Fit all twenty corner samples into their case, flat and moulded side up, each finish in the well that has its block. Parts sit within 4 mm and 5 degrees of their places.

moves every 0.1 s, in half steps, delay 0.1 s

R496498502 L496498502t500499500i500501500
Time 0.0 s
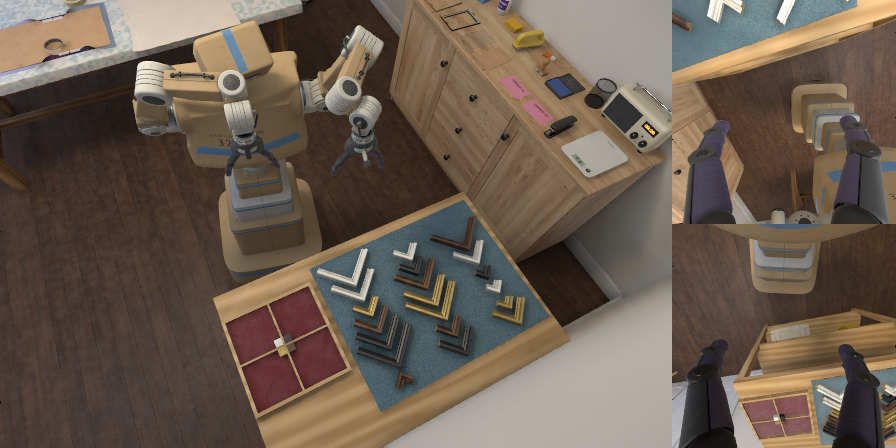C562 R448760439500600500598500522126t500426646i500574647e393695458 L528755438500600500402500478126t500575646i500426647e526692493

L496496502t500488500i500512500
L496494502i500512500
Lt500490500i500511500
Lt500493500i500511500
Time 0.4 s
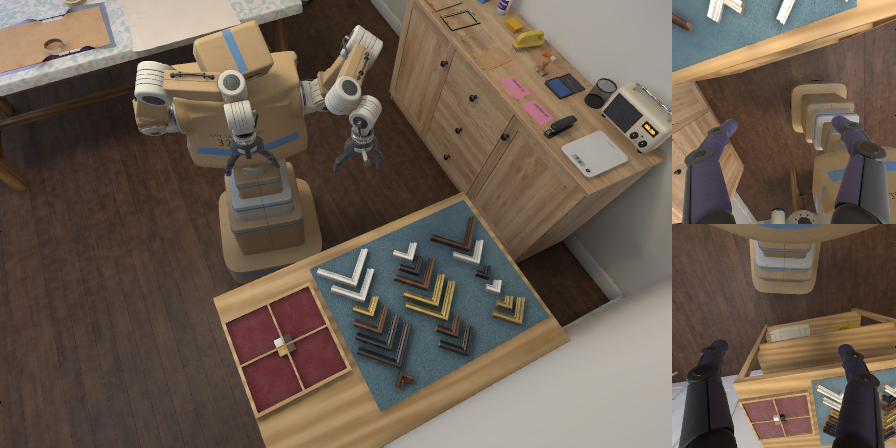C562 R448760439500600500598500522126t500426646i500574647e393695458 L528754437500600500402500478109t500563646i500437647e526692493

Lt500494500i500511500
Lt500495500i500511500
Lt500494500i500511500
Lt500493500i500511500
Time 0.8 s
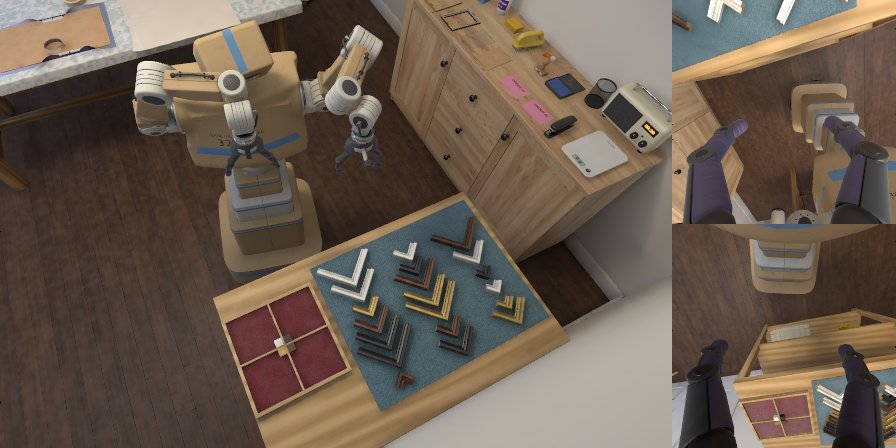C562 R448760439500600500598500522126t500426646i500574647e393695458 L528754437500600500402500478089t500556646i500450647e526692493

L497496504t500492500i500511500
L496494505t500492500i500512500
Lt500492500i500512500
Lt500492500i500512500
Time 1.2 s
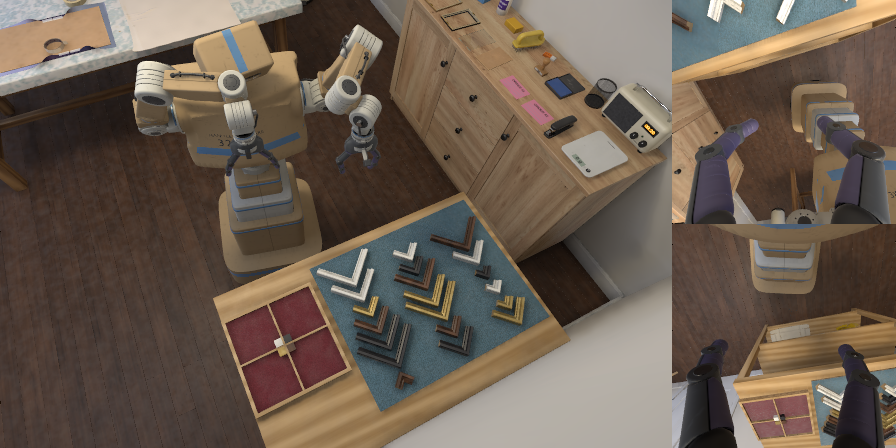C562 R448760439500600500598500522126t500426646i500574647e393695458 L528754438500600500402500478066t500546647i500463647e526691493

Lt500492500i500512500
Lt500489500i500513500
Lt500488500i500511500
Lt500487499i500506499
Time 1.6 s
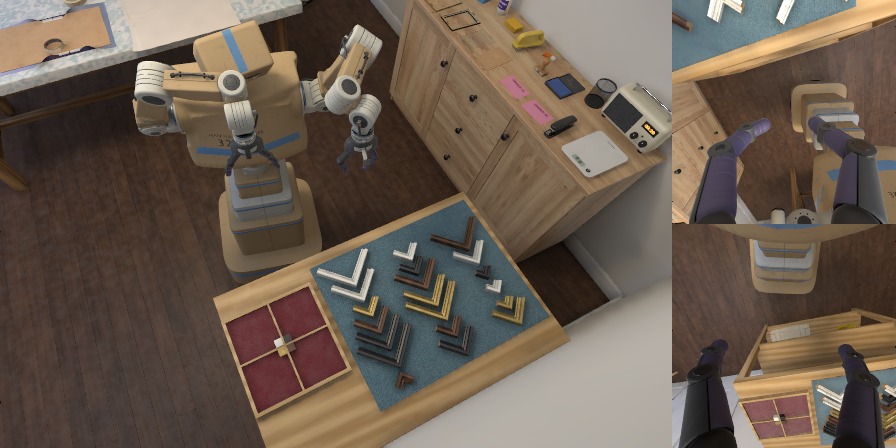C562 R448760439500600500598500522126t500426646i500574647e393695458 L528754438500600500402500478040t500534647i500478647e526691493

Lt500487499i500504499
Lt500498499i500504499
R496494502 L496494502t500493498i500515495
R496488502e505494497 L496486502t500496500i500500501e496490497
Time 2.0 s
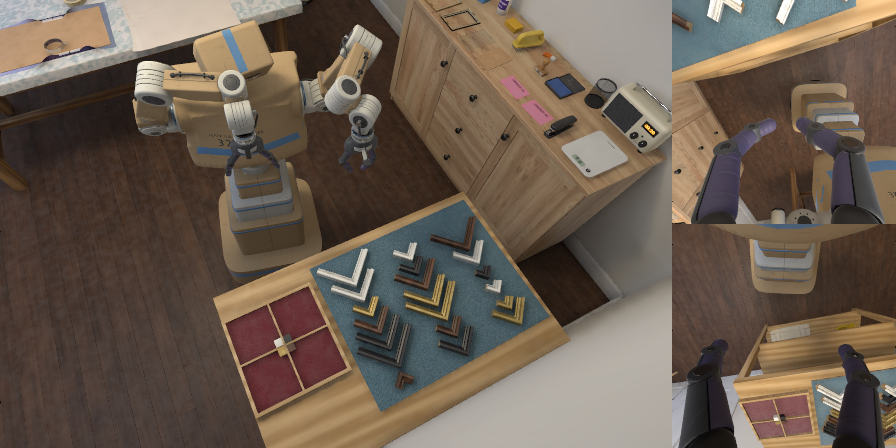C562 R448760439500600500598500522126t500426646i500574647e393695458 L528754438500600500402500478022t500523646i500484646e526691493

R497480504e506486494 L496476502t500497501i500497501e499480498
R497472504e507476496 L497470504t500498501e501472497
R497464504e506470499 L497464504e501466497
R498456501e507464501 L496456502t500498500e498460496
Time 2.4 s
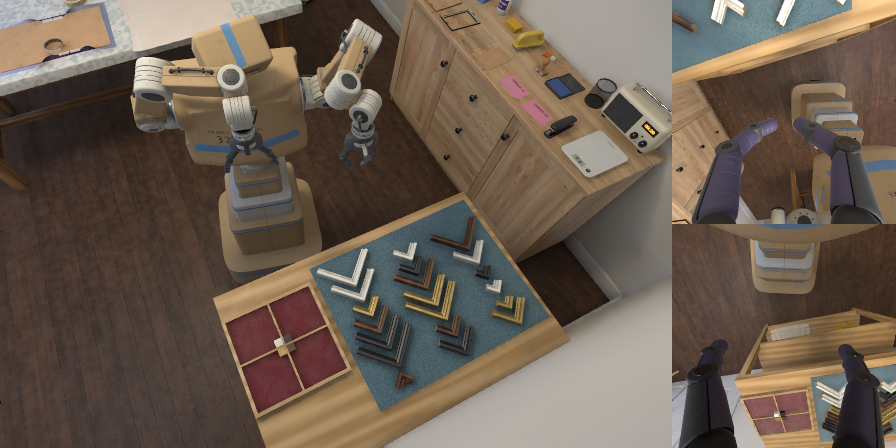C562 R448755439500600500598500522126t500426646i500574647e394692458 L528749438500600500402500478017t500518646i500484646e525687493

R496450502e509460504 L496450502e493456495
R496444502e510458510 L496444502e487454493
R496444502e511458512 L496442502e491456496
R496448502e508458507 L496448502e496456497
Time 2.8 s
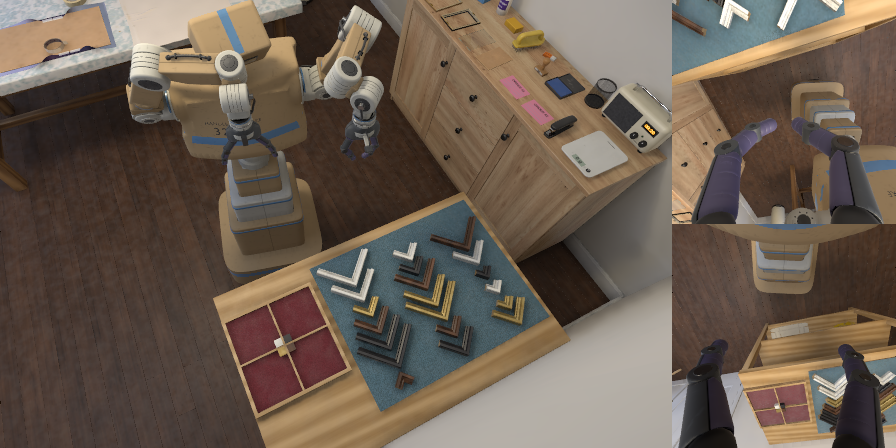C562 R448744439500600500598500522126t500426646i500574647e395683459 L527738438500600500402500478016t500517646i500484646e524678493

R496454502e505460502 L499454503500500500500e498458496
R496458502e504462500 L498456501e500460496
R498456501e504460500 L496454502e498458496
R496454502e505460502 L496452502e498456496
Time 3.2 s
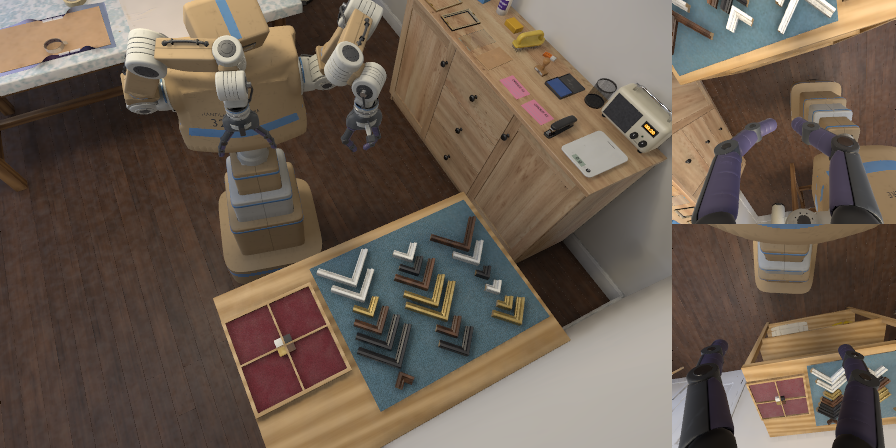C562 R448735439500600500598500522126t500426646i500574647e396673460 L528728438500600500402500478016t500517646i500484646e523668493

R496454502e505460502 L496452502e498458496
R496452502e505460502 L496452502e498456496
R496452502e505460502 L496452502e498458496
R497452504e505458502 L496450502e498456496
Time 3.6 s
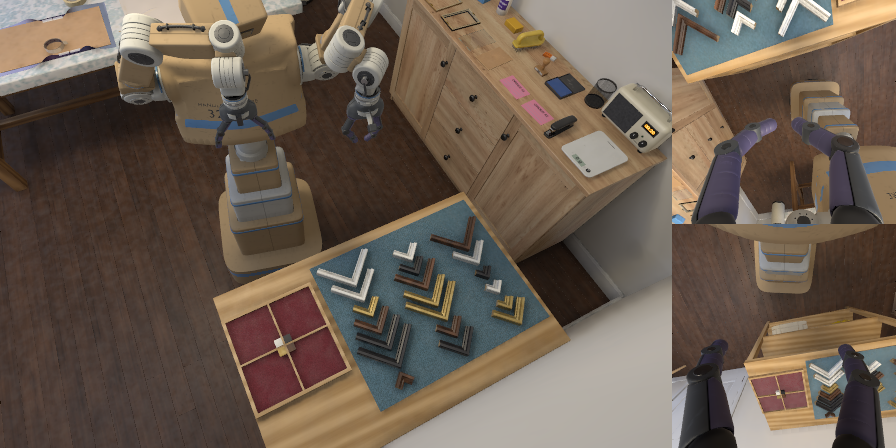C562 R448725439500600500598500522126t500426646i500574647e396664460 L527718438500600500402500478016t500517646i500484646e523658493

R497454504e505458502 L496452502e498458496
R496452502e504458503 L496452502e498456496
R496452502e503458501 L496452502e498458496
R496454502e503458501 L496452502e498458496
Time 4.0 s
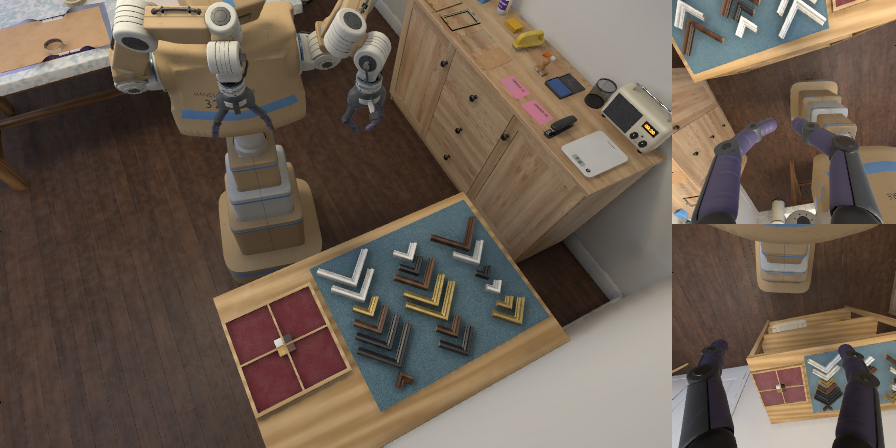C562 R448715439500600500598500522126t500426646i500574647e397654461 L527709438500600500402500478016t500517646i500484646e523648493

R496454502e503458501 L496452502e498456496
R496456502e502458499 L497454504e500458496
R496454502e503458501 L497452504e499458498
R495452503e504458503 L496450502e499458498
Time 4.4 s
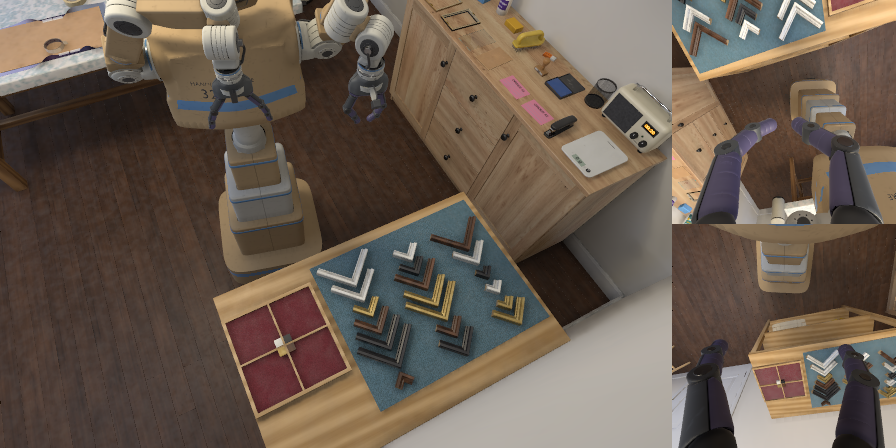C562 R448705439500600500598500522126t500426646i500574647e397644461 L527699438500600500402500478016t500517646i500484646e523639493

R496452505e503458501 L496452502e498458496
R496452502e503456501 L496450502e498456496
R496454502e503458501 L497452504e499458498
R496454502e503458501 L497452504e498456496
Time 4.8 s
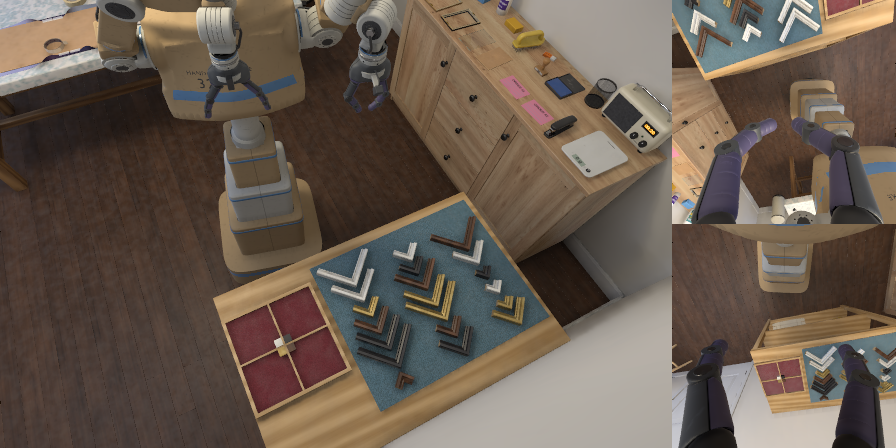C562 R448695439500600500598500522126t500426646i500574647e397635461 L527689438500600499402500478016t500517646i500484646e523629493

R496454502e502458499 L497452504e498456496
R496458502e499458494 L496456502e501456497
R495464503e497460486 L496462502499500498500e509460500
R495474503e499472489 L496472502e508472498
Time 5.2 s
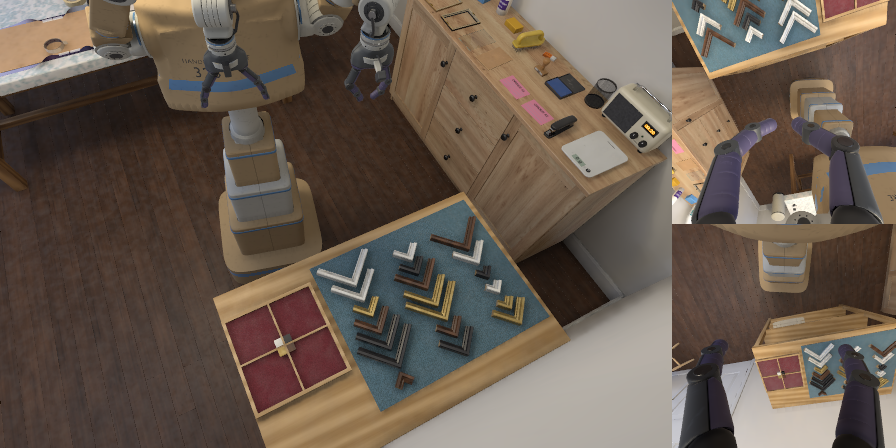C562 R448686439500600500598500522126t500426646i500574647e397625460 L527680438500600500402500478016t500517646i500484646e523619494

R496482502e501484497 L496480502e503484496
R497490504e504494503 Le497494495
hold
hold
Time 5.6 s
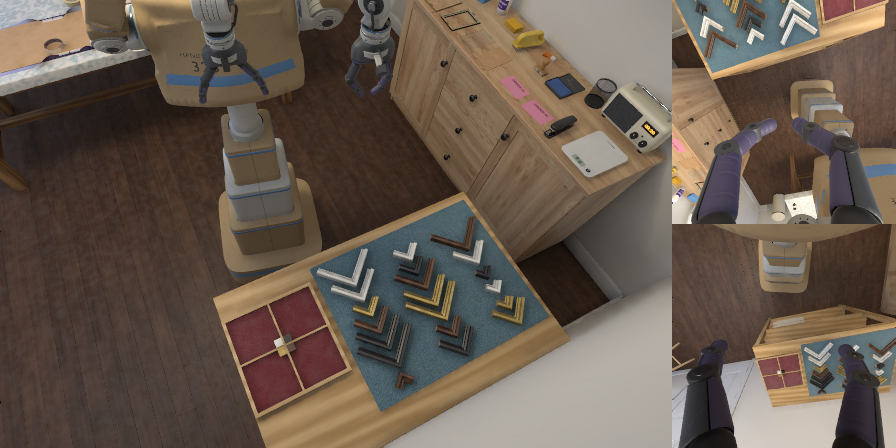C562 R448683439500600500598500522126t500426646i500574647e396620459 L528677438500600499402500478016t500517646i500484646e524614494

R495496503
hold
Re493492508
Re487486514
Re486488512
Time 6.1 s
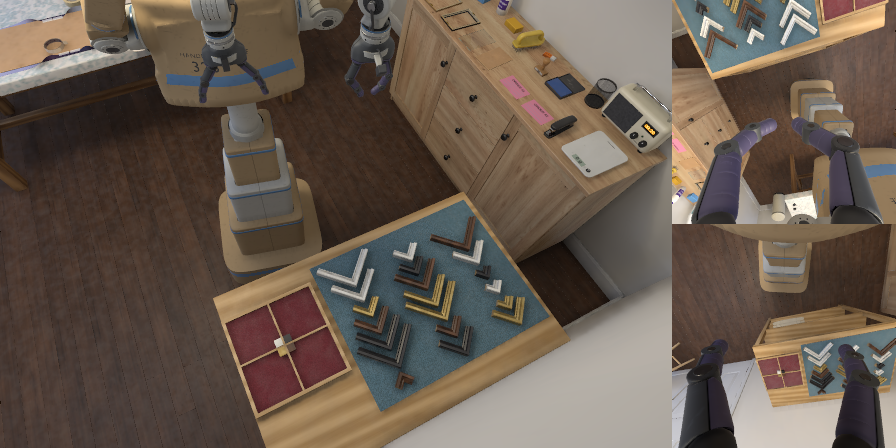C562 R448683439500600500598500522126t500426646i500574647e396620460 L527677438500600499402500478016t500517646i500484646e524614494

hold
L496496502
L496496502
hold
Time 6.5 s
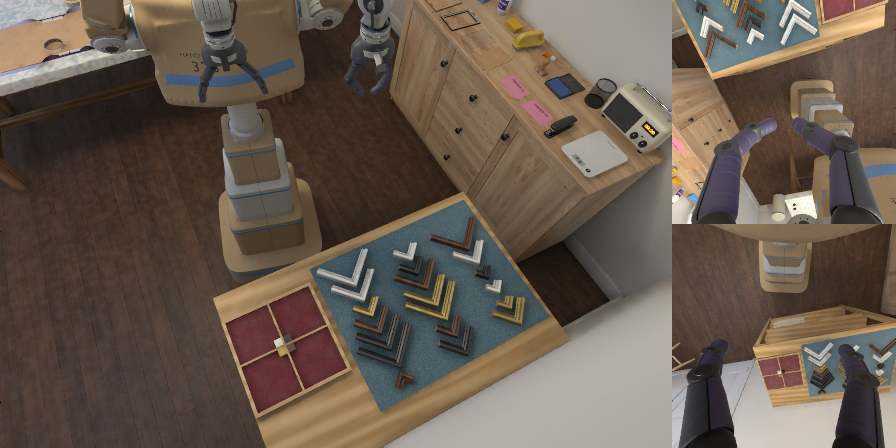C562 R448683439500600500598500522126t500426646i500574647e394618462 L527676438500600499402500478016t500517646i500484646e524614494

hold
hold
B500501497
B499504491
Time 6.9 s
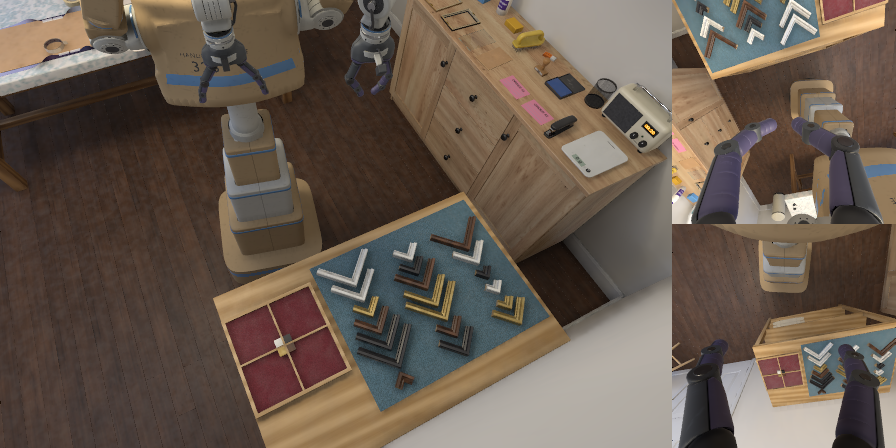C562 R448683439500600500598500522126t500426646i500574647e394618462 L527676438500600499402500478016t500517646i500484646e524614494

B499509483
B499512476
B499516468
B498519460
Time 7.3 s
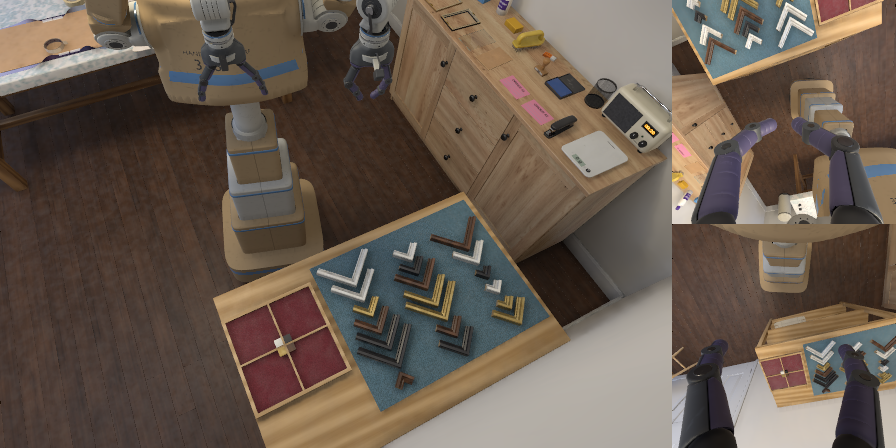C562 R448683439500600500599500516126t500426646i500574647e395618465 L527676434500600499401500484016t500517646i500484646e527614491

B498523453
B498526447
B498529441
B498531437
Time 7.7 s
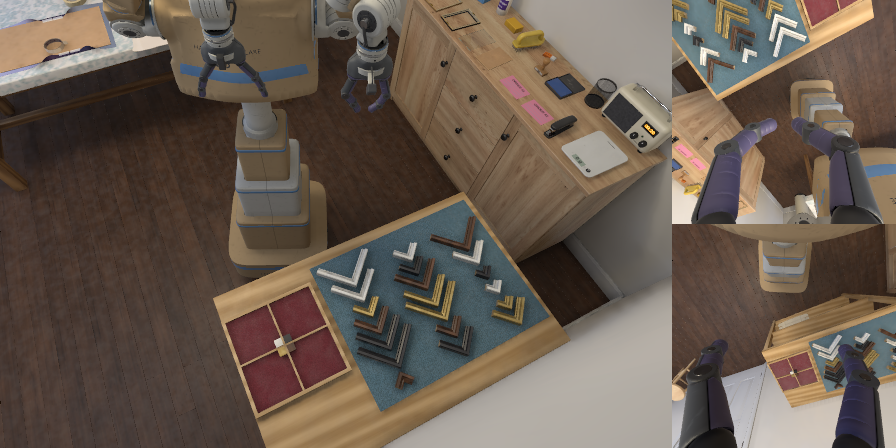C562 R448683440500600500600500501126t500426646i500574647e399618472 L525676423500600499400500499016t500517646i500484646e533614480

B497535431
B497536426
B498537424
B498539421
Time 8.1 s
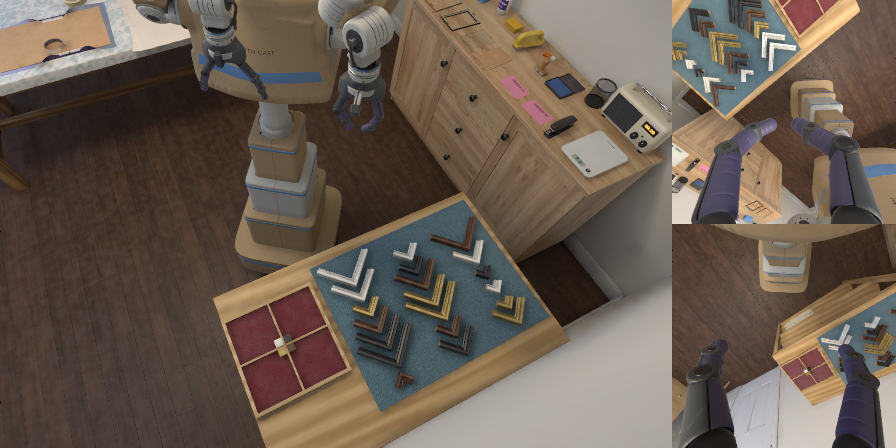C562 R448683442500600500598500480126t500426646i500574647e406618483 L520676409500600499402500520016t500517646i500484646e539614464

B498541418
B498542416
B498541416
B498540417
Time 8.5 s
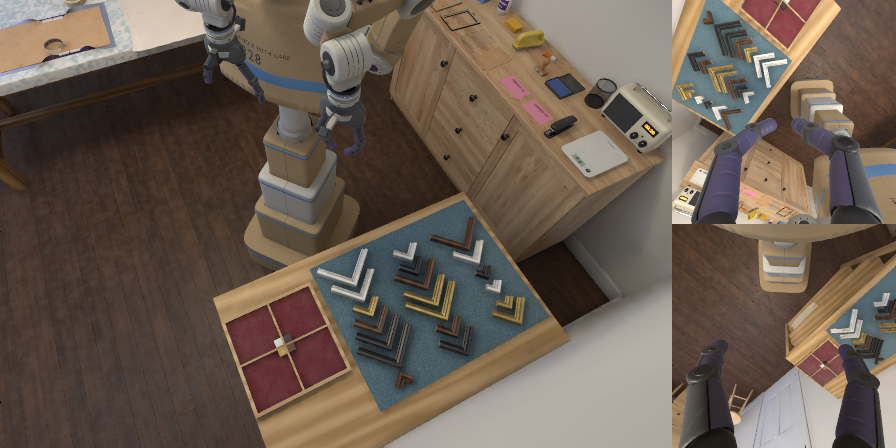C562 R448683443500600500590500457126t500426646i500574647e418618494 L510676393500600499410500543016t500517646i500484646e542614442

B498541418
B498541418
B498539422
B497538422
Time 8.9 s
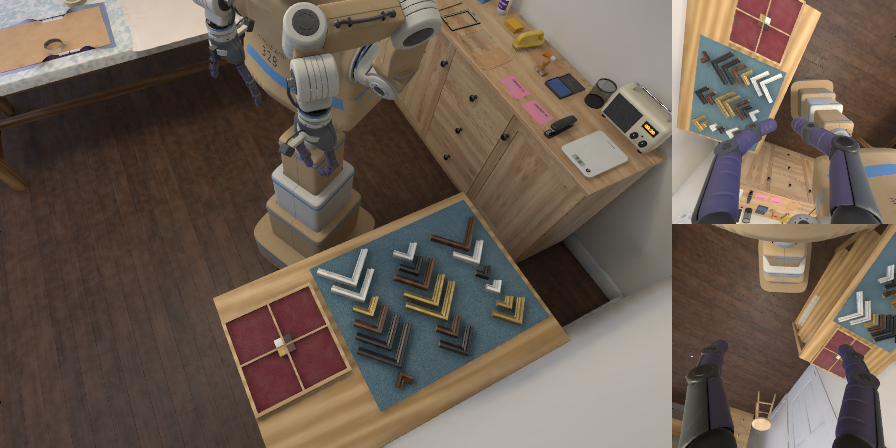C562 R449683445500600500577500436126t500426646i500574647e432618501 L496676382500600499423500564016t500517646i500484646e539614421

B498535428
B498534431
B498532436
B498528443
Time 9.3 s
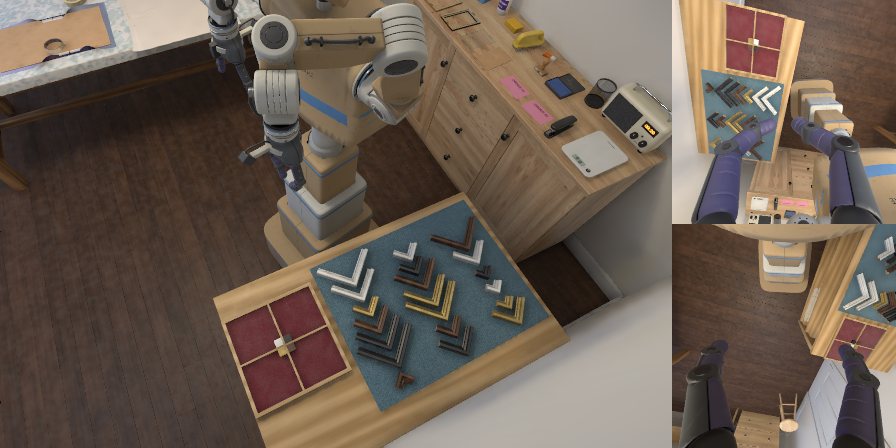C562 R450683446500600500561500421126t500426646i500574647e445618505 L483676374500600499439500579016t500517646i500484646e533614403

B498526448
B498522455
B498519462
B498515469
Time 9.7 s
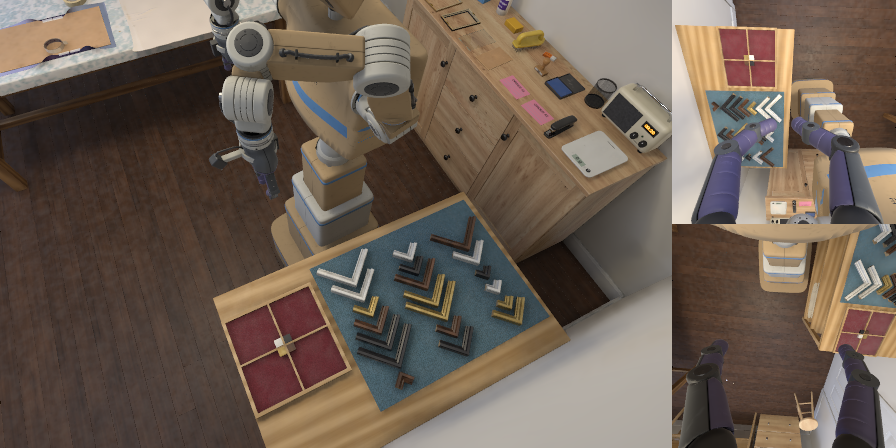C562 R451683447500600500549500413126t500426646i500574647e456618505 L472676370499600499451500587016t500517646i500484646e526614391

B499512476
B499508484
B500504491
hold
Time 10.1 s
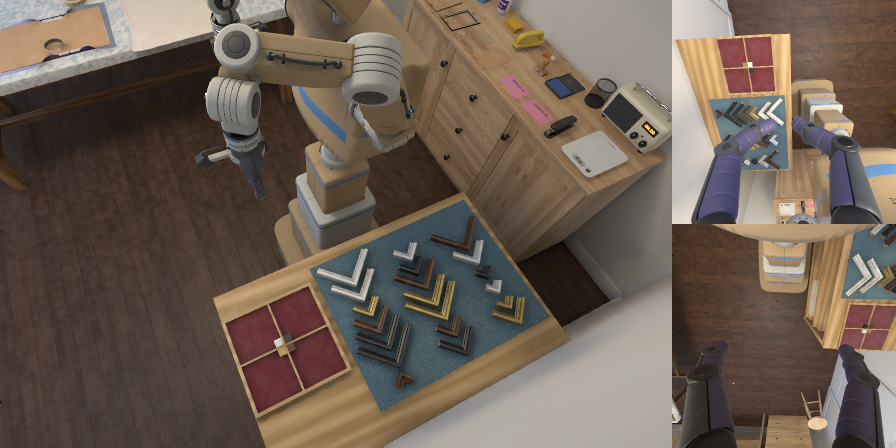C562 R451683447500600500543500410126t500426646i500574647e460618505 L468676369499600499457500590016t500517646i500484646e522614386

hold
hold
hold
hold
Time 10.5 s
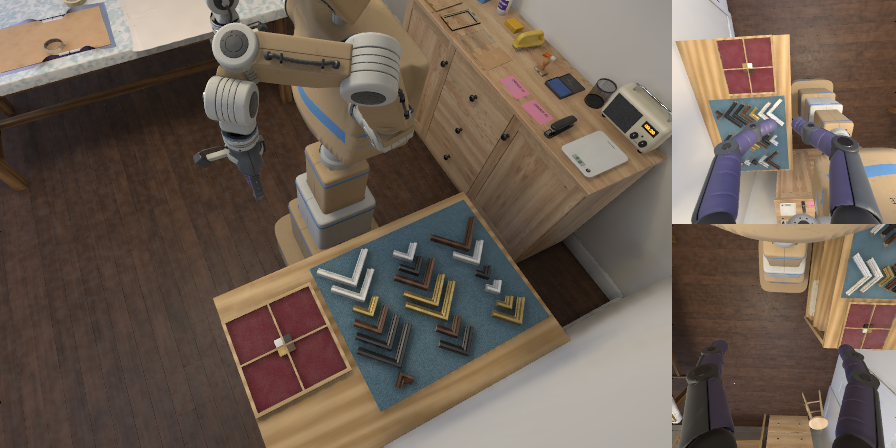C562 R451683447500600500543500410126t500426646i500574647e461618505 L467676370499600499457500590016t500517646i500484646e521614385

L502498504
L499500507500502500500
L494504510503504501500
L490510515507506501500
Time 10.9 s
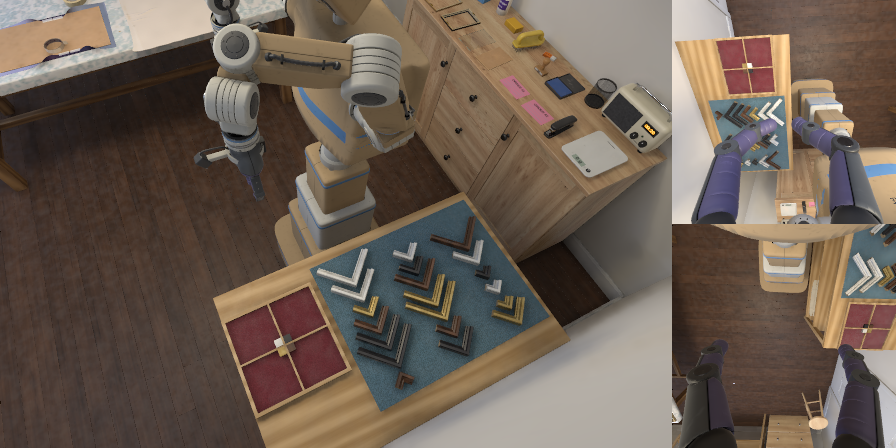C562 R451683447500600500543500410126t500426646i500574647e461618505 L467677370499600500458500591016t500517646i500484646e521614385

L487514518509506500500
L485518522512510501500
L480520527514512501500
L478524530515512503500
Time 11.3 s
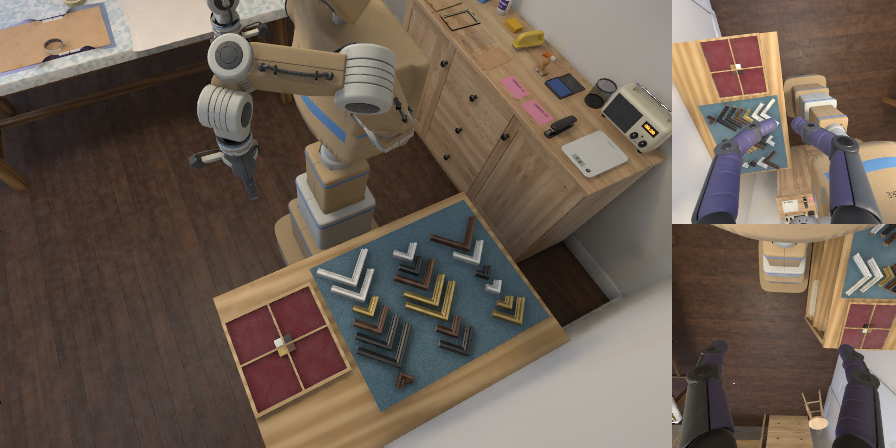C562 R451683447500600500543500410126t500426646i500574647e461618505 L464681374500600508464493593016t500517646i500484646e519616382

L475526534518512504500e478530464
L474528539522514504500e475536459
L473528542525516505500e476538460
L474526544529516507500e480540459
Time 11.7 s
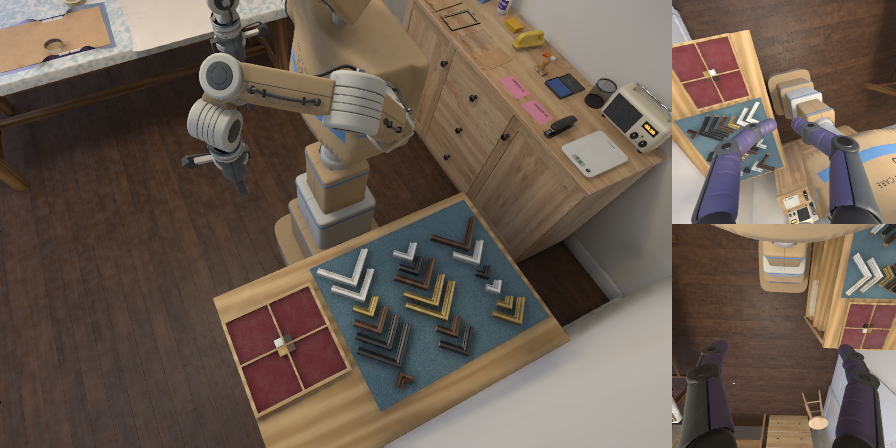C562 R451683447500600500543500410126t500426646i500574647e461618505 L458687381499597522474478594016t500517646i500484646e515622375

L474524548530514509500e482546455
L474520548533512510500e484552454
L474514548536512512500e486558453
L475508546539510513500e489564451
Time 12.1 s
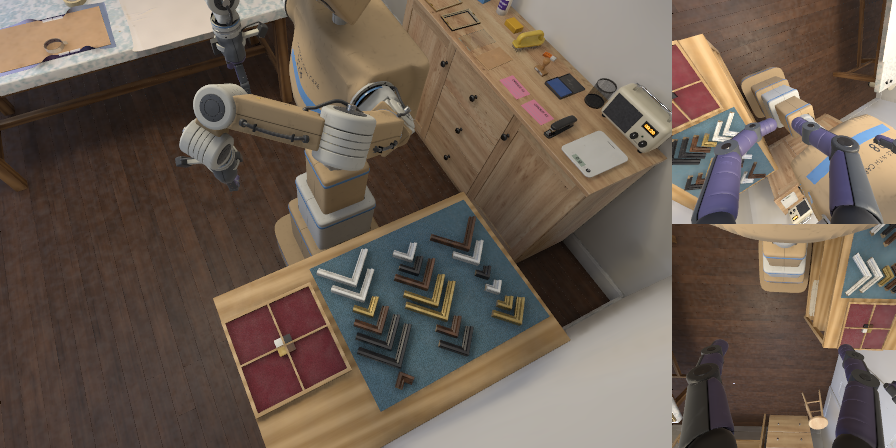C562 R451683447500600500543500410126t500426646i500574647e461618505 L452692391497590544485456589016t500517646i500484646e511631366

L473504542543506516500e491570450
L472498533544502517500e500574450
L476490522543498520500e508578452
L476482511544496522500e515580456
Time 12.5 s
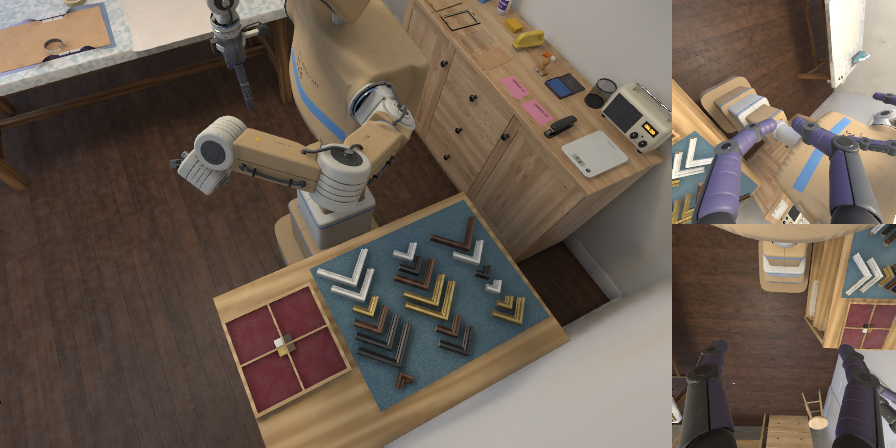C562 R451683447500600500543500410126t500426646i500574647e461618505 L445693399490572569495431572016t500517646i500484646e510645356

L478476496544490522500e521582459
L480472479545486524500e529586461
L485468465541482526500e540580469
L489464454539480526500e543578474
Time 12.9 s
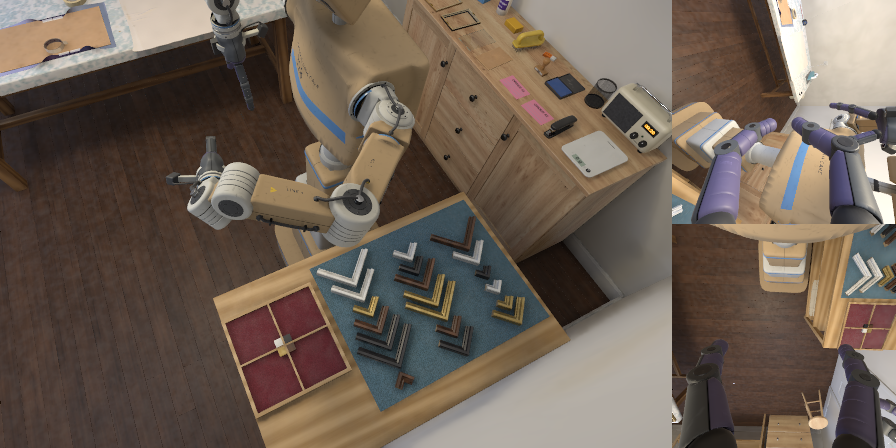C562 R451683447500600500543500410126t500426646i500574647e461618505 L440687397475544586504412547016t500517646i500484646e515662347

L494454455537482530500e541574480
L498442467534490538500e533566489
L506422494532502551500e516564496
L516402525531514565500e499564503
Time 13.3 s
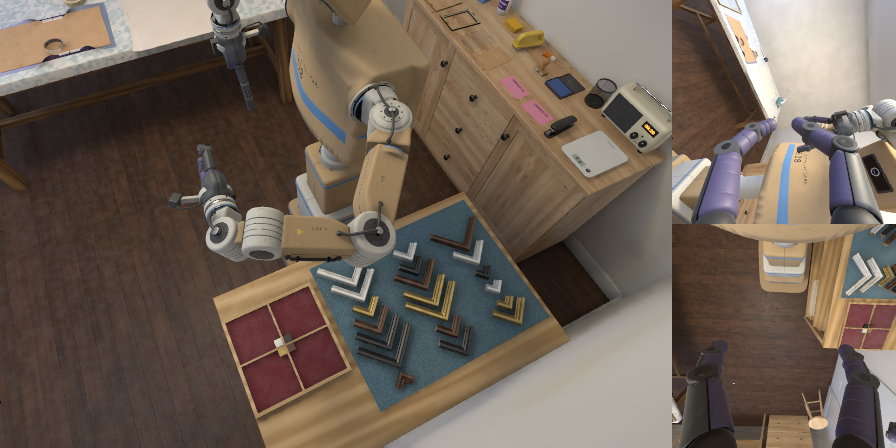C562 R451683447500600500543500410126t500426646i500574647e460618505 L438676388459513590524406524016t500517646i500484646e524677343

L537384548535524581500
L567376552537530594500
L601380536541530605500
L628402506546522610500
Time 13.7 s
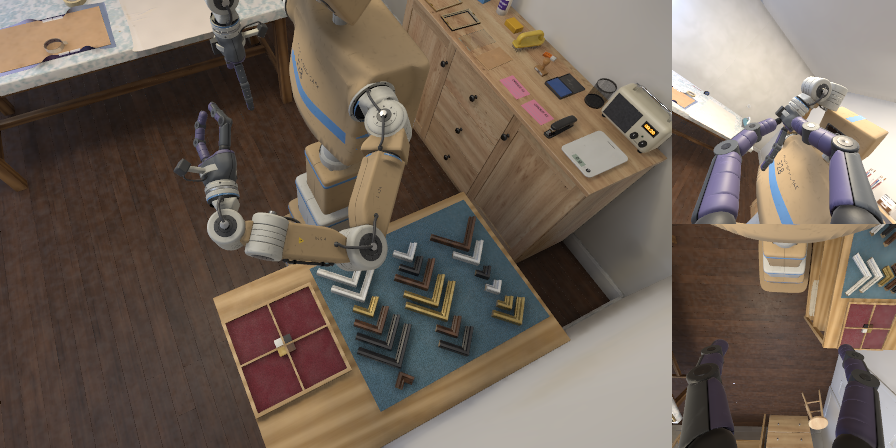C562 R451683447500600500543500410126t500426646i500574647e460618505 L449650396482470594577436495017t500517646i500484646e522692344

L649432469550510614500
L664468441554496616500e487610557
L671510426554480616500e498610564
L670552428551462611500e507610576
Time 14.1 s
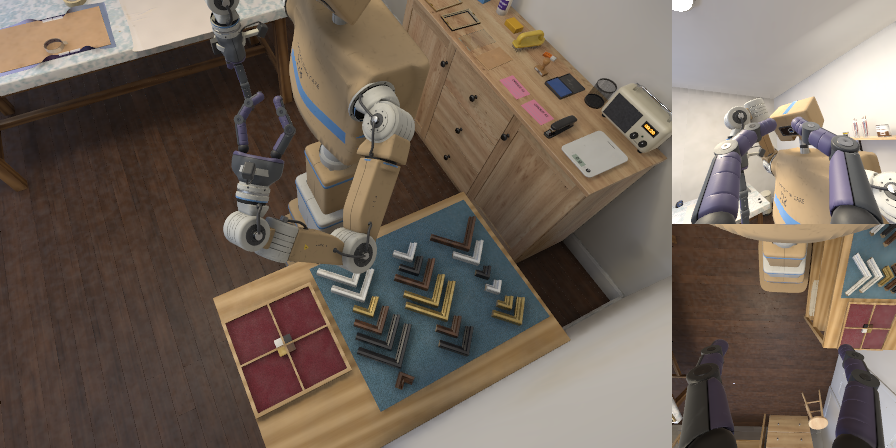C562 R451683447500600500543500410126t500426646i500574647e461618505 L482638387521442579598516486017t500517646i500484646e519713353

L666588442551444607500e518608588
L655610466546426598500e527598597
L640620495542410586500e536590604
L624612519537400573500e536574608
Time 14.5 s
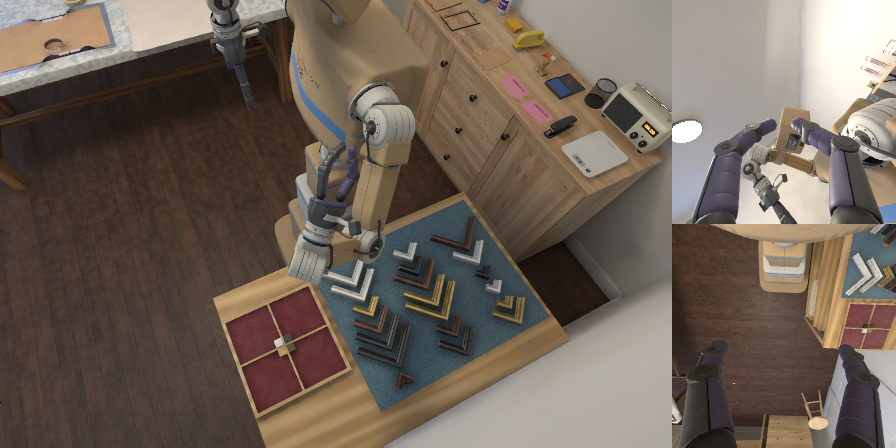C562 R451683447500600500543500410126t500426646i500574647e461618505 L517657375529436571554572543017t500517646i500484646e528735368

L614588529537402560500e521556607
L621560521542418552500e489540597
L643540495547462558500e437520573
L681554468548512576500e391504550
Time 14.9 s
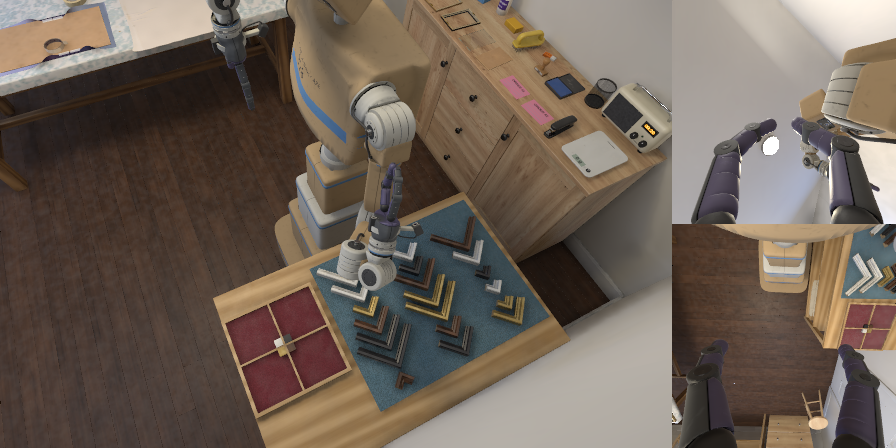C562 R451683447500600500543500410126t500426646i500574647e460618505 L543674377510422562483560578017t500517646i500484646e538748390

L688588448534552584500e380486531
L674622440517568582500e402480525
L661644440505570577500e436486525
L649646447500564568500e473498530
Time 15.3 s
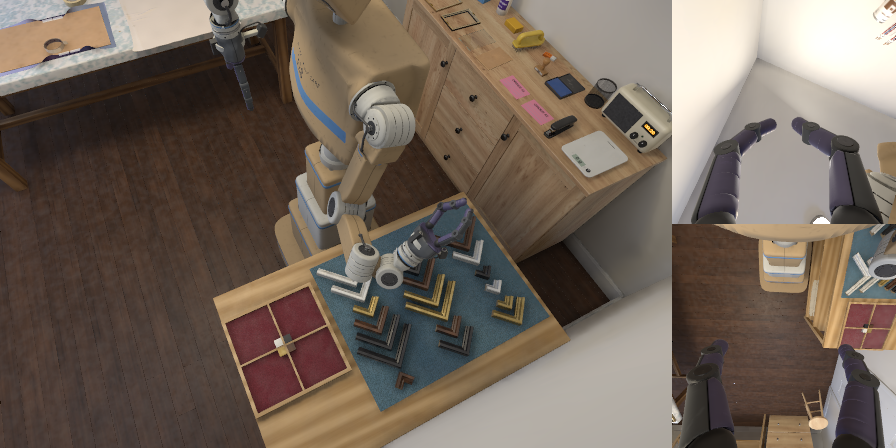C562 R450683447500600500543500410126t500426646i500574647e460618505 L583695365566432530489531594017t500517646i500484646e519747399

L644644456501560561500e498508535
L635632468502552554500e519512540
L626622480505546552500e533514539
L617618494508540553500e538514541
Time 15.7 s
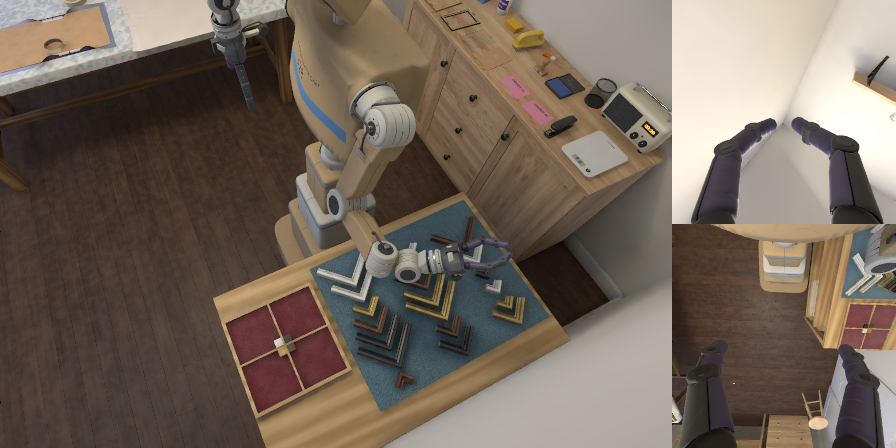C562 R451683447500600500543500410126t500426646i500574647e461618505 L615725356593464498514531594017t500517646i500484646e519749404

L608614510511532553500e542512541
L599612528510526556500e546510539
L585606540508520557500e544508535
L575602550506512558500e547506527
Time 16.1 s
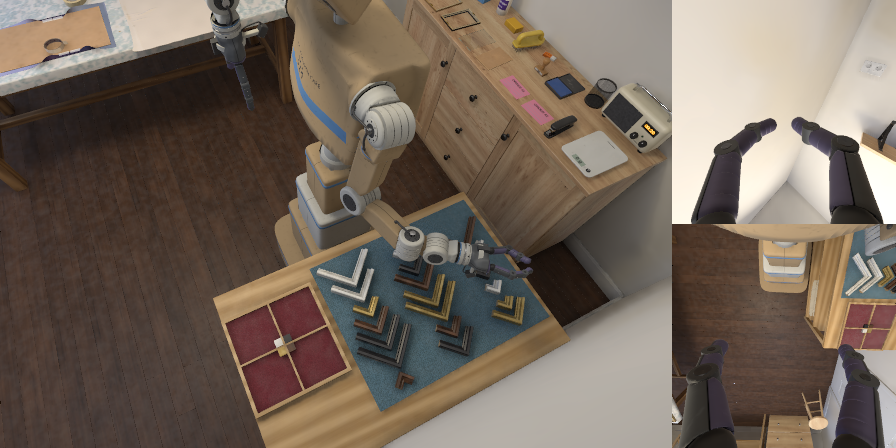C562 R451683447500600500543500410126t500426646i500574647e460618505 L638750359597499478521532592017t500517646i500484646e529751412

L565598558503504560500e552502520
L554590562498496560500e555500513
L544580560492488561500e557500505
L534572554488480561500e559498495
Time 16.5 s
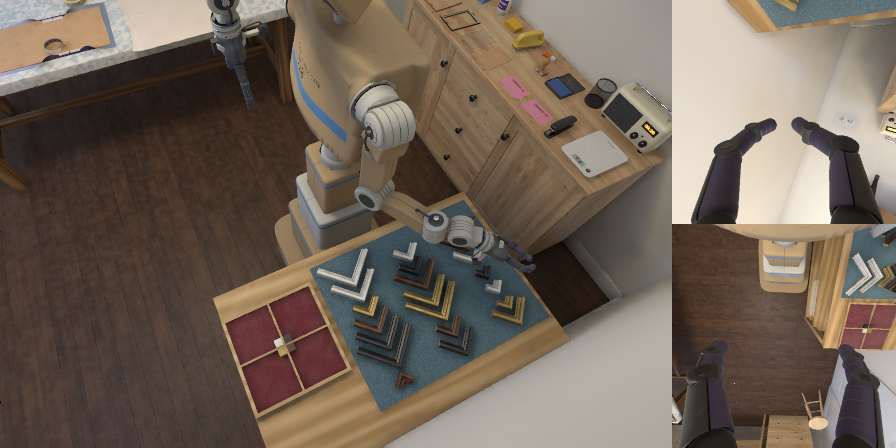C562 R451683447500600500543500410126t500426646i500574647e460618505 L652772371589539477507538592017t500517646i500484646e540752417

L523560547486474558500e561494487
L516550539483470557500e562492485
L507542530482466555500e562490480
L500532521483464552500e560486477
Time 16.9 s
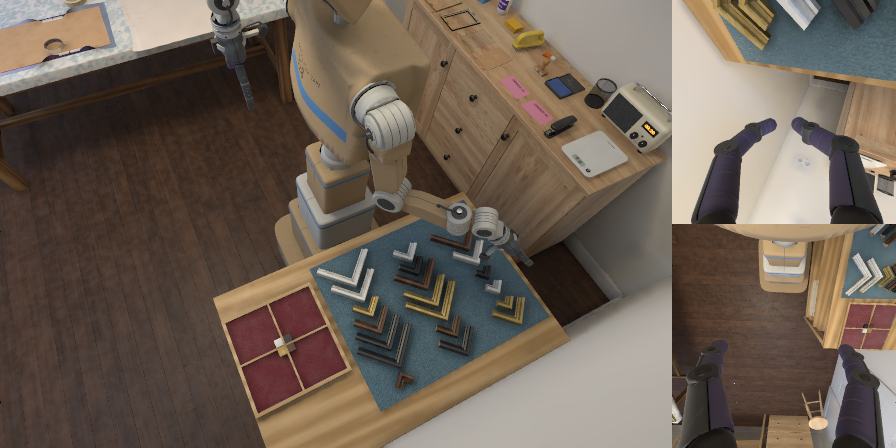C562 R451683447500600500543500410126t500426646i500574647e461618505 L656786380570571487471545584017t500517646i500484646e552751415

L493522513484464547500e556484477
L488514507486464546500e554482478
L483506502489464542500e551480477
L482500501491468539500e545480478
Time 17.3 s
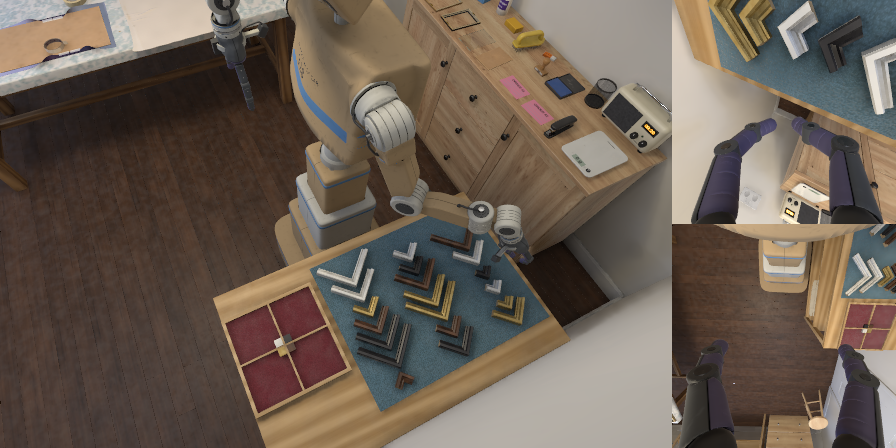C562 R451683447500600500543500410126t500426646i500574647e461618505 L653791382544589493435537567017t500517646i500484646e563748410

L478494498494470535500
L478490498497472533500
L479488495498474530500
L479486495498478526500
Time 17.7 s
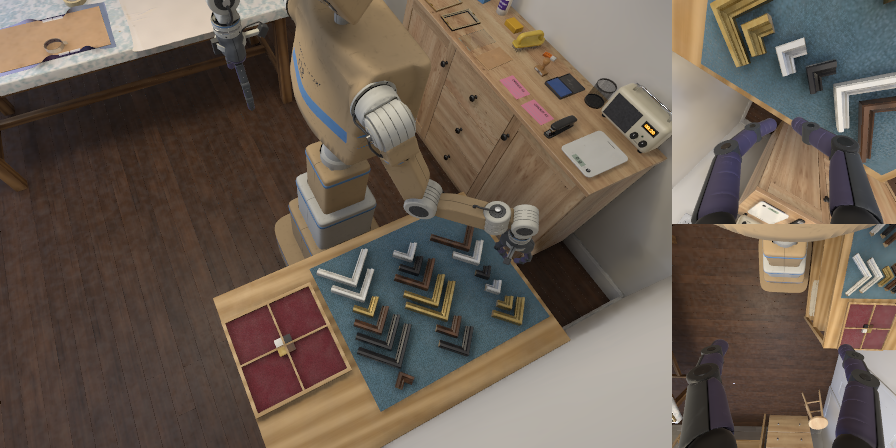C562 R451683447500600500543500410126t500426646i500574647e460618505 L648790381521598497415520548017t500517646i500484646e572744406

L480486497501482522500
L483486498502484520500
L486486499501486515500
L490488499499490512500
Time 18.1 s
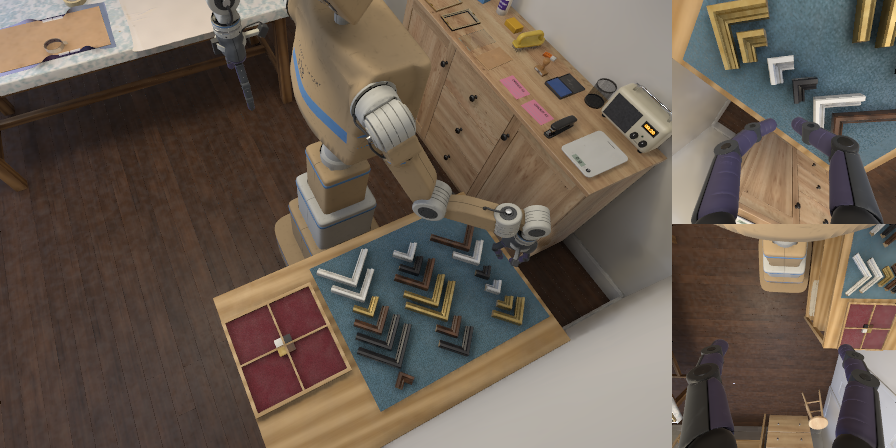C562 R451683447500600500543500410126t500426646i500574647e460618505 L644788380506600499407506536017t500517646i500484646e577741403

L493490499500492509500
L494492501501494506500
hold
hold
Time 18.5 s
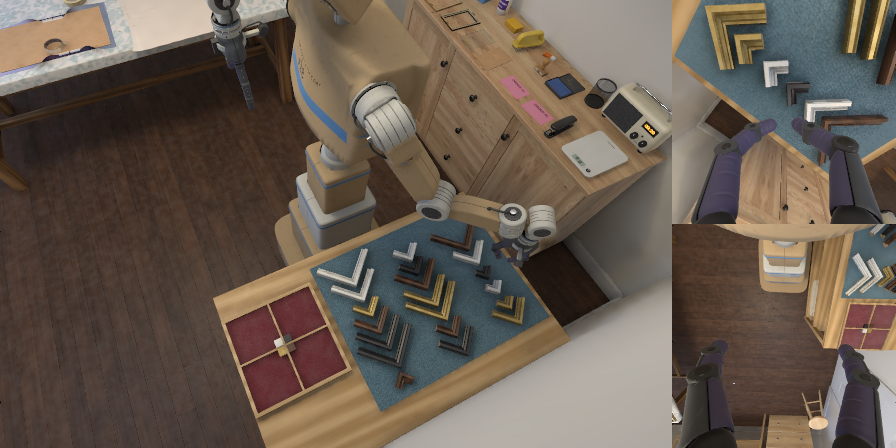C562 R451683447500600500543500410126t500426646i500574647e460618505 L642787380500600500405500531017t500517646i500484646e579739402

hold
hold
hold
L498498501
L497496499
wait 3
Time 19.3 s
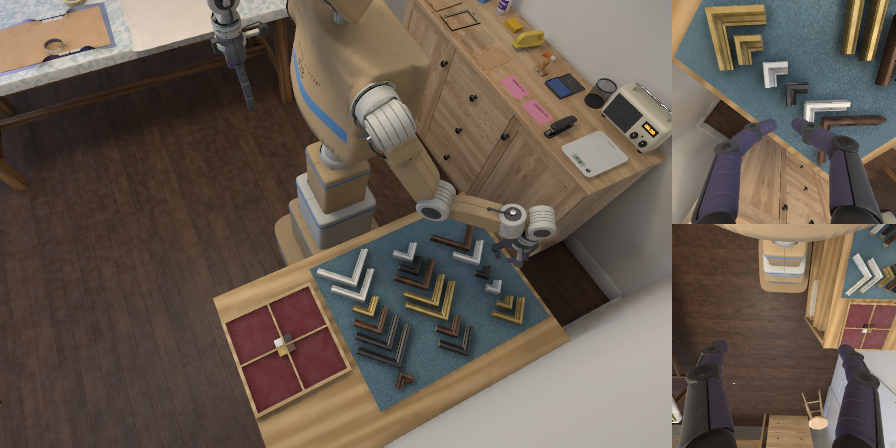C562 R451683447500600500543500410126t500426646i500574647e460618505 L642787379500600500405500531017t500517646i500484646e579739402

L492536502
L487574500500502500500
L485588501
L488582502
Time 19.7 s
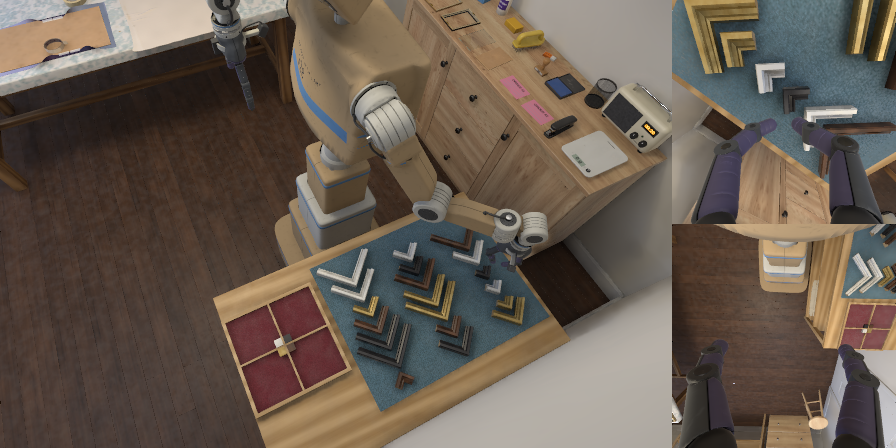C562 R451683447500600500543500410126t500426646i500574647e460618505 L640797379500600500405500532017t500517646i500484646e577740401

L492552502
hold
hold
hold
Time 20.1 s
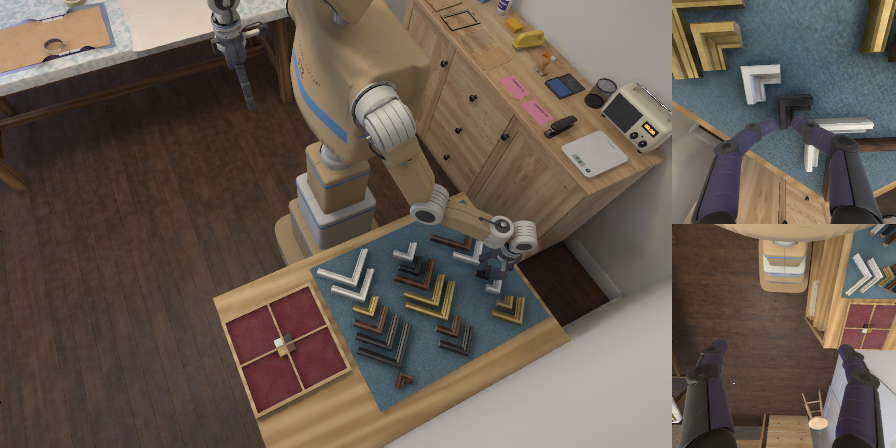C562 R451683447500600500543500410126t500426646i500574647e460618505 L639806379500600500405500532017t500517646i500484646e575741400

L499498503
hold
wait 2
L501510502
L502522504
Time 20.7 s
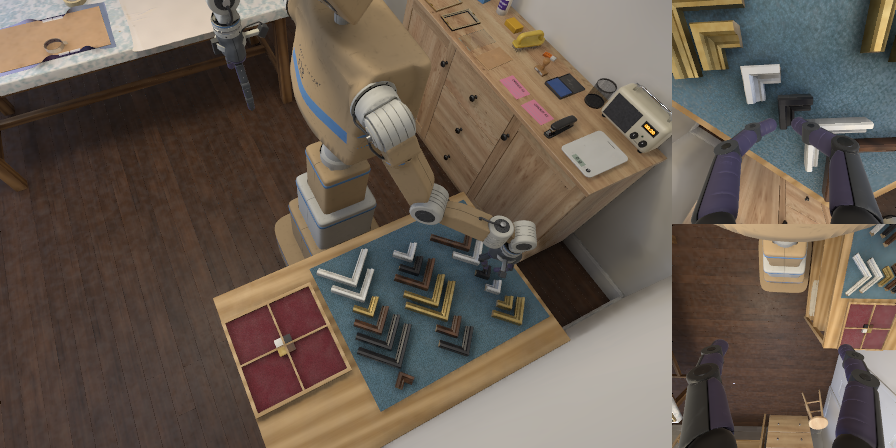C562 R451683447500600500543500410126t500426646i500574647e460618505 L639807379500600500405500532017t500517646i500484646e575742400

L501522502
L501516502
L501508502
hold
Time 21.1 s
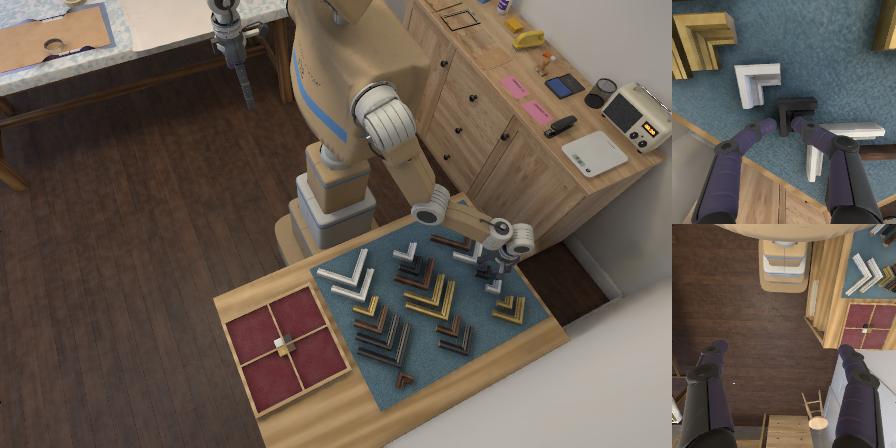C562 R451683447500600500543500410126t500426646i500574647e460618505 L639811379500600500405500532017t500517646i500484646e576741400

hold
hold
L499500503t500495500i500505500
hold
L500500504
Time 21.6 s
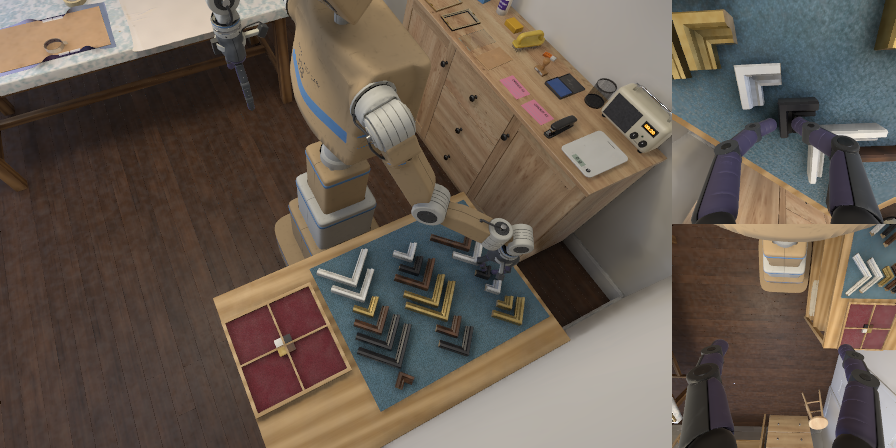C562 R451683447500600500543500410126t500426646i500574647e460618505 L639812379500600500405500532015t500517646i500485646e576741399

Lt500495500i500499500
Lt500497499i500507498
Lt500488495i500520491
Lt500480489i500532482
L502498504499500503500t500476487i500534479
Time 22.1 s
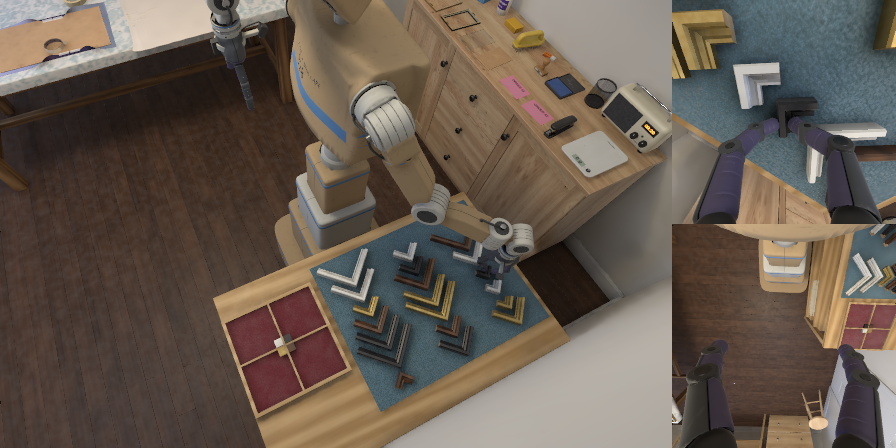C562 R451683447500600500543500410126t500426646i500574647e461618505 L639812379500600500405500532009t500513646i500487647e576741400

L504486503504500512500
L504472500507500521500i500533481
L501458497509504529500i500529485
L493450490510512531500i500527486
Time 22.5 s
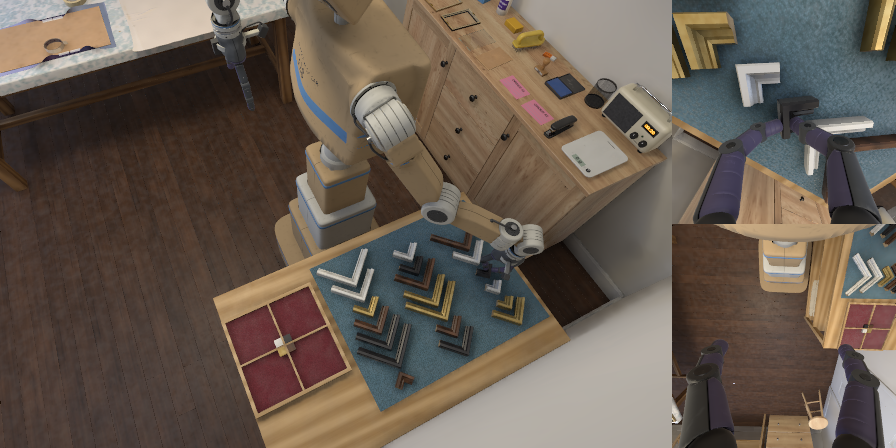C562 R451683447500600500543500410126t500426646i500574647e461618505 L639808379488599504406488532006t500514647i500492643e582737398

L471464475509532520500
L446484459505552509500
L421496443501564502500
L404496431500570500500
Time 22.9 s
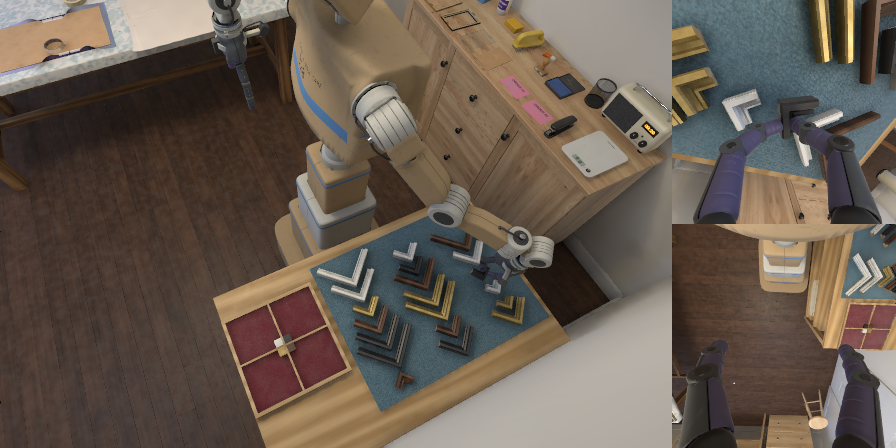C562 R451683447500600500543500410126t500426646i500574647e460618505 L632803373479597515421475556006t500514647i500492644e585733394

L398496430500572500500t500474486i500526487
L399498434498572501500
L399500439499572503500
L396498442499572503500
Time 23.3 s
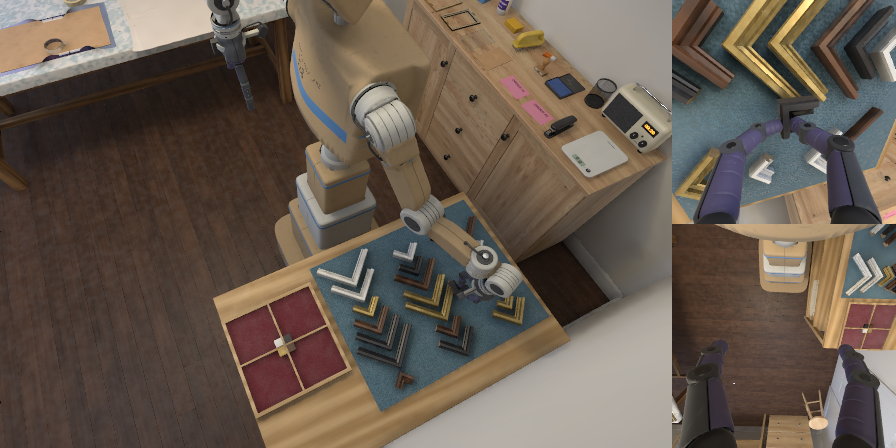C562 R451683447500600500543500410126t500426646i500574647e460618505 L610802358491597523461475589006t500514647i500491644e570742393

L395498445499572503500
L393498449499572503500
L392498452499572503500
L393498458499572503500t500474485
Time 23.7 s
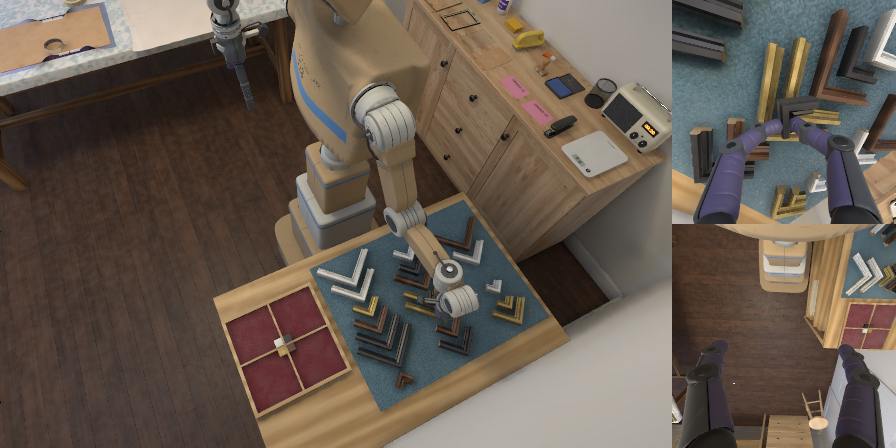C562 R451683447500600500543500410126t500426646i500574647e460618505 L587802346504597525512474596006t500514647i500491644e558746393

L393498462499572503500
L392498465499572503500
L390498469499572503500
L389498471499572503500t500473485i500525488
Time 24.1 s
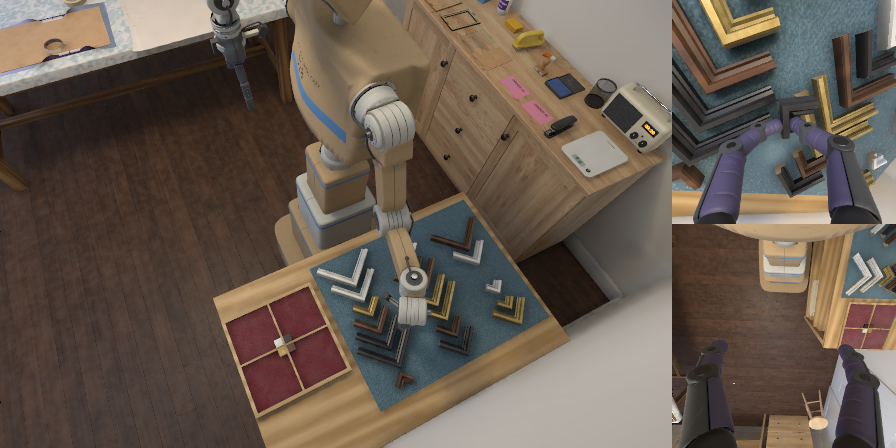C562 R451683447500600500543500410126t500426646i500574647e460618505 L564802337517597520560474575006t500514646i500491644e550748393

L386498475499574503500
L387498479499572503500
L384498483499574503500
L387498488501572502500
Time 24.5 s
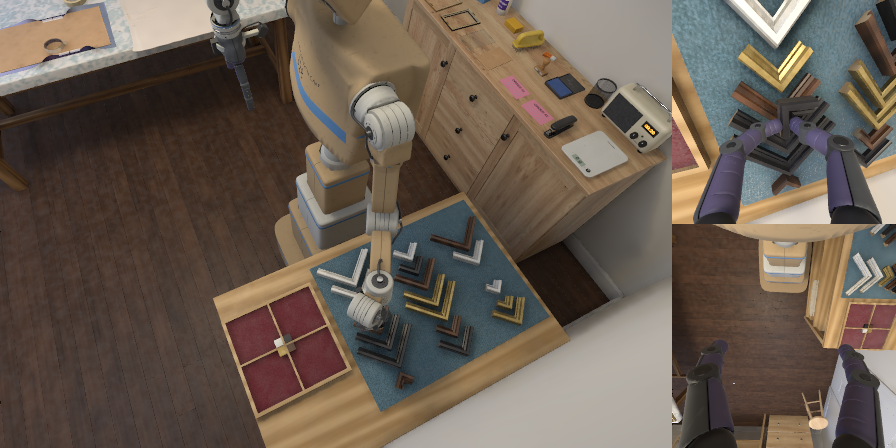C562 R451683447500600500543500410126t500426646i500574647e460618505 L540803331525597509591474533006t500514646i500491644e543748391

L386496491501574502500
L385496494499572503500t500473484
L383496497500572504500
L382498500502574504500
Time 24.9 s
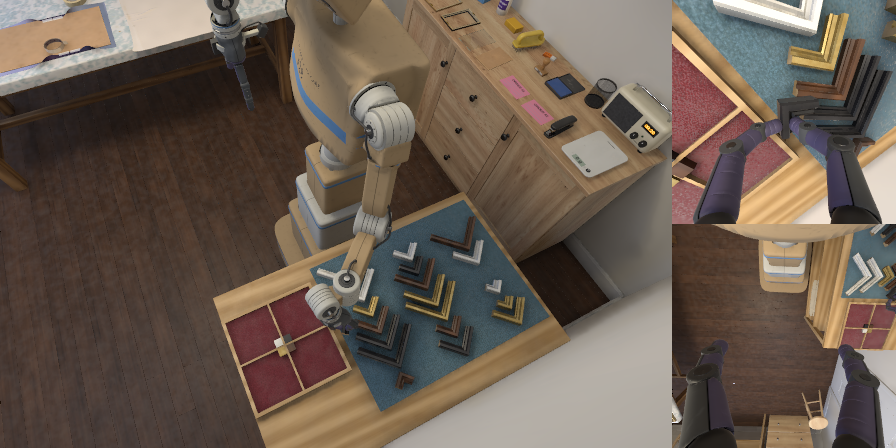C562 R451683447500600500543500410126t500426646i500574647e461618505 L515802329526596495595474481006t500514646i500491644e537747388

L384498504501574502500
L386498507499572503500
L394500510500568504500
L406504512502564504500t500472483i500525489
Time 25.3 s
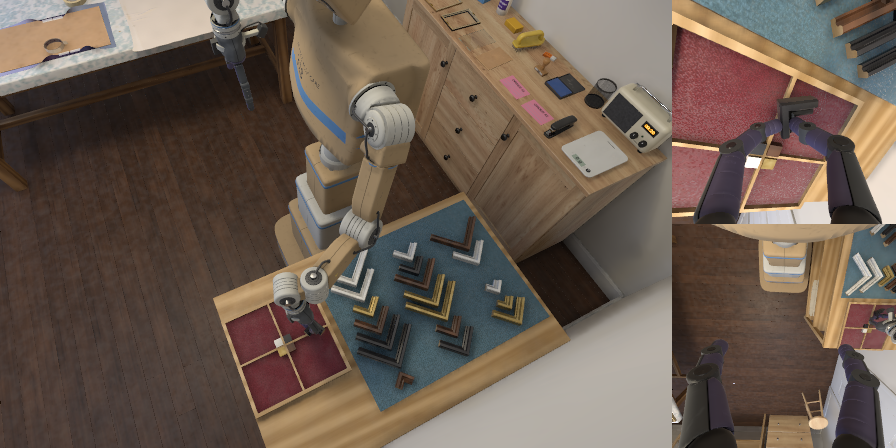C562 R451683447500600500543500410126t500426646i500574647e461618505 L490803329520597483571474435006t500514646i500491644e528744382

L426506510501552502500
L450506509501536502500
L472504506501522502500
L487502505501512502500i500528486
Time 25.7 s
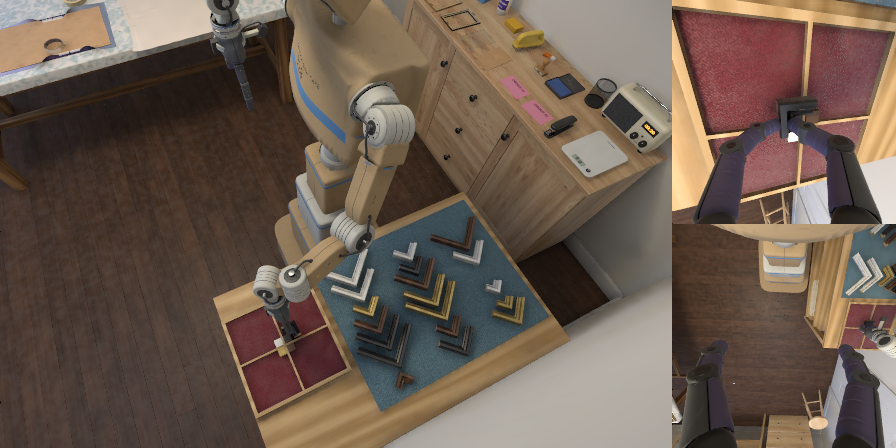C562 R451683447500600500543500410126t500426646i500574647e461618505 L475805331513597478545474414007t500513646i500489646e522740377

hold
L502498504499500503500
L502496504
hold
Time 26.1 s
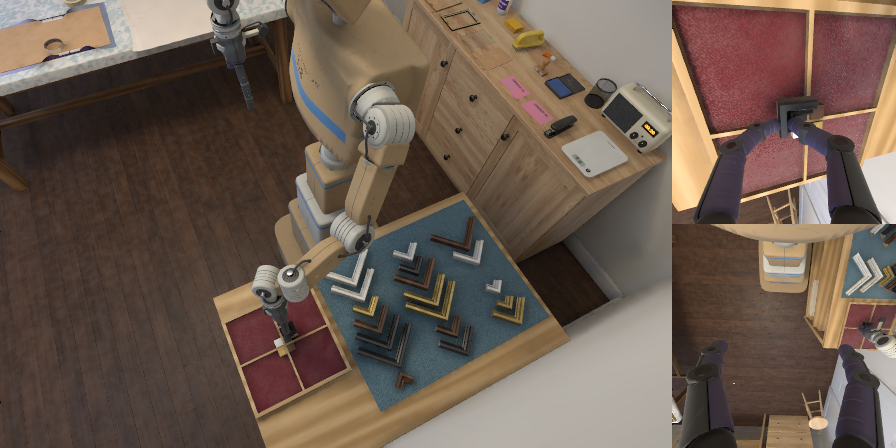C562 R451683447500600500543500410126t500426646i500574647e461618505 L474805331511597477542475413007t500513646i500489646e522739376

hold
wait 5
L506506503503498501500
L510518501504498503500
L507522501502498504500
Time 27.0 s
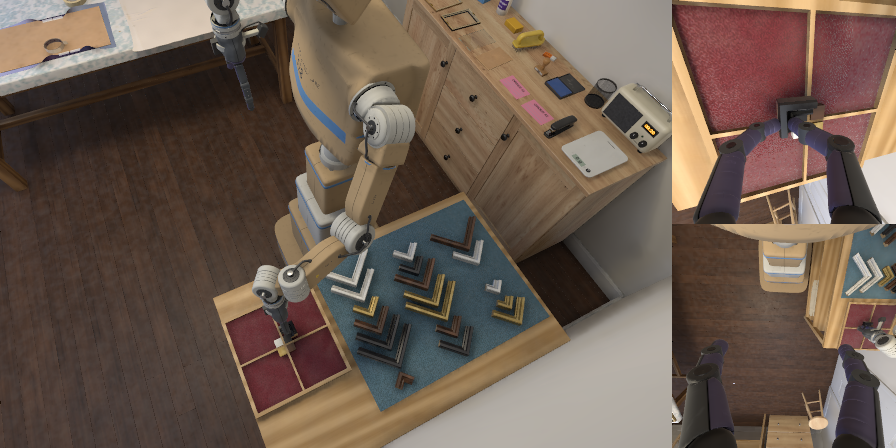C562 R451683447500600500543500410126t500426646i500574647e461618505 L474806331511597478543476413007t500513646i500489646e522739376

L503520501
L501512502
L500504500
hold
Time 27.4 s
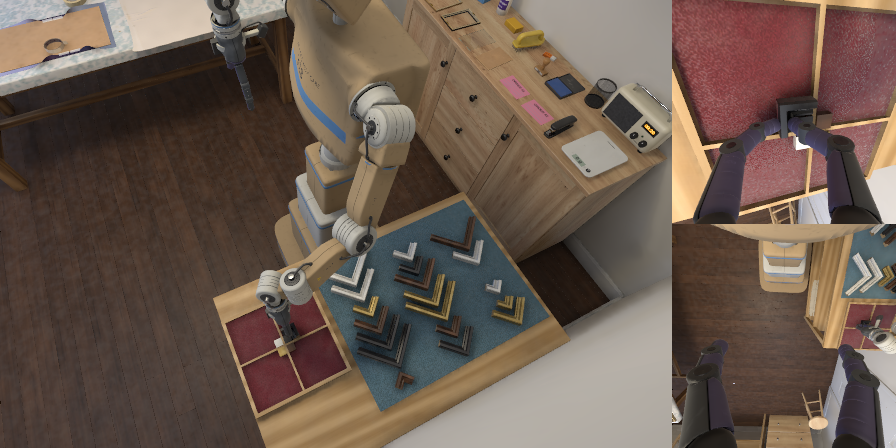C562 R451683447500600500543500410126t500426646i500574647e461618505 L475811331510597480544477413007t500513646i500489646e523739375

hold
hold
Lt500482490i500523489
L502496504t500494497i500508497
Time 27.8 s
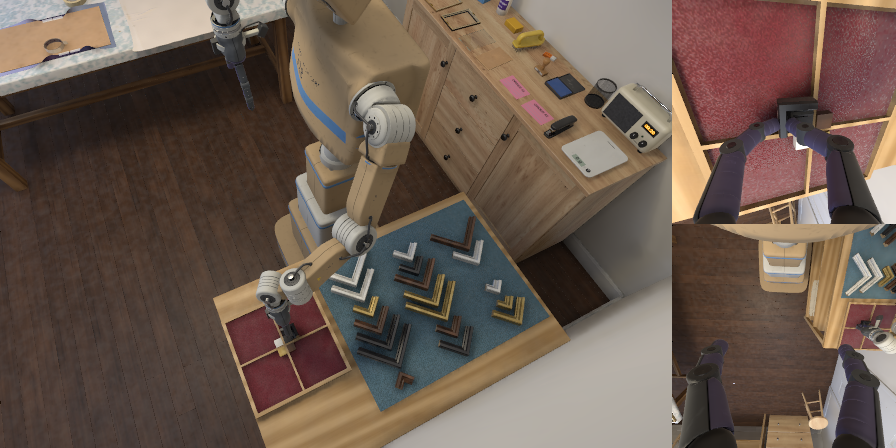C562 R451683447500600500543500410126t500426646i500574647e461618505 L475811330510597479544477413005t500510644i500488646e523738375

Lt500501500i500499500
L502494504t500503500i500497500
L500490504i500498500
L500482504
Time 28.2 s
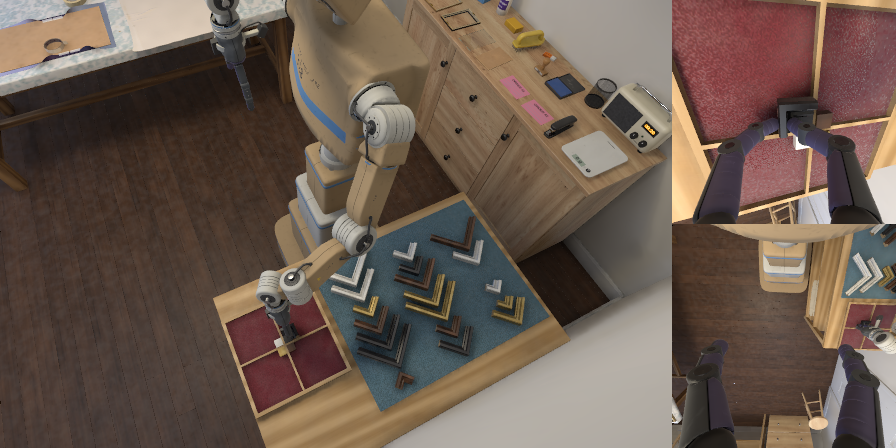C562 R451683447500600500543500410126t500426646i500574647e461618505 L475811330510597480544477413009t500512644i500486647e523739375

L501470506
L506462506501498502500t500500501i500499500
L523460508503488501500t500502501
L544462510503476501500t500503501
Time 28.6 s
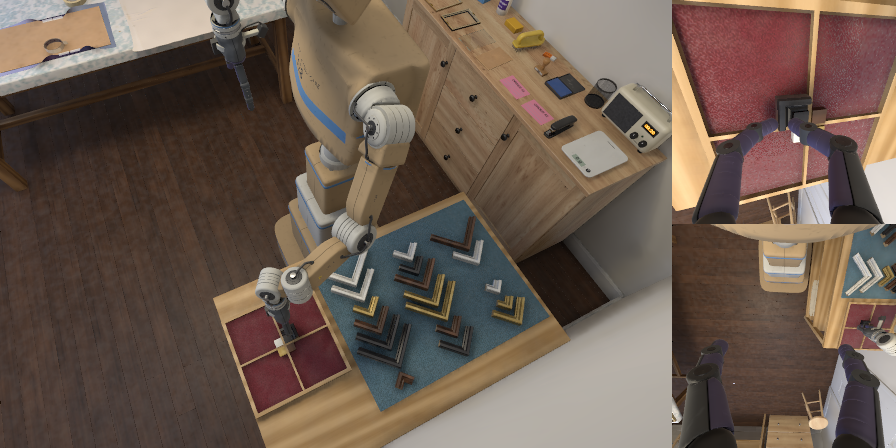C562 R451683447500600500543500410126t500426646i500574647e461618505 L475806331509597480545478413011t500513644i500485647e523740377

L578476517504462503500
L605490523505452502500t500502501
L623498527504448500500
L629498528503448501500
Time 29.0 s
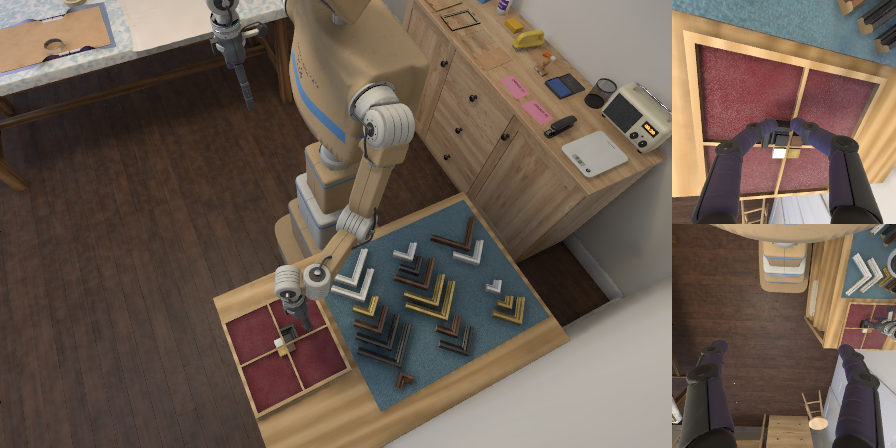C562 R451683447500600500543500410126t500426646i500574647e461618505 L491801334511598486566482427015t500516646i500484647e527746388

L634498530503446501500
L632498529503448501500e516512551
L632496529503448501500
L631496527501448502500
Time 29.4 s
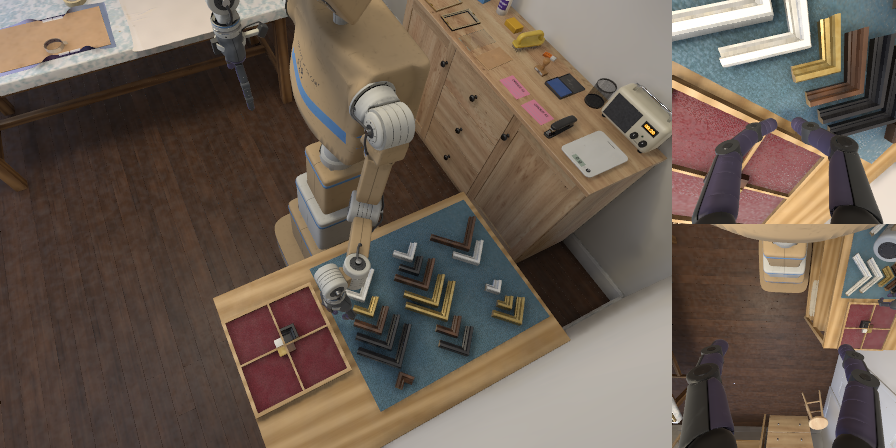C562 R451683447500600500543500410126t500426646i500574647e461618505 L519801339513599493589485458015t500517646i500484647e532751402

L633496528501446502500
L636496529501446502500
L634496530499446503500
L636496529499446503500
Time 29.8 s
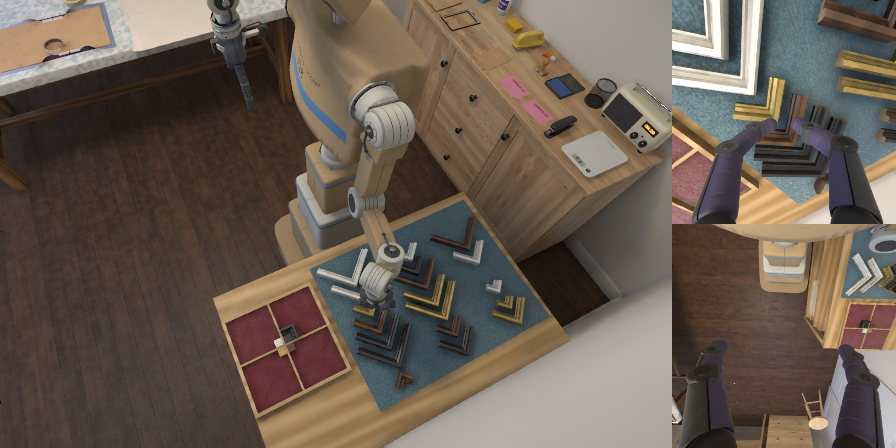C562 R451683447500600500543500410126t500426646i500574647e461618505 L547801345512599499599488494015t500517646i500484647e533752408

L635496527499446503500
L632496526499448503500
L632496529498448501500
L633496528498446501500
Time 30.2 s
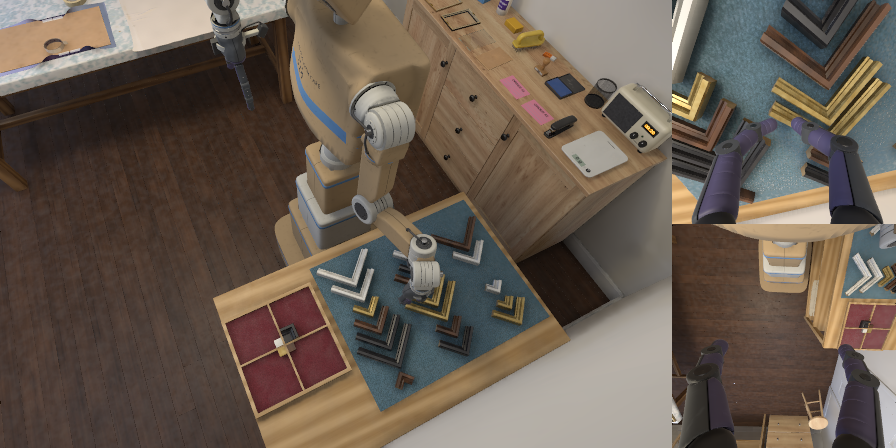C562 R451683447500600500543500410126t500426646i500574647e461618505 L576801351507600503594492533015t500517646i500484647e539751404

L636496529496446502500
L633496528496448502500
L635498527496446502500
L631500527496446502500
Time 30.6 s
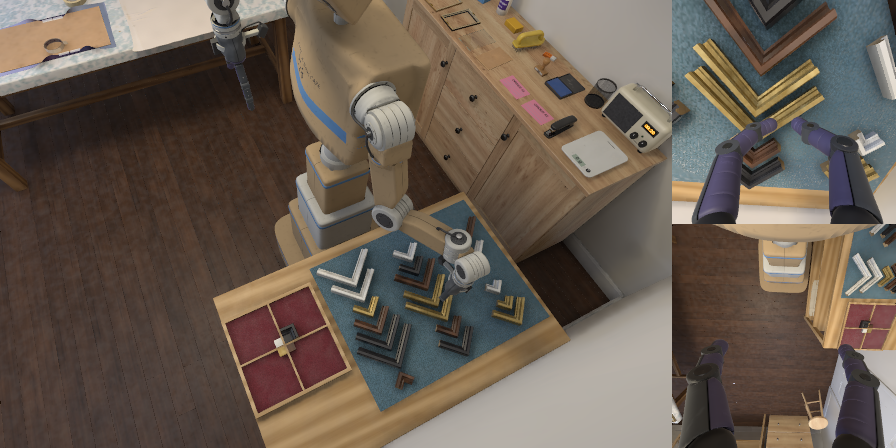C562 R451683447500600500543500410126t500426646i500574647e460618505 L604802357503600504574495567015t500517646i500484647e553749399

L621504526496450500500
L605508523497454499500
L582510517497462499500
L559512513495472498500
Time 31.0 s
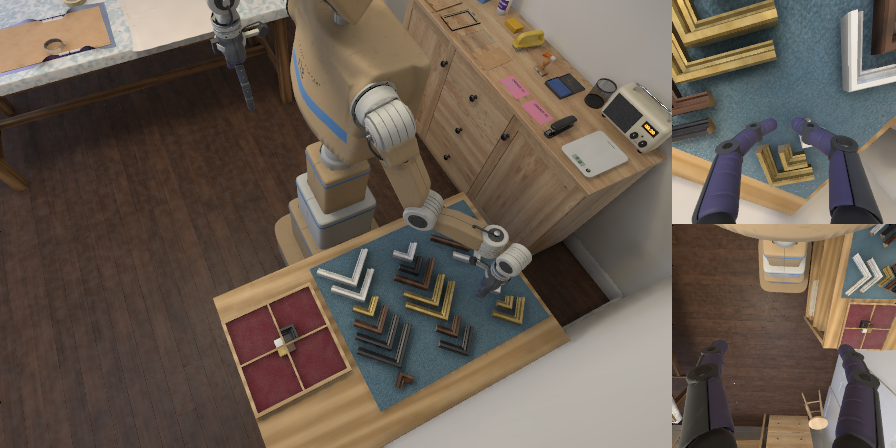C562 R451683447500600500543500410126t500426646i500574647e460618505 L629803362499600503545498589015t500517646i500484647e573742396

L534510509496484497500
L515506503497492499500
L504502503
L501498502499500498500
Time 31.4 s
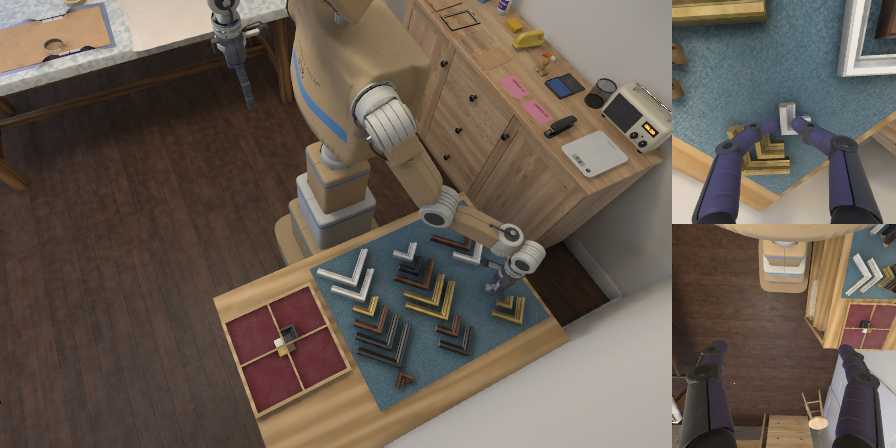C562 R451683447500600500543500410126t500426646i500574647e460618505 L638806363499600500532500595015t500517646i500484647e580737396

hold
hold
hold
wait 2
L496498502
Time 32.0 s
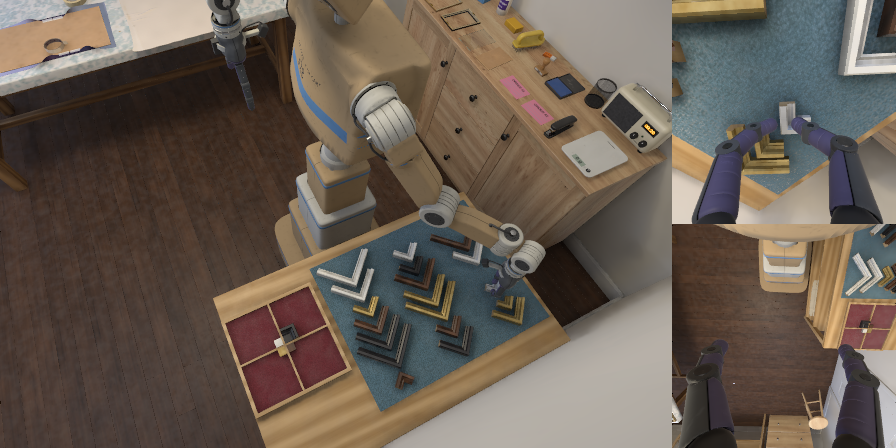C562 R451683447500600500543500410126t500426646i500574647e460618505 L639806363500600500532500595015t500517646i500484647e580737396

hold
L498498501
hold
hold
L501510502i500499500
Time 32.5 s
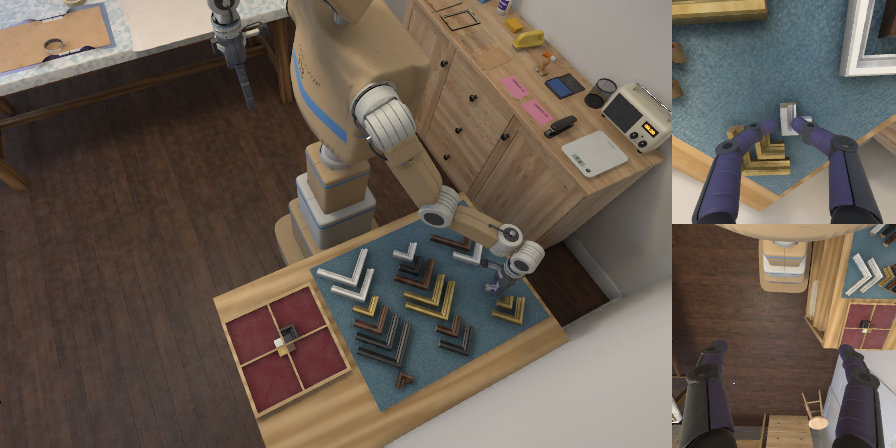C562 R451683447500600500543500410126t500426646i500574647e460618505 L638806363500600500532500595015t500517646i500484647e580737396

L504522503500498500500
L502522504
L501516502
L499508503
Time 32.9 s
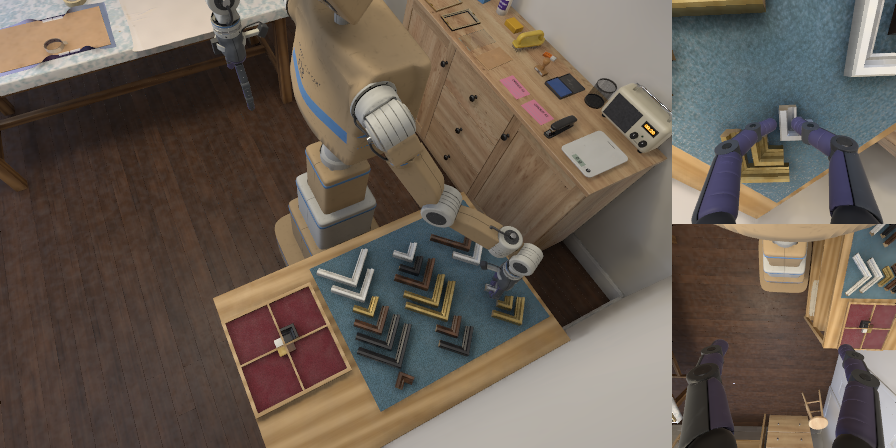C562 R451683447500600500543500410126t500426646i500574647e460618505 L639810363499600500531500595016t500517646i500484647e582736396

hold
L498500501t500501500
hold
hold
hold
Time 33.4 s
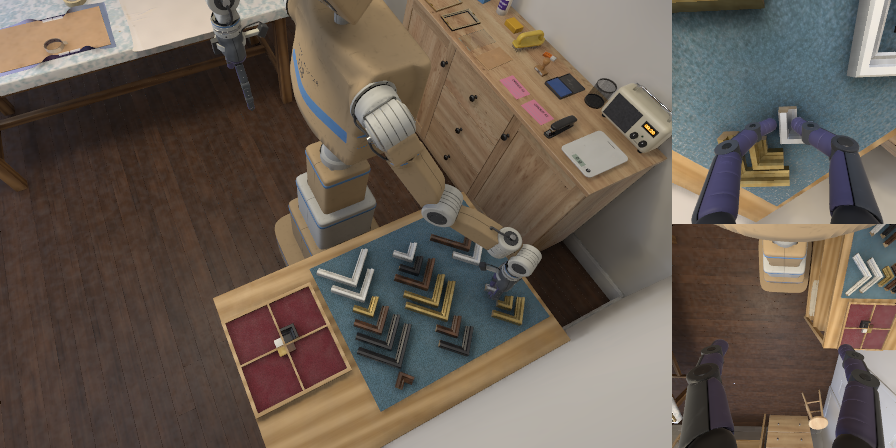C562 R451683447500600500543500410126t500426646i500574647e460618505 L639812363500600500531500595016t500517646i500484647e582736396

Lt500496501i500506500
L497498504499502498500
Lt500495500i500506500
Lt500494500i500501500
Lt500494497i500509496
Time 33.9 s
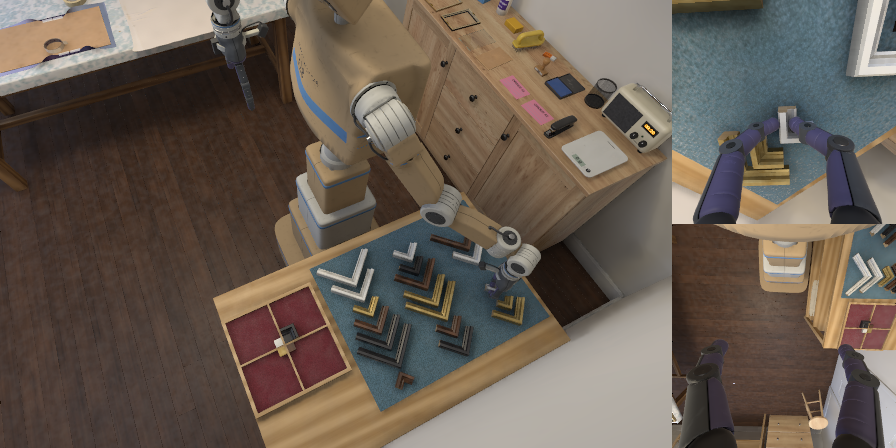C562 R451683447500600500543500410126t500426646i500574647e460618505 L639811363501600500532500595010t500514647i500487648e581736396

Lt500485493i500522489
Lt500478488i500534480
L498496501503500501500t500475486i500536478
L497484499512500496500i500535479
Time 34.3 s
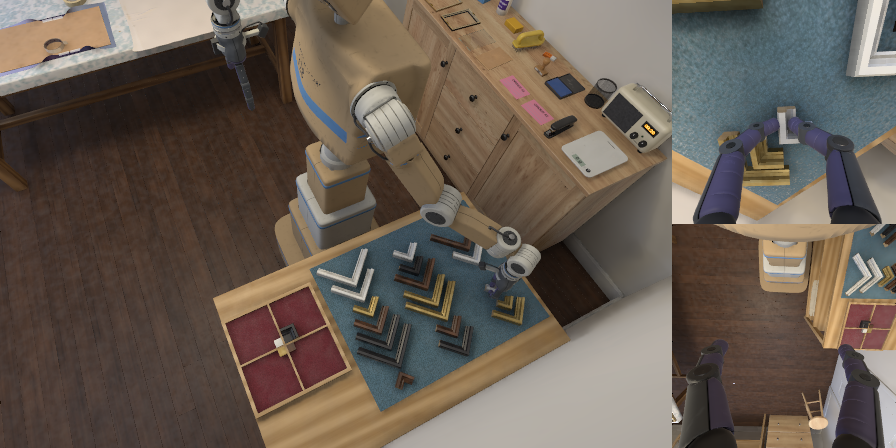C562 R451683447500600500543500410126t500426646i500574647e460618505 L639811363501600500532499595008t500513646i500488646e581736396

L496470497521500493500i500533480
L491458496529502491500i500529484
L482454496531508490500
L457468492520522491500
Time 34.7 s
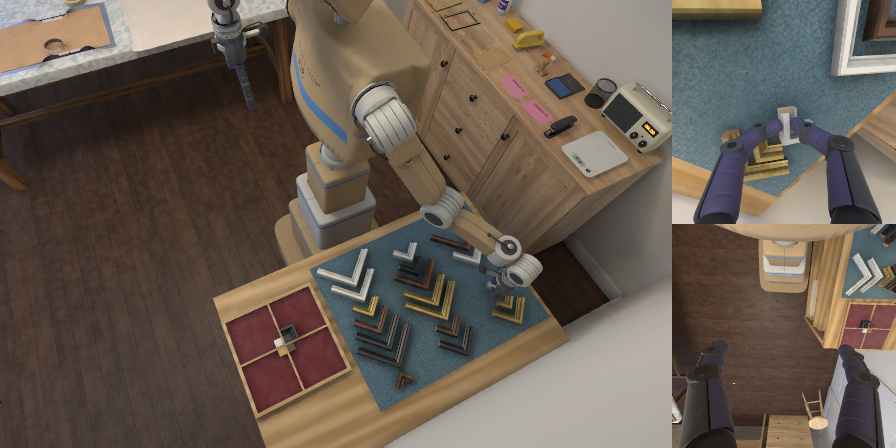C562 R451683447500600500543500410126t500426646i500574647e460618505 L637805363507598518533481593006t500514647i500492644e582736395

L427486487508534498500
L395496482501544502500
L374498477499550503500
L366500475501550502500i500528485
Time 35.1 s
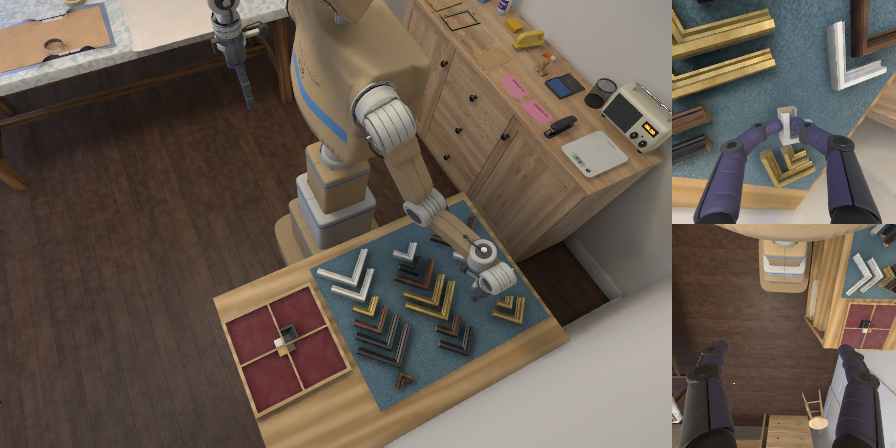C562 R451683447500600500543500410126t500426646i500574647e460618505 L620802359515597520555474579006t500514647i500492644e572743400

L365500473501550502500
L366500475499552503500
L363500474499552503500
L368498474501550502500
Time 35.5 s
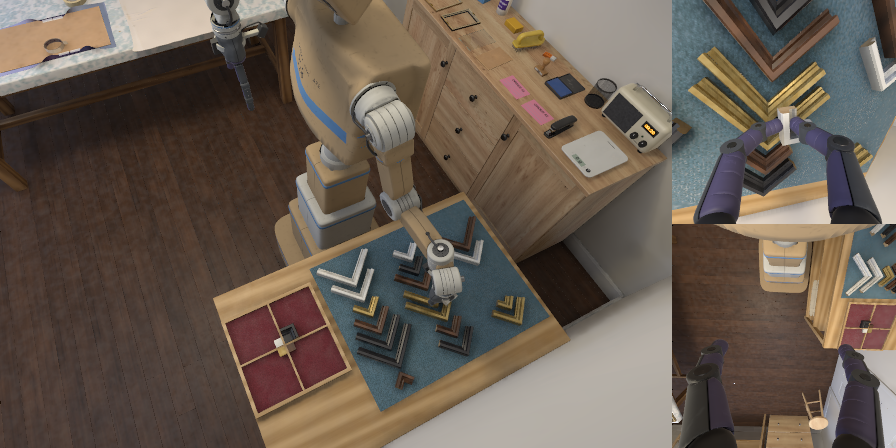C562 R451683447500600500543500410126t500426646i500574647e461618505 L590802353522597513581474553006t500514647i500492644e557750407

L366498475502552504500t500473485i500527486
L366500475500552504500e462506498
L366500475499550503500e467504489
L368498474499550503500
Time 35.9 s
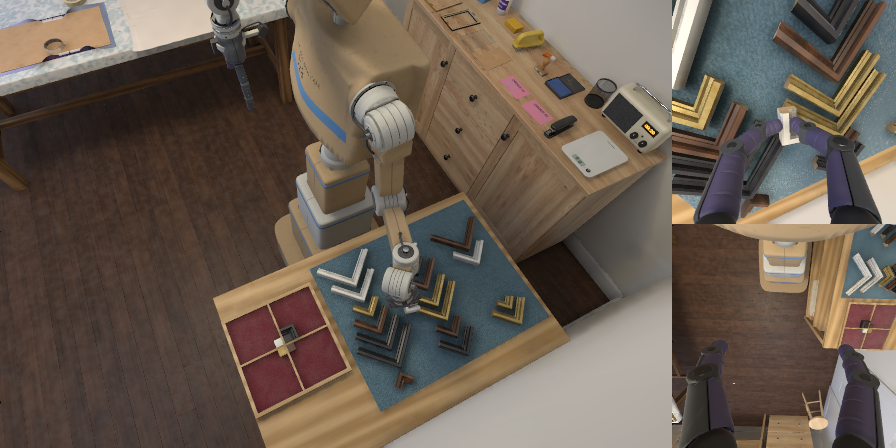C562 R451683447500600500543500410126t500426646i500574647e461618505 L562802347526597505595474519006t500514647i500492644e549751410

L365498473499552503500
L363498474502552504500
L365498473502552504500
L367498472499552503500
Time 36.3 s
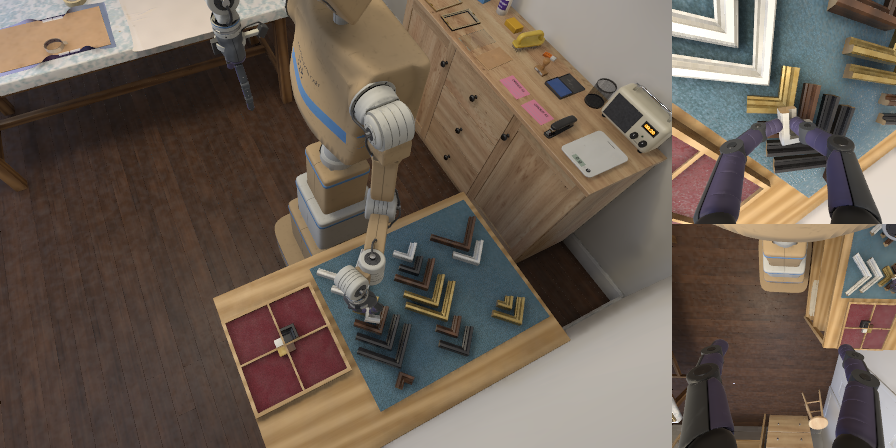C562 R451683447500600500543500410126t500426646i500574647e461618505 L533802341526597496595474482006t500514647i500492644e544751404

L365496473499554503500
L369496476501552502500
L368496474501552502500t500473484i500526487
L368498474500552504500
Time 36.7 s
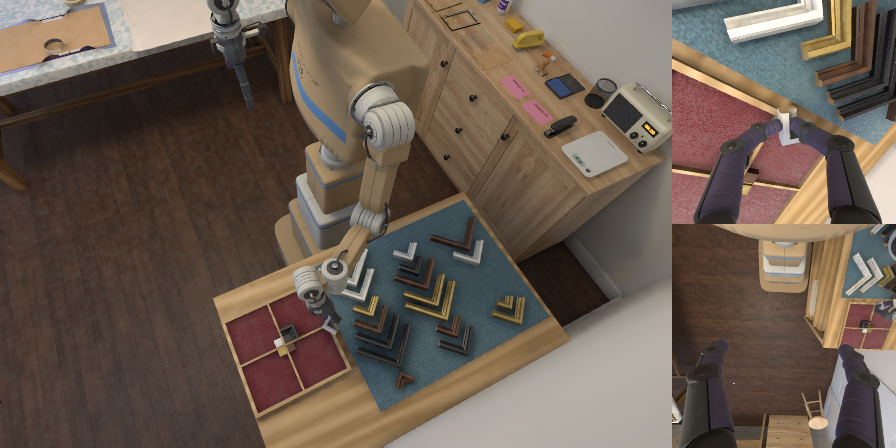C562 R451683447500600500543500410126t500426646i500574647e461618505 L503803335523596487581474447006t500514647i500491644e535749392

L370498475500550504500
L378500477500550504500
L398504480501544502500i500529485
L423504485501536502500
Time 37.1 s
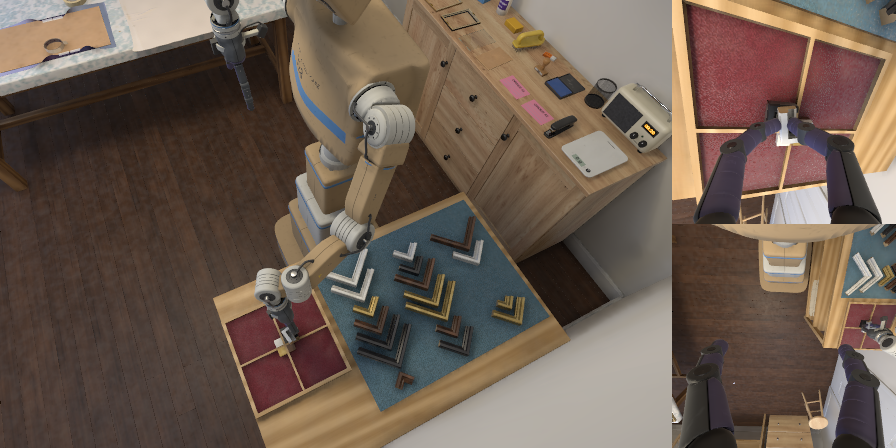C562 R451683447500600500543500410126t500426646i500574647e461618505 L476803329516597480557474422005t500511645i500490646e522740378

L445504487500528504500
L469504494500516504500
L486502499499508503500i500531483
hold
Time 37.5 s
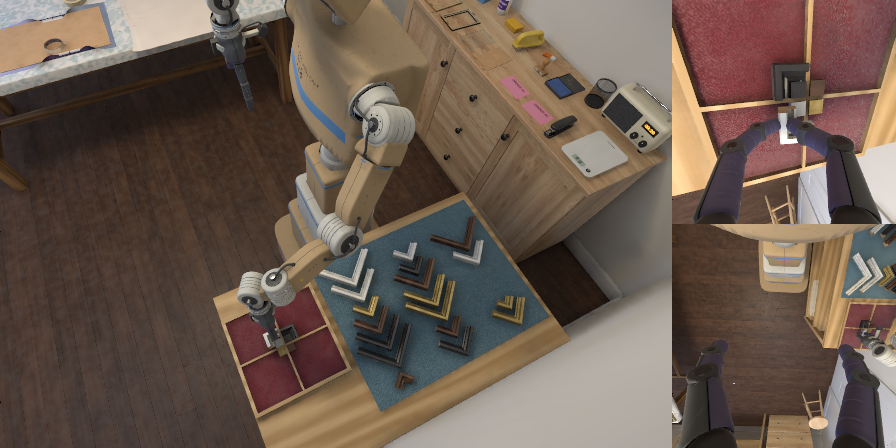C562 R451683447500600500543500410126t500426646i500574647e461618505 L466805326512597478543475413005t500511645i500489646e514733372

hold
hold
hold
hold
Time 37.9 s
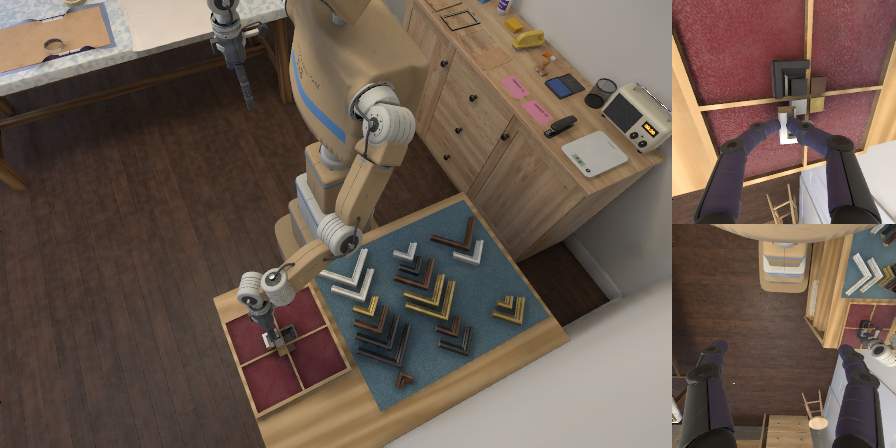C562 R451683447500600500543500410126t500426646i500574647e461618505 L465805326511597477542475413005t500511645i500489646e514733371

hold
hold
L503494505
hold
hold
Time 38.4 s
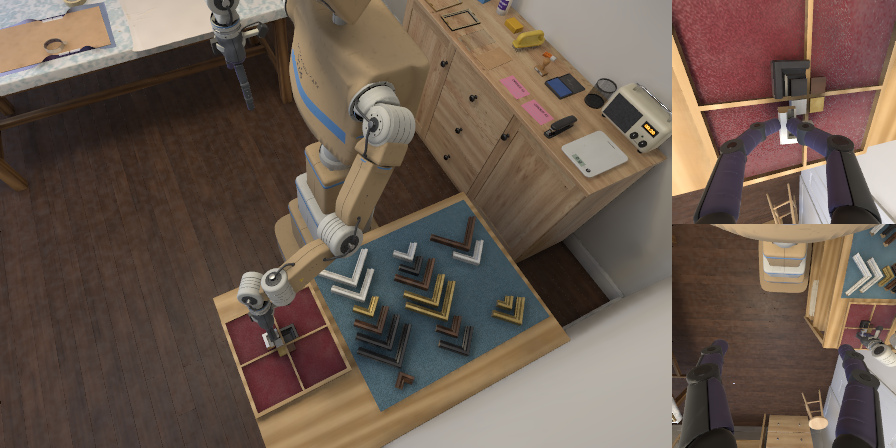C562 R451683447500600500543500410126t500426646i500574647e461618505 L465805326511597477542475413005t500511645i500489646e514733371

hold
L503506501515500508500
L504514498531500515500
L504518500523500513500
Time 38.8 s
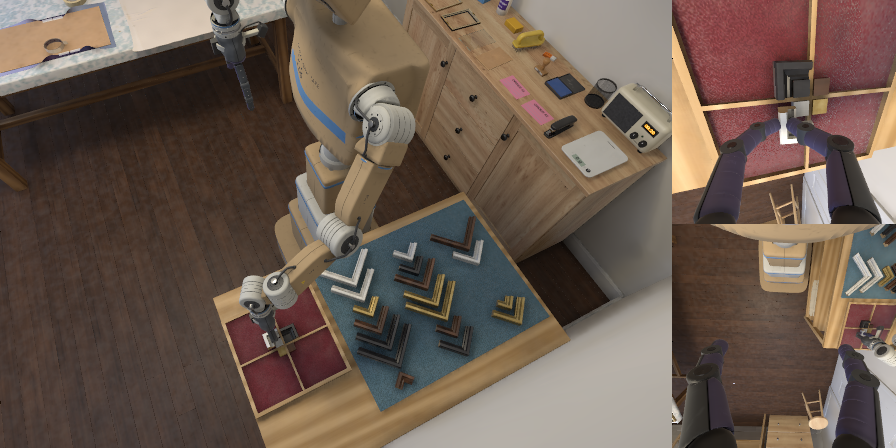C562 R451683447500600500543500410126t500426646i500574647e461618505 L465807326508599485543483411004t500511645i500489646e514732371

L504516503
L504512503
L504504503
hold
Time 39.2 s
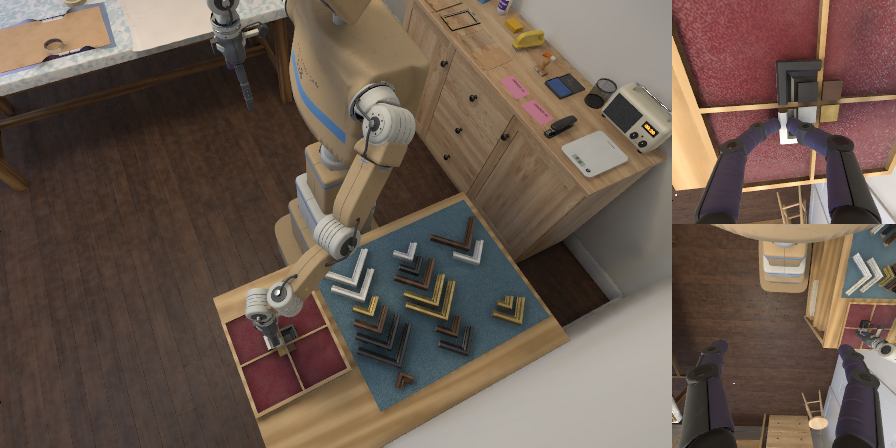C562 R451683447500600500543500410126t500426646i500574647e461618505 L466811326504600492543491410004t500511645i500489646e512729369

hold
hold
Lt500488494i500517492
L503494505t500499500i500501500
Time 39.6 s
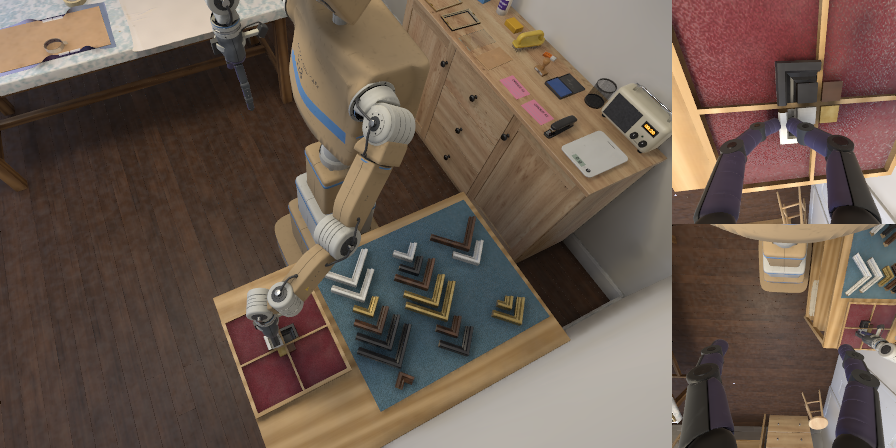C562 R451683447500600500543500410126t500426646i500574647e461618505 L466811326504600492543491410005t500511645i500489646e512729369

L503492505t500502500i500498500
L500492504t500503500i500497500
L500488504
L501480506
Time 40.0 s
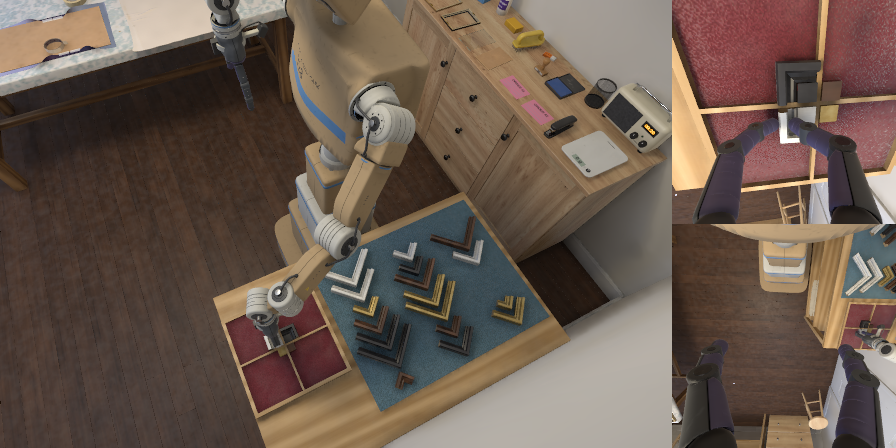C562 R451683447500600500543500410126t500426646i500574647e461618505 L466810326504600492543491410011t500514645i500486647e512729369

L503470505i500498500
L509464504499496498500t500501501
L528462501498486496500t500502501
L553466497496476497500
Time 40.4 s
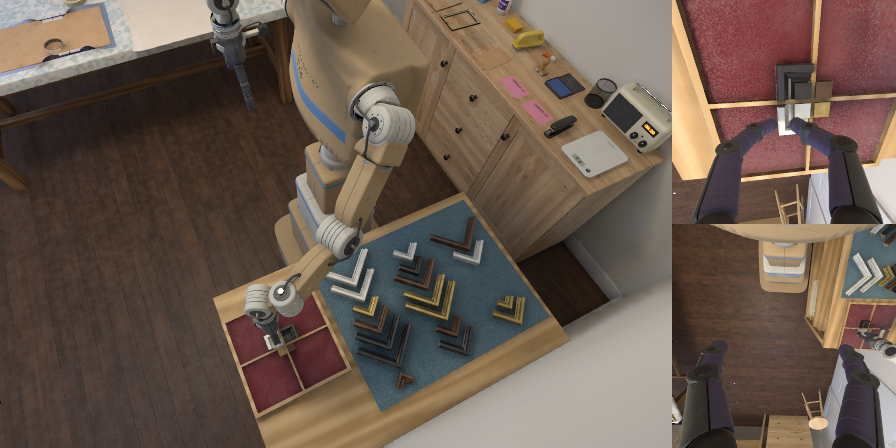C562 R451683447500600500543500410126t500426646i500574647e461618505 L467805326504599491546490412014t500515645i500485647e514731369

L589478493495464498500
L616492492495456498500
L634498491494452497500
L639498493493452495500
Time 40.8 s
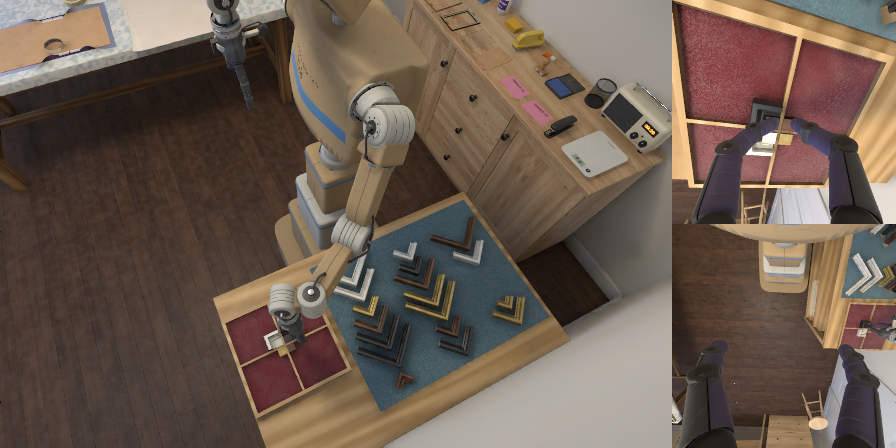C562 R451683447500600500543500410126t500426646i500574647e461618505 L487801324508599489568486428015t500516646i500484647e523738375

L638496498493452495500
L634496500493452495500
L638498503493450495500
L637498505494452497500
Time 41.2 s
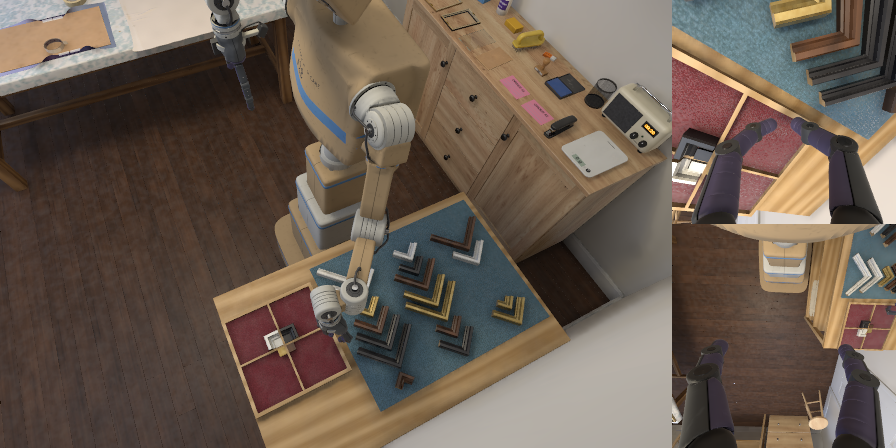C562 R451683447500600500543500410126t500426646i500574647e461618505 L516801322514598487588481457015t500516646i500484647e534745383

L638496507494452497500
L631496511494452497500
L631496516494452497500
L632496517493452499500
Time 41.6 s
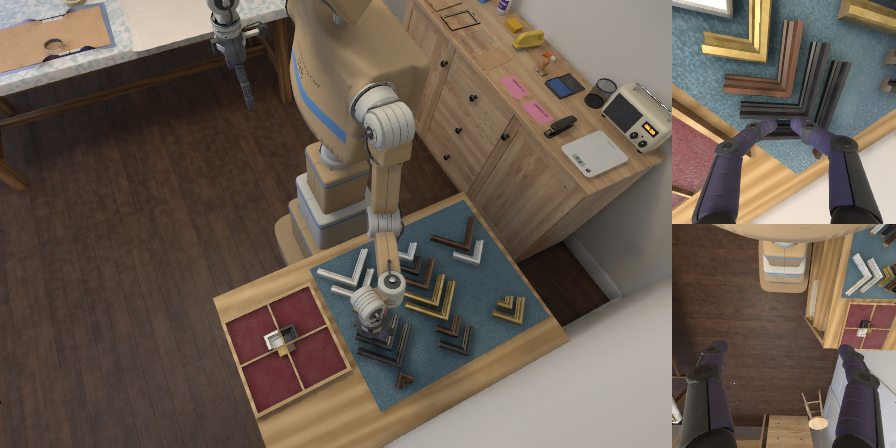C562 R451683447500600500543500410126t500426646i500574647e460618505 L545802324520597490597479491015t500516646i500484647e544748390

L633496519493452499500
L632496522493452499500
L630496525493454499500
L630494530491454500500
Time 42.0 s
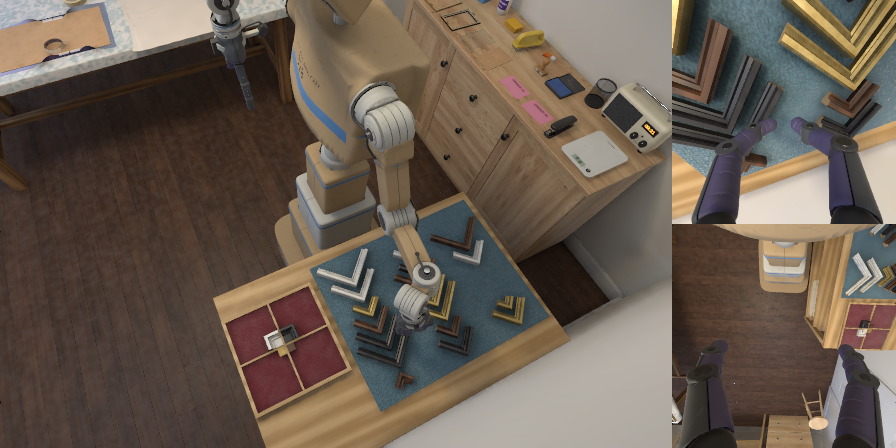C562 R451683447500600500543500410126t500426646i500574647e460618505 L574802327522597493594480527015t500516646i500484647e553748394

L629496533489454501500
L629496537489452501500
L627496541489452501500
L628496542489452501500
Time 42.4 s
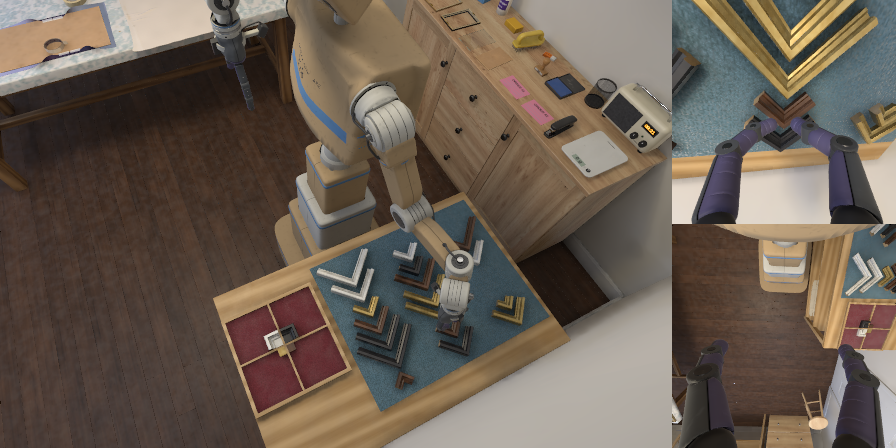C562 R451683447500600500543500410126t500426646i500574647e460618505 L602801334523597494579485560015t500516646i500484647e563746397

L624498544488454499500
L620502546488454499500
L611506545488456499500
L598510543488458499500
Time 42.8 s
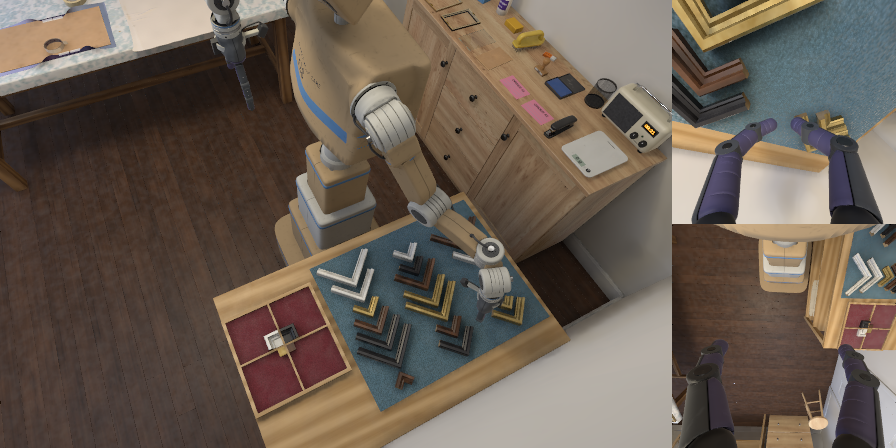C562 R451683447500600500543500410126t500426646i500574647e460618505 L629802343523597494554492584015t500516646i500484647e575741399

L576512536490466499500
L554512528490476499500
L529510516493486499500
L512506509496492500500
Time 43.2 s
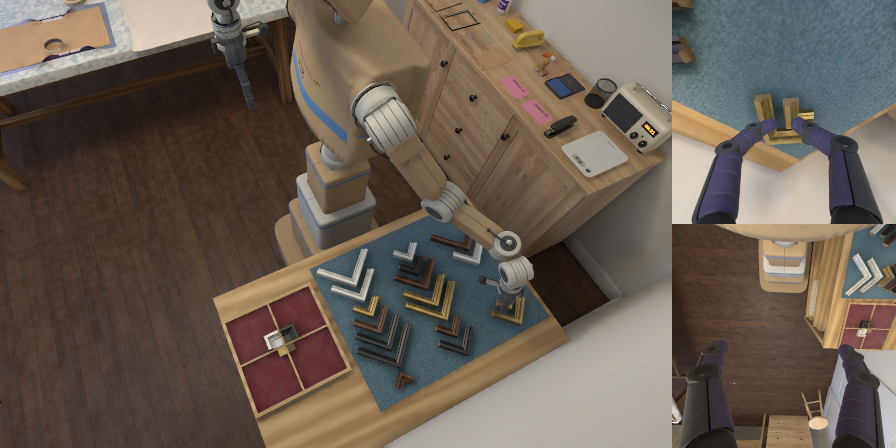C562 R451683447500600500543500410126t500426646i500574647e460618505 L644805350524597492533499594015t500516646i500484647e583736400

L502502504
L499500503
hold
hold
hold
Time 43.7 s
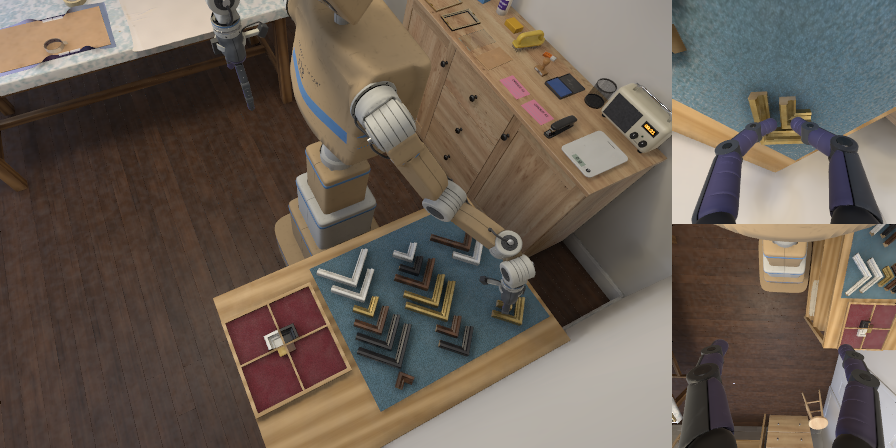C562 R451683447500600500543500410126t500426646i500574647e460618505 L645806350524597492531500595015t500516646i500484647e584736400

hold
hold
L497498499
hold
L498496501
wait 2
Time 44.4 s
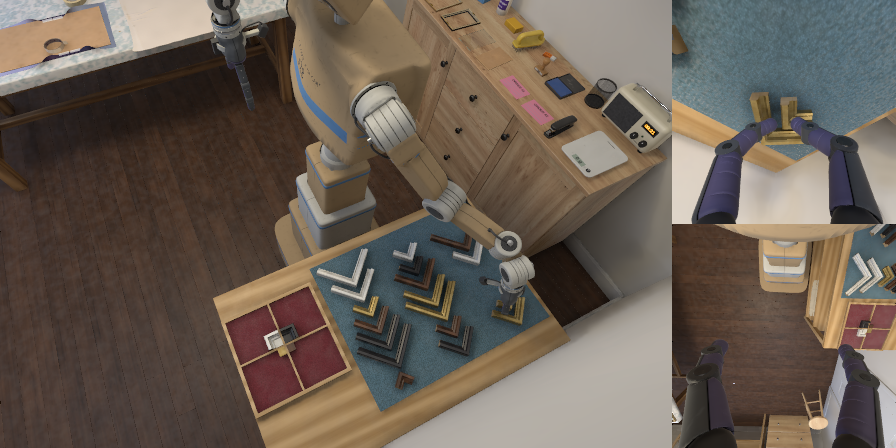C562 R451683447500600500543500410126t500426646i500574647e460618505 L645806350524597492531500595015t500516646i500484647e584736400

L500510504t500501500i500499500
L503522505
L505522504
L502516504
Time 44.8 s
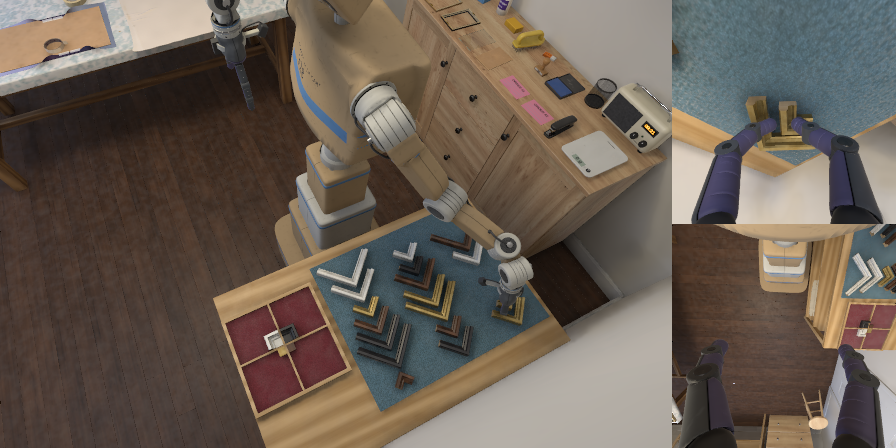C562 R451683447500600500543500410126t500426646i500574647e460618505 L645810350524597492531500595017t500517646i500484647e584735399

L499508503
hold
hold
hold
L496500502t500496501i500505500
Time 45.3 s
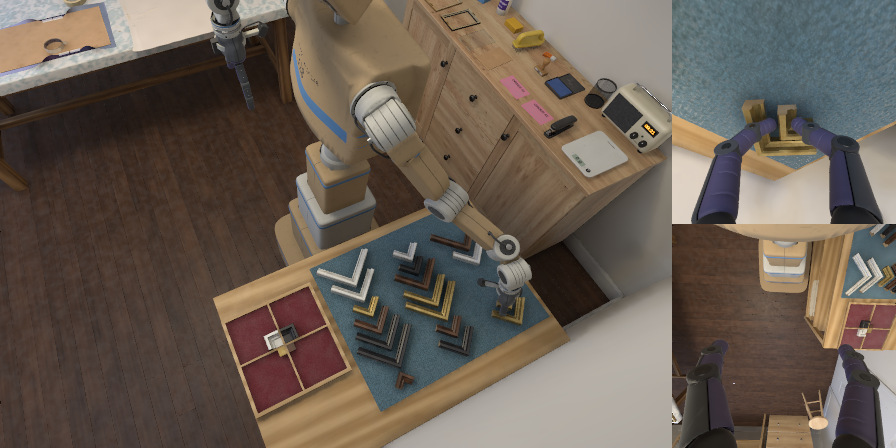C562 R451683447500600500543500410126t500426646i500574647e460618505 L645812350525597492531500595017t500517646i500483647e585734399

hold
Lt500495500i500506500
Lt500494500i500501500
Lt500494499
Lt500494497i500510496
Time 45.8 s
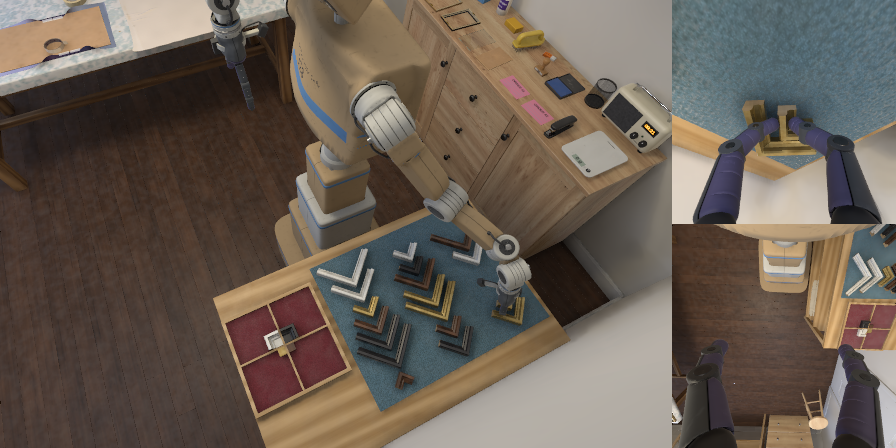C562 R451683447500600500543500410126t500426646i500574647e461618505 L645811351525597492531500595010t500513647i500486648e585735399

Lt500486493i500524489
L498498501t500478488i500535480
L497484499510500497500t500475486i500536478
L496470497521500493500i500534479
L491456496531502490500i500530483
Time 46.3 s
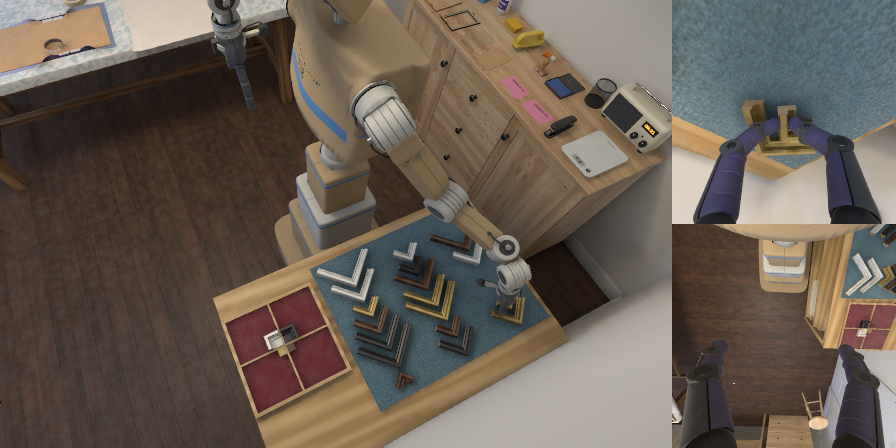C562 R451683447500600500543500410126t500426646i500574647e461618505 L645811350526597495531497595006t500514647i500491645e585734398

L481452494531504490500t500479489i500520491
L455466488521510493500t500478488i500521490
L429484482508514498500t500474486i500525488
L398496475502518499500t500472484i500528485
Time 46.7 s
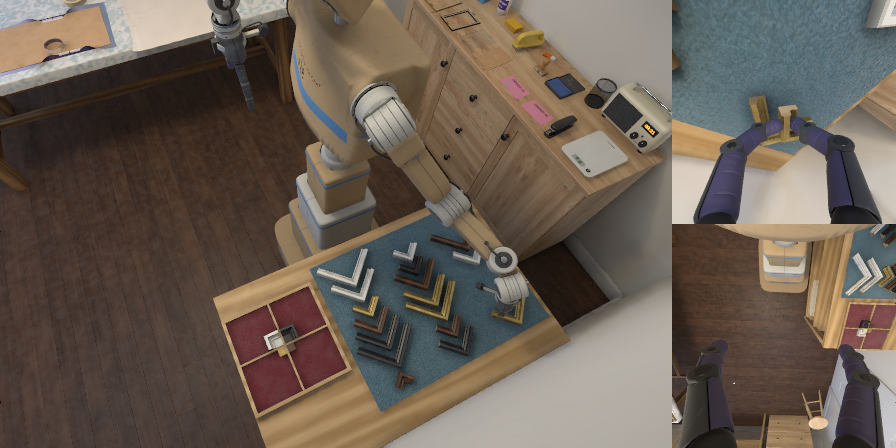C562 R451683447500600500543500410126t500426646i500574647e460618505 L640803349532594512534476591006t500514647i500492644e584734396

L379498470500520500500
L370498466499520503500
L368498467499522503500
L368500467500522500500
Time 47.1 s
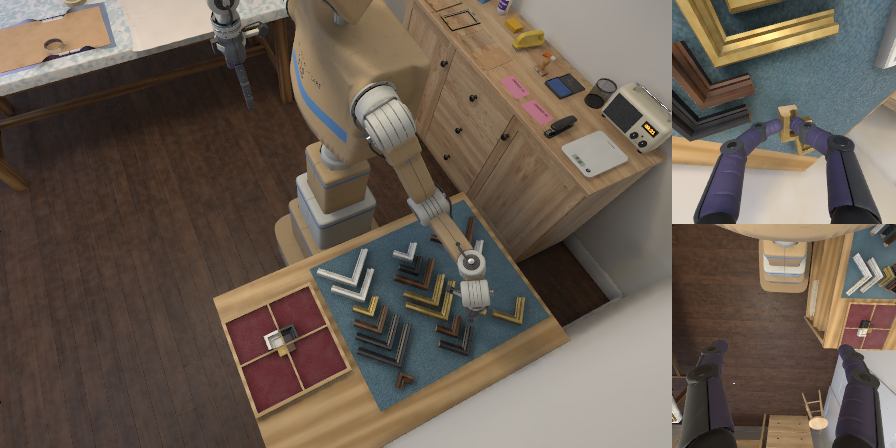C562 R451683447500600500543500410126t500426646i500574647e460618505 L616802342534594508546475585006t500514647i500492644e573743400

L368500467500520500500
L371498467499520503500
L367498465499522503500
L373498466501522502500i500527486
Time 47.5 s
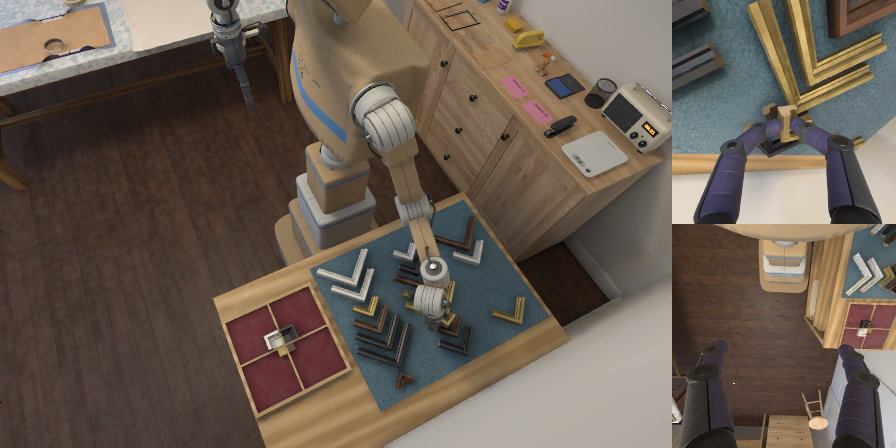C562 R451683447500600500543500410126t500426646i500574647e460618505 L587802334536593502559475577006t500514647i500492644e564746400

L373496466501520502500
L368496467499520503500
L370498466499522503500
L370498466499522503500
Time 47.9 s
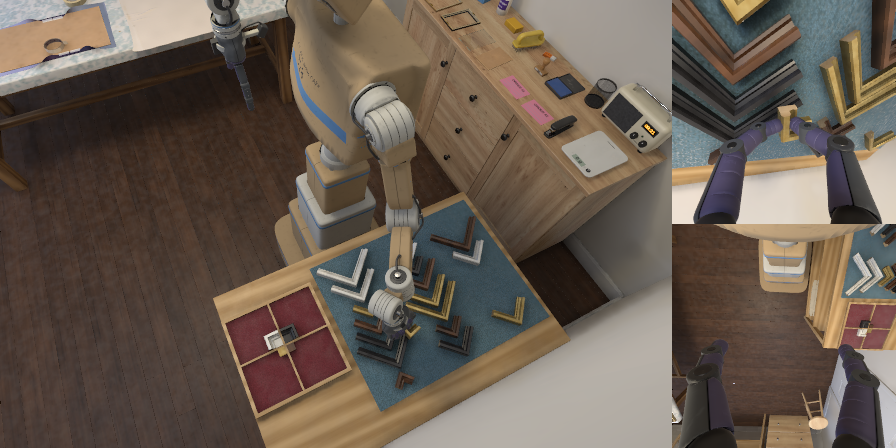C562 R451683447500600500543500410126t500426646i500574647e460618505 L560802327536593497570475567006t500514647i500492644e557747393

L375498467499520503500
L385500471499520503500
L398504475499518503500
L420506482499516503500
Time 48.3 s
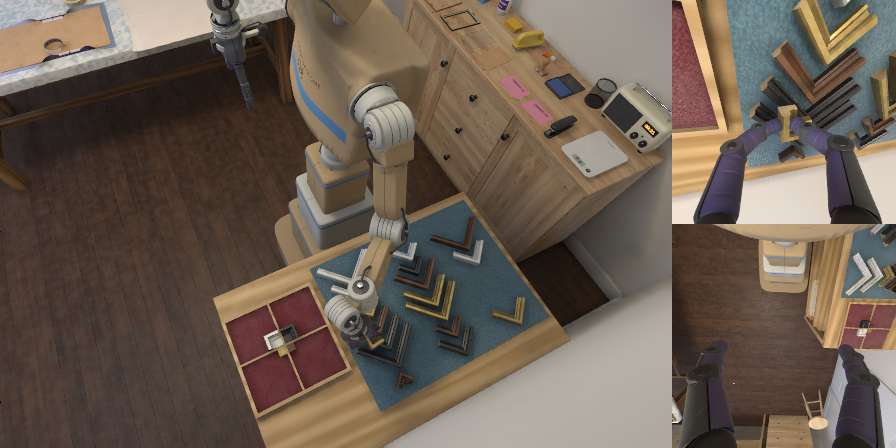C562 R451683447500600500543500410126t500426646i500574647e460618505 L533803319535593491580475555006t500514647i500492644e546744382

L446506488499510503500t500472483i500526487
L469504494499506503500
L486502499501504502500t500474486i500523490
Lt500480490i500514495
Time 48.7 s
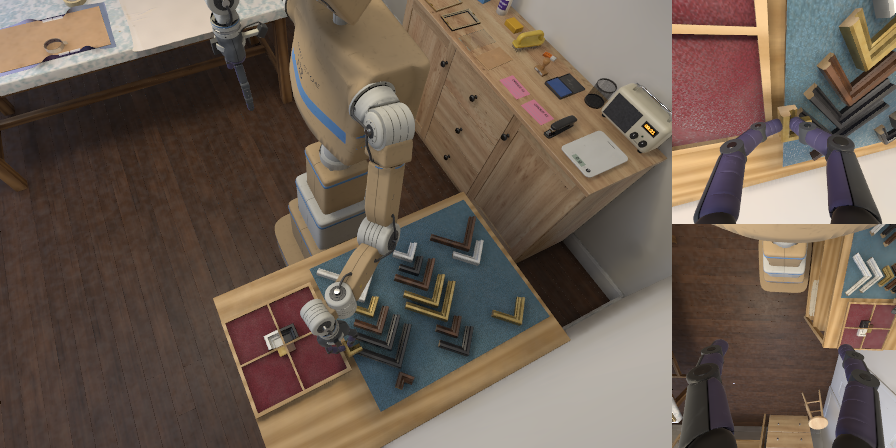C562 R451683447500600500543500410126t500426646i500574647e460618505 L519805316534593488584476549006t500514646i500491645e540742376

Lt500483492i500508498
L501496502498500501500i500509498
Lt500484492i500511496
Lt500486493i500515495
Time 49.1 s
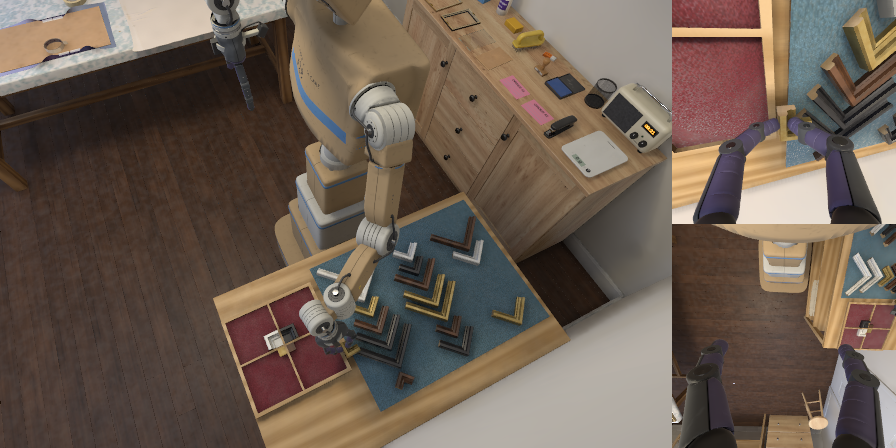C562 R451683447500600500543500410126t500426646i500574647e460618505 L519805315533594488585476548008t500512646i500487647e539741376

B504499500
B511497500
B519494500
B526491501
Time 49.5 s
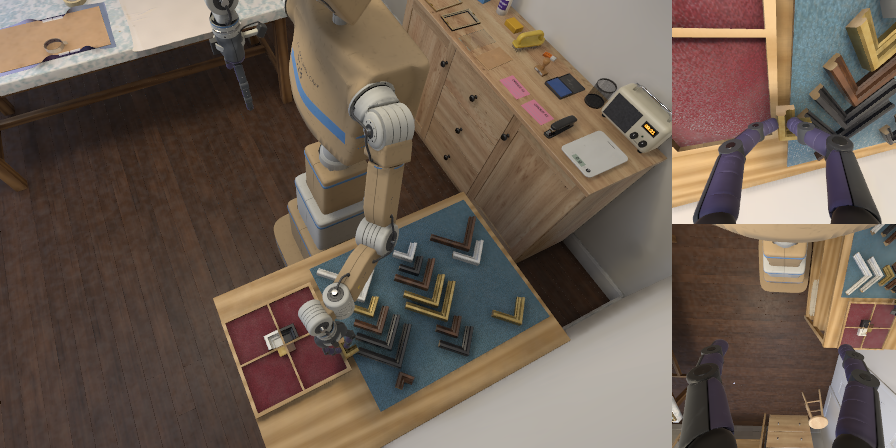C562 R450683447500600500543500410126t500426646i500574647e458618505 L517805315533594488585476548008t500512646i500487647e537741375

B532490501
B537488501
B542487501
Li500517494 B543487501
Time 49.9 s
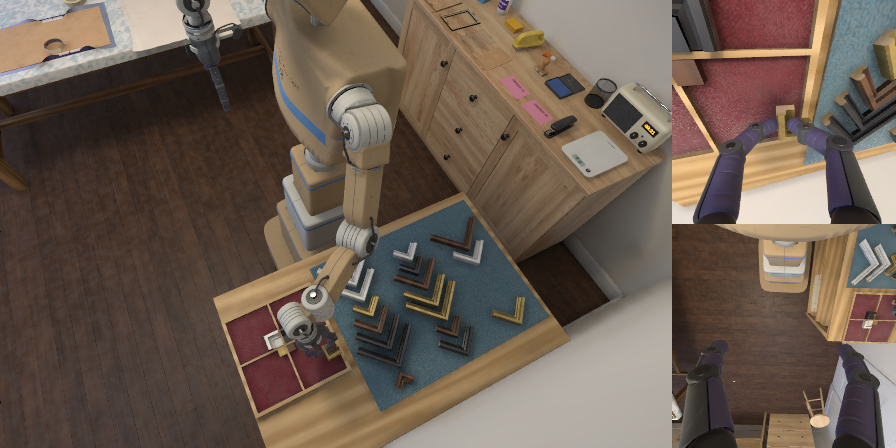C562 R435683445500600500543500410126t500426646i500574647e444618503 L503805313533594488584476548008t500512646i500486648e523741374

B543486501
B542486501
B541487501
B538488501
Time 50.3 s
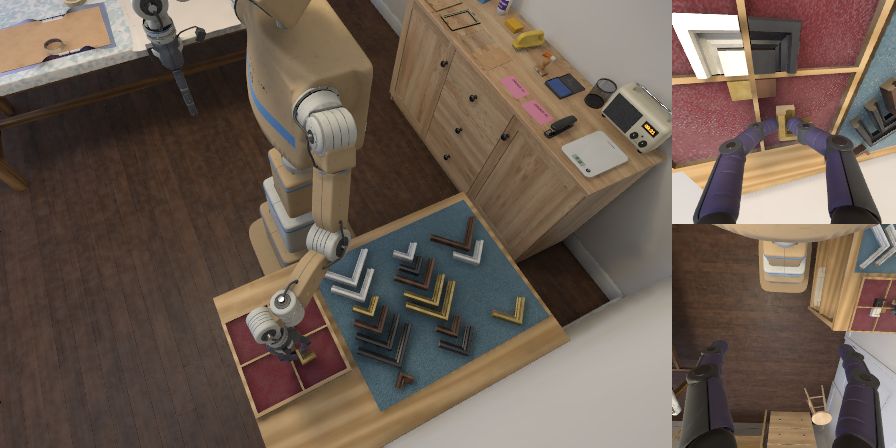C562 R416683442500600500543500410126t500426646i500574647e425618500 L484805310533594488584476548008t500512646i500487648e505741371

B533489501
B526492501
B519494501
B511496500
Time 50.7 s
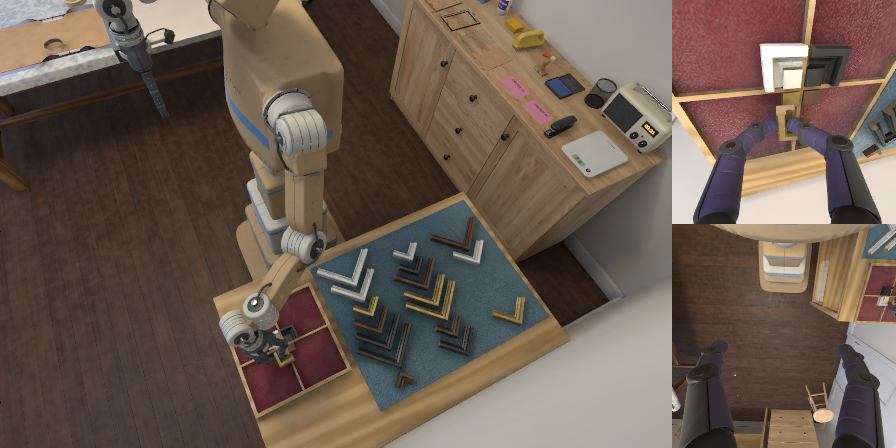C562 R400683439500600500544500410126t500426646i500574647e410618498 L470805308533594488584476549008t500512646i500487648e490741369

hold
hold
hold
hold
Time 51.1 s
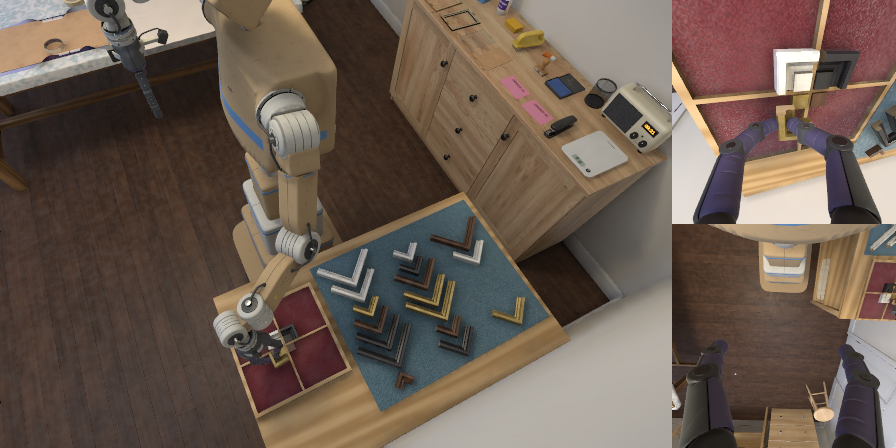C562 R398683439500600500544500410126t500426646i500574647e407618498 L467805308533594488584476549008t500512646i500487648e487742369

hold
hold
hold
hold
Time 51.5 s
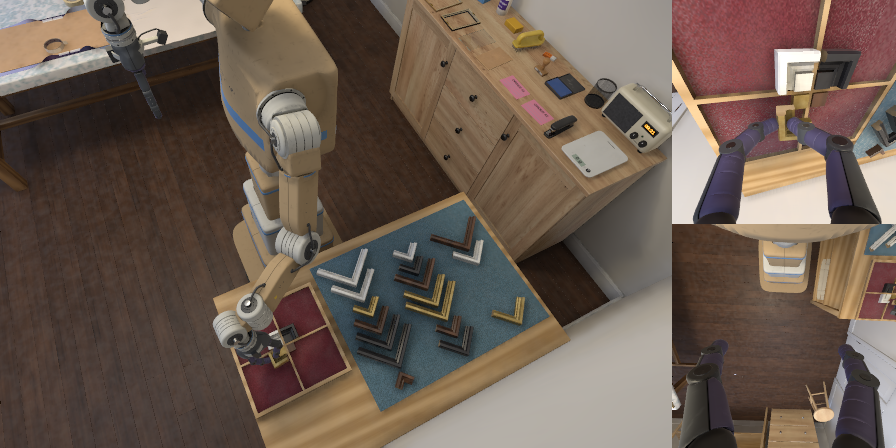C562 R398683439500600500544500410126t500426646i500574647e407618497 L467805308533594488584476548008t500512646i500487648e487741369

hold
Lt500487494i500517493
hold
hold
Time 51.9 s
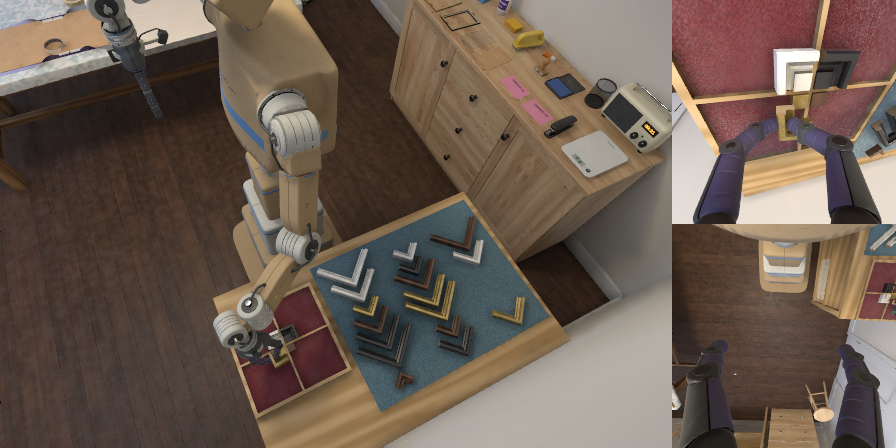C562 R398683439500600500544500410126t500426646i500574647e407618497 L467805308533594488584476548008t500512646i500487648e487741369

hold
L504504507491508516500
L507514512482512530500
L508516511487508523500t500488494i500518492
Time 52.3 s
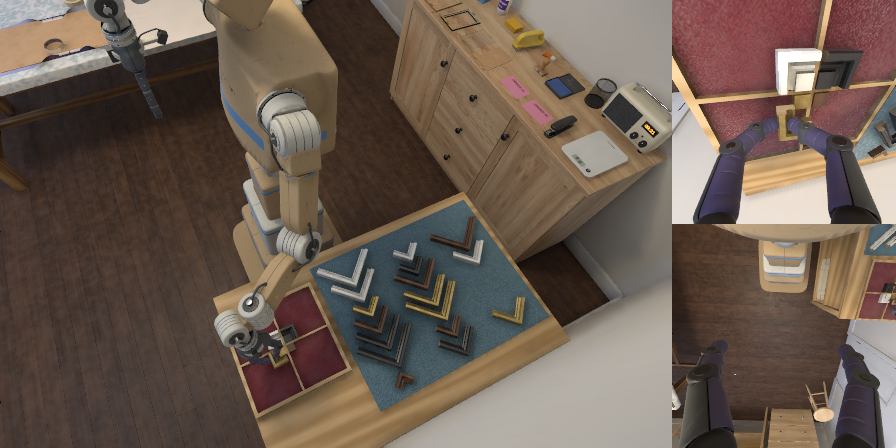C562 R398683439500600500544500410126t500426646i500574647e407618497 L467806308529595486586481547006t500511645i500488647e489743371

L506516506496504509500t500486493i500521490
L502514504
L502508504
hold
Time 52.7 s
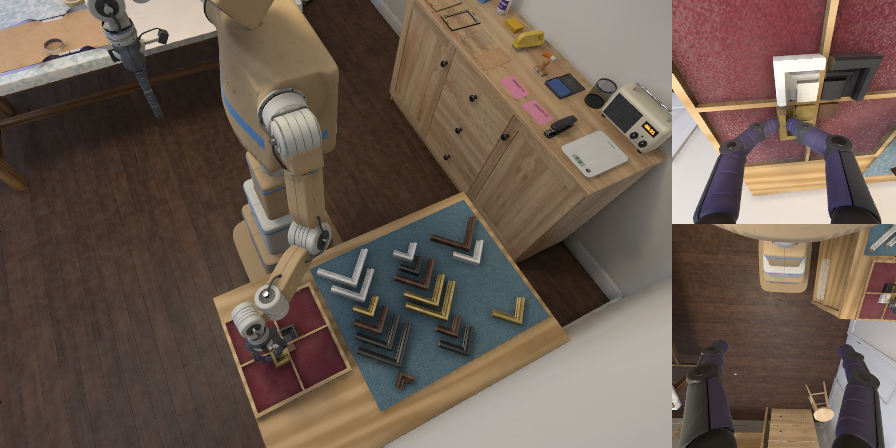C562 R398683439500600500544500410126t500426646i500574647e407618497 L468810309518596480589493544005t500510645i500488647e494745377

hold
hold
hold
hold
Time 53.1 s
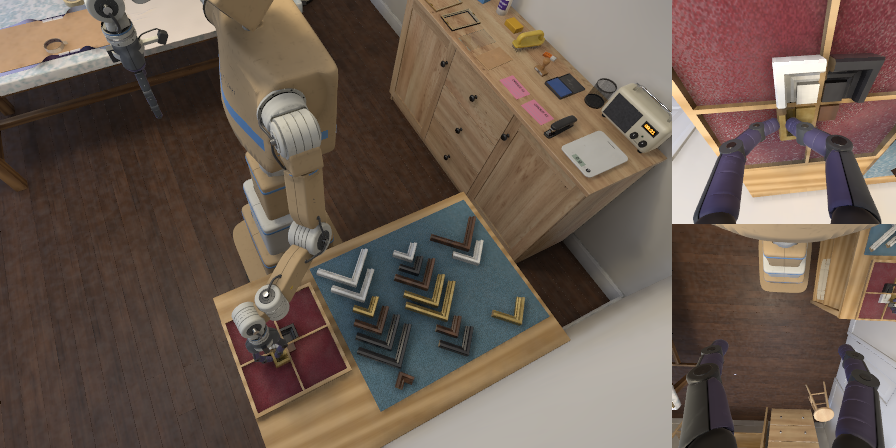C562 R398683439500600500544500410126t500426646i500574647e407618497 L468811309518596479589493544005t500510645i500488647e494745377

hold
hold
L502496504
hold
hold
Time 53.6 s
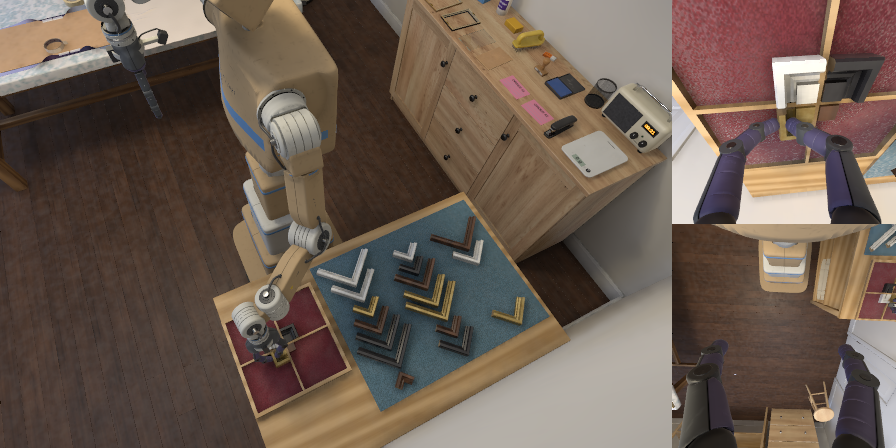C562 R398683439500600500544500410126t500426646i500574647e407618497 L468811310518596480589493544005t500510645i500488647e494745377

L502496504t500493497i500512495
L502494504t500501500i500501500
Lt500502500i500498500
L502494504t500504500i500496500
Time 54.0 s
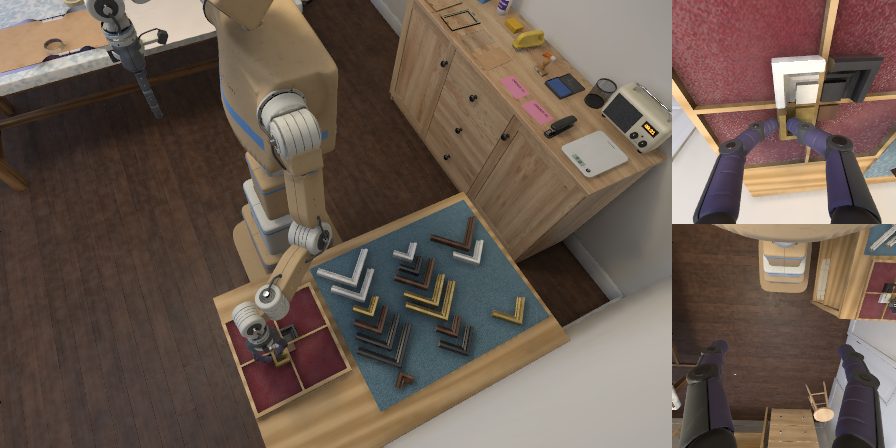C562 R398683439500600500544500410126t500426646i500574647e407618497 L468810310518596479589493544008t500512645i500487647e494745377

L500488504
L499482507t500501500
L501472506498500501500
L506464506499498503500t500501500
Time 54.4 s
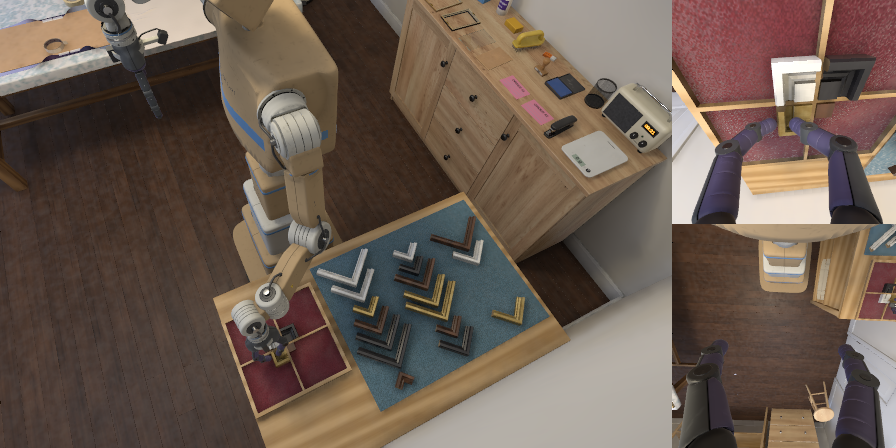C562 R398683439500600500544500410126t500426646i500574647e407618497 L468808310518596479589493544014t500514645i500484647e494746378

L526464515500492504500t500502501
L550468525499486507500
L580478543500482509500i500501499
L603490556503478510500t500501500
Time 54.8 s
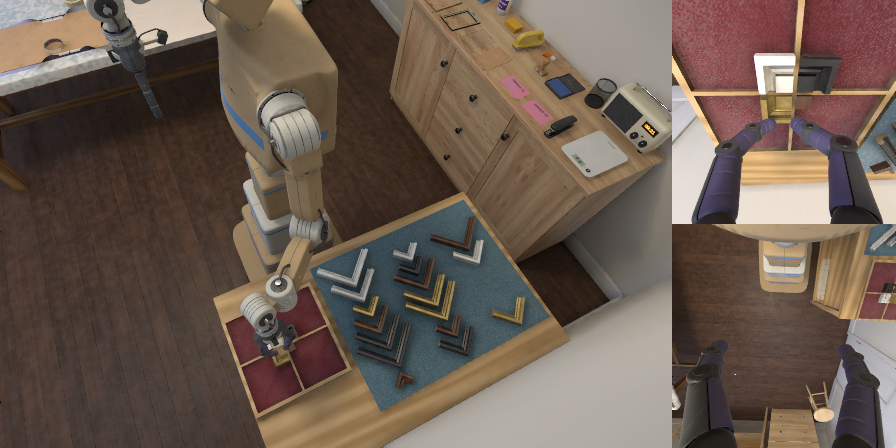C562 R398683439500600500544500410126t500426646i500574647e407618497 L475802314515597480586497550016t500516646i500483647e494748384

L617496564504476507500
L619498565506476506500
L620498567505476504500
L617498569506476503500
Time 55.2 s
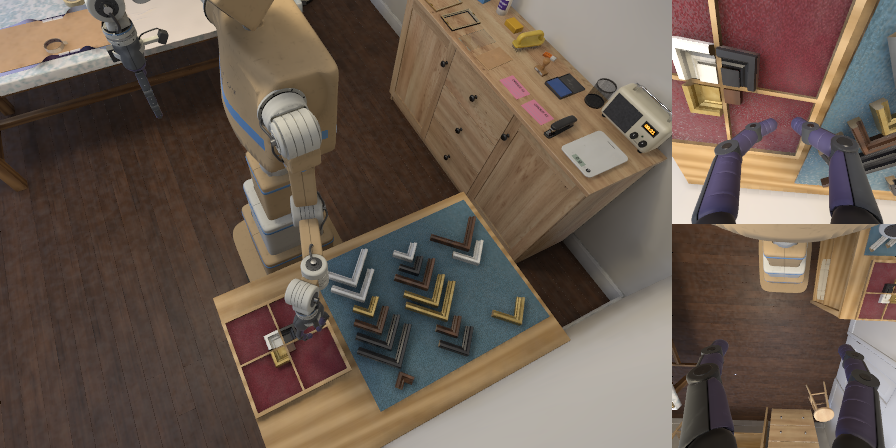C562 R398683439500600500544500410126t500426646i500574647e407618497 L500801327511598485577501564016t500517646i500484646e491752400

L618496571506476503500
L620496574506476503500
L616496576506476503500
L617496578506476503500
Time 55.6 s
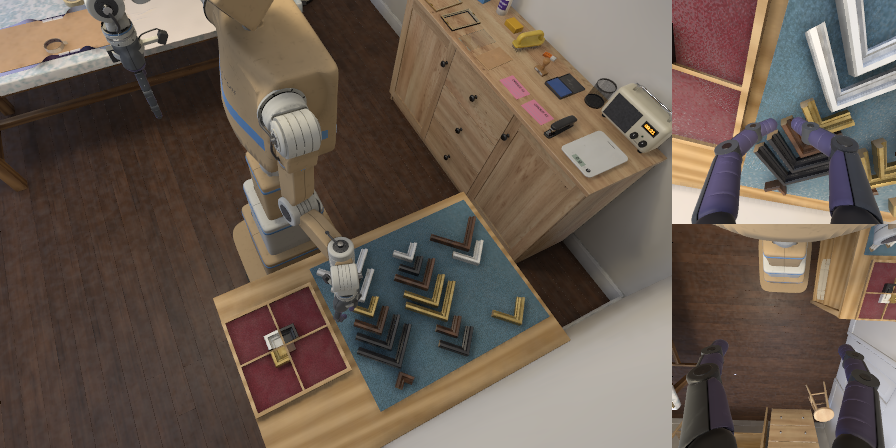C562 R398683439500600500544500410126t500426646i500574647e407618497 L525801342509599491564501576016t500517646i500484646e485752403

L615496579505476504500
L613496580505476504500
L611498579505476504500
L609502580505476504500
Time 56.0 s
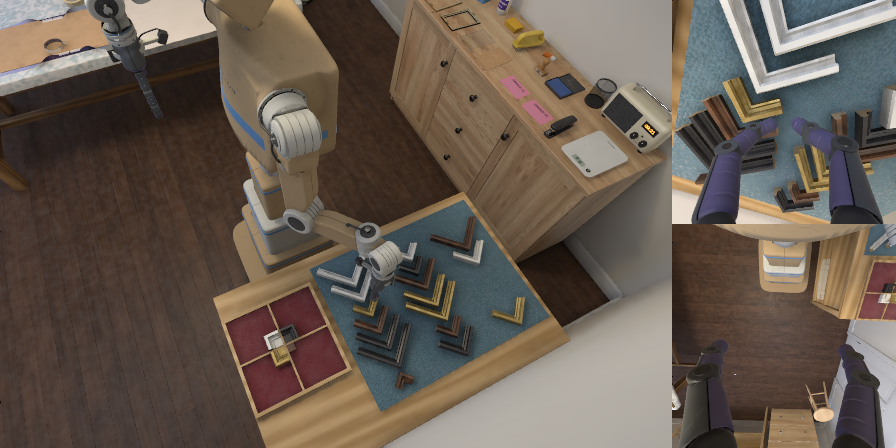C562 R398683439500600500544500410126t500426646i500574647e407618497 L549801359505600496550501587016t500517646i500484646e489751397

L603506576505478504500
L592508569505480504500
L570510553504484503500
L548512538502488504500
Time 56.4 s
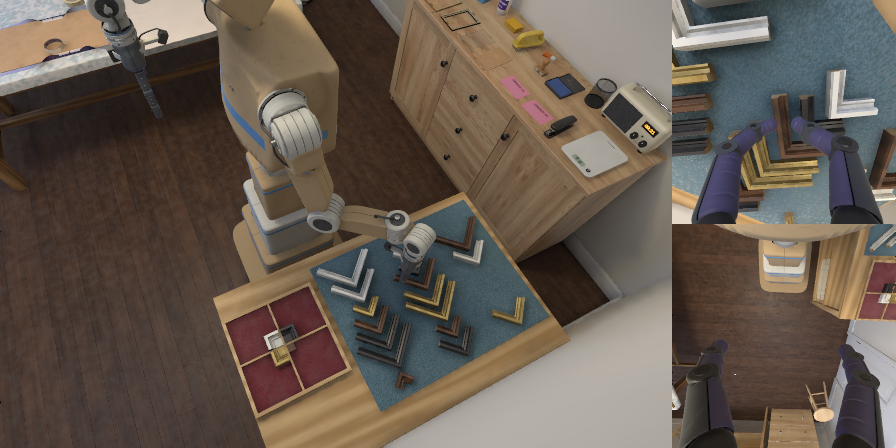C562 R398683439500600500544500410126t500426646i500574647e407618497 L569804374501600499536501593016t500517646i500484646e504749396

L526510522501492502500
L513506511
hold
hold
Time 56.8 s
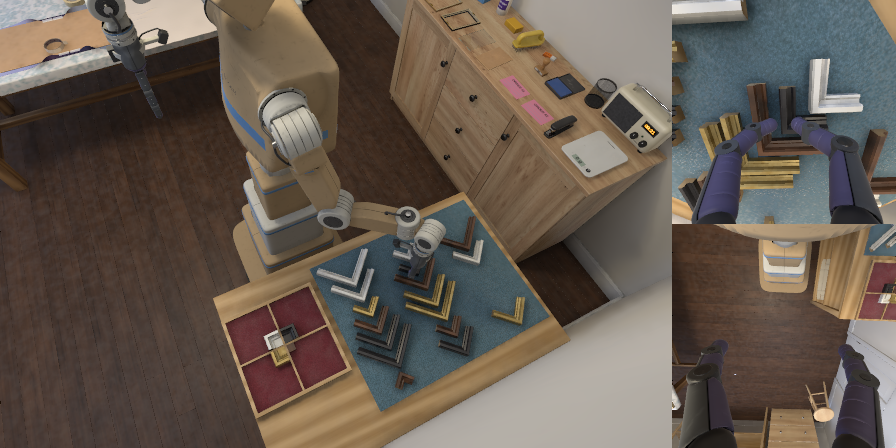C562 R398683439500600500544500410126t500426646i500574647e407618497 L575806378499600500532501595016t500517646i500484646e511748398

hold
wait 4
L498500501
hold
hold
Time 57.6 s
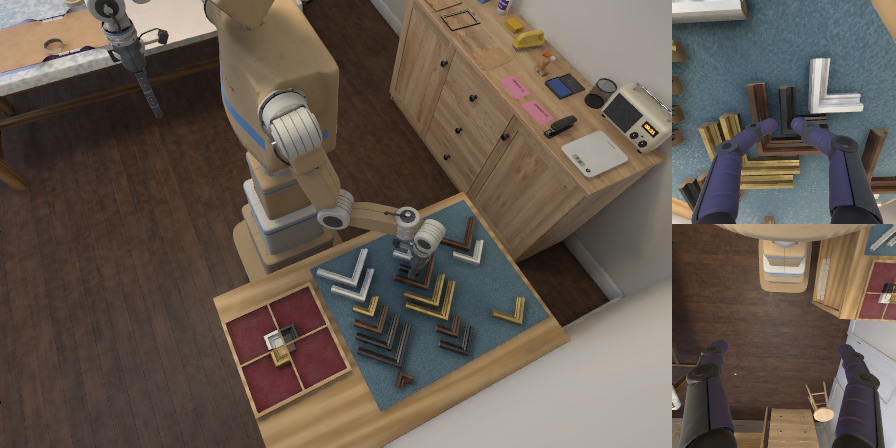C562 R398683439500600500544500410126t500426646i500574647e407618497 L574806378500600500532500595016t500517646i500484646e511748398

hold
L500510504i500499500
L502522504
L502522504
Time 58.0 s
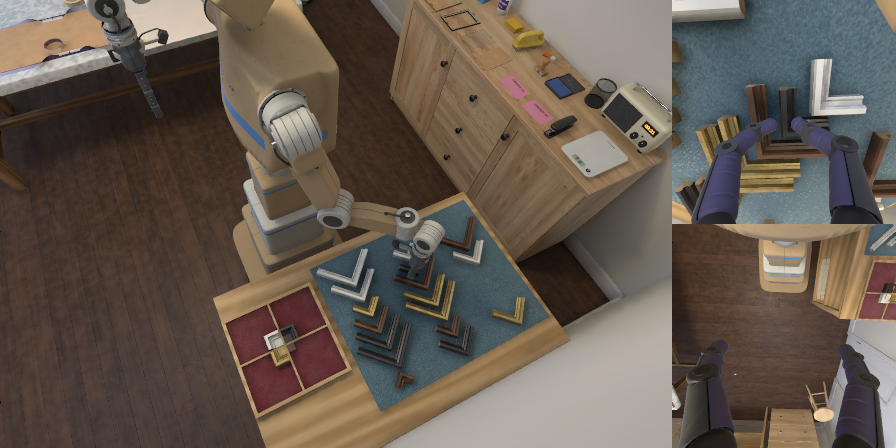C562 R398683439500600500544500410126t500426646i500574647e407618497 L574808378500600500532500595016t500517646i500484646e511748399

L502516504
L499510503
hold
L498500501
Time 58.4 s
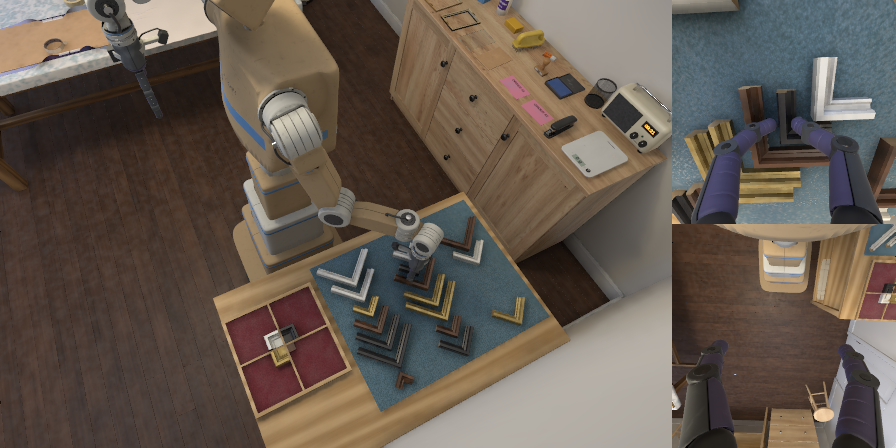C562 R398683439500600500544500410126t500426646i500574647e407618497 L575812378500600500532500595016t500517646i500484646e512748400

L500500500500498500500t500501500
hold
L501498502500500500500
L499498503t500496500i500504500
hold
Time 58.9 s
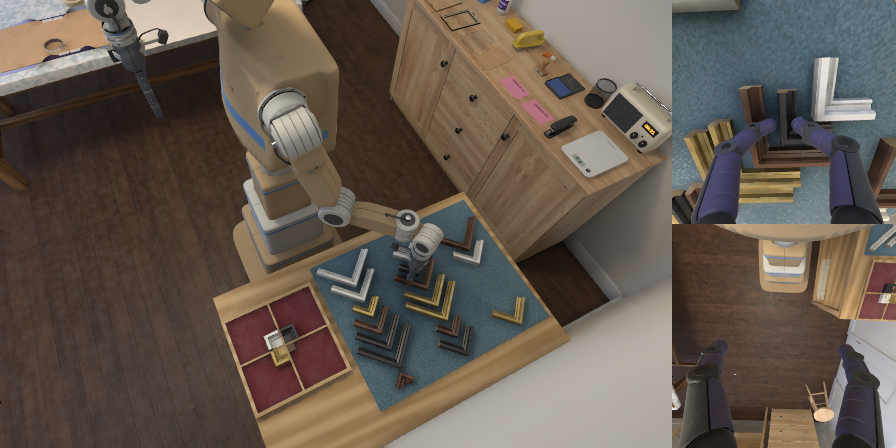C562 R398683439500600500544500410126t500426646i500574647e407618497 L575812378500600500531500595017t500517646i500484646e512748400

L496498502t500496500i500505500
Lt500496500i500499500
Lt500499500i500502499
Lt500491496i500515494
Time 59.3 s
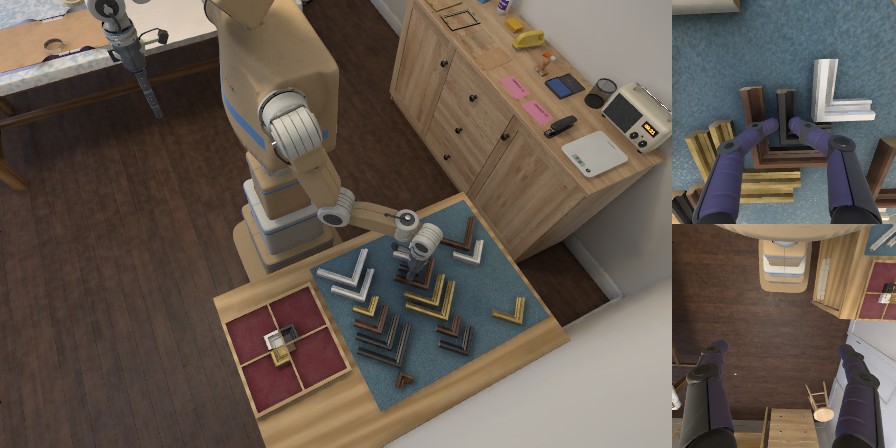C562 R398683439500600500544500410126t500426646i500574647e407618497 L574812378500600500531500595011t500513646i500486647e511748400

Lt500483491i500528486
Lt500477487i500534479
L501496502502500499500i500533480
L500484500510500497500
L499470498521498493500t500476487i500532481
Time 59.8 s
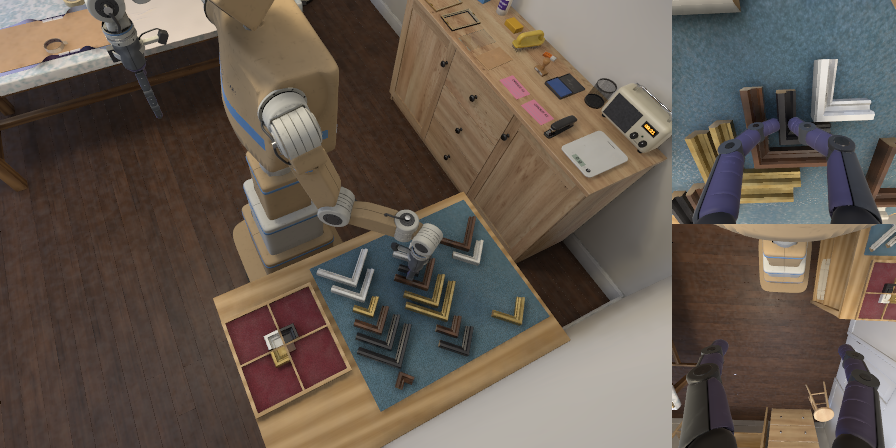C562 R398683439500600500544500410126t500426646i500574647e407618497 L574811378500600501531499595008t500513645i500488645e511748401

L496458493529496491500t500476487i500529484
L494454485531488490500i500526487
L486468466520470496500i500528484
L476486447507450501500
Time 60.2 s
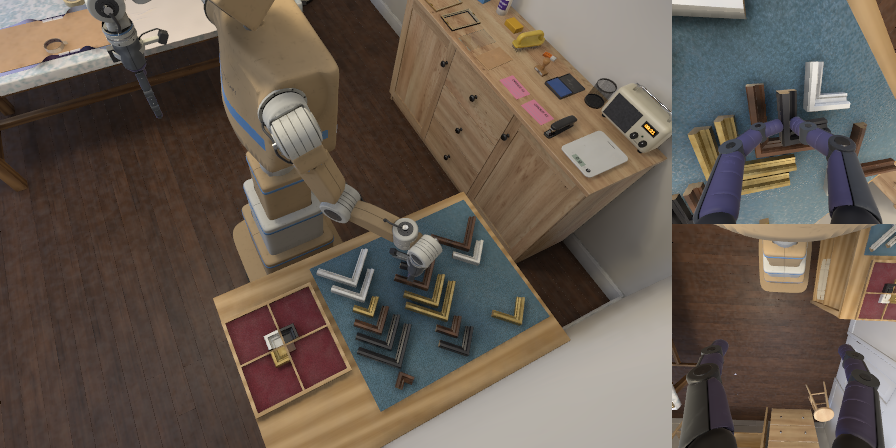C562 R398683439500600500544500410126t500426646i500574647e407618497 L574804377507598521526478594006t500514646i500492643e515747403

L459496424501436502500
L445498416500428500500
L435496417500426500500
L428496421498424501500
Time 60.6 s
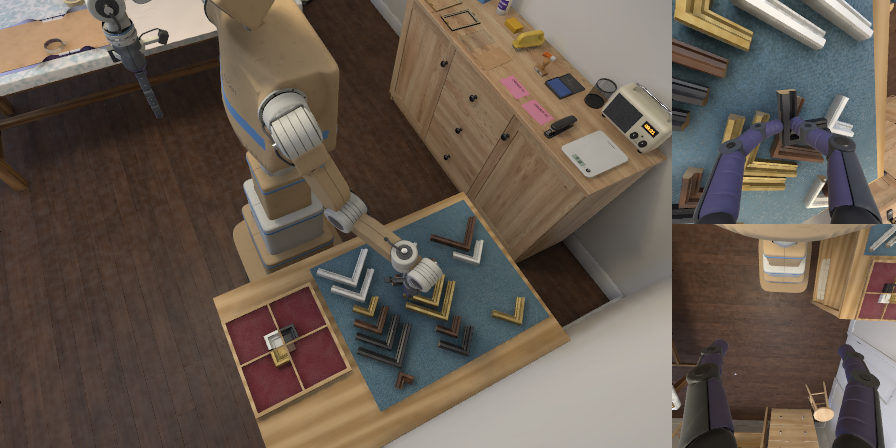C562 R398683439500600500544500410126t500426646i500574647e407618497 L565803362496597525484474595006t500514646i500492643e517744393

L421496434498426501500
L413496440498426501500
L407496450497428499500
L399498457500424500500
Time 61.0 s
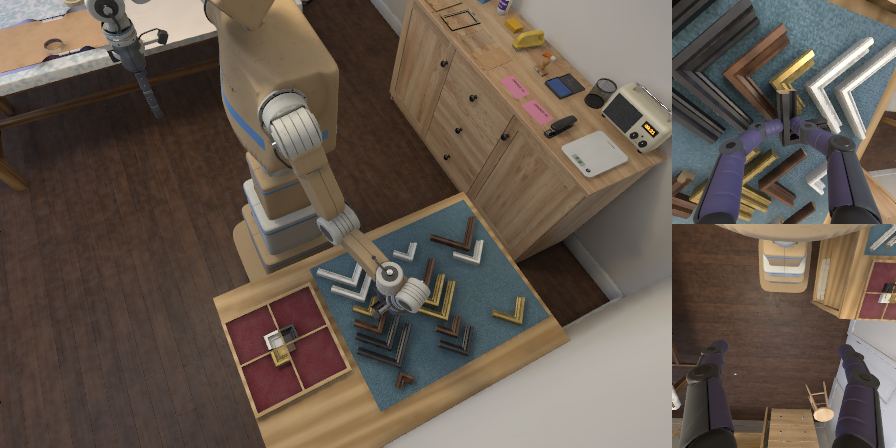C562 R398683439500600500544500410126t500426646i500574647e407618497 L548802346483597519435475572006t500514646i500492643e511744385

L391498466500424500500
L383498472498426501500
L378498484498428501500
L373498492499426503500
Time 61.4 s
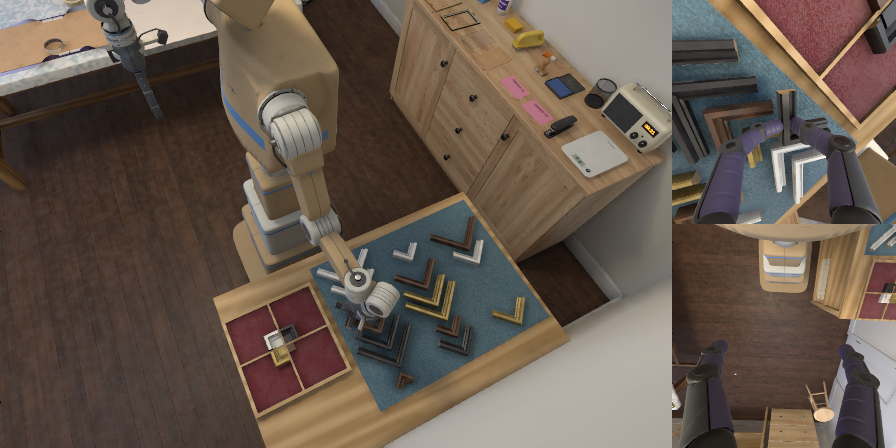C562 R398683439500600500544500410126t500426646i500574647e407618497 L524803337477597507407476526006t500514646i500492643e499748387

L376502499499428503500
L386504503499434503500
L410506506501448502500
L436506507501464502500
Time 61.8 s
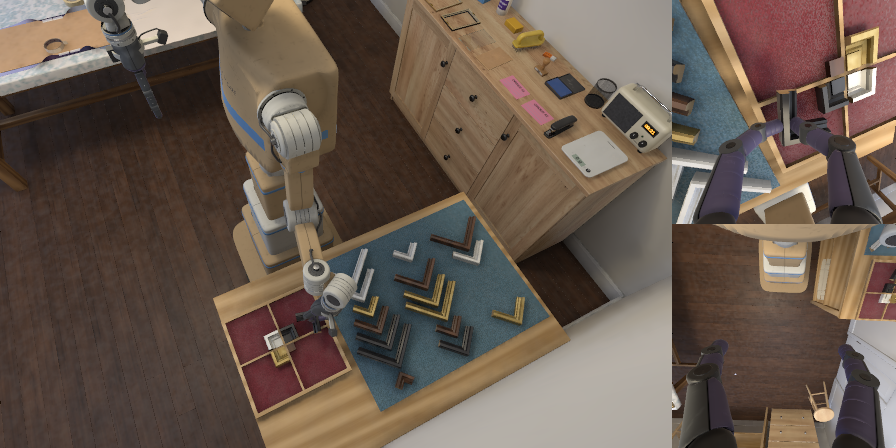C562 R398683439500600500544500410126t500426646i500574647e407618497 L497803336476597494406476476006t500514646i500492643e485752398

L464506506498478501500
L484502504498490501500
L495500503
L499498503
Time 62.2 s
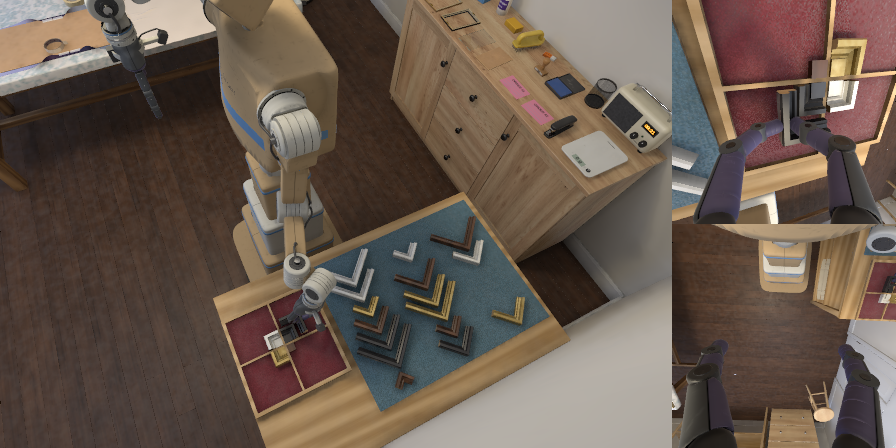C562 R398683439500600500544500410126t500426646i500574647e408618497 L487805336478597489413475458006t500514646i500492643e481752402

L502496504500500500500
L502496504
hold
hold
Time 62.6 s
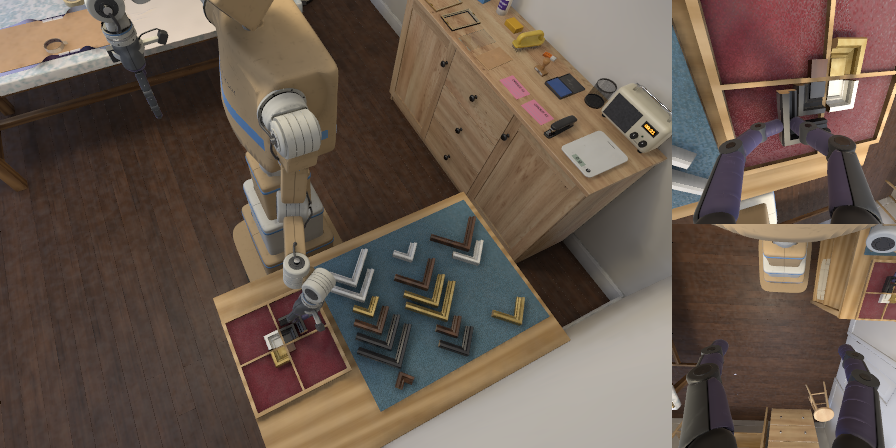C562 R398683439500600500544500410126t500426646i500574647e407618497 L487805336477597490413475458006t500514646i500492643e480752402

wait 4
L502506504496498502500
L501516506496498505500
L498522505
L499522503
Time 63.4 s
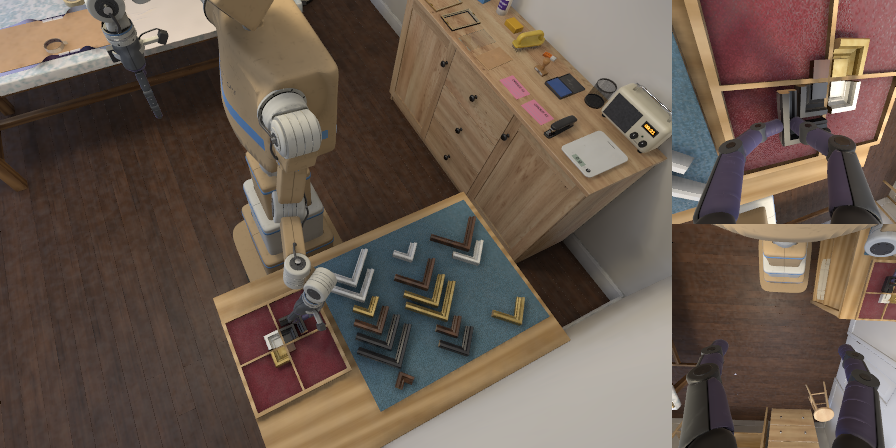C562 R398683439500600500544500410126t500426646i500574647e407618497 L487807336476596488413473458006t500514646i500492643e477751402

L503516501
L504510498
hold
hold
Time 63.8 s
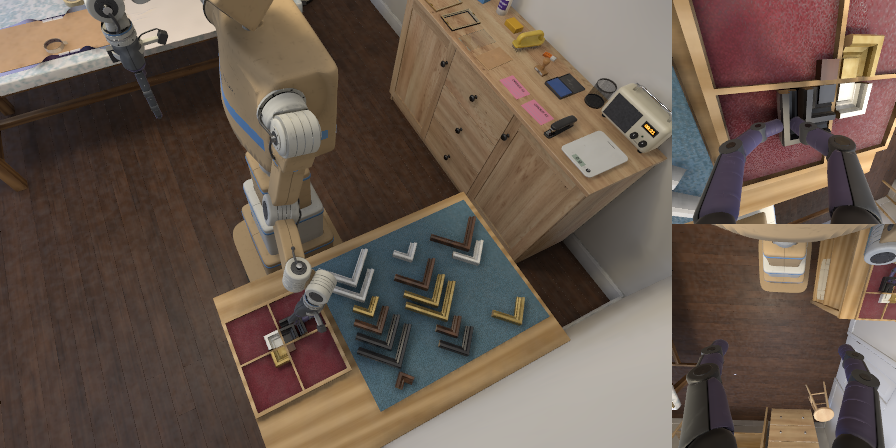C562 R398683439500600500544500410126t500426646i500574647e407618497 L487811336475596488414472458006t500514646i500492643e472750399

hold
hold
Lt500477488i500526486
L501494502t500487494i500513495
Lt500498499i500498502
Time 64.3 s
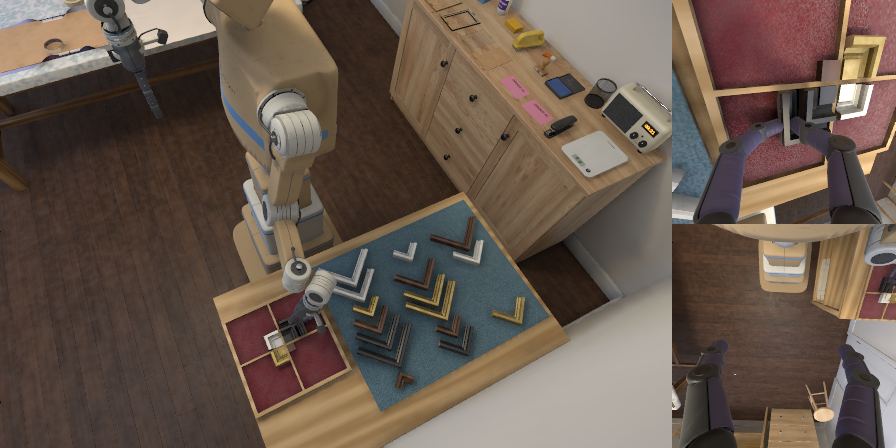C562 R398683439500600500544500410126t500426646i500574647e407618497 L487812336476596488414473458006t500514646i500492643e472750399

L502494504t500502500i500492503
L504490503t500502500i500491503
L505482504i500493502
L504472503500500496500i500498501
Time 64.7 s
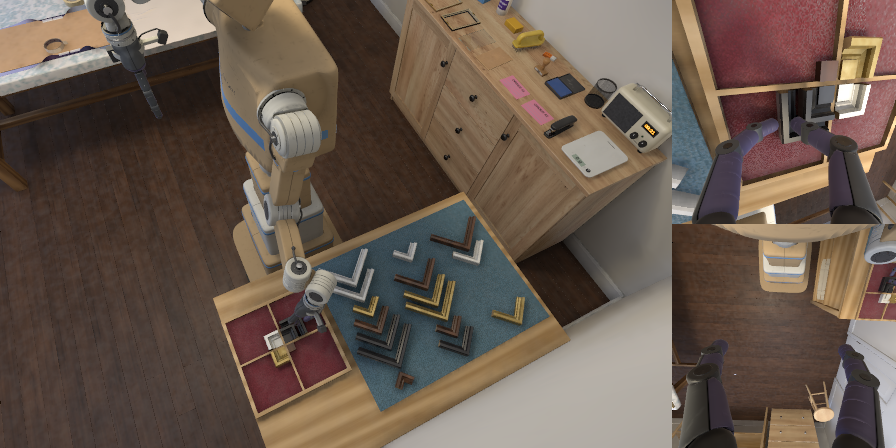C562 R398683439500600500544500410126t500426646i500574647e407618497 L488810336476596488414473458015t500516646i500484646e473750400

L505464504502500492500
L520460507506504485500
L540462515510510481500
L571474525512518475500
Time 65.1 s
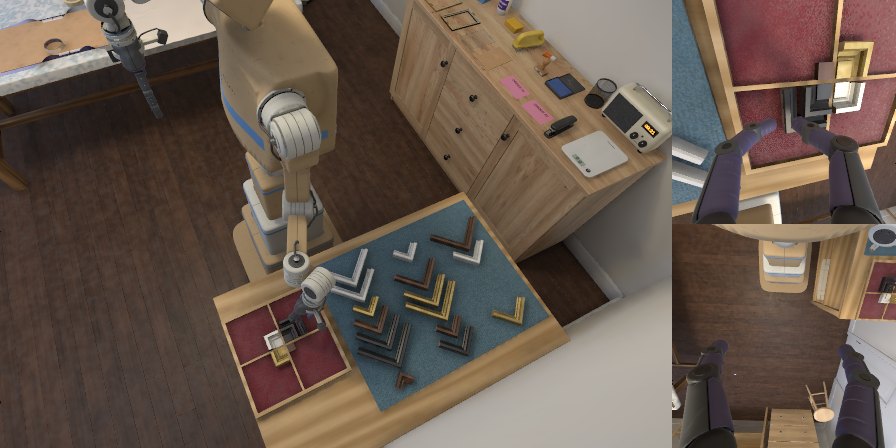C562 R398683439500600500544500410126t500426646i500574647e407618497 L491803337484598491411482459017t500517646i500484647e485752403

L594490535510522476500
L608496544507522483500
L609496550503522489500
L608496553502524495500
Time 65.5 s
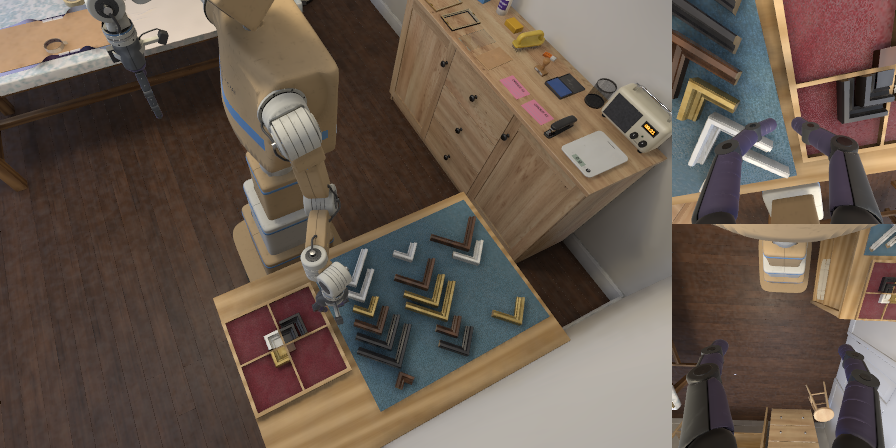C562 R398683439500600500544500410126t500426646i500574647e407618497 L512801345499600499404498473017t500517646i500484647e501751407

L609498555501524497500
L607498558502522499500
L601498561502522499500
L600500567501524497500
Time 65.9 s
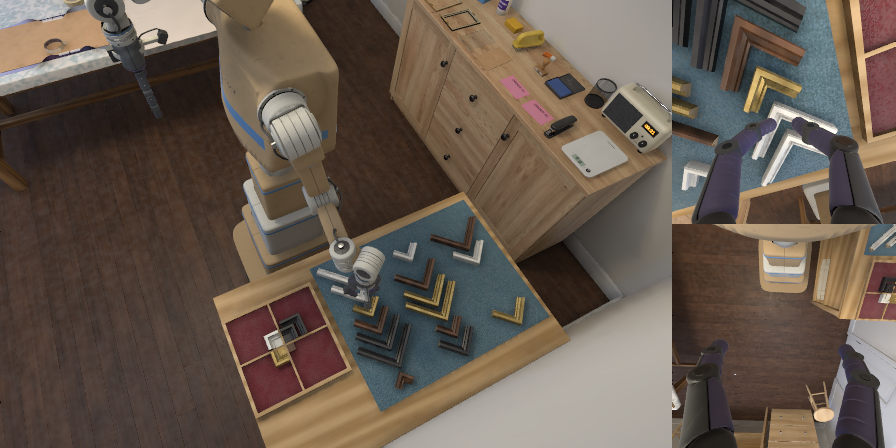C562 R398683439500600500544500410126t500426646i500574647e407618497 L535801356499600499401499490017t500517646i500484647e501751411

L594498569501524497500
L591498571502524499500
L587498573502522499500
L584500575501522497500
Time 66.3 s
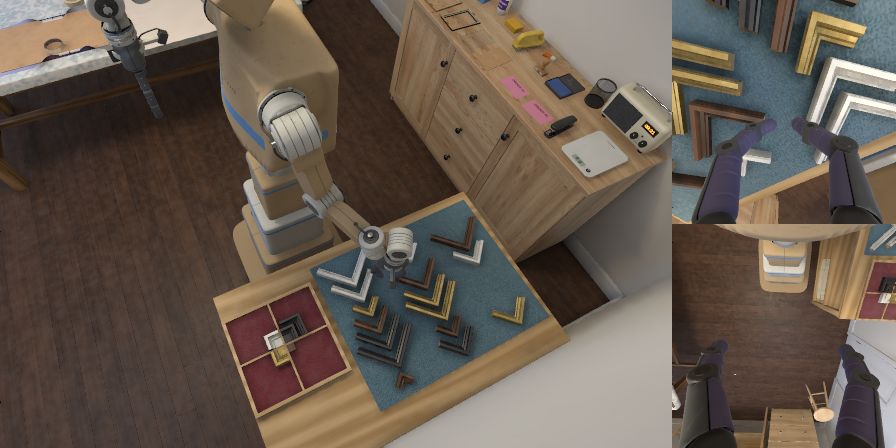C562 R398683439500600500544500410126t500426646i500574647e407618497 L555801371499600499400499508017t500517646i500484647e502751409

L580504577499522498500
L569508574500522500500
L560512570502522499500
L546514555502516499500
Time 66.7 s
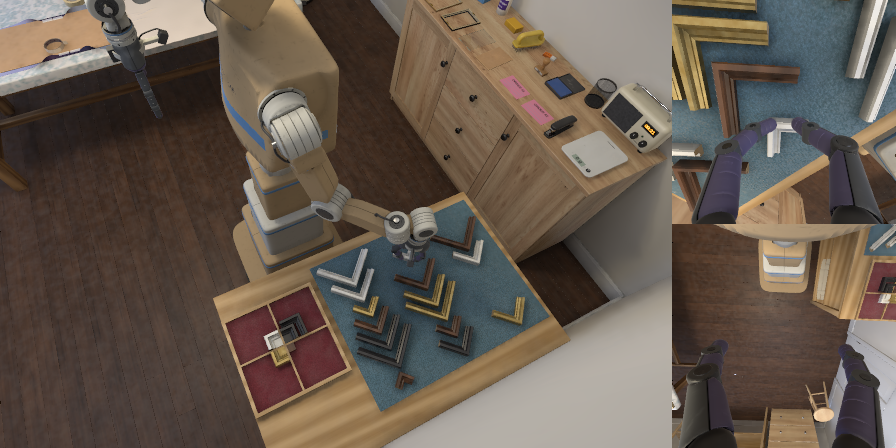C562 R398683439500600500544500410126t500426646i500574647e407618497 L571803387499600499403499524017t500517646i500484647e508749405

L530514538501512497500
L518510524
L507506512502502499500
L503502505
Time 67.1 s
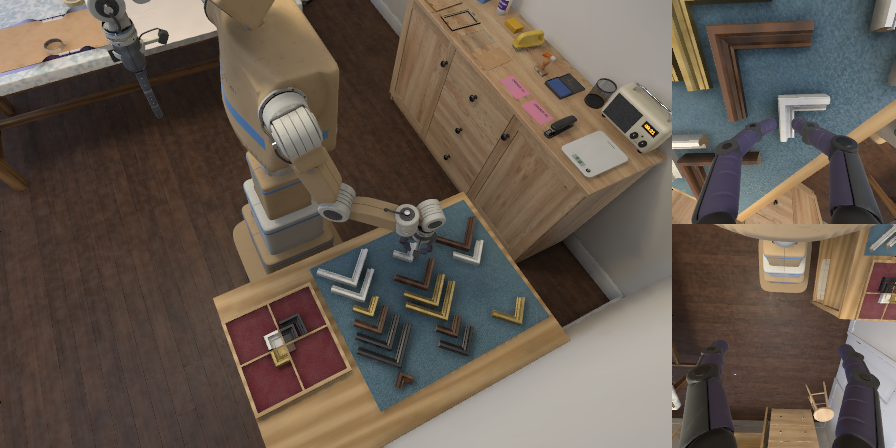C562 R398683439500600500544500410126t500426646i500574647e407618497 L577806394500600499405500531017t500517646i500484647e512748404

hold
hold
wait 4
L498498501
hold
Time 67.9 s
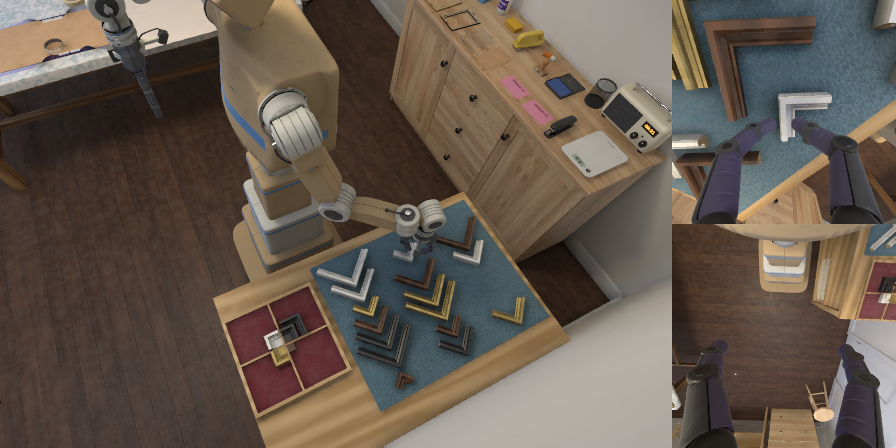C562 R398683439500600500544500410126t500426646i500574647e407618497 L577806394500600500405500531017t500517646i500484647e512748404

hold
L499498503
hold
L499500503
L501510502499502498500
L500522500
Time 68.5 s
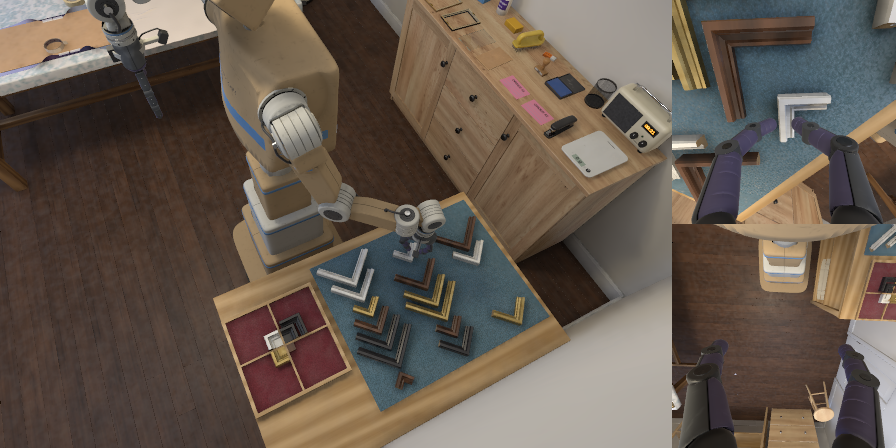C562 R398683439500600500544500410126t500426646i500574647e407618497 L577807394500600500405500531017t500517646i500484647e512748404

L500524500
L499518503
L499508503
L499502503
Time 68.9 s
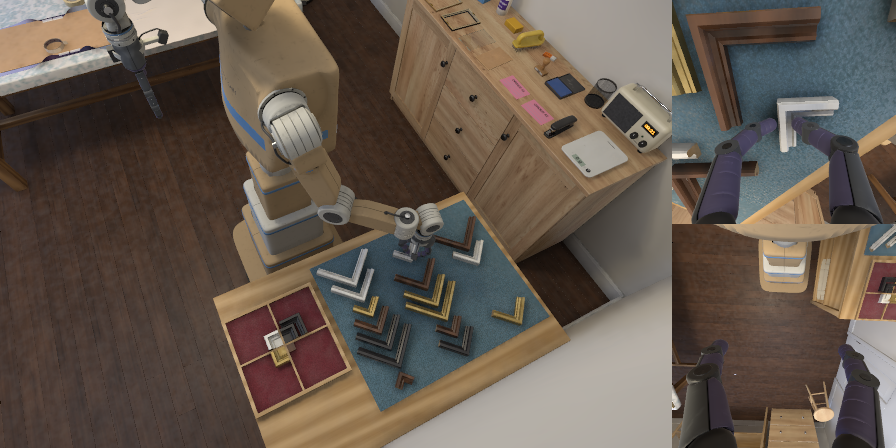C562 R398683439500600500544500410126t500426646i500574647e407618497 L577812394500600500405500532016t500517646i500484647e511748402

L501500502
hold
Lt500501500
hold
Lt500496500i500506499
hold
L502498504t500496500i500506500
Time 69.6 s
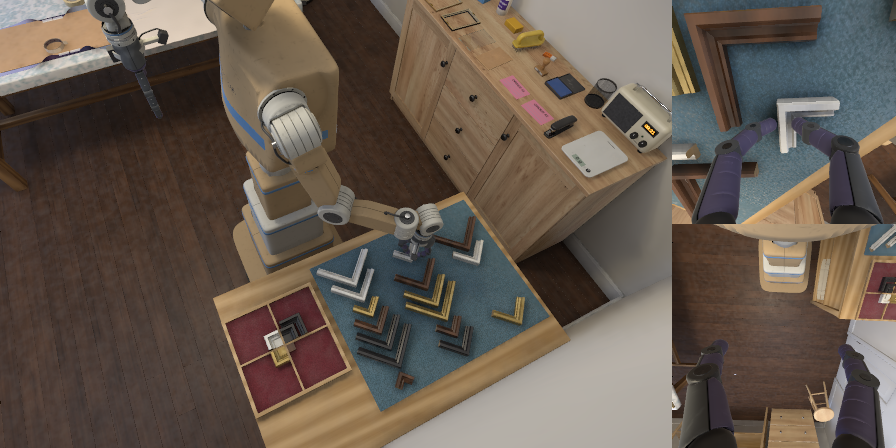C562 R398683439500600500544500410126t500426646i500574647e407618497 L577812394500600500405500532015t500516646i500485647e511748402

Lt500495500i500500499
Lt500495500i500500499
Lt500495498i500510496
L504500503500500500500t500487493i500523490
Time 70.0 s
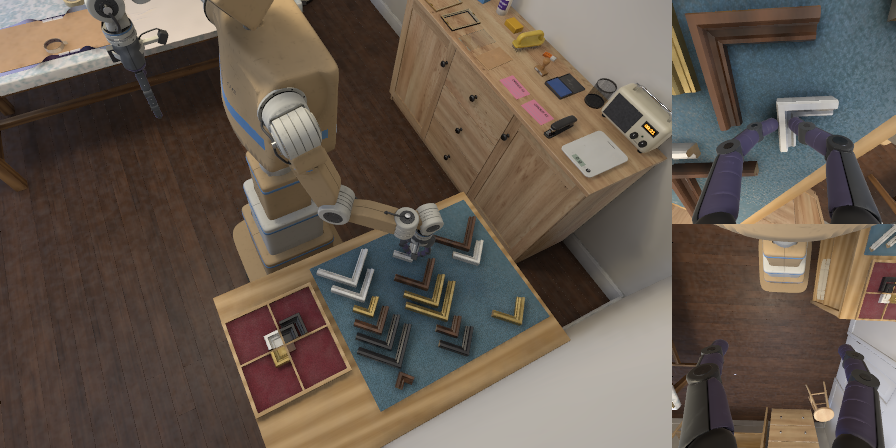C562 R398683439500600500544500410126t500426646i500574647e407618497 L577811394500600500405500532011t500513647i500485647e512748402

Lt500479488i500535481
L502498504501500502500t500476486i500535479
L501484502504500512500i500533480
L503470501507500521500t500476487
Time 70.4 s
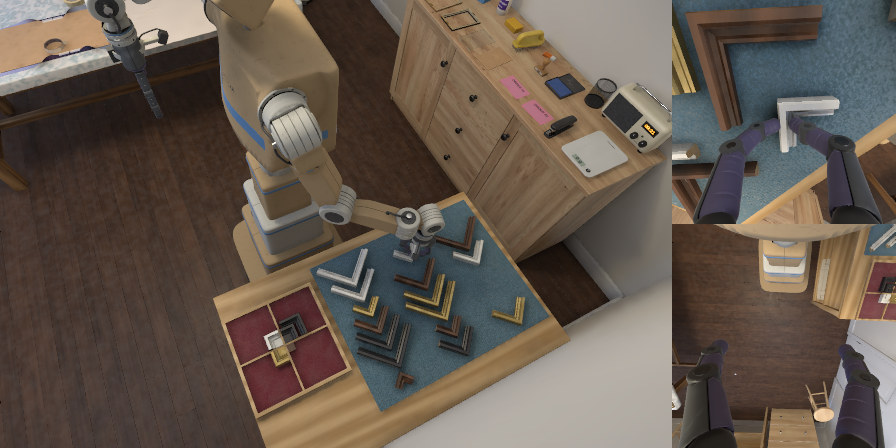C562 R398683439500600500544500410126t500426646i500574647e407618497 L577811394498600501405498532008t500514646i500489646e512747402

L503458496509504529500i500530483
L495454491511510533500i500527486
L473468471509524520500
L448486451504540507500t500474486
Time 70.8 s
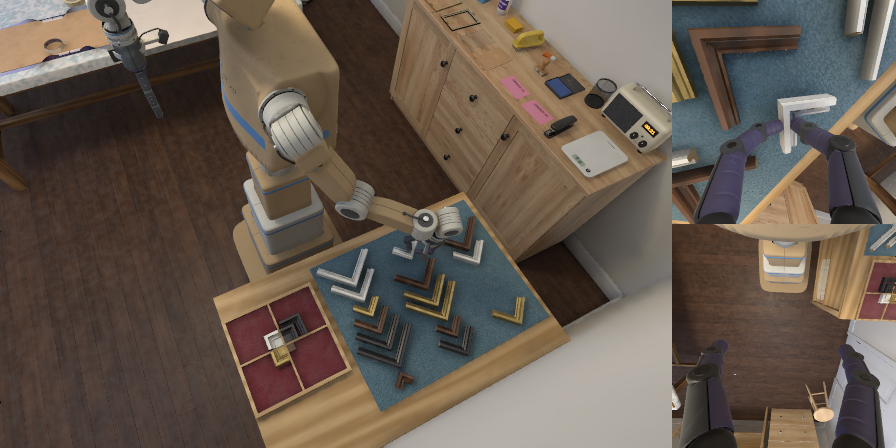C562 R399683439500600500544500410126t500426646i500574647e407618497 L576803392478597509410477536006t500515646i500492644e524742403

L418494428501554502500
L401496417500558500500
L394498414498560501500
L394498417499560503500
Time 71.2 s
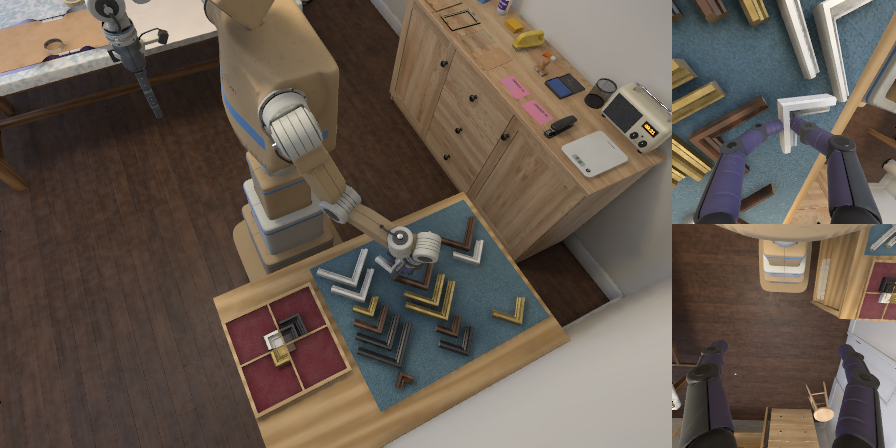C562 R398683439500600500544500410126t500426646i500574647e407618497 L558802376484597518431475568006t500515646i500492644e514747403

L391498416499560503500
L388498419499560503500
L389498426499560503500
L389498428499560503500
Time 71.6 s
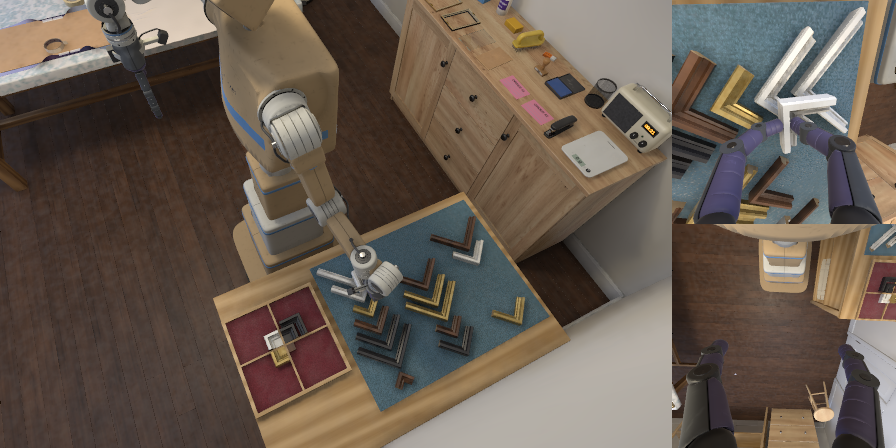C562 R398683439500600500544500410126t500426646i500574647e407618497 L535803359493597525468474591006t500515646i500492644e504750402

L385498430497560504500
L384498433496560502500t500473485i500526487
L382496434498560501500
L381496439499560503500
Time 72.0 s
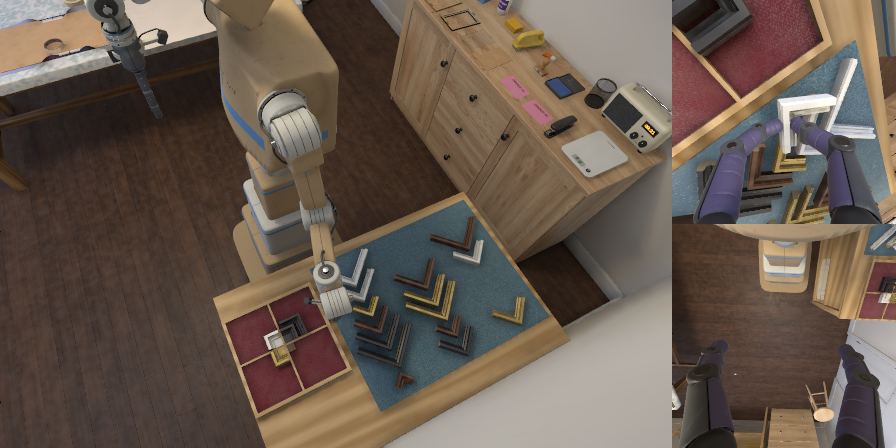C562 R398683439500600500544500410126t500426646i500574647e407618497 L510803343505597525512474596006t500515646i500492644e498751397

L380496442499560503500
L377498446499560503500
L376498447497562504500
L376498451497562504500
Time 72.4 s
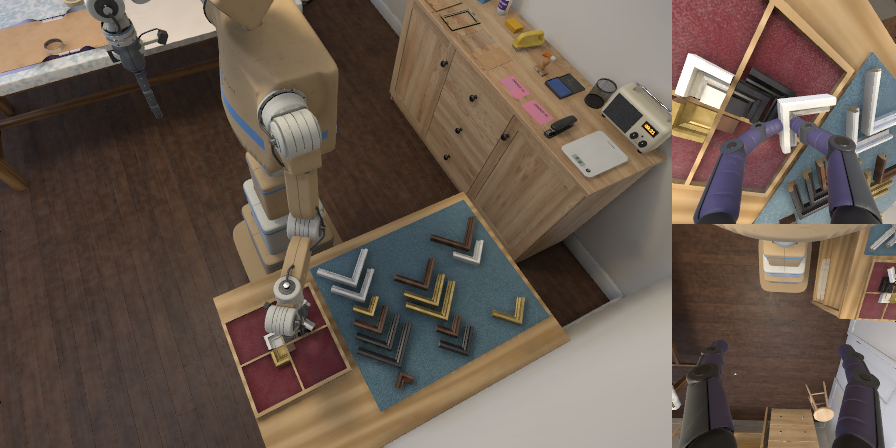C562 R398683439500600500544500410126t500426646i500574647e407618497 L483803331515596522553474581006t500514646i500492644e491749386

L384500458499558503500
L397502465499552503500
L422504474497542504500
L443506483497532504500
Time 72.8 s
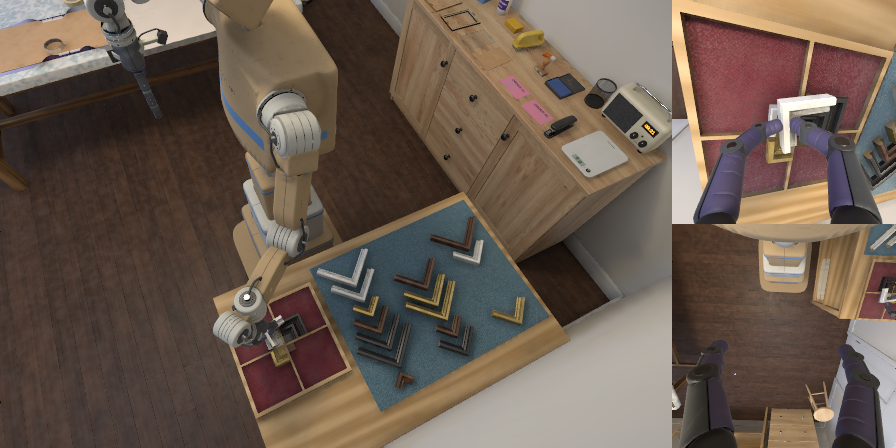C562 R398683439500600500544500410126t500426646i500574647e407618497 L460804322522597514581474553006t500514646i500492644e480745375

L470504491498518501500
L487502498498508501500t500472484i500525488
L496500502
L499498503
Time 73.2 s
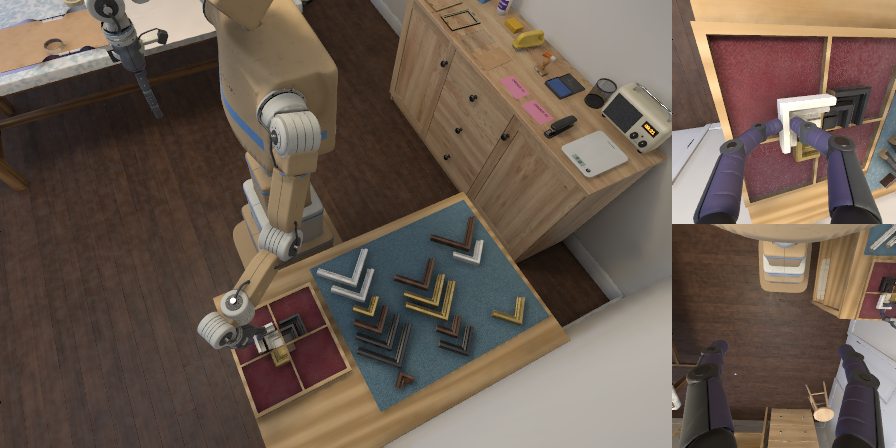C562 R398683439500600500544500410126t500426646i500574647e407618497 L454805320523597511587474543006t500514646i500492644e476742372

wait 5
L502496504
hold
L502496504
hold
hold
L501504506501502502500
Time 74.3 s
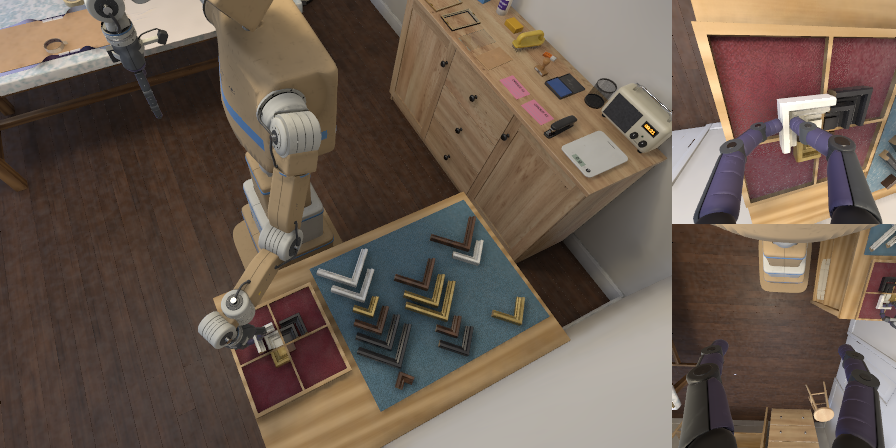C562 R398683439500600500544500410126t500426646i500574647e407618497 L454805320523597510587475543006t500514646i500492644e476742372

L501512506500502504500
L501518506
L502520504t500472483i500525489
L503516501
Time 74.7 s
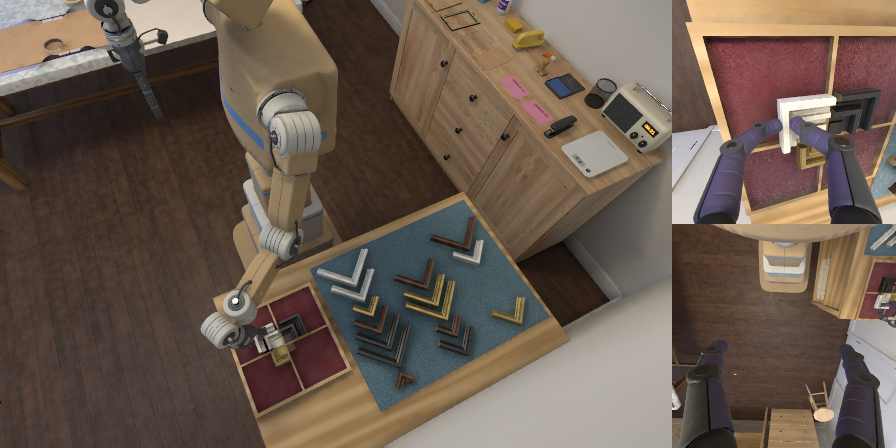C562 R398683439500600500544500410126t500426646i500574647e407618497 L454809321521597510588476542006t500514646i500491644e476743373

L503508501
L503502501
Li500528486
hold
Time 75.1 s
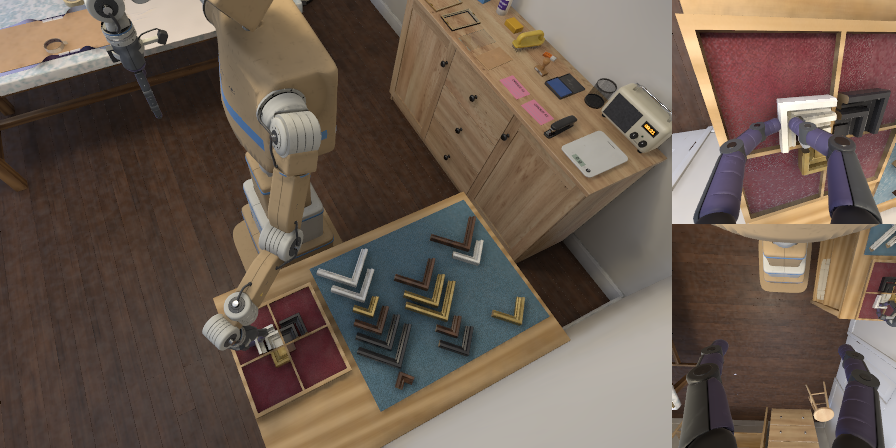C562 R398683439500600500544500410126t500426646i500574647e407618497 L454811320521597510588476542007t500514646i500490646e476742372

hold
L503482505496500509500
L504468507493500517500
L502464508495500512500
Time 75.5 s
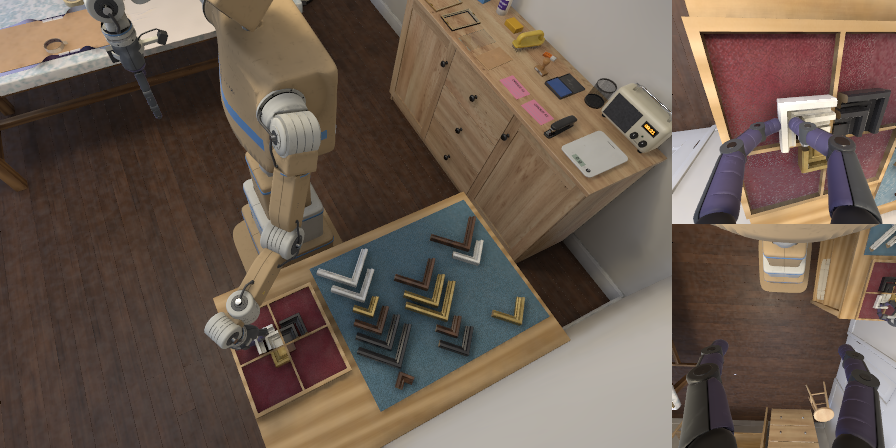C562 R398683439500600500544500410126t500426646i500574647e407618497 L454809320517598509589481543007t500514646i500490646e477743373

L501470506497500504500
L500480504
hold
hold
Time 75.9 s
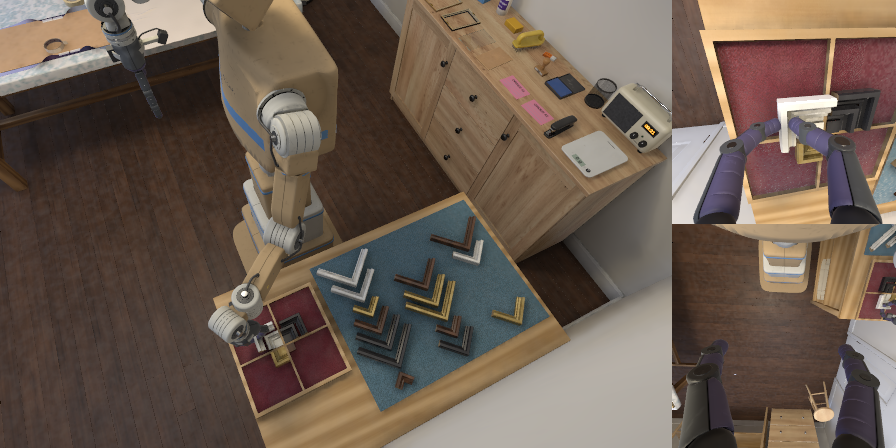C562 R398683439500600500544500410126t500426646i500574647e407618497 L454805321513599507589485543007t500514646i500490646e477745377

hold
hold
hold
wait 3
L498506501
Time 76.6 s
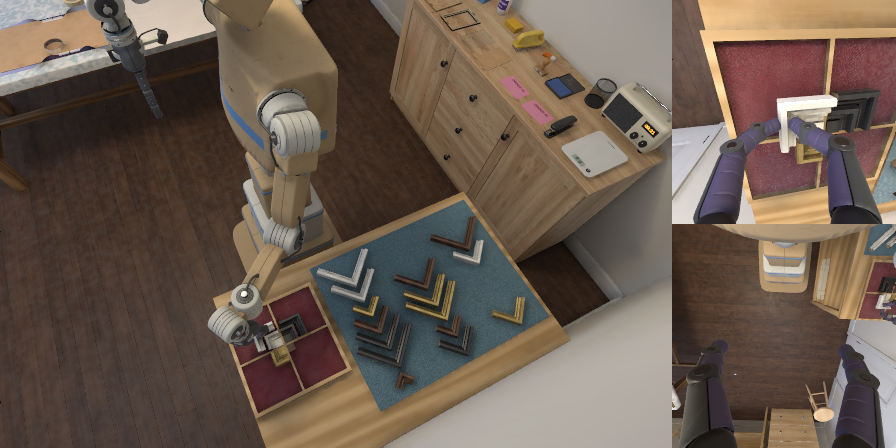C562 R398683439500600500544500410126t500426646i500574647e407618497 L454805321513599507589485543007t500514646i500490646e477745377

L498514501498498501500
L501520502
L501522502
L503516501
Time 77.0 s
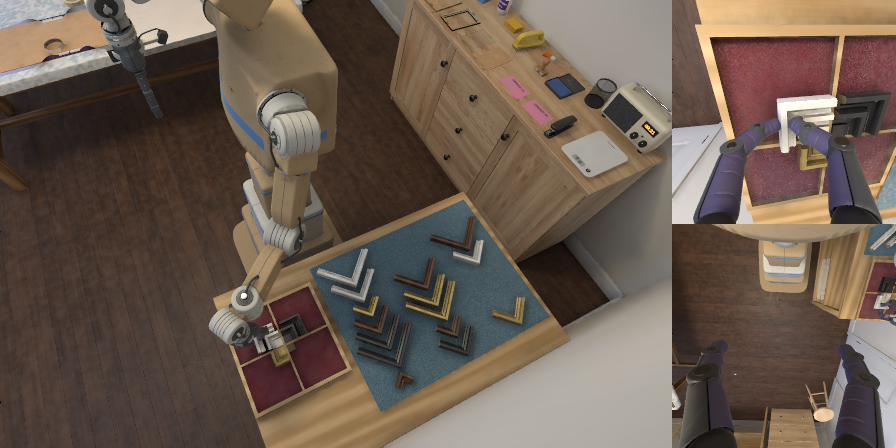C562 R398683439500600500544500410126t500426646i500574647e407618497 L454809320513599507589485544007t500514646i500490646e478745377

L504508500
hold
hold
hold
Lt500485493i500515494
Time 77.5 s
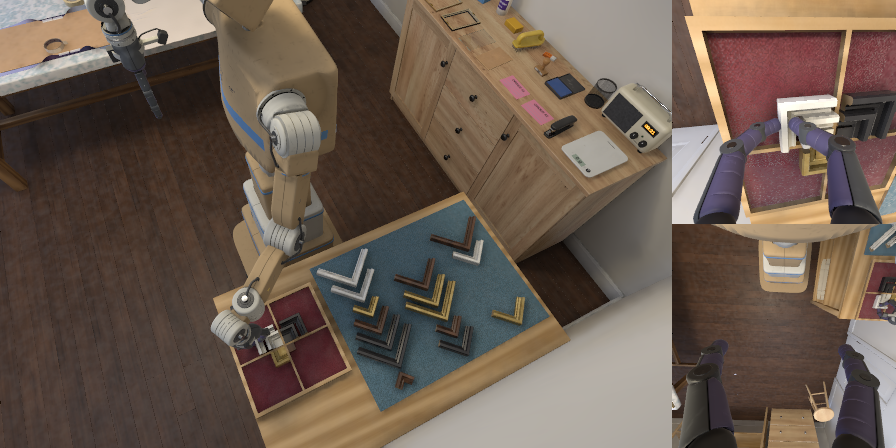C562 R398683439500600500544500410126t500426646i500574647e407618497 L454811320513599506589486544007t500514646i500490646e478745376

L501494502t500501500i500501500
Lt500502500i500498500
L499494503t500502500i500497500
L499488503
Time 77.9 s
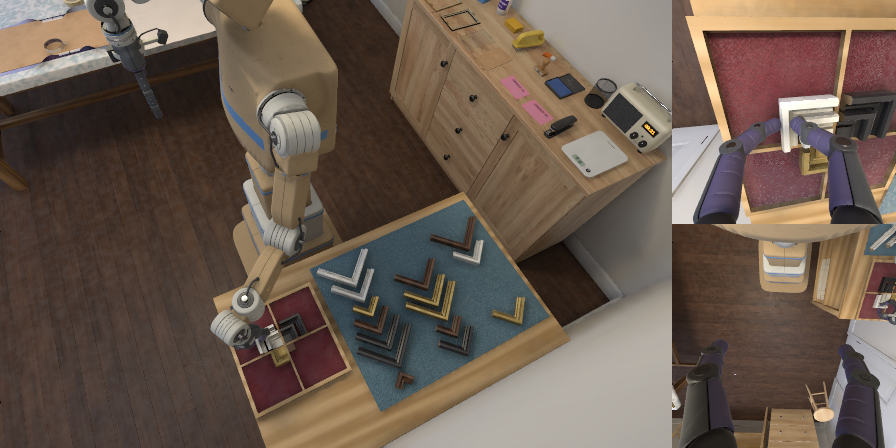C562 R398683439500600500544500410126t500426646i500574647e407618497 L454811320513599506589486544010t500516646i500489646e478745376

L499482503
L501472502498500501500i500498500
L509464504496498505500i500498501
L529462512492490507500i500498501
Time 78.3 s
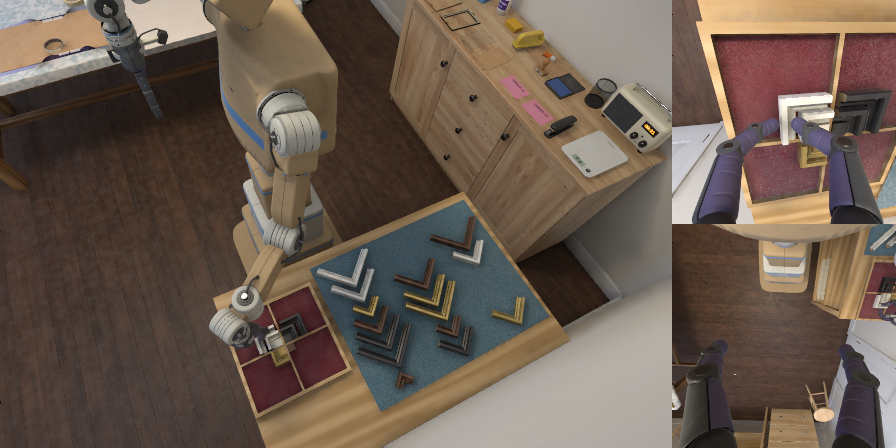C562 R398683439500600500544500410126t500426646i500574647e407618497 L454807320512599505589487544013t500516646i500486646e478745377

L557468521490482507500
L590480531486474508500i500499500
L616492537484468504500
L631498541484466500500
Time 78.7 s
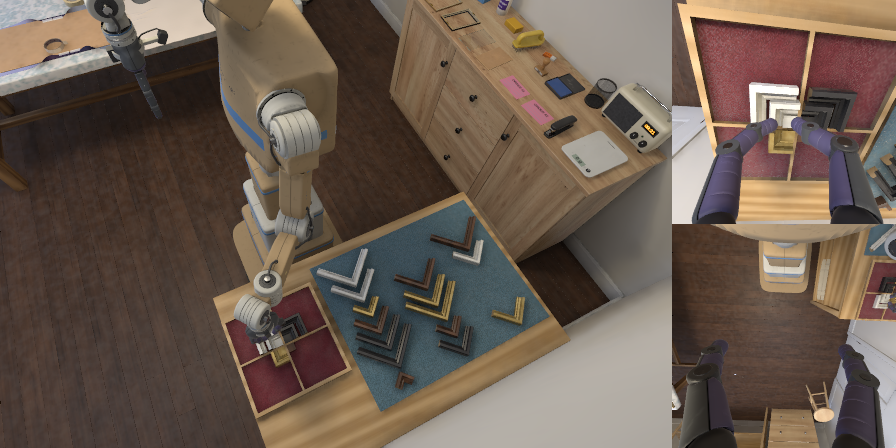C562 R398683439500600500544500410126t500426646i500574647e407618497 L468801324506600498582497558015t500516646i500485647e483749388

L632498542486466496500
L632498542491466491500
L631498541493464490500
L635500539493464490500
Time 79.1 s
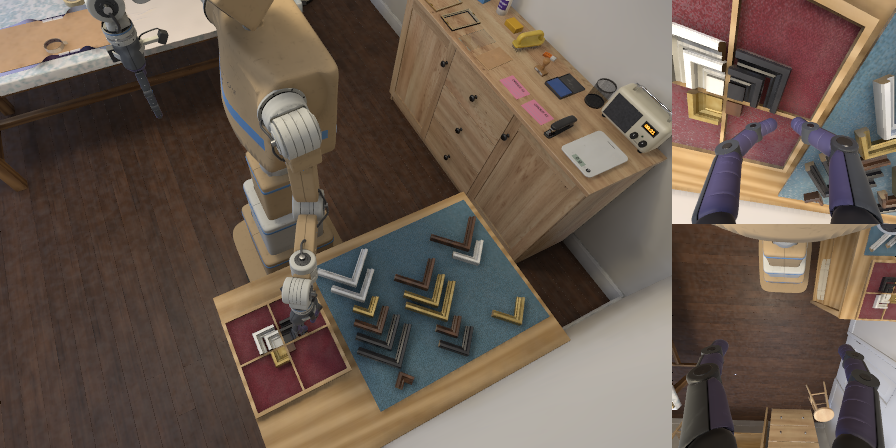C562 R398683439500600500544500410126t500426646i500574647e407618497 L496801332510599491565501576015t500516646i500484647e492752404

L633502540494464489500
L621506539496466488500
L607510533496470488500
L582514526497476490500
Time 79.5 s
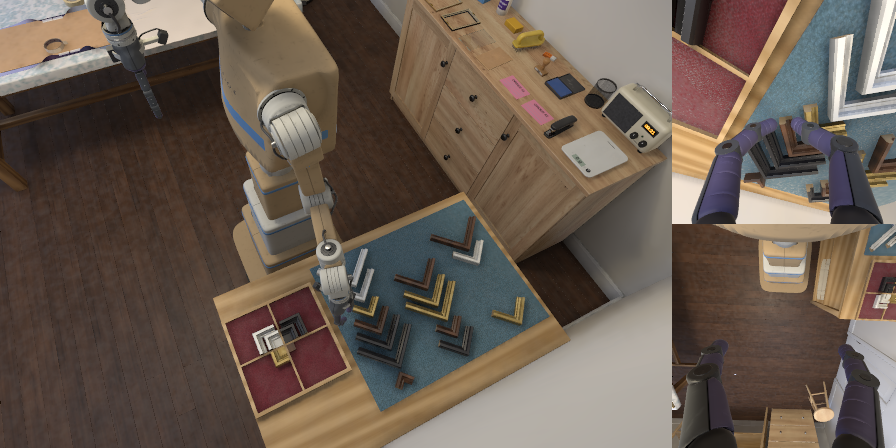C562 R398683439500600500544500410126t500426646i500574647e407618497 L523803340519598491543500590015t500516646i500484647e497751411

L558514519498482492500
L533510511497488495500
L517506507
hold
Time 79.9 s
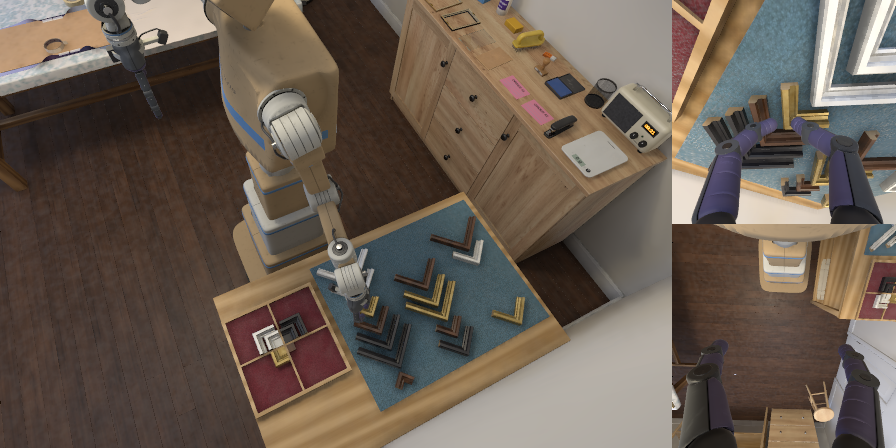C562 R398683439500600500544500410126t500426646i500574647e407618497 L534806343524597492532500595015t500516646i500484647e501751413

L502498504
hold
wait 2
L503510505t500501500i500499500
L506524506
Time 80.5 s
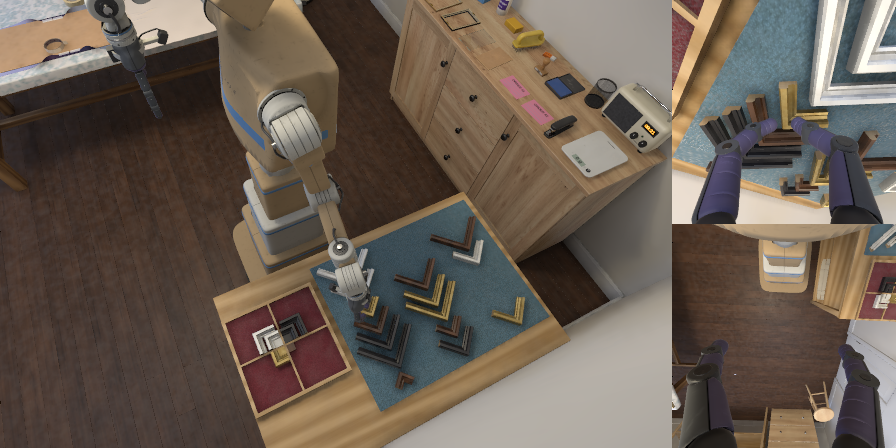C562 R398683439500600500544500410126t500426646i500574647e407618497 L535807343524597491532500595015t500516646i500484647e501750413

L505524504500498500500
L501516502
L499508503500500500500
hold
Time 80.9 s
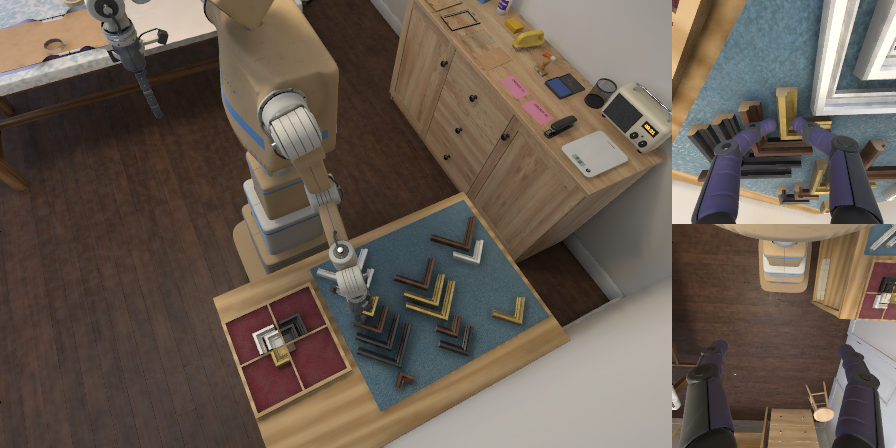C562 R398683439500600500544500410126t500426646i500574647e407618497 L535812343525597492531500595017t500517646i500484647e502750413

L502500504
hold
L501500502
hold
Lt500496501i500505500
L501498502
Lt500496500i500505500
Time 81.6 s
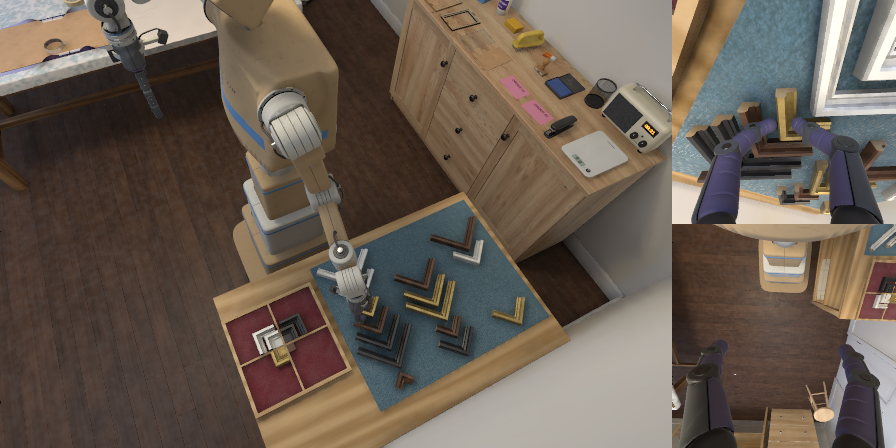C562 R398683439500600500544500410126t500426646i500574647e408618497 L535812343525597492531500595015t500516646i500484647e502750413

L500498500t500494500i500500499
Lt500494499
Lt500496498i500508497
Lt500488494i500522491
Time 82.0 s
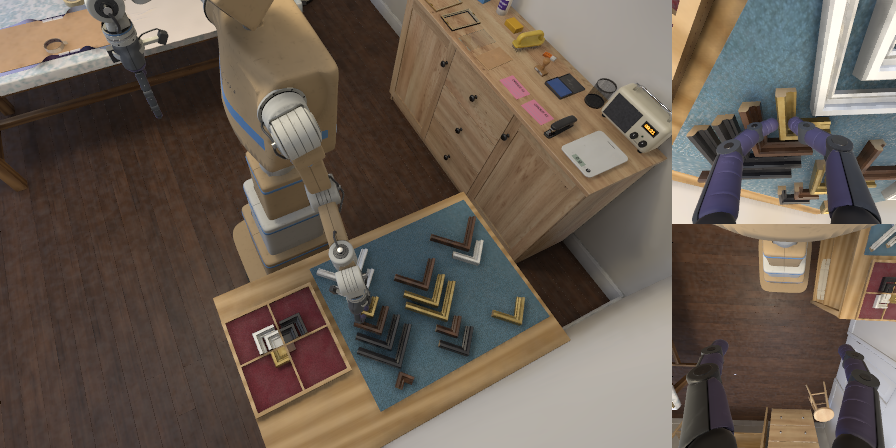C562 R398683439500600500544500410126t500426646i500574647e408618497 L535811343525597492531500595010t500512647i500485647e502750413

Lt500480488i500534482
L501496502500500500500t500476486i500536479
L500484500510500497500i500534480
L499468498521500493500t500475486
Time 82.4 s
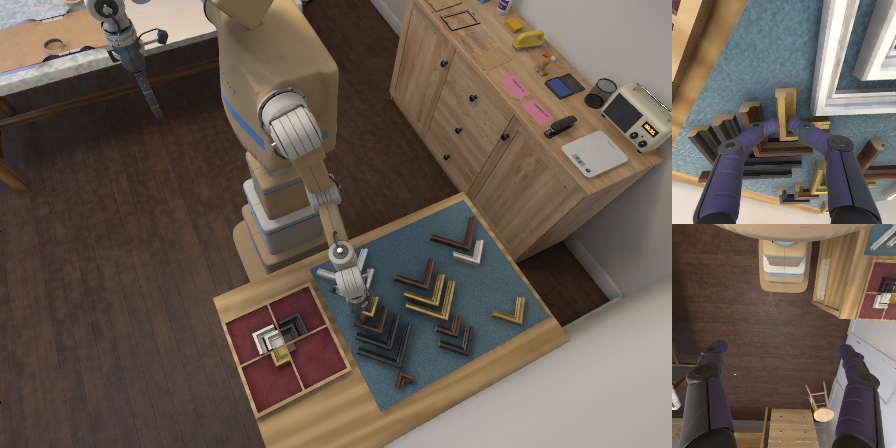C562 R398683439500600500544500410126t500426646i500574647e407618497 L535811343525597493531499595008t500513646i500488646e502750413

L497458495531502490500t500475486i500530483
L488454491533504489500i500528485
L467468481521512493500
L443486470508520498500
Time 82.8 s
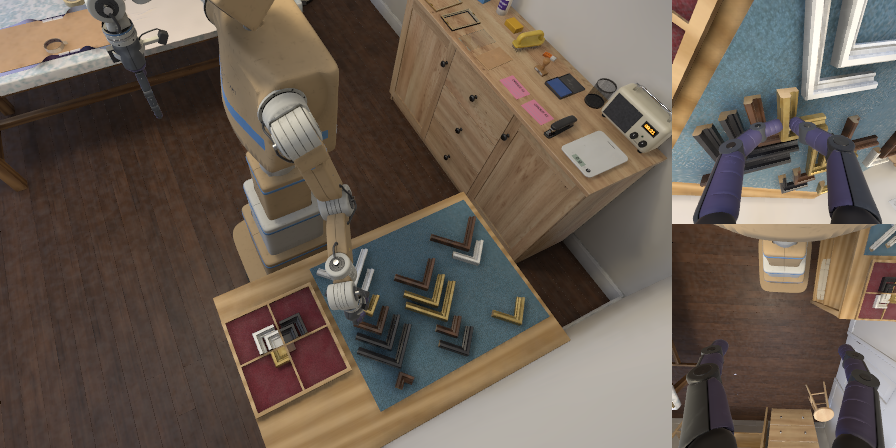C562 R398683439500600500544500410126t500426646i500574647e407618497 L533803341532594512533477592006t500514646i500491644e511748404

L415494453502526499500
L399496443500530500500
L389496437499532503500
L388496436499530503500t500474485i500527486
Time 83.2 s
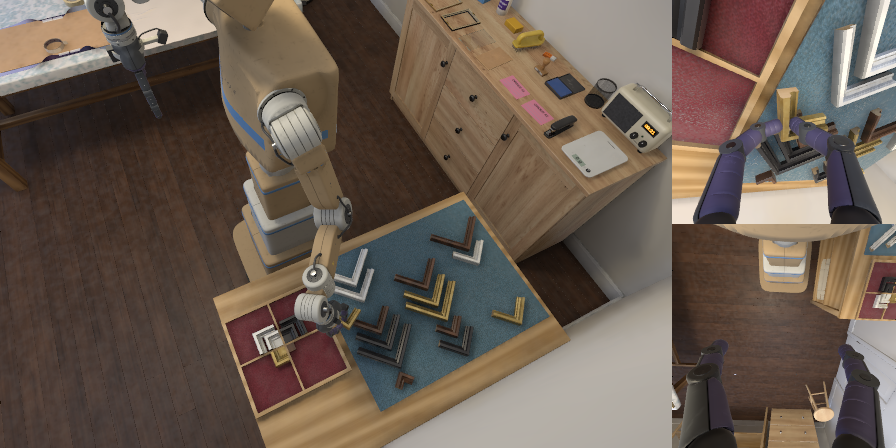C562 R398683439500600500544500410126t500426646i500574647e407618497 L514803331536593507550475583006t500514646i500491644e509748395

L387496434499530503500
L388496436499532503500
L389496437499532503500
L389496437499532503500
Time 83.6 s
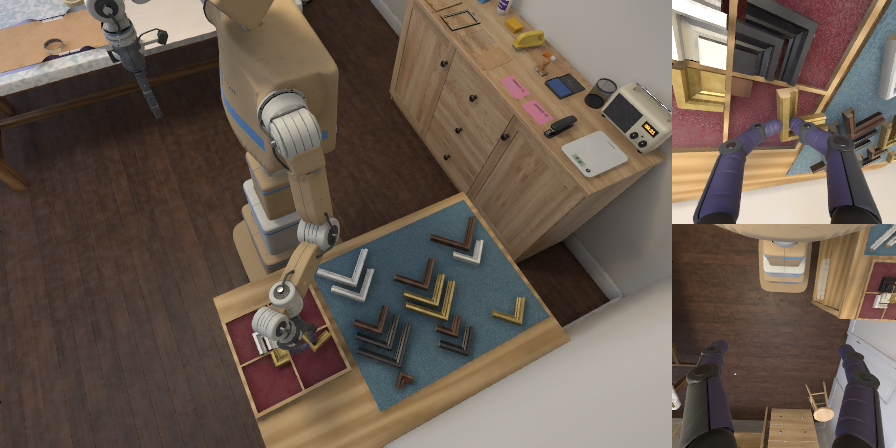C562 R398683439500600500544500410126t500426646i500574647e407618497 L490803316536593499568475569006t500514646i500491644e500746380

L399500443497530504500
L412504450497526504500
L432506462499522503500
L452504474499516503500
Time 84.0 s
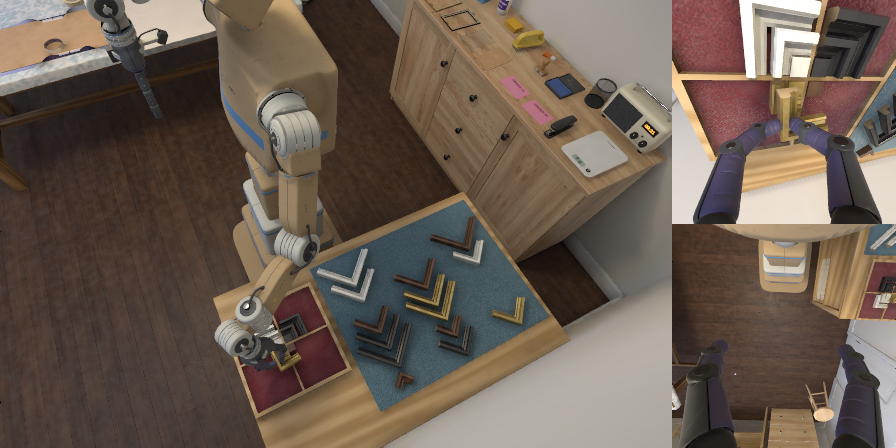C562 R398683439500600500544500410126t500426646i500574647e407618497 L469804303535593491581475553006t500514646i500491644e487740367

L473504487499510503500
L487502498
L496498502498502501500t500473484i500526487
L499496503
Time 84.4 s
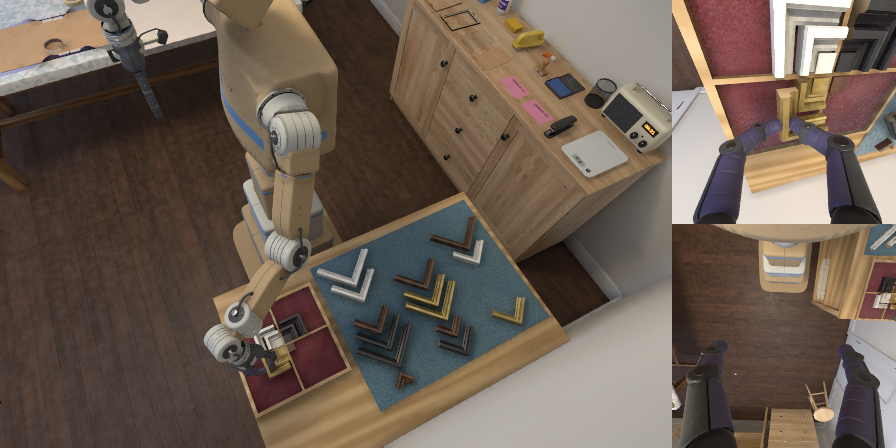C562 R398683439500600500544500410126t500426646i500574647e407618497 L463805300533594489584475548006t500514646i500491644e481737363

hold
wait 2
L502504504500502500500
L504512503499504498500
L502518504499504498500
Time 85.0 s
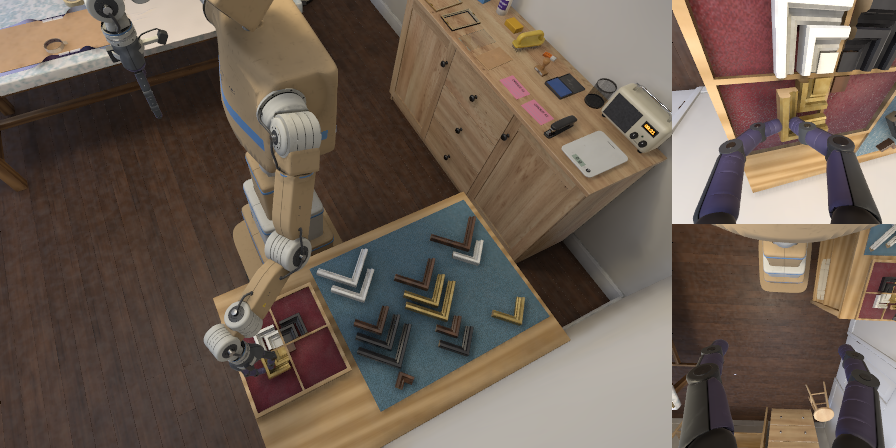C562 R398683439500600500544500410126t500426646i500574647e407618497 L463806300533594489585476548006t500513646i500491644e481737363

L500520504
L500514504500500500500
L501508506
hold
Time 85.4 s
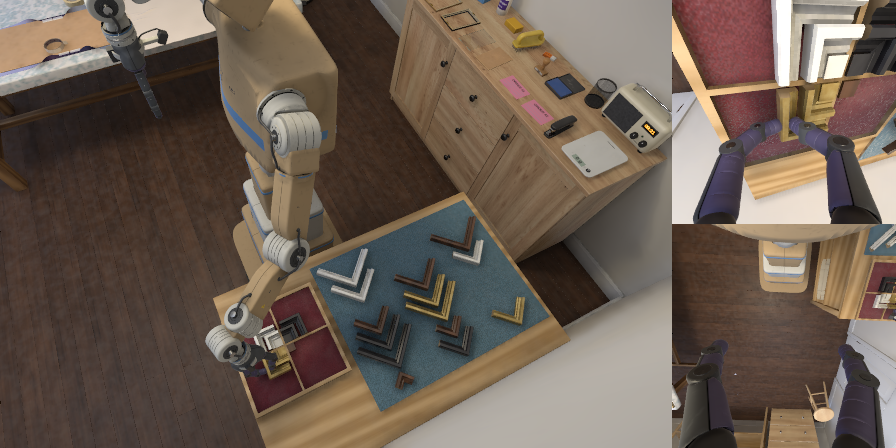C562 R398683439500600500544500410126t500426646i500574647e407618497 L463811300534593488585475546006t500513646i500491644e480736362

Li500526488
hold
Lt500472483
hold
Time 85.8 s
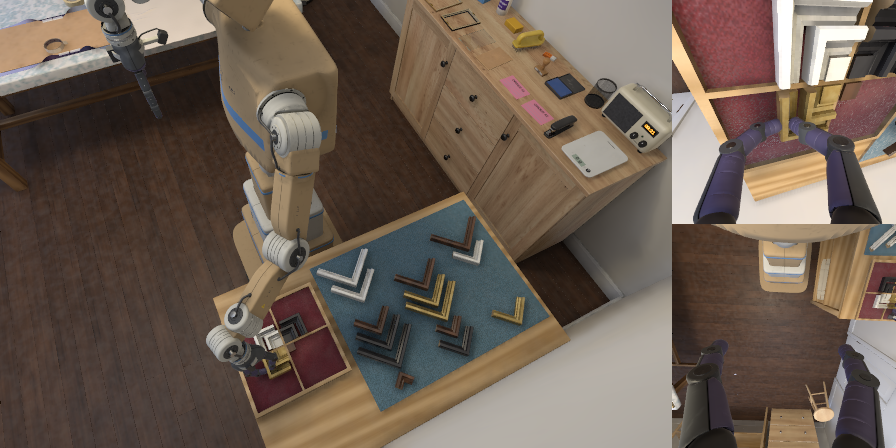C562 R398683439500600500544500410126t500426646i500574647e407618497 L463811301534593488585475546006t500513646i500491645e480736362

hold
L499494503t500485493i500514495
Lt500501500i500501500
L500494504t500502500i500498500
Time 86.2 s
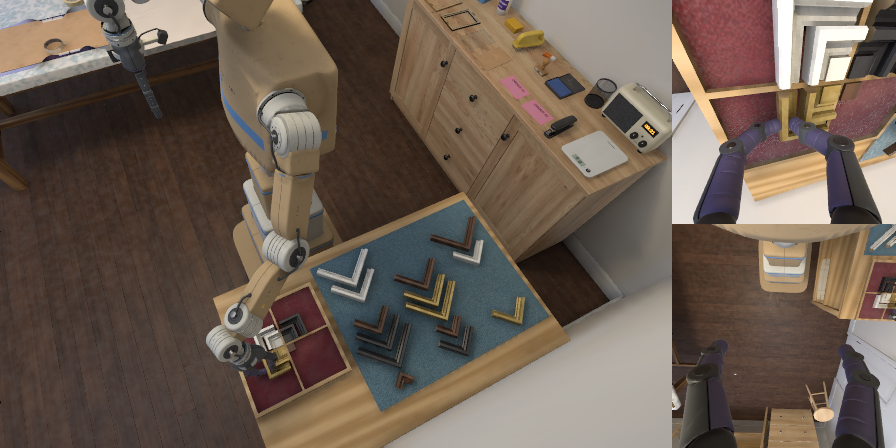C562 R398683439500600500544500410126t500426646i500574647e407618497 L463811301534593488585475546006t500513646i500490645e480736362

L500492504t500503500
L498488505
L498482505i500499500
L500472504i500498501
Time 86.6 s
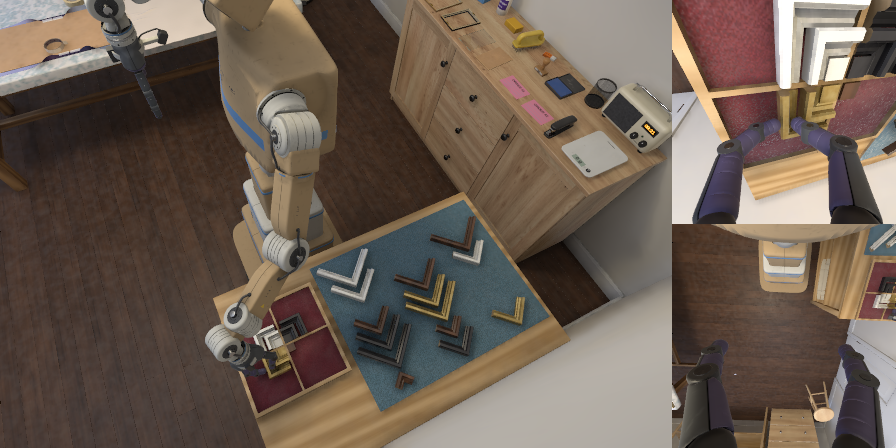C562 R398683439500600500544500410126t500426646i500574647e407618497 L463810301534593488585475546011t500517646i500489645e480737362

L505464504499502503500i500497501
L523462508501510506500i500497501
L544466515503518510500i500497501
L576476518504526512500
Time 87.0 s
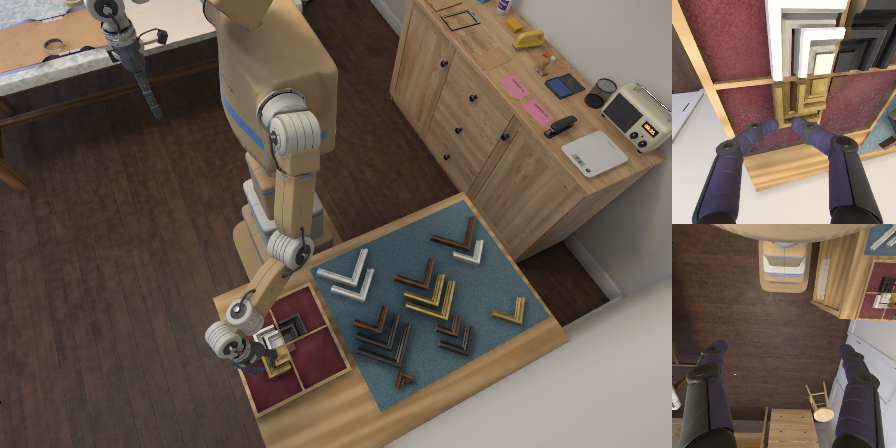C562 R398683439500600500544500410126t500426646i500574647e407618497 L464804301531594487587477543014t500517646i500486646e484739365

L599490519506532511500
L616496517508534511500
L619496511510534510500
L623496504511536508500
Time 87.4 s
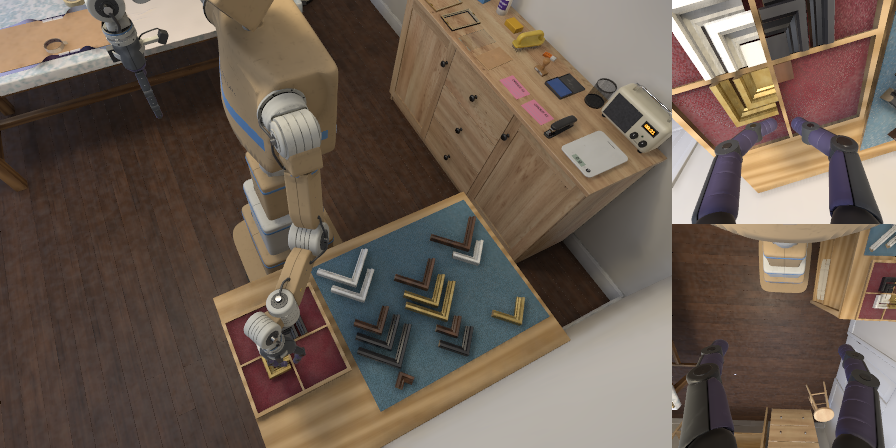C562 R398683439500600500544500410126t500426646i500574647e407618497 L483802305519597486596484522016t500517646i500484647e494745377

L622498498511536508500
L621498492511536508500
L621500485513536507500
L609504482513534507500
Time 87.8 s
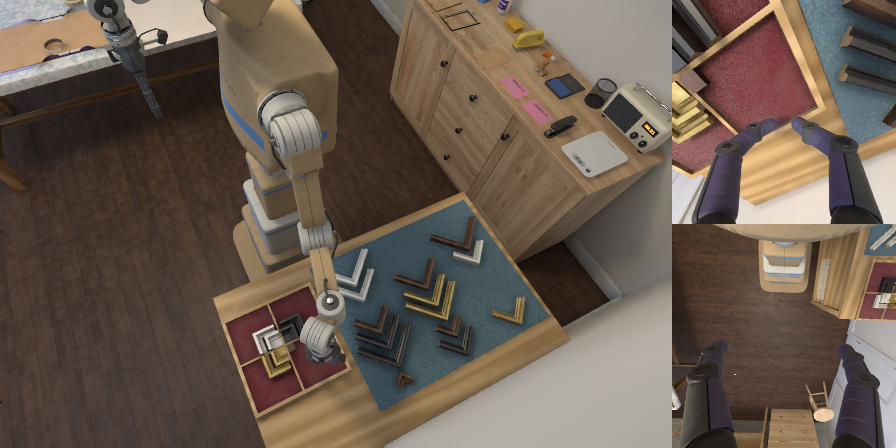C562 R398683439500600500544500410126t500426646i500574647e407618497 L510802304509599490599491494016t500517646i500484647e499744375

L599506481513532507500
L576508481510526506500
L552508488506518503500
L531506495504510503500
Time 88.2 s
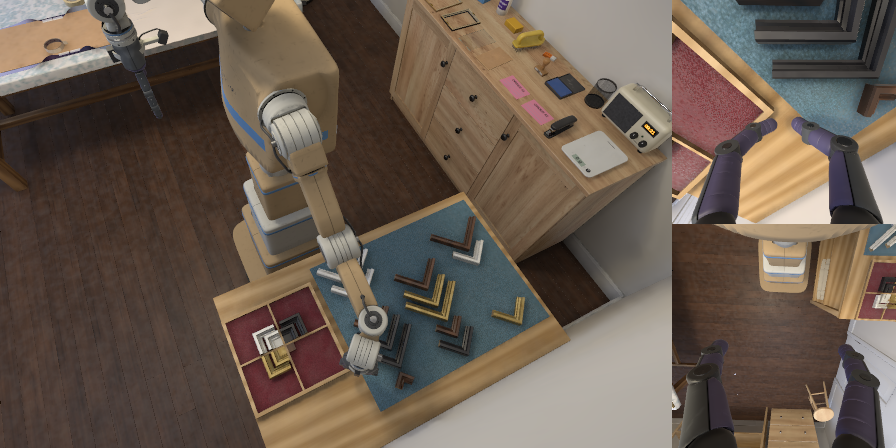C562 R398683439500600500544500410126t500426646i500574647e407618497 L530805299501600498596498471016t500517646i500484647e514730362

L514504501501504502500
L506500503500502500500
hold
hold
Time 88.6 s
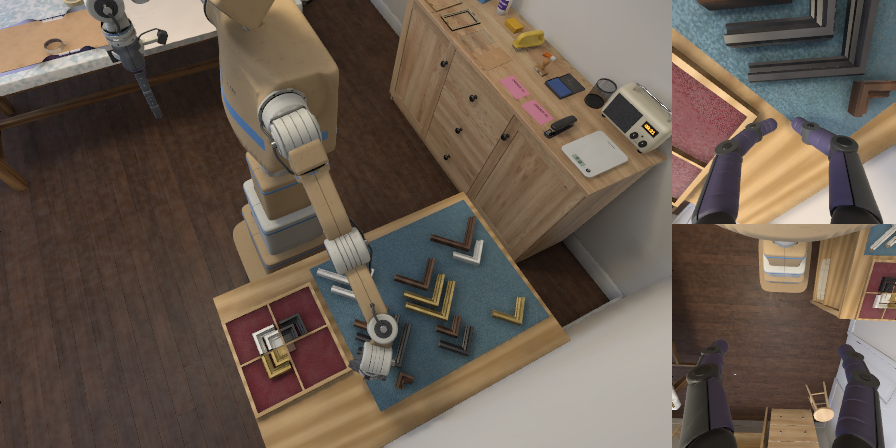C562 R398683439500600500544500410126t500426646i500574647e407618498 L534806298499600500594501466016t500517646i500484647e517723357

hold
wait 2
L498494505
hold
hold
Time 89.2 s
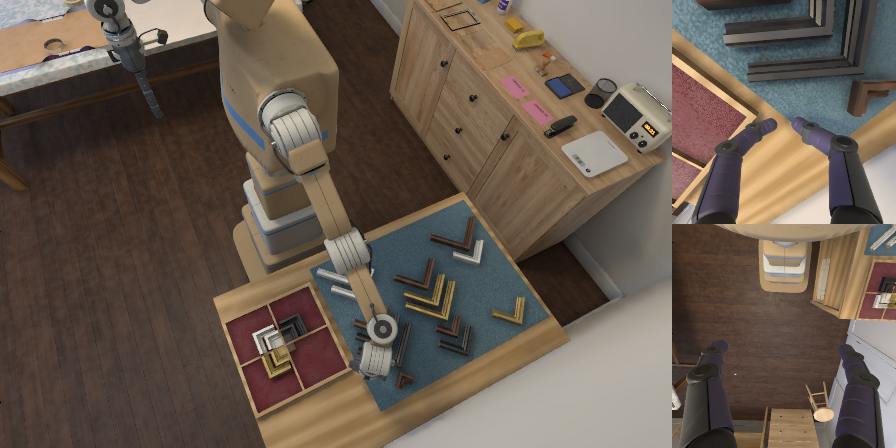C562 R398683439500600500544500410126t500426646i500574647e407618497 L534806298500600500594500466016t500517646i500484647e517723357

L499496507
hold
hold
B495504500
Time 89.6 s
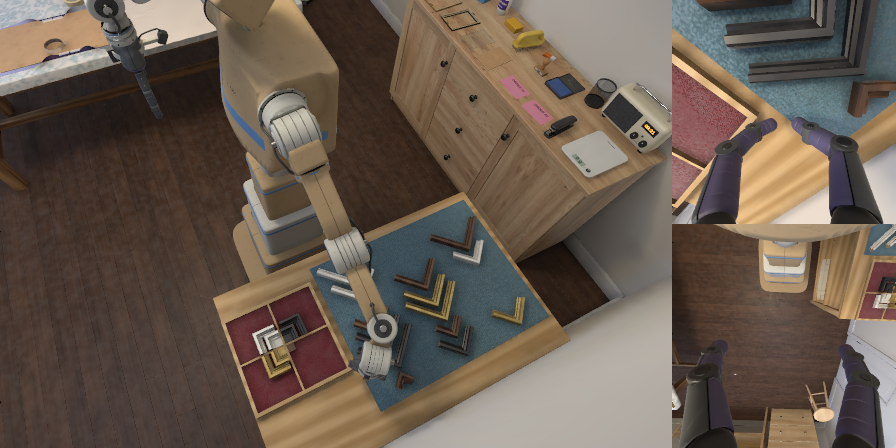C562 R398683439500600500544500410126t500426646i500574647e407618497 L534806298500600500594500466016t500517646i500484647e517723357

B487511500
B479518499
B472523499
B470524500
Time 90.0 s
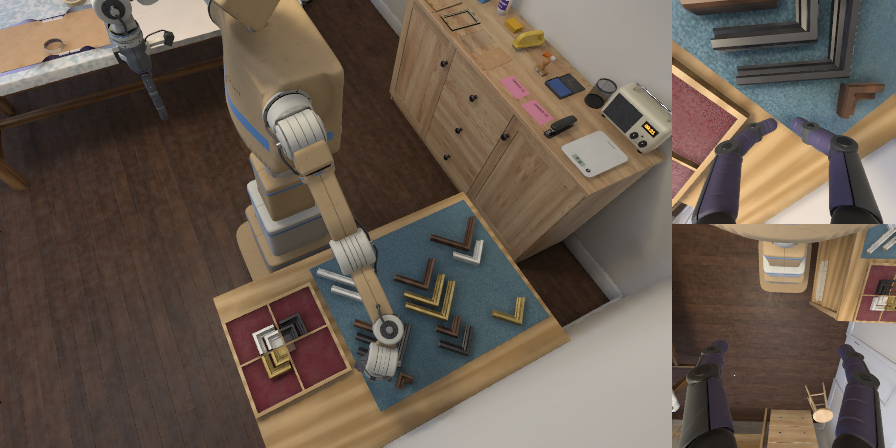C562 R404683438501600500544500410126t500426646i500574647e414618496 L540806297500600500594500466016t500517646i500484647e524723355

B471523500
L493492504 B475520499
B483514499
B492507500
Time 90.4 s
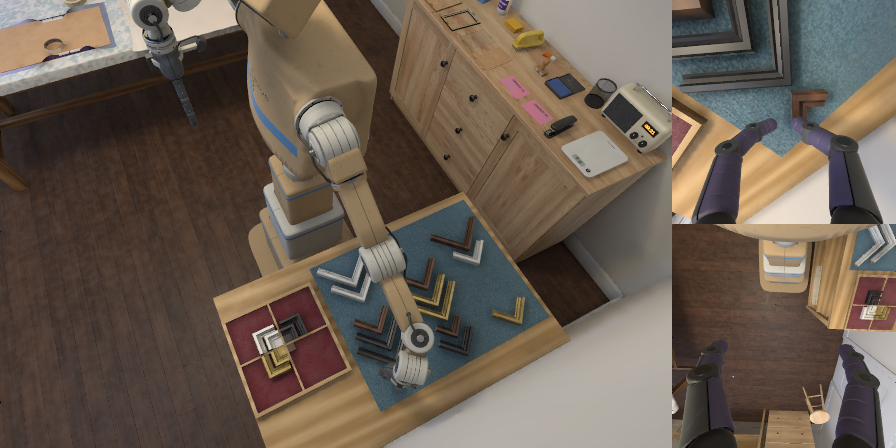C562 R421683434500600500543500410126t500426646i500574647e428618493 L556807293499600500594501466016t500517646i500484647e538723352

hold
hold
hold
hold
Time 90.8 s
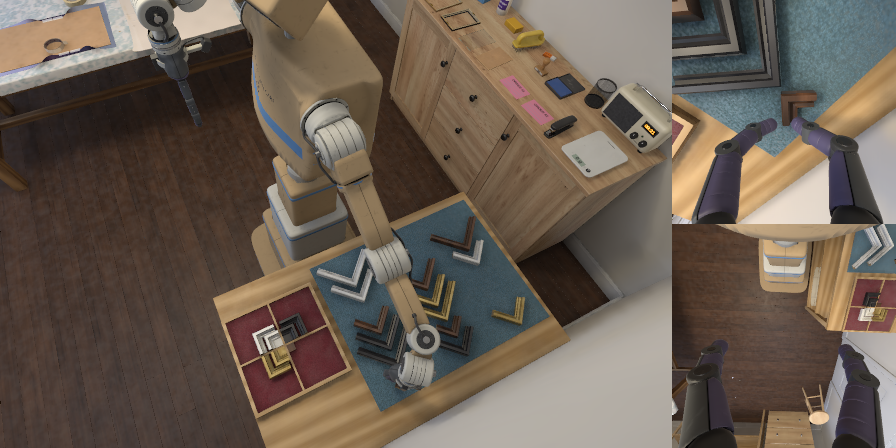C562 R422683434500600500543500410126t500426646i500574647e431618492 L558806292500600500594500466016t500517646i500484647e541724351

hold
hold
hold
hold
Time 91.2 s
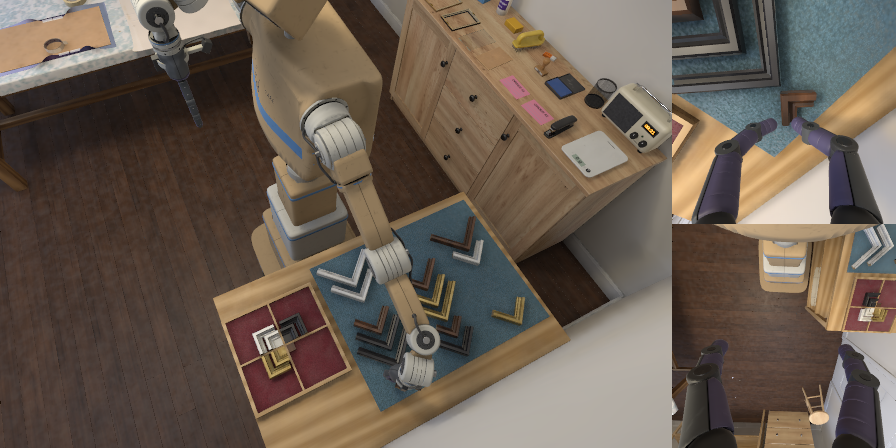C562 R423683433500600500543500410126t500426646i500574647e431618492 L558806292500600500594501466016t500517646i500484647e541723351

hold
hold
hold
hold
hold
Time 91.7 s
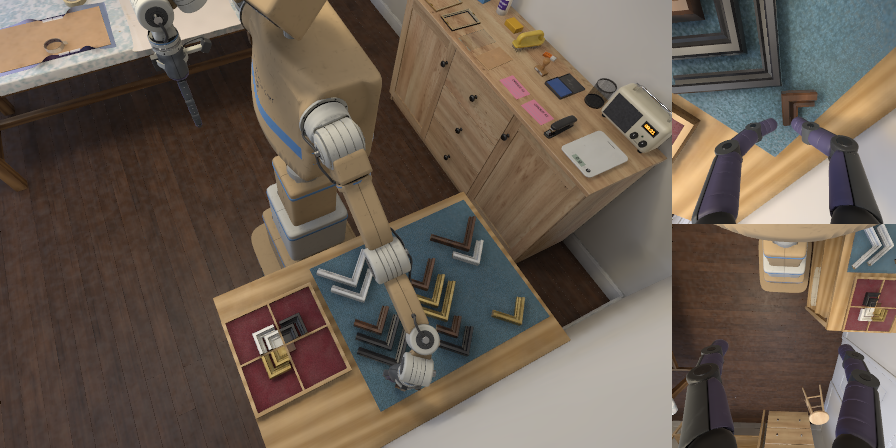C562 R422683434500600500543500410126t500426646i500574647e431618492 L558806292500600500594500466016t500517646i500484647e541723351

L507508508i500499500
L510520510
L507520508
L503514505
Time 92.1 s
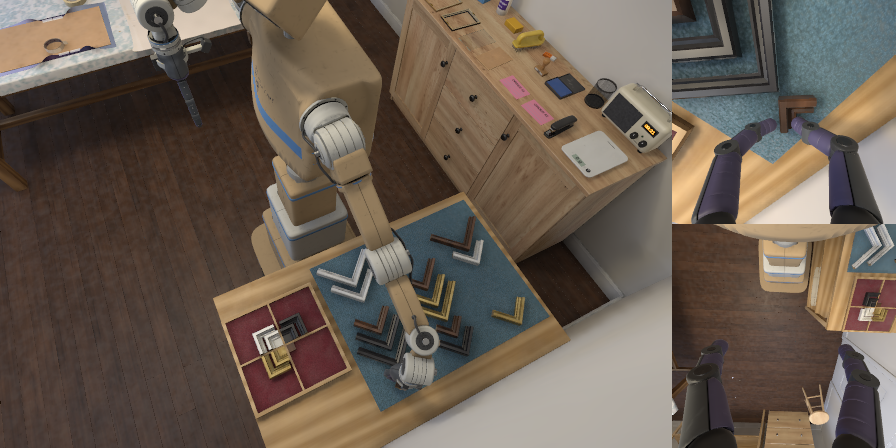C562 R422683434500600500543500410126t500426646i500574647e431618492 L559810293499600501594501466017t500517646i500484647e541722350

L500508504
hold
L498496505
hold
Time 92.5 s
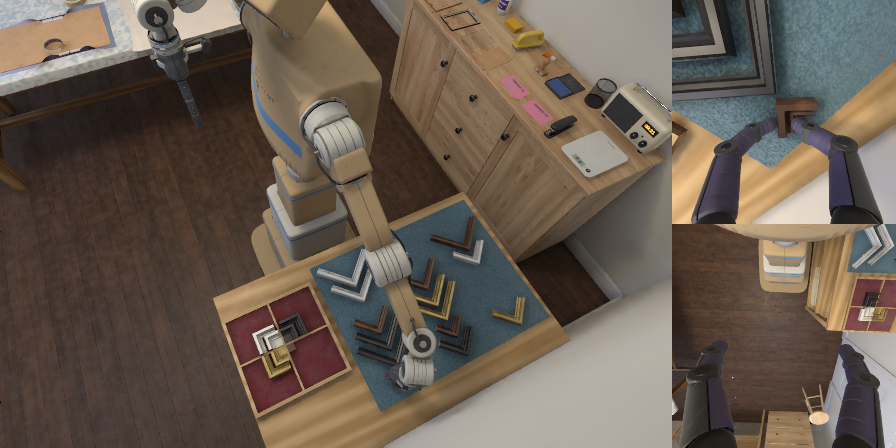C562 R422683434500600500543500410126t500426646i500574647e431618492 L559812293500600500594500466016t500517646i500483647e540720348

hold
L497496506t500495500i500505500
L496496505
Lt500494500i500505500
R502498504 L497498506t500494499i500500499
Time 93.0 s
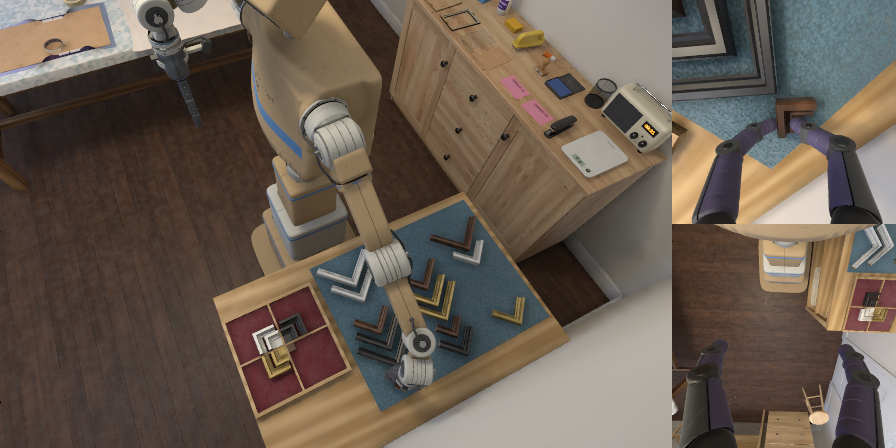C562 R422683434500600500543500410126t500426646i500574647e431618492 L559812293500600500594500466013t500515647i500485647e540720348

L498498508500500500500t500494500i500500499
Lt500495498i500510497
Lt500487493i500523490
L497496506t500479487i500535481
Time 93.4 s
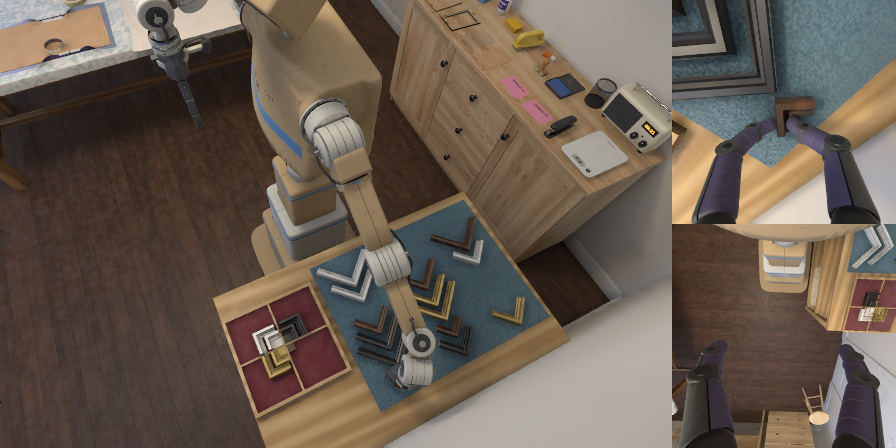C562 R422683433500600500543500410126t500426646i500574647e431618492 L559811292500600500594500466010t500511647i500484647e540720348

L497480506t500475486i500536479
L497460506
L498442508498494501500t500475486i500531483
L495436512500486500500t500474485i500528485
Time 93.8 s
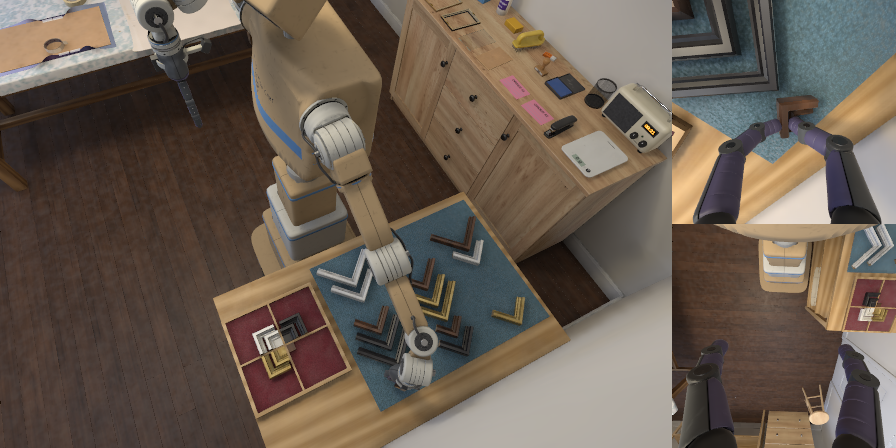C562 R422683433500600500543500410126t500426646i500574647e431618492 L558808292500600500594500466006t500513647i500491644e541722350

L484456517500468500500
L473482521500450500500
L460496526502436499500
L453498530501428497500
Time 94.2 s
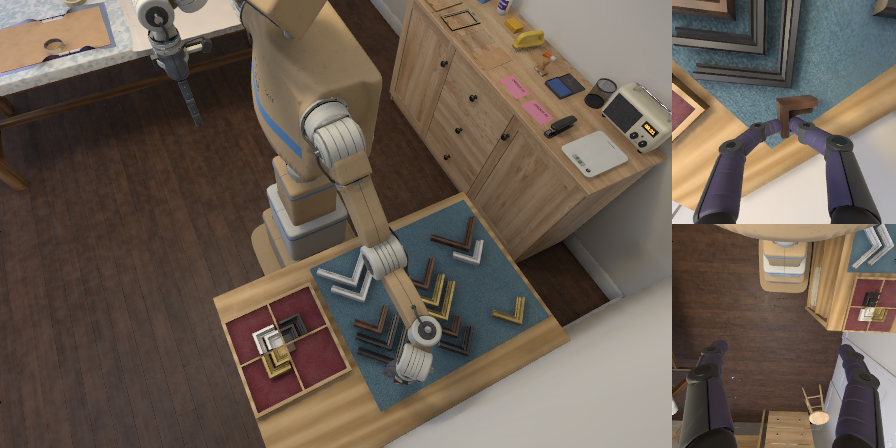C562 R422683434500600500543500410126t500426646i500574647e431618492 L555800295501600499599499487006t500513647i500491644e538730356

L451498531501428497500t500473485i500527486
L451498531503426496500
L452498528503426496500
L452498528503426496500
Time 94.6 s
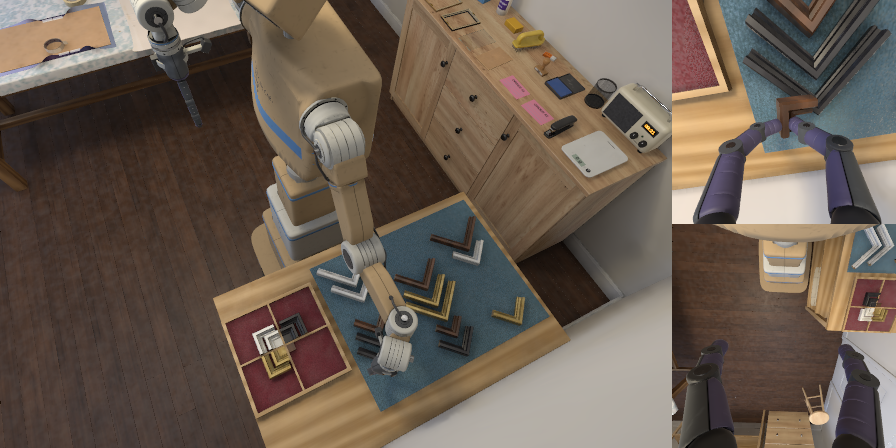C562 R422683434500600500543500410126t500426646i500574647e431618492 L545800301504600502592496540006t500513647i500491644e527739363

L452498526503428496500
L454500525504428498500
L453500523504428498500
L453498523505428497500t500472484i500527487
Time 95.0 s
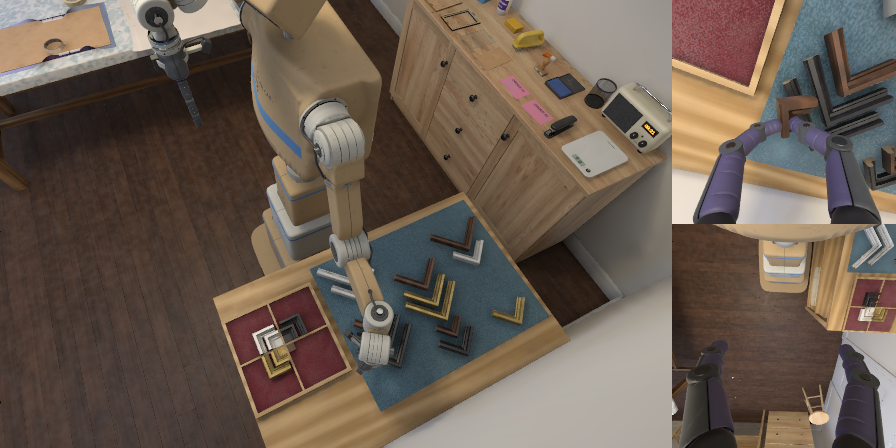C562 R422683433500600500543500410126t500426646i500574647e431618492 L535801306504600506557493582006t500513647i500491644e519744368

L455498522506428499500
L455498522504426500500
L456498519504426500500
L454498520505426502500
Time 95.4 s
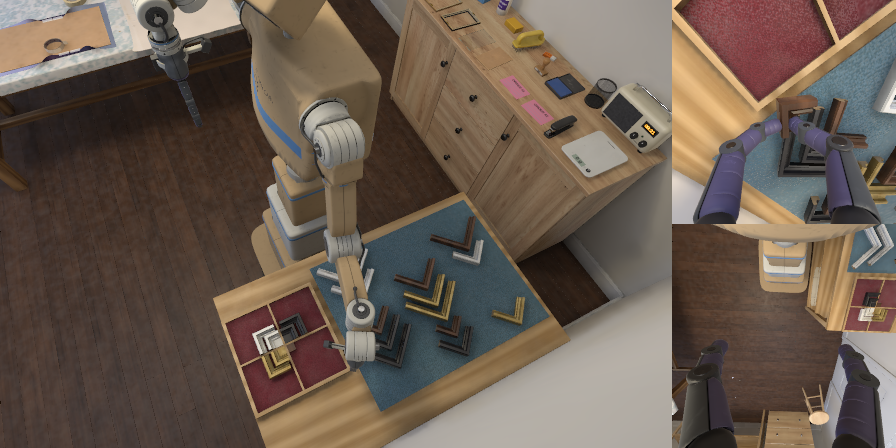C562 R422683433500600500543500410126t500426646i500574647e432618492 L525801310501599511506489599006t500513647i500490645e515746372

L455498518504428503500
L455500518504428503500
L457500517504428503500
L457498517504428503500
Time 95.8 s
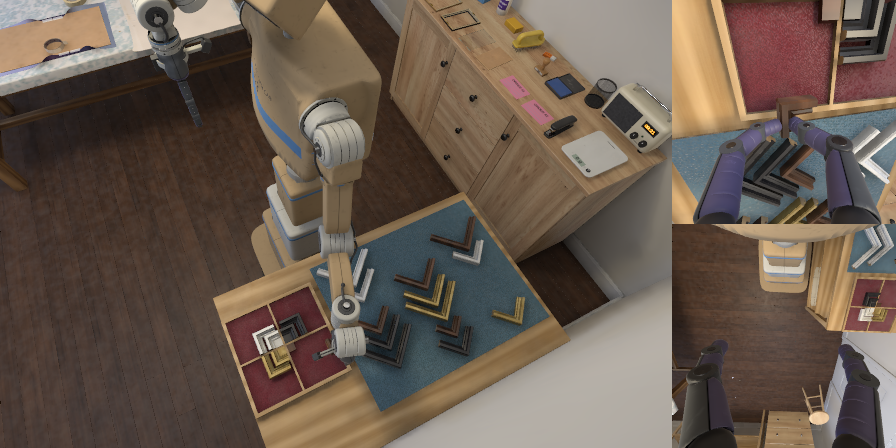C562 R422683433500600500543500410126t500426646i500574647e432618492 L514801314493599513453486587006t500513647i500490645e511747374

L457498514504430503500
L457498512503428505500
L457498512503428505500
L457498512502428504500t500472483i500526487
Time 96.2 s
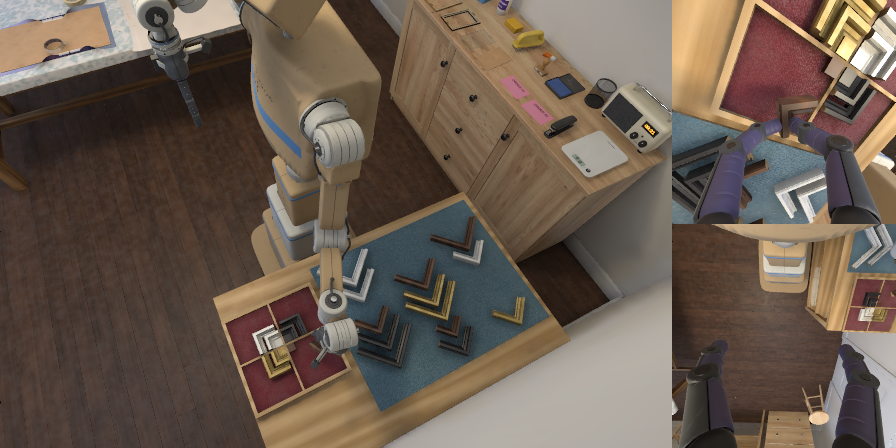C562 R422683433500600500543500410126t500426646i500574647e432618492 L504802317484598509415482549006t500513647i500490645e506748379

L457500512500428504500
L458500511500428504500
L462502509500432504500
L466506509498436505500
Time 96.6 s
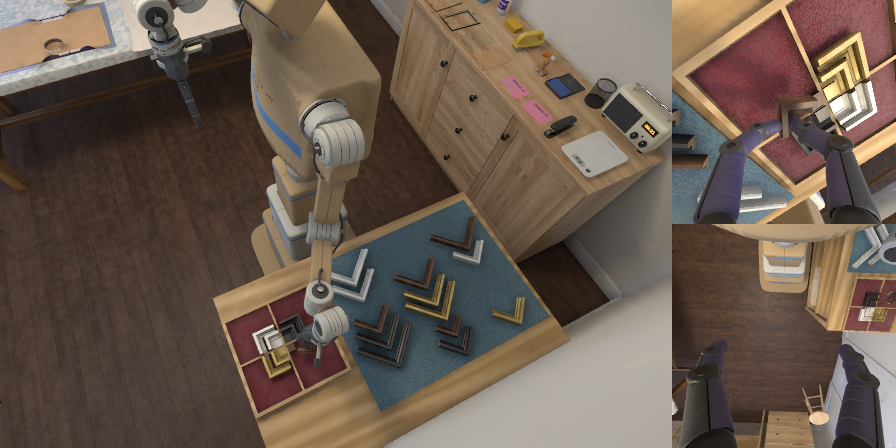C562 R422683434500600500543500410126t500426646i500574647e432618492 L495802318479598500402479499006t500513647i500490645e502750384

L473508508498450505500
L482508505499464503500
L490506503498478501500
L495502503498490501500i500526488
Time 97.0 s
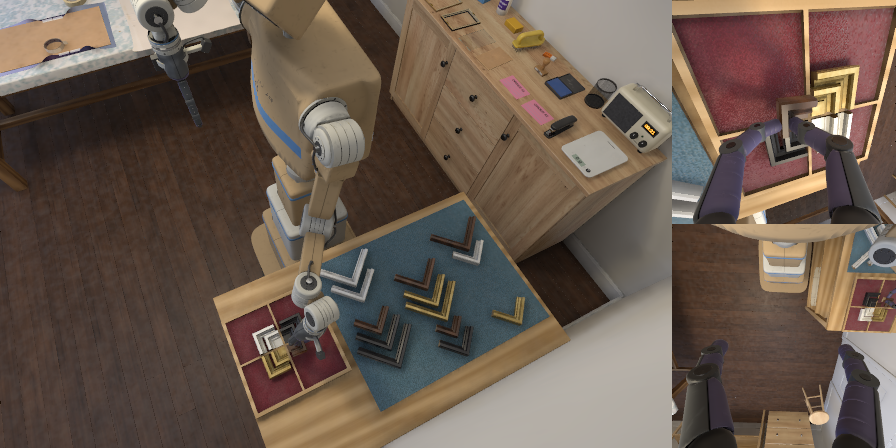C562 R422683434500600500543500410126t500426646i500574647e432618491 L489804319477597491411475462006t500513647i500490645e498750389

L497500504
hold
hold
hold
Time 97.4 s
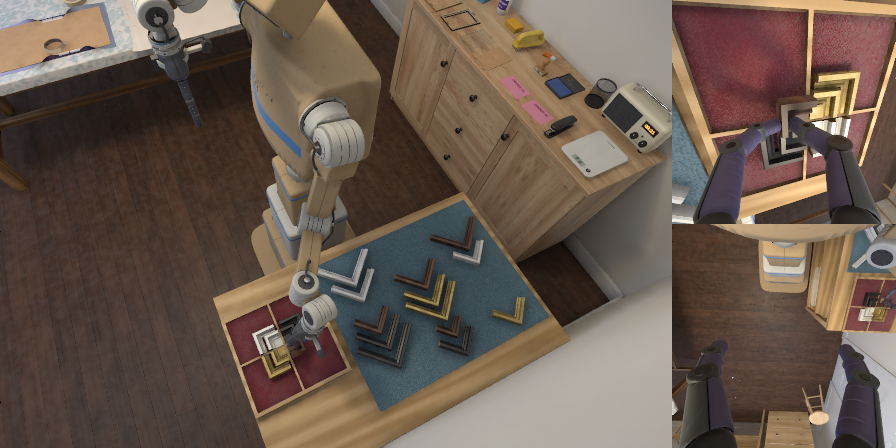C562 R422683433500600500543500410126t500426646i500574647e432618491 L488805319477597489413475458006t500513647i500490645e497750390

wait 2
L503496501
L504496500
Lt500471482i500526488
L503498501
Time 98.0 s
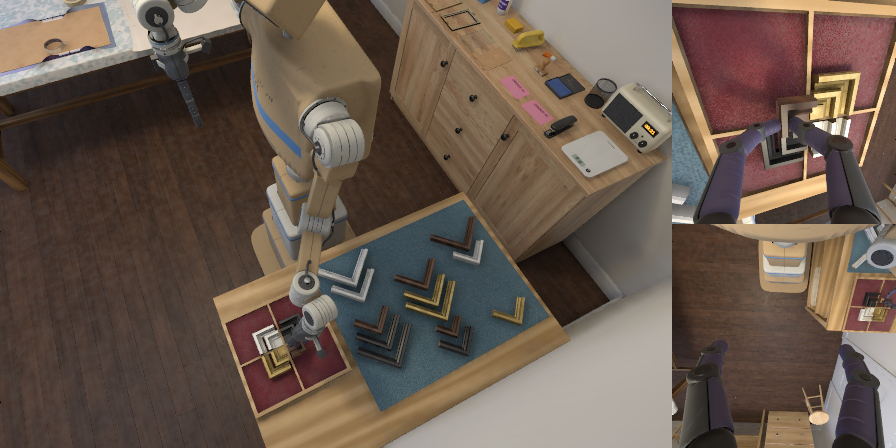C562 R422683434500600500543500410126t500426646i500574647e432618491 L488805319477597489413475458006t500513647i500490645e497750390

hold
hold
L500506500501498502500
L497518499503498501500
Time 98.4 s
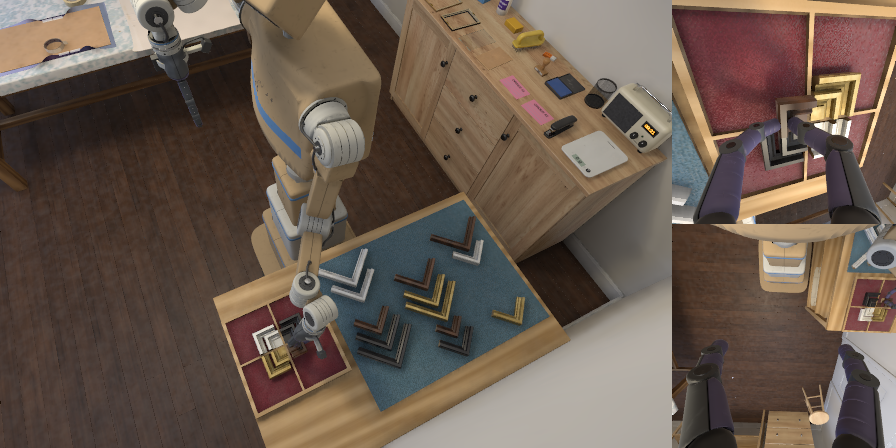C562 R422683433500600500543500410126t500426646i500574647e432618491 L488805319477597489413475458007t500512646i500489646e497750390

L496522502
L499520503
L497514504
L497504504
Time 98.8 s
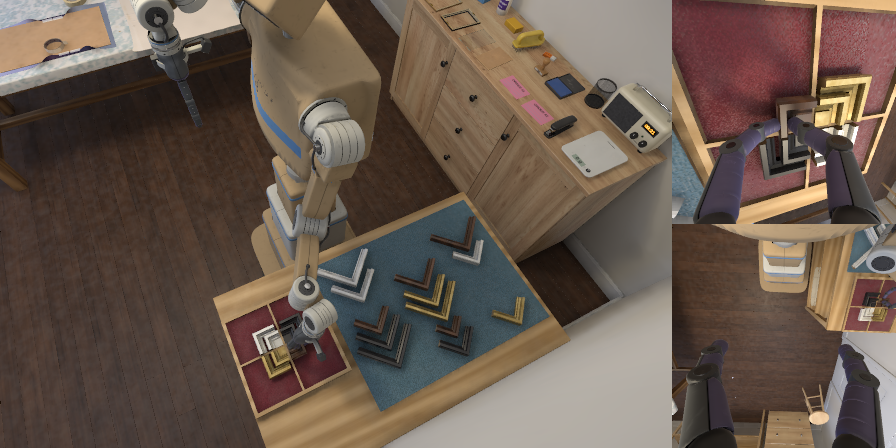C562 R422683433500600500543500410126t500426646i500574647e432618491 L488810318477597491413475457007t500512646i500489646e493749388

hold
L502498504
hold
hold
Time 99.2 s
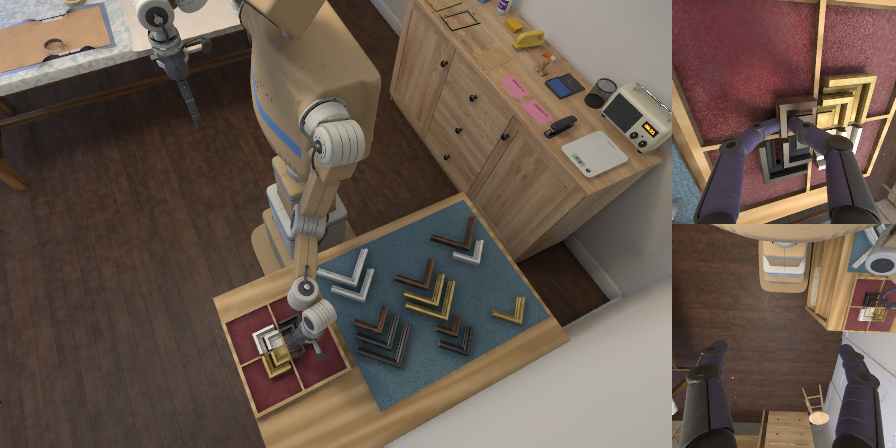C562 R422683434500600500543500410126t500426646i500574647e432618492 L488811318477597490413475457007t500512646i500489646e492749389

L501496502t500478488i500521491
L501494502t500492497i500508498
Lt500501500i500499500
L502494504t500503500i500497500
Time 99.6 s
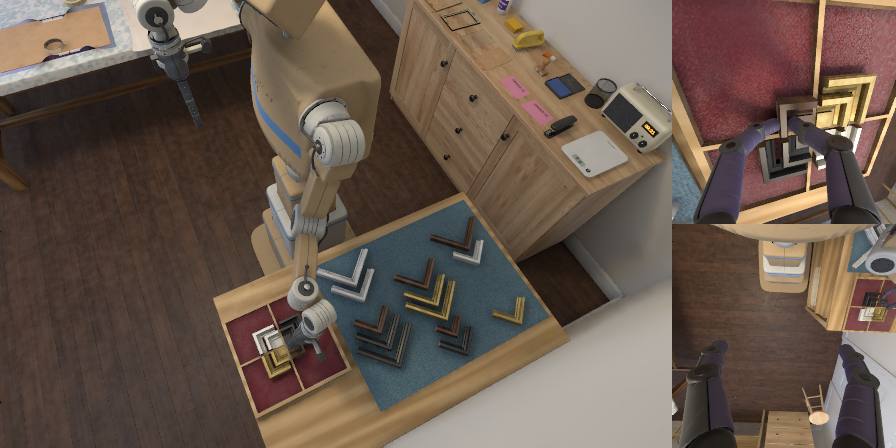C562 R422683433500600500543500410126t500426646i500574647e432618491 L487811318477597490413475457008t500513647i500488646e493749389

L502488504t500503500
L504482503i500498500
L505472502503500496500t500502500
L506464503505504493500i500499500
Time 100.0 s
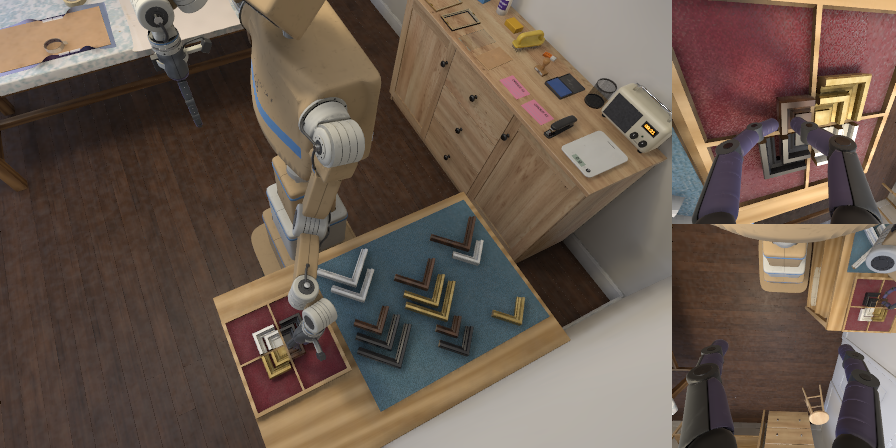C562 R422683434500600500543500410126t500426646i500574647e432618491 L488809319477597491413476457013t500516647i500486646e494749389

L522462504507518487500i500499500
L543466504507534483500
L572476507506552478500
L597490511506564477500
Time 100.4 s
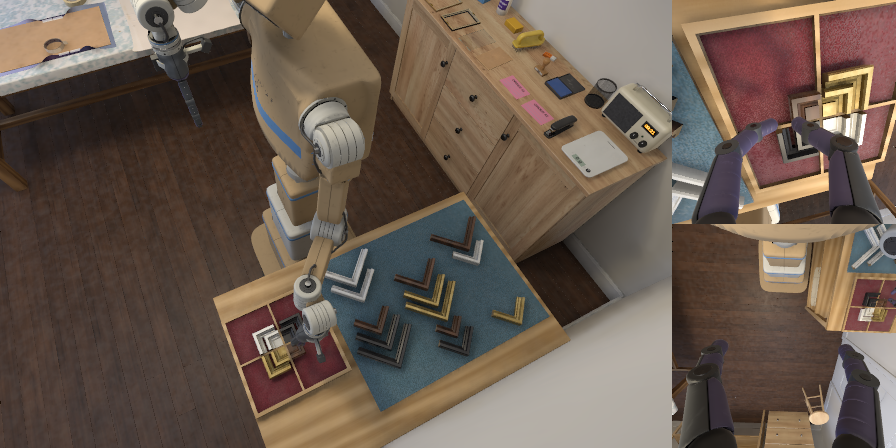C562 R422683433500600500543500410126t500426646i500574647e432618491 L495802319488599498405488473015t500517647i500485646e507750385

L611496513502568483500i500499500
L616496512499568489500
L617496514497568495500
L619496513499568498500
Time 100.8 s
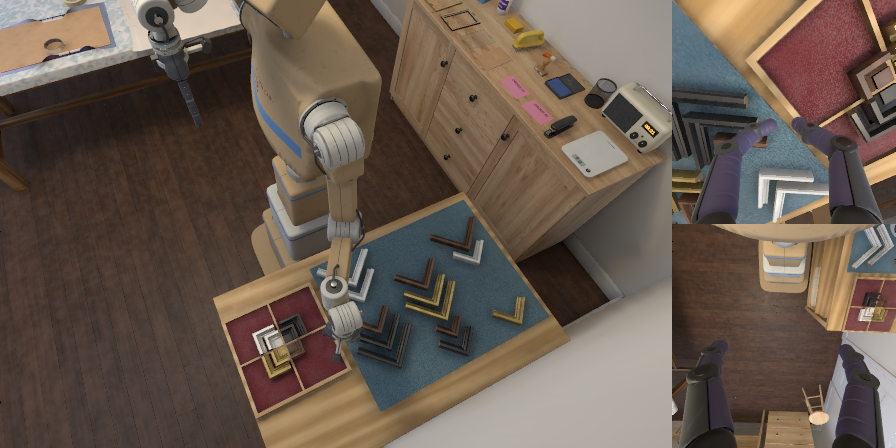C562 R422683434500600500543500410126t500426646i500574647e432618492 L520802321500600501403500523016t500517647i500484646e518750386

L619498513500568500500
L620498512499570498500
L620498512499570498500
L622496511499570498500
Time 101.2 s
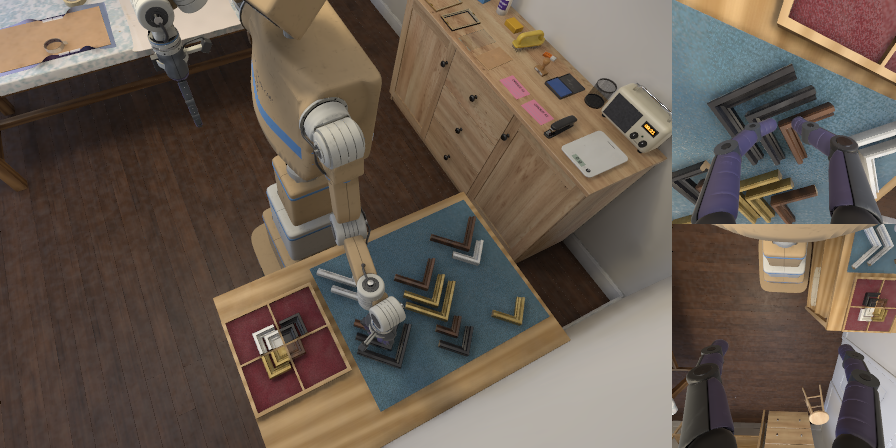C562 R422683433500600500543500410126t500426646i500574647e432618491 L545802324500600501427500568016t500517647i500484646e520750386

L620496512499570498500
L621498514500570500500
L620500512500570500500
L618500511499568498500
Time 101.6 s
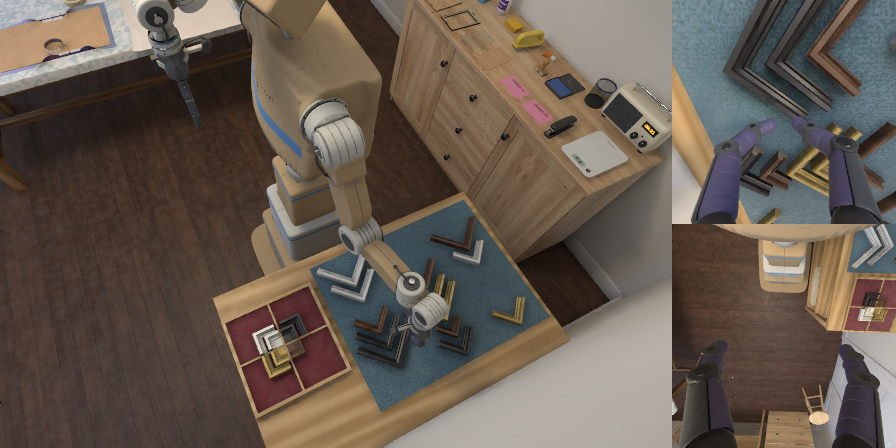C562 R422683433500600500543500410126t500426646i500574647e431618492 L571802326499600500471499596016t500517647i500484646e527747379

L610504511499566498500
L596508509499560498500
L573510508499548498500
L551510506499536498500
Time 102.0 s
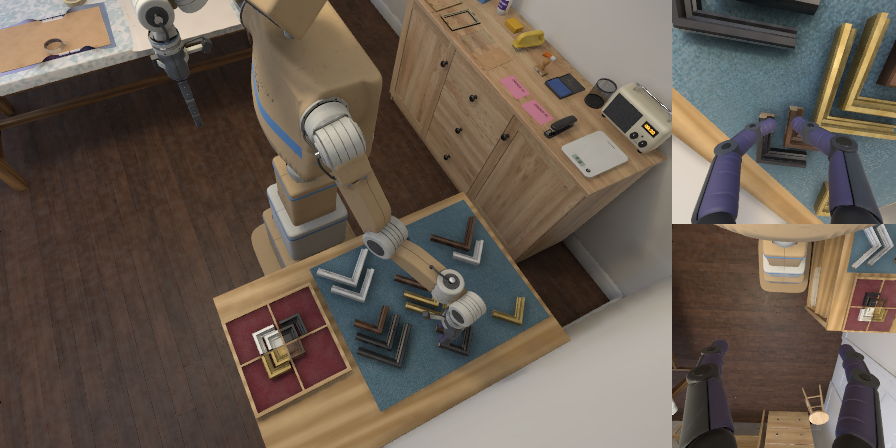C562 R422683434500600500543500410126t500426646i500574647e431618492 L594804327499600500517500599016t500517647i500484646e543739374

L530508504499522498500
L513506502499510498500
L504502503
hold
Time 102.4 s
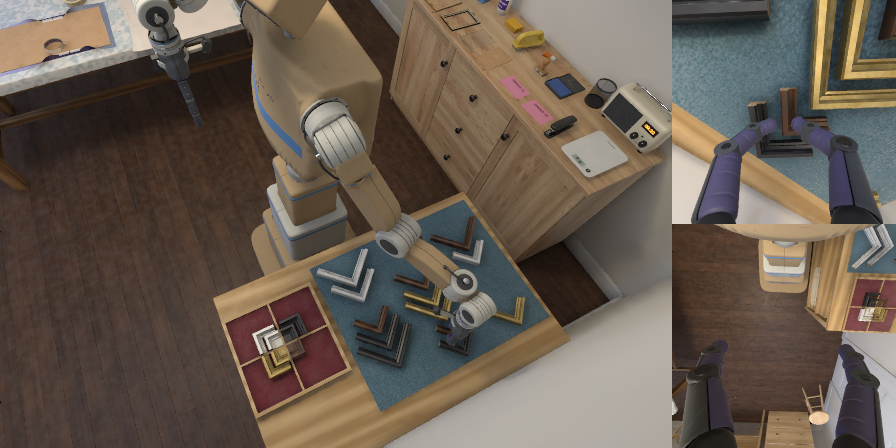C562 R422683434500600500543500410126t500426646i500574647e431618492 L599806328500600500531500595016t500517647i500484646e550734372

hold
hold
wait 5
L501510506
L504522507498502501500
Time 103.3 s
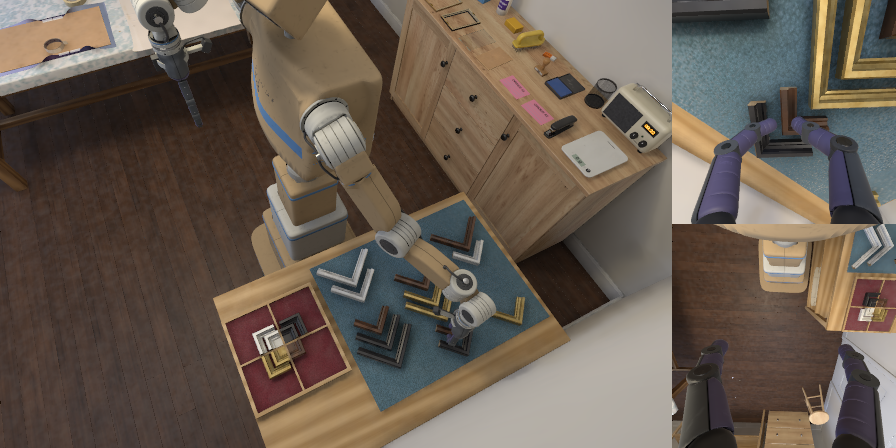C562 R422683434500600500543500410126t500426646i500574647e431618492 L599807328500600500531500595016t500517647i500484646e550734373

L503522505
L499516503
L499508503
hold
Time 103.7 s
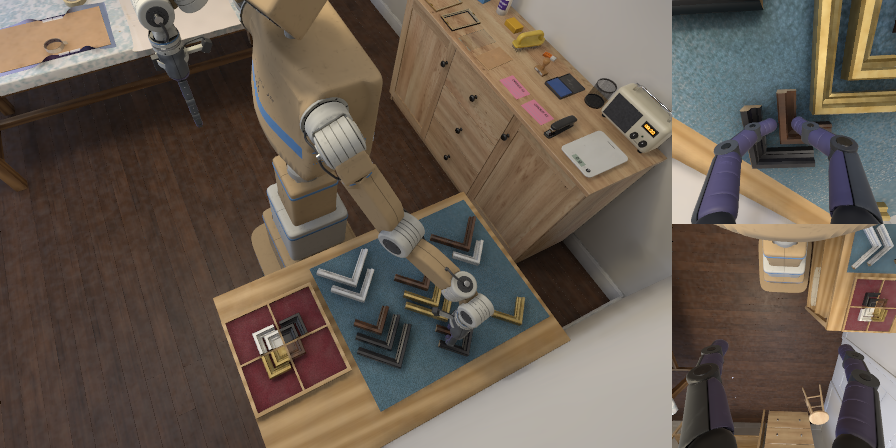C562 R422683434500600500543500410126t500426646i500574647e431618492 L600812328500600500532500595016t500517646i500484646e552732372

L499500503
hold
hold
L499498503t500495500i500504501
L498496501i500504500
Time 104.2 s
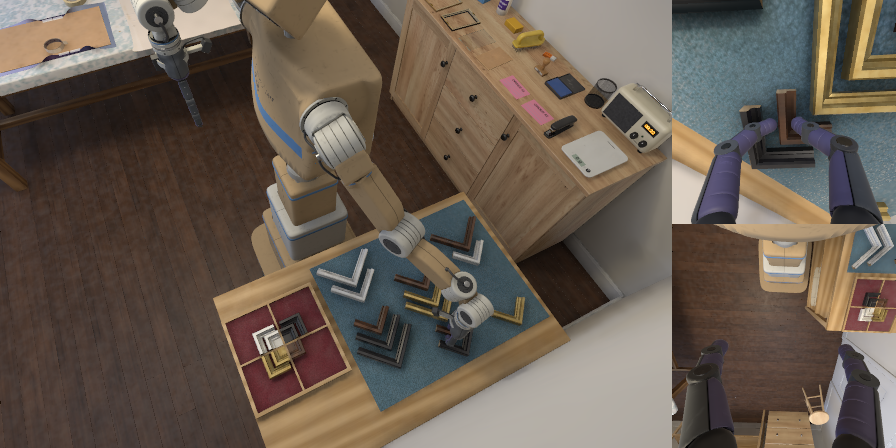C562 R422683434500600500543500410126t500426646i500574647e431618491 L600812328500600500532500595016t500517646i500484646e552732372

L498496501500498500500t500494500i500505500
L497498504t500494500i500500499
L497498504500500500500t500494498i500509497
Lt500486493i500522490
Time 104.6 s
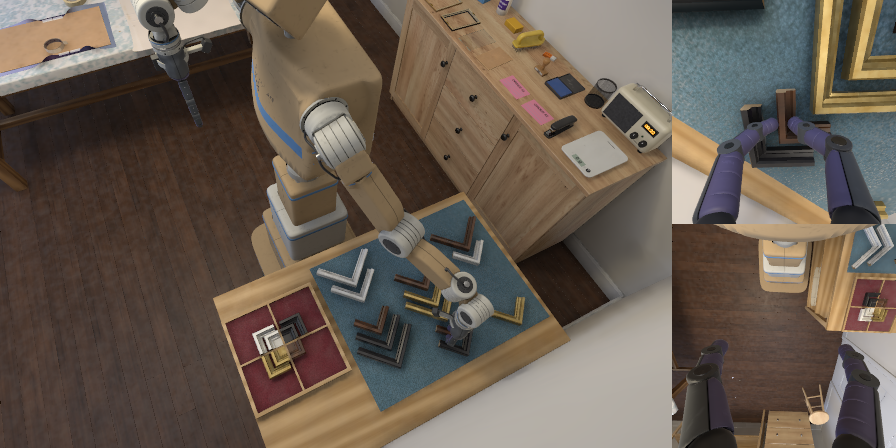C562 R422683434500600500543500410126t500426646i500574647e432618491 L600811328500600500531500595010t500512647i500485647e552732372

Lt500478487i500534481
L499496503503500501500t500476486i500535479
L498484501512500496500t500475486i500535479
L497468499521500493500
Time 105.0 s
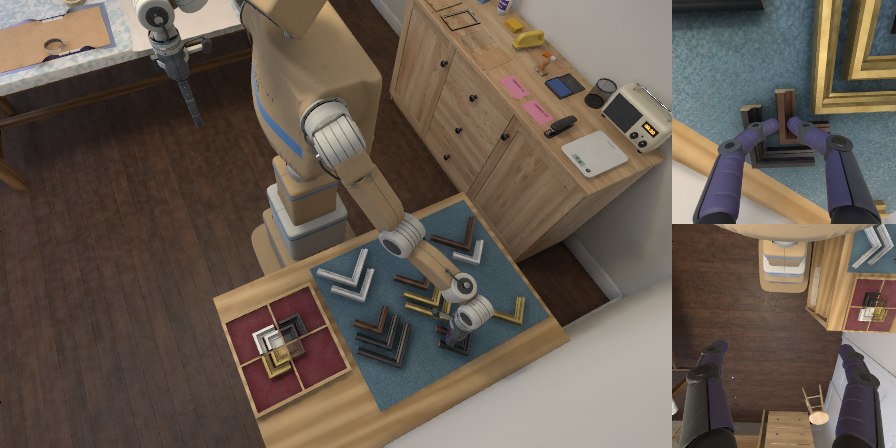C562 R422683434500600500543500410126t500426646i500574647e431618491 L600811328500600502531498595008t500512646i500488646e552732371

L493456495529498491500i500531483
L484454495531496490500i500528485
L462468493521490493500
L435486490508484498500
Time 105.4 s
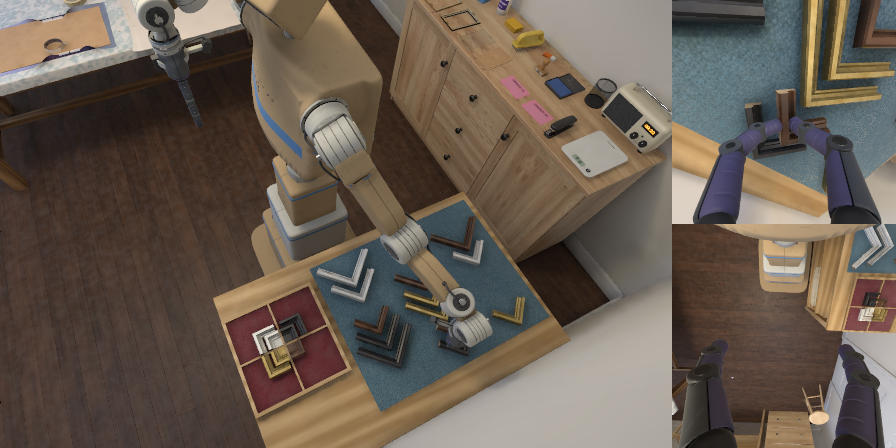C562 R422683433500600500543500410126t500426646i500574647e431618492 L597803327507597523528476593006t500513647i500491644e552728366

L408496486501480502500
L388498481499476503500
L377498478500474500500
L376498476500474500500
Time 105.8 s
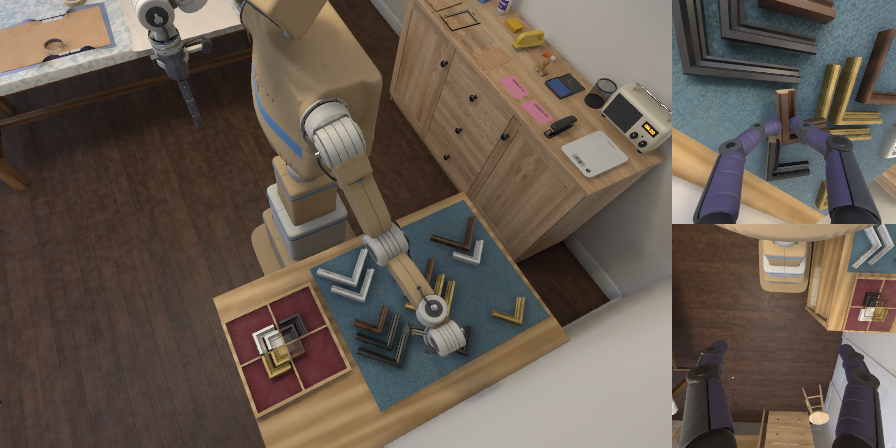C562 R422683434500600500543500410126t500426646i500574647e431618492 L576803323504597525513475596006t500513647i500491644e542736367

L375498474499474503500i500527486
L376498476499474503500
L377498478501476502500
L378498477499476503500
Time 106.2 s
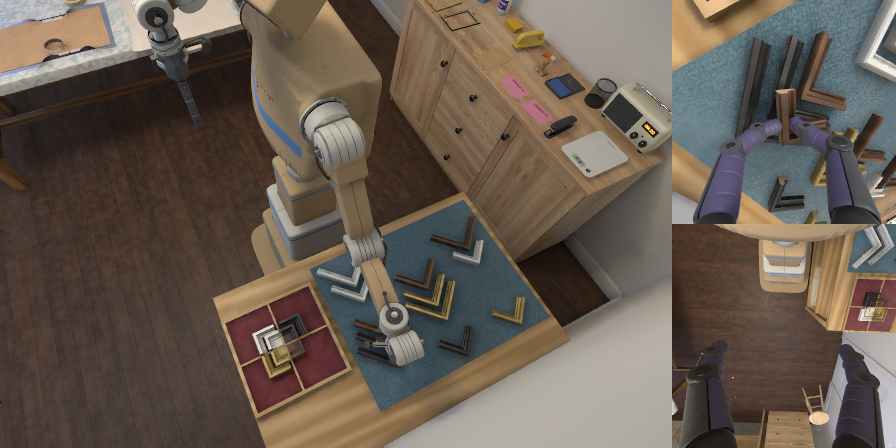C562 R422683433500600500543500410126t500426646i500574647e431618492 L549803317500597525495475597006t500513647i500491644e529742368

L378498477499474503500
L376496476499474503500t500473485i500527487
L378498477499476503500
L384498479499476503500
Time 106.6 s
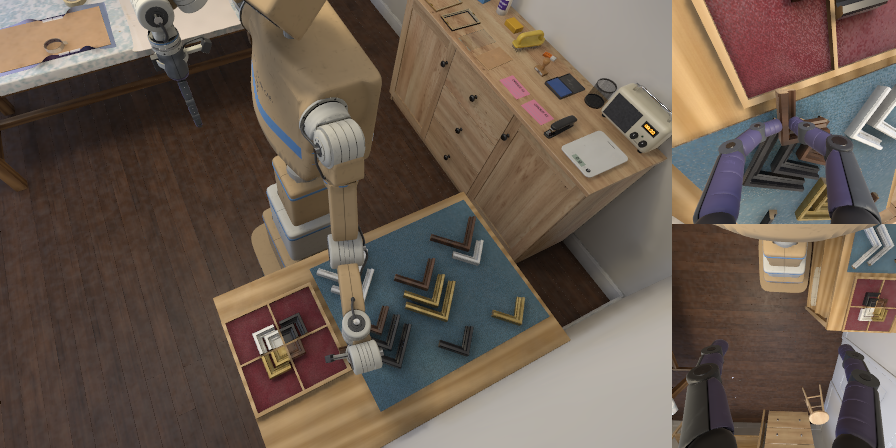C562 R422683433500600500543500410126t500426646i500574647e431618492 L522803312495597524478475594006t500513647i500491644e517743366

L388500478498476501500
L402504483500478500500
L425506488498482501500
L450504491499486503500
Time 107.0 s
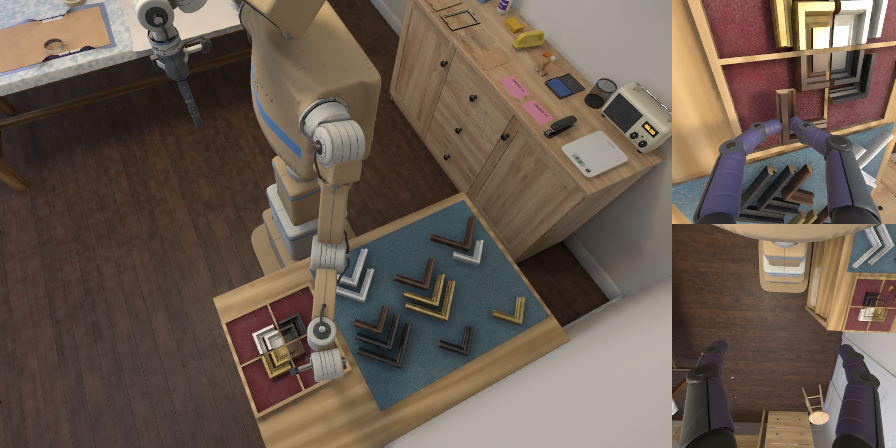C562 R422683433500600500543500410126t500426646i500574647e431618492 L499804307491597523462475589006t500513647i500491644e506740362

L470504496499492503500t500473484
L487502500498496501500
hold
hold
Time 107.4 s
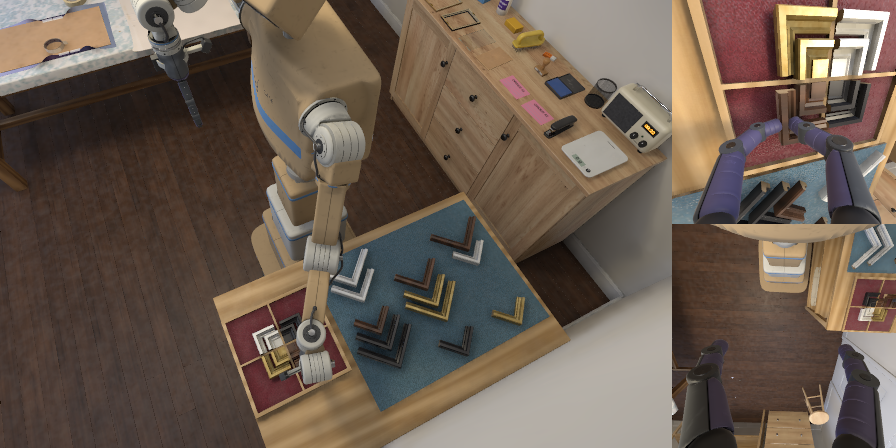C562 R422683433500600500543500410126t500426646i500574647e432618492 L493805306489597522457475587006t500513647i500491644e502739360

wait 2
Li500526488
hold
Lt500472483
hold
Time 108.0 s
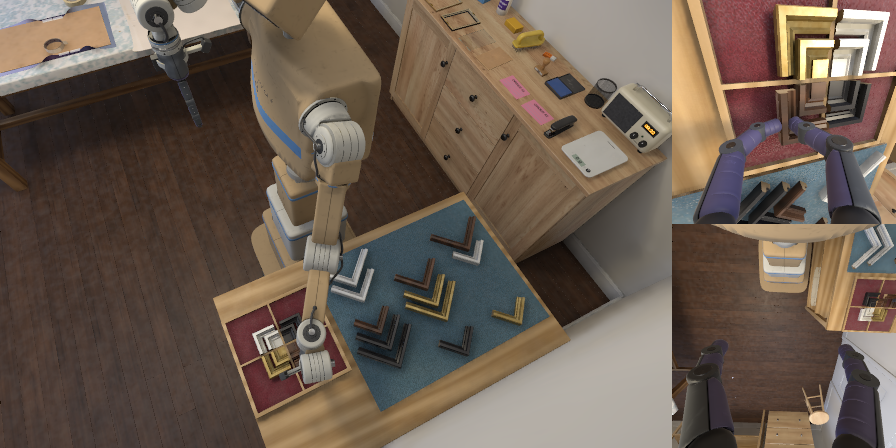C562 R422683433500600500543500410126t500426646i500574647e431618492 L493805306489597522457475587006t500513647i500490645e502739360

hold
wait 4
L501496506
L500498509497500499500
L502506508
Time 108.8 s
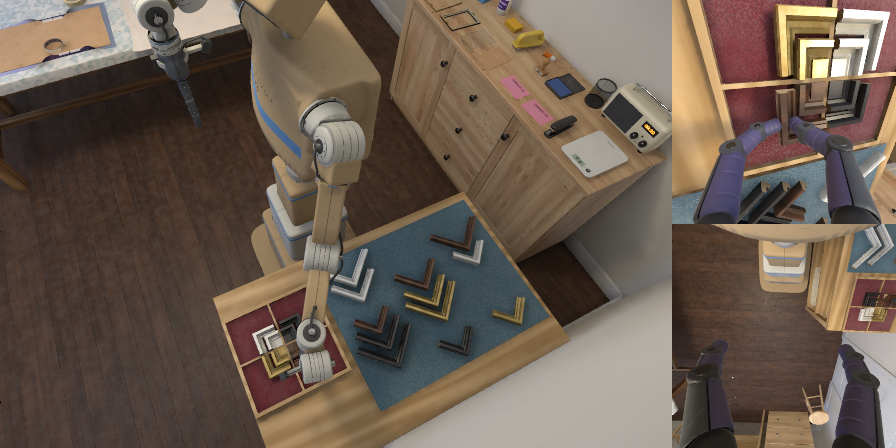C562 R422683433500600500543500410126t500426646i500574647e431618492 L493805306489597522457475587006t500513647i500490645e502739361

L500512504
L501516502
L501518502
L498514501
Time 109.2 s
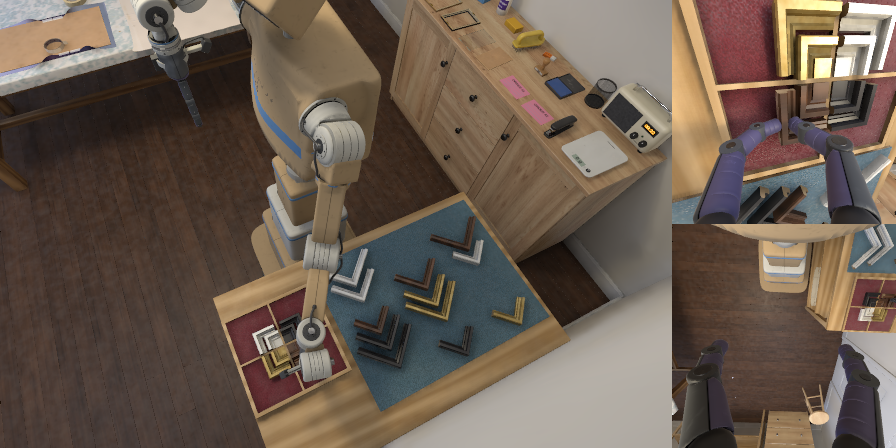C562 R422683434500600500543500410126t500426646i500574647e432618492 L493808307489597521457476587006t500513647i500490645e502740361

L496508502
L499502503
hold
hold
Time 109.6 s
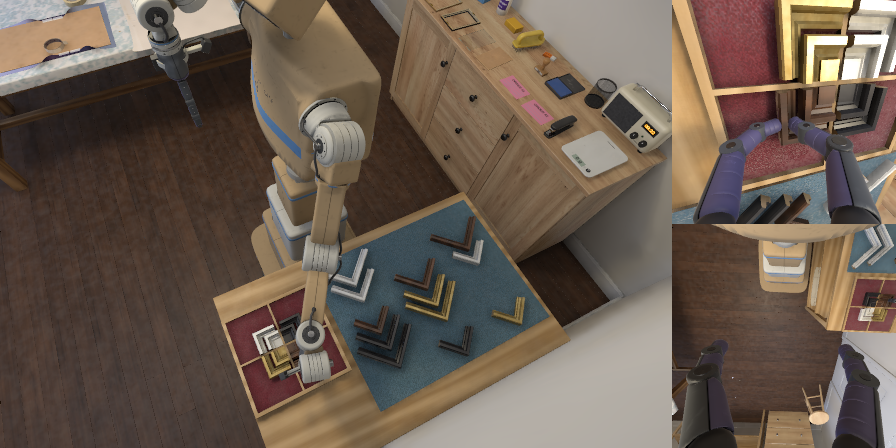C562 R422683433500600500543500410126t500426646i500574647e431618492 L493811306489597521457476587006t500513647i500490645e501739360

Lt500478488i500520492
L502494504t500492497i500507498
Lt500501500i500499500
L501494502t500503500i500497500
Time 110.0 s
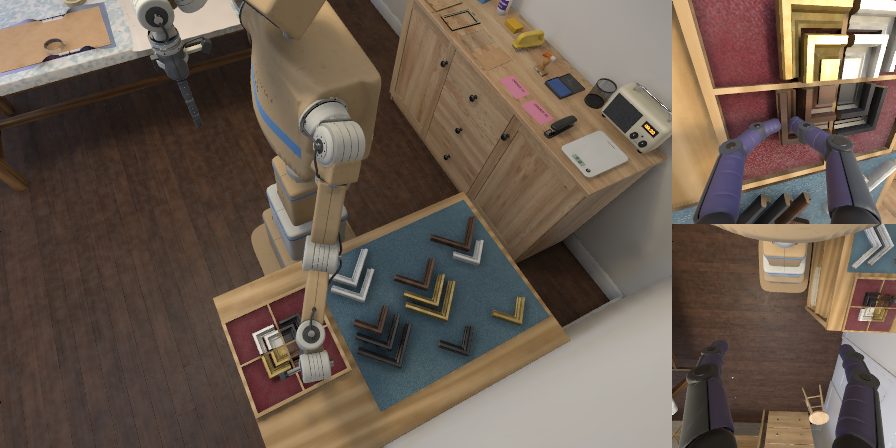C562 R422683433500600500543500410126t500426646i500574647e431618492 L493811306489597521457476587007t500513647i500489646e502739361

L501488502t500503500
L503480501
L504472503497500499500t500502499
L506464503494502497500t500501499i500499500
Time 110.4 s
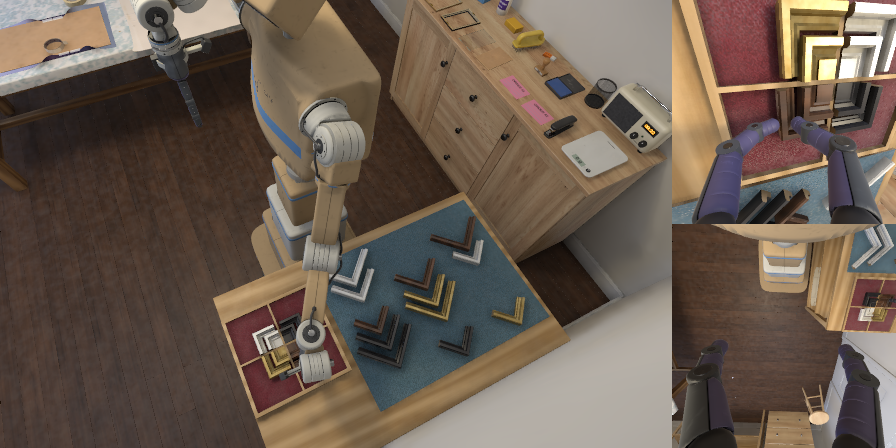C562 R422683433500600500543500410126t500426646i500574647e432618492 L493809306489597521457477587013t500516647i500487645e502739361

L523460506486508491500i500498501
L549464510483514486500
L580478514483520484500t500499500i500498501
L610492514483524484500
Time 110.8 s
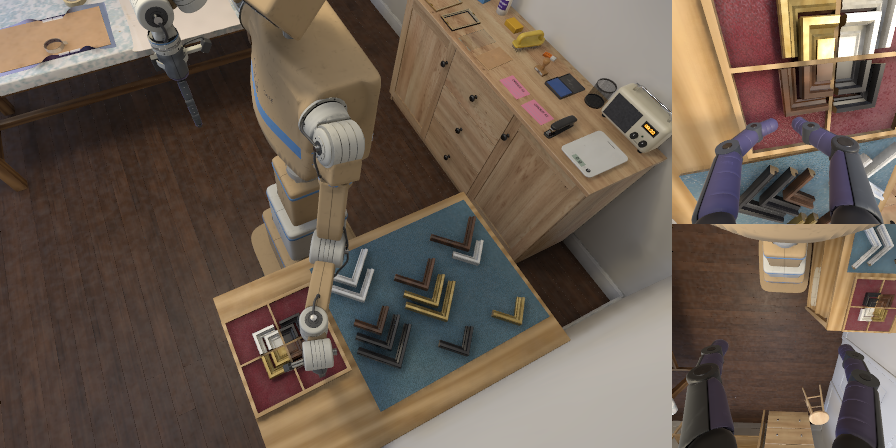C562 R422683434500600500543500410126t500426646i500574647e432618492 L501802307498599511463489592015t500517646i500485646e506743367

L625498512486526487500
L629496512492526489500
L629496512499526489500
L629498512501526490500
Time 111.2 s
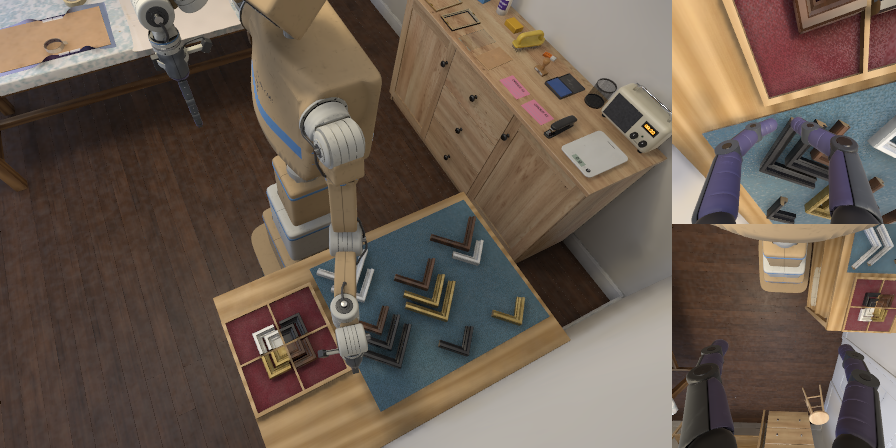C562 R422683434500600500543500410126t500426646i500574647e432618492 L528802309508600502481500598015t500516646i500484646e518747375

L629498512501524490500
L634496512499526489500
L629496512499526489500
L629496512499524489500
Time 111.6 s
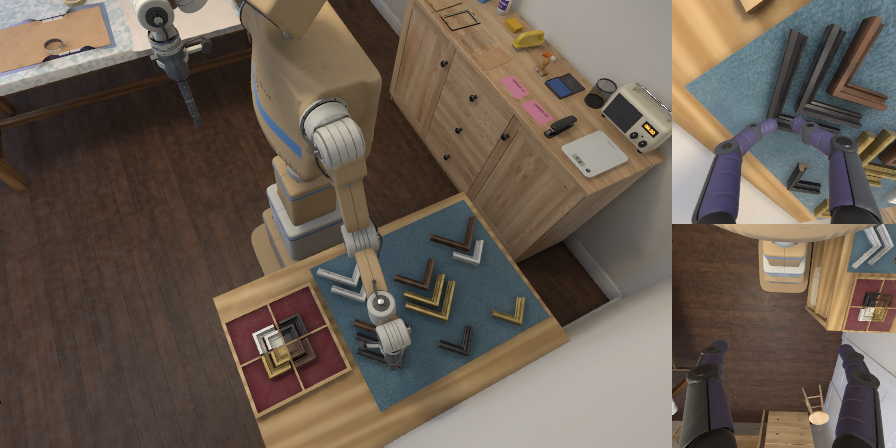C562 R422683433500600500543500410126t500426646i500574647e431618492 L556802310514599500500500600015t500516646i500484646e527746376

L631498511499526489500
L624500510499526489500
L617504510497524490500
L603508510497522490500
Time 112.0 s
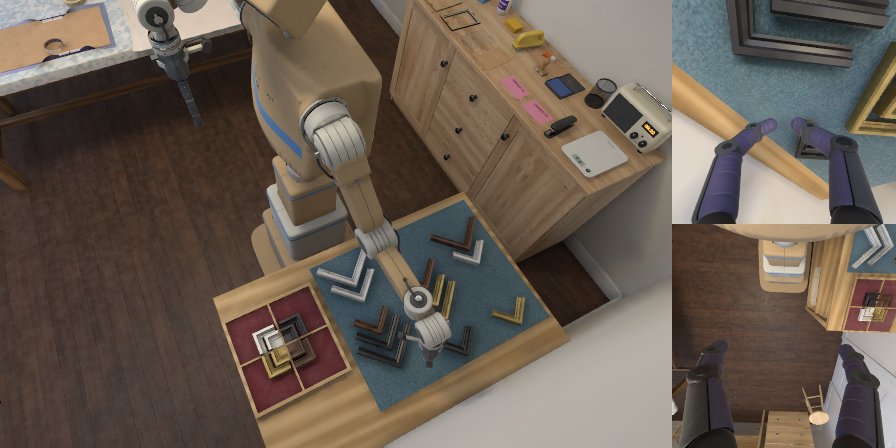C562 R422683433500600500543500410126t500426646i500574647e431618492 L584802312520598496519500598015t500516646i500484646e537742374

L580512509498518492500
L556512506499512494500
L531510503498506496500
L515506503
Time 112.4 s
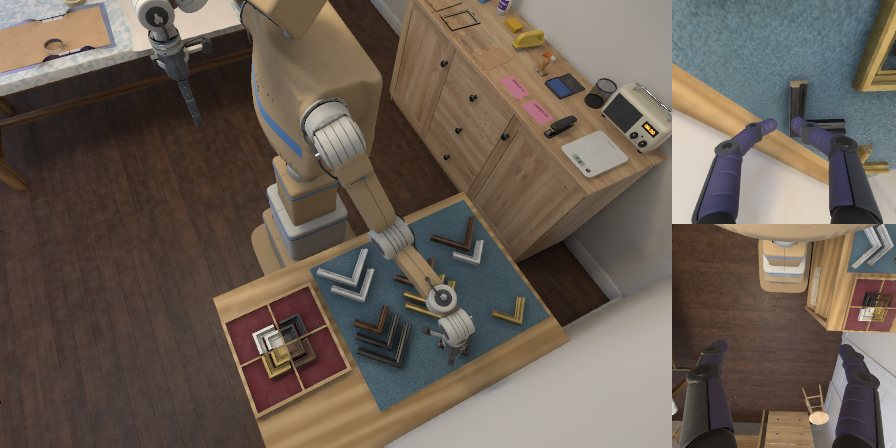C562 R422683434500600500543500410126t500426646i500574647e431618492 L600805313524597493530500595015t500516646i500484646e546736372

L505500504499502498500
hold
hold
L499498503
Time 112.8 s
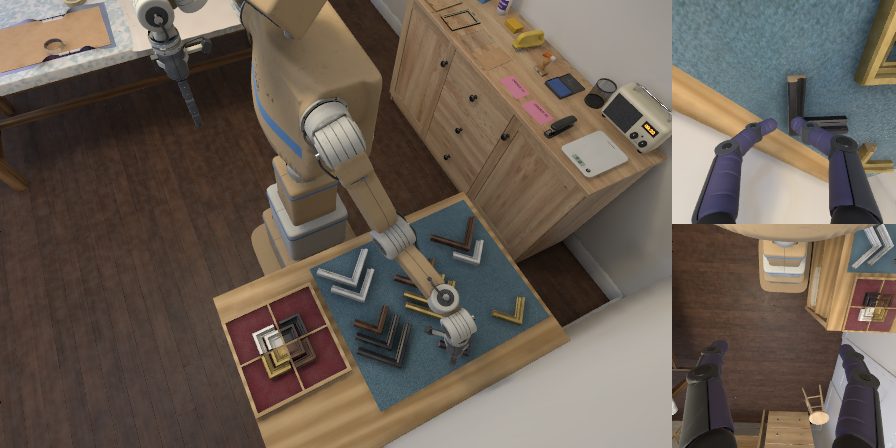C562 R422683434500600500543500410126t500426646i500574647e431618492 L601806313525597492532500595015t500516646i500484646e547736372

B499500500
B493500500
B481500500
B467500500
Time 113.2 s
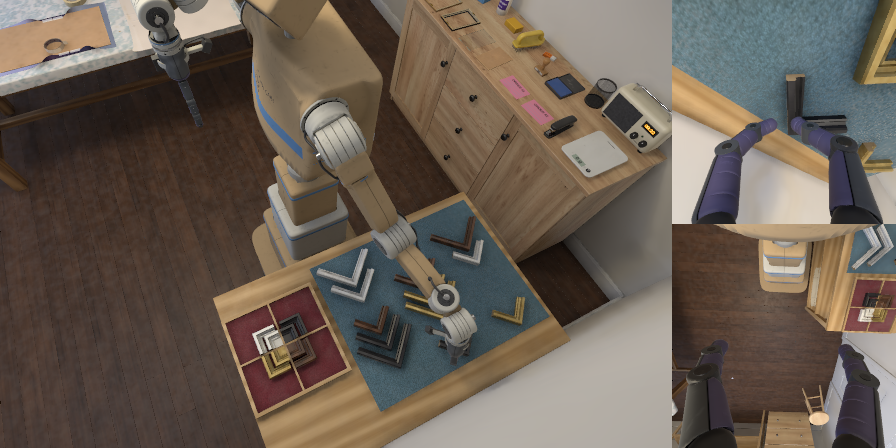C562 R423683434501600501543500410126t500426646i500574647e432618492 L602806314525597492532500595015t500516646i500484646e548736373

B455499500
B447499499
B441499499
B437499500
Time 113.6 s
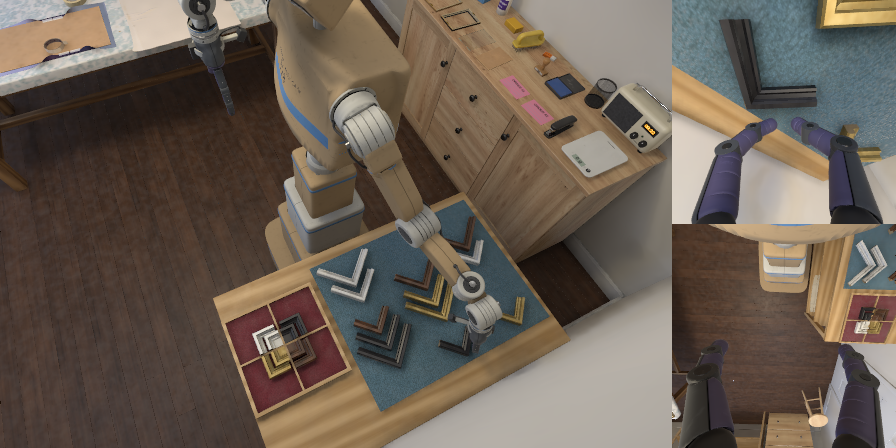C562 R443682444500600500543500410126t500426646i500574647e448617501 L621806323524597492532500595015t500516646i500484646e564735381

B439499500
B445499500
B452499500
B462499500
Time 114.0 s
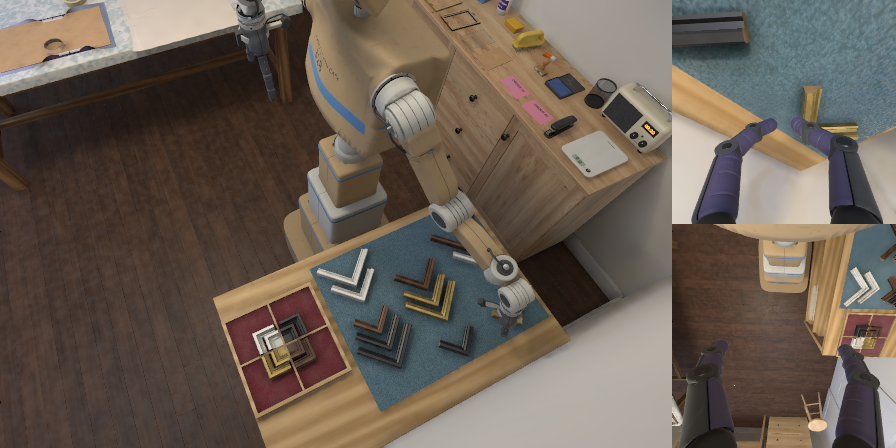C562 R465683455500600500543500410126t500426646i500574647e471618512 L643807335524597492532500595015t500516646i500484646e587736392

B475500500
B488500500
hold
hold
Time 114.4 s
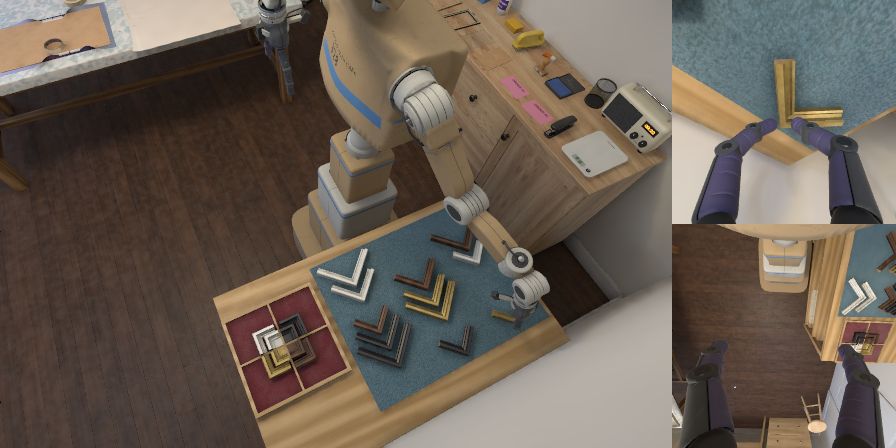C562 R473683459500600500543500410126t500426646i500574647e482618517 L651807339524597492532500595015t500516646i500484646e597736397

hold
hold
hold
hold
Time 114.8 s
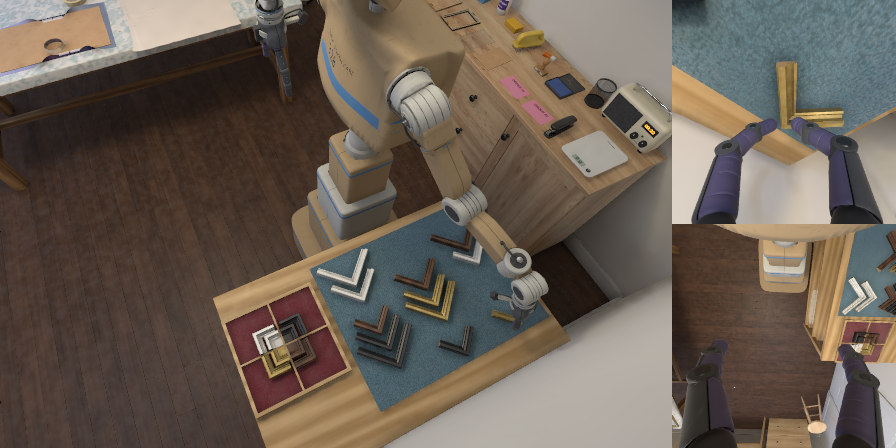C562 R473683459500600500543500410126t500426646i500574647e482618517 L651806338525597492532500595015t500516646i500484646e597736397

hold
hold
hold
hold
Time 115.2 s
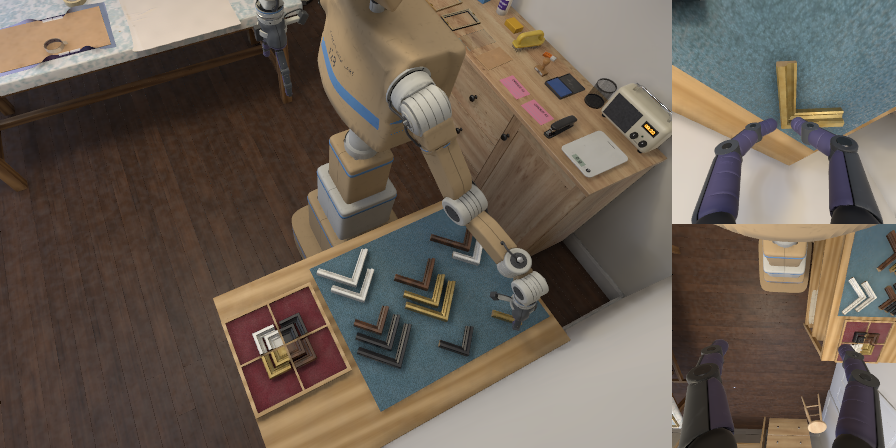C562 R473683459500600500543500410126t500426646i500574647e482618517 L651806338525597492532500595015t500516646i500484646e597736397

hold
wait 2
L500510504t500501500i500499500
L501522506
L500522504
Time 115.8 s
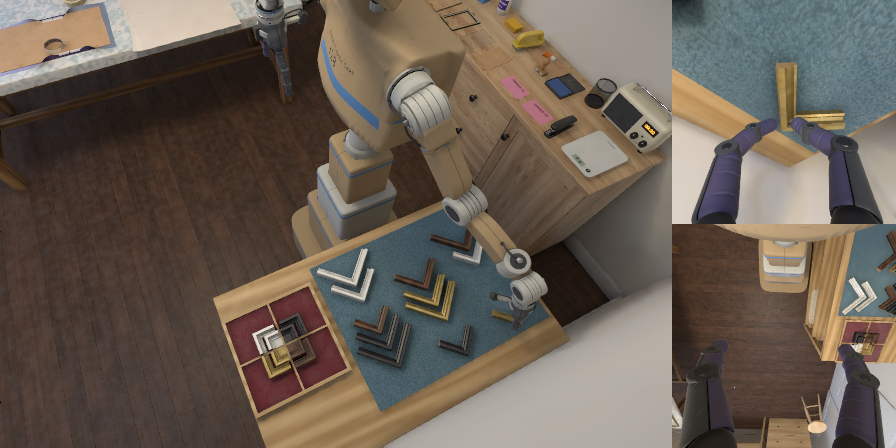C562 R473683459500600500543500410126t500426646i500574647e482618517 L651808339524597492532500595016t500517646i500484647e597736397

L499516503
L499508503
L500502504
hold
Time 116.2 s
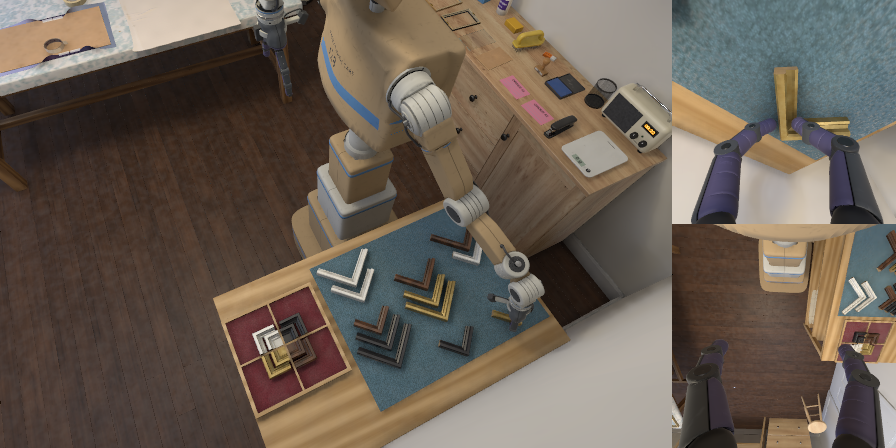C562 R473683459500600500543500410126t500426646i500574647e482618517 L651812339525597492532500595017t500517646i500484647e598735396

hold
Lt500496500i500505500
L497500504
Lt500496500i500505500
Lt500496500i500500499
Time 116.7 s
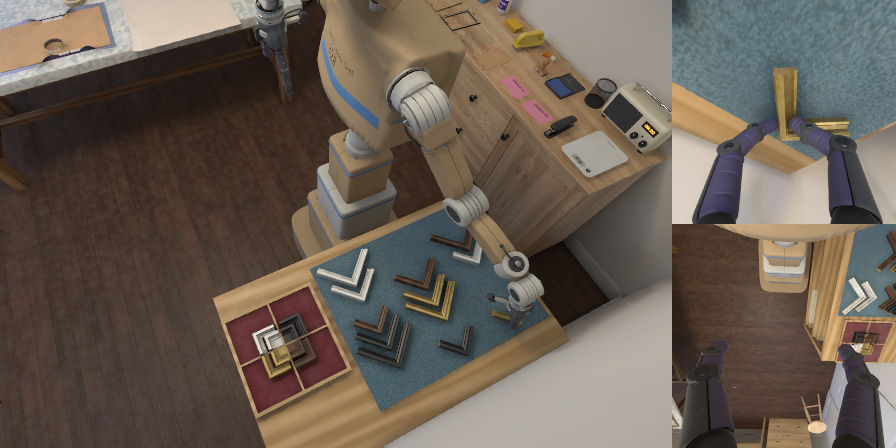C562 R473683459500600500543500410126t500426646i500574647e482618517 L651812339525597492532500595011t500514646i500486647e598735396

Lt500497499i500506498
Lt500488495i500520491
Lt500480490i500532483
L499496503t500477487i500534479
L498484501510500497500t500476487i500534480
L497470499521500493500
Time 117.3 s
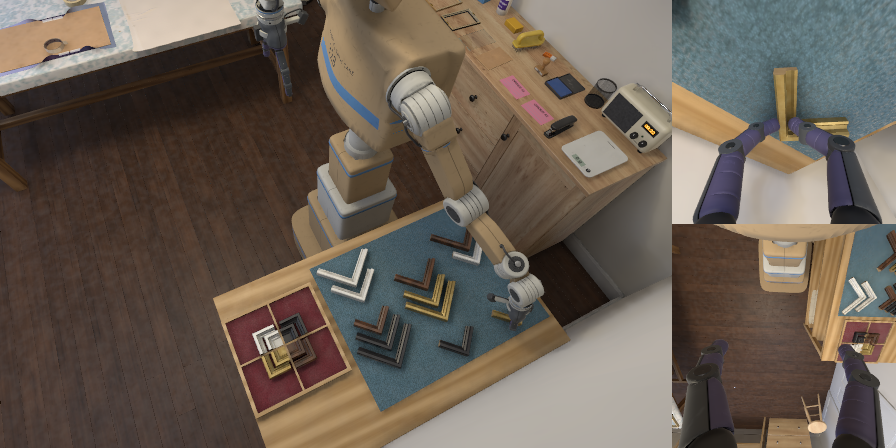C562 R473683459500600500543500410126t500426646i500574647e482618517 L650811339525597493532499595008t500513646i500488646e598735396

L495456498529500491500i500531482
L486450499531502490500i500527485
L462464498521508493500t500477488i500524488
L434484499508514498500t500475486i500527486
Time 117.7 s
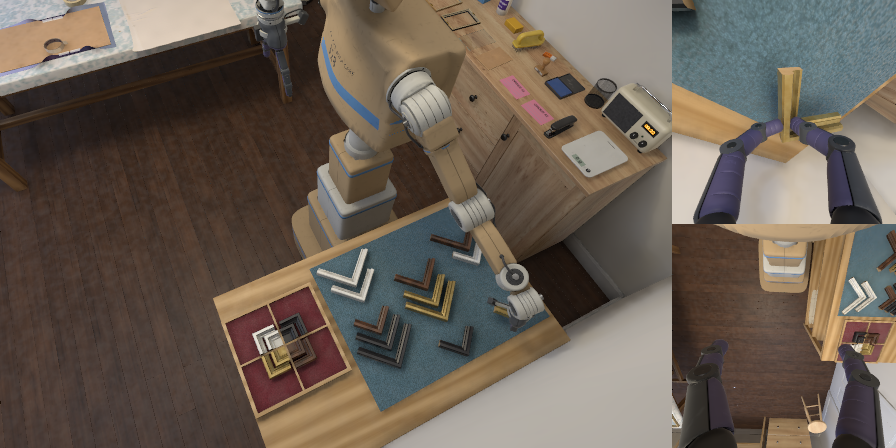C562 R473683459500600500543500410126t500426646i500574647e482618517 L648803338532594512532477592006t500514646i500492644e599730390

L402494499502520499500t500474485
L378496498500524500500
L370498495501524502500t500474486i500526486
L365498494501524502500
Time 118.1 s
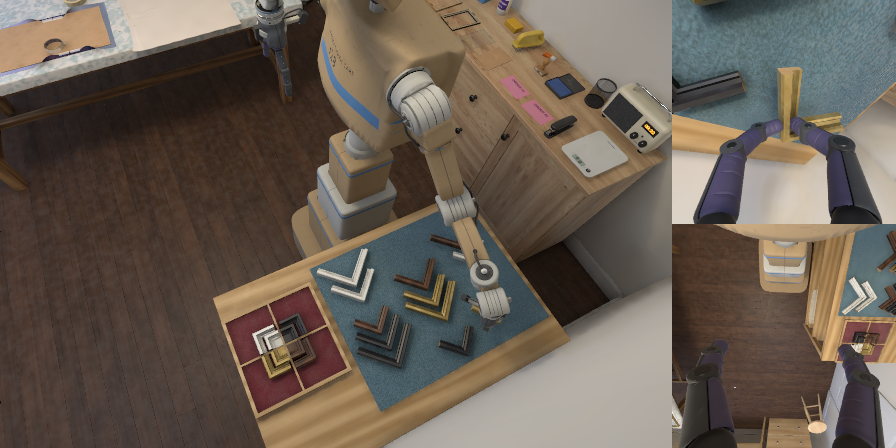C562 R472683459500600500543500410126t500426646i500574647e482618517 L626802337535593508546475585006t500514646i500492644e592739397

L366498493499522503500
L365498494499524503500
L367498494499524503500
L366498495499524503500
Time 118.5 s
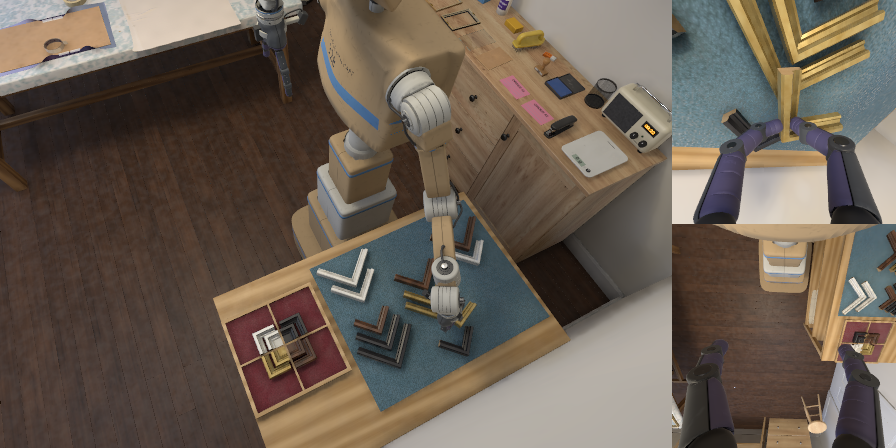C562 R473683459500600500543500410126t500426646i500574647e482618517 L597802335536593502560475576006t500514646i500492644e584744402

L366498493499524503500
L364498492499524503500
L368496492499522503500t500474485i500526487
L369498493501522502500
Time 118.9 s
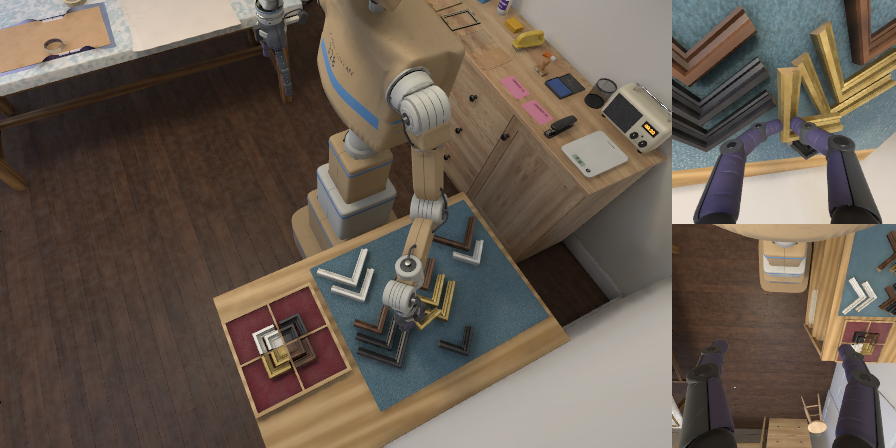C562 R472683459500600500543500410126t500426646i500574647e482618517 L568803333535593495573476564006t500514646i500492644e576745399

L379500495501522502500
L395502495499522503500
L418504496499518503500
L443506499499512503500
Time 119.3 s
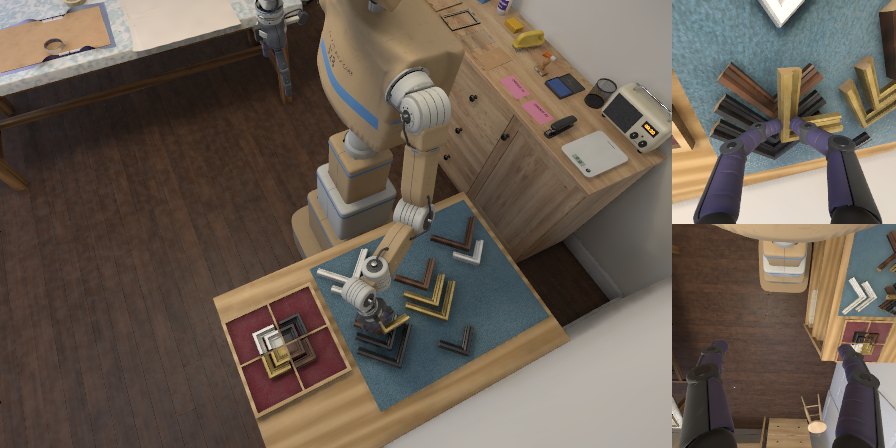C562 R472683459500600500543500410126t500426646i500574647e482618517 L543804332534593490582476552006t500514646i500492644e565744393

L466504500499508503500t500473484i500525488
L485502501t500475486i500522490
Lt500481490i500513496
L499498503t500485492i500507499
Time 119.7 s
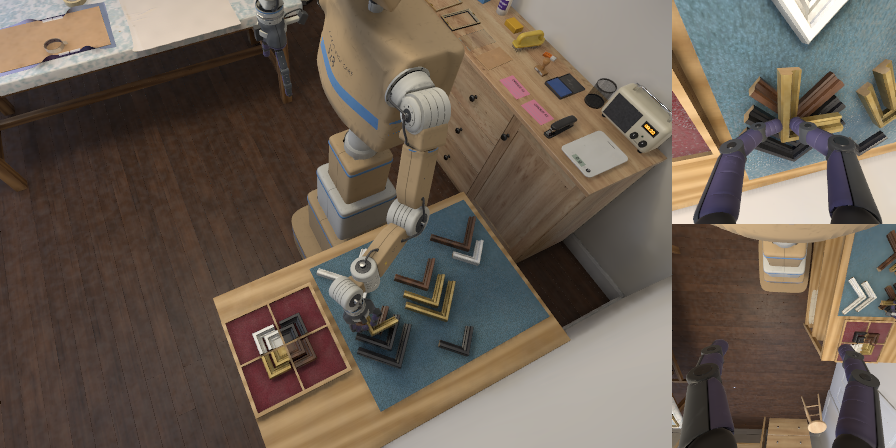C562 R473683459500600500543500410126t500426646i500574647e482618517 L537805331533594488584476548006t500514646i500491644e560743391

hold
Lt500486493i500511496
Lt500488494i500515494
B502500500
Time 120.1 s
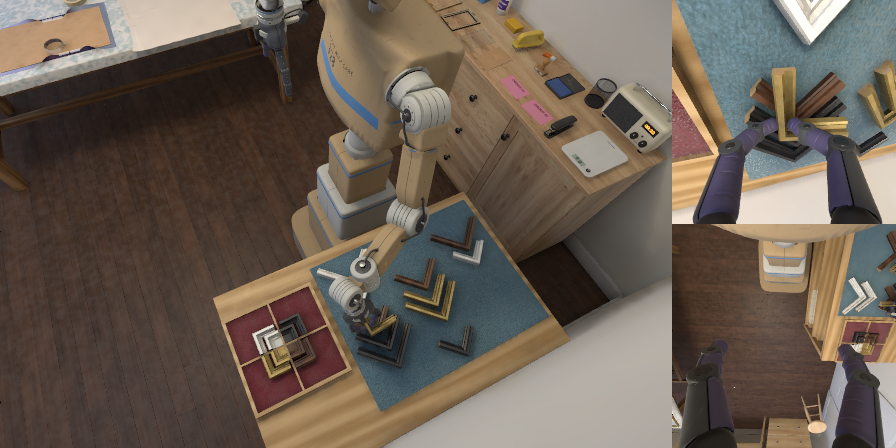C562 R472683459500600500543500410126t500426646i500574647e482618517 L537805331533594488584477548009t500512645i500487647e560743391

B507500500
B513500500
B519500500
L498496501 B524500501
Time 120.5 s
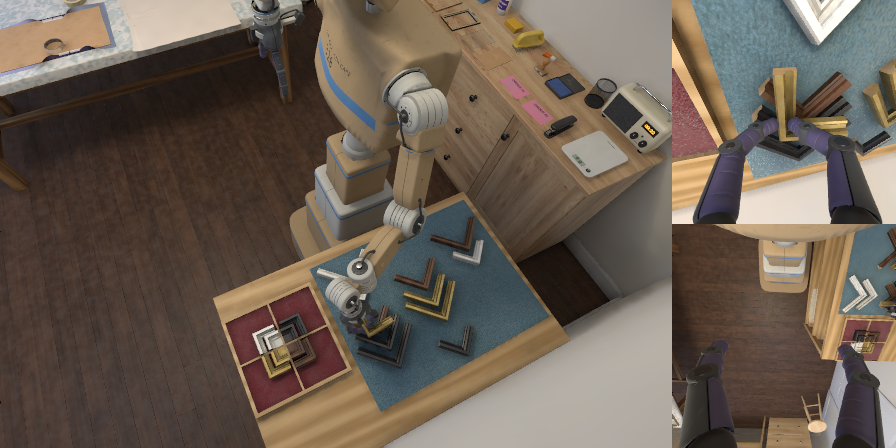C562 R469683457500600500543500410126t500426646i500574647e479618516 L534805330533594488584477548009t500513645i500487647e557743390

B529501501
B533501500
B537500500
B539500501
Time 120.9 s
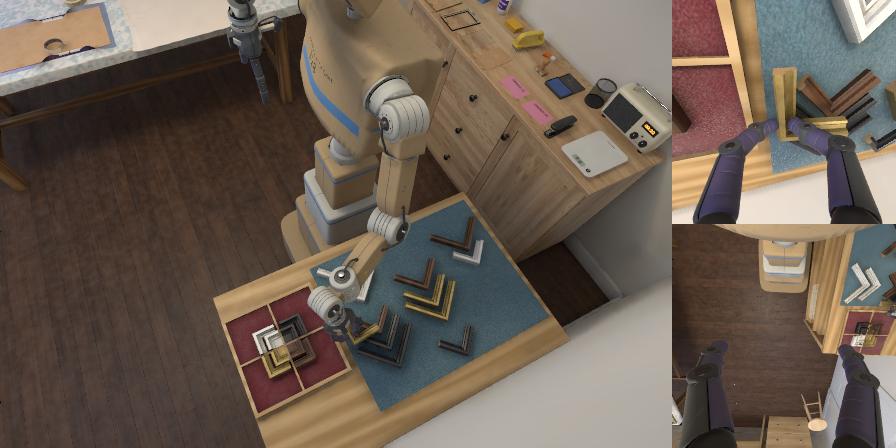C562 R457683451500600500543500410126t500426646i500574647e468618510 L522805323533594488584477548009t500513645i500487647e547743384

B543501501
B545501500
B547501500
B548501501
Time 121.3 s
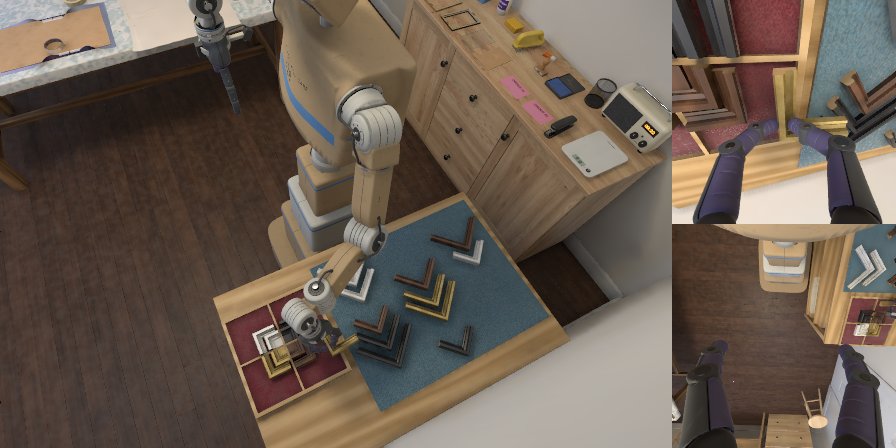C562 R441683443500600500544500410126t500426646i500574647e452618502 L506805315533594488584477548009t500513645i500487647e531743376

B548500501
B547500500
B546501500
B544501501
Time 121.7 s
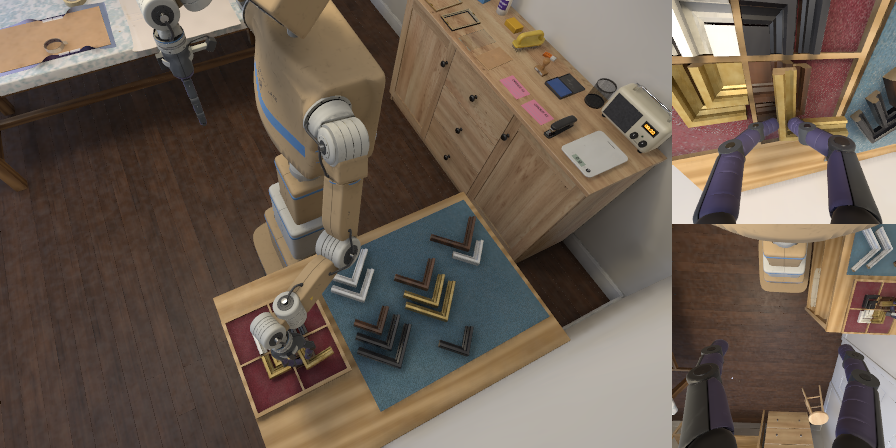C562 R422683434500600500544500410126t500426646i500574647e434618493 L487805306533594488584477549009t500513645i500487647e513743367

B542500501
B537500500
B535501500
B530501500
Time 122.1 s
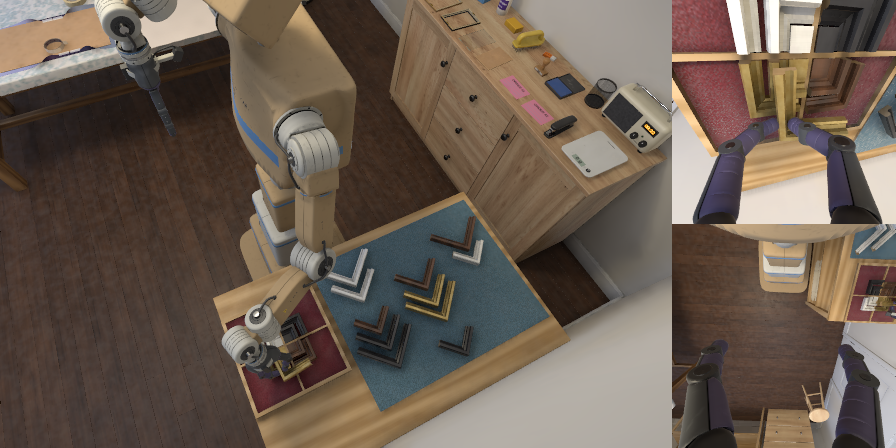C562 R407683426500600500544500410126t500426646i500574647e418618485 L472805298533594488584477549009t500513645i500487647e497743359

B526500500
B521500500
B515500501
B510500501
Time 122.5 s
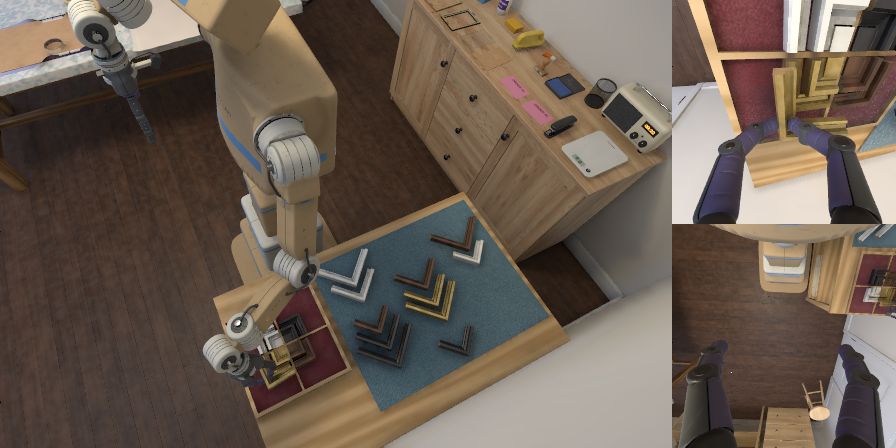C562 R397683421500600500544500410126t500426646i500574647e408618480 L463805293533594488584477549009t500513645i500487647e487743354

hold
hold
hold
hold
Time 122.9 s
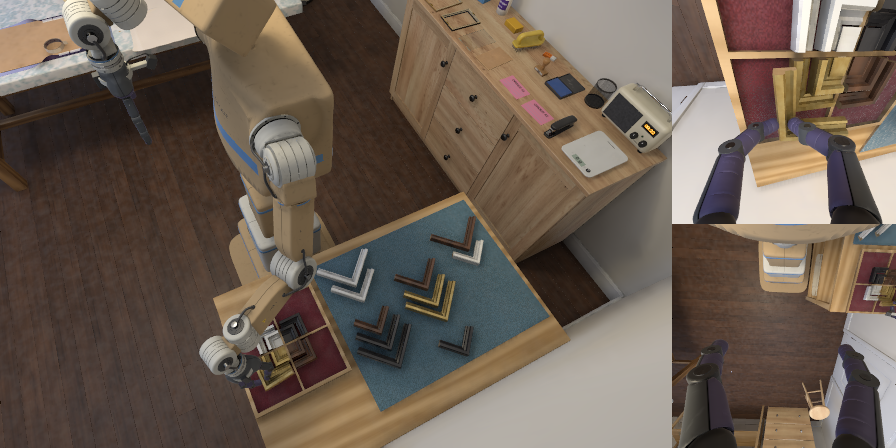C562 R396683420500600500544500410126t500426646i500574647e405618478 L462805293533594489584477549009t500513645i500487647e485743353

hold
hold
hold
L502496504
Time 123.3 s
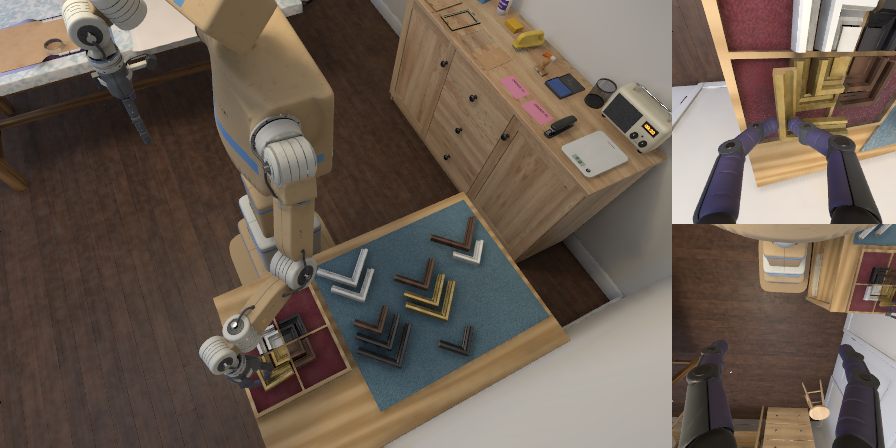C562 R396683420500600500544500410126t500426646i500574647e405618478 L462805293533594489584477549009t500513645i500487647e485743353

hold
hold
L496496505491508521500
L493496504484514538500
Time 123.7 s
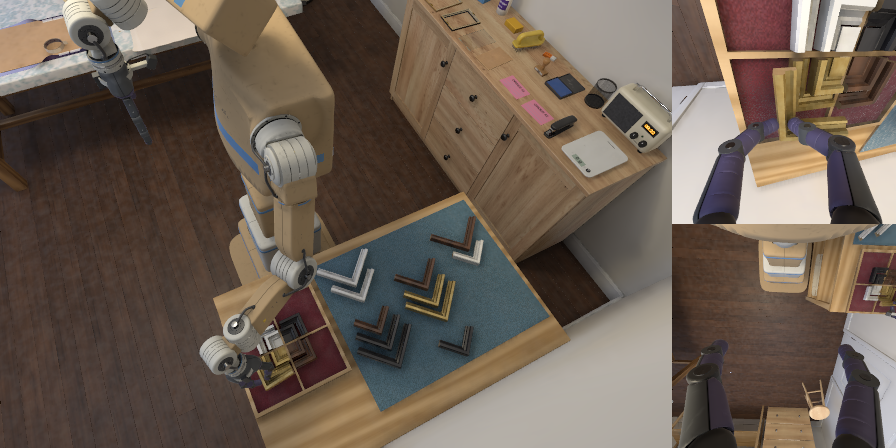C562 R396683420500600500544500410126t500426646i500574647e405618478 L461805293531594487585479548008t500512645i500488647e485743353

L500500504486510528500t500490496i500517493
L504510503t500489495i500521490
L501520502t500490496i500520491
L501522502t500493497i500517492
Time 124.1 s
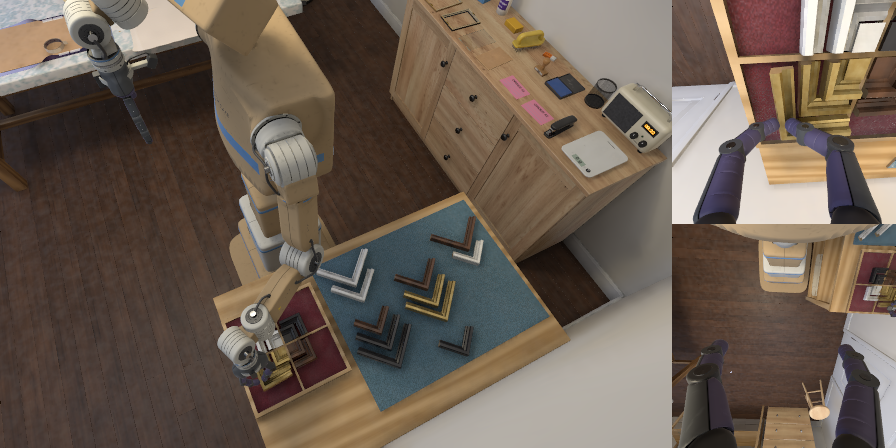C562 R396683420500600500544500410126t500426646i500574647e405618478 L461807293514597479590497544005t500509644i500488647e489747363

L502514504
L504506507i500516493
L507502508
L507500508
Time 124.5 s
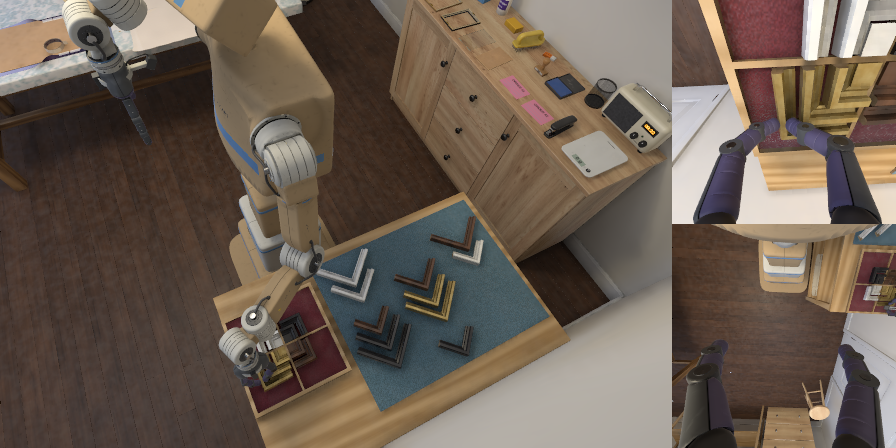C562 R396683420500600500544500410126t500426646i500574647e405618478 L461811293514597479590497544005t500510644i500488647e490747363

hold
R502498504 Lt500492497i500519491
Lt500489496i500522489
Lt500487494i500525486
Lt500485493i500529484
Lt500483491i500532481
Lt500486493i500526486
L502496504t500495498i500509496
Lt500501500i500499500
L500496504t500504500i500497500
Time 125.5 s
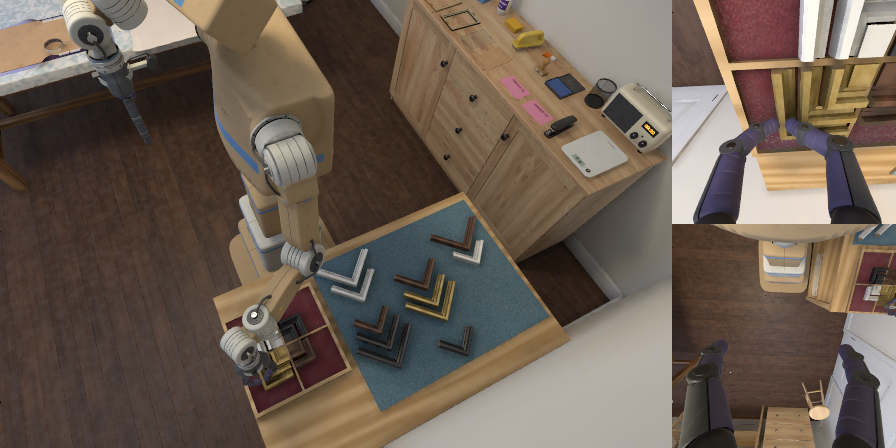C562 R396683420500600500544500410126t500426646i500574647e405618478 L461811294514597479590497544005t500509644i500488647e490748363

L500494504
L500488504
L500482504
L501472506t500499501i500499500
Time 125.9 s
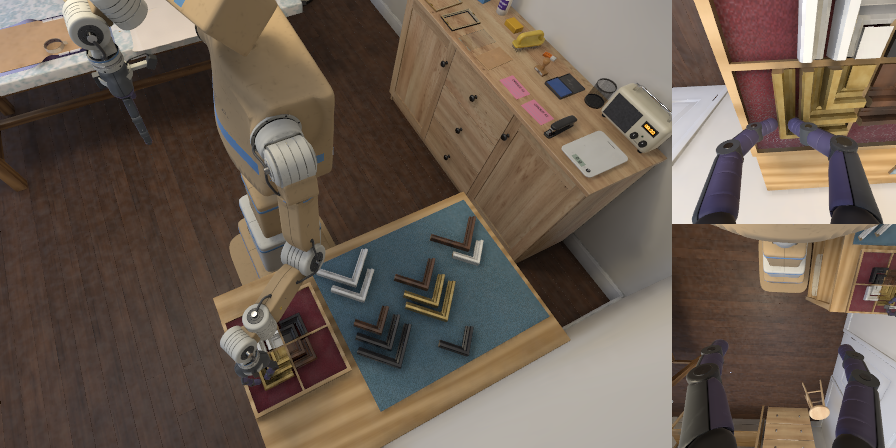C562 R396683420500600500544500410126t500426646i500574647e405618478 L461810294514597479590497544011t500513644i500485647e490748364

L507464508500498500500t500501501
L523464513503492501500t500502502
L545468521504484503500t500503501
L573480533506476506500
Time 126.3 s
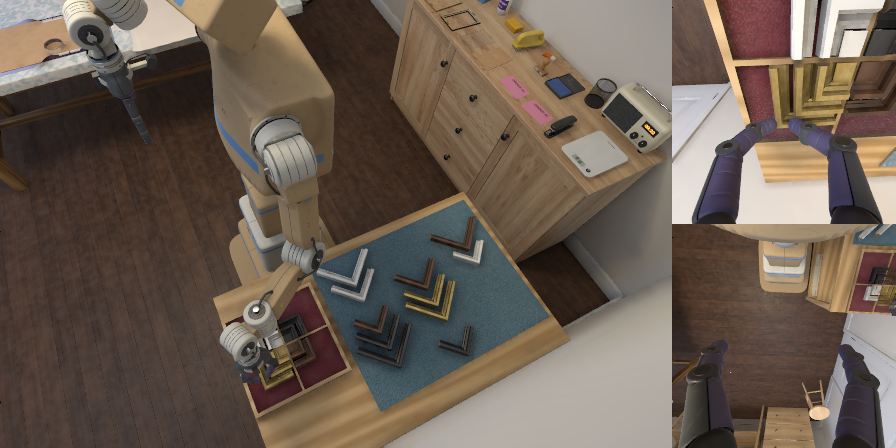C562 R396683420500600500544500410126t500426646i500574647e405618478 L463804295514597480589497546013t500514645i500484647e490748366

L596492543507472505500
L606496549507470505500
L612498551507470505500
L611498549506470506500
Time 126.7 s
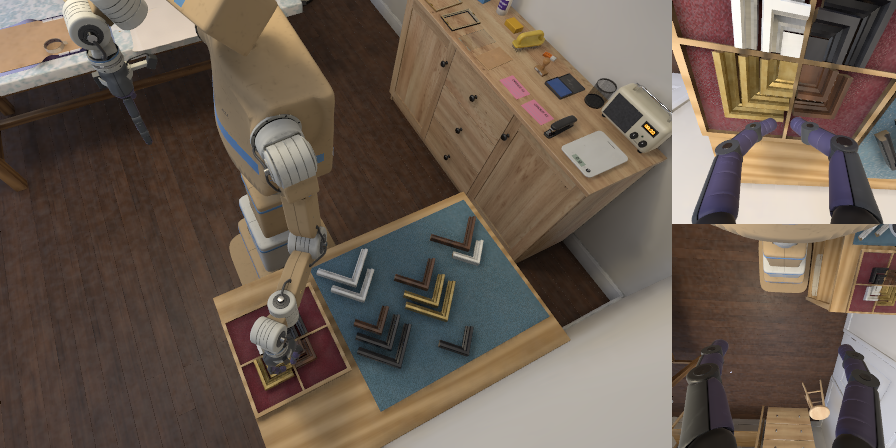C562 R396683420500600500544500410126t500426646i500574647e405618478 L482801304512598487578498563015t500516646i500484647e492751377

L613498550506468506500
L614498552506468506500
L612498551506470506500
L613498550506470506500
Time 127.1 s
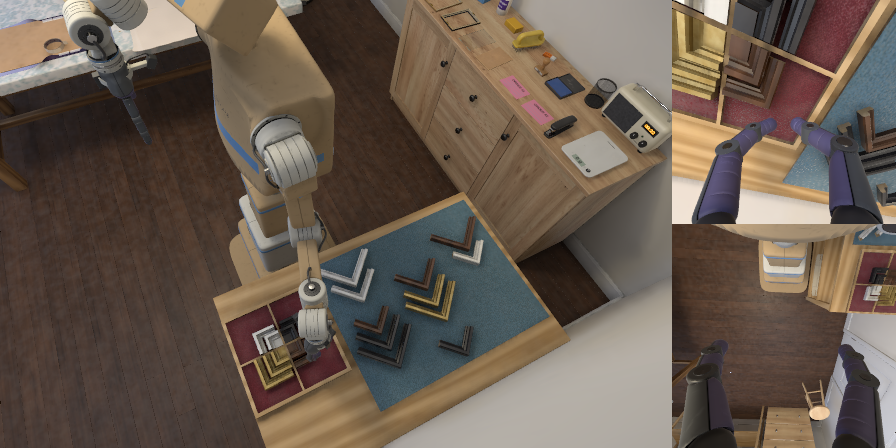C562 R396683420500600500544500410126t500426646i500574647e405618478 L506802314508599494562500578015t500516646i500484647e490752385

L611502549506470506500
L603506547506470506500
L591510542503472505500
L570512533503478505500
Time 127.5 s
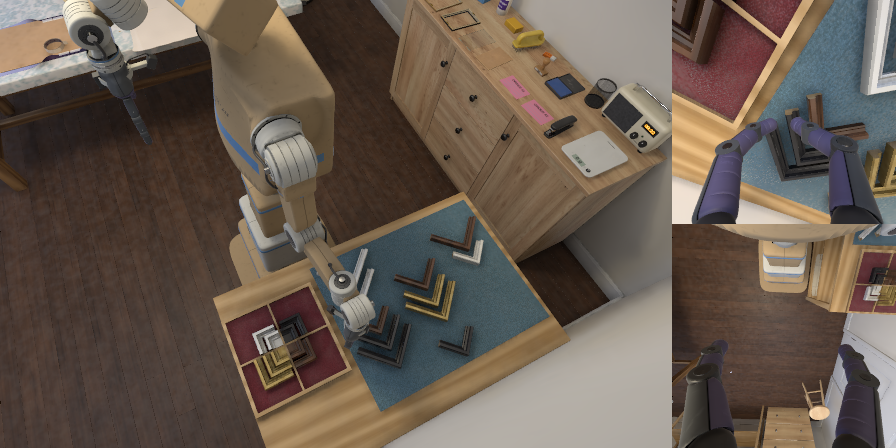C562 R396683420500600500544500410126t500426646i500574647e405618478 L529803325503600499544500590015t500516646i500484647e490752382

L548512522502486504500
L529508512500492500500
L513506507500494500500
L505502504
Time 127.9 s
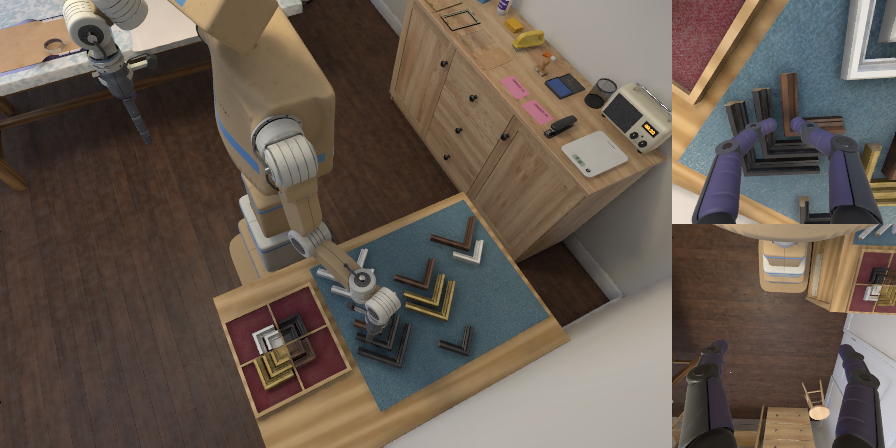C562 R396683420500600500544500410126t500426646i500574647e405618478 L540806330500600500533500594015t500516646i500484647e494751379

hold
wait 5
L501498502
hold
hold
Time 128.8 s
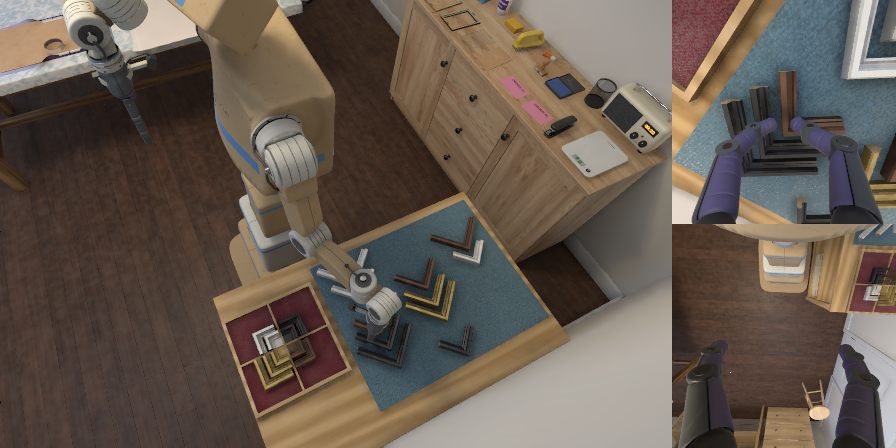C562 R396683420500600500544500410126t500426646i500574647e405618478 L541806330500600500531500595015t500516646i500484647e494751379

L504510503t500501500
L505522504499502498500
L505524504
L502518504
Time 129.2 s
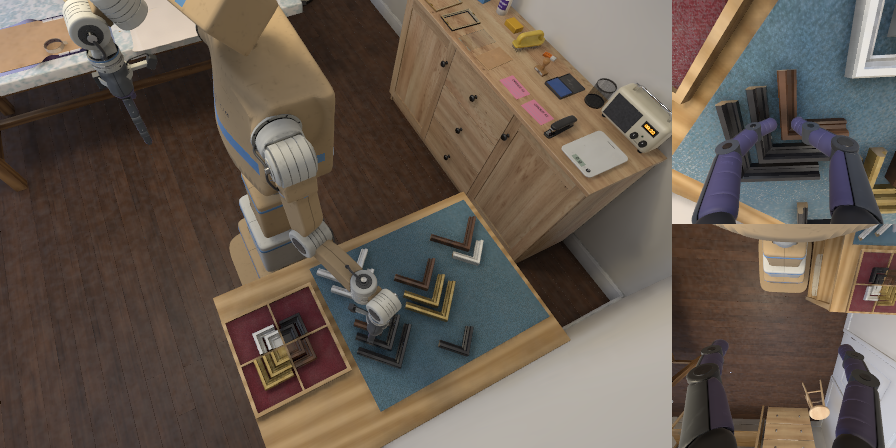C562 R396683420500600500544500410126t500426646i500574647e405618478 L541810330500600500532500595016t500517646i500484647e494751379

L501508502
L501502502
hold
hold
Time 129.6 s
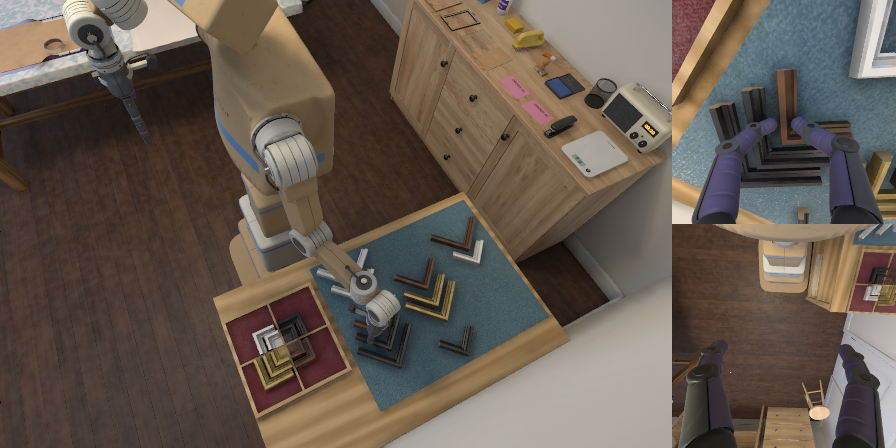C562 R396683420500600500544500410126t500426646i500574647e405618478 L541812330501600500532500595016t500517645i500484647e494751379

L499498503498498501500t500497501i500506500
hold
Lt500496500i500506499
L499500503499500503500t500495500i500501499
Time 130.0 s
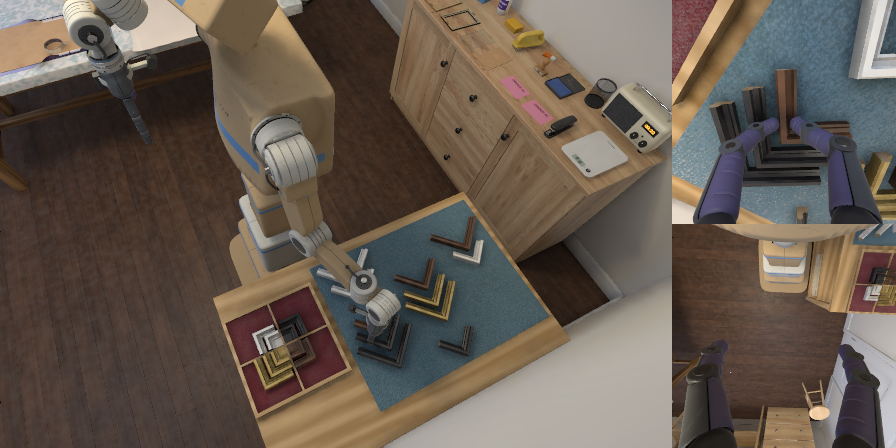C562 R396683420500600500544500410126t500426646i500574647e405618478 L541811330500600500531500595011t500515646i500487648e494751379

Lt500499500i500503499
Lt500491496i500516493
L498500501500500500500t500483491i500530484
L498496501502500499500t500476487i500537477
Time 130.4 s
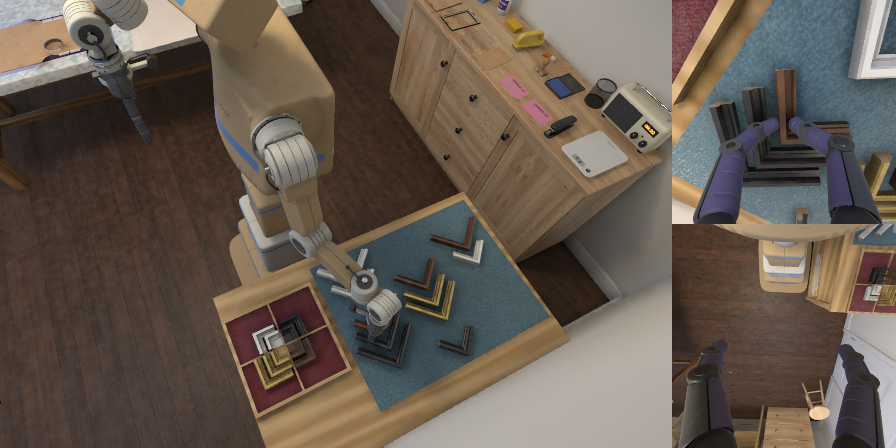C562 R396683420500600500544500410126t500426646i500574647e405618478 L541812330500600500531500595009t500514646i500488647e494751379

L498484501510500497500i500535478
L499468498521500493500t500475487
L497458495529498491500i500532481
L492454489532494492500t500474486i500528485
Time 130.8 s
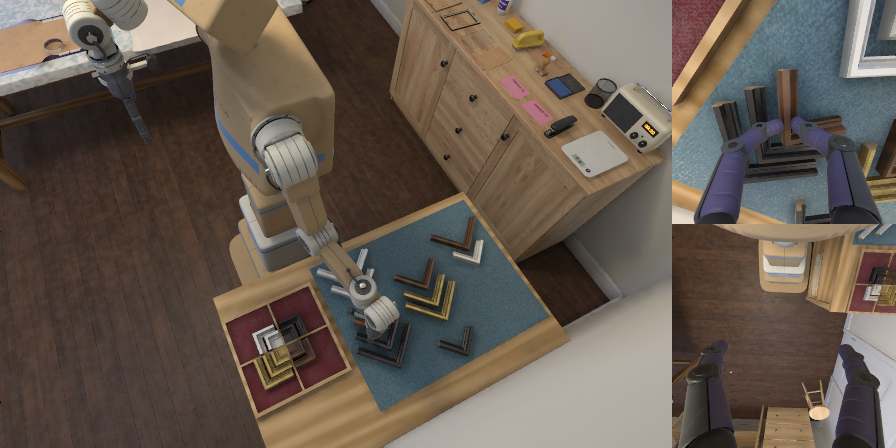C562 R396683420500600500544500410126t500426646i500574647e405618478 L541807330504599511531488594005t500515647i500493644e498750379

L477468474520480496500
L460486456508468498500
L439496442501460502500
L422496431499454503500
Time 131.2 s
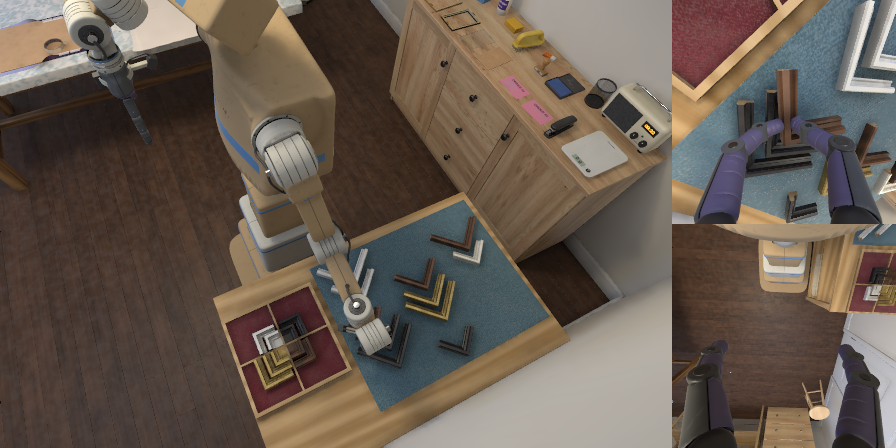C562 R396683420500600500544500410126t500426646i500574647e405618478 L535803323504597525514475596006t500515647i500493644e505747372

L411496432498452501500
L408496439498452501500
L412500450498454501500t500473485i500527486
L420504461498458501500
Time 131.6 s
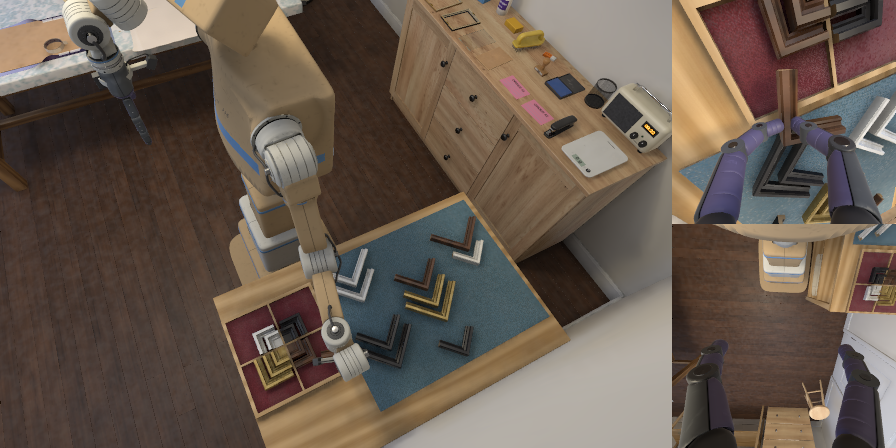C562 R396683420500600500544500410126t500426646i500574647e405618478 L515803308495597524480475595006t500515647i500493644e500745360

L438506474498466501500
L456506485498476501500
L474504494498486501500
L488502499501492502500
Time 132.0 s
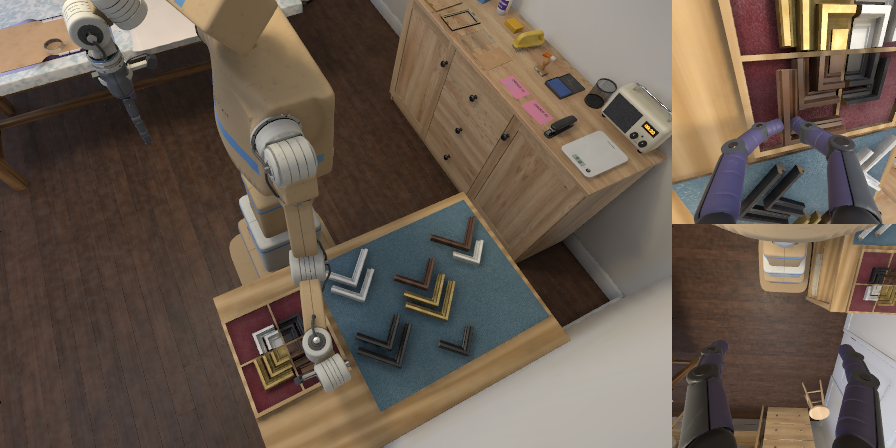C562 R396683420500600500544500410126t500426646i500574647e405618478 L503805303490597522459476588006t500515647i500493644e493744355

L496500502
L499498503498500501500
hold
L502496504t500472484i500526487
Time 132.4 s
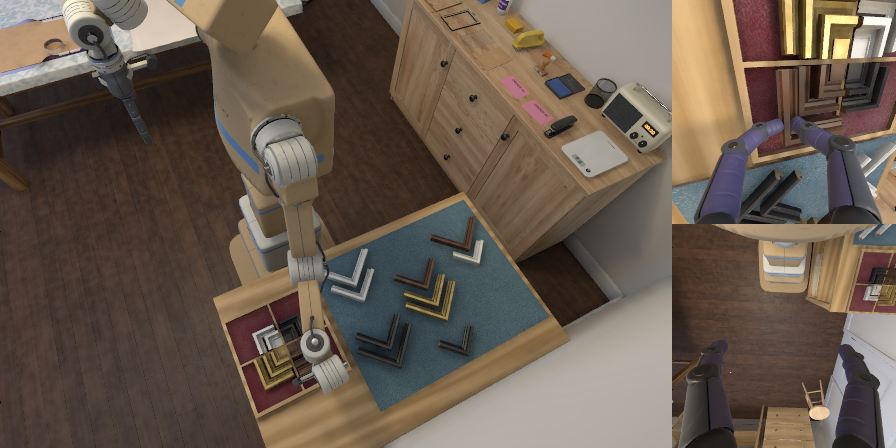C562 R396683420500600500544500410126t500426646i500574647e405618478 L502805302489597522457475587006t500515647i500493644e492744355

hold
hold
hold
L501506502501500502500
L503514501503500501500
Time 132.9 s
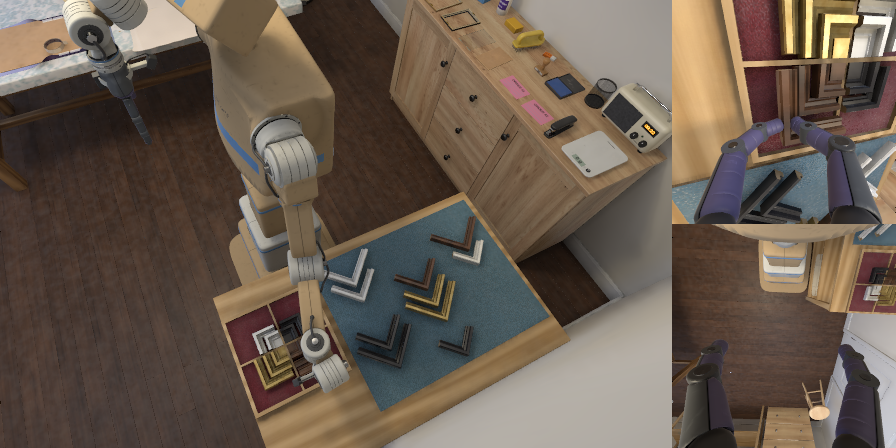C562 R396683420500600500544500410126t500426646i500574647e405618478 L502806302489597522457475587006t500515647i500492645e492744355

L503520501
L501520502
L498514505
L495508507t500472483i500525488
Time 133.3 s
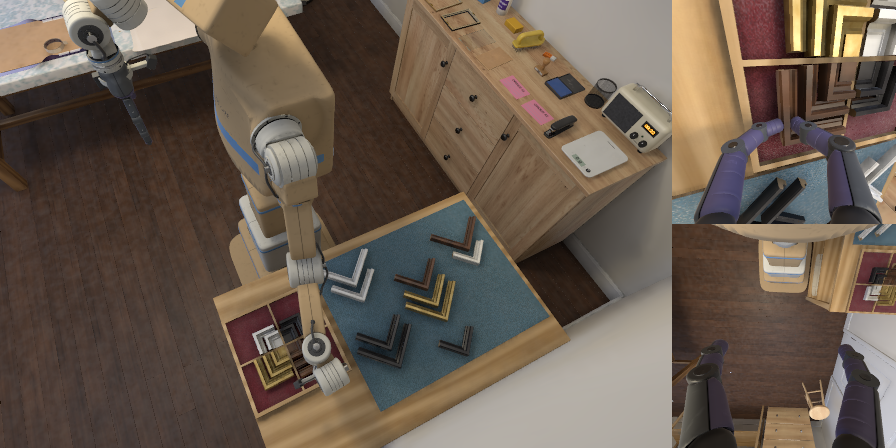C562 R396683420500600500544500410126t500426646i500574647e405618478 L502811302488596523457474587006t500515647i500492645e492743353

L495502507
L495498507
L497498506
hold
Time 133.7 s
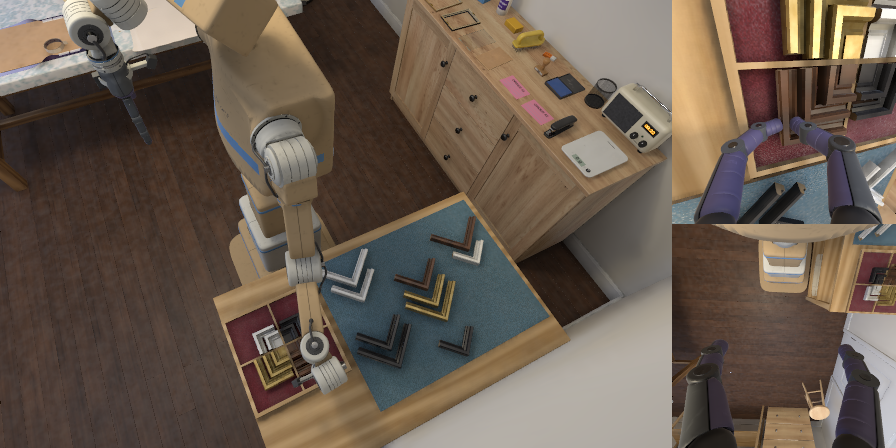C562 R396683420500600500544500410126t500426646i500574647e405618478 L501812303488597523457474587006t500514646i500491645e491743354

hold
L500496504t500478489i500520491
L502494504t500492497i500507498
Lt500501500i500499500
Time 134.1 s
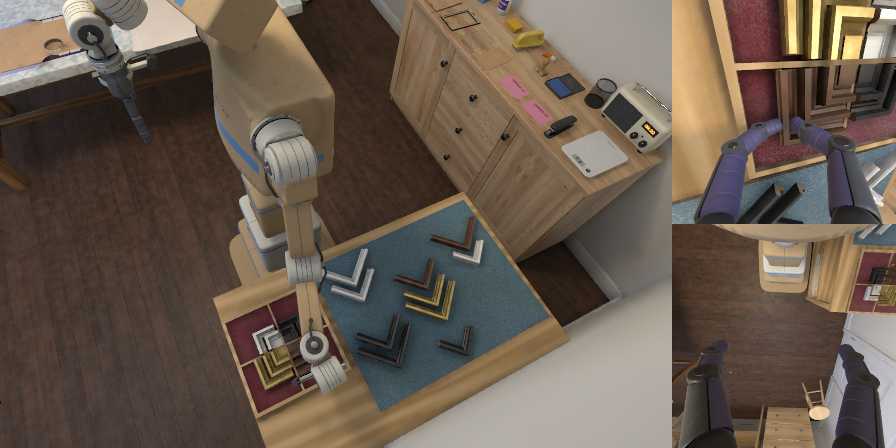C562 R396683420500600500544500410126t500426646i500574647e405618478 L501812303488597523457474587006t500515646i500491645e491744354

L501494502t500503500i500497500
L501488502t500503500
L502482499
L503472501496500500500t500499499i500497500
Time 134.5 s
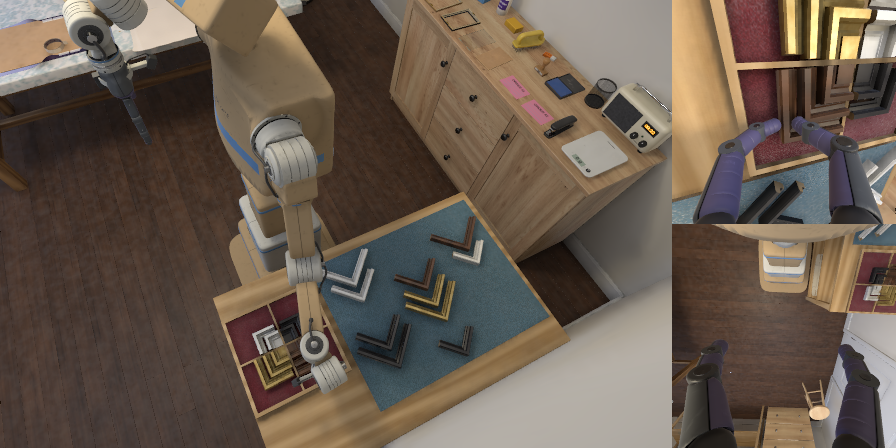C562 R396683420500600500544500410126t500426646i500574647e405618478 L501810303488597523458474587012t500518647i500489645e491744354

L505464504492502498500i500497501
L517460516485506494500t500499500i500497501
L536462528481512490500i500497501
L562476544476518490500
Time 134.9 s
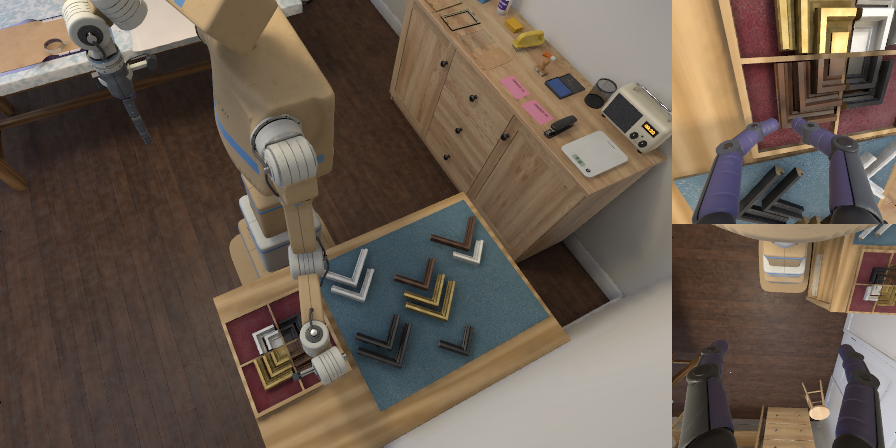C562 R396683420500600500544500410126t500426646i500574647e405618478 L504803304492599515460483590014t500517646i500486646e492746359

L582492556477524492500
L600498562483526493500
L604498562491526496500
L607498563496526497500
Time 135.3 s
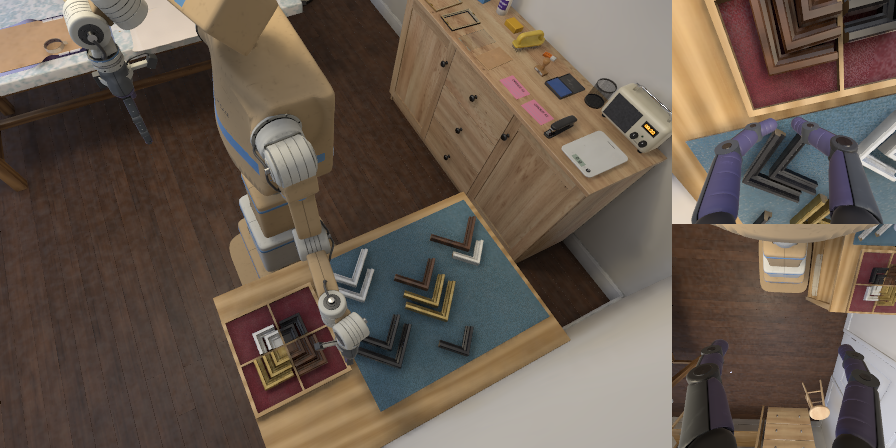C562 R396683420500600500544500410126t500426646i500574647e405618478 L522801315499600501475499597016t500517646i500484647e495750375

L608498565499526498500
L605498564499526498500
L607498563501526497500
L607498563501526497500
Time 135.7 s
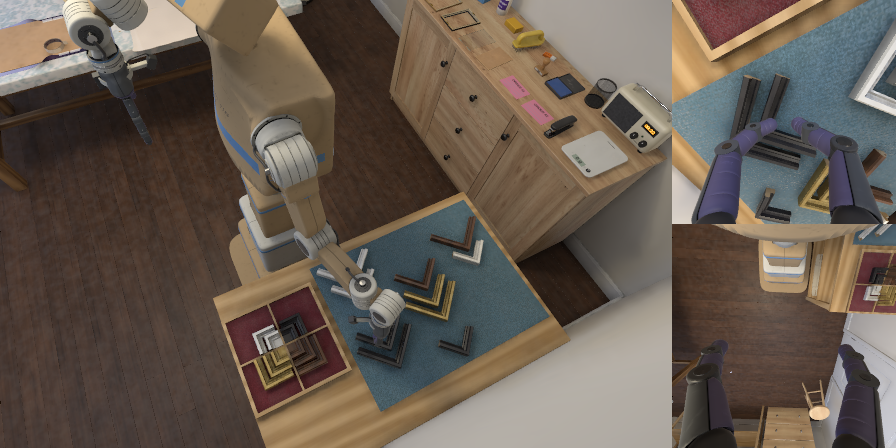C562 R396683420500600500544500410126t500426646i500574647e405618478 L544802328499600499495501600016t500517646i500484647e497750377

L605498564502526499500
L604498562502526499500
L603502560501526497500
L594506556501524497500
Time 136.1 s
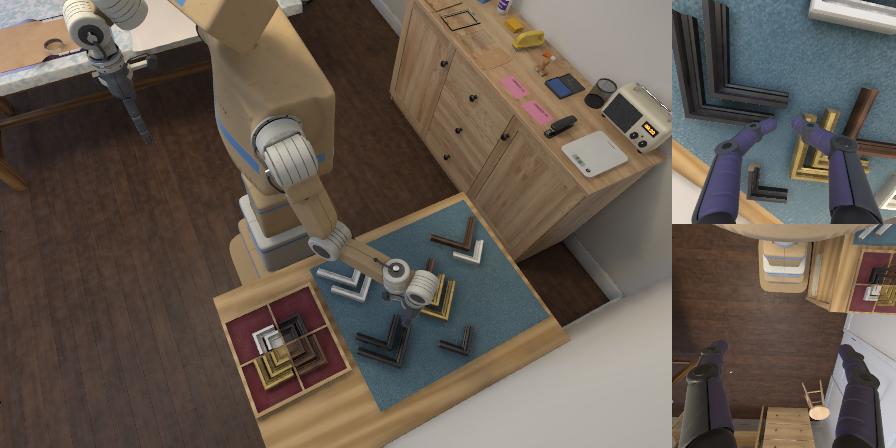C562 R396683420500600500544500410126t500426646i500574647e405618478 L567802341499600500514500599016t500517646i500484647e507748375

L581508549499522498500
L564512538499520498500
L547512527501514497500
L526510515502508499500
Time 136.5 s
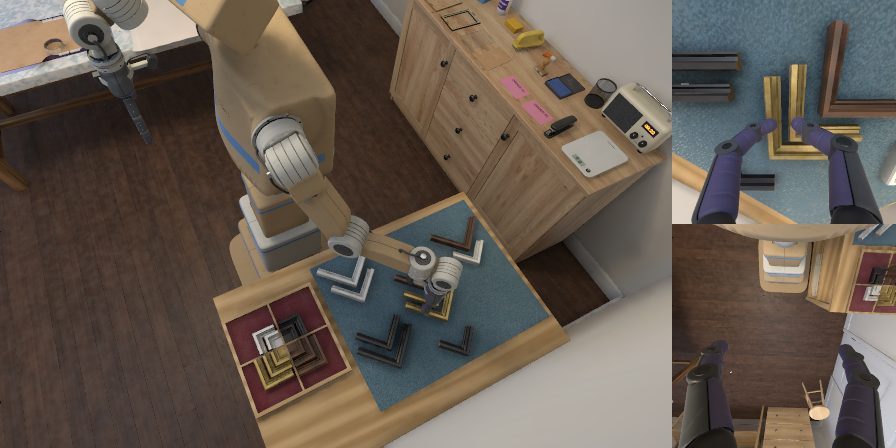C562 R397683420500600500544500410126t500426646i500574647e405618478 L583805351499600500529500596016t500517646i500484647e519742375

L512506509
hold
hold
hold
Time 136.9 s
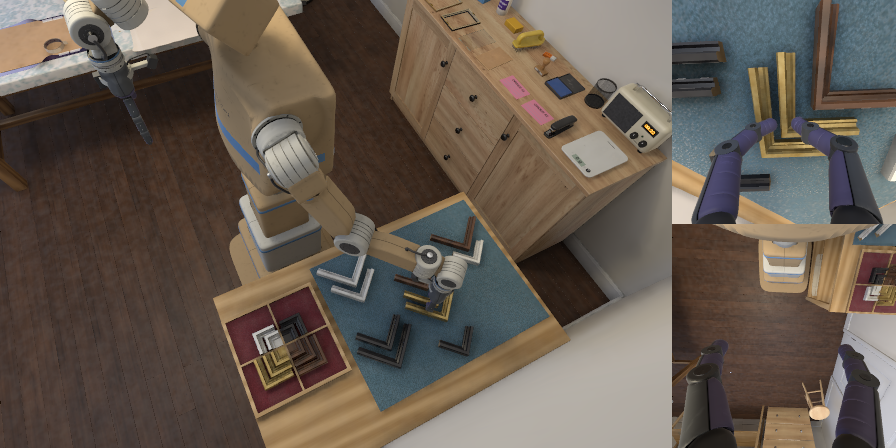C562 R397683420500600500544500410126t500426646i500574647e405618478 L586806352499600501531500595016t500517646i500484647e523740375

hold
hold
L501512502499502498500
L502524504
L502524504
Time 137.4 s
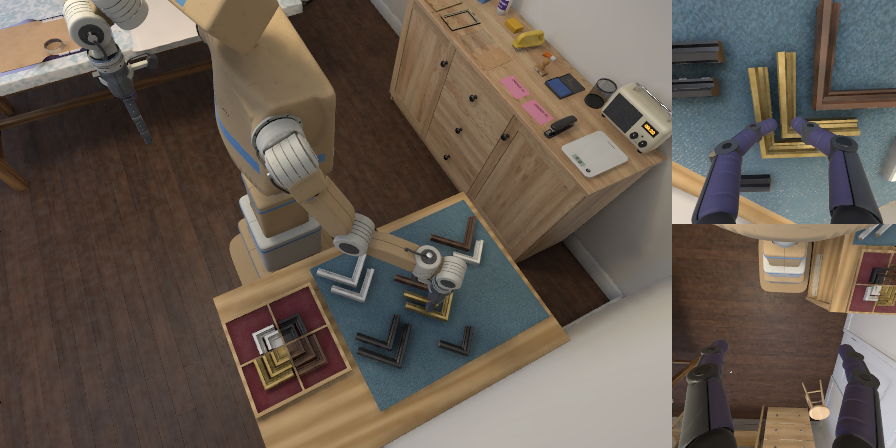C562 R397683420500600500544500410126t500426646i500574647e405618478 L586807352500600500532500595016t500517646i500484647e523741375

L501516502
L498508501
L498502501i500499500
hold
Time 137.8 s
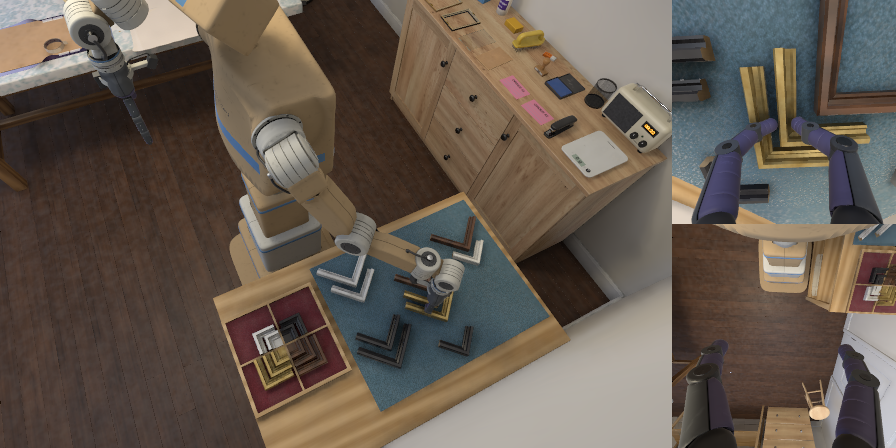C562 R397683420500600500544500410126t500426646i500574647e405618478 L586812352500600500532500595015t500517646i500485646e524740375

L499500503498500501500t500501500
Li500498501
L498500501t500501500i500498501
Lt500495500i500503501
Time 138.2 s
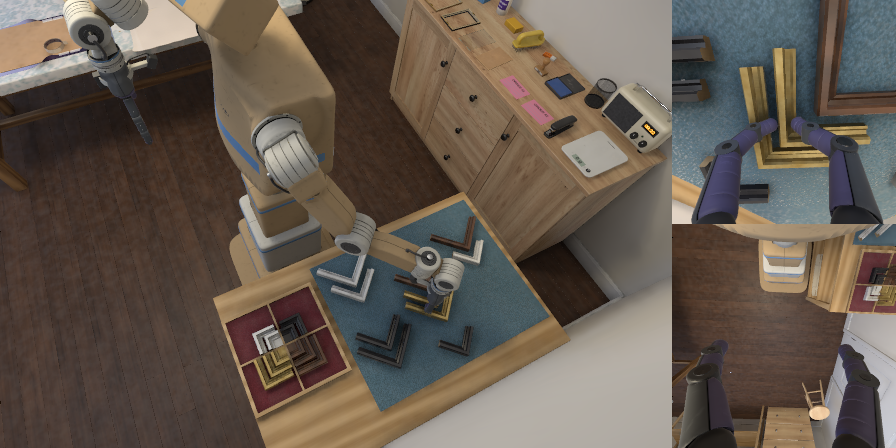C562 R397683420500600500544500410126t500426646i500574647e405618478 L586812352500600500532500595015t500517646i500484646e524740375

L496500502500498500500t500495500i500504500
Lt500495500i500505500
Lt500495500i500501499
L496500502501500502500t500495498i500509497
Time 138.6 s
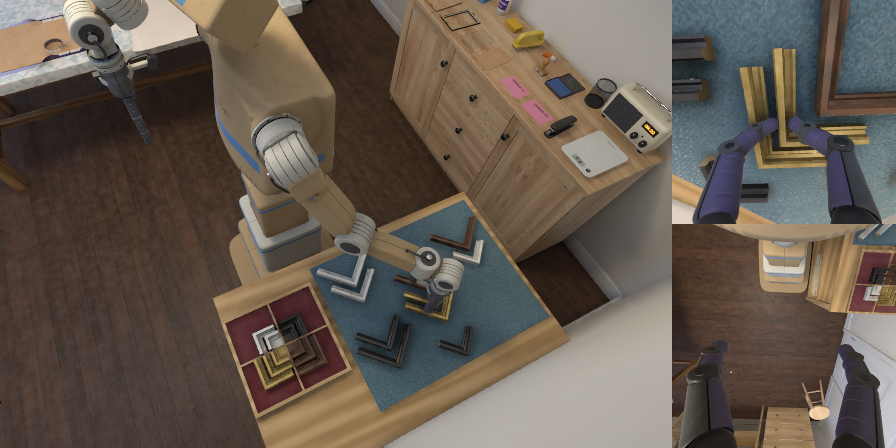C562 R397683420500600500544500410126t500426646i500574647e405618478 L586812352500600500531500595010t500513646i500486647e523740375

Lt500487493i500522489
Lt500479488i500534481
Lt500476487i500535479
L496498502502500499500
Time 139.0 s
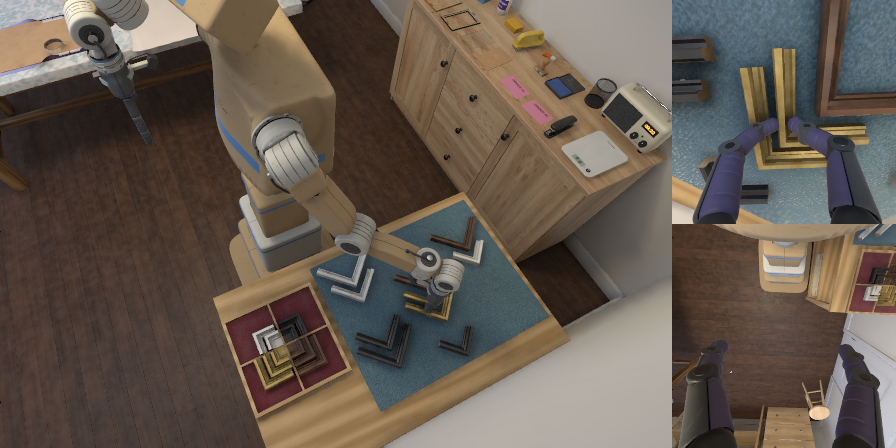C562 R397683420500600500544500410126t500426646i500574647e405618478 L586812352500600501531499595008t500513646i500487646e524740375

L498484501510500497500
L497468499521500493500
L495454496529500491500i500532482
L486452491531502490500i500527485
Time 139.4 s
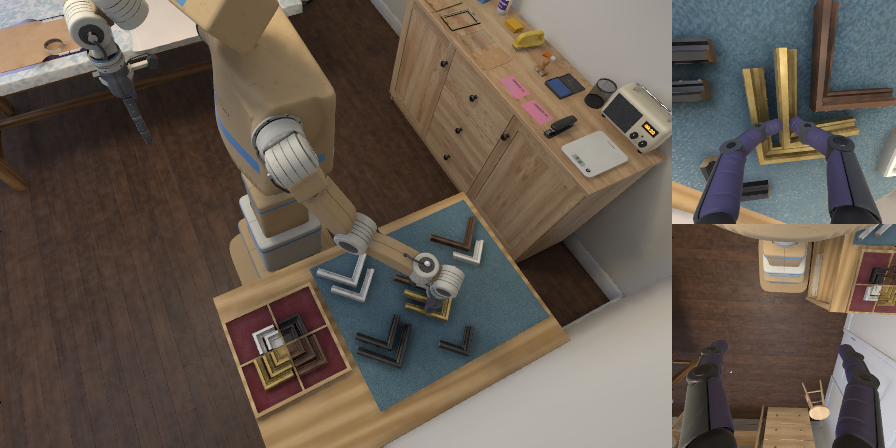C562 R397683420500600500544500410126t500426646i500574647e405618478 L586808352504599512531487594006t500514647i500492644e523740376

L464466481519508494500
L439484472508512498500
L412496459500516500500
L391498445500520500500t500474485i500526486
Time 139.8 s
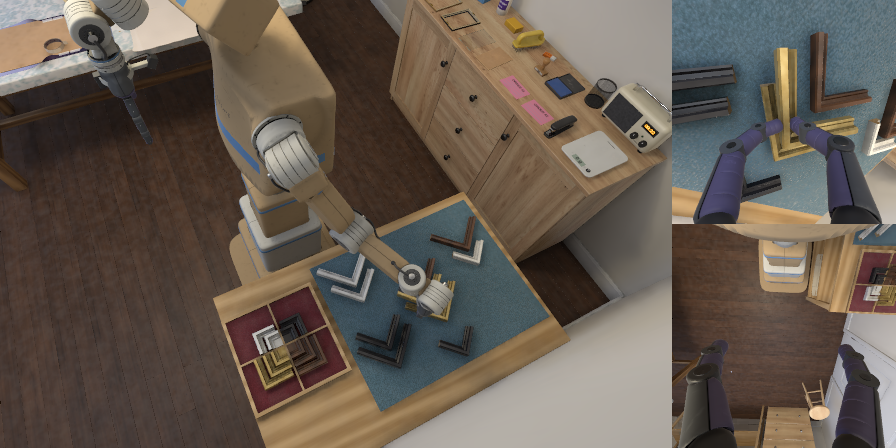C562 R397683420500600500544500410126t500426646i500574647e405618478 L576802347510597524537474590006t500514647i500492644e521742378

L381498439501520502500
L375500438499520503500
L375500438499520503500
L375498438499522503500i500525487
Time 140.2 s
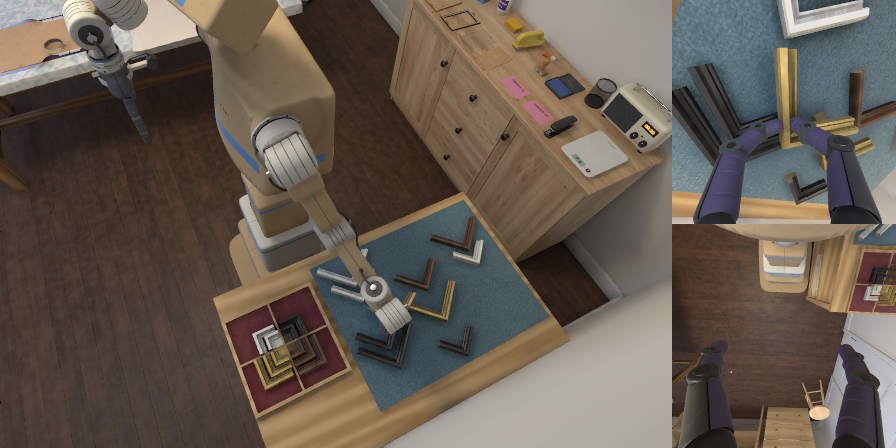C562 R396683420500600500544500410126t500426646i500574647e405618478 L550802334514597522550474583006t500514647i500492644e510747380

L381496439499522503500
L378498439499520503500
L380498438499520503500
L380498438499520503500
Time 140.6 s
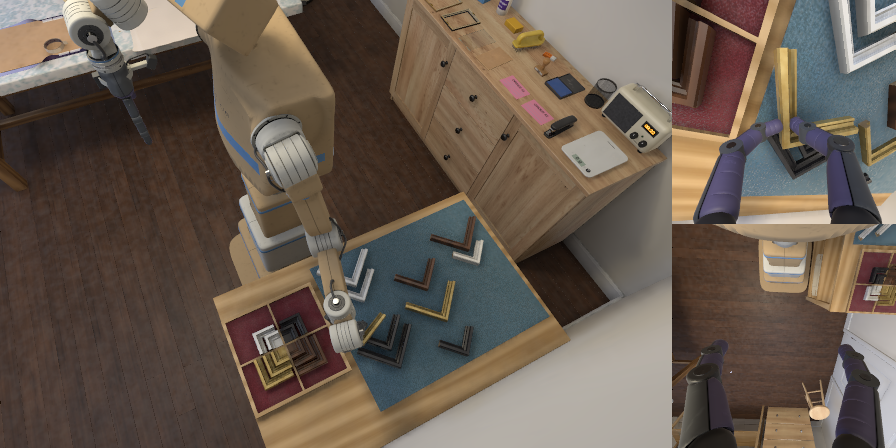C562 R396683420500600500544500410126t500426646i500574647e405618478 L524802320517597519562474574006t500514647i500492644e503749377

L378496439499520503500
L378496439499520503500
L379496436499522503500t500473484i500525488
L377496437498522501500
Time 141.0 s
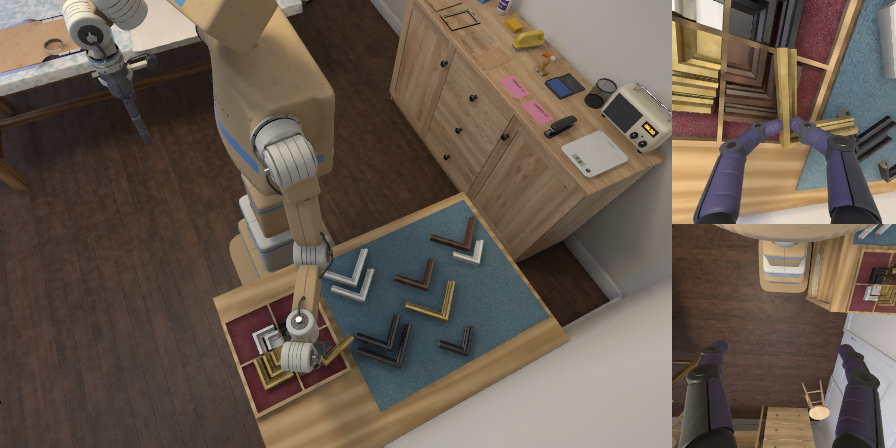C562 R396683420500600500544500410126t500426646i500574647e405618478 L497802306520597517573474563006t500514647i500492644e496748366

L381496439498520501500
L383496438497520504500
L393500444497520504500
L404502452499518503500
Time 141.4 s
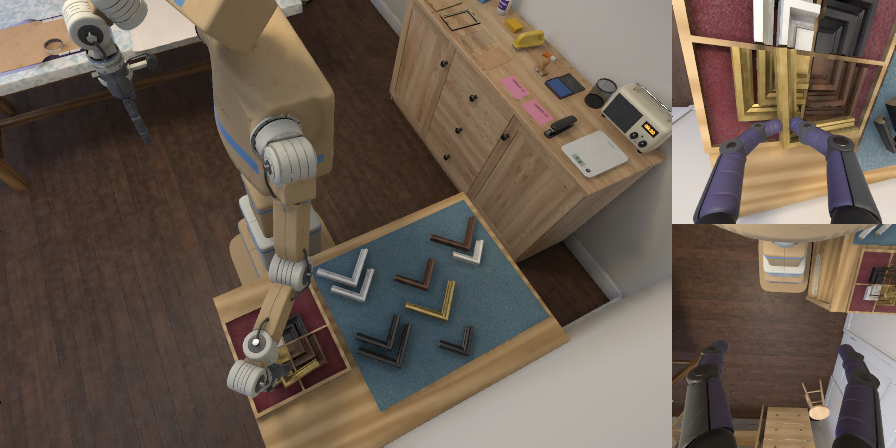C562 R396683420500600500544500410126t500426646i500574647e405618478 L471803293522597514582474551006t500514646i500491644e483742351

L428504464499514503500
L449504473497510504500
L473502487497506504500i500524488
L488500495
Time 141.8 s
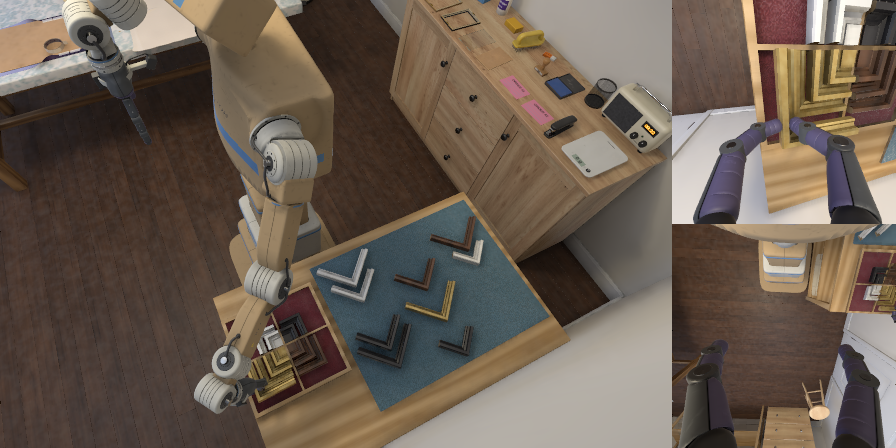C562 R396683420500600500544500410126t500426646i500574647e405618478 L456804285523597511586475543006t500514646i500491644e472732340

hold
hold
hold
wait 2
Lt500473483i500524489
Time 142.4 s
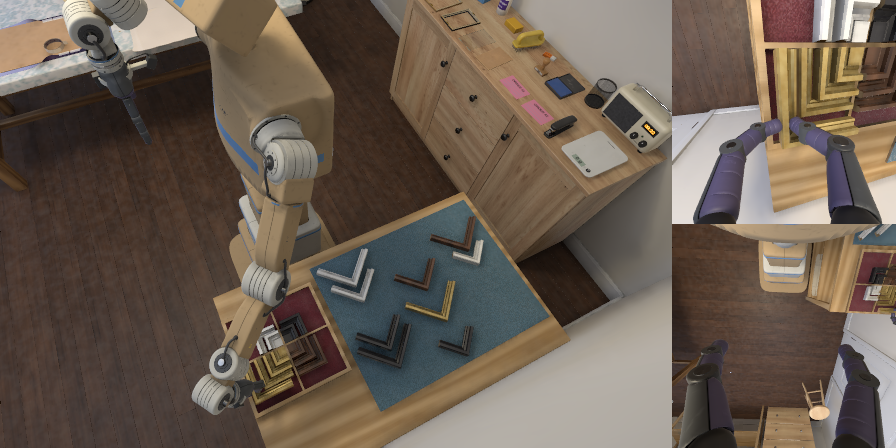C562 R396683420500600500544500410126t500426646i500574647e405618478 L455805284522597511587476543006t500514646i500491644e470731339

hold
L501494506
hold
hold
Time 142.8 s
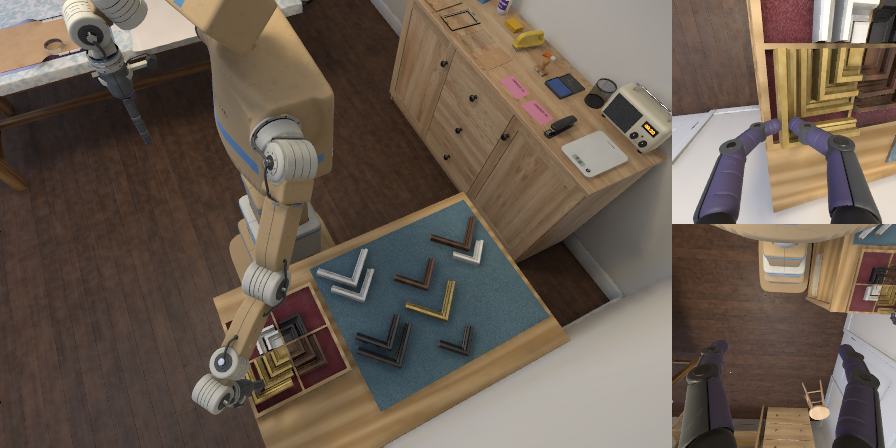C562 R396683420500600500544500410126t500426646i500574647e405618478 L455805285522597511587476543006t500513646i500490645e470731339

hold
L506498506499502503500
L509500509
L507506508499502503500
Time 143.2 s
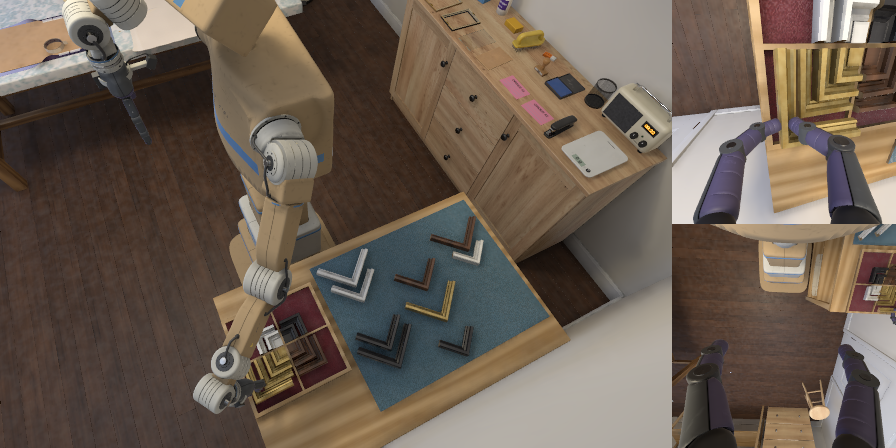C562 R396683420500600500544500410126t500426646i500574647e405618478 L456805285521597510588477542006t500513646i500490645e471732340

L503512505
L500518504
L502520504
L504514507
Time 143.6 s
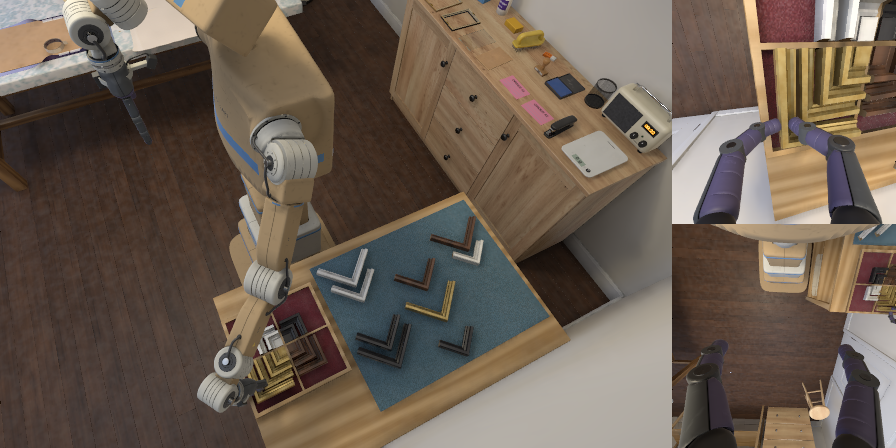C562 R396683420500600500544500410126t500426646i500574647e405618478 L456809285520597510588477542007t500513646i500490645e471732340

L507506510
L507502510
L507498510
hold
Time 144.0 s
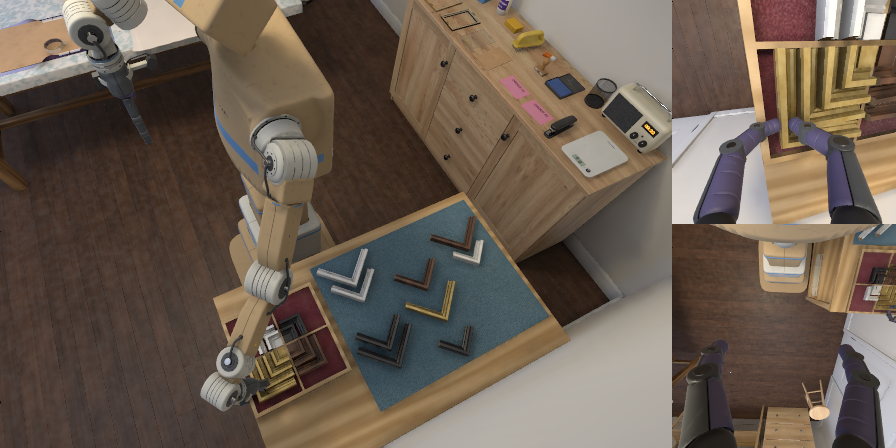C562 R396683420500600500544500410126t500426646i500574647e405618478 L457811286520597510588478542007t500513646i500490645e471732340

hold
hold
Lt500485493i500513496
L502492504t500499500i500501500
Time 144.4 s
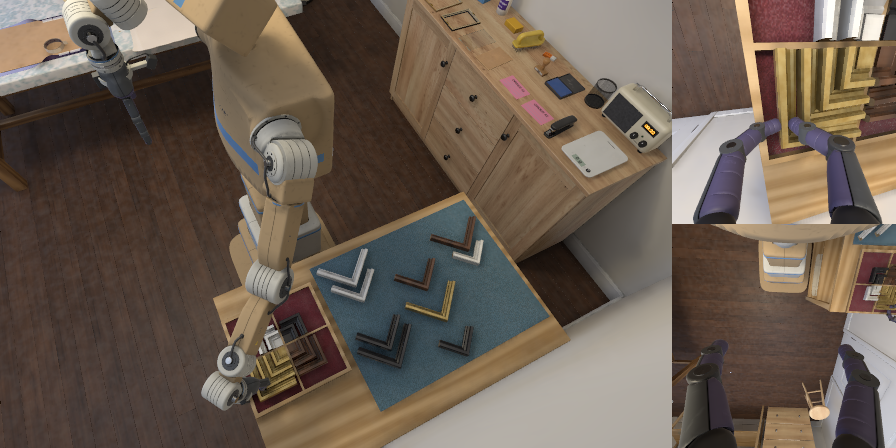C562 R396683420500600500544500410126t500426646i500574647e405618478 L458812287520597510588478542007t500513646i500490645e472733341

Lt500502500i500498500
L500494504t500503500
L500488504
L500480504
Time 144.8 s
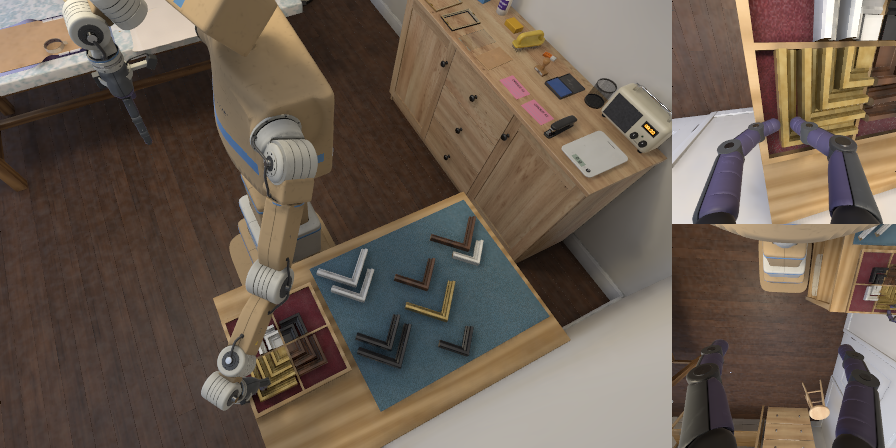C562 R396683420500600500544500410126t500426646i500574647e405618478 L458811287520597510588478542011t500516646i500488646e472733341

L500470504i500498501
L504464507498498501500i500497501
L519462515497494504500
L540464528497490504500
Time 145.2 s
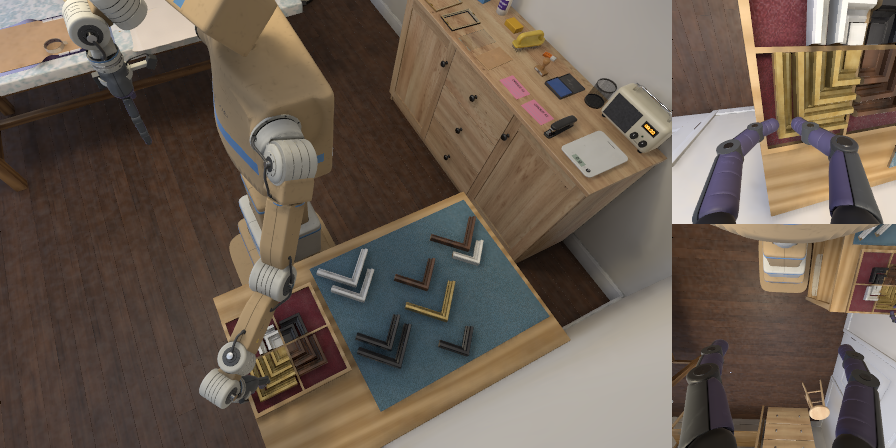C562 R396683420500600500544500410126t500426646i500574647e405618478 L458805287519598509588479543014t500517646i500486646e473735343

L566478546499486503500i500498500
L590490561499482503500
L603496569499480503500
L610498573497480504500
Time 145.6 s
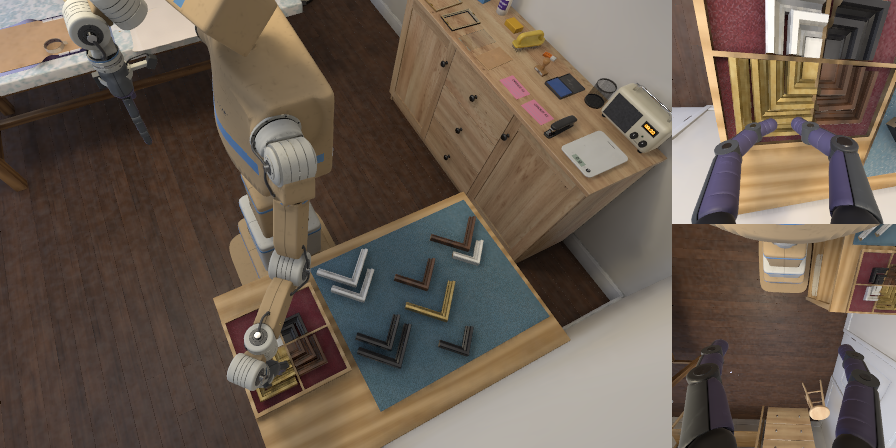C562 R396683420500600500544500410126t500426646i500574647e405618478 L473801297515598509583482553016t500517646i500484646e482744355

L610498573497482504500
L611498574499480503500
L611498574498480501500e534512568
L610498573498480501500
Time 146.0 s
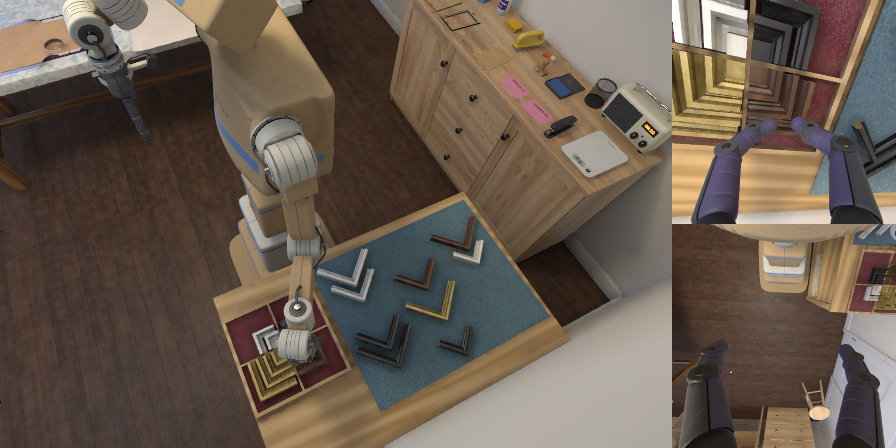C562 R396683420500600500544500410126t500426646i500574647e405618478 L496801312510599509575487565016t500517646i500484646e491750372

L610498573498480501500
L611498574498480501500
L608498574496480502500
L611498574496480502500
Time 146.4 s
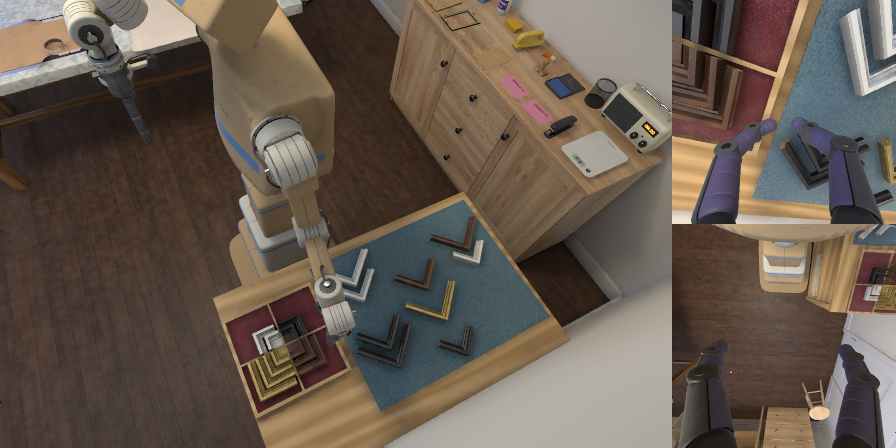C562 R396683420500600500544500410126t500426646i500574647e405618478 L520801327506599508565490575016t500517646i500484646e494752385

L611498574498480501500
L610498573497480499500
L611498574497480499500
L610498573497480499500
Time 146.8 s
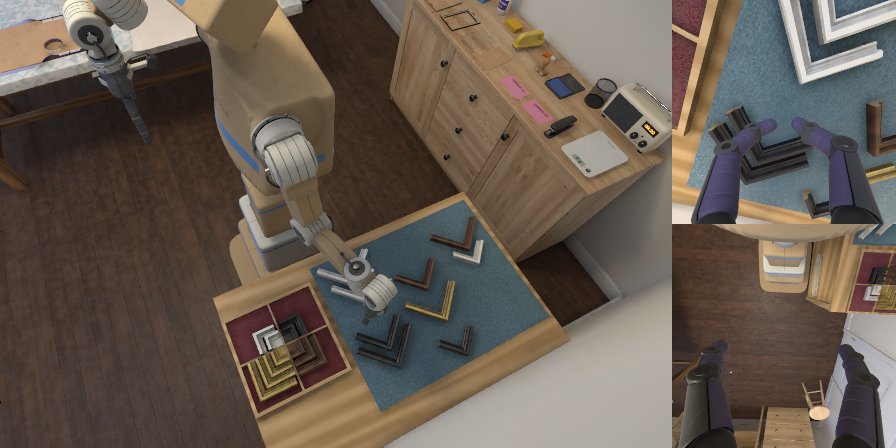C562 R396683420500600500544500410126t500426646i500574647e405618478 L543801342503600506553493584016t500517646i500484646e494752388

L611500574496480500500
L607502572496482500500
L598506568497482499500
L587510560497482499500
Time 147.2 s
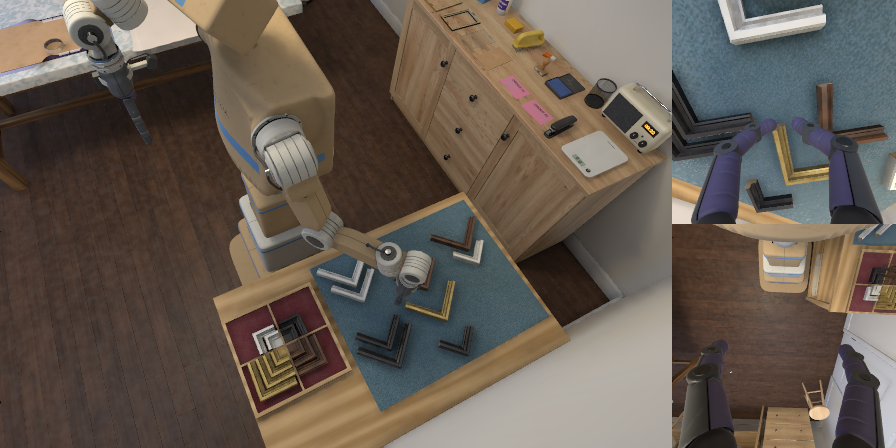C562 R396683420500600500544500410126t500426646i500574647e405618478 L566802357501600503541497591016t500517646i500484646e502750384

L566514546497486499500
L548514533496490500500
L527510520
L514506509500498500500
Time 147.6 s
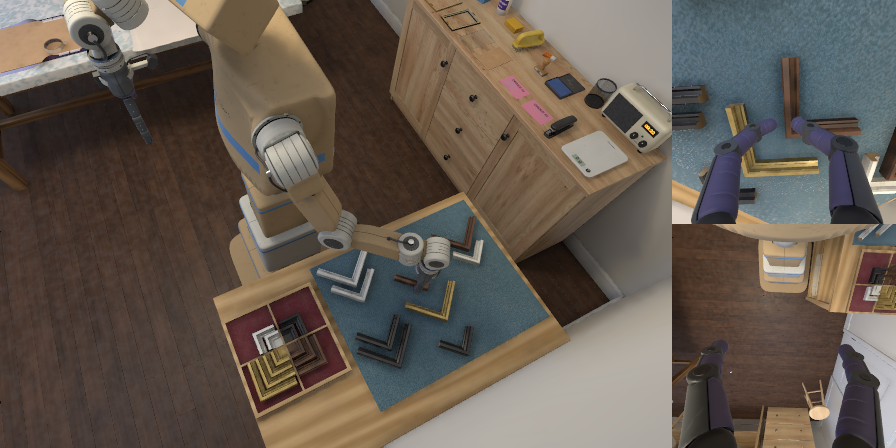C562 R397683420500600500544500410126t500426646i500574647e405618478 L578805366500600500532500595016t500517646i500484646e512747382

L505502504500498500500
hold
hold
L499498503
hold
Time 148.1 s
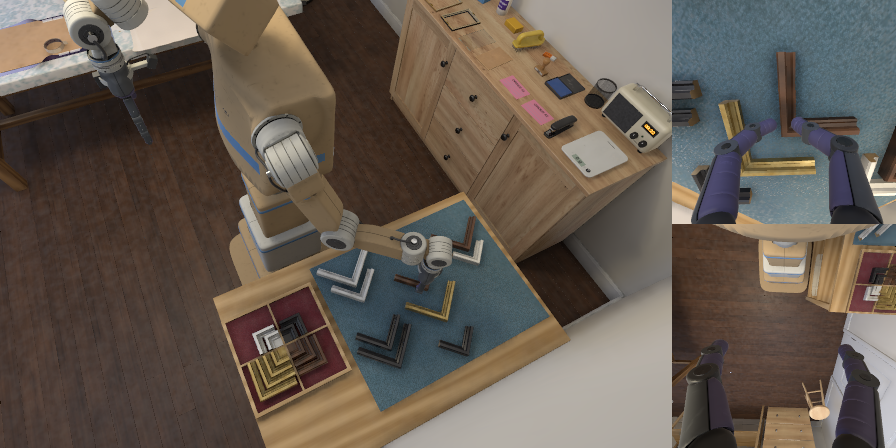C562 R397683420500600500544500410126t500426646i500574647e405618478 L579806366500600500532500595016t500517646i500484646e514746381

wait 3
L498498501
hold
L498498501
hold
hold
L501498502
L501506502
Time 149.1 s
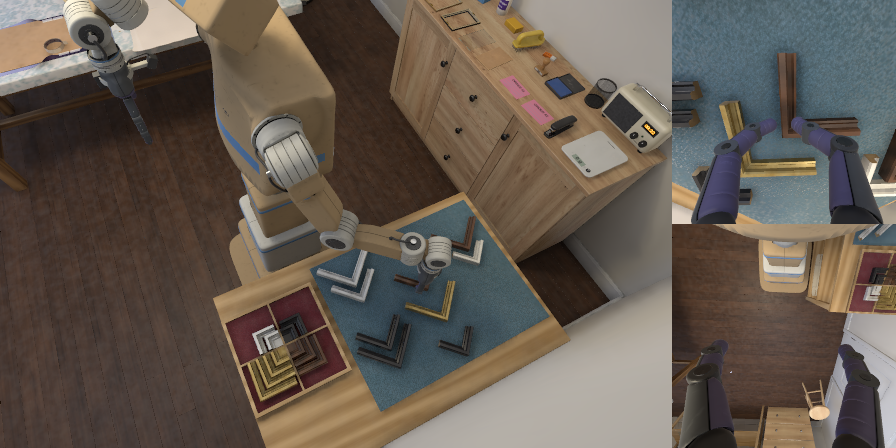C562 R397683420500600500544500410126t500426646i500574647e405618478 L579806366500600500532500595016t500517646i500484646e513746381

L504518503
L502524504
L501520502
L501512502
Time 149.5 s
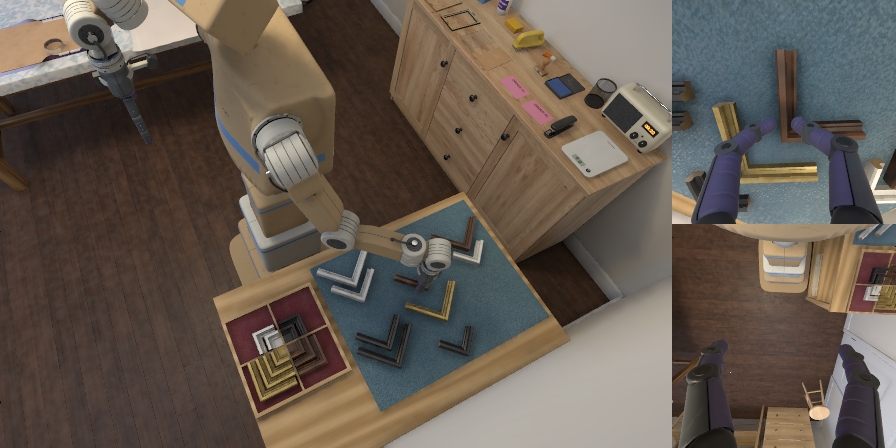C562 R397683420500600500544500410126t500426646i500574647e405618478 L580810366500600500531500595016t500517646i500484646e514746381

hold
L499502503t500501500
hold
hold
L500500500t500502501
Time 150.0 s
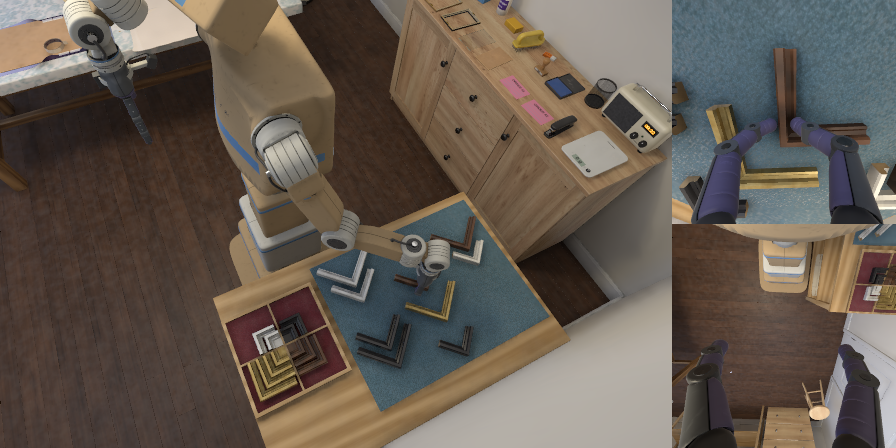C562 R396683420500600500544500410126t500426646i500574647e405618478 L580812366500600500531500595015t500516645i500484646e514746381

hold
L498500501t500497501i500504500
L496498502
Lt500496500i500504500
Lt500495500i500504500
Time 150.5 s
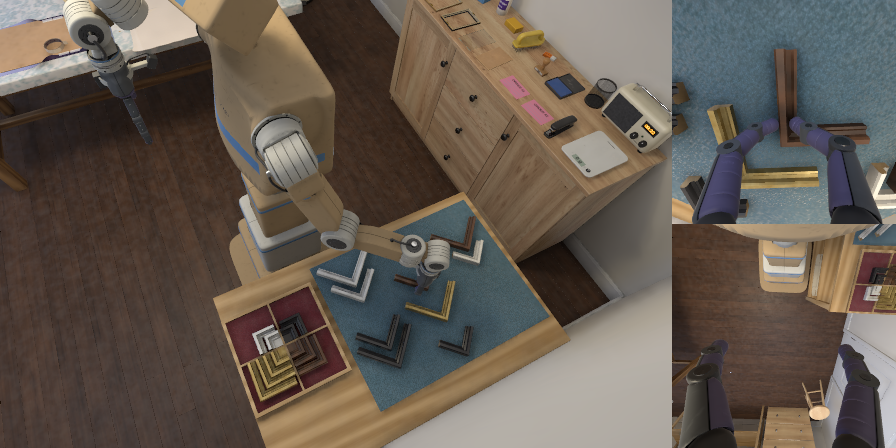C562 R397683420500600500544500410126t500426646i500574647e405618478 L580811366500600500531500595011t500514646i500487647e514746381

Lt500495498i500506498
Lt500486494i500519491
Lt500478488i500530482
Lt500475486i500533479
L498490501506500499500i500534480
L500476500516500496500
L498462496525500491500i500532481
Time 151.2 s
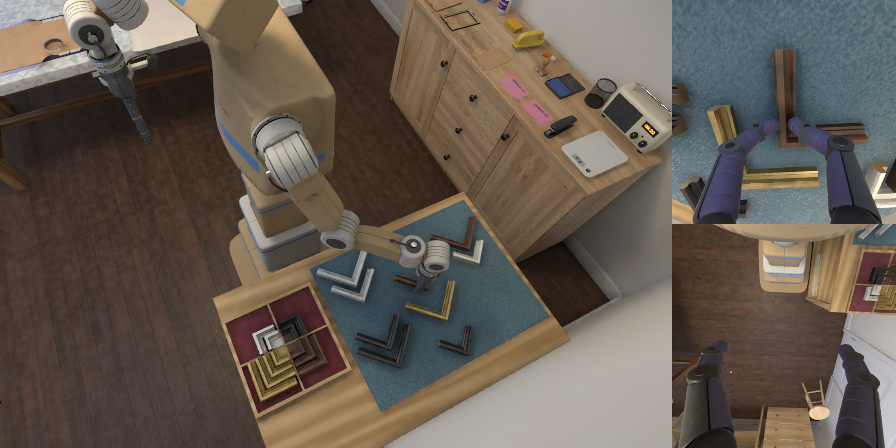C562 R397683420500600500544500410126t500426646i500574647e405618478 L580811366501600503532497595008t500513646i500489645e514746382

L495452491533498489500i500529483
L484460479527492492500t500474486i500527485
L473478458512486498500
L456492431503480501500
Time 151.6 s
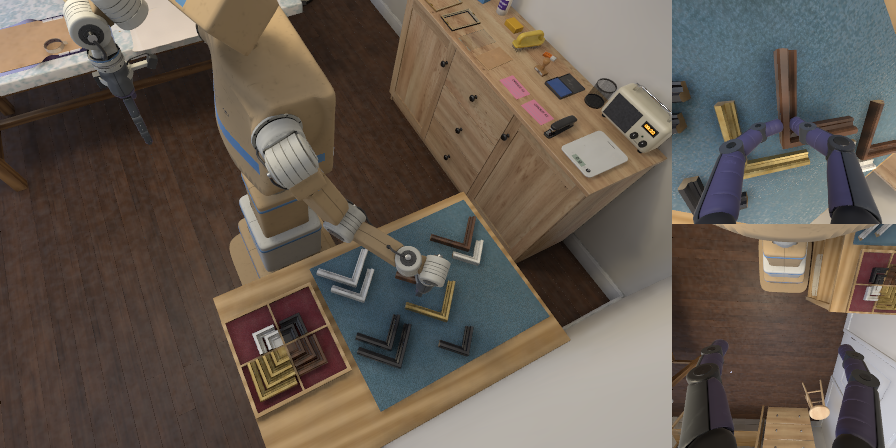C562 R397683420500600500544500410126t500426646i500574647e405618478 L578803364507597523528476593006t500514646i500492644e517745387

L438498411498474501500
L426498401498472501500
L417496397498472501500t500473485i500526486
L414496403498472501500
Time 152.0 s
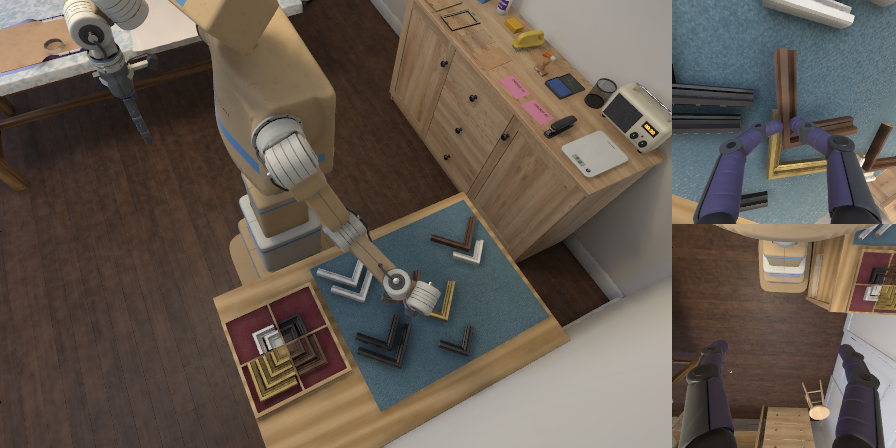C562 R397683420500600500544500410126t500426646i500574647e405618478 L566802346503597525511475596006t500514647i500492644e517744379

L411496407498472501500
L407496412499472503500
L401496413498470501500
L398496421498470501500
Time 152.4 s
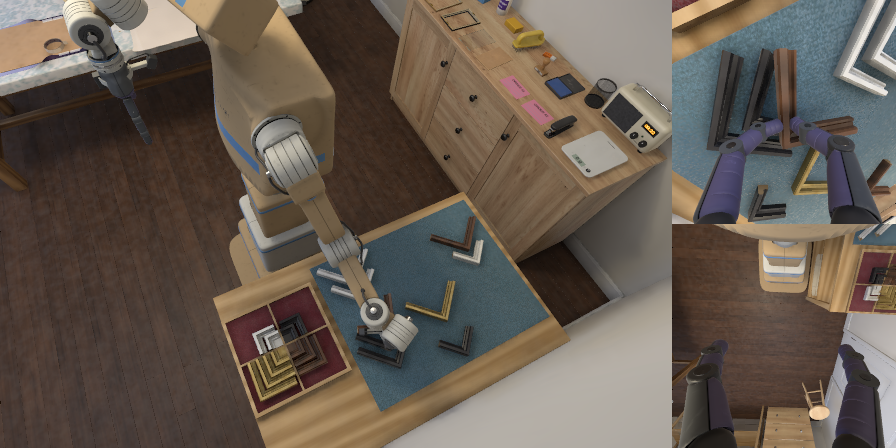C562 R396683420500600500544500410126t500426646i500574647e405618478 L546802325498597526491474596006t500514647i500492644e512744367

L393498424498472501500
L398500433499474503500i500526487
L404502440499474503500
L418504453496478502500
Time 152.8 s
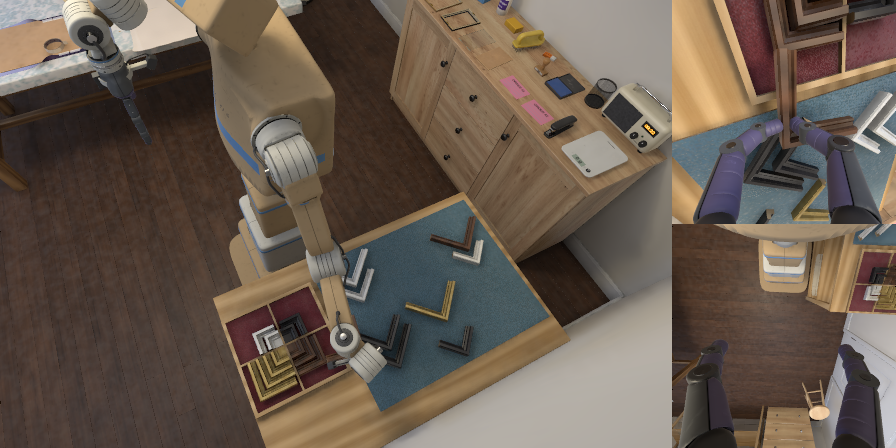C562 R396683420500600500544500410126t500426646i500574647e405618478 L523803308493597525471474592006t500514647i500492644e504742355

L439504467496482502500
L458504482498488501500
L480504493498494501500
L493502499t500472484i500525488
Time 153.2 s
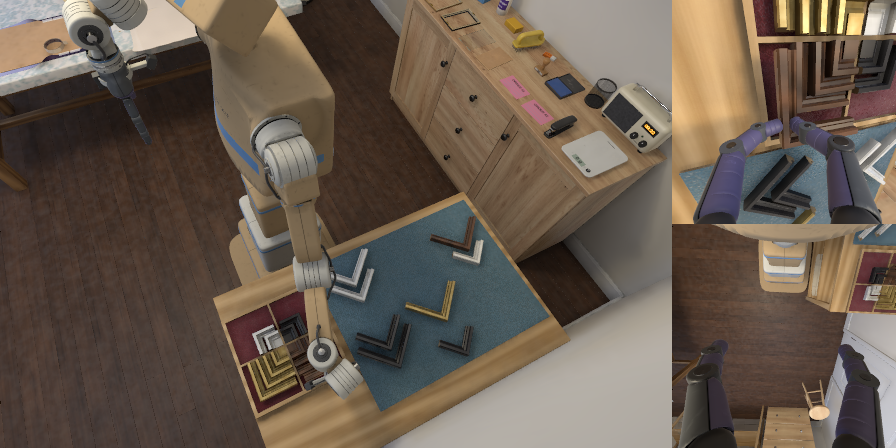C562 R396683420500600500544500410126t500426646i500574647e405618478 L509804300490597523459475587006t500514646i500492644e496740349

hold
hold
L501496502
hold
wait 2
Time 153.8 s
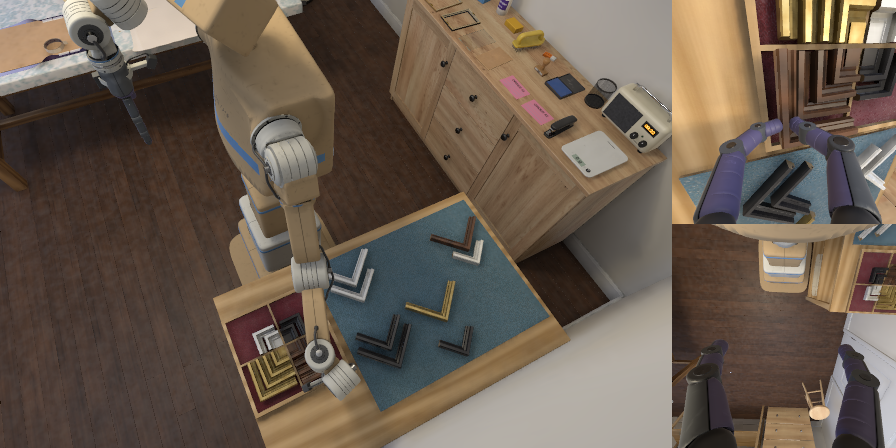C562 R396683420500600500544500410126t500426646i500574647e405618478 L508805299489597522458475587006t500514646i500491644e495740349

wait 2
L501496506
hold
L502496504
hold
Lt500471483i500524489
hold
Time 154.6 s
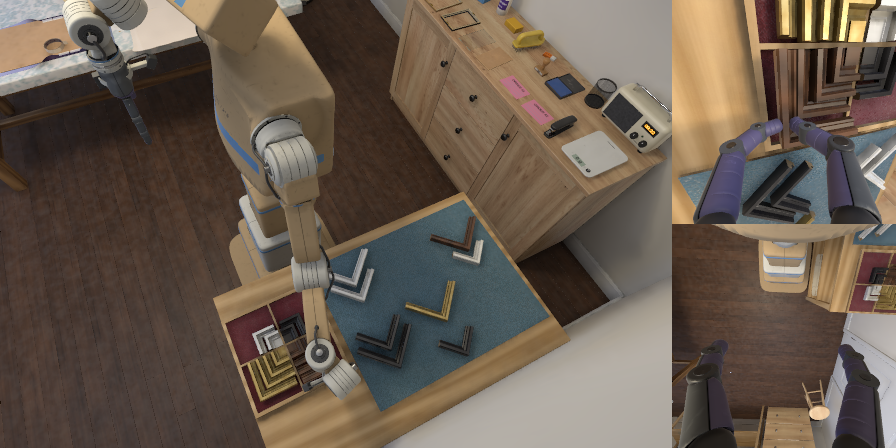C562 R396683420500600500544500410126t500426646i500574647e405618478 L508805299489597522458475587006t500514646i500491644e495740349

L502504504
L502514504500498500500
L502520504
L501522502
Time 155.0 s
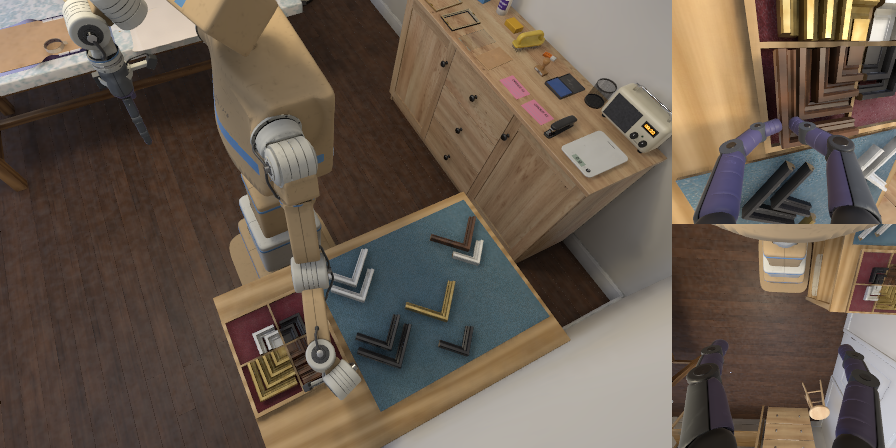C562 R396683420500600500544500410126t500426646i500574647e405618478 L508807299489597522458475587006t500514646i500491644e495740348

L497514504
L495506507
L493502508
L495500507
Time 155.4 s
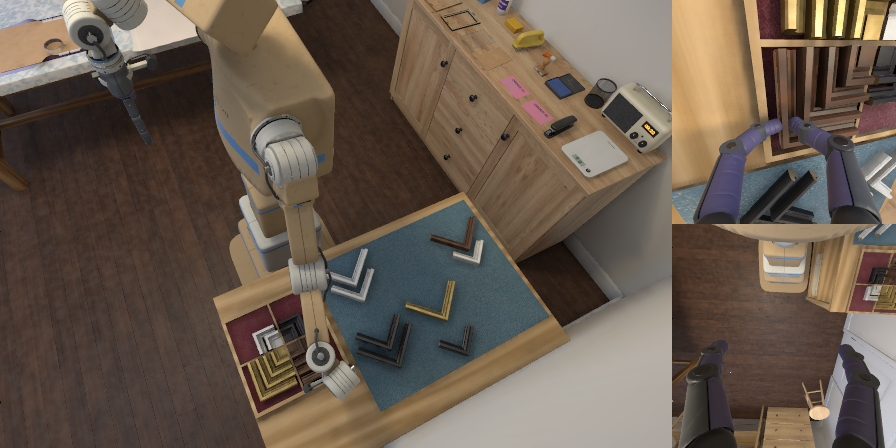C562 R396683420500600500544500410126t500426646i500574647e405618478 L508811300489597522457475587006t500513646i500491644e493739348

L497498506
hold
hold
hold
Lt500485493i500513496
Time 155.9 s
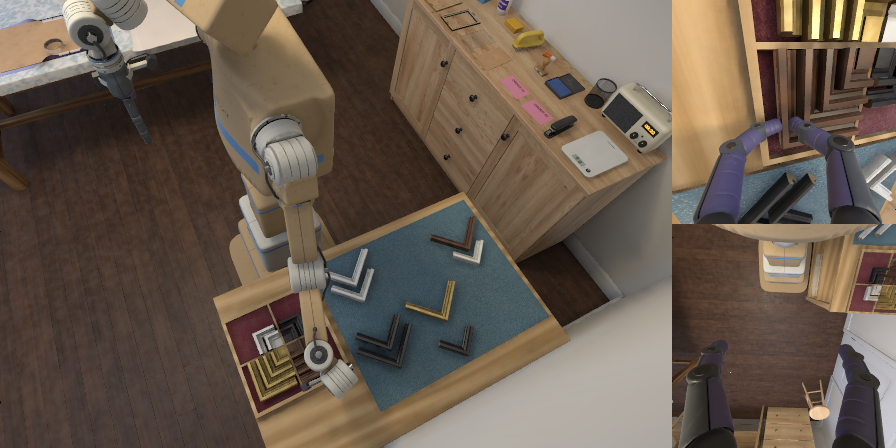C562 R396683420500600500544500410126t500426646i500574647e405618478 L507812300489597522457475587006t500513646i500491644e493740349

L502494504t500499500i500501500
Lt500502500i500498500
L501494502t500503500i500498500
L501488502
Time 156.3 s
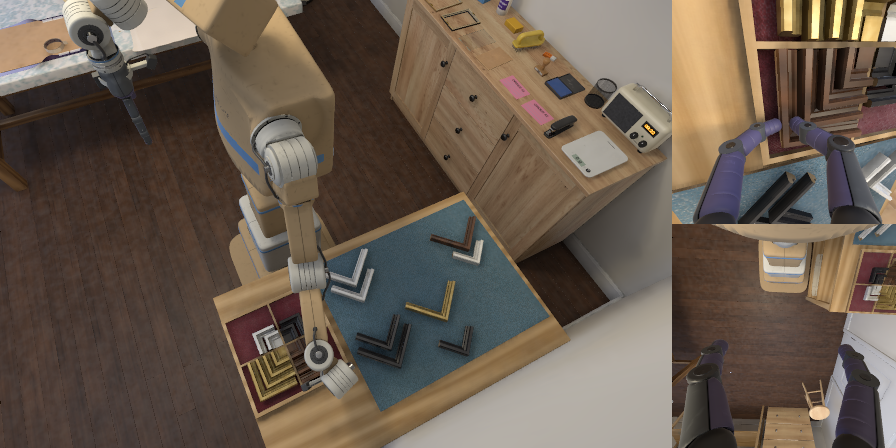C562 R396683420500600500544500410126t500426646i500574647e405618478 L507811300489597522457475587008t500515647i500490645e493740349

L501480502i500499500
L502472504497500499500i500498500
L504464507492498498500i500497501
L514462522485494492500t500500499i500497501
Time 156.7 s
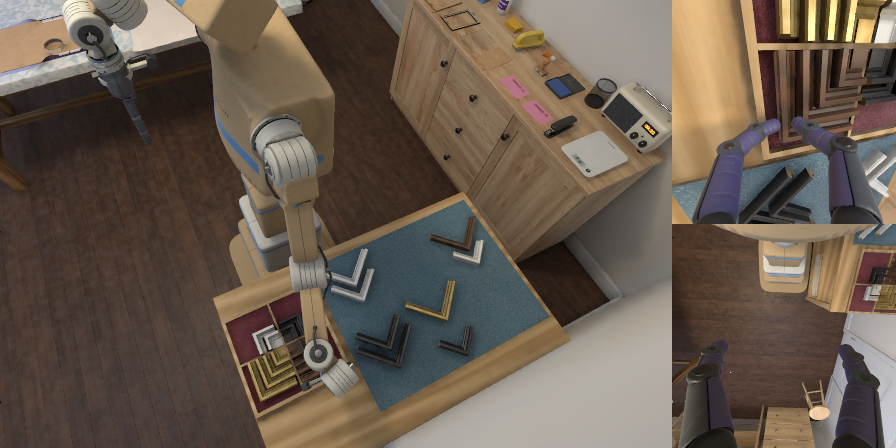C562 R396683420500600500544500410126t500426646i500574647e405618478 L507808300489597521457476587012t500517647i500488645e494741350

L527464542481486490500e530528568
L545478567480480488500i500498501
L562492585482476487500
L573496597486472491500
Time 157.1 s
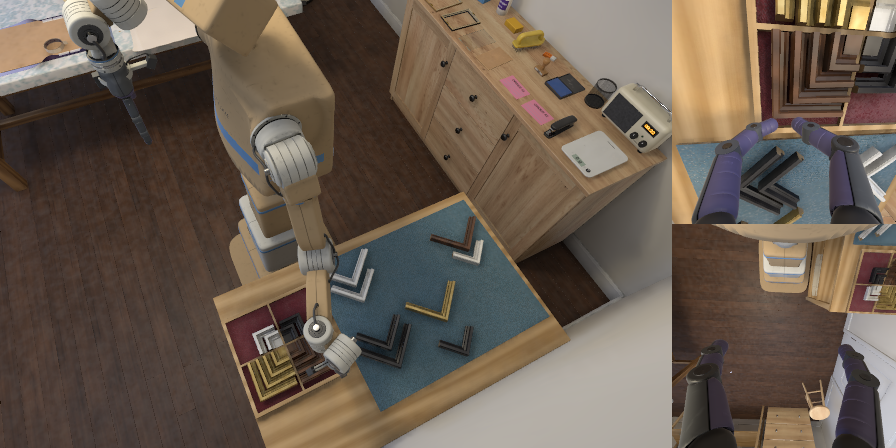C562 R396683420500600500544500410126t500426646i500574647e405618478 L513802308495600508448491585015t500517646i500485646e500747365

L577496600492472493500
L576498598498472496500
L577500600501472497500
L577500600502474499500
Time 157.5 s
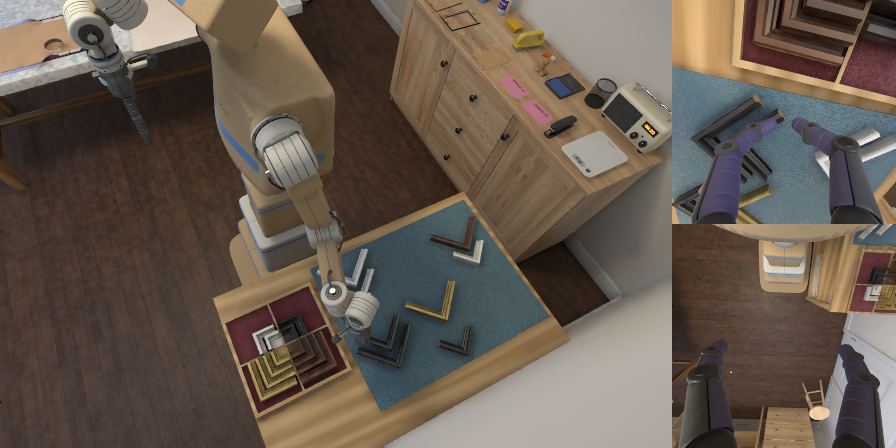C562 R396683420500600500544500410126t500426646i500574647e405618478 L529801328499600499432500573016t500517646i500484647e503750385

L576498598502474499500
L577498600502472499500
L576498598502474499500
L577500597502472499500
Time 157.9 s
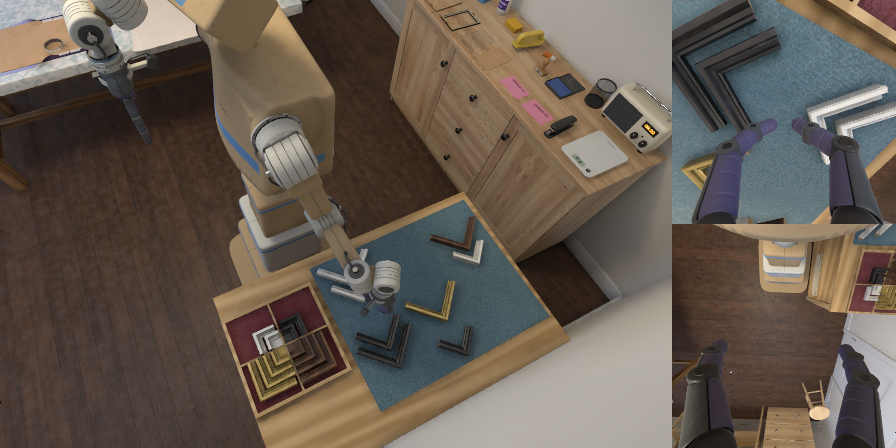C562 R396683420500600500544500410126t500426646i500574647e405618478 L545801348499600499419500558016t500517646i500484647e503750394

L575504596502472499500
L568508588502476499500
L560512577504478498500
L548514560504480498500
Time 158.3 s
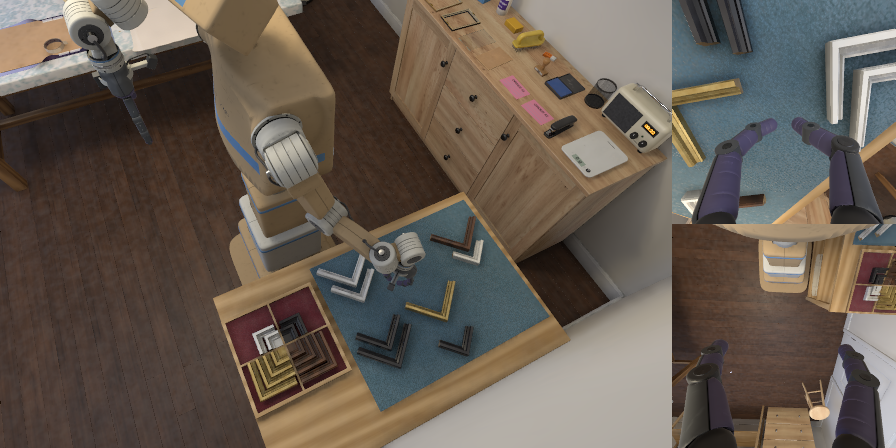C562 R396683420500600500544500410126t500426646i500574647e405618478 L560802368499600499409500541016t500517646i500484647e505749394

L533512544502486499500
L519510526502492499500
L508508511
hold
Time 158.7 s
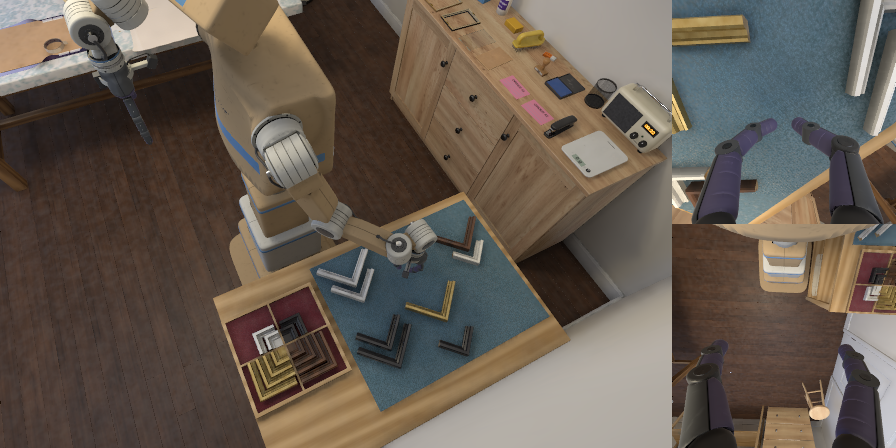C562 R397683420500600500544500410126t500426646i500574647e405618478 L568806378499600500405499531016t500517646i500484647e508748390

hold
hold
hold
hold
hold
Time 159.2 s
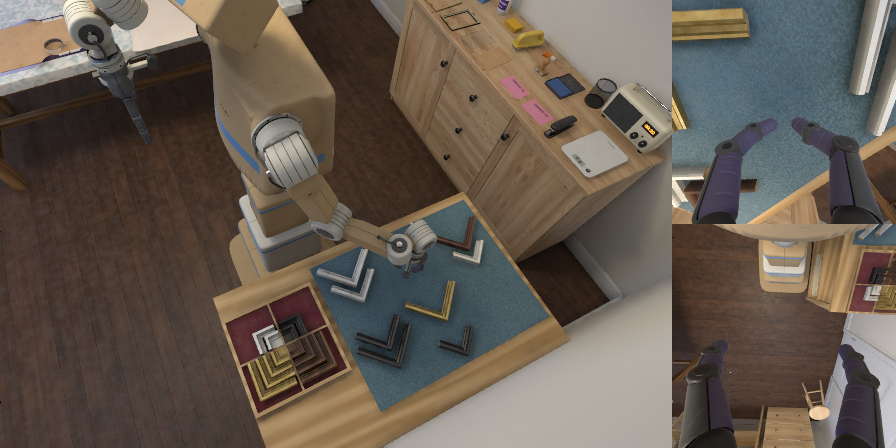C562 R397683420500600500544500410126t500426646i500574647e405618478 L568806378500600501405500531016t500517646i500484647e508748390

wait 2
B497500500
B489500500
L501500502 B477500499
L506500503498498501500 B464500499
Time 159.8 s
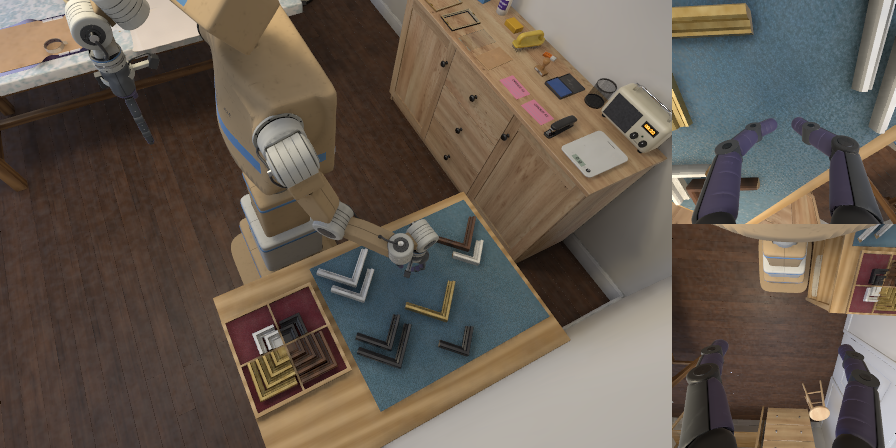C562 R398683421501600501544500410126t500426646i500574647e407618479 L571806379500600501405500531016t500517646i500484647e510748391

B454499499
B445499499
B440500499
L496498502 B437500499
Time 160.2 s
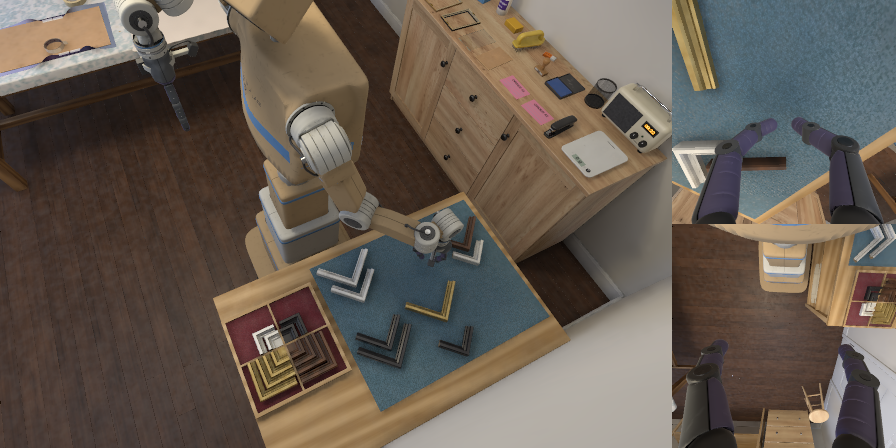C562 R419682432500600500544500410126t500426646i500574647e424618488 L590806389500600500405500530016t500517646i500484647e527748398

B435499499
B437499499
B445500499
B453500499
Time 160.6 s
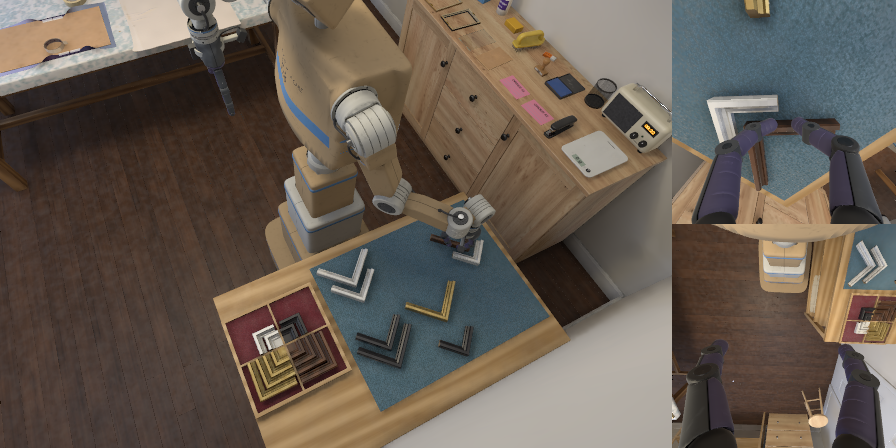C562 R443683444500600500543500410126t500426646i500574647e449618500 L614807400499600500405500531016t500517646i500484647e551748411

B462500499
B474500500
B487500500
hold
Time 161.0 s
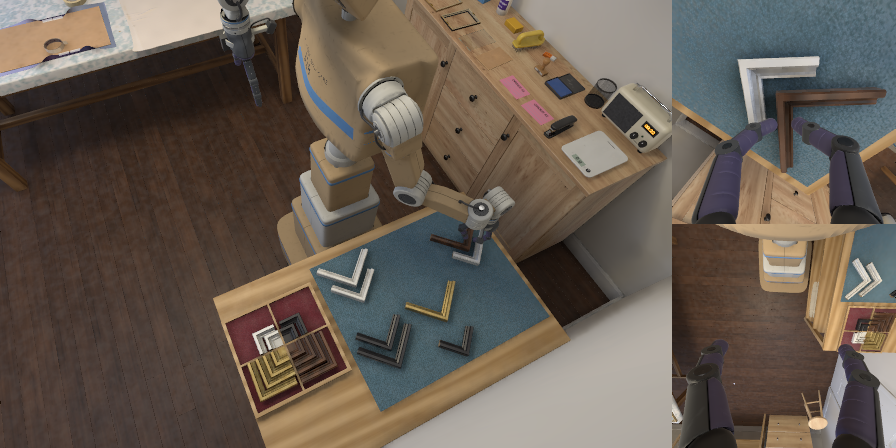C562 R456683450500600500543500410126t500426646i500574647e463618507 L627807406499600500405499531016t500517646i500484647e565748418

L496496500
hold
hold
hold
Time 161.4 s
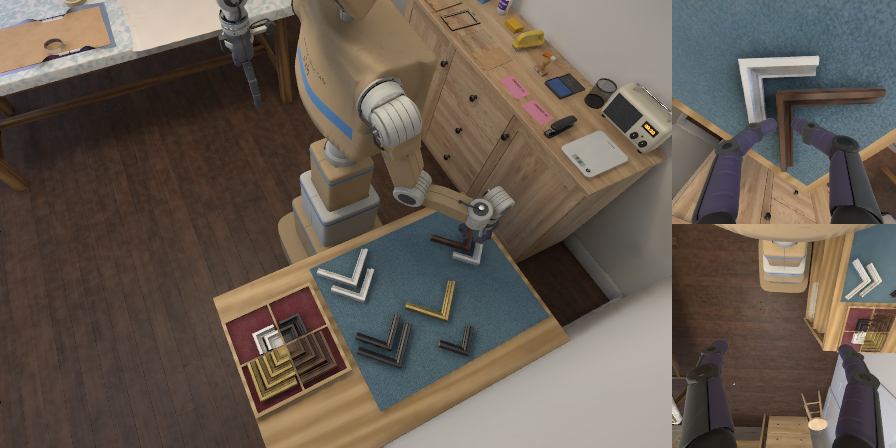C562 R455683450500600500543500410126t500426646i500574647e465618508 L626806406500600500405500531016t500517646i500484647e567748418

hold
hold
hold
hold
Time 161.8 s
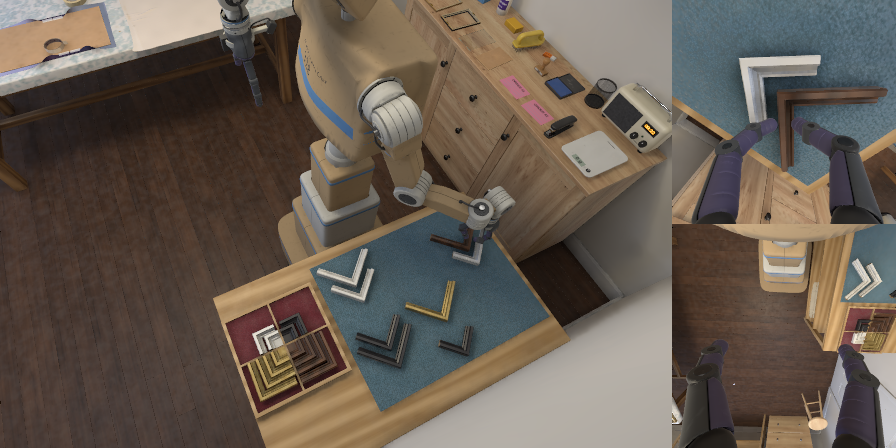C562 R455683450500600500543500410126t500426646i500574647e465618508 L627806406500600500405500531016t500517646i500484647e567748418

hold
hold
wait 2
L503510505i500499500
L506522506499502498500
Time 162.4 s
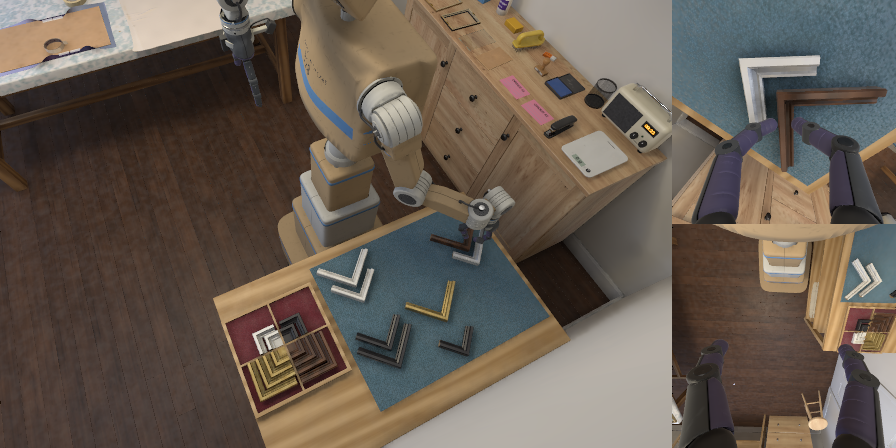C562 R455683450500600500543500410126t500426646i500574647e464618508 L627807406500600500405500531016t500517646i500484647e566748418

L503524505
L502518504
L499510503
hold
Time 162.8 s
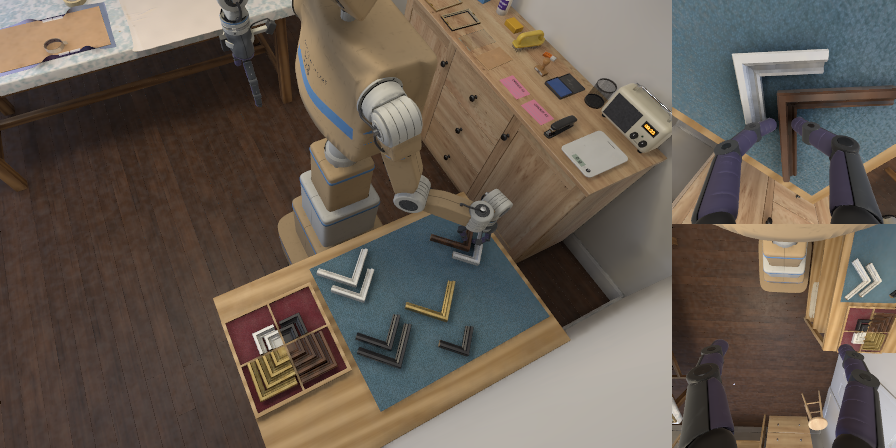C562 R455683450500600500543500410126t500426646i500574647e464618508 L627812407500600500405500532017t500517646i500483647e566749413

hold
L501500502t500501501
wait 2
L502498504t500496501i500505500
Lt500496500
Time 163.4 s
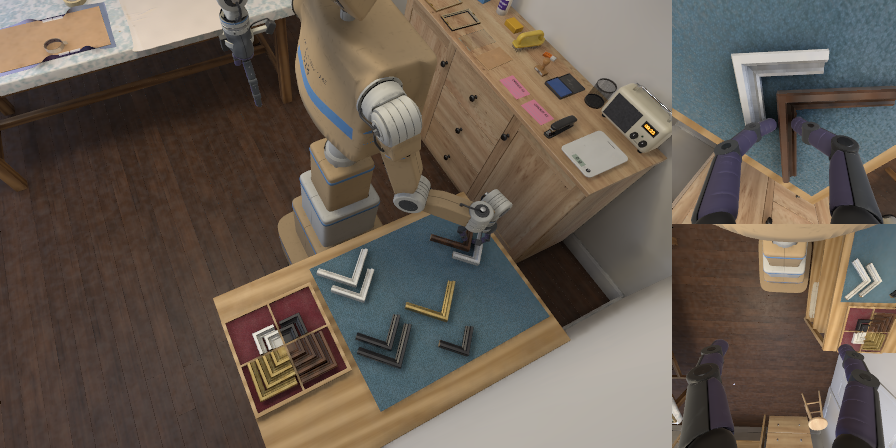C562 R455683450500600500543500410126t500426646i500574647e465618507 L627812407500600500405500532016t500517646i500484647e566749413

L502498504t500495500i500505500
Lt500494500i500501500
Lt500496498i500507497
Lt500487494i500520491
L502500504500500500500t500479488i500532482
L501496502501500502500t500476487i500535479
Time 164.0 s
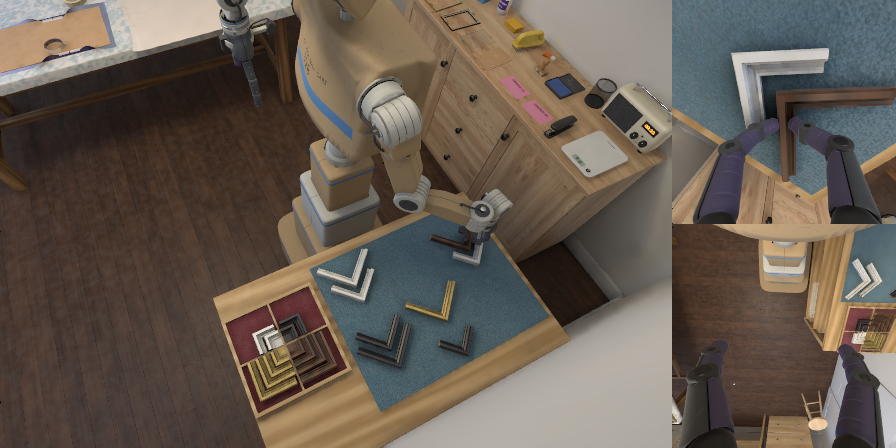C562 R455683450500600500543500410126t500426646i500574647e465618507 L627812407500600500405500532009t500513646i500488647e566748413

L503484501504500512500
L504468500507500521500t500475487
L504454500509498529500t500475487i500532481
L497450495509498534500i500528484
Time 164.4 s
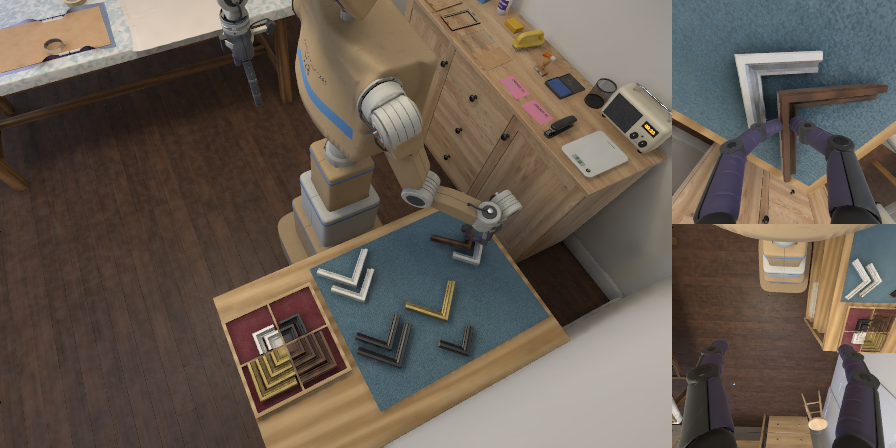C562 R455683450500600500543500410126t500426646i500574647e465618508 L628807407489599504406488531006t500514647i500492644e572746416

L479464477505494522500
L459482458502488508500t500473485i500527486e478512496
L436494437499484503500e434532483
L418496419498482501500e416534466
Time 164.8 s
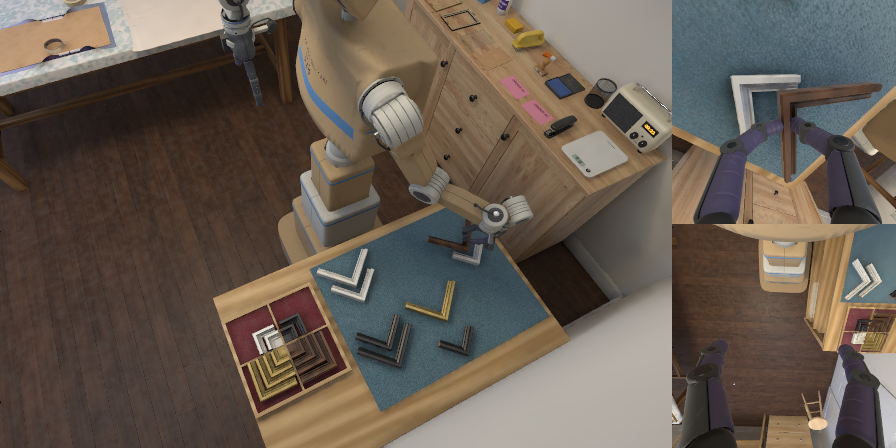C562 R456683450500600500543500410126t500426646i500574647e464618508 L622802400476597507406475525005t500514647i500492644e577744418

L412498413500482500500e414528458
L411498412500480500500e423520458
L410498412498480501500e435512469
L410496414498482501500
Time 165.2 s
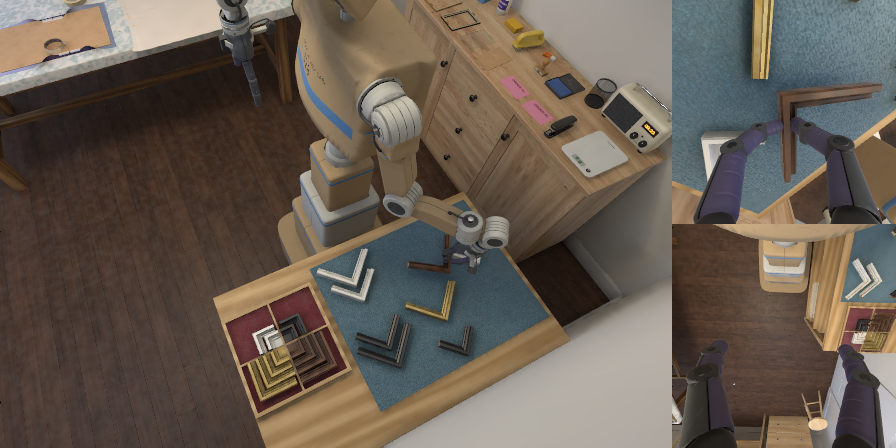C562 R455683450500600500543500410126t500426646i500574647e465618508 L602802380476597504404475512006t500514647i500492644e559750410

L411498416498482501500i500526486
L410498417498480501500
L405498417499480503500
L409498420499482503500
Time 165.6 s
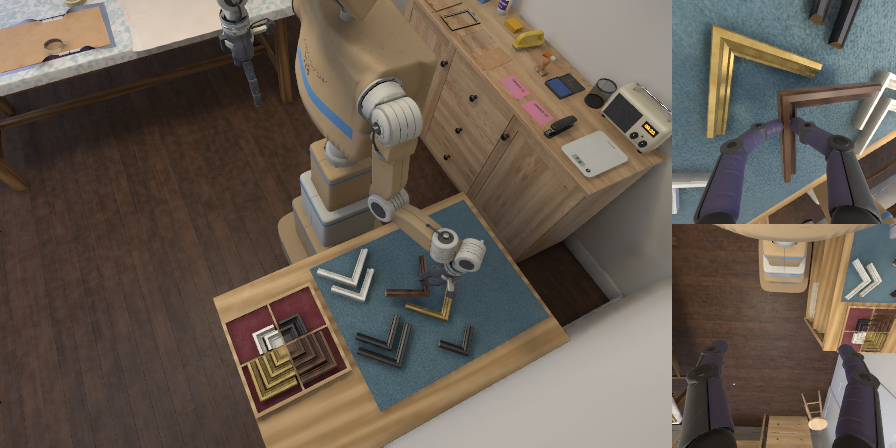C562 R455683450500600500543500410126t500426646i500574647e464618508 L582802361476597501403476498006t500514647i500492644e549751407

L409496420498482501500t500472484i500526487
L406496419498480501500
L405498422496480502500
L404498423498482501500
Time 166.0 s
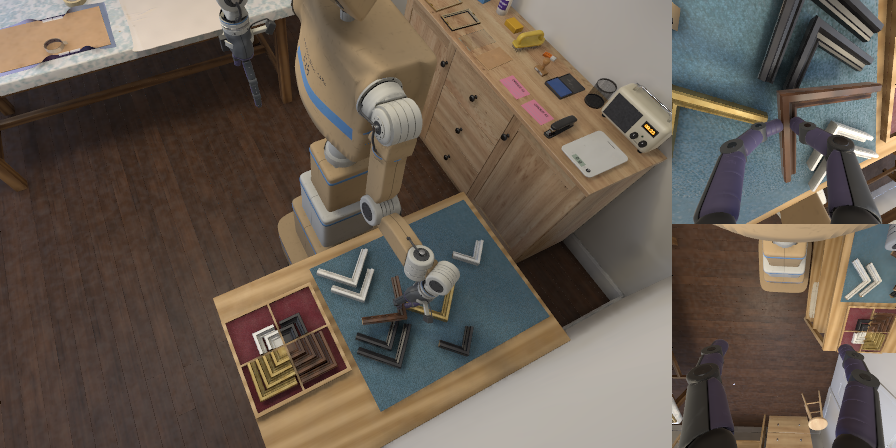C562 R455683450500600500543500410126t500426646i500574647e464618508 L562802343476597497404475485006t500514647i500492644e543751403

L404496423498482501500
L405496426498480501500
L405498426498480501500
L408498431498482501500
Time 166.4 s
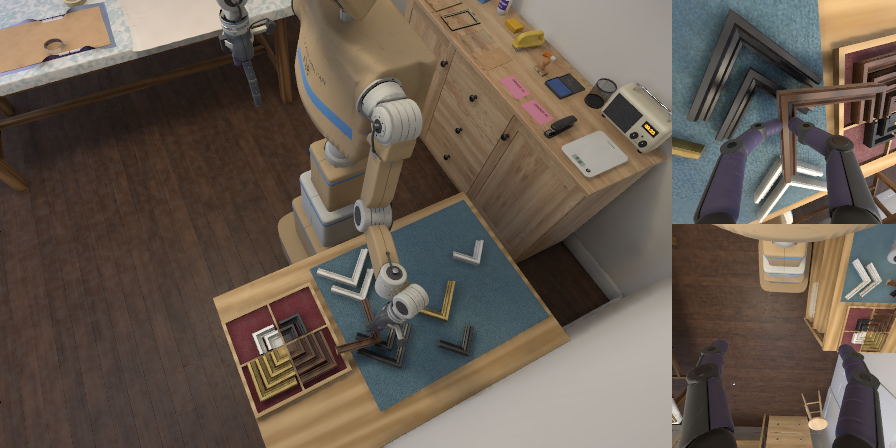C562 R455683450500600500543500410126t500426646i500574647e464618508 L541802326476597494407475472005t500512646i500491645e537748395

L413500436498482501500
L425504445498484501500
L440506457498486501500
L458506473497490499500
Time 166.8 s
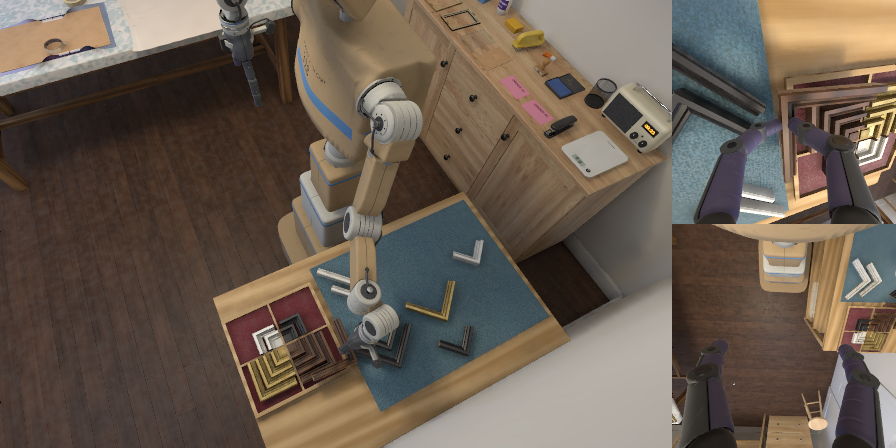C562 R455683450500600500543500410126t500426646i500574647e464618508 L523803312477597491411475461005t500512646i500491645e529743384

L477504487
L492502498498498501500
L498500501
hold
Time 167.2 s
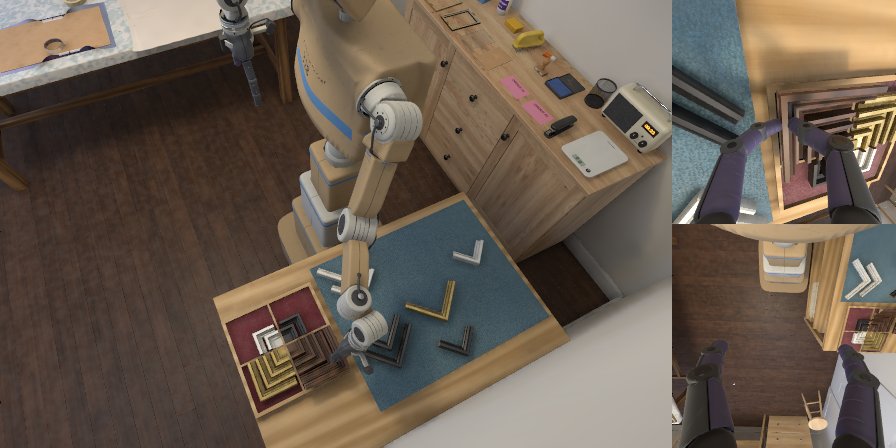C562 R455683450500600500543500410126t500426646i500574647e464618508 L518804309477597489413475458005t500512646i500491645e525740381

hold
hold
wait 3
L503496505
hold
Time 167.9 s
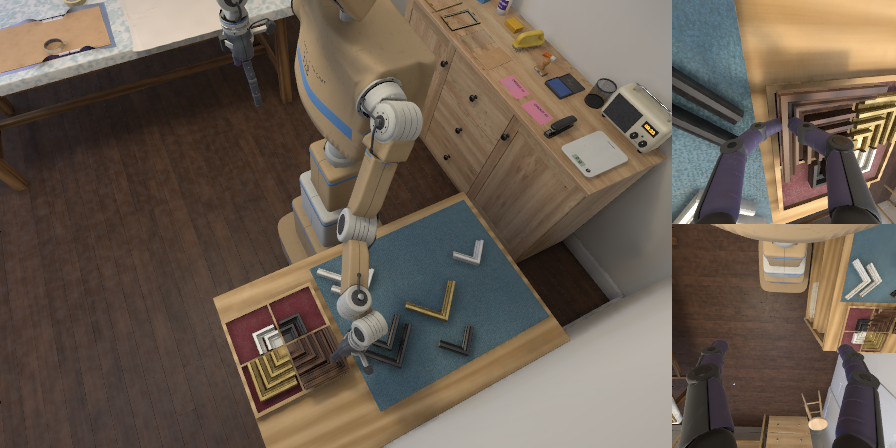C562 R455683450500600500543500410126t500426646i500574647e464618508 L518805309477597489413475458005t500512646i500491645e525740381

hold
L502494504
hold
L501496502502500499500
L500502500503500494500
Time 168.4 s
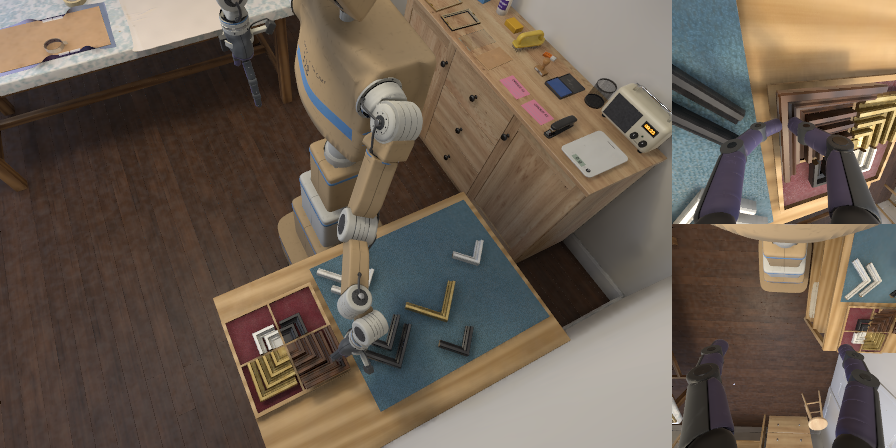C562 R455683450500600500543500410126t500426646i500574647e464618508 L518804309477597489413475458005t500512646i500491645e525740381

L499506498505500488500
L500510500504500491500
L500512504
L498508505
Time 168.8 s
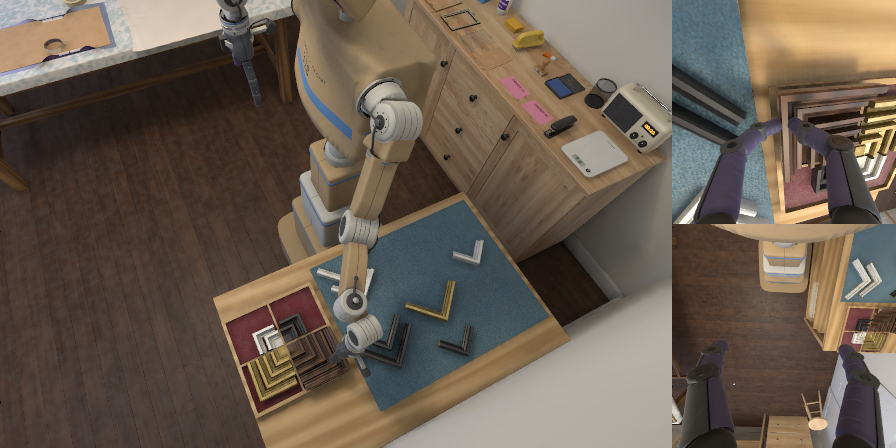C562 R455683450500600500543500410126t500426646i500574647e464618508 L518807309483598492412481457005t500512646i500491645e526739379

L497500506
L495498507
L493496508
L493496508
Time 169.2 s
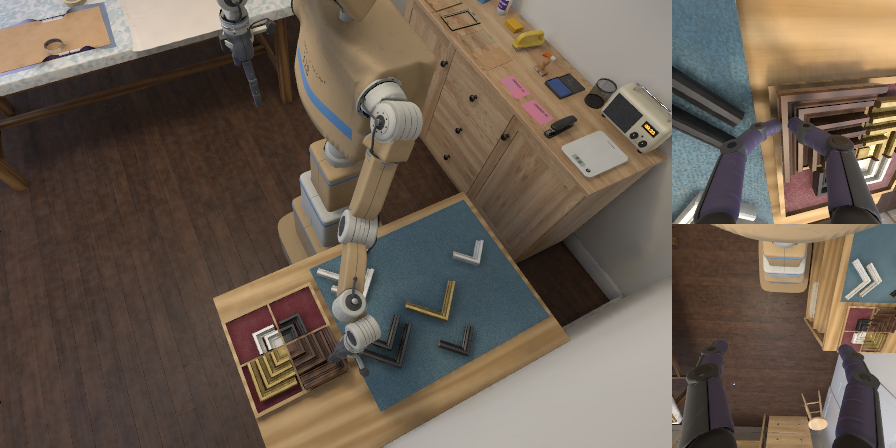C562 R455683450500600500543500410126t500426646i500574647e464618508 L518808309483598492412481457005t500512646i500491645e525739379

L496496509
L497496506
L498496505
L502496504
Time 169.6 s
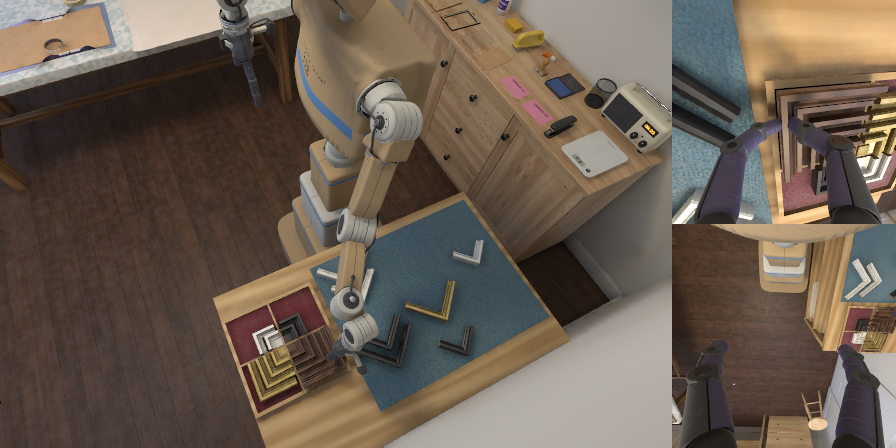C562 R455683450500600500543500410126t500426646i500574647e464618508 L516808310483598492412481457005t500512646i500491645e525739380

L505496502498500501500
hold
hold
hold
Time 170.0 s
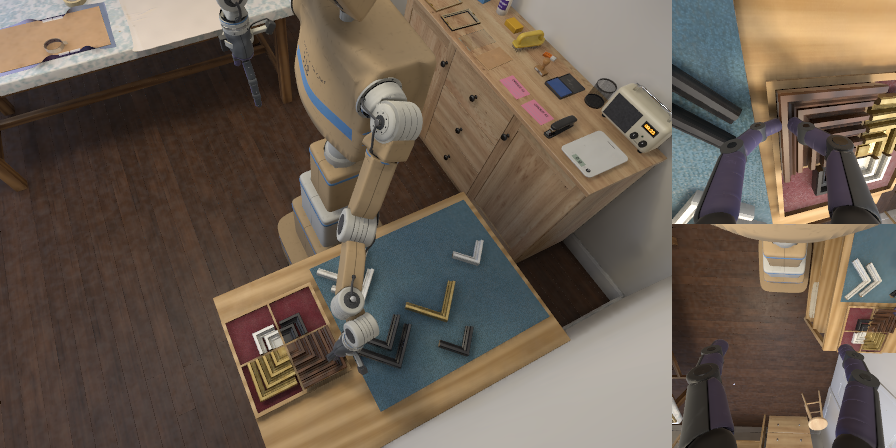C562 R455683450500600500543500410126t500426646i500574647e464618508 L517808310483598492412481457005t500512646i500491645e525739380

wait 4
L499498503495500503500
L501500502489500506500
L502500504490500507500
L502500504495500507500
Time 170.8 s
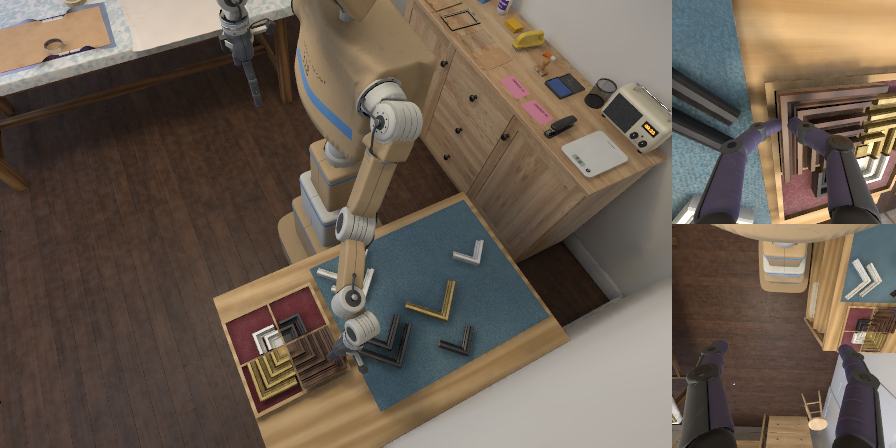C562 R455683450500600500543500410126t500426646i500574647e464618508 L517809310481597488412477458005t500512646i500490645e524740382

L501500506
L499498507499500503500
L498498505t500474484i500527487
L499500503503500501500
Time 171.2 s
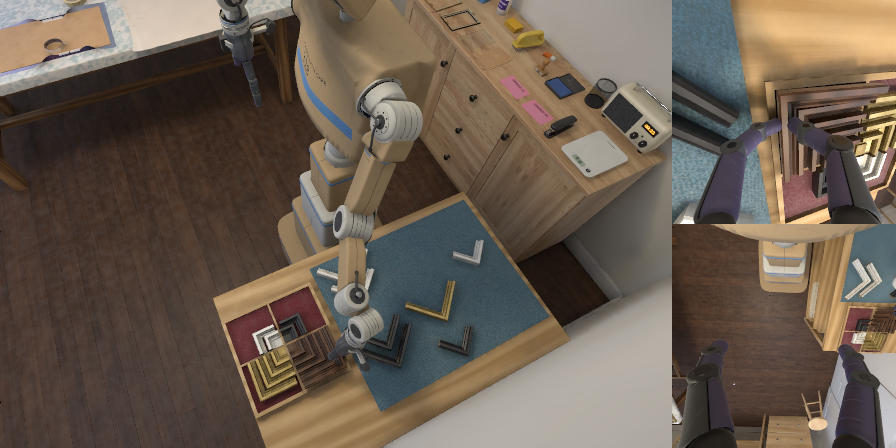C562 R455683450500600500543500410126t500426646i500574647e464618508 L517809311477596486413473459005t500512646i500490645e523741384

L501500502506500499500
L501498502507500496500t500476485i500529484
L501496502504500495500t500477486i500531483
L502496504
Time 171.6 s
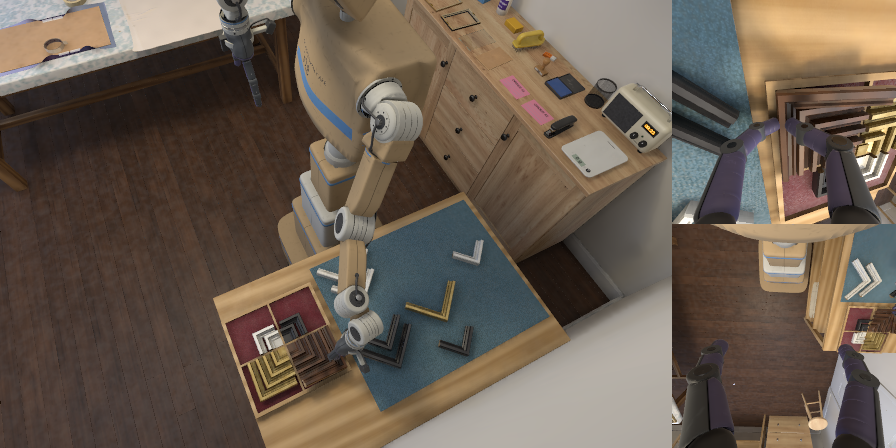C562 R455683450500600500543500410126t500426646i500574647e464618508 L517810311478597489413476458004t500509644i500488647e524740382

hold
hold
hold
L501494502t500488494i500517492
L501492502t500499500i500501500
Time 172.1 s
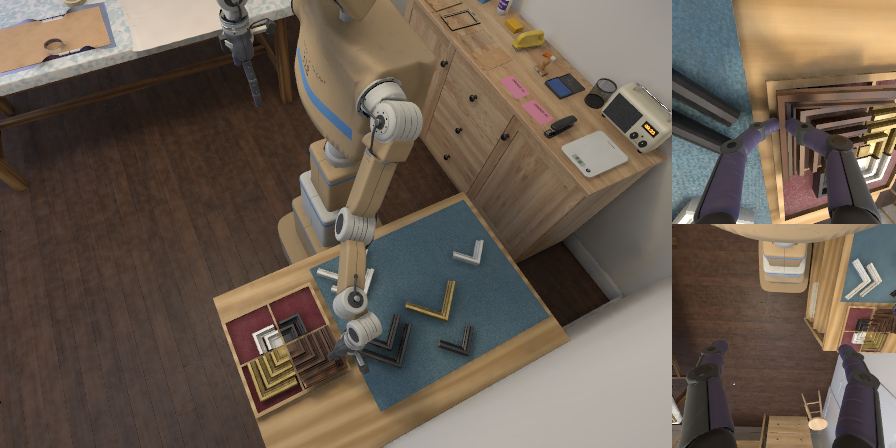C562 R455683450500600500543500410126t500426646i500574647e464618508 L517810311479597490413477457004t500509644i500488647e524740381

L501492502t500502500i500498500
L499492503t500504500i500497500
L496490500t500507500i500494499
L492490498t500507501
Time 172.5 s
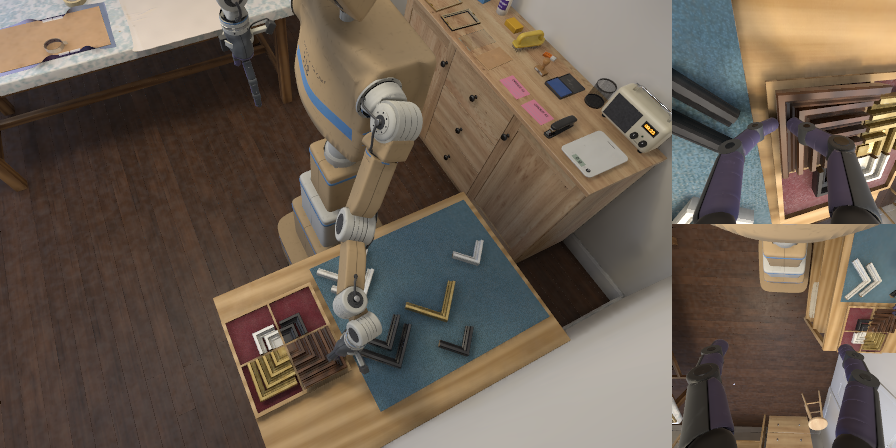C562 R455683450500600500543500410126t500426646i500574647e464618508 L516809310479597490412477457009t500512644i500486648e524739381

L493492499t500504501i500497499
L496494502t500502501
L499490503
L502484504
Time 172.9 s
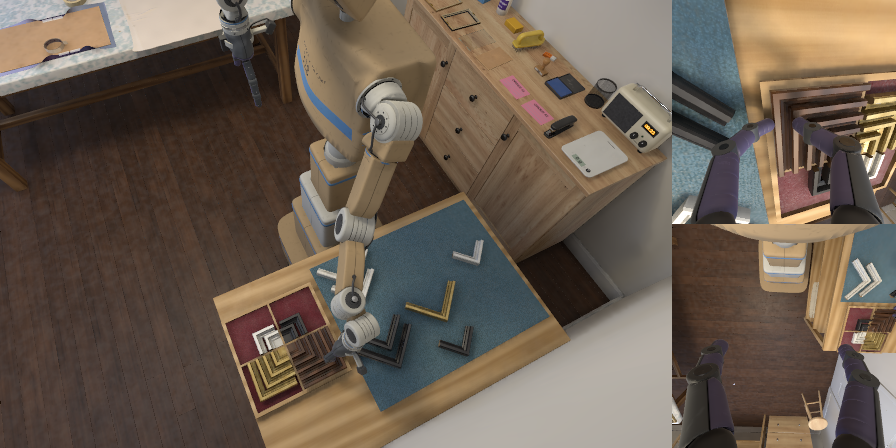C562 R455683450500600500543500410126t500426646i500574647e464618508 L515809310479597490413477457021t500518645i500481647e523739381

hold
hold
hold
hold
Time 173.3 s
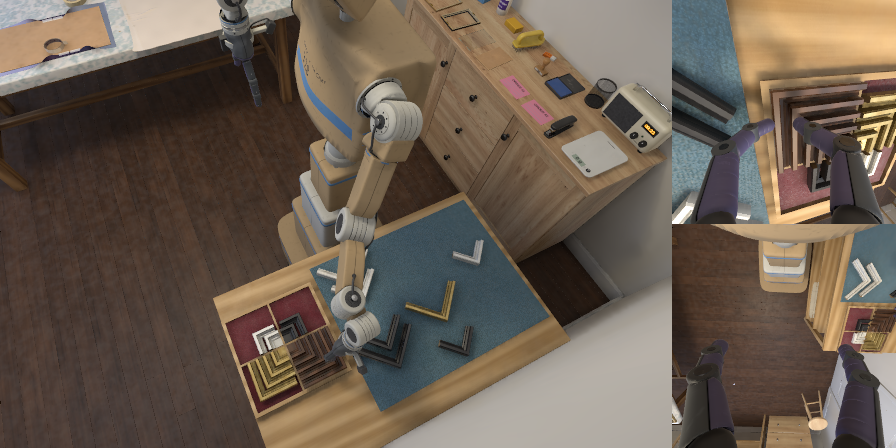C562 R455683450500600500543500410126t500426646i500574647e464618508 L515807310479597490413477457021t500519646i500481646e524739381

L511480503504512498500t500498499i500503499
L527468504506528494500t500492497i500512496
L552470504508546489500t500497499i500504499
L573478504511562483500t500492498i500512496
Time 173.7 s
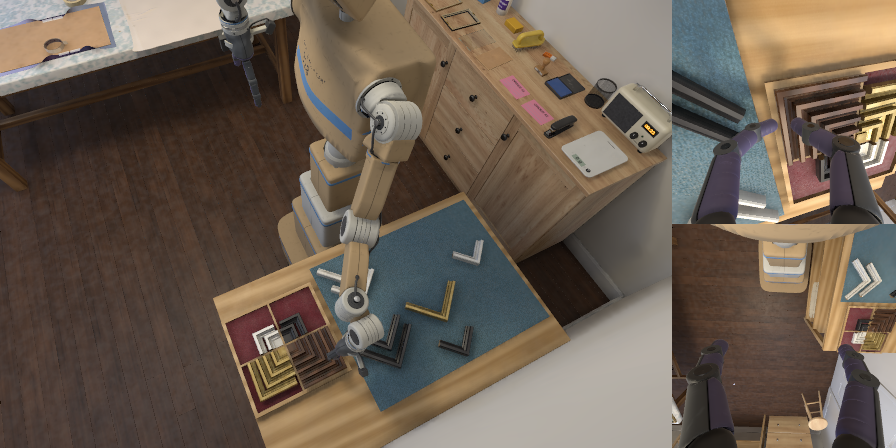C562 R455683450500600500543500410126t500426646i500574647e464618508 L519803310481598496407481470010t500514644i500487644e527739379

L587486505511570478500t500501501i500500501
L594492506508570477500t500504502i500494502
L598494509507570483500i500492503
L599496510505572488500
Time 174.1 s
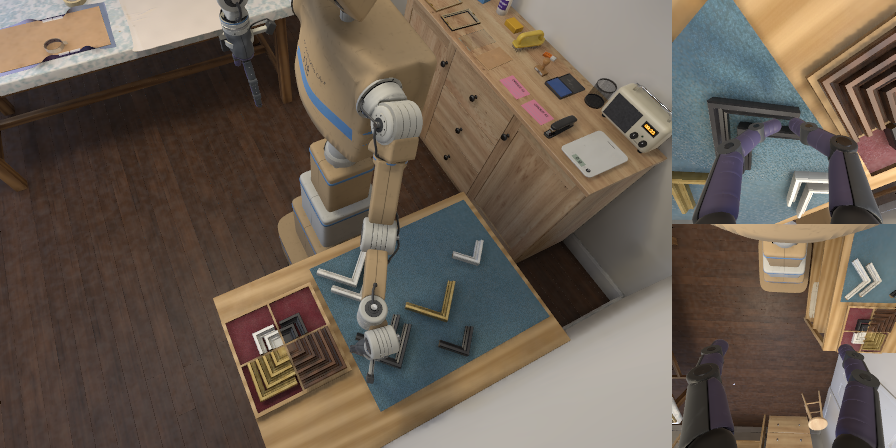C562 R455683450500600500543500410126t500426646i500574647e464618508 L539802311499600508402497520011t500515645i500487645e539738374

L598496509505570493500
L601496509506572494500
L598496509507570496500
L601496509504570495500
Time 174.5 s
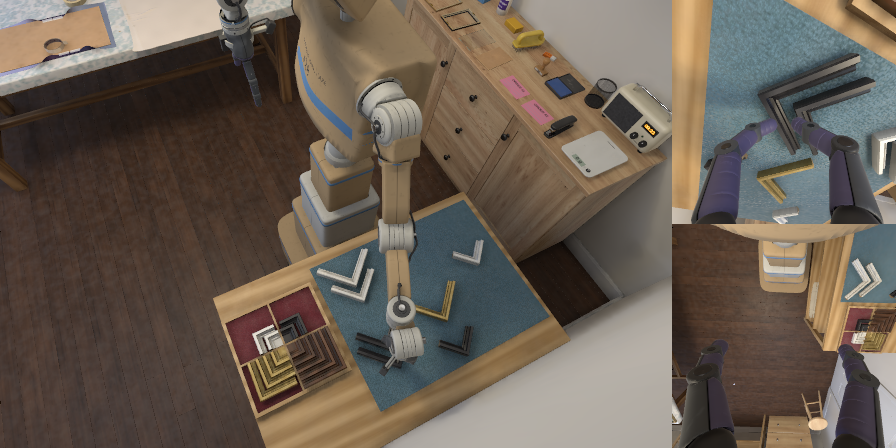C562 R455683450500600500543500410126t500426646i500574647e464618508 L560802312509599510426500567016t500517646i500484646e550738374

L599496510503570494500
L599498510502572492500
L599498510502572492500
L596500509502570492500
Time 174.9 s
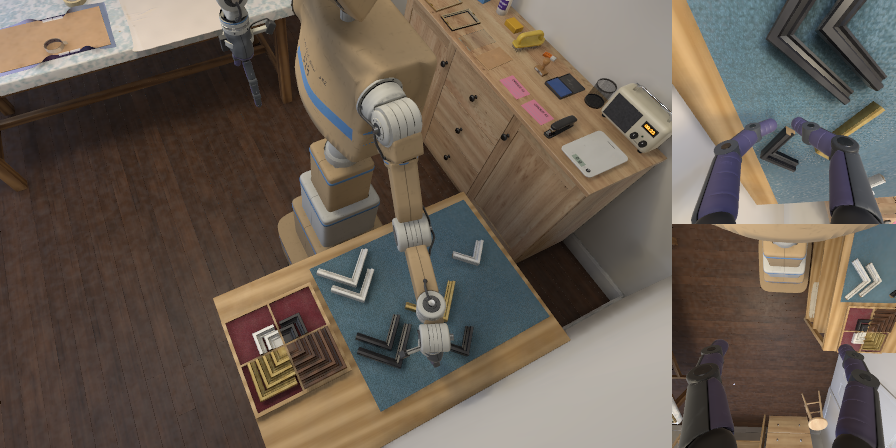C562 R455683450500600500543500410126t500426646i500574647e464618508 L582802313518598506470500595016t500517646i500484646e560738377

L592504510500568491500e556488515
L577508508499560494500e551488515
L559512509500548496500e539490513
L542512507498536496500e530490509
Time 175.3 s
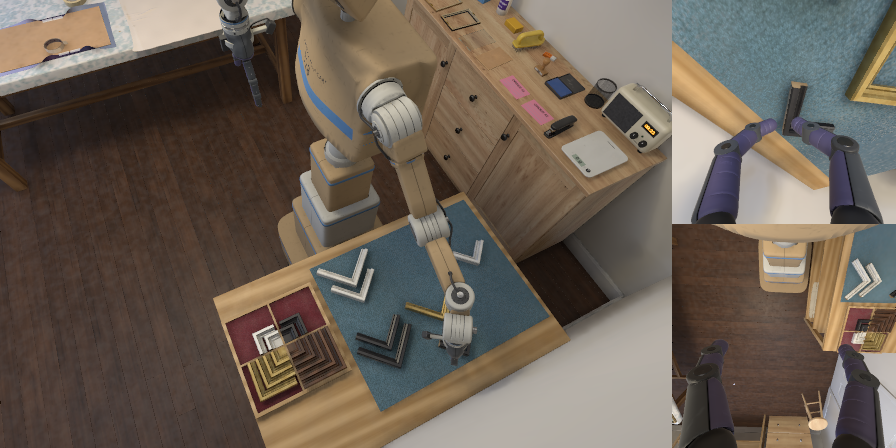C562 R455683450500600500543500410126t500426646i500574647e464618508 L600804314524597496518499598016t500517646i500484646e571736381

L523508506498522496500
L512506505499510498500
hold
hold
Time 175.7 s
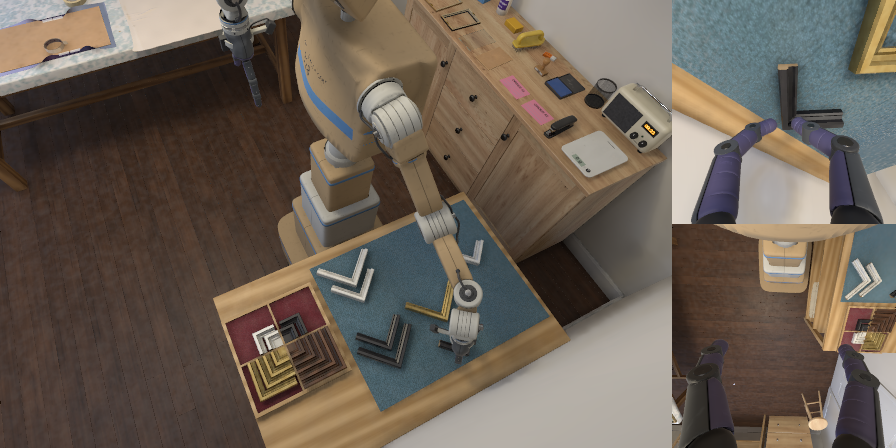C562 R455683450500600500543500410126t500426646i500574647e464618508 L605806315525597492532499595016t500517646i500484646e576735382

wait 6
L499496503
hold
hold
hold
L503510505498502501500
L506522506
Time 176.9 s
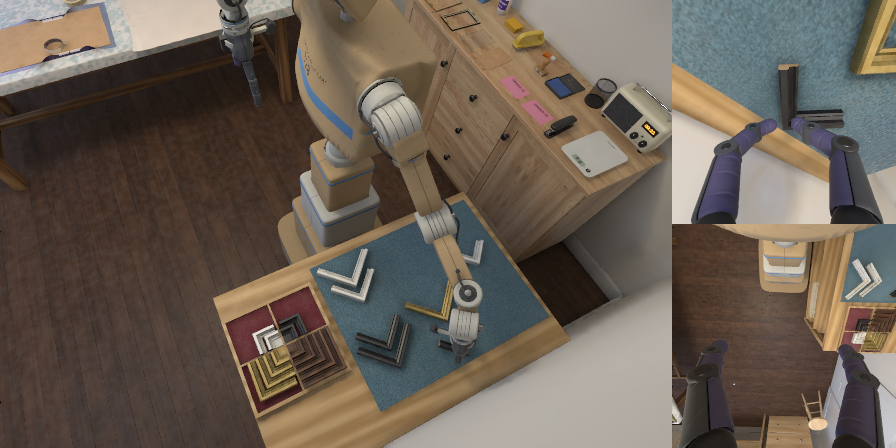C562 R455683450500600500543500410126t500426646i500574647e464618508 L605807314525597492532500595016t500517646i500484646e576735382

L506522506
L505516504
L502508504
L499500503
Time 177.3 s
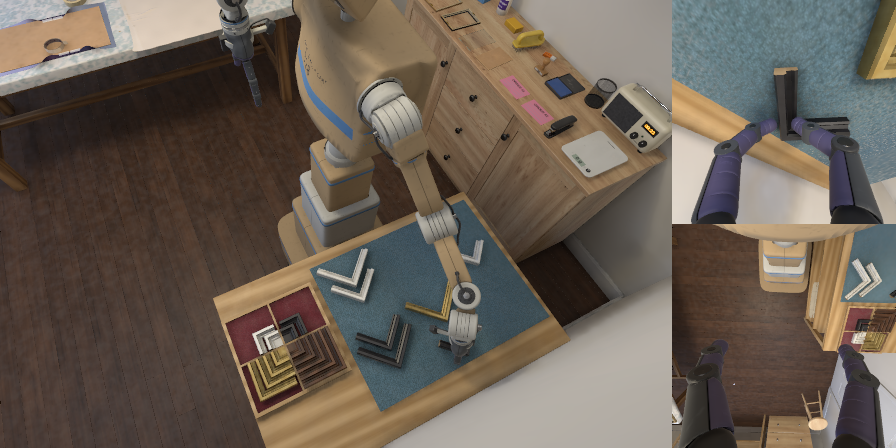C562 R455683450500600500543500410126t500426646i500574647e464618508 L606812315524597492532500595016t500517646i500484646e576734382

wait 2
Lt500496500i500504500
L497498504500498500500
Lt500496500i500504500
Lt500496500i500499500
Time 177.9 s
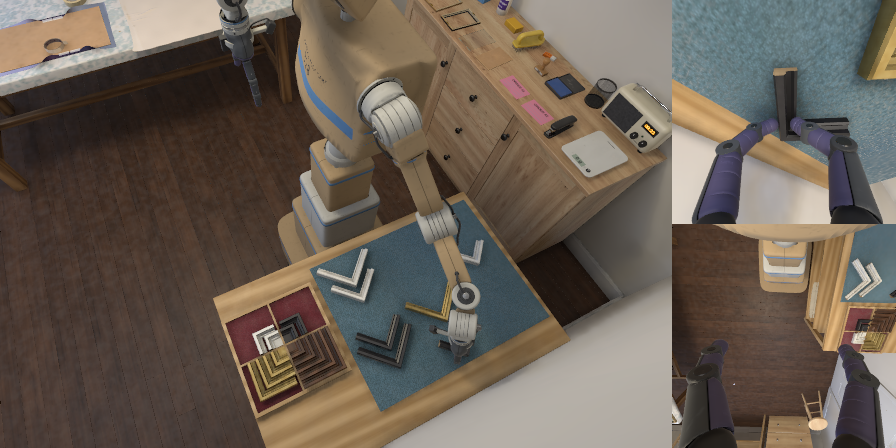C562 R455683450500600500543500410126t500426646i500574647e464618508 L605812315525597492532500595012t500514646i500486646e576734382

Lt500496498i500507497
Lt500487494i500520491
Lt500479489i500532482
L499496503501500502500t500477488i500533481
L498484501510500497500
L497468499521500493500
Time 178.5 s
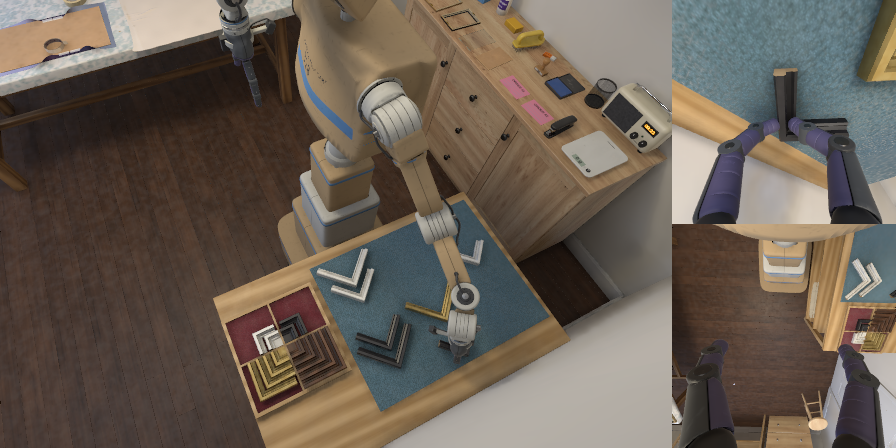C562 R455683450500600500543500410126t500426646i500574647e464618508 L605812315525597493531499595008t500513645i500488646e576734381

L495454498531496490500t500478488i500527485
L489450501534490491500t500479490i500520491
L470464507522468495500t500476487i500522489
L445482516508448498500t500474485i500525487
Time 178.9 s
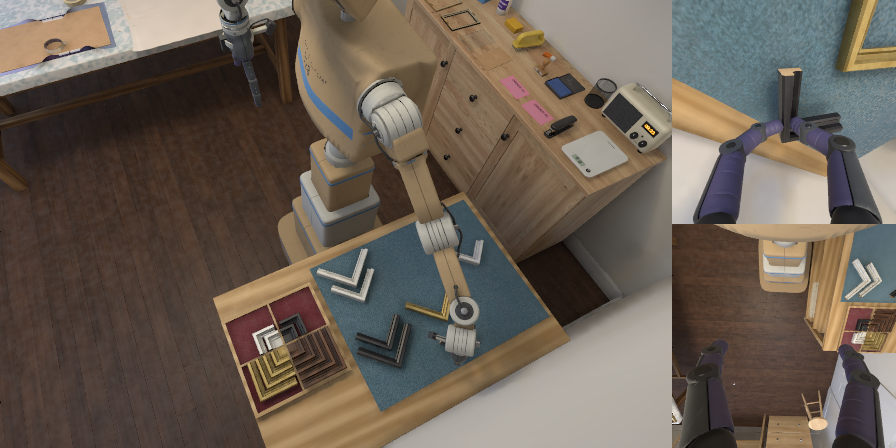C562 R455683450500600500543500410126t500426646i500574647e464618508 L604804315530594513528479594006t500514646i500492643e573726369

L421490522500434500500t500476487i500522489
L404494529500426500500t500479489i500518492
L396496531500422500500t500477488i500521491
L395496529500424500500t500475486i500524488
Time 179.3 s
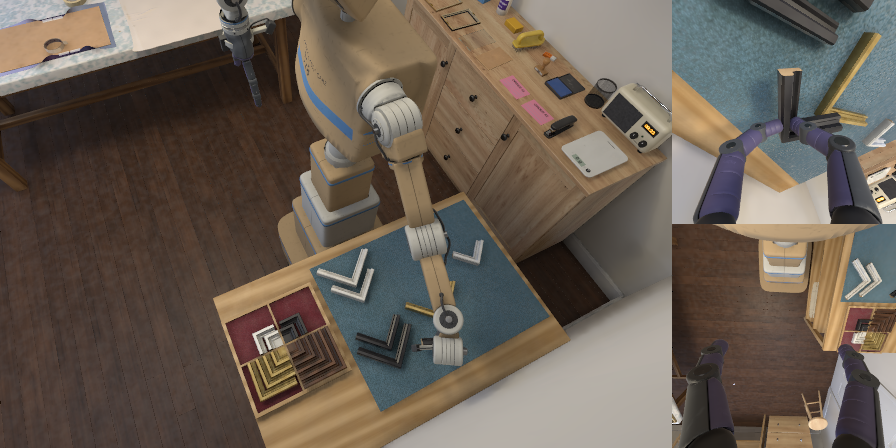C562 R455683450500600500543500410126t500426646i500574647e464618508 L588802319521594528483476595006t500514646i500492643e565728367

L394496530500424500500t500474485i500525487
L396496531501422502500
L398498530501424502500
L398498530500424500500
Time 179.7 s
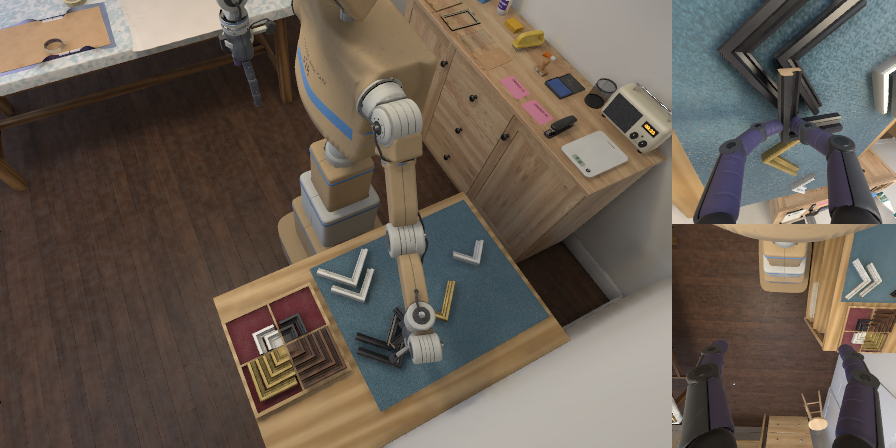C562 R455683450500600500543500410126t500426646i500574647e464618508 L564802325503594535433476570006t500514646i500492644e554735371

L398496530500424500500
L395496532501422502500
L397498533501424502500
L399500532501426502500t500475486i500521490
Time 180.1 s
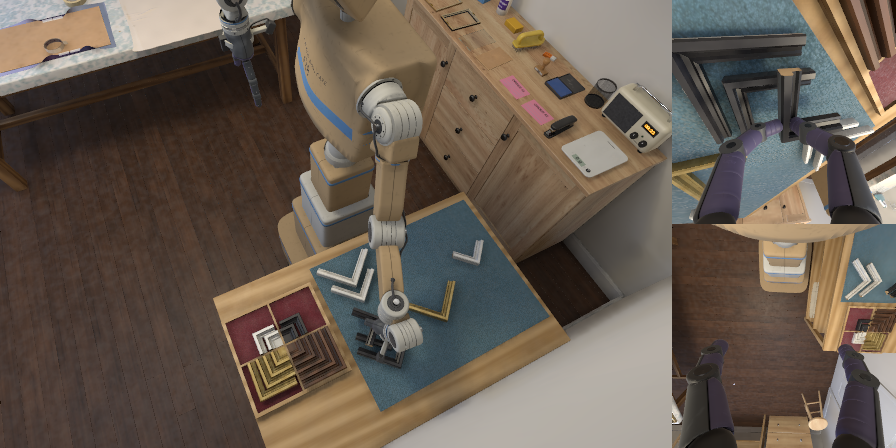C562 R455683450500600500543500410126t500426646i500574647e464618508 L541802330483594530405476522006t500514646i500492644e543742380

L406502528502428499500t500479489i500517494
L416504525502432499500t500476487i500520492
L438506520501448502500t500474485i500523489
L455506518501462502500t500474485i500526486
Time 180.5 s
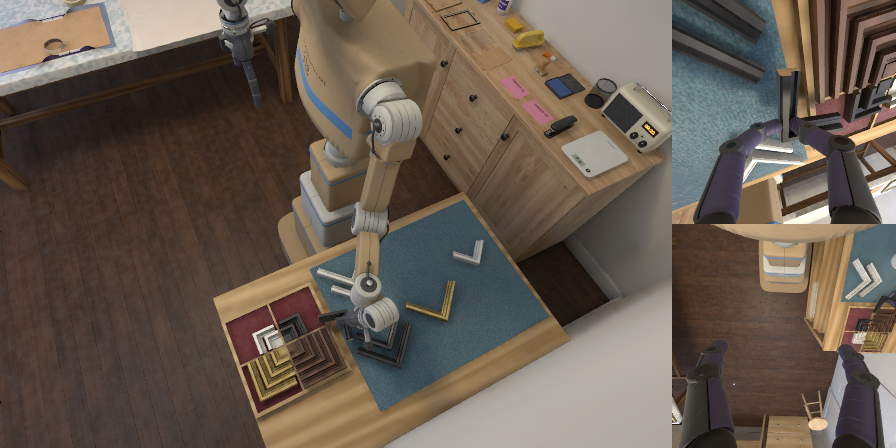C562 R455683450500600500543500410126t500426646i500574647e464618508 L520803336471594518408477470006t500514646i500490645e533746391

L474504512500476500500
L489504506500488500500t500479489i500519492
L496500502t500485493i500509498
Lt500486493i500507498
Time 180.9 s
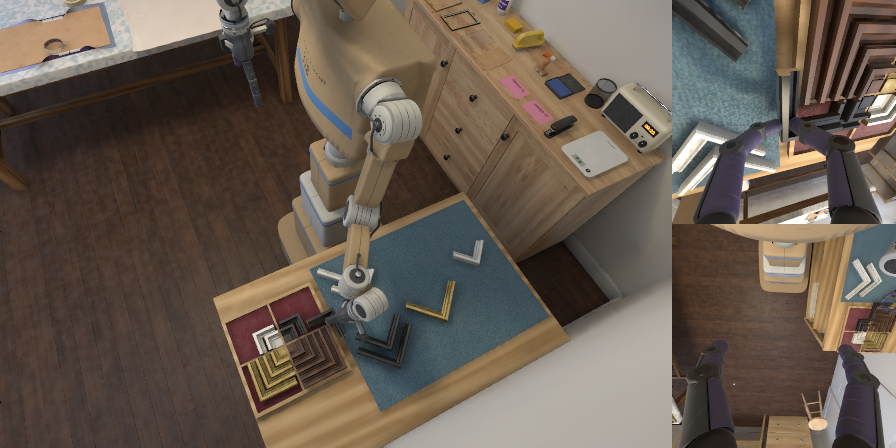C562 R455683450500600500543500410126t500426646i500574647e465618508 L514805338467594512416476452006t500514646i500491644e529747395

Li500508497
Lt500487494i500511496
hold
B506494500
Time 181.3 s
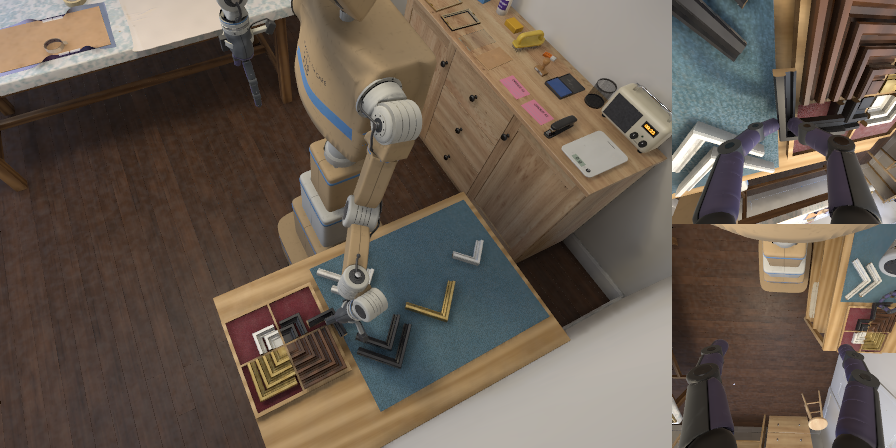C562 R455683450500600500543500410126t500426646i500574647e464618508 L513805338467594512416476452008t500512645i500487646e529747395

B517485500
B526477501
B531473501
B531473500
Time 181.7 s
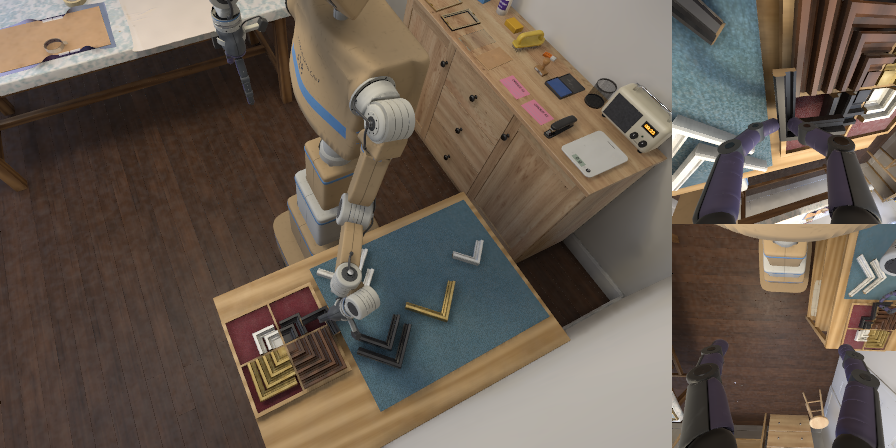C562 R448683452500600500543500410126t500426646i500574647e455618511 L506805340467593512416476452008t500512645i500487646e521747398

B526477500
B516486500
hold
hold
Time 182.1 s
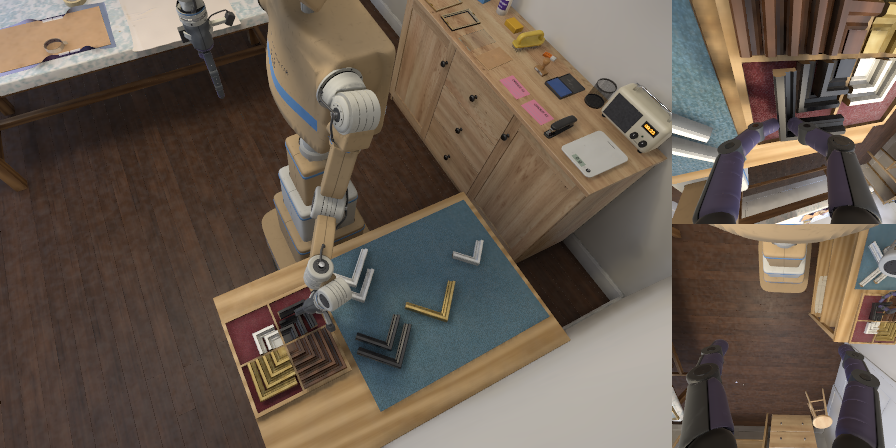C562 R432683456501600500543500410126t500426646i500574647e443618514 L491805344467594512416477452008t500512645i500487646e507747401

hold
hold
hold
hold
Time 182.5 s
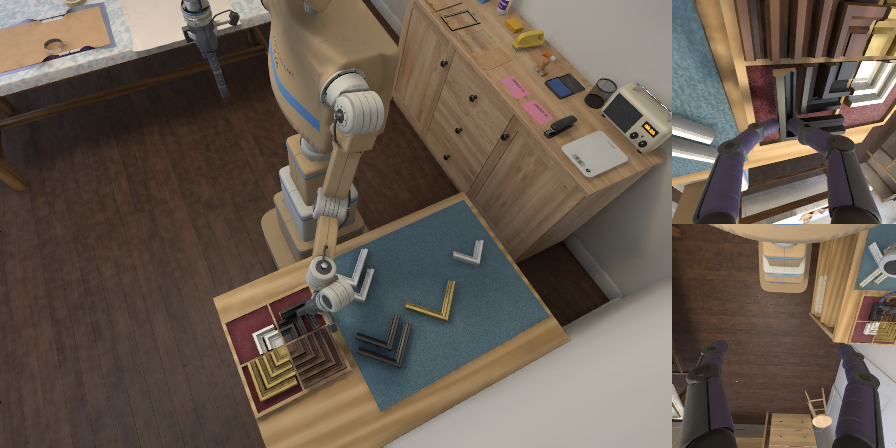C562 R434683456500600500543500410126t500426646i500574647e443618514 L492805344467594512416476452008t500512645i500487646e507747401

hold
hold
Lt500489494i500513495
hold
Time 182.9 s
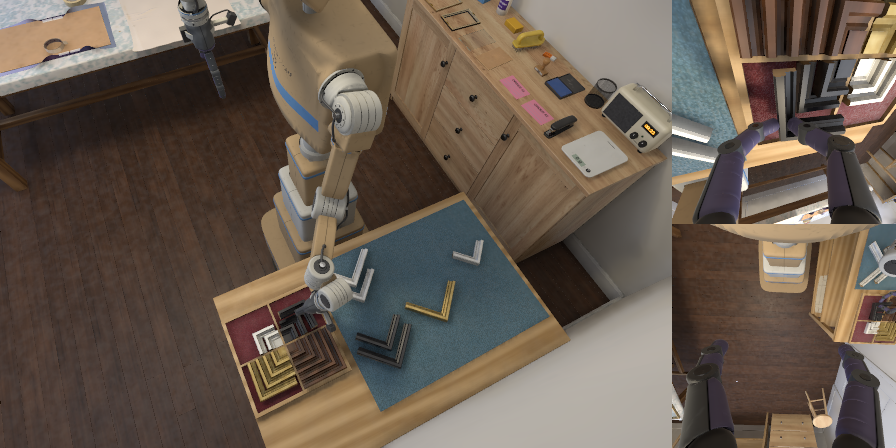C562 R433683456500600500543500410126t500426646i500574647e443618514 L492805344467594512416476452008t500512645i500487646e507747401

hold
hold
hold
hold
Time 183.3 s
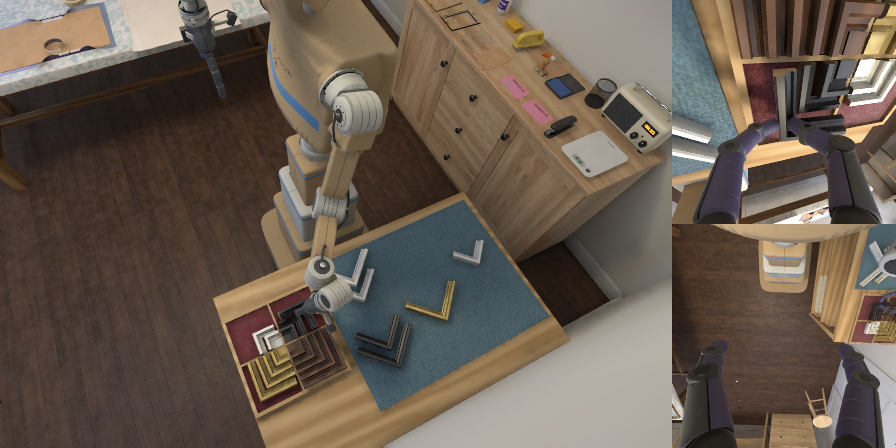C562 R433683456500600500543500410126t500426646i500574647e442618514 L492805344467594512416476452008t500513645i500488646e507747401

hold
L496496500507506487500
L491496500513512477500
L495502503508510482500
L499510503503504494500t500491497i500513495
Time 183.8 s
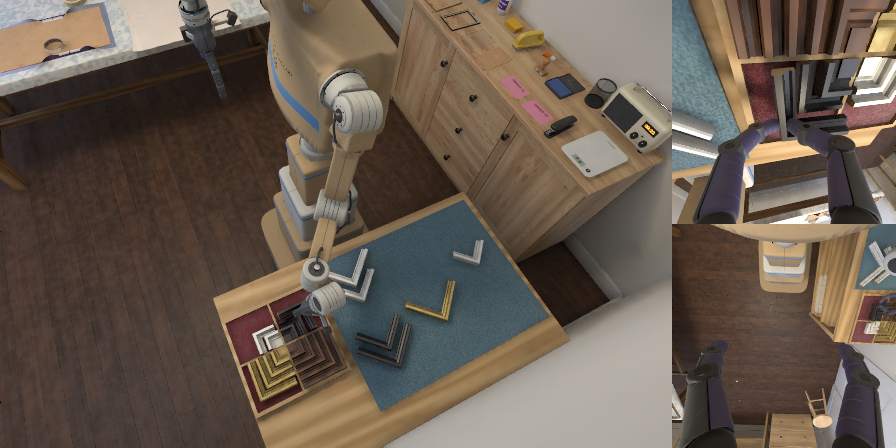C562 R433683456500600500543500410126t500426646i500574647e443618514 L491805344476595518412486455006t500511644i500488646e509746398

L502518504
L502520504i500514495
L498514501i500514494
L496508497
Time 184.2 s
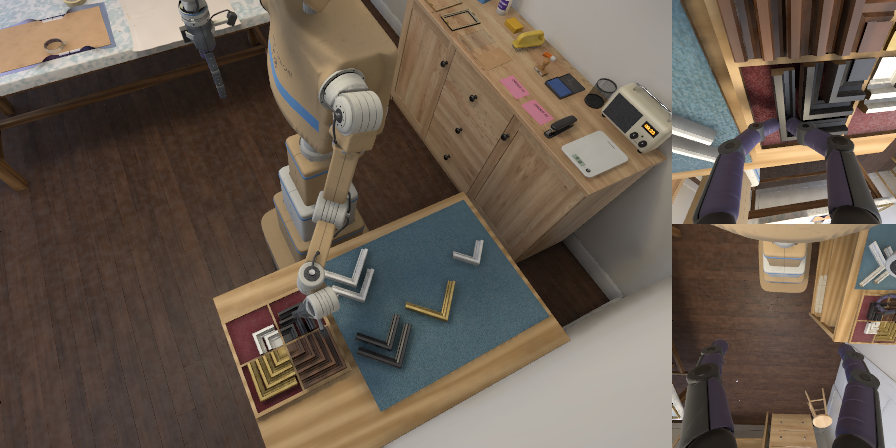C562 R433683456500600500543500410126t500426646i500574647e442618514 L491809344479596520411489456006t500510644i500488647e508746397

L495502496
L495498496
L497496499
hold
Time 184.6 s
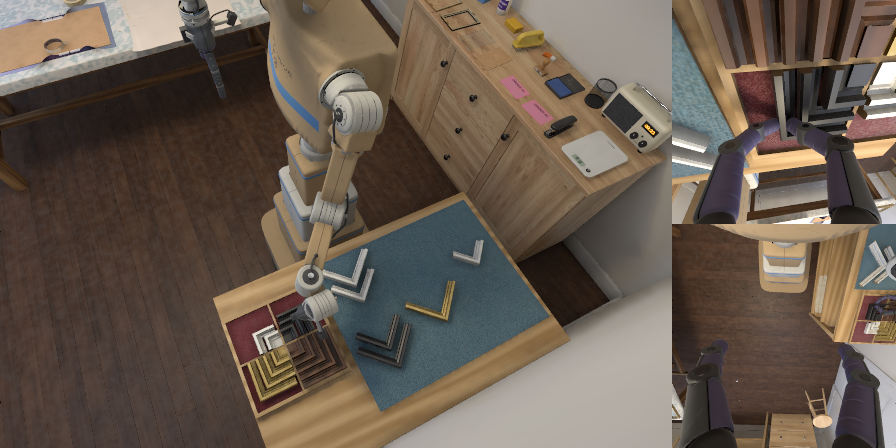C562 R433683456500600500543500410126t500426646i500574647e443618514 L490811342479596520411489456006t500510644i500488646e506745395

hold
Lt500496498i500507497
Lt500499500i500501500
L501494502t500502500i500498500
L501492502t500502500i500498500
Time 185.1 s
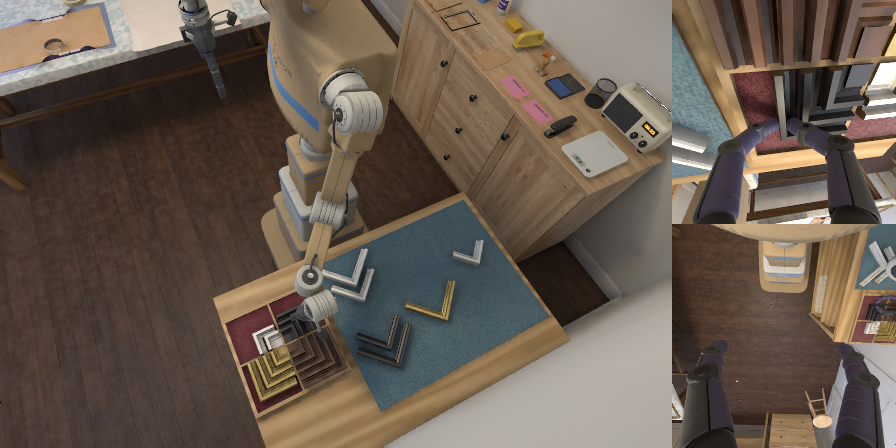C562 R433683456500600500543500410126t500426646i500574647e443618514 L489811342479596519411489456008t500511645i500487647e506745395

L503488501
L504482500t500501500
L505472502501500497500t500502501i500499500
L509464504501504497500t500502501
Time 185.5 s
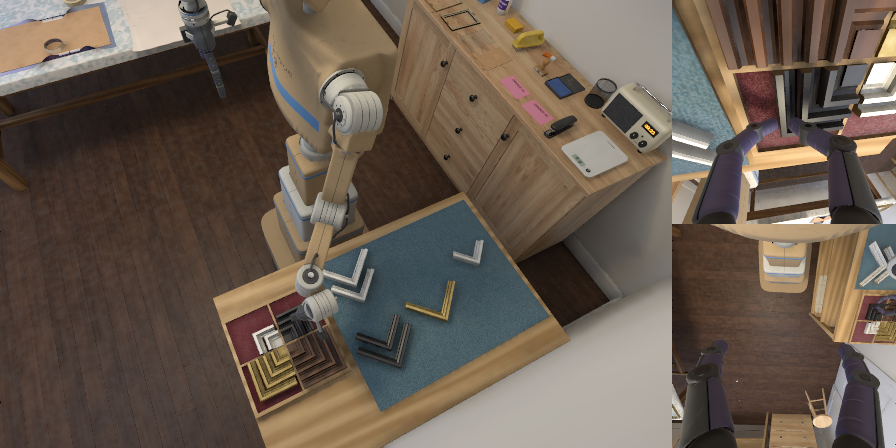C562 R433683456500600500543500410126t500426646i500574647e443618514 L490808342479596519411489456011t500513645i500485647e507745395

L528464505501516493500t500503501
L553468505501530490500
L587480510499544489500
L614490513497554490500
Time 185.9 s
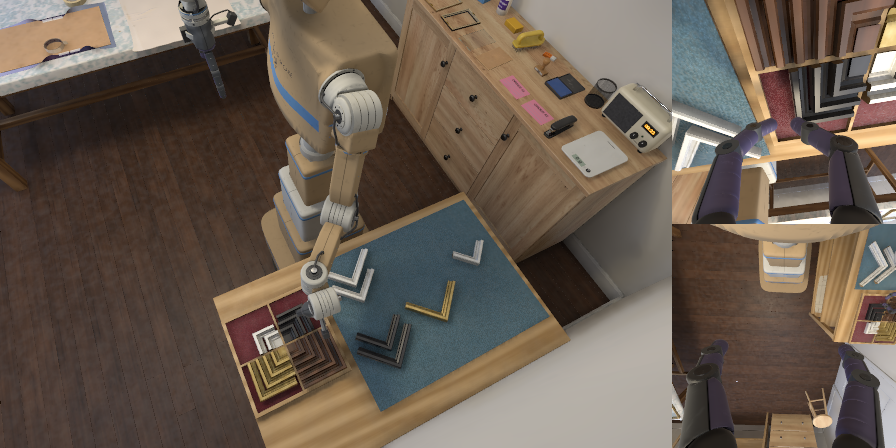C562 R433683456500600500543500410126t500426646i500574647e443618514 L498802343488597522404495471015t500516646i500484647e514746394

L624496519495556491500
L626496523494556494500
L626496527495556498500
L624496528494554501500
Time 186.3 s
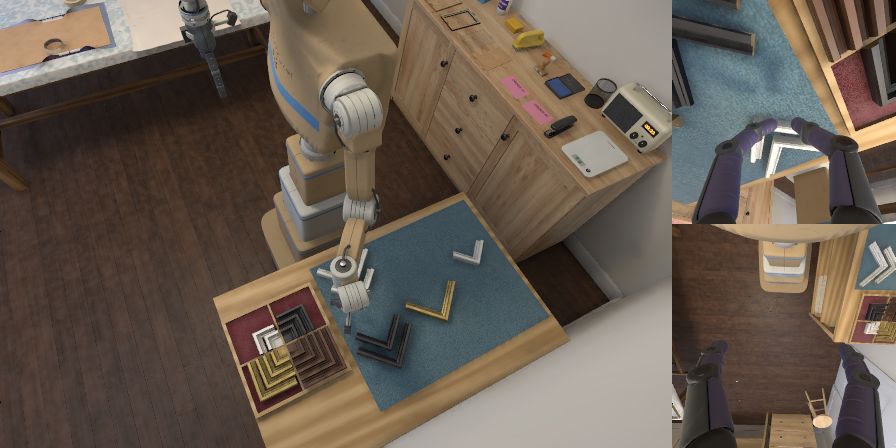C562 R433683456500600500543500410126t500426646i500574647e442618514 L525801346502598520401500512015t500516646i500484647e529748400

L626498532494556501500
L622498536494556501500
L621498539494556501500
L619498540494556501500
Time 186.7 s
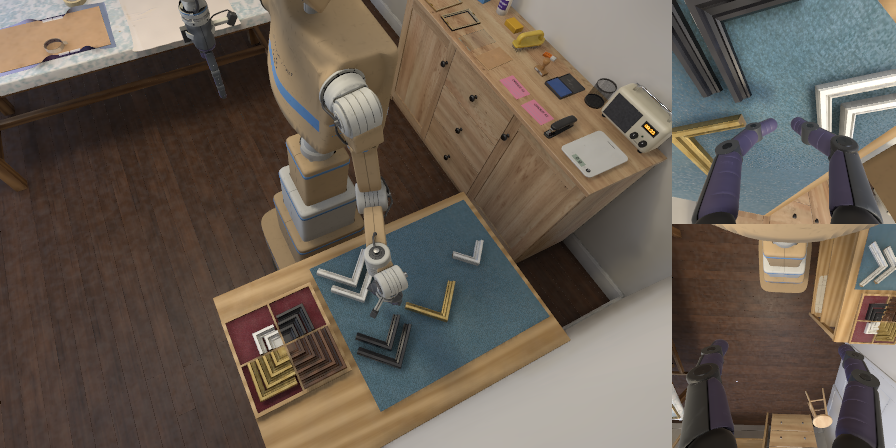C562 R433683456500600500543500410126t500426646i500574647e442618514 L553801353507599513414499552015t500516646i500484647e537749410

L614498543495556503500
L616498546496558502500
L611498549497556504500
L614498555497558504500
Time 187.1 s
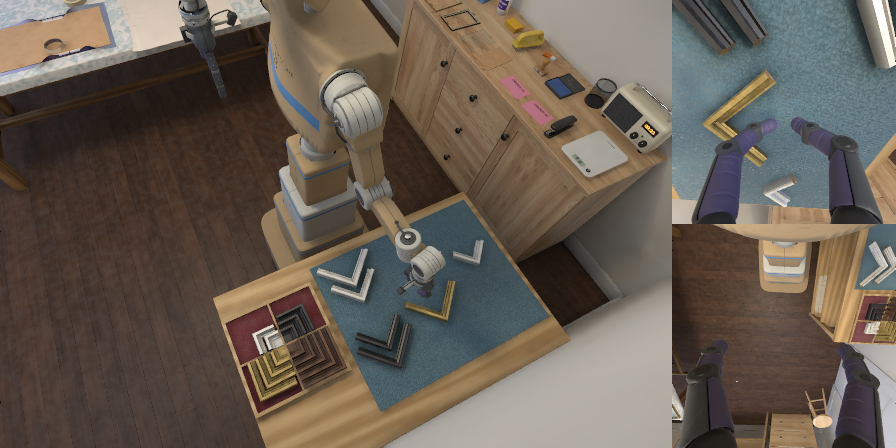C562 R433683456500600500543500410126t500426646i500574647e442618514 L578801362508599506444500583015t500516646i500484647e538750416

L609498555497556504500
L606500557498556505500
L603502560498556505500
L601502561498556505500
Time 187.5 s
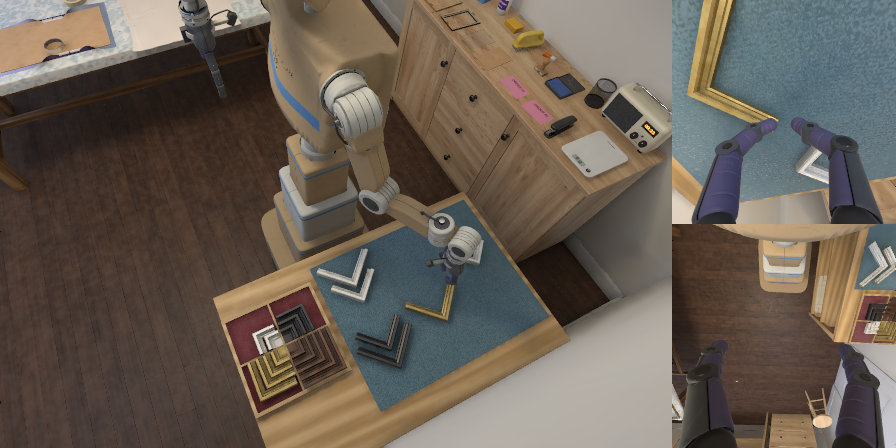C562 R433683456500600500543500410126t500426646i500574647e442618514 L602802373505600501482500598015t500516646i500484647e542748412

L594506561500554504500
L580510552502548504500
L560512540502538504500
L541514530501530502500
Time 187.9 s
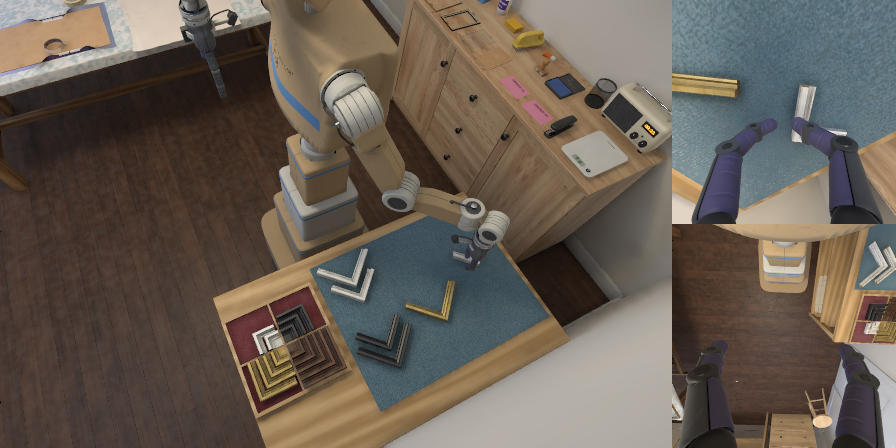C562 R433683456500600500543500410126t500426646i500574647e442618514 L621804385501600500520500598015t500516646i500484647e556742411

L522510520500518500500
L509504509500508500500
L502500504
hold
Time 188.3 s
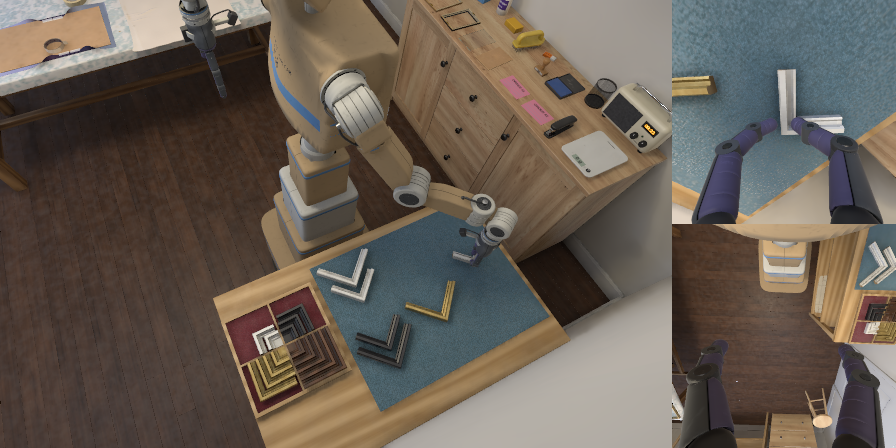C562 R433683456500600500543500410126t500426646i500574647e442618514 L626806388499600500532500595015t500516646i500484647e563738412

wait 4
L498498501
hold
L498498501
L498498501
hold
hold
L501510502t500501500i500499500
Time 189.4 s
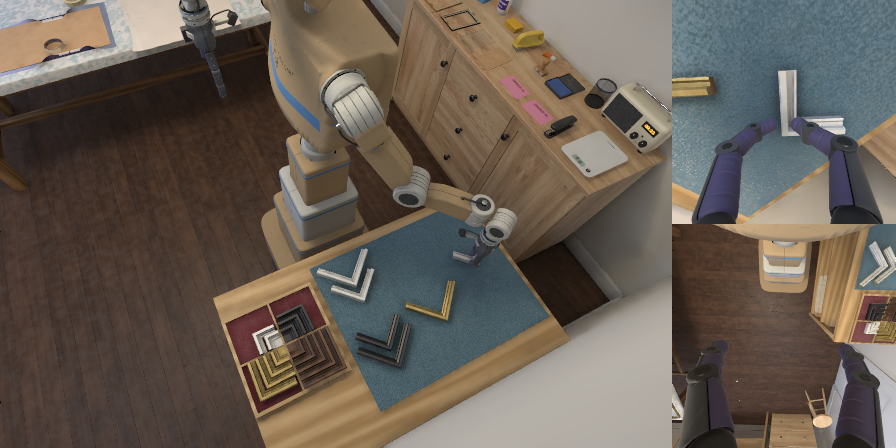C562 R433683456500600500543500410126t500426646i500574647e442618514 L625806388500600500531500595015t500516646i500484647e563738412

L502522504
L502522504
L502516504
L499508503497500499500
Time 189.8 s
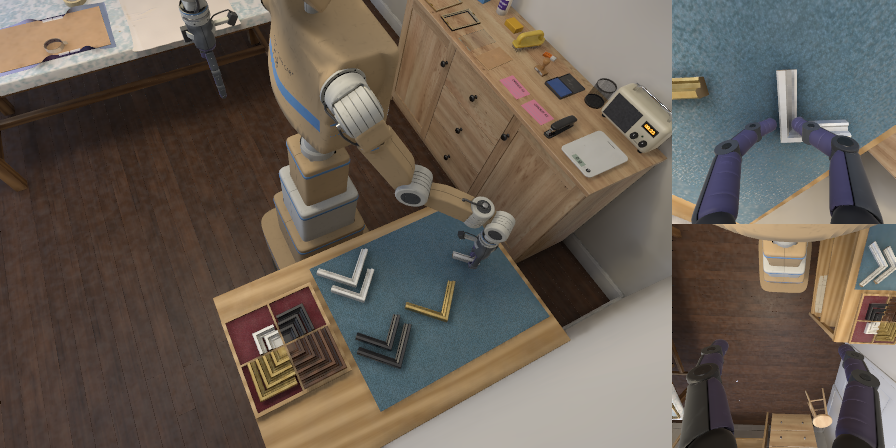C562 R433683456500600500543500410126t500426646i500574647e442618514 L626811388500600500531500595017t500517646i500484647e565737412

L498502501
L498500501
hold
hold
L496500502t500496501i500505500
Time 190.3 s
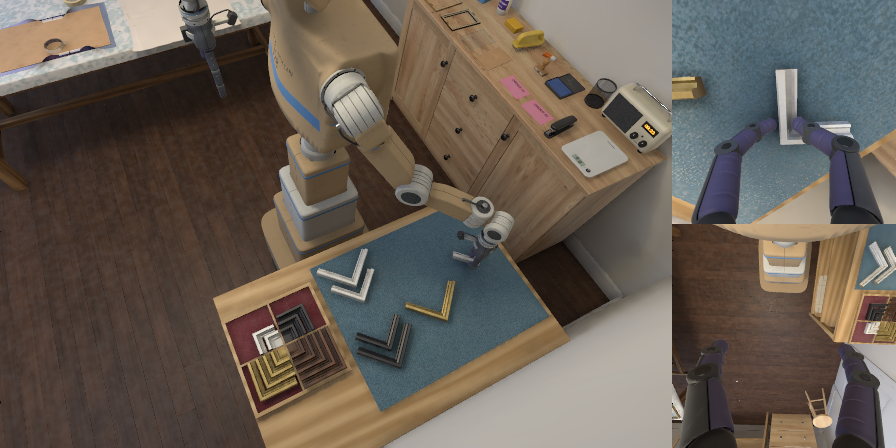C562 R433683456500600500543500410126t500426646i500574647e442618514 L626812388500600499531500595017t500517646i500484647e565737412

L495498503502500499500
Lt500495500i500506500
Lt500494500i500501500
Lt500498499i500502499
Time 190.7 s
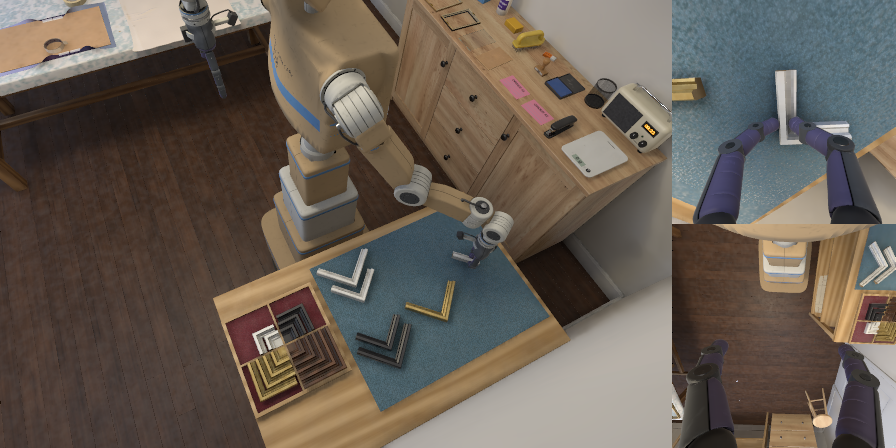C562 R433683456500600500543500410126t500426646i500574647e443618514 L626811389501600501531499595010t500513647i500486648e564738413

Lt500490495i500515493
Lt500482490i500528485
L498498501501500502500t500475486i500536478
L498484501511500499500i500535479
L497468499521502493500
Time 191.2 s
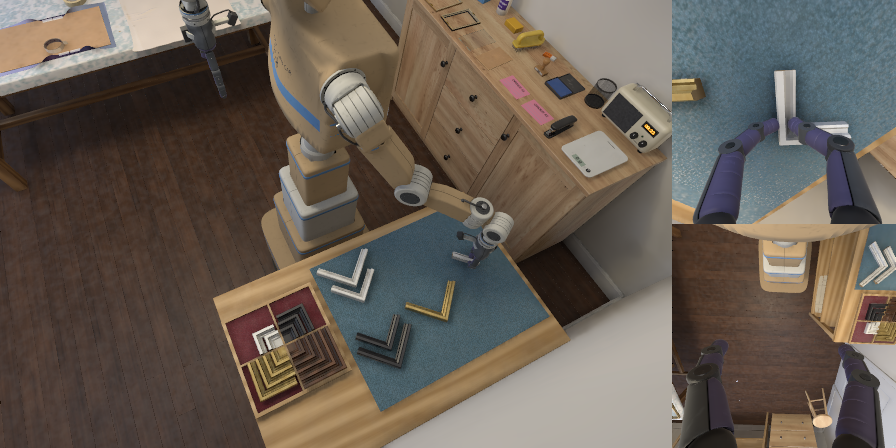C562 R433683456500600500543500410126t500426646i500574647e443618514 L625811389500600502531498595008t500513646i500488646e564737412

L493456495530502488500t500475487i500532482
L485454492531506490500t500474486i500528485
L463468486521518493500
L436486478508530498500
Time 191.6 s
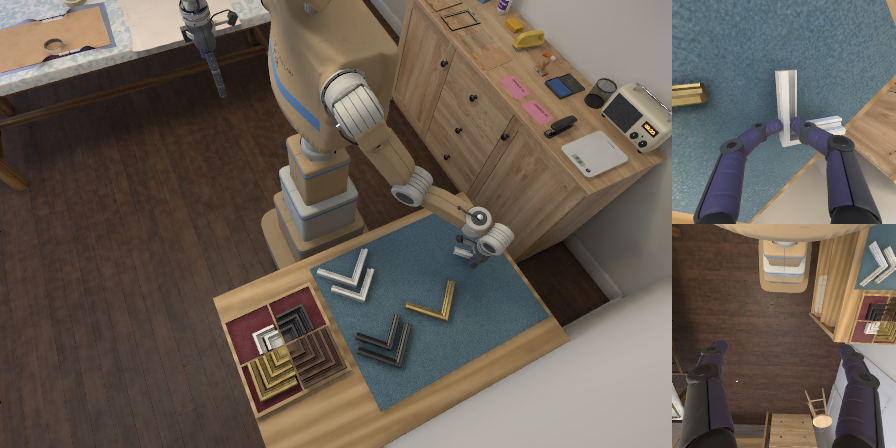C562 R433683456500600500543500410126t500426646i500574647e442618514 L623803387509597522534476591006t500514647i500492644e563738413

L406496469500540500500
L386498462498544501500
L375498458501546502500
L372498458501548502500t500473485i500527486
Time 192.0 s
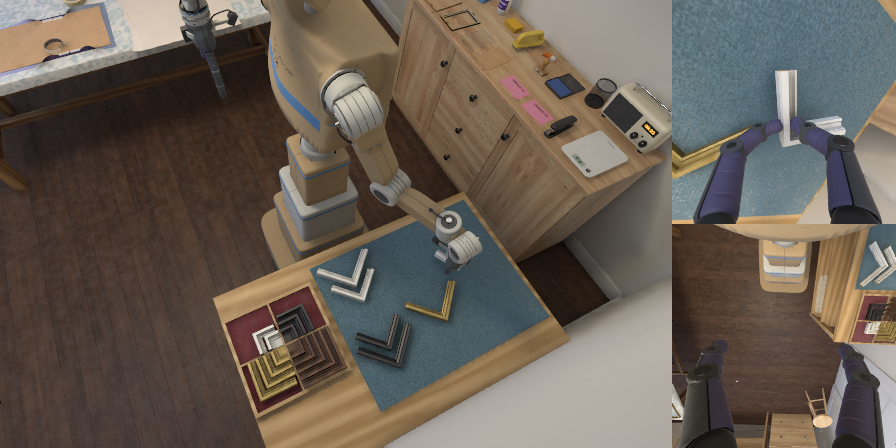C562 R433683456500600500543500410126t500426646i500574647e442618514 L602802380516597520559474576006t500514647i500492644e550746418

L372500458499548503500
L372500458499548503500
L372500458499548503500
L373498459501548502500
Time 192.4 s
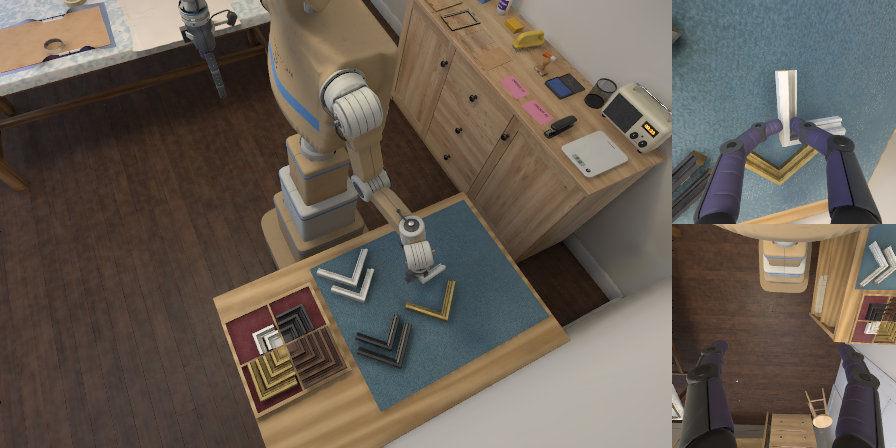C562 R433683456500600500543500410126t500426646i500574647e443618514 L575802370523596513582474551006t500514647i500492644e537751423

L374498461501548502500
L373498459500548504500i500526487
L374498461500548504500
L373498462499548503500
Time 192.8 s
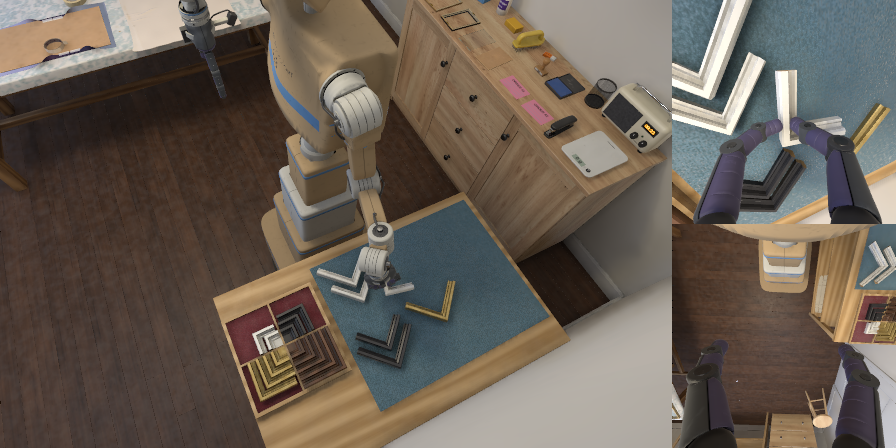C562 R433683456500600500543500410126t500426646i500574647e443618514 L547802361526597505595474518006t500514647i500492644e532751424

L375500463499546503500
L373500462499548503500t500472484
L373498462499550503500
L375496463501548502500
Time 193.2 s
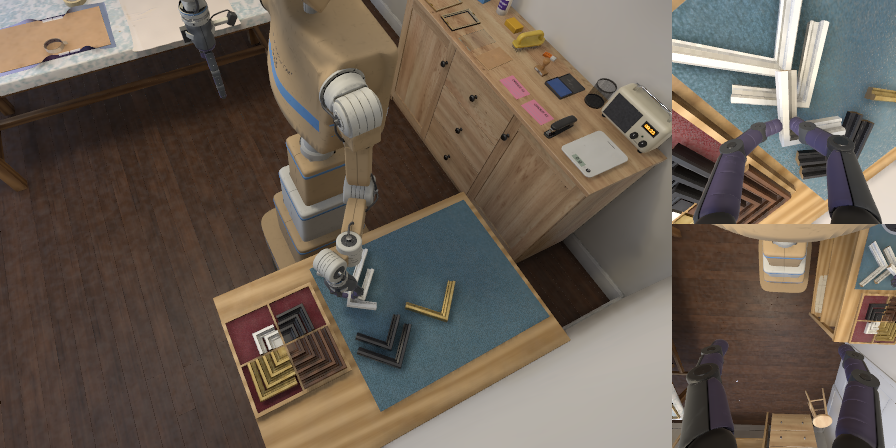C562 R433683456500600500543500410126t500426646i500574647e443618514 L519802352526596496595474484006t500514647i500491644e528751417

L374496464501548502500
L375498466499548503500
L372498465499548503500
L375496466501548502500i500525488
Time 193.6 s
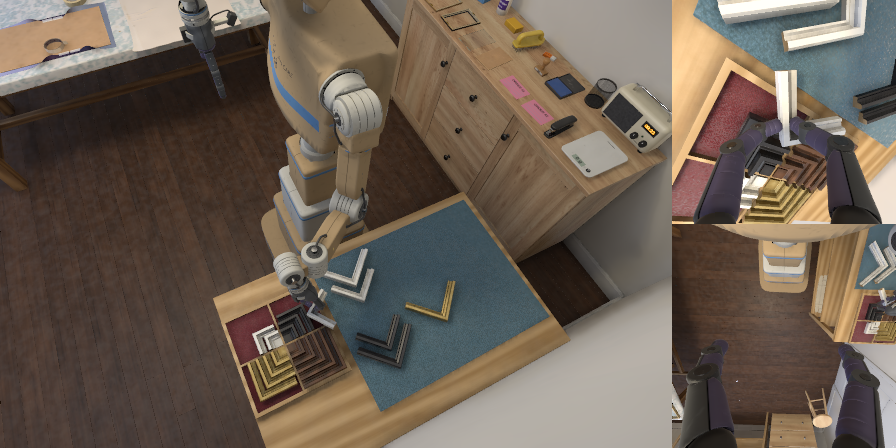C562 R433683456500600500543500410126t500426646i500574647e443618514 L492803344523596487583473451006t500514647i500491644e521749404

L375496466502548504500
L375496467500548504500
L385500471499546503500t500471483
L403504475499542503500
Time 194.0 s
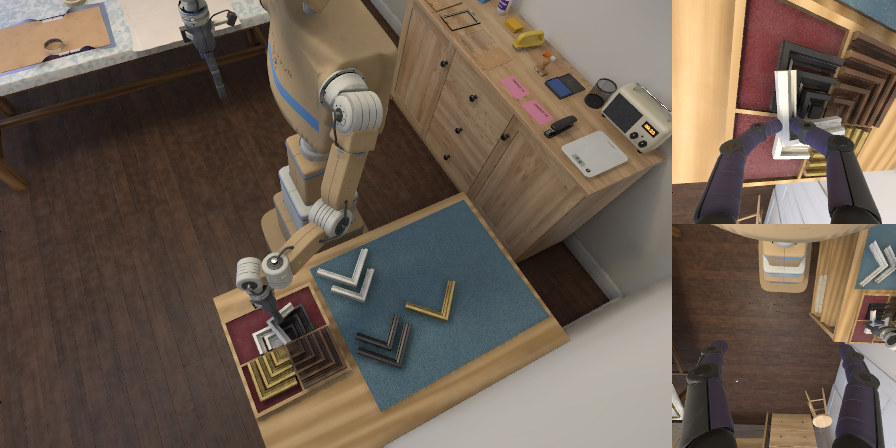C562 R433683456500600500543500410126t500426646i500574647e443618514 L464803336517597481561474425006t500514647i500491644e508742389

L426504481500532504500
L447504486500524504500
L471504493499516503500t500475485i500529485
L490500499
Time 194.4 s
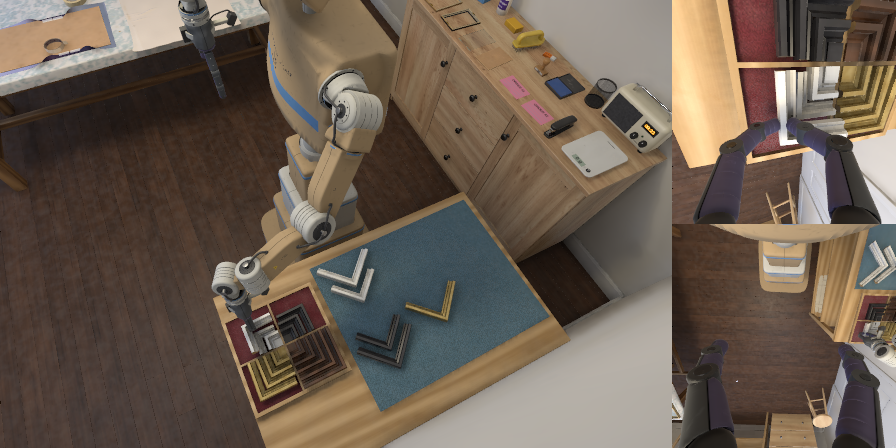C562 R433683456500600500543500410126t500426646i500574647e443618514 L449805332512597477544474414005t500510645i500489646e497732380

L498498501501502502500
hold
hold
hold
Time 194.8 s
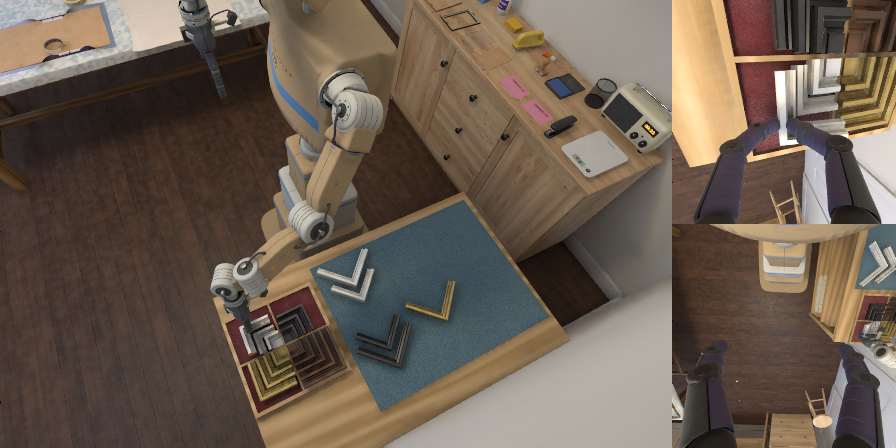C562 R433683456500600500543500410126t500426646i500574647e443618514 L448805332511597478542475413005t500510645i500489646e495731379

hold
hold
hold
L503494505
L504494507
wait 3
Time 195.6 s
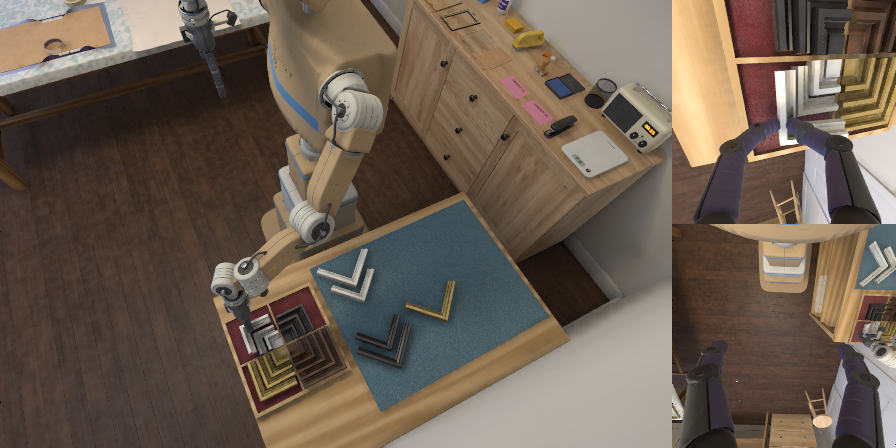C562 R433683456500600500543500410126t500426646i500574647e443618514 L448805332511597477542475413005t500510645i500489646e496731379

L504502500513500507500
L506510499525500512500i500531483
L505516502519500510500
L503520505
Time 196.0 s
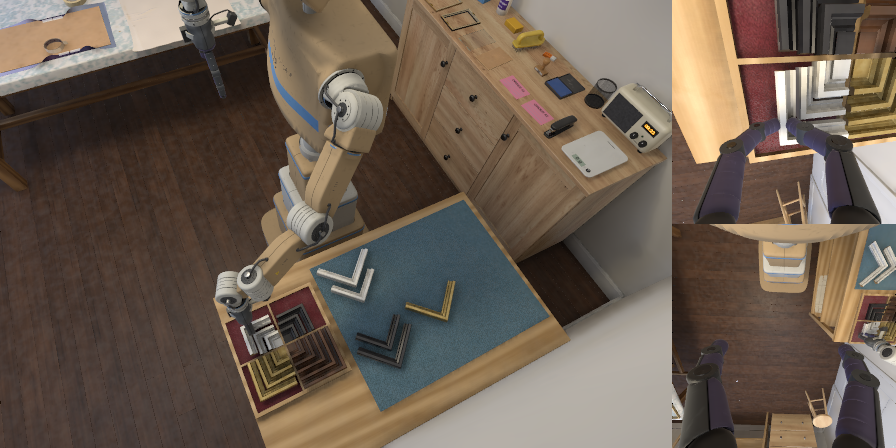C562 R433683456500600500543500410126t500426646i500574647e443618514 L449807332506599488543487411005t500510645i500489646e495729378

L506514506
L508506507
L510500506
L510498506
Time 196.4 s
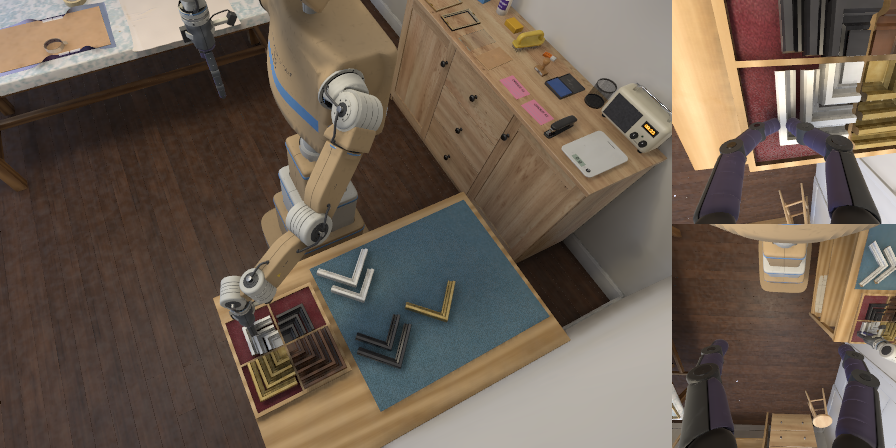C562 R433683456500600500543500410126t500426646i500574647e442618514 L450811332505599490543488411005t500510645i500489646e494728377

hold
hold
hold
L503494505t500487494i500517493
L503492505t500500501i500501500
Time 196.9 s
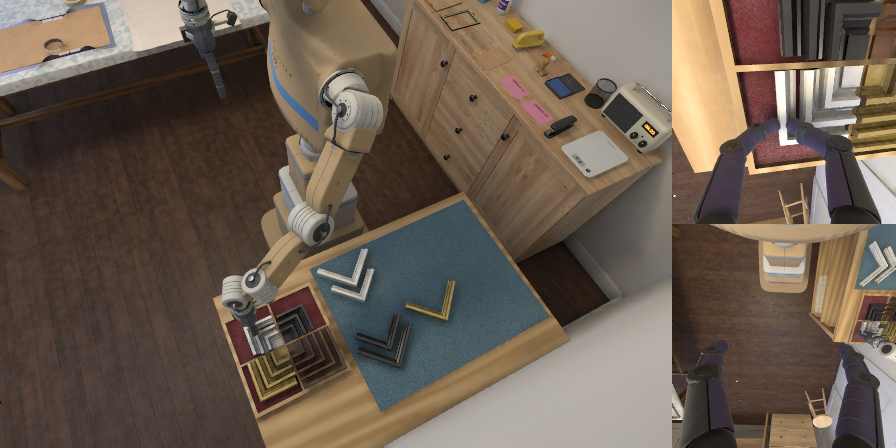C562 R433683456500600500543500410126t500426646i500574647e443618514 L450811332505599489543488411005t500510645i500489646e495729377

Lt500502500i500498500
L502492504t500503500i500497500
L500488504t500502499
L500480504
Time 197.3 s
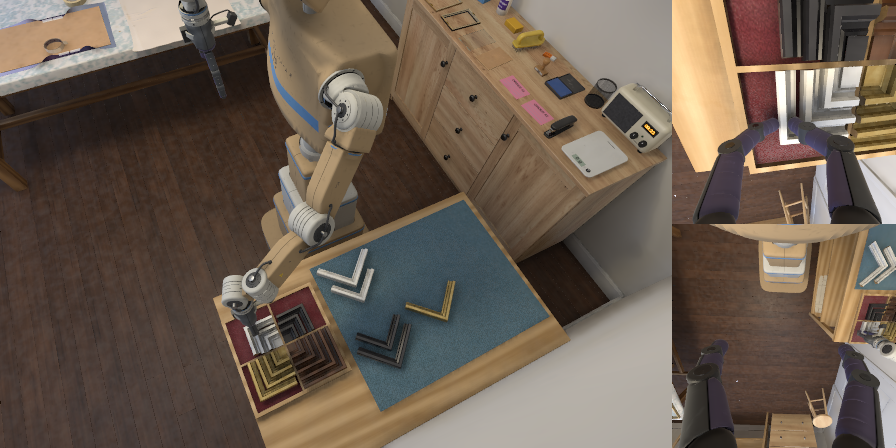C562 R433683456500600500543500410126t500426646i500574647e443618514 L451811333505599490543488411010t500513646i500486647e496730377

L503472505501498502500t500501500i500499500
L506464503504494503500t500501500
L523462501506480503500t500502501i500499500
L544464497509462504500
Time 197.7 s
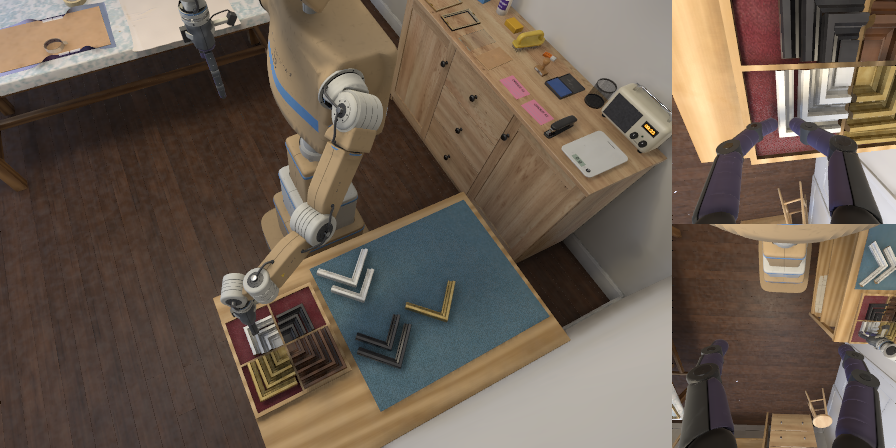C562 R433683456500600500543500410126t500426646i500574647e443618514 L451806333504599491545490411013t500515645i500485647e497730378

L569478492510448506500
L589490488509436509500
L603496488506430506500
L605496489504430503500
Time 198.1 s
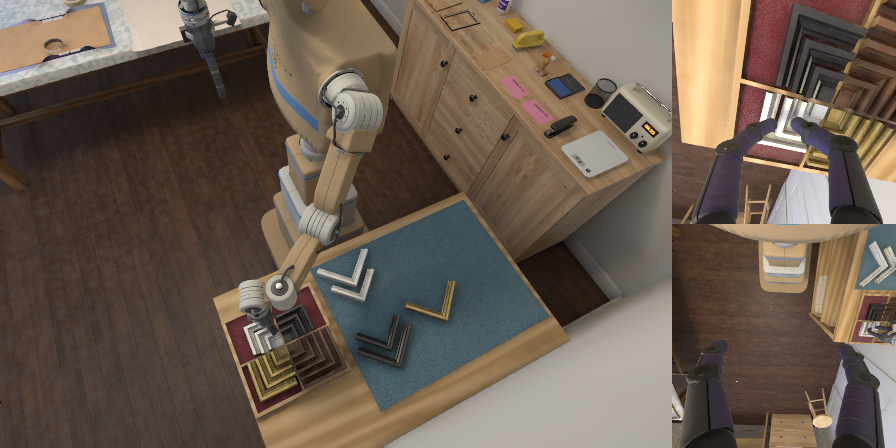C562 R433683456500600500543500410126t500426646i500574647e443618514 L464801330501600498574498433015t500516646i500484647e503735380

L605496489502430499500
L605498489499430498500
L603496490499432498500
L603496490499430498500
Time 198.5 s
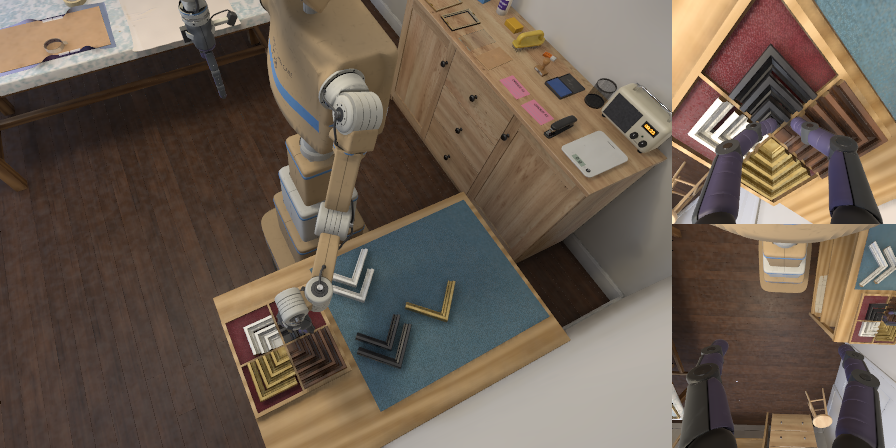C562 R433683456500600500543500410126t500426646i500574647e442618514 L487802327499600500598501479015t500516646i500484647e510741386

L603496488499430498500
L603496488499430498500
L603496488499432498500
L603496488499432498500
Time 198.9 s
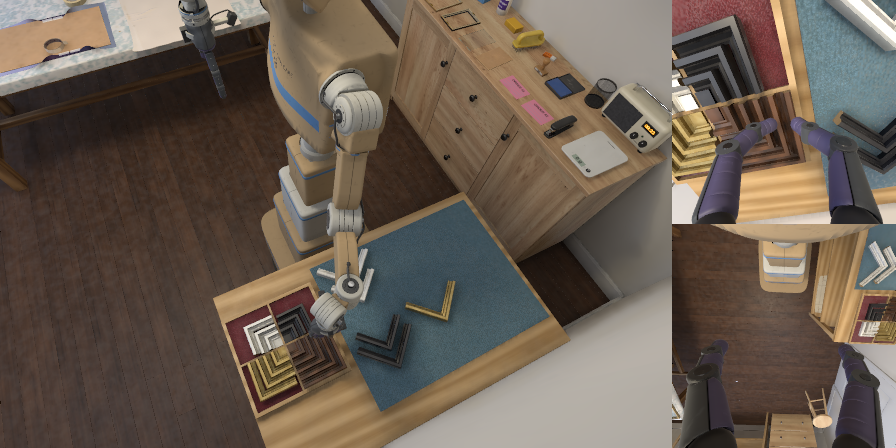C562 R433683456500600500543500410126t500426646i500574647e442618514 L509802324500600500595500532015t500516646i500484647e518743388

L603498488500432500500
L601500489500432500500
L595504490499434498500
L584508491499438498500
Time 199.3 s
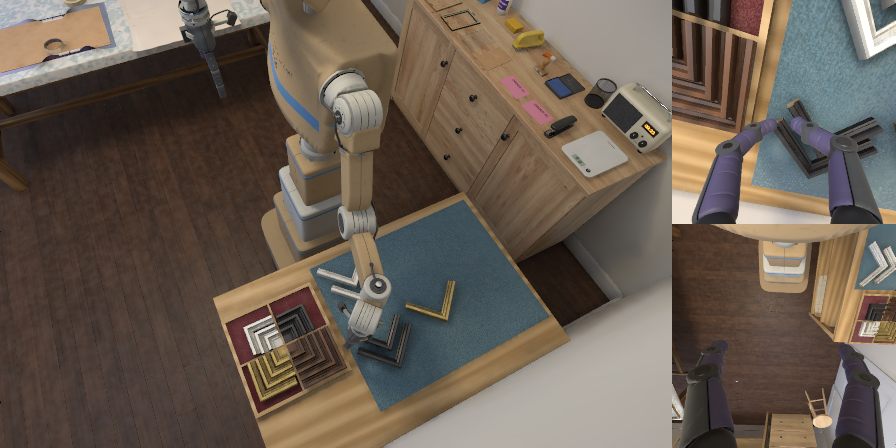C562 R433683456500600500543500410126t500426646i500574647e442618514 L531802321499600500568500574015t500516646i500484647e526742386

L562510494499452498500
L546512496499464498500
L525508500499480498500
L510504501499492498500
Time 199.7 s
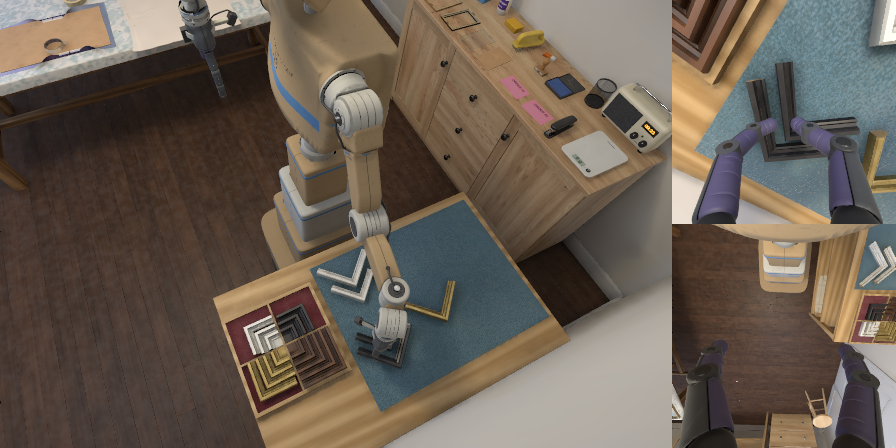C562 R433683456500600500543500410126t500426646i500574647e442618514 L545805319499600500535500594015t500516646i500484647e533740384

L504500503
hold
L501496502500500500500
L501496502
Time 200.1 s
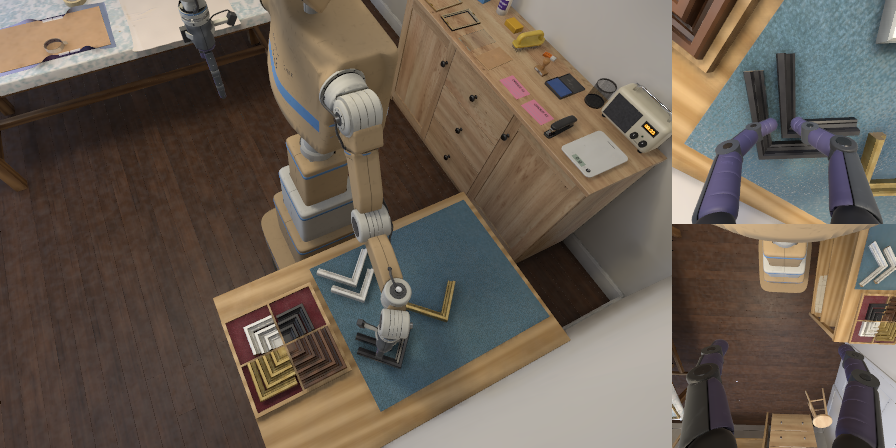C562 R433683456500600500543500410126t500426646i500574647e442618514 L547806318500600500532500595015t500516646i500484647e534739384

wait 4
L499496503
hold
hold
hold
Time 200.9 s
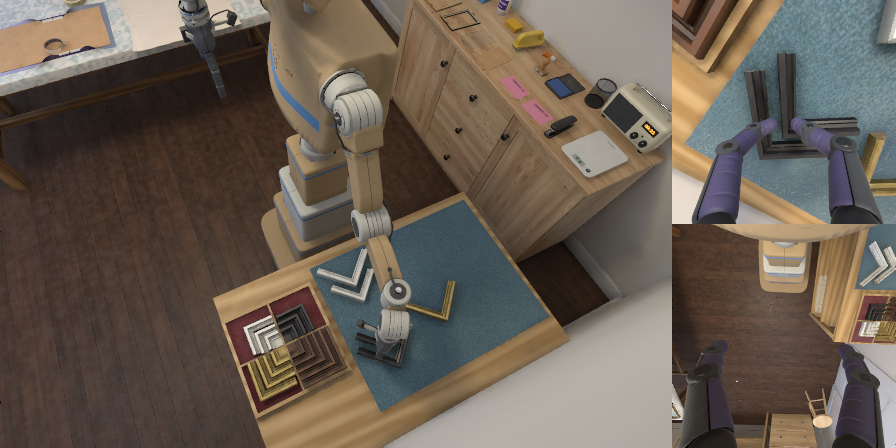C562 R433683456500600500543500410126t500426646i500574647e442618514 L547806318500600500532500595015t500516646i500484647e534739384

L503510505t500501500i500499500
L503524505
L503522505
L502516504
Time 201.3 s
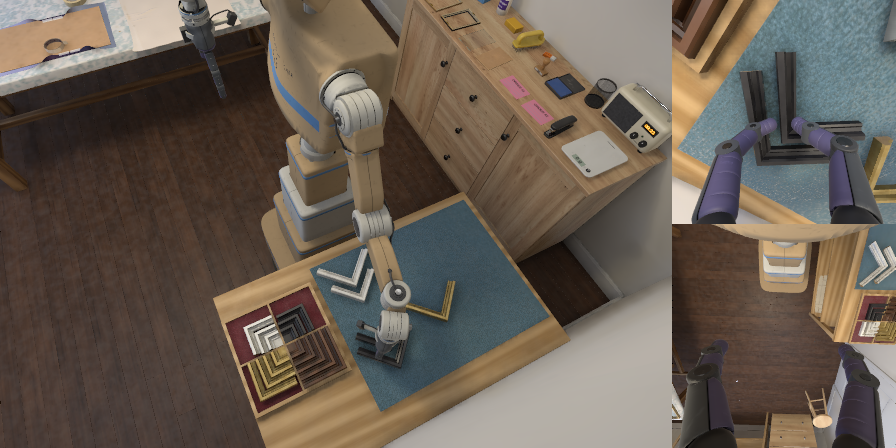C562 R433683456500600500543500410126t500426646i500574647e442618514 L547810318500600501532499595016t500517646i500484647e535739384

L502508504
hold
hold
hold
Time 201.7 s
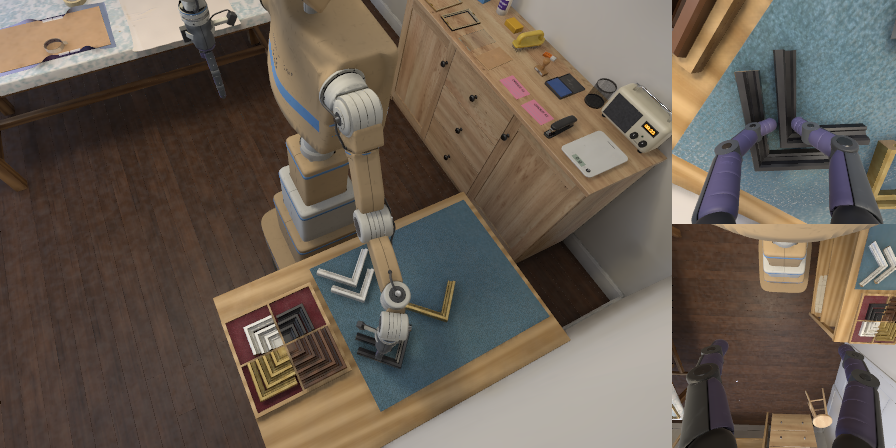C562 R433683456500600500543500410126t500426646i500574647e442618514 L547812319500600500532500595016t500517646i500484647e535739383

L499498503498498501500t500495500i500506500
hold
Lt500495500i500506500
Lt500495500i500501499
Lt500491496i500515493
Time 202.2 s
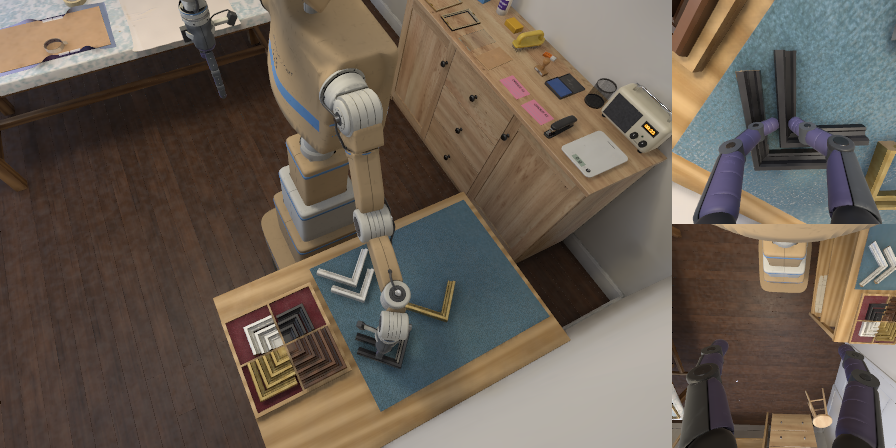C562 R433683456500600500543500410126t500426646i500574647e442618514 L547811319500600500531500595010t500513647i500486648e535739383

L499500503498500501500t500483491i500528485
Lt500476486i500537477
L499496503500500500500i500535479
L498484501510500497500t500476487
L497470499521500493500
L496454497529498491500i500533480
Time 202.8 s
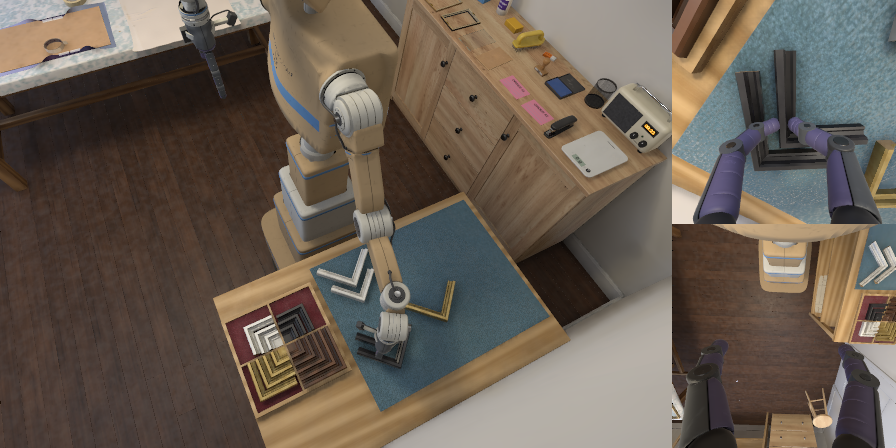C562 R433683456500600500543500410126t500426646i500574647e442618514 L547811319501600503531497595008t500513646i500489646e535738382

L494448501531492490500i500529483
L486462512521472493500t500474486i500527485
L474482523508452498500
L458492532501436502500
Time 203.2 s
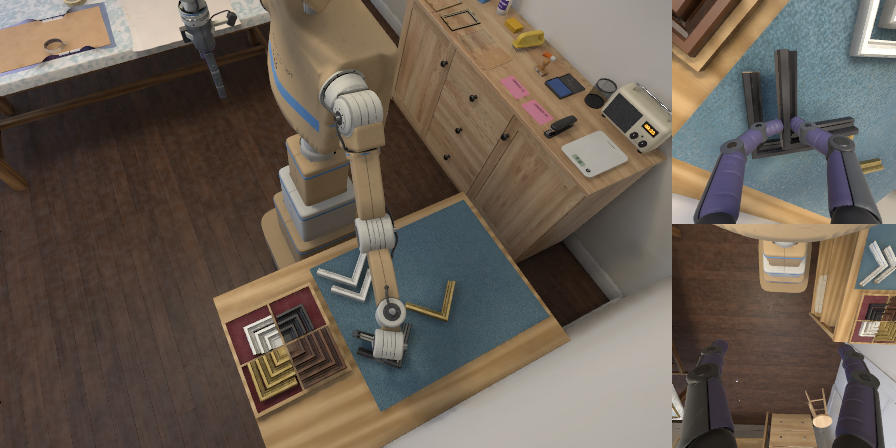C562 R433683456500600500543500410126t500426646i500574647e442618514 L545803319506597523521476595006t500515647i500492644e534729371

L446496538500428500500
L443498542500426500500
L441498543500424500500
L441496543500424500500t500474485i500527486
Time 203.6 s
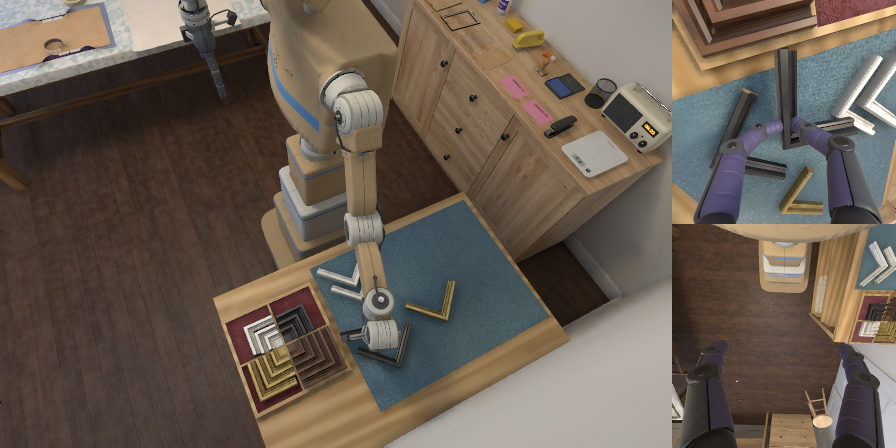C562 R433683456500600500543500410126t500426646i500574647e442618514 L534802326493597523472476593006t500514647i500492644e527738380

L441496543501424502500
L441498543501424502500
L441498543502426499500
L440498544502426499500
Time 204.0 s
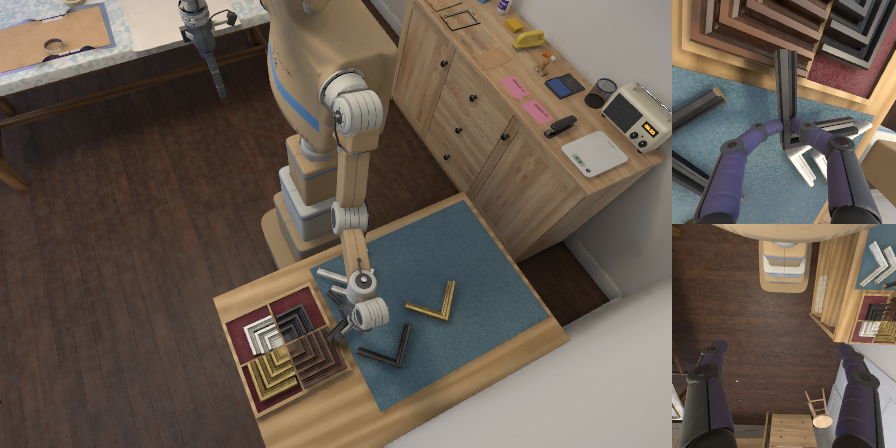C562 R433683456500600500543500410126t500426646i500574647e442618514 L521802334482597515426476563006t500514647i500492644e519745392

L440498541500426500500
L439498542501424502500t500473485i500526487
L442498540501426502500
L447502540500428500500
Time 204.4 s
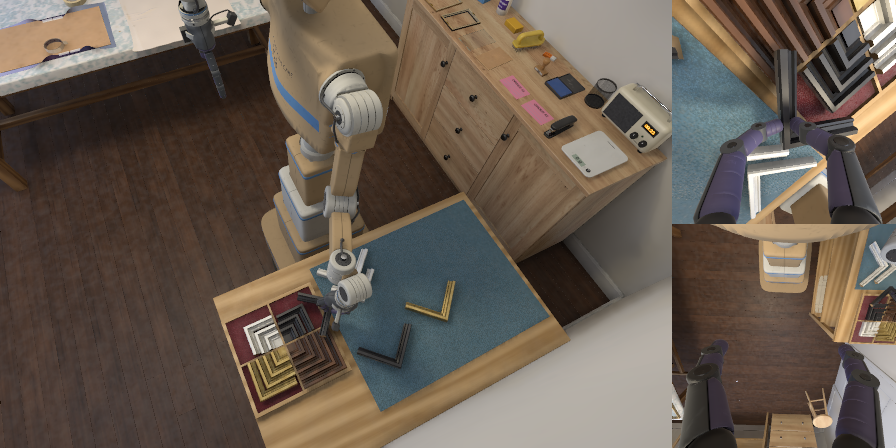C562 R433683456500600500543500410126t500426646i500574647e443618514 L508802343476597503404476513006t500514646i500492644e513750407

L453504535500436500500t500472484
L462506527500448500500
L472506520500462500500
L486506512501478502500
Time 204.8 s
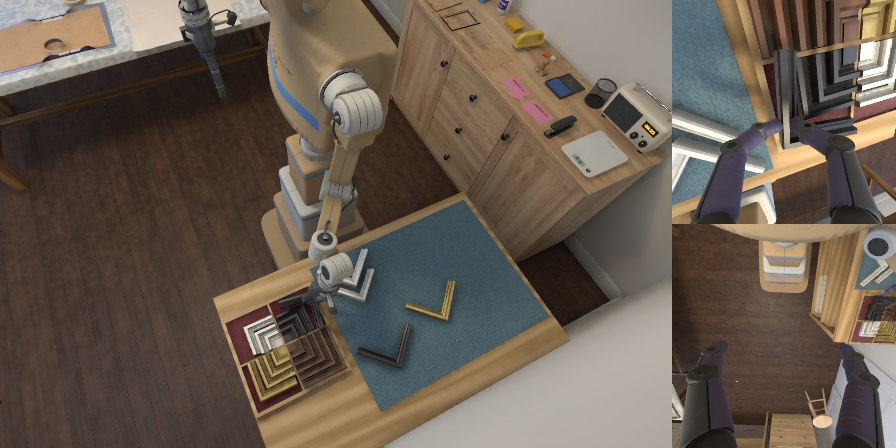C562 R433683456500600500543500410126t500426646i500574647e443618514 L497803350478597492409476467006t500514646i500492644e512751419

L495504507501490502500
L497500504500496500500
hold
hold
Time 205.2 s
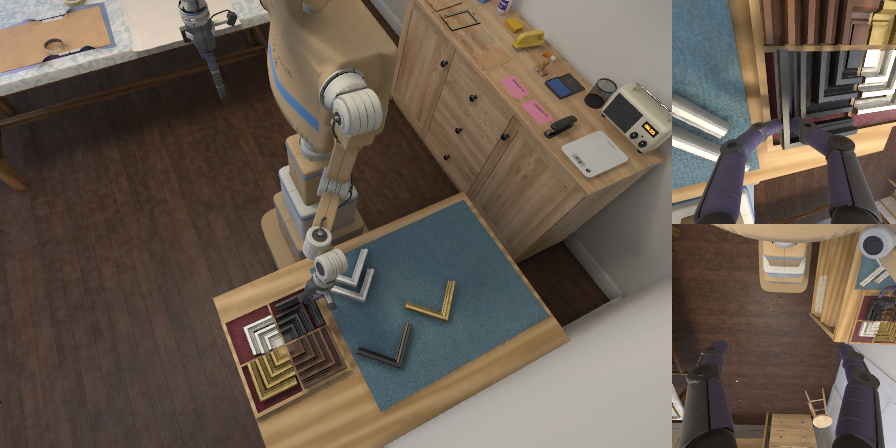C562 R433683456500600500543500410126t500426646i500574647e443618514 L495805351478597490413476457006t500514646i500492644e511751421

hold
Li500525488
hold
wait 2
L499498503496500502500
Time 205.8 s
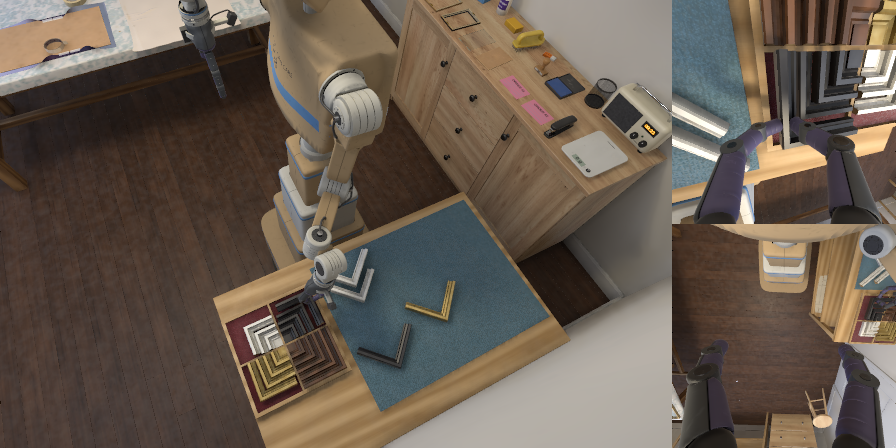C562 R433683456500600500543500410126t500426646i500574647e443618514 L495805351478597490413476457006t500514646i500491645e511751421

L497500504493500504500t500472483
L498508505
L500516504
L499522503
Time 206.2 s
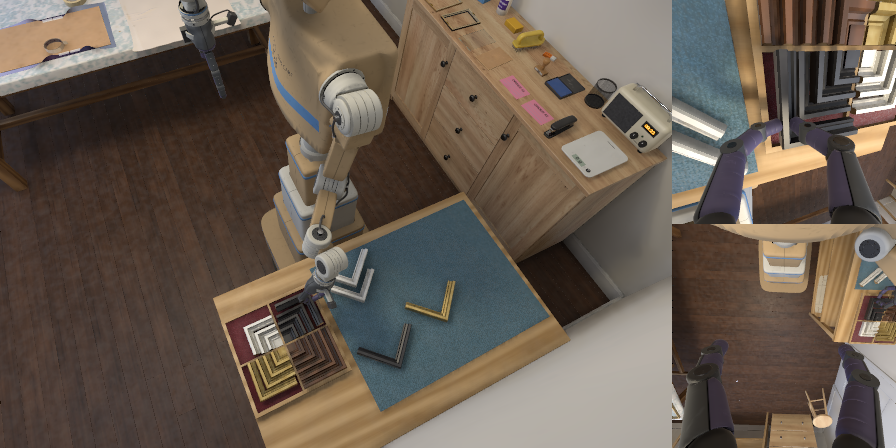C562 R433683456500600500543500410126t500426646i500574647e443618514 L495806351477596487413473458006t500514646i500491645e507751423

L501522502
L498516501
L496508500
L494500497
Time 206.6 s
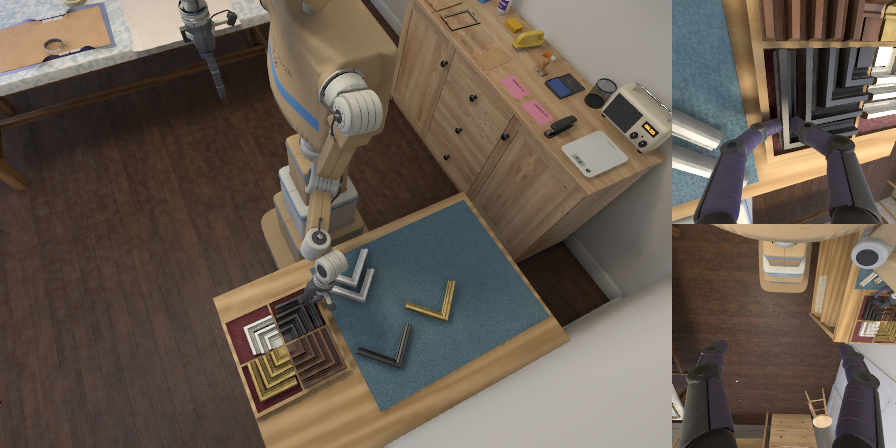C562 R433683456500600500543500410126t500426646i500574647e443618514 L494811351477596487413473458006t500514646i500491645e502749423

L495498496
hold
Li500525489
hold
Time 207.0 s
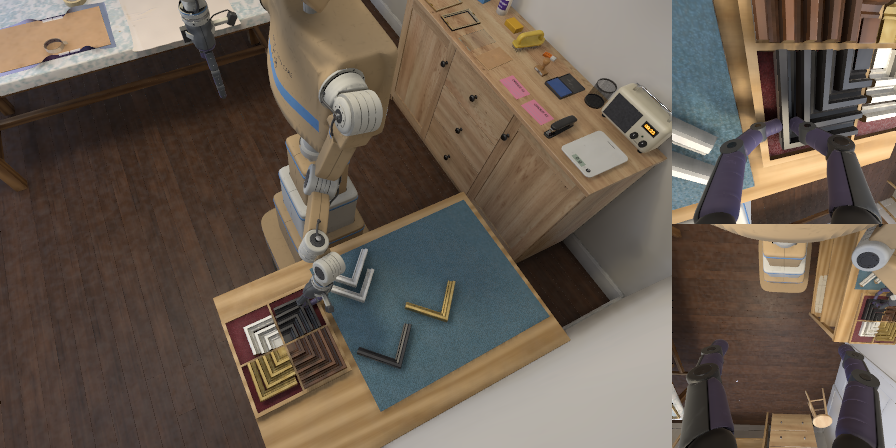C562 R433683456500600500543500410126t500426646i500574647e443618514 L493812350477596487413474458006t500514646i500491645e501749421

hold
Lt500485493i500514495
L500496504t500501500i500501499
Lt500503500i500499499
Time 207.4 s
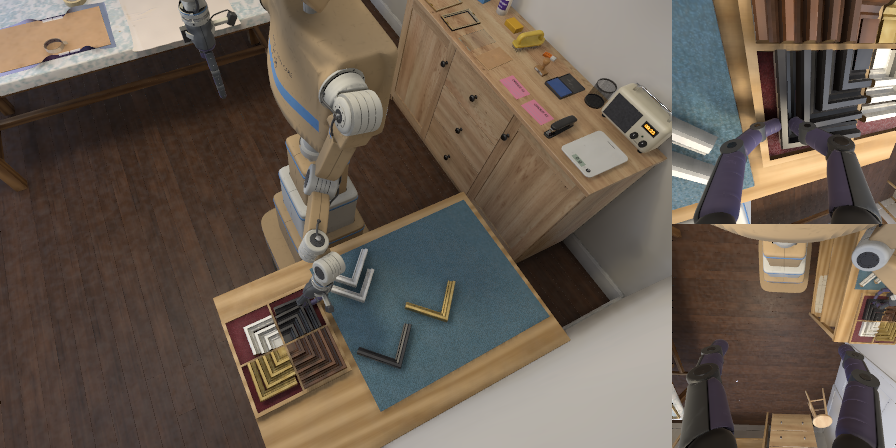C562 R433683456500600500543500410126t500426646i500574647e443618514 L493811350477596487413474458007t500513646i500490646e501749421

L501494502t500503500i500498499
L504488503i500498500
L505482504
L504472503501500497500i500498501
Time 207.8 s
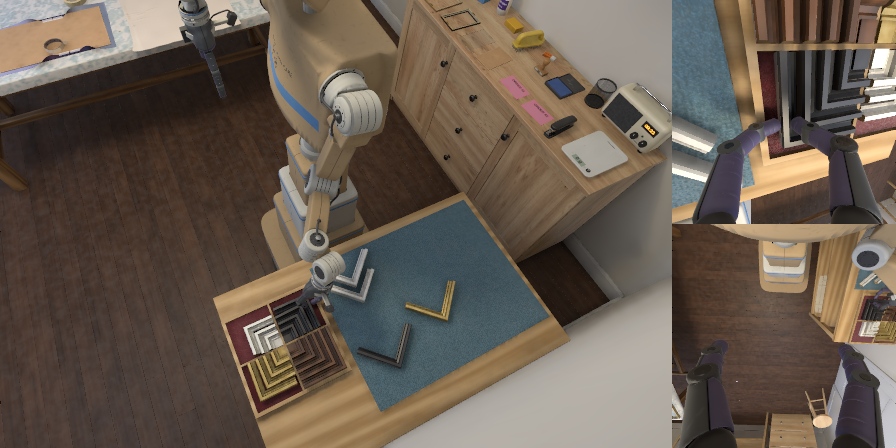C562 R433683456500600500543500410126t500426646i500574647e443618514 L493811350477596487413474458012t500517646i500488645e502749422

L504462500502504492500i500497501
L517460498506518485500i500497501
L536464499509532479500e582504458
L562476496509550475500t500499500e568498461
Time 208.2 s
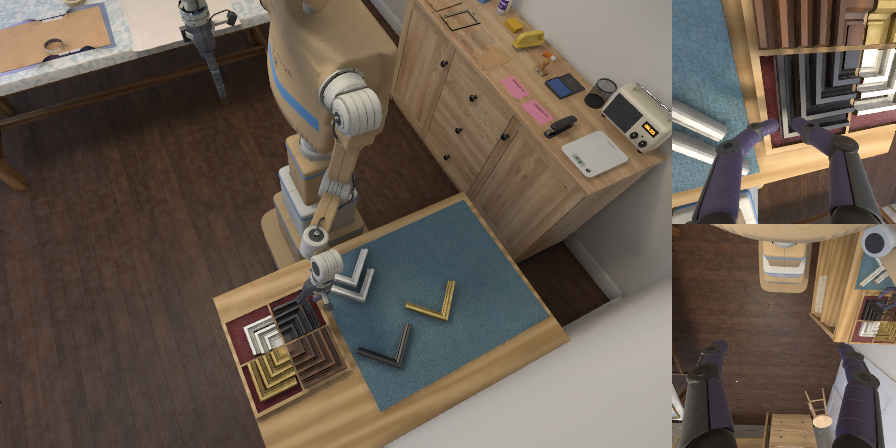C562 R433683456500600500543500410126t500426646i500574647e443618514 L495804350483598490410480462015t500517646i500486646e515752419

L583490494507564476500e550496471
L596496493502568483500i500499500
L604496494501570488500
L604496494500570496500
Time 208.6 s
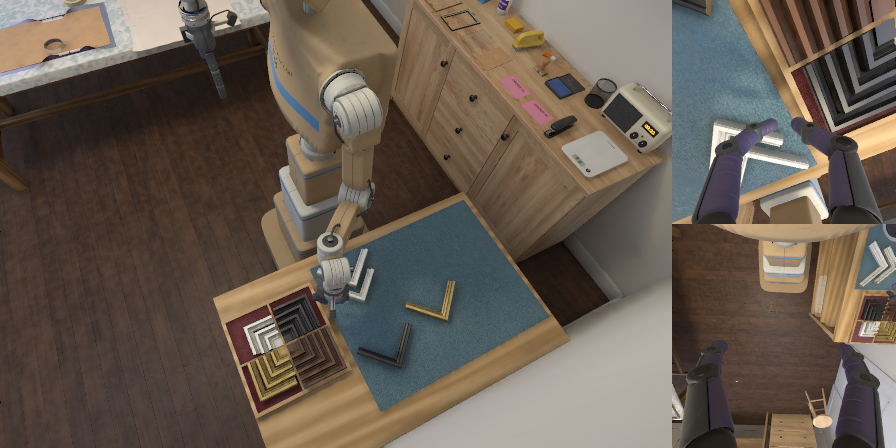C562 R433683456500600500543500410126t500426646i500574647e442618514 L512802348498600498400498504015t500516646i500485646e527751413

L606496495501570497500
L606498495500570500500
L605498493500568500500
L607496492499570498500
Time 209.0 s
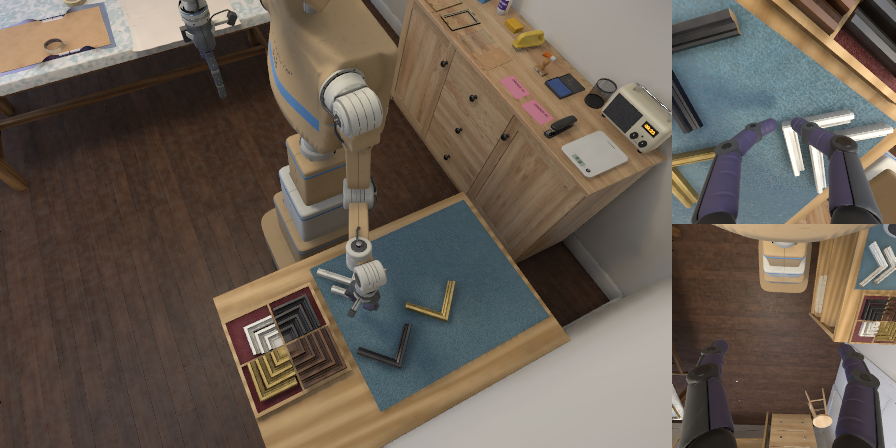C562 R433683456500600500543500410126t500426646i500574647e442618514 L535802346498600499415499553015t500516646i500484646e527751413

L607496492498570496500
L607496492499570498500
L605496493501570497500
L605498493501570497500
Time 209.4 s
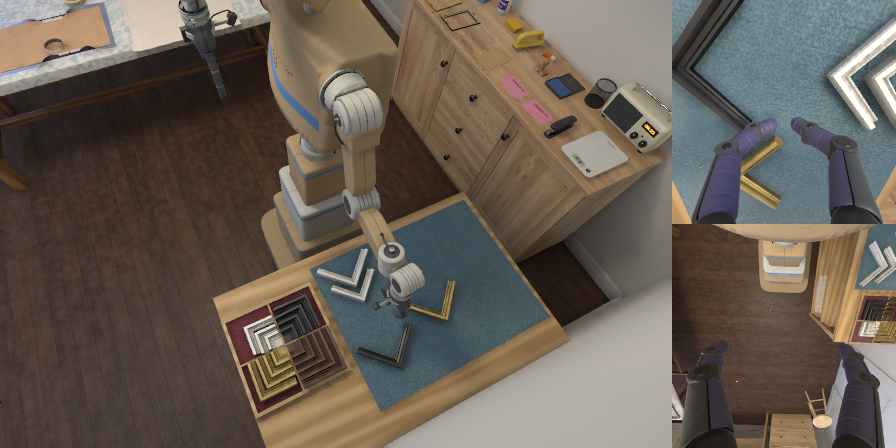C562 R433683456500600500543500410126t500426646i500574647e442618514 L558802344498600500453499588015t500516646i500484646e530749406

L603500492499568498500
L596504493499566498500
L584508496499560498500
L564510497499550498500
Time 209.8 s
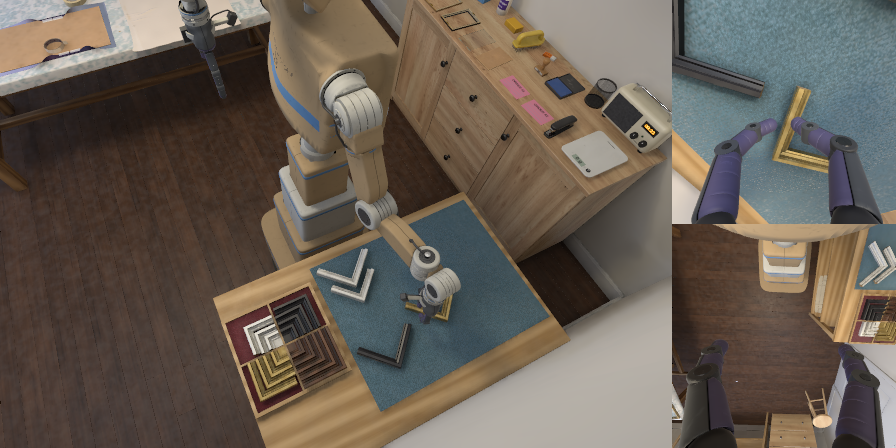C562 R433683456500600500543500410126t500426646i500574647e442618514 L579803342499600501502499600015t500516646i500484646e540745397

L545510499499536498500
L526508502499520498500
L513506502497510499500
L505500502
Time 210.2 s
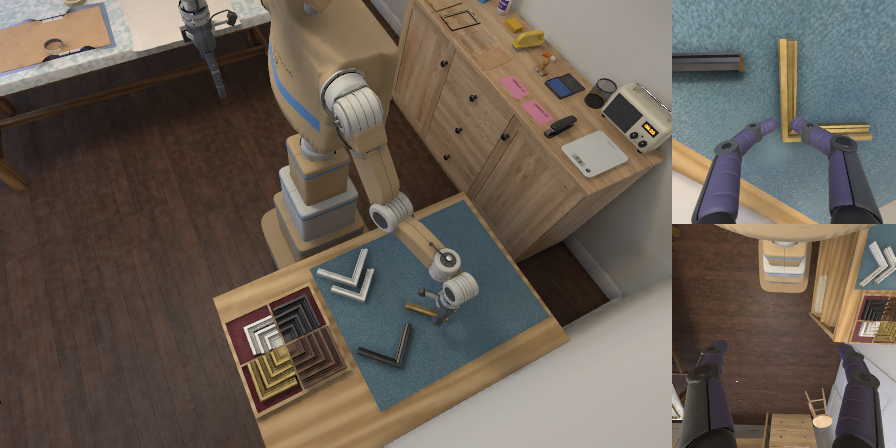C562 R433683456500600500543500410126t500426646i500574647e442618514 L590806341499600501530499595015t500516646i500484646e548740394

hold
hold
hold
hold
L502510504t500501500i500499500
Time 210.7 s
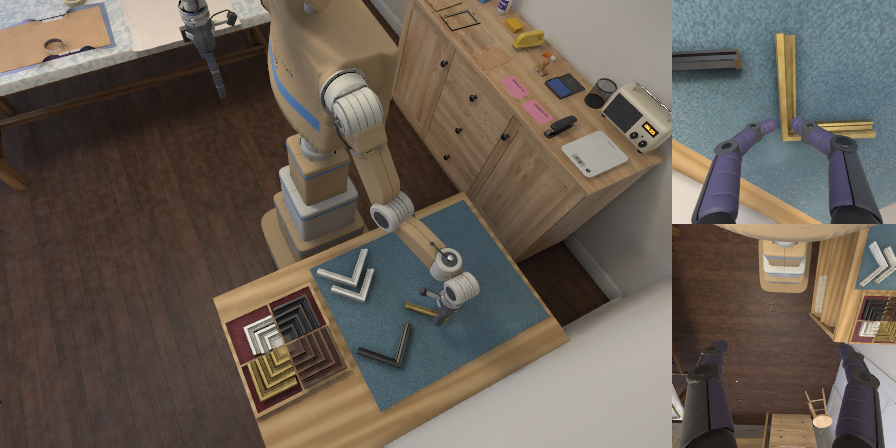C562 R433683456500600500543500410126t500426646i500574647e442618514 L591806341499600500532500595015t500516646i500484646e549740394

L505522504501498497500
L505524504
L502518504
L501508502
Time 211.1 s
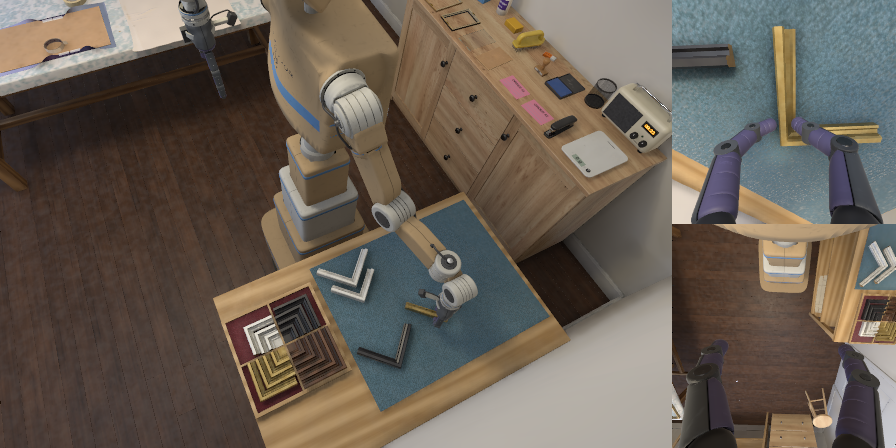C562 R433683456500600500543500410126t500426646i500574647e442618514 L591810342500600501531499595017t500517646i500483646e550740394

hold
hold
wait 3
L497500504498500501500t500495500i500504500
L497500504496500502500
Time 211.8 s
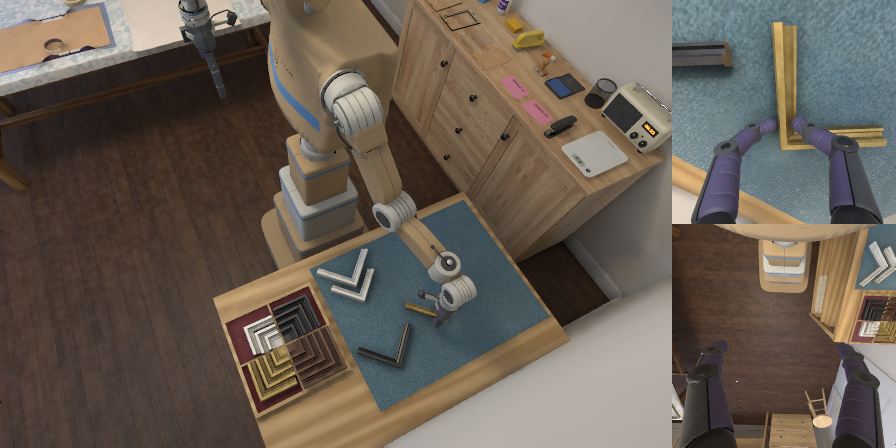C562 R433683456500600500543500410126t500426646i500574647e442618514 L591812341501600501531499595017t500517646i500483646e550739394

Lt500495500i500504500
Lt500494500i500499500
Lt500494500
Lt500496498i500507497
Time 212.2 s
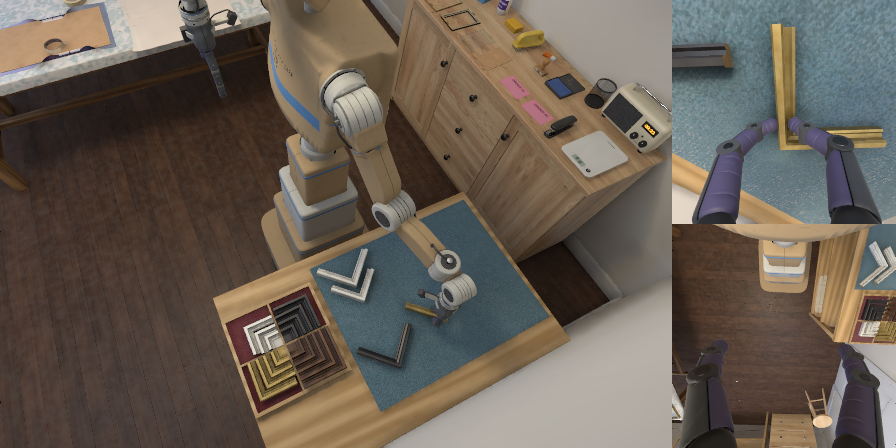C562 R433683456500600500543500410126t500426646i500574647e442618514 L591812342500600499531500595011t500513646i500485647e550740394

L498502501t500488493i500521491
L498498501503500501500t500480489i500533483
L498484501512500498500t500476487i500535480
L497468499521502493500
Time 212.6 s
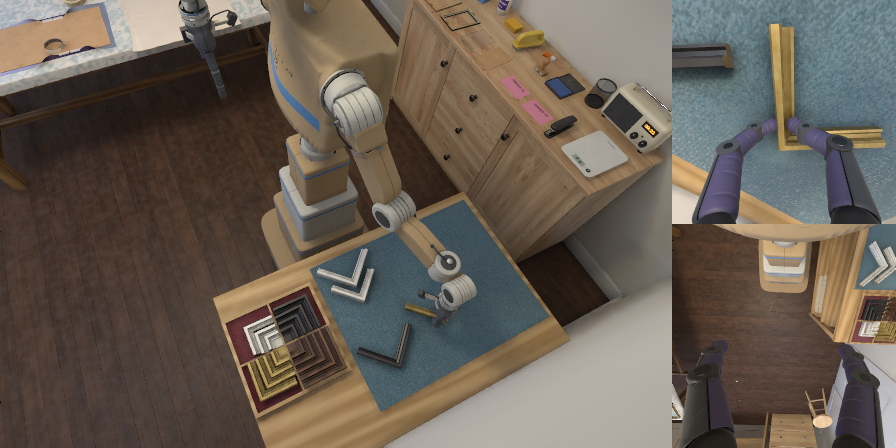C562 R433683456500600500543500410126t500426646i500574647e442618514 L591812341500600501531499595009t500511646i500486646e550739394

L495452498529502491500t500475486i500532482
L489446497531504490500t500475486i500528485
L467460493521512493500i500526487
L442482490508520498500
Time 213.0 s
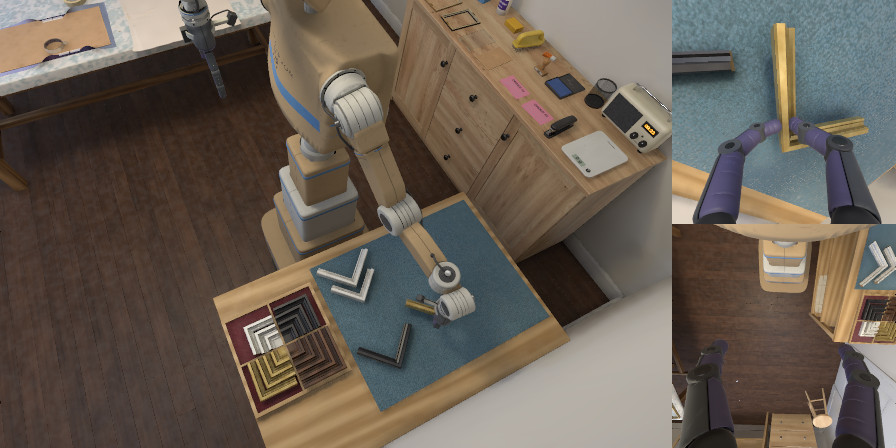C562 R433683456500600500543500410126t500426646i500574647e442618514 L590803341507598520532479592006t500513647i500491644e553735388

L415494485500528500500t500474485
L392496481500534500500
L380498481501534502500
L381498478501534502500
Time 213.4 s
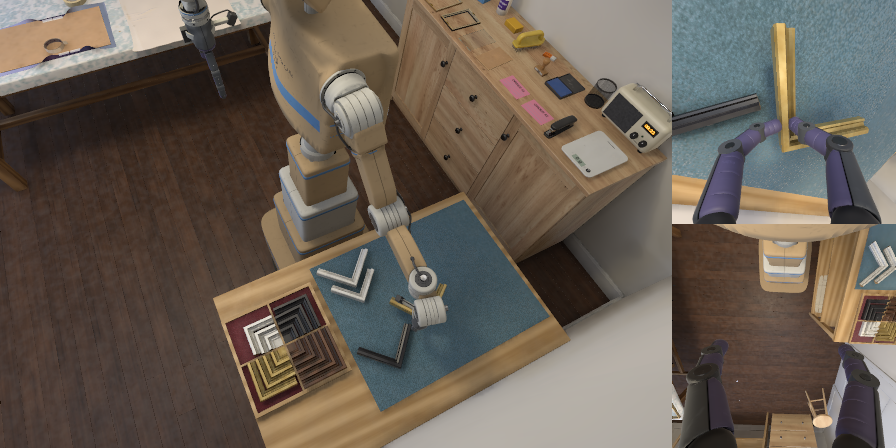C562 R433683456500600500543500410126t500426646i500574647e442618514 L572802337513597521549475584006t500513647i500490644e544740390

L381498478499534503500
L378498477499534503500
L378496477499534503500
L384498479501534502500
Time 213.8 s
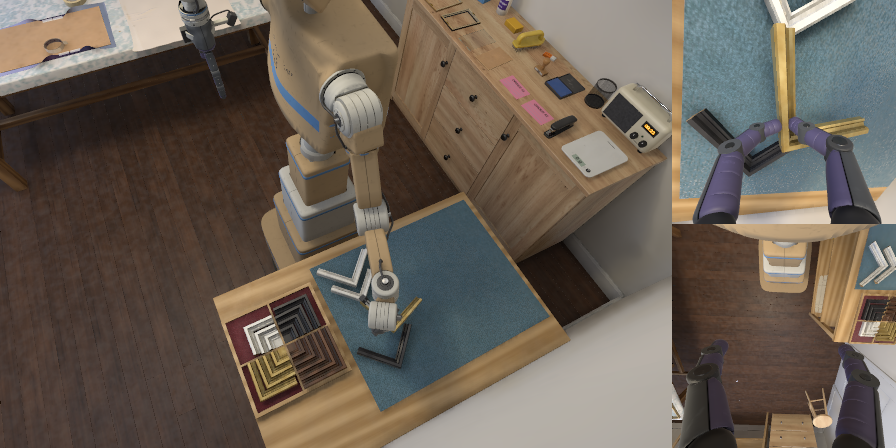C562 R433683456500600500543500410126t500426646i500574647e442618514 L546802332518597517568475568006t500513647i500490644e534743390

L394502480501532502500t500473484i500525488
L406504482499530503500
L429504486499524503500
L448506492499516503500
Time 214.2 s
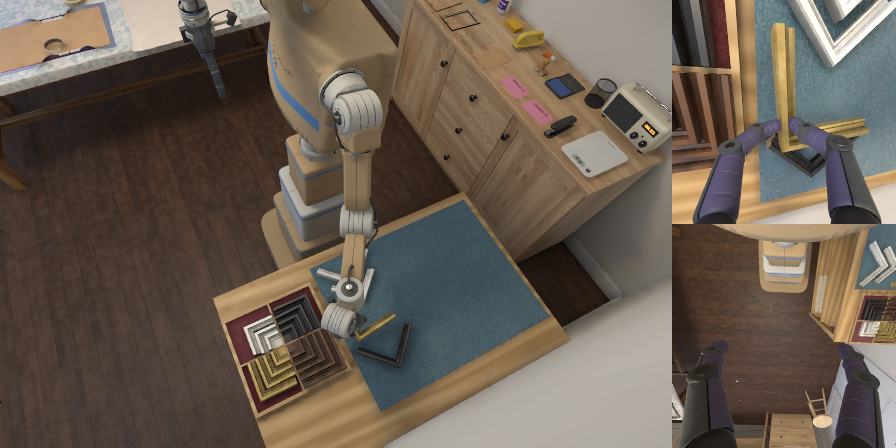C562 R433683456500600500543500410126t500426646i500574647e442618514 L523803327522597513583475550006t500513647i500490644e525742386

L473504496498508501500
L487502500498506501500
hold
hold
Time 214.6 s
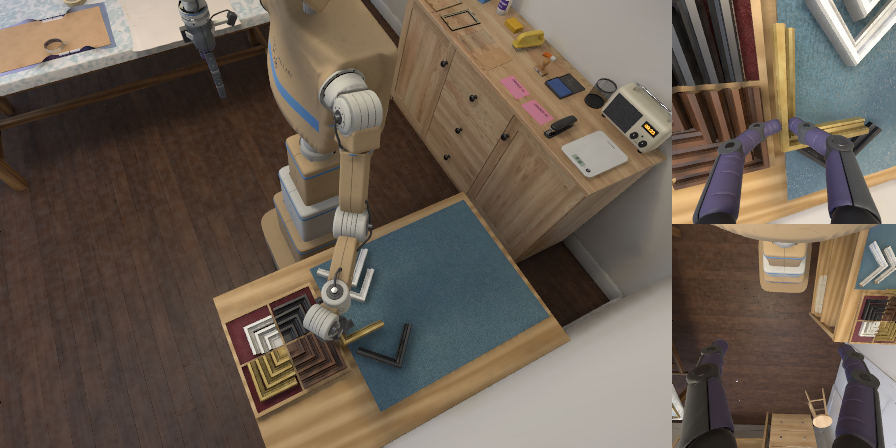C562 R433683456500600500543500410126t500426646i500574647e442618514 L515804325523597511587475542006t500513647i500490644e522740384

hold
B502500500
Lt500473483i500525489 B506501500
B511502500
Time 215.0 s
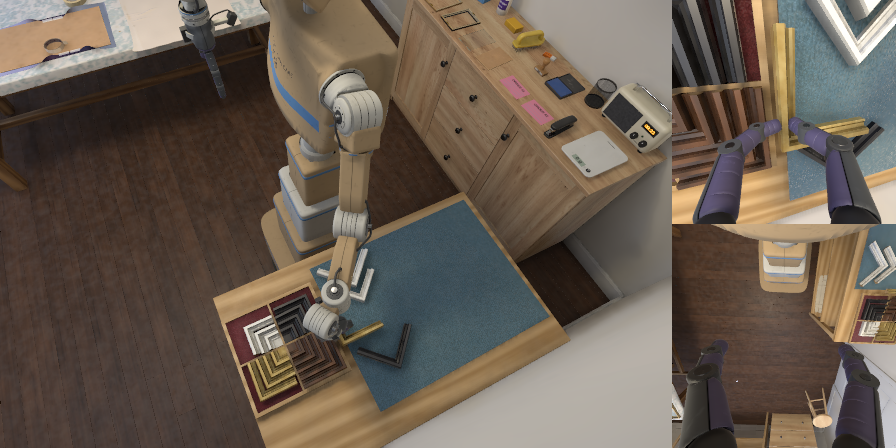C562 R433683456500600500543500410126t500426646i500574647e442618514 L515804325522597510587476542006t500513647i500490644e521741384

B517504500
B523505500
B528506500
B534507500
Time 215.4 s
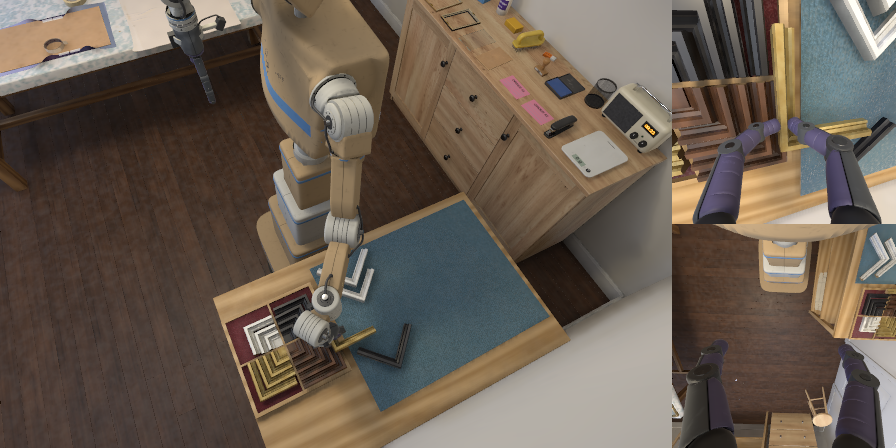C562 R426683450500600500543500410126t500426646i500574647e437618509 L508804320522597510587476542006t500512646i500489645e516740379

B538508500
B540508500
B543509500
B546509500
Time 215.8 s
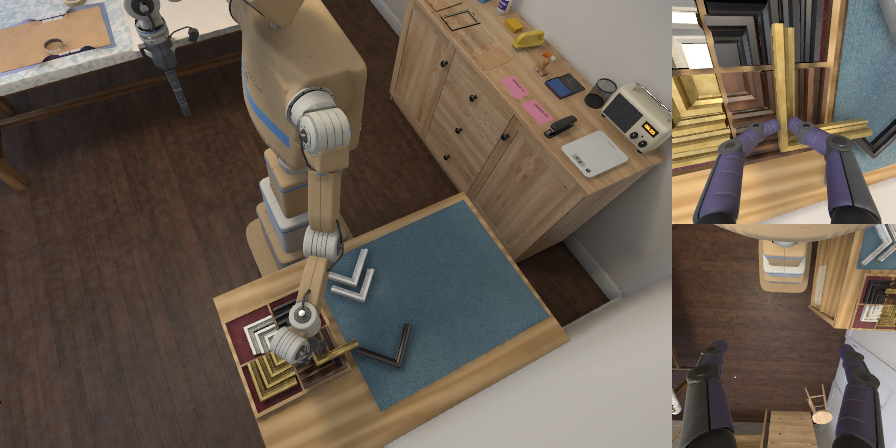C562 R412683440500600500543500410126t500426646i500574647e424618500 L495804310522597510587476542006t500512646i500489645e503740370

B548510500
B548510500
B547509499
B545509499
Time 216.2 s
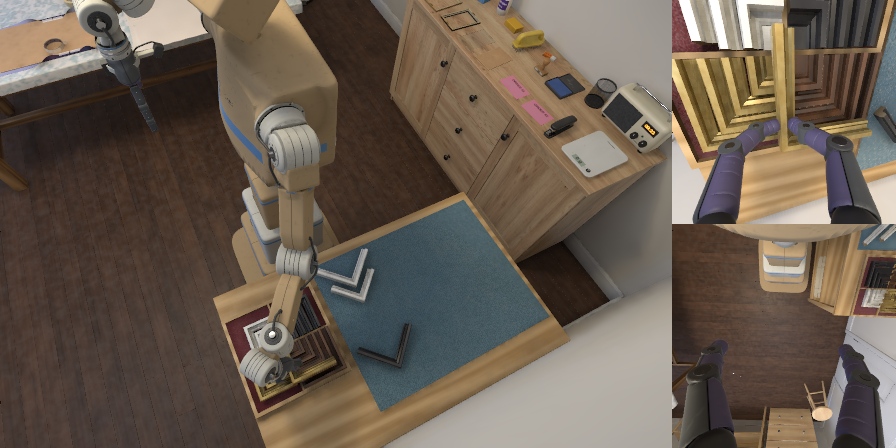C562 R396683427500600500543500410126t500426646i500574647e407618487 L478804297522597510587476542006t500512646i500489645e487740357

B542509500
B541509500
B536508500
B532507500
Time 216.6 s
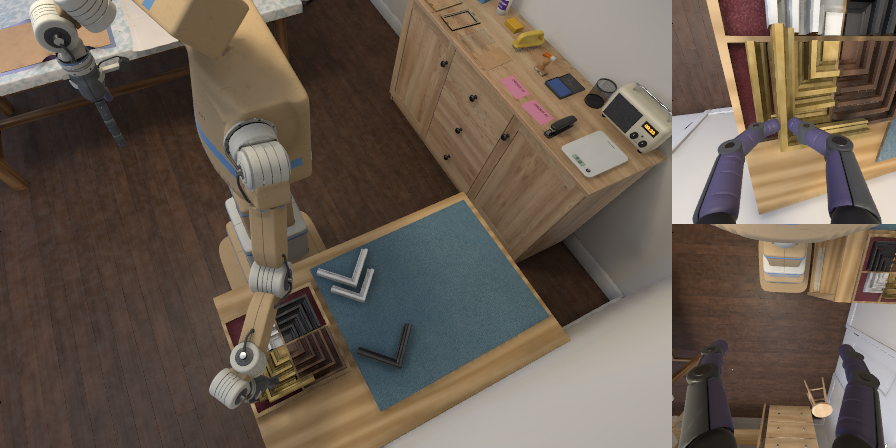C562 R381683416500600500543500410126t500426646i500574647e392618476 L463804286522597510587476542006t500512646i500489645e472741346

B527505500
B522504500
B516503500
Lt500473483i500525489 B510502500
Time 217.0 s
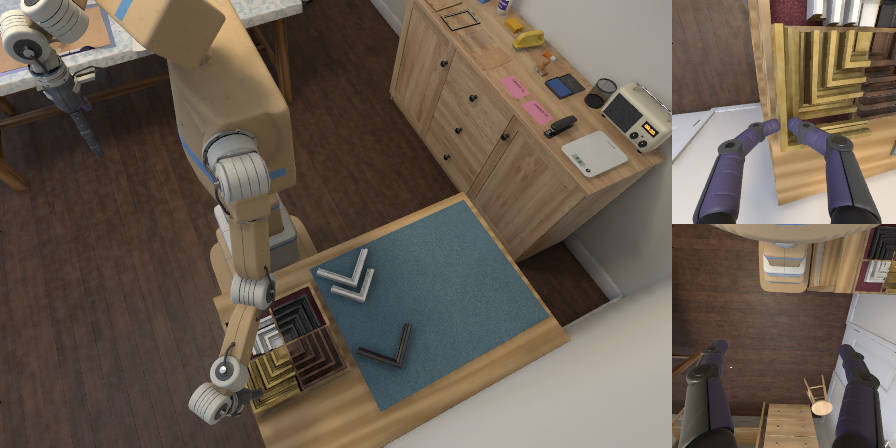C562 R372683410500600500543500410126t500426646i500574647e382618469 L454804279522597510587475542006t500512646i500489645e462741339

hold
hold
hold
hold
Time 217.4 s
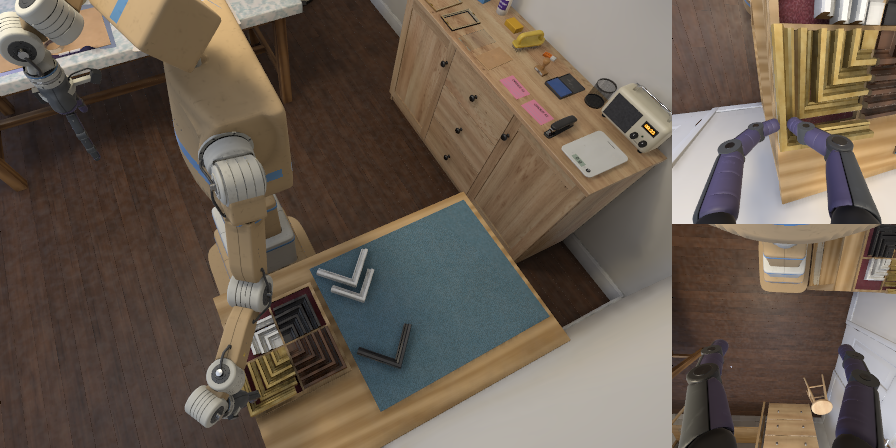C562 R371683409500600500543500410126t500426646i500574647e380618467 L453804278522597510587476542007t500512646i500488645e460741337

hold
hold
hold
hold
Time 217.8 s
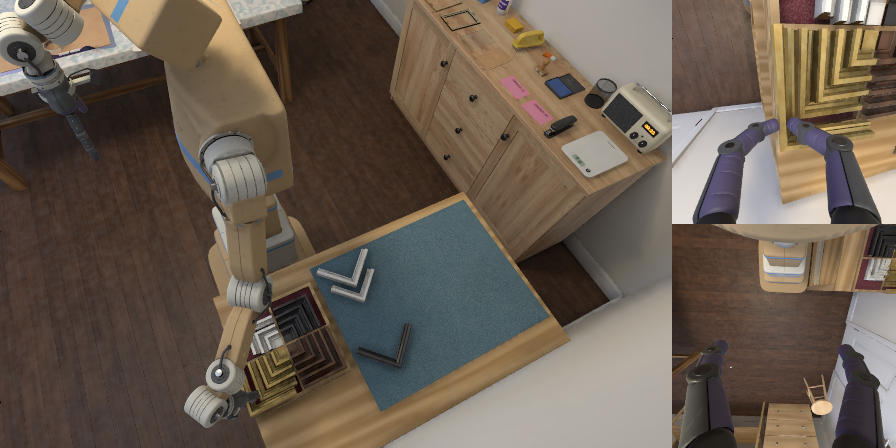C562 R371683409500600500543500410126t500426646i500574647e380618467 L453804278522597510587476542007t500512646i500488645e460741337

hold
hold
L510496510498500508500t500472482
L517498516495500516500
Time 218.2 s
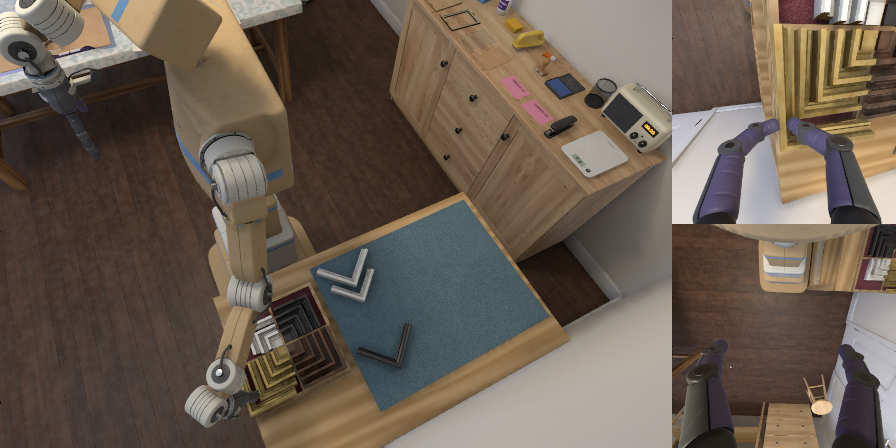C562 R371683409500600500543500410126t500426646i500574647e380618467 L453804278521597510588476542007t500512646i500488645e460741337

R503498505 L516502512498500513500
L508506507
L502510504
L500512504
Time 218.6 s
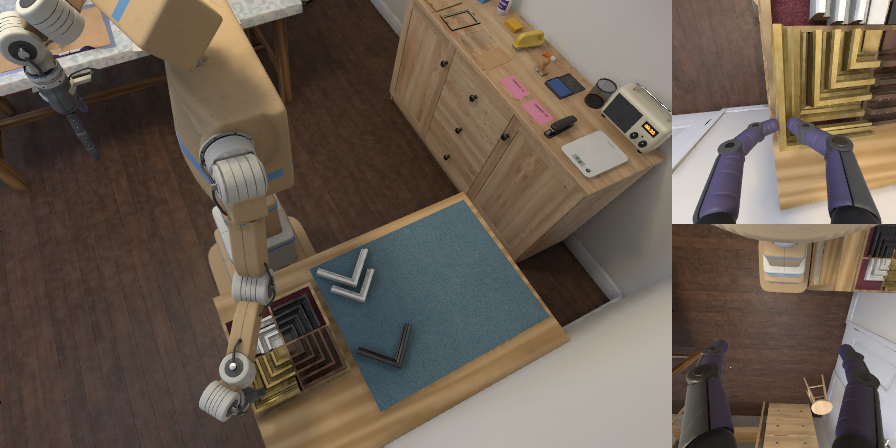C562 R371683409500600500543500410126t500426646i500574647e380618467 L455806280514599509589483542007t500512646i500488646e461743341

L503508505
L504502507
L505498509
L506498511
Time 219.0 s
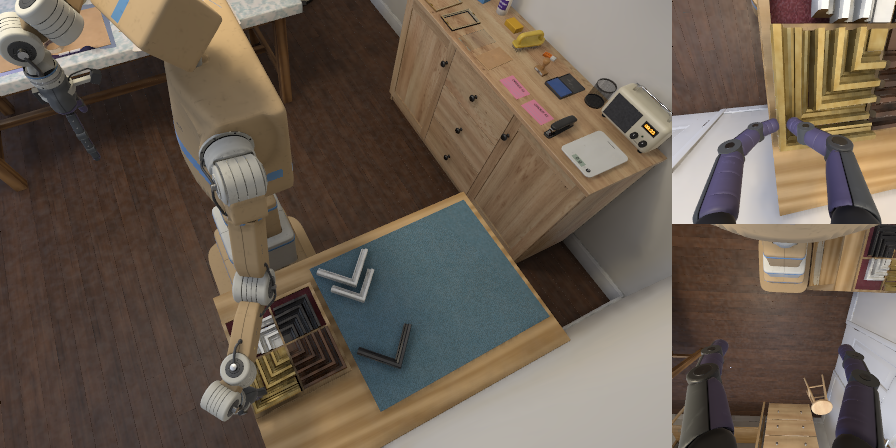C562 R371683409500600500543500410126t500426646i500574647e380618467 L456808281514599509589483542007t500511646i500488646e461743341

L505496509
L505496509
L505496509
hold
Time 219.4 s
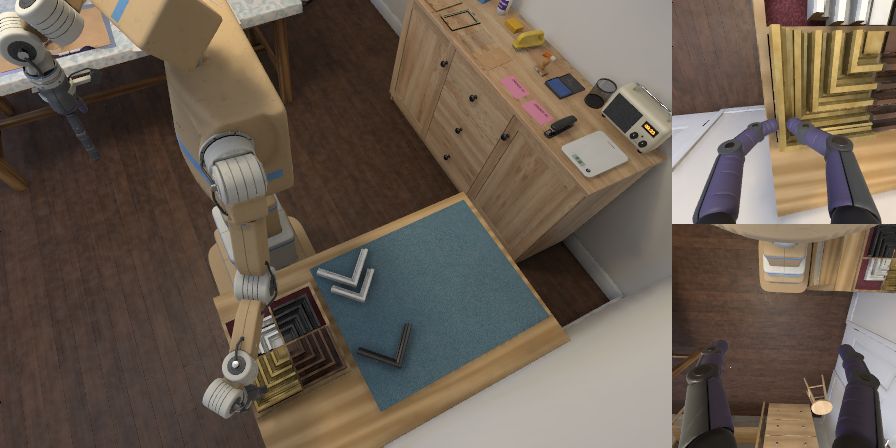C562 R371683409500600500543500410126t500426646i500574647e380618467 L457808282514599509589483542007t500511646i500487646e461744343

L503498505499500498500i500528487
L501498502
hold
hold
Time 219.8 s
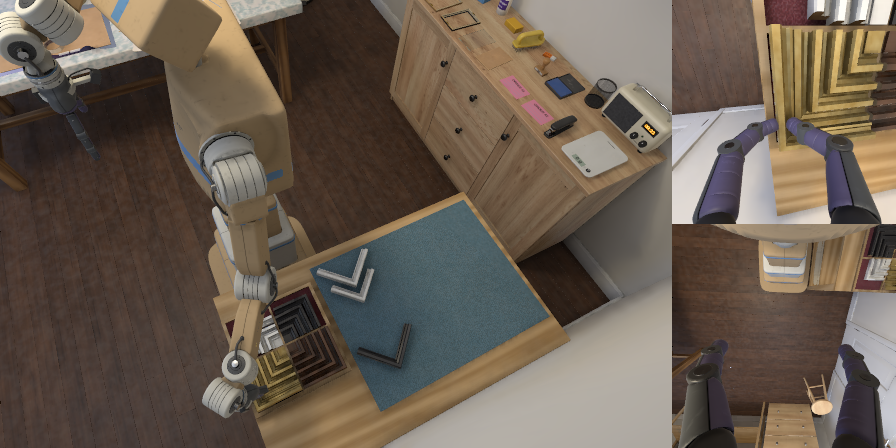C562 R371683409500600500543500410126t500426646i500574647e380618467 L457808282515599508589483543007t500511645i500487646e462744343

hold
hold
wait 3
L499498503497502495500
L498500501495502491500
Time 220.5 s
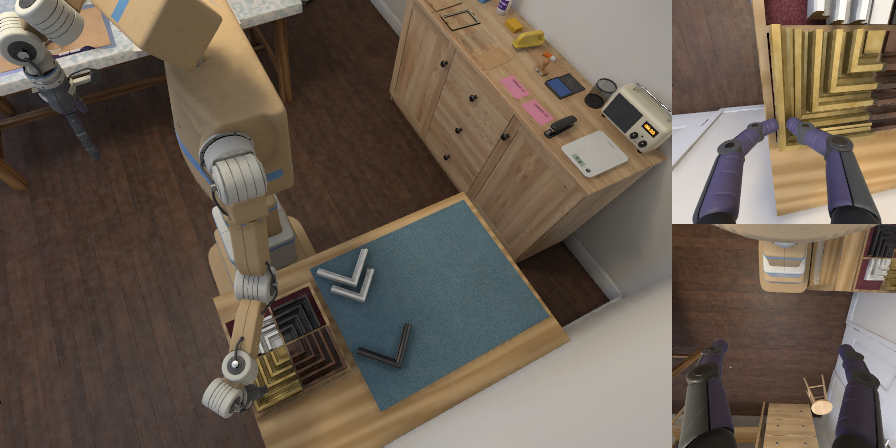C562 R371683409500600500543500410126t500426646i500574647e380618467 L457808281515598508589483543007t500511645i500487646e462744343

L498500501498502492500
L501500502502500492500
L500500504
L498498505
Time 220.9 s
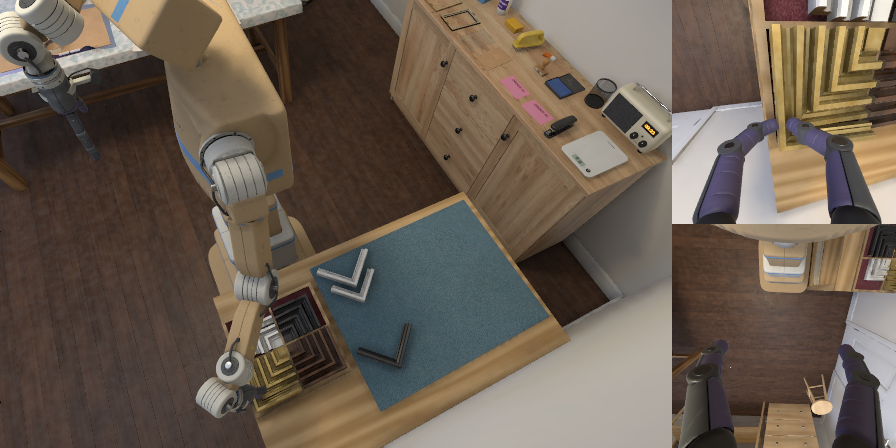C562 R371683409500600500543500410126t500426646i500574647e380618467 L457809281522597508588477542007t500511645i500487646e463743341

L498498505503502501500
L500500504504500503500
L500500504501500506500
L500500504500500509500
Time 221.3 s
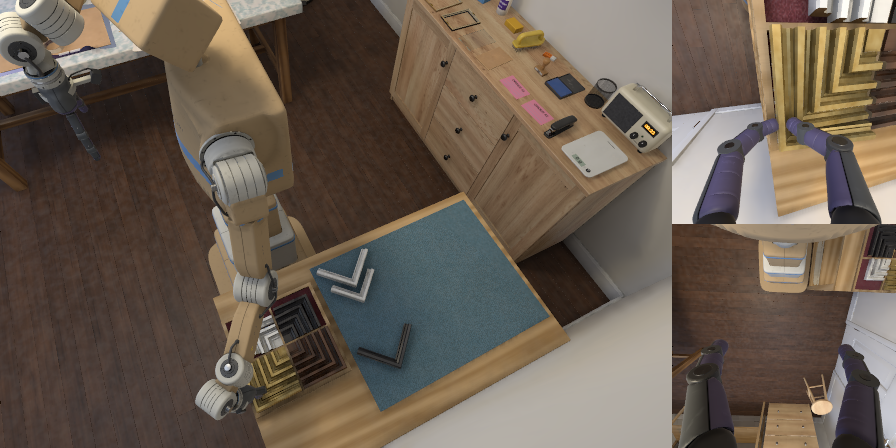C562 R371683409500600500543500410126t500426646i500574647e380618467 L456810281521597509588477542007t500511645i500487646e462743341

hold
hold
L500500504
hold
hold
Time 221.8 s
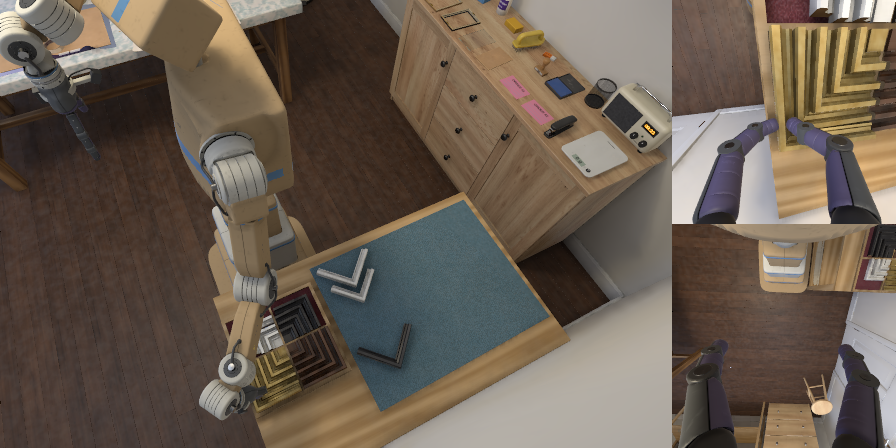C562 R371683409500600500543500410126t500426646i500574647e380618467 L456810281518598509589480542007t500511645i500487646e462743341

L500498504t500486493i500515495
L502496504t500499500i500501500
L502494504t500502500i500498500
L502492504t500504500i500496500
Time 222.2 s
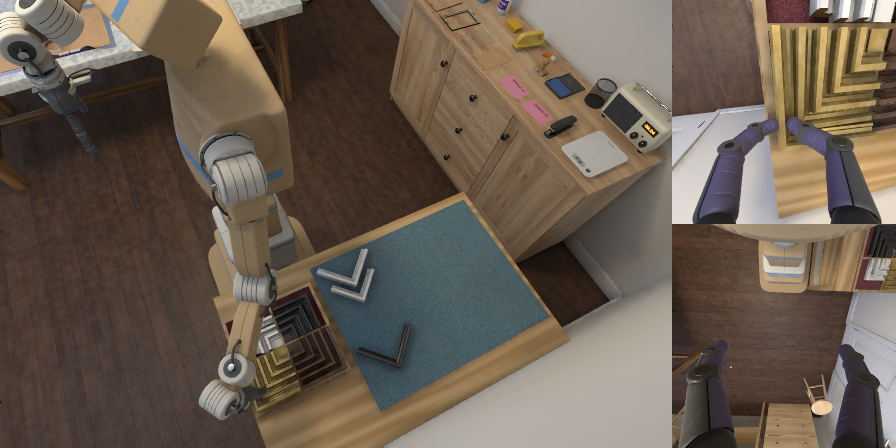C562 R371683409500600500543500410126t500426646i500574647e380618467 L456810281518598509589480542008t500512646i500486647e462743341

L503492505t500505500
L506492506
Lt500504500
L505494504i500499500
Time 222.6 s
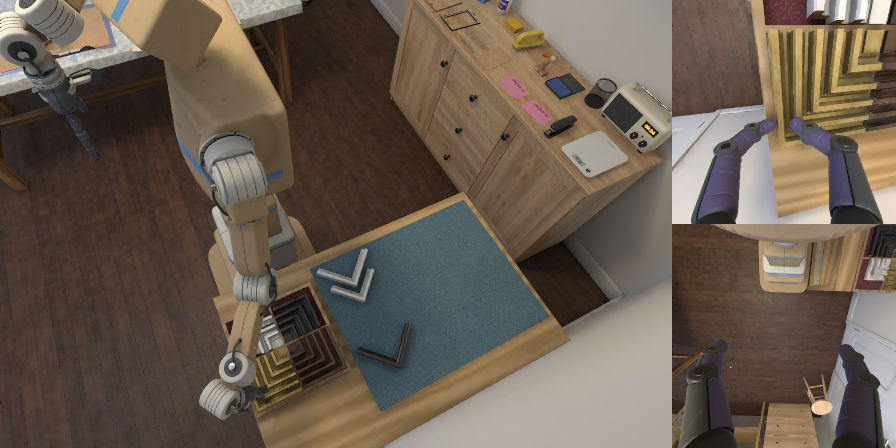C562 R371683409500600500543500410126t500426646i500574647e380618467 L457809282517598509589480541016t500516646i500483647e462743342

L502488504t500502500
L499484503
L499488503
hold
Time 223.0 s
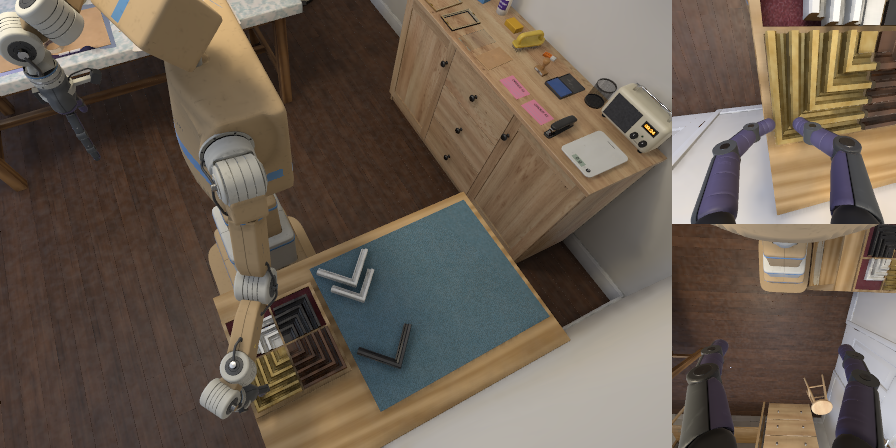C562 R371683409500600500543500410126t500426646i500574647e380618467 L457807282517598509589480541020t500519646i500482647e462744342

hold
L501496502
hold
L501496502
L500496500
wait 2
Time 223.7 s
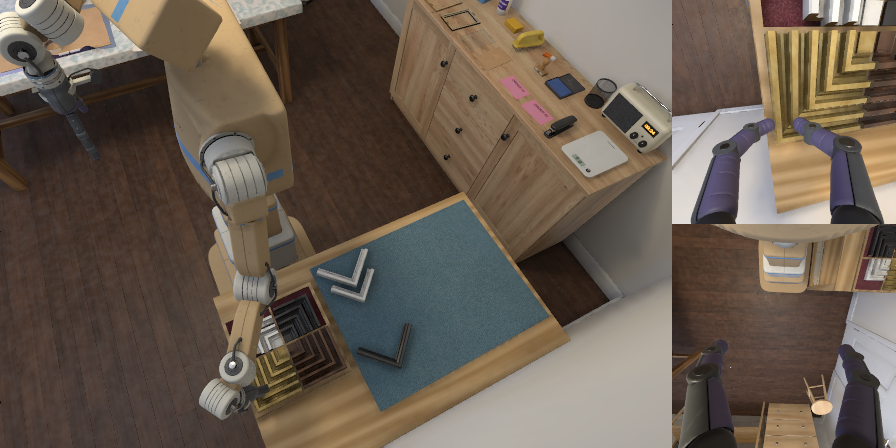C562 R371683409500600500543500410126t500426646i500574647e380618467 L457807281518598509589480542020t500519646i500482647e462743342

L502496504
hold
L508488507499498503500t500499500i500503499
L521476509497494504500t500494498i500510496
L546470514495486507500t500498500i500504499
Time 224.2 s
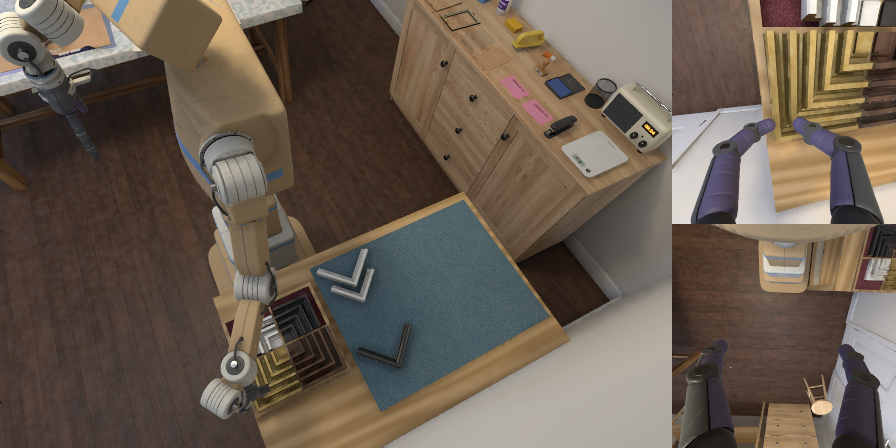C562 R371683409500600500543500410126t500426646i500574647e380618467 L458806282516598509589482543018t500518645i500483646e462744342

L578474522493478513500t500494498i500510497
L600484530490474515500t500500501i500499501
L617492535488474516500t500502501i500495502
L622496536491472512500t500504502
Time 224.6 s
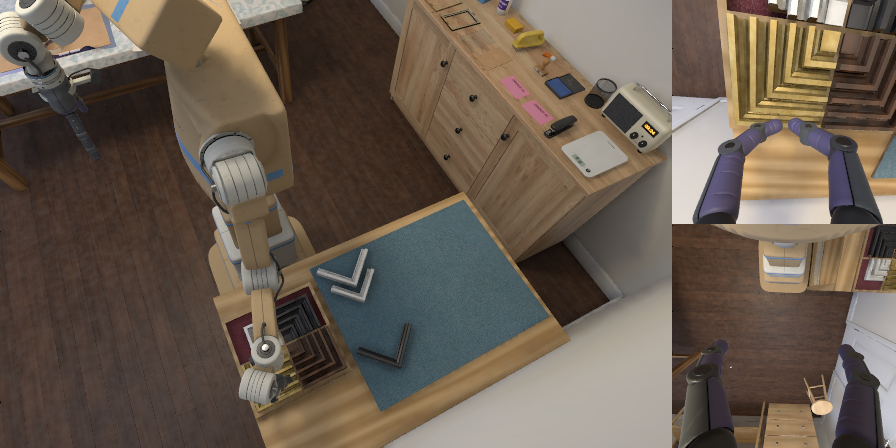C562 R371683409500600500543500410126t500426646i500574647e380618467 L475802286505600505582493557007t500514645i500490644e464747349

L621496535494472506500
L620496533496472502500
L623496534497472499500
L623496534499472498500
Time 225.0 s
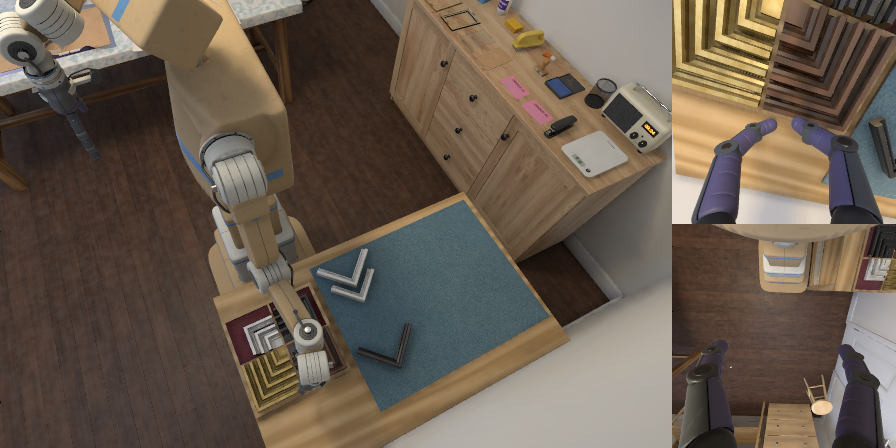C562 R371683409500600500543500410126t500426646i500574647e380618467 L501802293499600500568501573016t500517646i500484646e468747352

L623496534501472497500
L621498535501472497500
L618498534499472498500
L615502531499472498500
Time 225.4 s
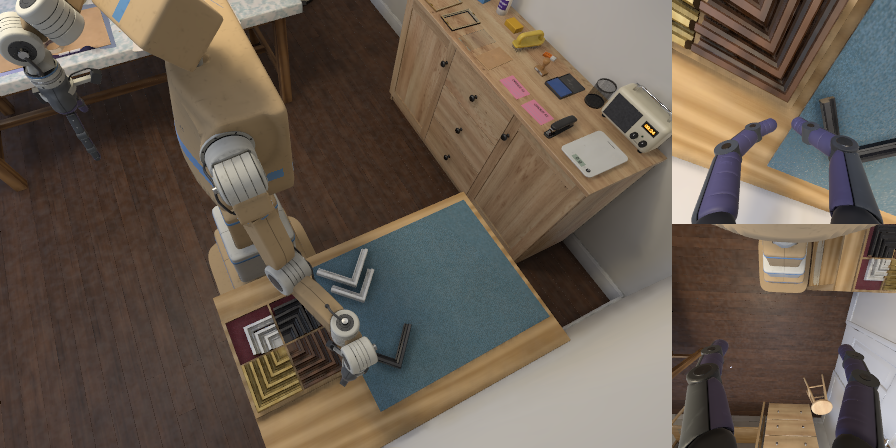C562 R371683409500600500543500410126t500426646i500574647e380618467 L527802300499600500552500586016t500517646i500484646e481744350

L603506526501474497500
L583510523501478497500
L562512519500484496500
L541510512498490496500
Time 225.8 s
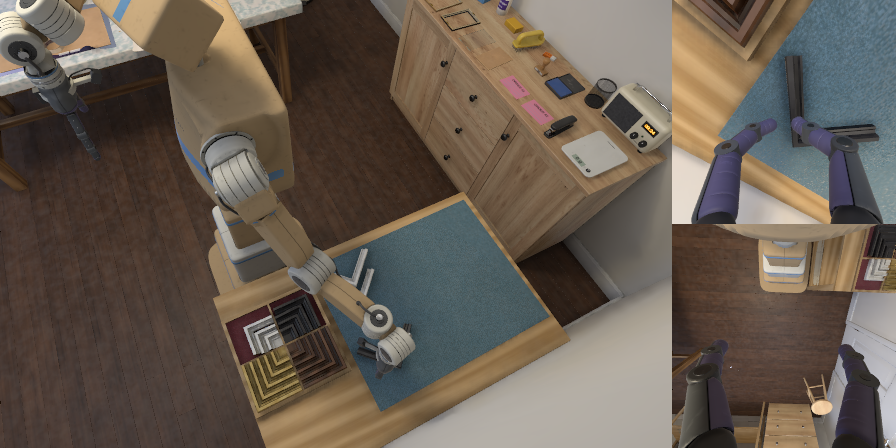C562 R371683409500600500543500410126t500426646i500574647e380618467 L548804305499600500535500594016t500517646i500484646e496736349

L522506506499494498500
L509502504
hold
hold
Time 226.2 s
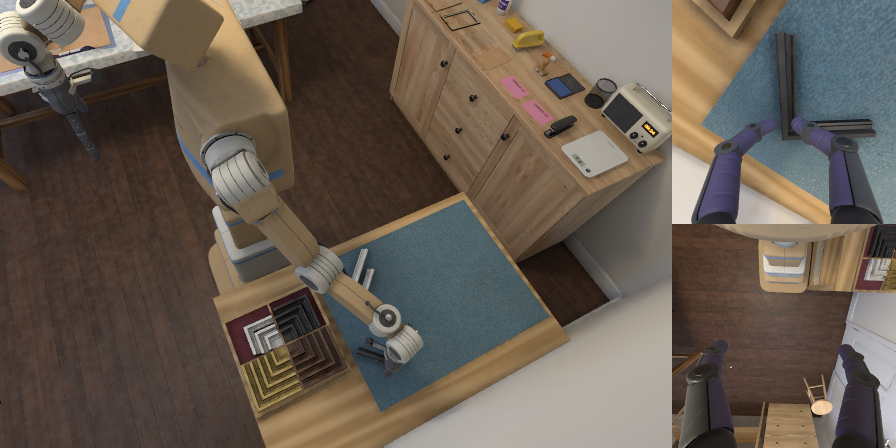C562 R371683409500600500543500410126t500426646i500574647e380618467 L552806306500600500532500595016t500517646i500484646e500733348

hold
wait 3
L500510504500498500500
L500524504
L502524504
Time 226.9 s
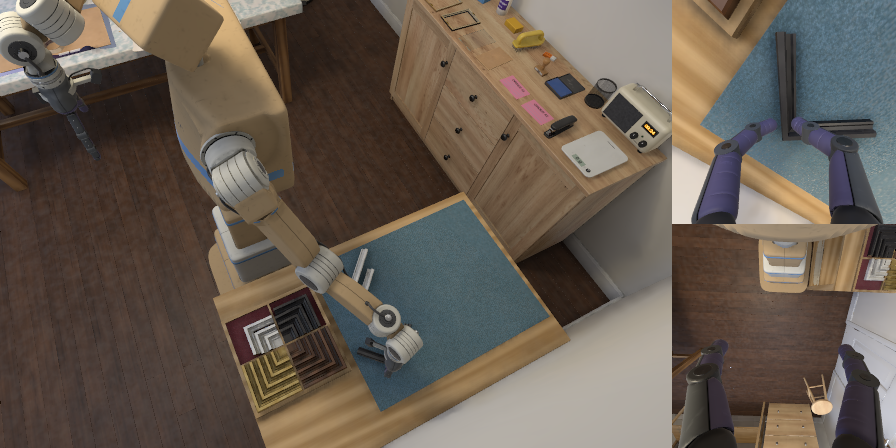C562 R371683409500600500543500410126t500426646i500574647e380618467 L552807306500600500531500595016t500517646i500484646e501733348

L502516504
L499508503
hold
hold
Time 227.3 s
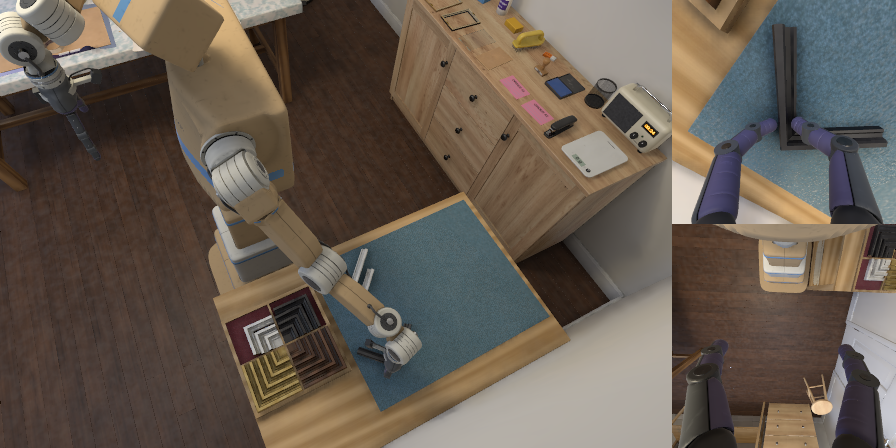C562 R371683409500600500543500410126t500426646i500574647e380618467 L552812306500600500531500595016t500517646i500484646e502731347

hold
Lt500495500i500504500
L497498504
Lt500495500i500504500
L496500502t500495500i500499500
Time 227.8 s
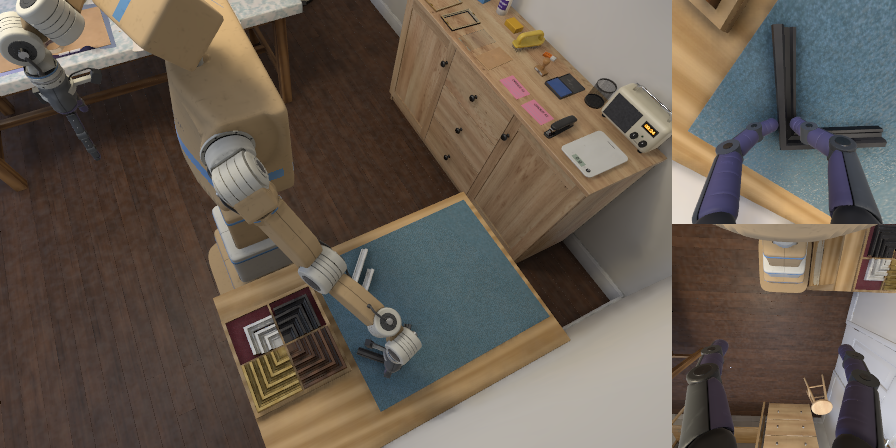C562 R371683409500600500543500410126t500426646i500574647e380618467 L552812306500600500531500595011t500514646i500486647e502731347

Lt500496498i500507497
L496500502499500503500t500487494i500520491
Lt500479488i500532482
L497494504t500476487i500534480
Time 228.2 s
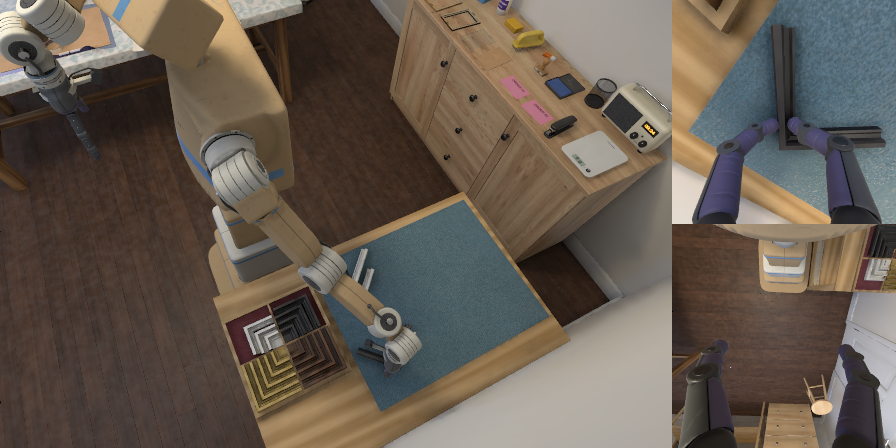C562 R371683409500600500543500410126t500426646i500574647e380618467 L552812306500600500531500595009t500512646i500487646e503730347

L497472504
L499444503
L497418504500498500500i500532482
L494408506500490500500i500528485
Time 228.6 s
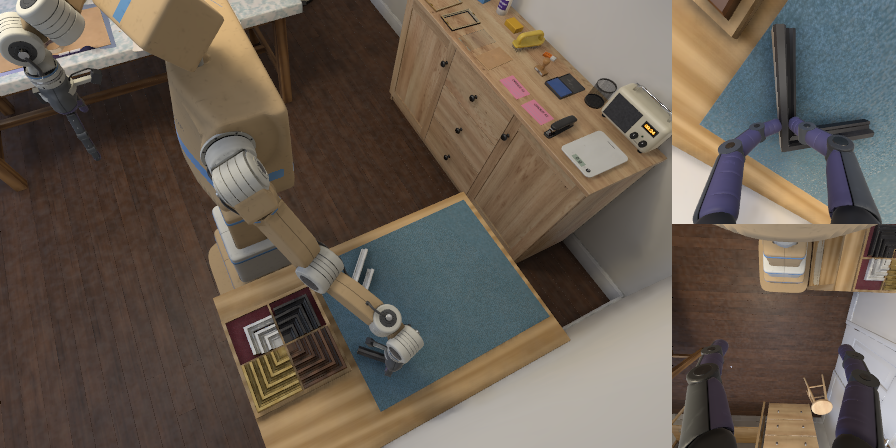C562 R371683409500600500543500410126t500426646i500574647e380618467 L552804306500600500531500595006t500513647i500491644e501733348

L482440510503472501500
L474480514507452501500t500474485i500526486
L462508518516436500500
L455522522522428502500
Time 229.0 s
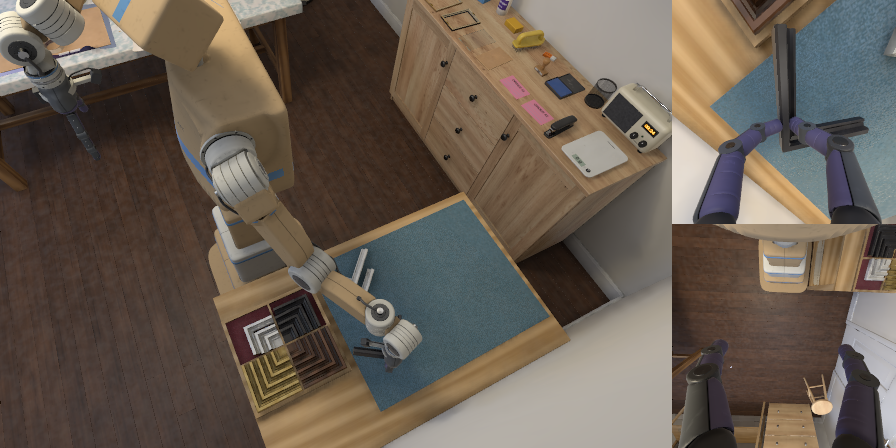C562 R371683409500600500543500410126t500426646i500574647e380618467 L548795308500600504506496600006t500513647i500491644e496736349

L452526524525424505500
L452524526524426507500
L452516526516426509500
L451508527508426507500i500526487
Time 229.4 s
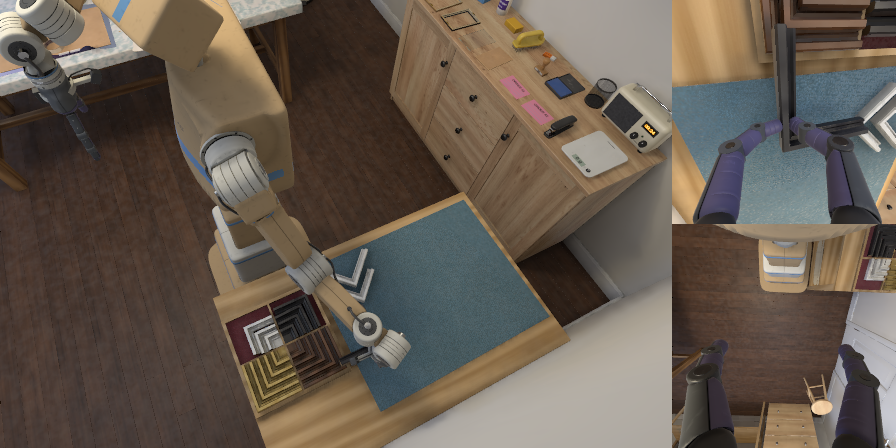C562 R371683409500600500543500410126t500426646i500574647e380618467 L537801313490598519453479586006t500513647i500491644e494737349

L450502529505426504500
L450498529501424502500
L450498529500424500500
L451498531501426502500
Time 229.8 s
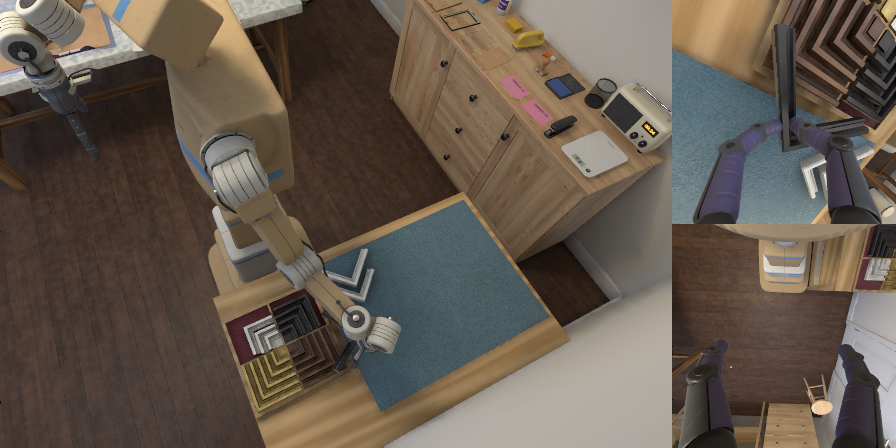C562 R371683409500600500543500410126t500426646i500574647e380618467 L526801319479597511414476546006t500513647i500491644e488743354

L451498531501428502500
L450500529501426502500t500473484i500525488
L453502527501430502500
L460504524500438500500
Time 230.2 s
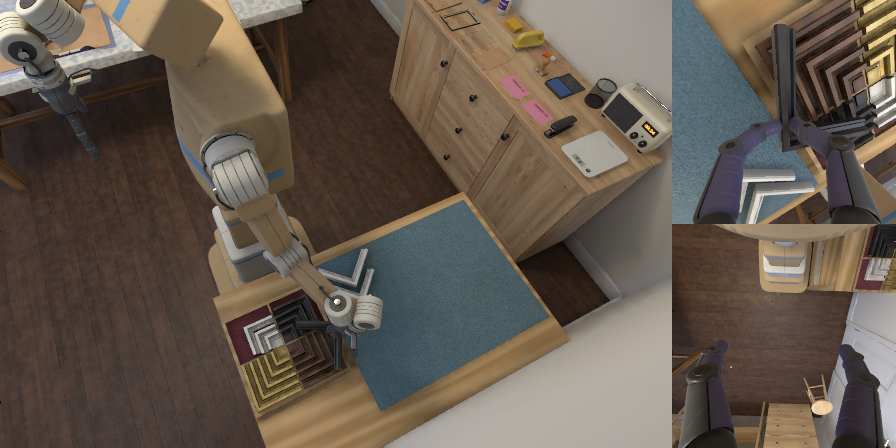C562 R371683409500600500543500410126t500426646i500574647e380618467 L515802325476597498403475494006t500513646i500491644e478748363

L469506519500448500500
L478508514501462502500
L487506509501478502500
L497504506
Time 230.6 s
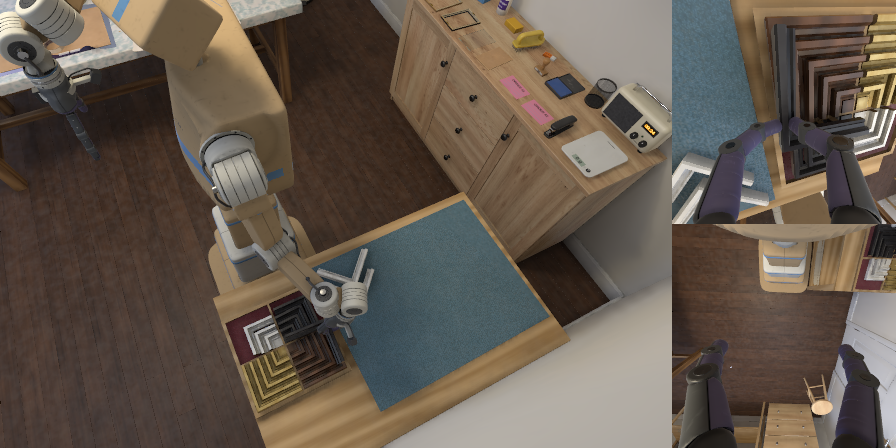C562 R371683409500600500543500410126t500426646i500574647e381618467 L509804328478597490411475461006t500513646i500491644e470751369

L500500504500498500500
hold
hold
B500496500
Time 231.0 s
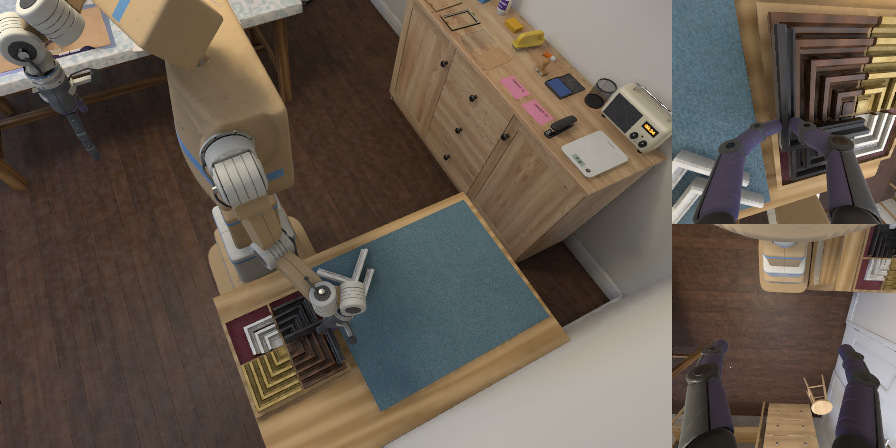C562 R371683409500600500543500410126t500426646i500574647e381618467 L509804328478597490412476459006t500513646i500491644e469751370

Lt500473483i500524489 B500484500
B499469501
B498457501
B498450501
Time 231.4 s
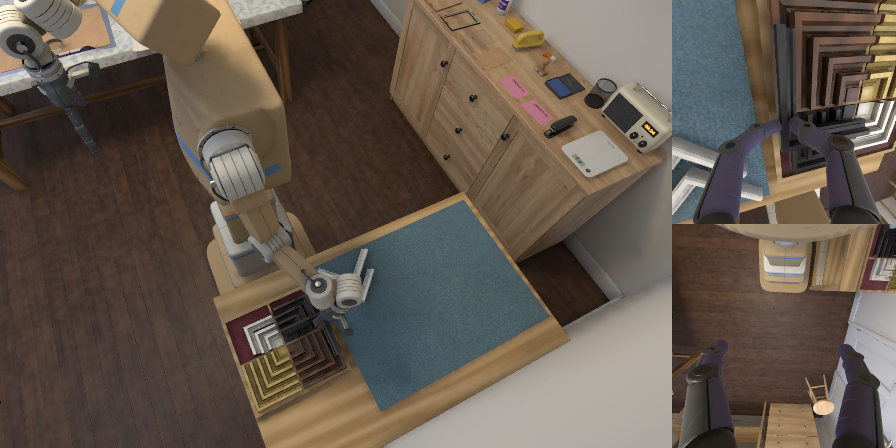C562 R368683416500600501543501410126t500426646i500574647e377618474 L505805336478597490412476459006t500513646i500490644e466751377

B499449502
B499456502
B499469501
B499484500
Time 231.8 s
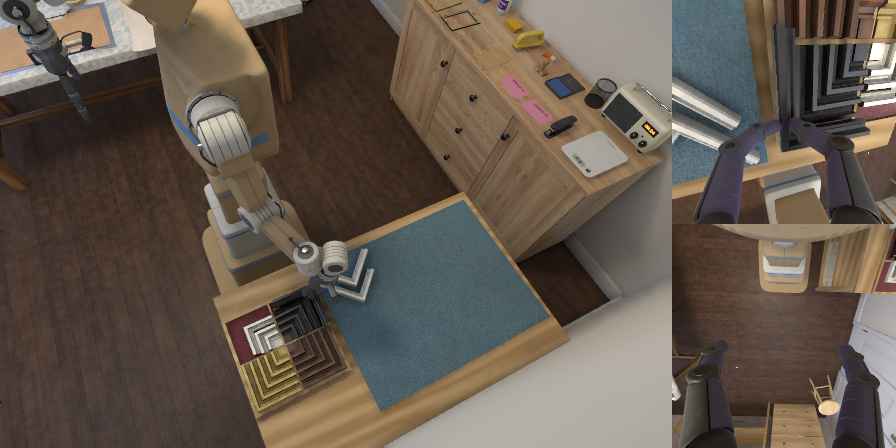C562 R359683436501600500544500410126t500426646i500574647e369618491 L497804356478597489412476458006t500513646i500490644e458751395

hold
hold
hold
hold
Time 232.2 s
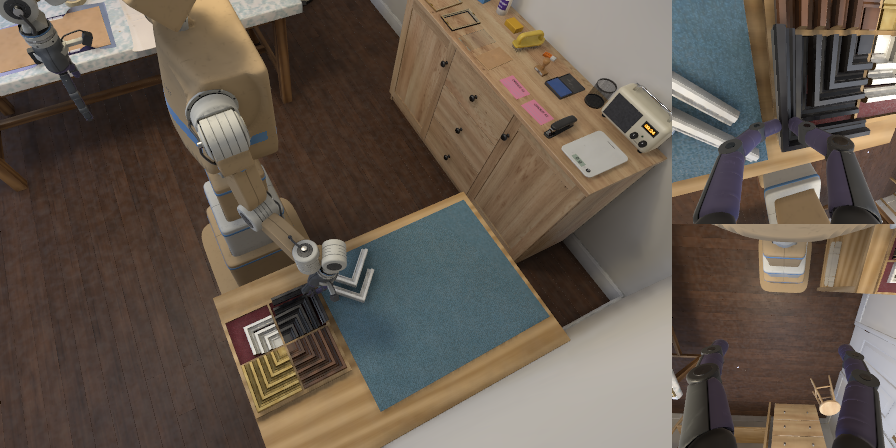C562 R359683436500600501544501410126t500426646i500574647e368618494 L497805356478597490413476458006t500513646i500490644e457751398

hold
L500496504
hold
R504498500
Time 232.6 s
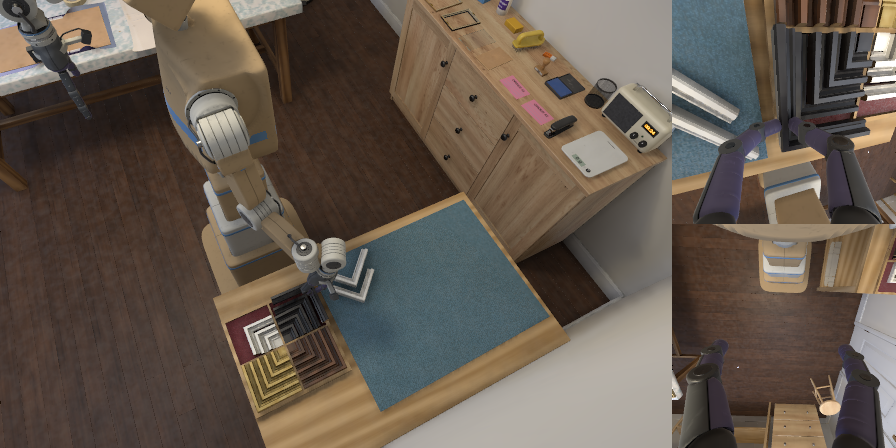C562 R359683437500600500544500410126t500426646i500574647e368618495 L497804357478597489412476458006t500513646i500490644e457751399

hold
Lt500473483i500524490
hold
L496498505499498498500
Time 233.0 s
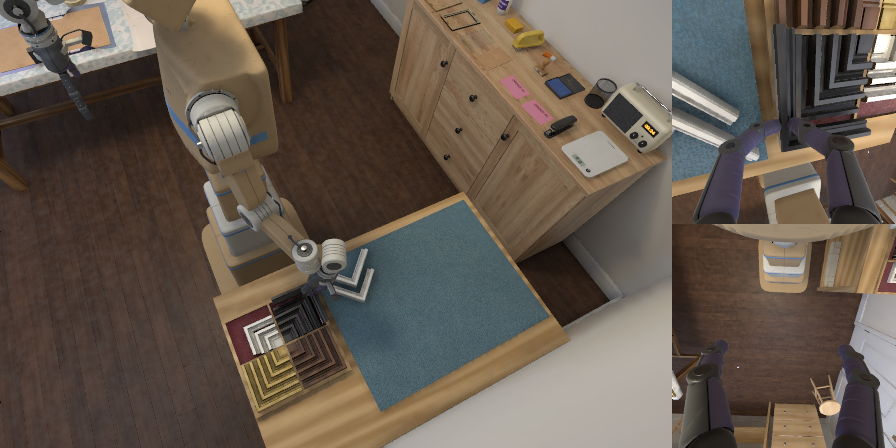C562 R359683437500600500544500410126t500426646i500574647e368618495 L497804357478597490412476458006t500513646i500489645e457751398

L495502503496498497500t500472483i500526488
L496506502
L501510502t500473483i500528486
L501512502
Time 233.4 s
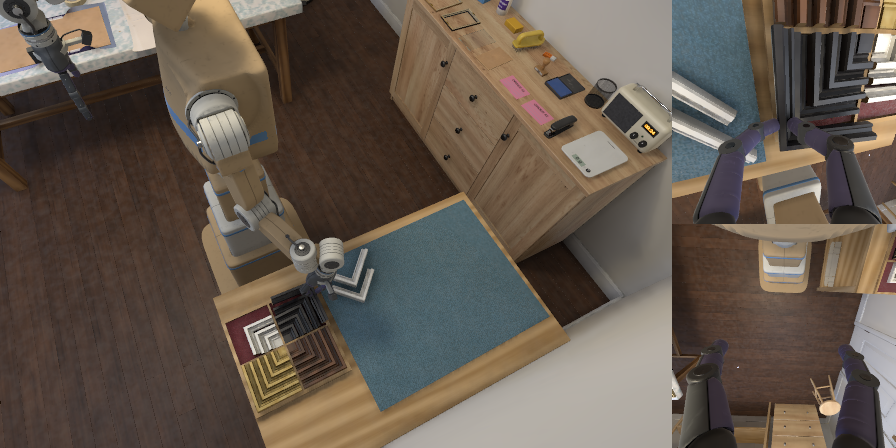C562 R359683437500600500544500410126t500426646i500574647e368618494 L496806357479597488413476458007t500512646i500488646e455751398

L498512501
L497508499
L496502497
L498498496
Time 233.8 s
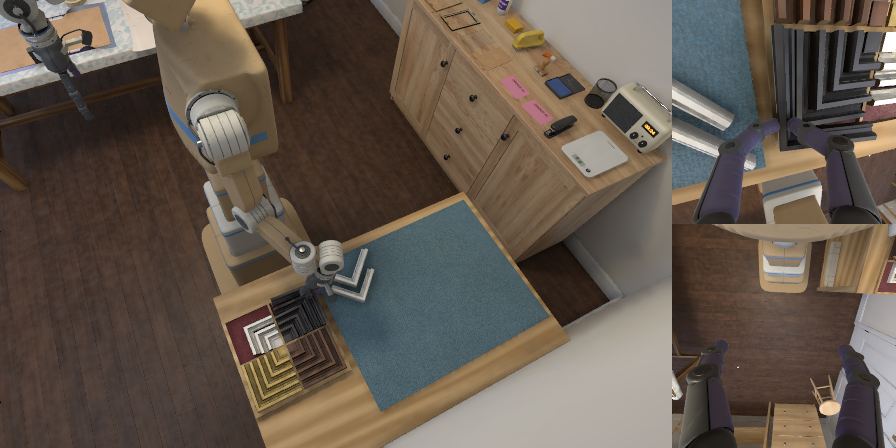C562 R359683437500600500544500410126t500426646i500574647e368618495 L495808356479597488413476458007t500512646i500488646e454751397

L498498496
L495498496
L495496496
L498496496
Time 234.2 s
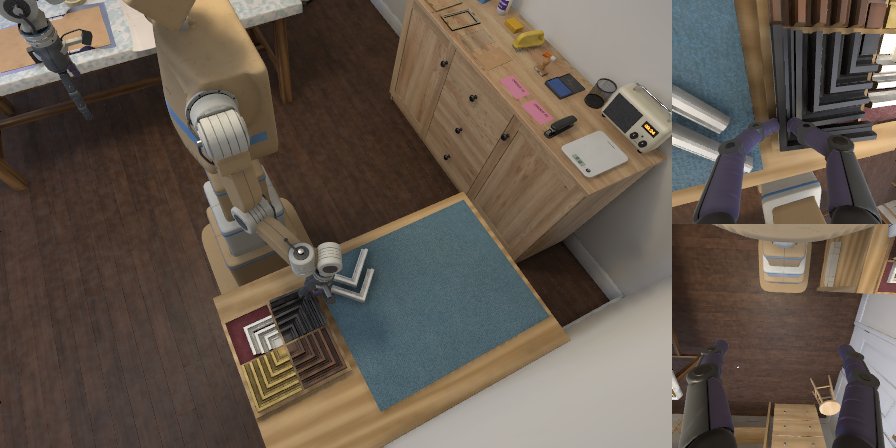C562 R359683437500600500544500410126t500426646i500574647e368618495 L495809355479597488413476458007t500512646i500488646e453751396

L499498498500500500500
L501498502501500502500
hold
L502496504
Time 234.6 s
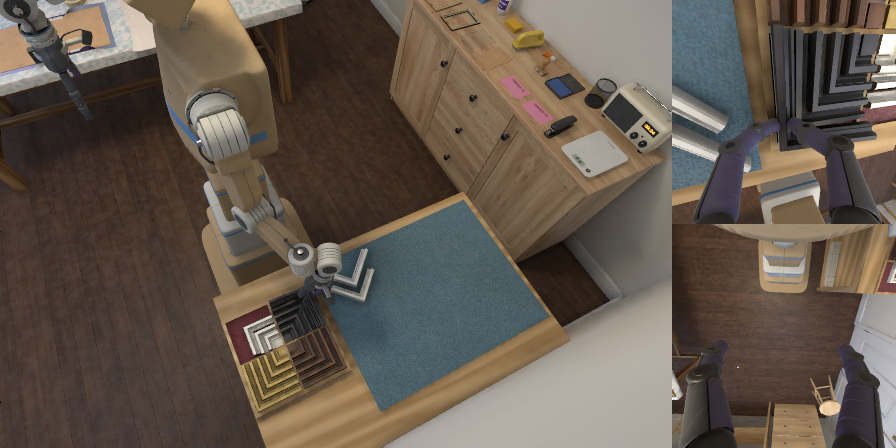C562 R359683437500600500544500410126t500426646i500574647e368618494 L494809355479597489413476457007t500512646i500488646e453751396

L502496504
hold
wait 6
L502498504
L503498505
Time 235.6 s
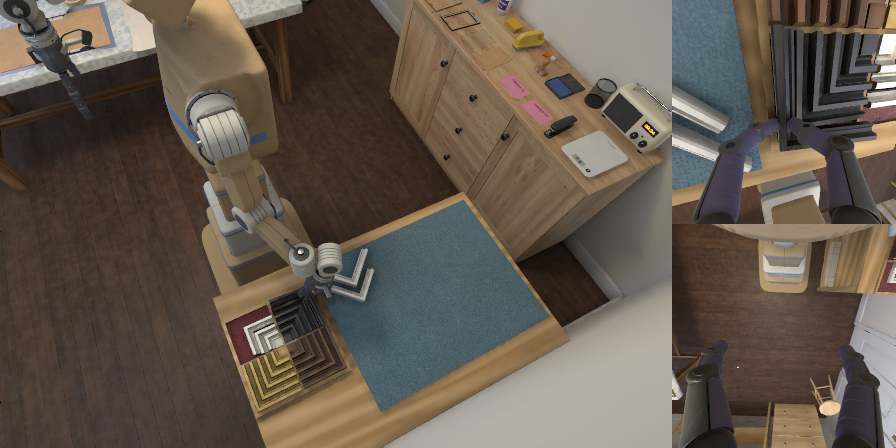C562 R359683437500600500544500410126t500426646i500574647e368618495 L494808355479597489413476457007t500512646i500488646e454751396

hold
hold
L496498502505500497500
L493500504510500493500
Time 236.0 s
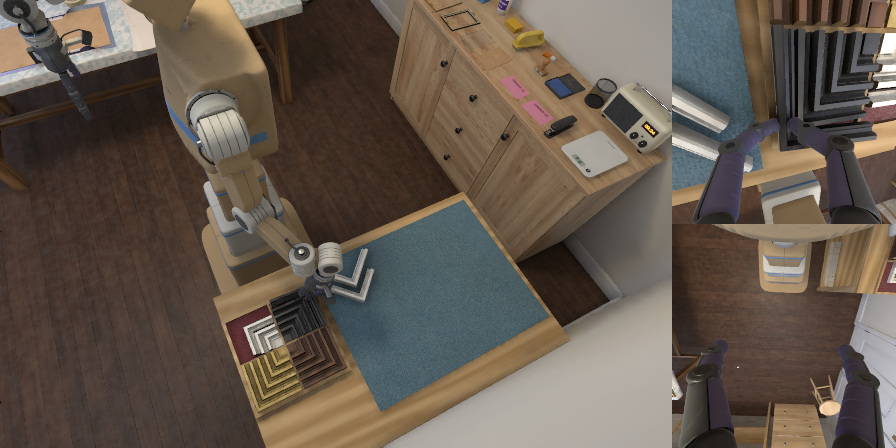C562 R359683437500600500544500410126t500426646i500574647e368618495 L495809355479597489413476458007t500512646i500488646e454751396

L496500505507500496500
L499500503499500503500
L502500499
L504500498497500504500
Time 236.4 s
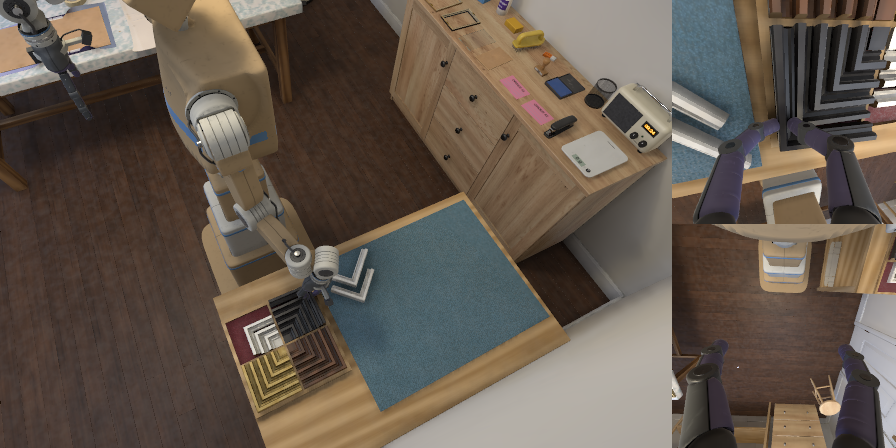C562 R359683437500600500544500410126t500426646i500574647e368618495 L494809356481598493412479457007t500512646i500488646e454751398

L503500501
L501502502497500499500
L500500504498500492500
L500500504500500491500
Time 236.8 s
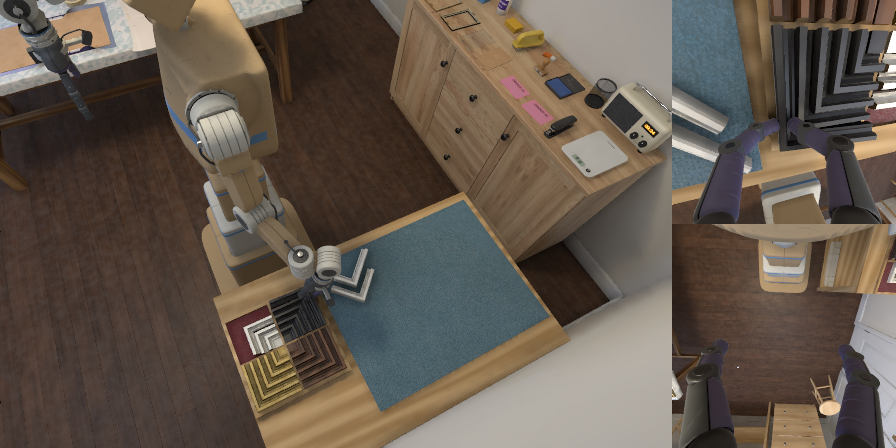C562 R359683437500600500544500410126t500426646i500574647e368618495 L494810355480597491413478457007t500512646i500488646e454751396

L500500504501500493500
Lt500477487i500533480
hold
L500500504500500500500
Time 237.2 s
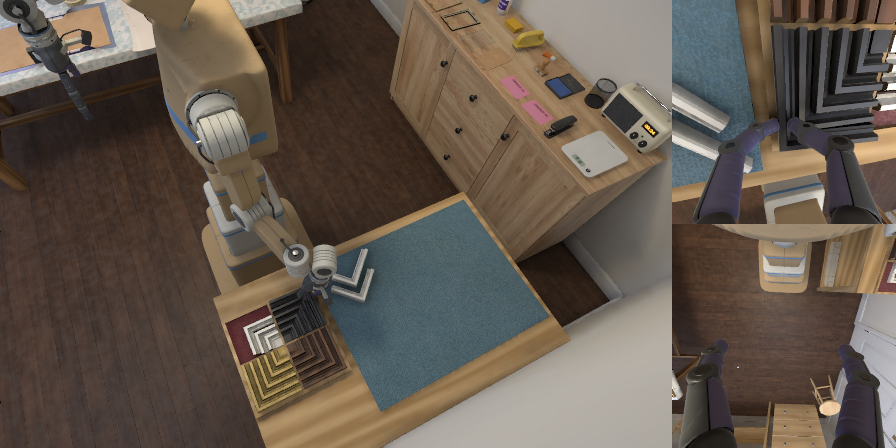C562 R359683437500600500544500410126t500426646i500574647e368618494 L494810355484598491412482457007t500512646i500488646e452752398

L499500503
hold
hold
Lt500478489i500529484
L499496503t500489495i500515493
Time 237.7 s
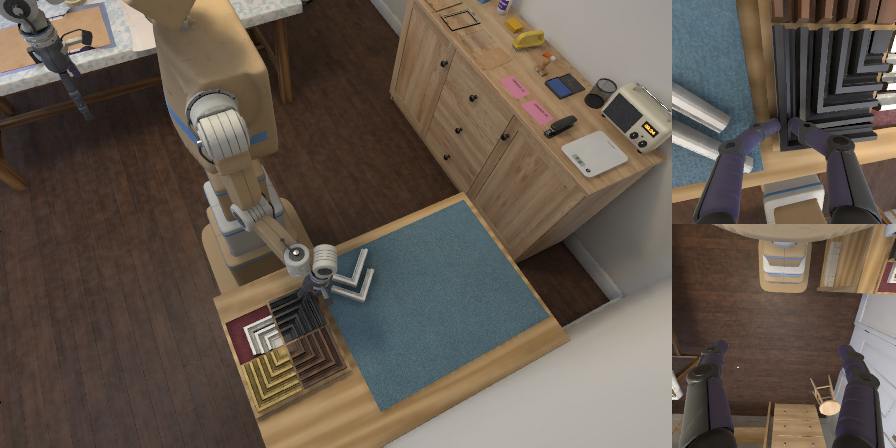C562 R359683437500600500544500410126t500426646i500574647e368618494 L494810355484598491412481457007t500513646i500489645e452752398

Lt500502499i500499500
L496494502t500506500i500492502
L494492501t500506500i500491502
R500498504 L493492499t500507501i500492501
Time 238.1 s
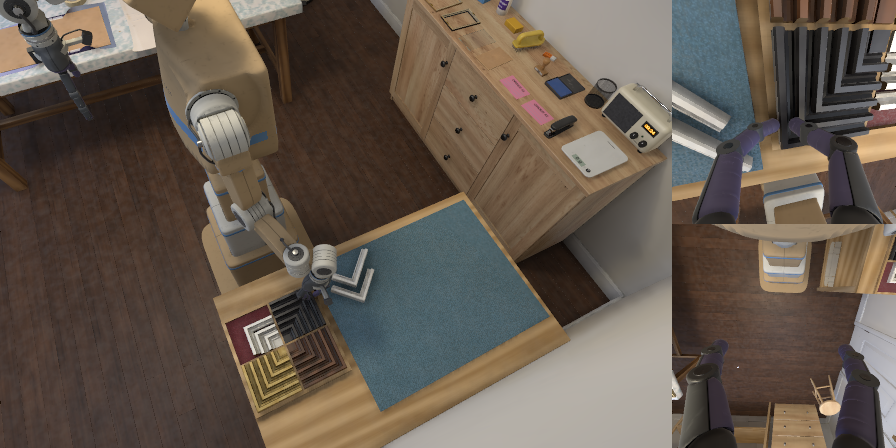C562 R359683437500600500544500410126t500426646i500574647e368618494 L494809355484598491412482457012t500514645i500485646e452752398

L496494500t500504501i500497500
Lt500501500
L501490502t500499500i500501500
L502486504
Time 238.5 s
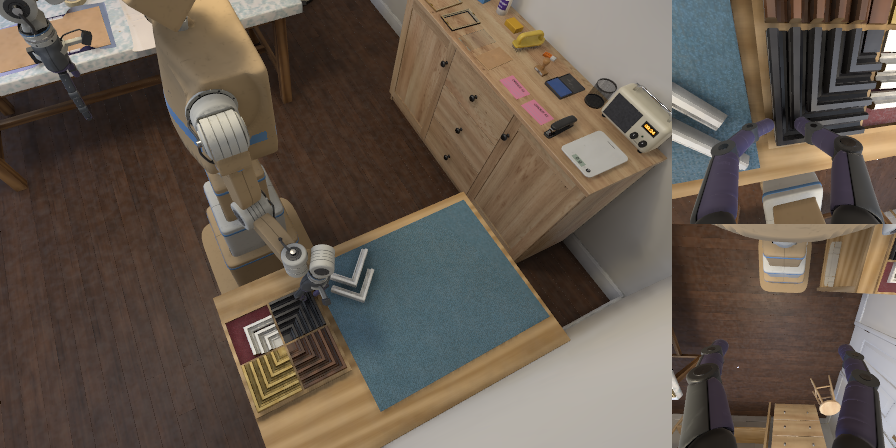C562 R359683437500600500544500410126t500426646i500574647e368618495 L493809355484598491412482457023t500520646i500481646e452752399

L502490504
hold
L501496502
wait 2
L516482505501508497500
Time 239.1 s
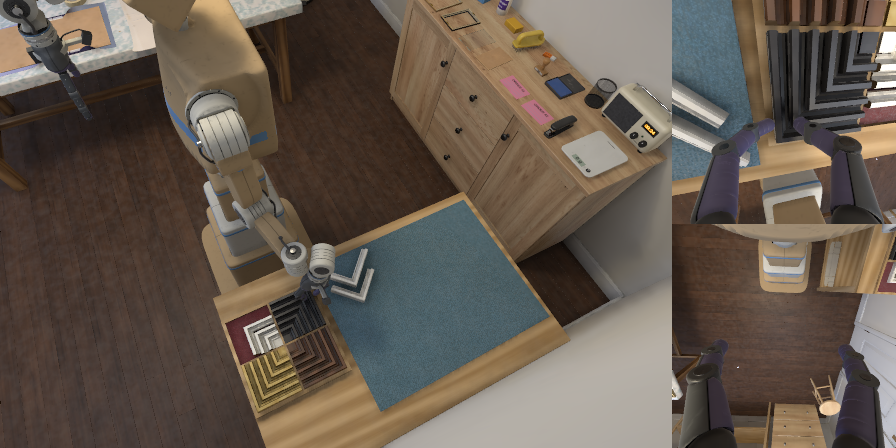C562 R359683437500600500544500410126t500426646i500574647e368618495 L493807355484598491412482457021t500519646i500481646e453752400

L533470507502520495500t500495499i500507498
L561472508504534491500t500498500i500502500
L588480512506546485500t500494498i500509497
L608488514504554482500t500501500i500500501
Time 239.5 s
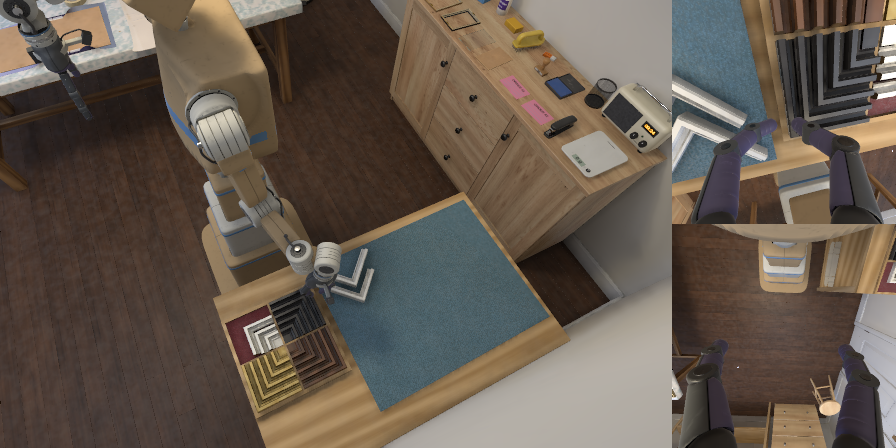C562 R359683437500600500544500410126t500426646i500574647e368618495 L500803356487599495406486469015t500516645i500485646e459751401

L613496516502556483500t500501501i500498501
L606504515500552487500
L597510516500548491500t500501501
L575512512499538494500
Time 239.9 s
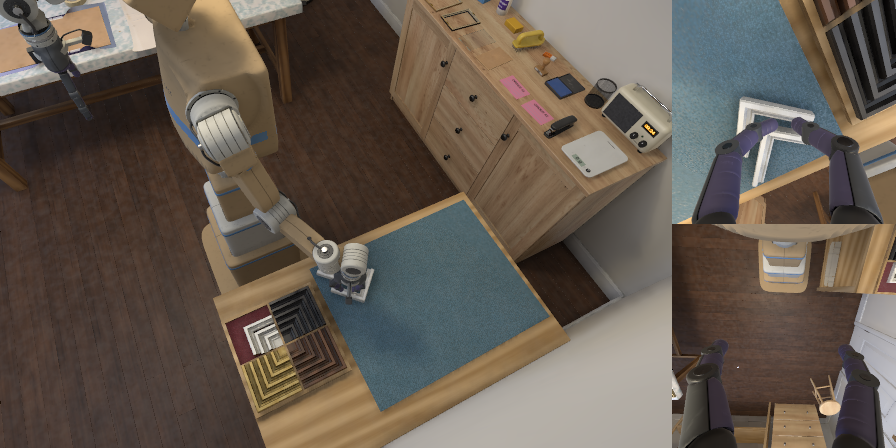C562 R359683437500600500544500410126t500426646i500574647e368618495 L524803359497600500400497509015t500517646i500485646e470748394

L555512509500528496500
L531510506501516497500
L514506504499508498500
hold
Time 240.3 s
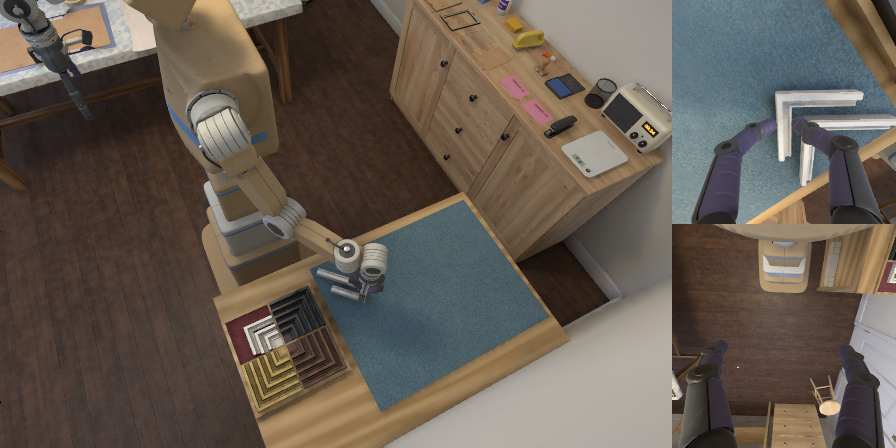C562 R359683437500600500544500410126t500426646i500574647e368618495 L536806360499600500405499530016t500517646i500484646e477744389

hold
hold
L499498503500500500500
hold
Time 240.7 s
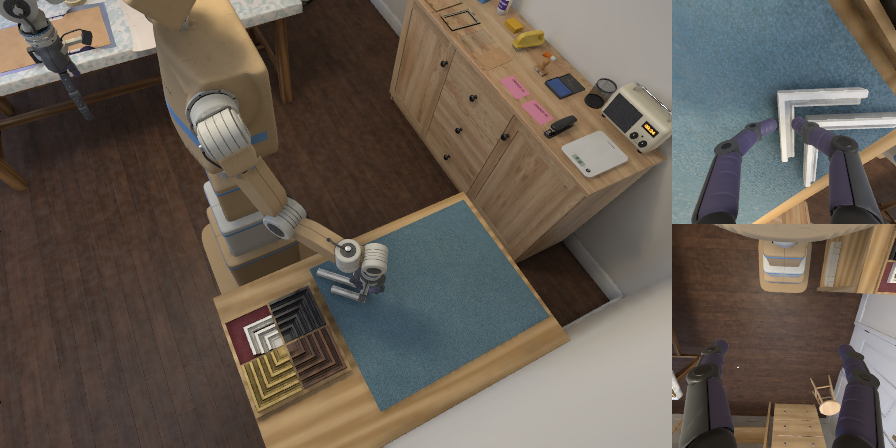C562 R359683437500600500544500410126t500426646i500574647e368618495 L537806360500600500405500531016t500517646i500484646e476744389

hold
L501510502
L503522501499500498500
L502524499
L500518500
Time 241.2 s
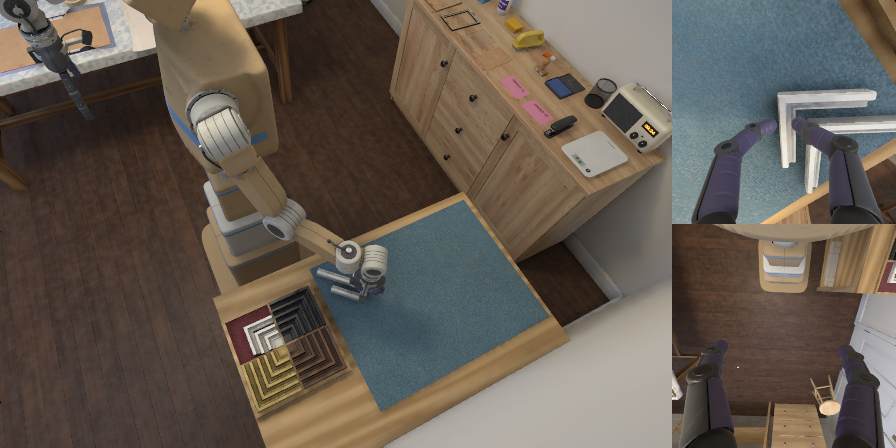C562 R359683437500600500544500410126t500426646i500574647e368618495 L537810360500600500405500531016t500517646i500484646e476744388

L499510503
hold
hold
hold
L501500506t500496500i500505500
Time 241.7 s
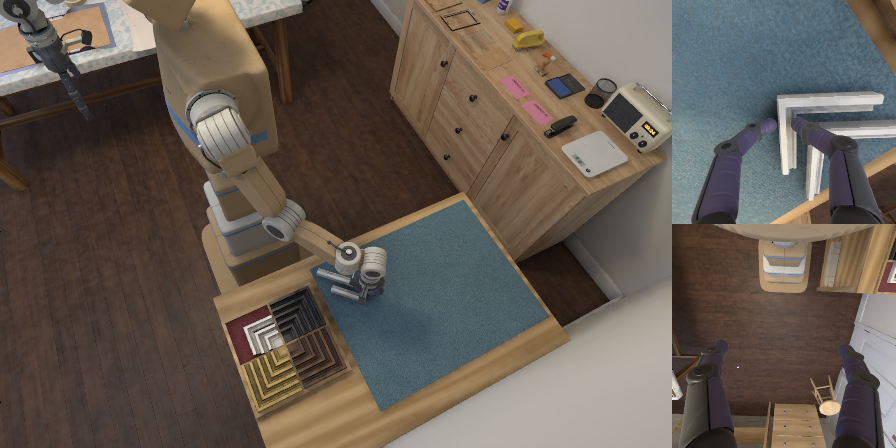C562 R359683437500600500544500410126t500426646i500574647e368618495 L537812360500600500405500532015t500516646i500484646e476744387

hold
L501498506502500499500t500496500i500505500
Lt500496500i500500499
Lt500496498i500508496
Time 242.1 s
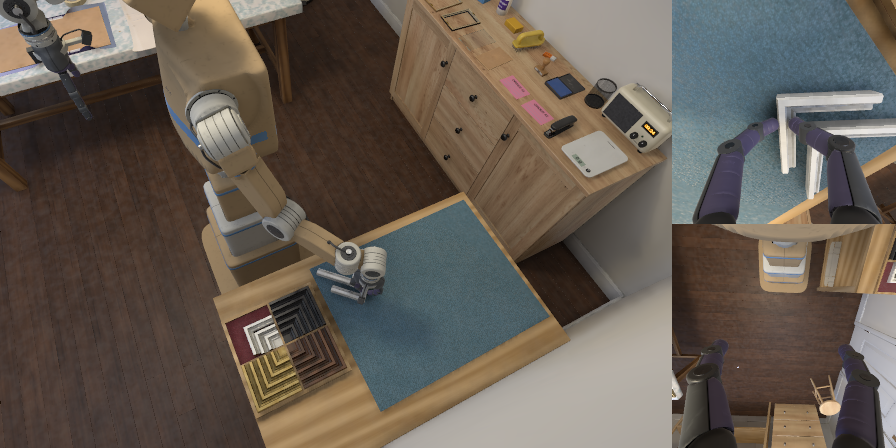C562 R359683437500600500544500410126t500426646i500574647e368618495 L537812360500600500405500532010t500513646i500486647e476744388

Lt500487494i500522490
Lt500479489i500533482
L502496504499500503500t500477488i500535480
L504484503504500512500t500477487i500534480
L505470502507502521500t500476487
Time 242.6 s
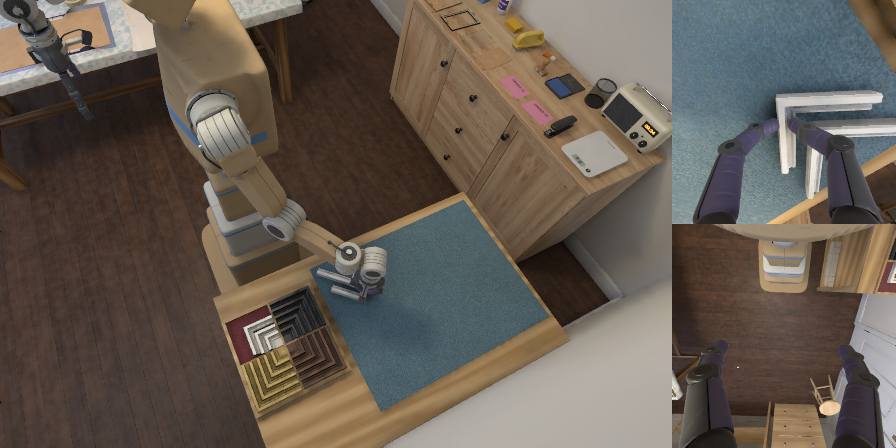C562 R359683437500600500544500410126t500426646i500574647e368618495 L537811360499600500405499531008t500513646i500488646e477744387

L504456498509504529500i500531482
L498450492511508533500i500527485
L481464474510528522500i500526486
L459484454504548507500
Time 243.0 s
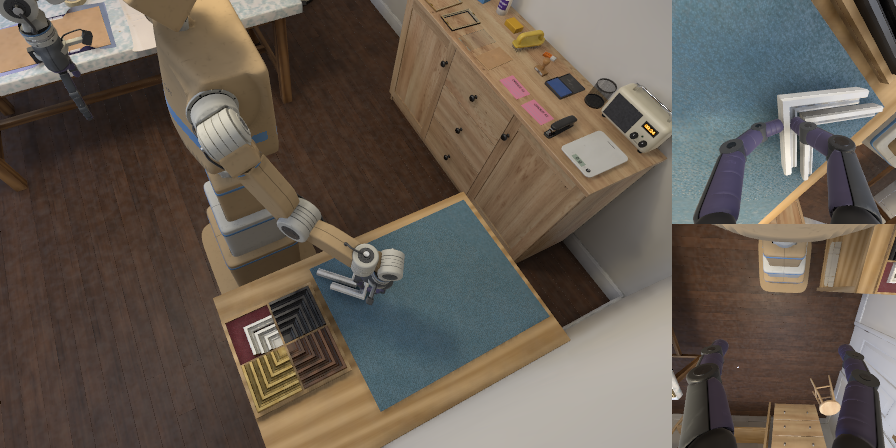C562 R359683437500600500544500410126t500426646i500574647e368618495 L537804360480598508408479534006t500515646i500492643e488736383

L435494435500564500500
L419496421500574500500
L409498424499576503500t500474485i500525487
L402498428498576501500
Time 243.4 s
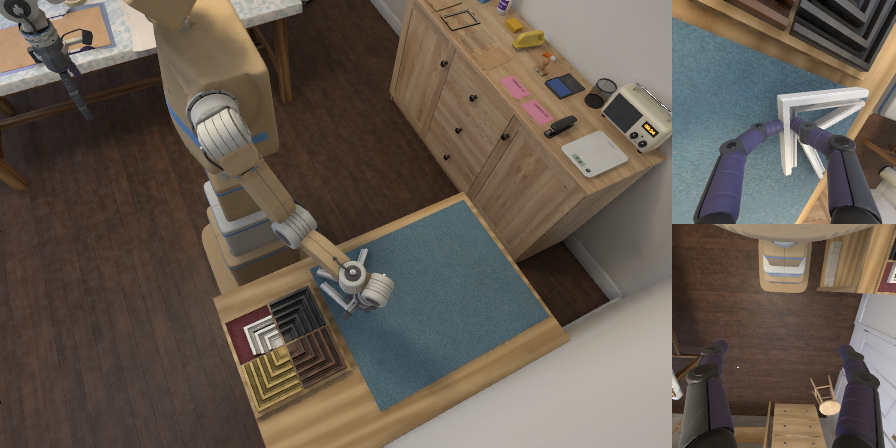C562 R359683437500600500544500410126t500426646i500574647e368618495 L525802347483597519432475569006t500515646i500492643e482738379

L396496438498576501500
L392496447499576503500
L385498455499576503500
L380498463499576503500
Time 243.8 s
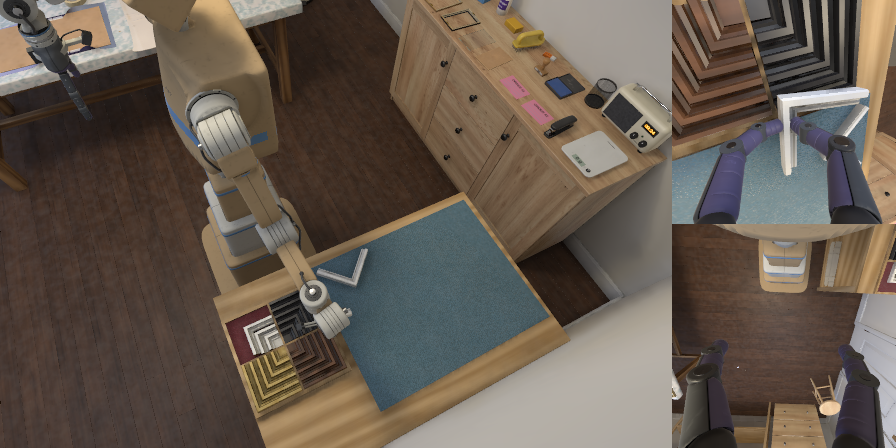C562 R359683437500600500544500410126t500426646i500574647e368618495 L503802332496597525481475595006t500514646i500492643e471742377

L375498470499576503500
L373498480499574503500
L366498488499576503500i500524488
L364498496499576503500
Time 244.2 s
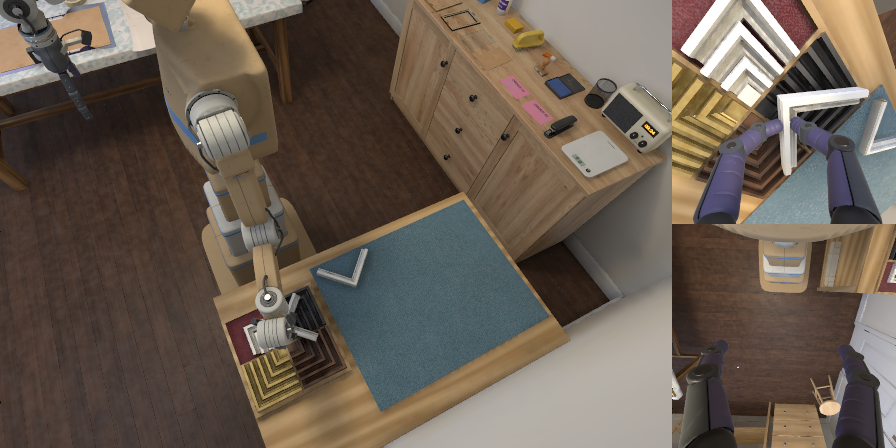C562 R359683437500600500544500410126t500426646i500574647e368618495 L476802325511597524535474590006t500514646i500492643e460746379

L372502503499570503500
L382506509499566503500t500473484
L407508509499554503500
L432508509502540504500
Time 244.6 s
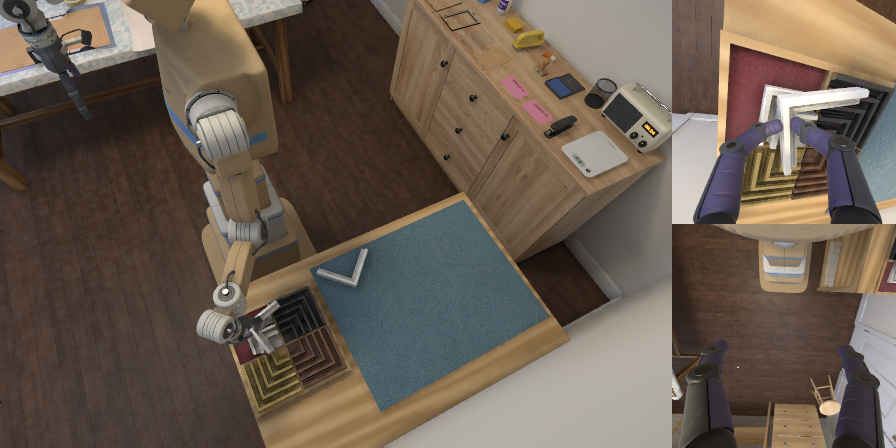C562 R359683437500600500544500410126t500426646i500574647e368618495 L449803325521597515576474560006t500514646i500492644e452748382

L464506508501522502500
L482502505499510503500
L495500503499504503500i500524489
L499498503
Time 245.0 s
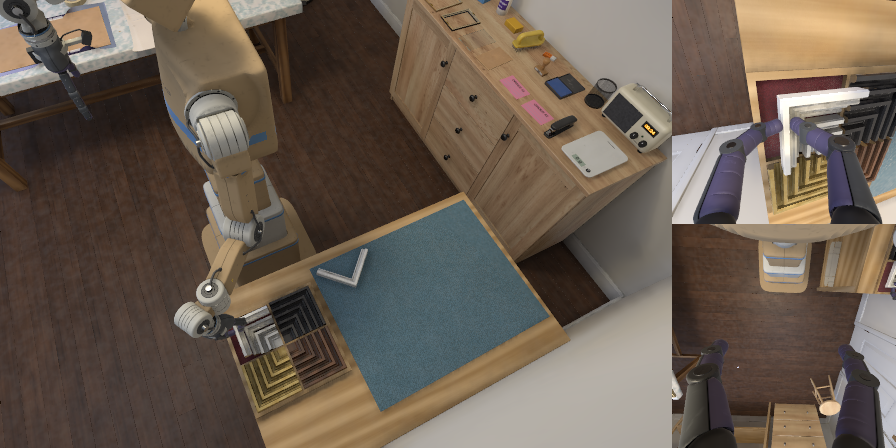C562 R359683437500600500544500410126t500426646i500574647e368618495 L439805326523597511587474543006t500514646i500492644e449749383

hold
hold
hold
L499498503498500501500
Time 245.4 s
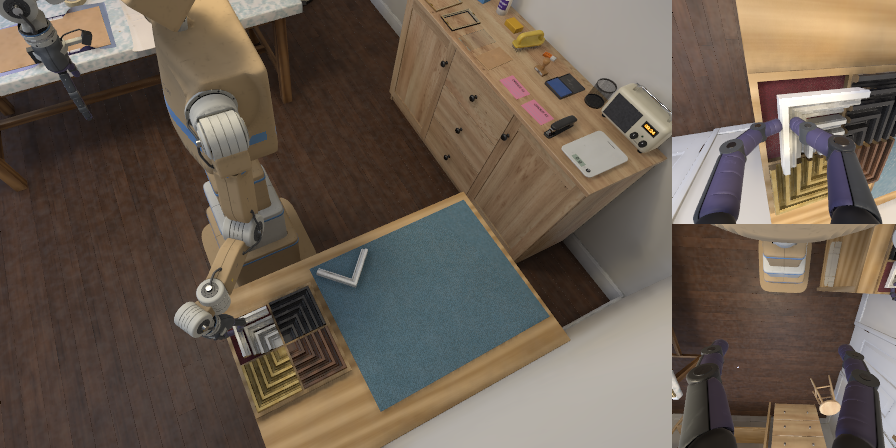C562 R359683437500600500544500410126t500426646i500574647e368618495 L439805326523597511587475542006t500514646i500491644e449749383

L496500502496498502500
L497506504
L500514504
L502520504
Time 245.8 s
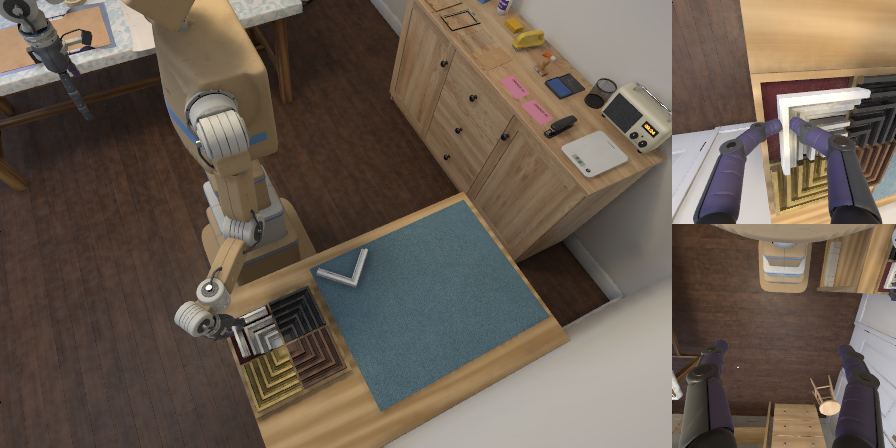C562 R359683437500600500544500410126t500426646i500574647e368618495 L438807326522597509587476543006t500514646i500491644e449749384

L503522501
L504516498
L504506495t500472483i500523489
L503500494
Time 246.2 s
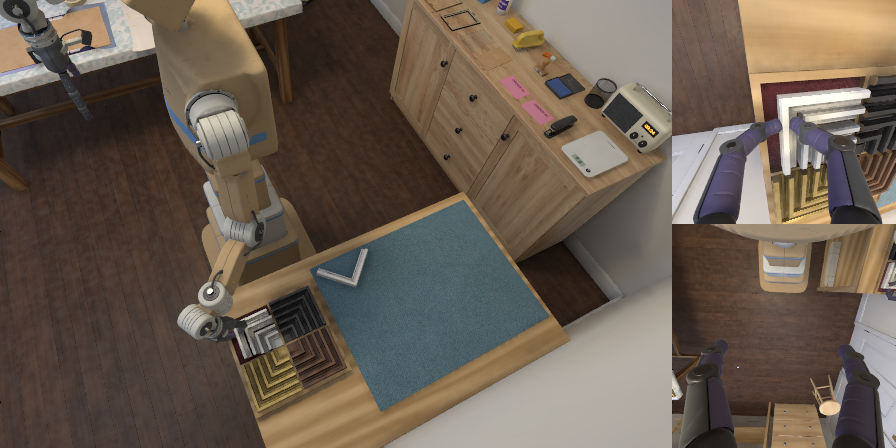C562 R359683437500600500544500410126t500426646i500574647e368618495 L439811325522597510587476543006t500514646i500491644e450749383

L503500494
L504498498
L503496501
hold
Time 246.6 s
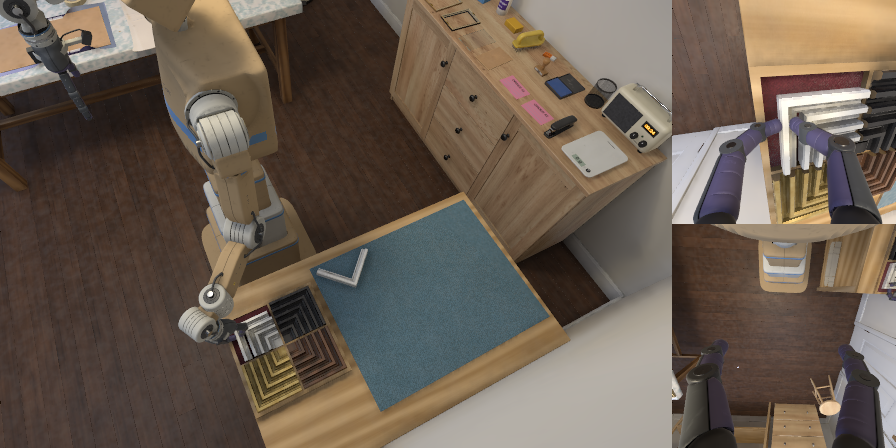C562 R359683437500600500544500410126t500426646i500574647e368618495 L439812324522597509587476543006t500514646i500491644e450748382

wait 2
Lt500485493i500512496
L499494503t500499500i500501500
Lt500502500i500498500
L499494503t500502500
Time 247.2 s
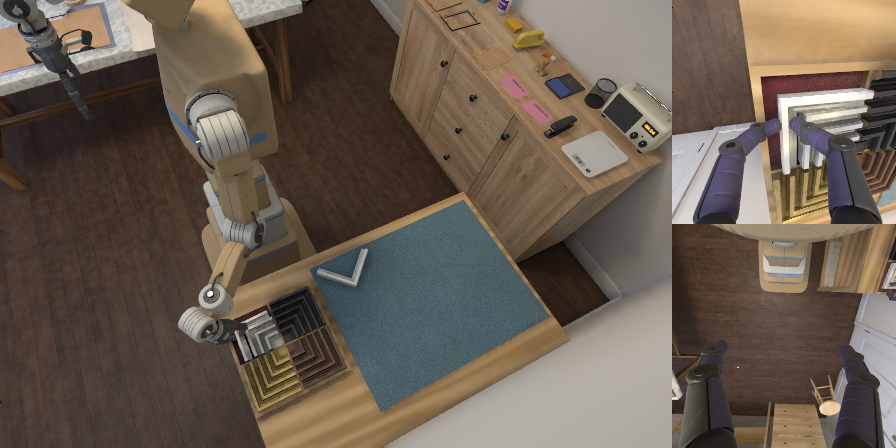C562 R359683437500600500544500410126t500426646i500574647e368618495 L439811324522597509587476543008t500515647i500490645e450748382

L499488503
L498482501
L501472502497500504500i500499500
L505464504498498508500i500497501
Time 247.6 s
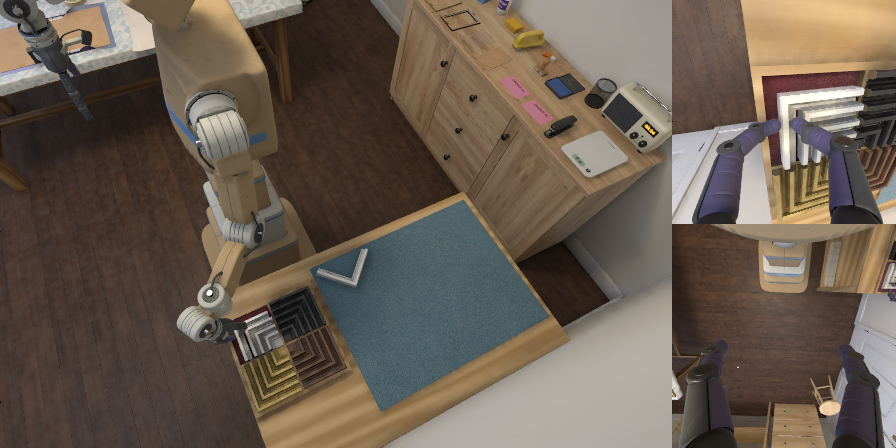C562 R359683437500600500544500410126t500426646i500574647e368618495 L439809324521597509587477543011t500516646i500489644e450748382

L519460515493484513500i500496502
L537464523489466517500
L565478536487450518500
L585490547486436517500
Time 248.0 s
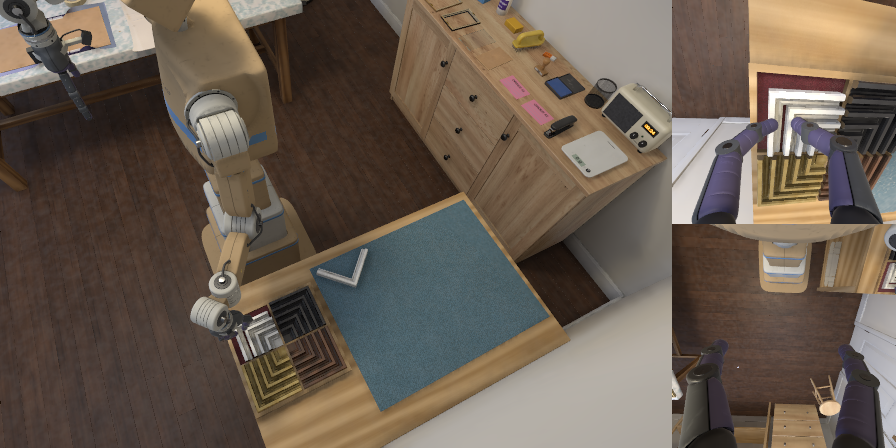C562 R359683437500600500544500410126t500426646i500574647e368618495 L444802327509599505580489559014t500516646i500485646e448750389

L598496556488430511500
L602498559491428505500i500499500
L602498559496428500500
L602498559499428498500
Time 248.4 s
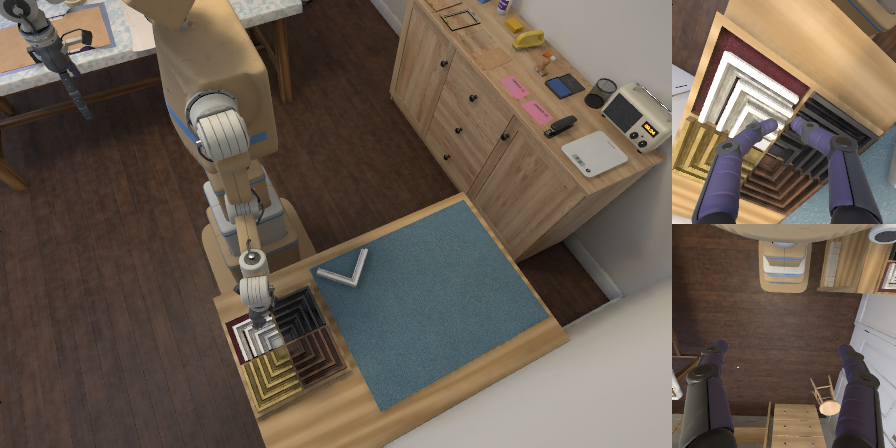C562 R359683437500600500544500410126t500426646i500574647e368618495 L464802338500600499541501591015t500516646i500485646e446752402

L601498557502428499500
L603498556502428499500
L603498556502430499500
L603496556501430497500
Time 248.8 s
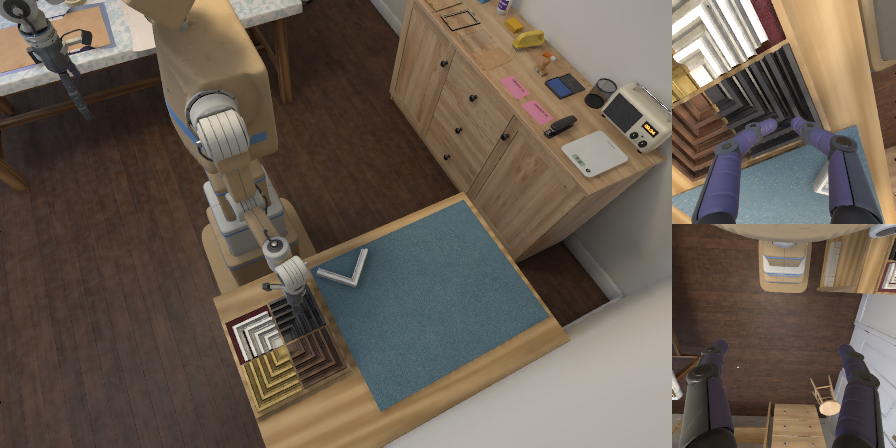C562 R359683437500600500544500410126t500426646i500574647e368618495 L486802350499600500490500599015t500516646i500484646e448752405

L601496557501430497500
L601498557501428497500
L598500556502430499500
L600502555500430500500
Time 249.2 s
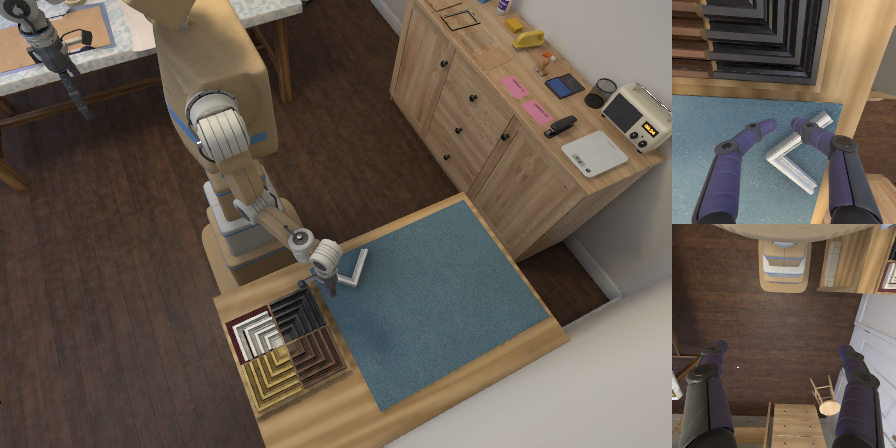C562 R359683437500600500544500410126t500426646i500574647e368618495 L507802361500600500441500581015t500516646i500484646e454752404

L593506550499432498500
L578510544501438497500
L560510536502452499500
L544510526502464499500
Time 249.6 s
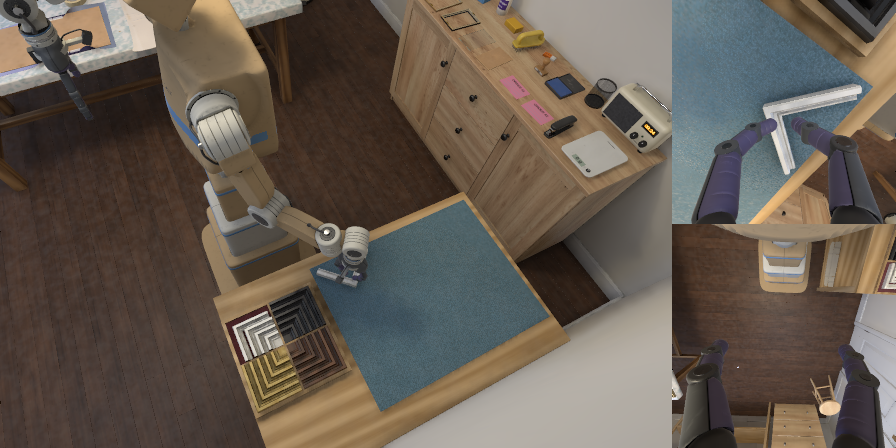C562 R359683437500600500544500410126t500426646i500574647e368618495 L526804371500600500411500545015t500516646i500484646e464750400

L526510515501478497500
L513506507501490497500
hold
L499498503500500500500
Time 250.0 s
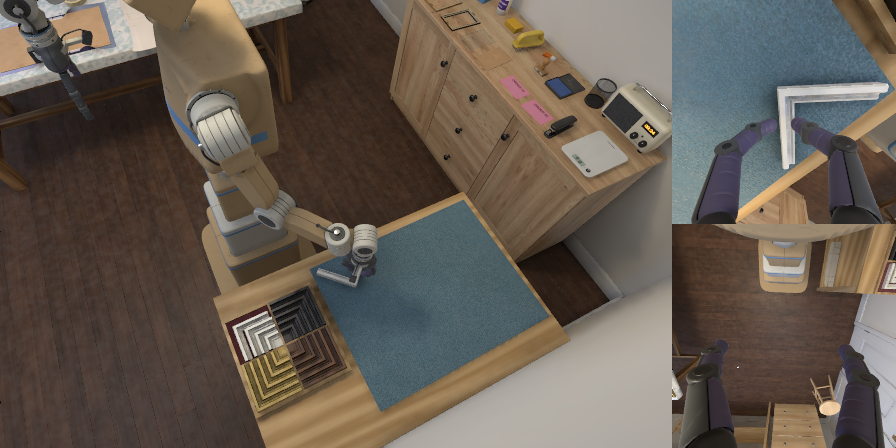C562 R359683437500600500544500410126t500426646i500574647e368618495 L531806374500600500405500532015t500516646i500484646e469749398

L499498503
hold
hold
L500512500i500499500
L500526500
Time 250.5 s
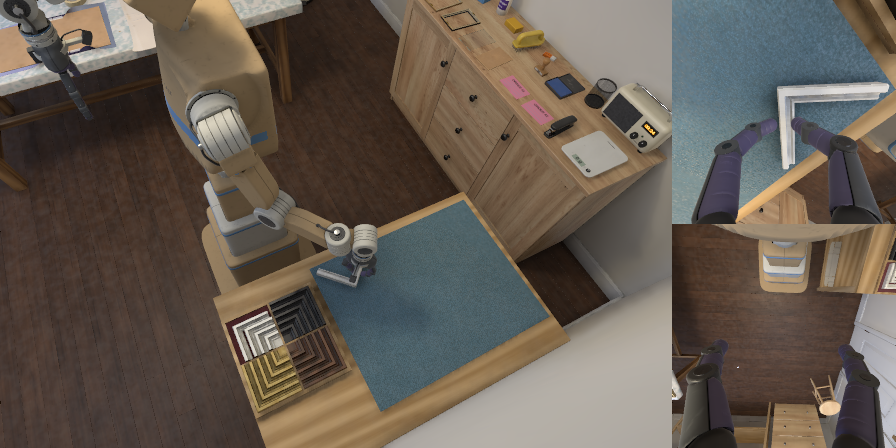C562 R359683437500600500544500410126t500426646i500574647e368618495 L531806374500600500405500532015t500516646i500484646e469749398

L500524500
L501516502
L501508502t500501500
L501502502
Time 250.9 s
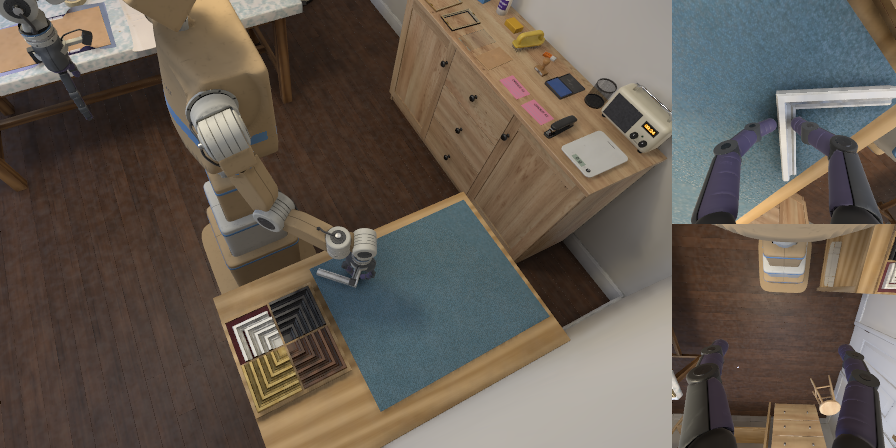C562 R359683437500600500544500410126t500426646i500574647e368618495 L531811374500600500405500532016t500516646i500483646e468749396

L499500503500498500500t500501500
hold
hold
L502500504t500496500i500504500
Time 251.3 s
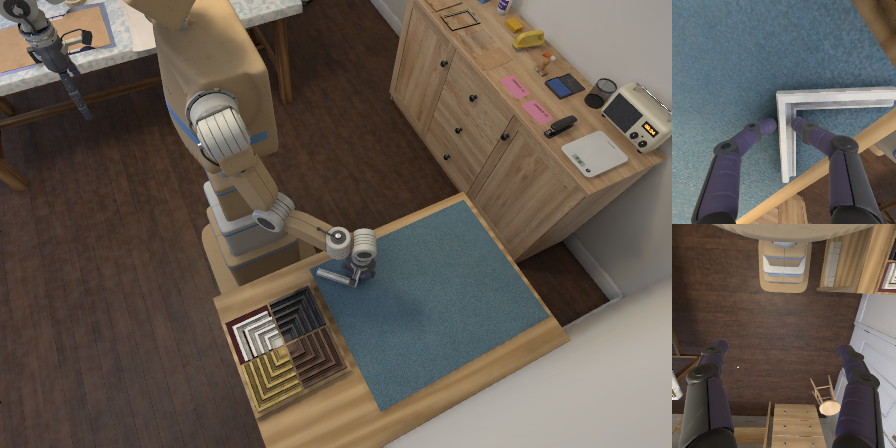C562 R359683437500600500544500410126t500426646i500574647e368618494 L531812374500600500405500531016t500516646i500483646e468749396

L501500506
Lt500496500i500504500
Lt500495500i500499500
Li500499500
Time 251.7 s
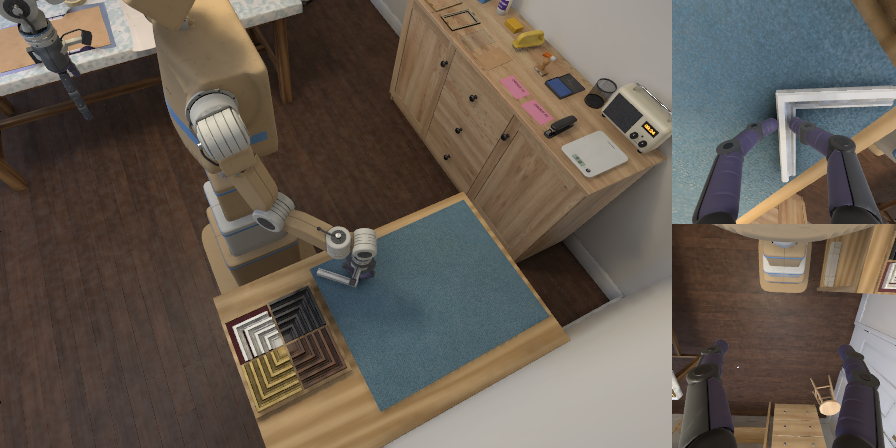C562 R359683437500600500544500410126t500426646i500574647e368618494 L531812374500600500405500531011t500512646i500485647e468749396

Lt500500499i500502499
Lt500492496i500516494
L504498503t500483491i500528486
L504486503503500510500t500476488i500535480
L505470502508500523500t500476487
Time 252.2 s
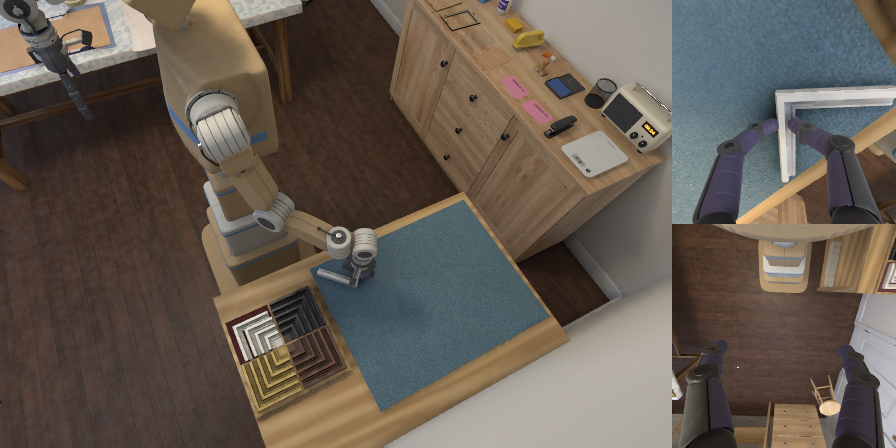C562 R359683437500600500544500410126t500426646i500574647e368618494 L531811374499600501405499531009t500512645i500487646e468749396

L504454498510502531500i500532482
L498446492510510531500i500528485
L477460474507528521500i500526486
L455482454503548510500
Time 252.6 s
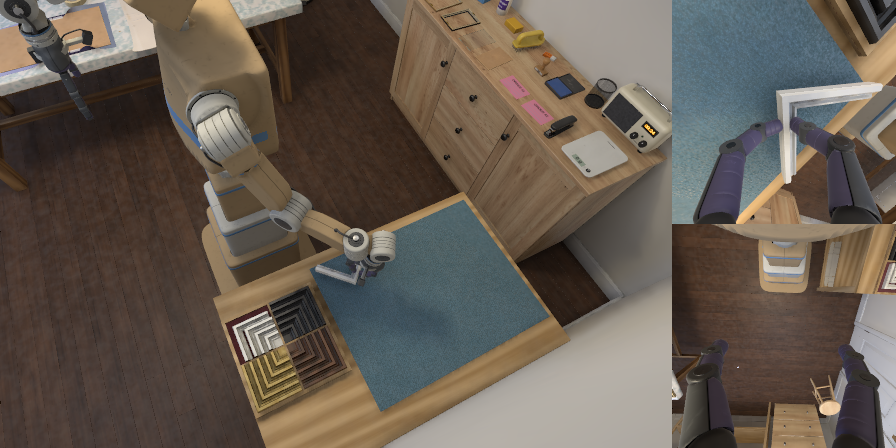C562 R359683437500600500544500410126t500426646i500574647e368618495 L530803372479597508409477535006t500514646i500491644e480743394

L427494433501564502500
L409496420500572500500
L397498419498576501500t500474485i500525487
L394498421499578503500
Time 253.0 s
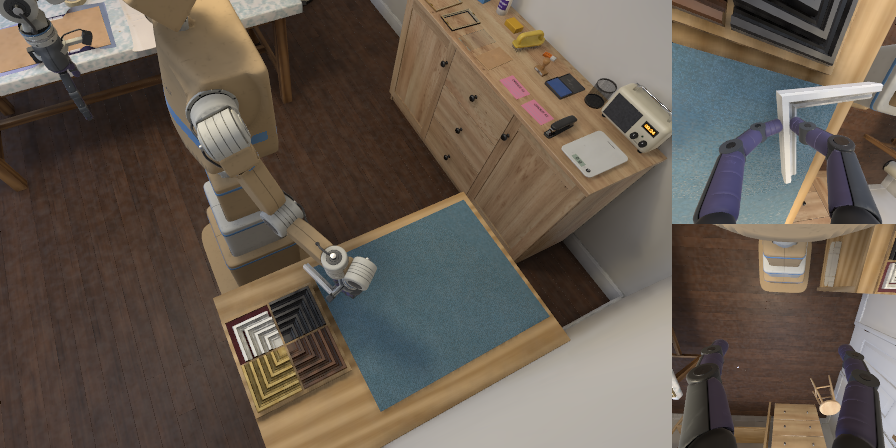C562 R359683437500600500544500410126t500426646i500574647e368618495 L514802357485597519437475574006t500514646i500491644e474746392

L391498429499576503500
L386496432499576503500
L381496439498576501500
L380498447499576503500
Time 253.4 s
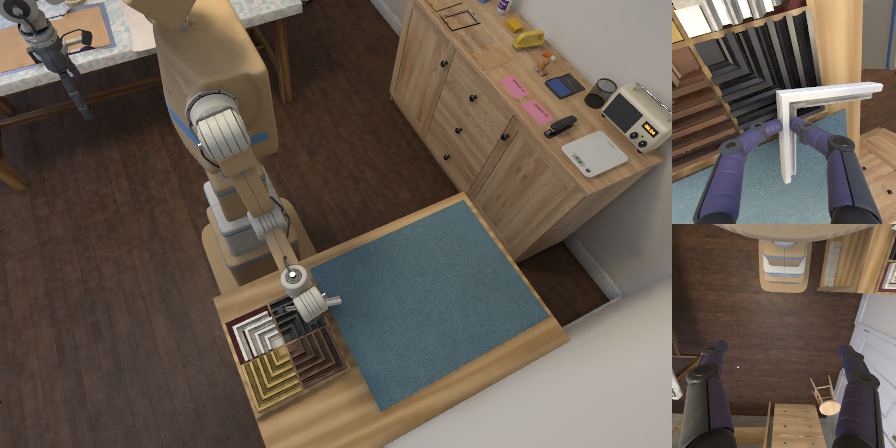C562 R359683437500600500544500410126t500426646i500574647e368618495 L490802342497597526487474596006t500514646i500491644e464748389

L373498450499578503500
L376496456497574504500
L374498464497574504500t500473484i500524488
L370498470499576503500
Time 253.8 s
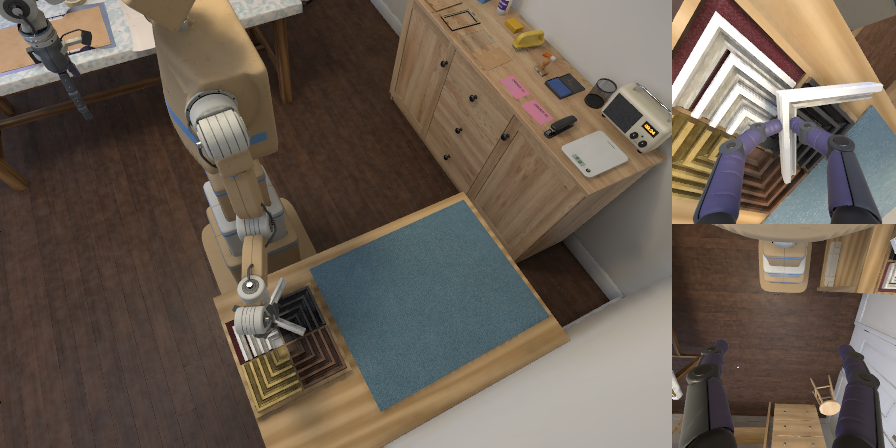C562 R359683437500600500544500410126t500426646i500574647e368618495 L463802332511597523541475587006t500514646i500491644e456749387

L377502478499572503500
L389504485499566503500
L413506490499554503500
L440506494499540503500
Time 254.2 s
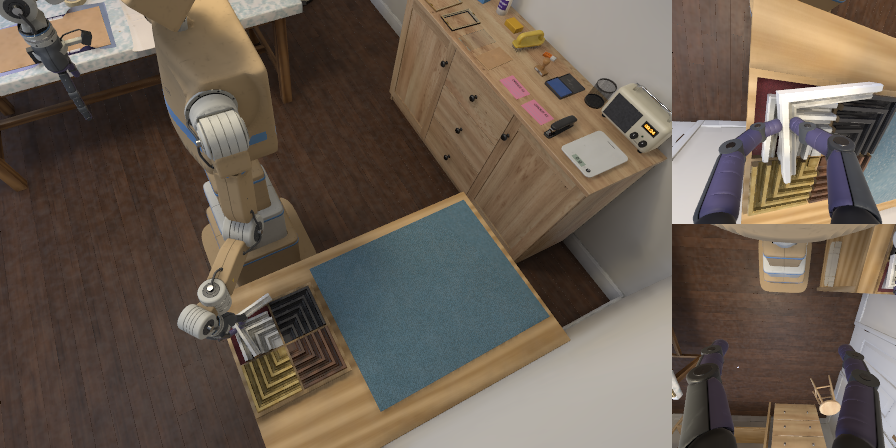C562 R359683437500600500544500410126t500426646i500574647e368618495 L438803327521597514579474555006t500514646i500491644e449749383

L465504498501524502500
L484502500501510502500i500524489
hold
L499498503499500503500
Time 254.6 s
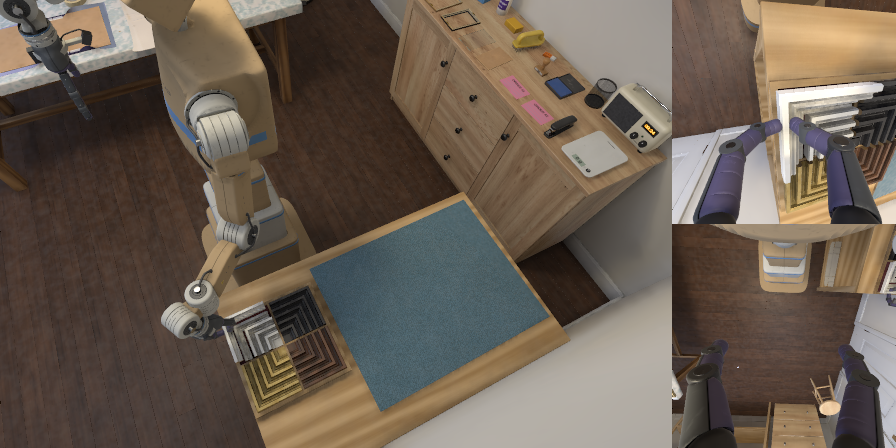C562 R359683437500600500544500410126t500426646i500574647e368618495 L432804326523597511587474542006t500514646i500491644e446748381

hold
hold
Lt500472483i500524489
hold
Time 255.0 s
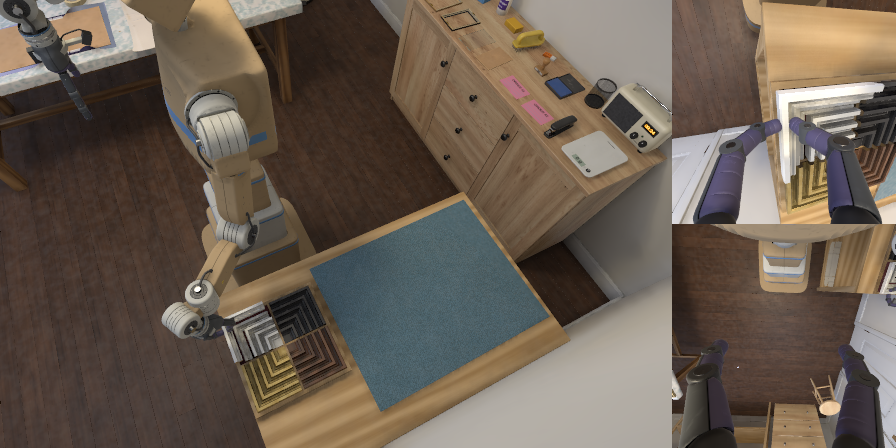C562 R359683437500600500544500410126t500426646i500574647e368618495 L431804326522597511587475543006t500514646i500491644e446748381

hold
L502502504497500499500
L500510504
L500514504497500499500
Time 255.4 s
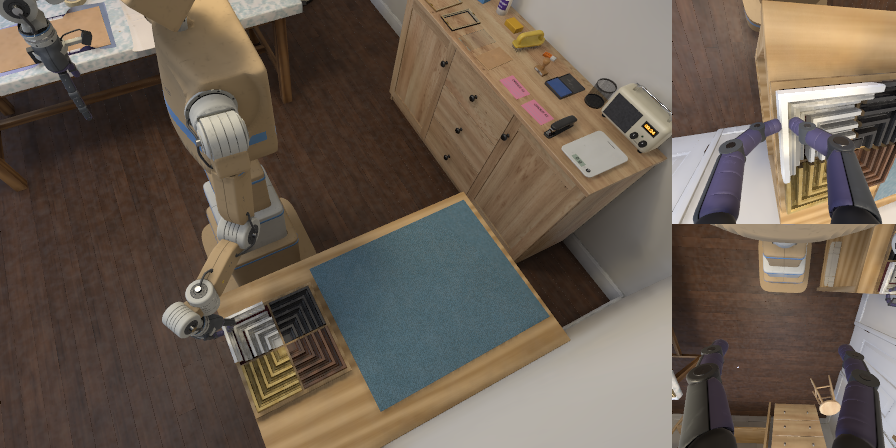C562 R359683437500600500544500410126t500426646i500574647e368618495 L431805326522597510587475543006t500513646i500490644e446748382

L502514504
L505508502
L508502502
L508498502i500523490
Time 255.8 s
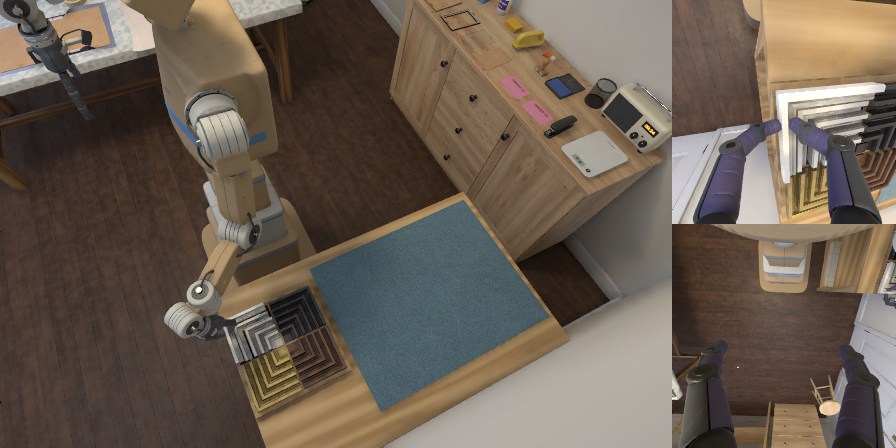C562 R359683437500600500544500410126t500426646i500574647e368618495 L432808326523597510587475543006t500513646i500490644e447748382

L508498502
L510496501
L510496501
L508496502i500525488
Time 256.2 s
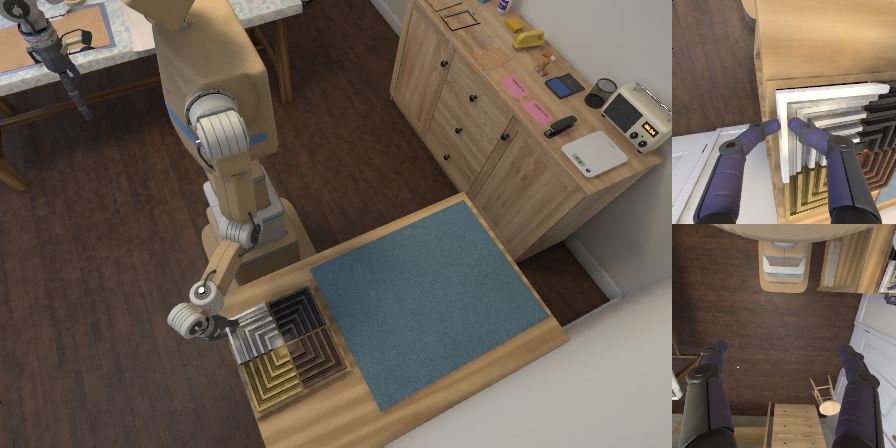C562 R359683437500600500544500410126t500426646i500574647e368618495 L434809326522597510587476543007t500513646i500489645e448748382

hold
L499496503
L497498504502500499500
hold
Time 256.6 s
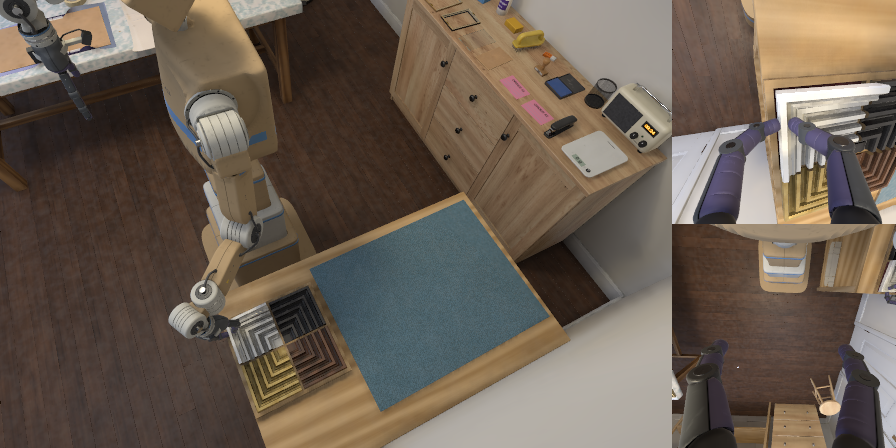C562 R359683437500600500544500410126t500426646i500574647e368618495 L434809326523597510587475543007t500513646i500489645e448749382

L499496503
hold
Lt500472482
hold
hold
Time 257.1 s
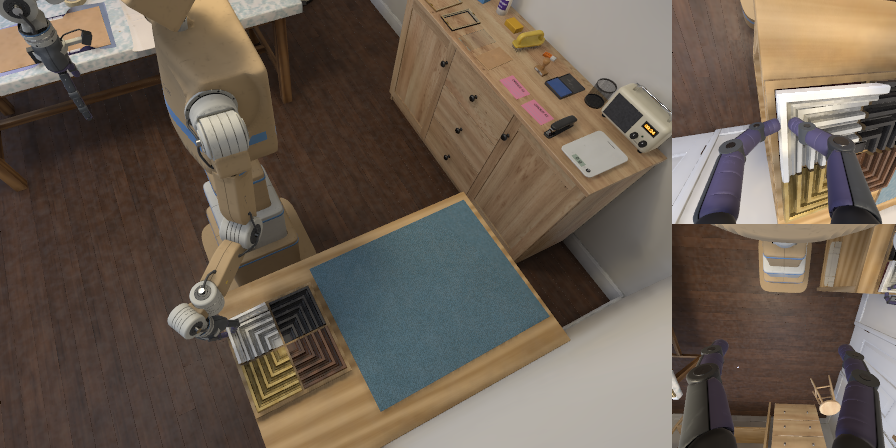C562 R359683437500600500544500410126t500426646i500574647e368618495 L434809326523597510587475543007t500513646i500489645e448748382

hold
L502502504504500503500
L505506504506500503500
L505504504506500499500
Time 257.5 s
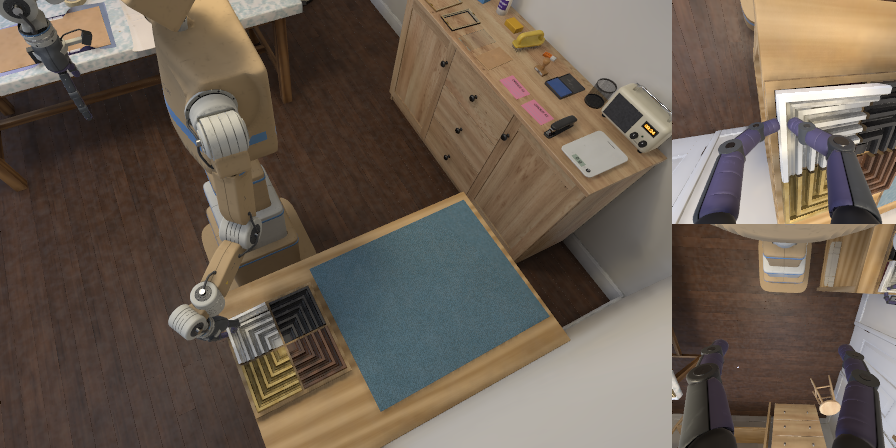C562 R359683437500600500544500410126t500426646i500574647e368618495 L434810326522597512587475542007t500512645i500489645e447748382

L504500503504500495500
L503500501
L504500500501500497500
L503502501498500496500
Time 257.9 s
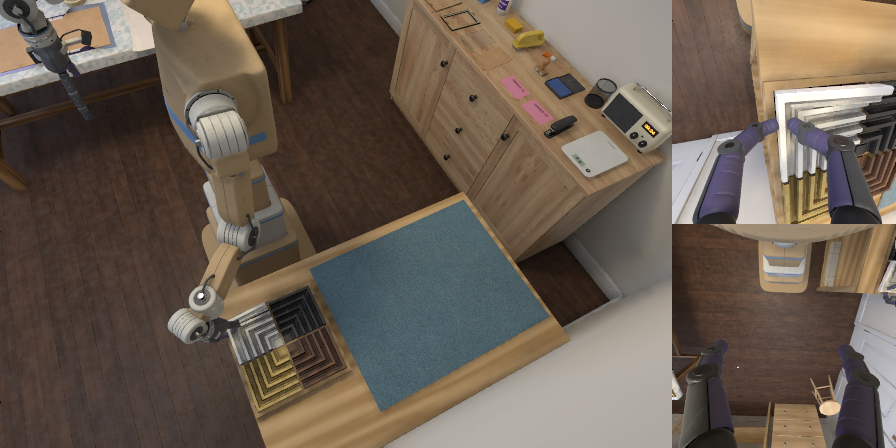C562 R359683437500600500544500410126t500426646i500574647e368618495 L434810326524596515587472542008t500512645i500487646e447748380

L501504502495500498500t500474484i500529487
L501502502493500504500
L502502504492500507500
hold
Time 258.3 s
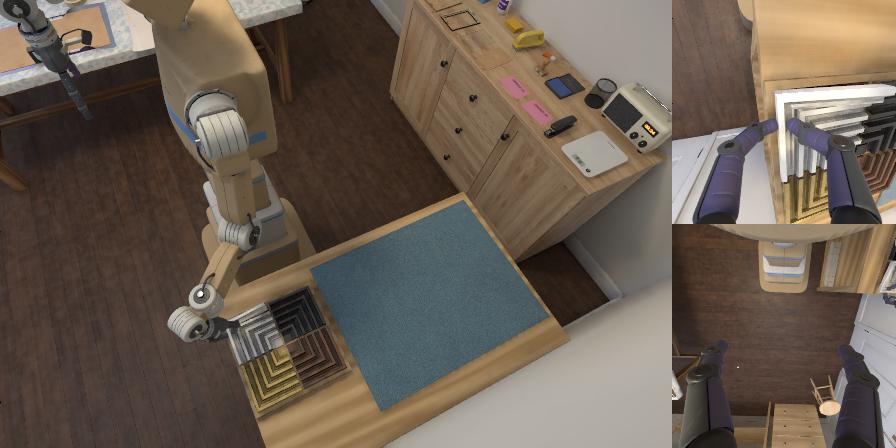C562 R359683437500600500544500410126t500426646i500574647e368618495 L434811326523596512587474543008t500511645i500487646e447748380

Lt500478489i500534480
hold
hold
hold
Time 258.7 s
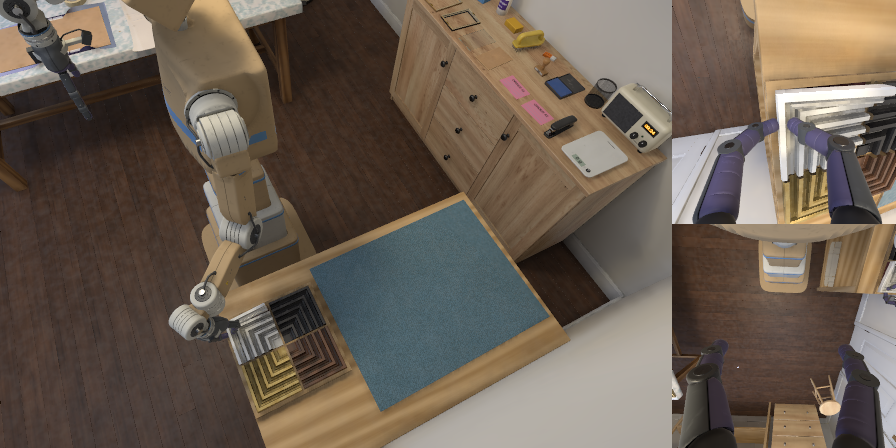C562 R359683437500600500544500410126t500426646i500574647e368618494 L434811326523597511587475543008t500512645i500488646e448748381

hold
Lt500479489i500530483
L505500504t500490495i500516492
L505498504t500502499i500500499
L505496504t500507501i500494501
L507492505t500508501i500493501
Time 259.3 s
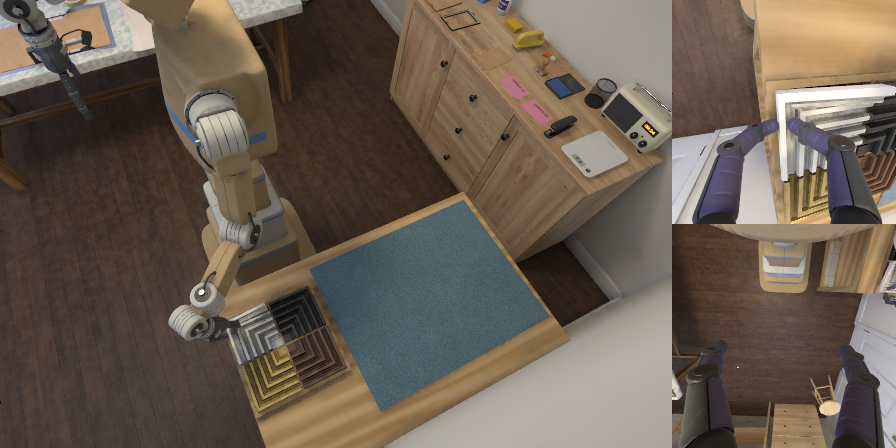C562 R359683437500600500544500410126t500426646i500574647e368618495 L434811326523597511587475543009t500512645i500487646e448748381

L509492509t500509502
L509494509t500509503i500498501
Lt500511503
L502490504
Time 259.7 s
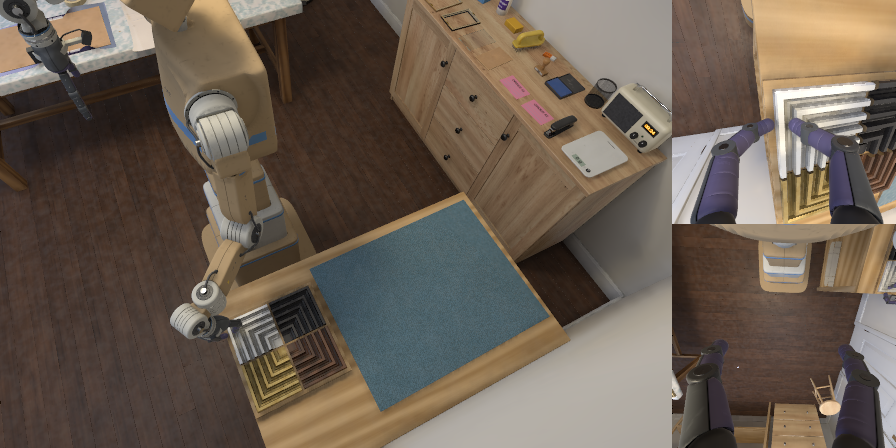C562 R359683437500600500544500410126t500426646i500574647e368618495 L435810326522597511587475543020t500518645i500481647e448749383

L499486503t500501500
L498488501t500497499i500501499
Lt500496499
Lt500497500
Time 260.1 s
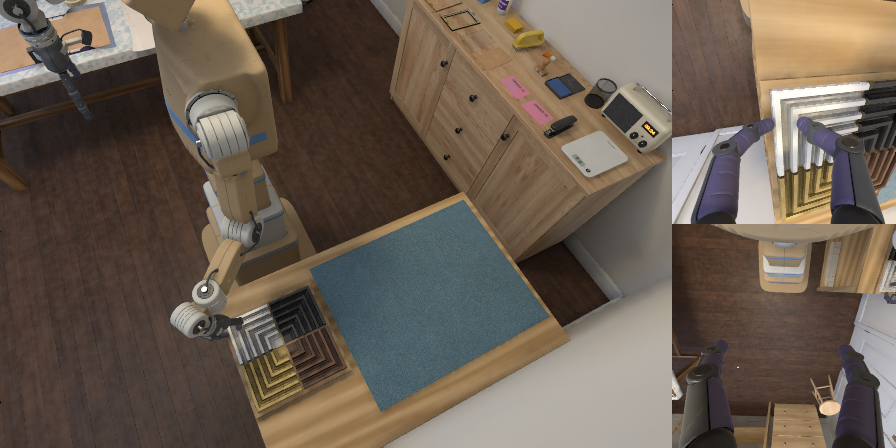C562 R359683437500600500544500410126t500426646i500574647e368618495 L435808326522597510587475543025t500523646i500481647e448749383

Lt500498500
L502496504
hold
L501494502
L501484497499500503500t500495498i500506498
L499470489498500505500t500498500i500502500
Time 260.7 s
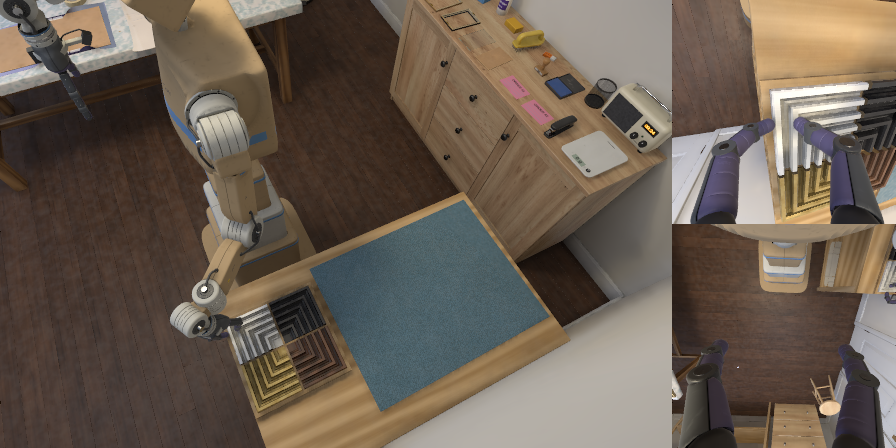C562 R359683437500600500544500410126t500426646i500574647e368618495 L435808326522597510587475543021t500519646i500482646e448749383

L494446455493500513500t500494498i500508497
L490426419489500522500t500502501i500498501
L489416404488500525500t500496499i500506498
L488416406488500525500t500502501i500496502
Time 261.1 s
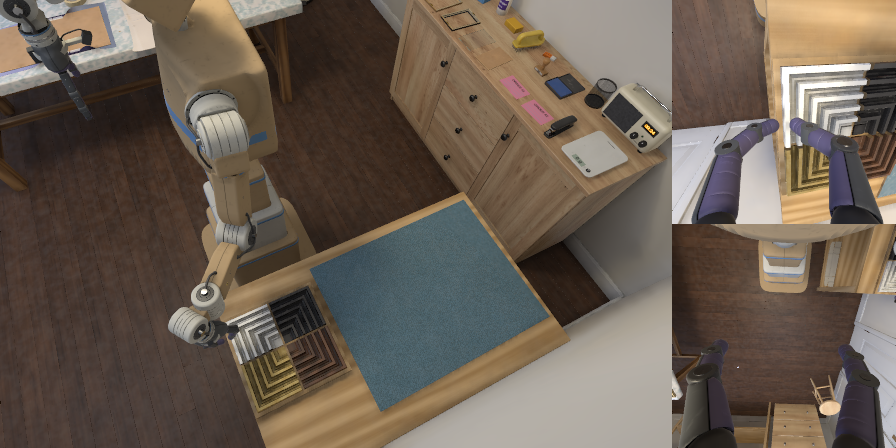C562 R359683437500600500544500410126t500426646i500574647e368618495 L434798316513599506589486544011t500515645i500487645e444747378

L492436439492500515500
L497460470495500507500i500496502
L500480491
hold
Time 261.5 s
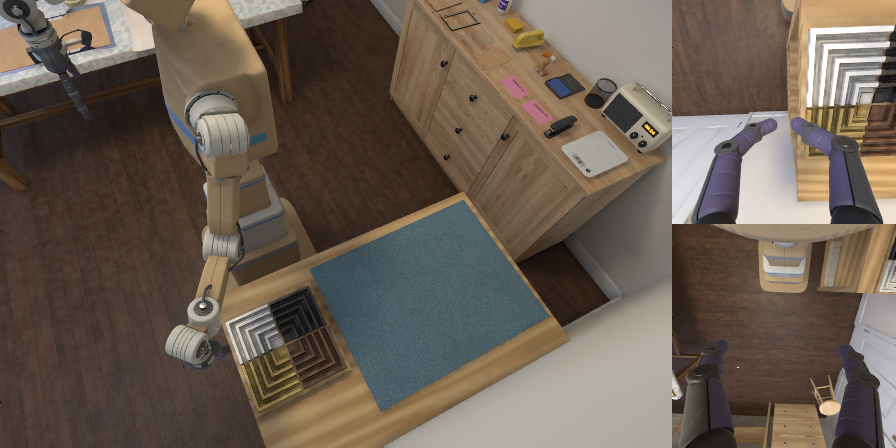C562 R359683436500600500544500410126t500426646i500574647e368618495 L431785301500600501590500544016t500516646i500484646e439741367

hold
hold
hold
hold
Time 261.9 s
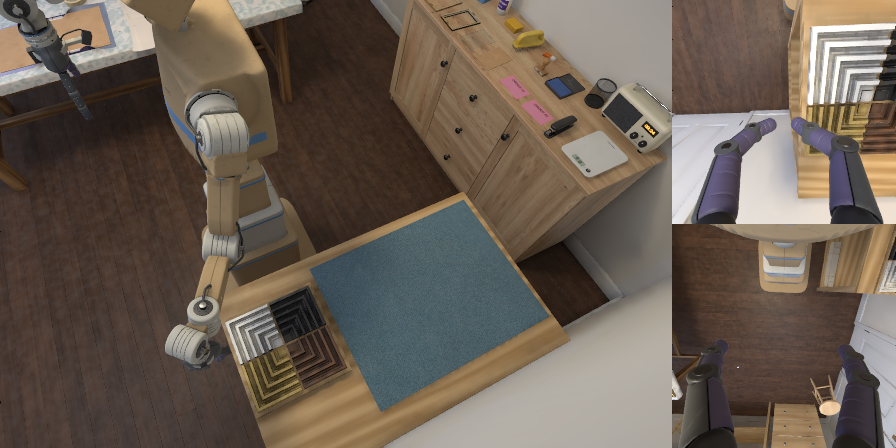C562 R359683437500600500544500410126t500426646i500574647e368618495 L431784301500600500590500544016t500517646i500484647e439741367

hold
hold
hold
hold
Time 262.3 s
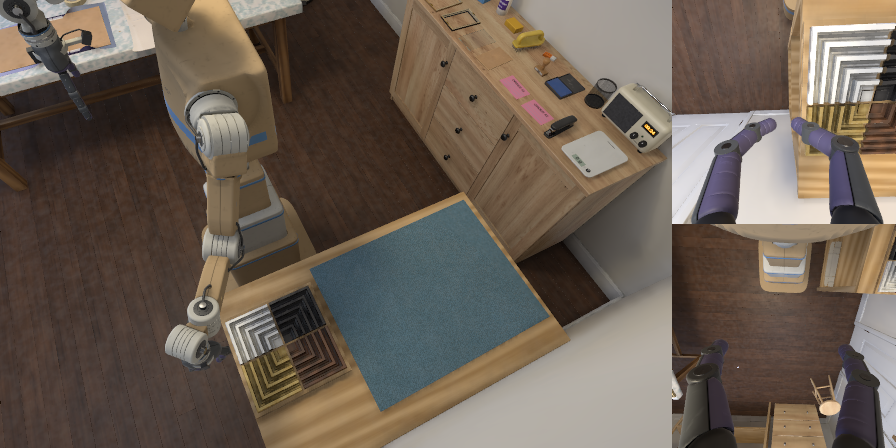C562 R359683437500600500544500410126t500426646i500574647e368618495 L431784301500600500590500544016t500517646i500484647e439741367

hold
hold
hold
hold
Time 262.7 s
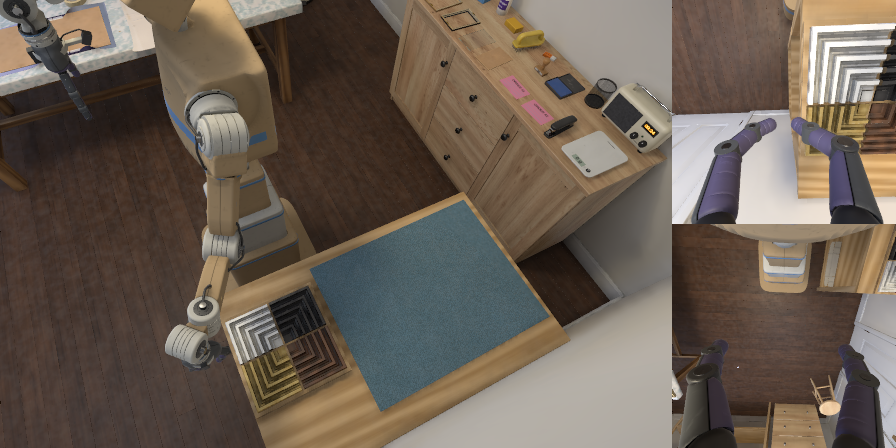C562 R359683437500600500544500410126t500426646i500574647e368618495 L431784301500600500590500544016t500517646i500484647e439741367

done
